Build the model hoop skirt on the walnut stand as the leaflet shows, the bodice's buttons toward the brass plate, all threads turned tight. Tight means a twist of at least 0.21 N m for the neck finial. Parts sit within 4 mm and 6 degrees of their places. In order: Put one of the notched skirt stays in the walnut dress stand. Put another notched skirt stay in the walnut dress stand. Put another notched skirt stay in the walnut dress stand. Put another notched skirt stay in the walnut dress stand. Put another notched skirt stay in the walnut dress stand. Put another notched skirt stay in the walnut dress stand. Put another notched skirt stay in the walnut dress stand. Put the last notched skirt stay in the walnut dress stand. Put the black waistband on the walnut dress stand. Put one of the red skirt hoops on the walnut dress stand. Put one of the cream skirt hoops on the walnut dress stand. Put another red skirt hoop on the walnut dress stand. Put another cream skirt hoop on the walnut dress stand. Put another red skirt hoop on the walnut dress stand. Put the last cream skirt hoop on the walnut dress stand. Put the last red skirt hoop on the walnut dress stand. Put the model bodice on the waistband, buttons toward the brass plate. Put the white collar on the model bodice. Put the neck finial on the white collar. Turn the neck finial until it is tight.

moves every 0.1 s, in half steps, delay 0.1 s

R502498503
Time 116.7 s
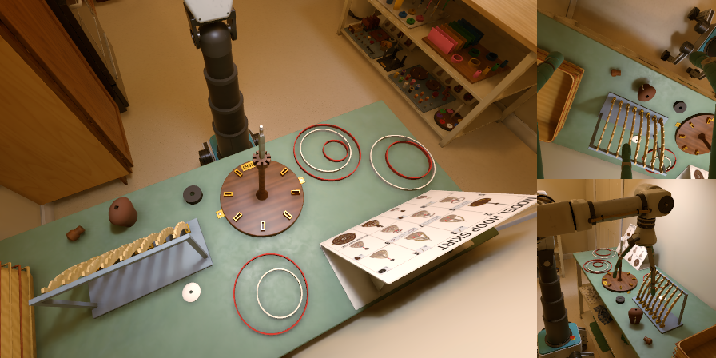C563 R358594322500600500593500536175t500404700i583548700m417548700e324533404

R503498501
R504504495499500498500
R509516484498502494500e498522489
R516530470498504489500e499534477
R524542454497504488500e499548467
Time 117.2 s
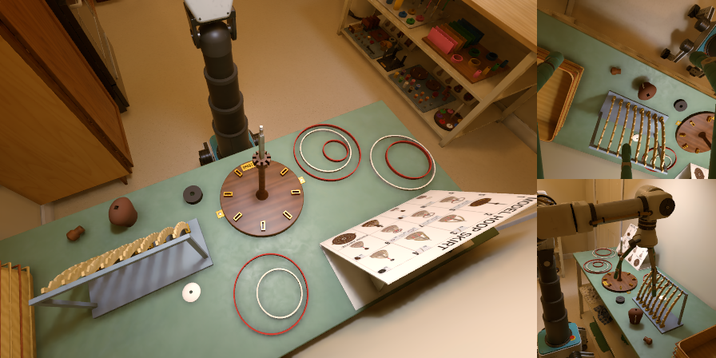C563 R359596321502600500594498535175t500404700i583548700m417548700e324534404

R533552439495504486500e505552451
R546560425494502485500e510560437
R558564414494502485500e515562427
R570564404494500487500e527558416
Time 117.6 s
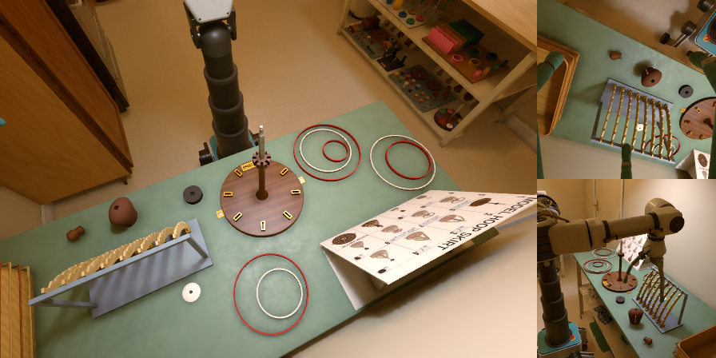C563 R365605309511599497594490534175t500404700i583548700m417548700e325543395

R580558397492500491500e536548407
R587548394491498494500
R591536392489498498500
R590522395487496502500
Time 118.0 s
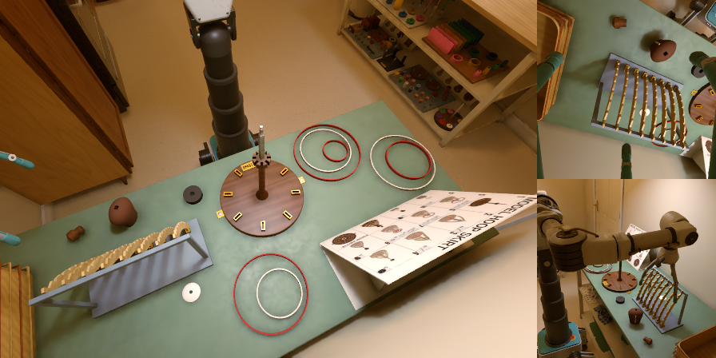C563 R379616291517598494593486535175t500404700i583548700m417548700e331553379

R585510401485496506500e557510413
R575496407483496507500
R563484418484496509500
R549480430485498510500
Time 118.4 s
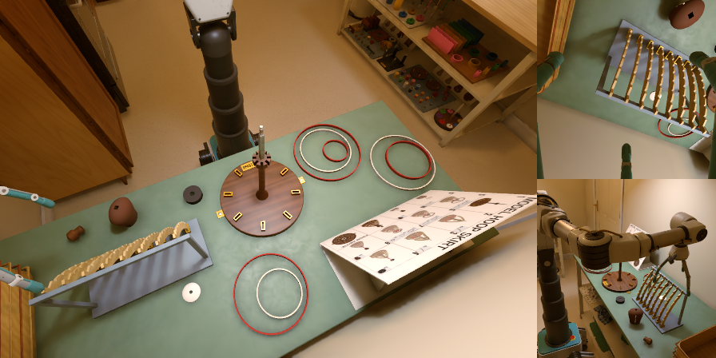C563 R393618272514598486592492538175t500404700i583548700m417548700e341557363

R538480445487498509500
R526482460488500508500
R516486477
R508490490497500502500
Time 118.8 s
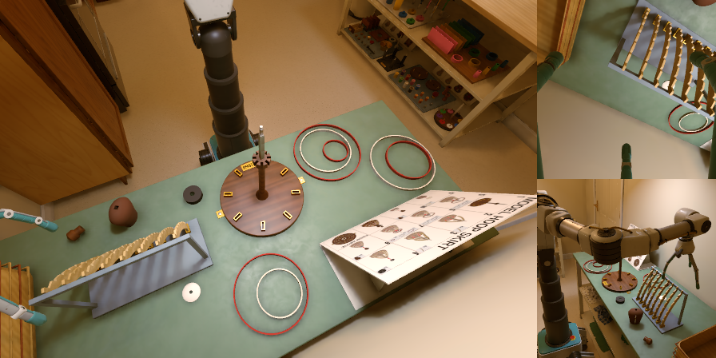C563 R399615262510598480592499539175t500404700i583548700m417548700e349556354

hold
Re496464505
Re495464506
Re495464506
R501498504
hold
R502496506
R503494508
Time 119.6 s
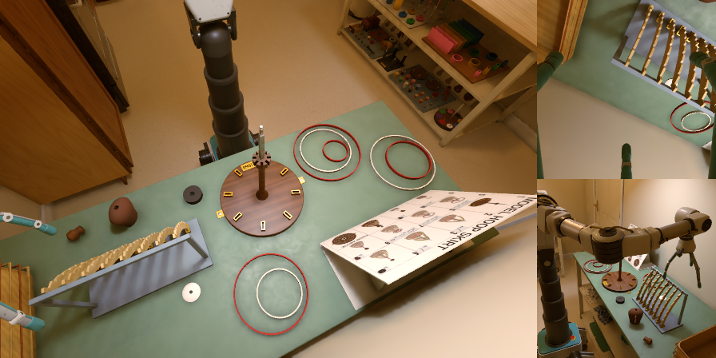C563 R399615261509597479592500539175t500404700i583548700m417548700e350556353

hold
R502496506
hold
hold
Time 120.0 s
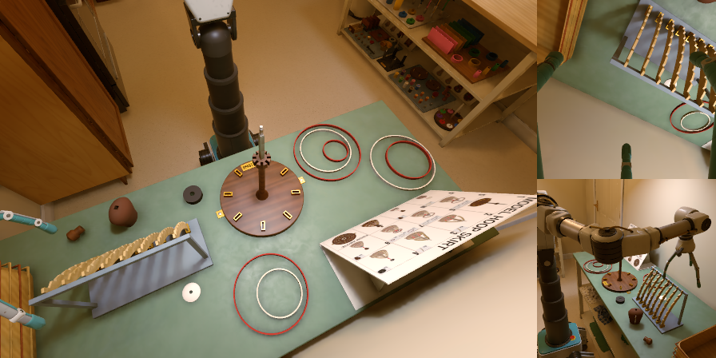C563 R399614261509597479592500539175t500404700i583548700m417548700e350556354

B499503500
B495511500
B489524500
B484537500
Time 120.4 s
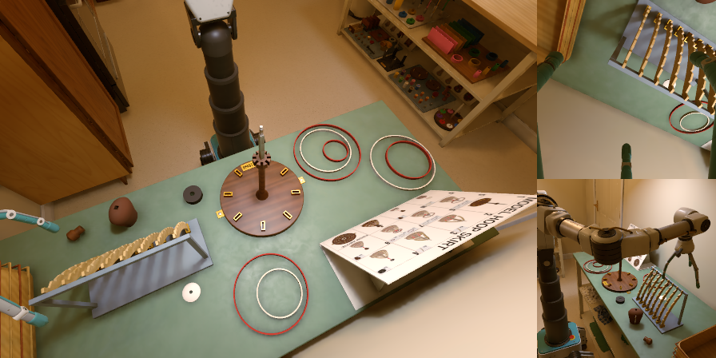C563 R400615263509597480592499539175t500404700i583548700m417548700e351556355

B480547500
B477554500
B475557501
B475555501
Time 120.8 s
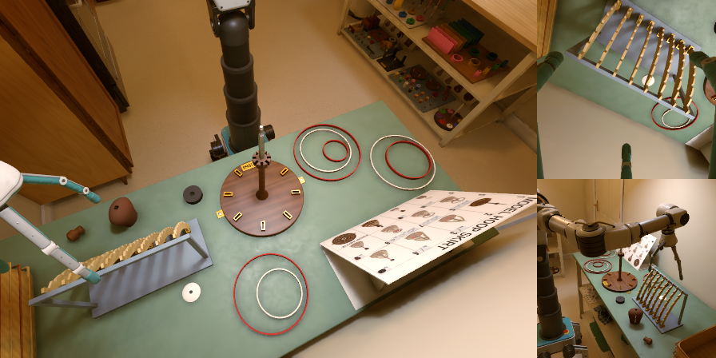C563 R418614279509597479592500539175t500404700i583548700m417548700e365556369

B477549500
B481541500
B486531500
B492519500
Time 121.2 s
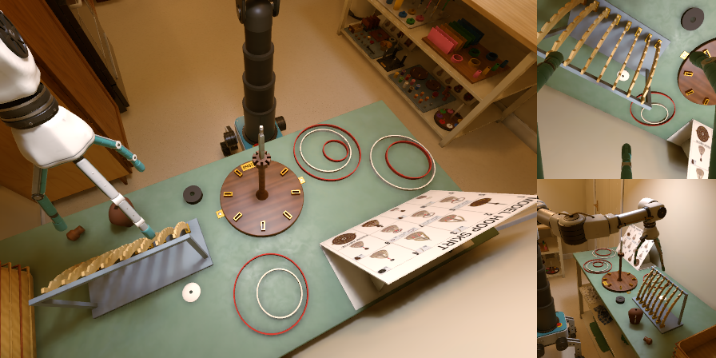C563 R434613295509597479592500539175t500404700i583548700m417548700e382556385

hold
hold
hold
hold
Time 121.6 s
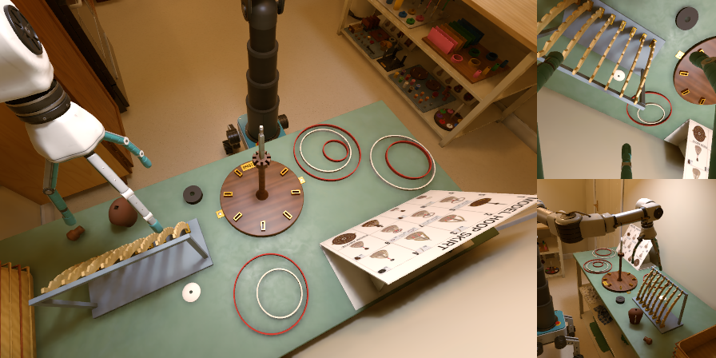C563 R435615296509597479592500539175t500404700i583548700m417548700e385557389

hold
hold
hold
hold
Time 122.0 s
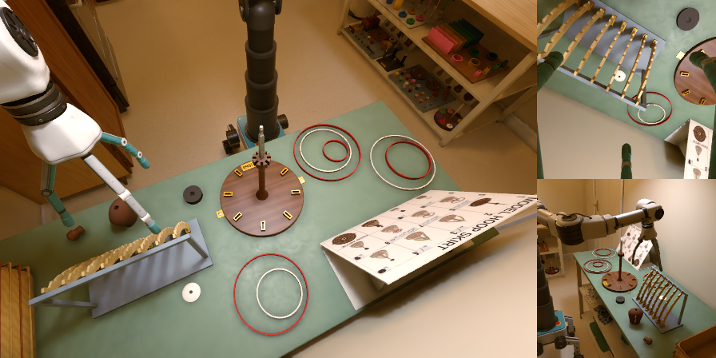C563 R435614297509597479592500539175t500404700i583548700m417548700e385556389

hold
hold
R511514509497502499500t500502500i499499500m501499500
R524534517493504497500t500507500i494497500m506497500
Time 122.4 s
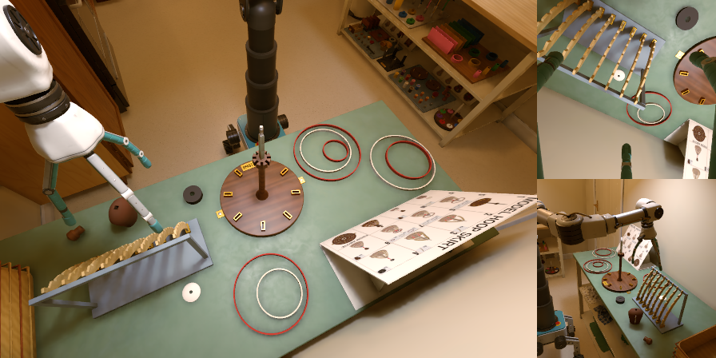C563 R436614297509597479592500539175t500404700i583548700m417548700e386556389

R538564527487504495500t500512500i490494500m510494500
R543588531480502492500t500511500i490495500m510495500
R539606532480498492500t500511500i491495500m509495500
R530612526483494492500t500511500i491495500m509495500
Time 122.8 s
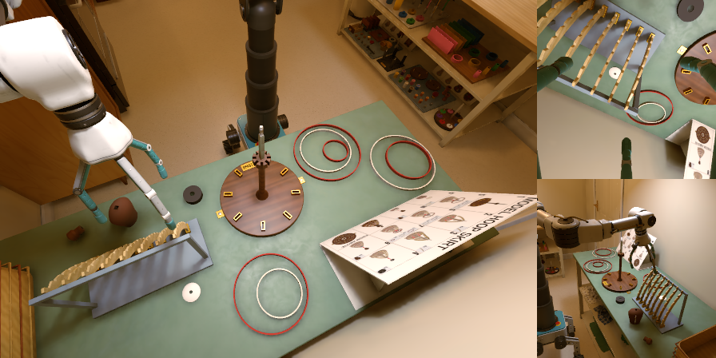C563 R442626300511595471593500537152t500418700i571541700m429541700e382559393

R520602515488492493500t500511500i491494500m509494500
R513588505495492496500t500511500i491494500m509494500
R511566498t500511500i491494500m509494500
R510546493t500511500i490495500m510495500
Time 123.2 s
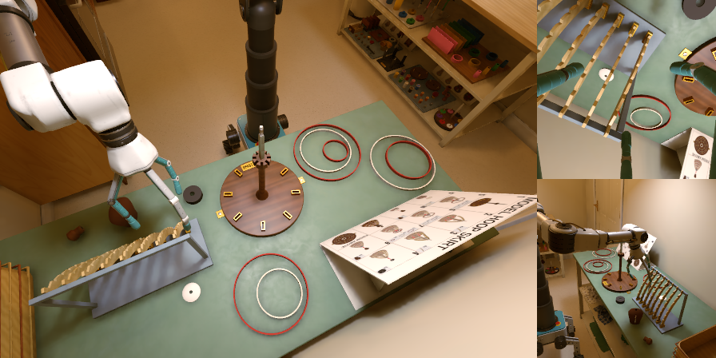C563 R445644301515593466591500541123t500433700i560534700m440534700e379563396

R507526495t500511500i490495500m510495500
Rt500511500i490495500m510495500
Rt500511500i490494500m510494500
Rt500512500i490494500m510494500
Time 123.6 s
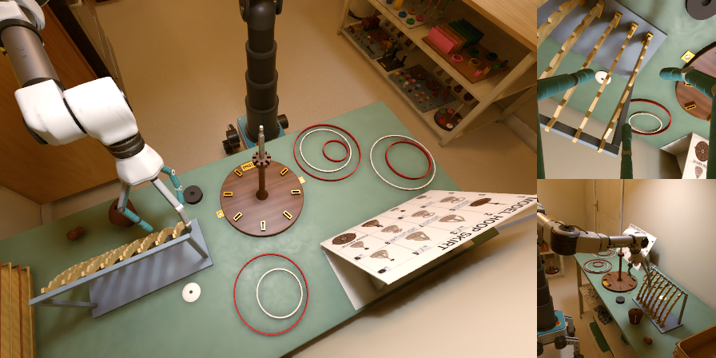C563 R446649300516593466591500542094t500448700i547527700m453527700e381566395

Rt500512500i490494500m510494500
Rt500512500i490494500m510494500
Rt500512500i490494500m510494500
R502496503t500513500i489494500m511494500
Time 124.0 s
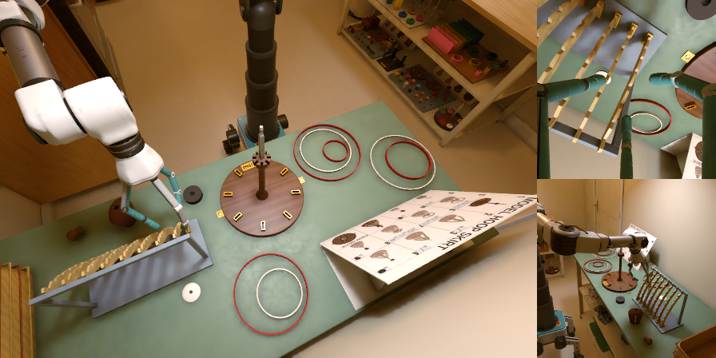C563 R446649300516593466591500542063t500464700i534520700m466520700e381566395

R504494502t500513500i489494500m511494500
Rt500513500i489494500m511494500
Rt500506500i489493500m511493500
Rt500504500i495497500m505497500
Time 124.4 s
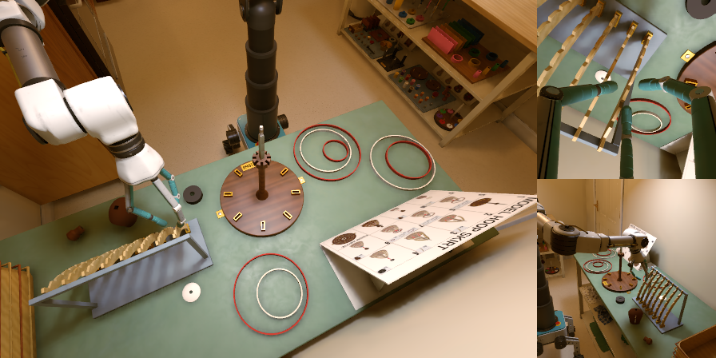C563 R446649300516593466591500542030t500481700i520512700m480512700e381566395

Rt500502499i498499499m502499499
Rt500507498i494497498m506497498
R503502501t500501500i498499500m502499500
R503514498500498500500t500498501
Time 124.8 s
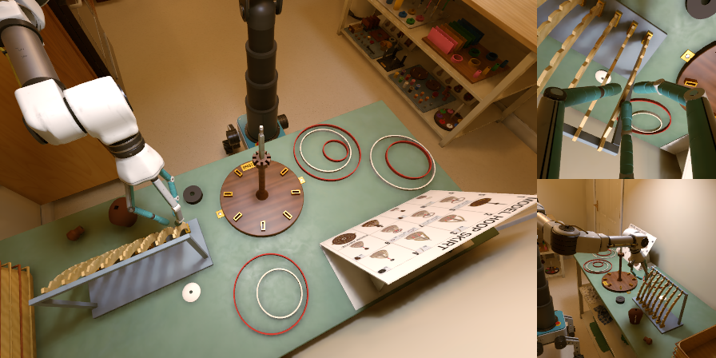C563 R446649300516593466591500542016t500487698i513508699m487508699e381566395

R507524495t500497501
R507530493502498499500
R509528492t500505500i496497500m504498500
R507524493
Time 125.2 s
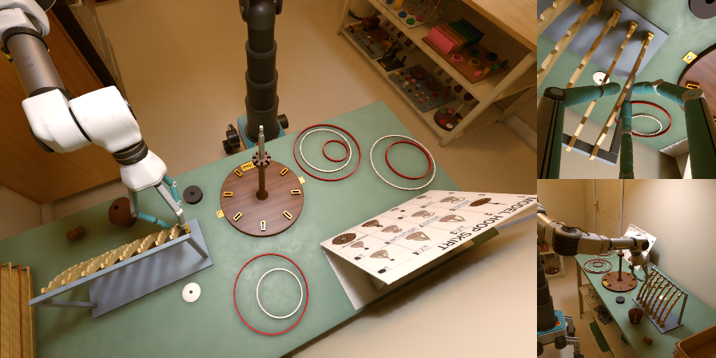C563 R447653299517593467590499543019t500484700i514508700m486508700e382567394

R505518497t500505500i496497500m504497500
Rt500505500i496498500m504497500
Rt500505500i496498500m504497500
Rt500500499i495497500m501500500
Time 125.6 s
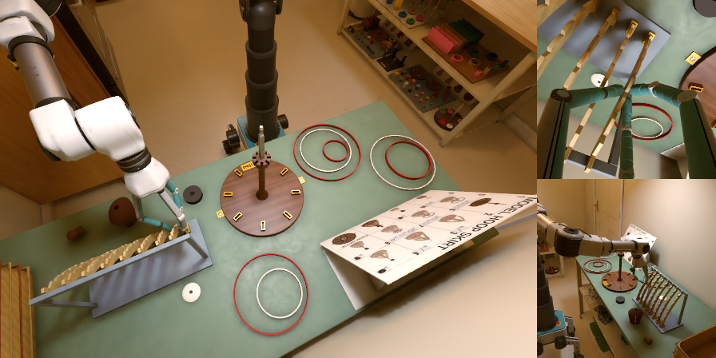C563 R448656298517593467590499543007t500490700i508506700m491505700e384569392

Rt500499499i495496499
Rt500502499i498498499m501499499
Rt500509497i493495496m509494496
R502498503t500515495i486491493m516490493
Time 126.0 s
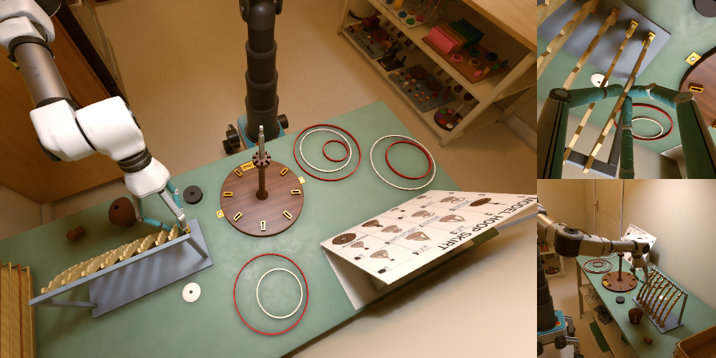C563 R448657298517593467590499543005t500489700i505505700m493505699e384569392

Rt500518493i481487490m519488491
hold
R501490502
R501476502
R501462504i483487491
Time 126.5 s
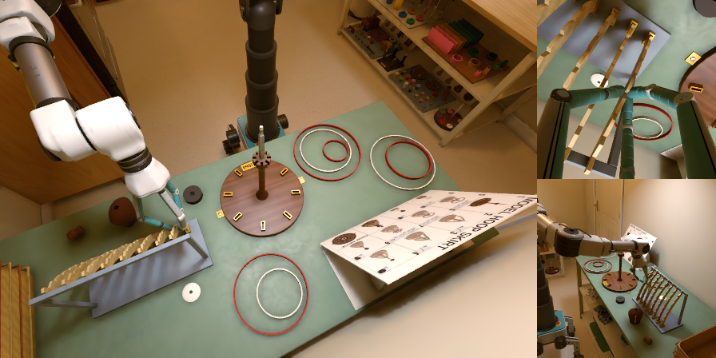C563 R448656298517593467590499543001t500492699i504504699m495504698e384569392

R500454510
R493450522
R485444535
R485440552500502500500
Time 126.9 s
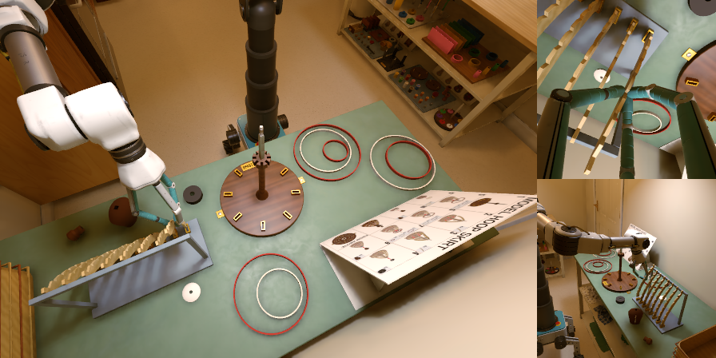C563 R447649299517593467590499543001t500492699i504504699m495504698e382567394

R492438566500508500500
R511440583500510500500
R533440598
R557450609500492500500
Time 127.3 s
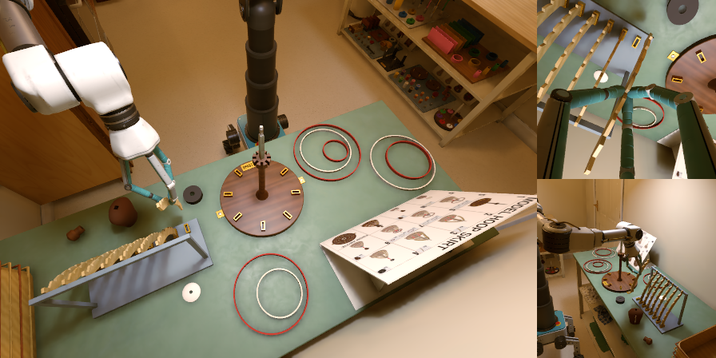C563 R446639311515593465592499539001t500492699i504504699m495504698e376562400

R577464612501466502500
R589480609501444502500
R597490606501428502500
R601504598500432500500e506502491
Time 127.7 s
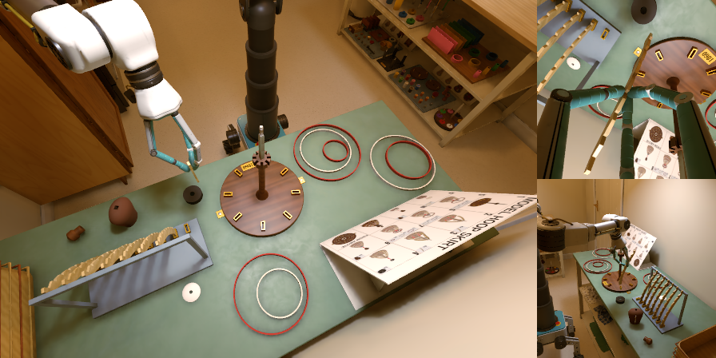C563 R459633330521593469582500557001t500492699i504504699m495504698e373559405

R604520589502450499500e519512475
R601536569e529518461
R589550548502498499500e535526456
R567554527500510500500e534532462
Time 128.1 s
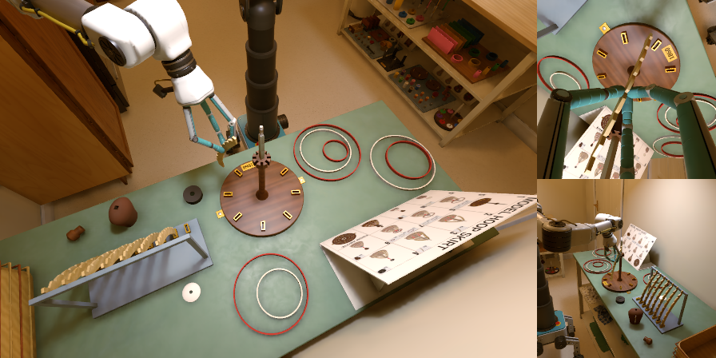C563 R477637344529593476564500577001t500492699i504504699m495504698e376561400

R542548512e526528475
R524534503500506500500i483486491m516488492e517520486
R510518500e507508495
hold
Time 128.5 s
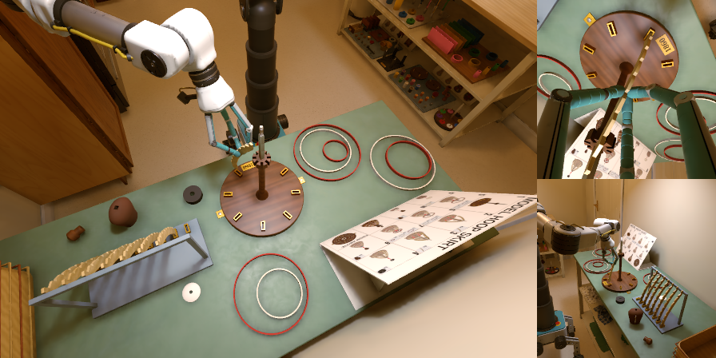C563 R485645346528593475568500574001t500491699i504504699m495504698e382566394

hold
R501496502
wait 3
R505500504498500501500
R509502506497500502500
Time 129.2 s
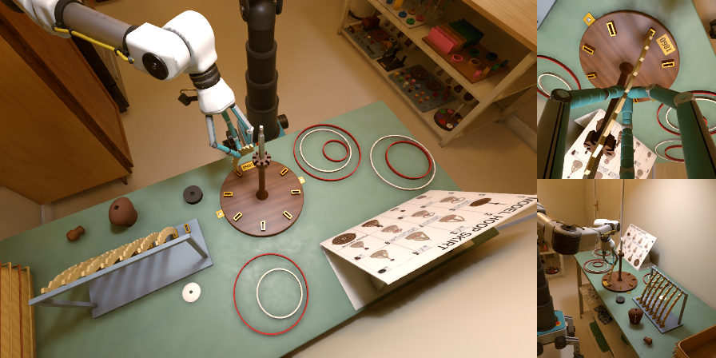C563 R485646346528593475568500574001t500491699i504504699m495504698e382566394

R513504505498500504500i484486491
R513504505498500504500
R509506503498500504500
R505508504
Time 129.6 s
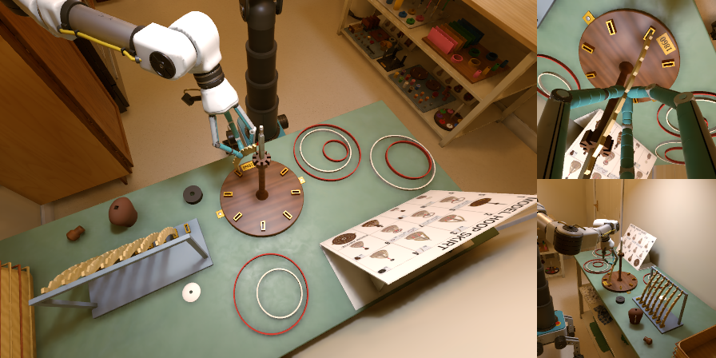C563 R486647346526593474568502574001t500491699i504504699m495504698e384567392

R502510503
R502510503
R502512503
R502512503
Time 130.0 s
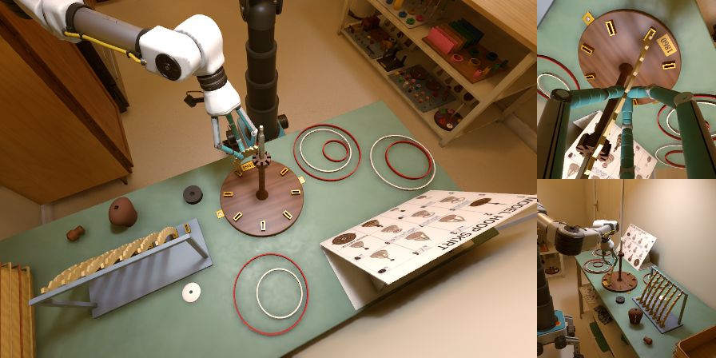C563 R486649346525593473568503574001t500491699i504504699m495504698e385568392

R501512502
R499512503
R499512503
R501512504
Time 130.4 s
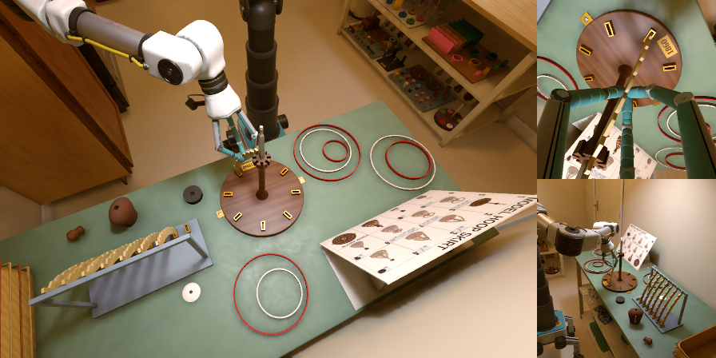C563 R487651346525593473568503574001t500491699i504504699m495504698e385569391

R502512503
R501498502
R501496502
hold
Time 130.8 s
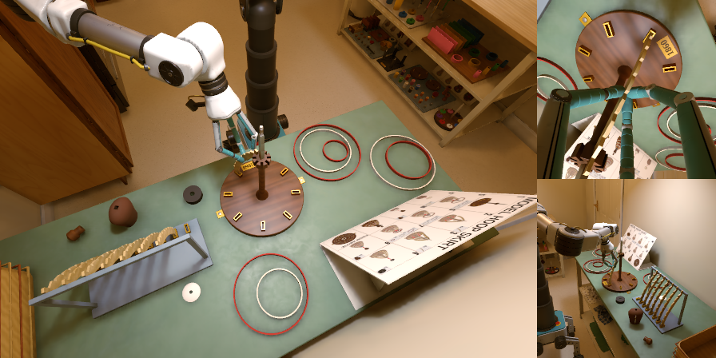C563 R487652346526593473568503574000t500491699i503504698m495504698e385569392

hold
R502498503
hold
Rt501517494i485486492m517489492
R502498503
R503498505499502498500
R503500505
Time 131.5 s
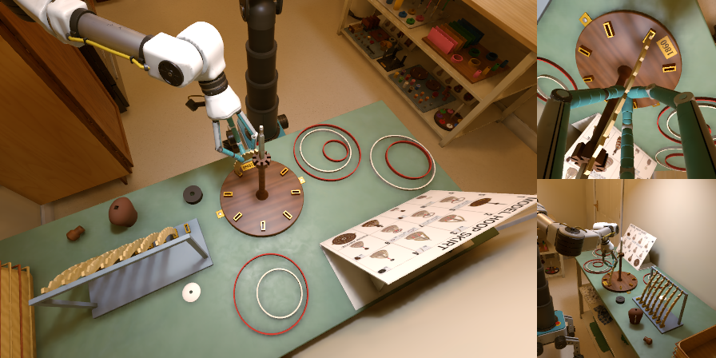C563 R487652346525593473568503574000t500491699i504504699m496504698e385569391

R502504503
R502506503
R502508503
R502510503
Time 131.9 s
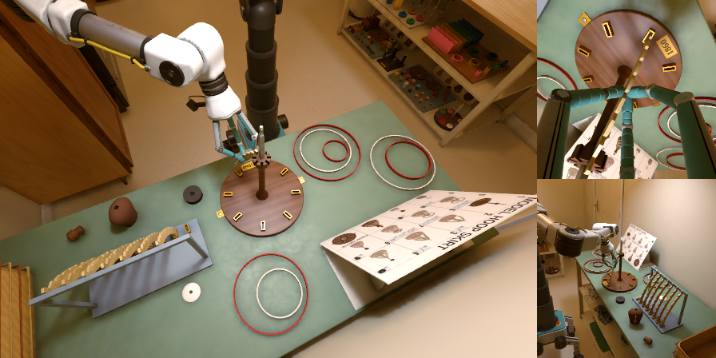C563 R487653346526593472568503573000t500491699i504504699m496504698e385569392

R502510503
R502510503
R501508502
R501506502
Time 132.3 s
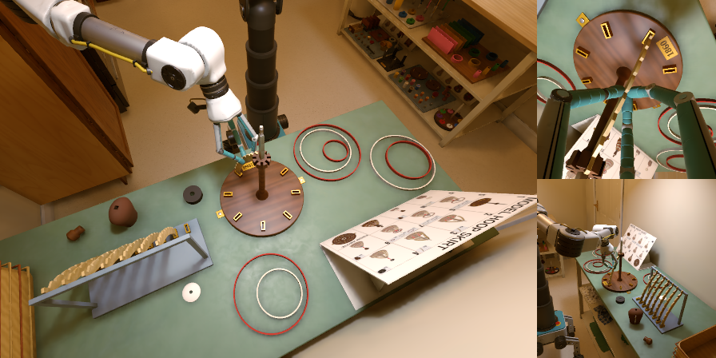C563 R487655346526593472568503573000t500491699i504504699m496504698e385570392

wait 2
Rt501511496i490491495m511493495
R498500501t500503499i498498499m503498499
R497498499t500499500i501500500m499500500
R496498498t500499500i501500500m499500500
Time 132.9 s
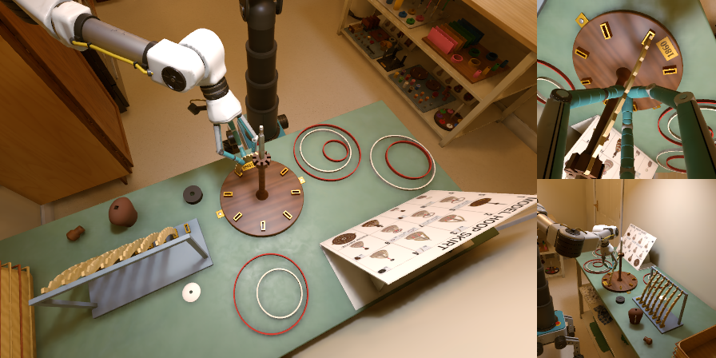C563 R487655346526593472568503573002t500491699i504504699m495504699e385570392

R497496499t500498500i502500500m499500500
R497496499500500500500t500498500i502500500m498500500
R498494501t500493500i508503500m492503500
R498492504t500495500i510503500m490503500
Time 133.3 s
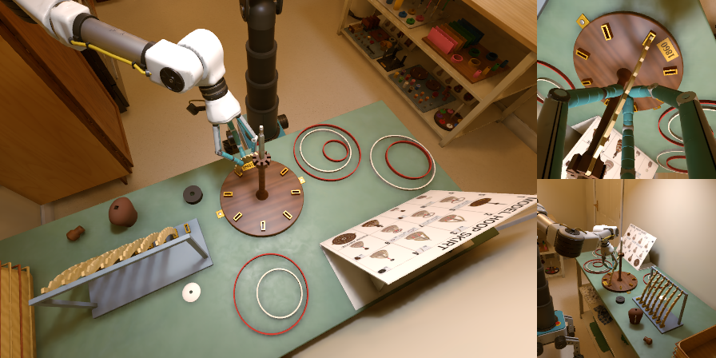C563 R486655346526593473568503573007t500488699i507506699m494507699e385570392

R491482511i510502500m490502500
R483470521i504501500
R474458525i499500500m500499500
R468454524500502500500
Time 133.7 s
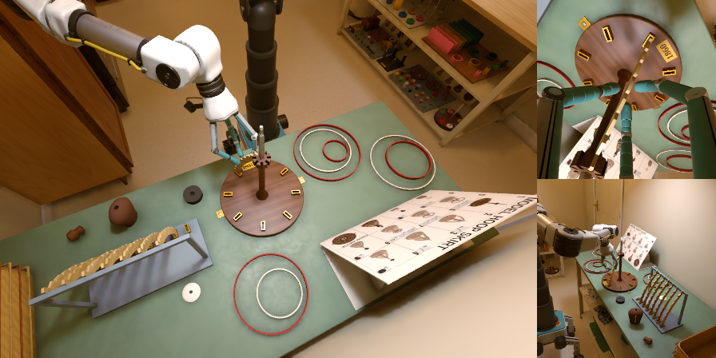C563 R485653347526593473568503573024t500483699i517509699m483510699e383569394

R458448509500508500500t500502500i497499500
R446446491502516499500t500507498i492495497m508496498
R427442468502524499500t500500501i499499500m501500500
R414442445502530499500t500497501m500501501
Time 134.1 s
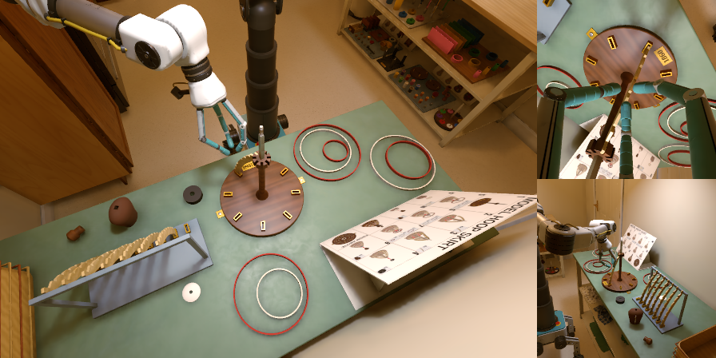C563 R477645348525593471571502570017t500486699i513507699m486508698e377564399

R408452422502532499500
R409466407502534499500t500499500
R414482396502532499500
R418490391500530500500
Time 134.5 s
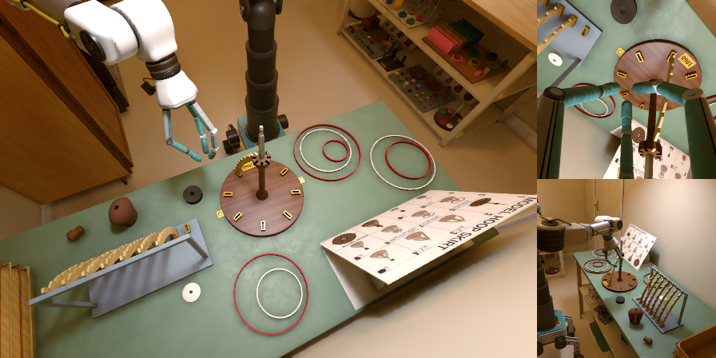C563 R461637336520593468583501556019t500484700i514508699m486508699e372559406

R421498389499528498500
R424504389499524498500
R432518394e517510476
R445534402e523514470
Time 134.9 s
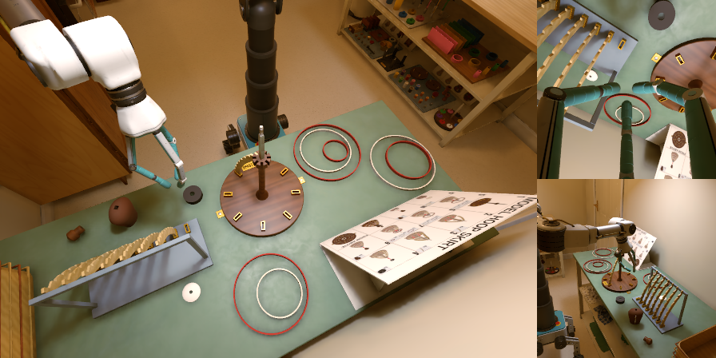C563 R447636316516593466591499541019t500484700i514508699m486509699e373560404

R462546420498498501500
R477550438498494501500
R490546461498494501500
R500538478
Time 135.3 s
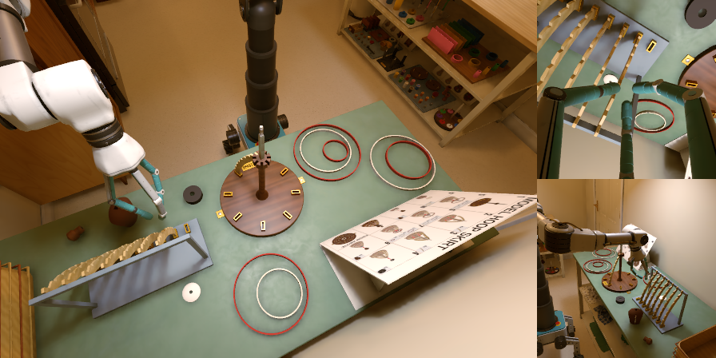C563 R439643301516593467592499540019t500484700i514508699m486508699e378563398

R503522491
R503508498
hold
hold
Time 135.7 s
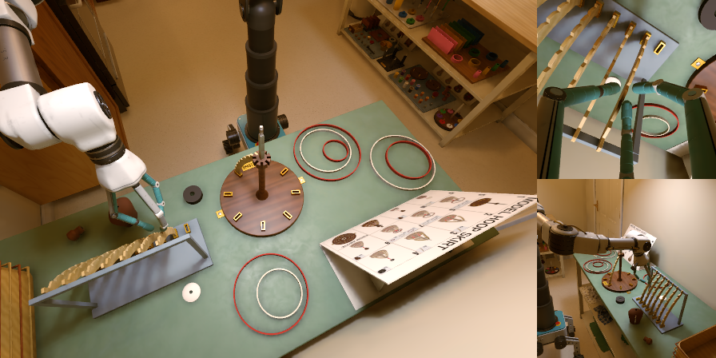C563 R438649297516593466591499541019t500484700i514508699m486508699e380565396

R503508501500498500500
R505518497500496500500
R507528493
R506528491t500503500i498499500m502498500
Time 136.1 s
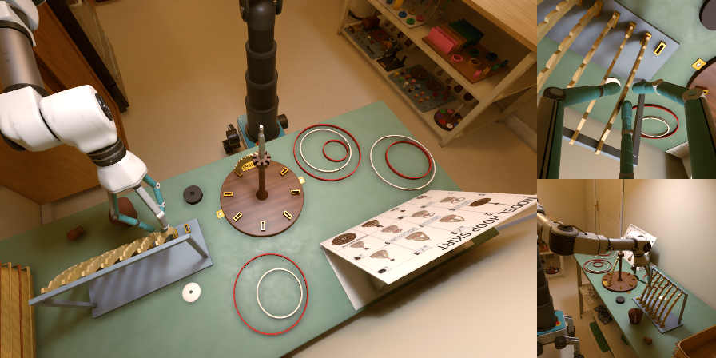C563 R439650297516593467591499542019t500484700i514508699m486508699e380566396

R506526491t500505500i496498500m504497500
R505522494t500505500
Rt500505500i496498500m504498500
R503506501t500505500i496498500m504498500
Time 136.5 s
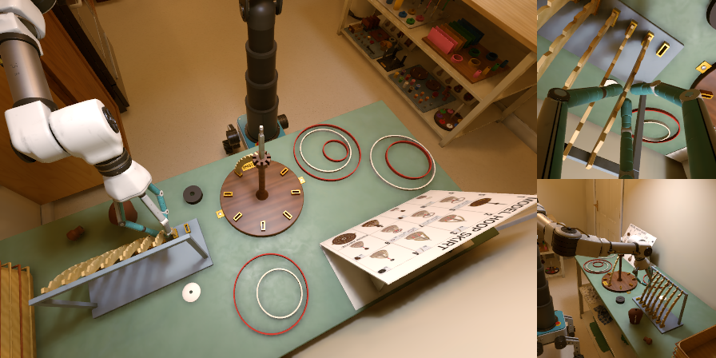C563 R439656295517593467590499543011t500488700i510506699m489506699e382568394

Rt500501500m504498500
Rt500499500i496497500m500499500
R502498503i496496500m499500500
Ri496496500
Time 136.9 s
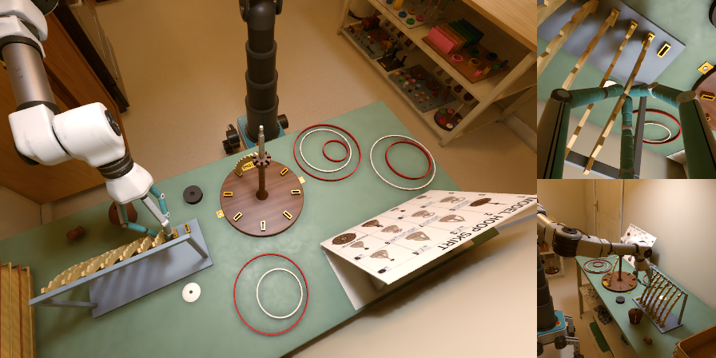C563 R440657294517593467590499543006t500489700i507505700m492505700e383568394

Rt500505498i497497498m504497498
Rt500511496i490493495m512493495
Rt500516494i484489491m518489492
R502494503t500517493i482488490m518489491
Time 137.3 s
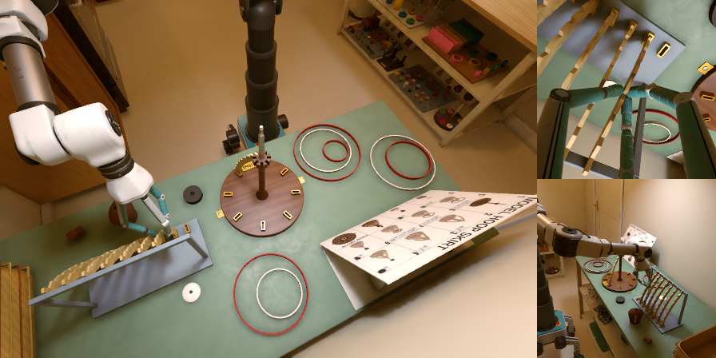C563 R440657294517593467590499543003t500490699i504504699m494504699e383568394

R502482503t500516494m518489492
R502468503
R500456507i483488491
R496452515
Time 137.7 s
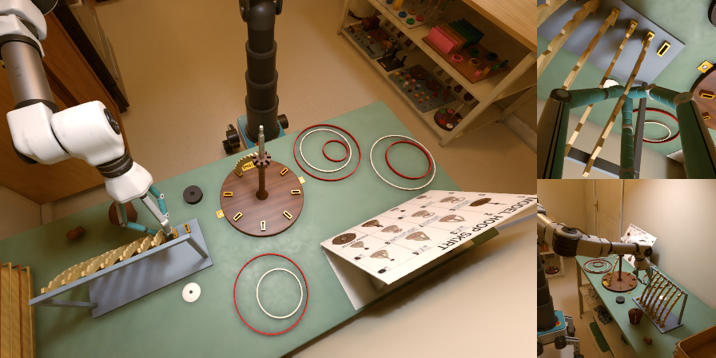C563 R440655294517593467590499543001t500491699i504504699m495504698e382568394

R487446531
R482440544500498500500
R483440550502490499500
R490444548502478499500
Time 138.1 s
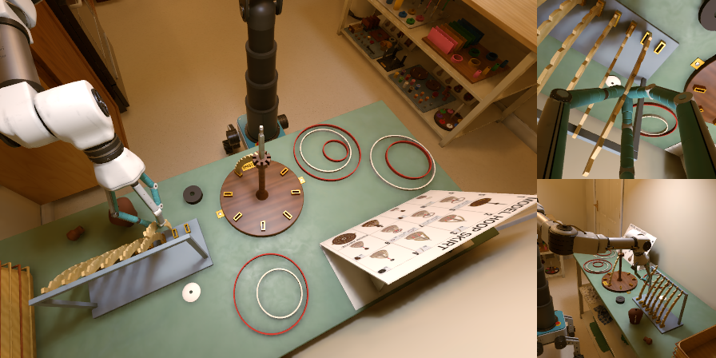C563 R438646298517593466590500543001t500491699i504504699m495504698e378564398

R498444547500456500500
R505442550500438500500
R513432554500420500500
R518428558500410500500
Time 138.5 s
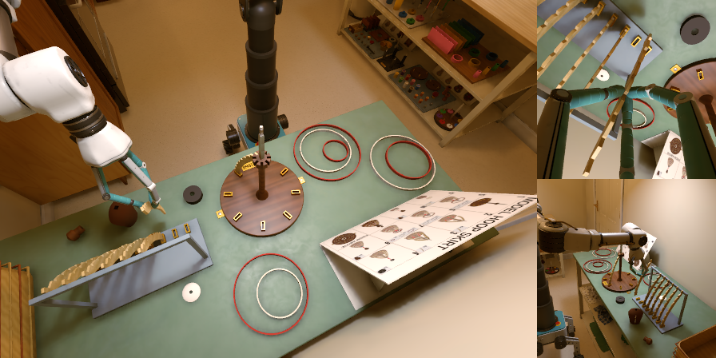C563 R437637307523593471579500562001t500491699i504504699m495504698e373560404

R524428559500404500500
R528430558500404500500
R534434559500404500500
R540438558500402500500
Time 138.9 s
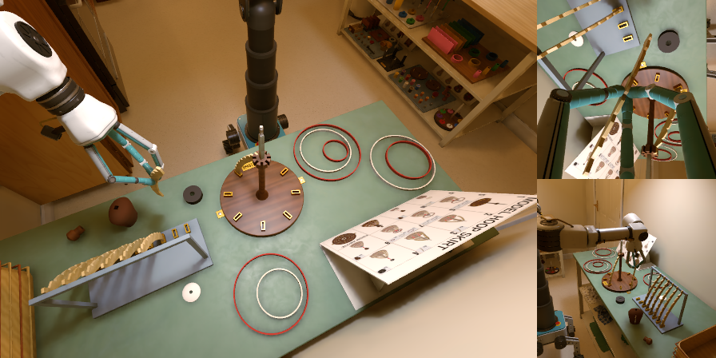C563 R441625318535593487535500594001t500491699i504504699m495504698e372558405

R547444558500402500500e531502457
R553446556502402499500
R557452555502402499500
R562456555500402500500
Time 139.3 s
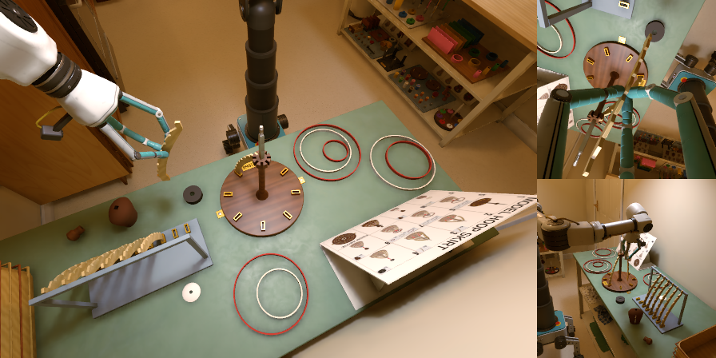C563 R448615329536593508477500597001t500491699i504504699m495504698e377559399

R569460555500404500500
R575462556500404500500
R580468557500404500500
R583472554500404500500e575488436
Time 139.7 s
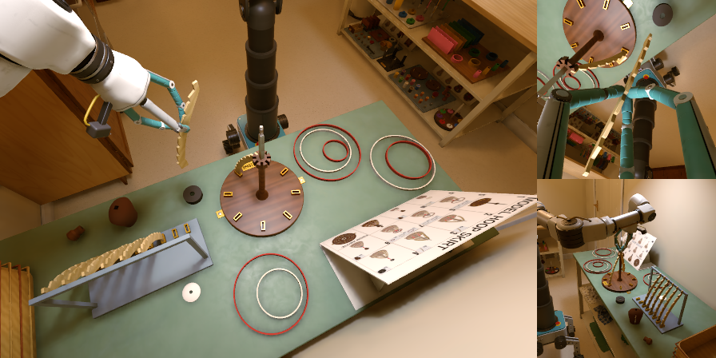C563 R459608339526593527427500568001t500491699i504504699m495504698e387560388

R589478555500404500500e578464437
R592480553500404500500e579440441
R589486553500404500500
R587490549500404500500
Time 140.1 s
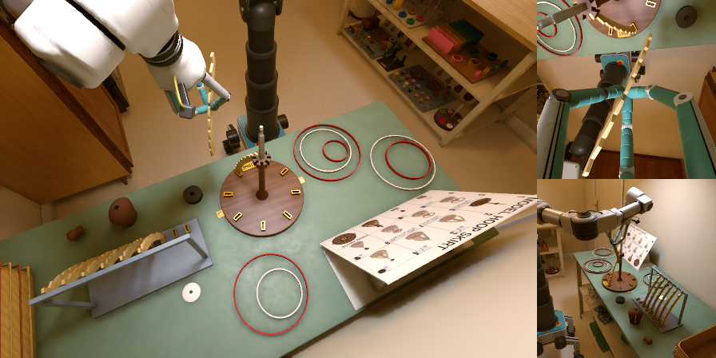C563 R473605349506593537401500517001t500491699i504504699m495504698e401555377

R584502544500404500500
R579508538500404500500
R575516531499404498500
R570522527499404498500
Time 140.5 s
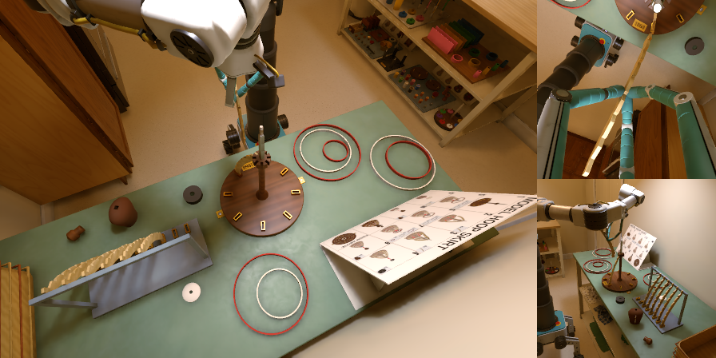C563 R486604356485593534409500459001t500491699i504504699m495504698e418552368

R566530522499404498500
R562536516500404500500
R557544509500404500500
R553552503500404500500
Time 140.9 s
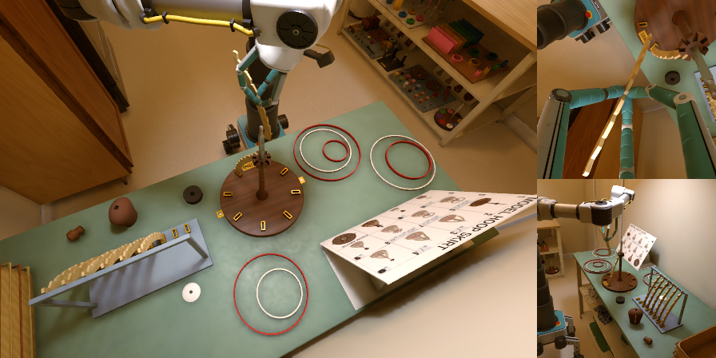C563 R497610358469593520446500416001t500491699i504504699m495504698e433552363

R548560496499404498500
R543566492499404498500
R538576484499404498500
R532580480499404498500
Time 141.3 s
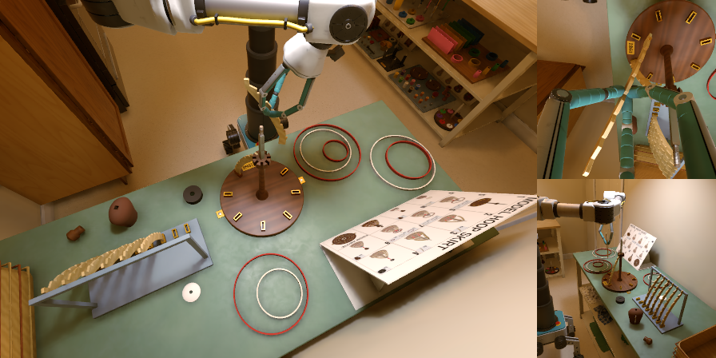C563 R505620356463593500502500400001t500491699i504504699m495504698e443554362

R527580476499410498500
R523574477500418500500
R519566478500432500500i482489491
R512558482500448500500
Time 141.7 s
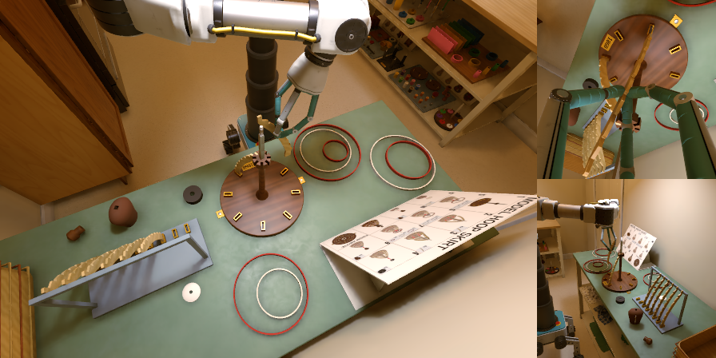C563 R510634351469593480554500416001t500491699i504504699m495504698e445557362

R503550483499466498500
R497542488i483488491
R495526493499494498500
hold
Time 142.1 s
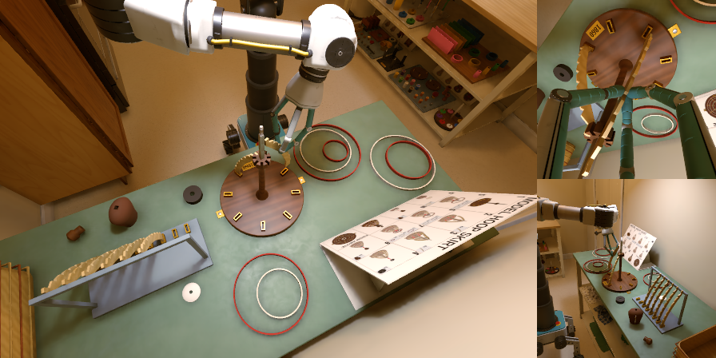C563 R512644347475593473573500431001t500491699i503504699m495504698e443560362

hold
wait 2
Ri482488491
R501498502
R498498501
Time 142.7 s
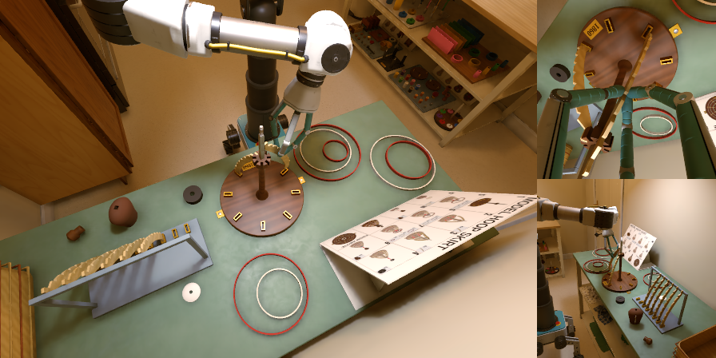C563 R511646346475593473573500432001t500491699i503504699m495504698e442561362

hold
hold
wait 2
R502498503
R503500505499498503500
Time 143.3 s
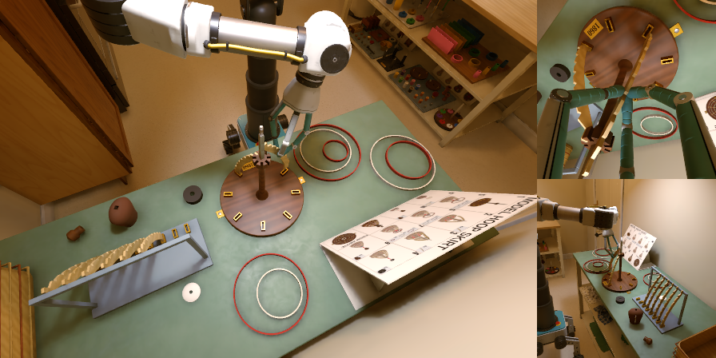C563 R511646346475593473573500432001t500491699i503504699m495504698e442561362

R505502504501498504500
R505502504502498506500
R503504505
R502506503
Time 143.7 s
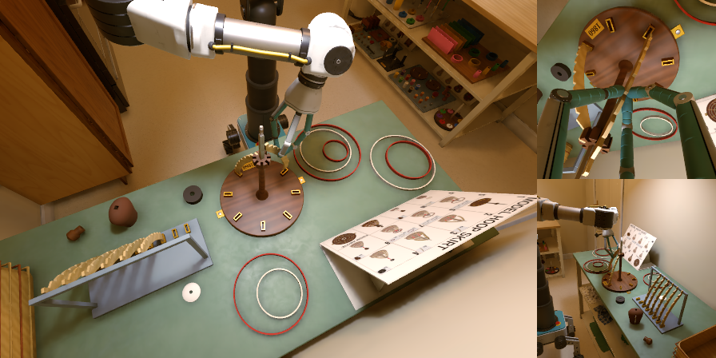C563 R511646346473593473574502433001t500491699i503504699m495504698e444561362

R501508504
R502510503
R502512503
R502512503
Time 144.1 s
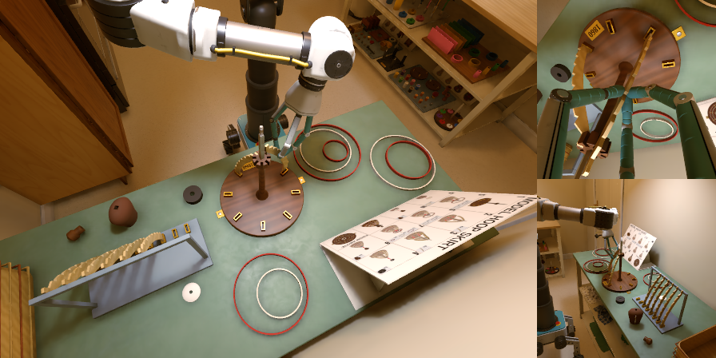C563 R511648346473592473574502433001t500491699i503504699m495504698e444562362

R501512502
R499512503
R499512503
R502512503
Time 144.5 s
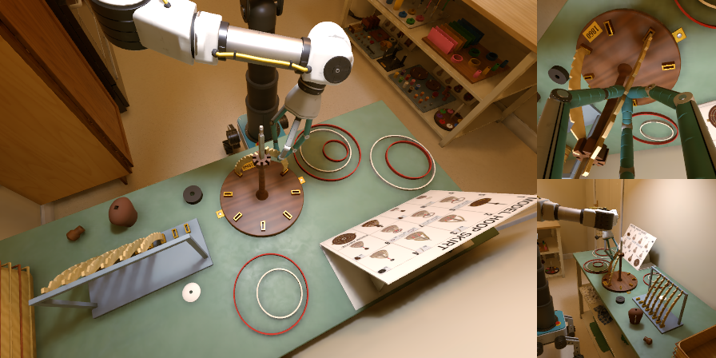C563 R511651346473592473574502433001t500491699i503504699m495504698e445563362

R501510502
R502510503t500514495i481488490
R501510502
R499512503i483488491
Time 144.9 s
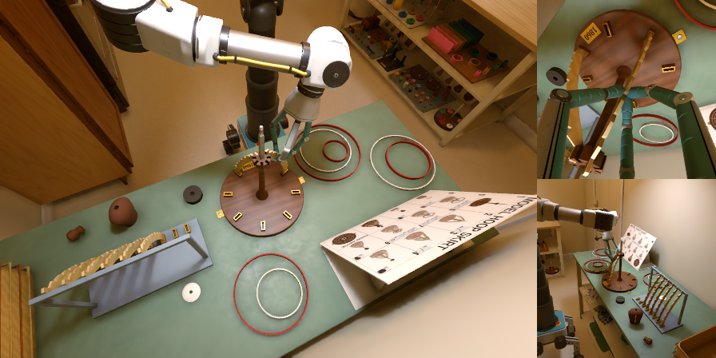C563 R511653346473592473574502433001t500491699i503504699m495504698e445564362

R499512503
R501512504
R502508503
R502504503
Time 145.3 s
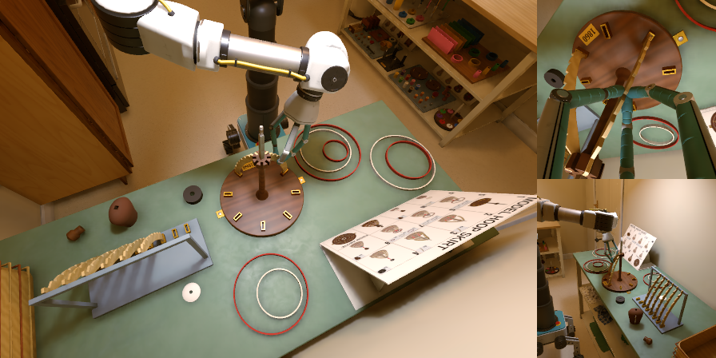C563 R511655346473592473574502433001t500491699i504504699m495504698e445565362

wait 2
Rt500507498i491494496m509494496
R502498503t500499500i500500501m500500501
R502496503i501500500m499500500
Rt500499500i501501500m499501500
R502494503t500499499i502501499m499501499
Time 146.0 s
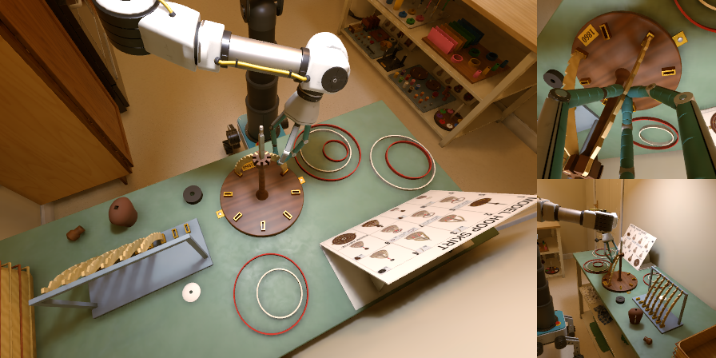C563 R511656346473592473574502433004t500489699i505505700m494505699e445566363

Rt500498499i502501499m498501499
R502494503t500493500i509504500m493503500
R503492505t500494501m493503501
R512480514t500498501i506502501
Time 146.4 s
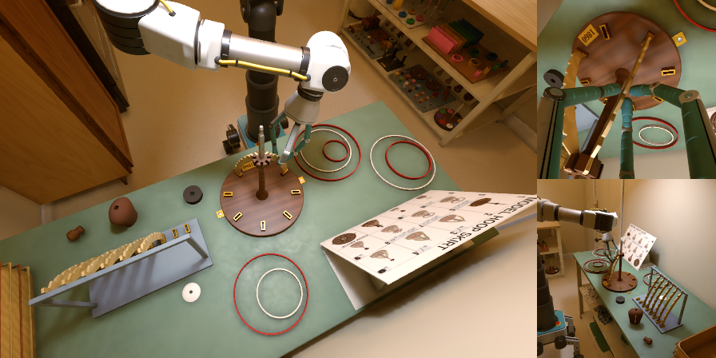C563 R512655347473592473574502433016t500483699i511508699m489507699e445565362

R520468522
R527456532501504502500t500501500m499500500
R527448535501512502500t500501500i499499500m501499500
R520438540500532500500m499500500
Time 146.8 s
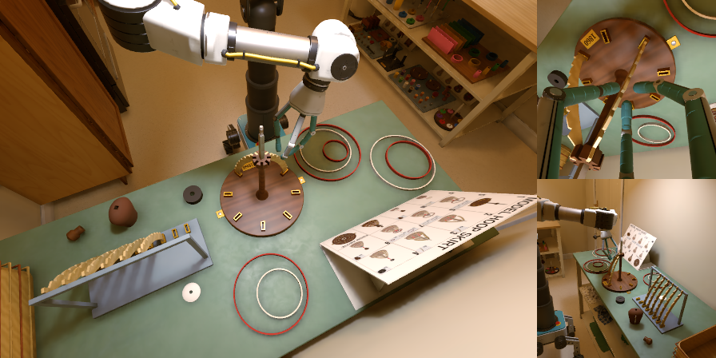C563 R515650350472592474573503432020t500483699i515509700m486508699e448564362

R511430544500552500500e527456496
R500418549500578500500m499500500e527422496
R492408549500596500500
R483404543500608500500
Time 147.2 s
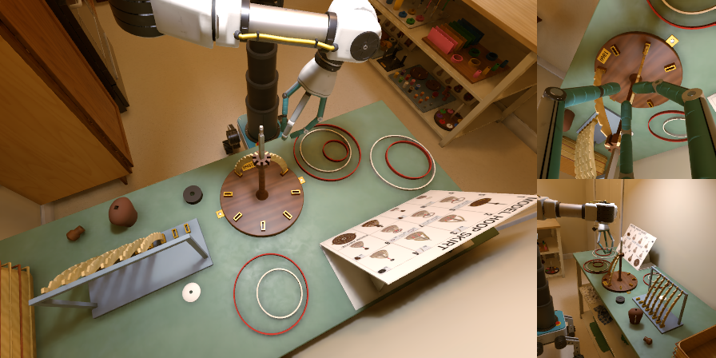C563 R516638358466593484546502411019t500484699i514508700m485508699e453557362

R474410533501612502500
R462418519501612502500
R454426507501612502500
R444436497498612501500
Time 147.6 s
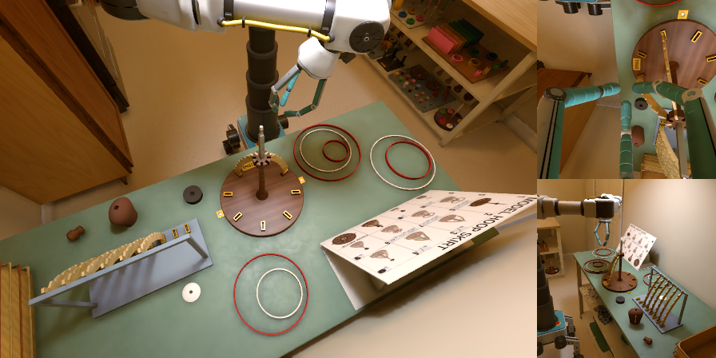C563 R511622365463593509481502402019t500484699i514508700m485508699e450550362

R437444485498612501500
R426452473499612503500
R416460463501612502500
R407470450501612502500
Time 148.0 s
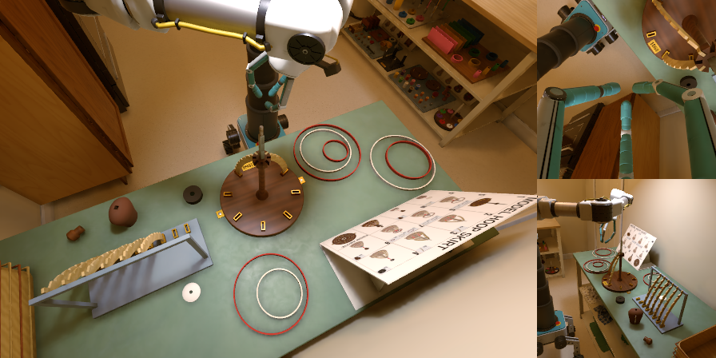C563 R500613363477593530424502435019t500484699i514508700m485508699e433550364

R399478441500612500500
R391486429499612503500
R385494421499612503500
R382502416499612503500
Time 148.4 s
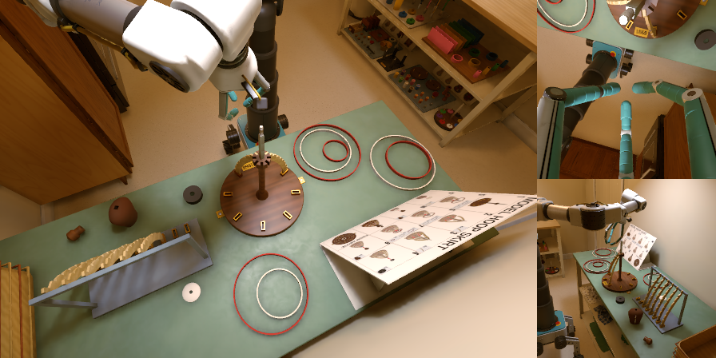C563 R483610352501592538400501498019t500484699i514508700m485508699e411551371

R381508414500612500500
R385512417498612501500
R391518419498612501500
R401524423499610503500
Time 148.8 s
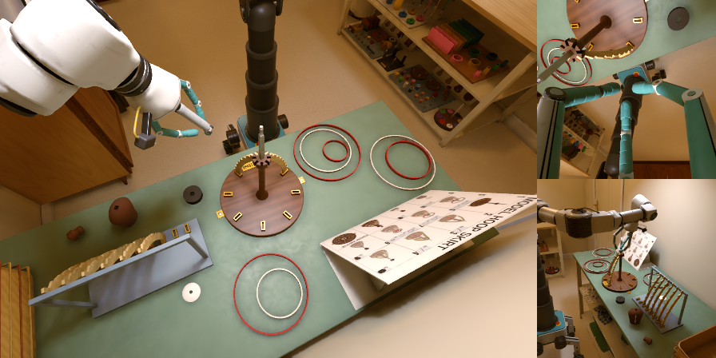C563 R464612336524592530421501561019t500484699i514508700m485508699e393553383

R407532425499610503500
R416538427498612501500
R422546432498612501500
R430552434498612501500
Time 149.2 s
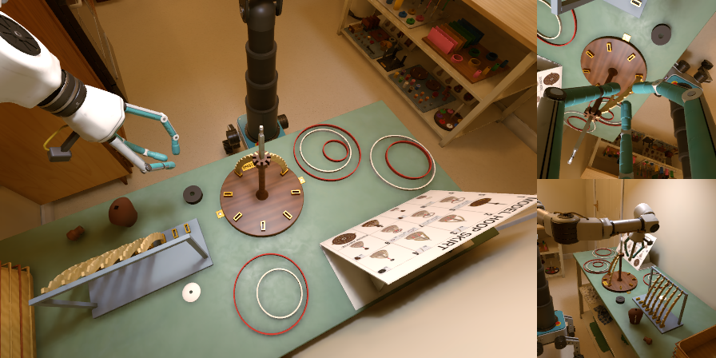C563 R449618321537593509477500597019t500484699i514508700m485508699e382555393

R437558436500612500500
R447566437500612500500
R455572441498612501500
R463574446498606501500
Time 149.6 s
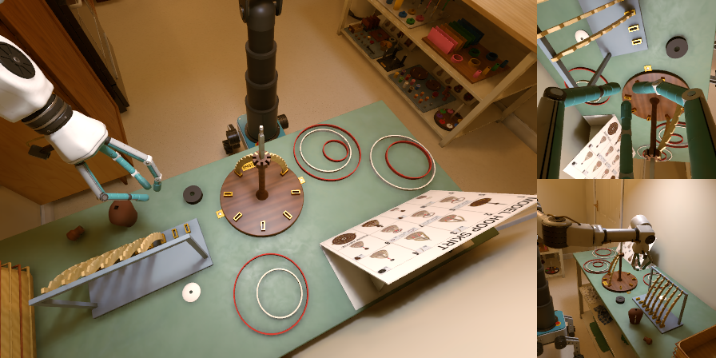C563 R438629307534593485543499590019t500484699i514508700m485508699e376557400

R472572452498598501500e507490488
R482566459500580500500
R489558466498564501500
R496552476498540501500
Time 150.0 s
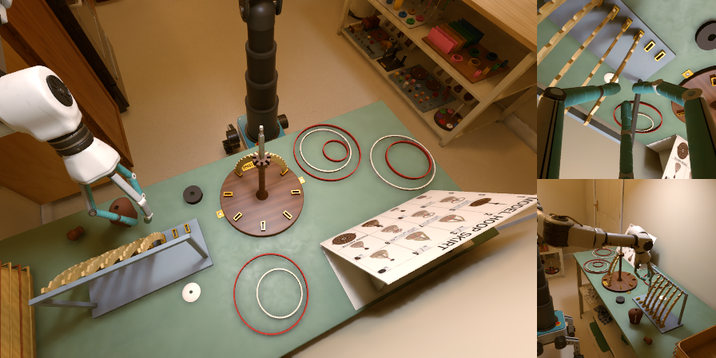C563 R432642297520593469584500554019t500484699i514508700m485508699e377556399

R503542483498522501500
R503526491
R503512498500502500500e510482486
Re507468488
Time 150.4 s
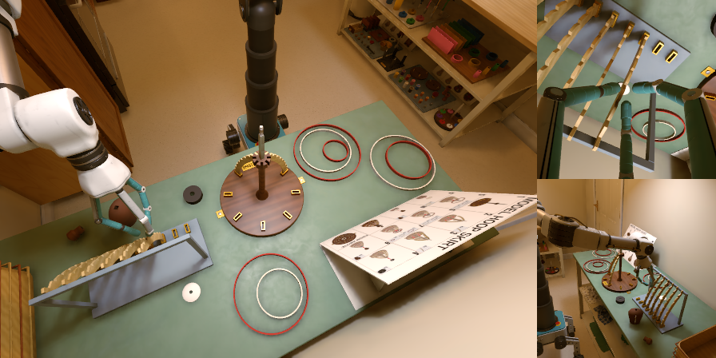C563 R431649294515593466591500542019t500484699i514508700m485508699e380557395

hold
hold
hold
hold
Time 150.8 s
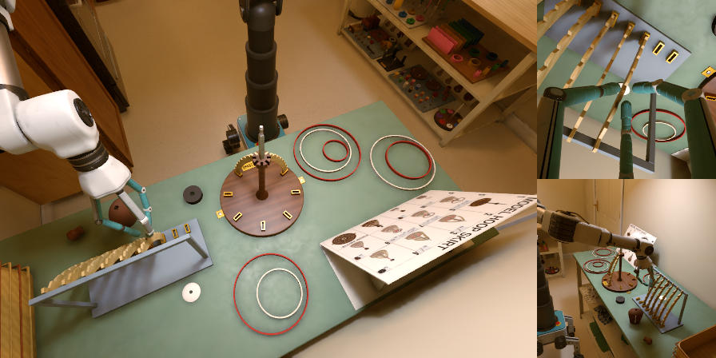C563 R431649294516593466591500542019t500484699i514508700m485508699e381553394

hold
hold
R503494505
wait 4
R504508499500498500500
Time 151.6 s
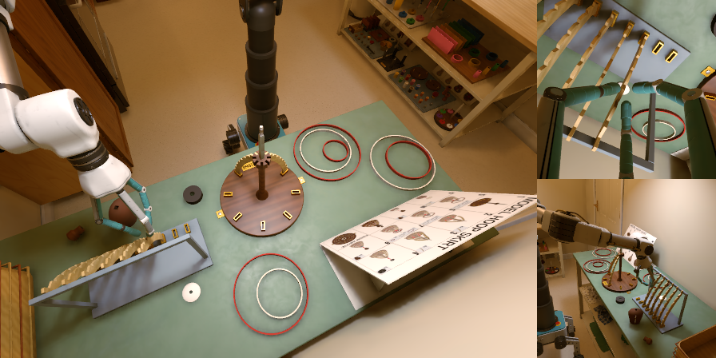C563 R431649294516593466591500542019t500484699i514508700m485508699e381553394

R504518495
R506528491501498497500
R506528491t500503500i497499500m502499500
R505526494t500505500i496498500m504498500
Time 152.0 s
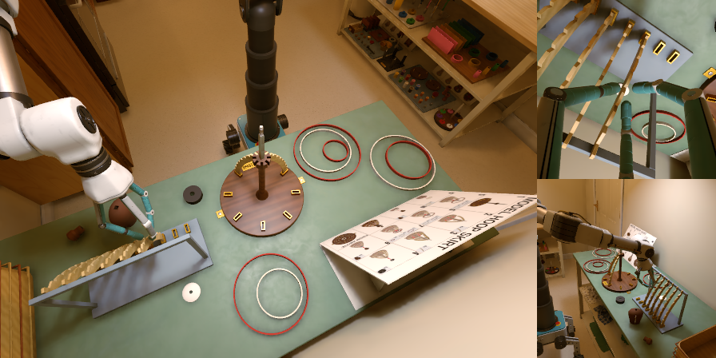C563 R432653293517593467590499543019t500484699i514508700m485508699e382554393

R507520495t500505500i496497500m504498500
R506514498t500505500i496497500m504498500
Rt500505500i496497500m504498500
Rt500500499i500499500m504498500
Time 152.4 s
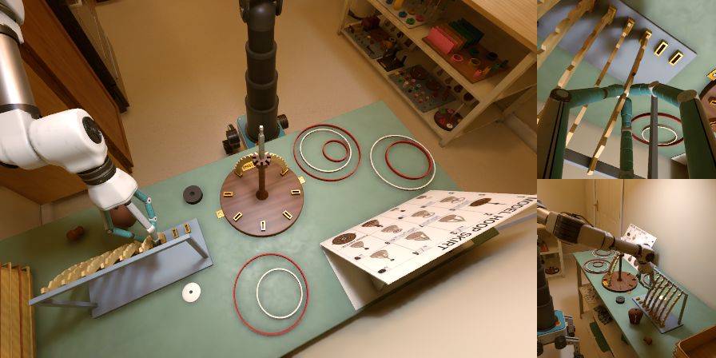C563 R433657291517593467590499543008t500490700i509505700m490506699e384556391

Rt500499500i501500500m504497500
Rm505497500
R502498503i498499499m501499499
Rt500508497i491494497m506495497
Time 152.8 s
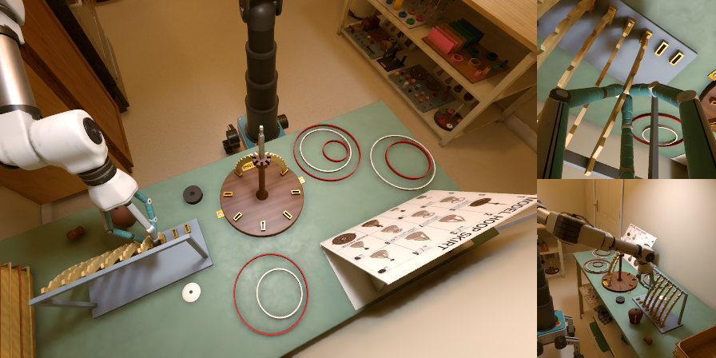C563 R433657291517593467590499543006t500488700i509505700m495504700e384556390

Rt500514494i484490493m513491493
Rt500517493i482489491m517488491
R502494503i484489492
R502482503
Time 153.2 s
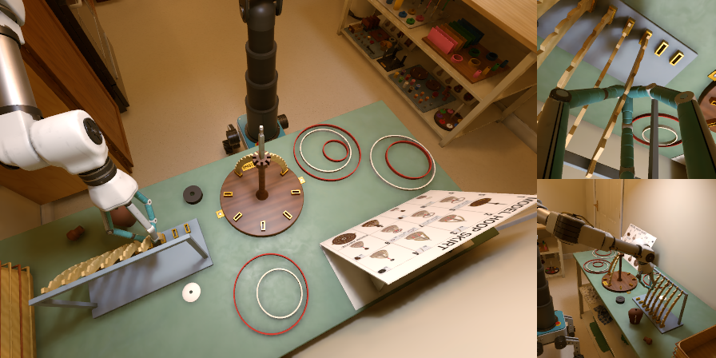C563 R433657291517593467590499543001t500491699i504504698m496504698e384556390

R501468504m516488492
R498456508i484488492
R496452515
R490446528
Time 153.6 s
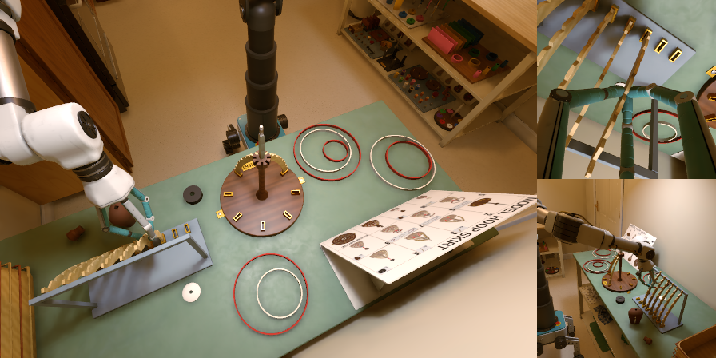C563 R432652291517593467590499543001t500491699i504504698m496504698e383555391

R485442542501498502500
R483440546500490500500
R485444542500480500500
R494444533500462500500i485488492m515487492
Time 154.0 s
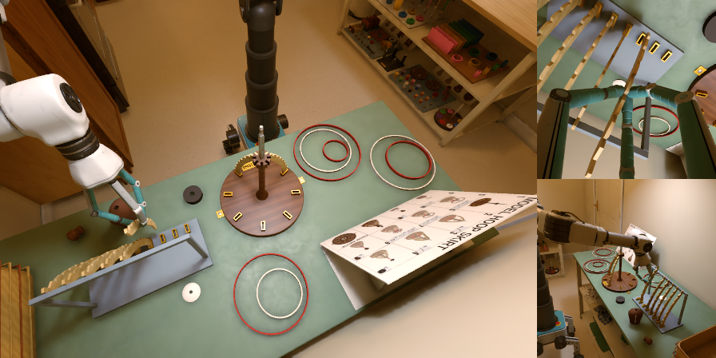C563 R430643298518593467589499546001t500491699i504504698m496504698e378553398

R503440525500446500500
R516434523501428502500
R525434522500416500500
R539438522500408500500
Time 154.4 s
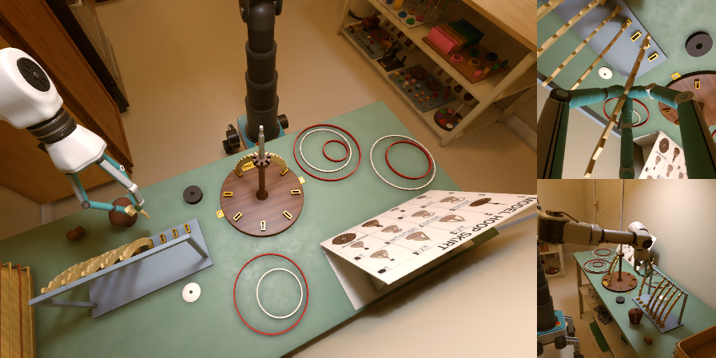C563 R431633302527593475569499573001t500491699i504503698m496503698e374552402

R550446519500406500500
R565454516500404500500i483489492m517489492
R577464513500404500500e563480433
R592476510500404500500e576478424
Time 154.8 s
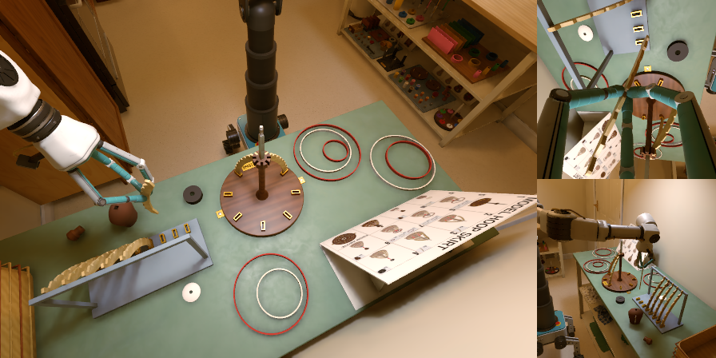C563 R440624306537593494519499598000t500491699i504504698m496504698e379551396

R603484509500406500500
R614494507500406500500
R621500507500406500500
R627504505499406498500
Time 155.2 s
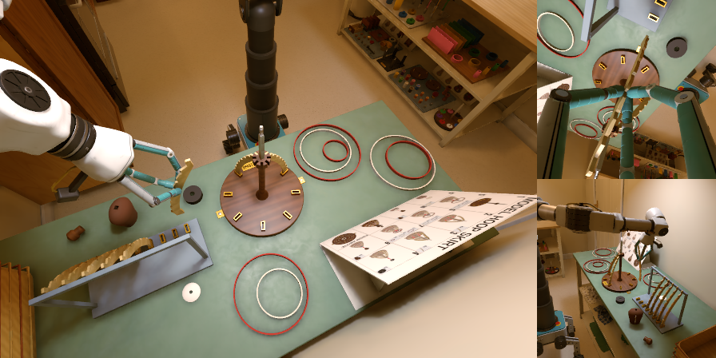C563 R458622309534593515463499593000t500491699i504504698m496504698e394548382

R628504507497406499500
R629504508497406499500
R630504510498406501500
R630504510498406501500
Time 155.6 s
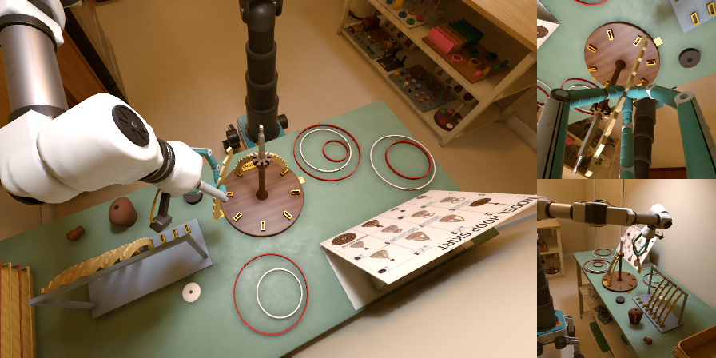C563 R479623310521593531418500558000t500491699i504504698m496504698e417549368

R630504510500406500500
R627506512500406500500
R624508514500406500500
R608520520498404501500
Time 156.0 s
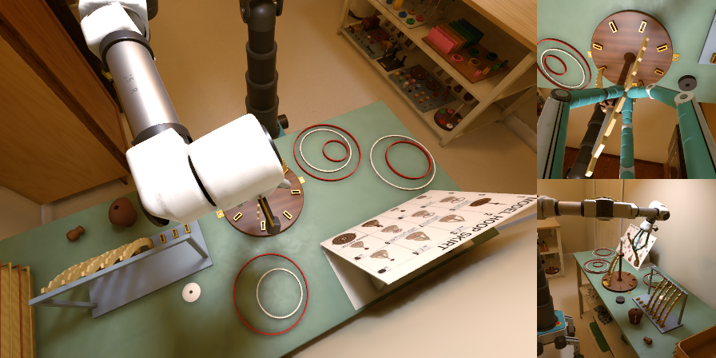C563 R500625312502593538400500505000t500491699i504504698m496504698e448551362

R590534528497406499500
R558552535497410499500
R533564538500418500500
R509570538500432500500
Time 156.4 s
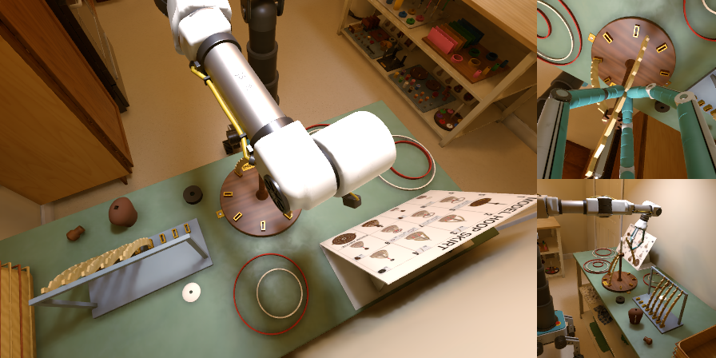C563 R514632316481593532413500451000t500491699i504504698m496504698e472553363

R497568534500448500500e491508497
R489558527499468498500e478508496
R489544522499484498500
R493526515
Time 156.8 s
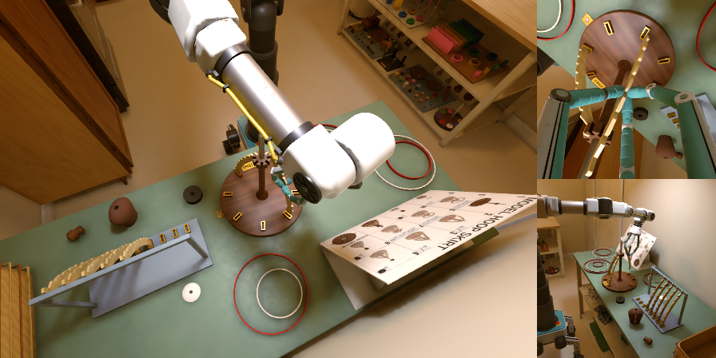C563 R513643320472593525431500427000t500491699i504504698m496504698e470555363

hold
R501500504500500500500
hold
hold
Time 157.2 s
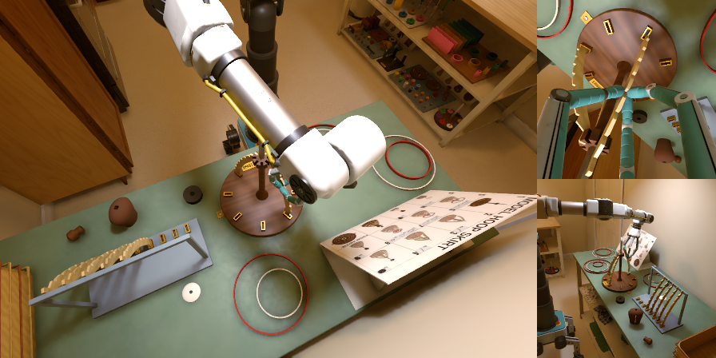C563 R512646321473593525432500426000t500491699i504504698m496504698e468556363

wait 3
R499498503
hold
hold
R499496506499500498500
R499494506497500495500
R497492507495502493500
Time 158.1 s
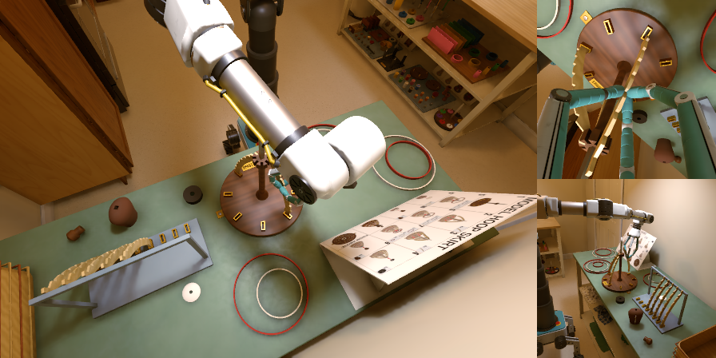C563 R512646321473593525432500426000t500491699i504504698m496504698e468556363

R496492505495502493500
R496494505495502493500
R499496506497500495500
R499496506498500497500
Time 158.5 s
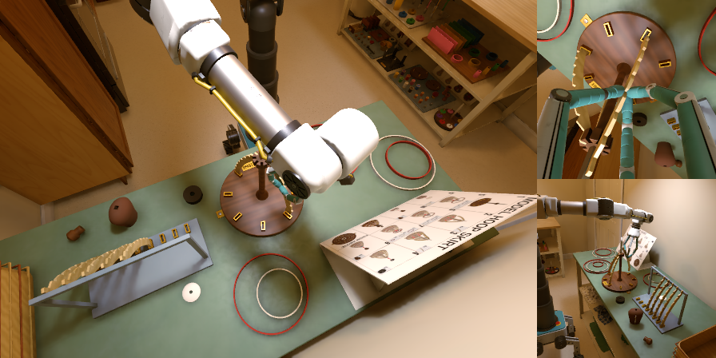C563 R511646321476594523432501427000t500491699i504504698m496504698e463554362

hold
hold
hold
R499500503
R498504504
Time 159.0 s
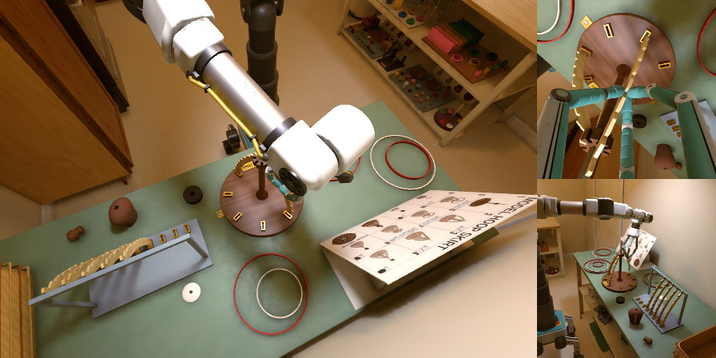C563 R511645322478595522432501427000t500491699i504504698m496504698e461553362

R496508505
R499512506
R501512504
R501512504
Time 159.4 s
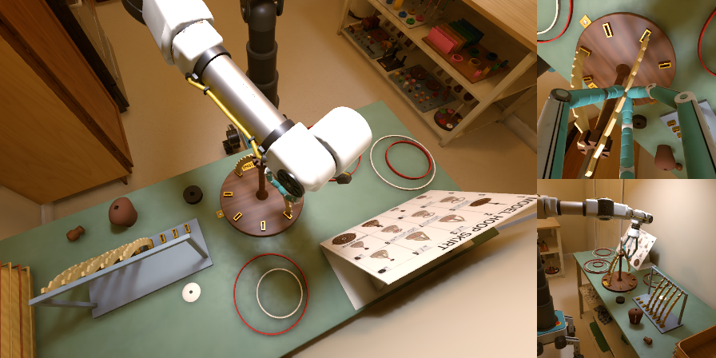C563 R511647322478595522432501427000t500491699i504504698m496504698e461554362

R501512504
R501512504
R501510502
R501510502
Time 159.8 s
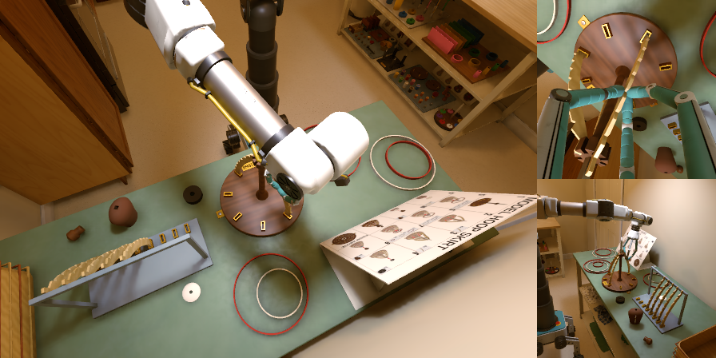C563 R511650322478595522432501427000t500491699i504504698m496504698e461555362

R501510502
R501512504
R501512504
R501514504
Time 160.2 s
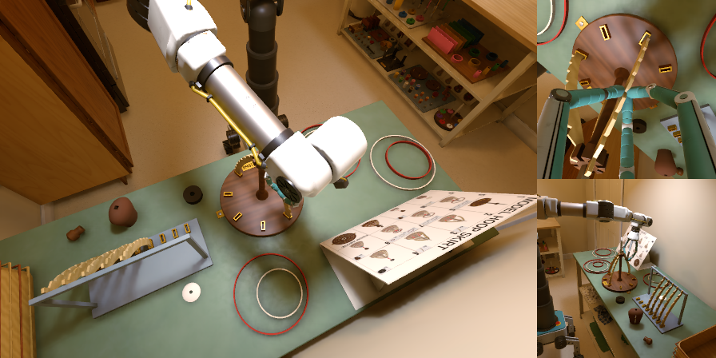C563 R511652322478595522432501427000t500491698i504504698m496504698e461557362

R499496503
Rt500514495
hold
Rm517488491
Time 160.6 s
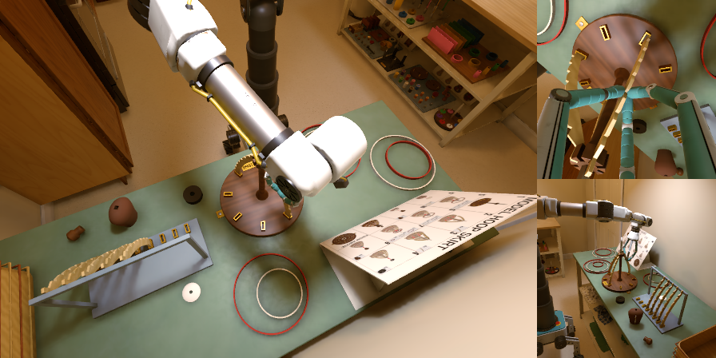C563 R511652322478595522432501427000t500491698i504504698m496504699e461557362

R501498504
hold
hold
R503496505500498500500
hold
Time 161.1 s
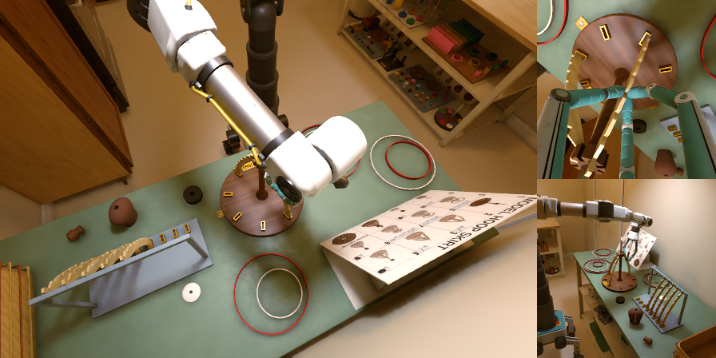C563 R511652322478595522432501427000t500491698i504504698m496504699e461557362

R503500505
R502504503
R502508503
R501508502
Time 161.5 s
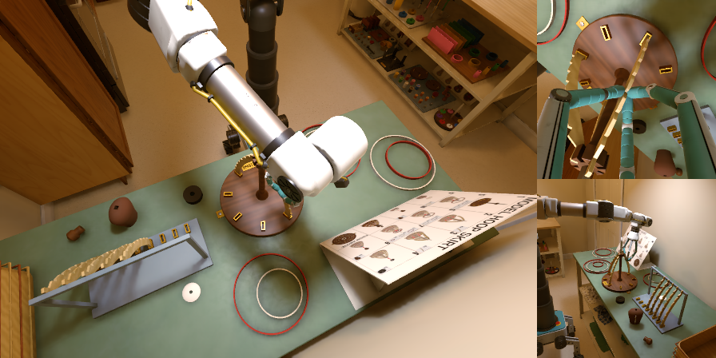C563 R511652322478595522432501426000t500491698i504504698m496504699e462557362

R499510503
R499510503
R501510504
R502506503
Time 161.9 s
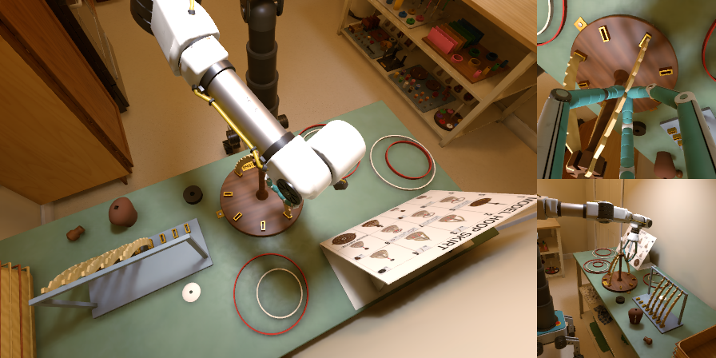C563 R511654322478595522432501426000t500491698i504504698m496504699e462558362

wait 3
Rt500508497i491494496m510493496
R499498503t500501500i499499500m501499500
R501496502t500499500i501500500m499500500
Rt500499500i501501500m499501500
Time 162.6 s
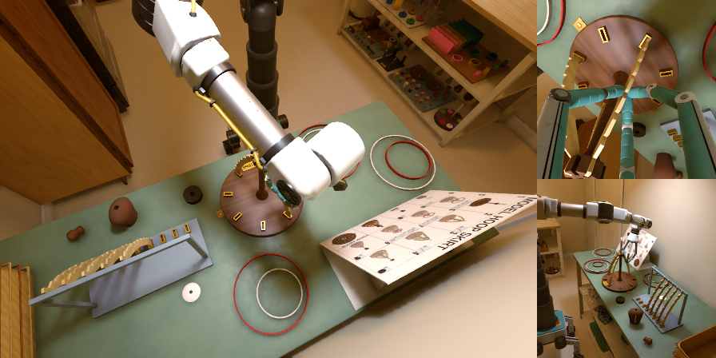C563 R511655322478595522432501426003t500490699i505505699m495505699e462559362

R501494502t500498499i501501499m499501499
Rt500498500i502501500m498501500
R501492502t500494500i507503500m493503500
R503490501t500495501i507503501m492503501
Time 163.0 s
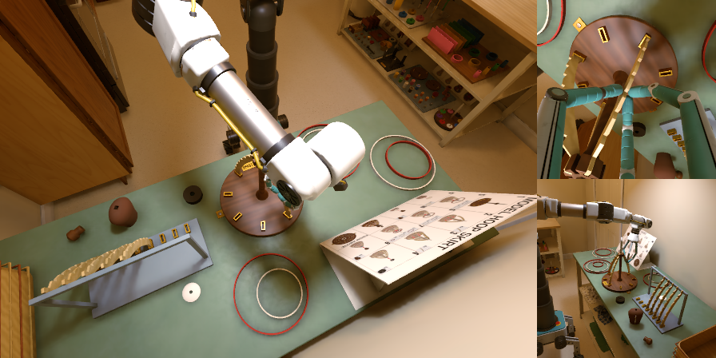C563 R511655322478595522432501426008t500487698i507506699m493506699e462559362

R511480495t500497501i506502501
R520468486
R527458479500502500500
R529450475500508500500t500501500m500499500
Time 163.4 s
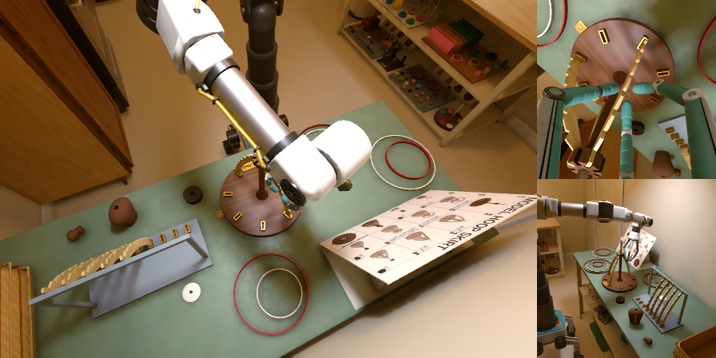C563 R513651320478595522432501426020t500483700i514509700m486509700e464558362

R524444471500524500500
R512436468500544500500
R492428464500570500500
R471424464500588500500
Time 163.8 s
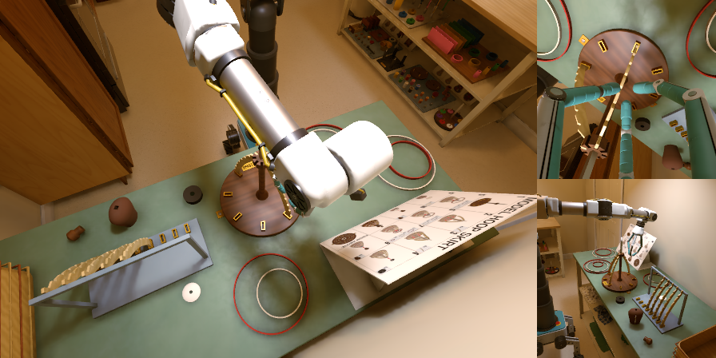C563 R517642314482595526421502439020t500484699i514509700m486508700e472557363

R440428469500600500500
R414436477501604502500
R384448487503606501500
R366458495503606501500
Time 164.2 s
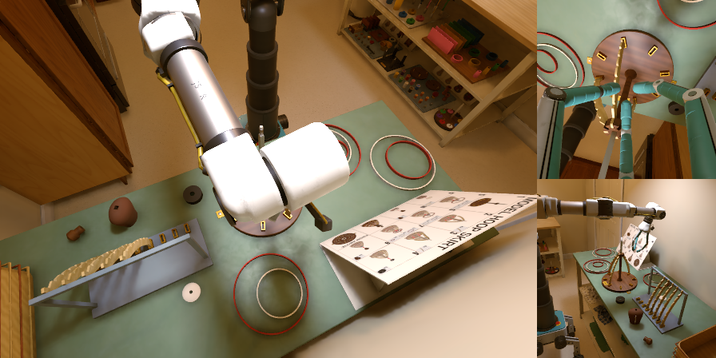C563 R507630308499595532400501494020t500484699i514509700m486508700e463554362

R355466500504608499500
R351468502503608498500e307480540
R352470504503608498500
R354470506503608498500
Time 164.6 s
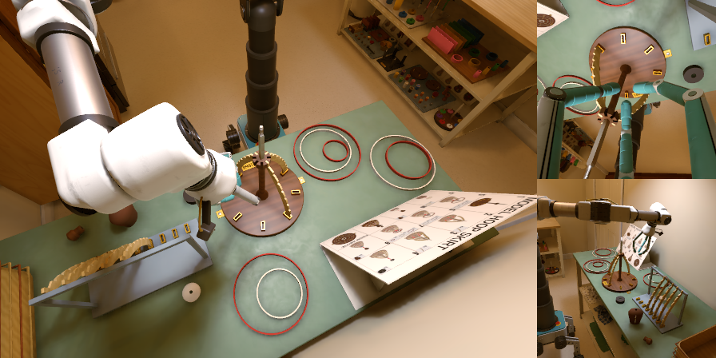C563 R483624307520594527417502556020t500484699i514509700m486508700e429550365

R358476505503608498500
R363482502503606498500
R371496499503606498500
R380506495503606498500
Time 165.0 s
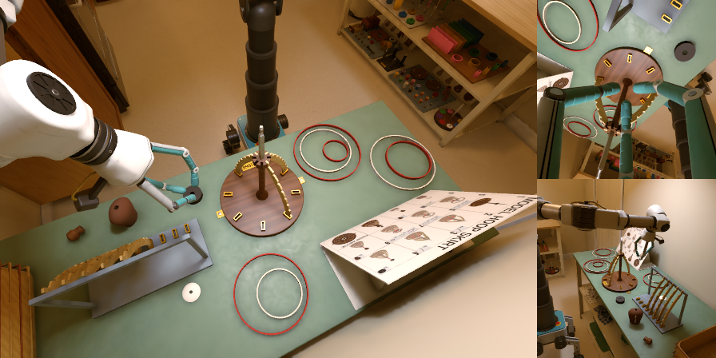C563 R459621306534594510467501595020t500484699i514509700m486508700e399548378

R388522489502608499500
R397536484502608499500
R406552480501608497500
R415564476501606497500
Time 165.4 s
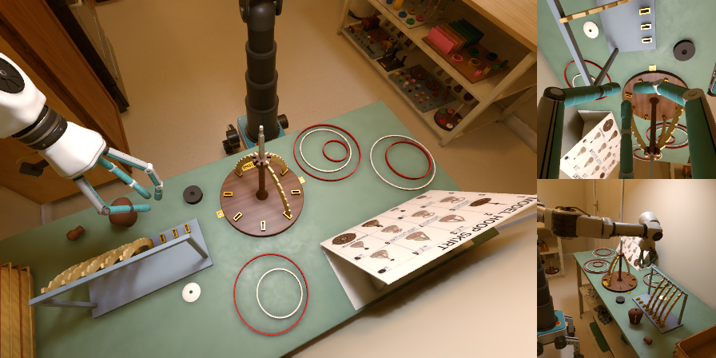C563 R439626302534593488531500595020t500484699i514509700m486508700e382550392

R428574472499600498500
R441576470499592498500
R458574471499578498500e503506493
R473566475497560499500e512502482
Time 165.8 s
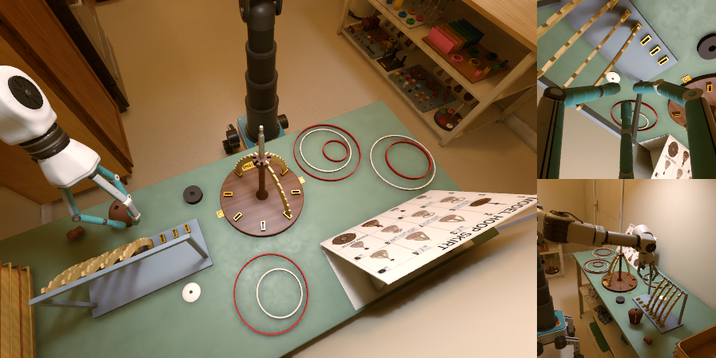C563 R426639295523593471579499561020t500484699i514509700m486508700e377553398

R486554480498538501500
R497542485
R500526493
hold
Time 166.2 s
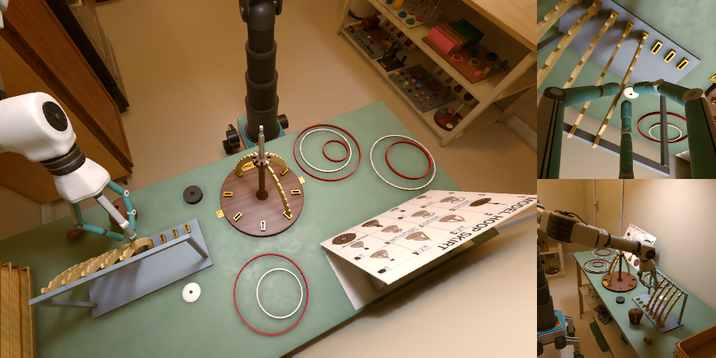C563 R423649291516593466591500542020t500484699i514509700m486508700e379553396

R502500503
hold
hold
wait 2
R506510498
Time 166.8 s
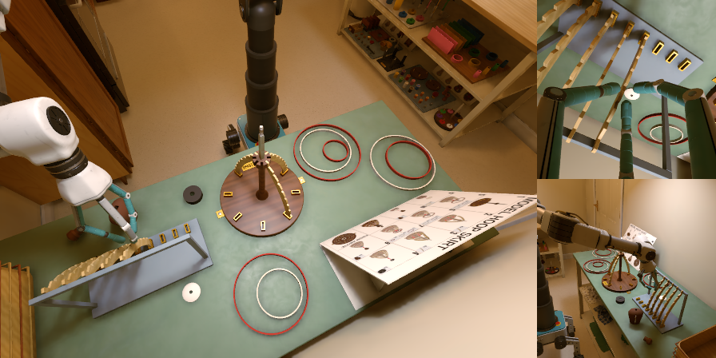C563 R423650290516593466591500542020t500484699i514509700m486508700e380554395

R509526492502498499500t500503500i498498500m503499500
R511536488t500505500i496497500m505498500
R510534486t500505500i496497500m505498500
R505522494t500505500i495497500m504497500
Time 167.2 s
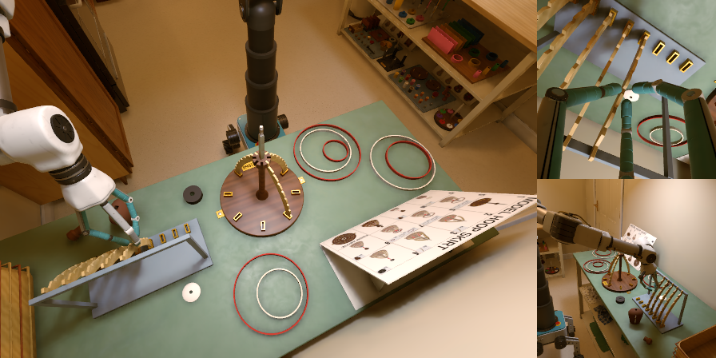C563 R424654289517593467590499543014t500487699i512507700m489507700e382555392

Rt500505500i495497500m504497500
R502500503t500500499i495497500m504497500
R502498503t500499500i495497500m500499500
Rt500503499i498498499m502498499
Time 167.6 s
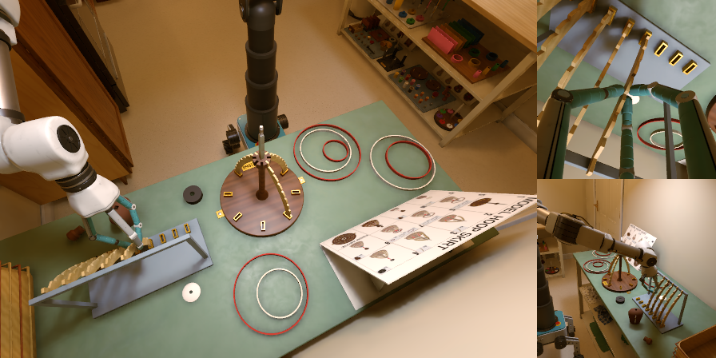C563 R424657288517593467590499543006t500490700i507505700m493505700e384556391

Rt500510497i494495496m508495496
Rt500516494i487491493m515490493
Rt500518493i481488490m520487490
R502496503m518487491
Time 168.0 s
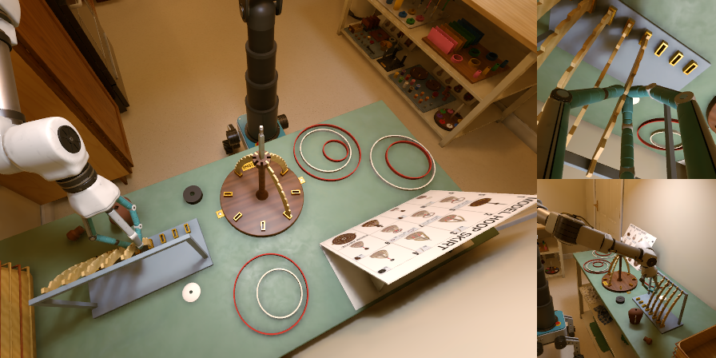C563 R424657287517593467590499543002t500491699i505504699m495504699e384556391

R502494503t500516494
R502482503
R501468504i482488491
R500456507
R497452514
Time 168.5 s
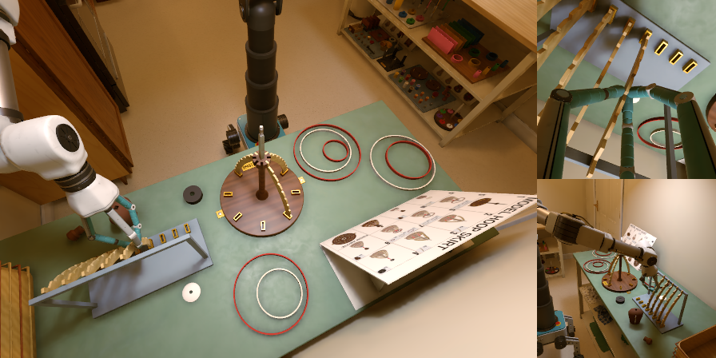C563 R424655287517593467590499543001t500491699i504504699m496504699e383556391

R490450528
R487446541500498500500
R487450545500494500500
R498458543500488500500
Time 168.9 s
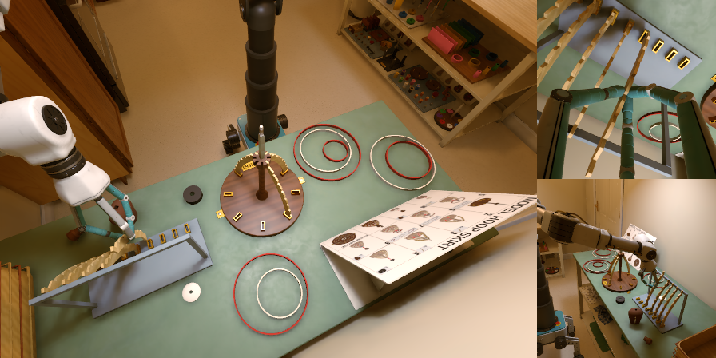C563 R423647291517593467590499543001t500491699i504504699m496504699e379553396

R521474534501472502500
R545486530501456502500
R571494529500436500500
R588496532500422500500
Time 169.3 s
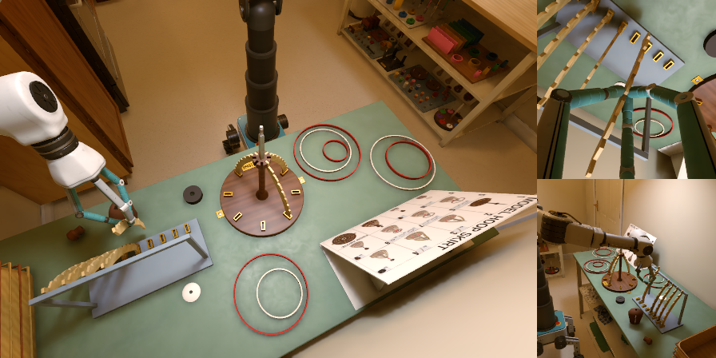C563 R425642297521593469583500556001t500491699i504504699m496504699e376553400

R597496535500412500500e528504464
R603496536500408500500e539504454
R604494535499408498500e544502448
R604496535499406498500
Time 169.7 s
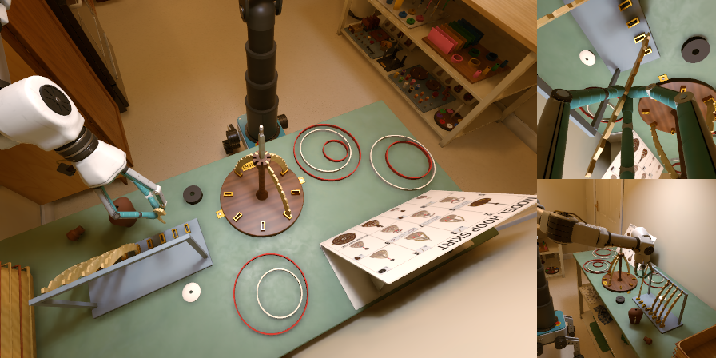C563 R442642303533593483547500588001t500491699i504504699m496504699e380553395

R604496535499406498500
R607496536500406500500
R609496535500408500500
R607496536500410500500
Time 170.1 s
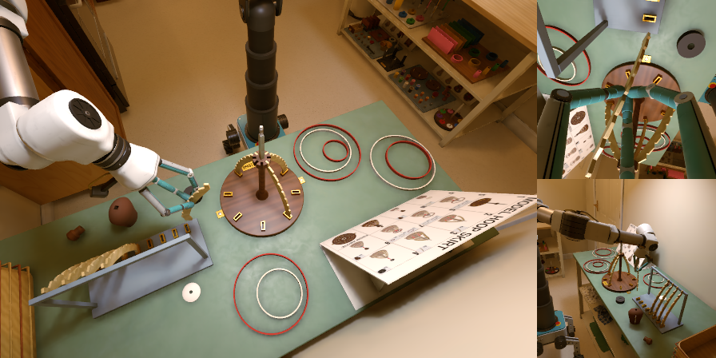C563 R460642310537593503492500600001t500491699i504504699m496504699e390554385

R600494533499416498500
R589496531499424498500
R574502527500440500500e575504458
R560508524500454500500
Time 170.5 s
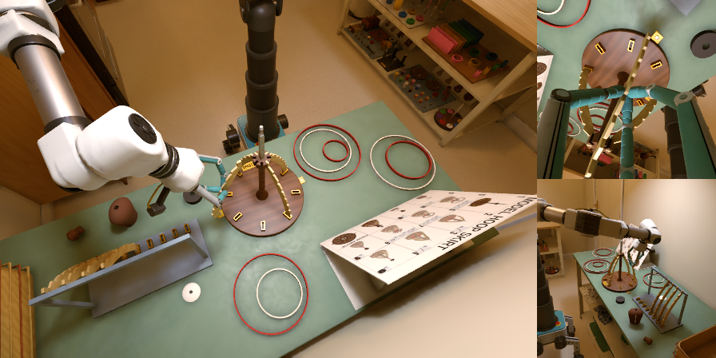C563 R477641317531593521444500583001t500491699i504504699m496504699e405555374

R542518522500472500500i483487491m517486491
R525524519500484500500
R512520514
hold
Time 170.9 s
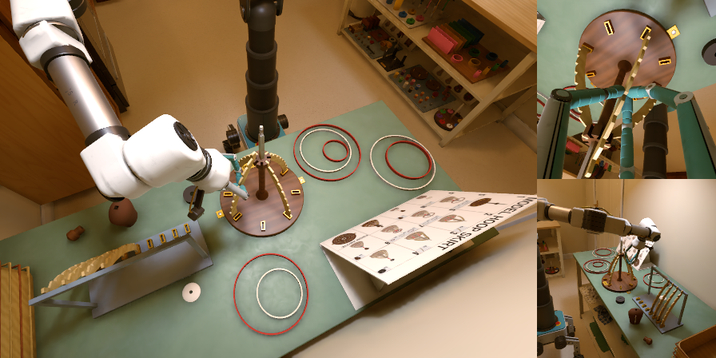C563 R485644321526593528427500568001t500491699i504504699m496504699e413556370

hold
hold
hold
R502500503497502499500
R503504505497504499500
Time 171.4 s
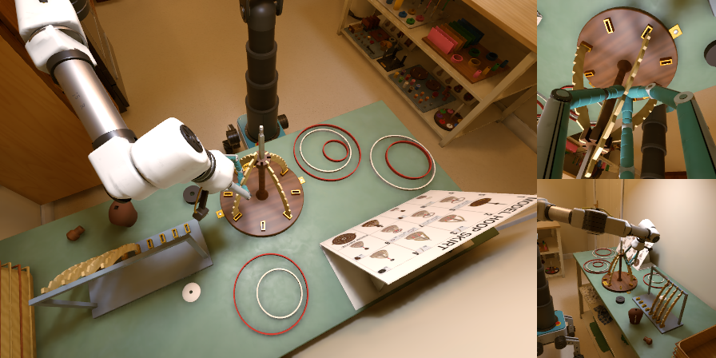C563 R486646321525593528426500568001t500491699i504504699m496504699e414557370

R503508505
R503508505
R502510503
R502510503
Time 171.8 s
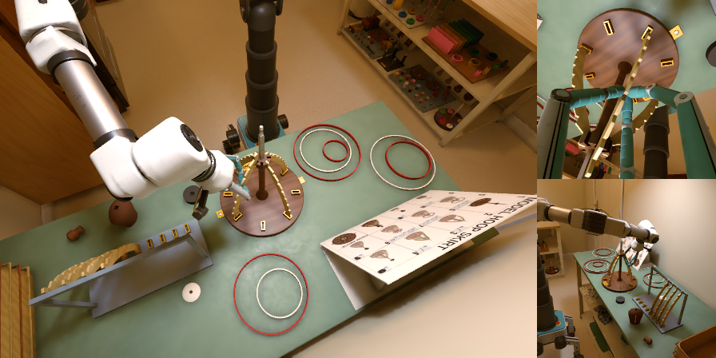C563 R486647321526593527428501569001t500491699i504504699m496504699e413557370

R501510504
R501510504
R502510503
R502510503
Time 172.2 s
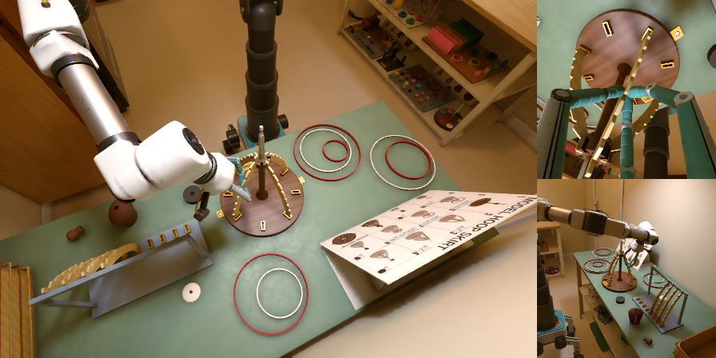C563 R486650322526593527428501569001t500491699i504504699m496504699e413558370

R501510502
R499510503
R499510503
R502510503
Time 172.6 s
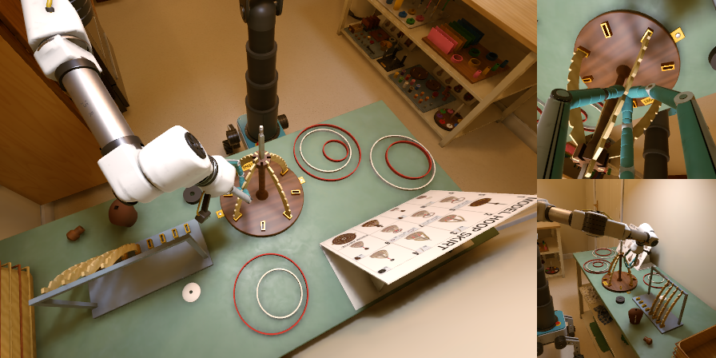C563 R486652321526593527428501569001t500491699i504504699m496504699e414560370

R502510503
R502510503
R501510504
R501510504
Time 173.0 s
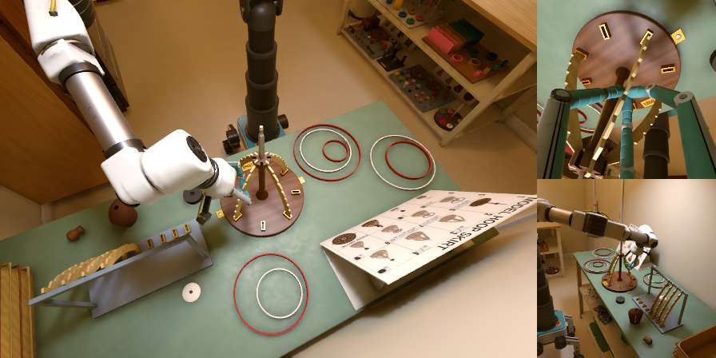C563 R486654321526593527428501569001t500491699i504504699m496504699e414561370

R502506503
hold
hold
Rt501516494i484487492m516486491
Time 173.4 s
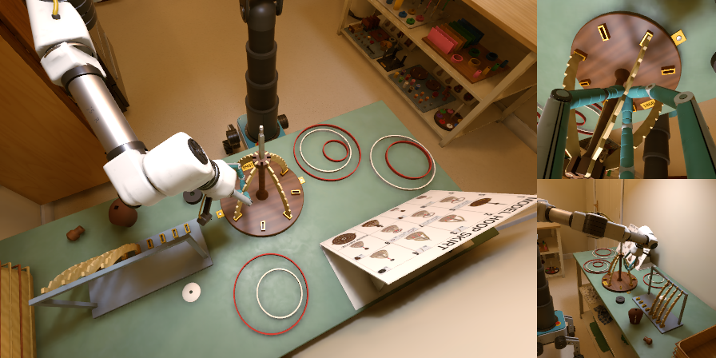C563 R486656322526593527428501569000t500491699i504504699m496504699e414561370

hold
Rt501512495i488490494m512489493
R499498503t500504498i496497498m504496498
Rt500499500i501500500m499500500
R499496503t500499500i501501500m499501500
R499494503t500499500i502501500m499501500
Rt500498500i502501500m498501500
R499492503t500495500i506503500m493503500
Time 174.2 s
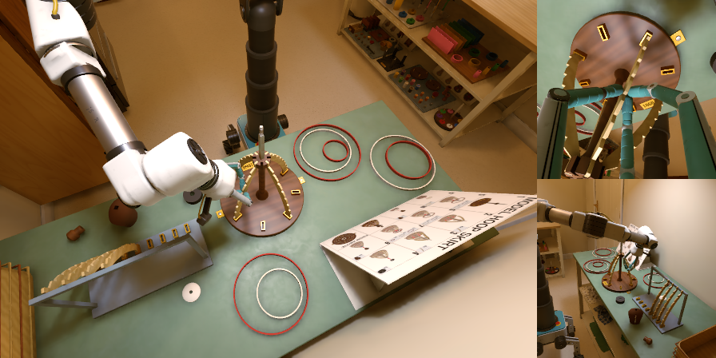C563 R486656322526593527428501569006t500488699i506505699m494505699e414561370

Rt500494500i507503500m492503500
R498492501t500497500i506502500
R492482491
R483468482
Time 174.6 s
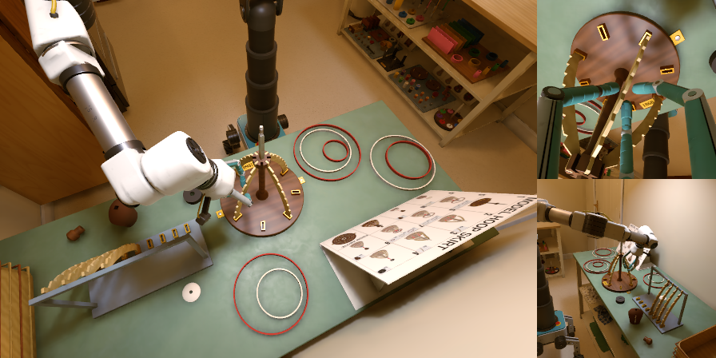C563 R486655321526593527428501569020t500483699i514508699m486508699e414561370

R475458474500504500500
R466454472500510500500
R451452468500528500500t500503499i495497499m504497499
R435450465500550500500t500501500i500500501m500500501
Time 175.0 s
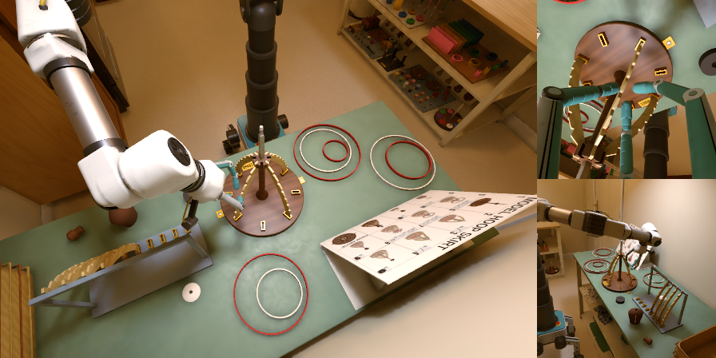C563 R481648316527593526430501571020t500483699i514508699m486508699e413559370

R411446462500576500500t500503500i495497499m505497499e422478539
R391444461500594500500t500499501i502501501m498501501e405476556
R375446462500602500500e399472565
R368452467500602500500
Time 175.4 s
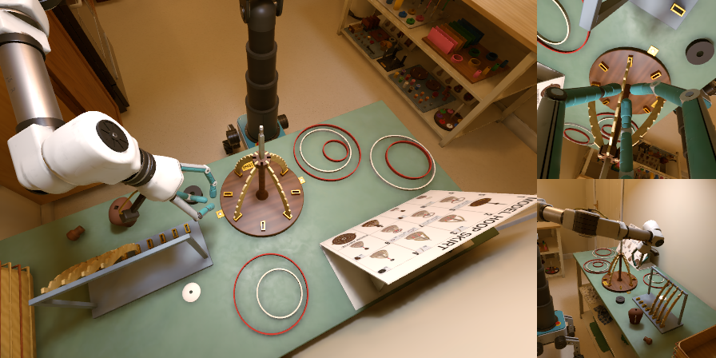C563 R466639308536593511469501595015t500485699i512507699m488507699e401555377

R363462473500600500500
R362470476502600499500
R364486475502602499500
R370504470500604500500
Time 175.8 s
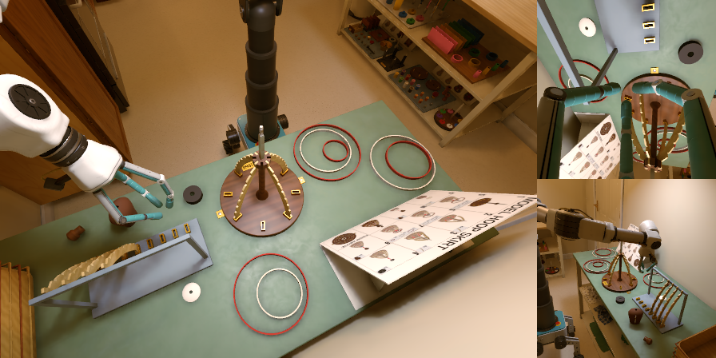C563 R441633301536593489529500596019t500484699i513508700m486508700e384552390

R383528464501602502500
R398548458501598502500
R425558457500582500500
R450558462498564501500
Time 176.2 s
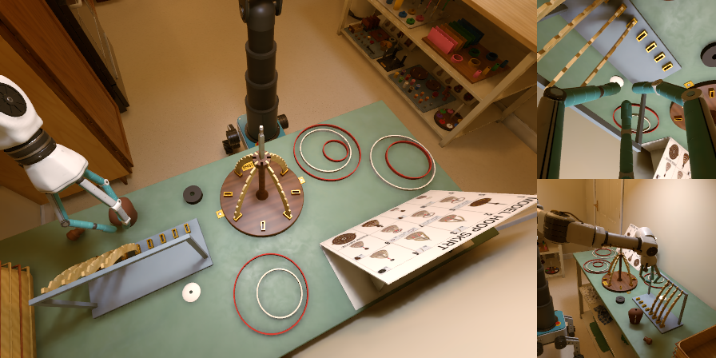C563 R420639293524593471579499562019t500484699i513508700m486508700e377553398

R474552472498538501500
R490542482498520501500
R502526492
hold
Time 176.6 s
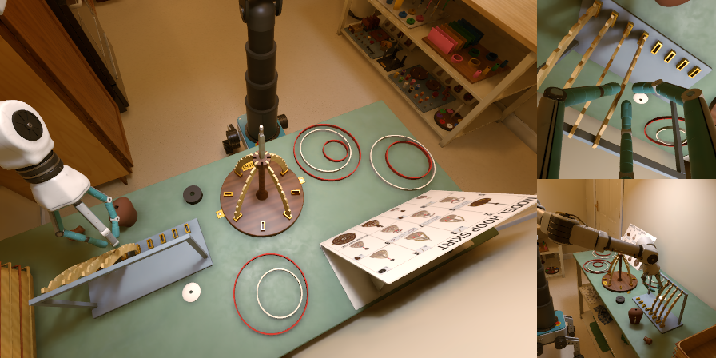C563 R415649287516593466591500542019t500484699i513508700m486508700e380555395

hold
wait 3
R502494503
hold
hold
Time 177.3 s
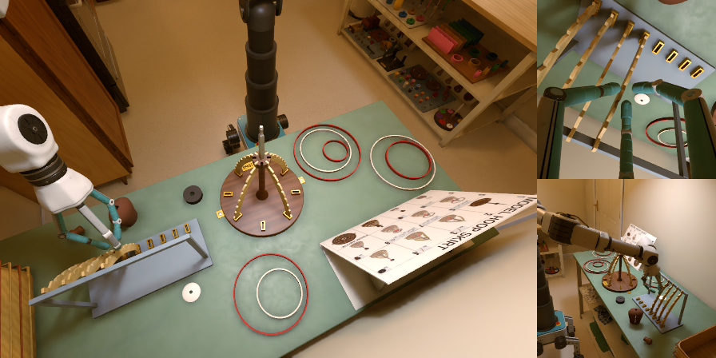C563 R415649286516593466591500542019t500484699i513508700m486508700e380555394

hold
R504506499502498499500
R505516497e517502479
R507526493503496501500e524510474
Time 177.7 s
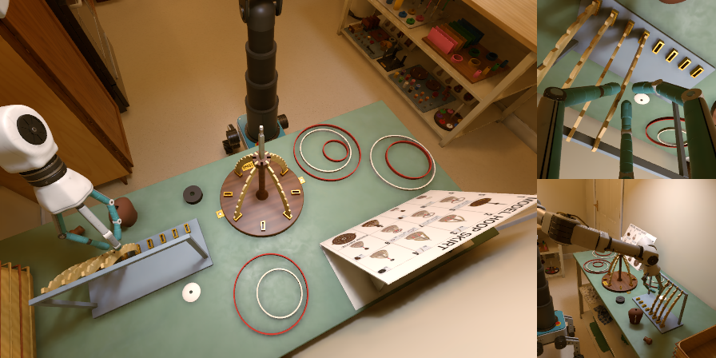C563 R415650286517593466591499542019t500484699i513508700m486508700e380555394

R509526492t500503500i497498500m503498500e521512478
R507526495t500505500i495497500m505497500e518518483
R507522495t500505500i495497500m505497500e516516484
Rt500505500i495497500m505497500e513510487
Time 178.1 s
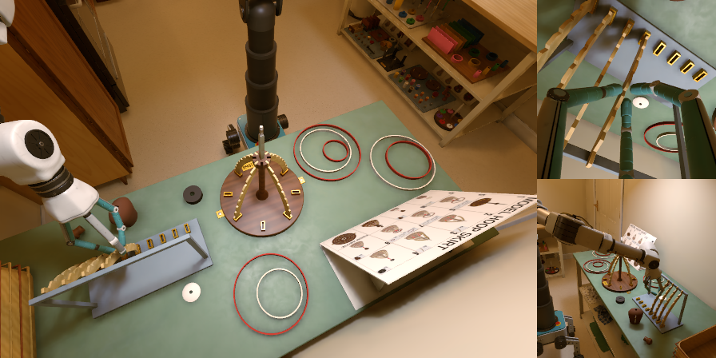C563 R416655284517593468590499544010t500488699i510506700m490506700e384556391

R503504501t500501500i495497500m505497500
R502500503i495497500m501500500
Rt500504499i496497498m504497498
Rt500511496i491494495m510493495
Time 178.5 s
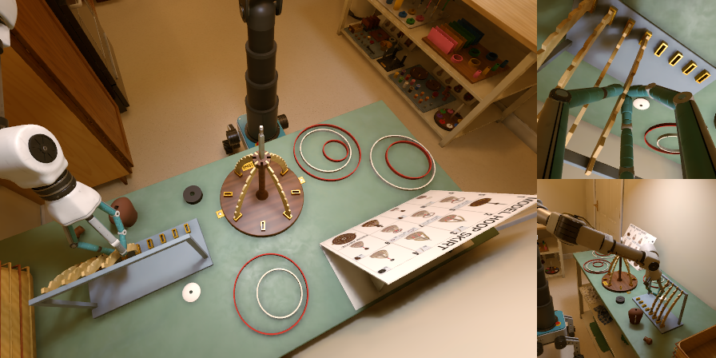C563 R416657284517593467590499544005t500488700i505504700m493504700e385557390

Rt500517494i485490492m517489492
Rt500518493i483488491m518488491
Rt500516494
Ri484487491m517487491
R502494503
R502482503i482488491m518488491
R502468503
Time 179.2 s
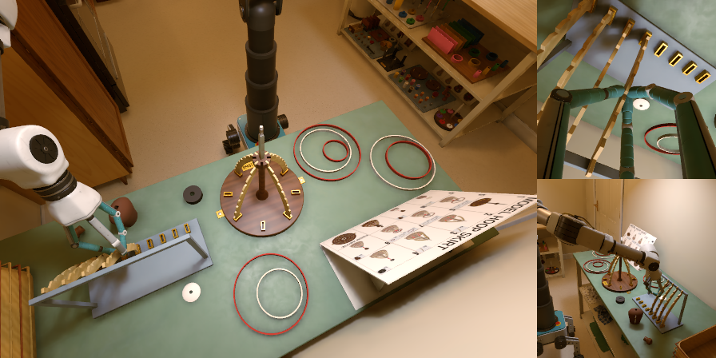C563 R416657284517593467590499544001t500491699i504504699m495504699e385557390

R500456507
R496450515
R489446530
R482440544
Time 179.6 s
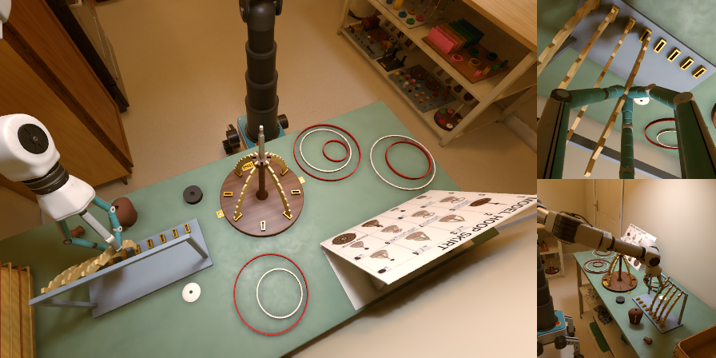C563 R416650285517593467590499544001t500491699i504504699m495504699e383555391

R484438555500490500500
R492436559500476500500
R507434560500454500500
R525432561502436499500
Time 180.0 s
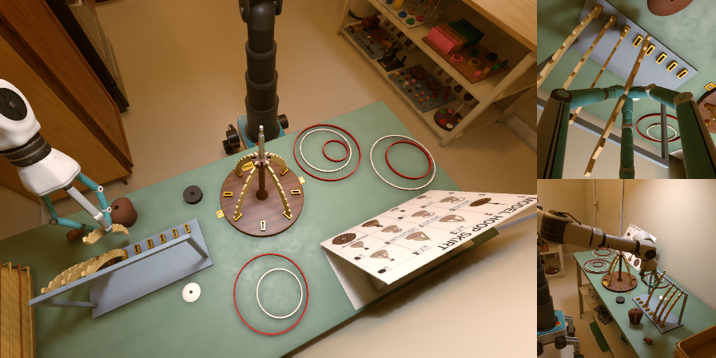C563 R413640293519593468586500551001t500491699i504504699m495504699e376553400

R547432558502420499500
R568438550500412500500
R591450537500406500500
R612464522500406500500
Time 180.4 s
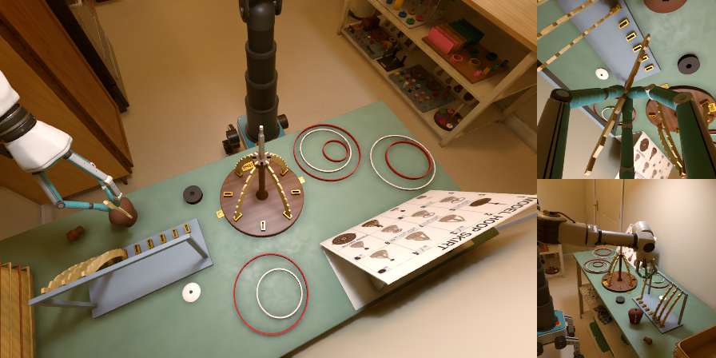C563 R422629303531593480553500585000t500491699i503504699m496504699e373552404

R629476508502404499500e572486414
R639482502500404500500e590484402
R644486498500404500500e605484399
R649486498499406498500
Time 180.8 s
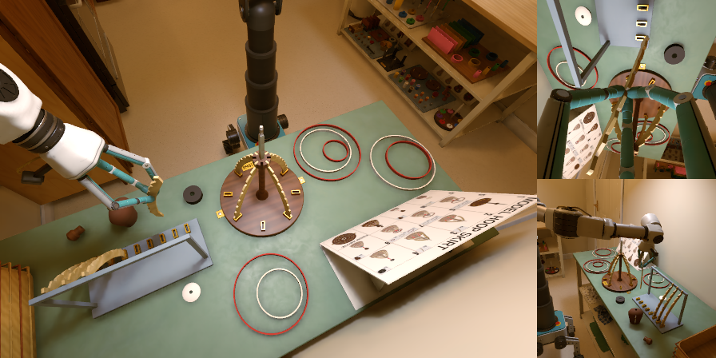C563 R444625306537593501498499600000t500491699i503504699m496504699e383550391

R650486496499406498500
R649488498499406498500
R646494501500406500500
R640504506498406501500
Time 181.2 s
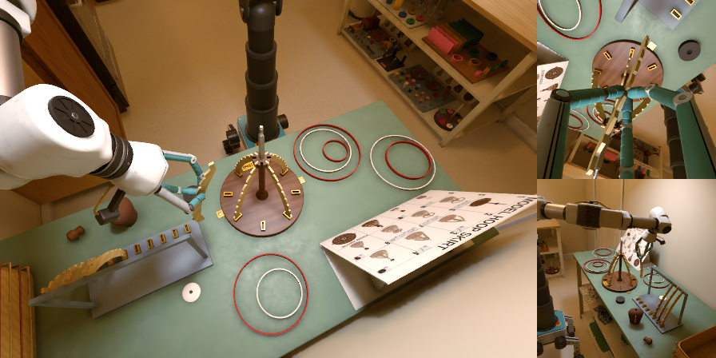C563 R470623306531593521444500583000t500491699i503504699m496504699e406548374

R627522512497406499500
R612538518497406499500
R592556524499410498500
R572566528500418500500
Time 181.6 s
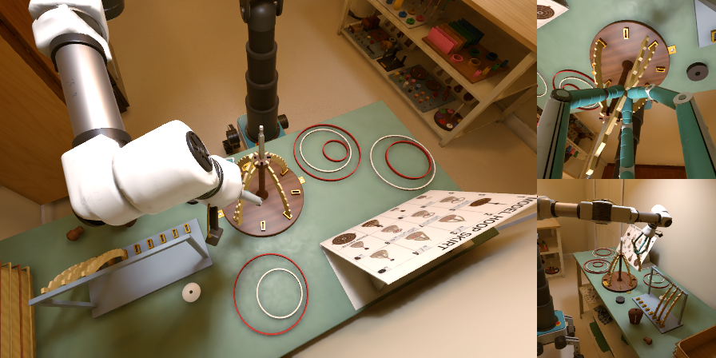C563 R490628308515593534408500540000t500491699i503504699m496504699e434551363

R550572531498432501500
R534570532498446501500
R518558529497466499500
R508544526499482498500
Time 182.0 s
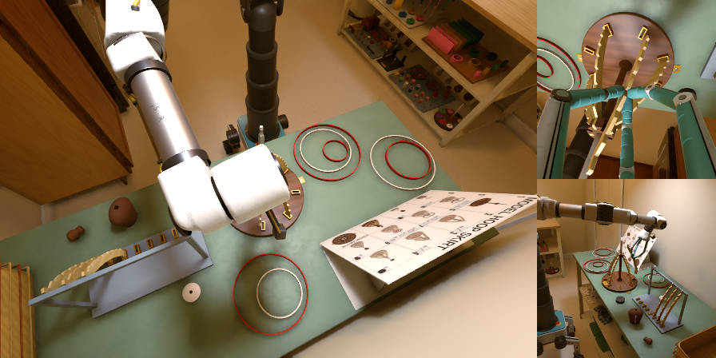C563 R498641313500593538400500501000t500491699i503504699m496504699e450557362

R503524515
hold
hold
R501498504
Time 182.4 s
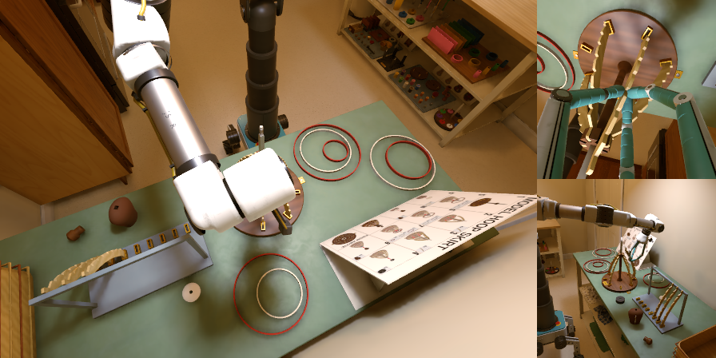C563 R499646315499593537400501496000t500491699i503504699m496504699e450560362

hold
R501498504
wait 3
R501498504
hold
hold
R500496507498500501500
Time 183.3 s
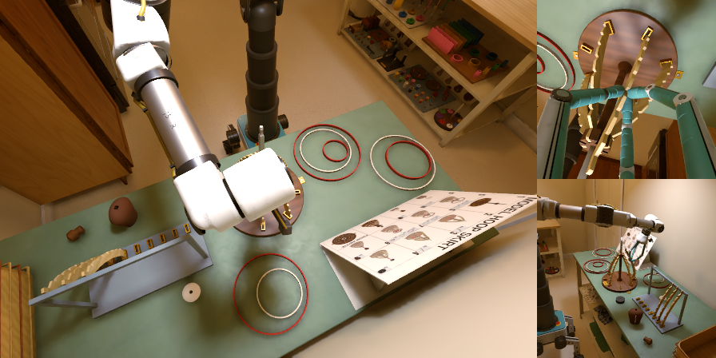C563 R499646315499593537400501496000t500491699i503504699m496504699e450560362

R500494507496500501500
R501492509493498500500
R500492510490498500500
R501494512490498500500
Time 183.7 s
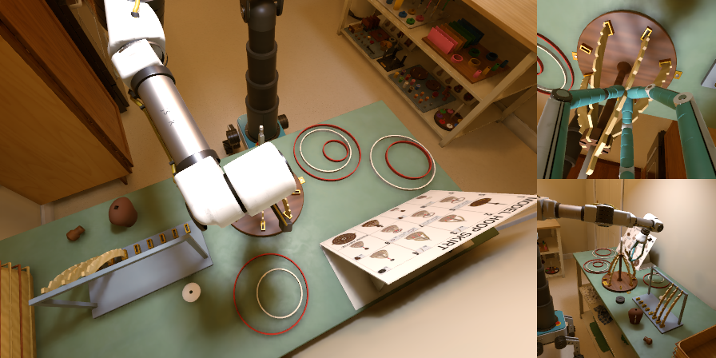C563 R499646316499594535400500496000t500491699i503504699m496504699e448559362

R501494509492500498500e479482502
R502494506494500499500e490492500
R501496504e499498498
hold
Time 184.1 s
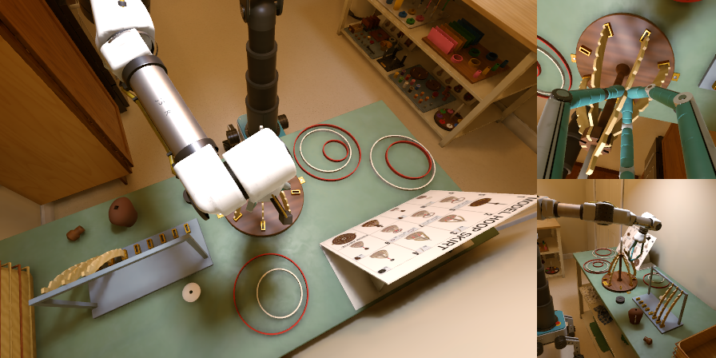C563 R499645317499595530400501495000t500491699i503504699m496504699e443555362

hold
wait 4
R499496503
hold
hold
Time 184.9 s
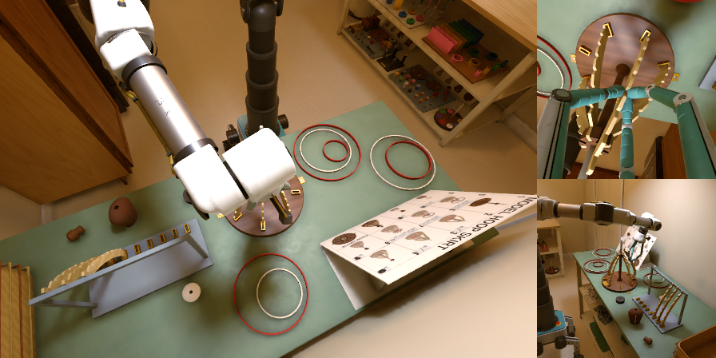C563 R499645317499595530400501495000t500491699i503504699m496504699e443555362

R501500504
R502504506
R500508507
R502510506
R501510504
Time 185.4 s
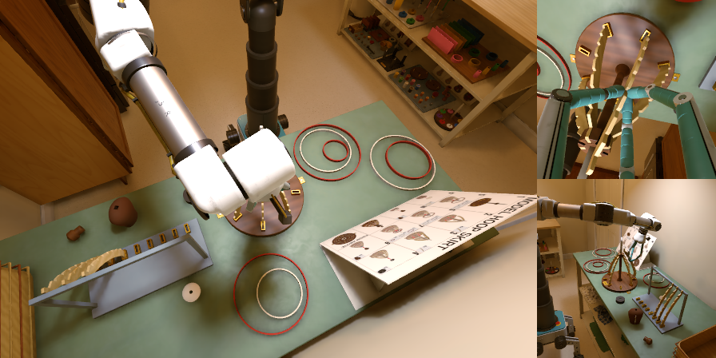C563 R499646317499595530400501495000t500491699i503504699m496504699e443556362

R501512504
R501512504498498501500
R501512504
R501510504
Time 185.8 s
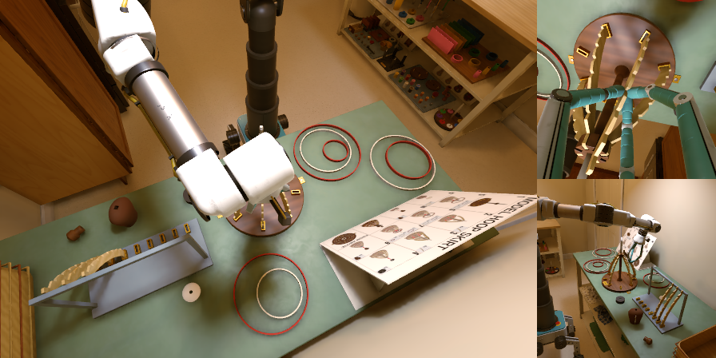C563 R498649317499595530400500495000t500491699i503504699m496504699e443557362

R501512504
R502512503
R502512503
R502510503
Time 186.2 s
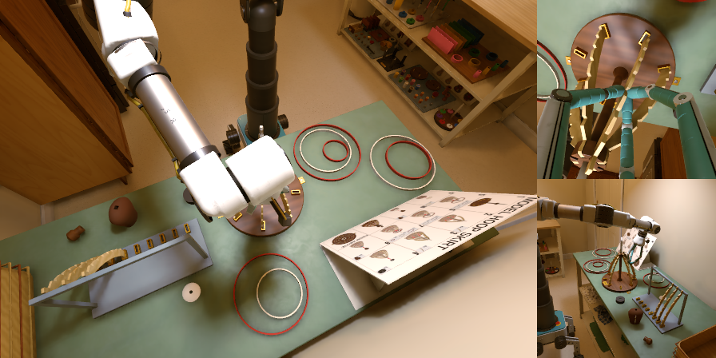C563 R498651317498595530400500494000t500491699i503504699m496504699e443558362

R499514503
R501496502
hold
hold
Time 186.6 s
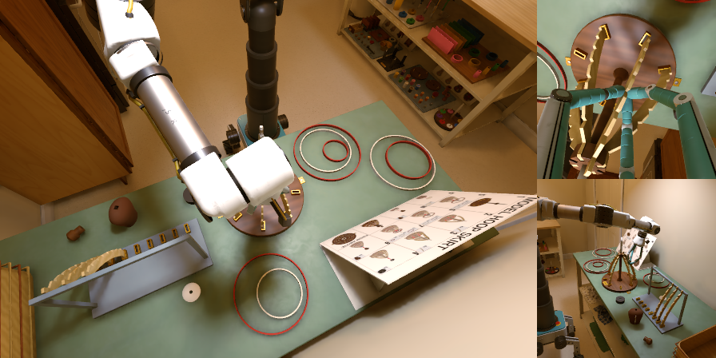C563 R499651317499596530400500494000t500491699i503504699m495504699e444559362

R501498504
hold
hold
hold
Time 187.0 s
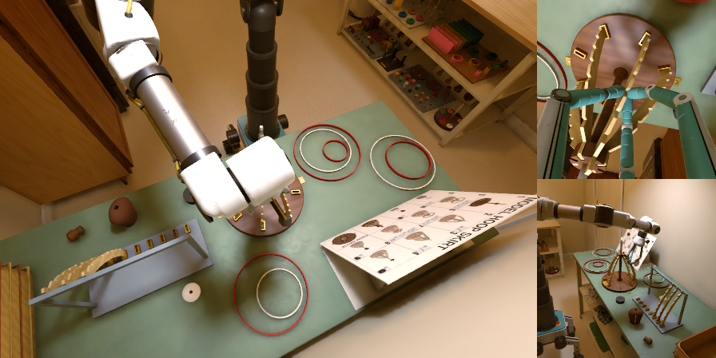C563 R499651317498596530400500494000t500491699i503504699m495504699e443558362

R501496502501500497500
hold
R501500502
R502504503
R502508503
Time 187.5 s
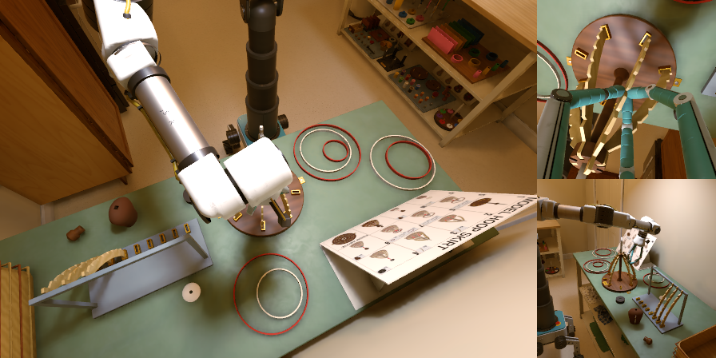C563 R499651317500595530400501494000t500491699i503504699m495504699e443559362

R501512504
R501498502
hold
R501498502
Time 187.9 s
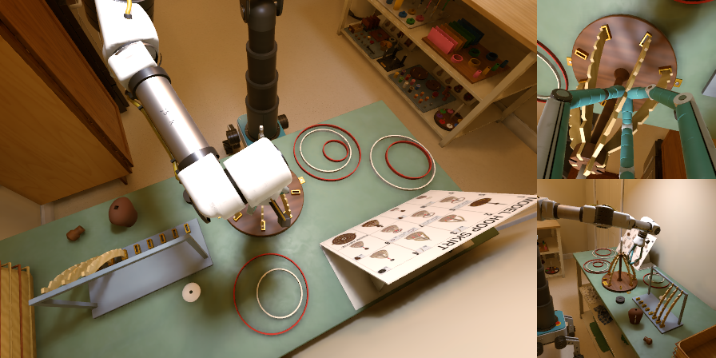C563 R499651317500595530400502494000t500492699i503504699m495504699e443559362

hold
hold
hold
R502492506
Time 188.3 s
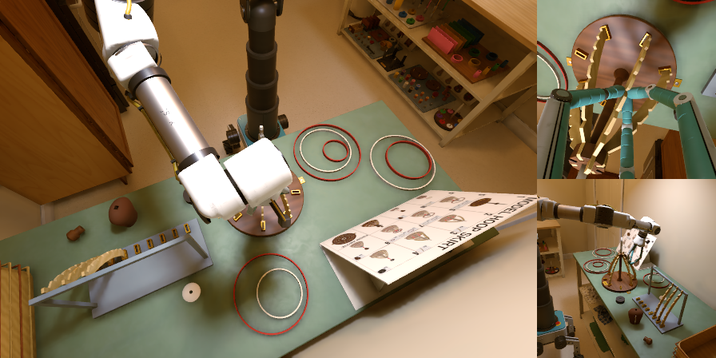C563 R499651317500595530400502494000t500491699i503504699m495504699e443559362

R502488506
R501488504
hold
hold
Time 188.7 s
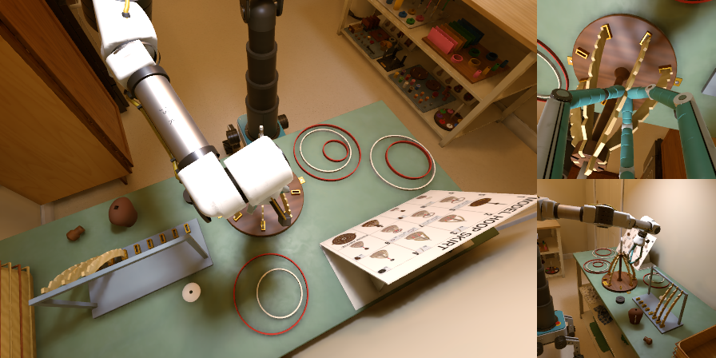C563 R499650317500595530400501494000t500491699i503504699m495504699e443558362

hold
hold
R502496503498498501500
R503498505497498499500
R503502505
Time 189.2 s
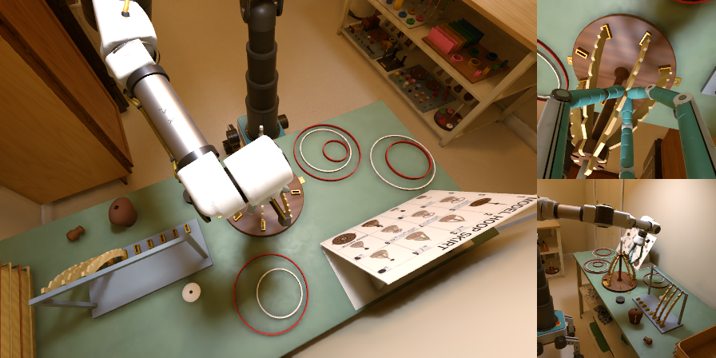C563 R499650317499596530400501494000t500491699i503504699m495504699e443558362

R501506504
R501510504
R501510504
R501510504
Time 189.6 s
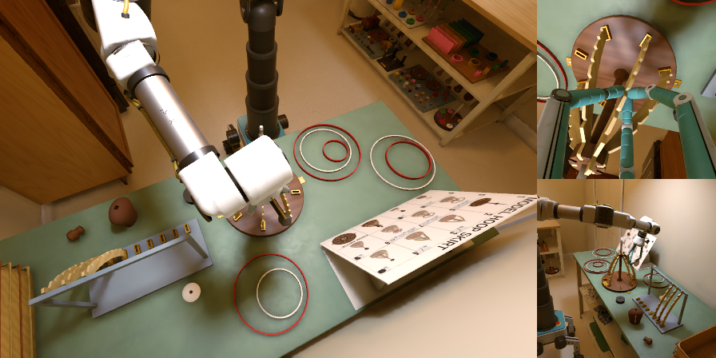C563 R499652317500596529400502493000t500491699i503504699m495504699e442558362

R501510504
R501512504
R502512503
hold
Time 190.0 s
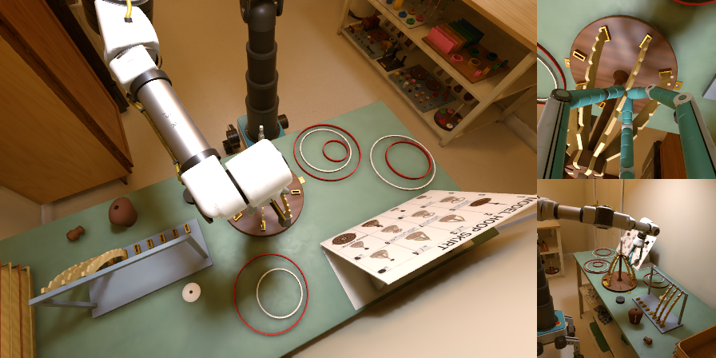C563 R499654317500596529400502493000t500491699i503504699m495504699e443560362

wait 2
R499498503t500508497i491494496m509494496
Rt500501500i499500500m500500501
R498496501t500499500i501500500m499500500
R498496501t500499500i501500500m499500500
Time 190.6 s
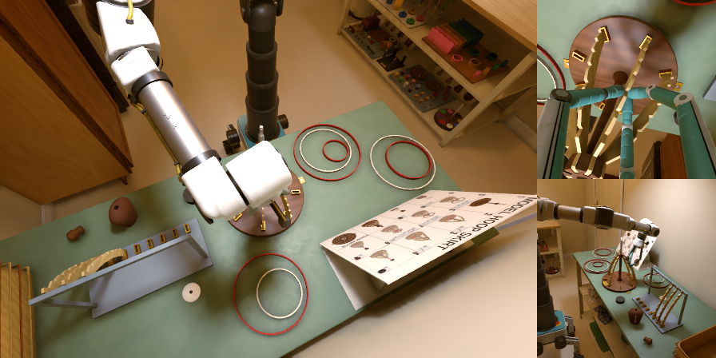C563 R499655317500596529400502493003t500490699i504505699m494505700e443560362

R498494501t500498499i502500499m499500499
Rt500498499i502501499m498501499
R499492503t500493500i509504500m493504500
R501490502
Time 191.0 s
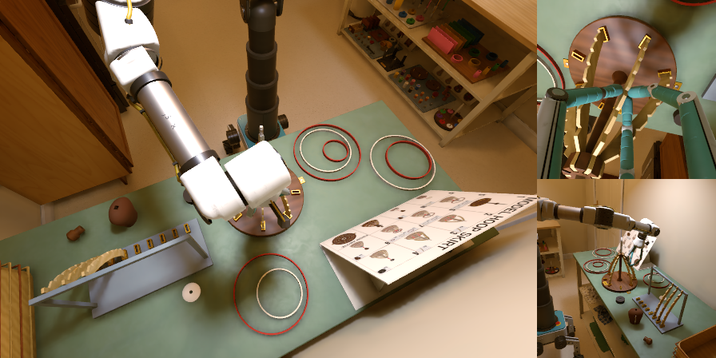C563 R498654317500596529400502493008t500487698i506506698m492506699e443560362

R502480489t500497501i506502501m495502501
R503468476m498500500
R500456464500502500500i501500500
R493450458500510500500t500501500i500499500
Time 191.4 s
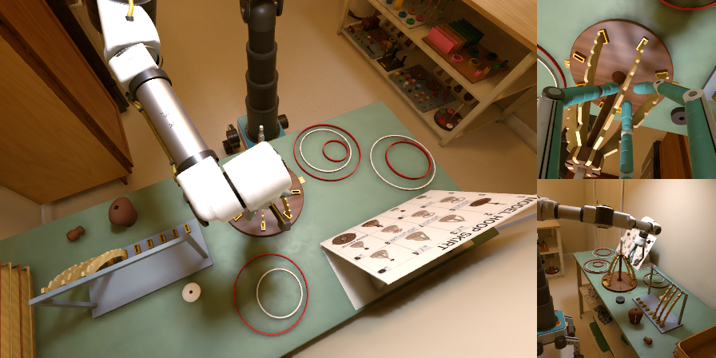C563 R498651314500596529400502493021t500483699i514509699m486509699e444559362

R472444452501534502500
R447438447501560502500
R417434443503586501500
R393432447504600499500
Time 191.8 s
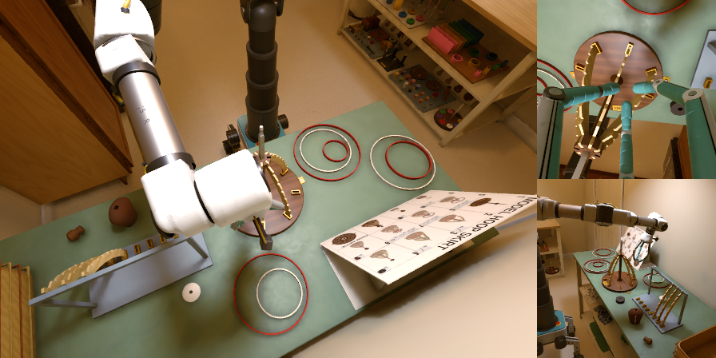C563 R493642305506595529401501517020t500483699i514508699m486508699e447558362

R374436458503608498500
R361444471503610498500
R353452487503610498500
R349460499503606498500e343478561
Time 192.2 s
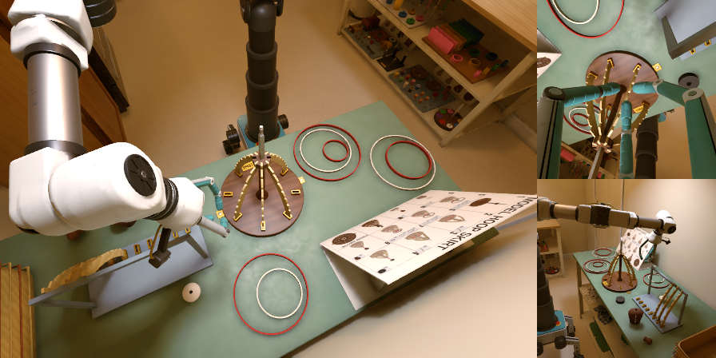C563 R472631296524595521431501573020t500483699i514508699m486508699e428554365

R348470508502606496500
R349478509501606497500
R351492505501608497500
R358504498502610496500
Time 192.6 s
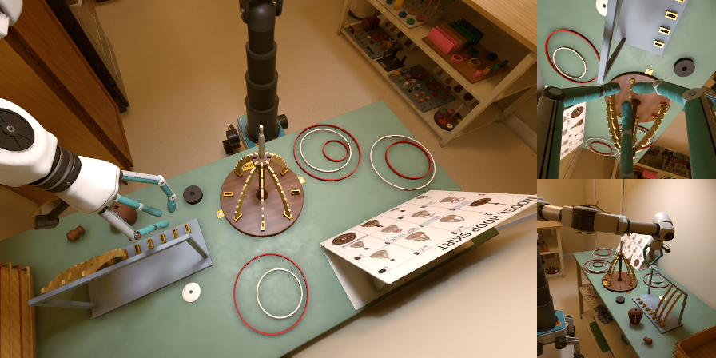C563 R446627295534594503489501599020t500483699i514508699m486508699e399550378

R367524490502610496500
R375540484501612497500
R386558479499610498500
R400568474498604497500e472514529
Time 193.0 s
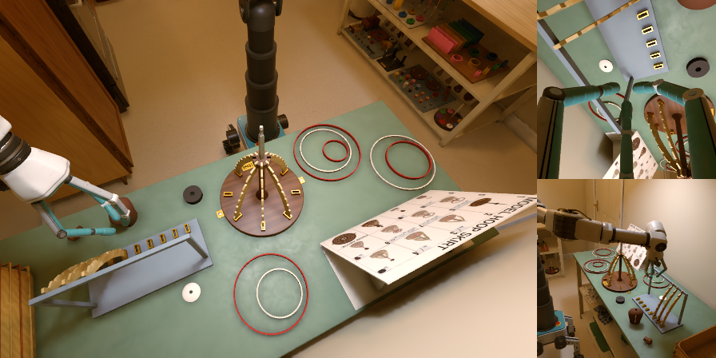C563 R422632291530593481553500585020t500483699i514508699m486508699e383552391

R420570472498588497500
R443566474497570499500
R470556477498544501500
R489546484498524501500
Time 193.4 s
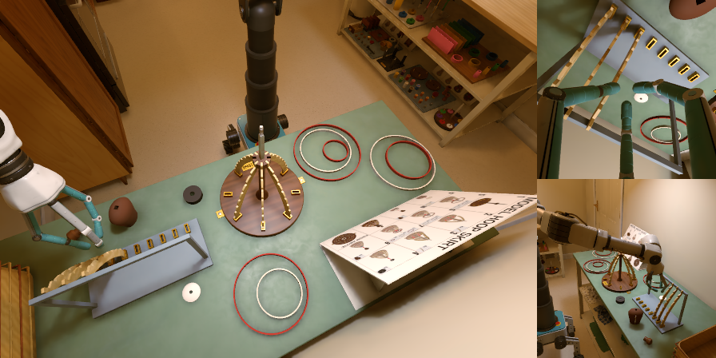C563 R408644285518593468588499548020t500483699i514508699m486508699e380554395

R499524491
R503510501
R502498503
hold
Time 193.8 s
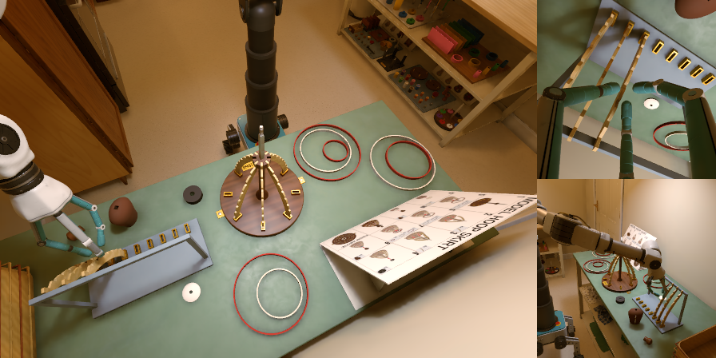C563 R407649283516593466591500542020t500483699i514508699m486508699e381556393

hold
hold
hold
R503496505
R503494505
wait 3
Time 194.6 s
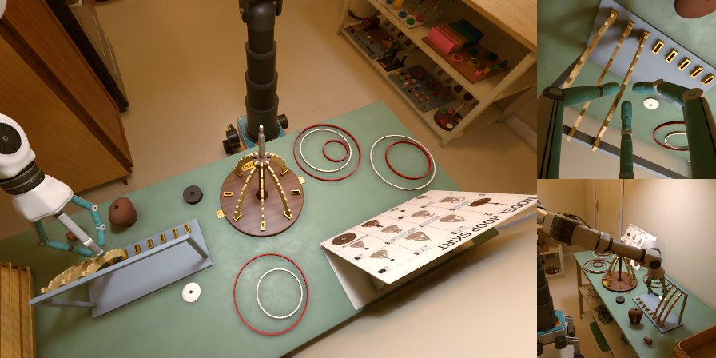C563 R407649283516593466591500542020t500483699i514508699m486508699e381556393

R504506499500498500500
R507518495502496499500
R509528492
R509528492t500502500i498499500m502499500
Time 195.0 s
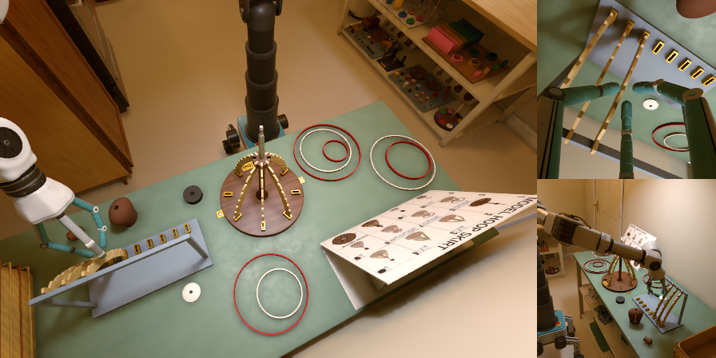C563 R407651282517593467590499543020t500483699i514508699m486508699e382556392

R507526493t500504500i496498500m504498500
R507520495t500504500i496498500m504498500
R504512499t500504500i496498500m504498500
R506504501t500504500i496497500m504497500
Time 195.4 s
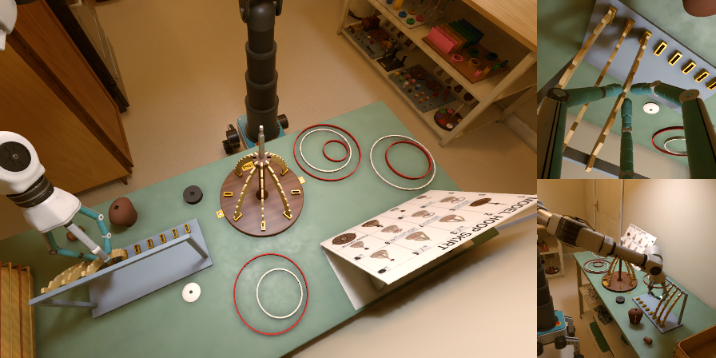C563 R408656280517593467590499544012t500488699i510506699m489506699e385559389

Rt500504500i496497500m504497500
Rt500499500i500499500m504497500
Rt500499500m505497500
Rm505497500
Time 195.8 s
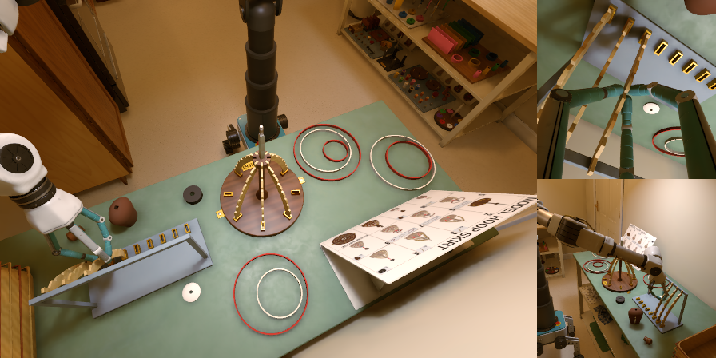C563 R408657280517593467590499544006t500488700i508505700m493504700e386559389

Rt500505499i495497498m504497498
Rt500511496i487493495m510493494
Rt500516493i481489491m517489490
R502494503t500516493i481489491m518488490
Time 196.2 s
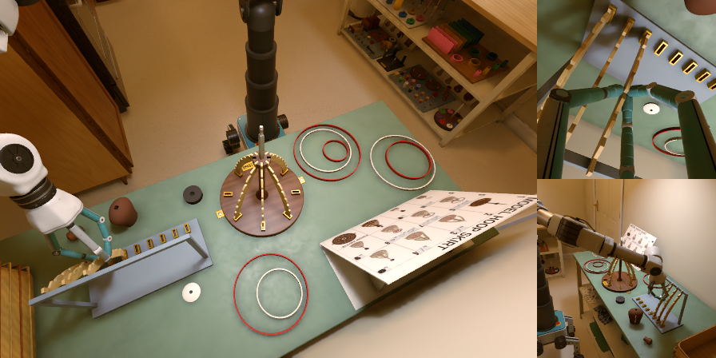C563 R408657280517593467590499544002t500490699i506503699m496503699e386559389

R502482503t500515495
R501468504t500515495m517489491
R500458507
R497452514
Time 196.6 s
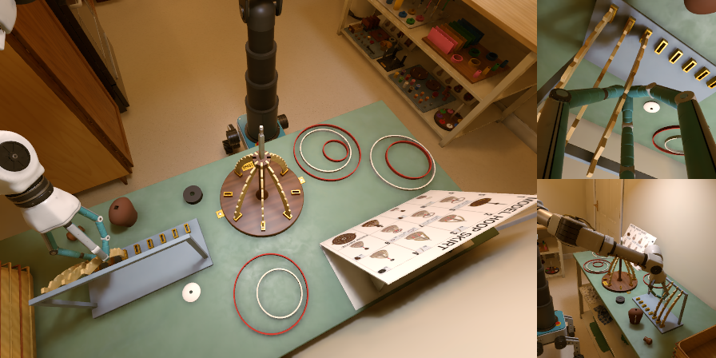C563 R408654280517593467590499544001t500491699i505503698m497503699e385559389

R492448527
R485442542500498500500
R488438550500494500500
R497436553500486500500
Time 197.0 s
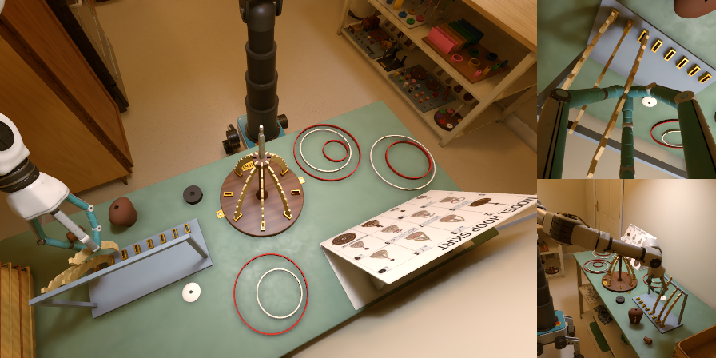C563 R406646284517593467590499544001t500491699i505503698m497503699e381555394

R523428555500474500500
R548422559500460500500
R574424568502450499500
R591436573503446501500
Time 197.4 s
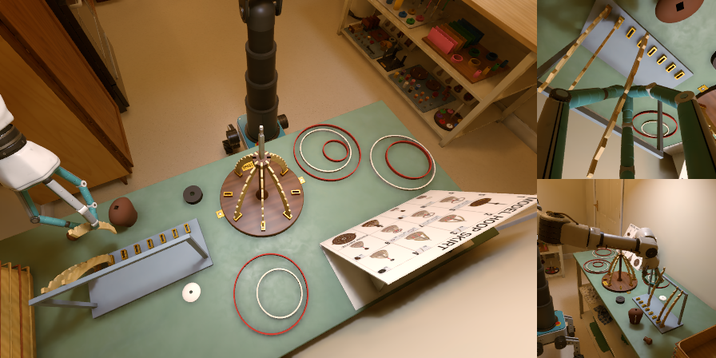C563 R411634294522593470581500559001t500491699i505503698m497503699e374553402

R606458577503450501500
R615478576500454500500
R619496578500460500500
R621504577500462500500
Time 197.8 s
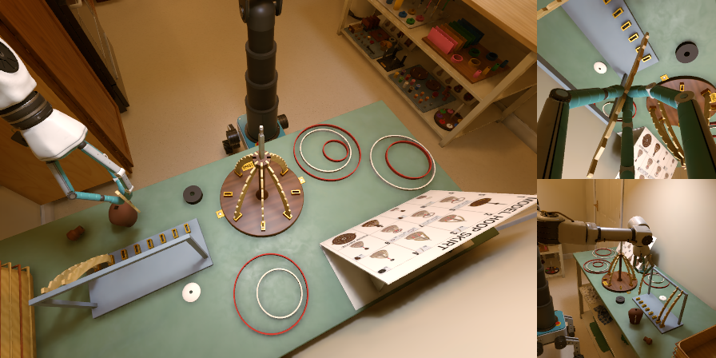C563 R429627307530593478560500580001t500491699i505503698m497503699e372552405

R622510576502464499500
R623512573502462499500
R622520572501460497500
R620526568499454498500
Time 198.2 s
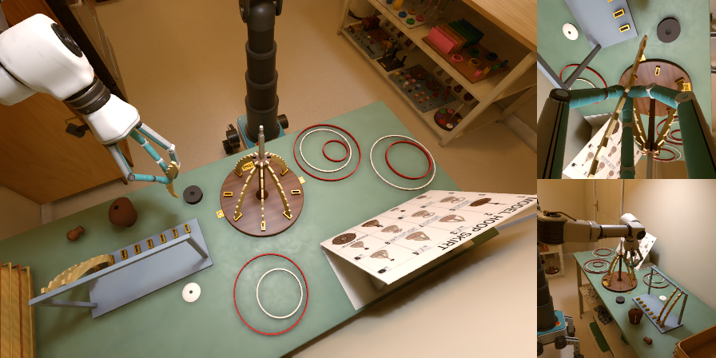C563 R451629320534593485541500591000t500491699i505503698m497504699e373553403

R616540563499448498500
R611548555500446500500
R595556544500450500500
R576554533502458499500
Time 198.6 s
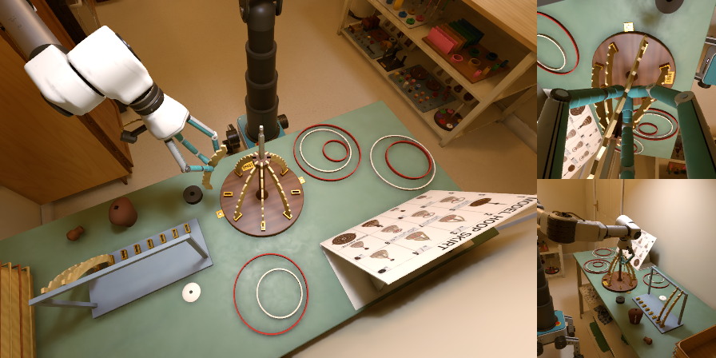C563 R471637331537593496512500599000t500491699i505503698m497504699e379554396

R552548520499472498500e533488463
R533538513e524480474
R516522506e513484487
R506508505500500500500
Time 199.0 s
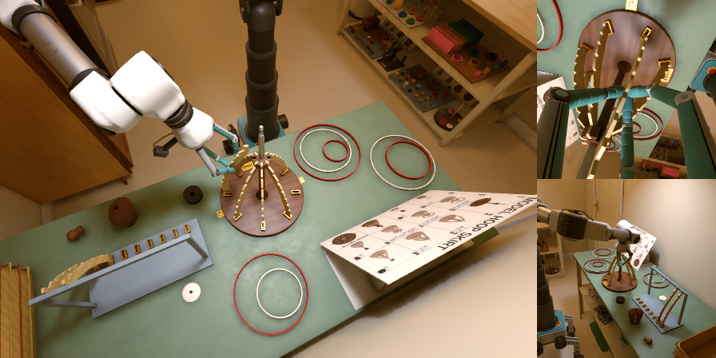C563 R480645334537593501496500600000t500491699i505503698m497504699e386553388

hold
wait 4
R499498503
hold
hold
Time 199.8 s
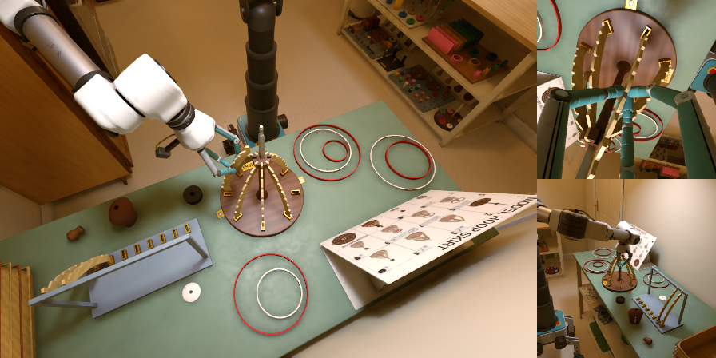C563 R480646334537593502496500600000t500491699i505503698m497504699e387553388

R503498501499500503500
R506498501499502506500
R508498502501504509500
R508496502500504510500
R508496502500504510500
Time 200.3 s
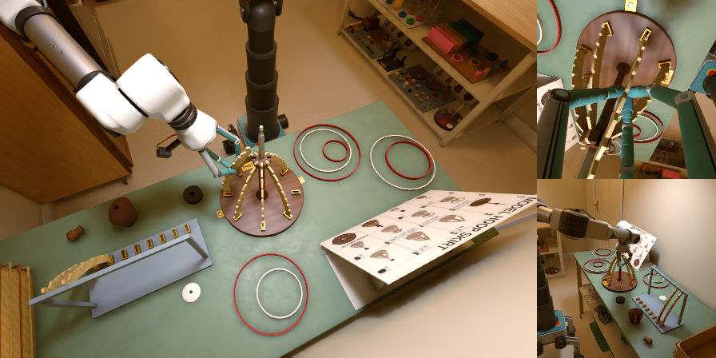C563 R480646334535594501497500600000t500491699i505503698m497504699e388552386

R507496503500502510500
R505498504
hold
hold
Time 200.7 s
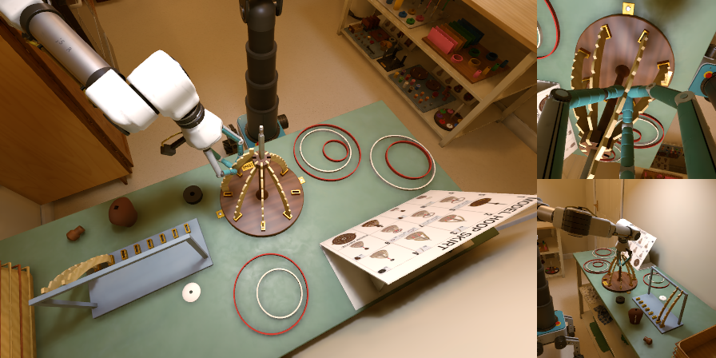C563 R481646334530595501498500600000t500491699i505503698m497504699e391551384

hold
R502498503
R505502504
R507506503
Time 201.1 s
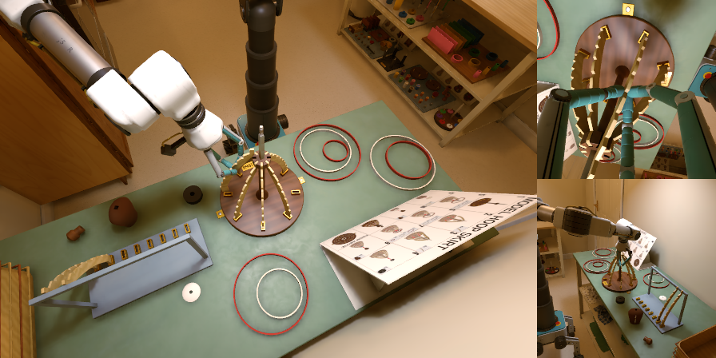C563 R481646334530596501499500600000t500491699i505503698m497504699e391551384

R507510503
R504512502
R502512503
R501512504
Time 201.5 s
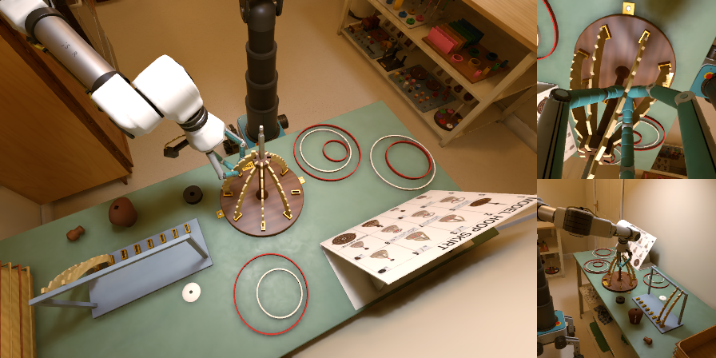C563 R482649334530596501499500600000t500491699i505503698m497504699e392551383

R502510503
R502510503
R502510503
R502512503500502500500
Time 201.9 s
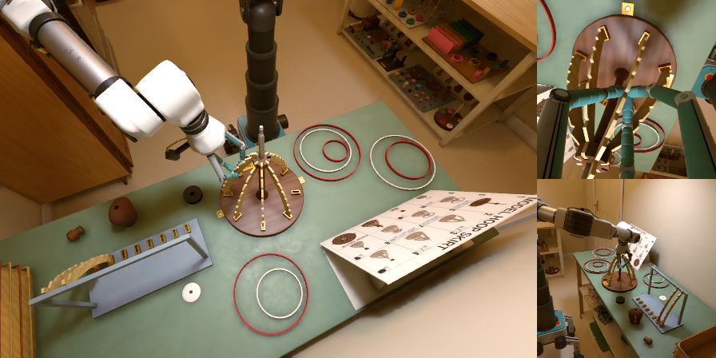C563 R482651334530596501498500600000t500491699i505503698m497504699e392552383

R502512503
R502512503
R501512504
R501510504
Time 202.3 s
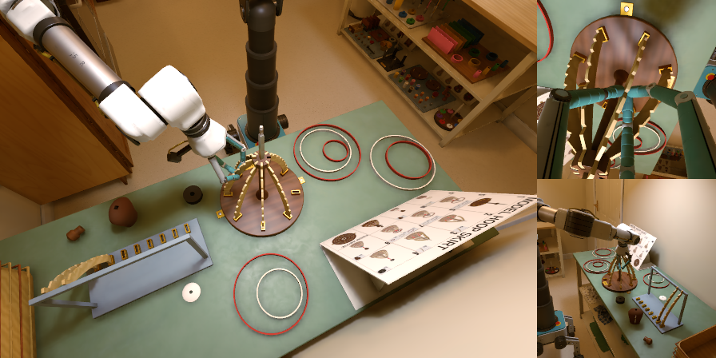C563 R482654334530595501499499600000t500491699i505503698m497504699e393553383

R499510503
R501508502
hold
hold
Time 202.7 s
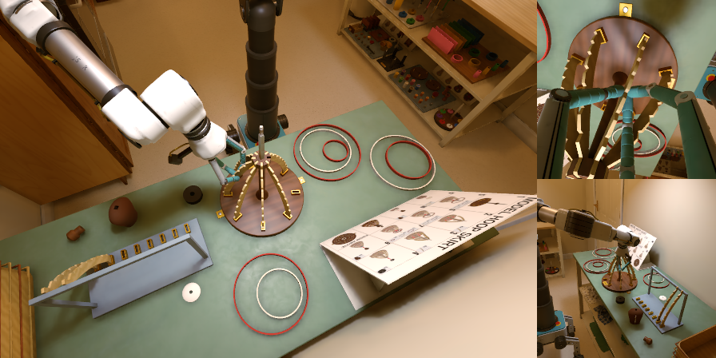C563 R482656334530595501499499600000t500491699i505504698m497504699e393554382

hold
Rt500507497i491494496m509494496
R501498504t500501500i500500501m501500500
R501496504t500499500i501500500m499500500
R499496506t500499500i501501500m499501500
R501494504t500498500i501501499m498500500
Rt500498500i502501500m498501500
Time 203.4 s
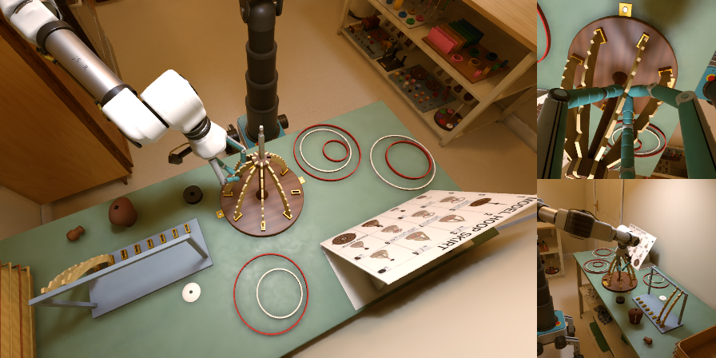C563 R482655334530595501499499600005t500489699i507505699m495505699e393554383

R501492502t500493500i506503500m492504500
R497490502t500494500i507503500m492504500
R487480502t500498500i505502500m493502500
R475468503
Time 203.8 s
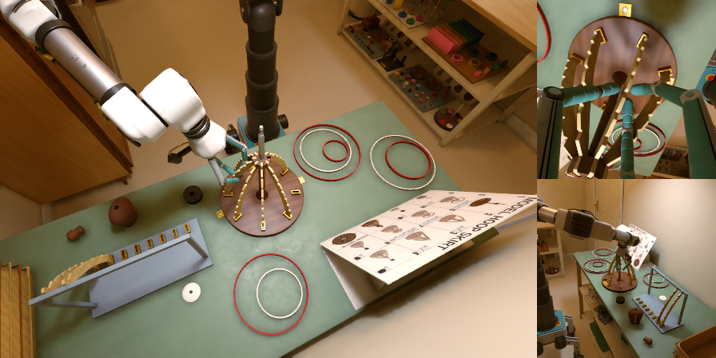C563 R481655334530596501499499600018t500482699i512508699m488508699e392554383

R461460500
R452458494500504500500
R438470480501514497500t500503499i496498499m505497498
R424480460501528497500t500501500i500500501m501500500
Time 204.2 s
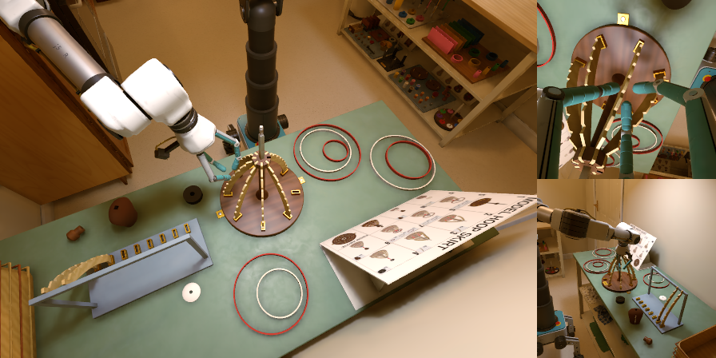C563 R475649334530595500500500600020t500483699i514508699m485508699e388553387

R404490442501540497500t500503500i495497499m505497499
R389492430499548498500t500499501i502501501m498501501e465504534
R379494423499552498500e469502533
R378494421498554497500e475502527
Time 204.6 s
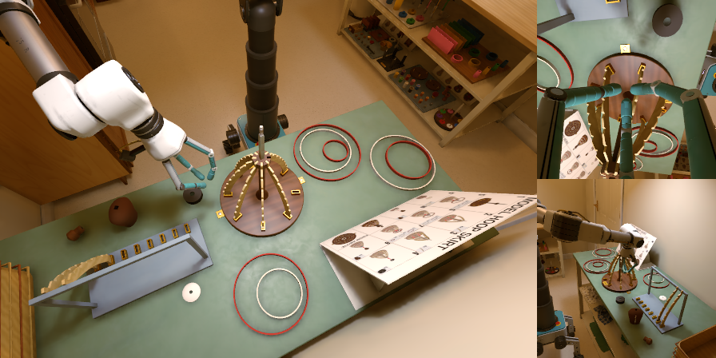C563 R460647324531595494520499598014t500486699i511506699m489506698e381553393

R378494421498554497500e481504522
R378494421498554497500
R378492421496554498500
R380492420496554498500
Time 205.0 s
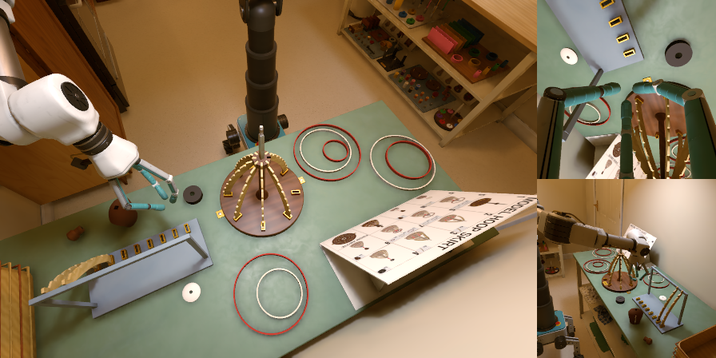C563 R438646309530594484551499586019t500484699i514508700m486508699e377554398

R380494420496554498500
R382494421497552499500
R389494426496550501500
R399492434496546501500
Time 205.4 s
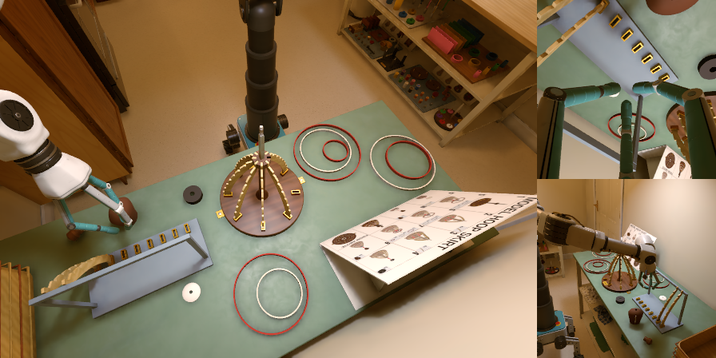C563 R417646294525593474575498566019t500484699i514508700m486508699e378555397

R419498446496538501500
R441504456496528501500e525506473
R466516468497518502500
R485522479498510501500
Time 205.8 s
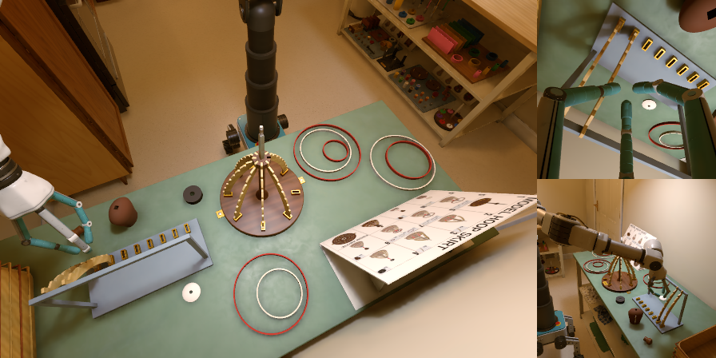C563 R400646282518593468589499546019t500484699i514508700m486508699e381556394

R499518491
hold
hold
hold
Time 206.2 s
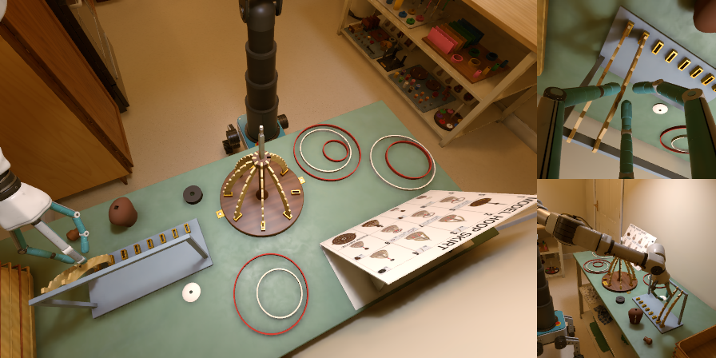C563 R398650279517593466591499542019t500484699i514508700m486508699e384557391

hold
R505512497500498500500
R509526492500496500500t500502500i498498500m502499500
R511536488t500505500i496497500m504498500
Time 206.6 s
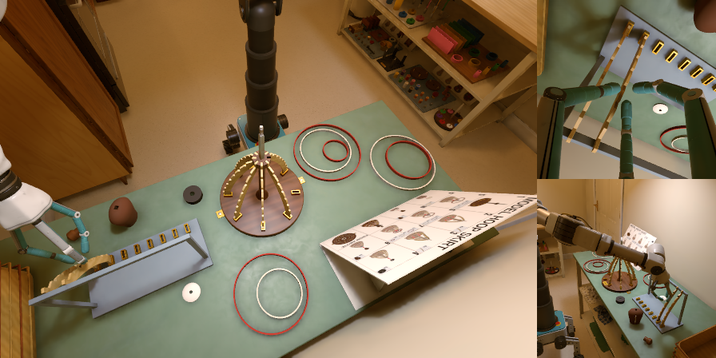C563 R398650279517593466591499542019t500484699i514508700m486508699e384557390

R510534490i495497500
R507522495t500505500i495498500m504498500
Rt500505500i495498500m503498500
R502500503t500499500i495497500m503498500
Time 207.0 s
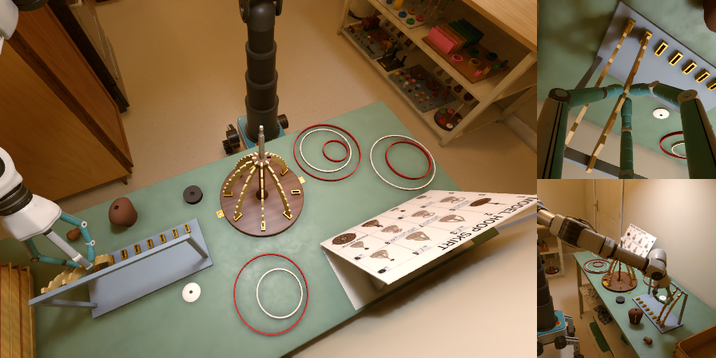C563 R400656276517593467590499544009t500489700i509505700m490506699e388561387

Rt500499500i495496500m499500501
Rt500504498i497497498m502498499
Rt500513496i493494496m510494496
Rt500518494i486490492m516490492
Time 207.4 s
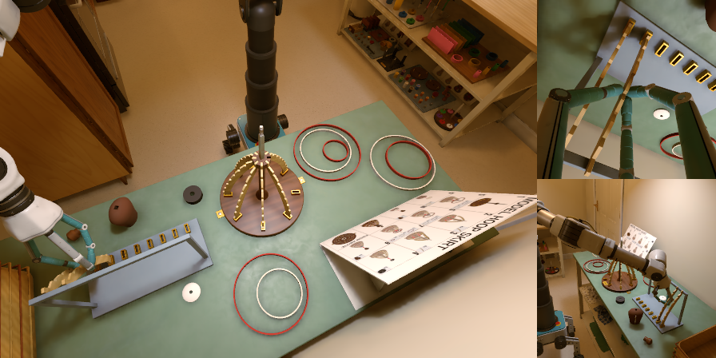C563 R400657276517593467590499544005t500489700i504504700m492505700e388561387

Rt500518493i483488491m517488491
Rt500516494i483487491m516488492
Ri484486491m515488492
hold
R503494505
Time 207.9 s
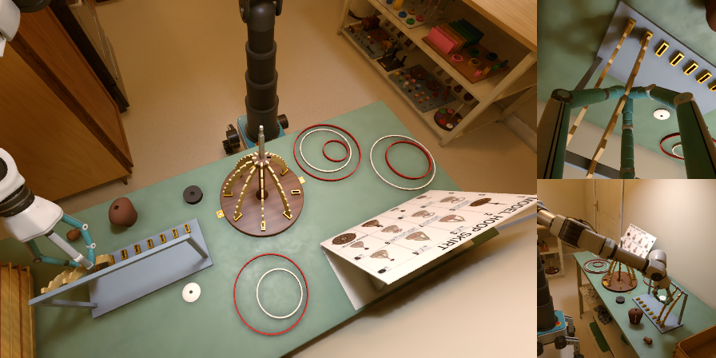C563 R400657276517593467590499544001t500492699i503504699m495505698e388561387

hold
R505494507m514487492
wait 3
R501480504
R501466504i485485492m514486493
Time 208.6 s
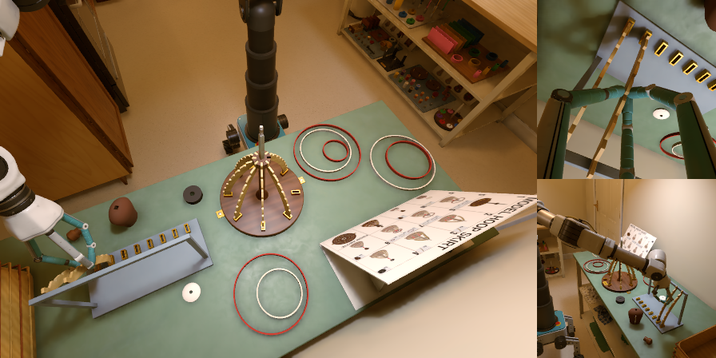C563 R400657276517593467590499544001t500492699i503504699m495504698e388561387

R500454510
R497450517
R491444533
R484438547
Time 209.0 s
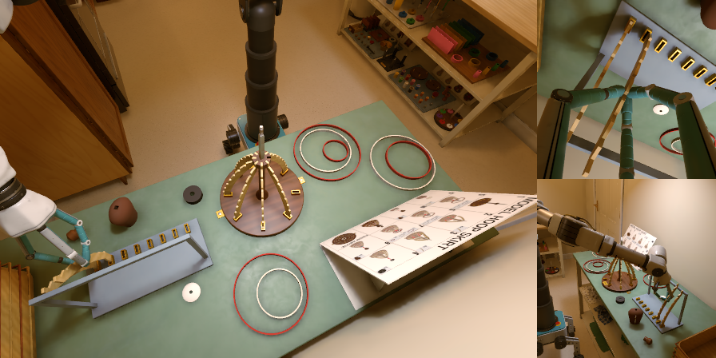C563 R400651277517593466590499544001t500491699i503504699m495504698e386558389

R494436558500502500500
R509436559500506500500
R539442561502516499500i487485492m513486493
R563450561503524501500
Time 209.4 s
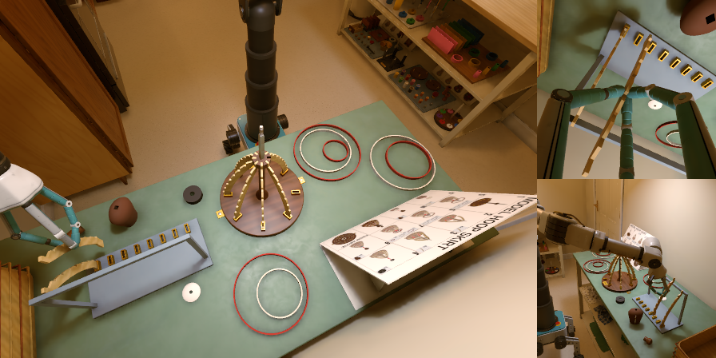C563 R398641285516593466591500542001t500491699i503504699m495504699e377554398

R590474560503536501500
R603498555501540502500
R604520550
R594528542500506500500
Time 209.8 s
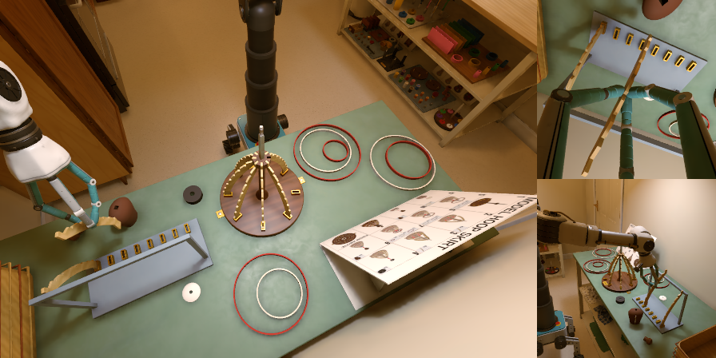C563 R411636295509593464597500525001t500491699i503503699m494503698e373552404

R573528535502488499500
R551522528502482499500
R529512517
Re500494500
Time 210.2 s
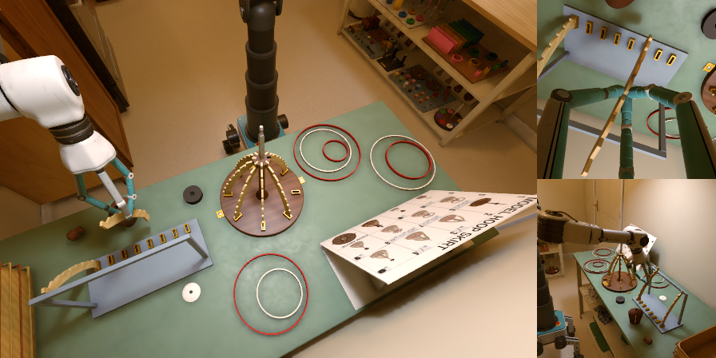C563 R424641301509593464597500525001t500491699i503503699m494503698e374552402

Ri488485492m512486493
R501496504499498498500
R501496504
hold
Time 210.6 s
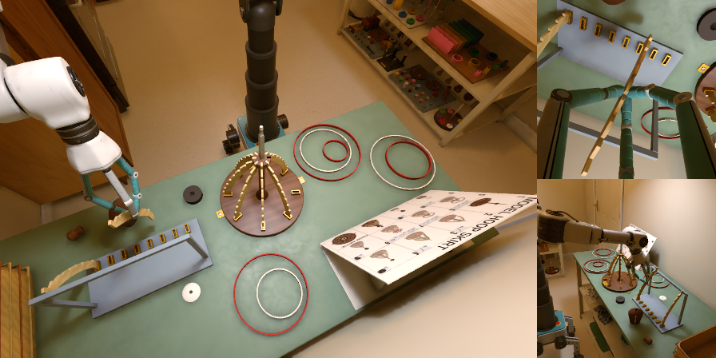C563 R426642301511593464596500528001t500491699i503503699m494503698e374552402

R502496503500500500500 B500501500
B497508500
B491521500
B485535500
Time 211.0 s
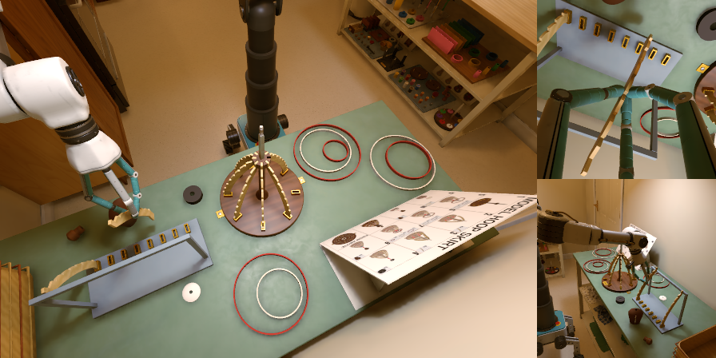C563 R426642302511593464596499528001t500491699i503503699m494503698e375552403

Ri489485493m511486493 B481546500
B478553500
B478554500
B479550500
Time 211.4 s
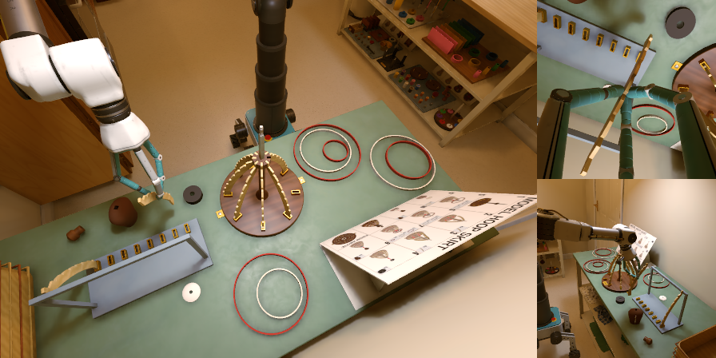C563 R440641315511593464596499528001t500491699i503503699m494503698e389552416

B483540500
B488527500
B494512500
hold
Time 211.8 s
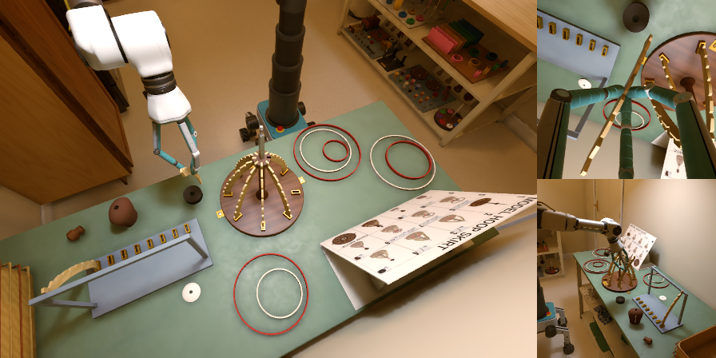C563 R457640330510593464596500528001t500491699i503503699m494503698e403552430

Rt500518493i490485493m510486494
hold
hold
hold
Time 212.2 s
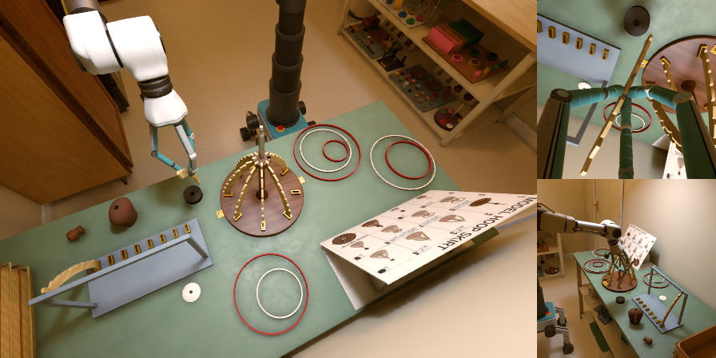C563 R453642329511593465596499528001t500490699i504503699m494503698e402552430

hold
hold
Ri491485494
hold
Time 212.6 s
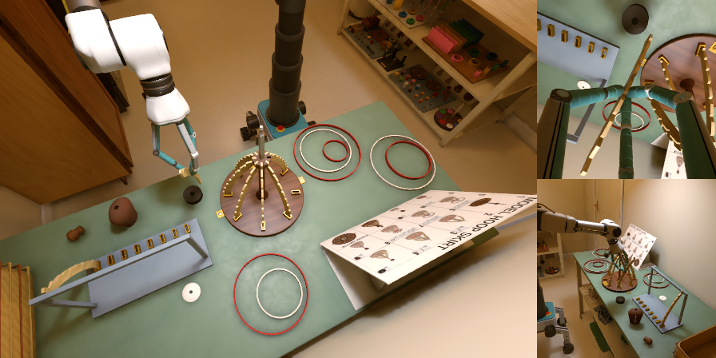C563 R455641329511593464596499528001t500490699i504503699m494503698e403552430

hold
R516488516500506500500 B500500500
R534478532500512500500
R562464555500522500500
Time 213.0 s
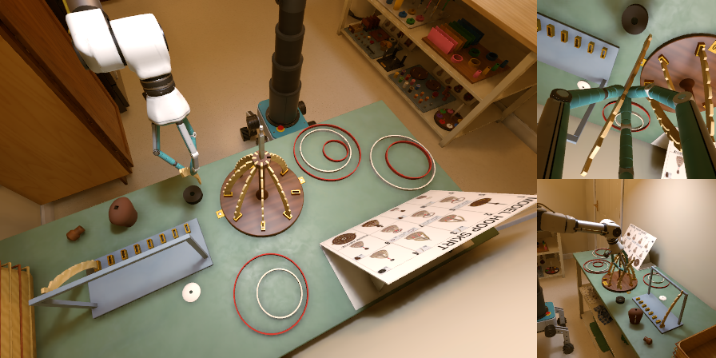C563 R455641330511593464596499528001t500490699i504503699m494503698e403552430

R582456570500530500500
R600452582500536500500
R608454586501542502500
R611464584501540502500e538474452
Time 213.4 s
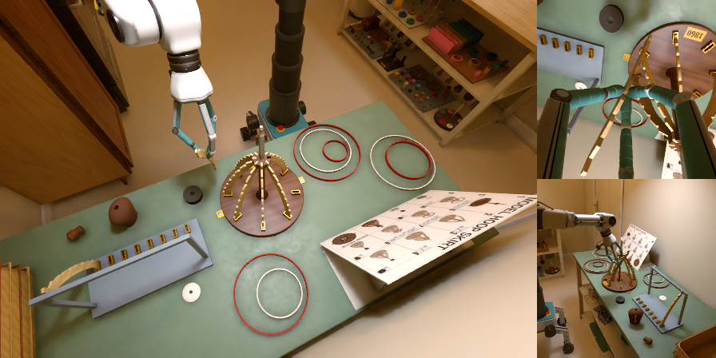C563 R467635340505593463599499512001t500490699i504503699m494503698e403550430

R611480574501532502500e550472442
R606510556500514500500e554478441
R598538537500498500500
R582558517502484499500
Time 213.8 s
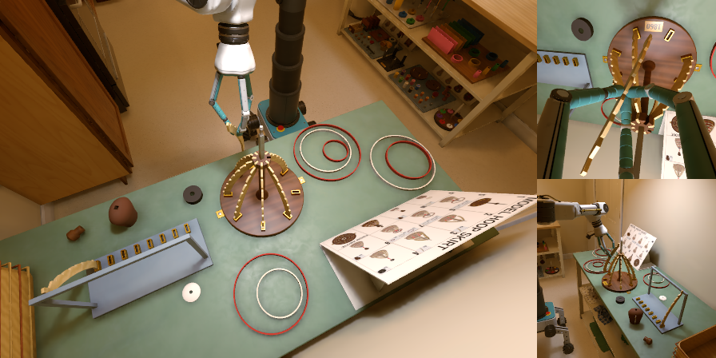C563 R486631353497593462600500493001t500490699i504503699m494502698e411546421

R561566504502480499500
R537560494502484499500
R518546490499490498500
R507526493
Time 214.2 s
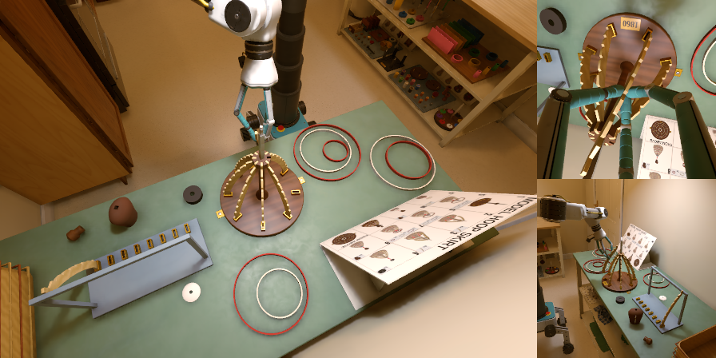C563 R498642354501593463600500502001t500490699i504503699m494502698e419547413

hold
hold
hold
hold
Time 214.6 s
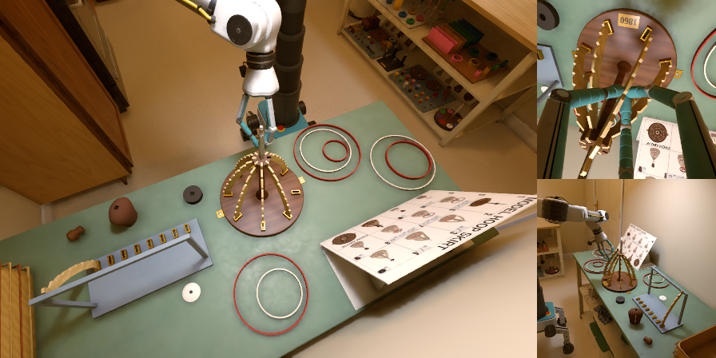C563 R499646353502593462600499504001t500490699i504503699m494502698e420548412

hold
R501498502
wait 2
R503500501499500503500
R503500501501498504500
R503500501500498507500
R503500501500498507500
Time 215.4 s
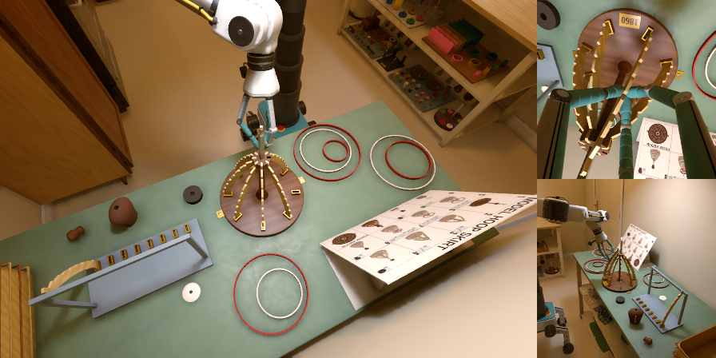C563 R499646352501593463600501505001t500490699i504503699m494502698e421548411

R504498502
hold
Rt500519492m509487494
hold
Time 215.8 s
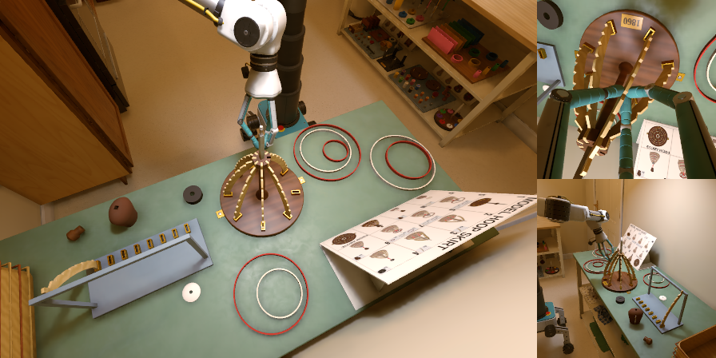C563 R499647352499593463600504505001t500490699i504503699m494503698e423548410

hold
R501500502
R502504499
R502508499
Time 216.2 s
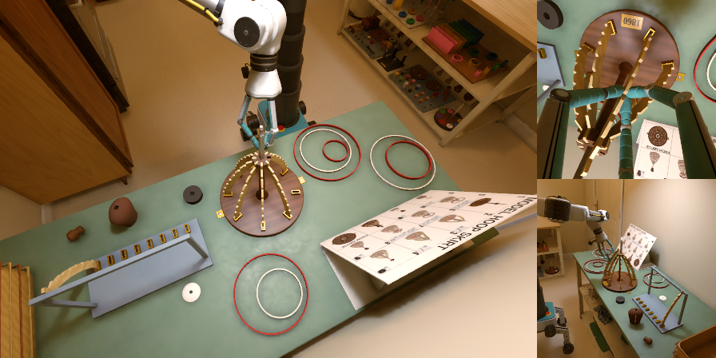C563 R499647352499593463600504505001t500490699i504503699m494503698e423548410

R502510499
R501510502
R502510503
R502510503e502500499
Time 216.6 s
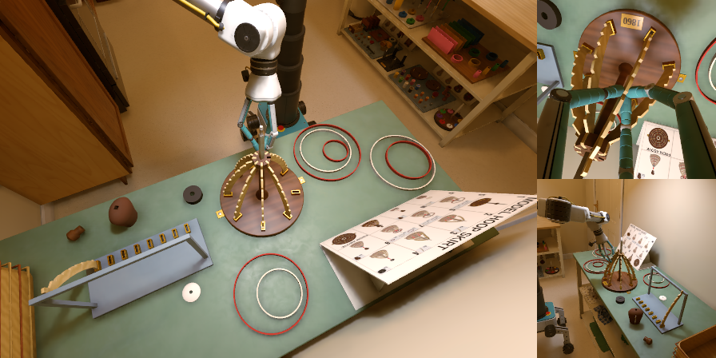C563 R499649351498593463600504505001t500490699i504503699m494503698e423549409

R502512503
R501512502
R499512503
R499510503
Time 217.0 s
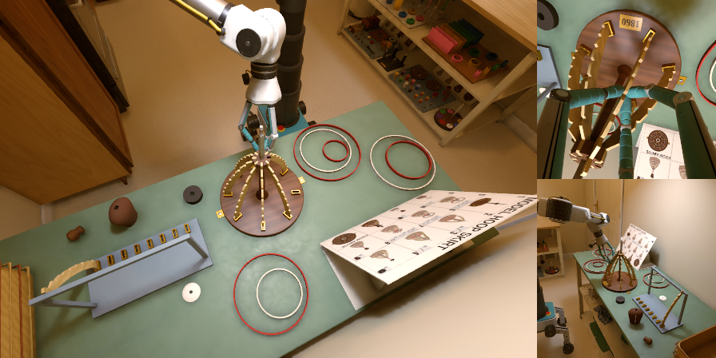C563 R499651351498593463600504505001t500490699i504503699m494503698e424549409

R502510503
R502510503
R502514503
R501496502
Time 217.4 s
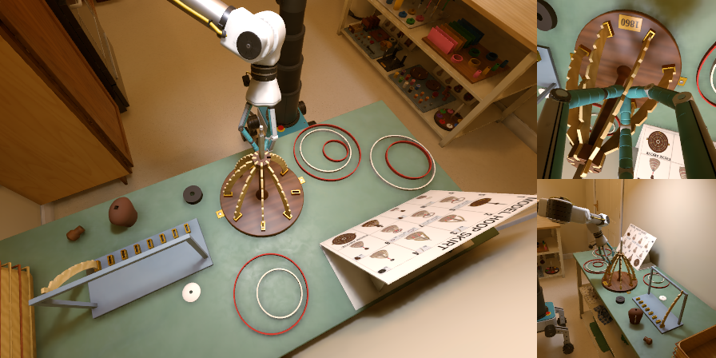C563 R499653351499593462600504505001t500490699i503502699m494502698e425549408

hold
hold
R499498503
hold
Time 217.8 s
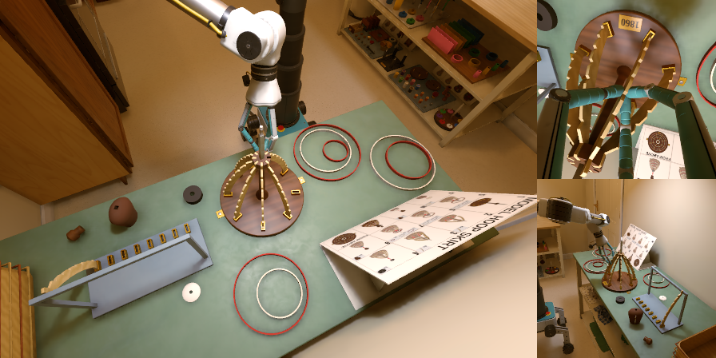C563 R499652351498593463600504505001t500490699i503502699m494502698e424549409

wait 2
R501496504502498499500
hold
R501500504501498497500
R502504503
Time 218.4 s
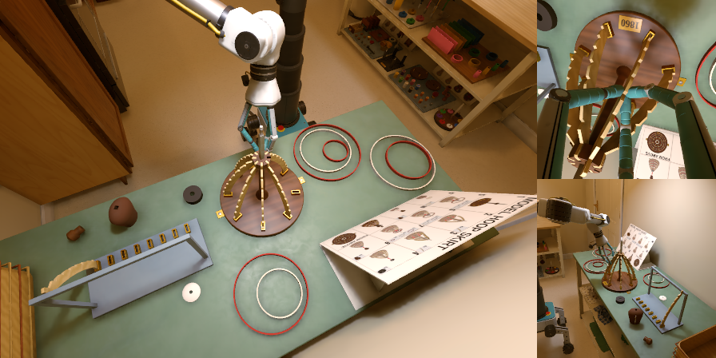C563 R499652352499593463600503506001t500490699i503502699m494502698e424549409

R502508503
R502512503
R501498502
Ri493485494
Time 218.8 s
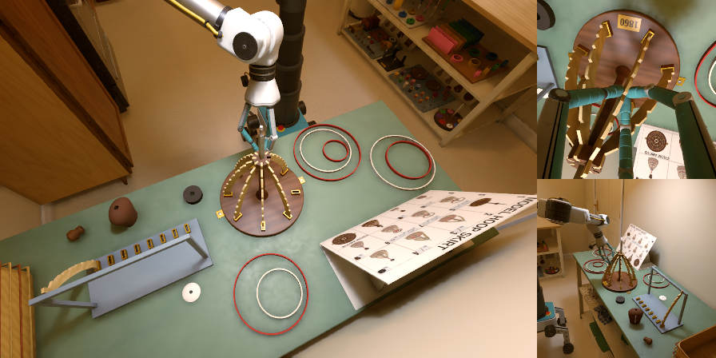C563 R499653352500593463600502506001t500490699i503502699m494502698e423550409

hold
hold
R501498504
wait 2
R502494503
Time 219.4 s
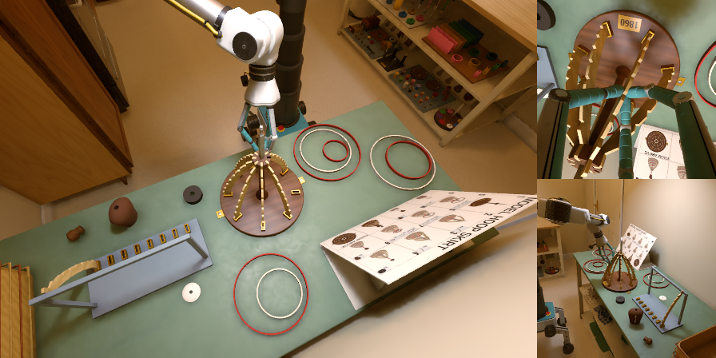C563 R499652352500593463600502506001t500490699i503502699m494502698e423550409

R502490503
R502490503
hold
hold
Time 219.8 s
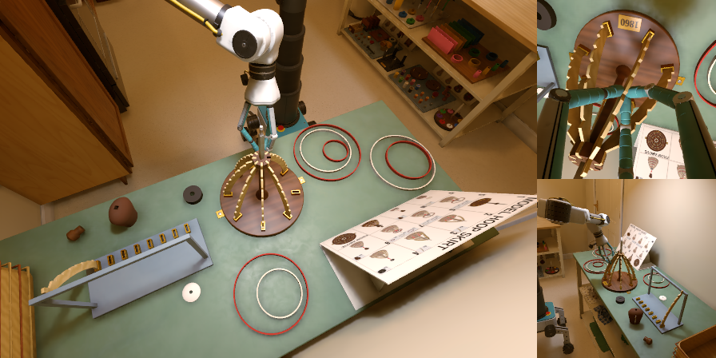C563 R499652352500593463600502506001t500490699i504502699m494502698e423550410

hold
R502498503500498500500
R502500503
R501504504
R501506504
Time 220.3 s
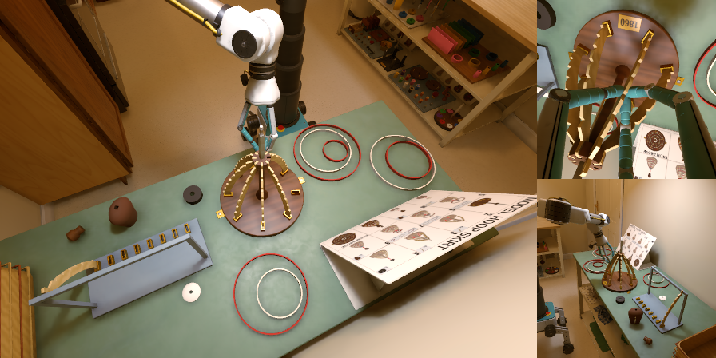C563 R499652352501593463600502507001t500490699i503502699m494502698e423550410

R501508504
R502508503
R501510502
R501510502
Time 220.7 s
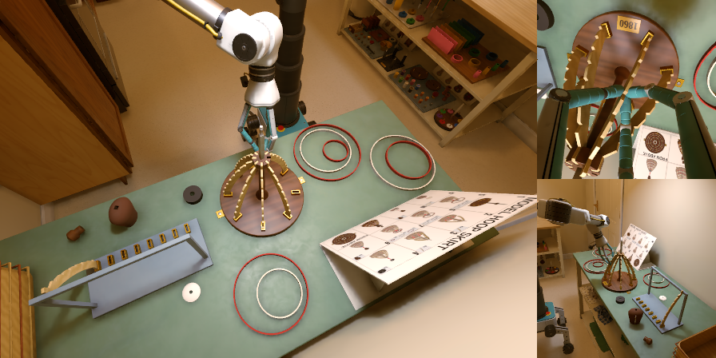C563 R499654352501593463600502507001t500490699i503502699m494502698e423550410

R501510502
R502510503
R502508503
hold
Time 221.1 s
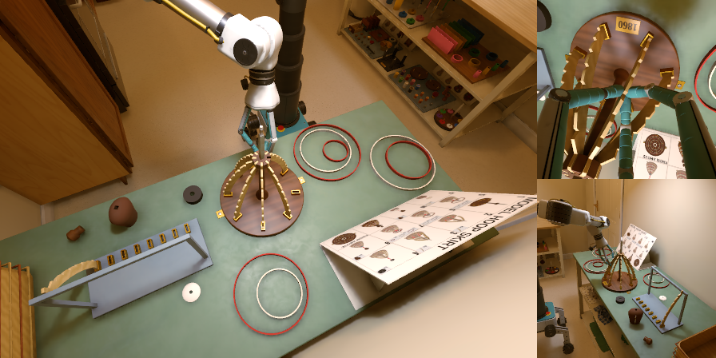C563 R499656352501593463600502507001t500490699i503502699m494502698e424551409

hold
Rt500517494i492490496m509489496
R499498503t500507497i497495498m504495498
Rt500499500i501500500m499500500
R499496506t500499500i501500500m499500500
Rt500499500i502500500m498500500
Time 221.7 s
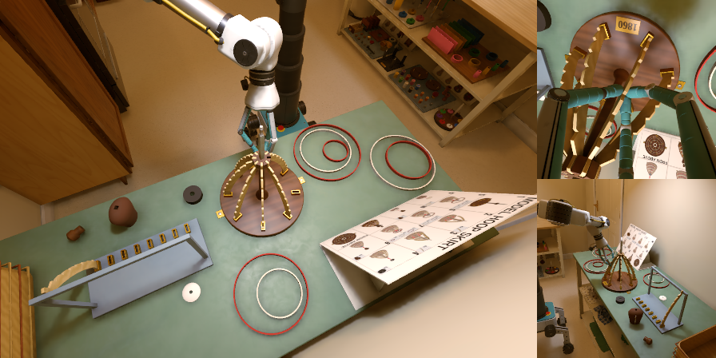C563 R499656352501593463600502507004t500488699i504503699m493503699e424551409

R501494504t500498500i502500500m498500500
Rt500496500i505502500m496502500
R502492506t500494500i511505500m493504500
R500482517t500497500i509504500m494504500
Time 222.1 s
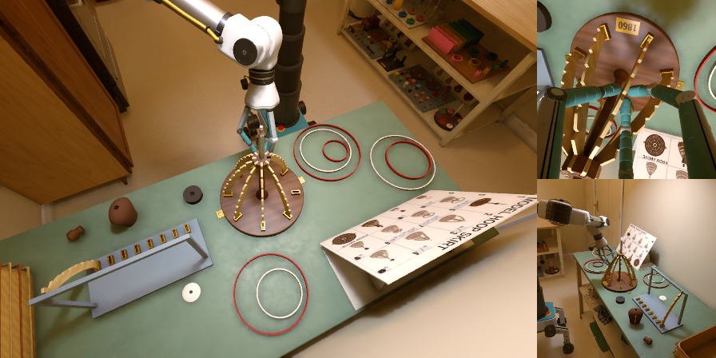C563 R499656352501593463600502507011t500485699i508505699m490505699e423551409

R500468529m497503501
R500460539i501501501
R498458540t500501501i499500501
R494460531500502500500t500503499i495498498m505497498
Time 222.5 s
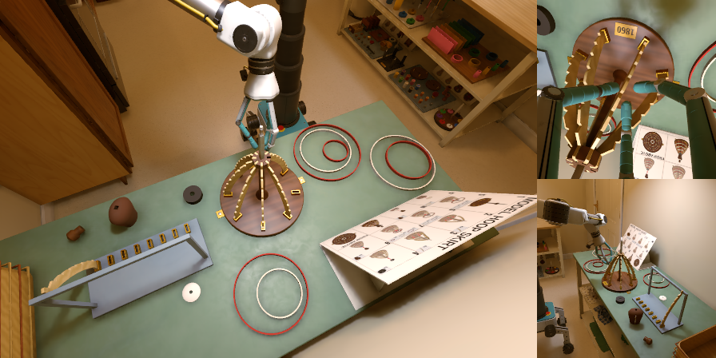C563 R499651357501593463600502507022t500483699i515509700m485509700e421550411

R486458519502506499500t500501500i499499500m501500500e476488521
R465454505502508499500e465488534
R446450488m498501501
R431454474500496500500
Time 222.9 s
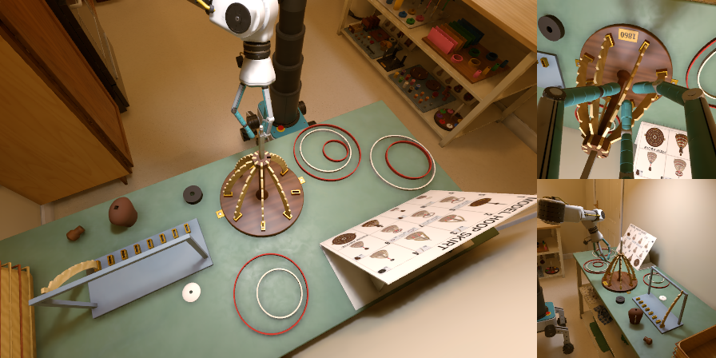C563 R495644359500593463600502504019t500484699i514508700m487508699e417548415

R428460462500488500500
R440472461500484500500
R457484469500484500500
R478492481498488501500
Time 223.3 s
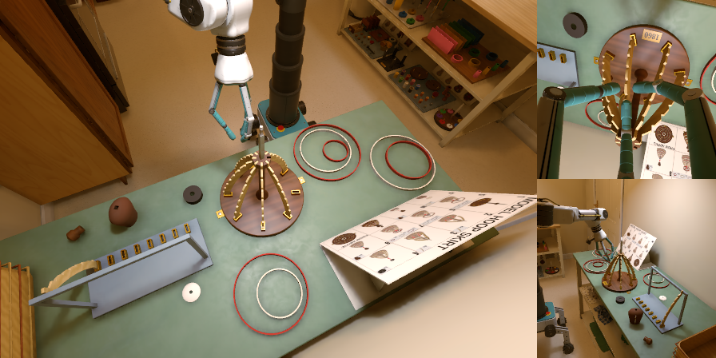C563 R483638353503593464599501511020t500484699i514508700m486508700e408549424

hold
hold
hold
hold
B505494500
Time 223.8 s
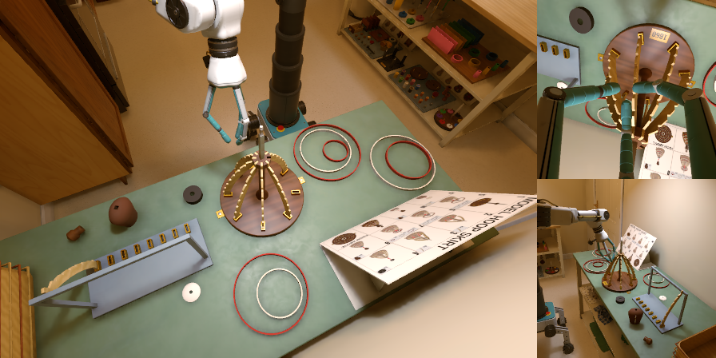C563 R481637351504593463599502515020t500484699i514508700m486508700e407549426

B514484500
B524472500
B531462500
R489504495 B536455500
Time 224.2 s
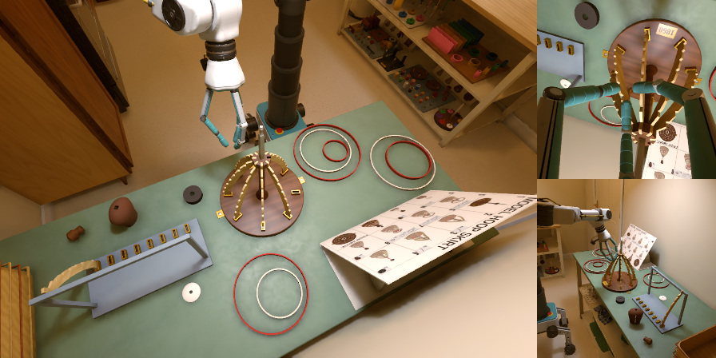C563 R479636345503593463599502515020t500484699i514508700m486508700e403550419

B539453500
B539455500
B535461500
B528468500
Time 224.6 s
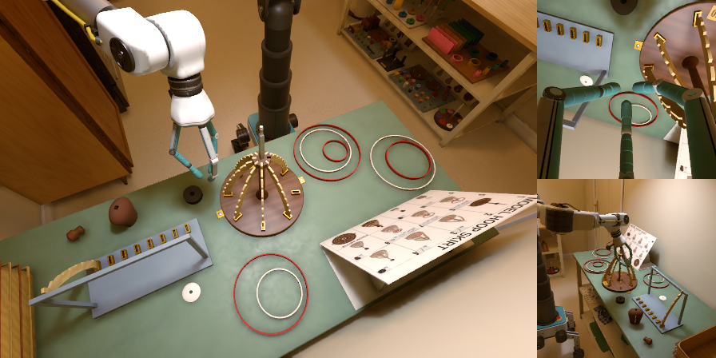C563 R464638322504593464599501514020t500484699i514508700m486508700e390550398

B520478500
B510489500
hold
hold
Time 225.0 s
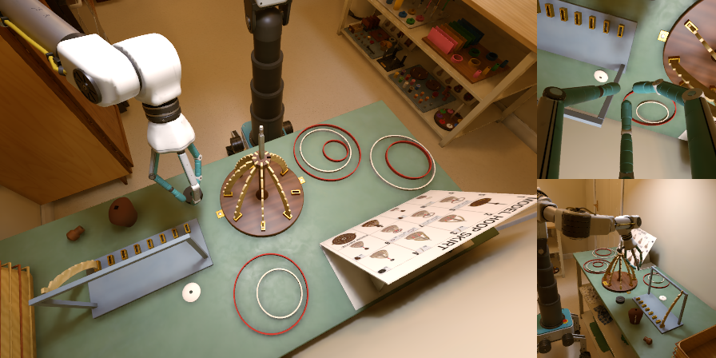C563 R458638309504593464599501515020t500484699i514508700m486508700e385549385

hold
hold
hold
hold
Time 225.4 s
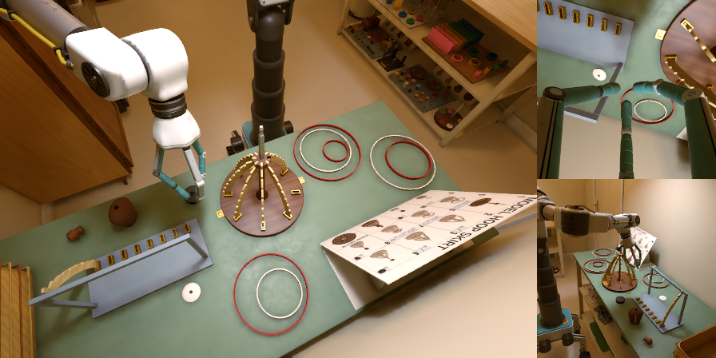C563 R460637311503593463599502515020t500484699i514508700m486508700e385549385

hold
hold
hold
hold
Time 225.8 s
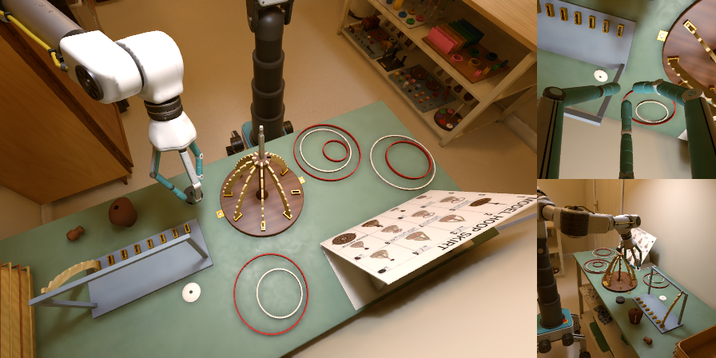C563 R459637310504593463599502514020t500484699i514508700m486508700e384549385

R486494490500504500500
R467492477500508500500
R439488454500514500500
R421486438500516500500
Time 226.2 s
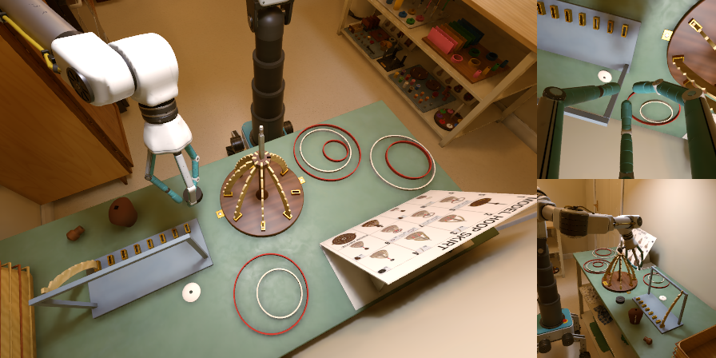C563 R455637308503593463599502512020t500484699i514508700m486508700e384550386

R403482429499512498500
R390484428499502498500
R379484433497484499500
R373484439497464499500
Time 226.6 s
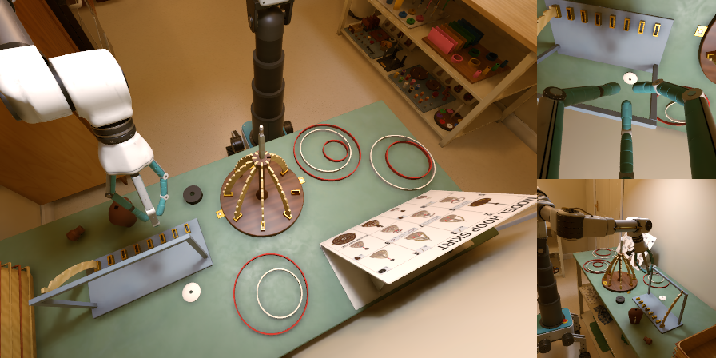C563 R438635295502593464600501507020t500484699i514508700m486508700e382551389

R370488448498444501500
R370490456498430501500
R368498460497424499500
R366504461497428499500
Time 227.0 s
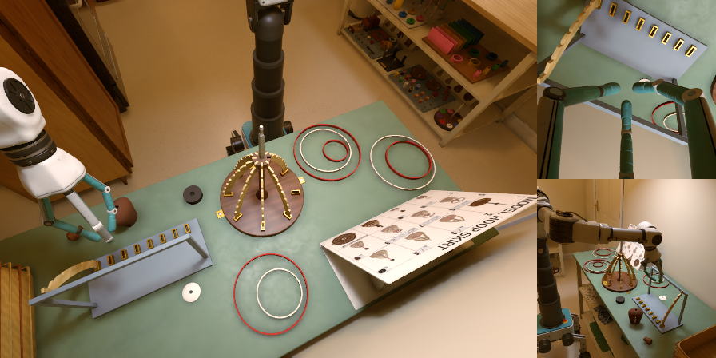C563 R416633286514593467592500539020t500484699i514508700m486508700e378553394

R376522464497458499500e518508470
R395542468497494499500e521508466
R423556475497524499500
R449558482498538501500
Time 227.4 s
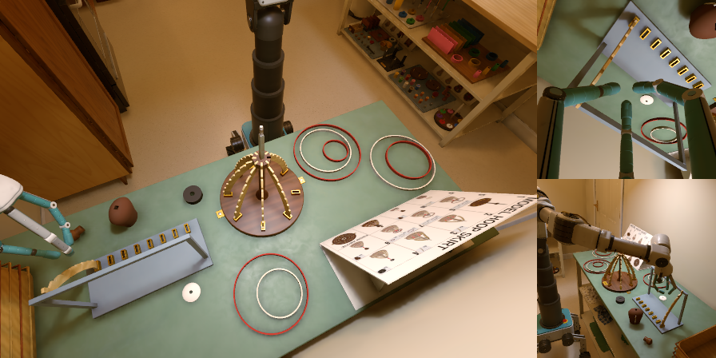C563 R396639279522593470582499557020t500484699i514508700m486508700e380554391

R474552486498532501500
R492542488498520501500
R501526494
R504512499
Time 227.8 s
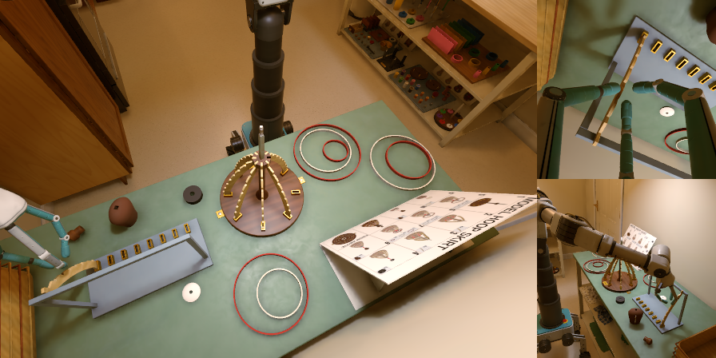C563 R390648276517593466590499543020t500484699i514508700m486508700e382556388

hold
hold
hold
R504506499
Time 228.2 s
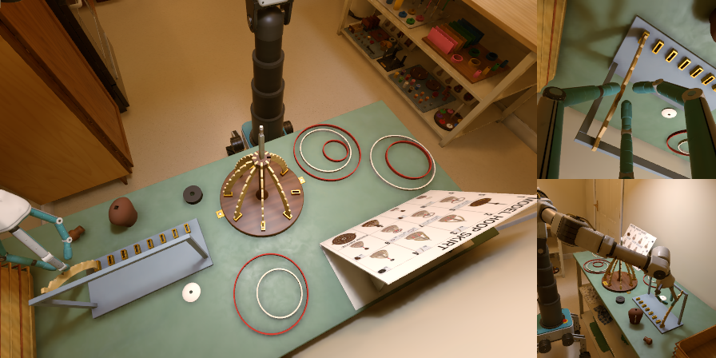C563 R390649275516593466591500542020t500484699i514508700m486508700e383557387

R507516495501498502500
R507526493
R509528492t500502500i497499500m502499500
R508524494500498500500t500504500i495497500m504498500
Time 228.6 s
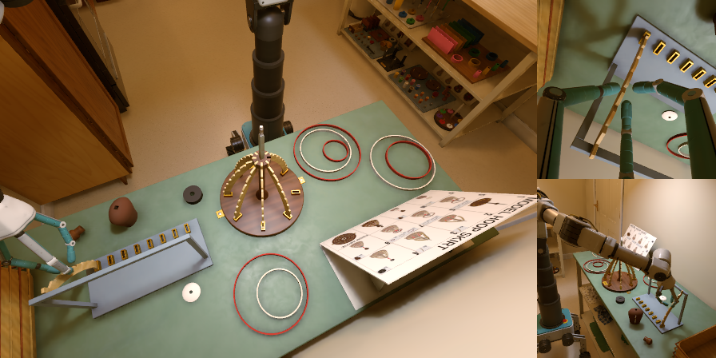C563 R391653274516593467590500543019t500484699i514508700m486508700e385558385

R507518495t500504500m504498500
R504510499t500504500i495497500m504497500
R504504502500500500500t500504500i495497500m504497500
Rt500501500i495497500m504497500
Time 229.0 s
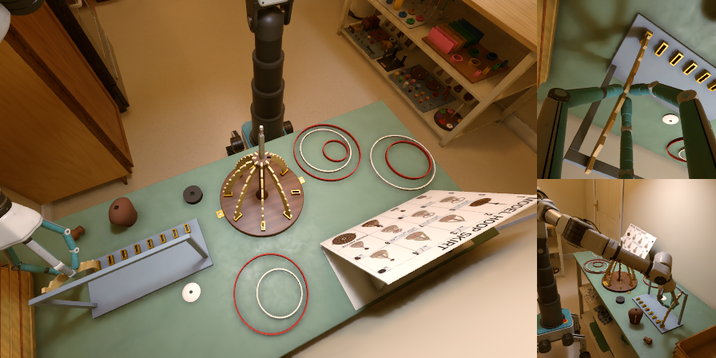C563 R392657272517593467590500544008t500489699i508505700m491505700e387560383

R503498505t500499500i495497500m501500500
Rt500506498i493495497m506496497
Rt500513496i487492493m513492494
Rt500517493i482489489m519489490
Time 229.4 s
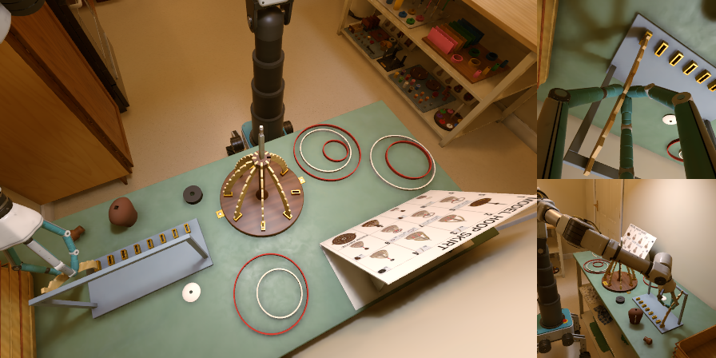C563 R392657272517593467590499544003t500489699i504503700m494504699e387560383

Rt500516494i482488490
Rm518489491
Ri483488491
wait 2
R502492506
hold
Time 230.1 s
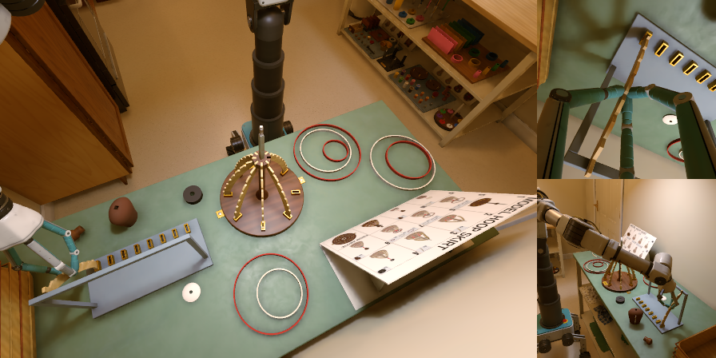C563 R392657272517593467590499544000t500491699i503504699m495504698e387560383

hold
hold
hold
R503482505
R503468505
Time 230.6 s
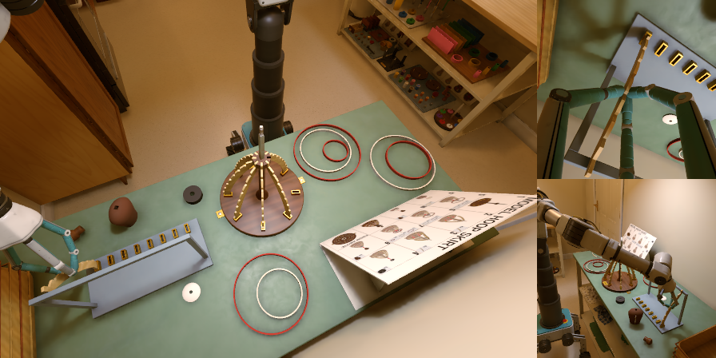C563 R392657272517593467590499544000t500491699i503504699m495504698e387560383

R501454509
R497450514
R490446531
R483442543500498500500
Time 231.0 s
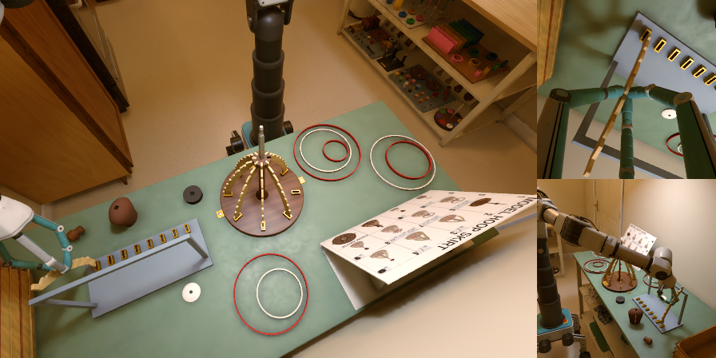C563 R391650273517593467590500544000t500491699i503504699m495504698e385558385

R487438548500490500500
R497438541500480500500
R512434528502460499500
R526430521502442499500
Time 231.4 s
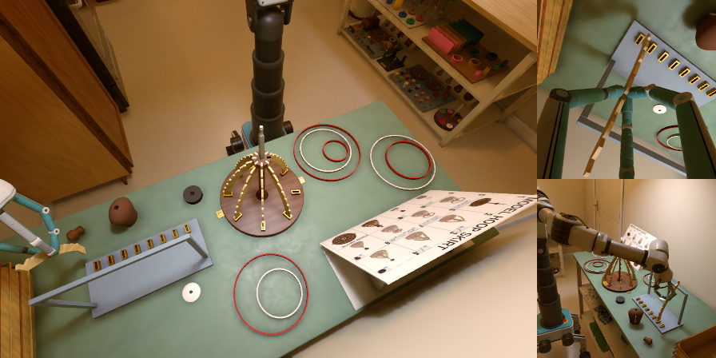C563 R389640280519593468587500550000t500491699i503504699m495504698e379555392

R539420517500424500500
R550416519500412500500
R556414522500406500500
R564420522500404500500
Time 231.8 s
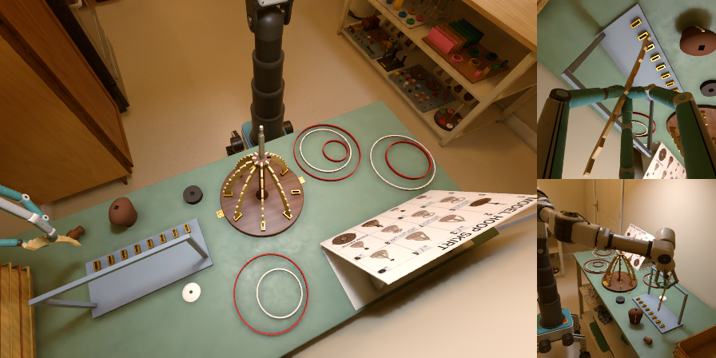C563 R396627284531593479556500583000t500491699i503504699m495504698e381554390

R569428523500404500500
R575434524500404500500e565470431
R581440527500404500500
R586446526500404500500
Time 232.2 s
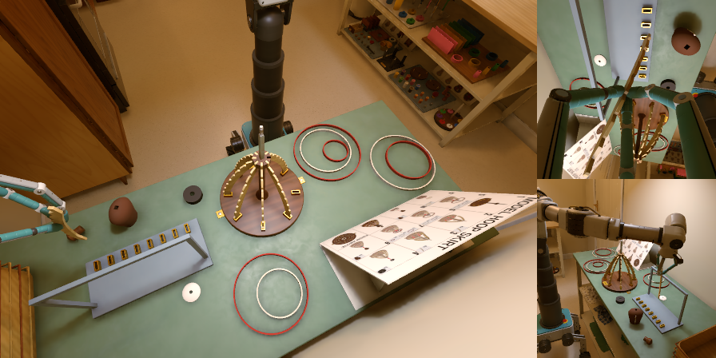C563 R408615289537593500501500600000t500491699i503504699m495504698e388550381

R592454529500404500500
R598460530501404502500
R605466532501404502500
R610474536500406500500
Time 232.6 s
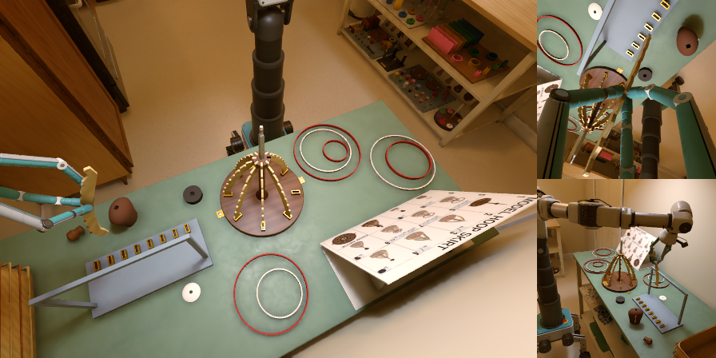C563 R424607294531593520446500584000t500491699i503504699m495504698e399545371

R615482537502406499500
R619488540500406500500
R626494539500404500500
R631500543500404500500
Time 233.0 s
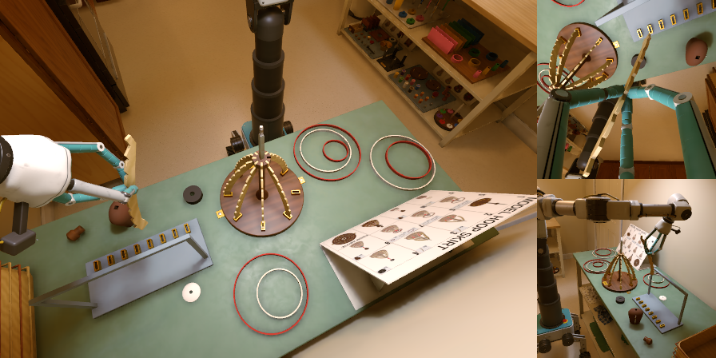C563 R443605301515593534409500541000t500491699i503504699m495504698e409542365

R635506545502406499500e573484465
R638510546502406499500
R639510548500406500500
R638510549500406500500
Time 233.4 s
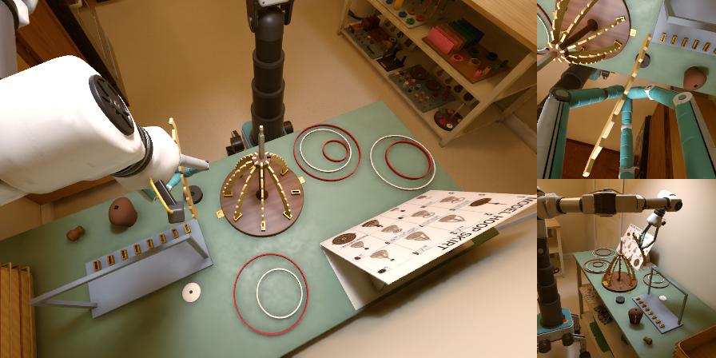C563 R465606308494593537401500484000t500491699i503504699m495504698e420538359

R639510550500406500500
R637512551500406500500
R637512551499406498500t500515494i484489492
R635512553501406497500e595486483
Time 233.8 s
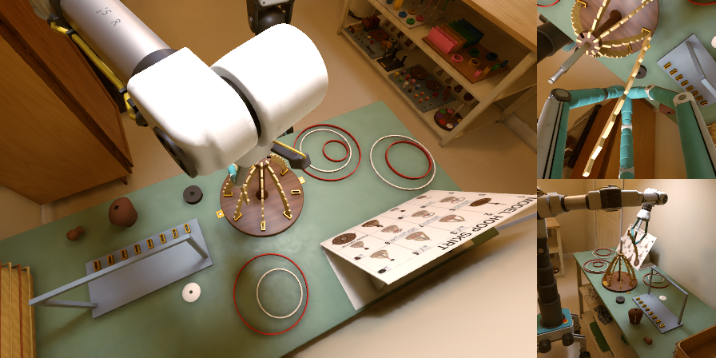C563 R488609315475593528426500433000t500491699i503504699m495504698e436536354

R634512554501406497500
R633514552500406500500
R627522554500410500500
R617536553500416500500
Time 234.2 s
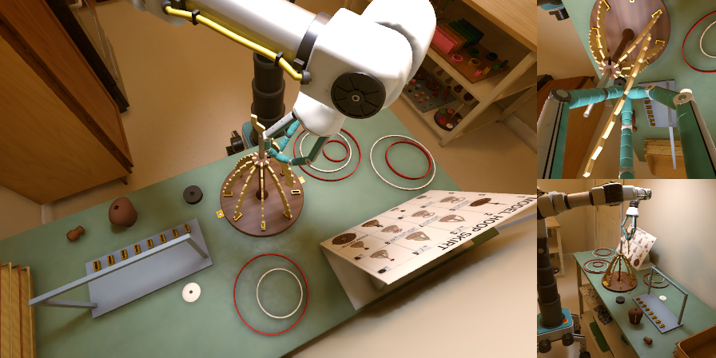C563 R510611323464593510474500403000t500491698i503504699m495504698e453534351

R589556553499432498500
R559576547499452498500
R519598538499480498500
R490612531502500499500
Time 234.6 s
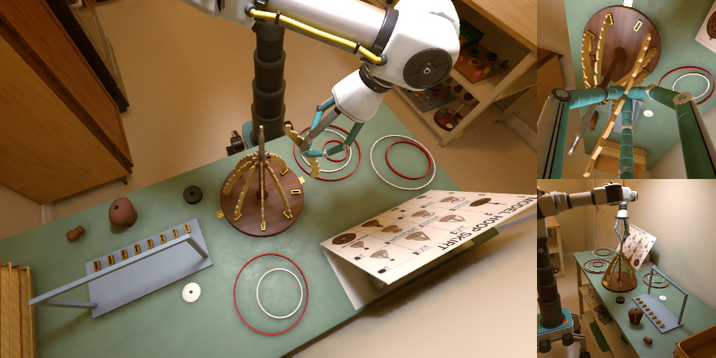C563 R525622330463593495513500401000t500491698i503504699m495504698e465536351

R470610523502514499500
R462596516502518499500e477546494
R465570509499514498500e478534496
R475550505
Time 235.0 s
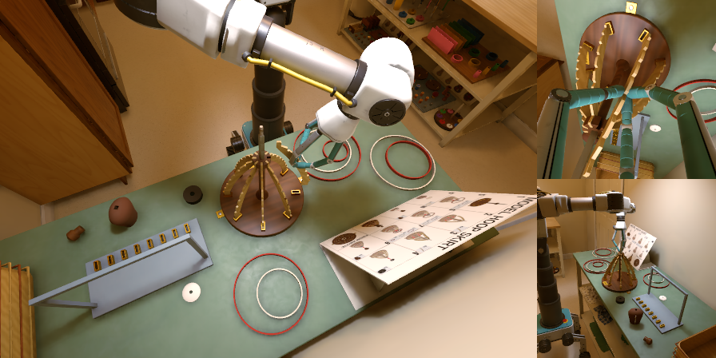C563 R520641334463593498506500400000t500491698i503504699m495504698e464545349

R488526503499504498500
R495512503500502500500
hold
hold
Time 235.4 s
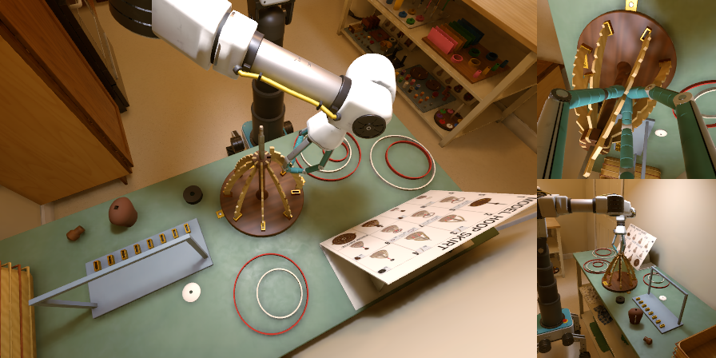C563 R518646334463593499504500400000t500491698i503504699m495504698e461548349

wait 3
R501498502
hold
hold
R499500503
R497500502500498500500
R494502502500496500500
R494504502
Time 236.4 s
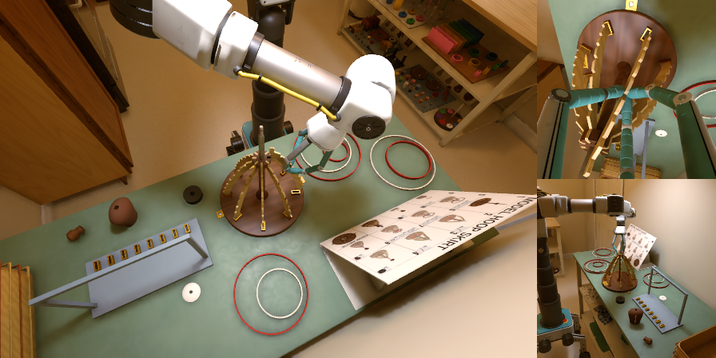C563 R517646334463593499504500400000t500491698i503504699m495504698e461549349

R497506502500496500500
R499508503
R499510503
R499510503
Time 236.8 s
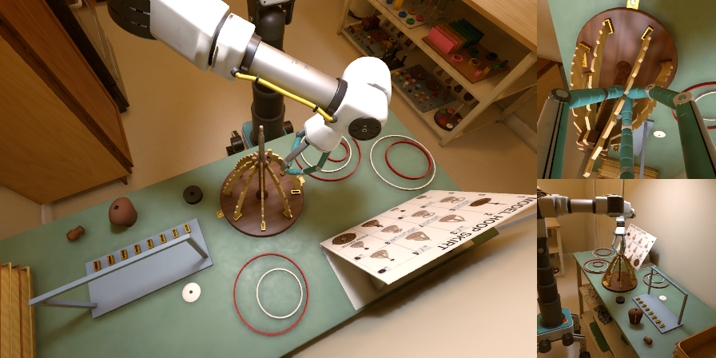C563 R516647334463593498506500400000t500491698i503504699m495504698e461549349

R499510503
R501510502
R502510503
R502510503
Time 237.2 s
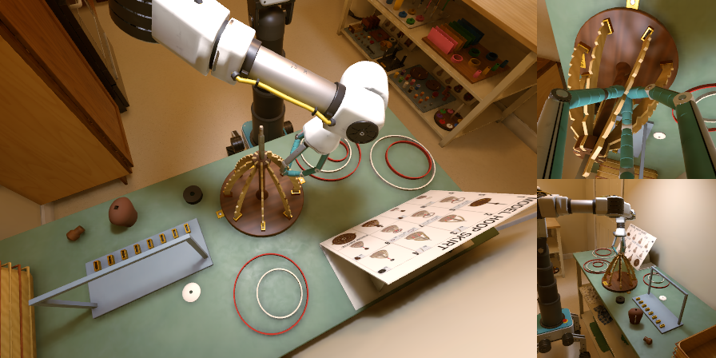C563 R516650334463593498506500400000t500491698i503504699m495504698e461550349

R502512503
R499512503
R499512503
R499510503
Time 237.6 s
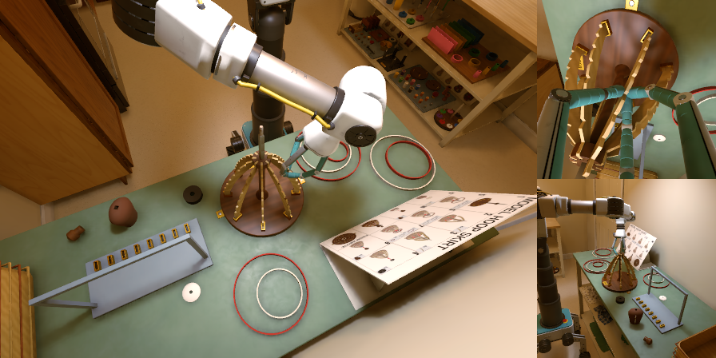C563 R516652334463593498506500400000t500491698i503504699m495504698e461552349

R499512503t501516494i482488491
R501498502t501516494
hold
hold
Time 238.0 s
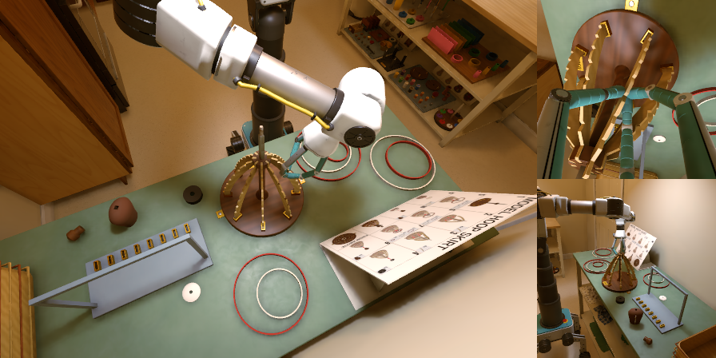C563 R516653334463593498506500400000t500492698i503504699m495504698e461552349

hold
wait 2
R499496503
R499496503500498500500
R501496504500496500500
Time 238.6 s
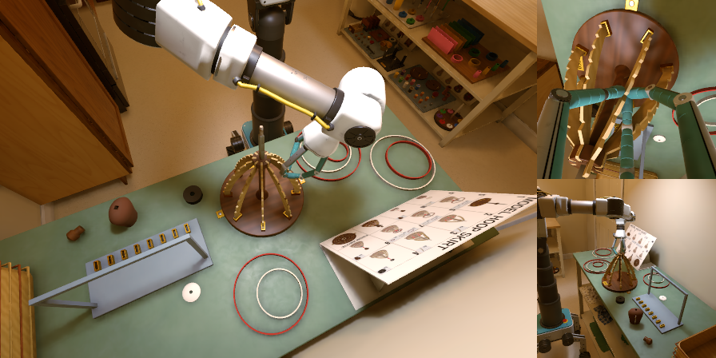C563 R516652334463593498506500400000t500492698i503504699m495504698e461552349

R501498504
R501502504
R501506504
R501510504
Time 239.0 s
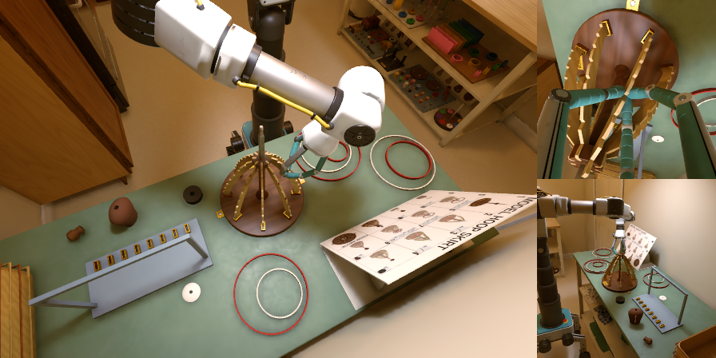C563 R516652334463593497508500400000t500492698i503504699m495504698e461552349

R501514504
R501498502
R501496502t501515495
Rt501515495
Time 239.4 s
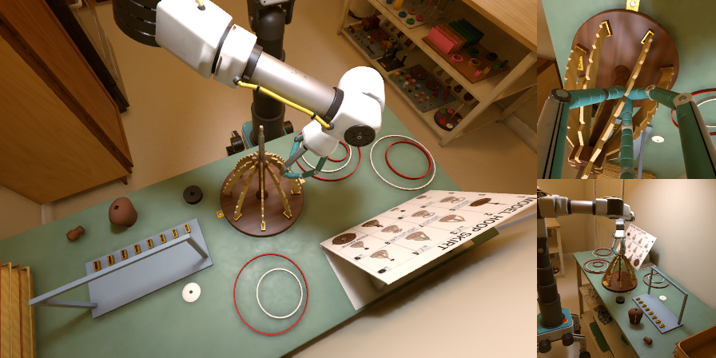C563 R516653334463593497508500400001t500492698i502505699m495504698e461552349

hold
Rt501516494
hold
R501496504
R501492504
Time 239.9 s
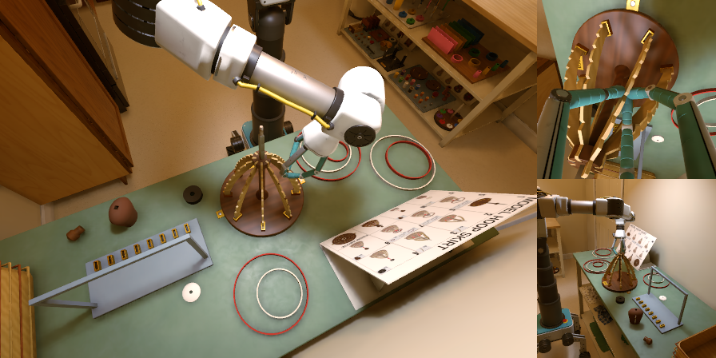C563 R516652334463593498508501400001t500492698i503504699m495504698e461552349

R501488504
hold
hold
hold
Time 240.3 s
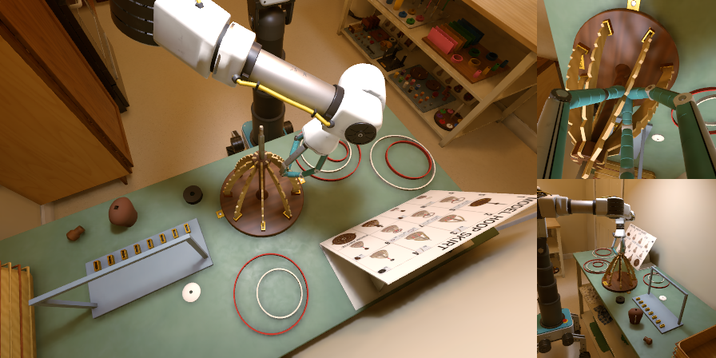C563 R516651334463593497508500400001t500492698i503504699m495504698e461551349

R501498502
R501498502499498498500
R502500503
R502502503
R502506503501500497500
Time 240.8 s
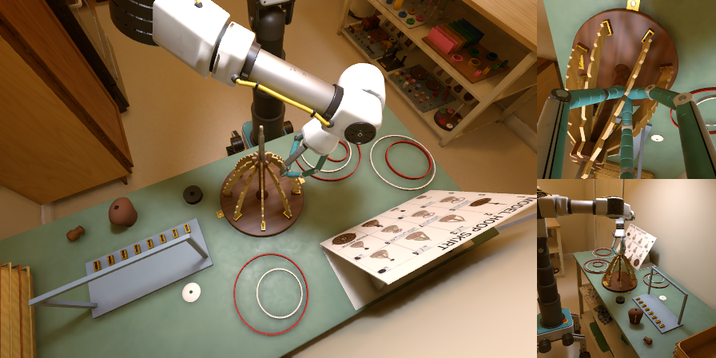C563 R516651334464593497509500400001t500492698i503504699m495504698e460551349

R501510502
R501512502
R501512502
R502512503
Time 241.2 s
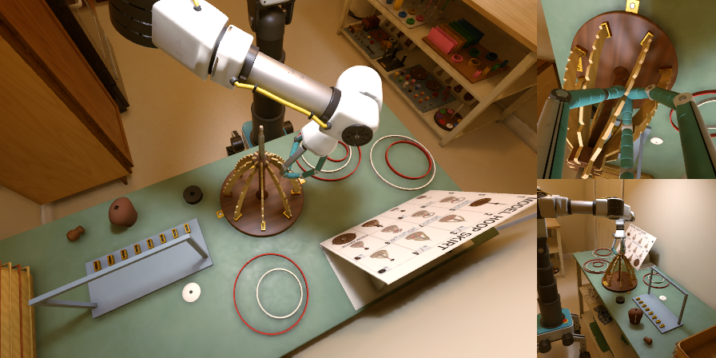C563 R516653334465594497509501400001t500492698i503504699m495504698e460552349

R502512503
R499512503
R499508503
hold
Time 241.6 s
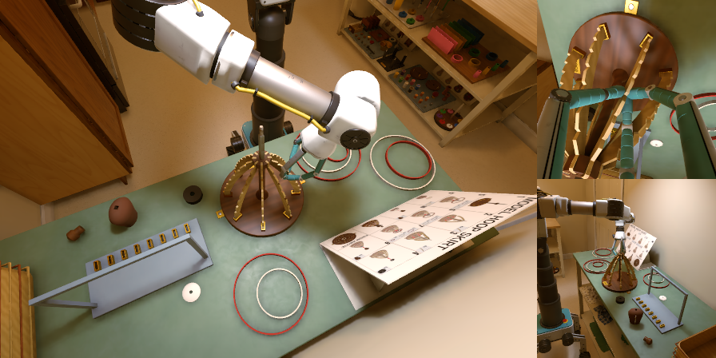C563 R516656334465594497509500400001t500492698i503504699m495504698e460554349

hold
Rt500509497i490493496m510493496
R502498503t500501500i499499500m501499500
Rt500499500i501500500m499500500
R502496503t500499500i501500500m499500500
Rt500498499i502501499m499501499
R502494503m498501499
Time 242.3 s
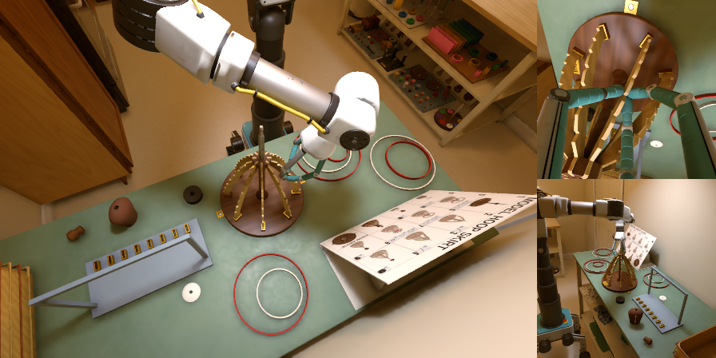C563 R516656334465594497509500400005t500490699i504506699m493505699e460554349

R504494502t500493500i509504500m494503500
R506492501t500494501i509503501m494503501
R514482503t500497501m495502501
R527470504t500500501i503500500
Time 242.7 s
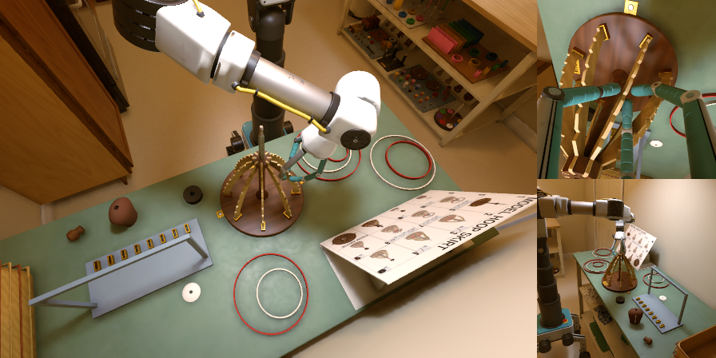C563 R517655334465594497509500400018t500483698i512509699m488508699e461554349

R537458501
R541450496t500497500i504501500m496502500
R533442477498496501500t500491500i508504500m492504500
R524436457500494500500t500486500i512507500m488507500
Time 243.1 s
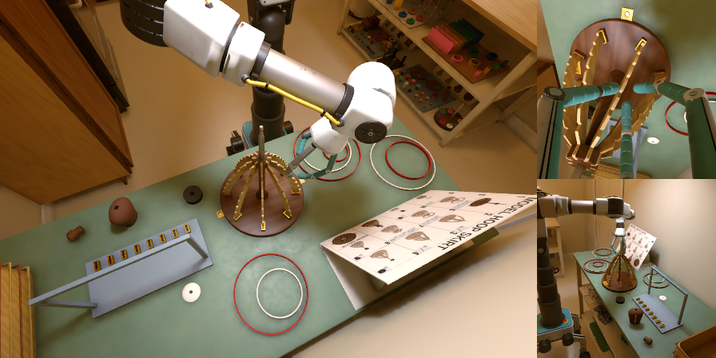C563 R522650334465594497509500400023t500482699i515509699m485509699e465551349

R499432435499494496500t500484500i514508500m486508500
R476432422502496492500t500484500i515508500m485508500
R438440416500502486500t500487500i512507500m488507500
R409452420501510480500
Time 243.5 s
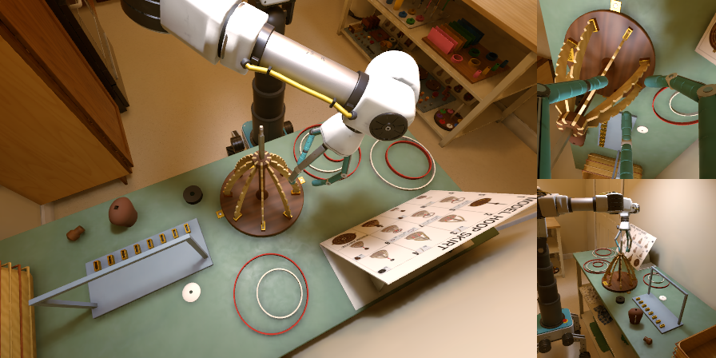C563 R524639324467594496512500401061t500463699i532518700m468518699e464546349

R383464425500514478500
R372476433501516477500
R368494450500514478500e364506528
R368512470500510478500e361514537
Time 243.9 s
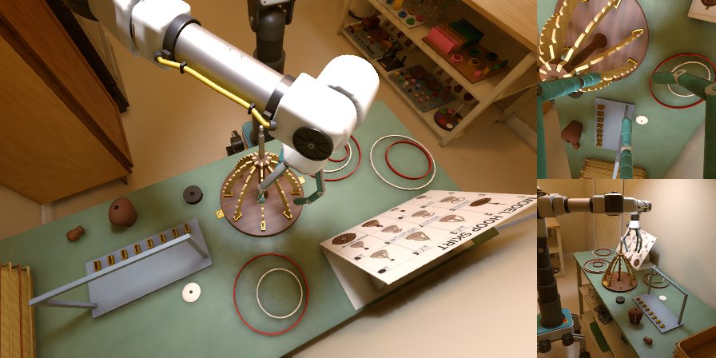C563 R506632310479598499505500400077t500455699i539522699m461522699e443544351

R371538499499504481500e365524544
R378556523500500486500e374528550
R390574544500498490500
R399582557500496493500
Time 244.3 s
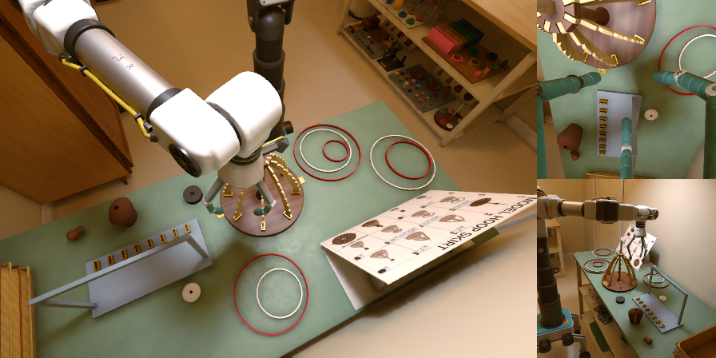C563 R484638307491600500501500400077t500455699i539522699m461523699e419547358

R406586564500494493500
R407588566499492496500
R405590567499492496500
R407588566501492494500
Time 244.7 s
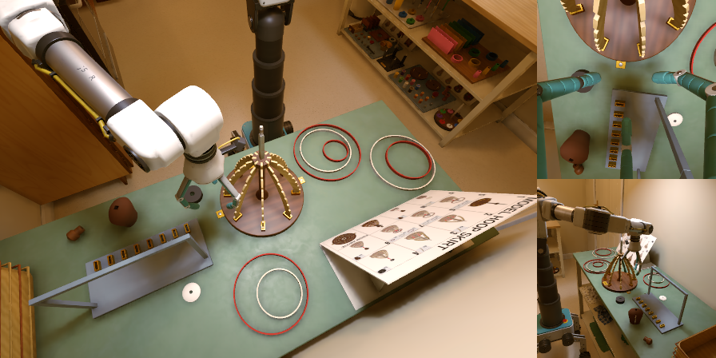C563 R467653317495600499504499400077t500455699i539522699m461523699e402553368

R409584565501494494500
R415580560501494494500
R429572551499494496500
R447564539
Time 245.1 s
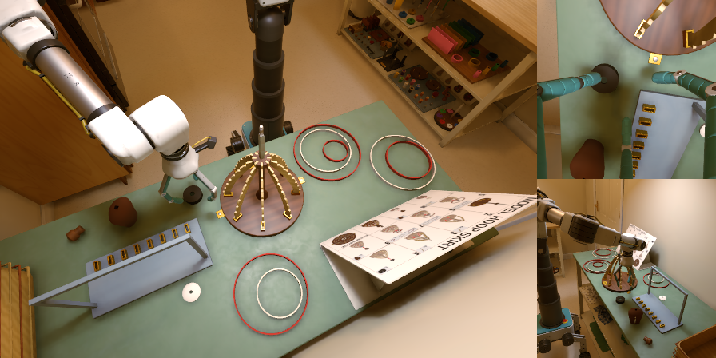C563 R451668328498600499509499400077t500455699i539522699m461523699e389558380

R468552524501498497500
R485542513e502504499
R496526505e505500494
Re505498494
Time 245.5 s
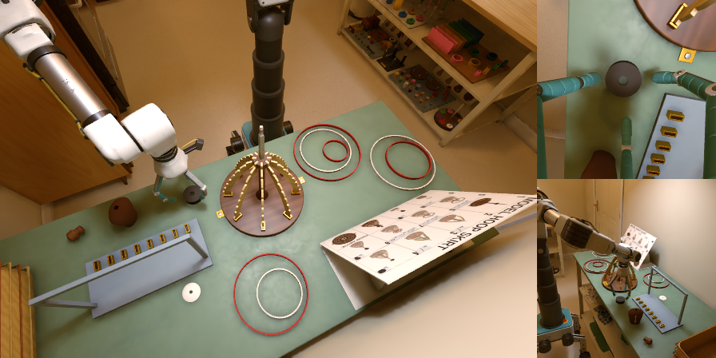C563 R443679333500600500511500401077t500455699i539522699m461523699e386561384

R502502503
hold
hold
hold
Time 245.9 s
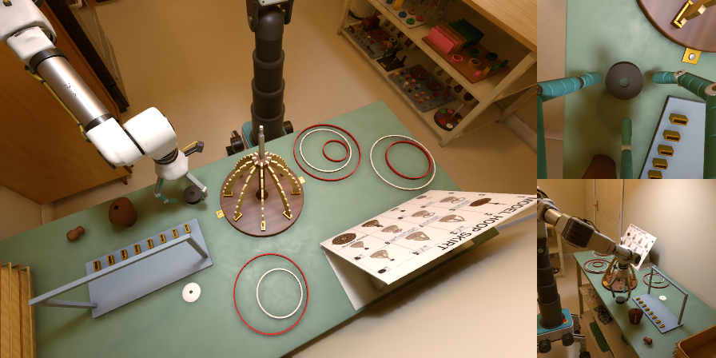C563 R443681333500600500511500401077t500455699i539522699m461523699e387560383

hold
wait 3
R506506508i499500500
R509516513t500505499i494496499m506496499
R510526515t500502500i498499500m502499500
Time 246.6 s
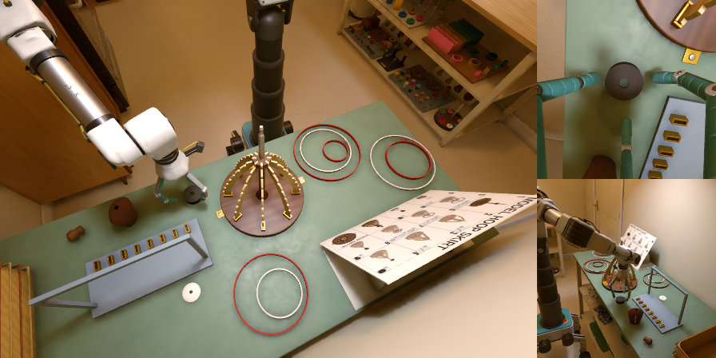C563 R444681333500600500510500401076t500455699i538522699m461522699e387560383

R507530510t500502500i498498500m502498500
R503530505t500507499i492495499m508495499
R502526503t500505500i496498500m504498500
Rt500504501i496498501m504498501
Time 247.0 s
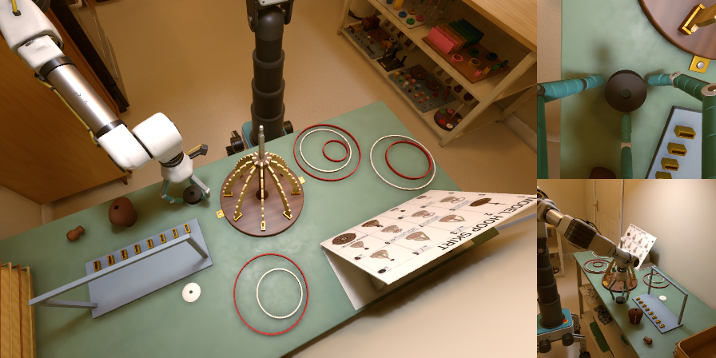C563 R444687334500600500510500401060t500462698i531518699m469518698e388562381

R501506504t500503501i497498501m503498501
Rt500504500
R501500502t500505500i495497500m504497500
Ri494497499m505497499
Rt500509498i487493497m512493497
Rt500514496i481489494m519490494
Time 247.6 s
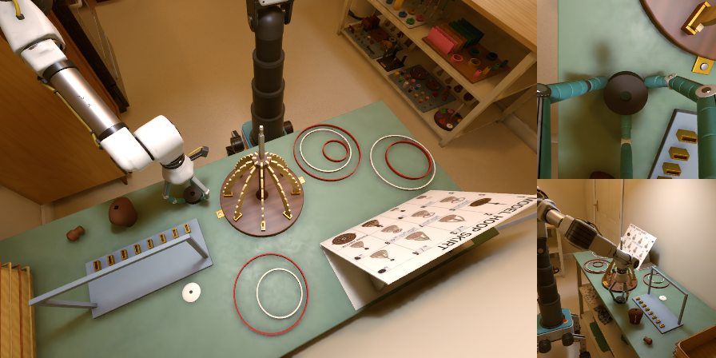C563 R444689334500600500510500401053t500466699i528516700m472516699e389563381

Rm518490495
hold
R502494503
R502476503i483489495
R502454503500498500500
R508428502
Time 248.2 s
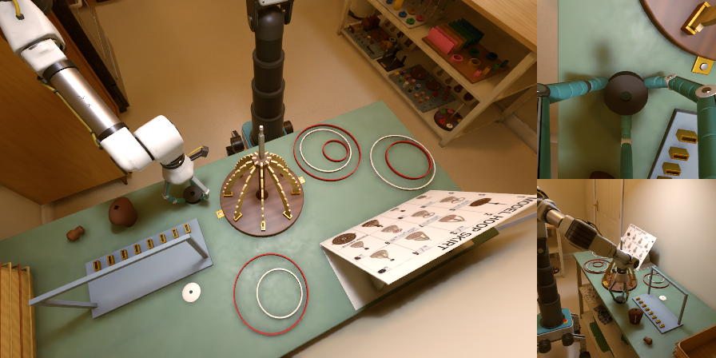C563 R444688334500600500511500401052t500467699i528516699m472516699e389563381

R517410503500496500500
R532390500500494500500
R545376498501490502500
R552366498501488502500
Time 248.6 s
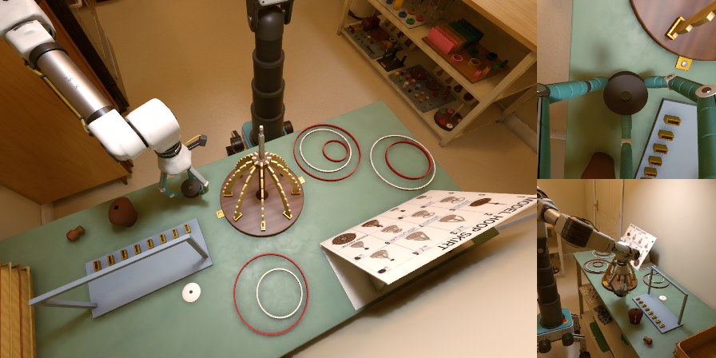C563 R447674334501600499513499401052t500467699i528516699m472516699e385559384

R554362497501488502500
R554360497500490500500e508468490
R554360497500490500500
R557360498500488500500
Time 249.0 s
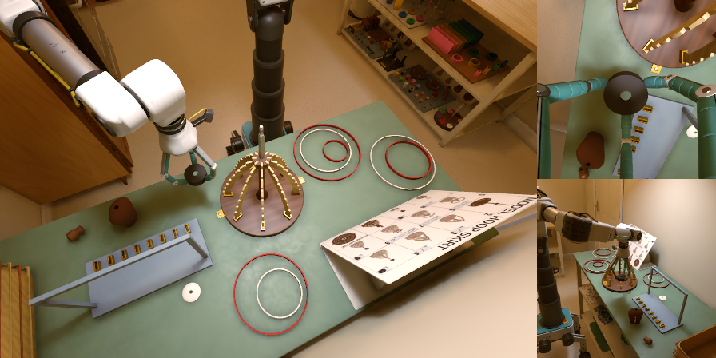C563 R456651333500600499519499402052t500467699i528516699m472516699e386554384

R557362498501488502500
R557362498503488501500e528460474
R557362498503488501500
R560364500500484500500
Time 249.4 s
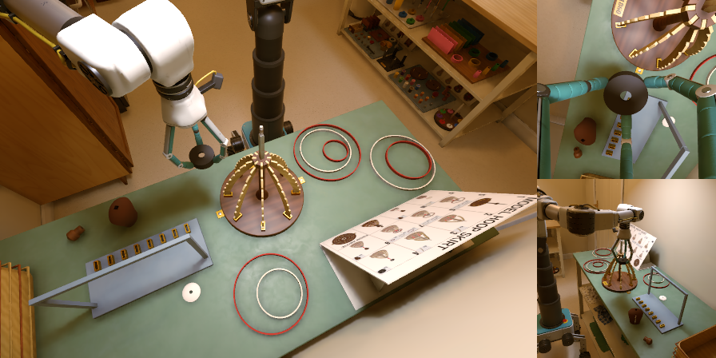C563 R465627332500600499526499404052t500467699i528516699m472516699e390548379

R571368505500480500500
R583384508500476500500
R592402510501476502500
R598432513
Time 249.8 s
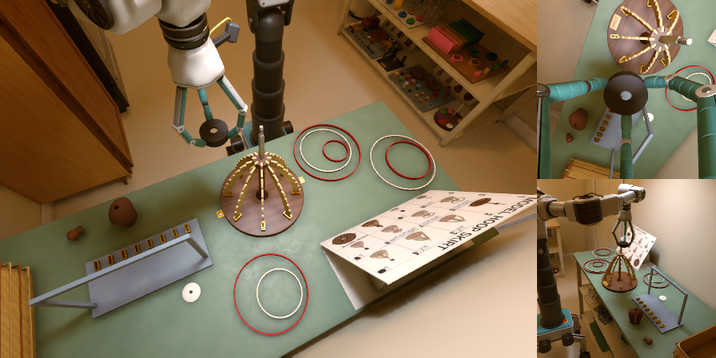C563 R477604332501600499537499407052t500467699i528516699m472516699e398540373

R597462514500496500500
R587496513500508500500e558482465
R570522510499514498500
R544548508499512498500
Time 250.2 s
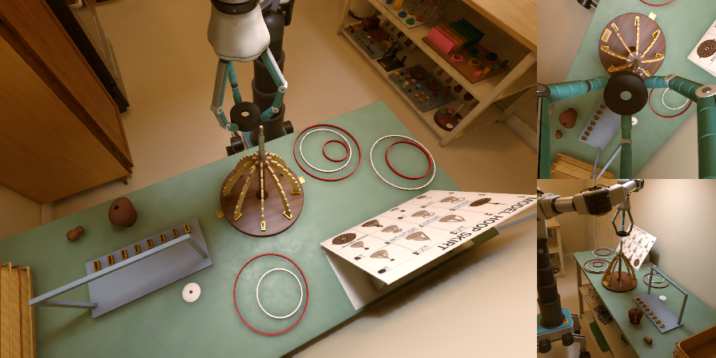C563 R493596334500600500541500409052t500467699i528516699m472516699e411534365

R522564507
R508562504
R502550503
R501528502
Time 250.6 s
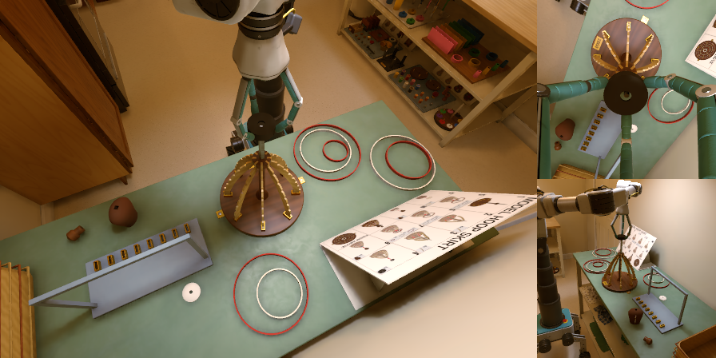C563 R499606334500600500537500407052t500467699i528516699m472516699e415536362

R501512504
hold
hold
hold
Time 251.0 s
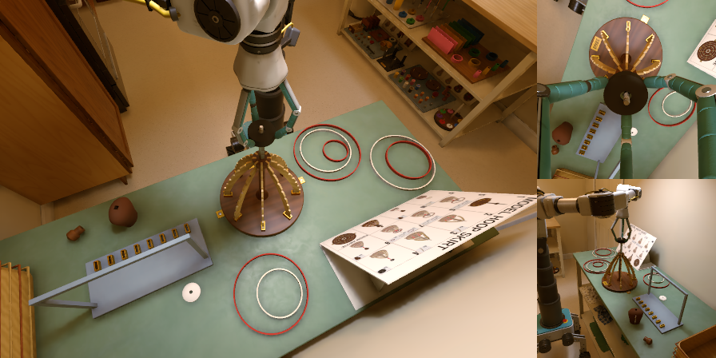C563 R499610334501600500537499407052t500467699i528516699m472516699e414538362

R501498502
R503500501
R502502499498502501500
R501506502
R501508502
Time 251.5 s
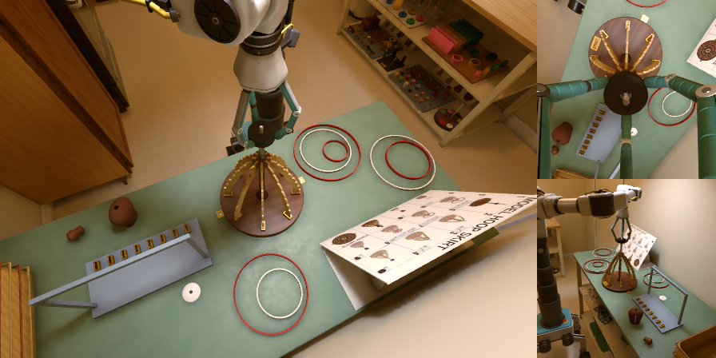C563 R499610334501600499536499407052t500467699i528516699m472516699e414538362

R501510504
R501510502
R502510503
R502510503
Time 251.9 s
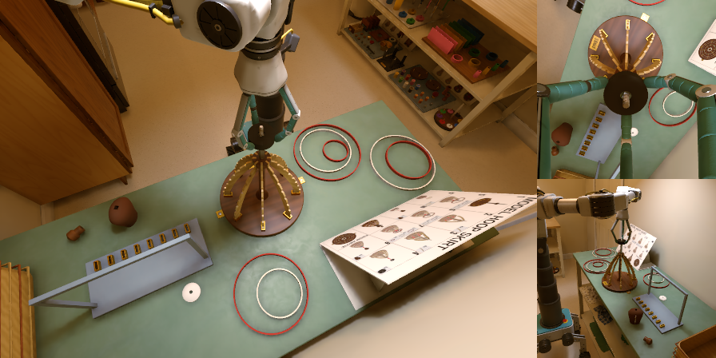C563 R499612334500600499536499407052t500467699i528516699m472516699e414539362

hold
hold
hold
hold
R501518502
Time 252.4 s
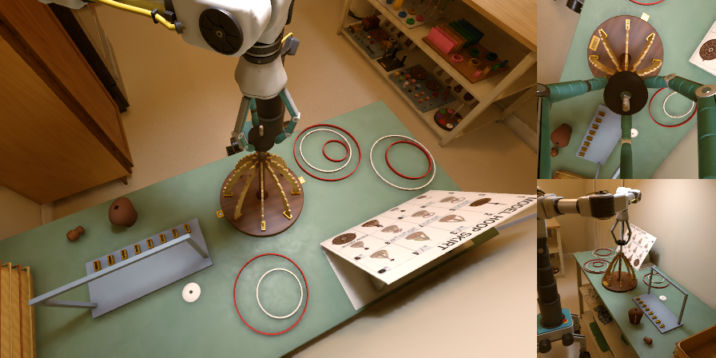C563 R499613334500600499536499407052t500467699i528516699m472516699e414540361

R501540502
R499562503e493522500
R499570503499500498500e491526501
R501570504e497526499
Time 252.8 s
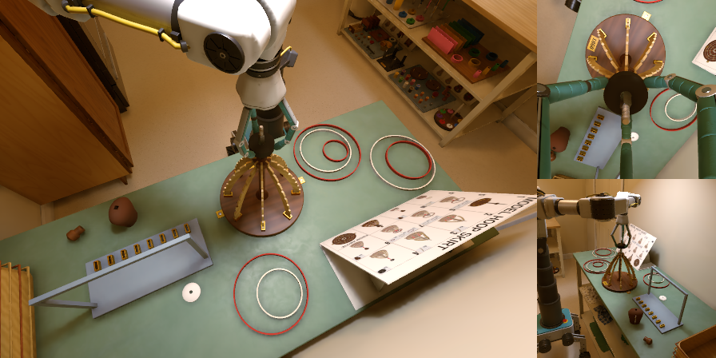C563 R499621334500600499536499407052t500467699i528516699m472516699e414542361

R502564503
R502552503
R501536502
hold
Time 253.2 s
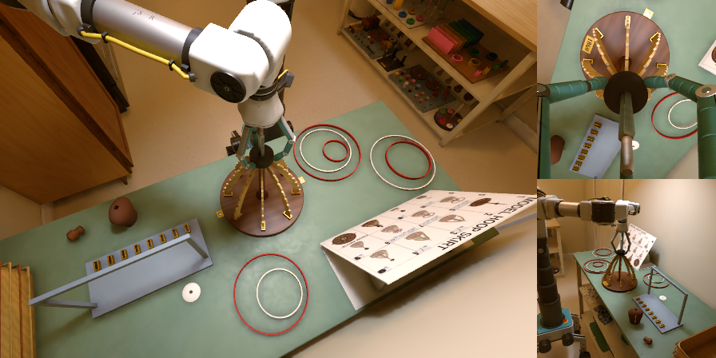C563 R499632334501600499536499407052t500467699i528516699m472516699e414546361

R499506503
hold
R502498503
hold
Rt500509499i487491497m513493497
Rt500503500i496497499m504497499
R502496503t500499500i501500500m499500500
R502494503i501501500m499501500
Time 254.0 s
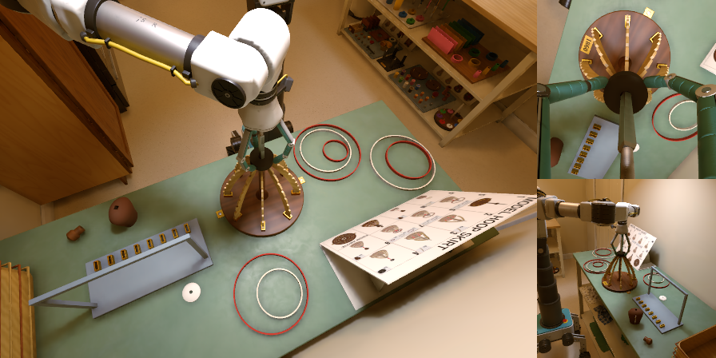C563 R499634334501600499536498407054t500466699i529516700m472516699e414547361

Rt500499500i501501500m499501500
R502494503t500498500i501501500m498501500
R501494504t500494500i506504500m494503500
R499494503t500494500m494503500
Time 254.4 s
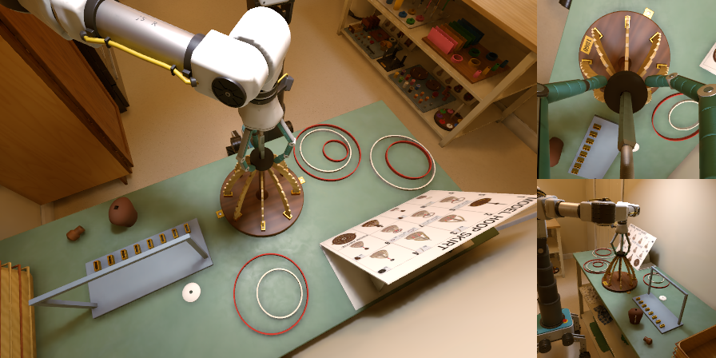C563 R499633334501600499536498407058t500463699i530517700m470518699e415547361

R499490503t500497500
R501472502
R502450503
R502418503
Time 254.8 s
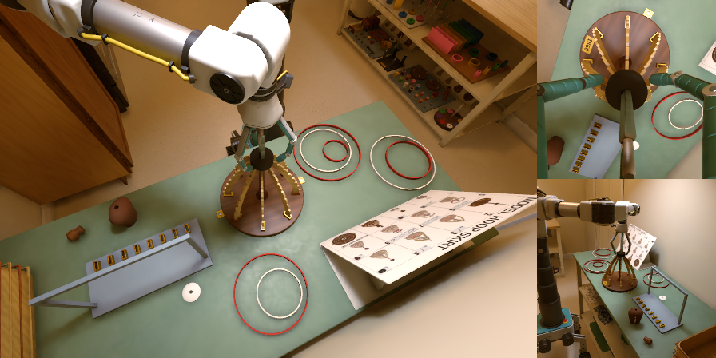C563 R499631334501600499536498407069t500459699i536521700m465520699e414546361

R502396503
R502382503e494456509
R502380503e498452508
R505390504501502502500
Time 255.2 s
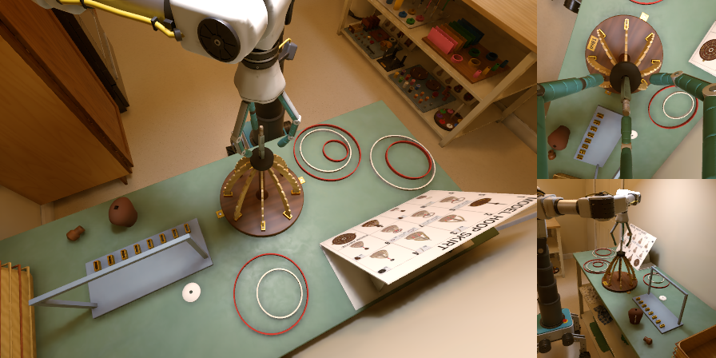C563 R499613334501600498536498407069t500459699i536521700m465520699e414541362

R512404507501508502500t500502500i498498500m502499500
R536422514501526502500t500508500i493496500m507496500
R560440520500540500500t500511500i490494500m510494500
R581468527500540500500t500511500i489494500m510494500
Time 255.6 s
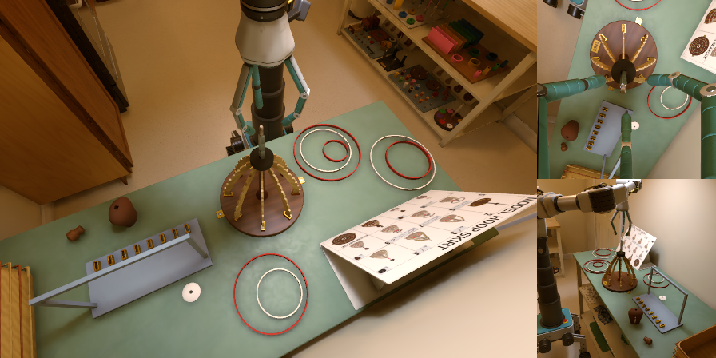C563 R502597335501600499528499404059t500464699i531518700m469518699e416533362

R594498528500530500500t500511500i489494500m510494500e572482475
R602536529500510500500t500511500i489494500m510495500
R608566530500494500500t500502500i499499499m501500500
R606590531500484500500t500504499i493496498m506497498
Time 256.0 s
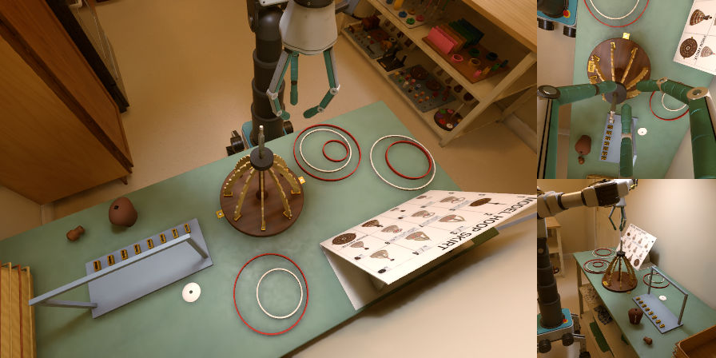C563 R518598339500600499513499401028t500479699i517510700m482511699e429529357

R602602529500482500500t500501500i498499500m502499500
R594612528500484500500t500503501m503498501
R586618523500486500500t500503501i499500501m502499501e580556479
R578624519499488498500t500501500i498499500e576558484
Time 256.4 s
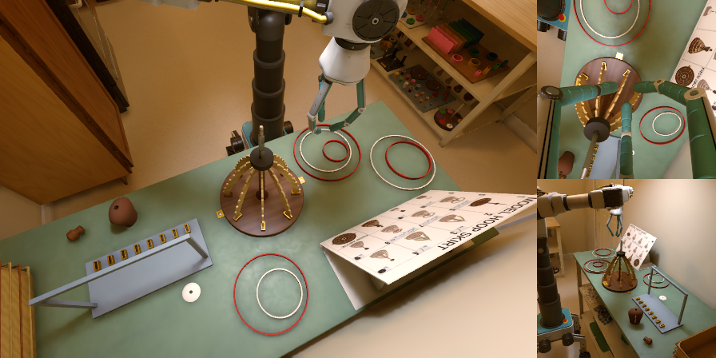C563 R536617344499600500522500403024t500481700i515509699m484509699e446536352

R571628519501490497500t500507498i490494497m509495497e570562489
R568630519501490497500t500503499i498498499m503498499
R566632518499492498500t500507499i494496498m507496498
R567632517499492498500t500497501i505503502m495502502
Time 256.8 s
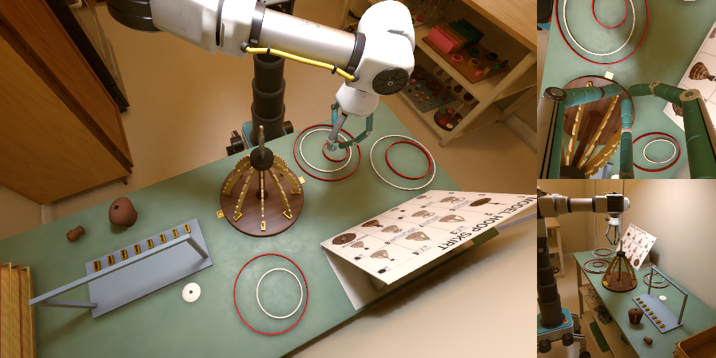C563 R548639346500600500529501404011t500486698i509505698m490506698e460547349

R566632515499492498500i505503502
R565626516499492498500m495503502
R560620517499492498500
R551604514
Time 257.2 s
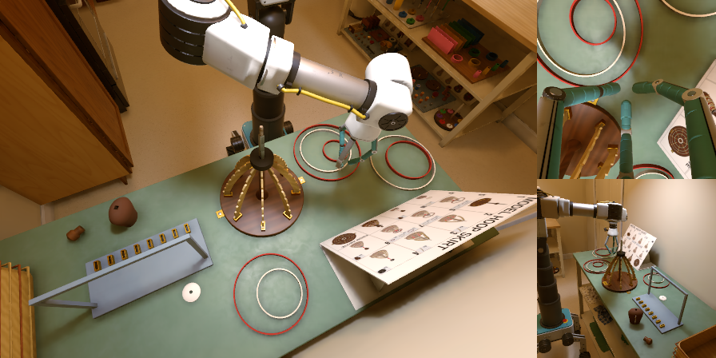C563 R560662349500600501533501406019t500484699i514508700m486508700e474560350

R538588510499494498500
R523568506
R511550505
R502530503
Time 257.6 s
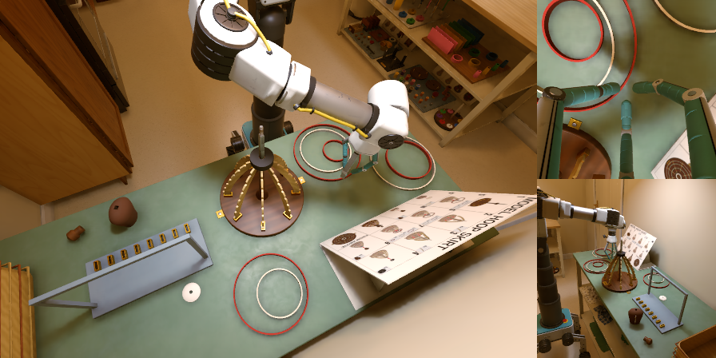C563 R566678350500600501536501407020t500484699i514508700m486508700e483571353

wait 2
R502498503
hold
R502500503
R499510503
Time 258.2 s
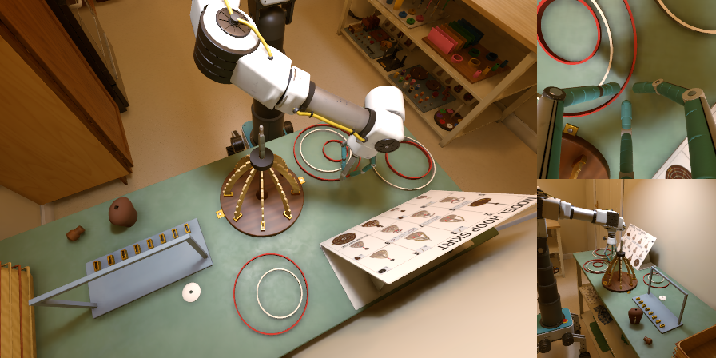C563 R566681350500600500536500407020t500484699i514508700m486508700e484573354

R499522503
R499530503498500501500
R502532503t500502500i497499500m503498500
R502530503t500504500i496497500m505497500
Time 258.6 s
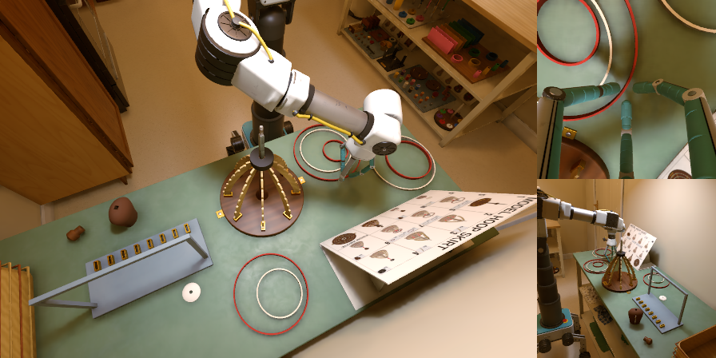C563 R566684350500600500536500407020t500484699i514508700m486508700e484575355

R499526503t500504500i496497500m505497500
R499516503t500504500i496497500m505497500
R501508502t500504501i495498500m505497500
Rt500504501i495498500m505497500
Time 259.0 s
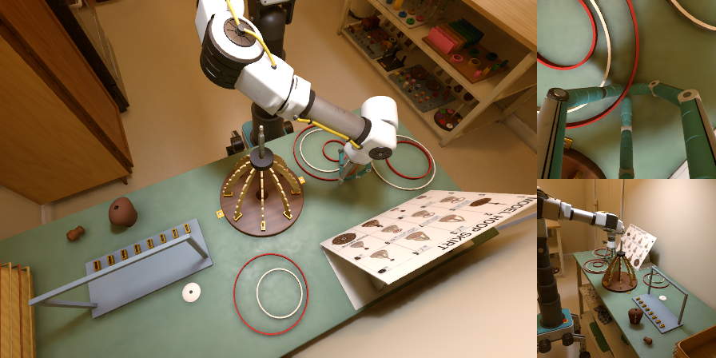C563 R566689350500600500536500407008t500488699i509505700m492505700e486578356

Rt500501500i495498500m505497500
Rt500504498i497498498m504497498
Rt500510496i490494495m511493494
Rt500516494i483490492m518490491
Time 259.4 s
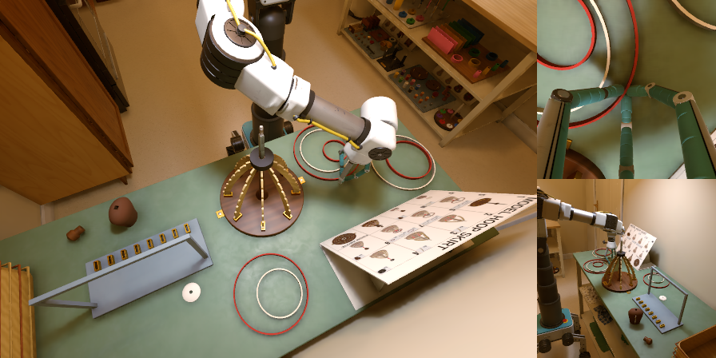C563 R566689350500600500536500407002t500490700i505503700m494503700e486578356

Rt500517494i481489491m520488490
hold
R499494503t500515494
R499476503
R501454502
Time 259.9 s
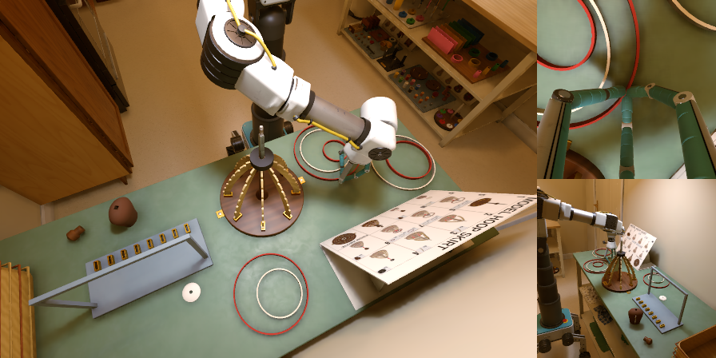C563 R566689350500600500536500407000t500493699i504503699m496503699e486579356

R501432502
R497418499500504500500
R485404493501510502500e470438482
R473394485503518501500
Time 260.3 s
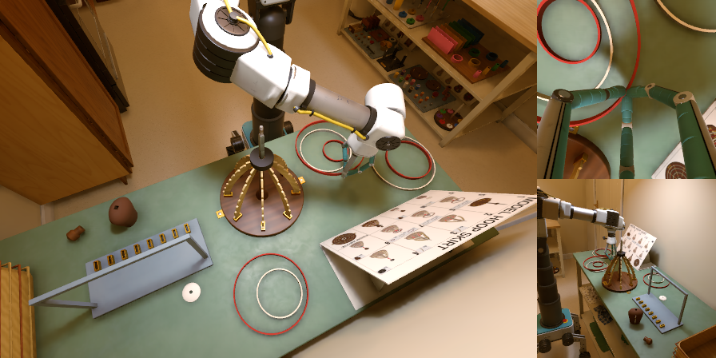C563 R566678350500600499535499406000t500493699i504503699m496503699e483573354

R461380476503526501500
R455370473503532501500
R452364470503536501500
R450364469504536502500
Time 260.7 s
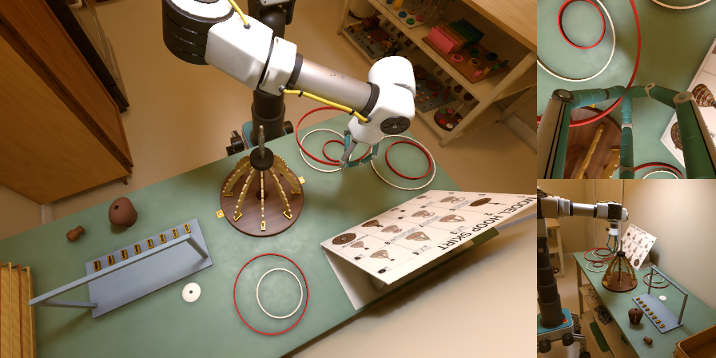C563 R559657345501600500520500402000t500493699i504503699m496503699e475560350

R449364467504534502500
R446364467504534502500
R442368465503532501500
R436372464503530501500
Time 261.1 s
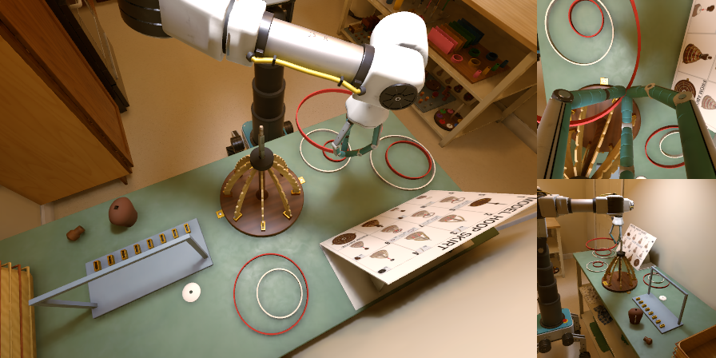C563 R550634339501600502499502400000t500493699i504503699m496503699e463549349

R430376461503526501500e434442509
R423380458504524502500e431444513
R416384456504522502500
R411392455506520501500
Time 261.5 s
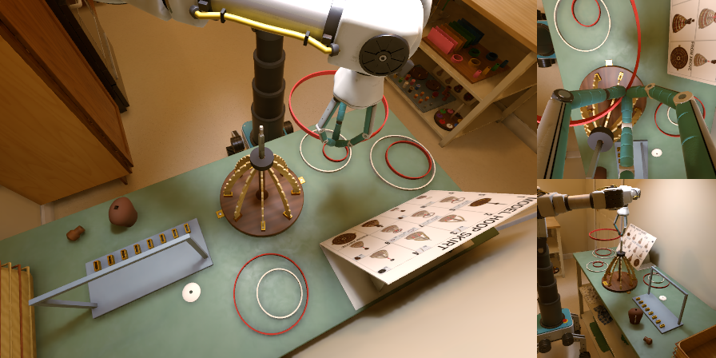C563 R537612332501600504483504402000t500493699i504503699m496503699e451538351

R407402452504518499500
R403416450504518499500
R404446452503516501500
R409480456503512501500
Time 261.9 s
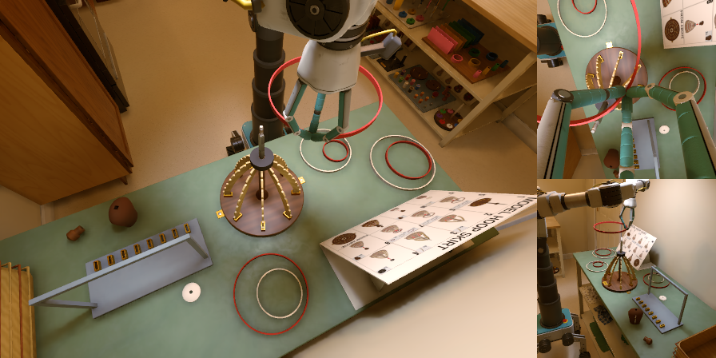C563 R520596323503600506472507404000t500493699i504503699m496503699e438532354

R418528459503510501500
R426568463e449532511
R436602466503504501500
R445622472
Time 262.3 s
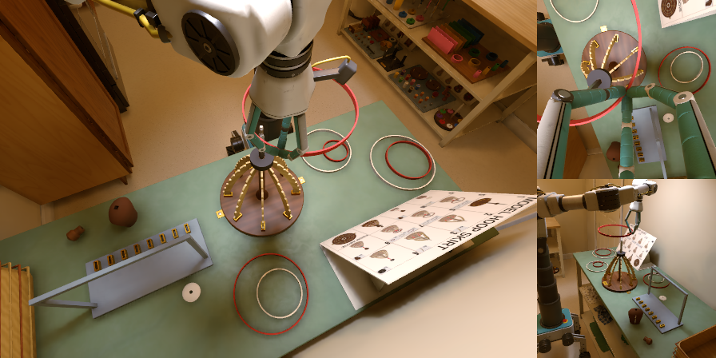C563 R506602316503600508467508406000t500493699i504503699m496503699e429535356

R450632476
R451636478500502500500
R454634478
R454634478502500499500
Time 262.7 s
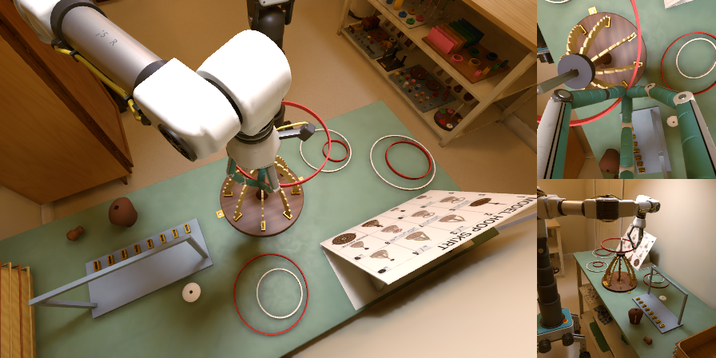C563 R497625311503600509466510407000t500493699i504503699m496503699e423545357

R459624482e491554501
R464614483e497546502
R476598490
R488586496
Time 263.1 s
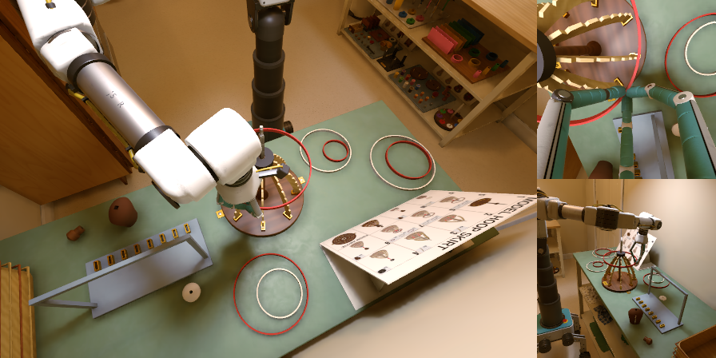C563 R490647307504599510466511407000t500493699i504503699m496503699e421554357

R497572502
R501552502
R502528503
R502510503
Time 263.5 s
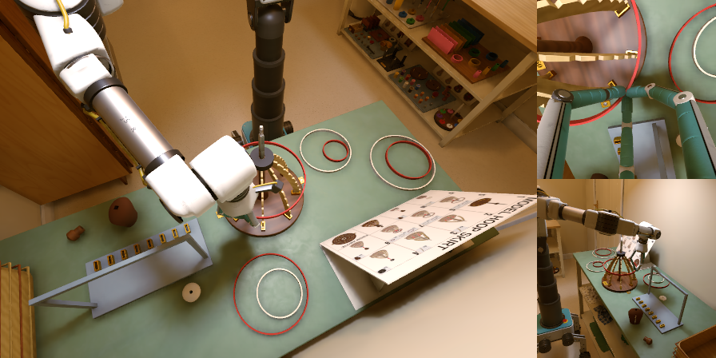C563 R488659306504599510466511407000t500493699i504503699m496503699e422560357

hold
hold
R501518502498498501500
R502538503497496502500
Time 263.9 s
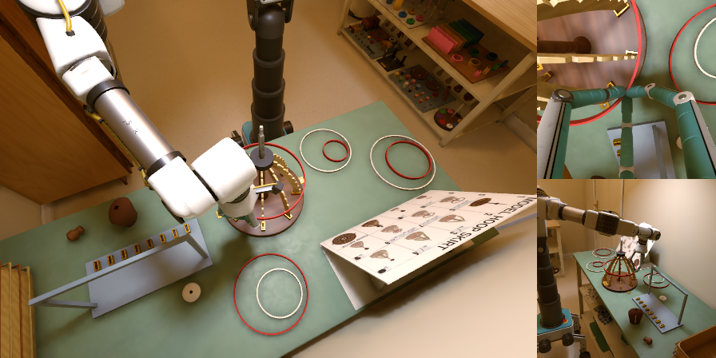C563 R489660306504599510466510407000t500493699i504503699m496503699e423561357

R502554503497496502500
R501554502497496502500
R499552503
R502544503
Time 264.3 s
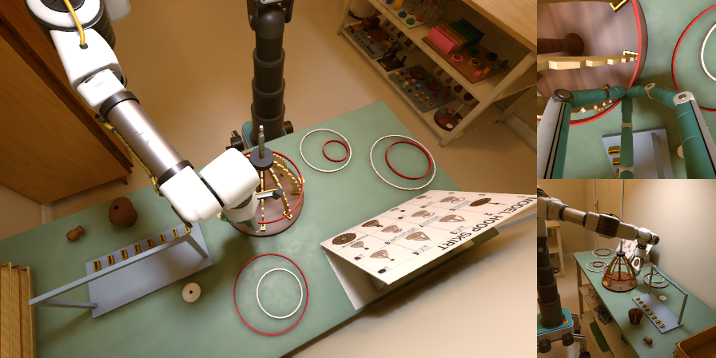C563 R488670306502600508468508406000t500493699i504503699m496503699e425564357

R502540503
R501532502
R499520503
R501508504
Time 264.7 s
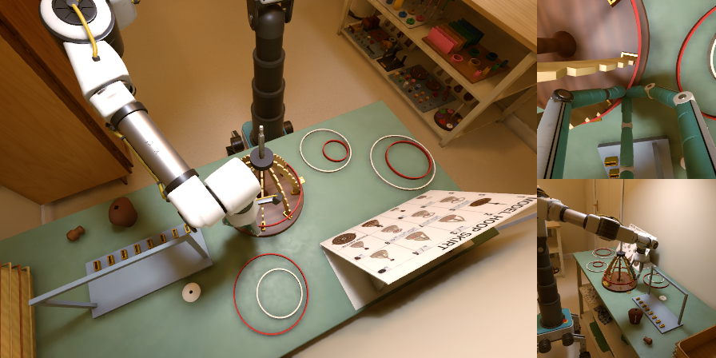C563 R489677306502600508469508405000t500493699i504503699m496503699e427568356

hold
hold
hold
hold
R501498502t500507497i491494496m510494496
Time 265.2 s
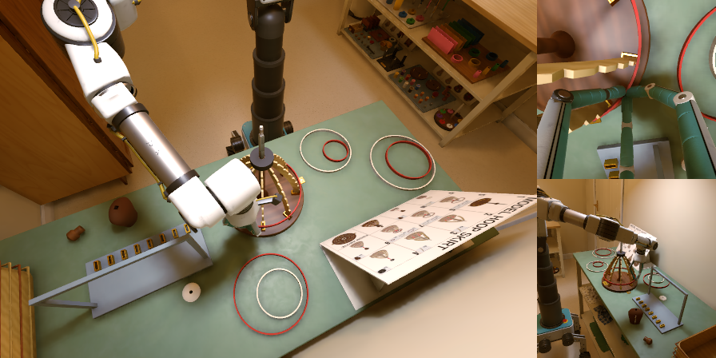C563 R489678306502600508468508405000t500493699i504503699m496503699e427569356

Rt500499500i500500501m500500501
Ri501501500m499500500
R501498502t500499500i501501500m499501500
Rt500499500i501501499m499501499
Rt500498500i502501500m498501500
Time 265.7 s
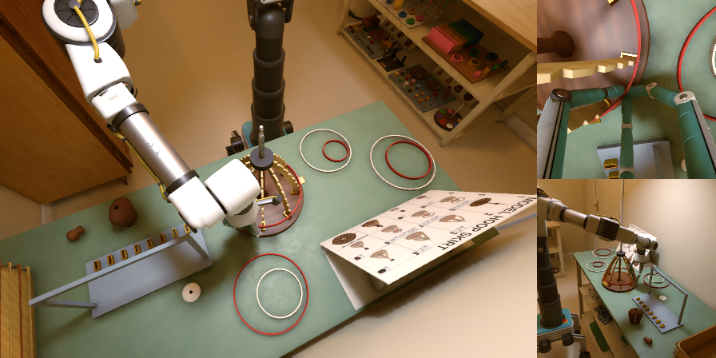C563 R489678306502600508468508405003t500490699i506504699m494504700e427569356

Rt500493500i507504500m493504500
Ri507503500m493503500
Rt500497500
hold
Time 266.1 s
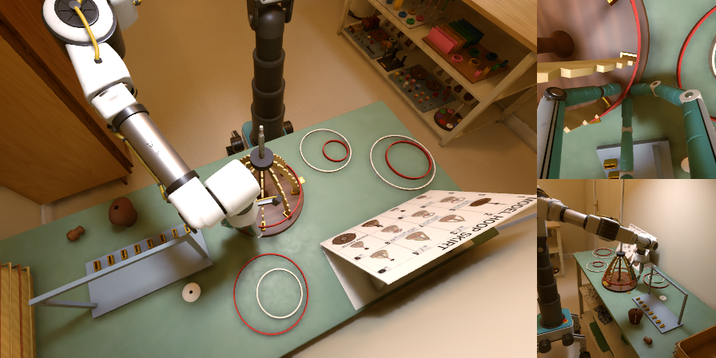C563 R489678306502600508468508405016t500484699i512507699m488508700e427569356

hold
Ri501500500
hold
R501494502
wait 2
R499484503
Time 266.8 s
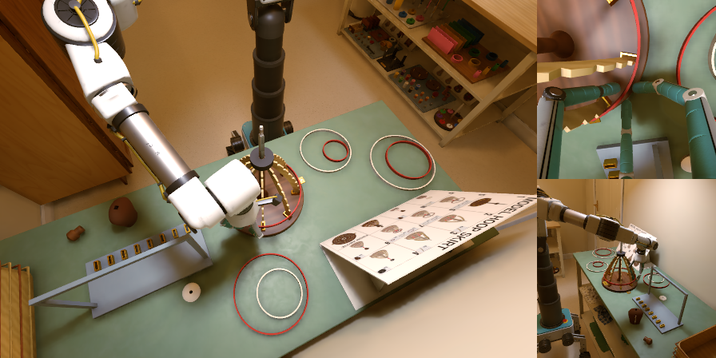C563 R489677306502600508468508405019t500484699i514508699m486508700e427569356

R500466500
R501446497
R503434493500498500500
R510418490500494500500
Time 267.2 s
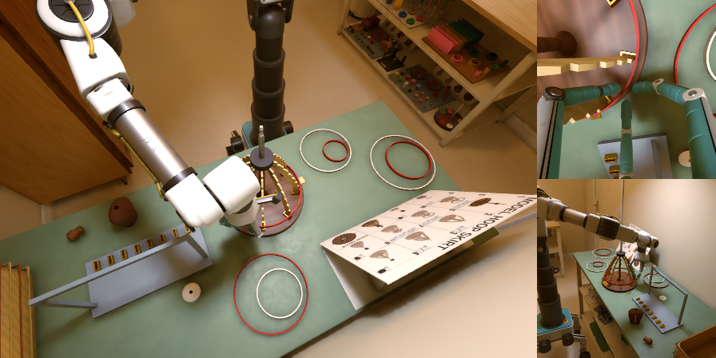C563 R488673305502600508468508405019t500484699i514508699m486508700e426567356

R523398487500492500500
R539390493
R558394504498502501500e527454486
R579416523498512501500e538460484
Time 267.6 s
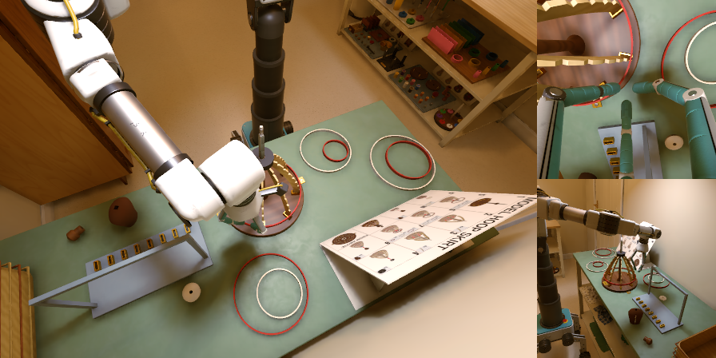C563 R491657303502600508472508404019t500484699i514508699m486508700e426560356

R600442543498524501500
R615470562498532501500
R625490572498538501500
R626500578497542502500
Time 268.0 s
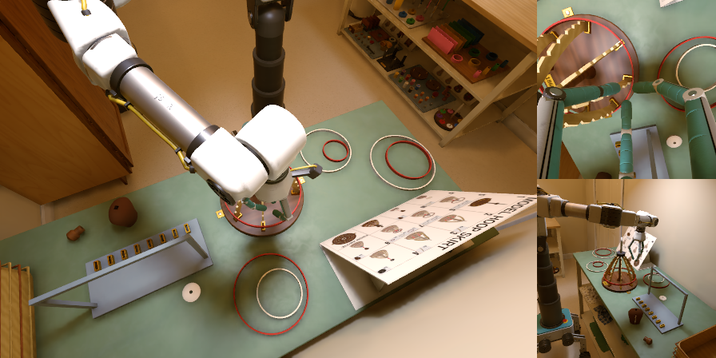C563 R507646309502600506461507408019t500484699i514508699m486508700e433554353

R629506582497542502500
R627508583497544502500e585500486
R627510583497542499500e587500489
R626508581497544499500
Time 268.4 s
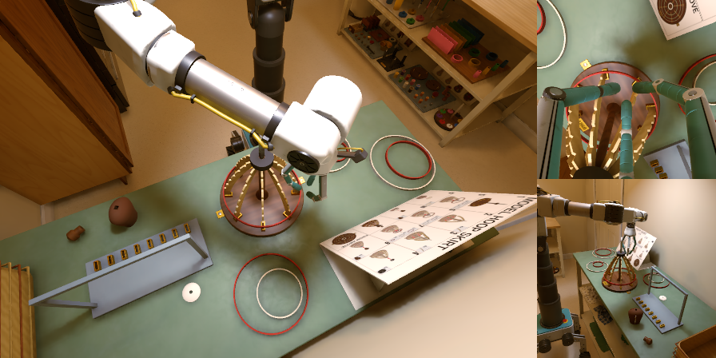C563 R529647322502600504439504421019t500484699i514508699m486508700e447554350

R628506580497542499500
R626508581497544502500
R628512580497544502500
R626518581498544501500
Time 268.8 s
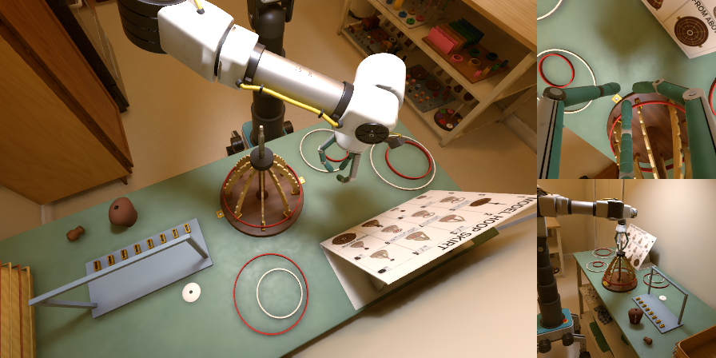C563 R551649335502600502421503439019t500484699i514508699m486508700e465555349

R621530582498542501500
R616546581498542501500
R608562579498540501500
R597576574498540501500
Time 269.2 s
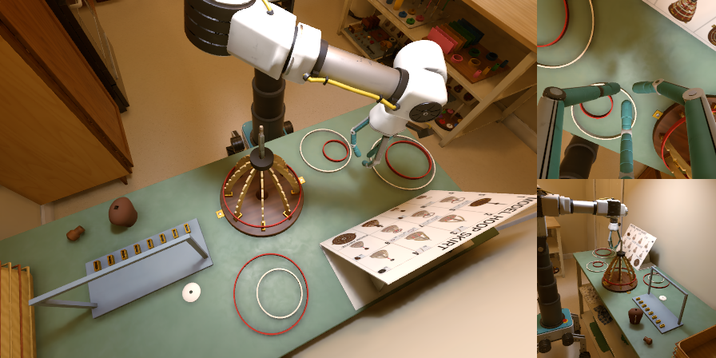C563 R573654349501600501408501461019t500484699i514508699m486508700e486558353

R582588567500536500500
R566590557499530498500
R549582544499522498500
R533568531499514498500
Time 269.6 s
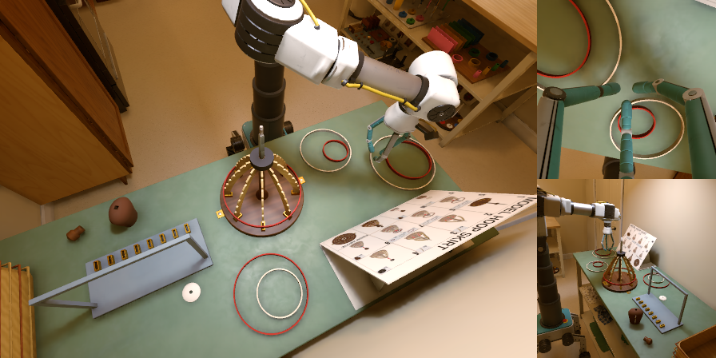C563 R588669361500600501401500483019t500484699i514508699m486508700e503568361

R517556518499508498500
R506540508
hold
hold
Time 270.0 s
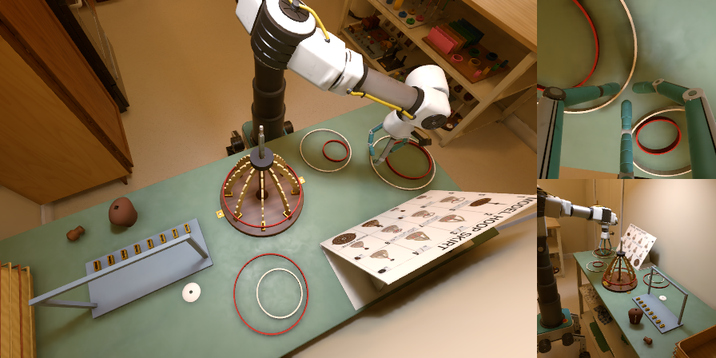C563 R592680364500600500401500490019t500484699i514508699m486508700e508575365

hold
hold
R501510502
R499522503
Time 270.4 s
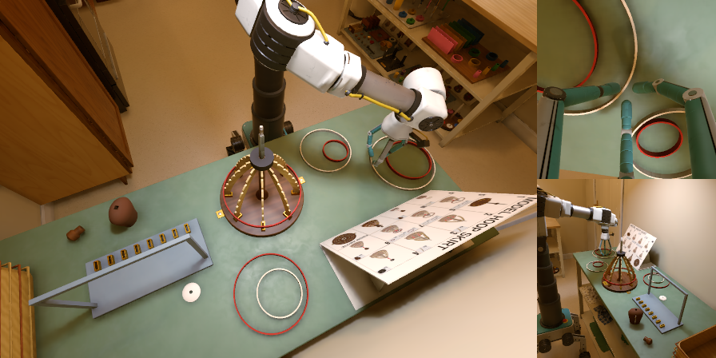C563 R592681364501600500401501490019t500484699i514508699m486508700e508576365

R501534504
R501534504498500501500t500502500i498499500m502499500
R501532504t500504500i496498500m504497500
R499526503t500504500m504497500
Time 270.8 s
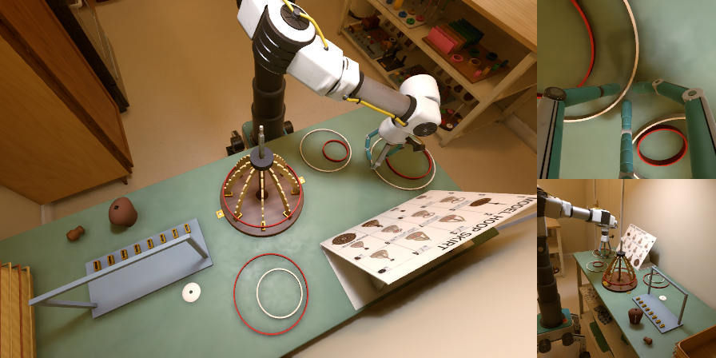C563 R592686364500600500401500490017t500485699i513507699m487507700e509579367

R499518503t500504500i496498500m504497500
Rt500504500i496498500m505498500
R501502502t500504500m505498500
Rt500504500i496498500m505497500
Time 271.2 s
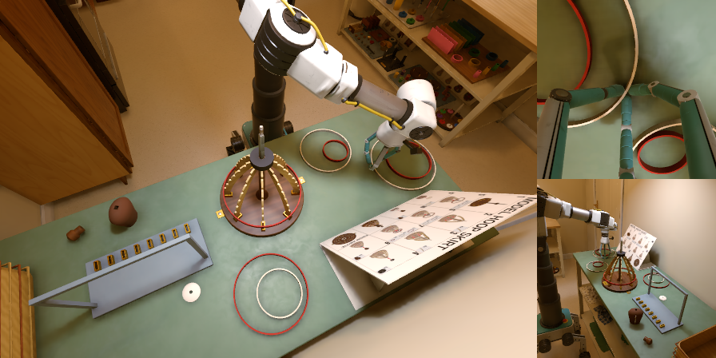C563 R592689364500600500401500490005t500490699i508505699m493504700e510581368

Rt500499500m500500499
Ri501500500m499500499
Rt500507497i495496497m508494496
Rt500514496i487492494m516490494
Rt500517494i481489491m521487491
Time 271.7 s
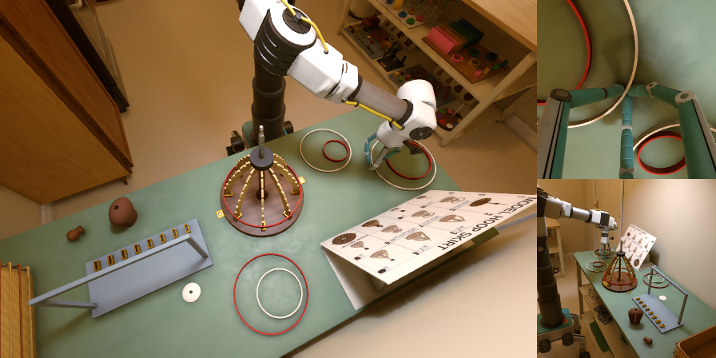C563 R592689364500600500401500490003t500491699i506504699m494504699e510581368

Rm519488491
hold
hold
R499498503
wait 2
R499478503
R499454503
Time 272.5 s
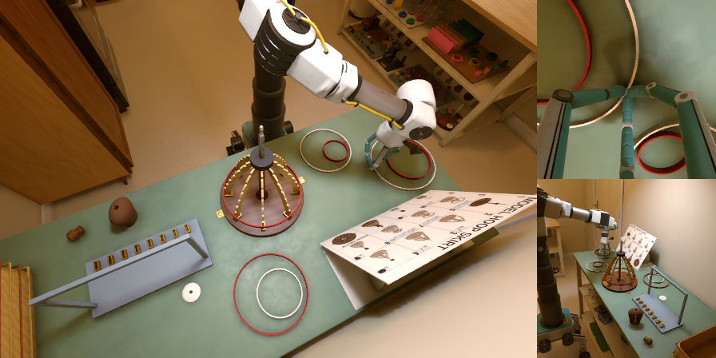C563 R592689364500600500401500490000t500493699i505503698m497503699e510581368

R498428501
R496416501e487446475
R479406495500504500500
R462400487500508500500
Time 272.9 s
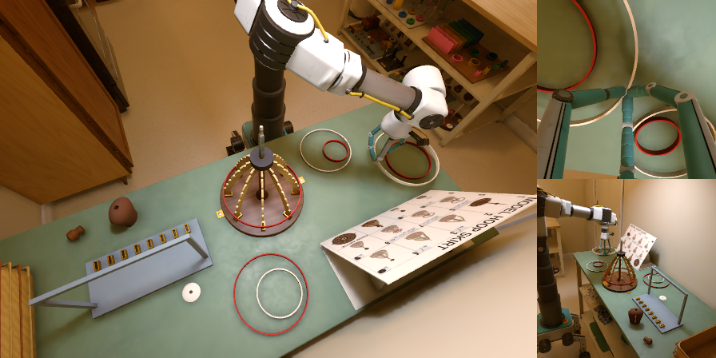C563 R591678364500600499401500490000t500493699i505503698m497503699e508575365

R442388479502514499500
R430380475502516499500
R423374473502516499500
R419374473502516499500
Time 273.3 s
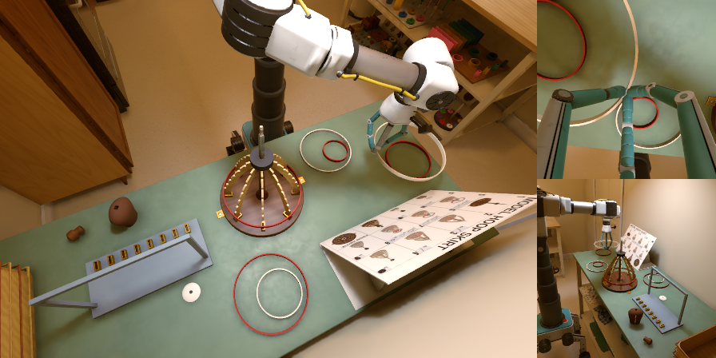C563 R581658360502600499400502498000t500493699i505503698m497503699e497562357

R418376472502514499500
R412380471502512499500
R408384468500510500500
R405388468500508500500
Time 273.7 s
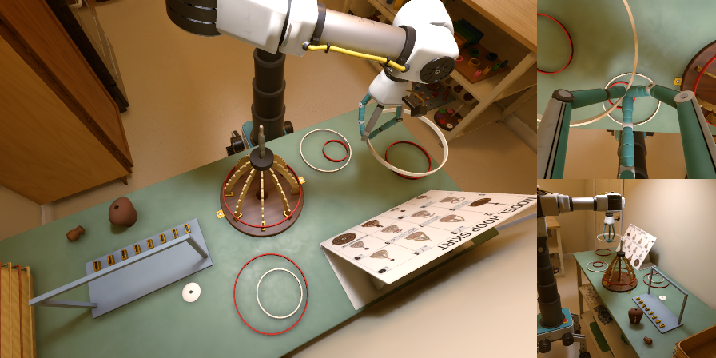C563 R566637355503600499400503506000t500493699i505503698m497503699e479549351

R401392469
R398396468502502499500e389448504
R393400467
R389404465502498499500
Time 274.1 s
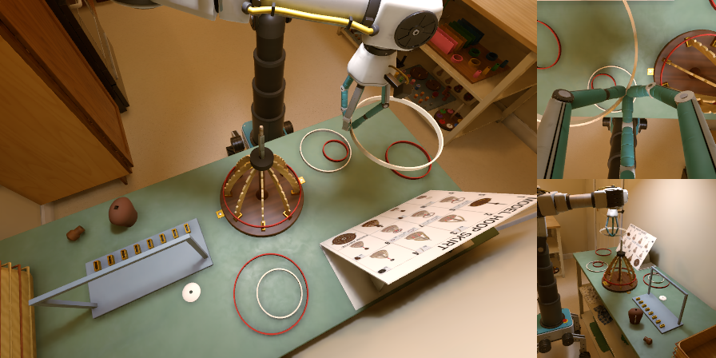C563 R549619348504600499400505509000t500493699i505503698m497503699e459539350

R386408464502496499500
R383414464499494498500
R379420462499492498500
R376426461499490498500
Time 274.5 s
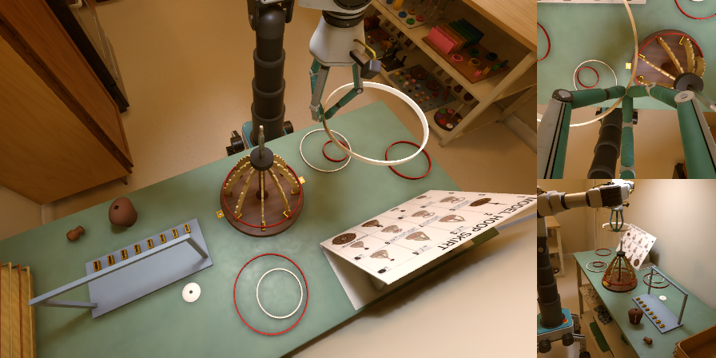C563 R528603342506600499400506506000t500493699i505503698m497503699e438533353

R371442460502486499500e385496545
R369460457502482499500
R370492458502480499500
R375524459500476500500
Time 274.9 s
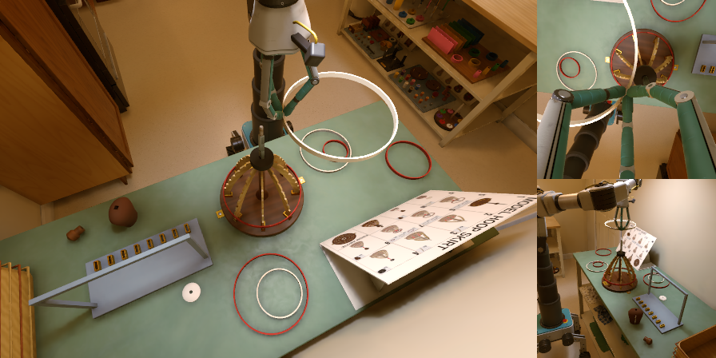C563 R506594334508600500400508497000t500493699i505503698m497503699e418532361

R390564464500474500500
R405594468500472500500
R426618473500472500500
R440630480498472501500e461548524
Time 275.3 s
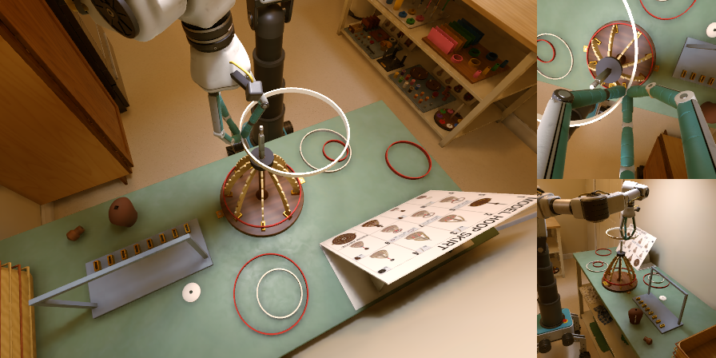C563 R486606327509600502402509482000t500493699i505503698m497504699e404540368

R453636484498472501500e471546518
R458638488498474501500e479544515
R463630489500476500500e484540509
R469622490500480500500
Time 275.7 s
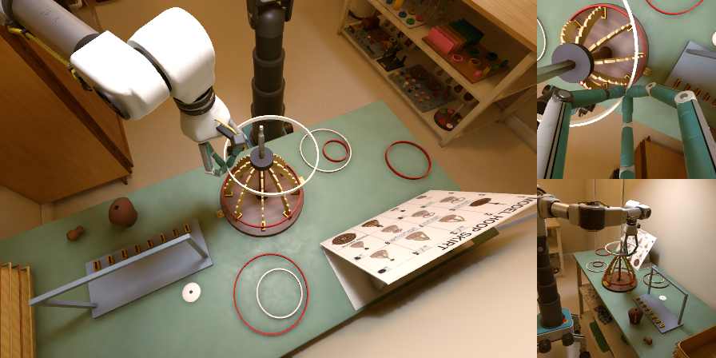C563 R477630324508600503406509466000t500493699i505503698m497504699e399548371

R481604494499486498500
R489590498
R497570502
R499552503
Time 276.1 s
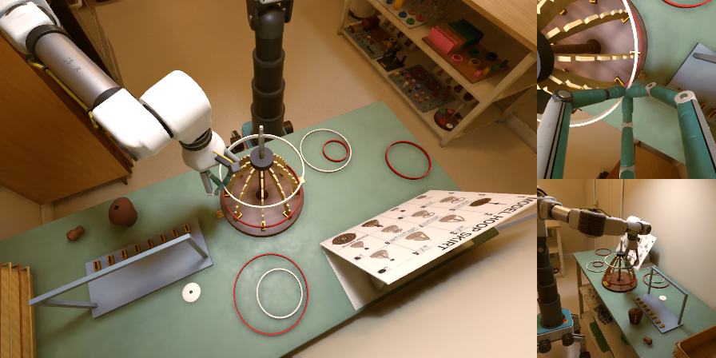C563 R474648322508600504409509458000t500493699i505503698m497504699e398554371

R502530503
hold
hold
hold
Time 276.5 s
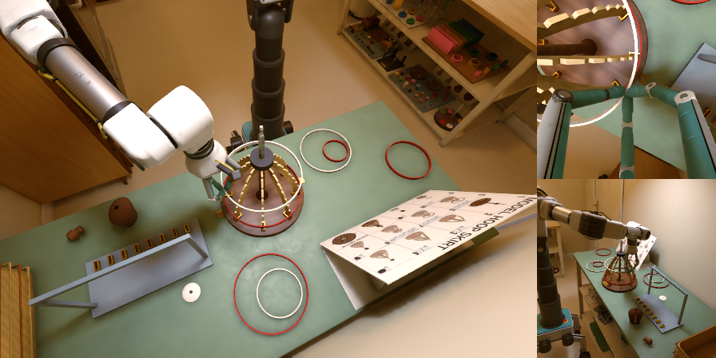C563 R474654322508600504409509459000t500493699i505503698m497504699e399556371

hold
hold
R501518502
R501538502501502502500
R501554502
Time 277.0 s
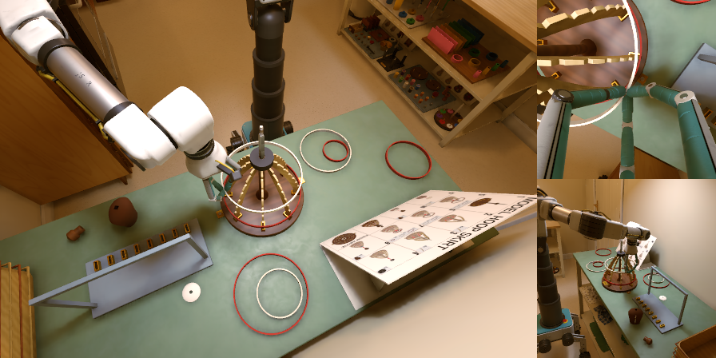C563 R474656322508600504409509459000t500493699i505503698m497504699e399557371

R501556502
R501550504
R501544504e513512491
R501538504e512510492
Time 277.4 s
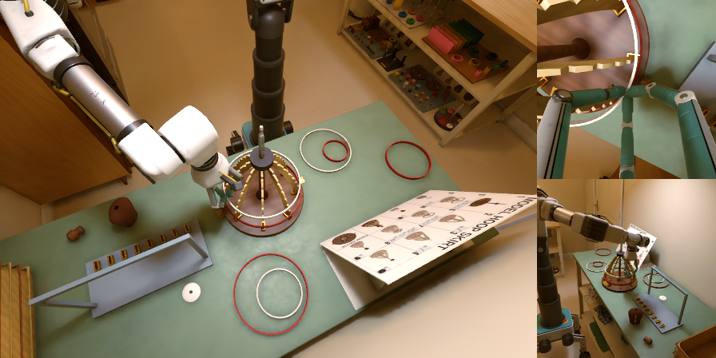C563 R474665322507600505409509459000t500493699i505503698m497504699e402560369

R501532502e512508492
R502520503e504514499
Re503510501
R501500504
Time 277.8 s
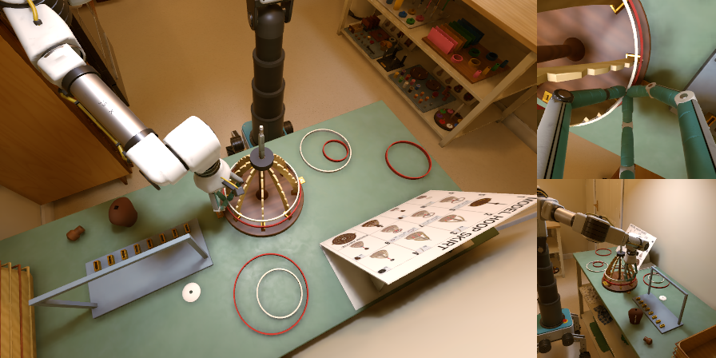C563 R474671322507600505409509459000t500493699i505503698m497504699e403561368

hold
hold
R501498502501500502500t500511496i487492494m514491494
Rt500504499i495497498m505497498
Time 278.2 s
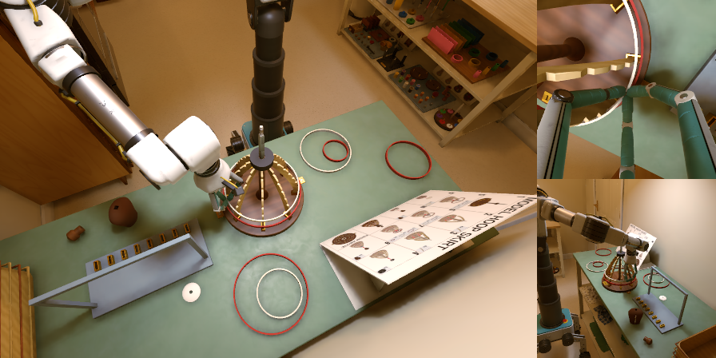C563 R474671322508600504409509459000t500493699i505503698m497504699e403562368

Rt500499500i501500500m499500500
Rt500499500i501501500m499501500
Rt500499500i501501500m499501500
Rt500498500i502501500m498501500
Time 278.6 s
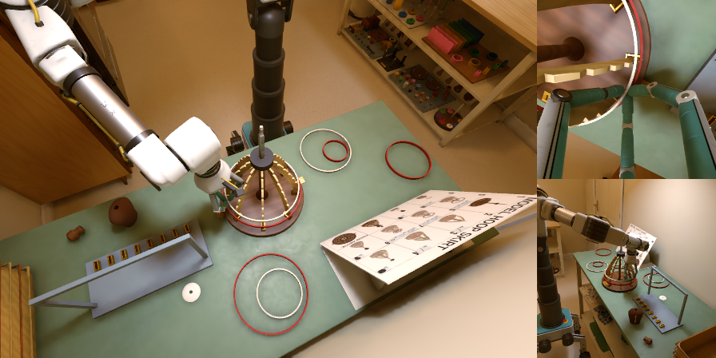C563 R474671322507600505409508460003t500491699i507504699m495505699e404562368

Rt500494500i505502500m494503500
Rt500493500i506503500m492503500
Rt500496500m493502500
hold
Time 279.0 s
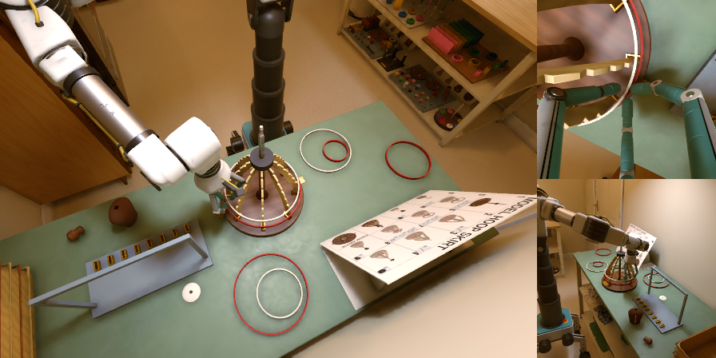C563 R474671322507600505409508460017t500484699i512507699m489508699e404562368

Ri501501501
R499496503
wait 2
R501494502
hold
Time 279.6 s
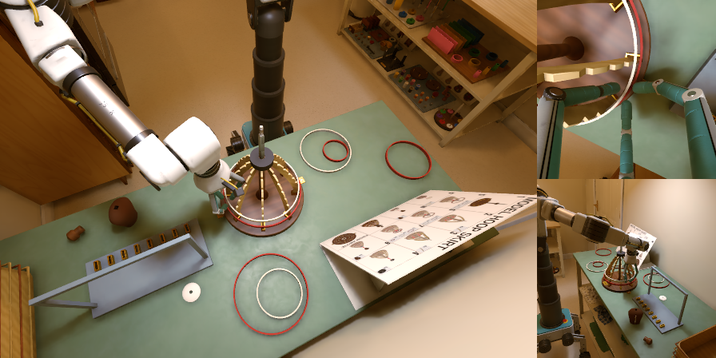C563 R473671322507600505409508460020t500484699i514508700m486508699e404562368

R501490502
R499476503
R497458499
R499444491
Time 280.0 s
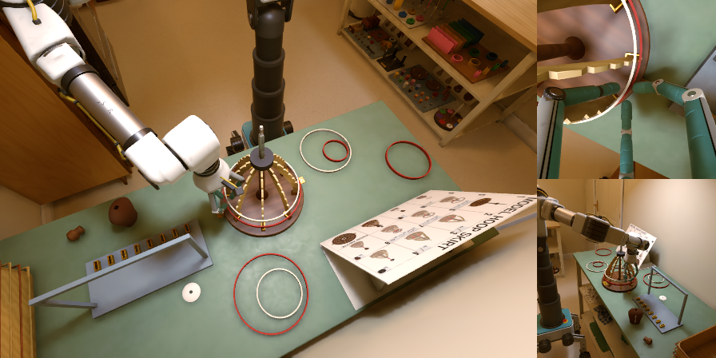C563 R473669322507600505409508459020t500484699i514508700m486508699e403562368

R500436476500502500500
R508438451498510501500
R515446427498524501500
R526466404498548504500
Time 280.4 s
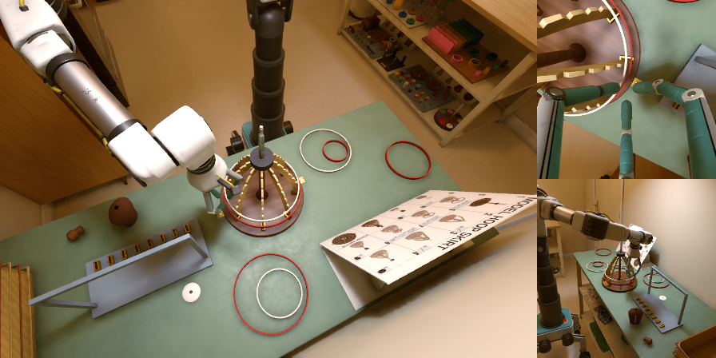C563 R473659316507600504408508462020t500484699i514508700m486508699e403558368

R535492391497570507500e581502449
R542522384498590508500
R545542385497600509500
R542564396498600508500
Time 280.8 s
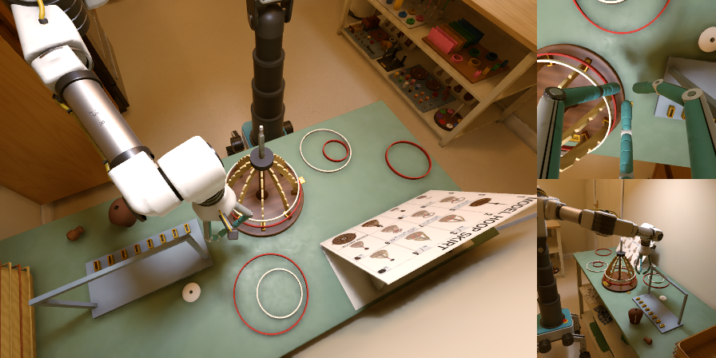C563 R479659297505600502400505504020t500484699i514508700m486508699e416559360

R538580414498592508500
R529584439497574507500
R521578459496556505500
R511564480497534502500
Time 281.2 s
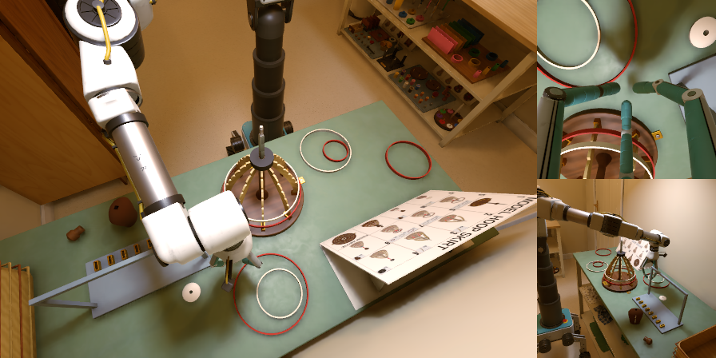C563 R485672282501600501416500554020t500484699i514508700m486508699e437567353

R504550492
R502528499
hold
R502500503
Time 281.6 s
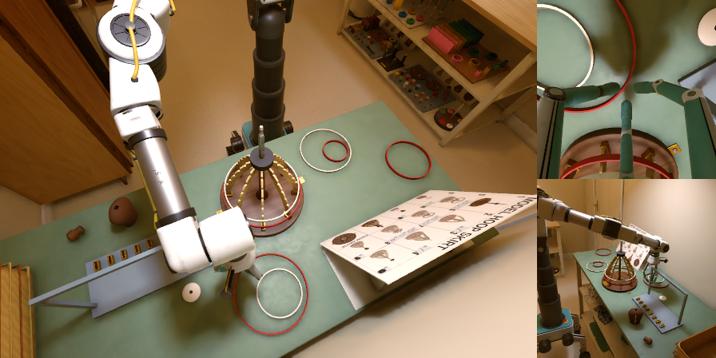C563 R486681280500600500422500562020t500484699i514508700m486508699e445574353

hold
hold
R501508504500502500500
R499520506
R500530507
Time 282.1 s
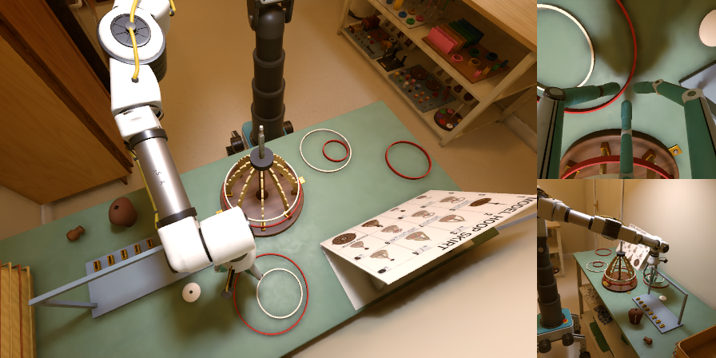C563 R486681279500600500422500563020t500484699i514508700m486508699e445575353

R501532504t500503500i497498500m502499500
R501528504t500505500i495497500m504498500
R501524504t500505500i495497500m504498500
R501516504t500505500i495497500m504498500
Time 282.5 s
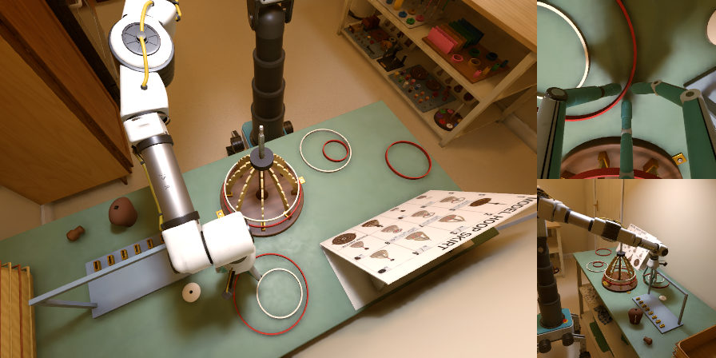C563 R486687280500600500422500563014t500487699i511507700m488507699e448579353

Rt500505500i495497500m504498500
Rt500505500i495497500m504498500
Rt500500499i499499500m504497500
Rt500502499i497498498m501499499
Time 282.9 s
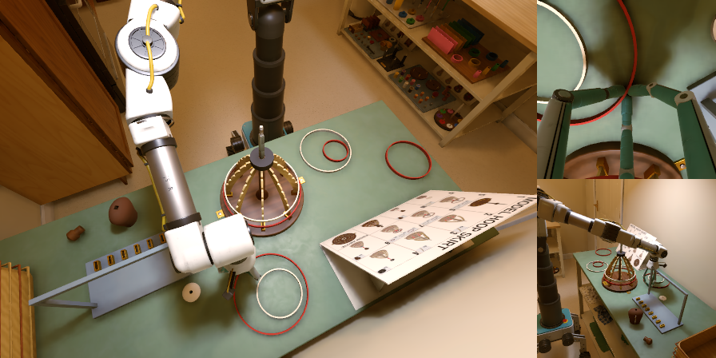C563 R486689280500600500422500563004t500492700i507504700m493505700e449580354

Rt500508497i490494495m507495496
Rt500515495i484490493m513491494
R501498504t500517493i481488491m518489491
Ri483488492
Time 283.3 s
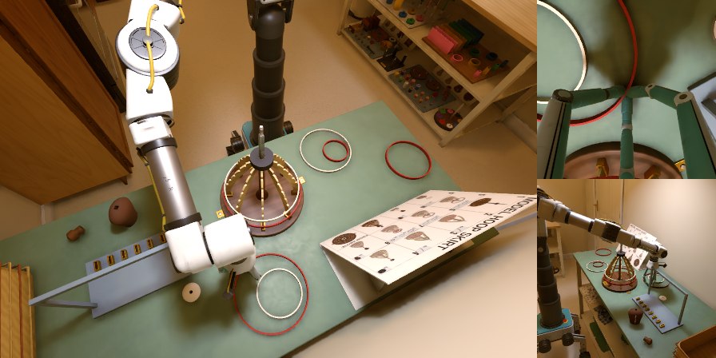C563 R486690280500600500422500563000t500493699i504504699m495504699e449580354

R501494504t500516494m517489492
R501474504i483487492m517488492
R501452504t500515494
R501426504
R500410507
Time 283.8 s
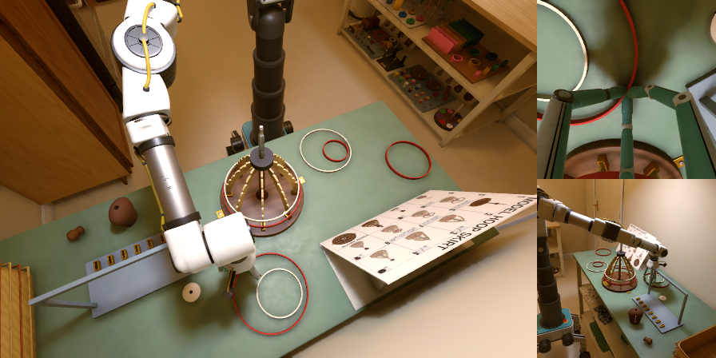C563 R486687280500600500422500563000t500493699i503503699m495504698e447578353

R499396520
R498384533
R497370546i484486491m516488492e428420508
R495358552500502500500e425416515
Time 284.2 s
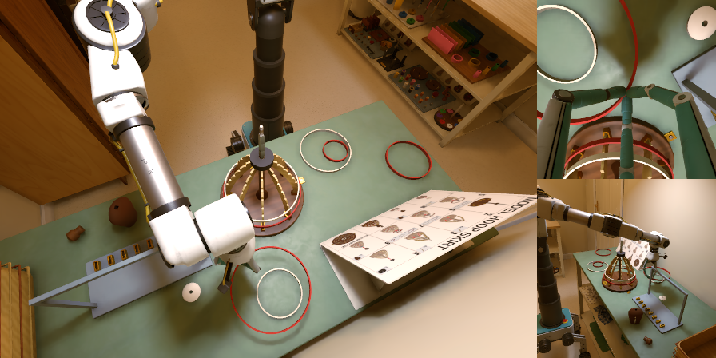C563 R486670282500600500422500563000t500493699i503503699m495504698e438567353

R494354555e430420519
R495352557e437428521
R495354557502500499500
R495352557
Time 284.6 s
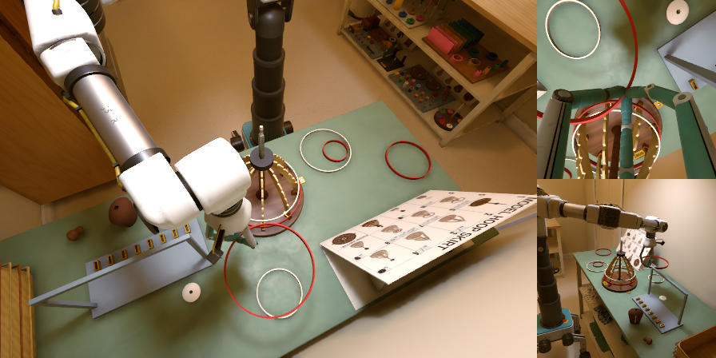C563 R484646291500600498423501564000t500493699i503503699m495503698e425552356

R494352555
R496352554502502499500
R497352556i485486492
R496356558e471446525
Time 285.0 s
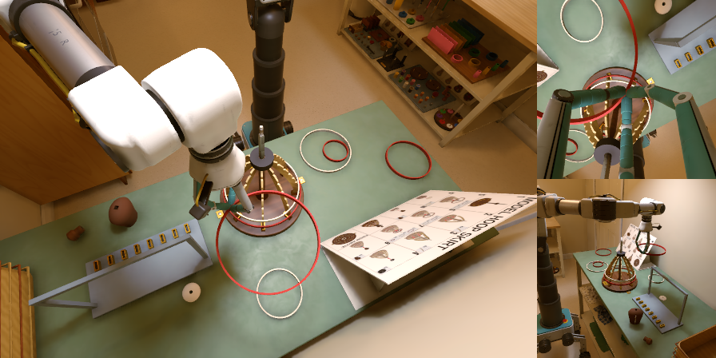C563 R483621300501600498423502564000t500493699i503503699m495503698e416542360

R494370565500494500500
R491394572500486500500
R487432587499472498500
R482470597501460497500
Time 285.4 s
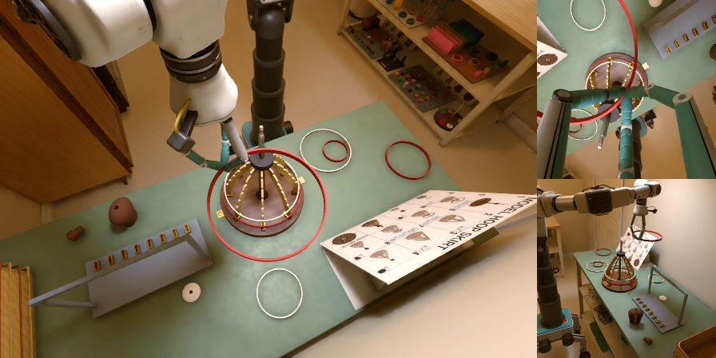C563 R482598310502600498422503562000t500493699i504503699m495503698e410534365

R478516612499448496500i485485491
R477550618499442496500
R478584610499452496500
R482610590501466497500e442544547
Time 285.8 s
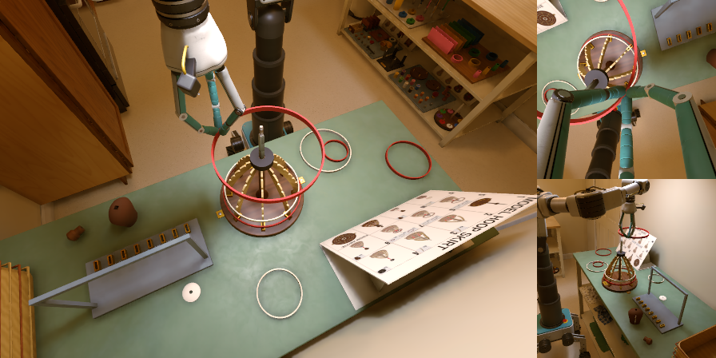C563 R479598328505600497408505538000t500493699i504503699m495503698e398537373

R488630564501490497500
R492640542502506499500
R495636528502516499500i486485492m515488492
R496628519502516499500
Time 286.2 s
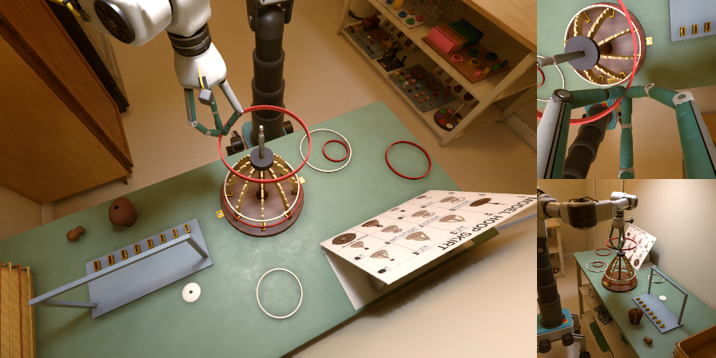C563 R476619341506600498404507526000t500493699i504503699m495503698e391544379

R497610514500512500500
R500594510e501522497
R502574506499504498500e502514496
R502554503499502498500
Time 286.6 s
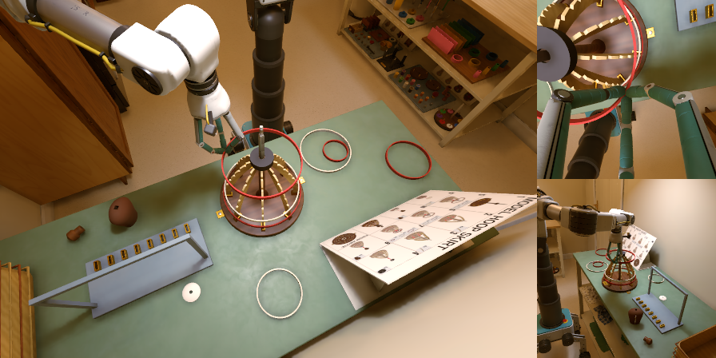C563 R475640343506600498406506534000t500492699i504502699m495503698e391550378

R501532502
hold
hold
hold
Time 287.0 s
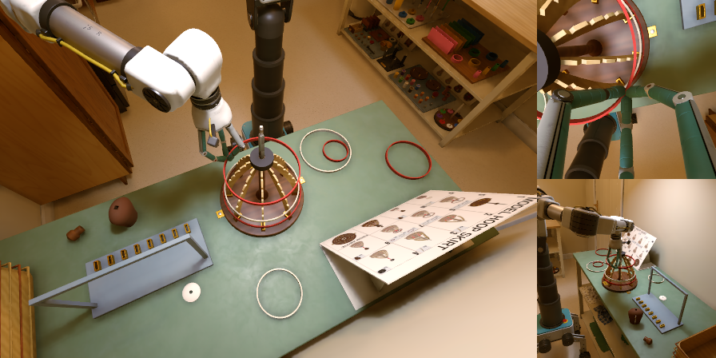C563 R475648343507600498406507535000t500492699i504502699m495503698e392551377

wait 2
R501518502498500501500i487484492m514488493
R501538502499502503500
R501556504
R502556503
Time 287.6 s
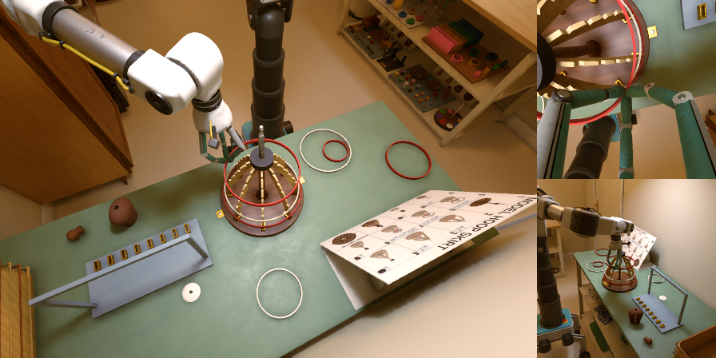C563 R475650343506600497406507535000t500492699i504502699m495502698e392552377

R499552503
R499546503
R502540503
R502534503
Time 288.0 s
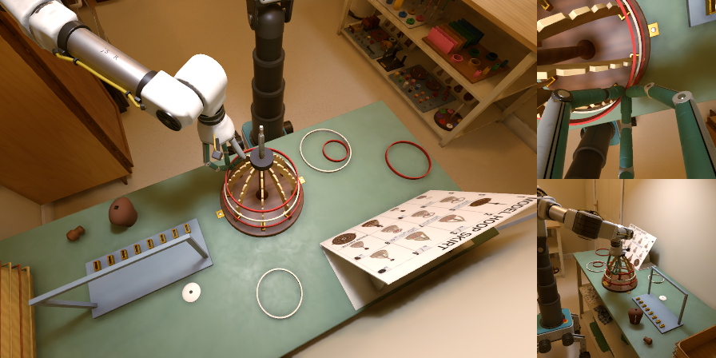C563 R475660343505600498407506535000t500492699i504502699m495502698e394555375

R502520503
hold
hold
hold
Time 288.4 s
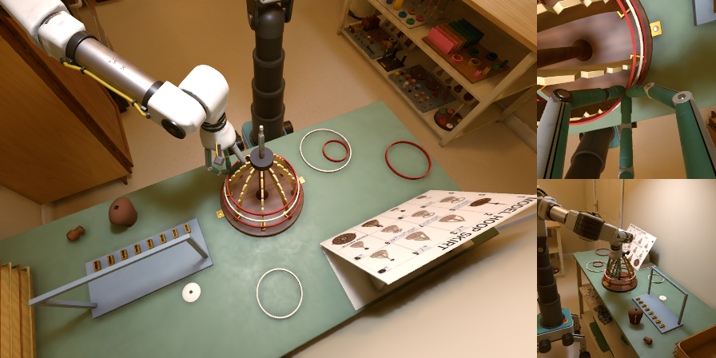C563 R475665343505600498407506535000t500492699i504502699m495502698e395557374

R501498502t500509497i494492497m507494497
Rt500501500i500500501m500500501
Rt500499500i501500500m499500500
Rt500499500i501500500m499500500
Rt500498499i502500499m498500499
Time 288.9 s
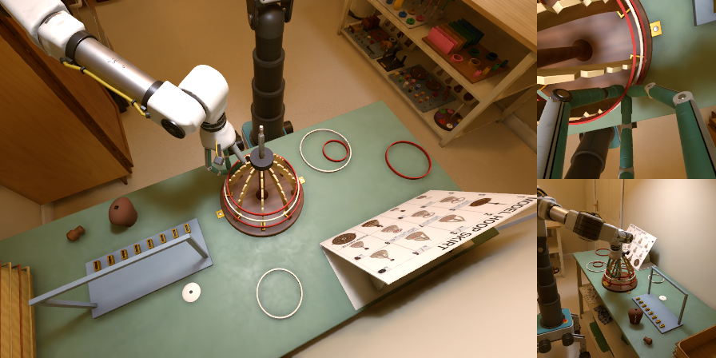C563 R475665343505600498407506535003t500490700i505503699m494504699e395557374

Rt500498499i503501499m498501499
Rt500493500i509505500m494504500
Rt500494501m494504501
Rt500498501i505503501
hold
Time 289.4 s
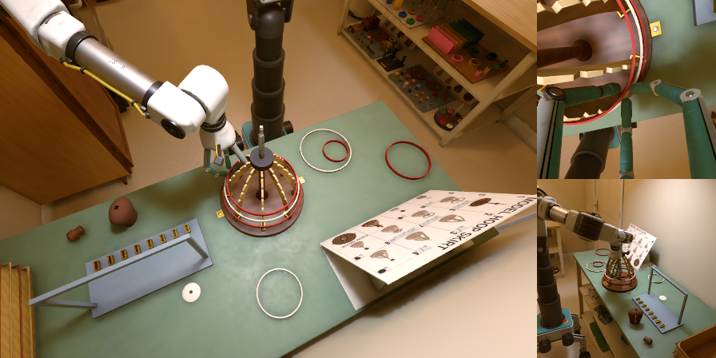C563 R475665343505600498407506535017t500483699i513507699m488507699e395557374

Rt500501500
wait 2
R499496503
R499494503m499501500
hold
R501484504
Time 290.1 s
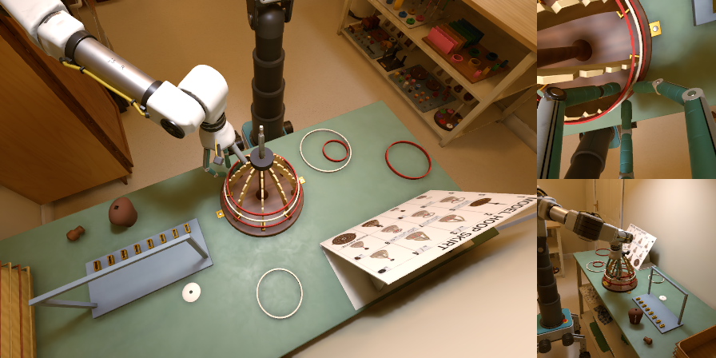C563 R475665343505600498407506535019t500484700i514508700m486508699e395557374

R501466504
R500444507498498501500
R501430512498492501500
R505414521500484500500e481474518
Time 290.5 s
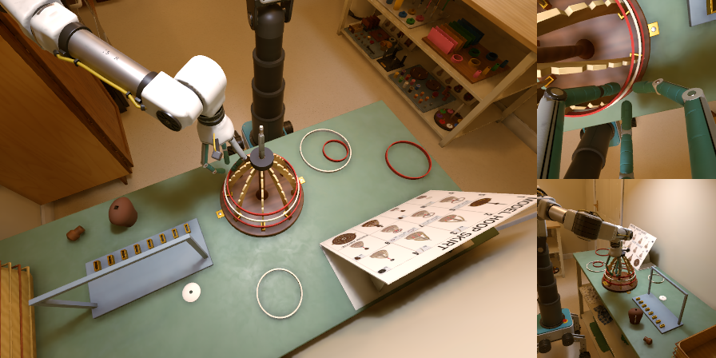C563 R474659343505600497406506535020t500484700i514508700m486508699e394555375

R513396533500474500500e481470518
R531390545500468500500e494468509
R551404553500466500500
R578436558502470499500
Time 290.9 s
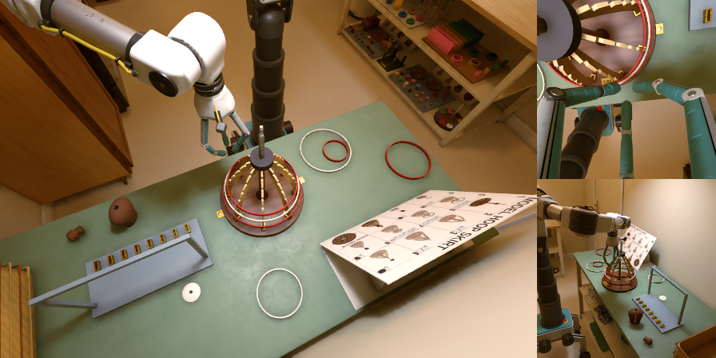C563 R477642349506600497402507520020t500484700i514508700m486508699e391550378

R604472560502478499500
R621506563502484499500
R629532562501490497500e605506423
R628554563
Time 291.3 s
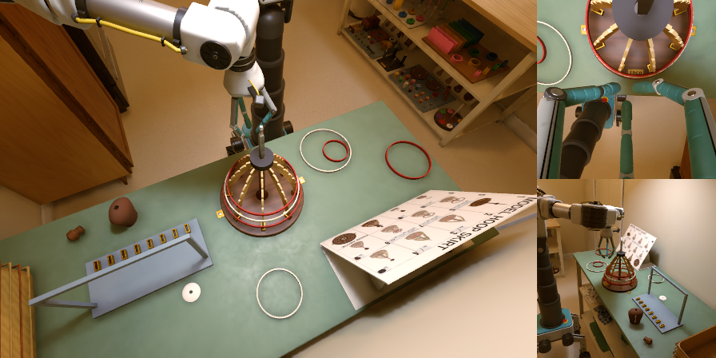C563 R495638359507600499400507507020t500484700i514508700m486508699e401548369

R621570563
R610584565499502496500
R598598566501506494500e610552459
R581608566501510494500e597566472
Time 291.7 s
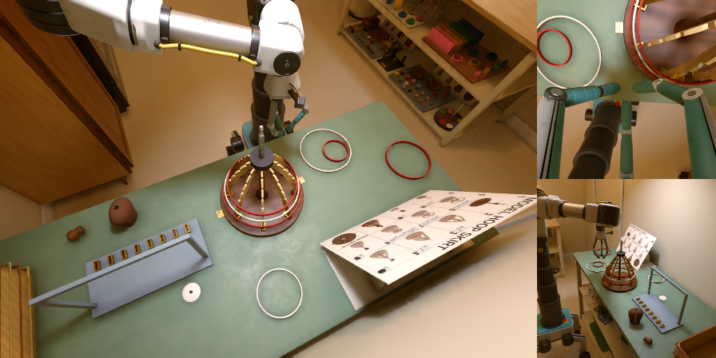C563 R516650369508600499401508506020t500484700i514508700m486508699e424552356

R569614562499512496500e591570481
R555608555498512497500
R543594545498510497500
R530578533499508498500
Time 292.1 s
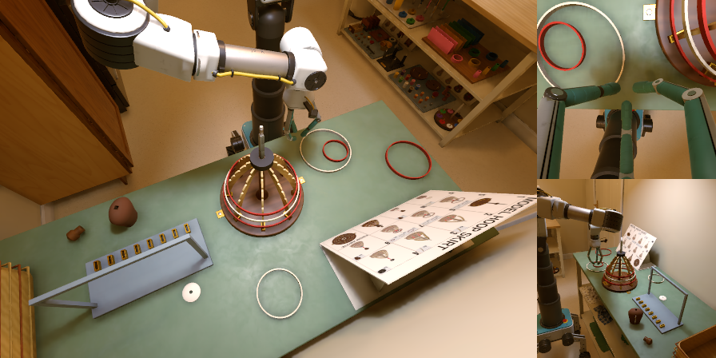C563 R528670379510600498401510513020t500484700i514508700m486508699e442564351

R518562519
R510542508
hold
hold
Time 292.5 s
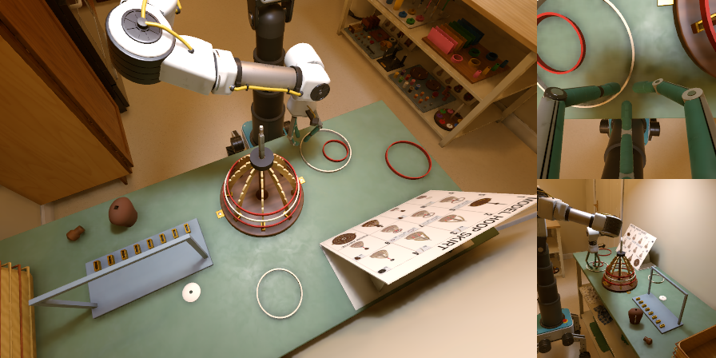C563 R531680382510599498402510516020t500484700i514508700m486508699e449572352

hold
hold
R502510503
R502522503
R502532503
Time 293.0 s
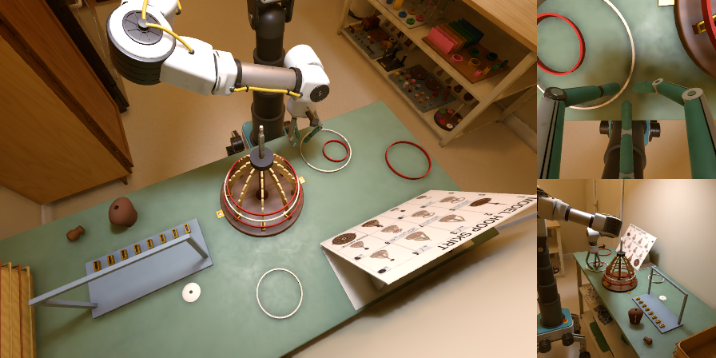C563 R531681382510599498402510515020t500484700i514508700m486508699e449573352

R504534502t500503500i497499500m502499500
R504530502t500506500i495498500m504498500
R504526502i495497500
R504516502t500506500i495497500m504498500
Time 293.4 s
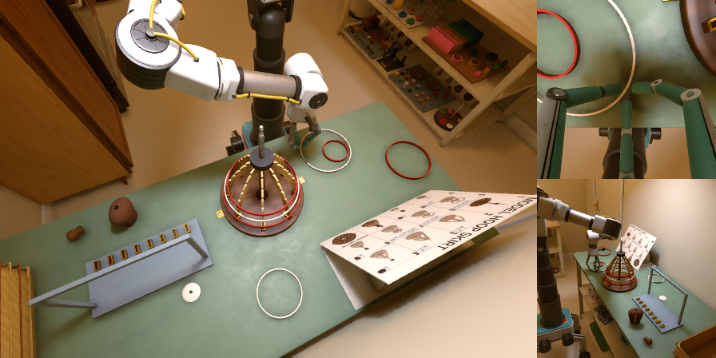C563 R531687382510599498402510515014t500487700i512507700m488507699e450577353

Rt500506500i495497500m504498500
R502502503t500506500i499499500m504498501
Rt500500499m504497500
Rt500504498i497497498m501498499
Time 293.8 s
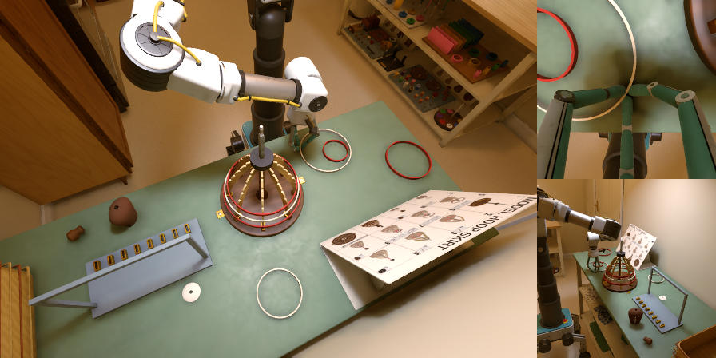C563 R532689382510599498402510515005t500492701i508505700m492506700e451578353

Rt500508497i491494496m505495497
Rt500512496i488493495m508494496
Ri491493496
Ri493493497
R499496503i494492497
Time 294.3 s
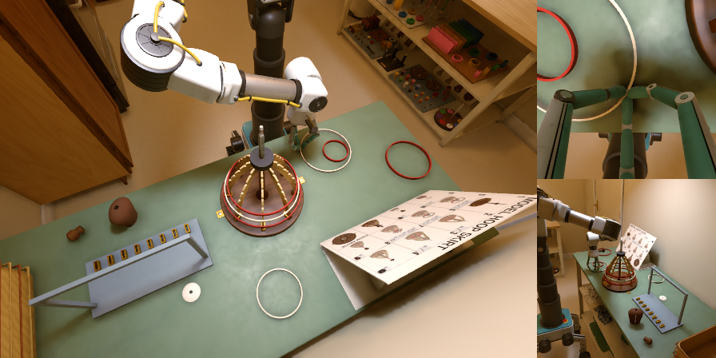C563 R532689382510599498402510515001t500494699i504505698m494505699e451578353

R499476503m508493496e492482496
R501454502e490470492
R503430501e486458490
R502416499i491493496m508494496e479452490
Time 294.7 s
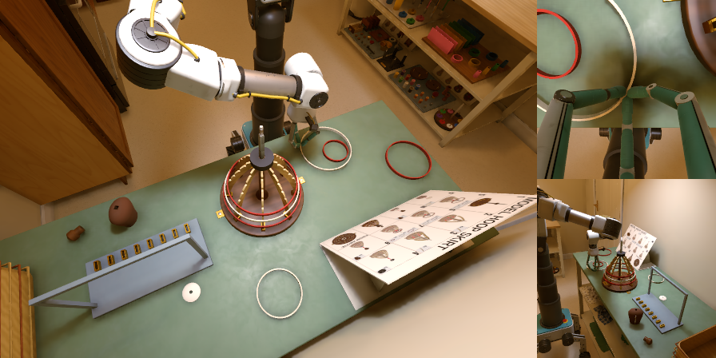C563 R532685382510599498402511515001t500493699i504505699m494505699e450576353

R497398492e472438490
R495384482e463428492
R492370474e455420494
R491360470
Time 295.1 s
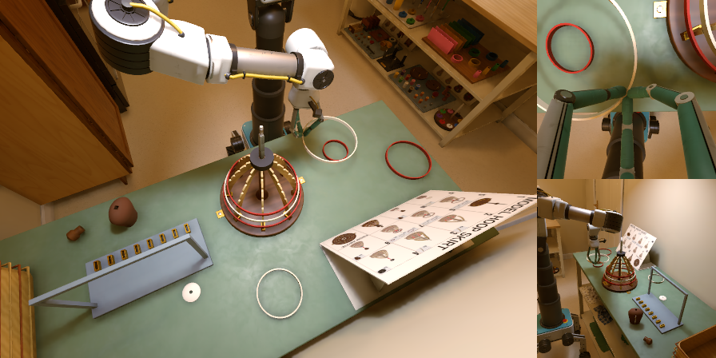C563 R531667380511599498402511515001t500494699i504505699m494505698e447566351

R490352468
R490350468
R490352468
R487352467e454424514
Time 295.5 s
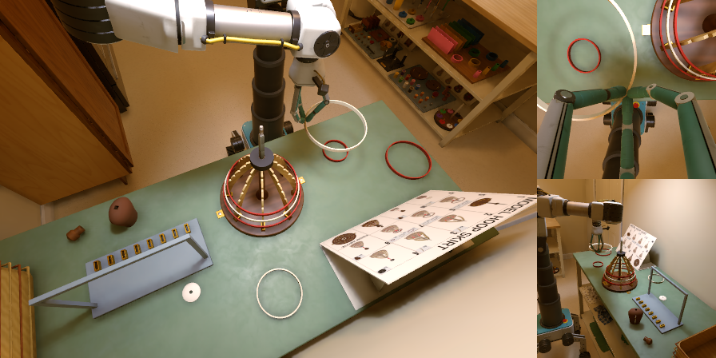C563 R529642374511599498402511515001t500494699i504505699m494505698e439552351

R482354464501502502500
R472356463500506500500
R455364458502512499500
R435376455502516499500
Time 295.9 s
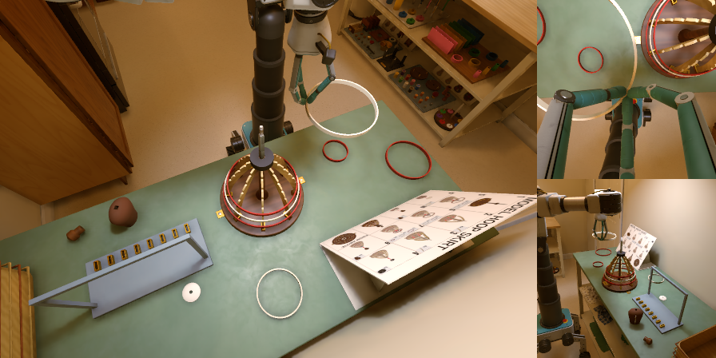C563 R525617367511599498402511517001t500494699i504505699m495505698e432540354

R413392451502522499500
R396410448499526498500e390482559
R383430447499530498500e379494568
R376448447499530498500
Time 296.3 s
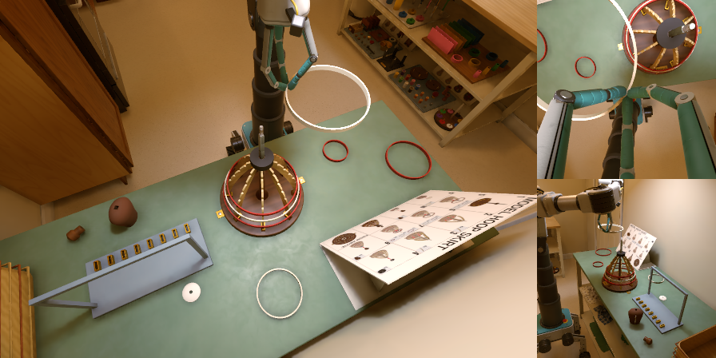C563 R510599358512599497406513530001t500494699i504505699m495505698e416534362

R381480451499526498500i492492497
R392512453499520498500
R411554459
R430588465498500501500
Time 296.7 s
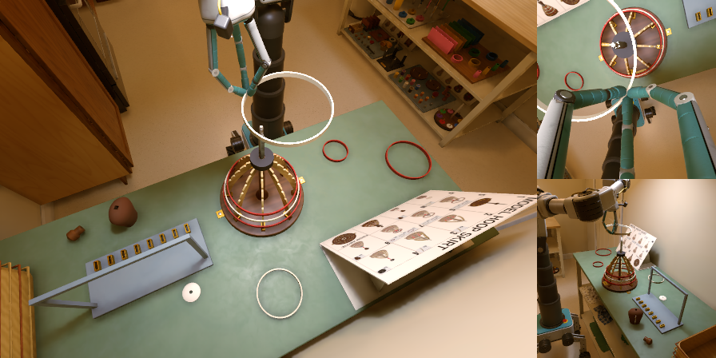C563 R489596348513599494411515544000t500494699i504505699m494505698e397537374

R449618475498492501500
R463634482498486501500e465544531
R474634486498484501500e479534522
R480622489498486501500
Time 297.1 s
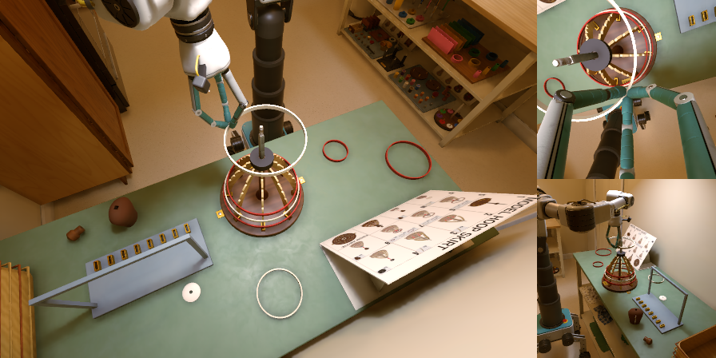C563 R480617343513599495409514540000t500494699i504505699m494505698e389546380

R488606493498490501500
R493592497
R498572501
R499554503i492491496m507494497
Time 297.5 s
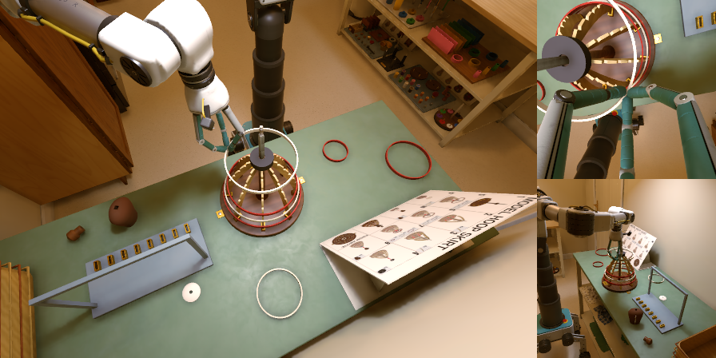C563 R478636342513599496407514535000t500494699i504505699m494505698e388550381

R501530504
hold
R502500503499500498500i492493496m508494497
hold
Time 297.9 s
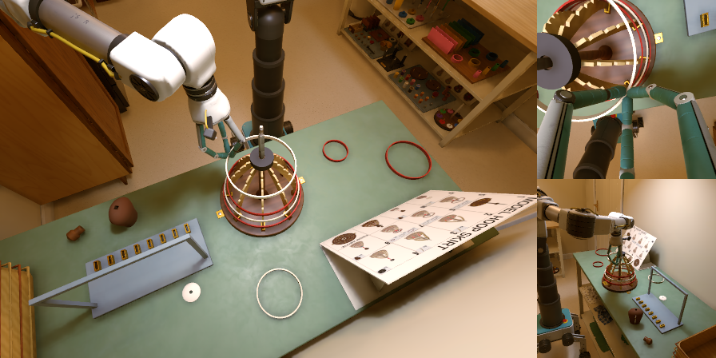C563 R477642342513599495407514534001t500493699i504505699m494505699e389552380

hold
R502518503498500501500
R505538504495500503500
R505554504
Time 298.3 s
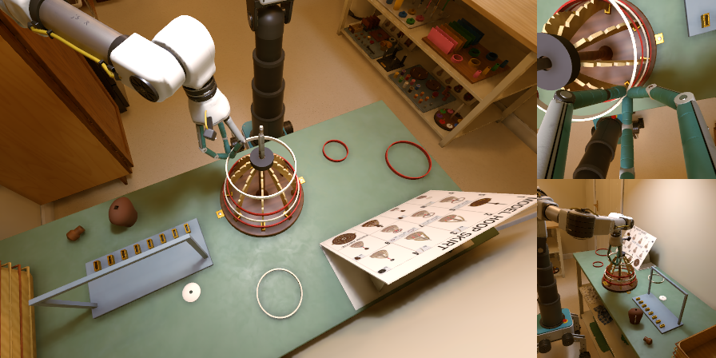C563 R478643342513599495407514534001t500494699i504505699m494505699e389552381

R505554504
R502548503496500501500
R501544504
R502538503
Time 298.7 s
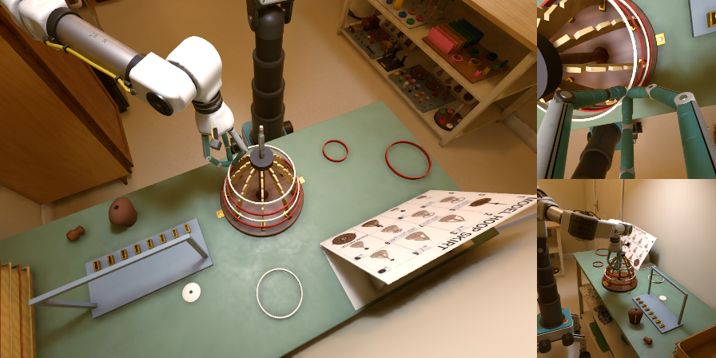C563 R478653342512599492407514534001t500494699i504505699m494505699e390555379

R502532503500500500500
R502520503
hold
hold
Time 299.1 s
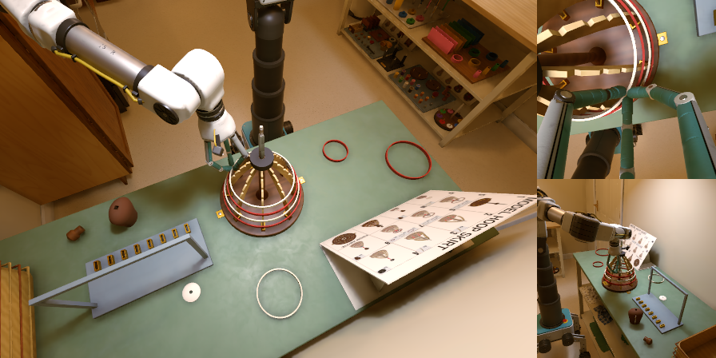C563 R478658342512599492407514534001t500494699i504505699m494505699e391557378

hold
hold
Rt500507497i494494497m506495497
R499498503t500502499i498498499m502498499
Rt500499500i501500500m499500500
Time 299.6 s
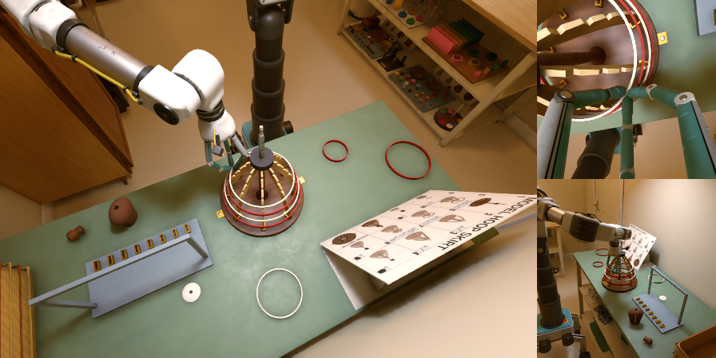C563 R478658342512599492407514534001t500493699i504505699m494505699e391557378

R498498504t500499500i501501500m499501500
R499496503t500499500i502501500m498501500
R499494503t500498500i502501500m498501500
Rt500494500i506503500m495502500
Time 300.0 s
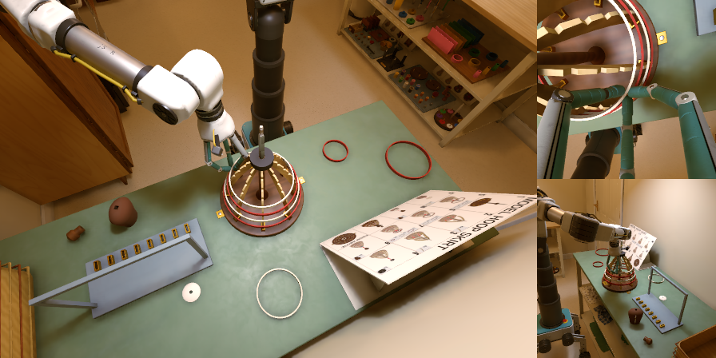C563 R478658342512599492407514534005t500491700i505506699m493506699e391557378

R499492503t500494500i506502500m495502500
R499476506i505501500e491486508
R497458507i503500500
R501440509t500499499i502500500m498500500
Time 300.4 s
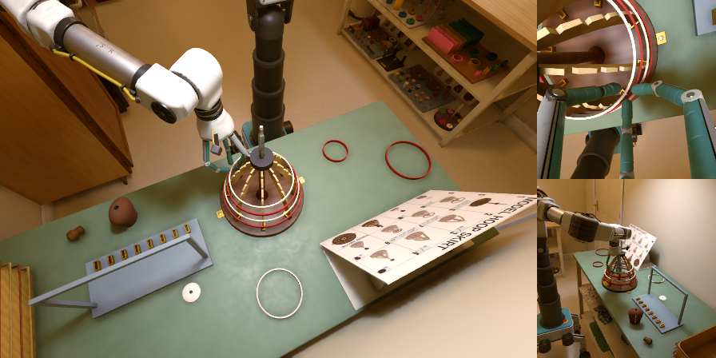C563 R477657342512599492407514534017t500485700i512508699m488508699e391556378

R507430514500496500500
R527410522500492500500t500499500
R545396530500490500500
R574394537500492500500
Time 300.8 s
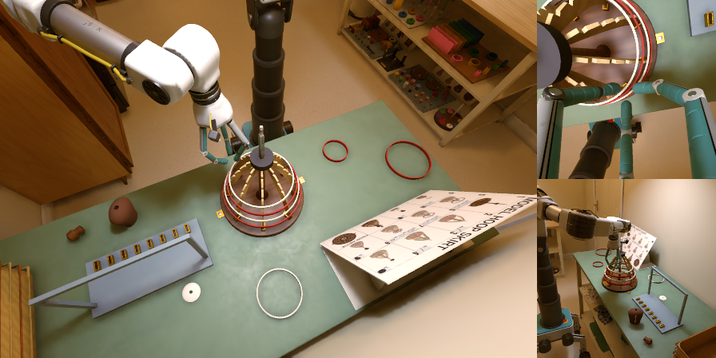C563 R478646344512599492406514532019t500484699i514508699m486508699e389553380

R596404541502496499500
R617426543501502497500e571466437
R630446544499508496500
R639464543499512496500
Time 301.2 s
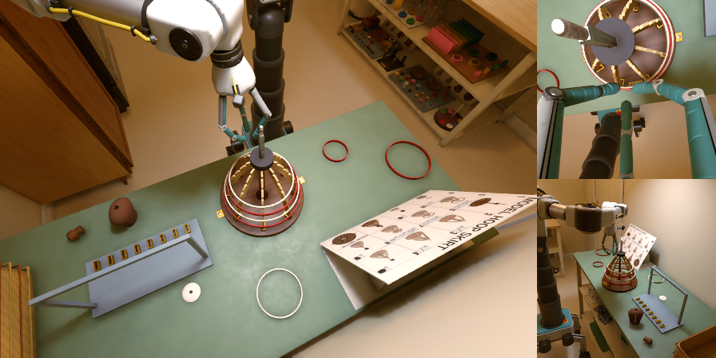C563 R493629350514599493406515529020t500483699i514508699m486508699e397548372

R643474543501514494500
R645480541500514493500
R643484543500514493500e627486445
R643492543498514494500e634488452
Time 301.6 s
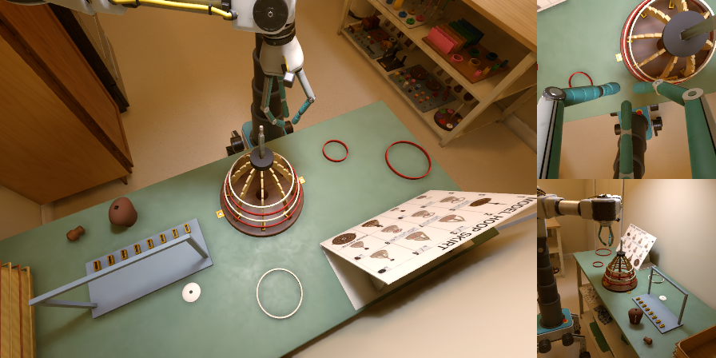C563 R518624357515598491409518537020t500483699i514508699m486508699e419544359

R644500540498512494500e635494461
R643516538498508494500e635502471
R640528535498502494500
R635544534498498494500
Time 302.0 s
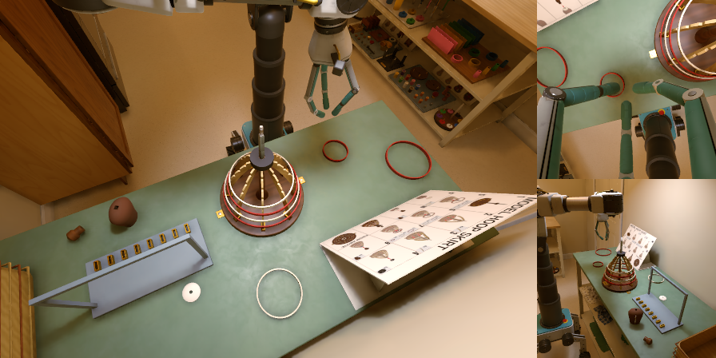C563 R543624363518598490412521543020t500483699i514508699m486508699e445542351

R630558530498494494500
R622576526498490494500
R615588523498486494500
R605598518498484494500
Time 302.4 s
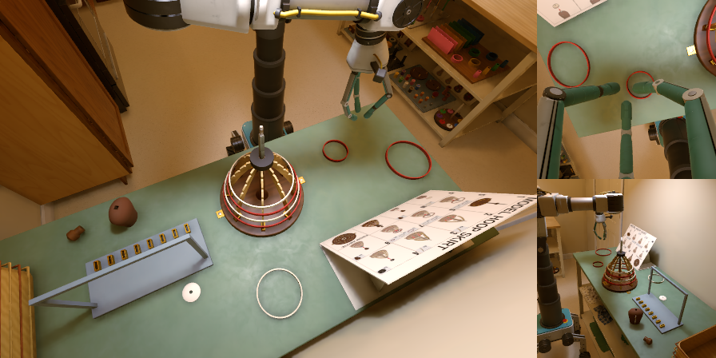C563 R566633368520597490412523541020t500483699i514508699m486508699e468548349

R598606515498480494500
R593612512498478494500
R590616511499476496500e575576528
R584614510498478497500
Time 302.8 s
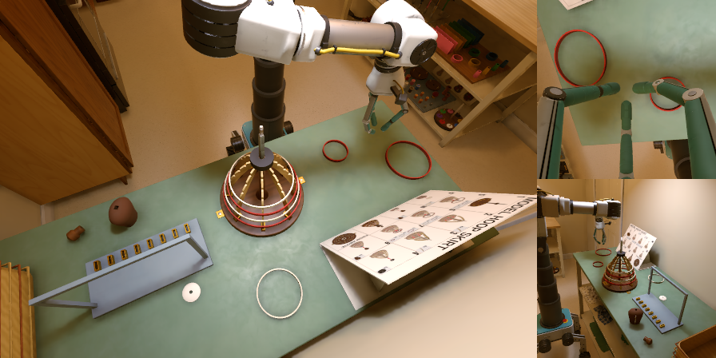C563 R584652371524597492408525531020t500483699i514508699m486508699e484560352

R580608511498480497500
R567594510499482496500
R552578505499486496500
R536560502
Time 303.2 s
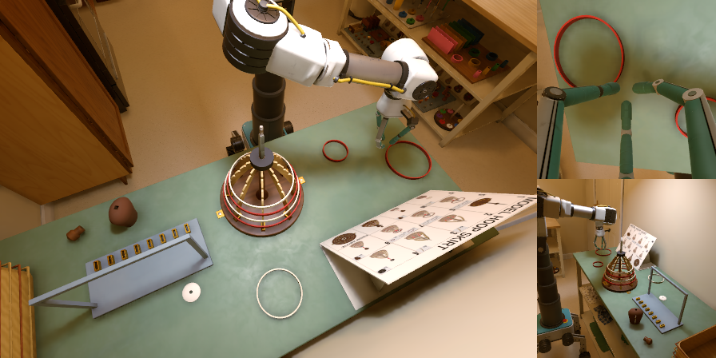C563 R598671373526597495405526519020t500483699i514508699m486508699e497573359

R523546501498496497500
R511528502
R504514502
R501502502
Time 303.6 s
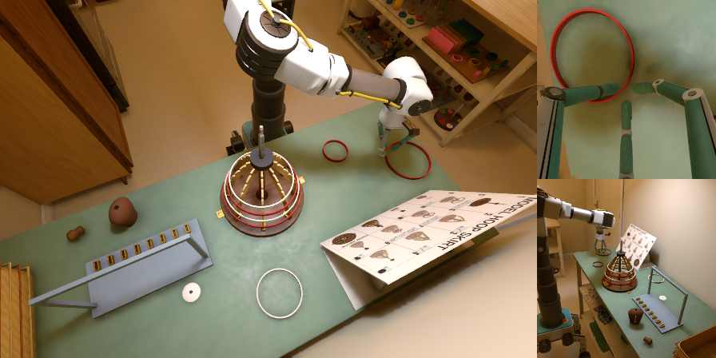C563 R603680373527596496405528515020t500483699i514508699m486508699e501579362

hold
hold
R502510503
R505522504
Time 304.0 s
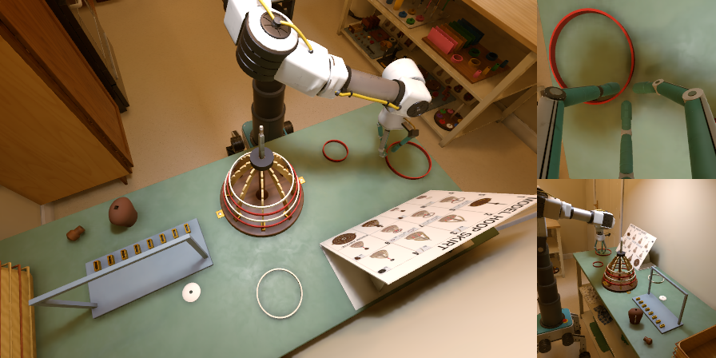C563 R604681373528596496405528515020t500483699i514508699m486508699e501580363

R508532504
R511532502t500503500i498499500m502499500
R511530502t500505500i496498500m504498500
R508526502t500505500i496498500
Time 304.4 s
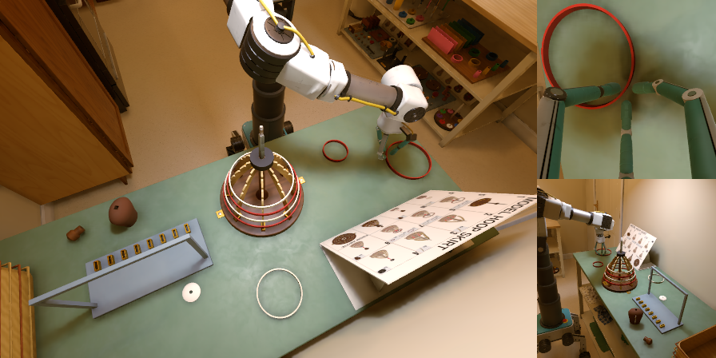C563 R605686373528596496405528515017t500485699i513508699m487507699e502583364

Rt500505500i496498500m503498500
R503508501t500505500i496497500m503498500
Rt500505500i496497500m503498500
Rt500501500i501500500m504498500
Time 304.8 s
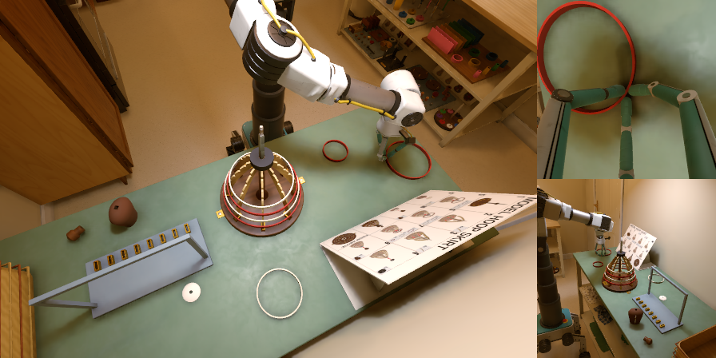C563 R606689373528596496405528515006t500491700i508505699m491505699e504585366

Rt500502499i499499499m501500499
Rt500505498i495496498m504497498
R501500502m502498499
hold
Ri497497499
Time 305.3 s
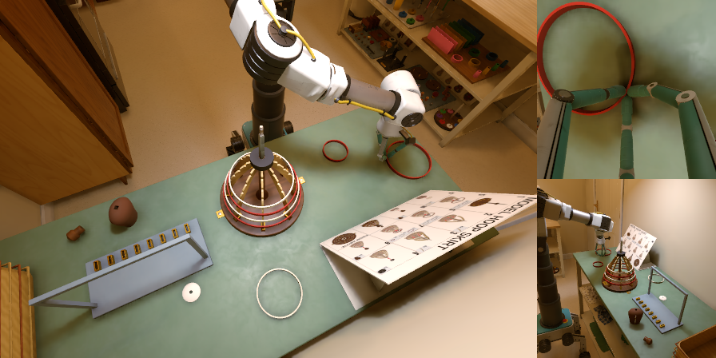C563 R606689372528596496405528515003t500492699i506504699m493505698e504585366

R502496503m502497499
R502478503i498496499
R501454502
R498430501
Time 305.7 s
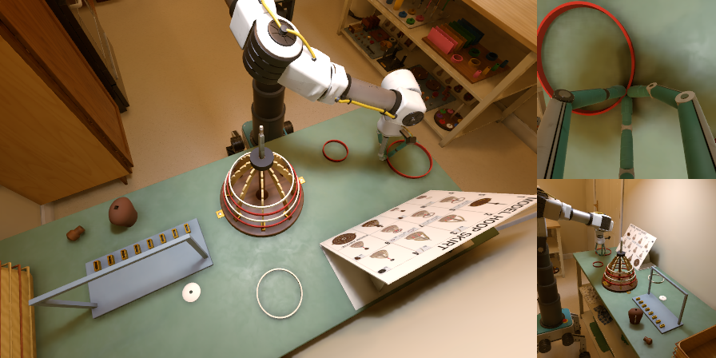C563 R606687373528596496405528515003t500492699i506504699m493504699e504585366

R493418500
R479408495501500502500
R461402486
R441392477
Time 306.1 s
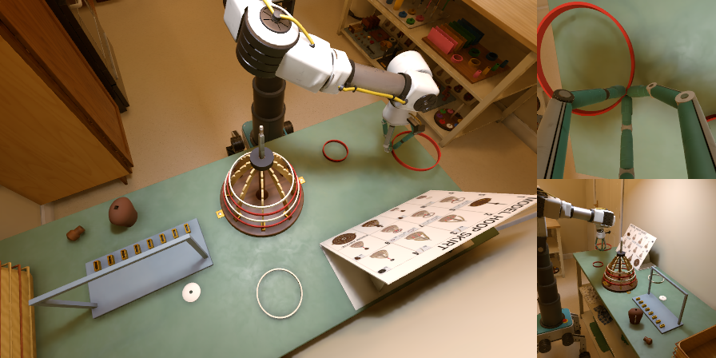C563 R604673372528596496405528515002t500492699i506504699m493504699e501577362

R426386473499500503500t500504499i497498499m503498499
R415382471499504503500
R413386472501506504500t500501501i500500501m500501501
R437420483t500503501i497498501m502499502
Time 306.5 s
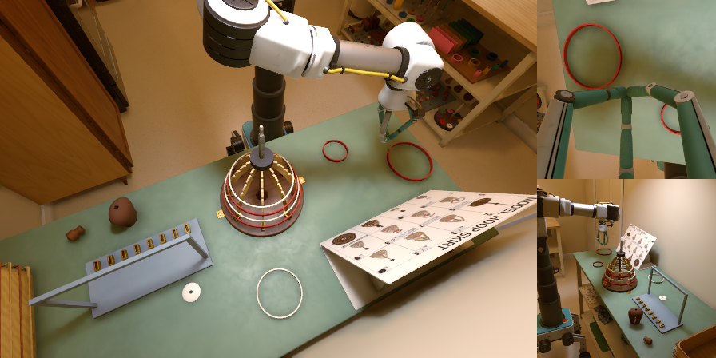C563 R591654366527596495405528516000t500494699i505503699m494503698e488565354

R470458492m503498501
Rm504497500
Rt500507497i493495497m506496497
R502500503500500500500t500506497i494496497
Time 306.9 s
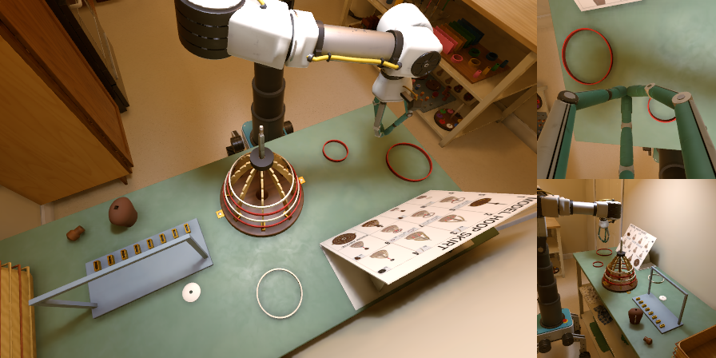C563 R584646364526596495405526518000t500495701i505504701m494503701e480559351

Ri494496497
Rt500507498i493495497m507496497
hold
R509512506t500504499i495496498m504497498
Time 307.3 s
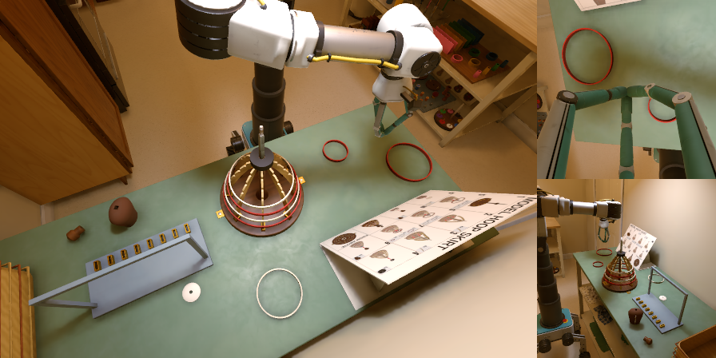C563 R584646364526596495405526518000t500495700i505503700m495503700e480559351

R520530511t500496499i502500499m498501499
R537560516500498500500t500490499i508504499m493504499
R554586521499496498500t500490500i509505500m492505500
R563604525t500493500i507504500
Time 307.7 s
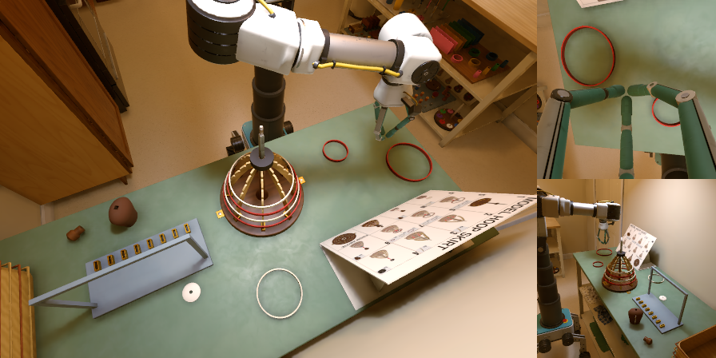C563 R588653366526596496405526517010t500488699i509505699m490506699e483562352

R567610527
R560600524499498498500
R550588519
R535568512498498497500
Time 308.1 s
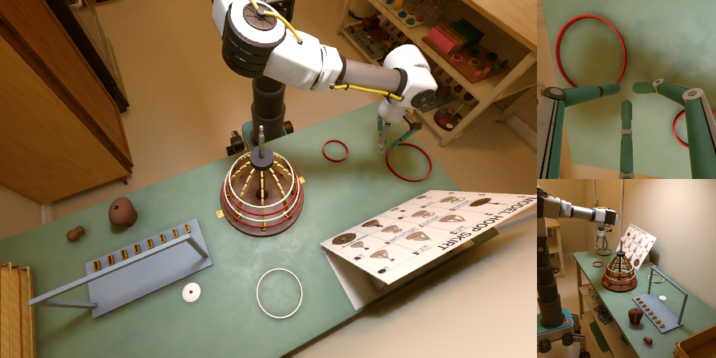C563 R599672370526596496405527516020t500484699i514508699m486508699e495574358

R522554507
R512534504
hold
hold
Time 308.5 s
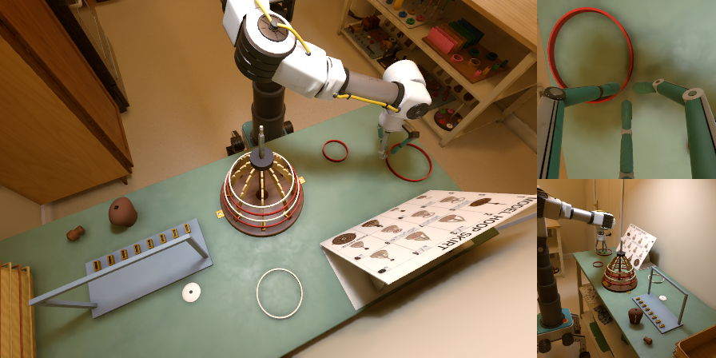C563 R603681371527596496405528515020t500484699i514508699m486508699e500580362

R502498503500500500500
hold
hold
R504510502
R507522503
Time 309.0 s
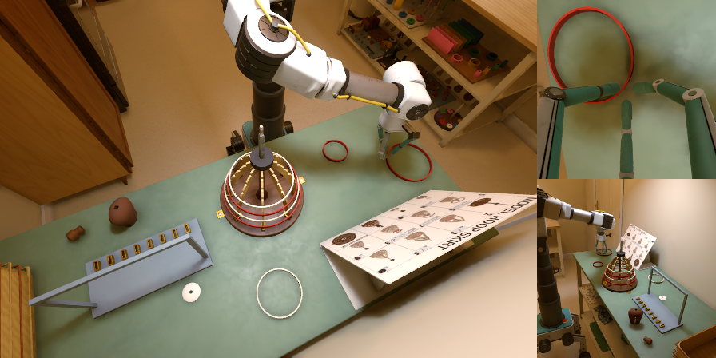C563 R603681371527596496405528515020t500484699i514508699m486508699e500581363

R510532500
R510532500t500503500i498499500m502498500
R510530500t500505500i496498500m504497500
R508524502i496498500m504497500
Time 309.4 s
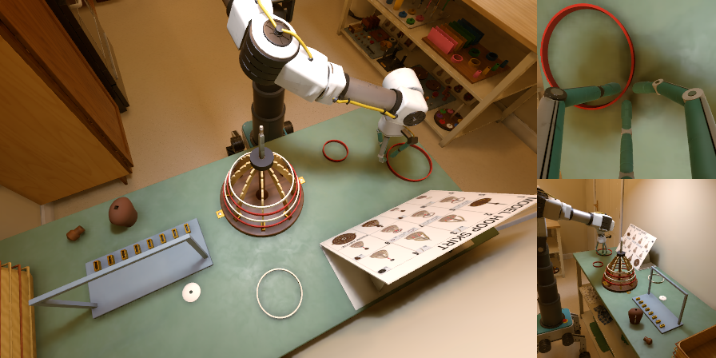C563 R605686370527596496405528515017t500486699i513508699m487507700e502584365

R507514503t500505500i496498500m504498500
Rt500505500i496498500m504498500
R501502502t500505500i496498500m504498500
R501502502t500500499i496498500m501500500
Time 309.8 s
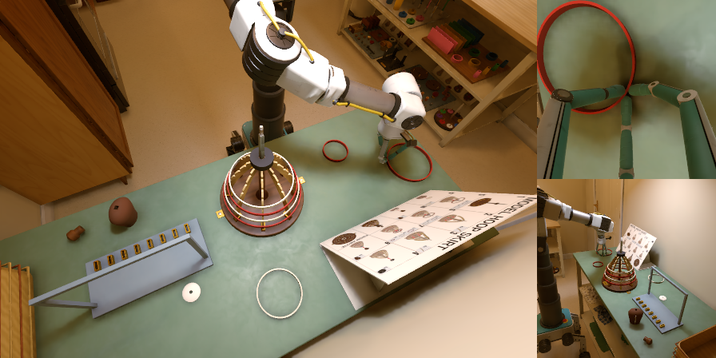C563 R606689370527596496405528515006t500491700i508505699m492505700e503586366

Rt500502499i499499499m502499499
Rt500506498i495496498m507496497
Rt500507498i496497498m506496498
hold
Rm503496499
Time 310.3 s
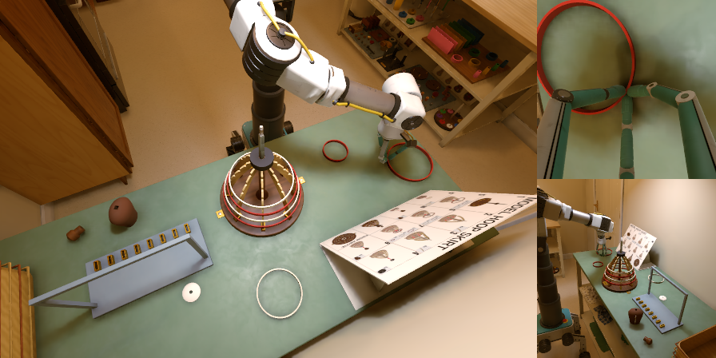C563 R606689370527596496405528515002t500492699i506504699m495504699e504586366

R498498501i496496499
R484486499500502500500
R466468492500504500500
R439442486500506500500
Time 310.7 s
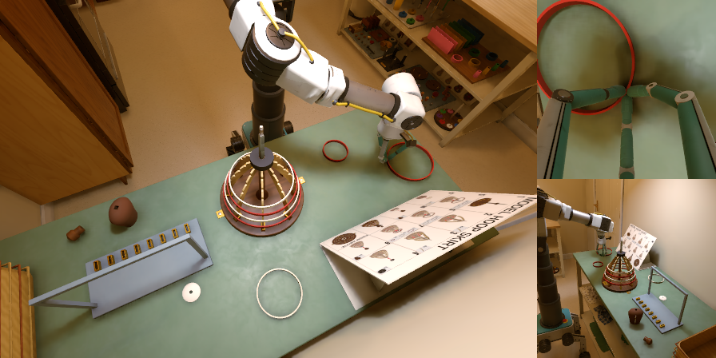C563 R605689370527596496405528515002t500492699i506504699m494504699e503586366

R418420479500508500500
R404406476501508502500
R397398476501510502500i497496498m503495498e402424449
R397394476502510503500e397424456
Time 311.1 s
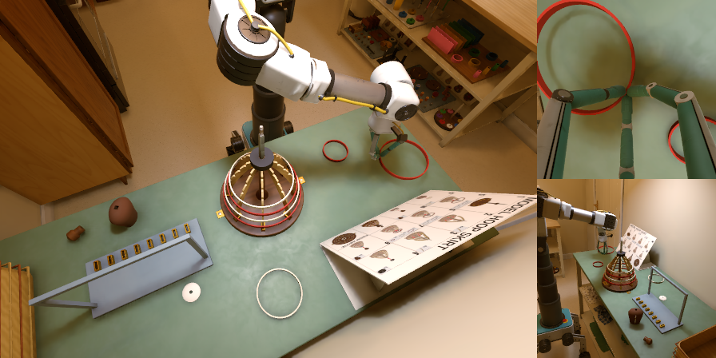C563 R593677366527596494406528519002t500492699i506504699m494504699e490577357

R395392478502512503500
R397392476502512503500
R395392478501512504500
R398392478501512504500
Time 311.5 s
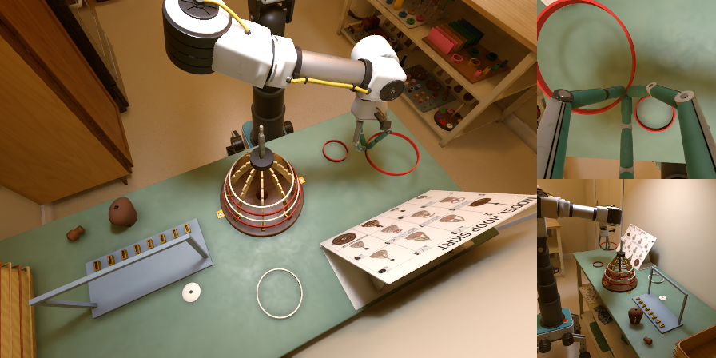C563 R574659362527596493407528526001t500492699i506504699m494503699e471564350

R399390480501514502500i498496498m502495498
R400388481501514502500
R400388481501514502500
R400386481501514504500e392436519
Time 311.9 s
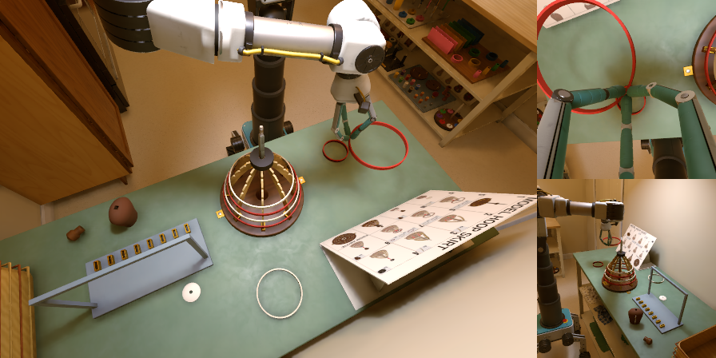C563 R556640357525596491410527533002t500492699i506504699m494503699e452553349

R403388482501514504500e393438525
R404386483502514503500
R405386485502514503500
R402388485502516503500
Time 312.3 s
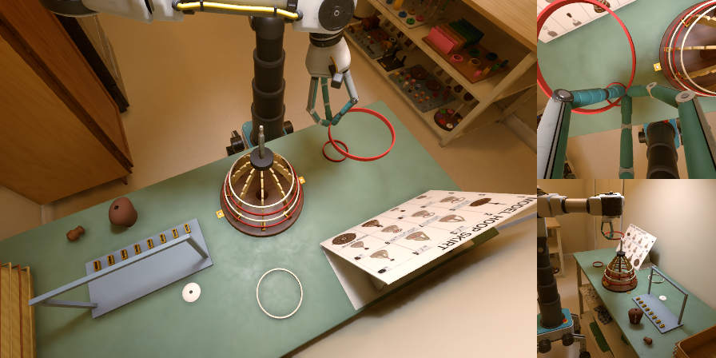C563 R538621354524597489413526541002t500492699i506504698m494503699e433542353

R399390484501516502500
R393398481501514502500
R386412479499510503500e397482561
R380440478i498495499m501496499
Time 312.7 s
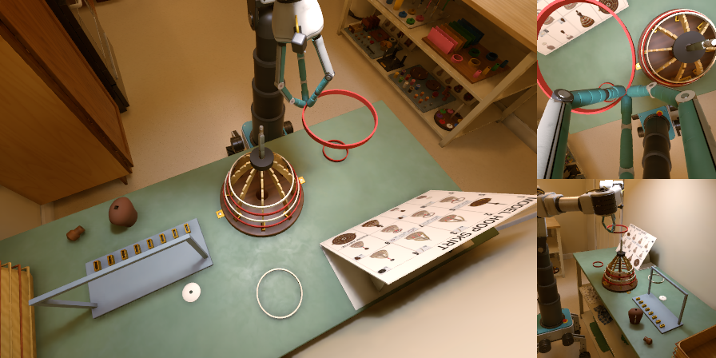C563 R520602350522597488417525549002t500492699i506504698m494503699e416537361

R382474477501500504500
R387520476502492503500
R394558476501486502500
R408594478501482502500
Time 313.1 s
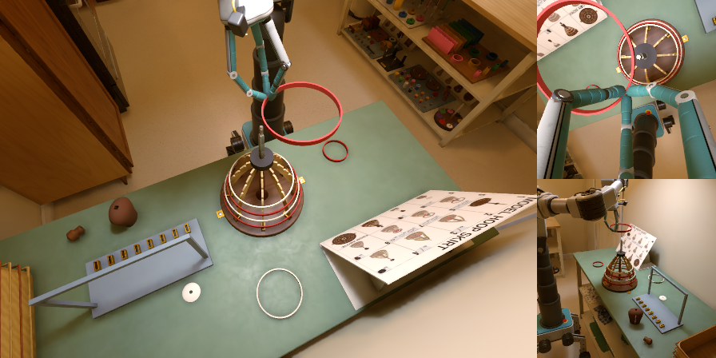C563 R499596346521597488417524550002t500492699i506503699m494503699e399538372

R423614483499478503500
R442620486499478503500
R458616488498480501500
R474604494e479526526
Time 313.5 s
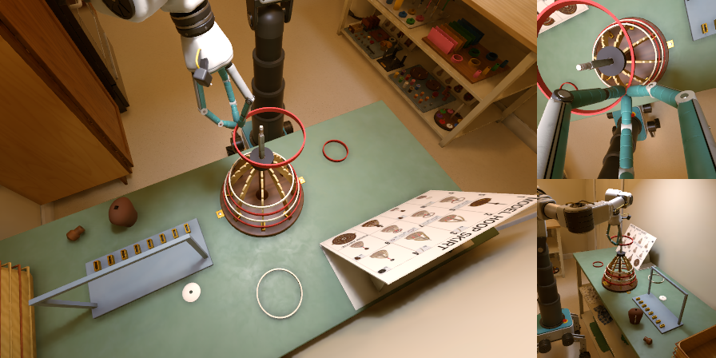C563 R484614342521597491411523539002t500492699i506503699m494503699e387547382

R487590499500492500500e487518513
R497572502e493512505
R501554502
R502532503
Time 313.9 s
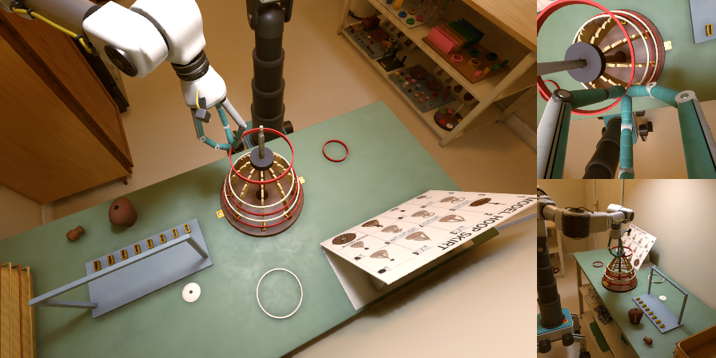C563 R480631341522597493409523534002t500492699i506503699m494503699e385551384

hold
hold
hold
hold
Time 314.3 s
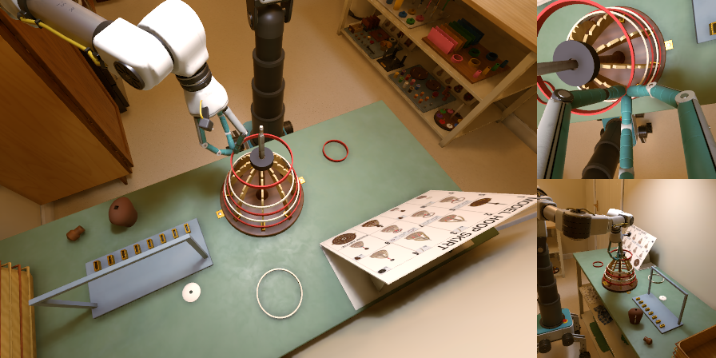C563 R481635341522597493409523533002t500492699i506503699m494503699e386552384

hold
R499516503497502499500
R501536504
R501552504
R501554504497500499500
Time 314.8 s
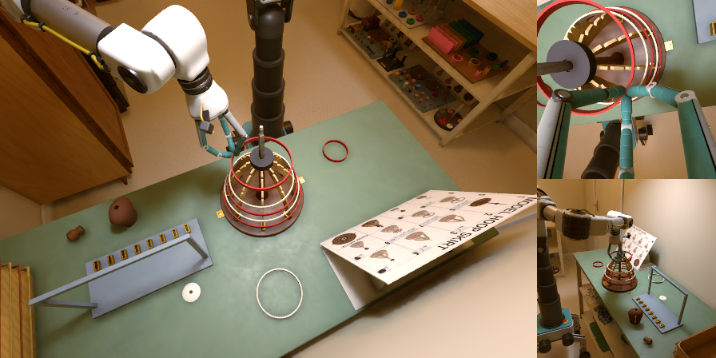C563 R480639341522597491409523534002t500492699i506503699m494503699e386553384

R501550502
R502544503
R502538503
R502532503
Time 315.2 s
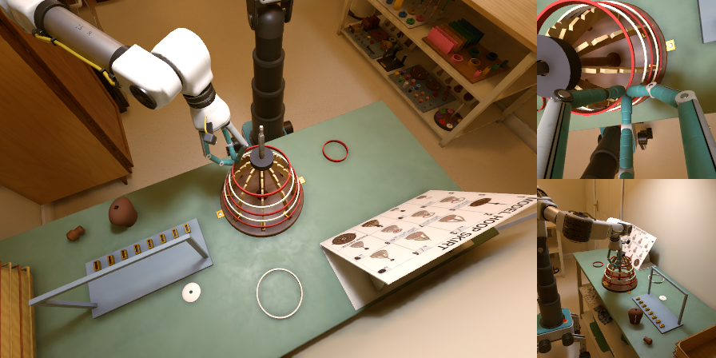C563 R480648341522597490409524534002t500492699i506503699m494503699e386555383

R502520503
hold
hold
hold
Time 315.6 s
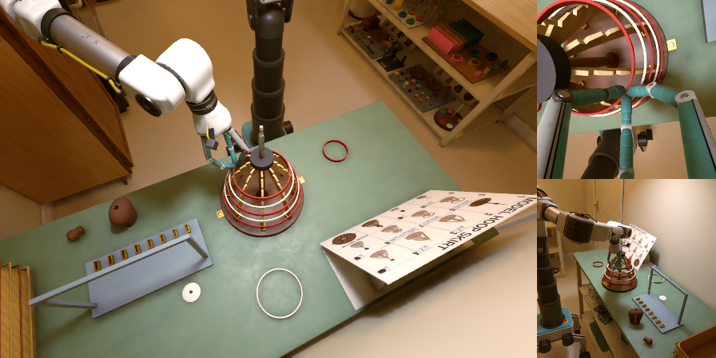C563 R481652341522597490409524534002t500492699i506503699m494503699e387556382

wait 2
Rt500503499i499498499m501498500
Rt500499500i500500501m501500500
R499498503i501500500m499500500
Rt500499500i502501500m498501500
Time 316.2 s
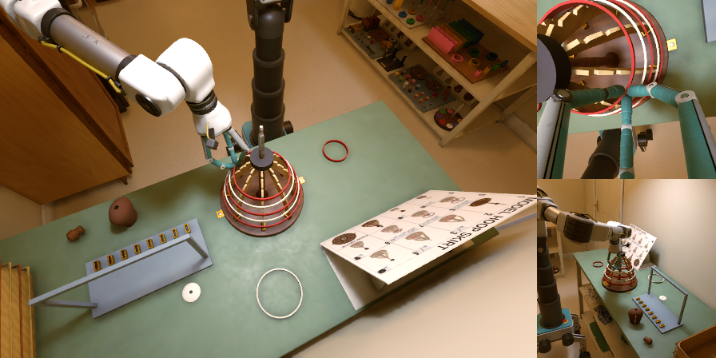C563 R481652341522597490409524534003t500490700i506504699m494504699e387556382

Rt500498500m497501500
Rt500497500i503501500m497501500
Rt500497500i503502500m497501500
Ri503502500m497502500
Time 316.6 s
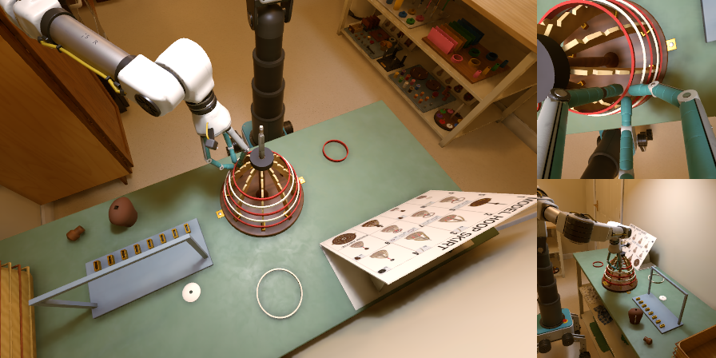C563 R480652341522597490409524534009t500488700i509505699m491505699e387556383

Rt500499500
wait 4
R502496503
hold
R501494504
R498484504
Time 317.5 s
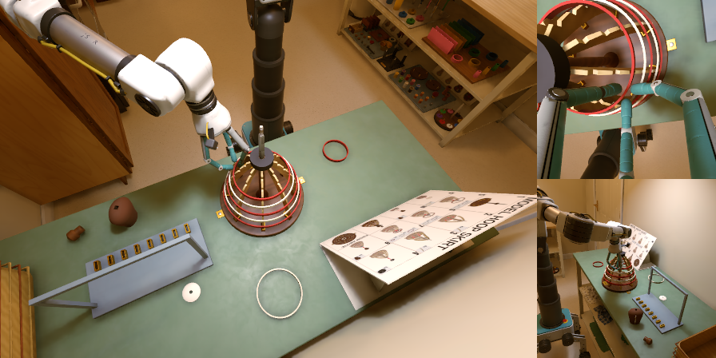C563 R480652341522597490409524534014t500486700i511507699m488507699e387556383

R495468506
R491454501500498500500
R487446495500494500500
R479440473500488500500t500498500i503501501m497501501
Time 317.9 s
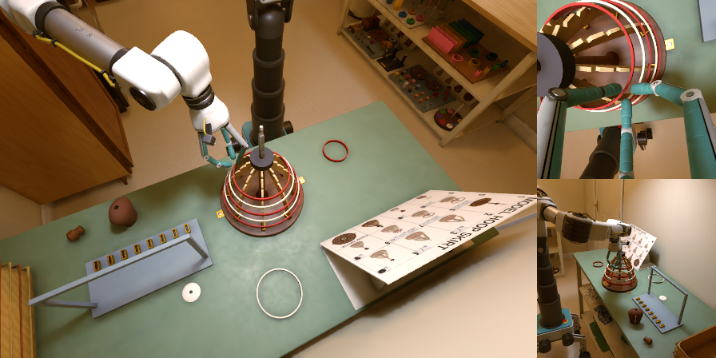C563 R479648341522597490409524533014t500486700i511507699m488507699e385555384

R475438447500484500500
R480450424501490497500t500498500i502501500m498501500e503486493
R492468406499504496500
R509494397497528492500
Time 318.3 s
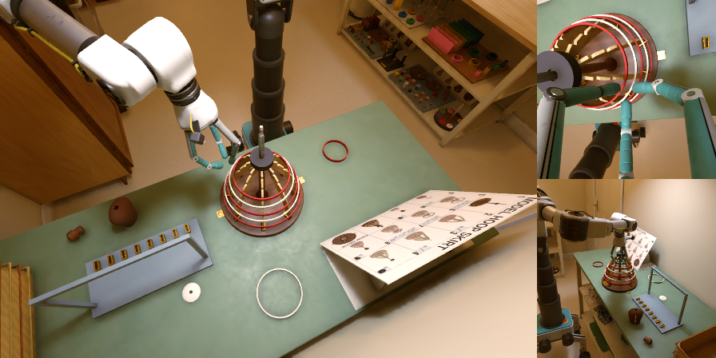C563 R475638333523597492407525527019t500484700i514508700m486508700e384553385

R524520389495550489500
R538542389494566487500
R547558392492572488500
R555568399490570490500e564518441
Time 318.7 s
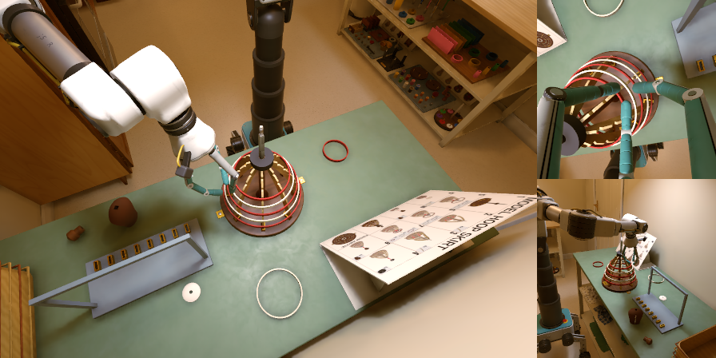C563 R478640314526595485417530547020t500484700i514508699m486508699e391554378

R562578409492564491500e576524438
R567588420492556496500e588526435
R573596433493548497500
R574600445494540499500
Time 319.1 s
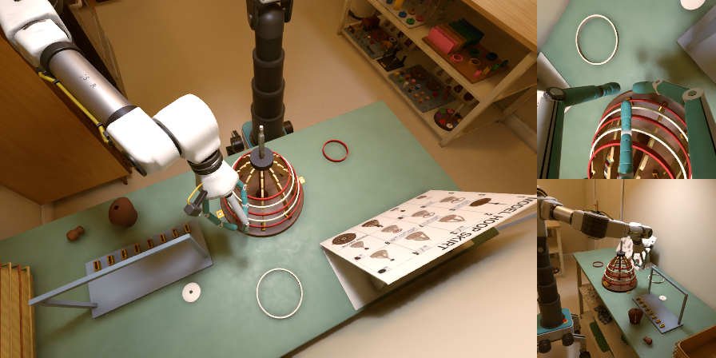C563 R488653296523593472443536574020t500484700i514508699m486508699e404557367

R572596453497536499500
R563588461497530499500
R552576469497522499500
R535562476497514499500
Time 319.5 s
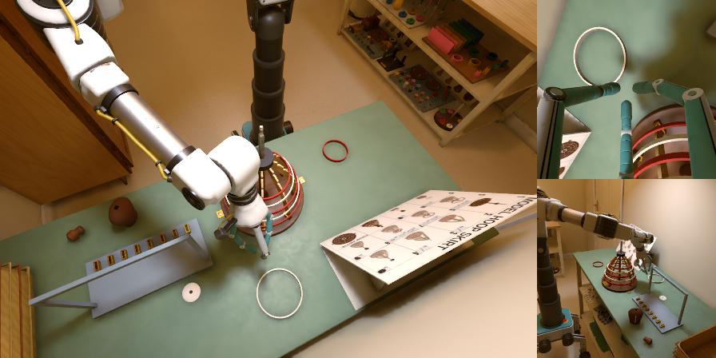C563 R500670286516593467461537585020t500484700i514508699m486508699e423565357

R520548484
R510532490
hold
R503502501
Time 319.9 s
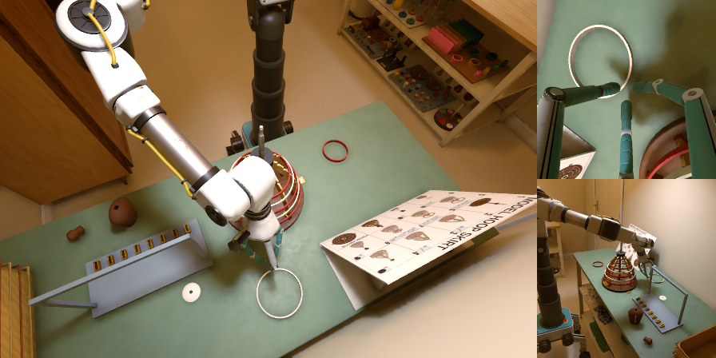C563 R504680282514593465467537587020t500484700i514508699m486508699e431571355

hold
hold
R502508499
R502520496
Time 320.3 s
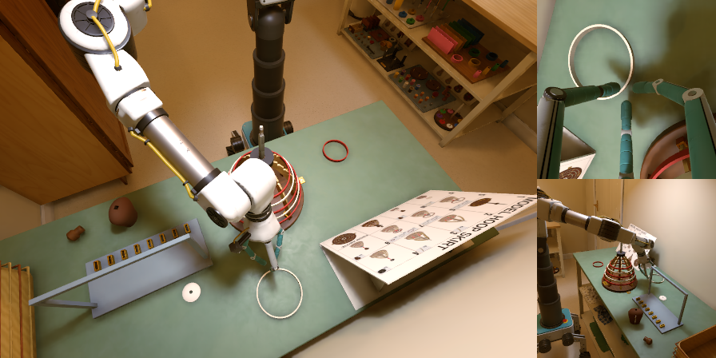C563 R505681281514593465467538586020t500484700i514508699m486508699e432572355

R504530492
R505530489t500503500i498499500m502499500
R506526491t500505500i496498500m504498500
R504522495t500505500i496498500
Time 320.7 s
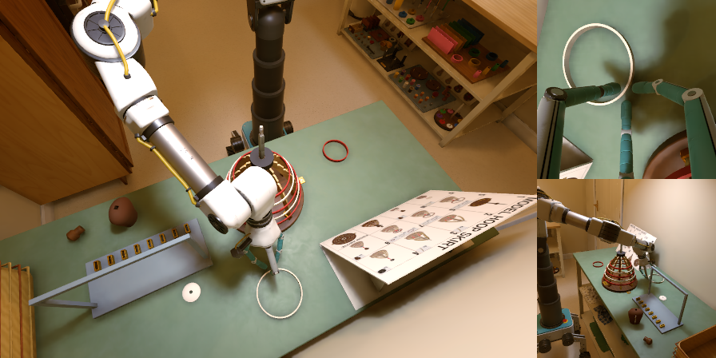C563 R505686279514593465467538586017t500486700i513507699m487507699e434575355

R503514498t500505500i496498500m504498500
R503506501t500505500i496498500m504498500
Rt500505500i496498500m504498500
R501500502t500501499i501500500m499500500
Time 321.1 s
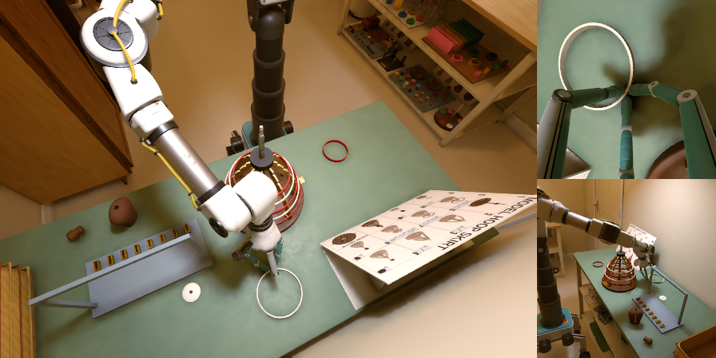C563 R505689278514593465467538586006t500491700i508505699m492505699e437577355

Rt500504499i497498499m502498499
hold
Rt500503499
hold
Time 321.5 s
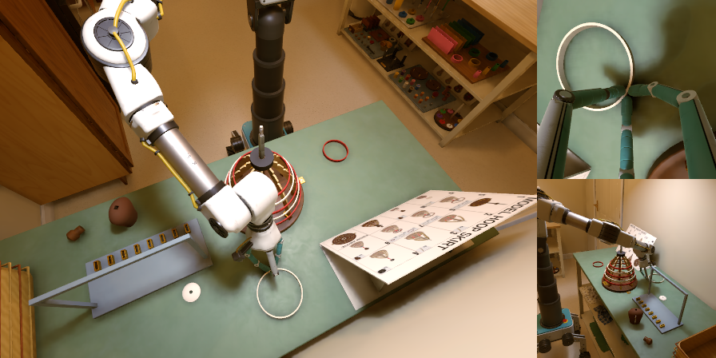C563 R505689278514593465467538586005t500492700i508505699m492505699e437577355

hold
R501478504
R501454504
R501428502
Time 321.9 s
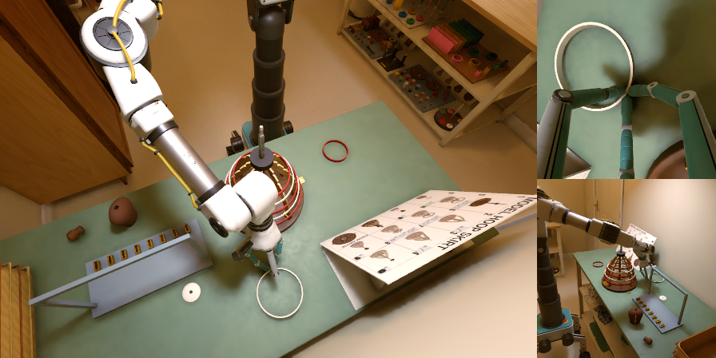C563 R505688278514593465467538586004t500492700i507505699m493505699e437577355

R501414504501498502500e479454498
R497400509501490502500
R494386516501478502500t500503499i499497499
R490374521500468500500
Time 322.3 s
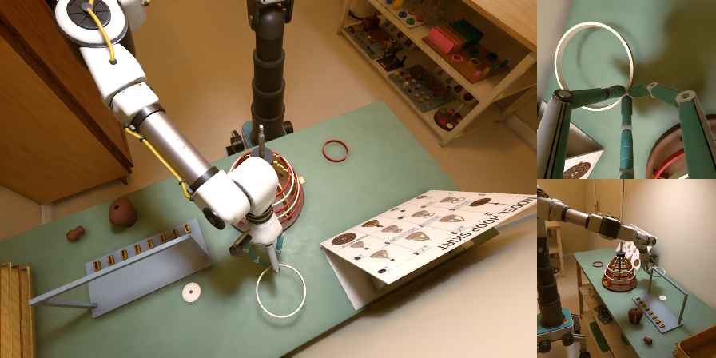C563 R505673279515593465464538585004t500492700i507505699m493505699e432569355

R488360525500460500500
R488354528500458500500
R487352531500456500500
R485354535503454501500e445454526
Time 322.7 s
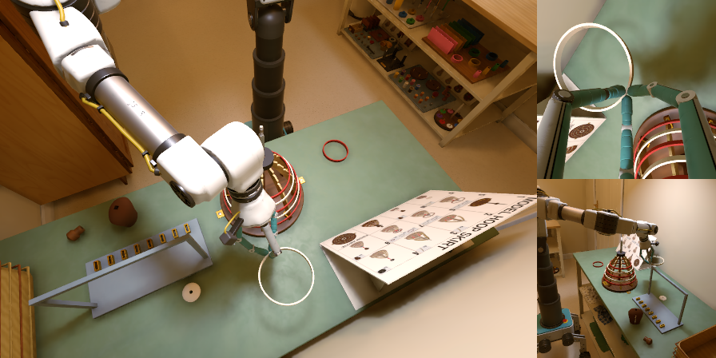C563 R503649283522592469445538574004t500492700i507504699m493505699e421559358

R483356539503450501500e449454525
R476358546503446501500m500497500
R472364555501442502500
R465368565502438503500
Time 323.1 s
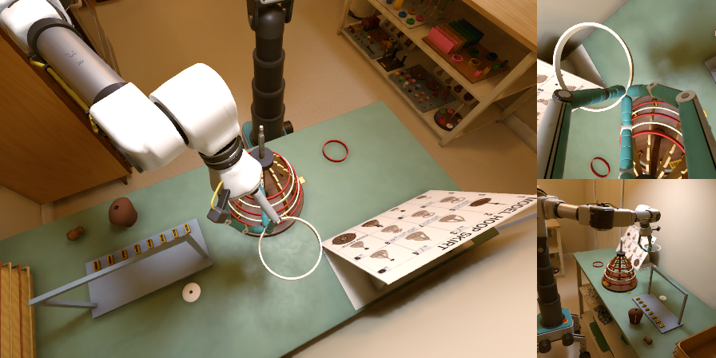C563 R500625290530593478425537555004t500492700i507504699m493504699e411551362

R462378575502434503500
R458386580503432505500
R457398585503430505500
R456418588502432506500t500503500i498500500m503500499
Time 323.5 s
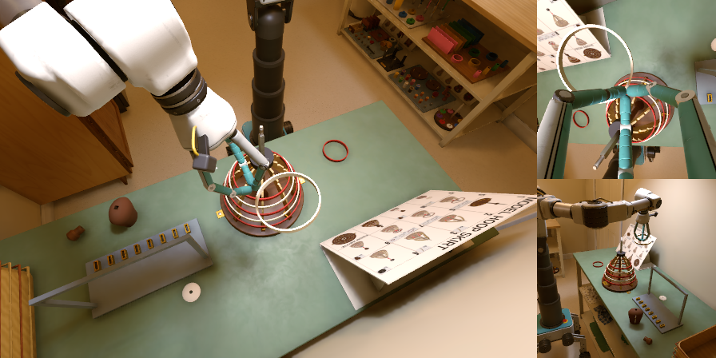C563 R493604303534594491409535522002t500493699i506503699m493503699e403546368

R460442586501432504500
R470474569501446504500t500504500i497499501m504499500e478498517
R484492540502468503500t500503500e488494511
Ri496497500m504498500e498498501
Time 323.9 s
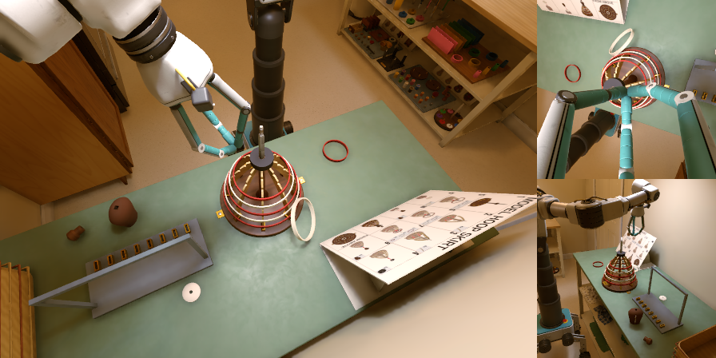C563 R486595318533594503406533487000t500495700i506504700m494504700e398544372

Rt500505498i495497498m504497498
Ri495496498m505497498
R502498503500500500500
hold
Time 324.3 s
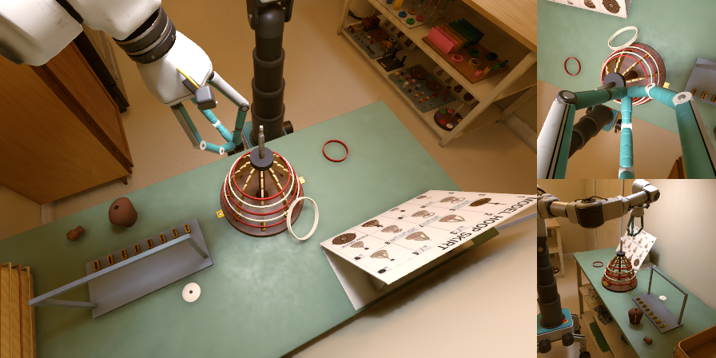C563 R486595318532595505407532485000t500496700i505504700m494504700e397544372

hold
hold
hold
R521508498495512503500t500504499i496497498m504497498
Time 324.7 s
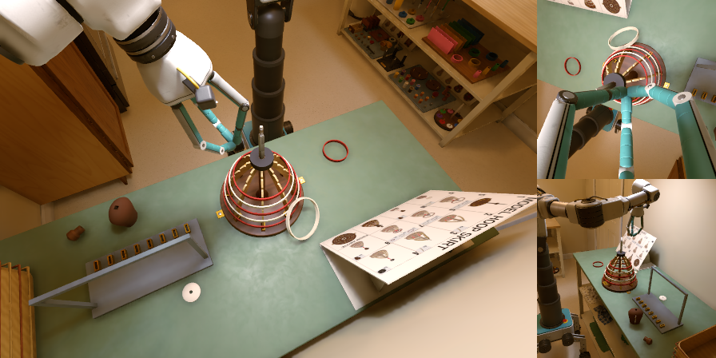C563 R486595318532595505407533485000t500496700i505504700m494504700e397544372

R542522491488524508500t500499499i500499498m500500499
R577542486481544515500t500492499i506503499m494503499
R602560483478560520500t500489500i509504500m492504500
R623576488475572524500
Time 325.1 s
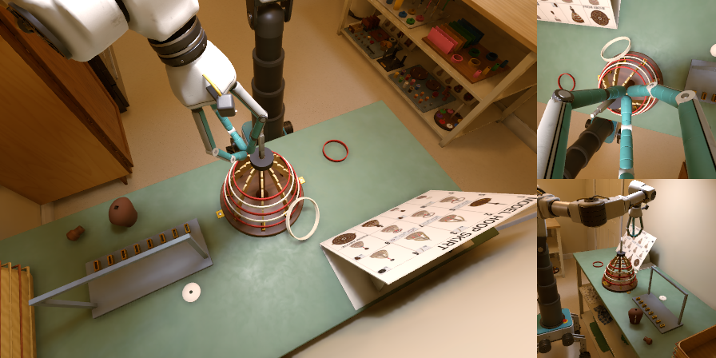C563 R494600315526596494404526499007t500490699i508505699m491505699e400543370

R629586494476580529500
R630594506477584530500m499501500e678484419
R628598514483588531500e703492429
R623602524485590532500e722514445
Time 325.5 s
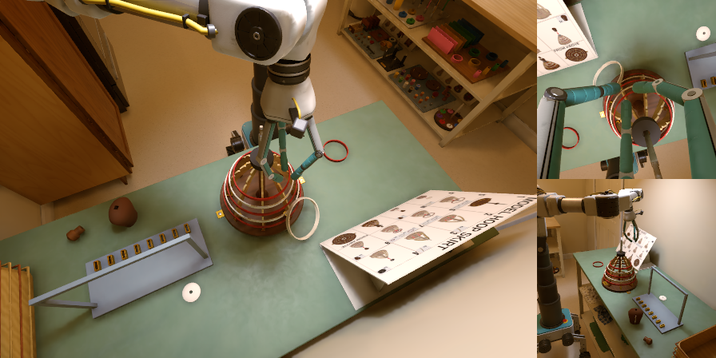C563 R514616313501597474410512542019t500484700i514508700m486508700e424541357

R617604529490590531500
R606612531494588533500
R594616530499584534500
R570610527504572534500
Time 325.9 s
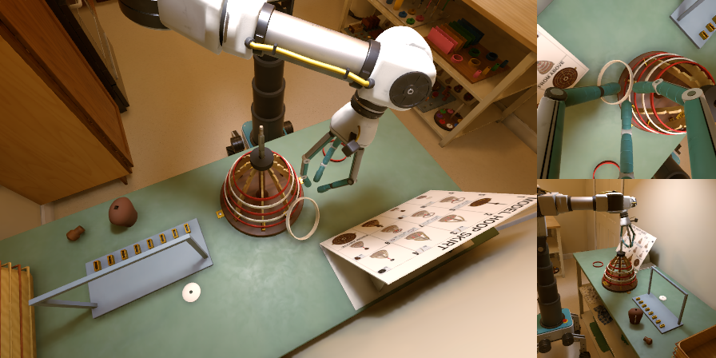C563 R532635317468592478443500582019t500484700i514508700m486508699e464546349

R549600525504560531500
R532590519506550527500
R519578516506540523500
R509566513505530518500
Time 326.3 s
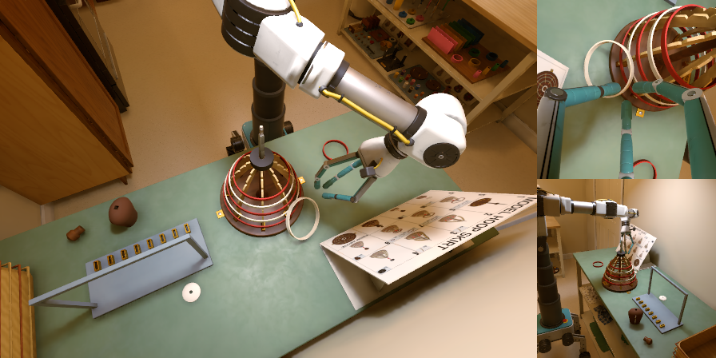C563 R539653322447585498478488597019t500484700i514508700m486508699e497562357

R502556511505524514500
R492548510504516509500
R485542510502510506500
R483528507
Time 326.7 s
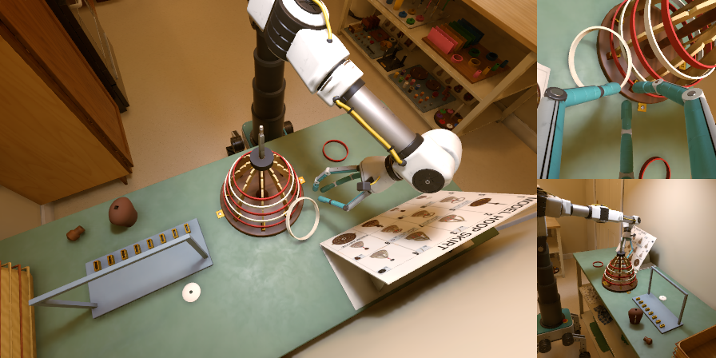C563 R539663324440580510493483598019t500484700i514508700m486508699e515574369

hold
R495502503
hold
hold
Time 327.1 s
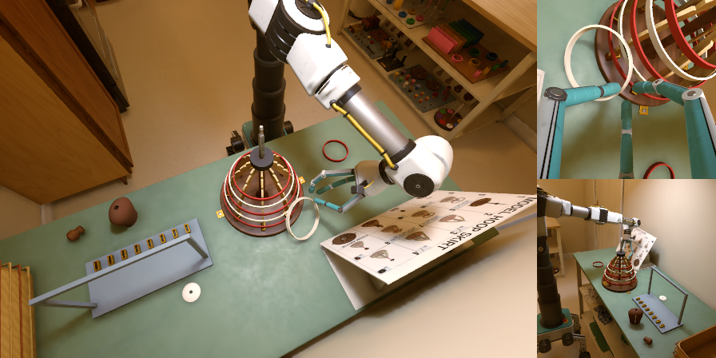C563 R537666324440579510494483598019t500484700i514508700m486508699e516577371

hold
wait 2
R497496507
hold
hold
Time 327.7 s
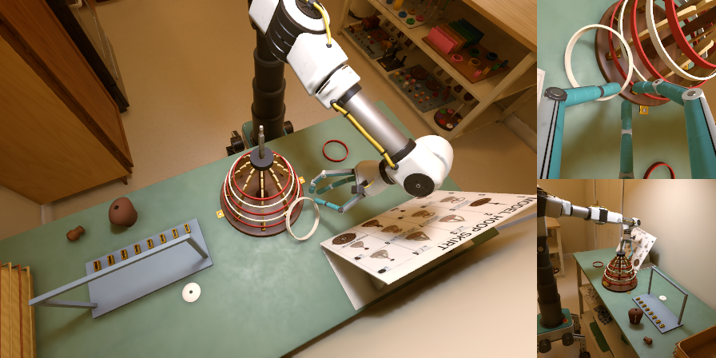C563 R537666325440579510494483598019t500484700i514508700m486508699e516577371

hold
R493506507e482508488
R486516507
R478524507
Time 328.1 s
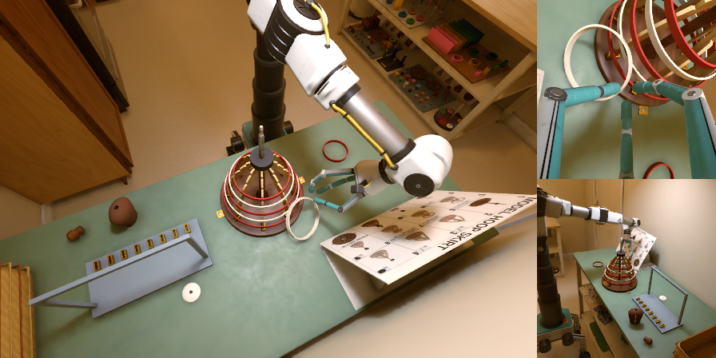C563 R537666325440579510494483598019t500484700i514508700m486508699e514577370

R478524507499500498500t500503500i497498500m502499500
R481524508t500506500i495497500m504498500
R483520507i495497500m504498500
R489512505t500506500i495497500m504497500
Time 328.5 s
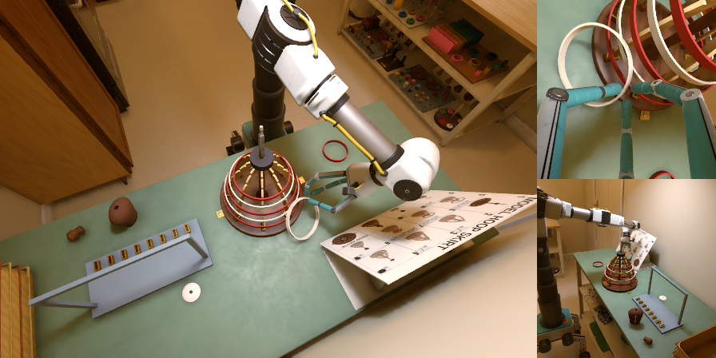C563 R533671325440579509494484598014t500487700i511506700m488507699e508579366

Rt500506500i495497500m504497500
R498500504t500506500i495497500m504497500
Rt500500499i499500499m505497500
Rm505498500
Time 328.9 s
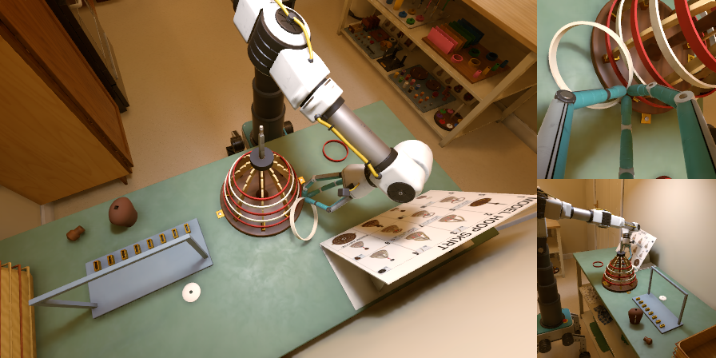C563 R532672326440580509494484598001t500494700i506504700m493504700e507579365

Rt500505498i494497498m504498498
Rt500507499i493496498
hold
hold
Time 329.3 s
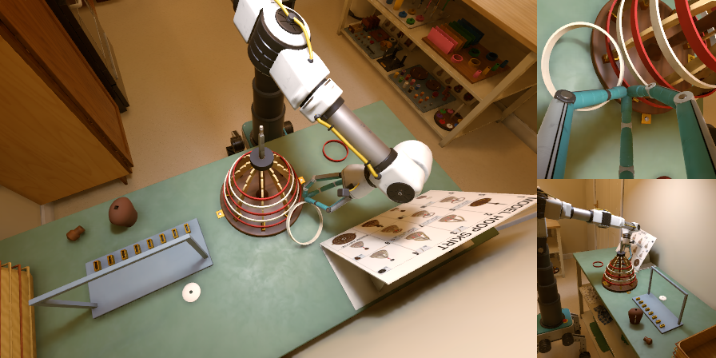C563 R532673326440580509494484598000t500495699i505504700m494503700e507580365

hold
hold
hold
R505492504i496496498
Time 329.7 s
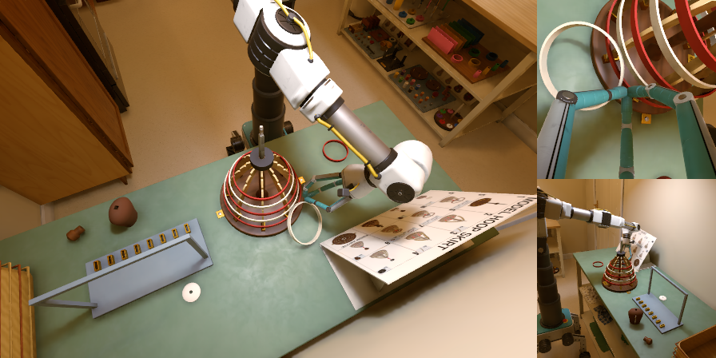C563 R532673326440580509494484598000t500495700i505504700m494504699e507580365

R509486503498502501500t500498499i500499499m499500499
R512488504494504499500t500491500i507503500m493503500
R509492503492504498500t500487500i510505500m491505500
R508498504490504500500i509505500
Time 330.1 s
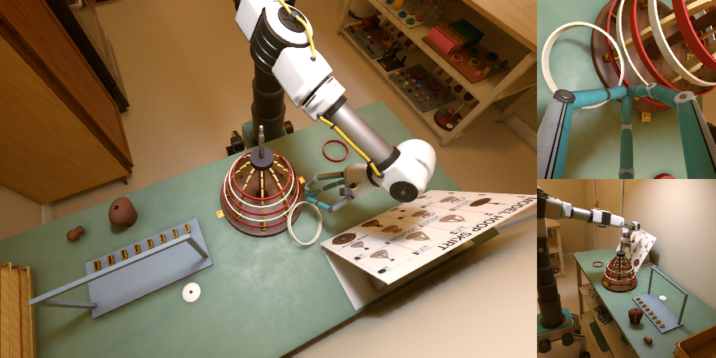C563 R533671326440580509495485599004t500492699i506504699m492504699e508579366

R507500503490504500500
R508500504490506500500
R508500504490506500500
R507500503490506500500m499500500
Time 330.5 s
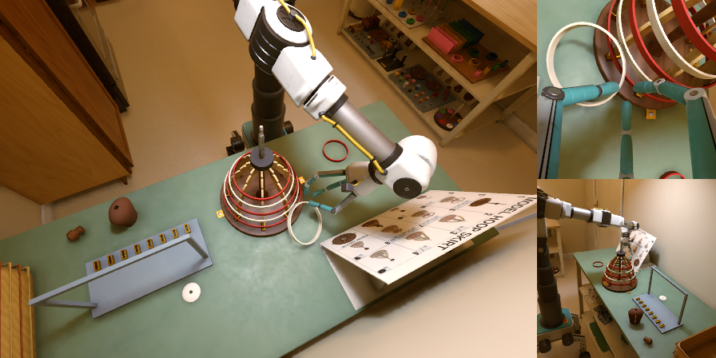C563 R535672326441580506497491600023t500482700i515509699m485509699e507578365

R507500503490504500500
R508500504490504500500
R508500504490504500500
R508500504490506500500
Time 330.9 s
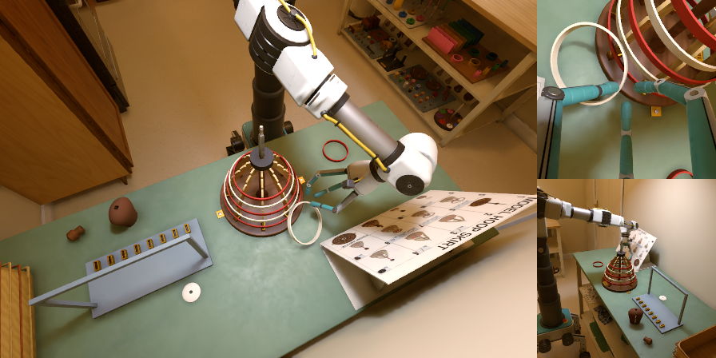C563 R536672325441581503500496600023t500482700i515509699m484509699e507578365

R508500504490506500500
R509500503490506500500
R509500503488506501500
R508500504488504501500
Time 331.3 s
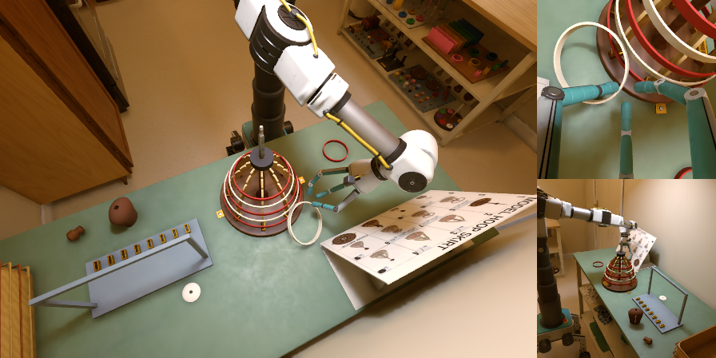C563 R537673325441581500504502600023t500482700i515509699m484509699e508578366

R508502504490504500500
hold
hold
hold
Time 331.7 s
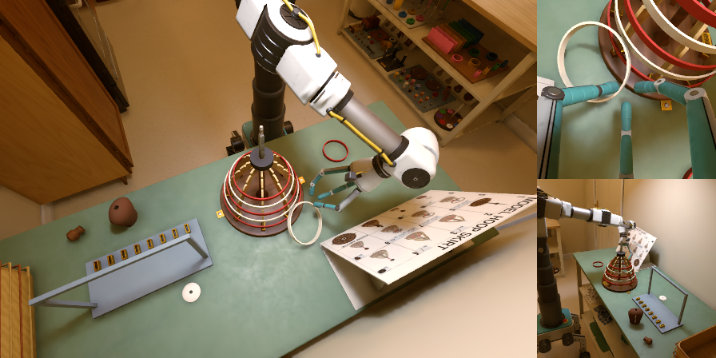C563 R539673325441581497507508599023t500482700i515509699m484509699e509578366

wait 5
R497504502498500501500
R491512501
R487518502
R485518503
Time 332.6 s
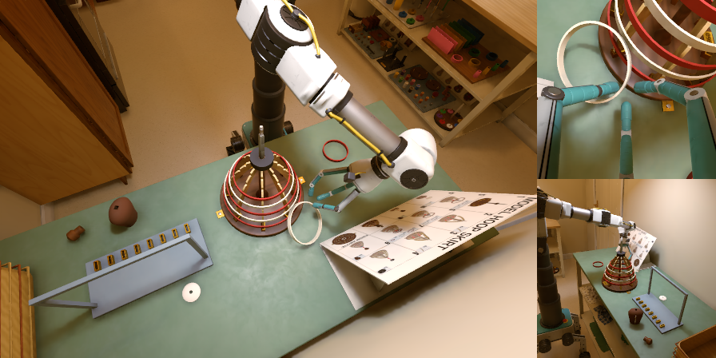C563 R538675325441581497507509599023t500482700i515509699m484509699e509579366

R485518503
R487516502
R491510501
hold
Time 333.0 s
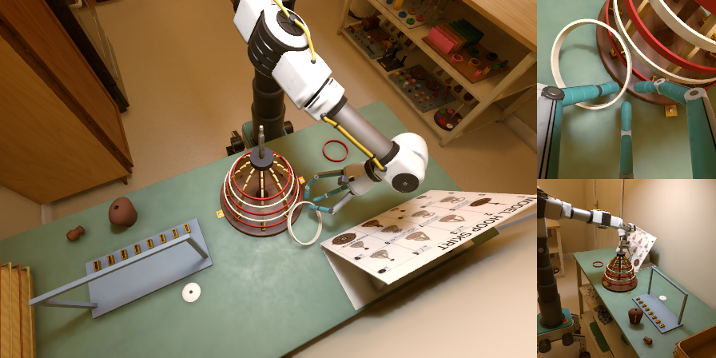C563 R535678325441581497507509599023t500482700i515509699m484509699e507580366

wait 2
Rt500503500i498499500m502499500
Rt500505500i496498500m504498500
Rt500505500m504498500
Rt500505500i496498500m504498500
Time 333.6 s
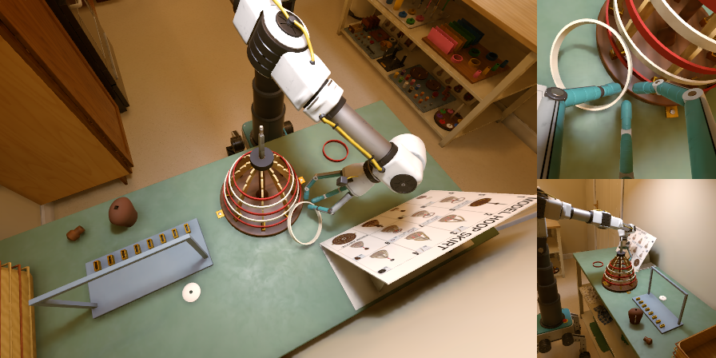C563 R535679325441581497507509599017t500486700i513508699m487507699e507581366

Rt500505500i496498500m504498500
Rt500505500i496498500m504498500
Rt500505500i496497500m504498500
Rt500501500i496497500m500499500
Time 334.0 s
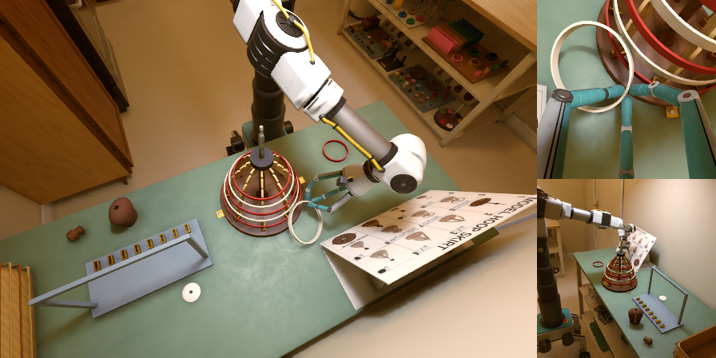C563 R535679325441581497507509599007t500491700i508506699m491505700e507581366

Rt500502500i500499500m501499500
Rt500505498i497498498m505496498
Ri498498499
Rt500505498i497497499
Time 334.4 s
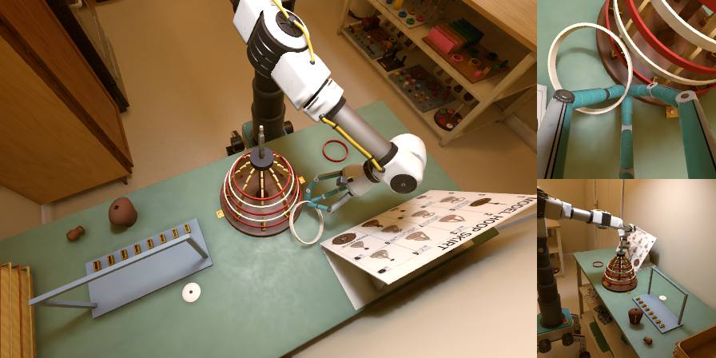C563 R535679325441581497507509599004t500492700i506505699m492505700e507581366

hold
hold
hold
R500496500
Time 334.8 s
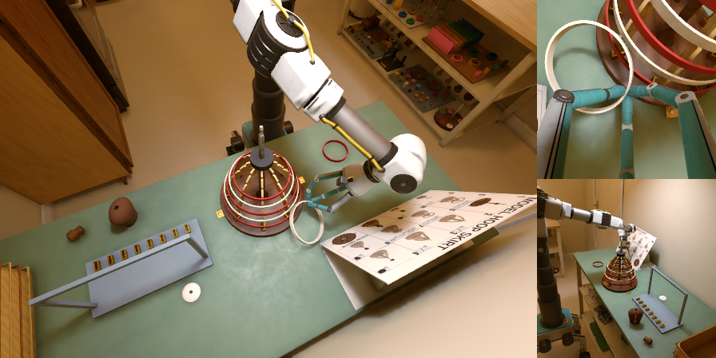C563 R535679325441581497507509599003t500492700i506505699m494505699e507581366

hold
Ri499497499m502496499
hold
hold
R506484501
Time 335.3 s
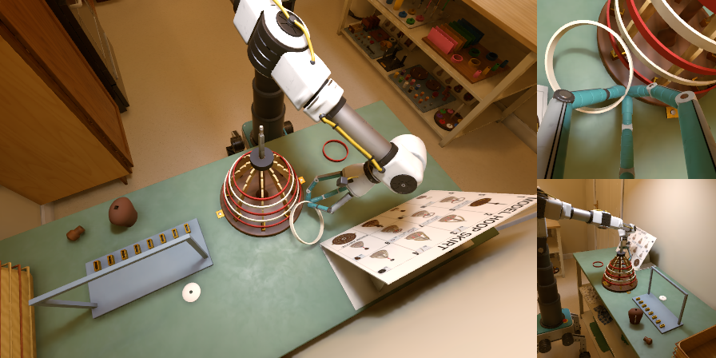C563 R535679324441581497507509599003t500492700i506505699m493505699e507581366

R513470498
R518454498
R519444499
R517430500498498501500
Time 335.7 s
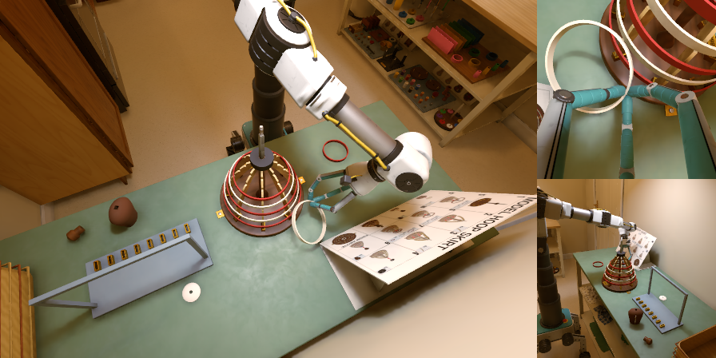C563 R537675323441581497507509599003t500492700i506505699m494505699e508579366

R513418498498496501500
R504416499499488498500
R490414500499478496500
R477406501499464491500
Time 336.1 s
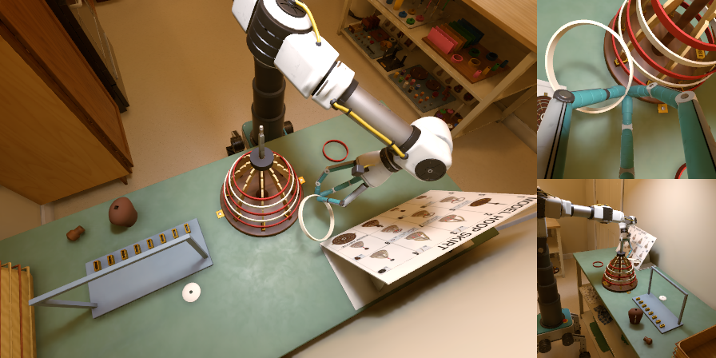C563 R539662323441581494504510599003t500492700i506505699m493505699e506571362

R464392500498454489500
R460380501498446487500
R455376502499442488500
R452376501501440487500
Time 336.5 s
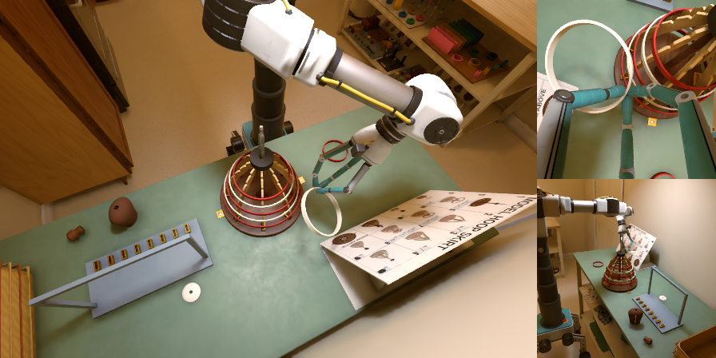C563 R535645321450584479479512597003t500492700i506504699m493505699e488555353

R449380503503440486500
R443384505503442483500
R438390509505442482500
R432396510508442480500
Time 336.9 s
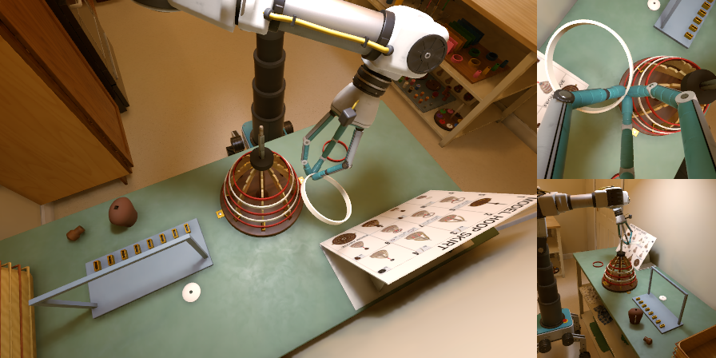C563 R527625320469588464447515583003t500492700i506504699m493505699e463538350

R425402515510444479500
R419408517514444478500
R415416522516446477500
R413424521519446478500i497497499m503497499
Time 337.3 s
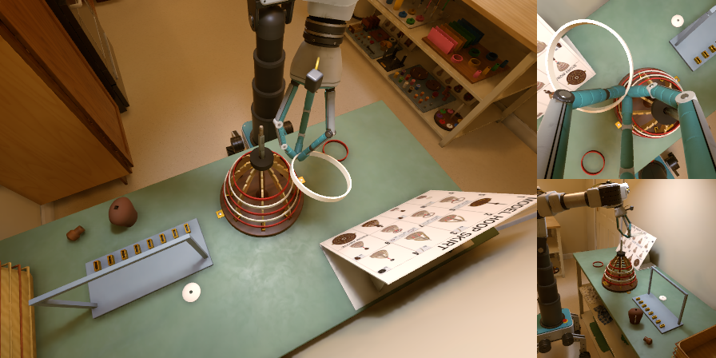C563 R515608321494592462424520561003t500492700i506505699m493505699e432532355

R411432522519446478500
R414446520520444479500
R420462518520442484500
R431486513520442486500
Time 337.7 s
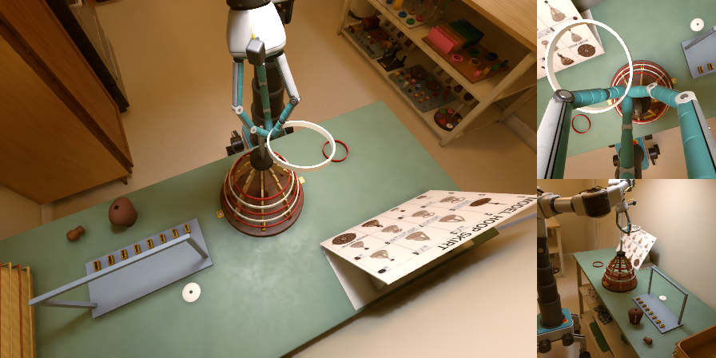C563 R501596326517595474411526536002t500492700i506505699m494505699e404537368

R441506509518440490500
R450532505514440493500
R457552501511440495500
R467574498508440497500e487530509
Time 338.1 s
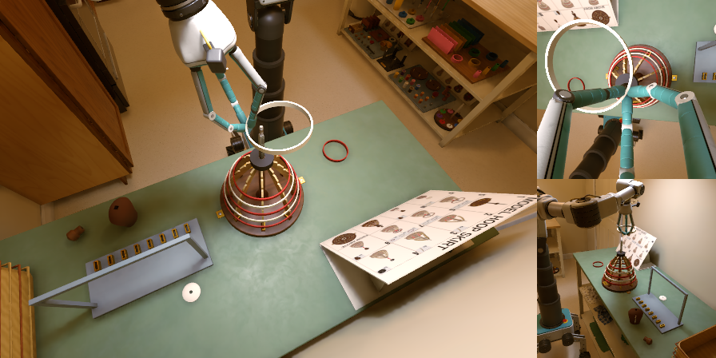C563 R491596328530595493405530506002t500492700i505505699m494505699e393543376

R477588494504442499500e499528498
R487590495503448501500e504526492
R492586496500458500500e509526492
R496582498500472500500e507524493
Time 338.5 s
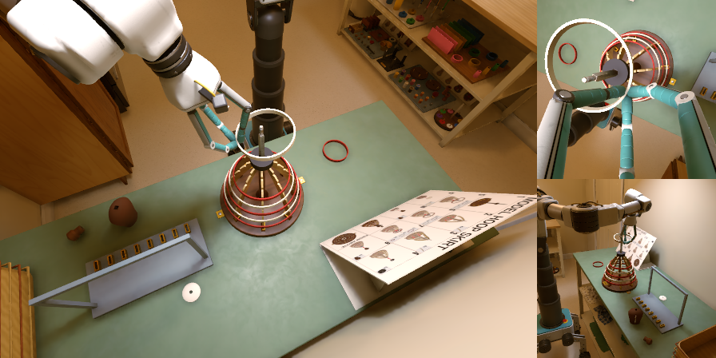C563 R485610328531595508409532474002t500492700i505505699m494505699e393548376

R497582502498484501500e502522499
R499570503
R499554503
R501532502
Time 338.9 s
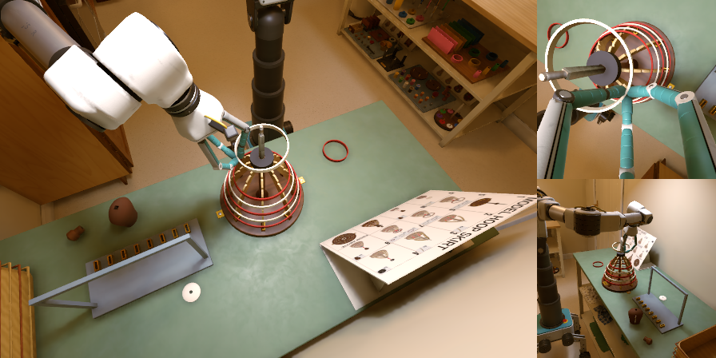C563 R485625328529595512413532463002t500492700i505505699m494505699e394552375

hold
hold
hold
hold
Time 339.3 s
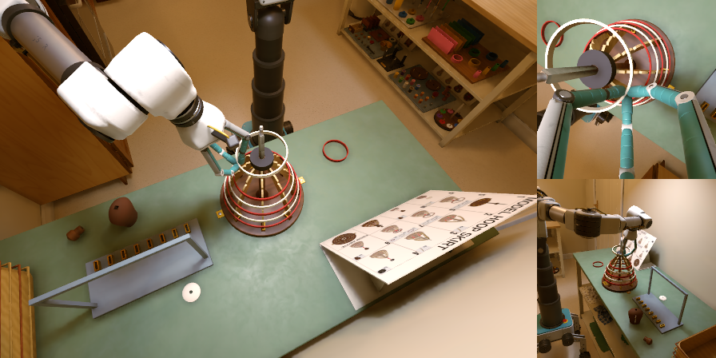C563 R485629327529595512413531462002t500492700i505505699m494505699e394553375

hold
hold
R502496503
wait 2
R502518503500498500500
R502538503502496499500
R502556503503494501500
R501556502
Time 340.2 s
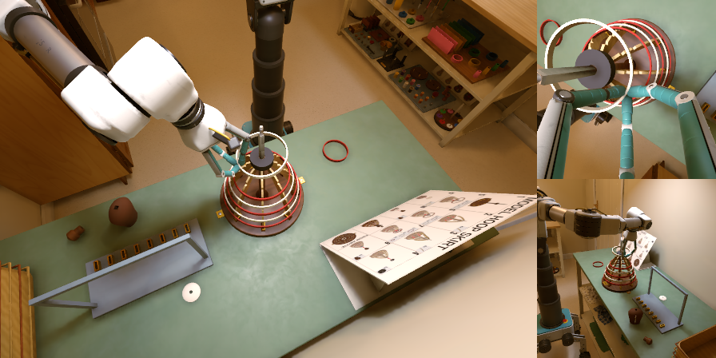C563 R485632328529595512413532462002t500492700i505505699m494505699e395554374

R502552503
R501544504
R501538504
R499532503
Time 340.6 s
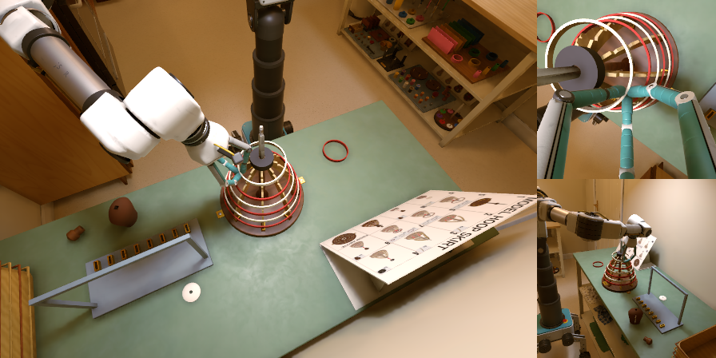C563 R485642328529595514414532460002t500492700i505505699m494505699e396557373

R501522502497500499500
hold
hold
R502496503500500500500
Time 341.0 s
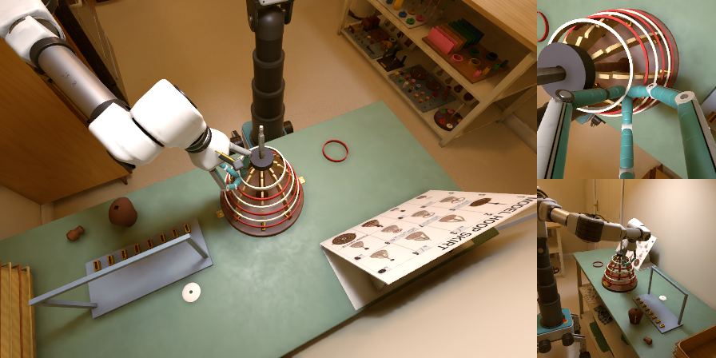C563 R485646328529595513414532460002t500492700i505505699m494505699e396559373

hold
hold
R499498503i498497499
Rt500502499i500498499m501498499
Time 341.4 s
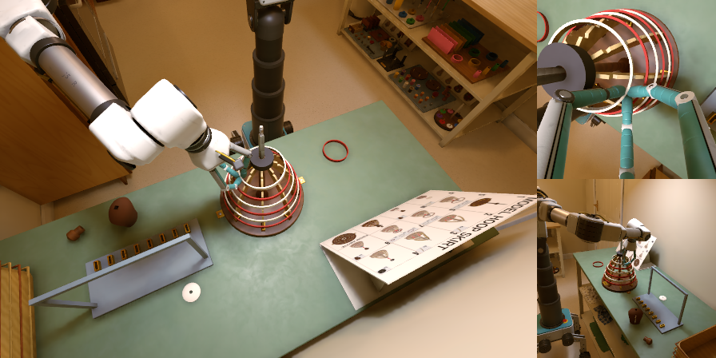C563 R485646328529595513414532460002t500492700i505505699m494505699e396559373

R498498501t500497500i504501500m497501500
Rt500494500i506502500m494502500
R498496501t500495500i506502501
hold
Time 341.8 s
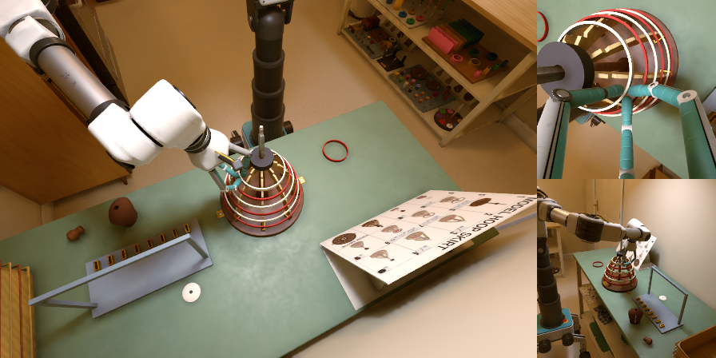C563 R484646327529595513414532460009t500489700i509505699m491506699e396559373

R499494503
R499490503
R496476501
R493460497t500498500i502501500m498501500
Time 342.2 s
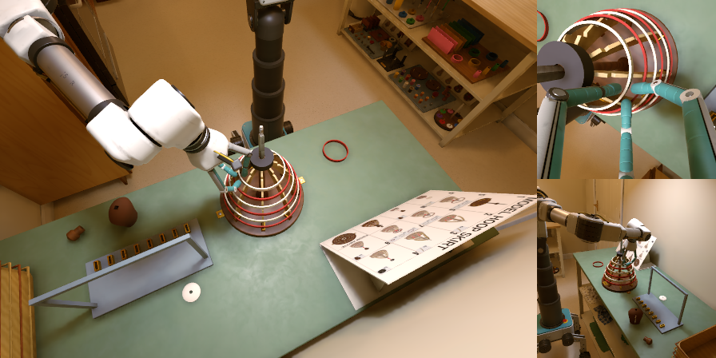C563 R484646327529595513414532460015t500486700i512507700m488507699e396559373

R498446489500502500500t500492500i507504500m493504500
R511440478498506501500t500487500i511507500m489507500e509482492
R535434459499512503500t500484500i514508500m486508500e533476470
R561428444499518503500t500484500i515509500m485509500
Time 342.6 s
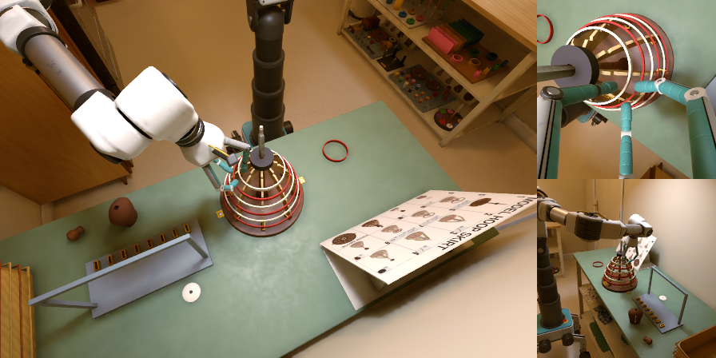C563 R483638325529595513413532461031t500477700i519511700m481511699e396556374

R584424435499522506500t500484500i515509500m485509500
R601422435497526507500t500484500i515509500m485509500
R614432451497528507500t500483500i515509500m485508500
R624448468496528508500t500484500i514508500m486508500
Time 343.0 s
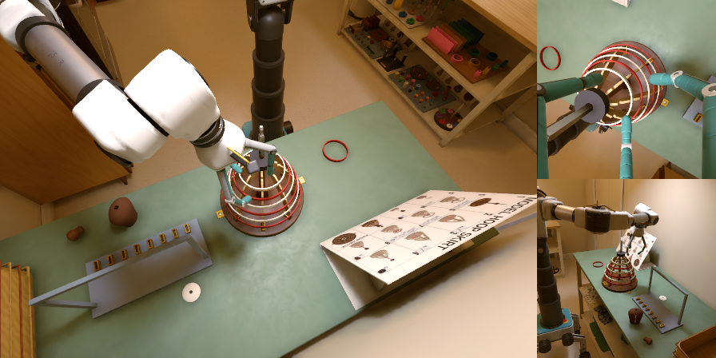C563 R496626314528596509409529472076t500455700i538522700m462522700e407552365

R626474501497526509500e593474456
R627498529498524511500e592480461
R620526558498520511500e579492470
R610546580498514511500e577502474
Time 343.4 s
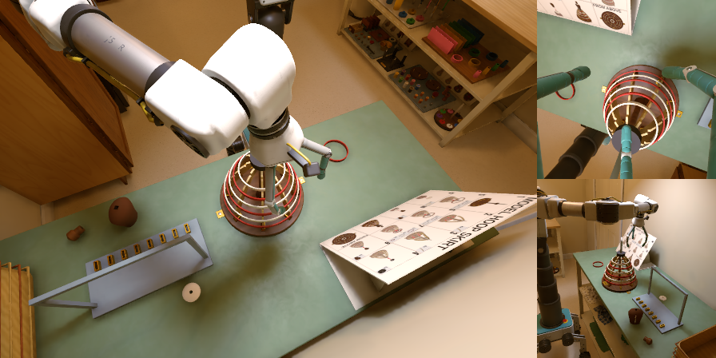C563 R517620311523597504404524487107t500440700i551530700m448530700e425547356

R596562594497510509500e564508480
R586570604498506508500
R579576608498506508500
R575578609498504508500
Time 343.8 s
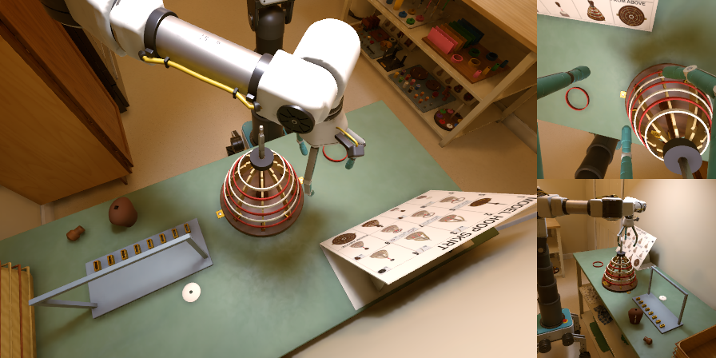C563 R534630325517598501402517494107t500440700i552530700m448530700e438547352

R572578608500504510500
R572578608501504509500
R573580610501504509500
R572580608498504508500e601532499
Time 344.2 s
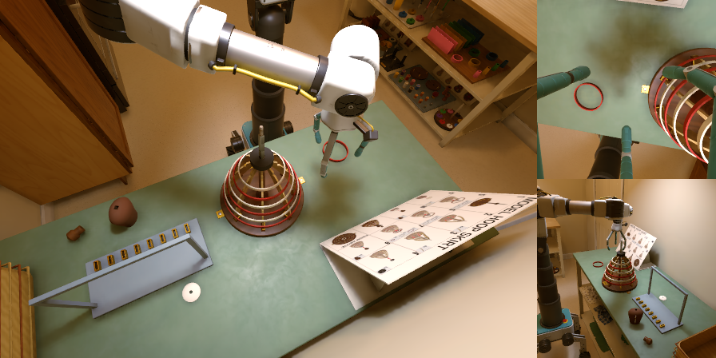C563 R547644344512599501401512497107t500440700i552530700m448530700e452551349

R569582611498502508500e603538505
R564584607498500508500e604542511
R550590601500494510500e595548515
R536594592500490510500
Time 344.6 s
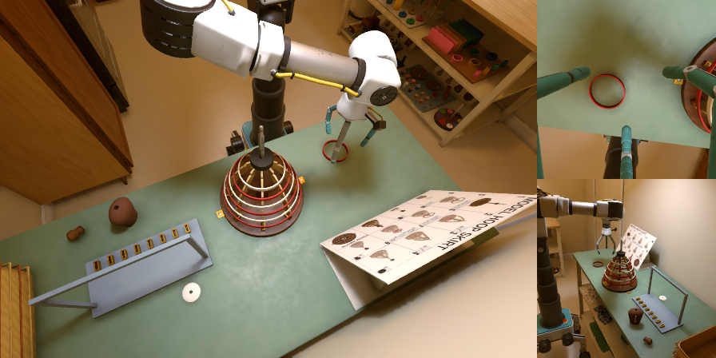C563 R558659363506600500400506498107t500440700i552530700m448530700e471558350

R520590576500486507500
R510580556499488506500
R503564532499492503500
R500550517
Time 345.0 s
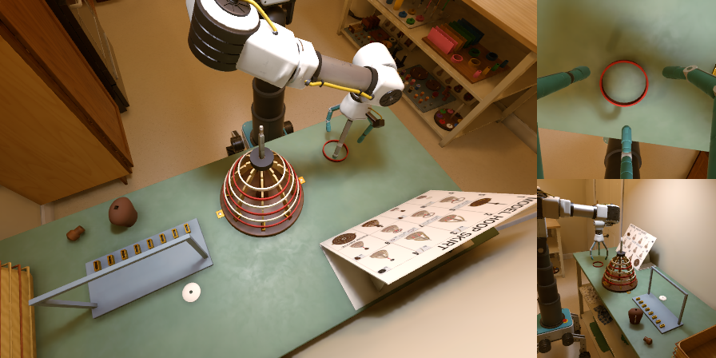C563 R563675376501600500400501491107t500440700i552530700m448530700e484567353

R500530507500498500500
hold
hold
hold
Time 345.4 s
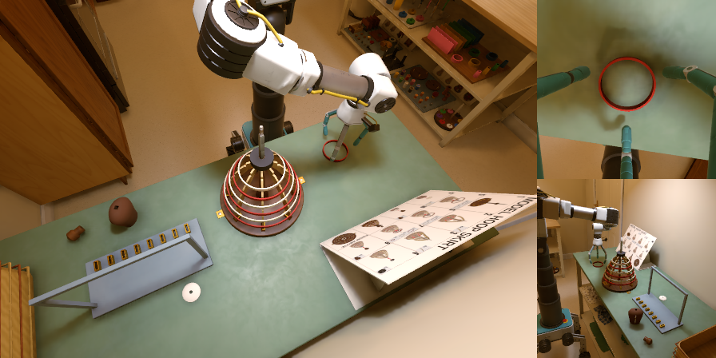C563 R563682378500600500401500489107t500440700i552530700m448530700e486571354

R501512502t500502500i498499500m502499500
R500526500t500504500i497498500m504498500
R498536501i496498500
R500534500t500504500i496498500m504497500
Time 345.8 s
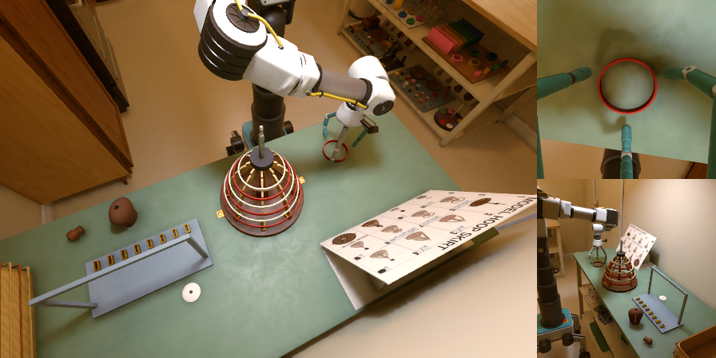C563 R563685378500600500401500489102t500443700i550529700m451529700e487572355

R501522502t500504500i496498500m504497500
R502510503t500504500i496497500m504497500
Rt500504500i496497500m504498500
R501500502t500504500i496497500m504498500
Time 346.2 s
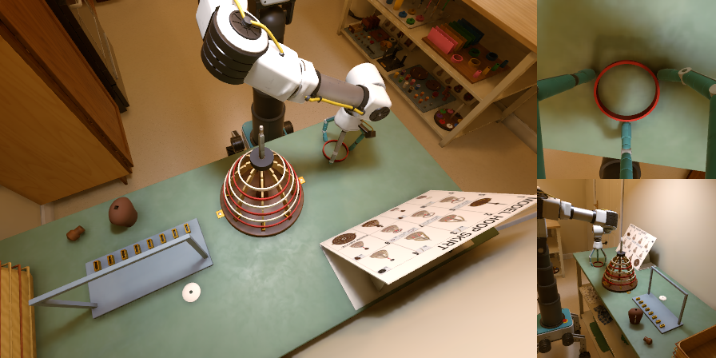C563 R563689378500600500401500489091t500447700i545526700m455525700e487575355

Rt500505500i496498500m504498500
Rt500505500i496498500m504498500
Rt500503499i495497499m505497499
Rt500507499i489493499m511494499
Rt500512498i483490497m517490497
Rt500513499
hold
Rt500512499m516491498
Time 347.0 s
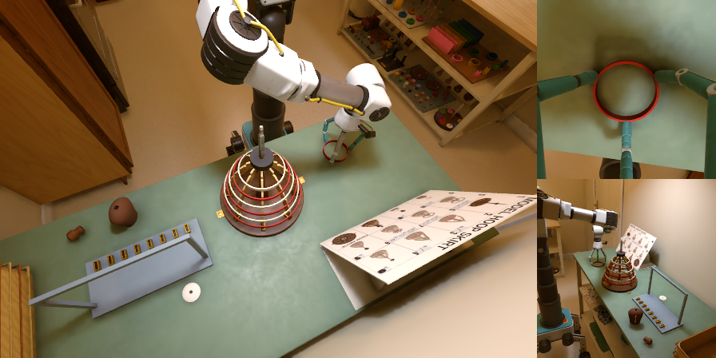C563 R563689378500600500401500489083t500451699i541524699m459524699e487575355

R499500503
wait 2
R501478502
R499456503
R494428499500504500500
R482414495500508500500
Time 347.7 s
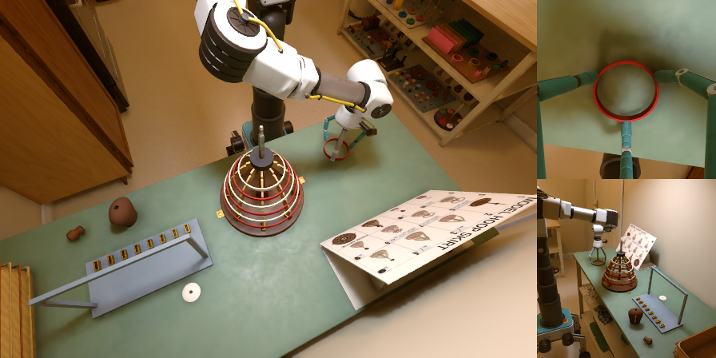C563 R563685378500600500401500489083t500451699i541524699m459524699e486574355

R467394487500514500500
R455380480500518500500e439422479
R446370479500522500500
R444368478499524503500
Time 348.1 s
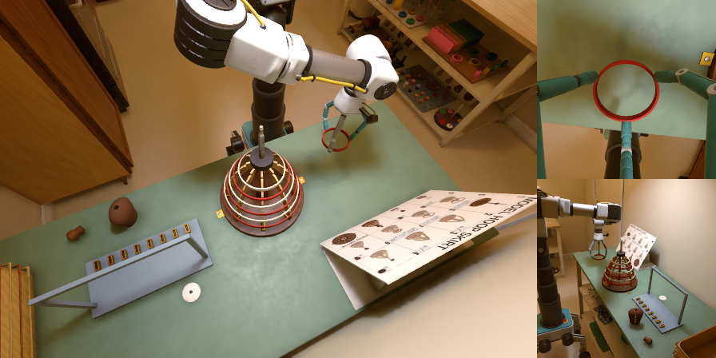C563 R557667375501600500400501498083t500451699i541524699m459524699e479563351

R442368479501524502500
R443368476501524502500
R443366476501524502500
R443366476499522503500e422424507
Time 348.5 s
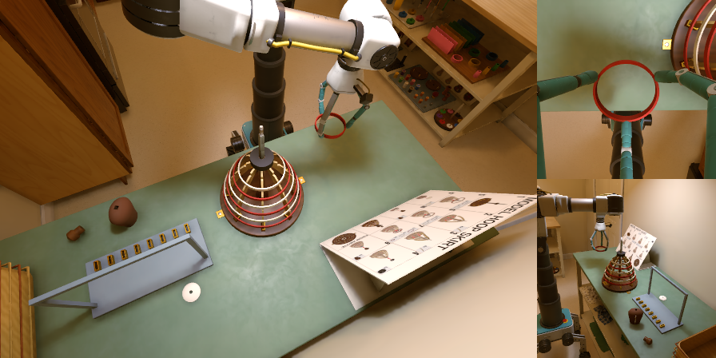C563 R546644371501600500401501513083t500451699i541524699m459524699e465549349

R443368476499522503500
R443368474501520502500
R438372470501516502500
R434376463501512502500
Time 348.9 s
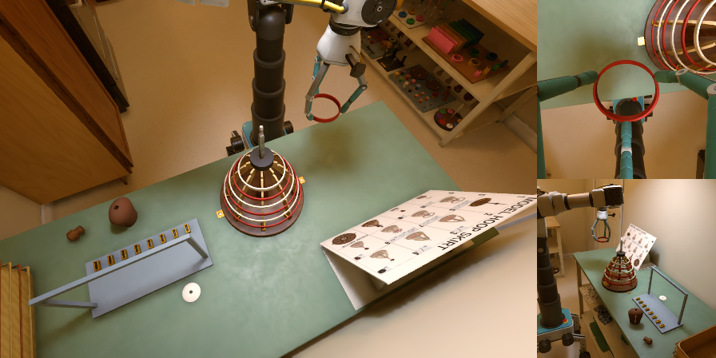C563 R536621366501600500403501525083t500451699i541524699m459524699e451536351

R427384458501504502500
R423388451501498502500e412462531
R418398444498492501500
R417408438498488501500
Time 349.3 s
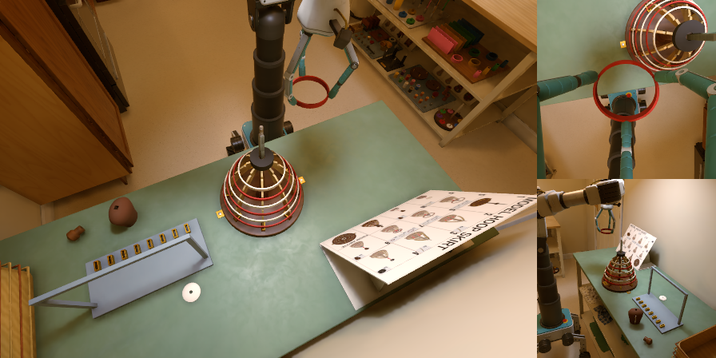C563 R523601357501600500404501528083t500451699i541524699m459524699e436529355

R420436436498486501500
R424468436501486502500
R431512435501488502500
R440548437499492503500
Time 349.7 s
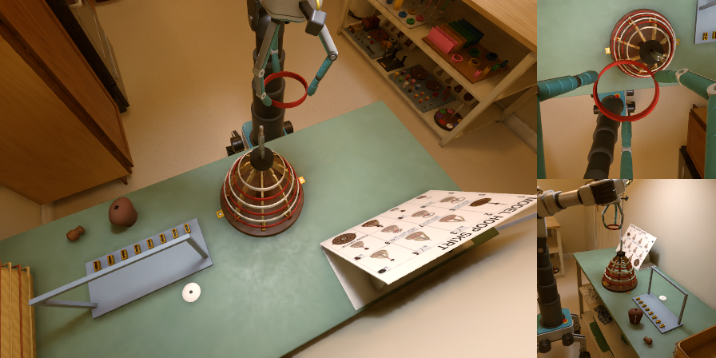C563 R509591346501600500402501520083t500451699i541524699m459524699e422527360

R450580445498494501500
R462596451498496501500e470540506
R476598468
R488590482498498501500
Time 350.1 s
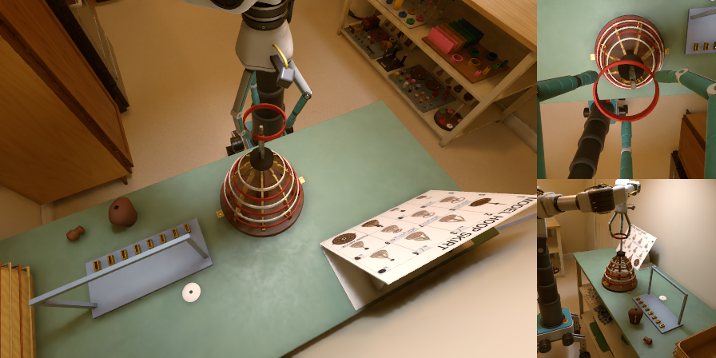C563 R500605336500600500401500516083t500451699i541524699m459524699e415534362

R495586496
R498584501
R499582503
R502578503
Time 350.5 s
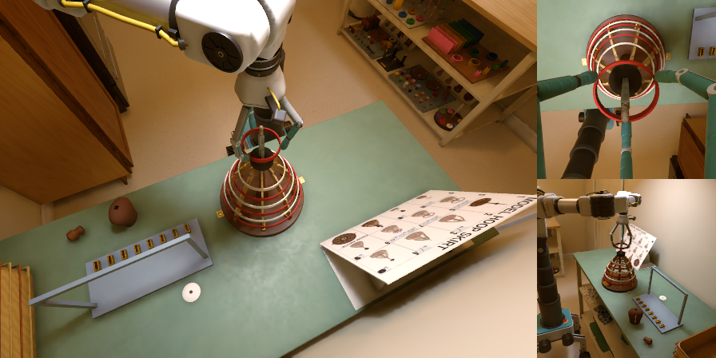C563 R498620334500600500401500515083t500451699i541524699m459524699e415540361

R502566503
R502552503
R501530502
hold
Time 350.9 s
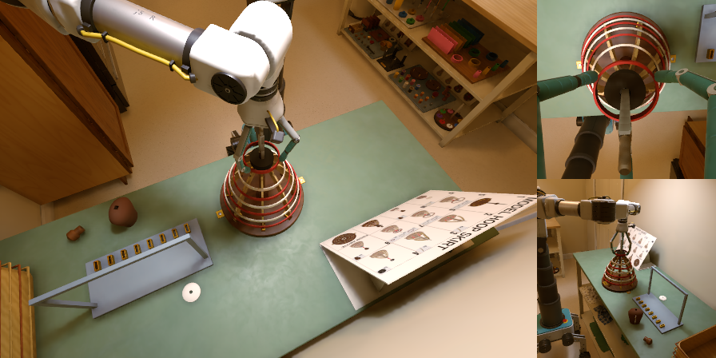C563 R498632334500600500401500515083t500451699i541524699m459524699e415545360

R502500503
hold
hold
hold
Ri483492498m516490498
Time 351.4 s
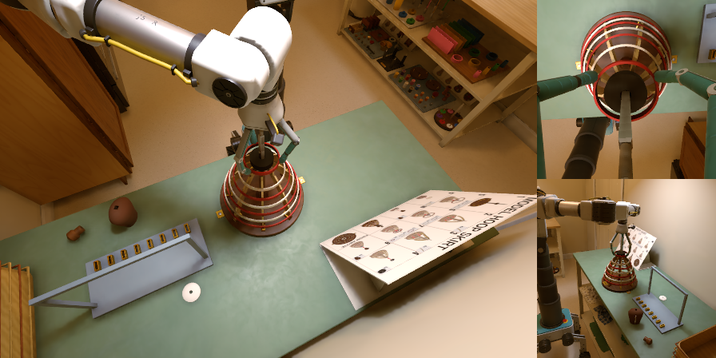C563 R499633334500600500401500516083t500451699i541524699m459524699e415546360

R501502502
R501512502
R501522502
R502526503
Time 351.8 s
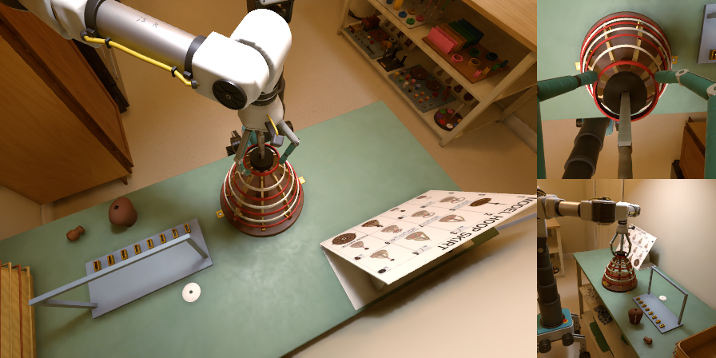C563 R499634334500600500401500516083t500452699i541524699m458523699e415546360

R502526503
R502522503502500499500e500504500
R501514504e498500501
R501506502e498500501
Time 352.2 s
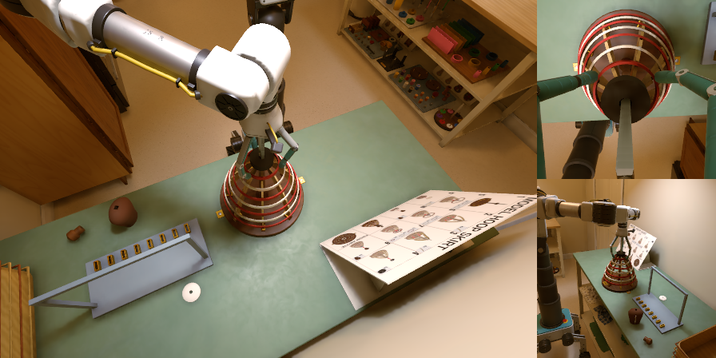C563 R499639334500600500401500515083t500452699i541524699m458523699e416548360

Ri484490498m517491498e497502502
hold
hold
hold
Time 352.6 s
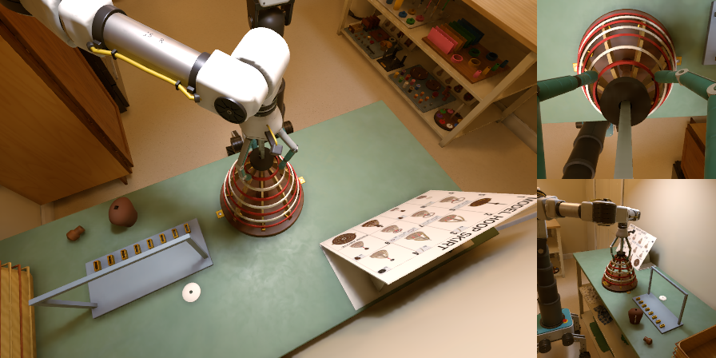C563 R499640334500600501401500515083t500451699i541524699m458524699e416547360

hold
R501496504t500506499i492495499m508495499
Rt500499500i500500501m500500501
R501494504i501501500m499500500
R502494503t500499500i501501500m499501500
R502494503t500498500i501501499m499501499
R502494503t500497500i502501500m498501500
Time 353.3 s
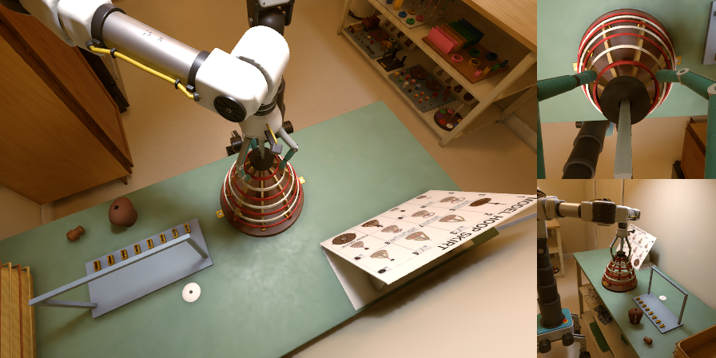C563 R499639334500600501401500515087t500450699i543525700m457525700e416547360

R501494502t500494500i506503500m494503500
R501490502
R501472502
R502450503m499501500
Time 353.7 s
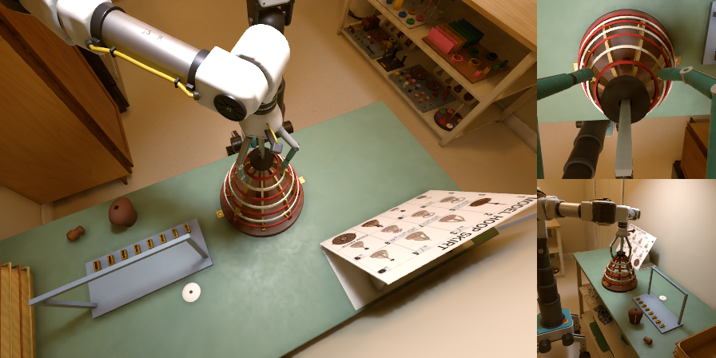C563 R499638334500600501401500515099t500444699i548528700m452527699e416547360

R501418504
R501396504
R501380504
R502378503e495454511
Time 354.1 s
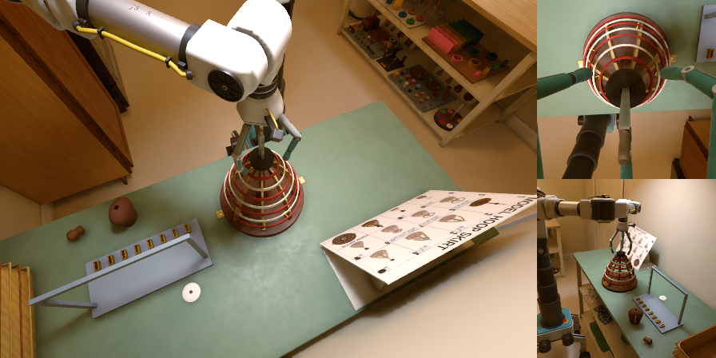C563 R499627334501600500401501516100t500443699i549528700m451528699e414543361

R502388503
R501406504
R499430506
R496448505t500503500i498499500m503499500
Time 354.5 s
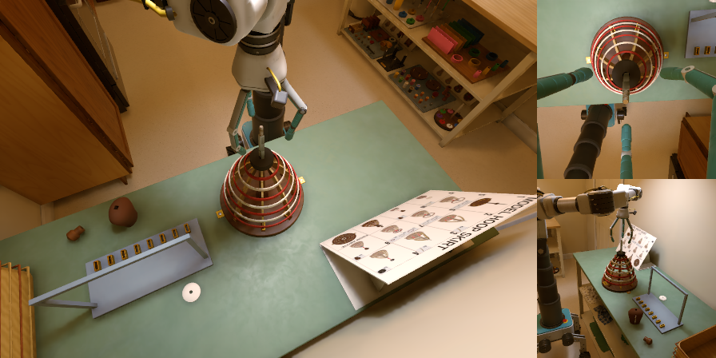C563 R499608334501600500401501515100t500443699i549528700m451528699e414535363

R484452509500498500500t500506500i496498500m504498500
R473450514i496498500m504497500
R468450517498496501500t500502500
R471458515t500506500i492495500m509495500
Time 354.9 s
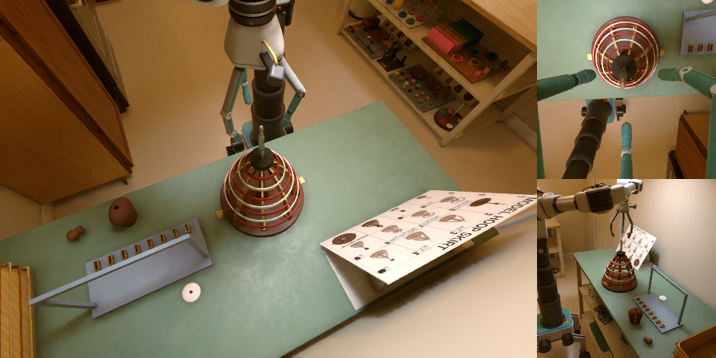C563 R496599335501600500401501515092t500449699i546526700m454526699e412533364

R484472509t500502500i498499500m503499500
R495486506t500499500m499501500
hold
hold
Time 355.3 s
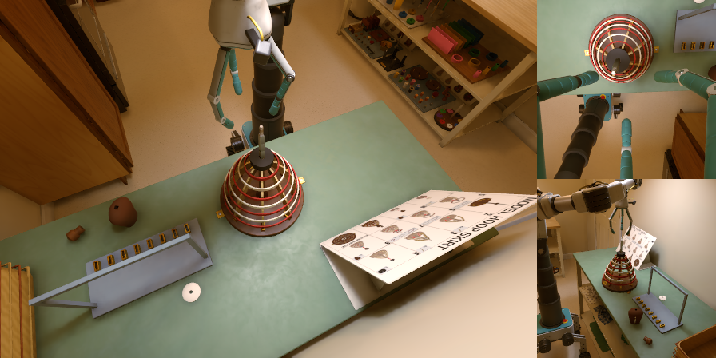C563 R492593336500600500401500513084t500451699i542524700m458524699e409532366

hold
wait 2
B500498500
B500491500
B501480500
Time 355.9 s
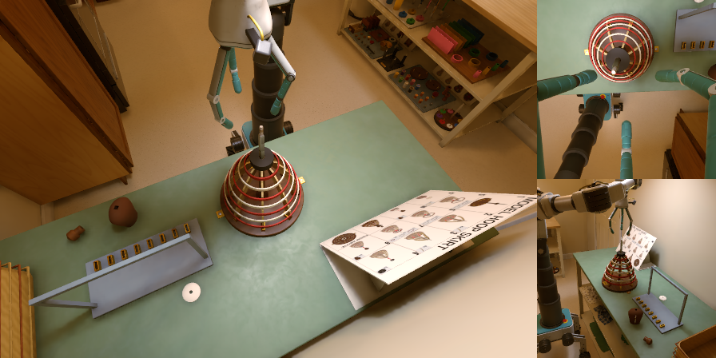C563 R492593336500600500401500513088t500449699i543525700m456525699e409532366

B502469500
B503460500
B503452500
B503446500
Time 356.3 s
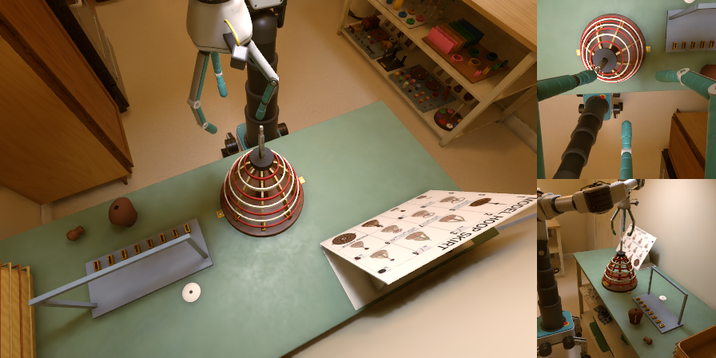C563 R483593332500600500401500513088t500449699i543525700m456525699e398532362

B503442500
B504439500
B504438500
B504439500
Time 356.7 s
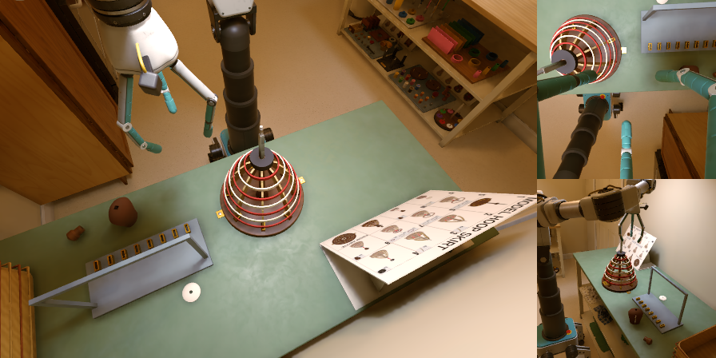C563 R459593322500600500401500514088t500449699i543525700m456525699e376532352

B503441500
B503445500
B503451500
B503459500
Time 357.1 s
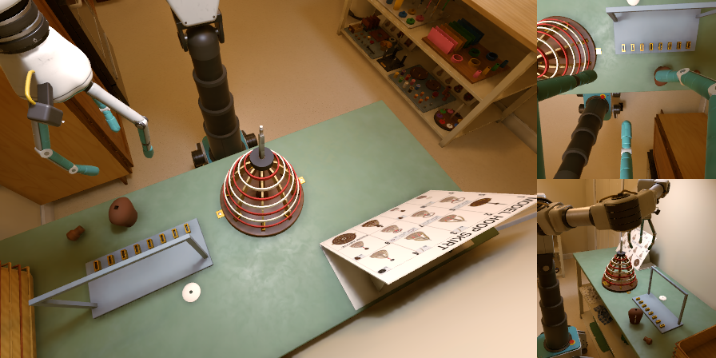C563 R436593311500600500401500513088t500449699i543525700m456525699e354532341

B502468500
B501477500
B501487500
hold
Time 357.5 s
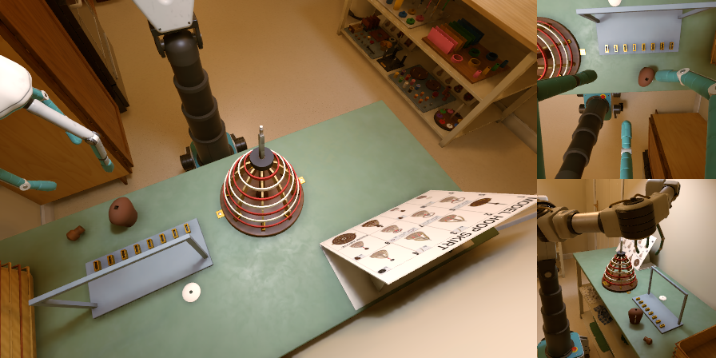C563 R423594305500600500401500514088t500449699i543525700m456525699e342531335

hold
hold
hold
hold
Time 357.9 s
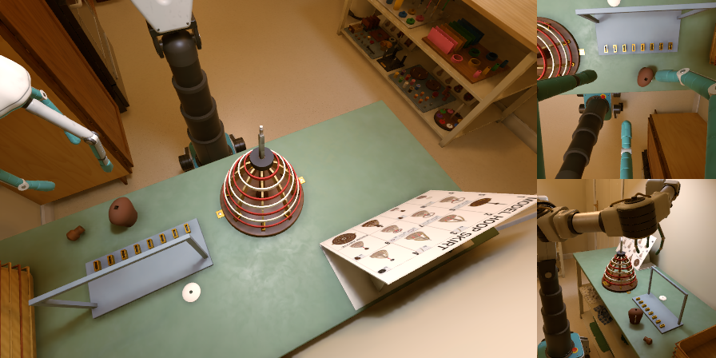C563 R424593305500600500401500513088t500449699i543525700m456525699e341531334

hold
hold
hold
hold
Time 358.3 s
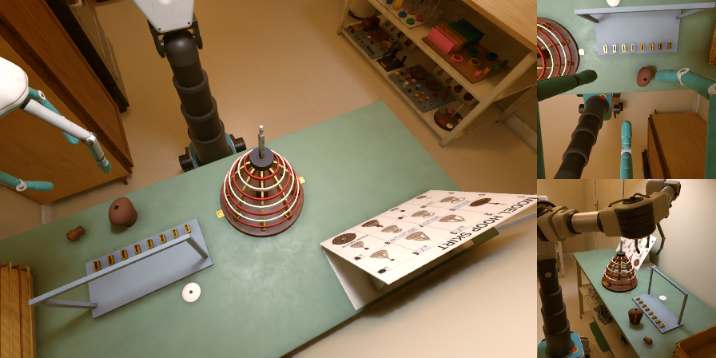C563 R422593305500600500401500513088t500449699i543525700m456525699e340532335

hold
R495516506e485504506
R485538510500498500500e477514509
R473570514e462526516
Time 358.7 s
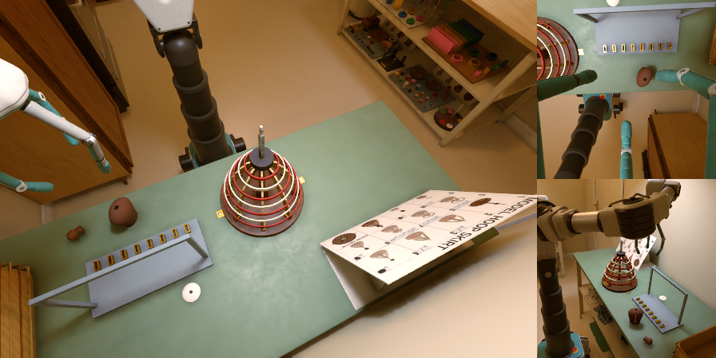C563 R422595305500600500401500513088t500449699i543525700m456525699e340532335

R464596518500496500500
R458614519
R454624522500496500500
R453626523500496500500
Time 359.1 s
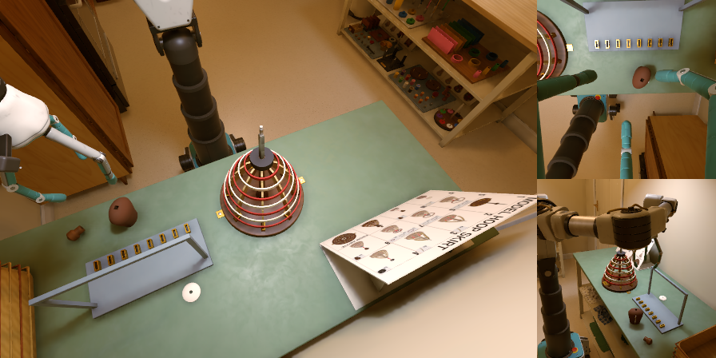C563 R415612307500600500401500511088t500449699i543525700m456525699e333537337

R451628524500496500500
R451628524500496500500
R453628523499494498500e461542532
R454622522e470536530
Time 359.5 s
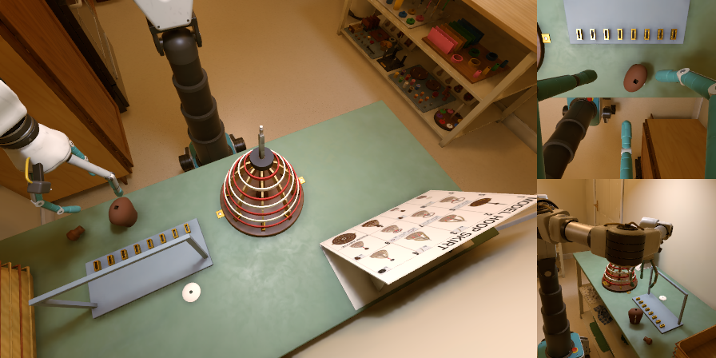C563 R407635311500600501400500509088t500449699i543525700m456525699e326547342

R459614521497496499500e474530525
R465598519
R476580514498498501500
R485562510500498500500
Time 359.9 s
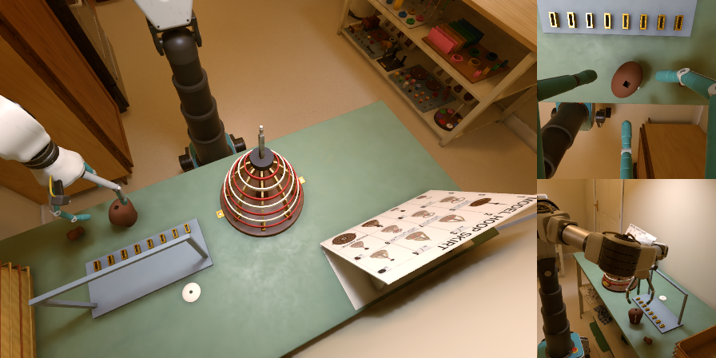C563 R400654314500600500400500507088t500449699i543525700m456525699e322552345

R495546506
R499526503
hold
R501502502
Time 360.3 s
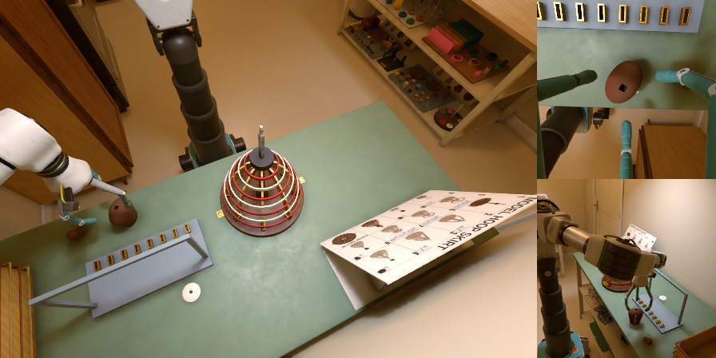C563 R398662314500600500400500506088t500449699i543525700m456525699e322555345

hold
hold
R505510507500504500500t500503500i498499500m502498500
R507522510500506500500i497498500m503498500
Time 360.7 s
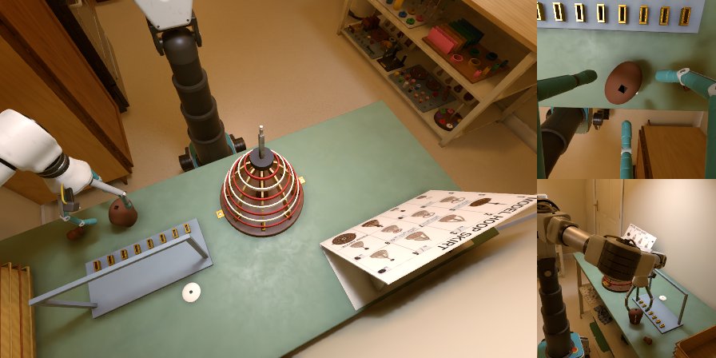C563 R398663314500600500400500506088t500450699i543525700m456525699e322556345

R510532510t500508500i489494499m511494499
R507536507500504500500t500501500i499499500m501500500
R503536505t500500501i501501500m499501500
R501536504t500503500i498499500m502499500
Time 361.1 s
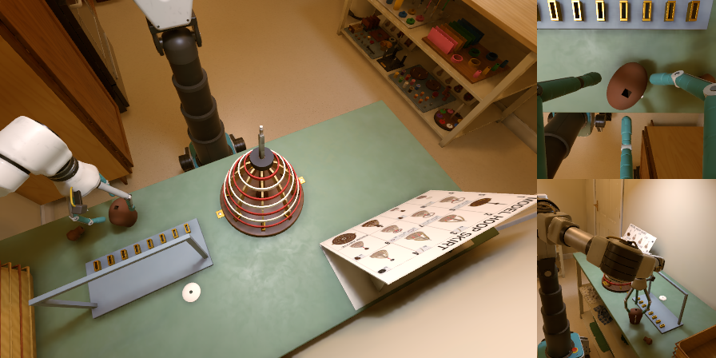C563 R399669315500600500400500509076t500455699i537522699m462522699e324557344

R502532503t500505500
R502528503t500505500
R502518503t500505500i496498500m504498500
Rt500505500i501500500m499500500
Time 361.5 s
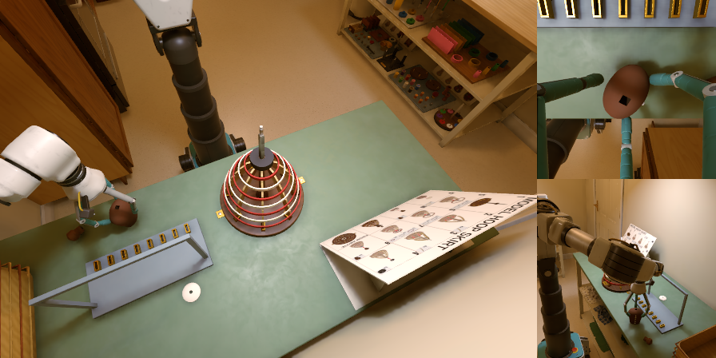C563 R399675316500600500400500509068t500460700i535520699m465521699e326560342

Rt500505500i501500500
Rt500505500
R501498502t500505500
Rt500505500
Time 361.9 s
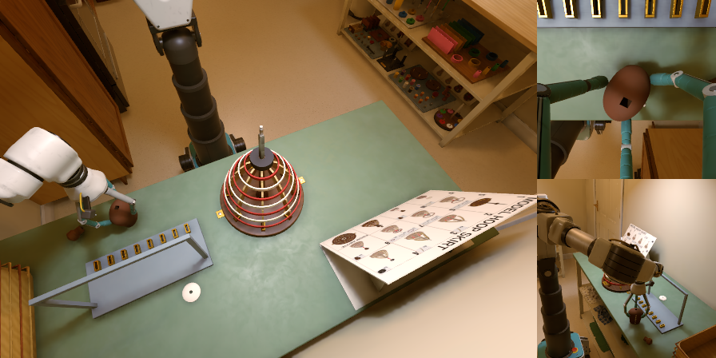C563 R399675316500600500400500509065t500466700i535521699m464521699e326560342

Rt500501500i499499500m501500500
Rt500506498i490494498m509495499
Rt500513497i482490497m517490497
R502494503t500517495i478487495m522487495
R502476503
R505452504t500516496e487478509
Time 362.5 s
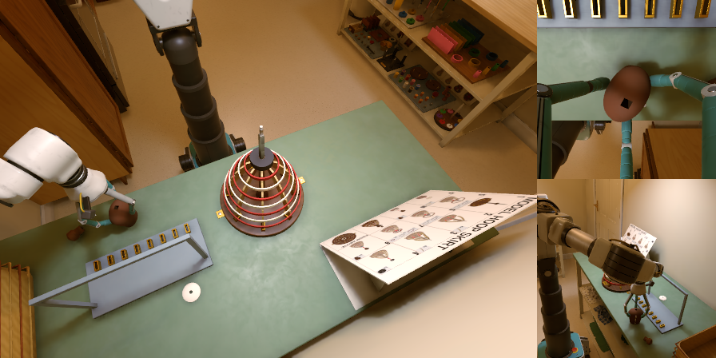C563 R399675316500600500400500509060t500469699i533520699m466520699e326560342

R513428505500504500500
R529412507500508500500
R553398510501514502500
R571386512501518502500
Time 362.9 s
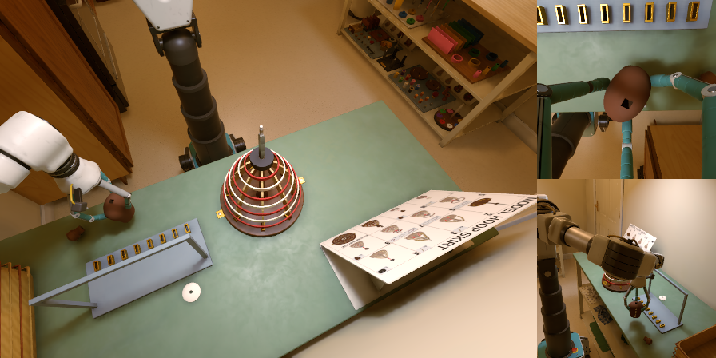C563 R402663316501600500401501512060t500470698i533520699m466521699e325556343

R584376513500522500500
R587372513500524500500e541456467
R588372515500524500500e548454464
R589374517501526502500e561446461
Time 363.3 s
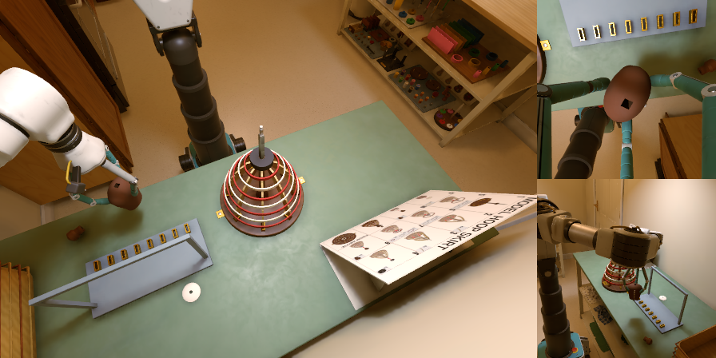C563 R416642318501600500403501525060t500470698i533520699m466521699e331550338

R593378519501528502500t500515497i481486495m520486495
R597378518500530500500
R600382519500530500500
R602386522500532500500
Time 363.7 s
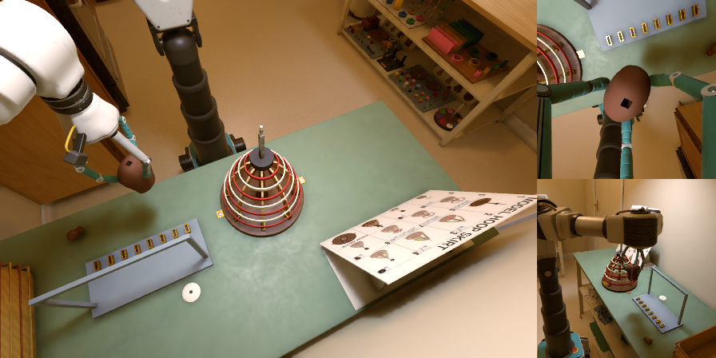C563 R432621320500600500409500541060t500469699i533519699m466520699e343541330

R605390522500536500500
R609392525500538500500e595436479
R612394525500540500500e601434484
R616398527500540500500e605434491
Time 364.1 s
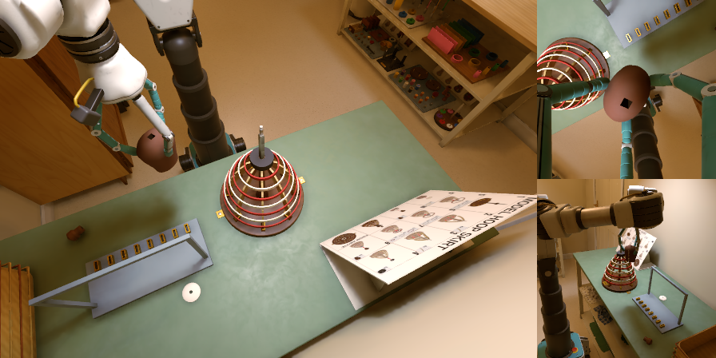C563 R450602324500600500420500560060t500469699i533519699m466520699e360531325

R619402528500542500500e607440497
R619404528499542498500e610442505
R617408526499542498500e607444511
R616416527499542498500
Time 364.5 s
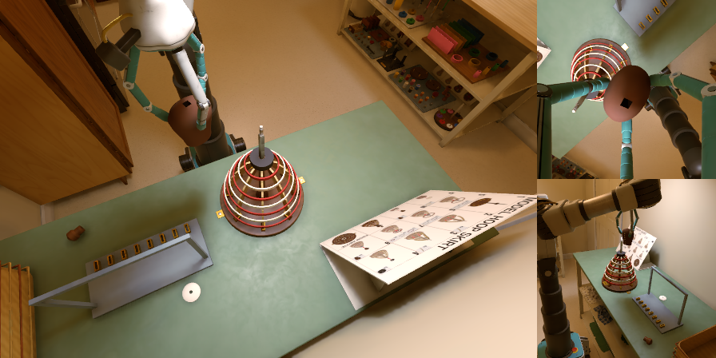C563 R471586328500600500438500578060t500469699i533519699m466520699e380519324

R612444530500536500500
R608478530500530500500
R596516526499522498500m519486495
R579540523499514498500
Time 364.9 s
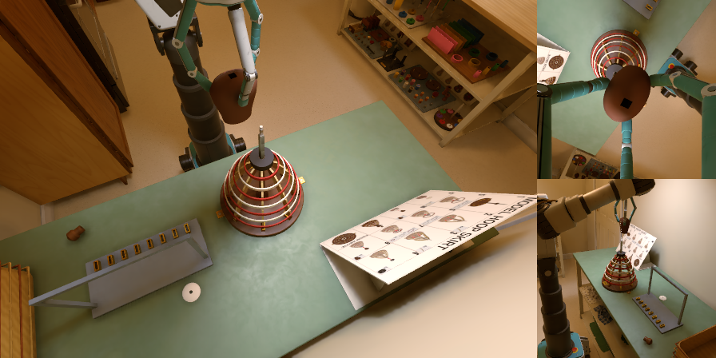C563 R490577332499600500456499590060t500469699i533519699m466520699e400511327

R552548515499508498500
R527544511
R511528505
hold
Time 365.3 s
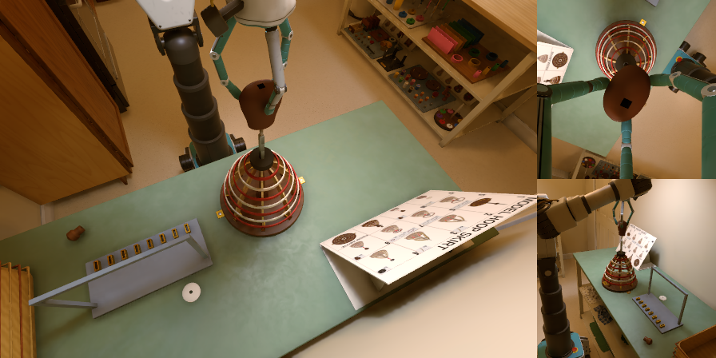C563 R499585334500600500460500592060t500469699i533519699m466520699e410514327

hold
hold
hold
R499498503500502500500
R499500503502504499500
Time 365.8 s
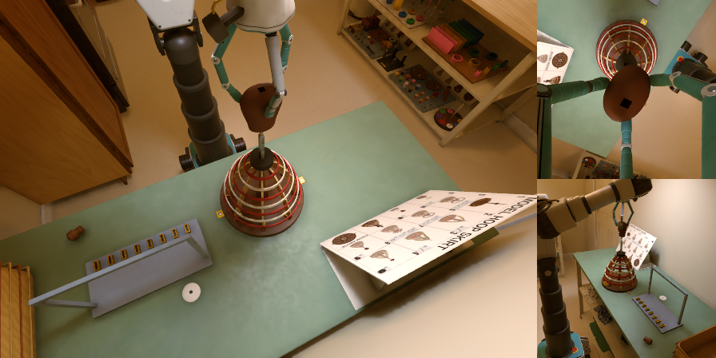C563 R499586334500600500460500592060t500469699i533519699m466520699e410515327

hold
R499502503502504499500
R501504504
R501508504
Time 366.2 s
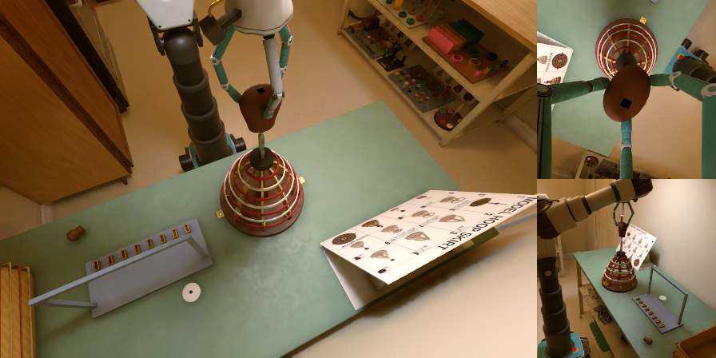C563 R499587334501600501462500593060t500469699i533519699m466520699e410515327

R501512504
R502512503
R502512503
R502512503i481486495m519485495
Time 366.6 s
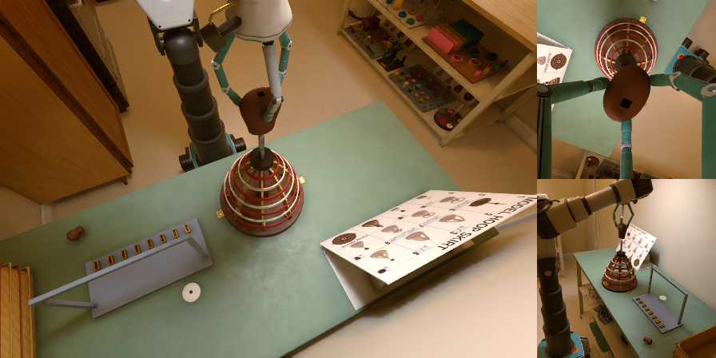C563 R499589334501600501463499593060t500469699i533519699m466520699e409516326

R501512504
R499512503
R501510502
R501512502
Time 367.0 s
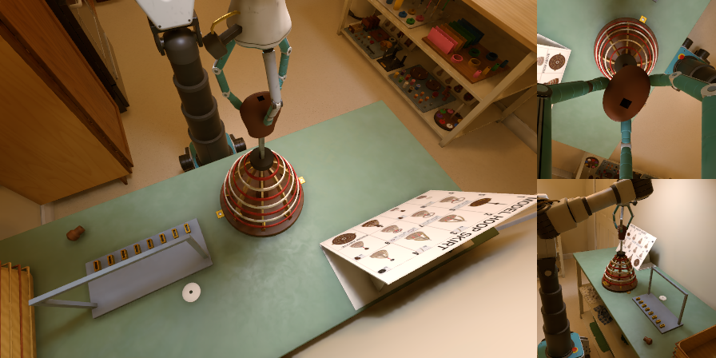C563 R499592334501600501463499593060t500468699i533519699m466519699e409518326

R502512503
R501512504
R501512504
R501510504
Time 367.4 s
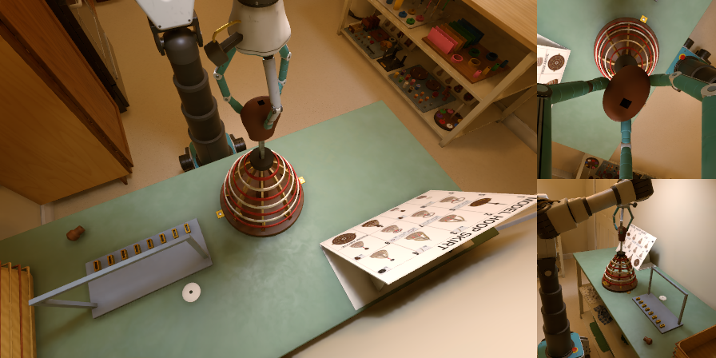C563 R499594334501600501463500593060t500468699i533519699m466519699e410519325

R502508503
R502502503
hold
Ri482486495m519486495
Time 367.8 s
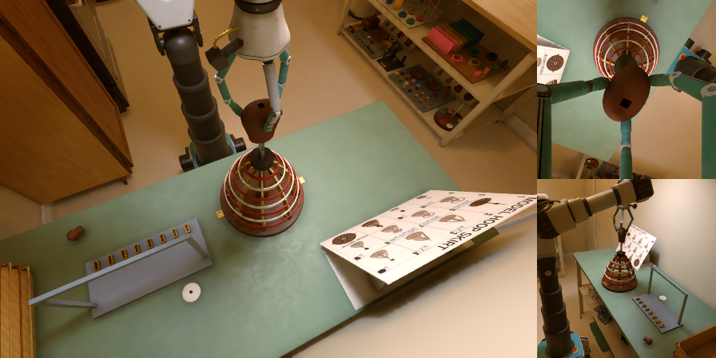C563 R499596334501600501463499593060t500468699i533519699m466519699e410520325

hold
R501500504
R501518504
R501540504
R501562502e499526491
R501570502
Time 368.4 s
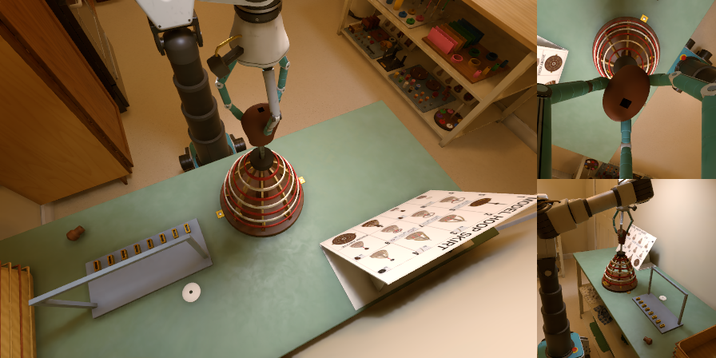C563 R499600334501600501463500593060t500468699i533518699m466519699e410521325

R502570503
R501564504
R502550503499500498500
R501536504
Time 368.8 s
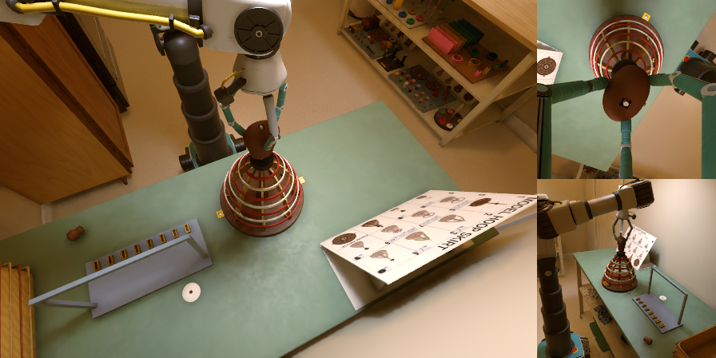C563 R499612334501600501463499593060t500468699i533519699m466519699e411526323

R502518503
hold
R502500503
hold
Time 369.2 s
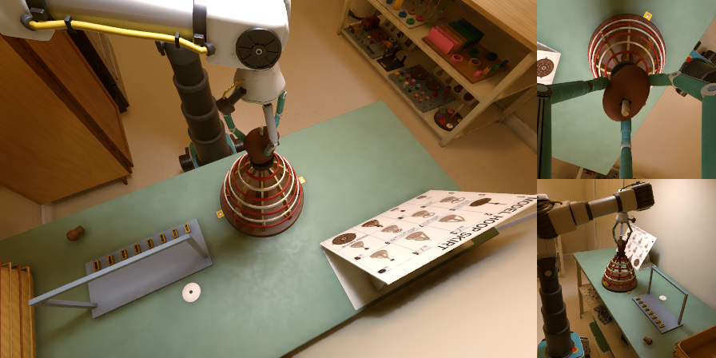C563 R499616334501600501463500593060t500468699i533519699m466519699e411529323

hold
Rt500508498i491493498m510493498
Rt500501500i500500501m500500501
R501496502t500499500i501500500m499500500
R501494502t500499500i501501500m499501500
Rt500498500i501501500m499501500
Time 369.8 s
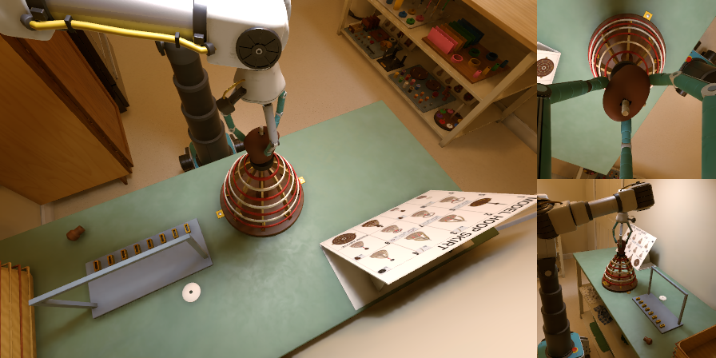C563 R499616334501600501463500593063t500467699i534520699m464520700e411529323

R502494503t500498500i502501500m498501500
R501494504t500489500i507504500m493504500
R501492504t500488500m493504500
R499476503i504502500m496502500
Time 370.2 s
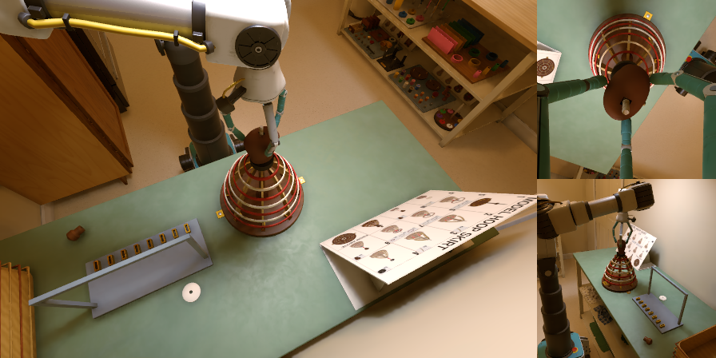C563 R499615334501600501463500593071t500462699i537521699m461522699e411528323

R501454502i500500501m501500500
R501430502i499500500m502499500
R500416500500504500500t500503500i498499500m502499500
R493418486500518500500t500505500i493496500m506496500
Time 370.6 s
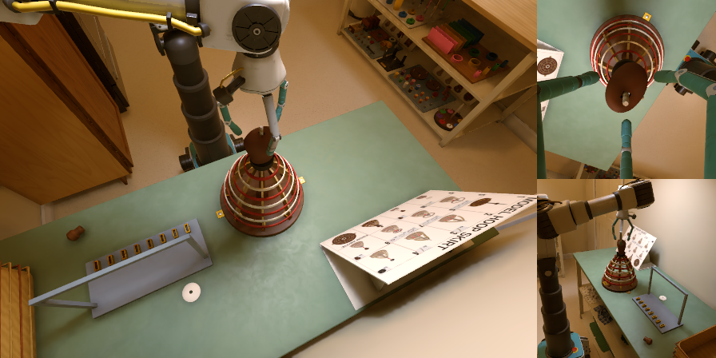C563 R499609334502600501463500593082t500453699i541524700m458524699e410525323

R483430465500534500500t500505500i496497500m509495500
R471448440501548502500t500505500i496497500m504498500
R463464418501552502500t500505500i496498500m504498500
R456496404501538502500t500501500i497499500
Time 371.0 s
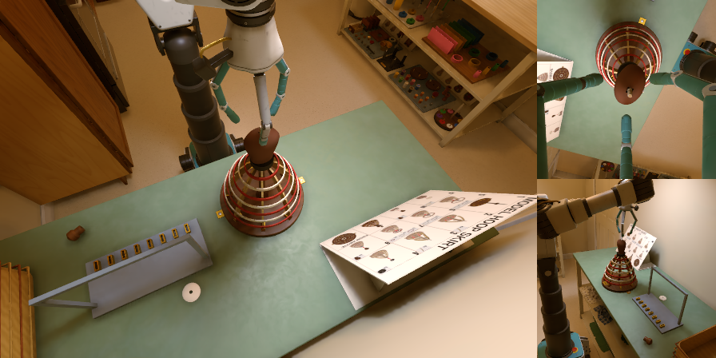C563 R496596329502600500478500598068t500459699i536520700m466520699e406520324

R455526395t500506499i490495498m511494498
R455554392498500501500t500502500i497498500m503498500
R459570390498488501500t500509499i490494498m509495498
R459578390498482501500t500498501i504502501m495503501e480548485
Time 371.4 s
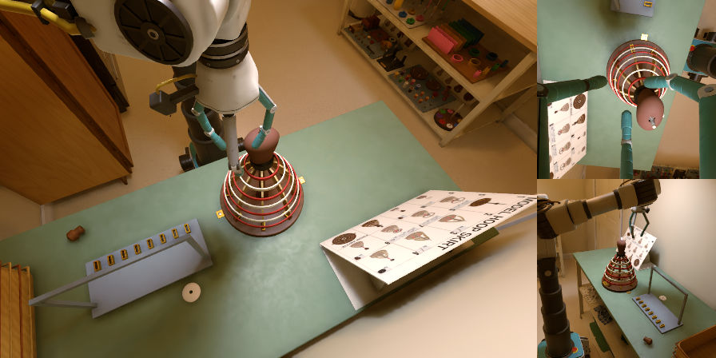C563 R488599311501600501494499600053t500465699i528516699m473516698e399523322

R460580392497480499500e483550485
R456580394497482499500
R455584400497482499500
R453592406498484501500
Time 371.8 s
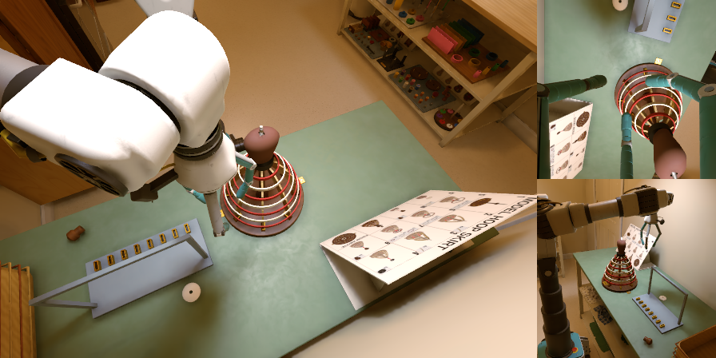C563 R481613291501600501483499599060t500463700i531518700m469518699e396532320

R452600412498484501500
R450606423497486499500
R446610432497486499500
R445616445497488499500
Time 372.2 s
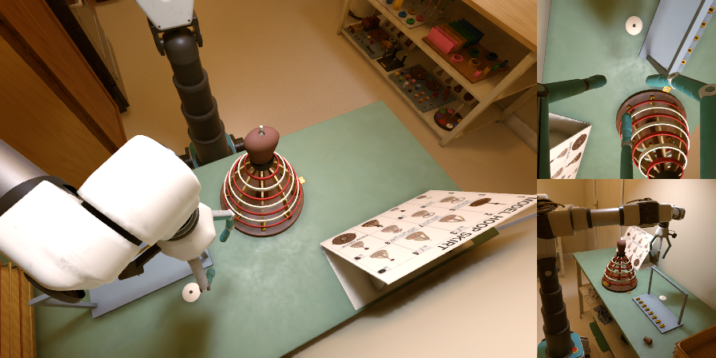C563 R472630275501600502474499597061t500463700i532518700m468518699e395543318

R445620455497490499500
R446624467497492499500
R444626475497494499500
R445624484498494501500
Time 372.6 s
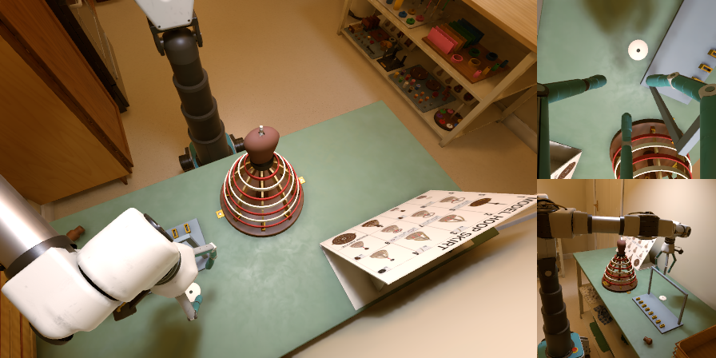C563 R463651266501600501468499595061t500463700i532518700m468518699e393555317

R450616491
R462600494498496501500
R472584498
R483564500
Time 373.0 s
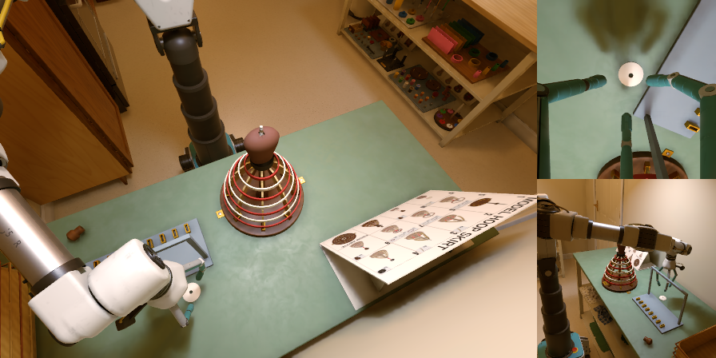C563 R454672263500600501465499594061t500463700i532518700m468518699e391567318

R491548501
R497526502
hold
R502500503
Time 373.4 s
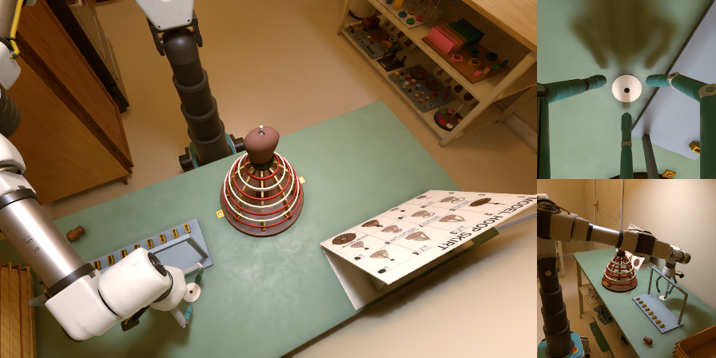C563 R451683262500600501464499593061t500463700i532518700m468518699e392573319

hold
hold
R506510508t500501500i499500500
R508522512t500505499i494496499m506496499
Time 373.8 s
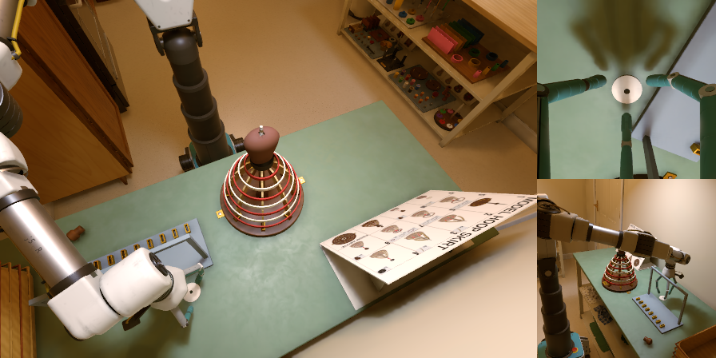C563 R451683262500600500464500593061t500463700i532518700m468518699e392574319

R508530512t500502500i498499500m502499500
R506528508497498499500t500505500i496498500m504498500
R502518506t500504500i496498500m503498500
R501508504t500505500m504498500
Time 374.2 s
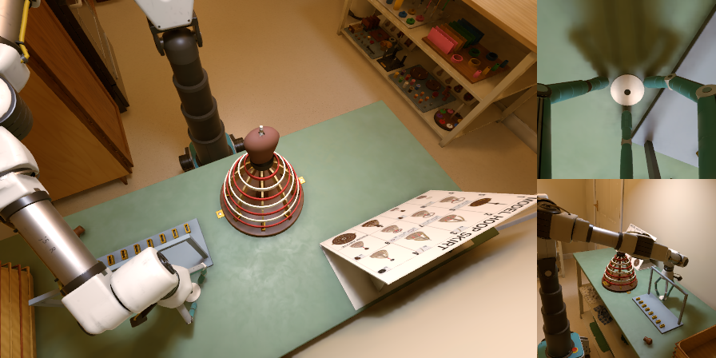C563 R453688264500600500464500593051t500468699i527516699m472516699e394576320

R499500503500500500500t500505500i496498500m504498500
Rt500505500i496498500m504498500
Rt500505500i501500500m504498500
Rt500499500i501500500m504498500
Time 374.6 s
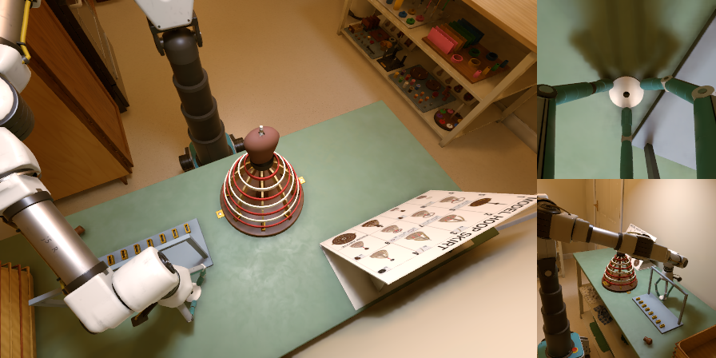C563 R452689264500600500464500593041t500474700i523514699m477514699e394577320

Rt500503499i495497499m503498499
Rt500507498i488493497m507495498
Ri490494497m506496498
R501496502t500507499i491495498m508495498
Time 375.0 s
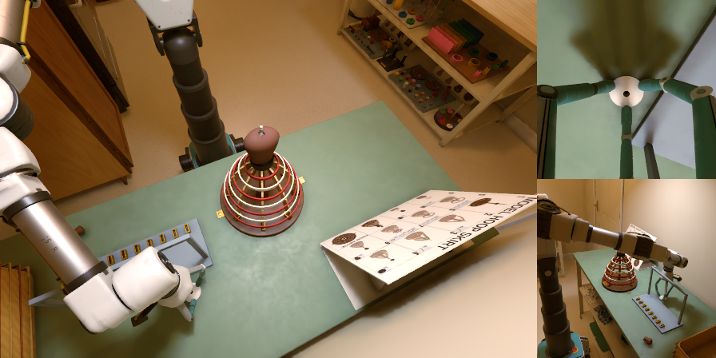C563 R452689264500600500464500593034t500477698i521512699m480511698e394577320

R501478502t500507499i490494498m509495498
R502454503t500508498i489493497m510494497
R509424506500498500500t500509497i487492496m512493496
R520404511500494500500t500510497i486491495m513493496e491442487
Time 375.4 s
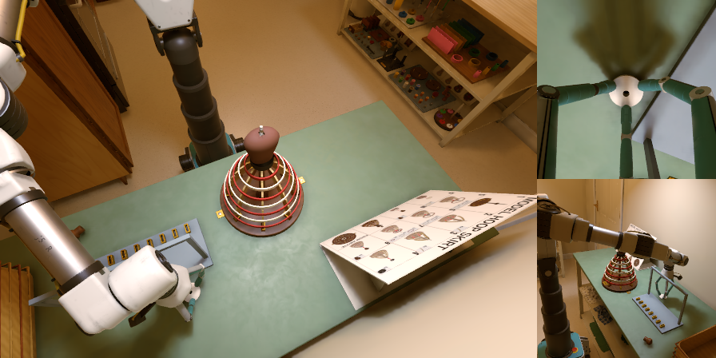C563 R453685264500600500464500593034t500478699i520512699m480511699e393575320

R536384517500492500500m514492496
R549372522500490500500
R556364532
R556362539501500502500
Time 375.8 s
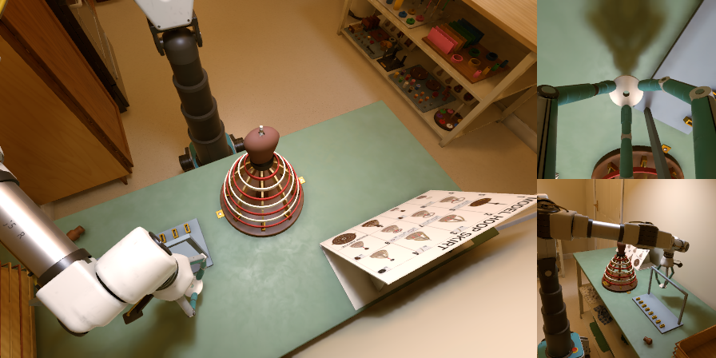C563 R459665266501600499459501591033t500478699i521512699m480511699e391563318

R556364549501510502500
R557366558501518502500
R556370568500528500500
R556374575500536500500
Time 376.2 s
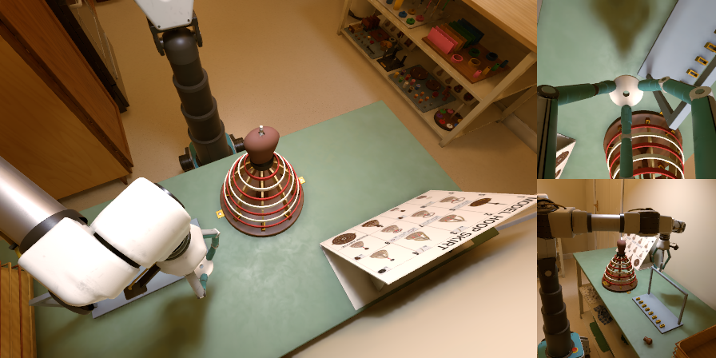C563 R468642274500600499465501594033t500478699i521512699m480511699e392550317

R553380585502544499500e515430507
R552384590503550501500e520428511
R551390596503556501500
R550392601503562501500
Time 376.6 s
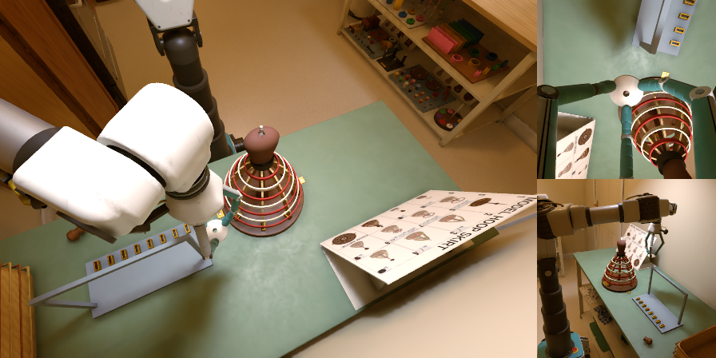C563 R478621288500600499491501600033t500478699i521512699m480511699e394537319

R550396604502566499500
R549396607500566500500
R549400607500566500500
R549408607501564502500
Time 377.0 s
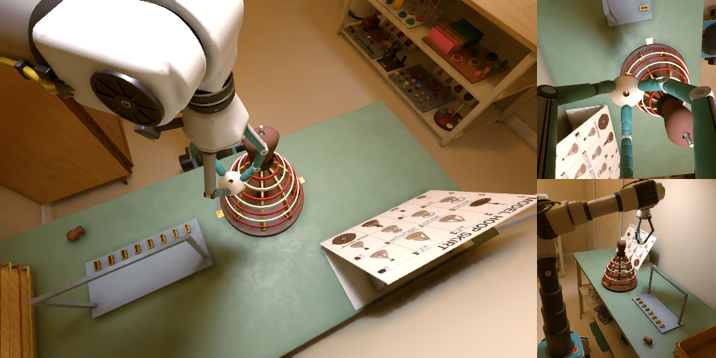C563 R486603306501600499530501596033t500478699i521512699m480511699e398525322

R550434609503554501500
R549464610503544501500
R543498602502530499500
R536522587500518500500
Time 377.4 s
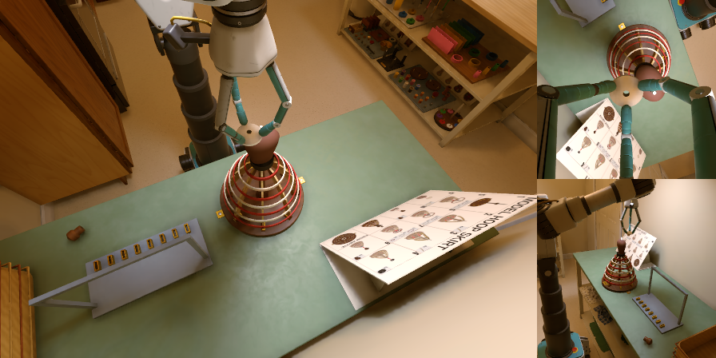C563 R495593325500600499558501581033t500478699i521512699m480511699e405515326

R525536561
R514540534e517510500
R506528515
hold
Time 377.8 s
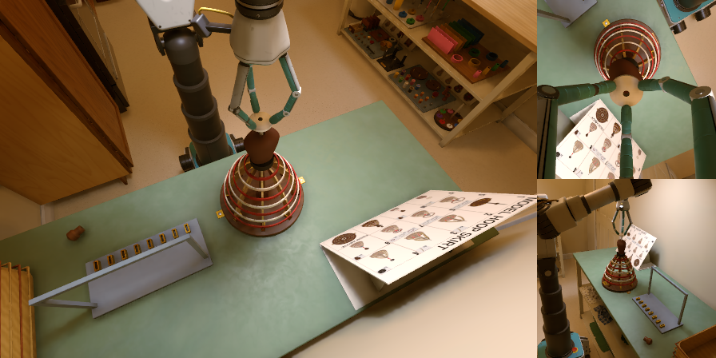C563 R499599334500600499562501578033t500478699i521512699m480511699e410515327

hold
hold
hold
R501502502
R501506502502502499500
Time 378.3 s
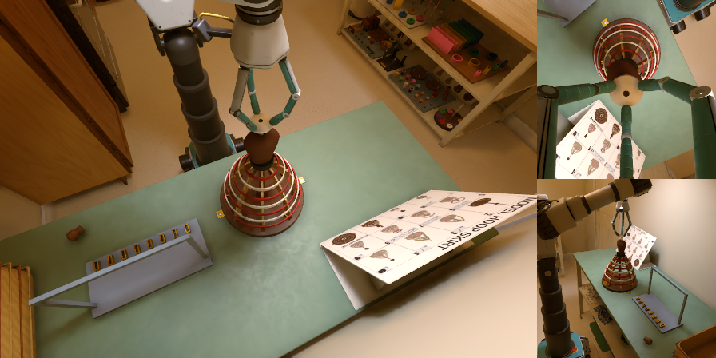C563 R499600335500600499562500578033t500478699i521512699m480511699e411515327

R499508503
R499510503
R501510504
R502498503
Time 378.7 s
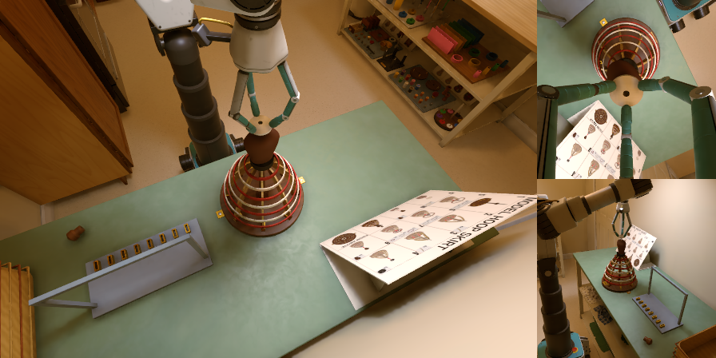C563 R498601334501600500563499578033t500478699i521512699m480511699e410516327

hold
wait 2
R501498504
hold
hold
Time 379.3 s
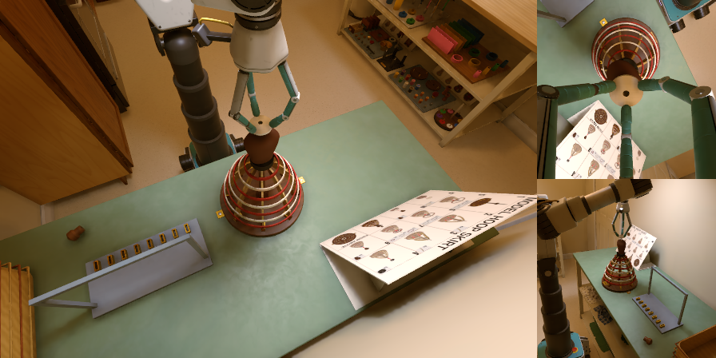C563 R498601335501600500563499578033t500477699i521512699m480511699e410516327

R499494503
R499490503
R501488502
R502492503
hold
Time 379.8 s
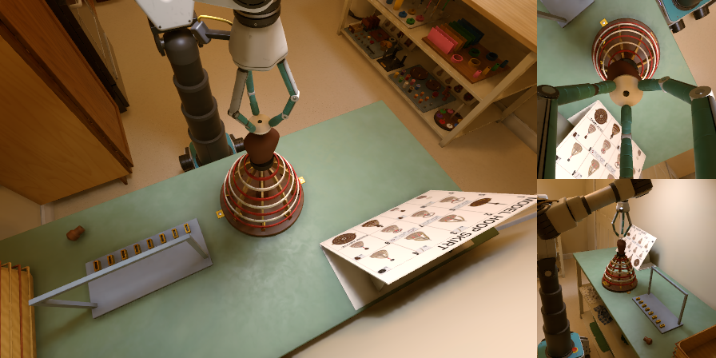C563 R498600334501600500563499578033t500477699i521512699m480511699e410515327

hold
hold
R502500503
R504502502499498503500
R504506499
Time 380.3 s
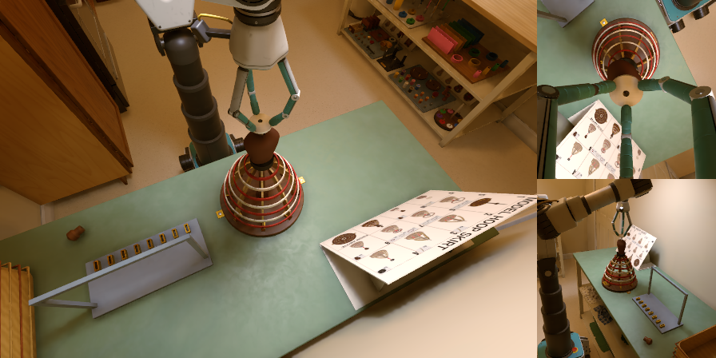C563 R498600334501600500563499578033t500477699i521512699m480511699e410515327

R504510499
R503512501
R499512503
R501512504
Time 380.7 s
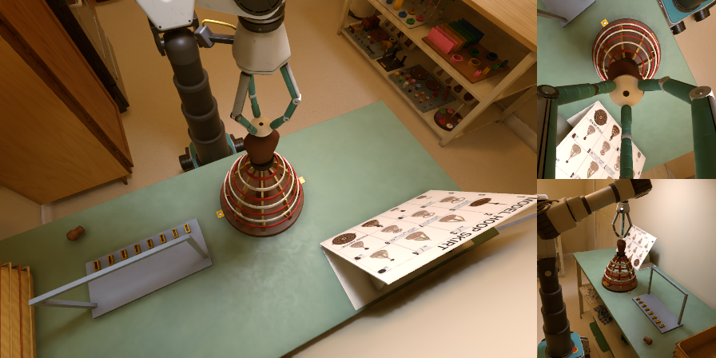C563 R499602334499600500562500578033t500477699i521512699m480511699e411516327

R501512504
R502512503
R501512502
R501512502
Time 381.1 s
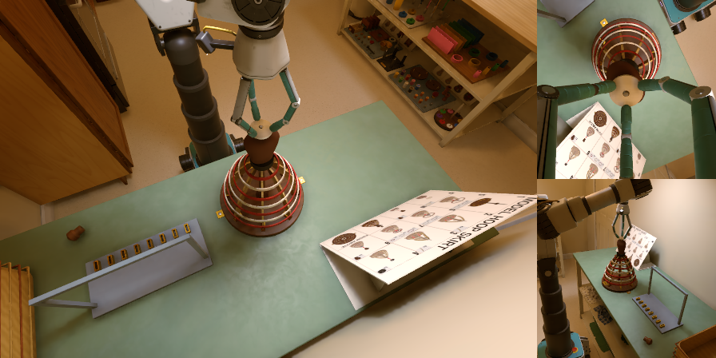C563 R499604334500600500562500578033t500477699i521512699m480511699e411517327

R499512503
R501510504
hold
hold
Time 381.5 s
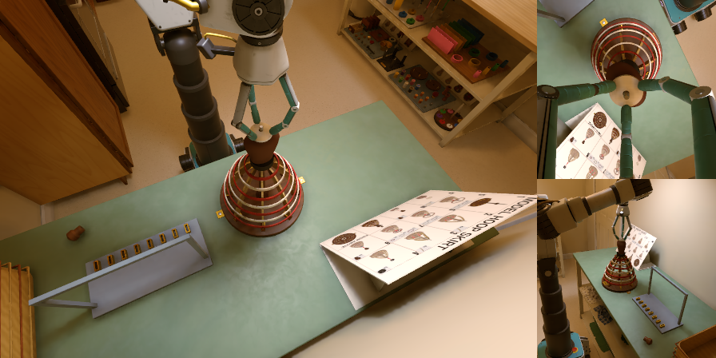C563 R499606334499600500562500578033t500477699i521512699m480511699e412518326

hold
Ri487492496m512493496
R502496503t500503499i494496498m506497498
Rt500494501i503502500m496503500
R502494503t500489501i508505500m491505500
Rt500489501i510506501m490506501
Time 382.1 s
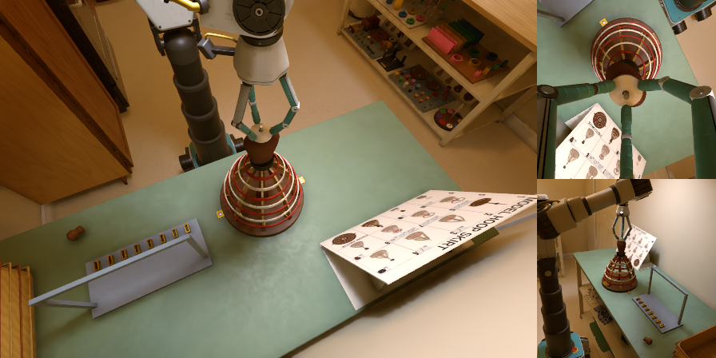C563 R499606334499600500562500578037t500474699i521512699m479512699e412518326

R501494502t500495500i506503500m494503500
Ri502501500m499501500
R501492502
R499476503
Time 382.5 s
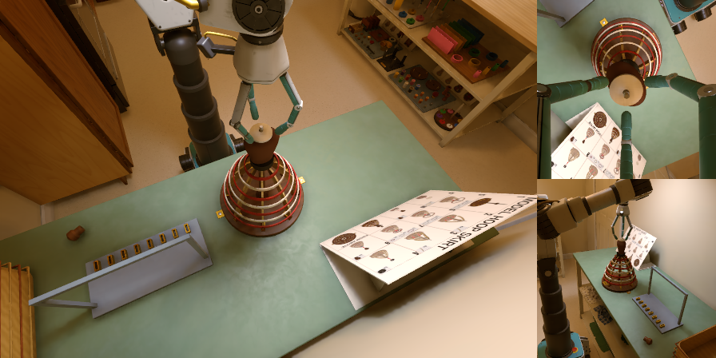C563 R499606334500600500562500578054t500466699i529517699m471517699e412518326

R497456502t500503500i498499500m502499500
R481442496500492500500t500505500i496498500m504498500
R460438488500486500500i496498500
R431450477503484501500
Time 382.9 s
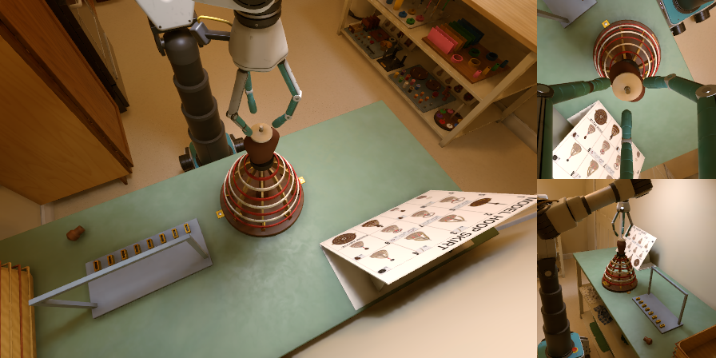C563 R497599333500600500560500580048t500470699i527516699m474515699e410516327

R409470470506488501500t500506498i492495498m508495498
R389502462510498500500t500502500i498499500m501499500
R379528457512508499500t500499501i501500501
R369548454513516498500
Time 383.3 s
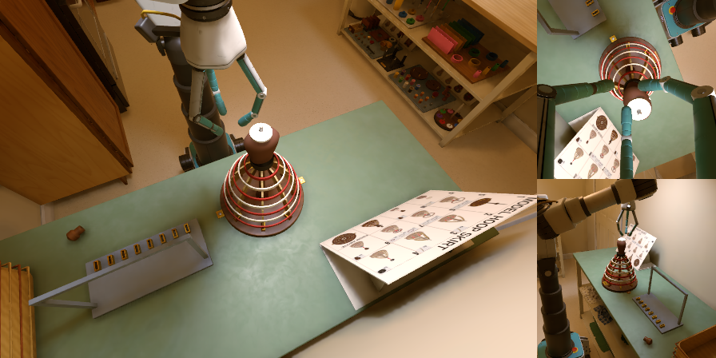C563 R481595328500600504556497583038t500474699i522513699m478513699e395515325

R365554455514518500500e365546498
R365554455514518500500
R366554456514518500500
R366554456513520498500
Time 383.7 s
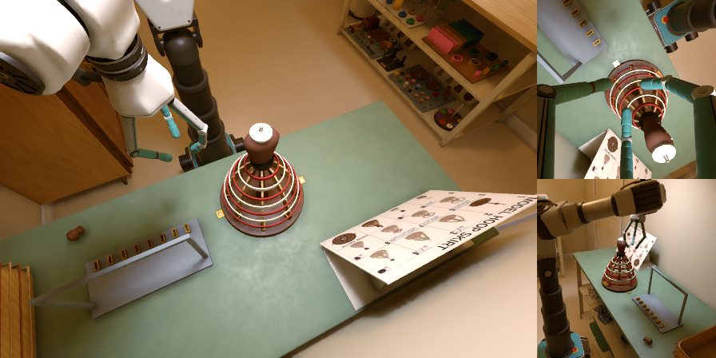C563 R457604319502599512564489576043t500472700i524514700m476514699e371523324

R366556456515520497500
R366556456514518495500
R367560458512516497500e393552542
R368564460511514498500e402550545
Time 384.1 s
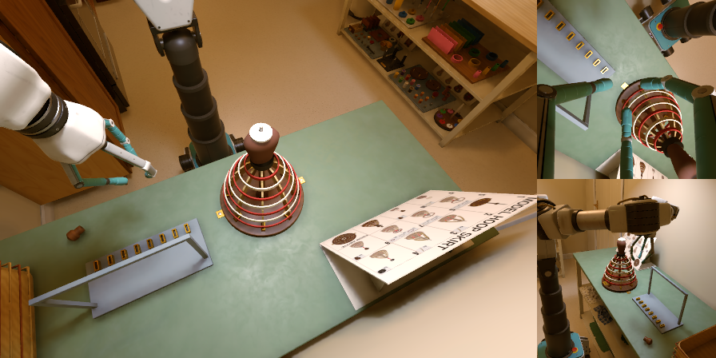C563 R434614312507598520572481567043t500472700i524514700m476514699e349533329

R370568463511512498500e417544545
R371574464511510498500
R374578465509506499500
R376582468508504497500
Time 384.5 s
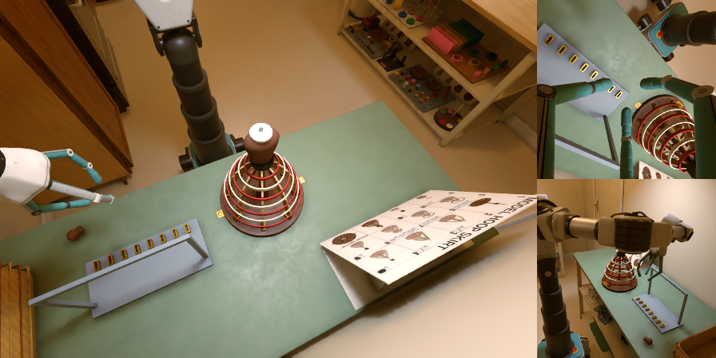C563 R411627305511596527576475560043t500472700i524514700m476514699e333541337

R379586472506502498500
R383592474504498499500
R385594474504496499500
R390600478503494501500
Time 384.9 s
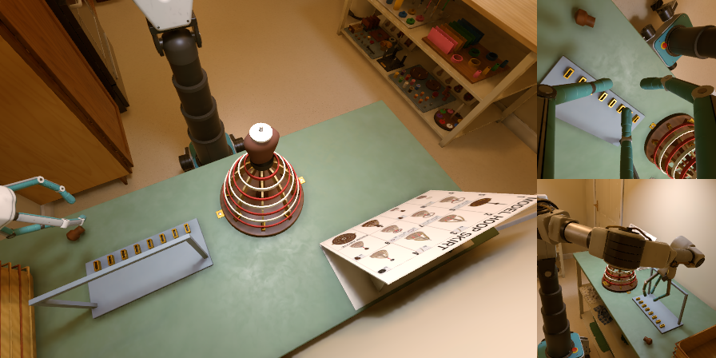C563 R390642300512594531576471558043t500472700i524514700m476514699e325549343

R394602480502492499500e493534505
R398604485500488500500e502528499
R404600488500486500500e507532495
R422592493498488501500
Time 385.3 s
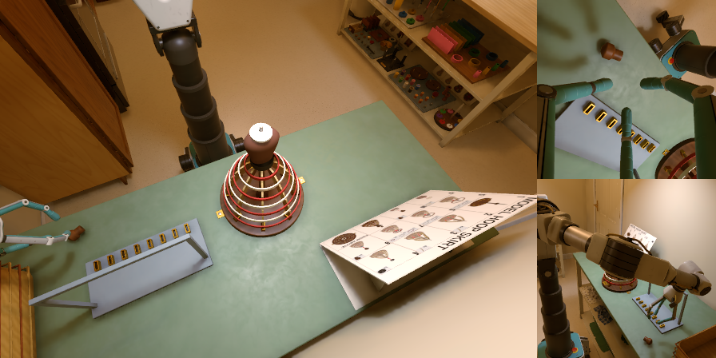C563 R371661296511594534572469562043t500472700i524514700m476514699e324555344

R442580496498490501500
R466564504
R485548510498496501500
R498528511
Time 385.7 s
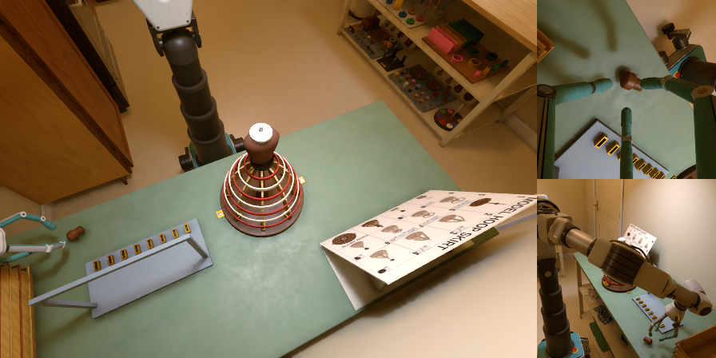C563 R361675295509593534569469566043t500472700i524514700m476514699e325560343

hold
hold
hold
hold
hold
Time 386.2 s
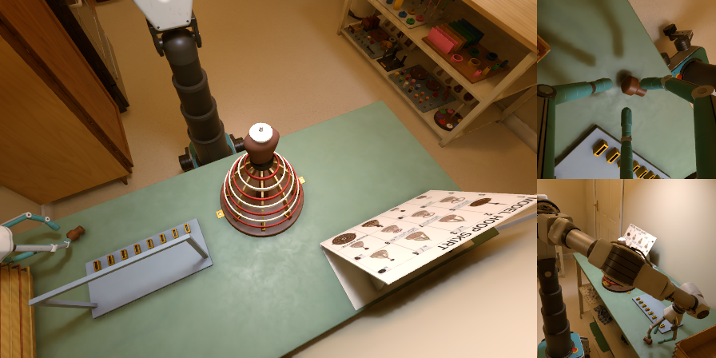C563 R361677296509594534569470566043t500472700i524514700m476514699e325561343

hold
R502496503
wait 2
R508506512500498500500
R514520520
R515532526500496500500
R511536524t500503500i497499500m502499501
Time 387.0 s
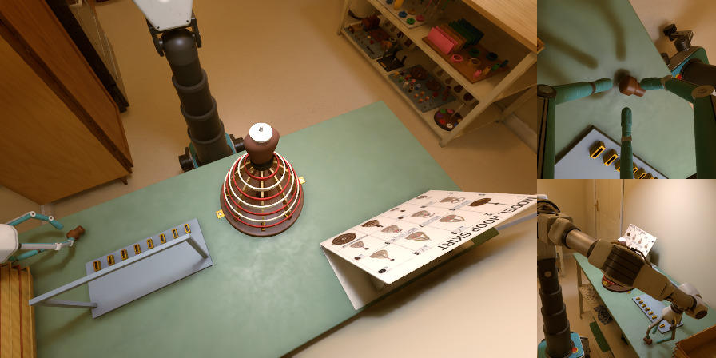C563 R362680298509594534568470567043t500472700i524514700m476514699e326562343

R508534519t500506500i495497500m503498501
R506530515m504498500
R505520511t500506500i495497500m505497500
Rt500506500i495497500m505497500
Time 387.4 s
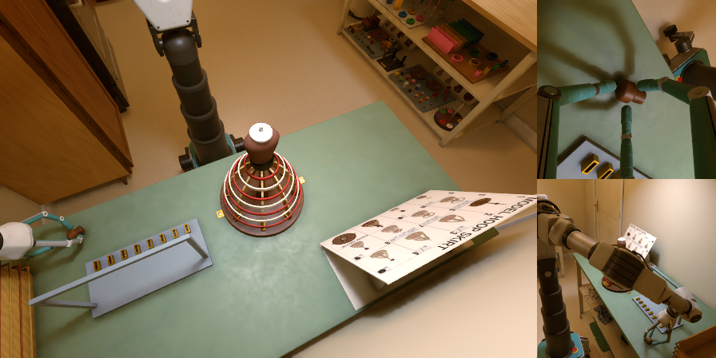C563 R363686301508594534567469567032t500478700i519511700m480512700e326564342

R502502506t500501500i495497500m505497500
Rt500504498i495497498m504497498
R501500504t500509497i489494496m510494496
Rt500515495i483490493m516491493
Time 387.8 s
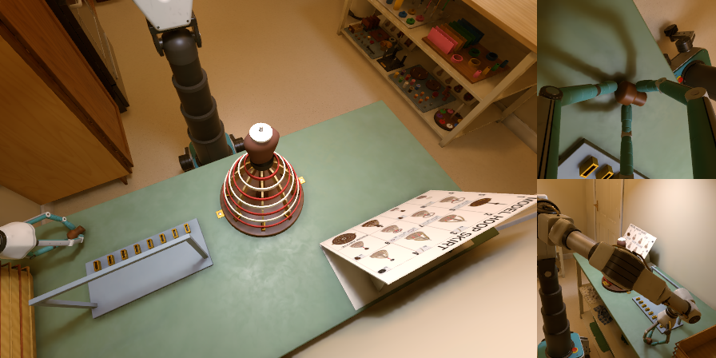C563 R363687301508594534567470567028t500480699i517510700m482510700e327565342

Rt500515495i483489493m517490493
Rm516489494
Rt500514496i483488493
R502494503
R501476504
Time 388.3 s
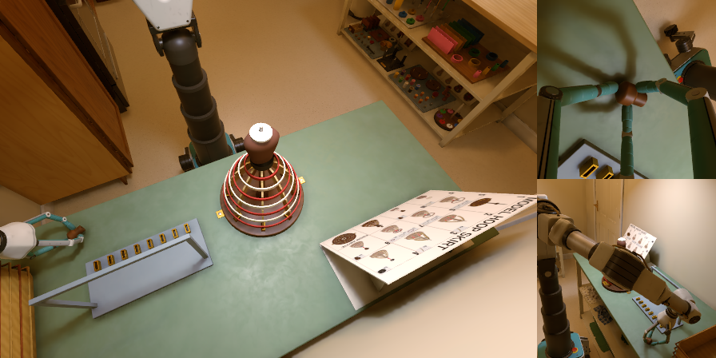C563 R363687301508594534567470567026t500481699i517510699m483511699e327565342

R502452503498498501500
R513428498495490503500
R529412492487478506500e489458505
R554398487479460512500e499448496
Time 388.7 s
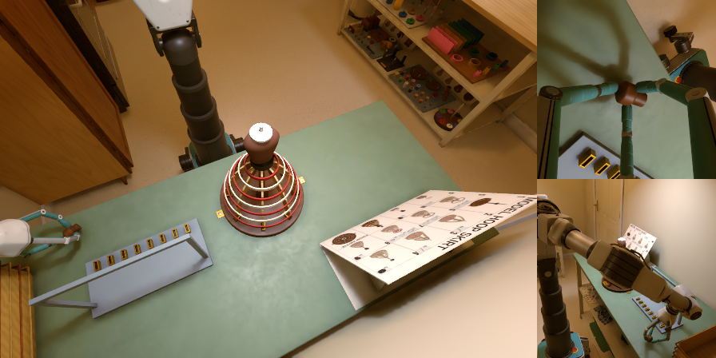C563 R364681301507594533566471569026t500481699i517510699m483510699e324562344

R574386484470444516500e504442492
R588378483464432515500e510444490
R592376485462430512500e507446495
R595378490461428507500
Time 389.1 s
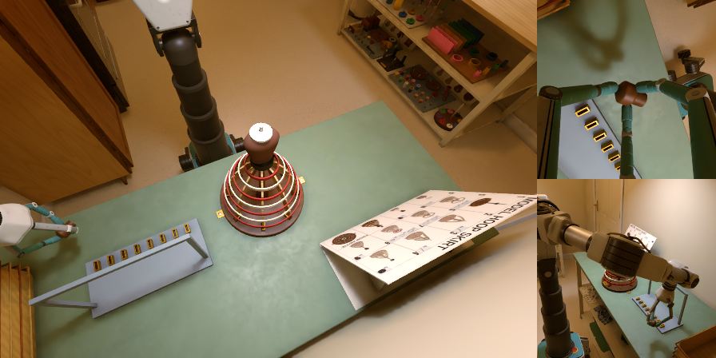C563 R374663297493598517545488589026t500481699i516510699m483510699e324552343

R597382497462428504500i484487493
R600384501462428502500
R600386504463428496500
R601390509466428492500
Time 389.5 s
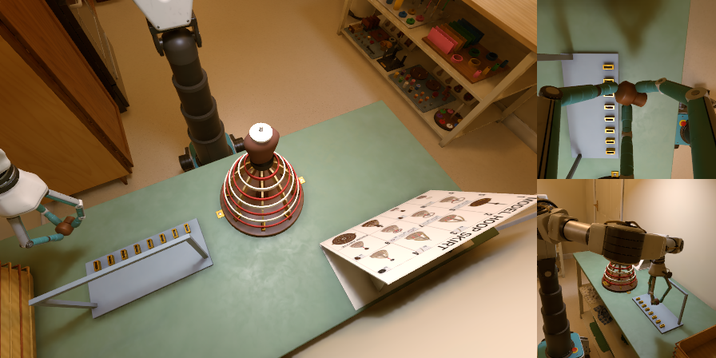C563 R390642293488599489502512599026t500481699i517510699m483510699e325544343

R601394513468428488500e488474518
R605398518471428486500t500514496m515488494
R607402519473430485500
R610406522476430483500
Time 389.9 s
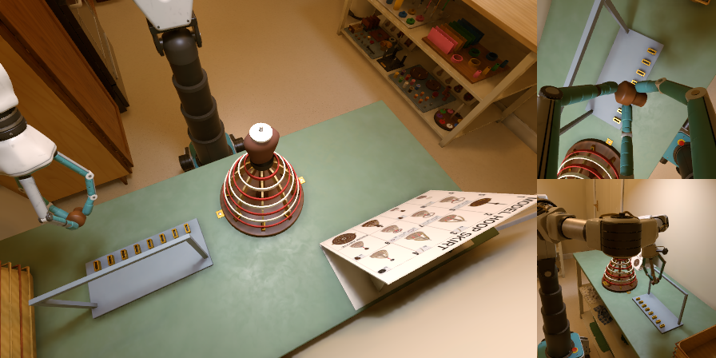C563 R409624293503594467462532587026t500481699i517510699m483510699e324539345

R611408524479430480500
R611408524481430476500
R609410525483432475500e488500511
R610412526486432473500e498498504
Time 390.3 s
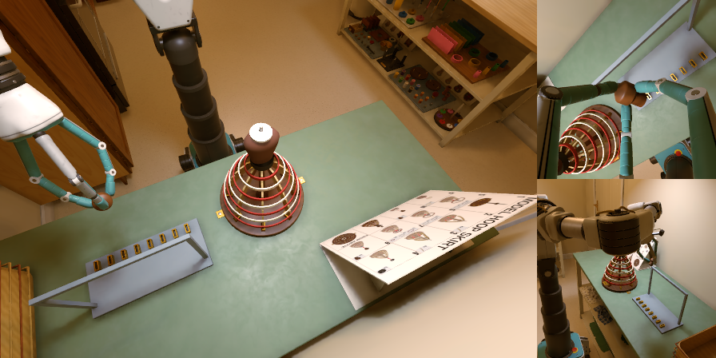C563 R429607296529588461435548559026t500480699i517510699m483510699e323537346

R613416527488430472500
R616426532490430468500
R620436537493430461500
R620452548497432456500
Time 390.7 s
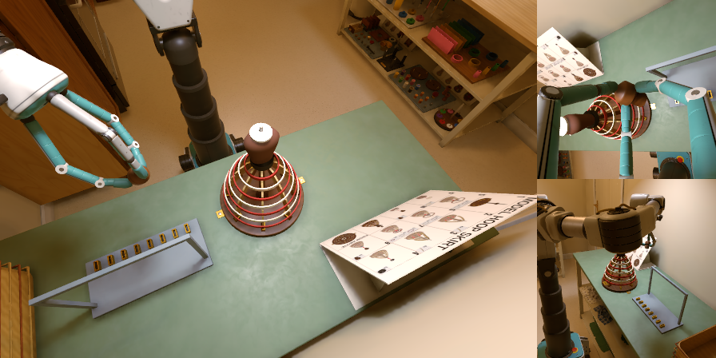C563 R451592302556578473426562525026t500480699i517510699m483510699e325536344

R622468557499436452500
R620490568502440450500i485487494
R618508577507444449500
R610526582511450449500e550622463
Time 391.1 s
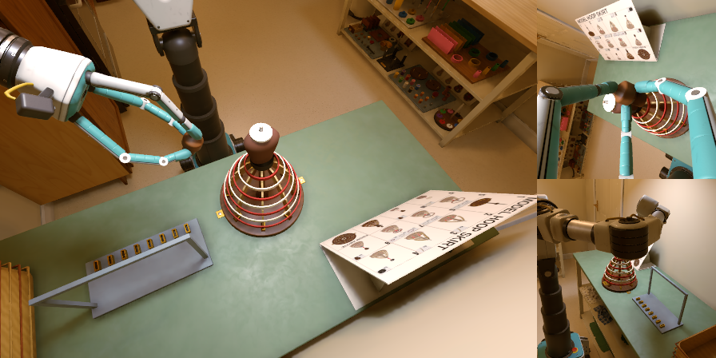C563 R473585313580560500440580497026t500480699i517510699m483510699e331545338

R601538584515458451500e553630471
R584544576515468458500e548632484
R566546564512476465500e543622495
R542544544509484477500
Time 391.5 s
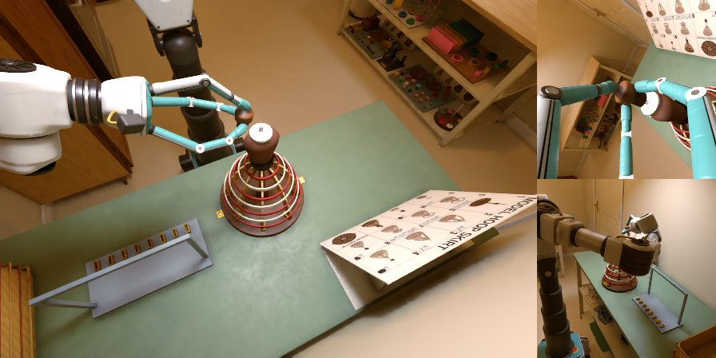C563 R492588328589536527465593491026t500480699i517509699m483510699e341564331

R524542527505492487500
R510528515
R503512508501500497500m514488495
hold
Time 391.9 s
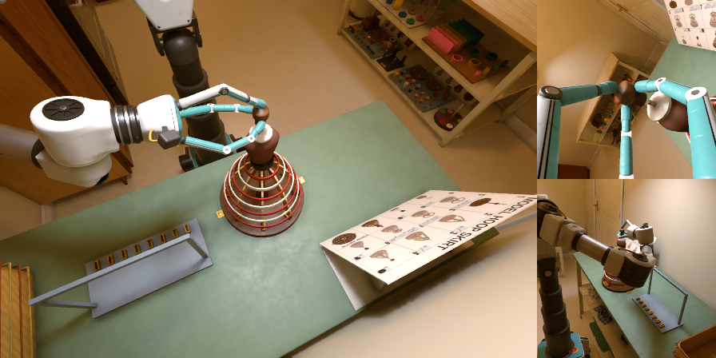C563 R497595334590525534476597493026t500480699i517509699m483510699e345577332

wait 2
R502500503
hold
R502502503
hold
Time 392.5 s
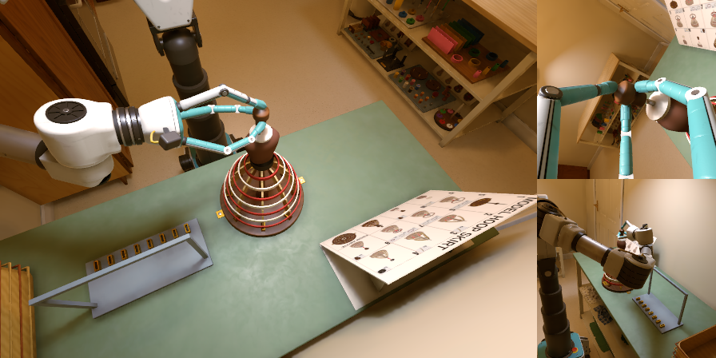C563 R497595334591525534477597493026t500480699i517509699m483509699e345578332

hold
Ri485486494
hold
hold
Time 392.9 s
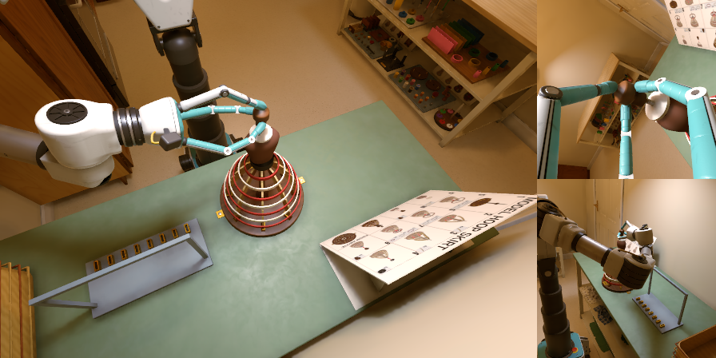C563 R497596334591525534477597493026t500480699i517509699m483509699e345578332

R501500504
R499504503
R499506503
R499508503
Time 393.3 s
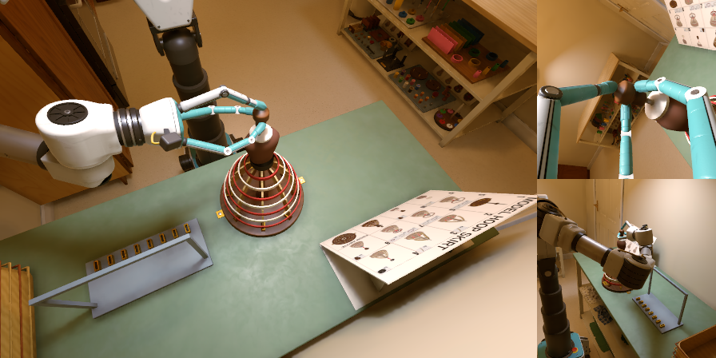C563 R497596334591525534477597493026t500480699i517509699m483509699e345578332

R501508502
R502510503
R502510503
R502512503
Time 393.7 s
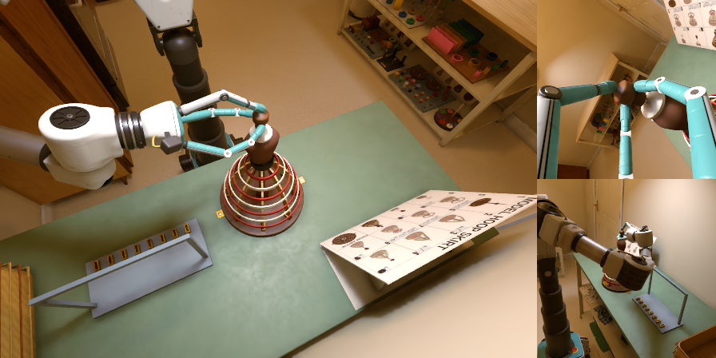C563 R497598334591524534477597492026t500479700i517508699m483508699e345579332

R502496503i486489494m513491495
hold
R502494503500500500500
hold
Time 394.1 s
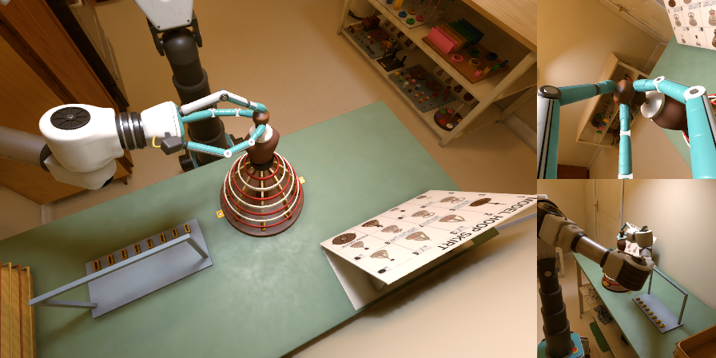C563 R497598334591525534477597493026t500478700i517507699m484508699e345580332

hold
hold
R502494503
R502490503
R501490504m512490495
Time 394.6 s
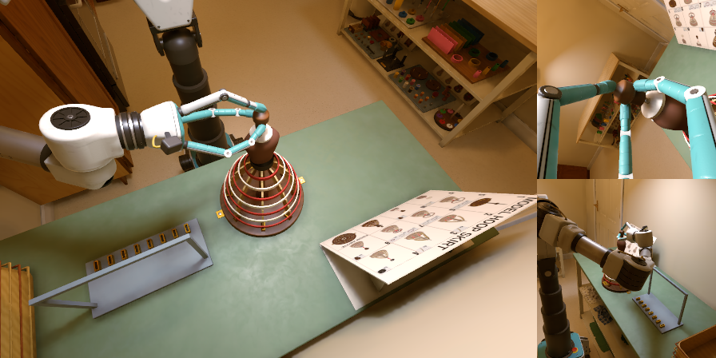C563 R497598334591524534477597493026t500478700i517507699m484508699e345580333

hold
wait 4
R501496502
hold
Rm511489495
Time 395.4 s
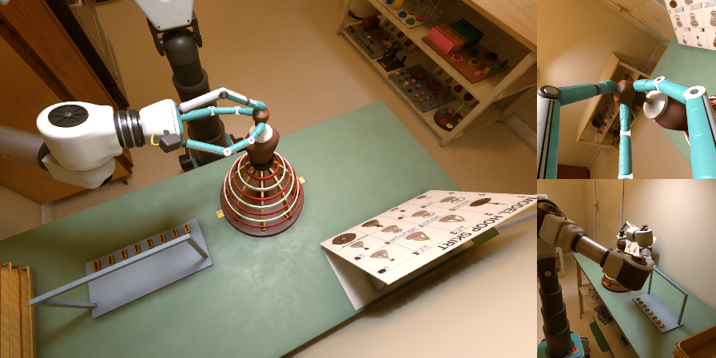C563 R497597334591524534477597493026t500478700i517507699m483508699e345579332

hold
hold
hold
R502498503502500499500
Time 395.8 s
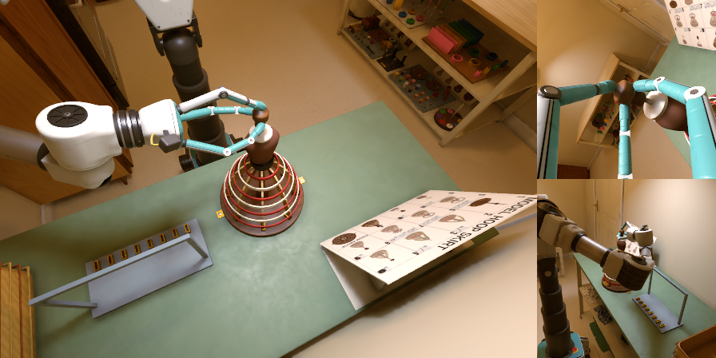C563 R497597334591524534477597493026t500478700i517507699m483507699e345579332

R502500503502500496500
hold
R501500502502500496500
R501500502502500496500
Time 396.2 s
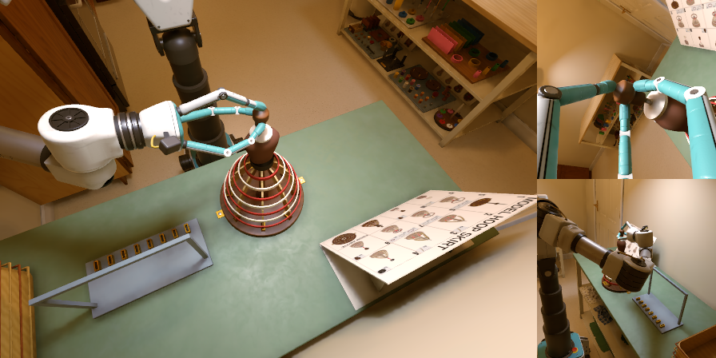C563 R497597334591522535479597494026t500478700i517507699m483507699e345581333

R502500503502500496500
R502502503502500496500
R502502503502500496500
R502504503
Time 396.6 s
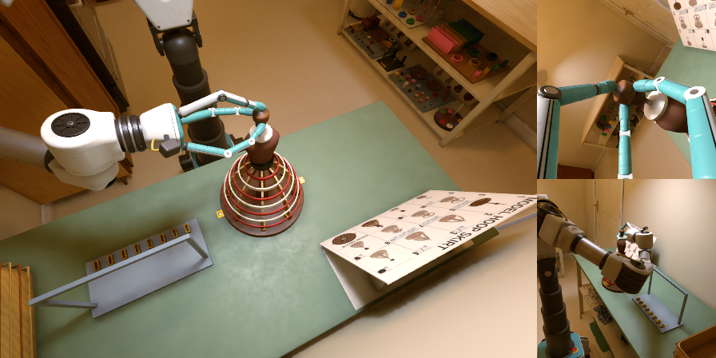C563 R497597333592520535481598495026t500478700i517507699m483507699e345583334

R502506503t500517495i487488495m511491496
R502510503
R501510502
R501512502
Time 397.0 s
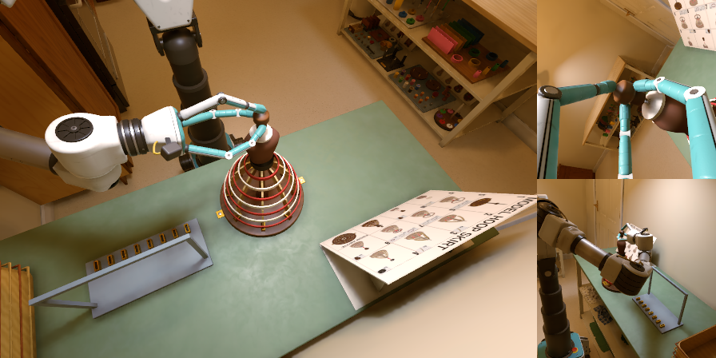C563 R497598333592518535482598496026t500478700i517507699m483508699e345584334

R502508503
R502506503
hold
hold
hold
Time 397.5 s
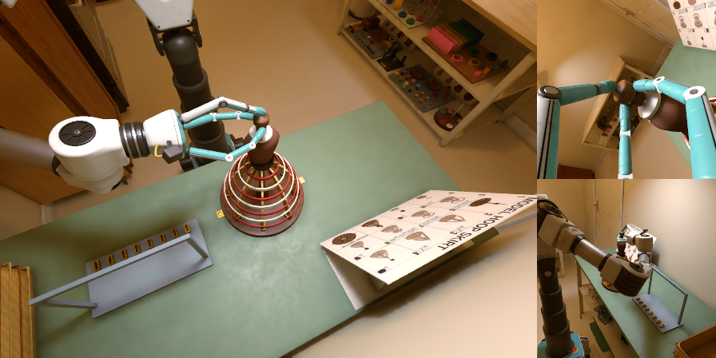C563 R497600333592518535482598496028t500477700i517507699m482508699e345585335

Rt500513496i490491496m508493497
R499498503t500505499i497497499m503498499
Rt500499500i501500500m499500500
R498498501t500499500i501501500m499501500
R498498501t500499500i501501500m498501500
R497498502t500498500i502501500m498501500
R497498502t500495500i506504500m495503500
R499496503499498503500t500493499i508506500m493505500
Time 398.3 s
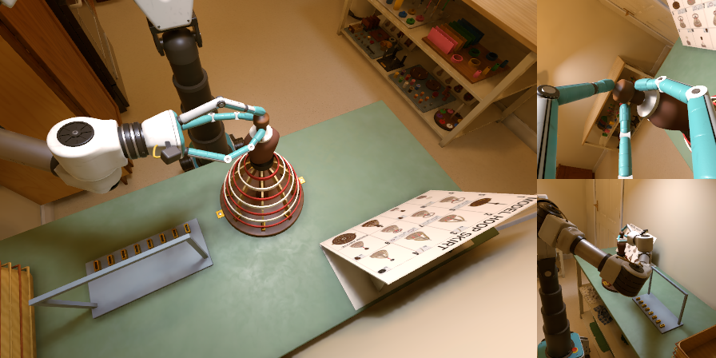C563 R496600333592519535482598496033t500474700i520509699m480509699e345585335

R503492505494498516500t500496499i506505500m494505500
R509486506487498533500t500499500m497503500
R514480510479500554500i500501500e530364448
R517478510473500570500i500501500m500501500e561348441
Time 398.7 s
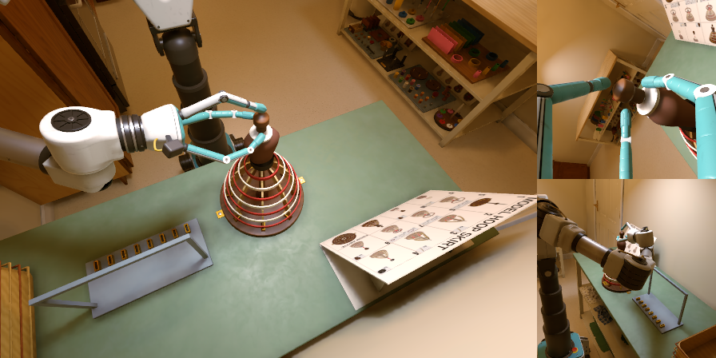C563 R497600333589530535471595491048t500469699i527514699m473514699e346579332

R521478510467498583500e597342440
R525478507463496591500t500501500i499500500
R527480504458482587500m501500500
R527482504457462578500t500506499i493496499m507496499
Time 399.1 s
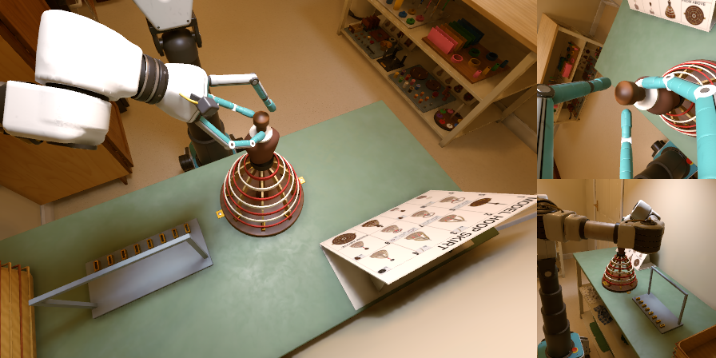C563 R498599334563573527432568474047t500470700i526515699m474515699e361553322

R519486504461436560500t500503500i498499500m502499500
R514490503471414539500t500503499i497498499m503498499
R508494502480402524500t500499500i501500500m499500500
R505496504483396514500e592492507
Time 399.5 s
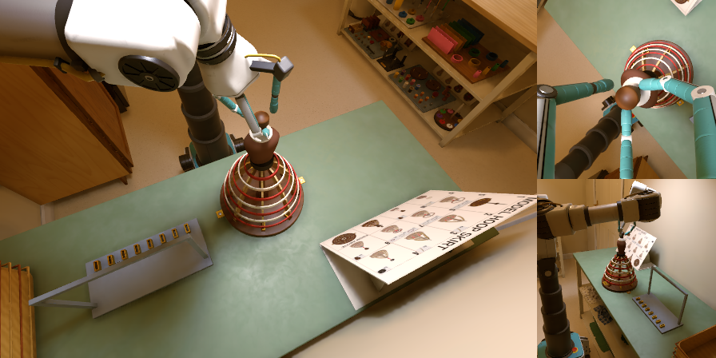C563 R500599334525594524433535434038t500474699i522513699m478513699e390534319

R506496505482396510500t500499501
R507496507482396505500m500500501
R507498507482396502500
R506498508483394500500
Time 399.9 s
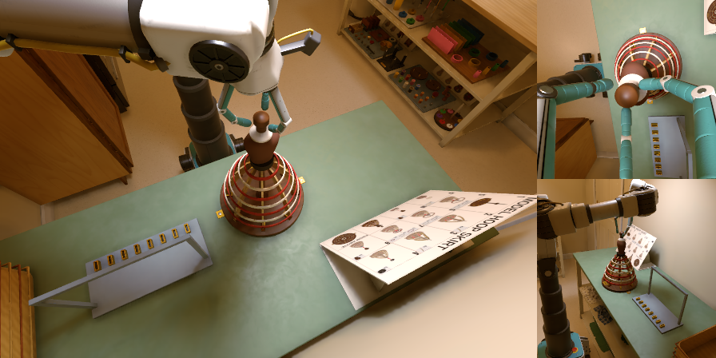C563 R499599334504597523484524404040t500473700i523513699m477513699e406533321

R505498507482394498500
R503498508481394494500e528486510
R503498508483396492500e512486507
R500496507485396489500
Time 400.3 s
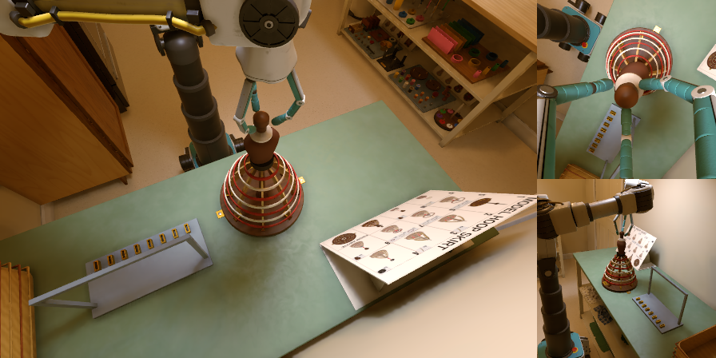C563 R499599334494599512545513412040t500473700i523513699m477513700e414531323

R500498507488402489500
R499498506489412488500
R499498506493428490500
R499498503494446492500
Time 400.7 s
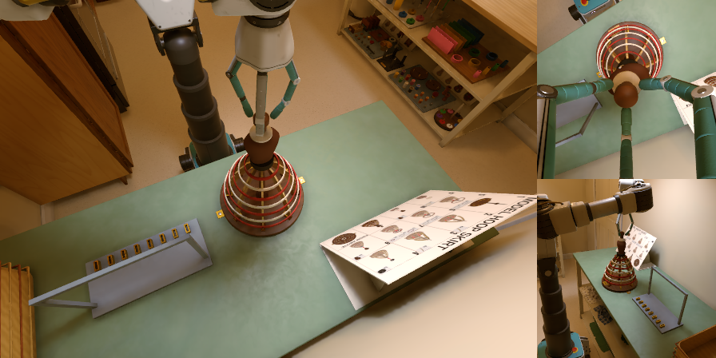C563 R499599334498600502587503450040t500473700i523513699m477513700e413530323

R501498504497466495500
hold
hold
hold
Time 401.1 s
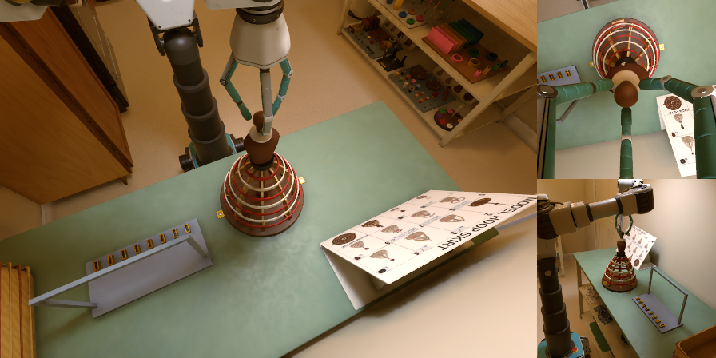C563 R499599334500600500595499468040t500473700i523513699m477513700e411531322

Rt500501500m501500500
R501498502500502500500t500506500i497498501m505497500
R501498502501504502500
R502498503501506502500t500506500i496498500m505497500
R501498504500510500500t500506500i495498500m505497500
R501498504500522500500t500501500i495498500m501500500
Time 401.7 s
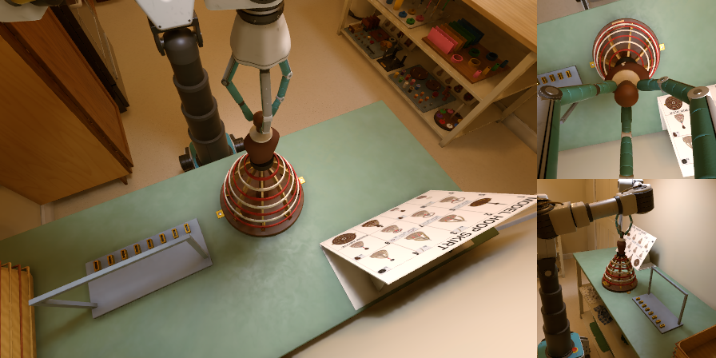C563 R499599334500600500594500467030t500479700i520511700m482510700e411531322

R501498504500536500500t500503499i499500500m502499499
R502498503500556500500t500509497i491495497m510493496
R502498503500574500500t500514496i485492494m516489494e497488502
R502498503500596500500t500514496i484492494m516488494
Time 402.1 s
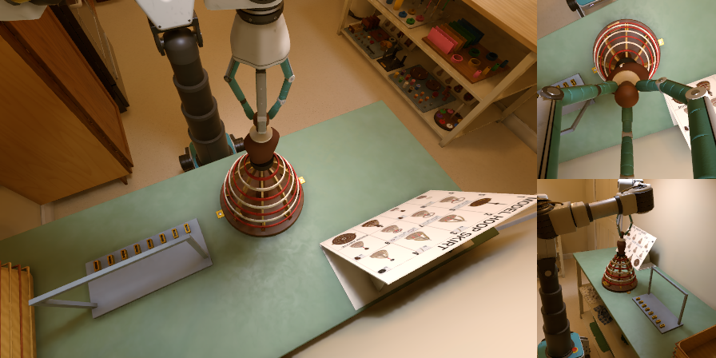C563 R499599334500600500586500449028t500480700i518510700m483511700e411531322

R502498503500612500500i485493495
R502498503500622500500t500513496
R502498503500624500500i485494495e496480505
R502498503500626500500
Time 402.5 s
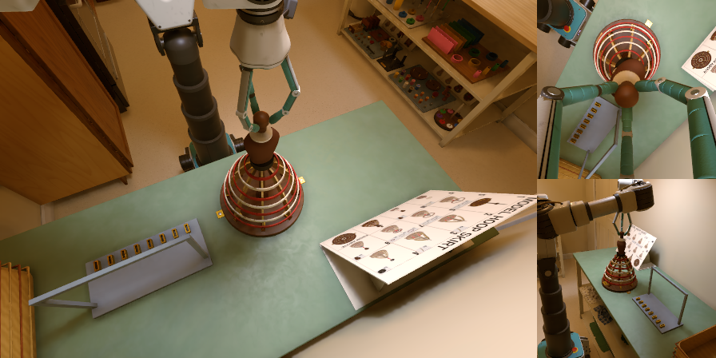C563 R499599334500600501540500408026t500481700i517509699m483511700e411528323

R502498503500626500500
R501498502500626500500
R501498502500626500500
R501498502500626500500e498474508
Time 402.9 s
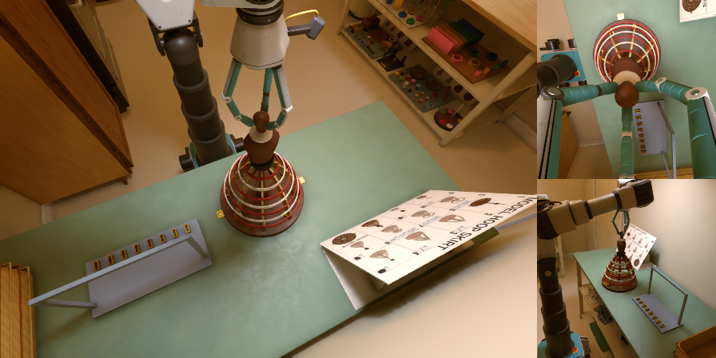C563 R499599334500600500466501406026t500481700i517509699m483511700e410524324

R501498502500626500500i484494495m515487494
R501498504500626500500
R501498504500628500500
R501498504501628502500
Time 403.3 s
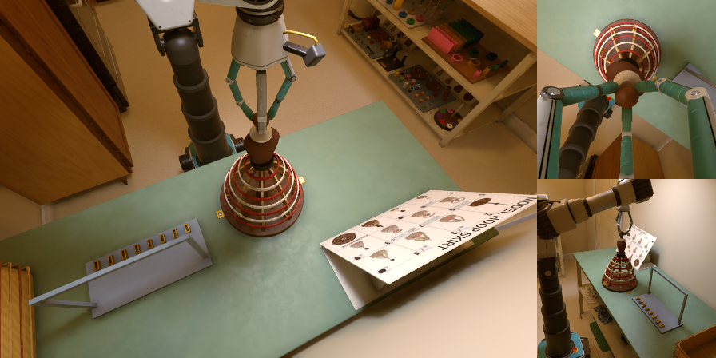C563 R499599334501600500411501455026t500481700i517510699m483510700e410520325

R501498504501626502500
R501498504501626502500t500513496i483493494m516487494e503472512
R501498504500626500500t500515495i481492493m518486492
R501498504500626500500t500517494i479491492m520484491
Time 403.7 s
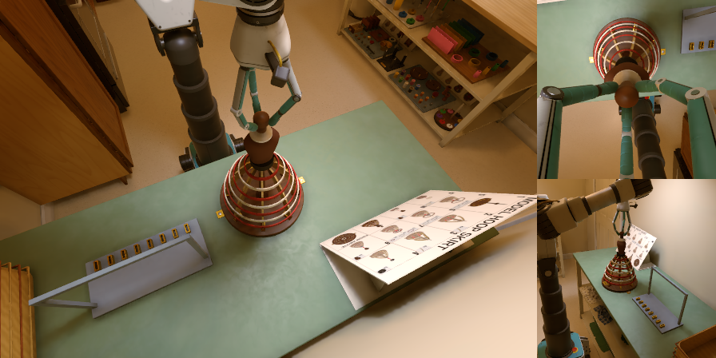C563 R499599334500600501404500529026t500481700i517510699m483510700e411516327

R501498504500626500500t500515495i481492493m518485492
R501498504500626500500t500516495i479491492m520484492
R503498505500626500500t500517494i478491492m521484491e505468518
R503498505501626502500t500512497i485494495m515488494
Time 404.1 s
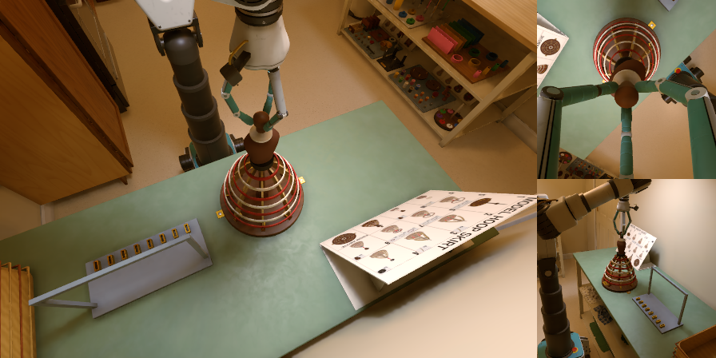C563 R499599334501600500451500587026t500481699i517510699m483510700e411511329

R503498505501626502500
R503498505500626500500t500514496i482493494m517487493
R502498503500628500500t500516495i480492493m519486492
R502498503500628500500t500518494i478491492m521484491
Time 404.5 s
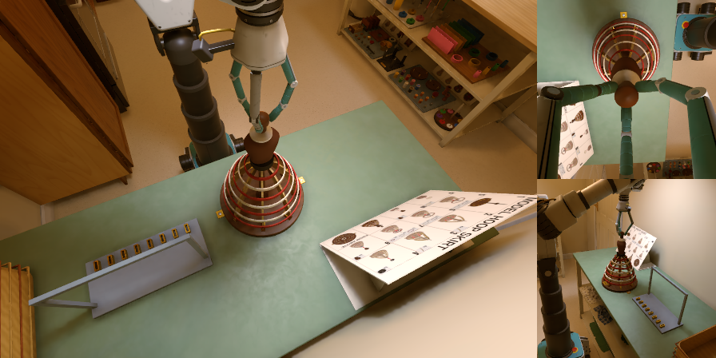C563 R499599334500600500524500597026t500481700i517509699m483510700e412505333

R502498503500624500500e511464526
R502498503500604500500t500512496i485495495m515488494
R502498503500580500500t500509497i488496496m511491496
R502498503500548500500t500503499i496498499m504497499
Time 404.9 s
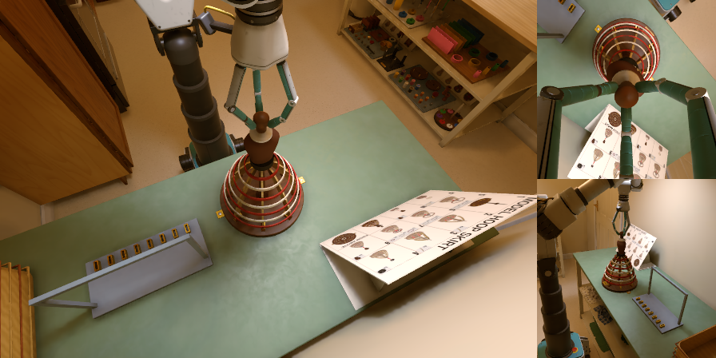C563 R499599334500600500583500556026t500481699i516510699m483510700e414498338

Rt500499500i501500500m500501500
Ri501501500m499501500
R502498503500498500500t500499500i501501500m498501500
R502498503500484500500t500498500i501502500
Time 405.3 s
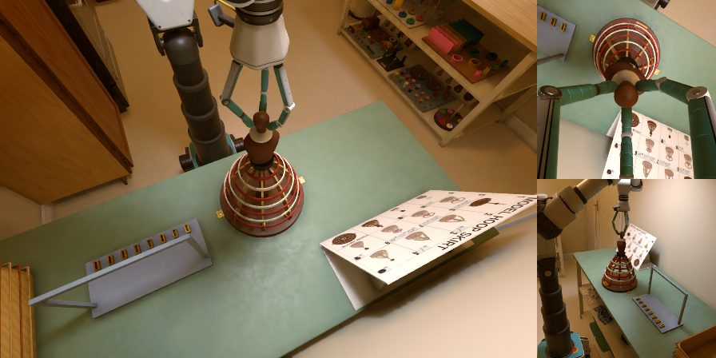C563 R499599334500600500593500537030t500479699i518510699m481511700e414497339

R502498503500468500500t500495500i504503500m496502500
R501498502500446500500
R501498502500426500500
R501498502500402500500
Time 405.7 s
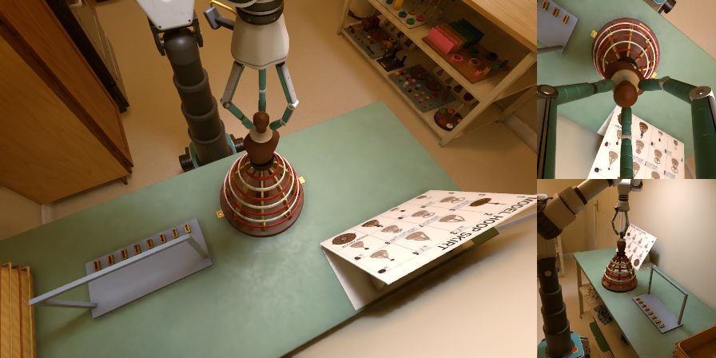C563 R499599334501600500586499552038t500474699i522513699m478513700e414498338

R501498502498386501500
R501500504498376501500
R501500504500374500500e493534478
R501498504500374500500
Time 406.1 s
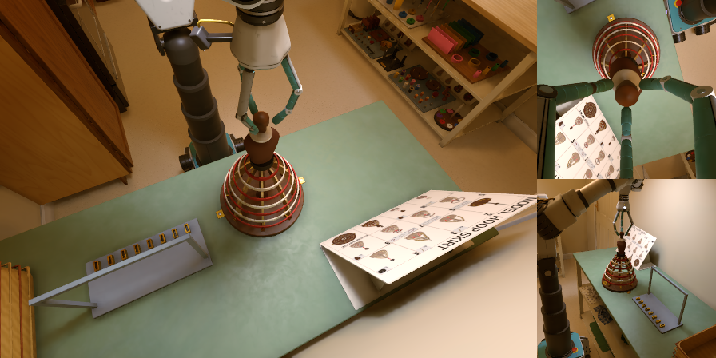C563 R499599334500600500538500593040t500473699i523513699m477513700e412504333

R501498504500374500500
R502498503499372498500
R501500502500372500500
R501498502499372498500
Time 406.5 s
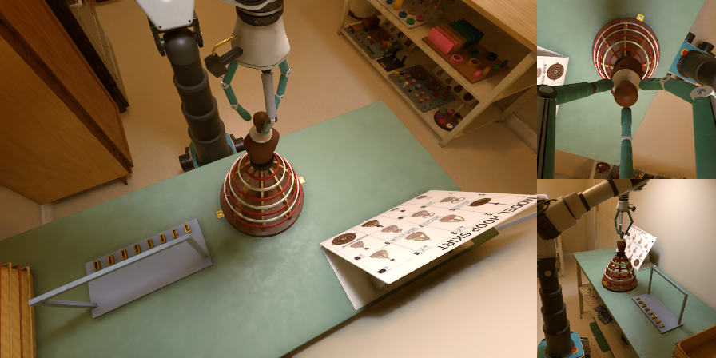C563 R499599334500600501463500593040t500473699i523513699m477513700e411510330

R502498503498372501500e497528485
R501498504497372499500
R502498503500372500500
R501498504500374500500
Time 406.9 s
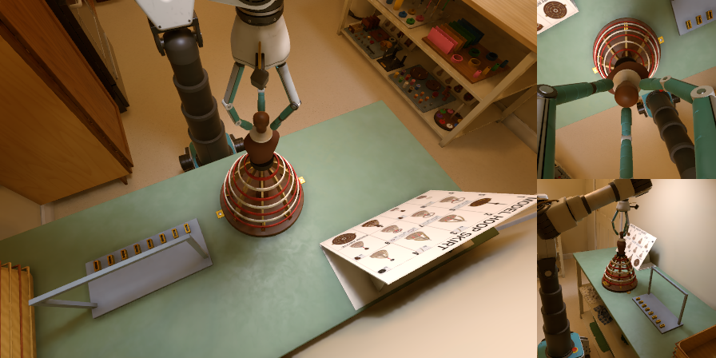C563 R499599334500600500409500541040t500473699i523513699m477513700e411515327

R501498502500374500500e498526489
R501498504499372498500
R502498503499372498500
R501498504500372500500
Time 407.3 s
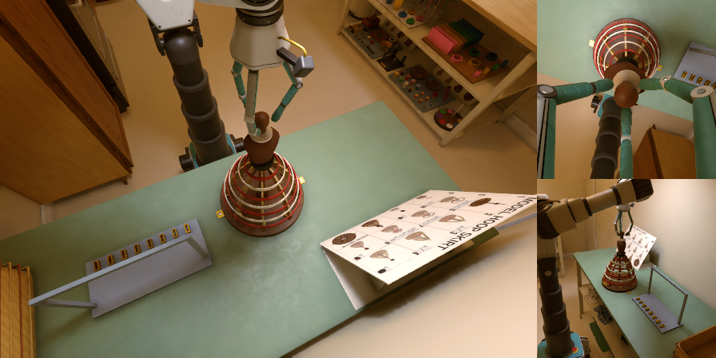C563 R499599334500600500406500466040t500473699i523513699m477513700e410520325

R501498502498372501500
R502500503498372501500e500522493
R502498503500372500500
R501498504500372500500
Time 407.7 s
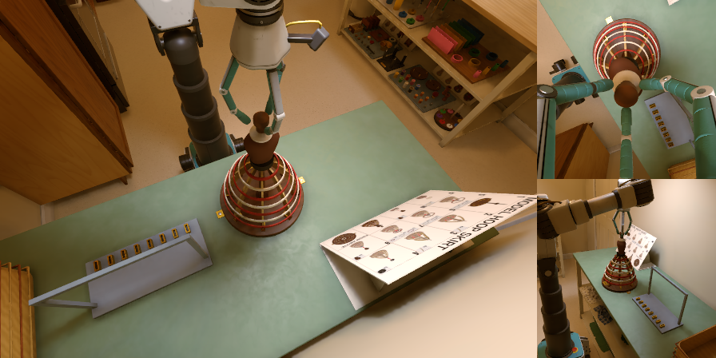C563 R499599334500600500456500410040t500473699i523513699m477513700e410524324

R501498504500374500500
R501498502500374500500
R502498503500372500500e499518496
R502498503500372500500
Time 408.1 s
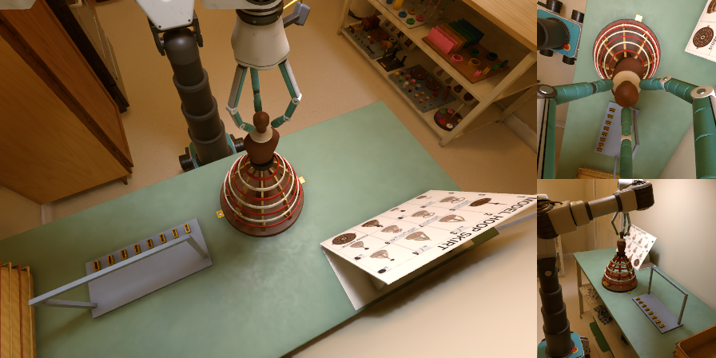C563 R499599334500600500531500405040t500473699i523513699m477513700e411528323

R501498504500376500500
R501500504500394500500
R502500503500418500500
R502498503497450499500
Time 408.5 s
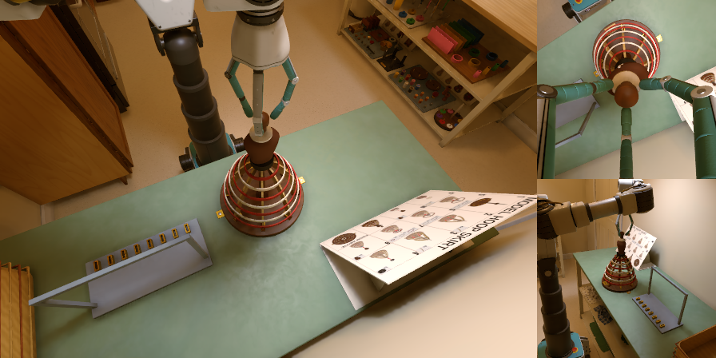C563 R499599334500600501587500450040t500473699i523513699m477513700e411531322

R502498503
hold
R501498502500500500500
hold
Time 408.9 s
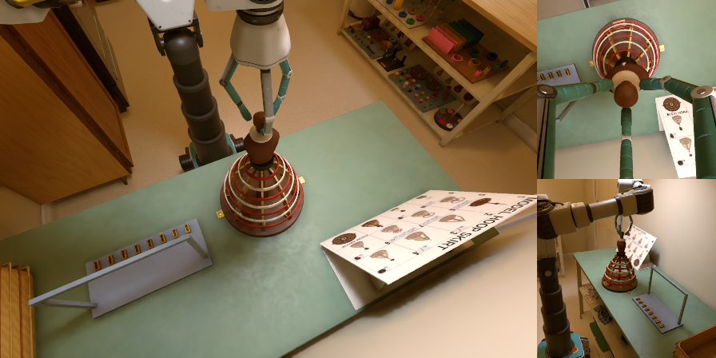C563 R499599334500600500596500471040t500473699i523513699m477513700e411532322

Rt500503500i498499500m503498500
R501498504500502500500t500505500i496497500m505497500
R501498504500504500500t500505500m505497500
R501498504500506500500t500505500i496498500m505497500
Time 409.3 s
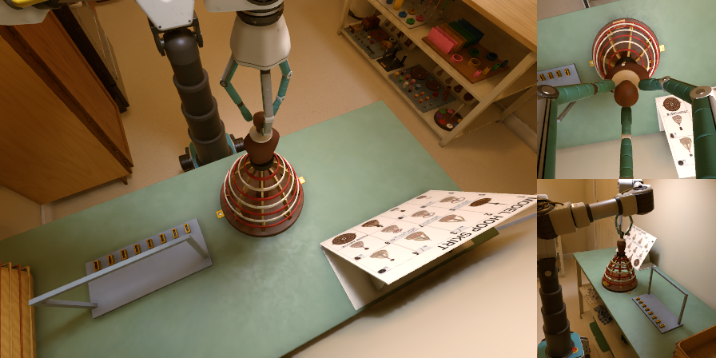C563 R499599334500600500595500470034t500476699i521512699m480511700e411532322

R502498503500510500500t500505500i496498500m505497500
R502498503500522500500t500500499i499500500m501500499
R502498503500536500500t500506498i492496498m509495497
R502498503500556500500t500513496i484492494m516490493e499488503
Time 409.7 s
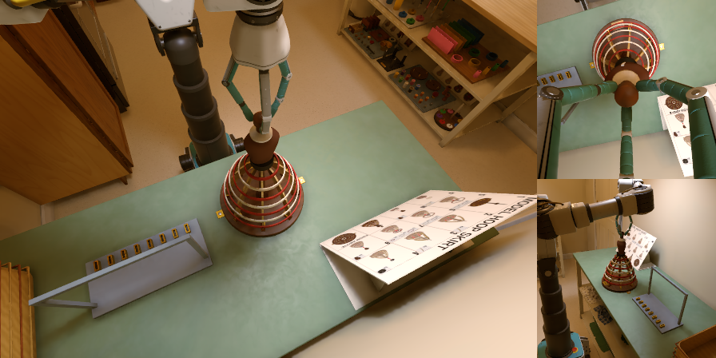C563 R499599334500600500593500464029t500479700i519510700m482511700e411532322

R501498504501574502500t500518494i479488491m522486491
R501498504501596502500
R502498503500612500500t500511497i486493495m514489495
R502498503500622500500
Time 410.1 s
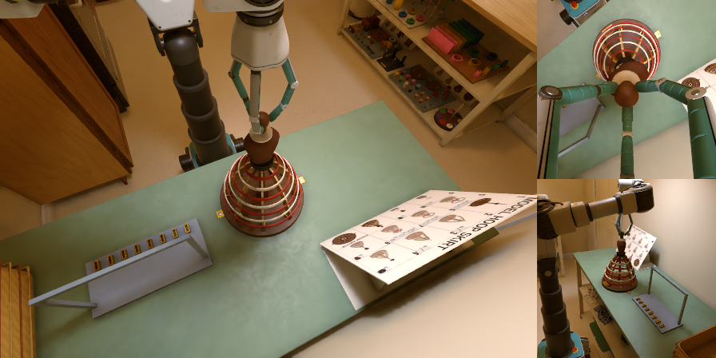C563 R499599334500600501571500430026t500481699i517509699m484511699e411530322

R502498503500626500500m514488495e496478505
R502498503500626500500
R502498503498626501500
R501498504500626500500
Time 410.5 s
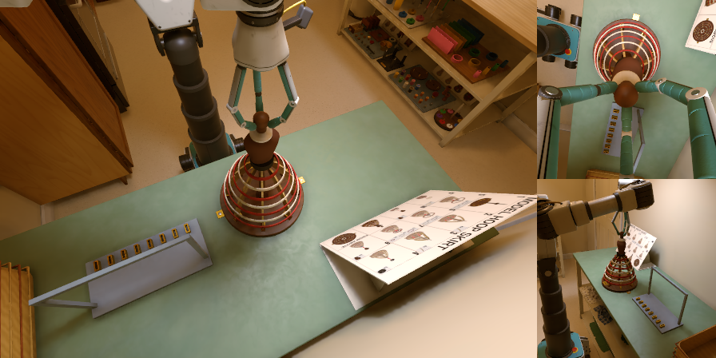C563 R499599334500600501505501400026t500480699i517510699m483510700e411526323

R501498504500628500500
R502498503500628500500
R502498503500628500500e500478507
R502498503500626500500
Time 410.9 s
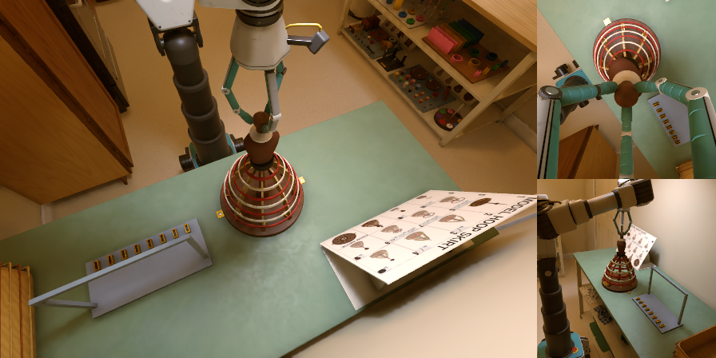C563 R499599334500600500435500424026t500480699i517510699m483510700e410523324

R502498503500626500500
R502498503500626500500i487491495m514488494
R502498503500628500500e501472512
R502498503500628500500
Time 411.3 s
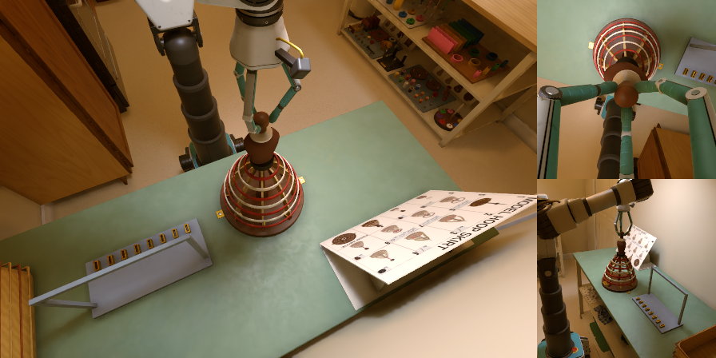C563 R499599334500600500400500490026t500480699i517510699m483510700e411519326

R502498503500628500500t500512497i486491495m515487494
R502498503500626500500t500511497i486492495m513488494
R502498503500626500500
R502498503501626502500e503468515
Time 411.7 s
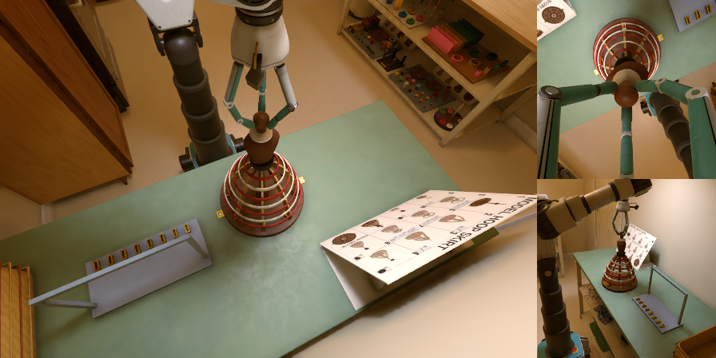C563 R499600334500600500422500562026t500480699i517509699m483510700e411514328

R502498503501628502500t500513496i484491494m515487494
R502498503501628502500t500512497i487492495m513488495
R502498503500626500500
R501498502500626500500i486492495
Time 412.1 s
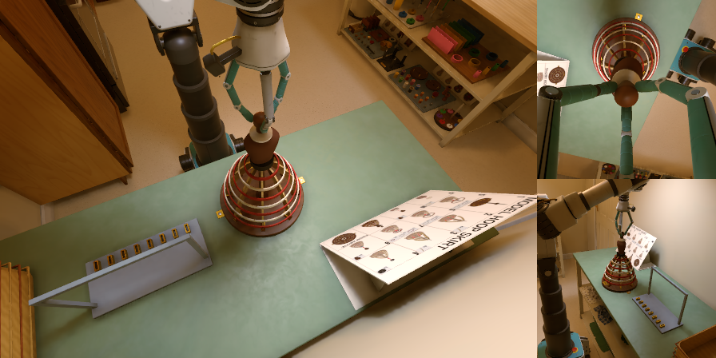C563 R499600334500600501487499599026t500480699i517509699m484510699e412508331

R501498502500626500500
R501498502500628500500e508464526
R502498503500624500500
R502498503500606500500
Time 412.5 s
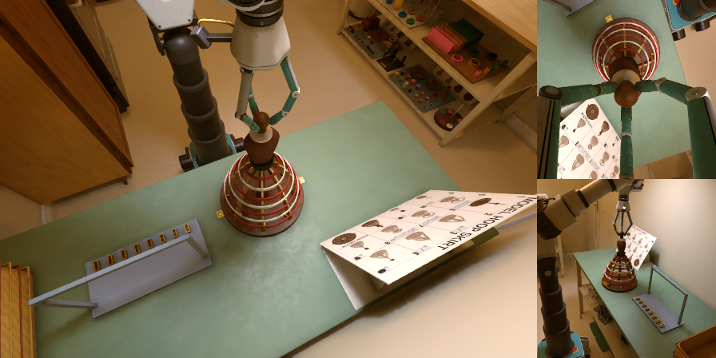C563 R499600334500600501559499581026t500480699i517509699m483510700e413502334

R501498502501582502500t500509497i490494496m510491496
R501498502501548502500t500503499i497498499m503497499
Rt500499500i501500500m500501500
Rt500499500i501501500m499501500
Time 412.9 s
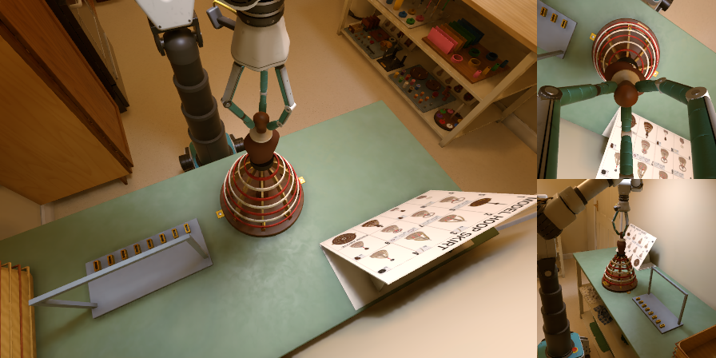C563 R499600334500600501592500540027t500479699i518509699m483510700e415498338

R499498503500498500500t500499500i501501500m498501500
R501498504500484500500t500498500i502501500m498501500
R501498504500468500500t500496500i503502500m495502500
R501500504499444498500i503502500
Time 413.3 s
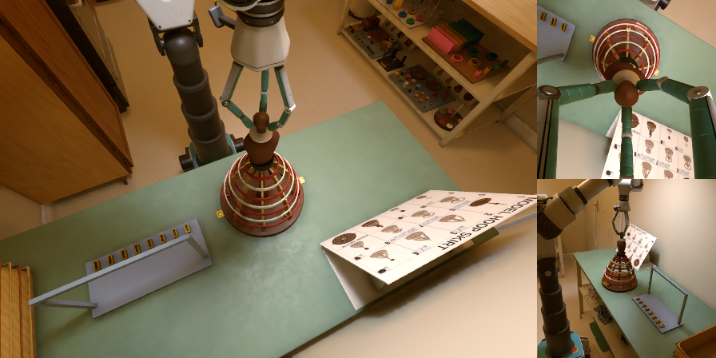C563 R499599334500600501592500540032t500477699i520510699m481511700e414498338

R501498502499424498500i502502500
R502498503500402500500
R502498503500388500500
R502500503498378501500
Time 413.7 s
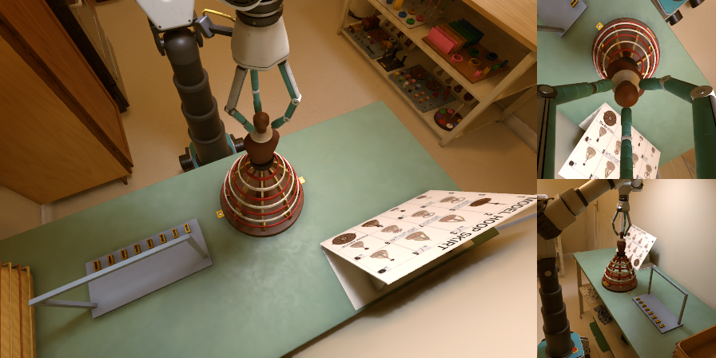C563 R499599334501600501568499573040t500474699i523513699m477513700e413502335

R499500503497374499500e493534478
R499498503499372498500
R499498503500372500500
R502498503500372500500
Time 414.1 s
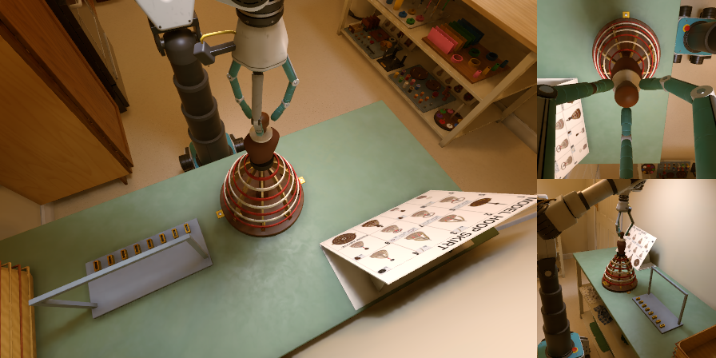C563 R499600334500600500500500600040t500474699i523513699m477513700e411507331

R502498503498374501500e499530484
R502498503500374500500
R501498504500374500500
R501498504500372500500
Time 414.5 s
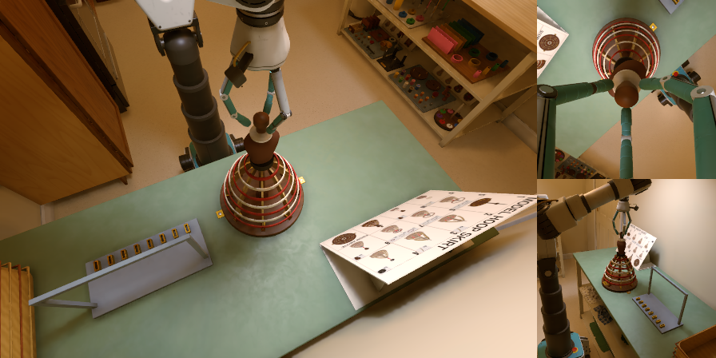C563 R499600334500600500431500572040t500474699i523513699m477513700e411513328

R502498503499372498500e497528488
R502498503499372498500
R502498503499372498500
R501498504500372500500
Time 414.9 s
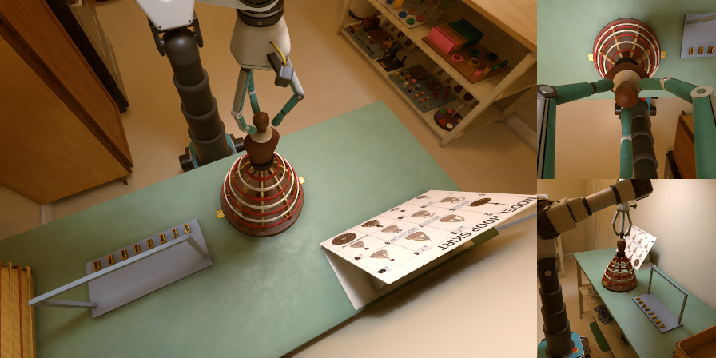C563 R499600334500600500400500504040t500474699i523513699m477513700e411518326

R501498502500372500500e499524491
R501500502500372500500
R502498503500372500500
R501500504500372500500
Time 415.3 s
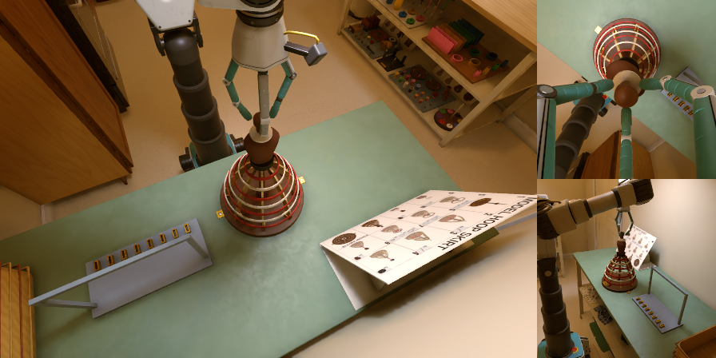C563 R499599334500600501426500433040t500474699i523513699m477513700e410522324

R502498503499374498500
R502498503499374498500e498518494
R501498504500372500500
R501498504500372500500
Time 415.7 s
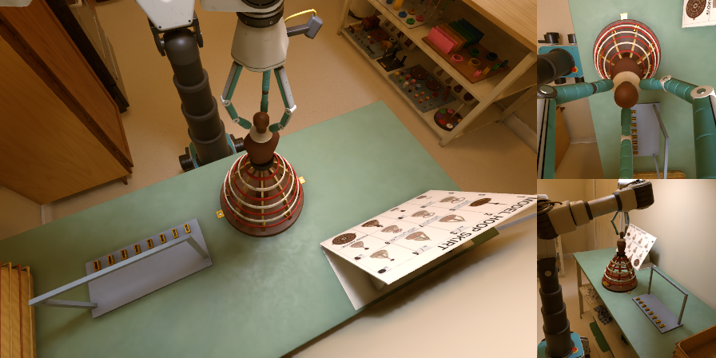C563 R499600334500600501493501400040t500474699i523513699m477513700e410527323

R501500504500372500500
R501498502499372498500
R501498502499376498500
R502498503498394501500e501512497
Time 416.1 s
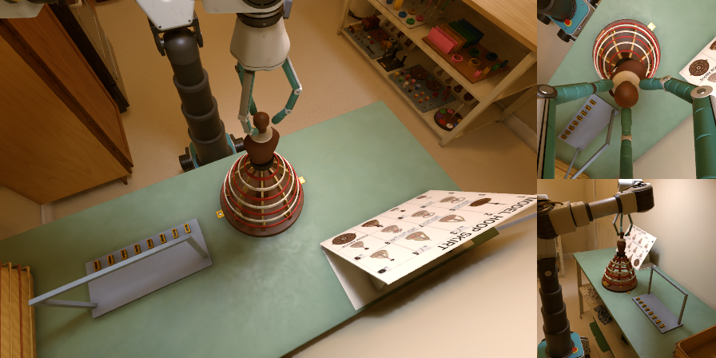C563 R499600334500600501565500424040t500474699i523513699m477513700e410530322

R502498503498418501500
R501498504498450501500
hold
hold
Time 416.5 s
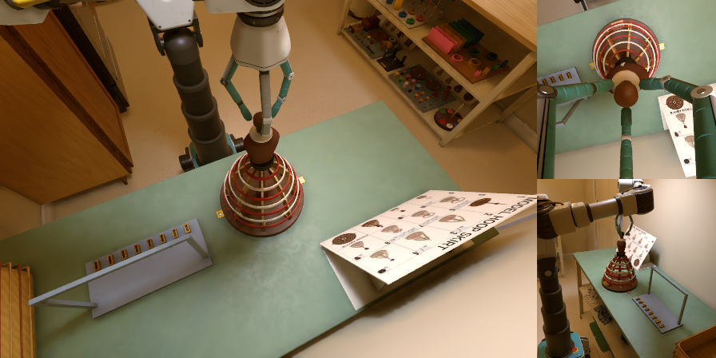C563 R499600334500600500595500468040t500474699i523513699m477513700e411532322

R502498503
hold
hold
hold
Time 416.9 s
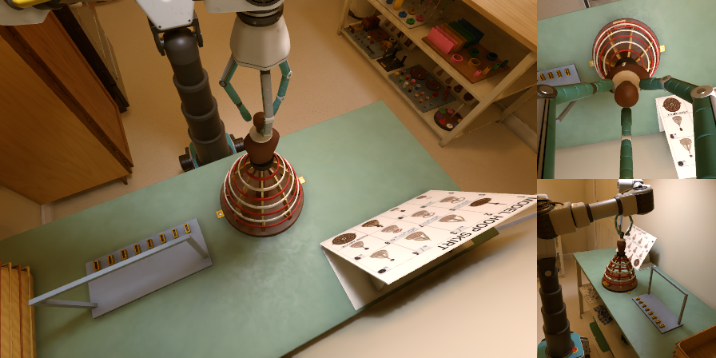C563 R499600334500600500596500471040t500474699i523513699m477513700e411532322

R502498503500502500500t500505500i496498500m505497500
R502498503500504500500
R502498503500508500500t500505500i496498500m505497500
R501498504500512500500t500501500i496498500m505497500
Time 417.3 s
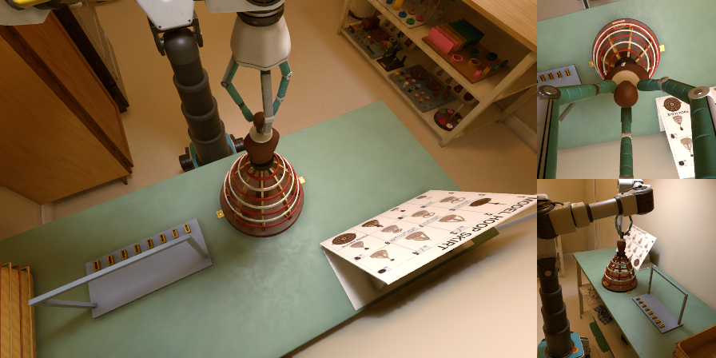C563 R499600334500600500595500469031t500478699i519511699m481511700e411532322

R501498504500522500500t500499500i496498500m501499500
R501498504500534500500i499500500
R501498502500554500500t500507498i493496497m509494496
R501498502500574500500t500513496i485492494m517490493
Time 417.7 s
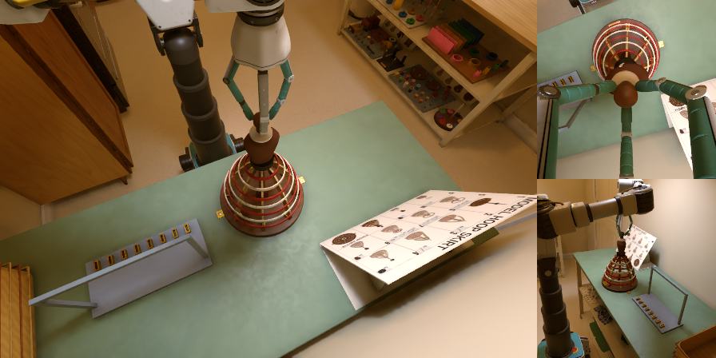C563 R499599334500600500590500455030t500478699i518510700m482511700e411532322

R499498503500596500500t500516495i481489493m521487492e498484504
R501498504500612500500t500513496i484492494m516489494
R501498504500622500500t500511497i485493495m514489495
R501498504500626500500
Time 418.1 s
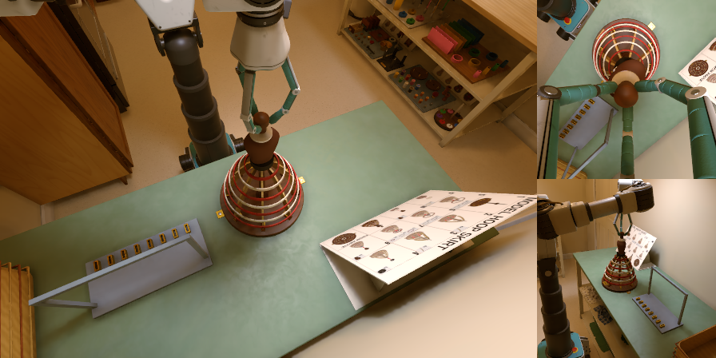C563 R499600334500600500550500414026t500480699i517509699m484511699e411529322

R501498504501628502500m514488495
R501498504501628502500e499478506
R501498504500628500500
R501498504500626500500t500512497i483492494m516486494
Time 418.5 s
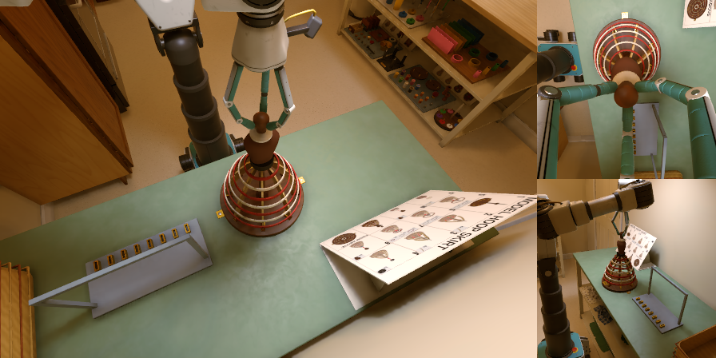C563 R499600334500600501476501403026t500480699i517509699m484511700e411526323

R501498504500626500500t500511497i485493495m514488494
R502498503500626500500i484493495m515487494
R502498503500628500500t500513496i482492493m517486493e498476508
R503498505500628500500t500512497i484493495m515487494
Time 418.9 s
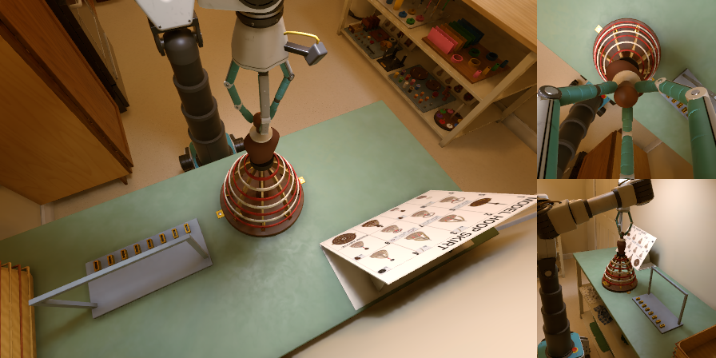C563 R499600334500600500416500446026t500480699i516509699m484511700e410523324

R503498505500628500500t500510497i485493495m514488494
R503498505500626500500t500511497i484493495m515487494
R502498503500626500500
R502498503500626500500t500513496i482491493m517486493e501472512
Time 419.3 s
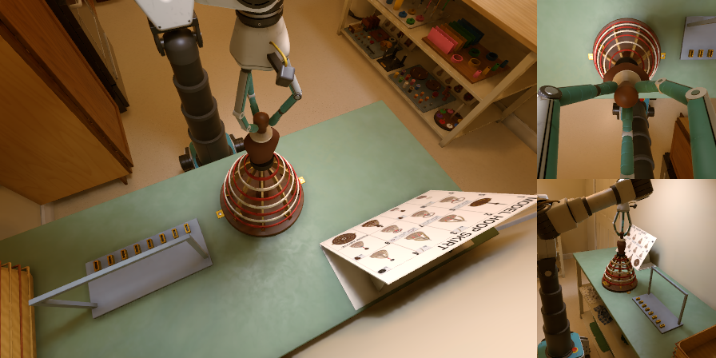C563 R499600334500600500402500519026t500480699i516510699m484511700e411518326

R502498503500626500500t500515496i480490493m519485492
R502498503500628500500t500515495i479490492m520484491
R502498503500628500500t500513496i482492494m517486493
R502498503500628500500t500511497i484493495m515487494
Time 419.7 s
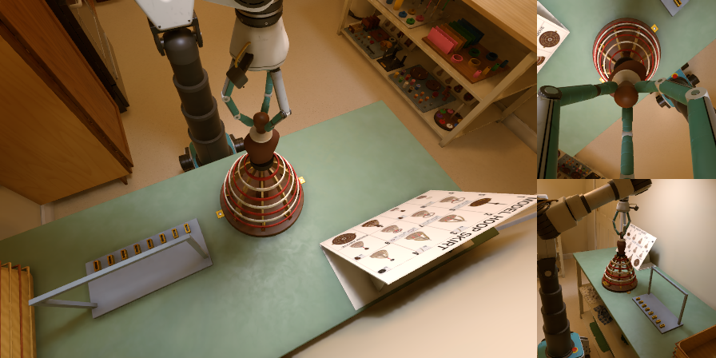C563 R499600334500600500443500582026t500480699i516509699m484511699e411513328

R502498503501626502500t500510497i485493495m514488494e505468518
R502498503501626502500t500512496i483492494m516486493
R504498502500626500500t500511497i485493495m514488494
R502498503500628500500
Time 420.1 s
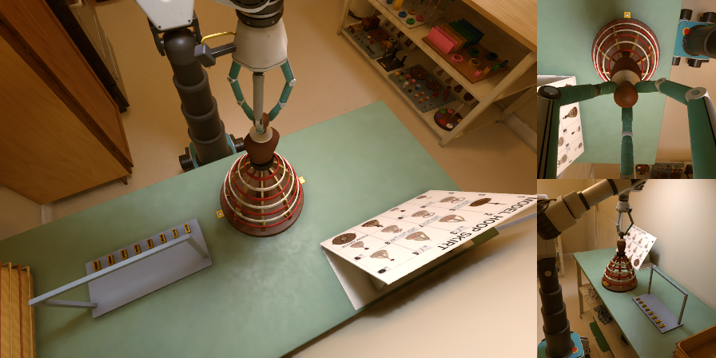C563 R499600334500600501515499599026t500480699i516509699m484510699e412507331

R502498503500628500500i484493495m515488494
R502498503500624500500i485494495m514488495
R501498502500604500500
R501498502500582500500t500508498i489495497m510491496
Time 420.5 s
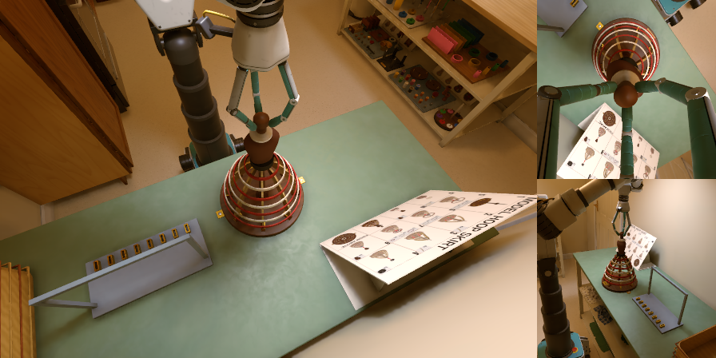C563 R499600334500600500579500562026t500480699i516509699m484510700e413502335

R501498502500548500500t500503499i496498499m504497499
Rt500499500i501500500m500501500
Rt500499500i501501500m499500500
R502498503500498500500t500498500i501501500m498500500
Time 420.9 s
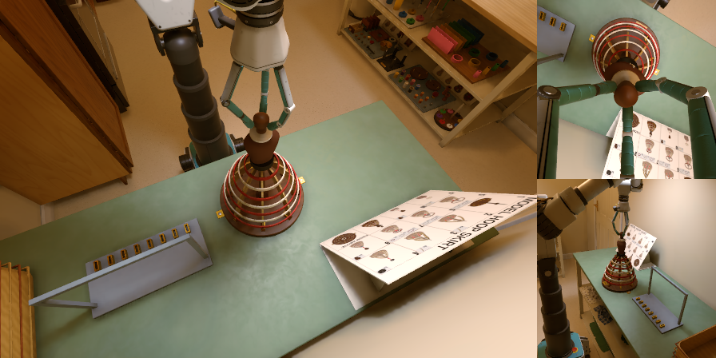C563 R499600334500600500593499537029t500478699i518510699m483512700e414499337

R502498503500484500500t500498500i501501500m498500500
R502498503500468500500t500497500i502502500m497501500
R499498503500446500500t500498500i503502500m496502500
R499500503498426501500i503502500
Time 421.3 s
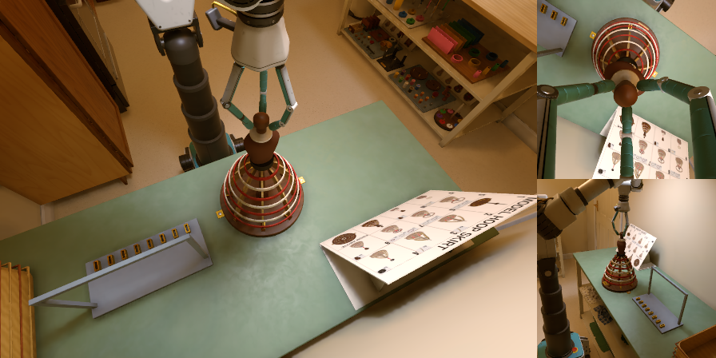C563 R499600334500600501588499548035t500475699i520511699m480512700e414499337

R501500504500402500500t500499500e495526482
R502498503498386501500
R502498503500378500500
R501498502500374500500
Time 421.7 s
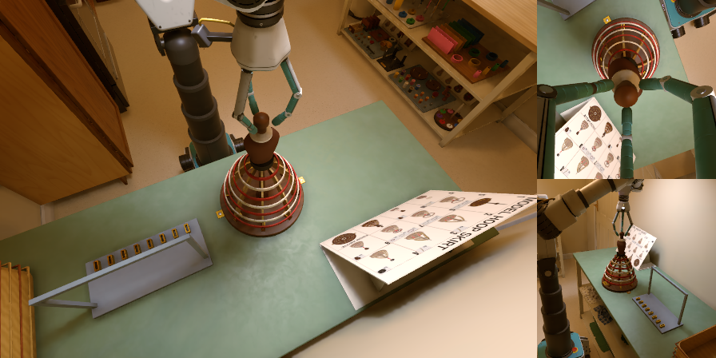C563 R499600334500600500547500588039t500474699i522513699m477514700e413503334

R501498502500372500500
R501498502499372498500
R501498504499372498500
R501498504500374500500e496530483
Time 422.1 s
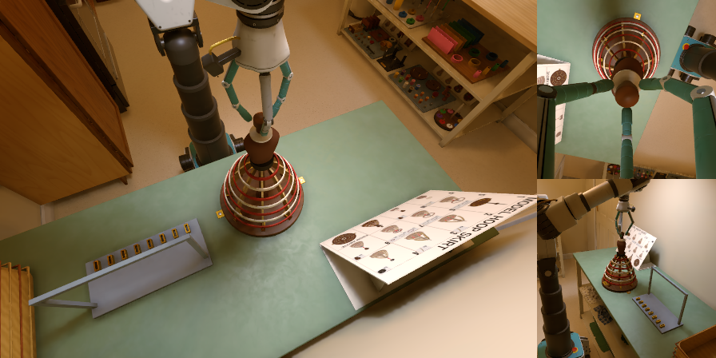C563 R499600334500600501472499596039t500474699i523513699m477514700e411510330

R501498504498374501500
R502498503498372501500
R502500503499372498500
R501500502500372500500
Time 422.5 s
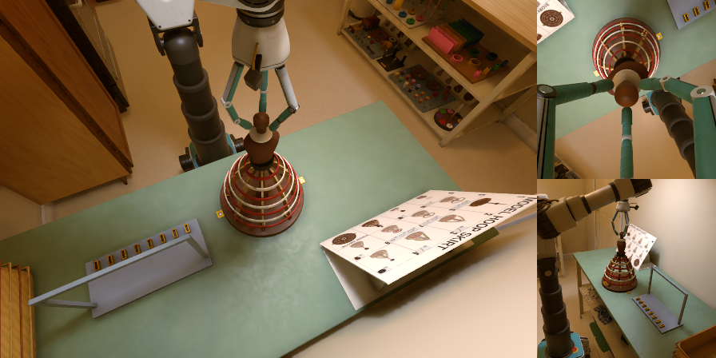C563 R499600334500600500413500550039t500474699i523513699m477514700e411515327

R501498502500372500500e495526489
R502498503500372500500
R502498506499372498500
R502498506500374500500
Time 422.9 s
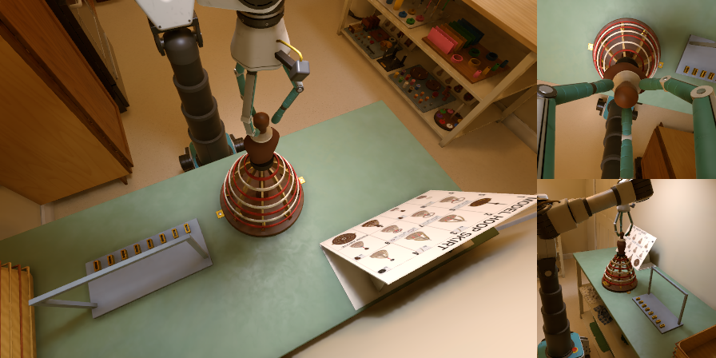C563 R499600334500600500403500475039t500474699i523513699m477514700e411520325

R499498503500374500500
R501498502500372500500e500522493
R502498503500372500500
R502498503500372500500
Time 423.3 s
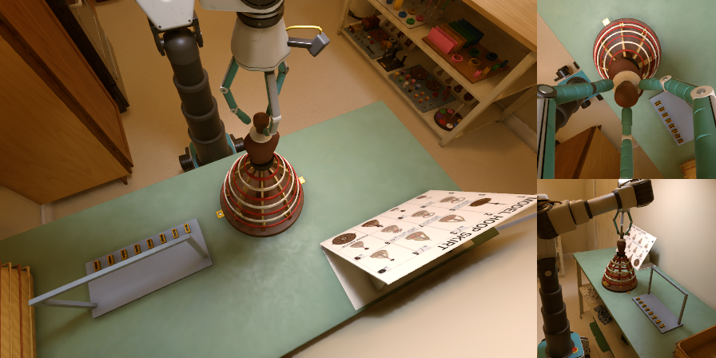C563 R499600334500600500448500415039t500474699i523513699m477514700e411524324

R501498504500372500500
R501498502499372498500
R502498503499372498500e498520494
R501500504500372500500
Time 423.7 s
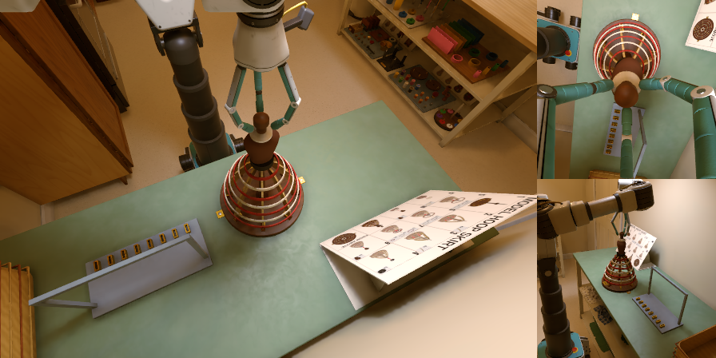C563 R499600334500600500522500402039t500474699i523513699m477514700e411528323

R501498504500372500500
R502500503500376500500
R501498502500394500500
R499498503498418501500e499508498
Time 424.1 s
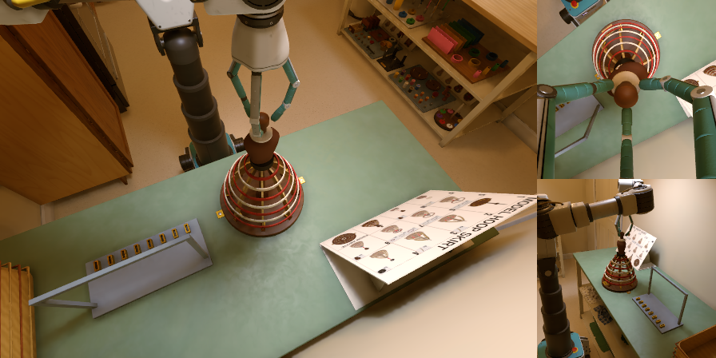C563 R499600334500600501583500444039t500474699i523513699m477514700e411532322

R501498504498452501500
hold
R502498503500494500500
hold
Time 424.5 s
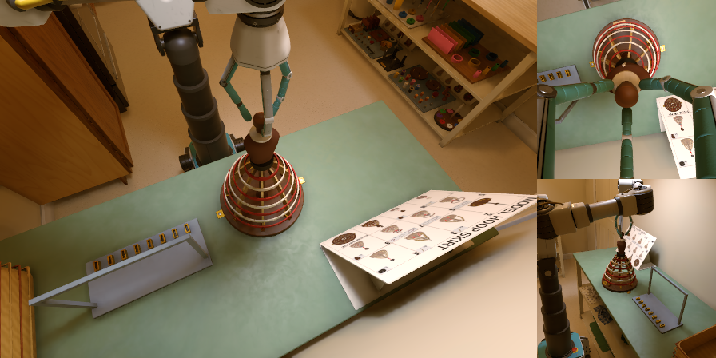C563 R499600334500600500595500470039t500474699i523513699m477514700e411532322

hold
R502498503500502500500t500501500i498499500m503498499
R502498503500504500500t500504500i496498500m505496499
R502498503500508500500i496498500
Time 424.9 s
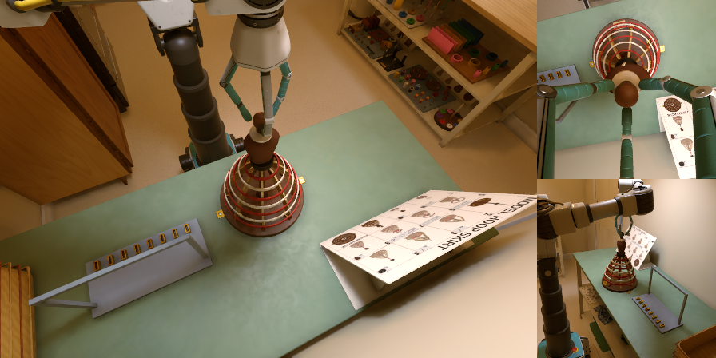C563 R499600334500600500595500470037t500475699i521512699m479513699e411532322

R501498504500512500500t500504500i496498500m504498500
R501498504500522500500t500504500i496498500m504498500
R501498504500534500500t500499500i496498500m499500500
R502498503500554500500t500502499i495497498m505496498
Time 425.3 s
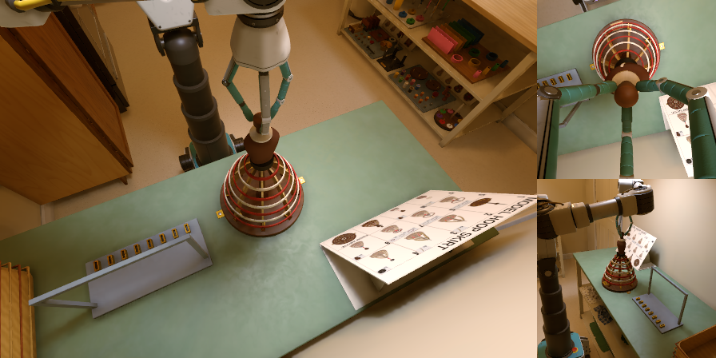C563 R499600334500600501592500461029t500479699i518510700m482511700e411532322

R502498503500574500500t500509497i487493495m513491495
R501498502498596501500t500511497i485492495m515490495e495482503
R499498503498612501500i486493495m514491495
R501498504500622500500
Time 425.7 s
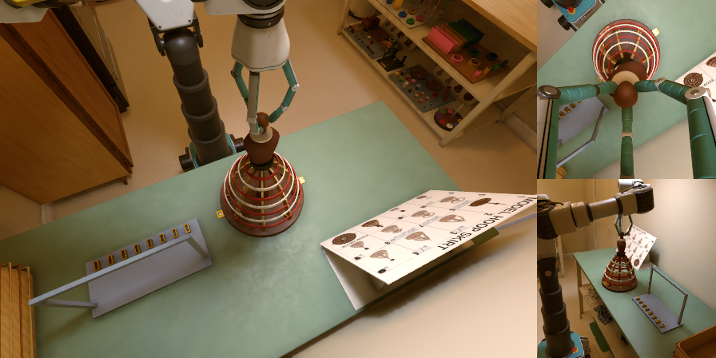C563 R499600334500600500565500424026t500480698i517508699m484511699e411531322

R501498504500626500500t500511497i484493495m513490495
R501498504500628500500t500510497i486494495
R501498504500628500500e499480506
R501498504500628500500i484493495m513489495
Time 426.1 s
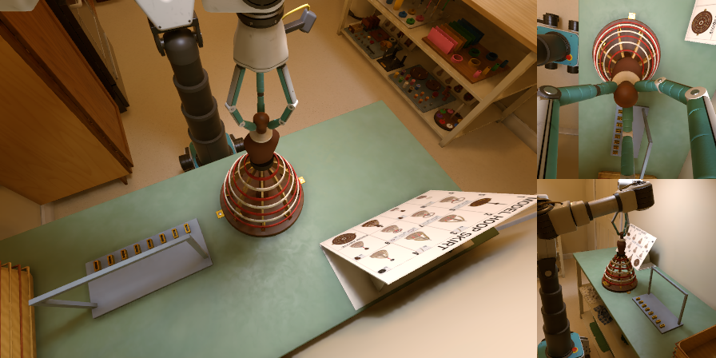C563 R499600334500600500495500400026t500480698i517509699m484511699e411528323

R501498504500626500500
R501498504500626500500t500511497i483492494m515488494
R502498506500626500500t500513496i481491493m517487493e497478507
R501498504500628500500t500510498i485493495m514489495
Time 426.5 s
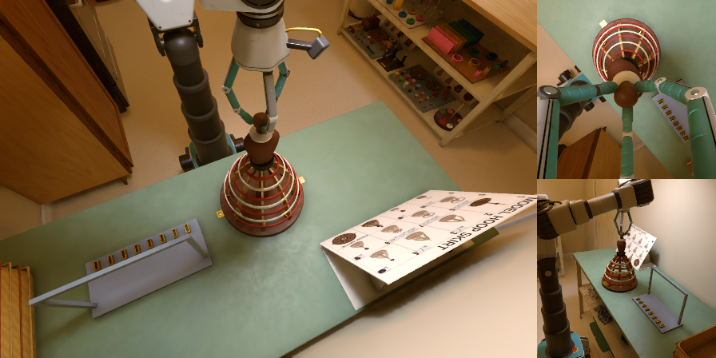C563 R499600334500600500427500431026t500480698i517509699m484511699e410524324

R503498505500628500500t500512497i482492494m515487494
R503498505500626500500t500510497i484493494m513488494
R502498503500626500500t500512497i482492494m515487494e501476509
R503498505500626500500t500513496i480490493m518486493
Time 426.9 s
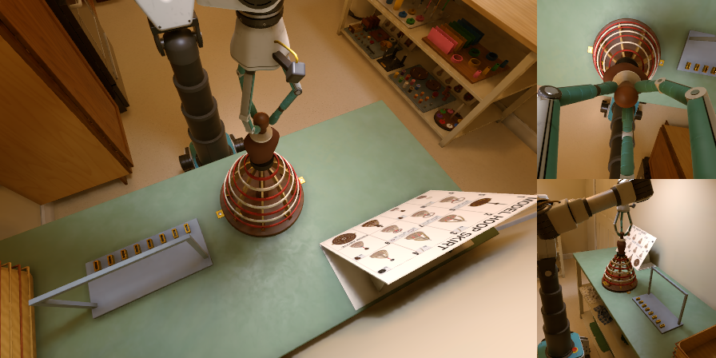C563 R499600334500600500400500501026t500480698i517509699m484511699e411520325

R503498505500628500500t500514495i479490492m519485492
R503498505500628500500
R502498503500626500500m518485492e502472513
R502498503500626500500
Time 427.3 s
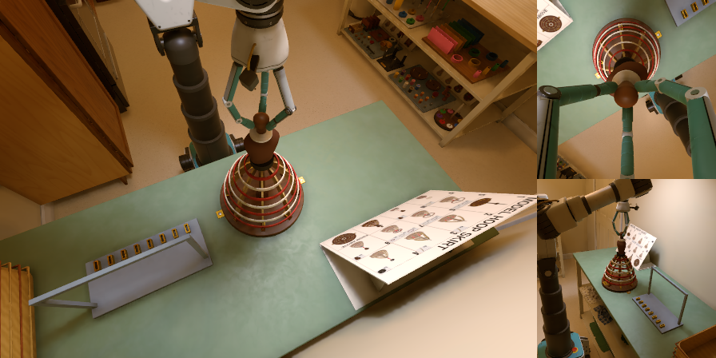C563 R499600334500600500428500570026t500480698i517509699m484511699e411515327

R502498503500626500500
R502498503500628500500
R502498503500628500500
R504498502500626500500e504466519
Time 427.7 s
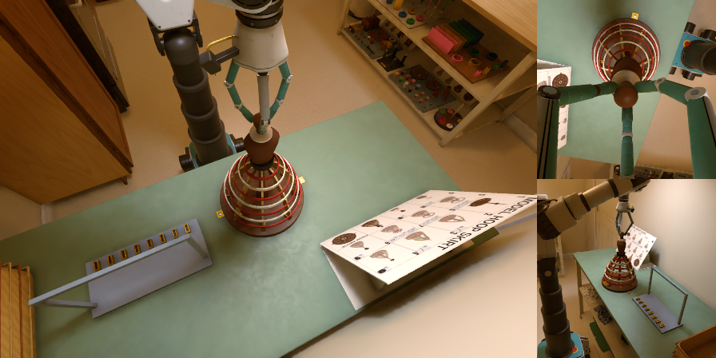C563 R499600334500600500496500600026t500480698i516509699m484511699e411510330

R504498502500626500500
R504498502500626500500
R502498503500624500500
R501498502500606500500
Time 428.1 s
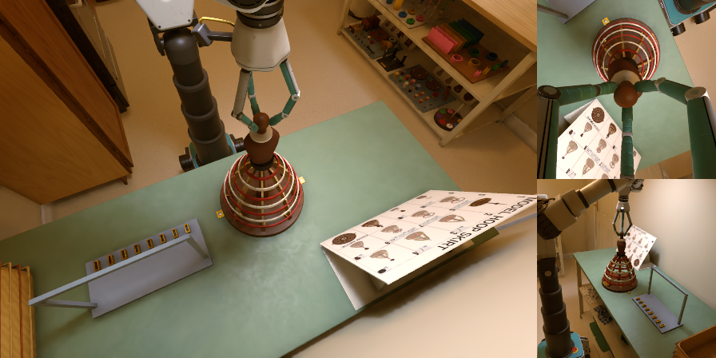C563 R499600334500600500566500575026t500480698i517509699m484510699e413504334

R501498502500582500500t500511497i485493495m514489495
R501498502500548500500t500504499i495498498m505496498
R501498502500522500500t500499500i501500500m499500500
Rt500499500i501501500m499501500
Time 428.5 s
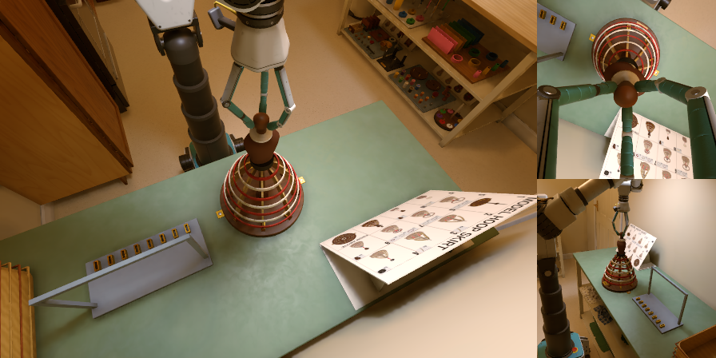C563 R499600334500600500592500538027t500479698i517509699m483511699e414500337

R501498502500498500500t500498500i501501500m498501500
R502498503500484500500t500498500i501501500m498501500
R502498503500468500500t500498500i502501500m498501500
R501500504498446501500t500499500i501501500
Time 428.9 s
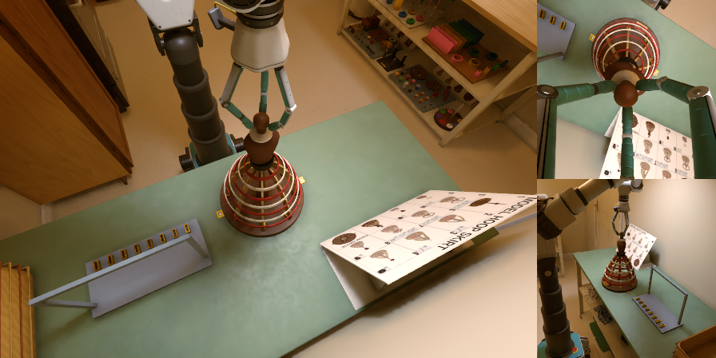C563 R499600334500600500591499541033t500476698i519510699m481512699e414500337

R501498504498426501500i503502500m497501500
R501498504500402500500t500499501i502502500
R501498502500386500500t500498501i502502500m498500500e490532478
R501500502500376500500
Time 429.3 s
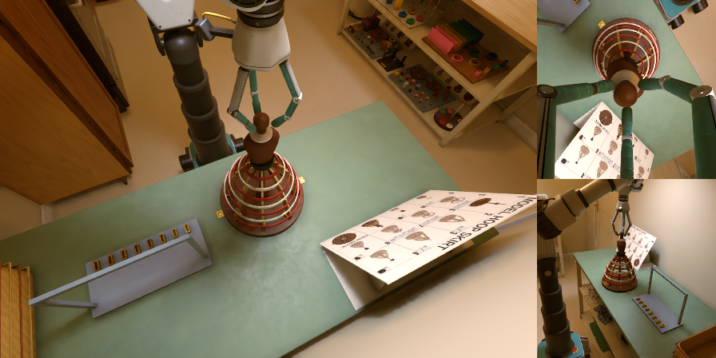C563 R499600334500600500562500578038t500475699i522512699m478514699e413503334

R501498502500374500500
R502498506500374500500
R501498504499374498500
R501498502499372498500
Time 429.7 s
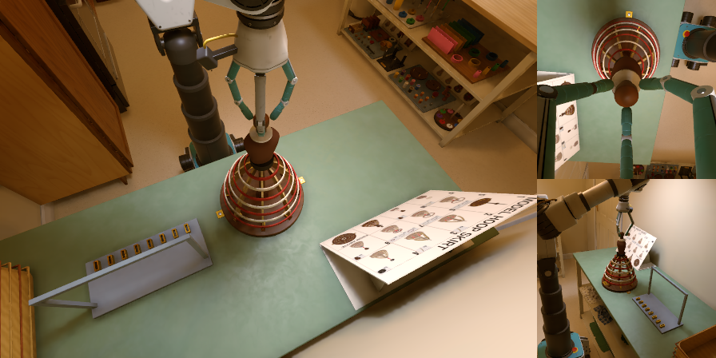C563 R499600334500600501491499600039t500474699i523513699m478513699e412509330

R502498503497372499500e497528485
R502498503498372501500
R502498503498372501500
R501500504500372500500
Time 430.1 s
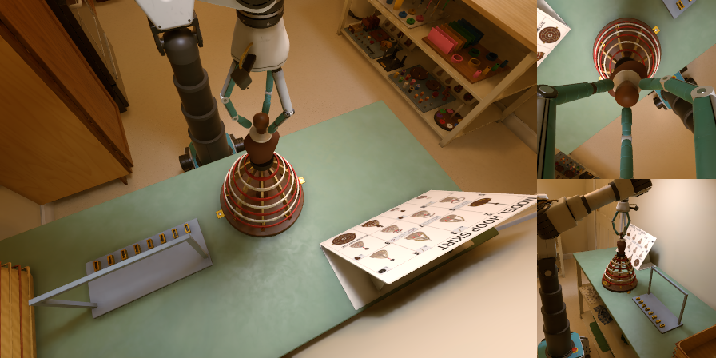C563 R499600334500600500424500565039t500474699i523513699m478513699e411514328

R499498503500372500500
R499498503500374500500e496524491
R502498503500374500500
R503498505500372500500
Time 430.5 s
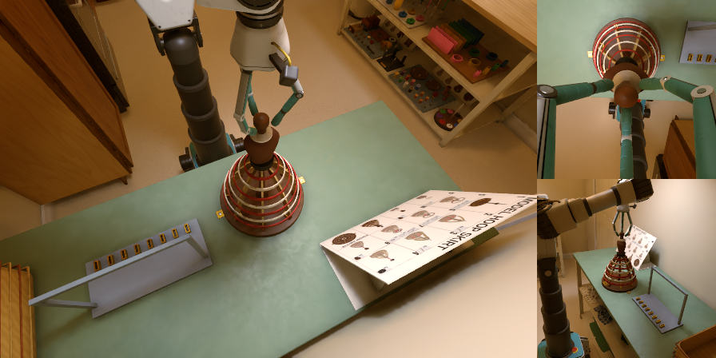C563 R499600334500600500400500495039t500474699i523513699m478513699e411520325

R502498503500372500500
R501498502499372498500
R499500503499372498500e497522492
R501498504499372498500
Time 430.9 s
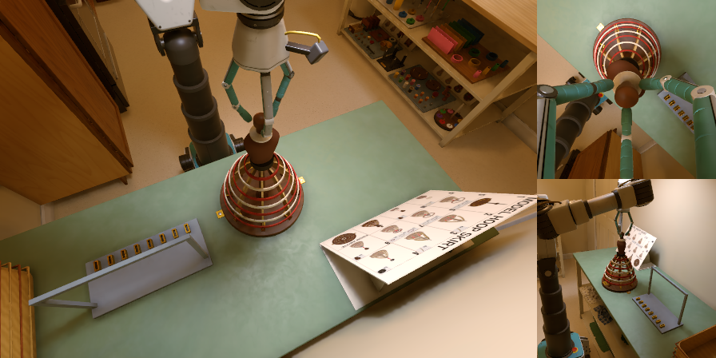C563 R499600334500600500432501427039t500474699i523513699m478513699e411524324

R501498504500372500500
R502498503500372500500
R501498502498374501500
R502498503498374501500e499516496
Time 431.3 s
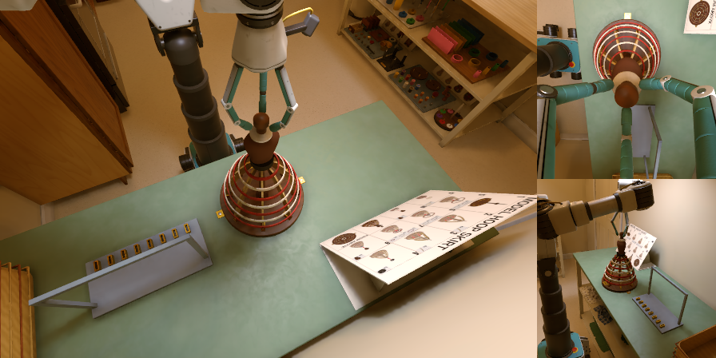C563 R499600334500600501503501400039t500474699i523513699m478513699e410528323

R502498503498372501500
R501498504500372500500
R502500503500376500500
R501500502500394500500
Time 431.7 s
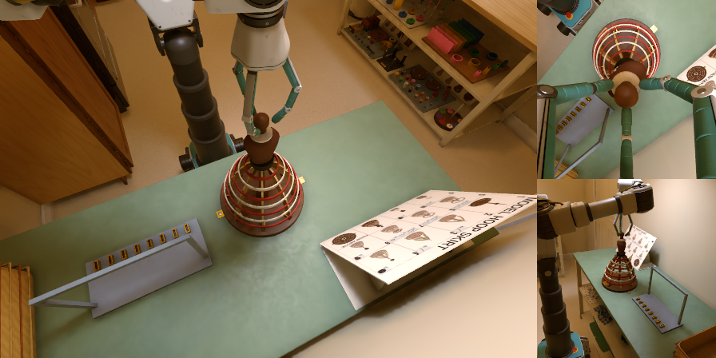C563 R499600334500600500571500430039t500474699i523513699m478513699e411531322

R502498503500418500500
R501498504500450500500
hold
hold
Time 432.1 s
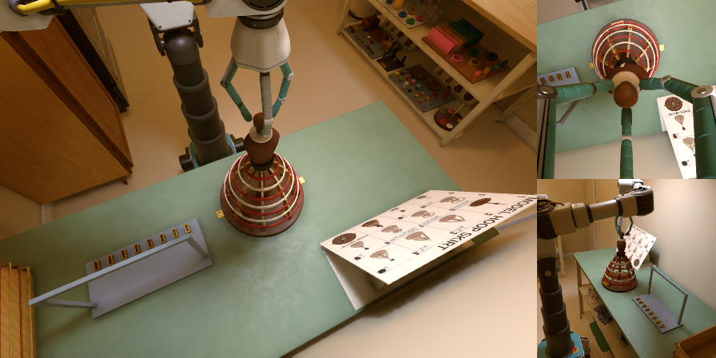C563 R499600334500600501595500469039t500474699i523513699m478513699e411533321

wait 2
R502500503498502501500t500505500i496498500m504498500
R502502503498504501500
R502502503498508501500t500505500i496498500m504498500
R502500503500512500500t500505500i496498500m504497500
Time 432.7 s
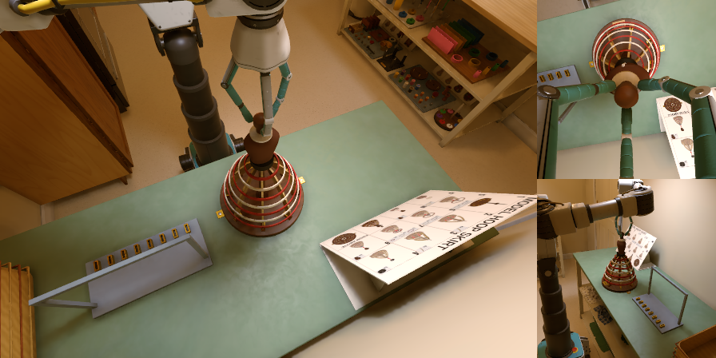C563 R499600334500600500595500469032t500478699i520511699m481512699e411533322

R502498503500522500500t500499500i496498500e496492501
R502498503500534500500t500501500i499500500m501499500
R502498503500556500500t500510497i489494496m511493496
R501500504500576500500t500520493i478489491m521487491
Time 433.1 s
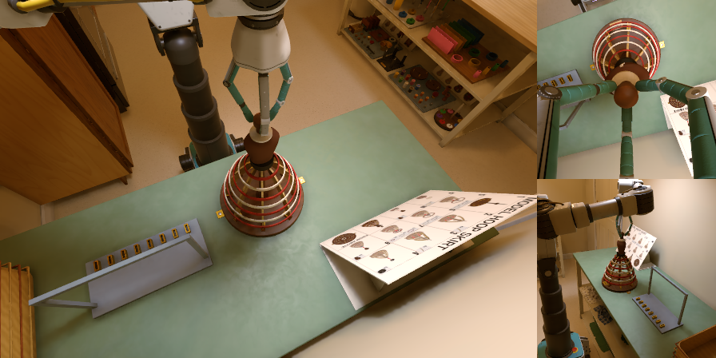C563 R499600334500600500591500458030t500478700i518510700m482511700e411532322

R501498504500598500500t500525491i472484488m528482487
R502498503500614500500m527481487
R502498503500624500500i472484488
R502498503500626500500e496478505
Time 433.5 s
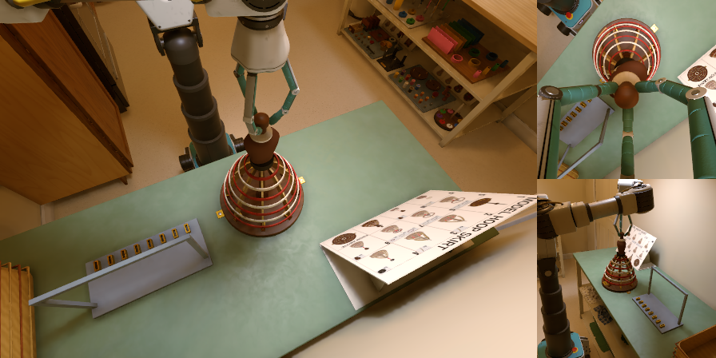C563 R499601334500600500557500418025t500481699i516509699m484511699e411531322

R502498503500628500500
R502498503500628500500
R502498503500628500500
R501498504500628500500
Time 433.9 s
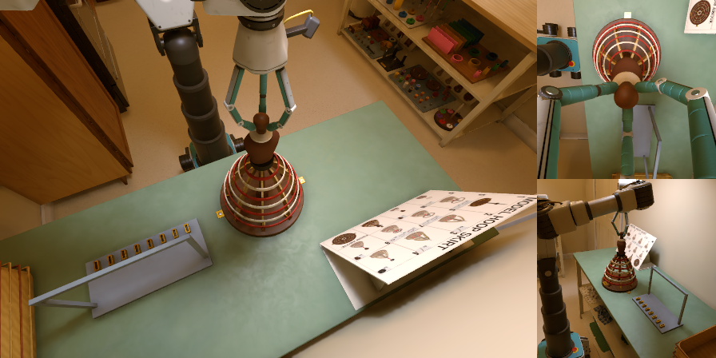C563 R499601334500600500484500401025t500481699i516510699m484511699e411527323

R502496503500628500500m526479487
R502496503500630500500
R501496504500630500500e498474508
R501496504500628500500
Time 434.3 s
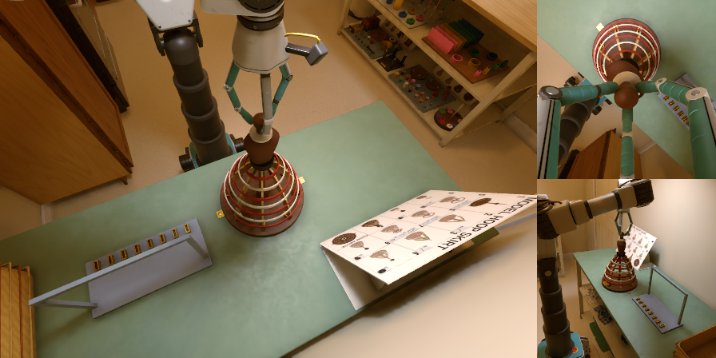C563 R499601334500600500419500441025t500481699i516510699m484511699e411524324

R502496503498628501500
R502496503500628500500
R502496503500628500500
R502496503500626500500e500474510
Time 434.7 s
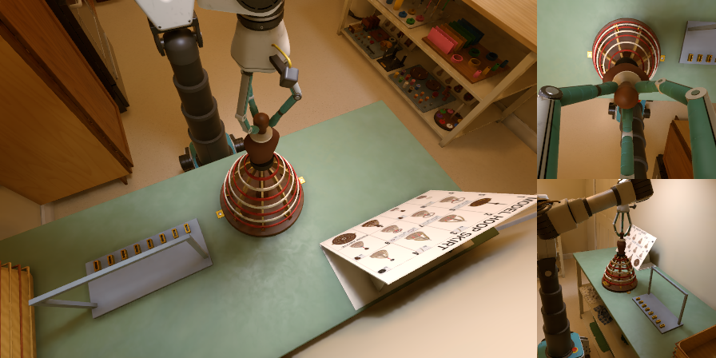C563 R499601334500600500401500514025t500481699i516510699m484511699e411519326

R502496503500608500500
R503496505500586500500
R502496503500564500500
R502496503500552500500
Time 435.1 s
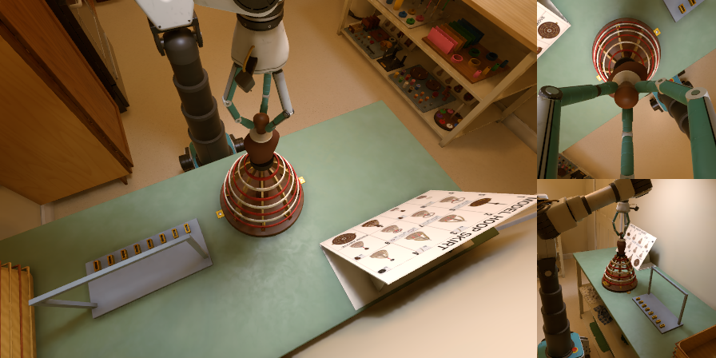C563 R499601334500600500431500572025t500481699i516510699m484511699e411515327

R502496503500546500500m525478488
R502496503500542500500
R502496503500542500500
R502496503498542501500
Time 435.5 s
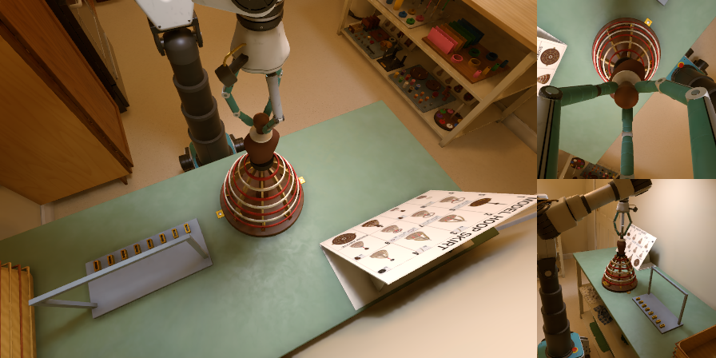C563 R499601334500600500455500589025t500481699i516509699m484511699e411514328

R502496503497544499500
R502496503499544498500
R502496503500544500500
R502496503500542500500e500488507
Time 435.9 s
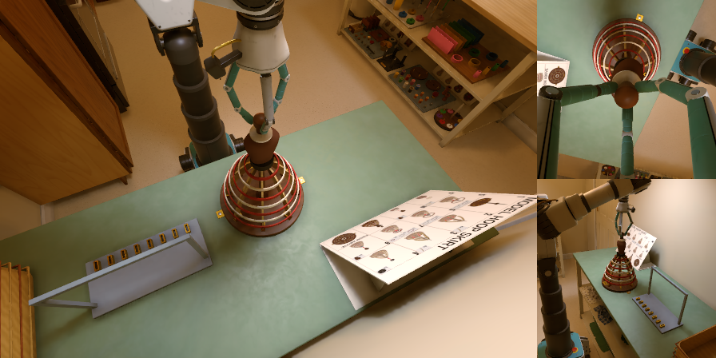C563 R499601334500600500480500598025t500481699i517509699m484511699e411512329

R502496503500542500500
R502496503500542500500t500522492m524477487
R502496503500544500500
R502496503500542500500
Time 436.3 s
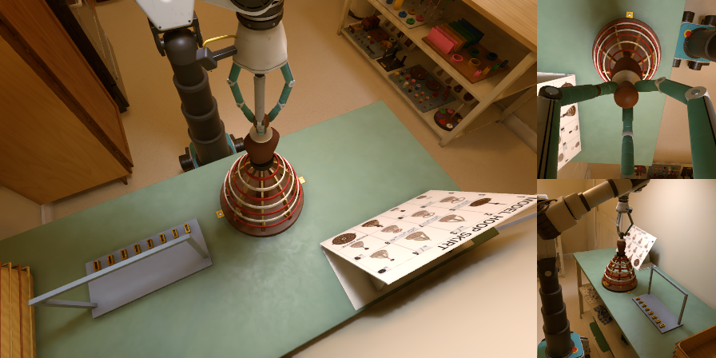C563 R499601334500600500505500600025t500481699i517508699m485511699e412510330

R502496503500534500500
R501496502500524500500t500523492i471487488m522476488
R501496502500518500500
R501496502500516500500
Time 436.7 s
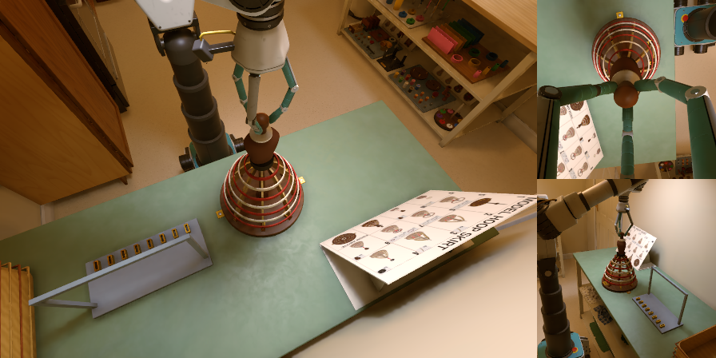C563 R499601334500600500526500597025t500480699i517508699m485511699e412508331

R501496502500516500500
R501496502500516500500
R501496502500514500500i470488487m521475487
R501496502498514501500
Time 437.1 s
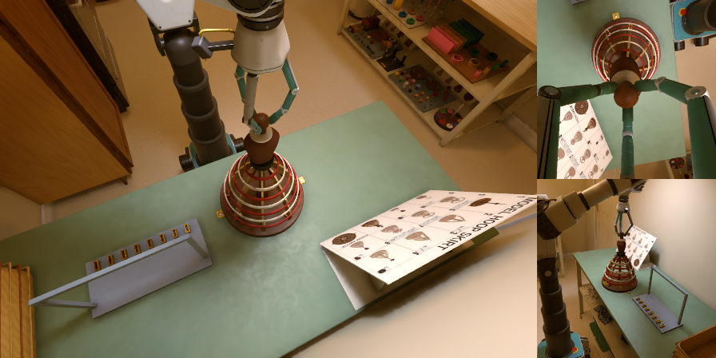C563 R499601334500600500535500594025t500480699i517508699m485511699e412508331

R501496502498516501500
R502496503500516500500
R501496502499516498500m521474487
R501496502499516498500
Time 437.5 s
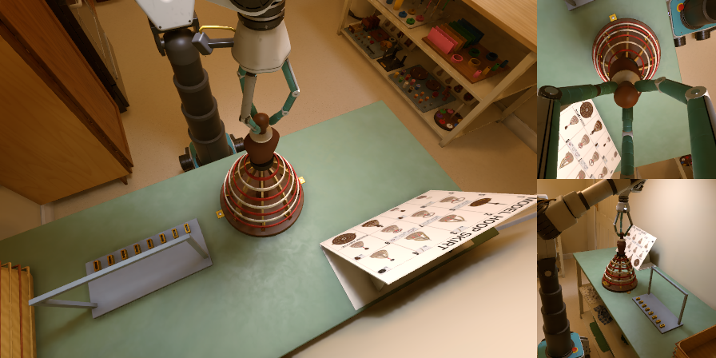C563 R499601334500600500542500591025t500480699i517508699m485511699e412507332

R501496502500516500500
R502498503500496500500m520473487
Ri469489487
hold
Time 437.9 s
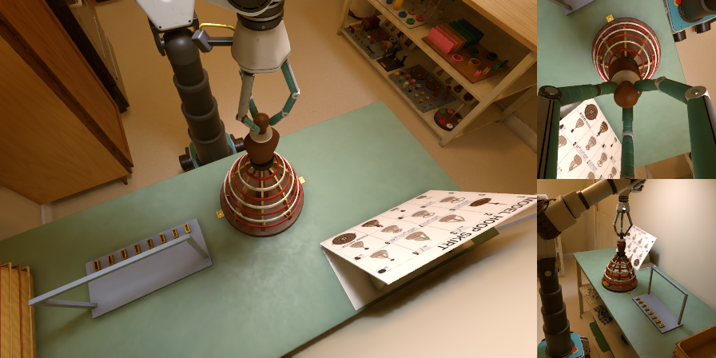C563 R499601334500600500548500588025t500480699i518508699m485510699e412507332

hold
hold
Rt500513496i483494494m513487494
R502496503t500501500i498499500m501499500
R502494503t500499500i501500500m499500500
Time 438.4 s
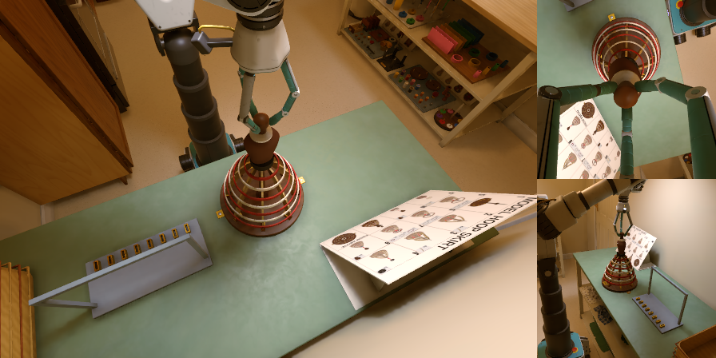C563 R499601334500600500544500590026t500480699i517508699m484510699e412507332

Rt500499500i501501500m498500500
R502494503t500499500m498500500
R501494504t500498500i501501500m498501500
Rt500491500i507505500m492504500
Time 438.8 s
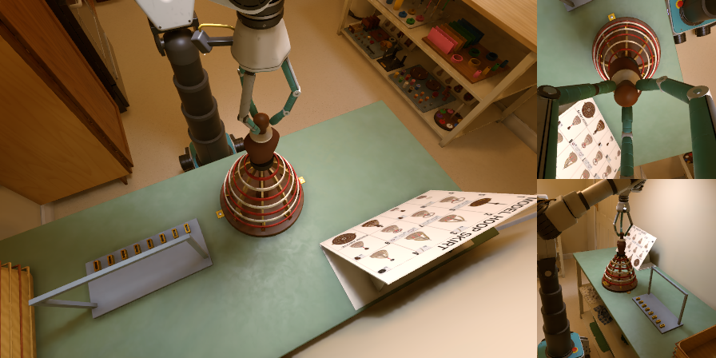C563 R499600334501600500545500590031t500477699i520510699m482511699e412507332

R499492503t500489500i510507500m489506500
R499476503
R499458503
R497442502
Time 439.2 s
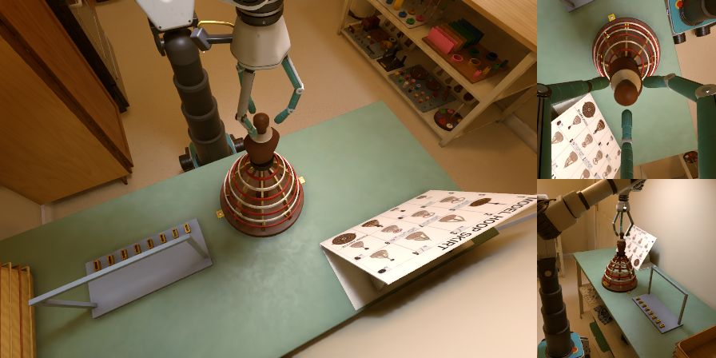C563 R499599334500600500545500590053t500467699i529516699m472517699e412506332

R489434498t500497500i502502500m497501500
R470424492t500491500i507505500m492504500
R453414484t500487500i512507500m488506500
R444412482t500487500i512507500m488507500
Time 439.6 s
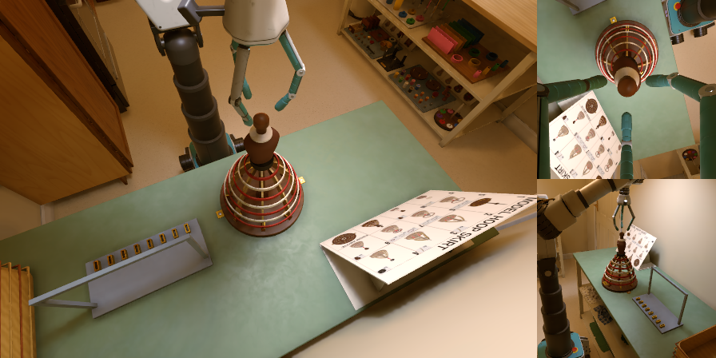C563 R497588333501600500545500590062t500462699i532519699m468519699e408502334

R444418482
R455436487
R469452490
R485472496
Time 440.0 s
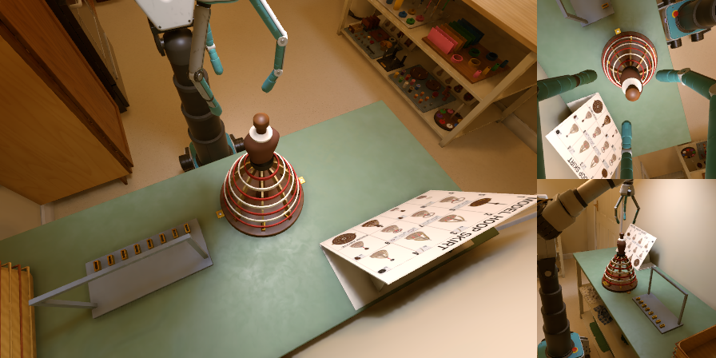C563 R487574330501600500545500590089t500449699i544525699m456525699e398497335

hold
hold
hold
hold
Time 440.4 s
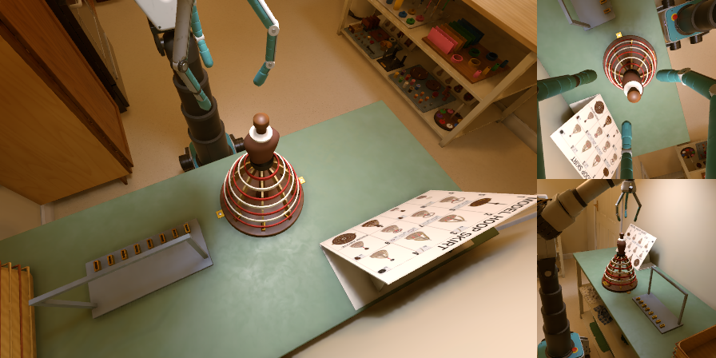C563 R485571329501600500545500590089t500449699i544525699m456525699e396496336

R501498504
hold
hold
hold
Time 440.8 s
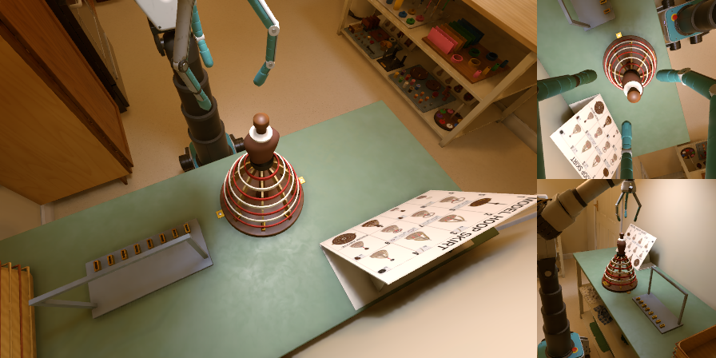C563 R485571329500600500545500590089t500449699i544525699m456525699e396496336

hold
hold
hold
hold
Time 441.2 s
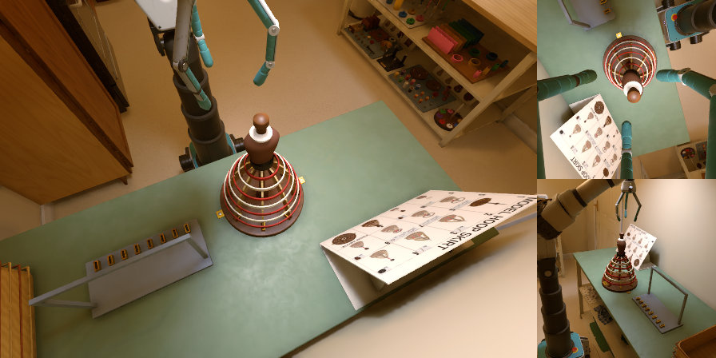C563 R485571329500600500545500590089t500449699i544525699m456525699e396496336

done
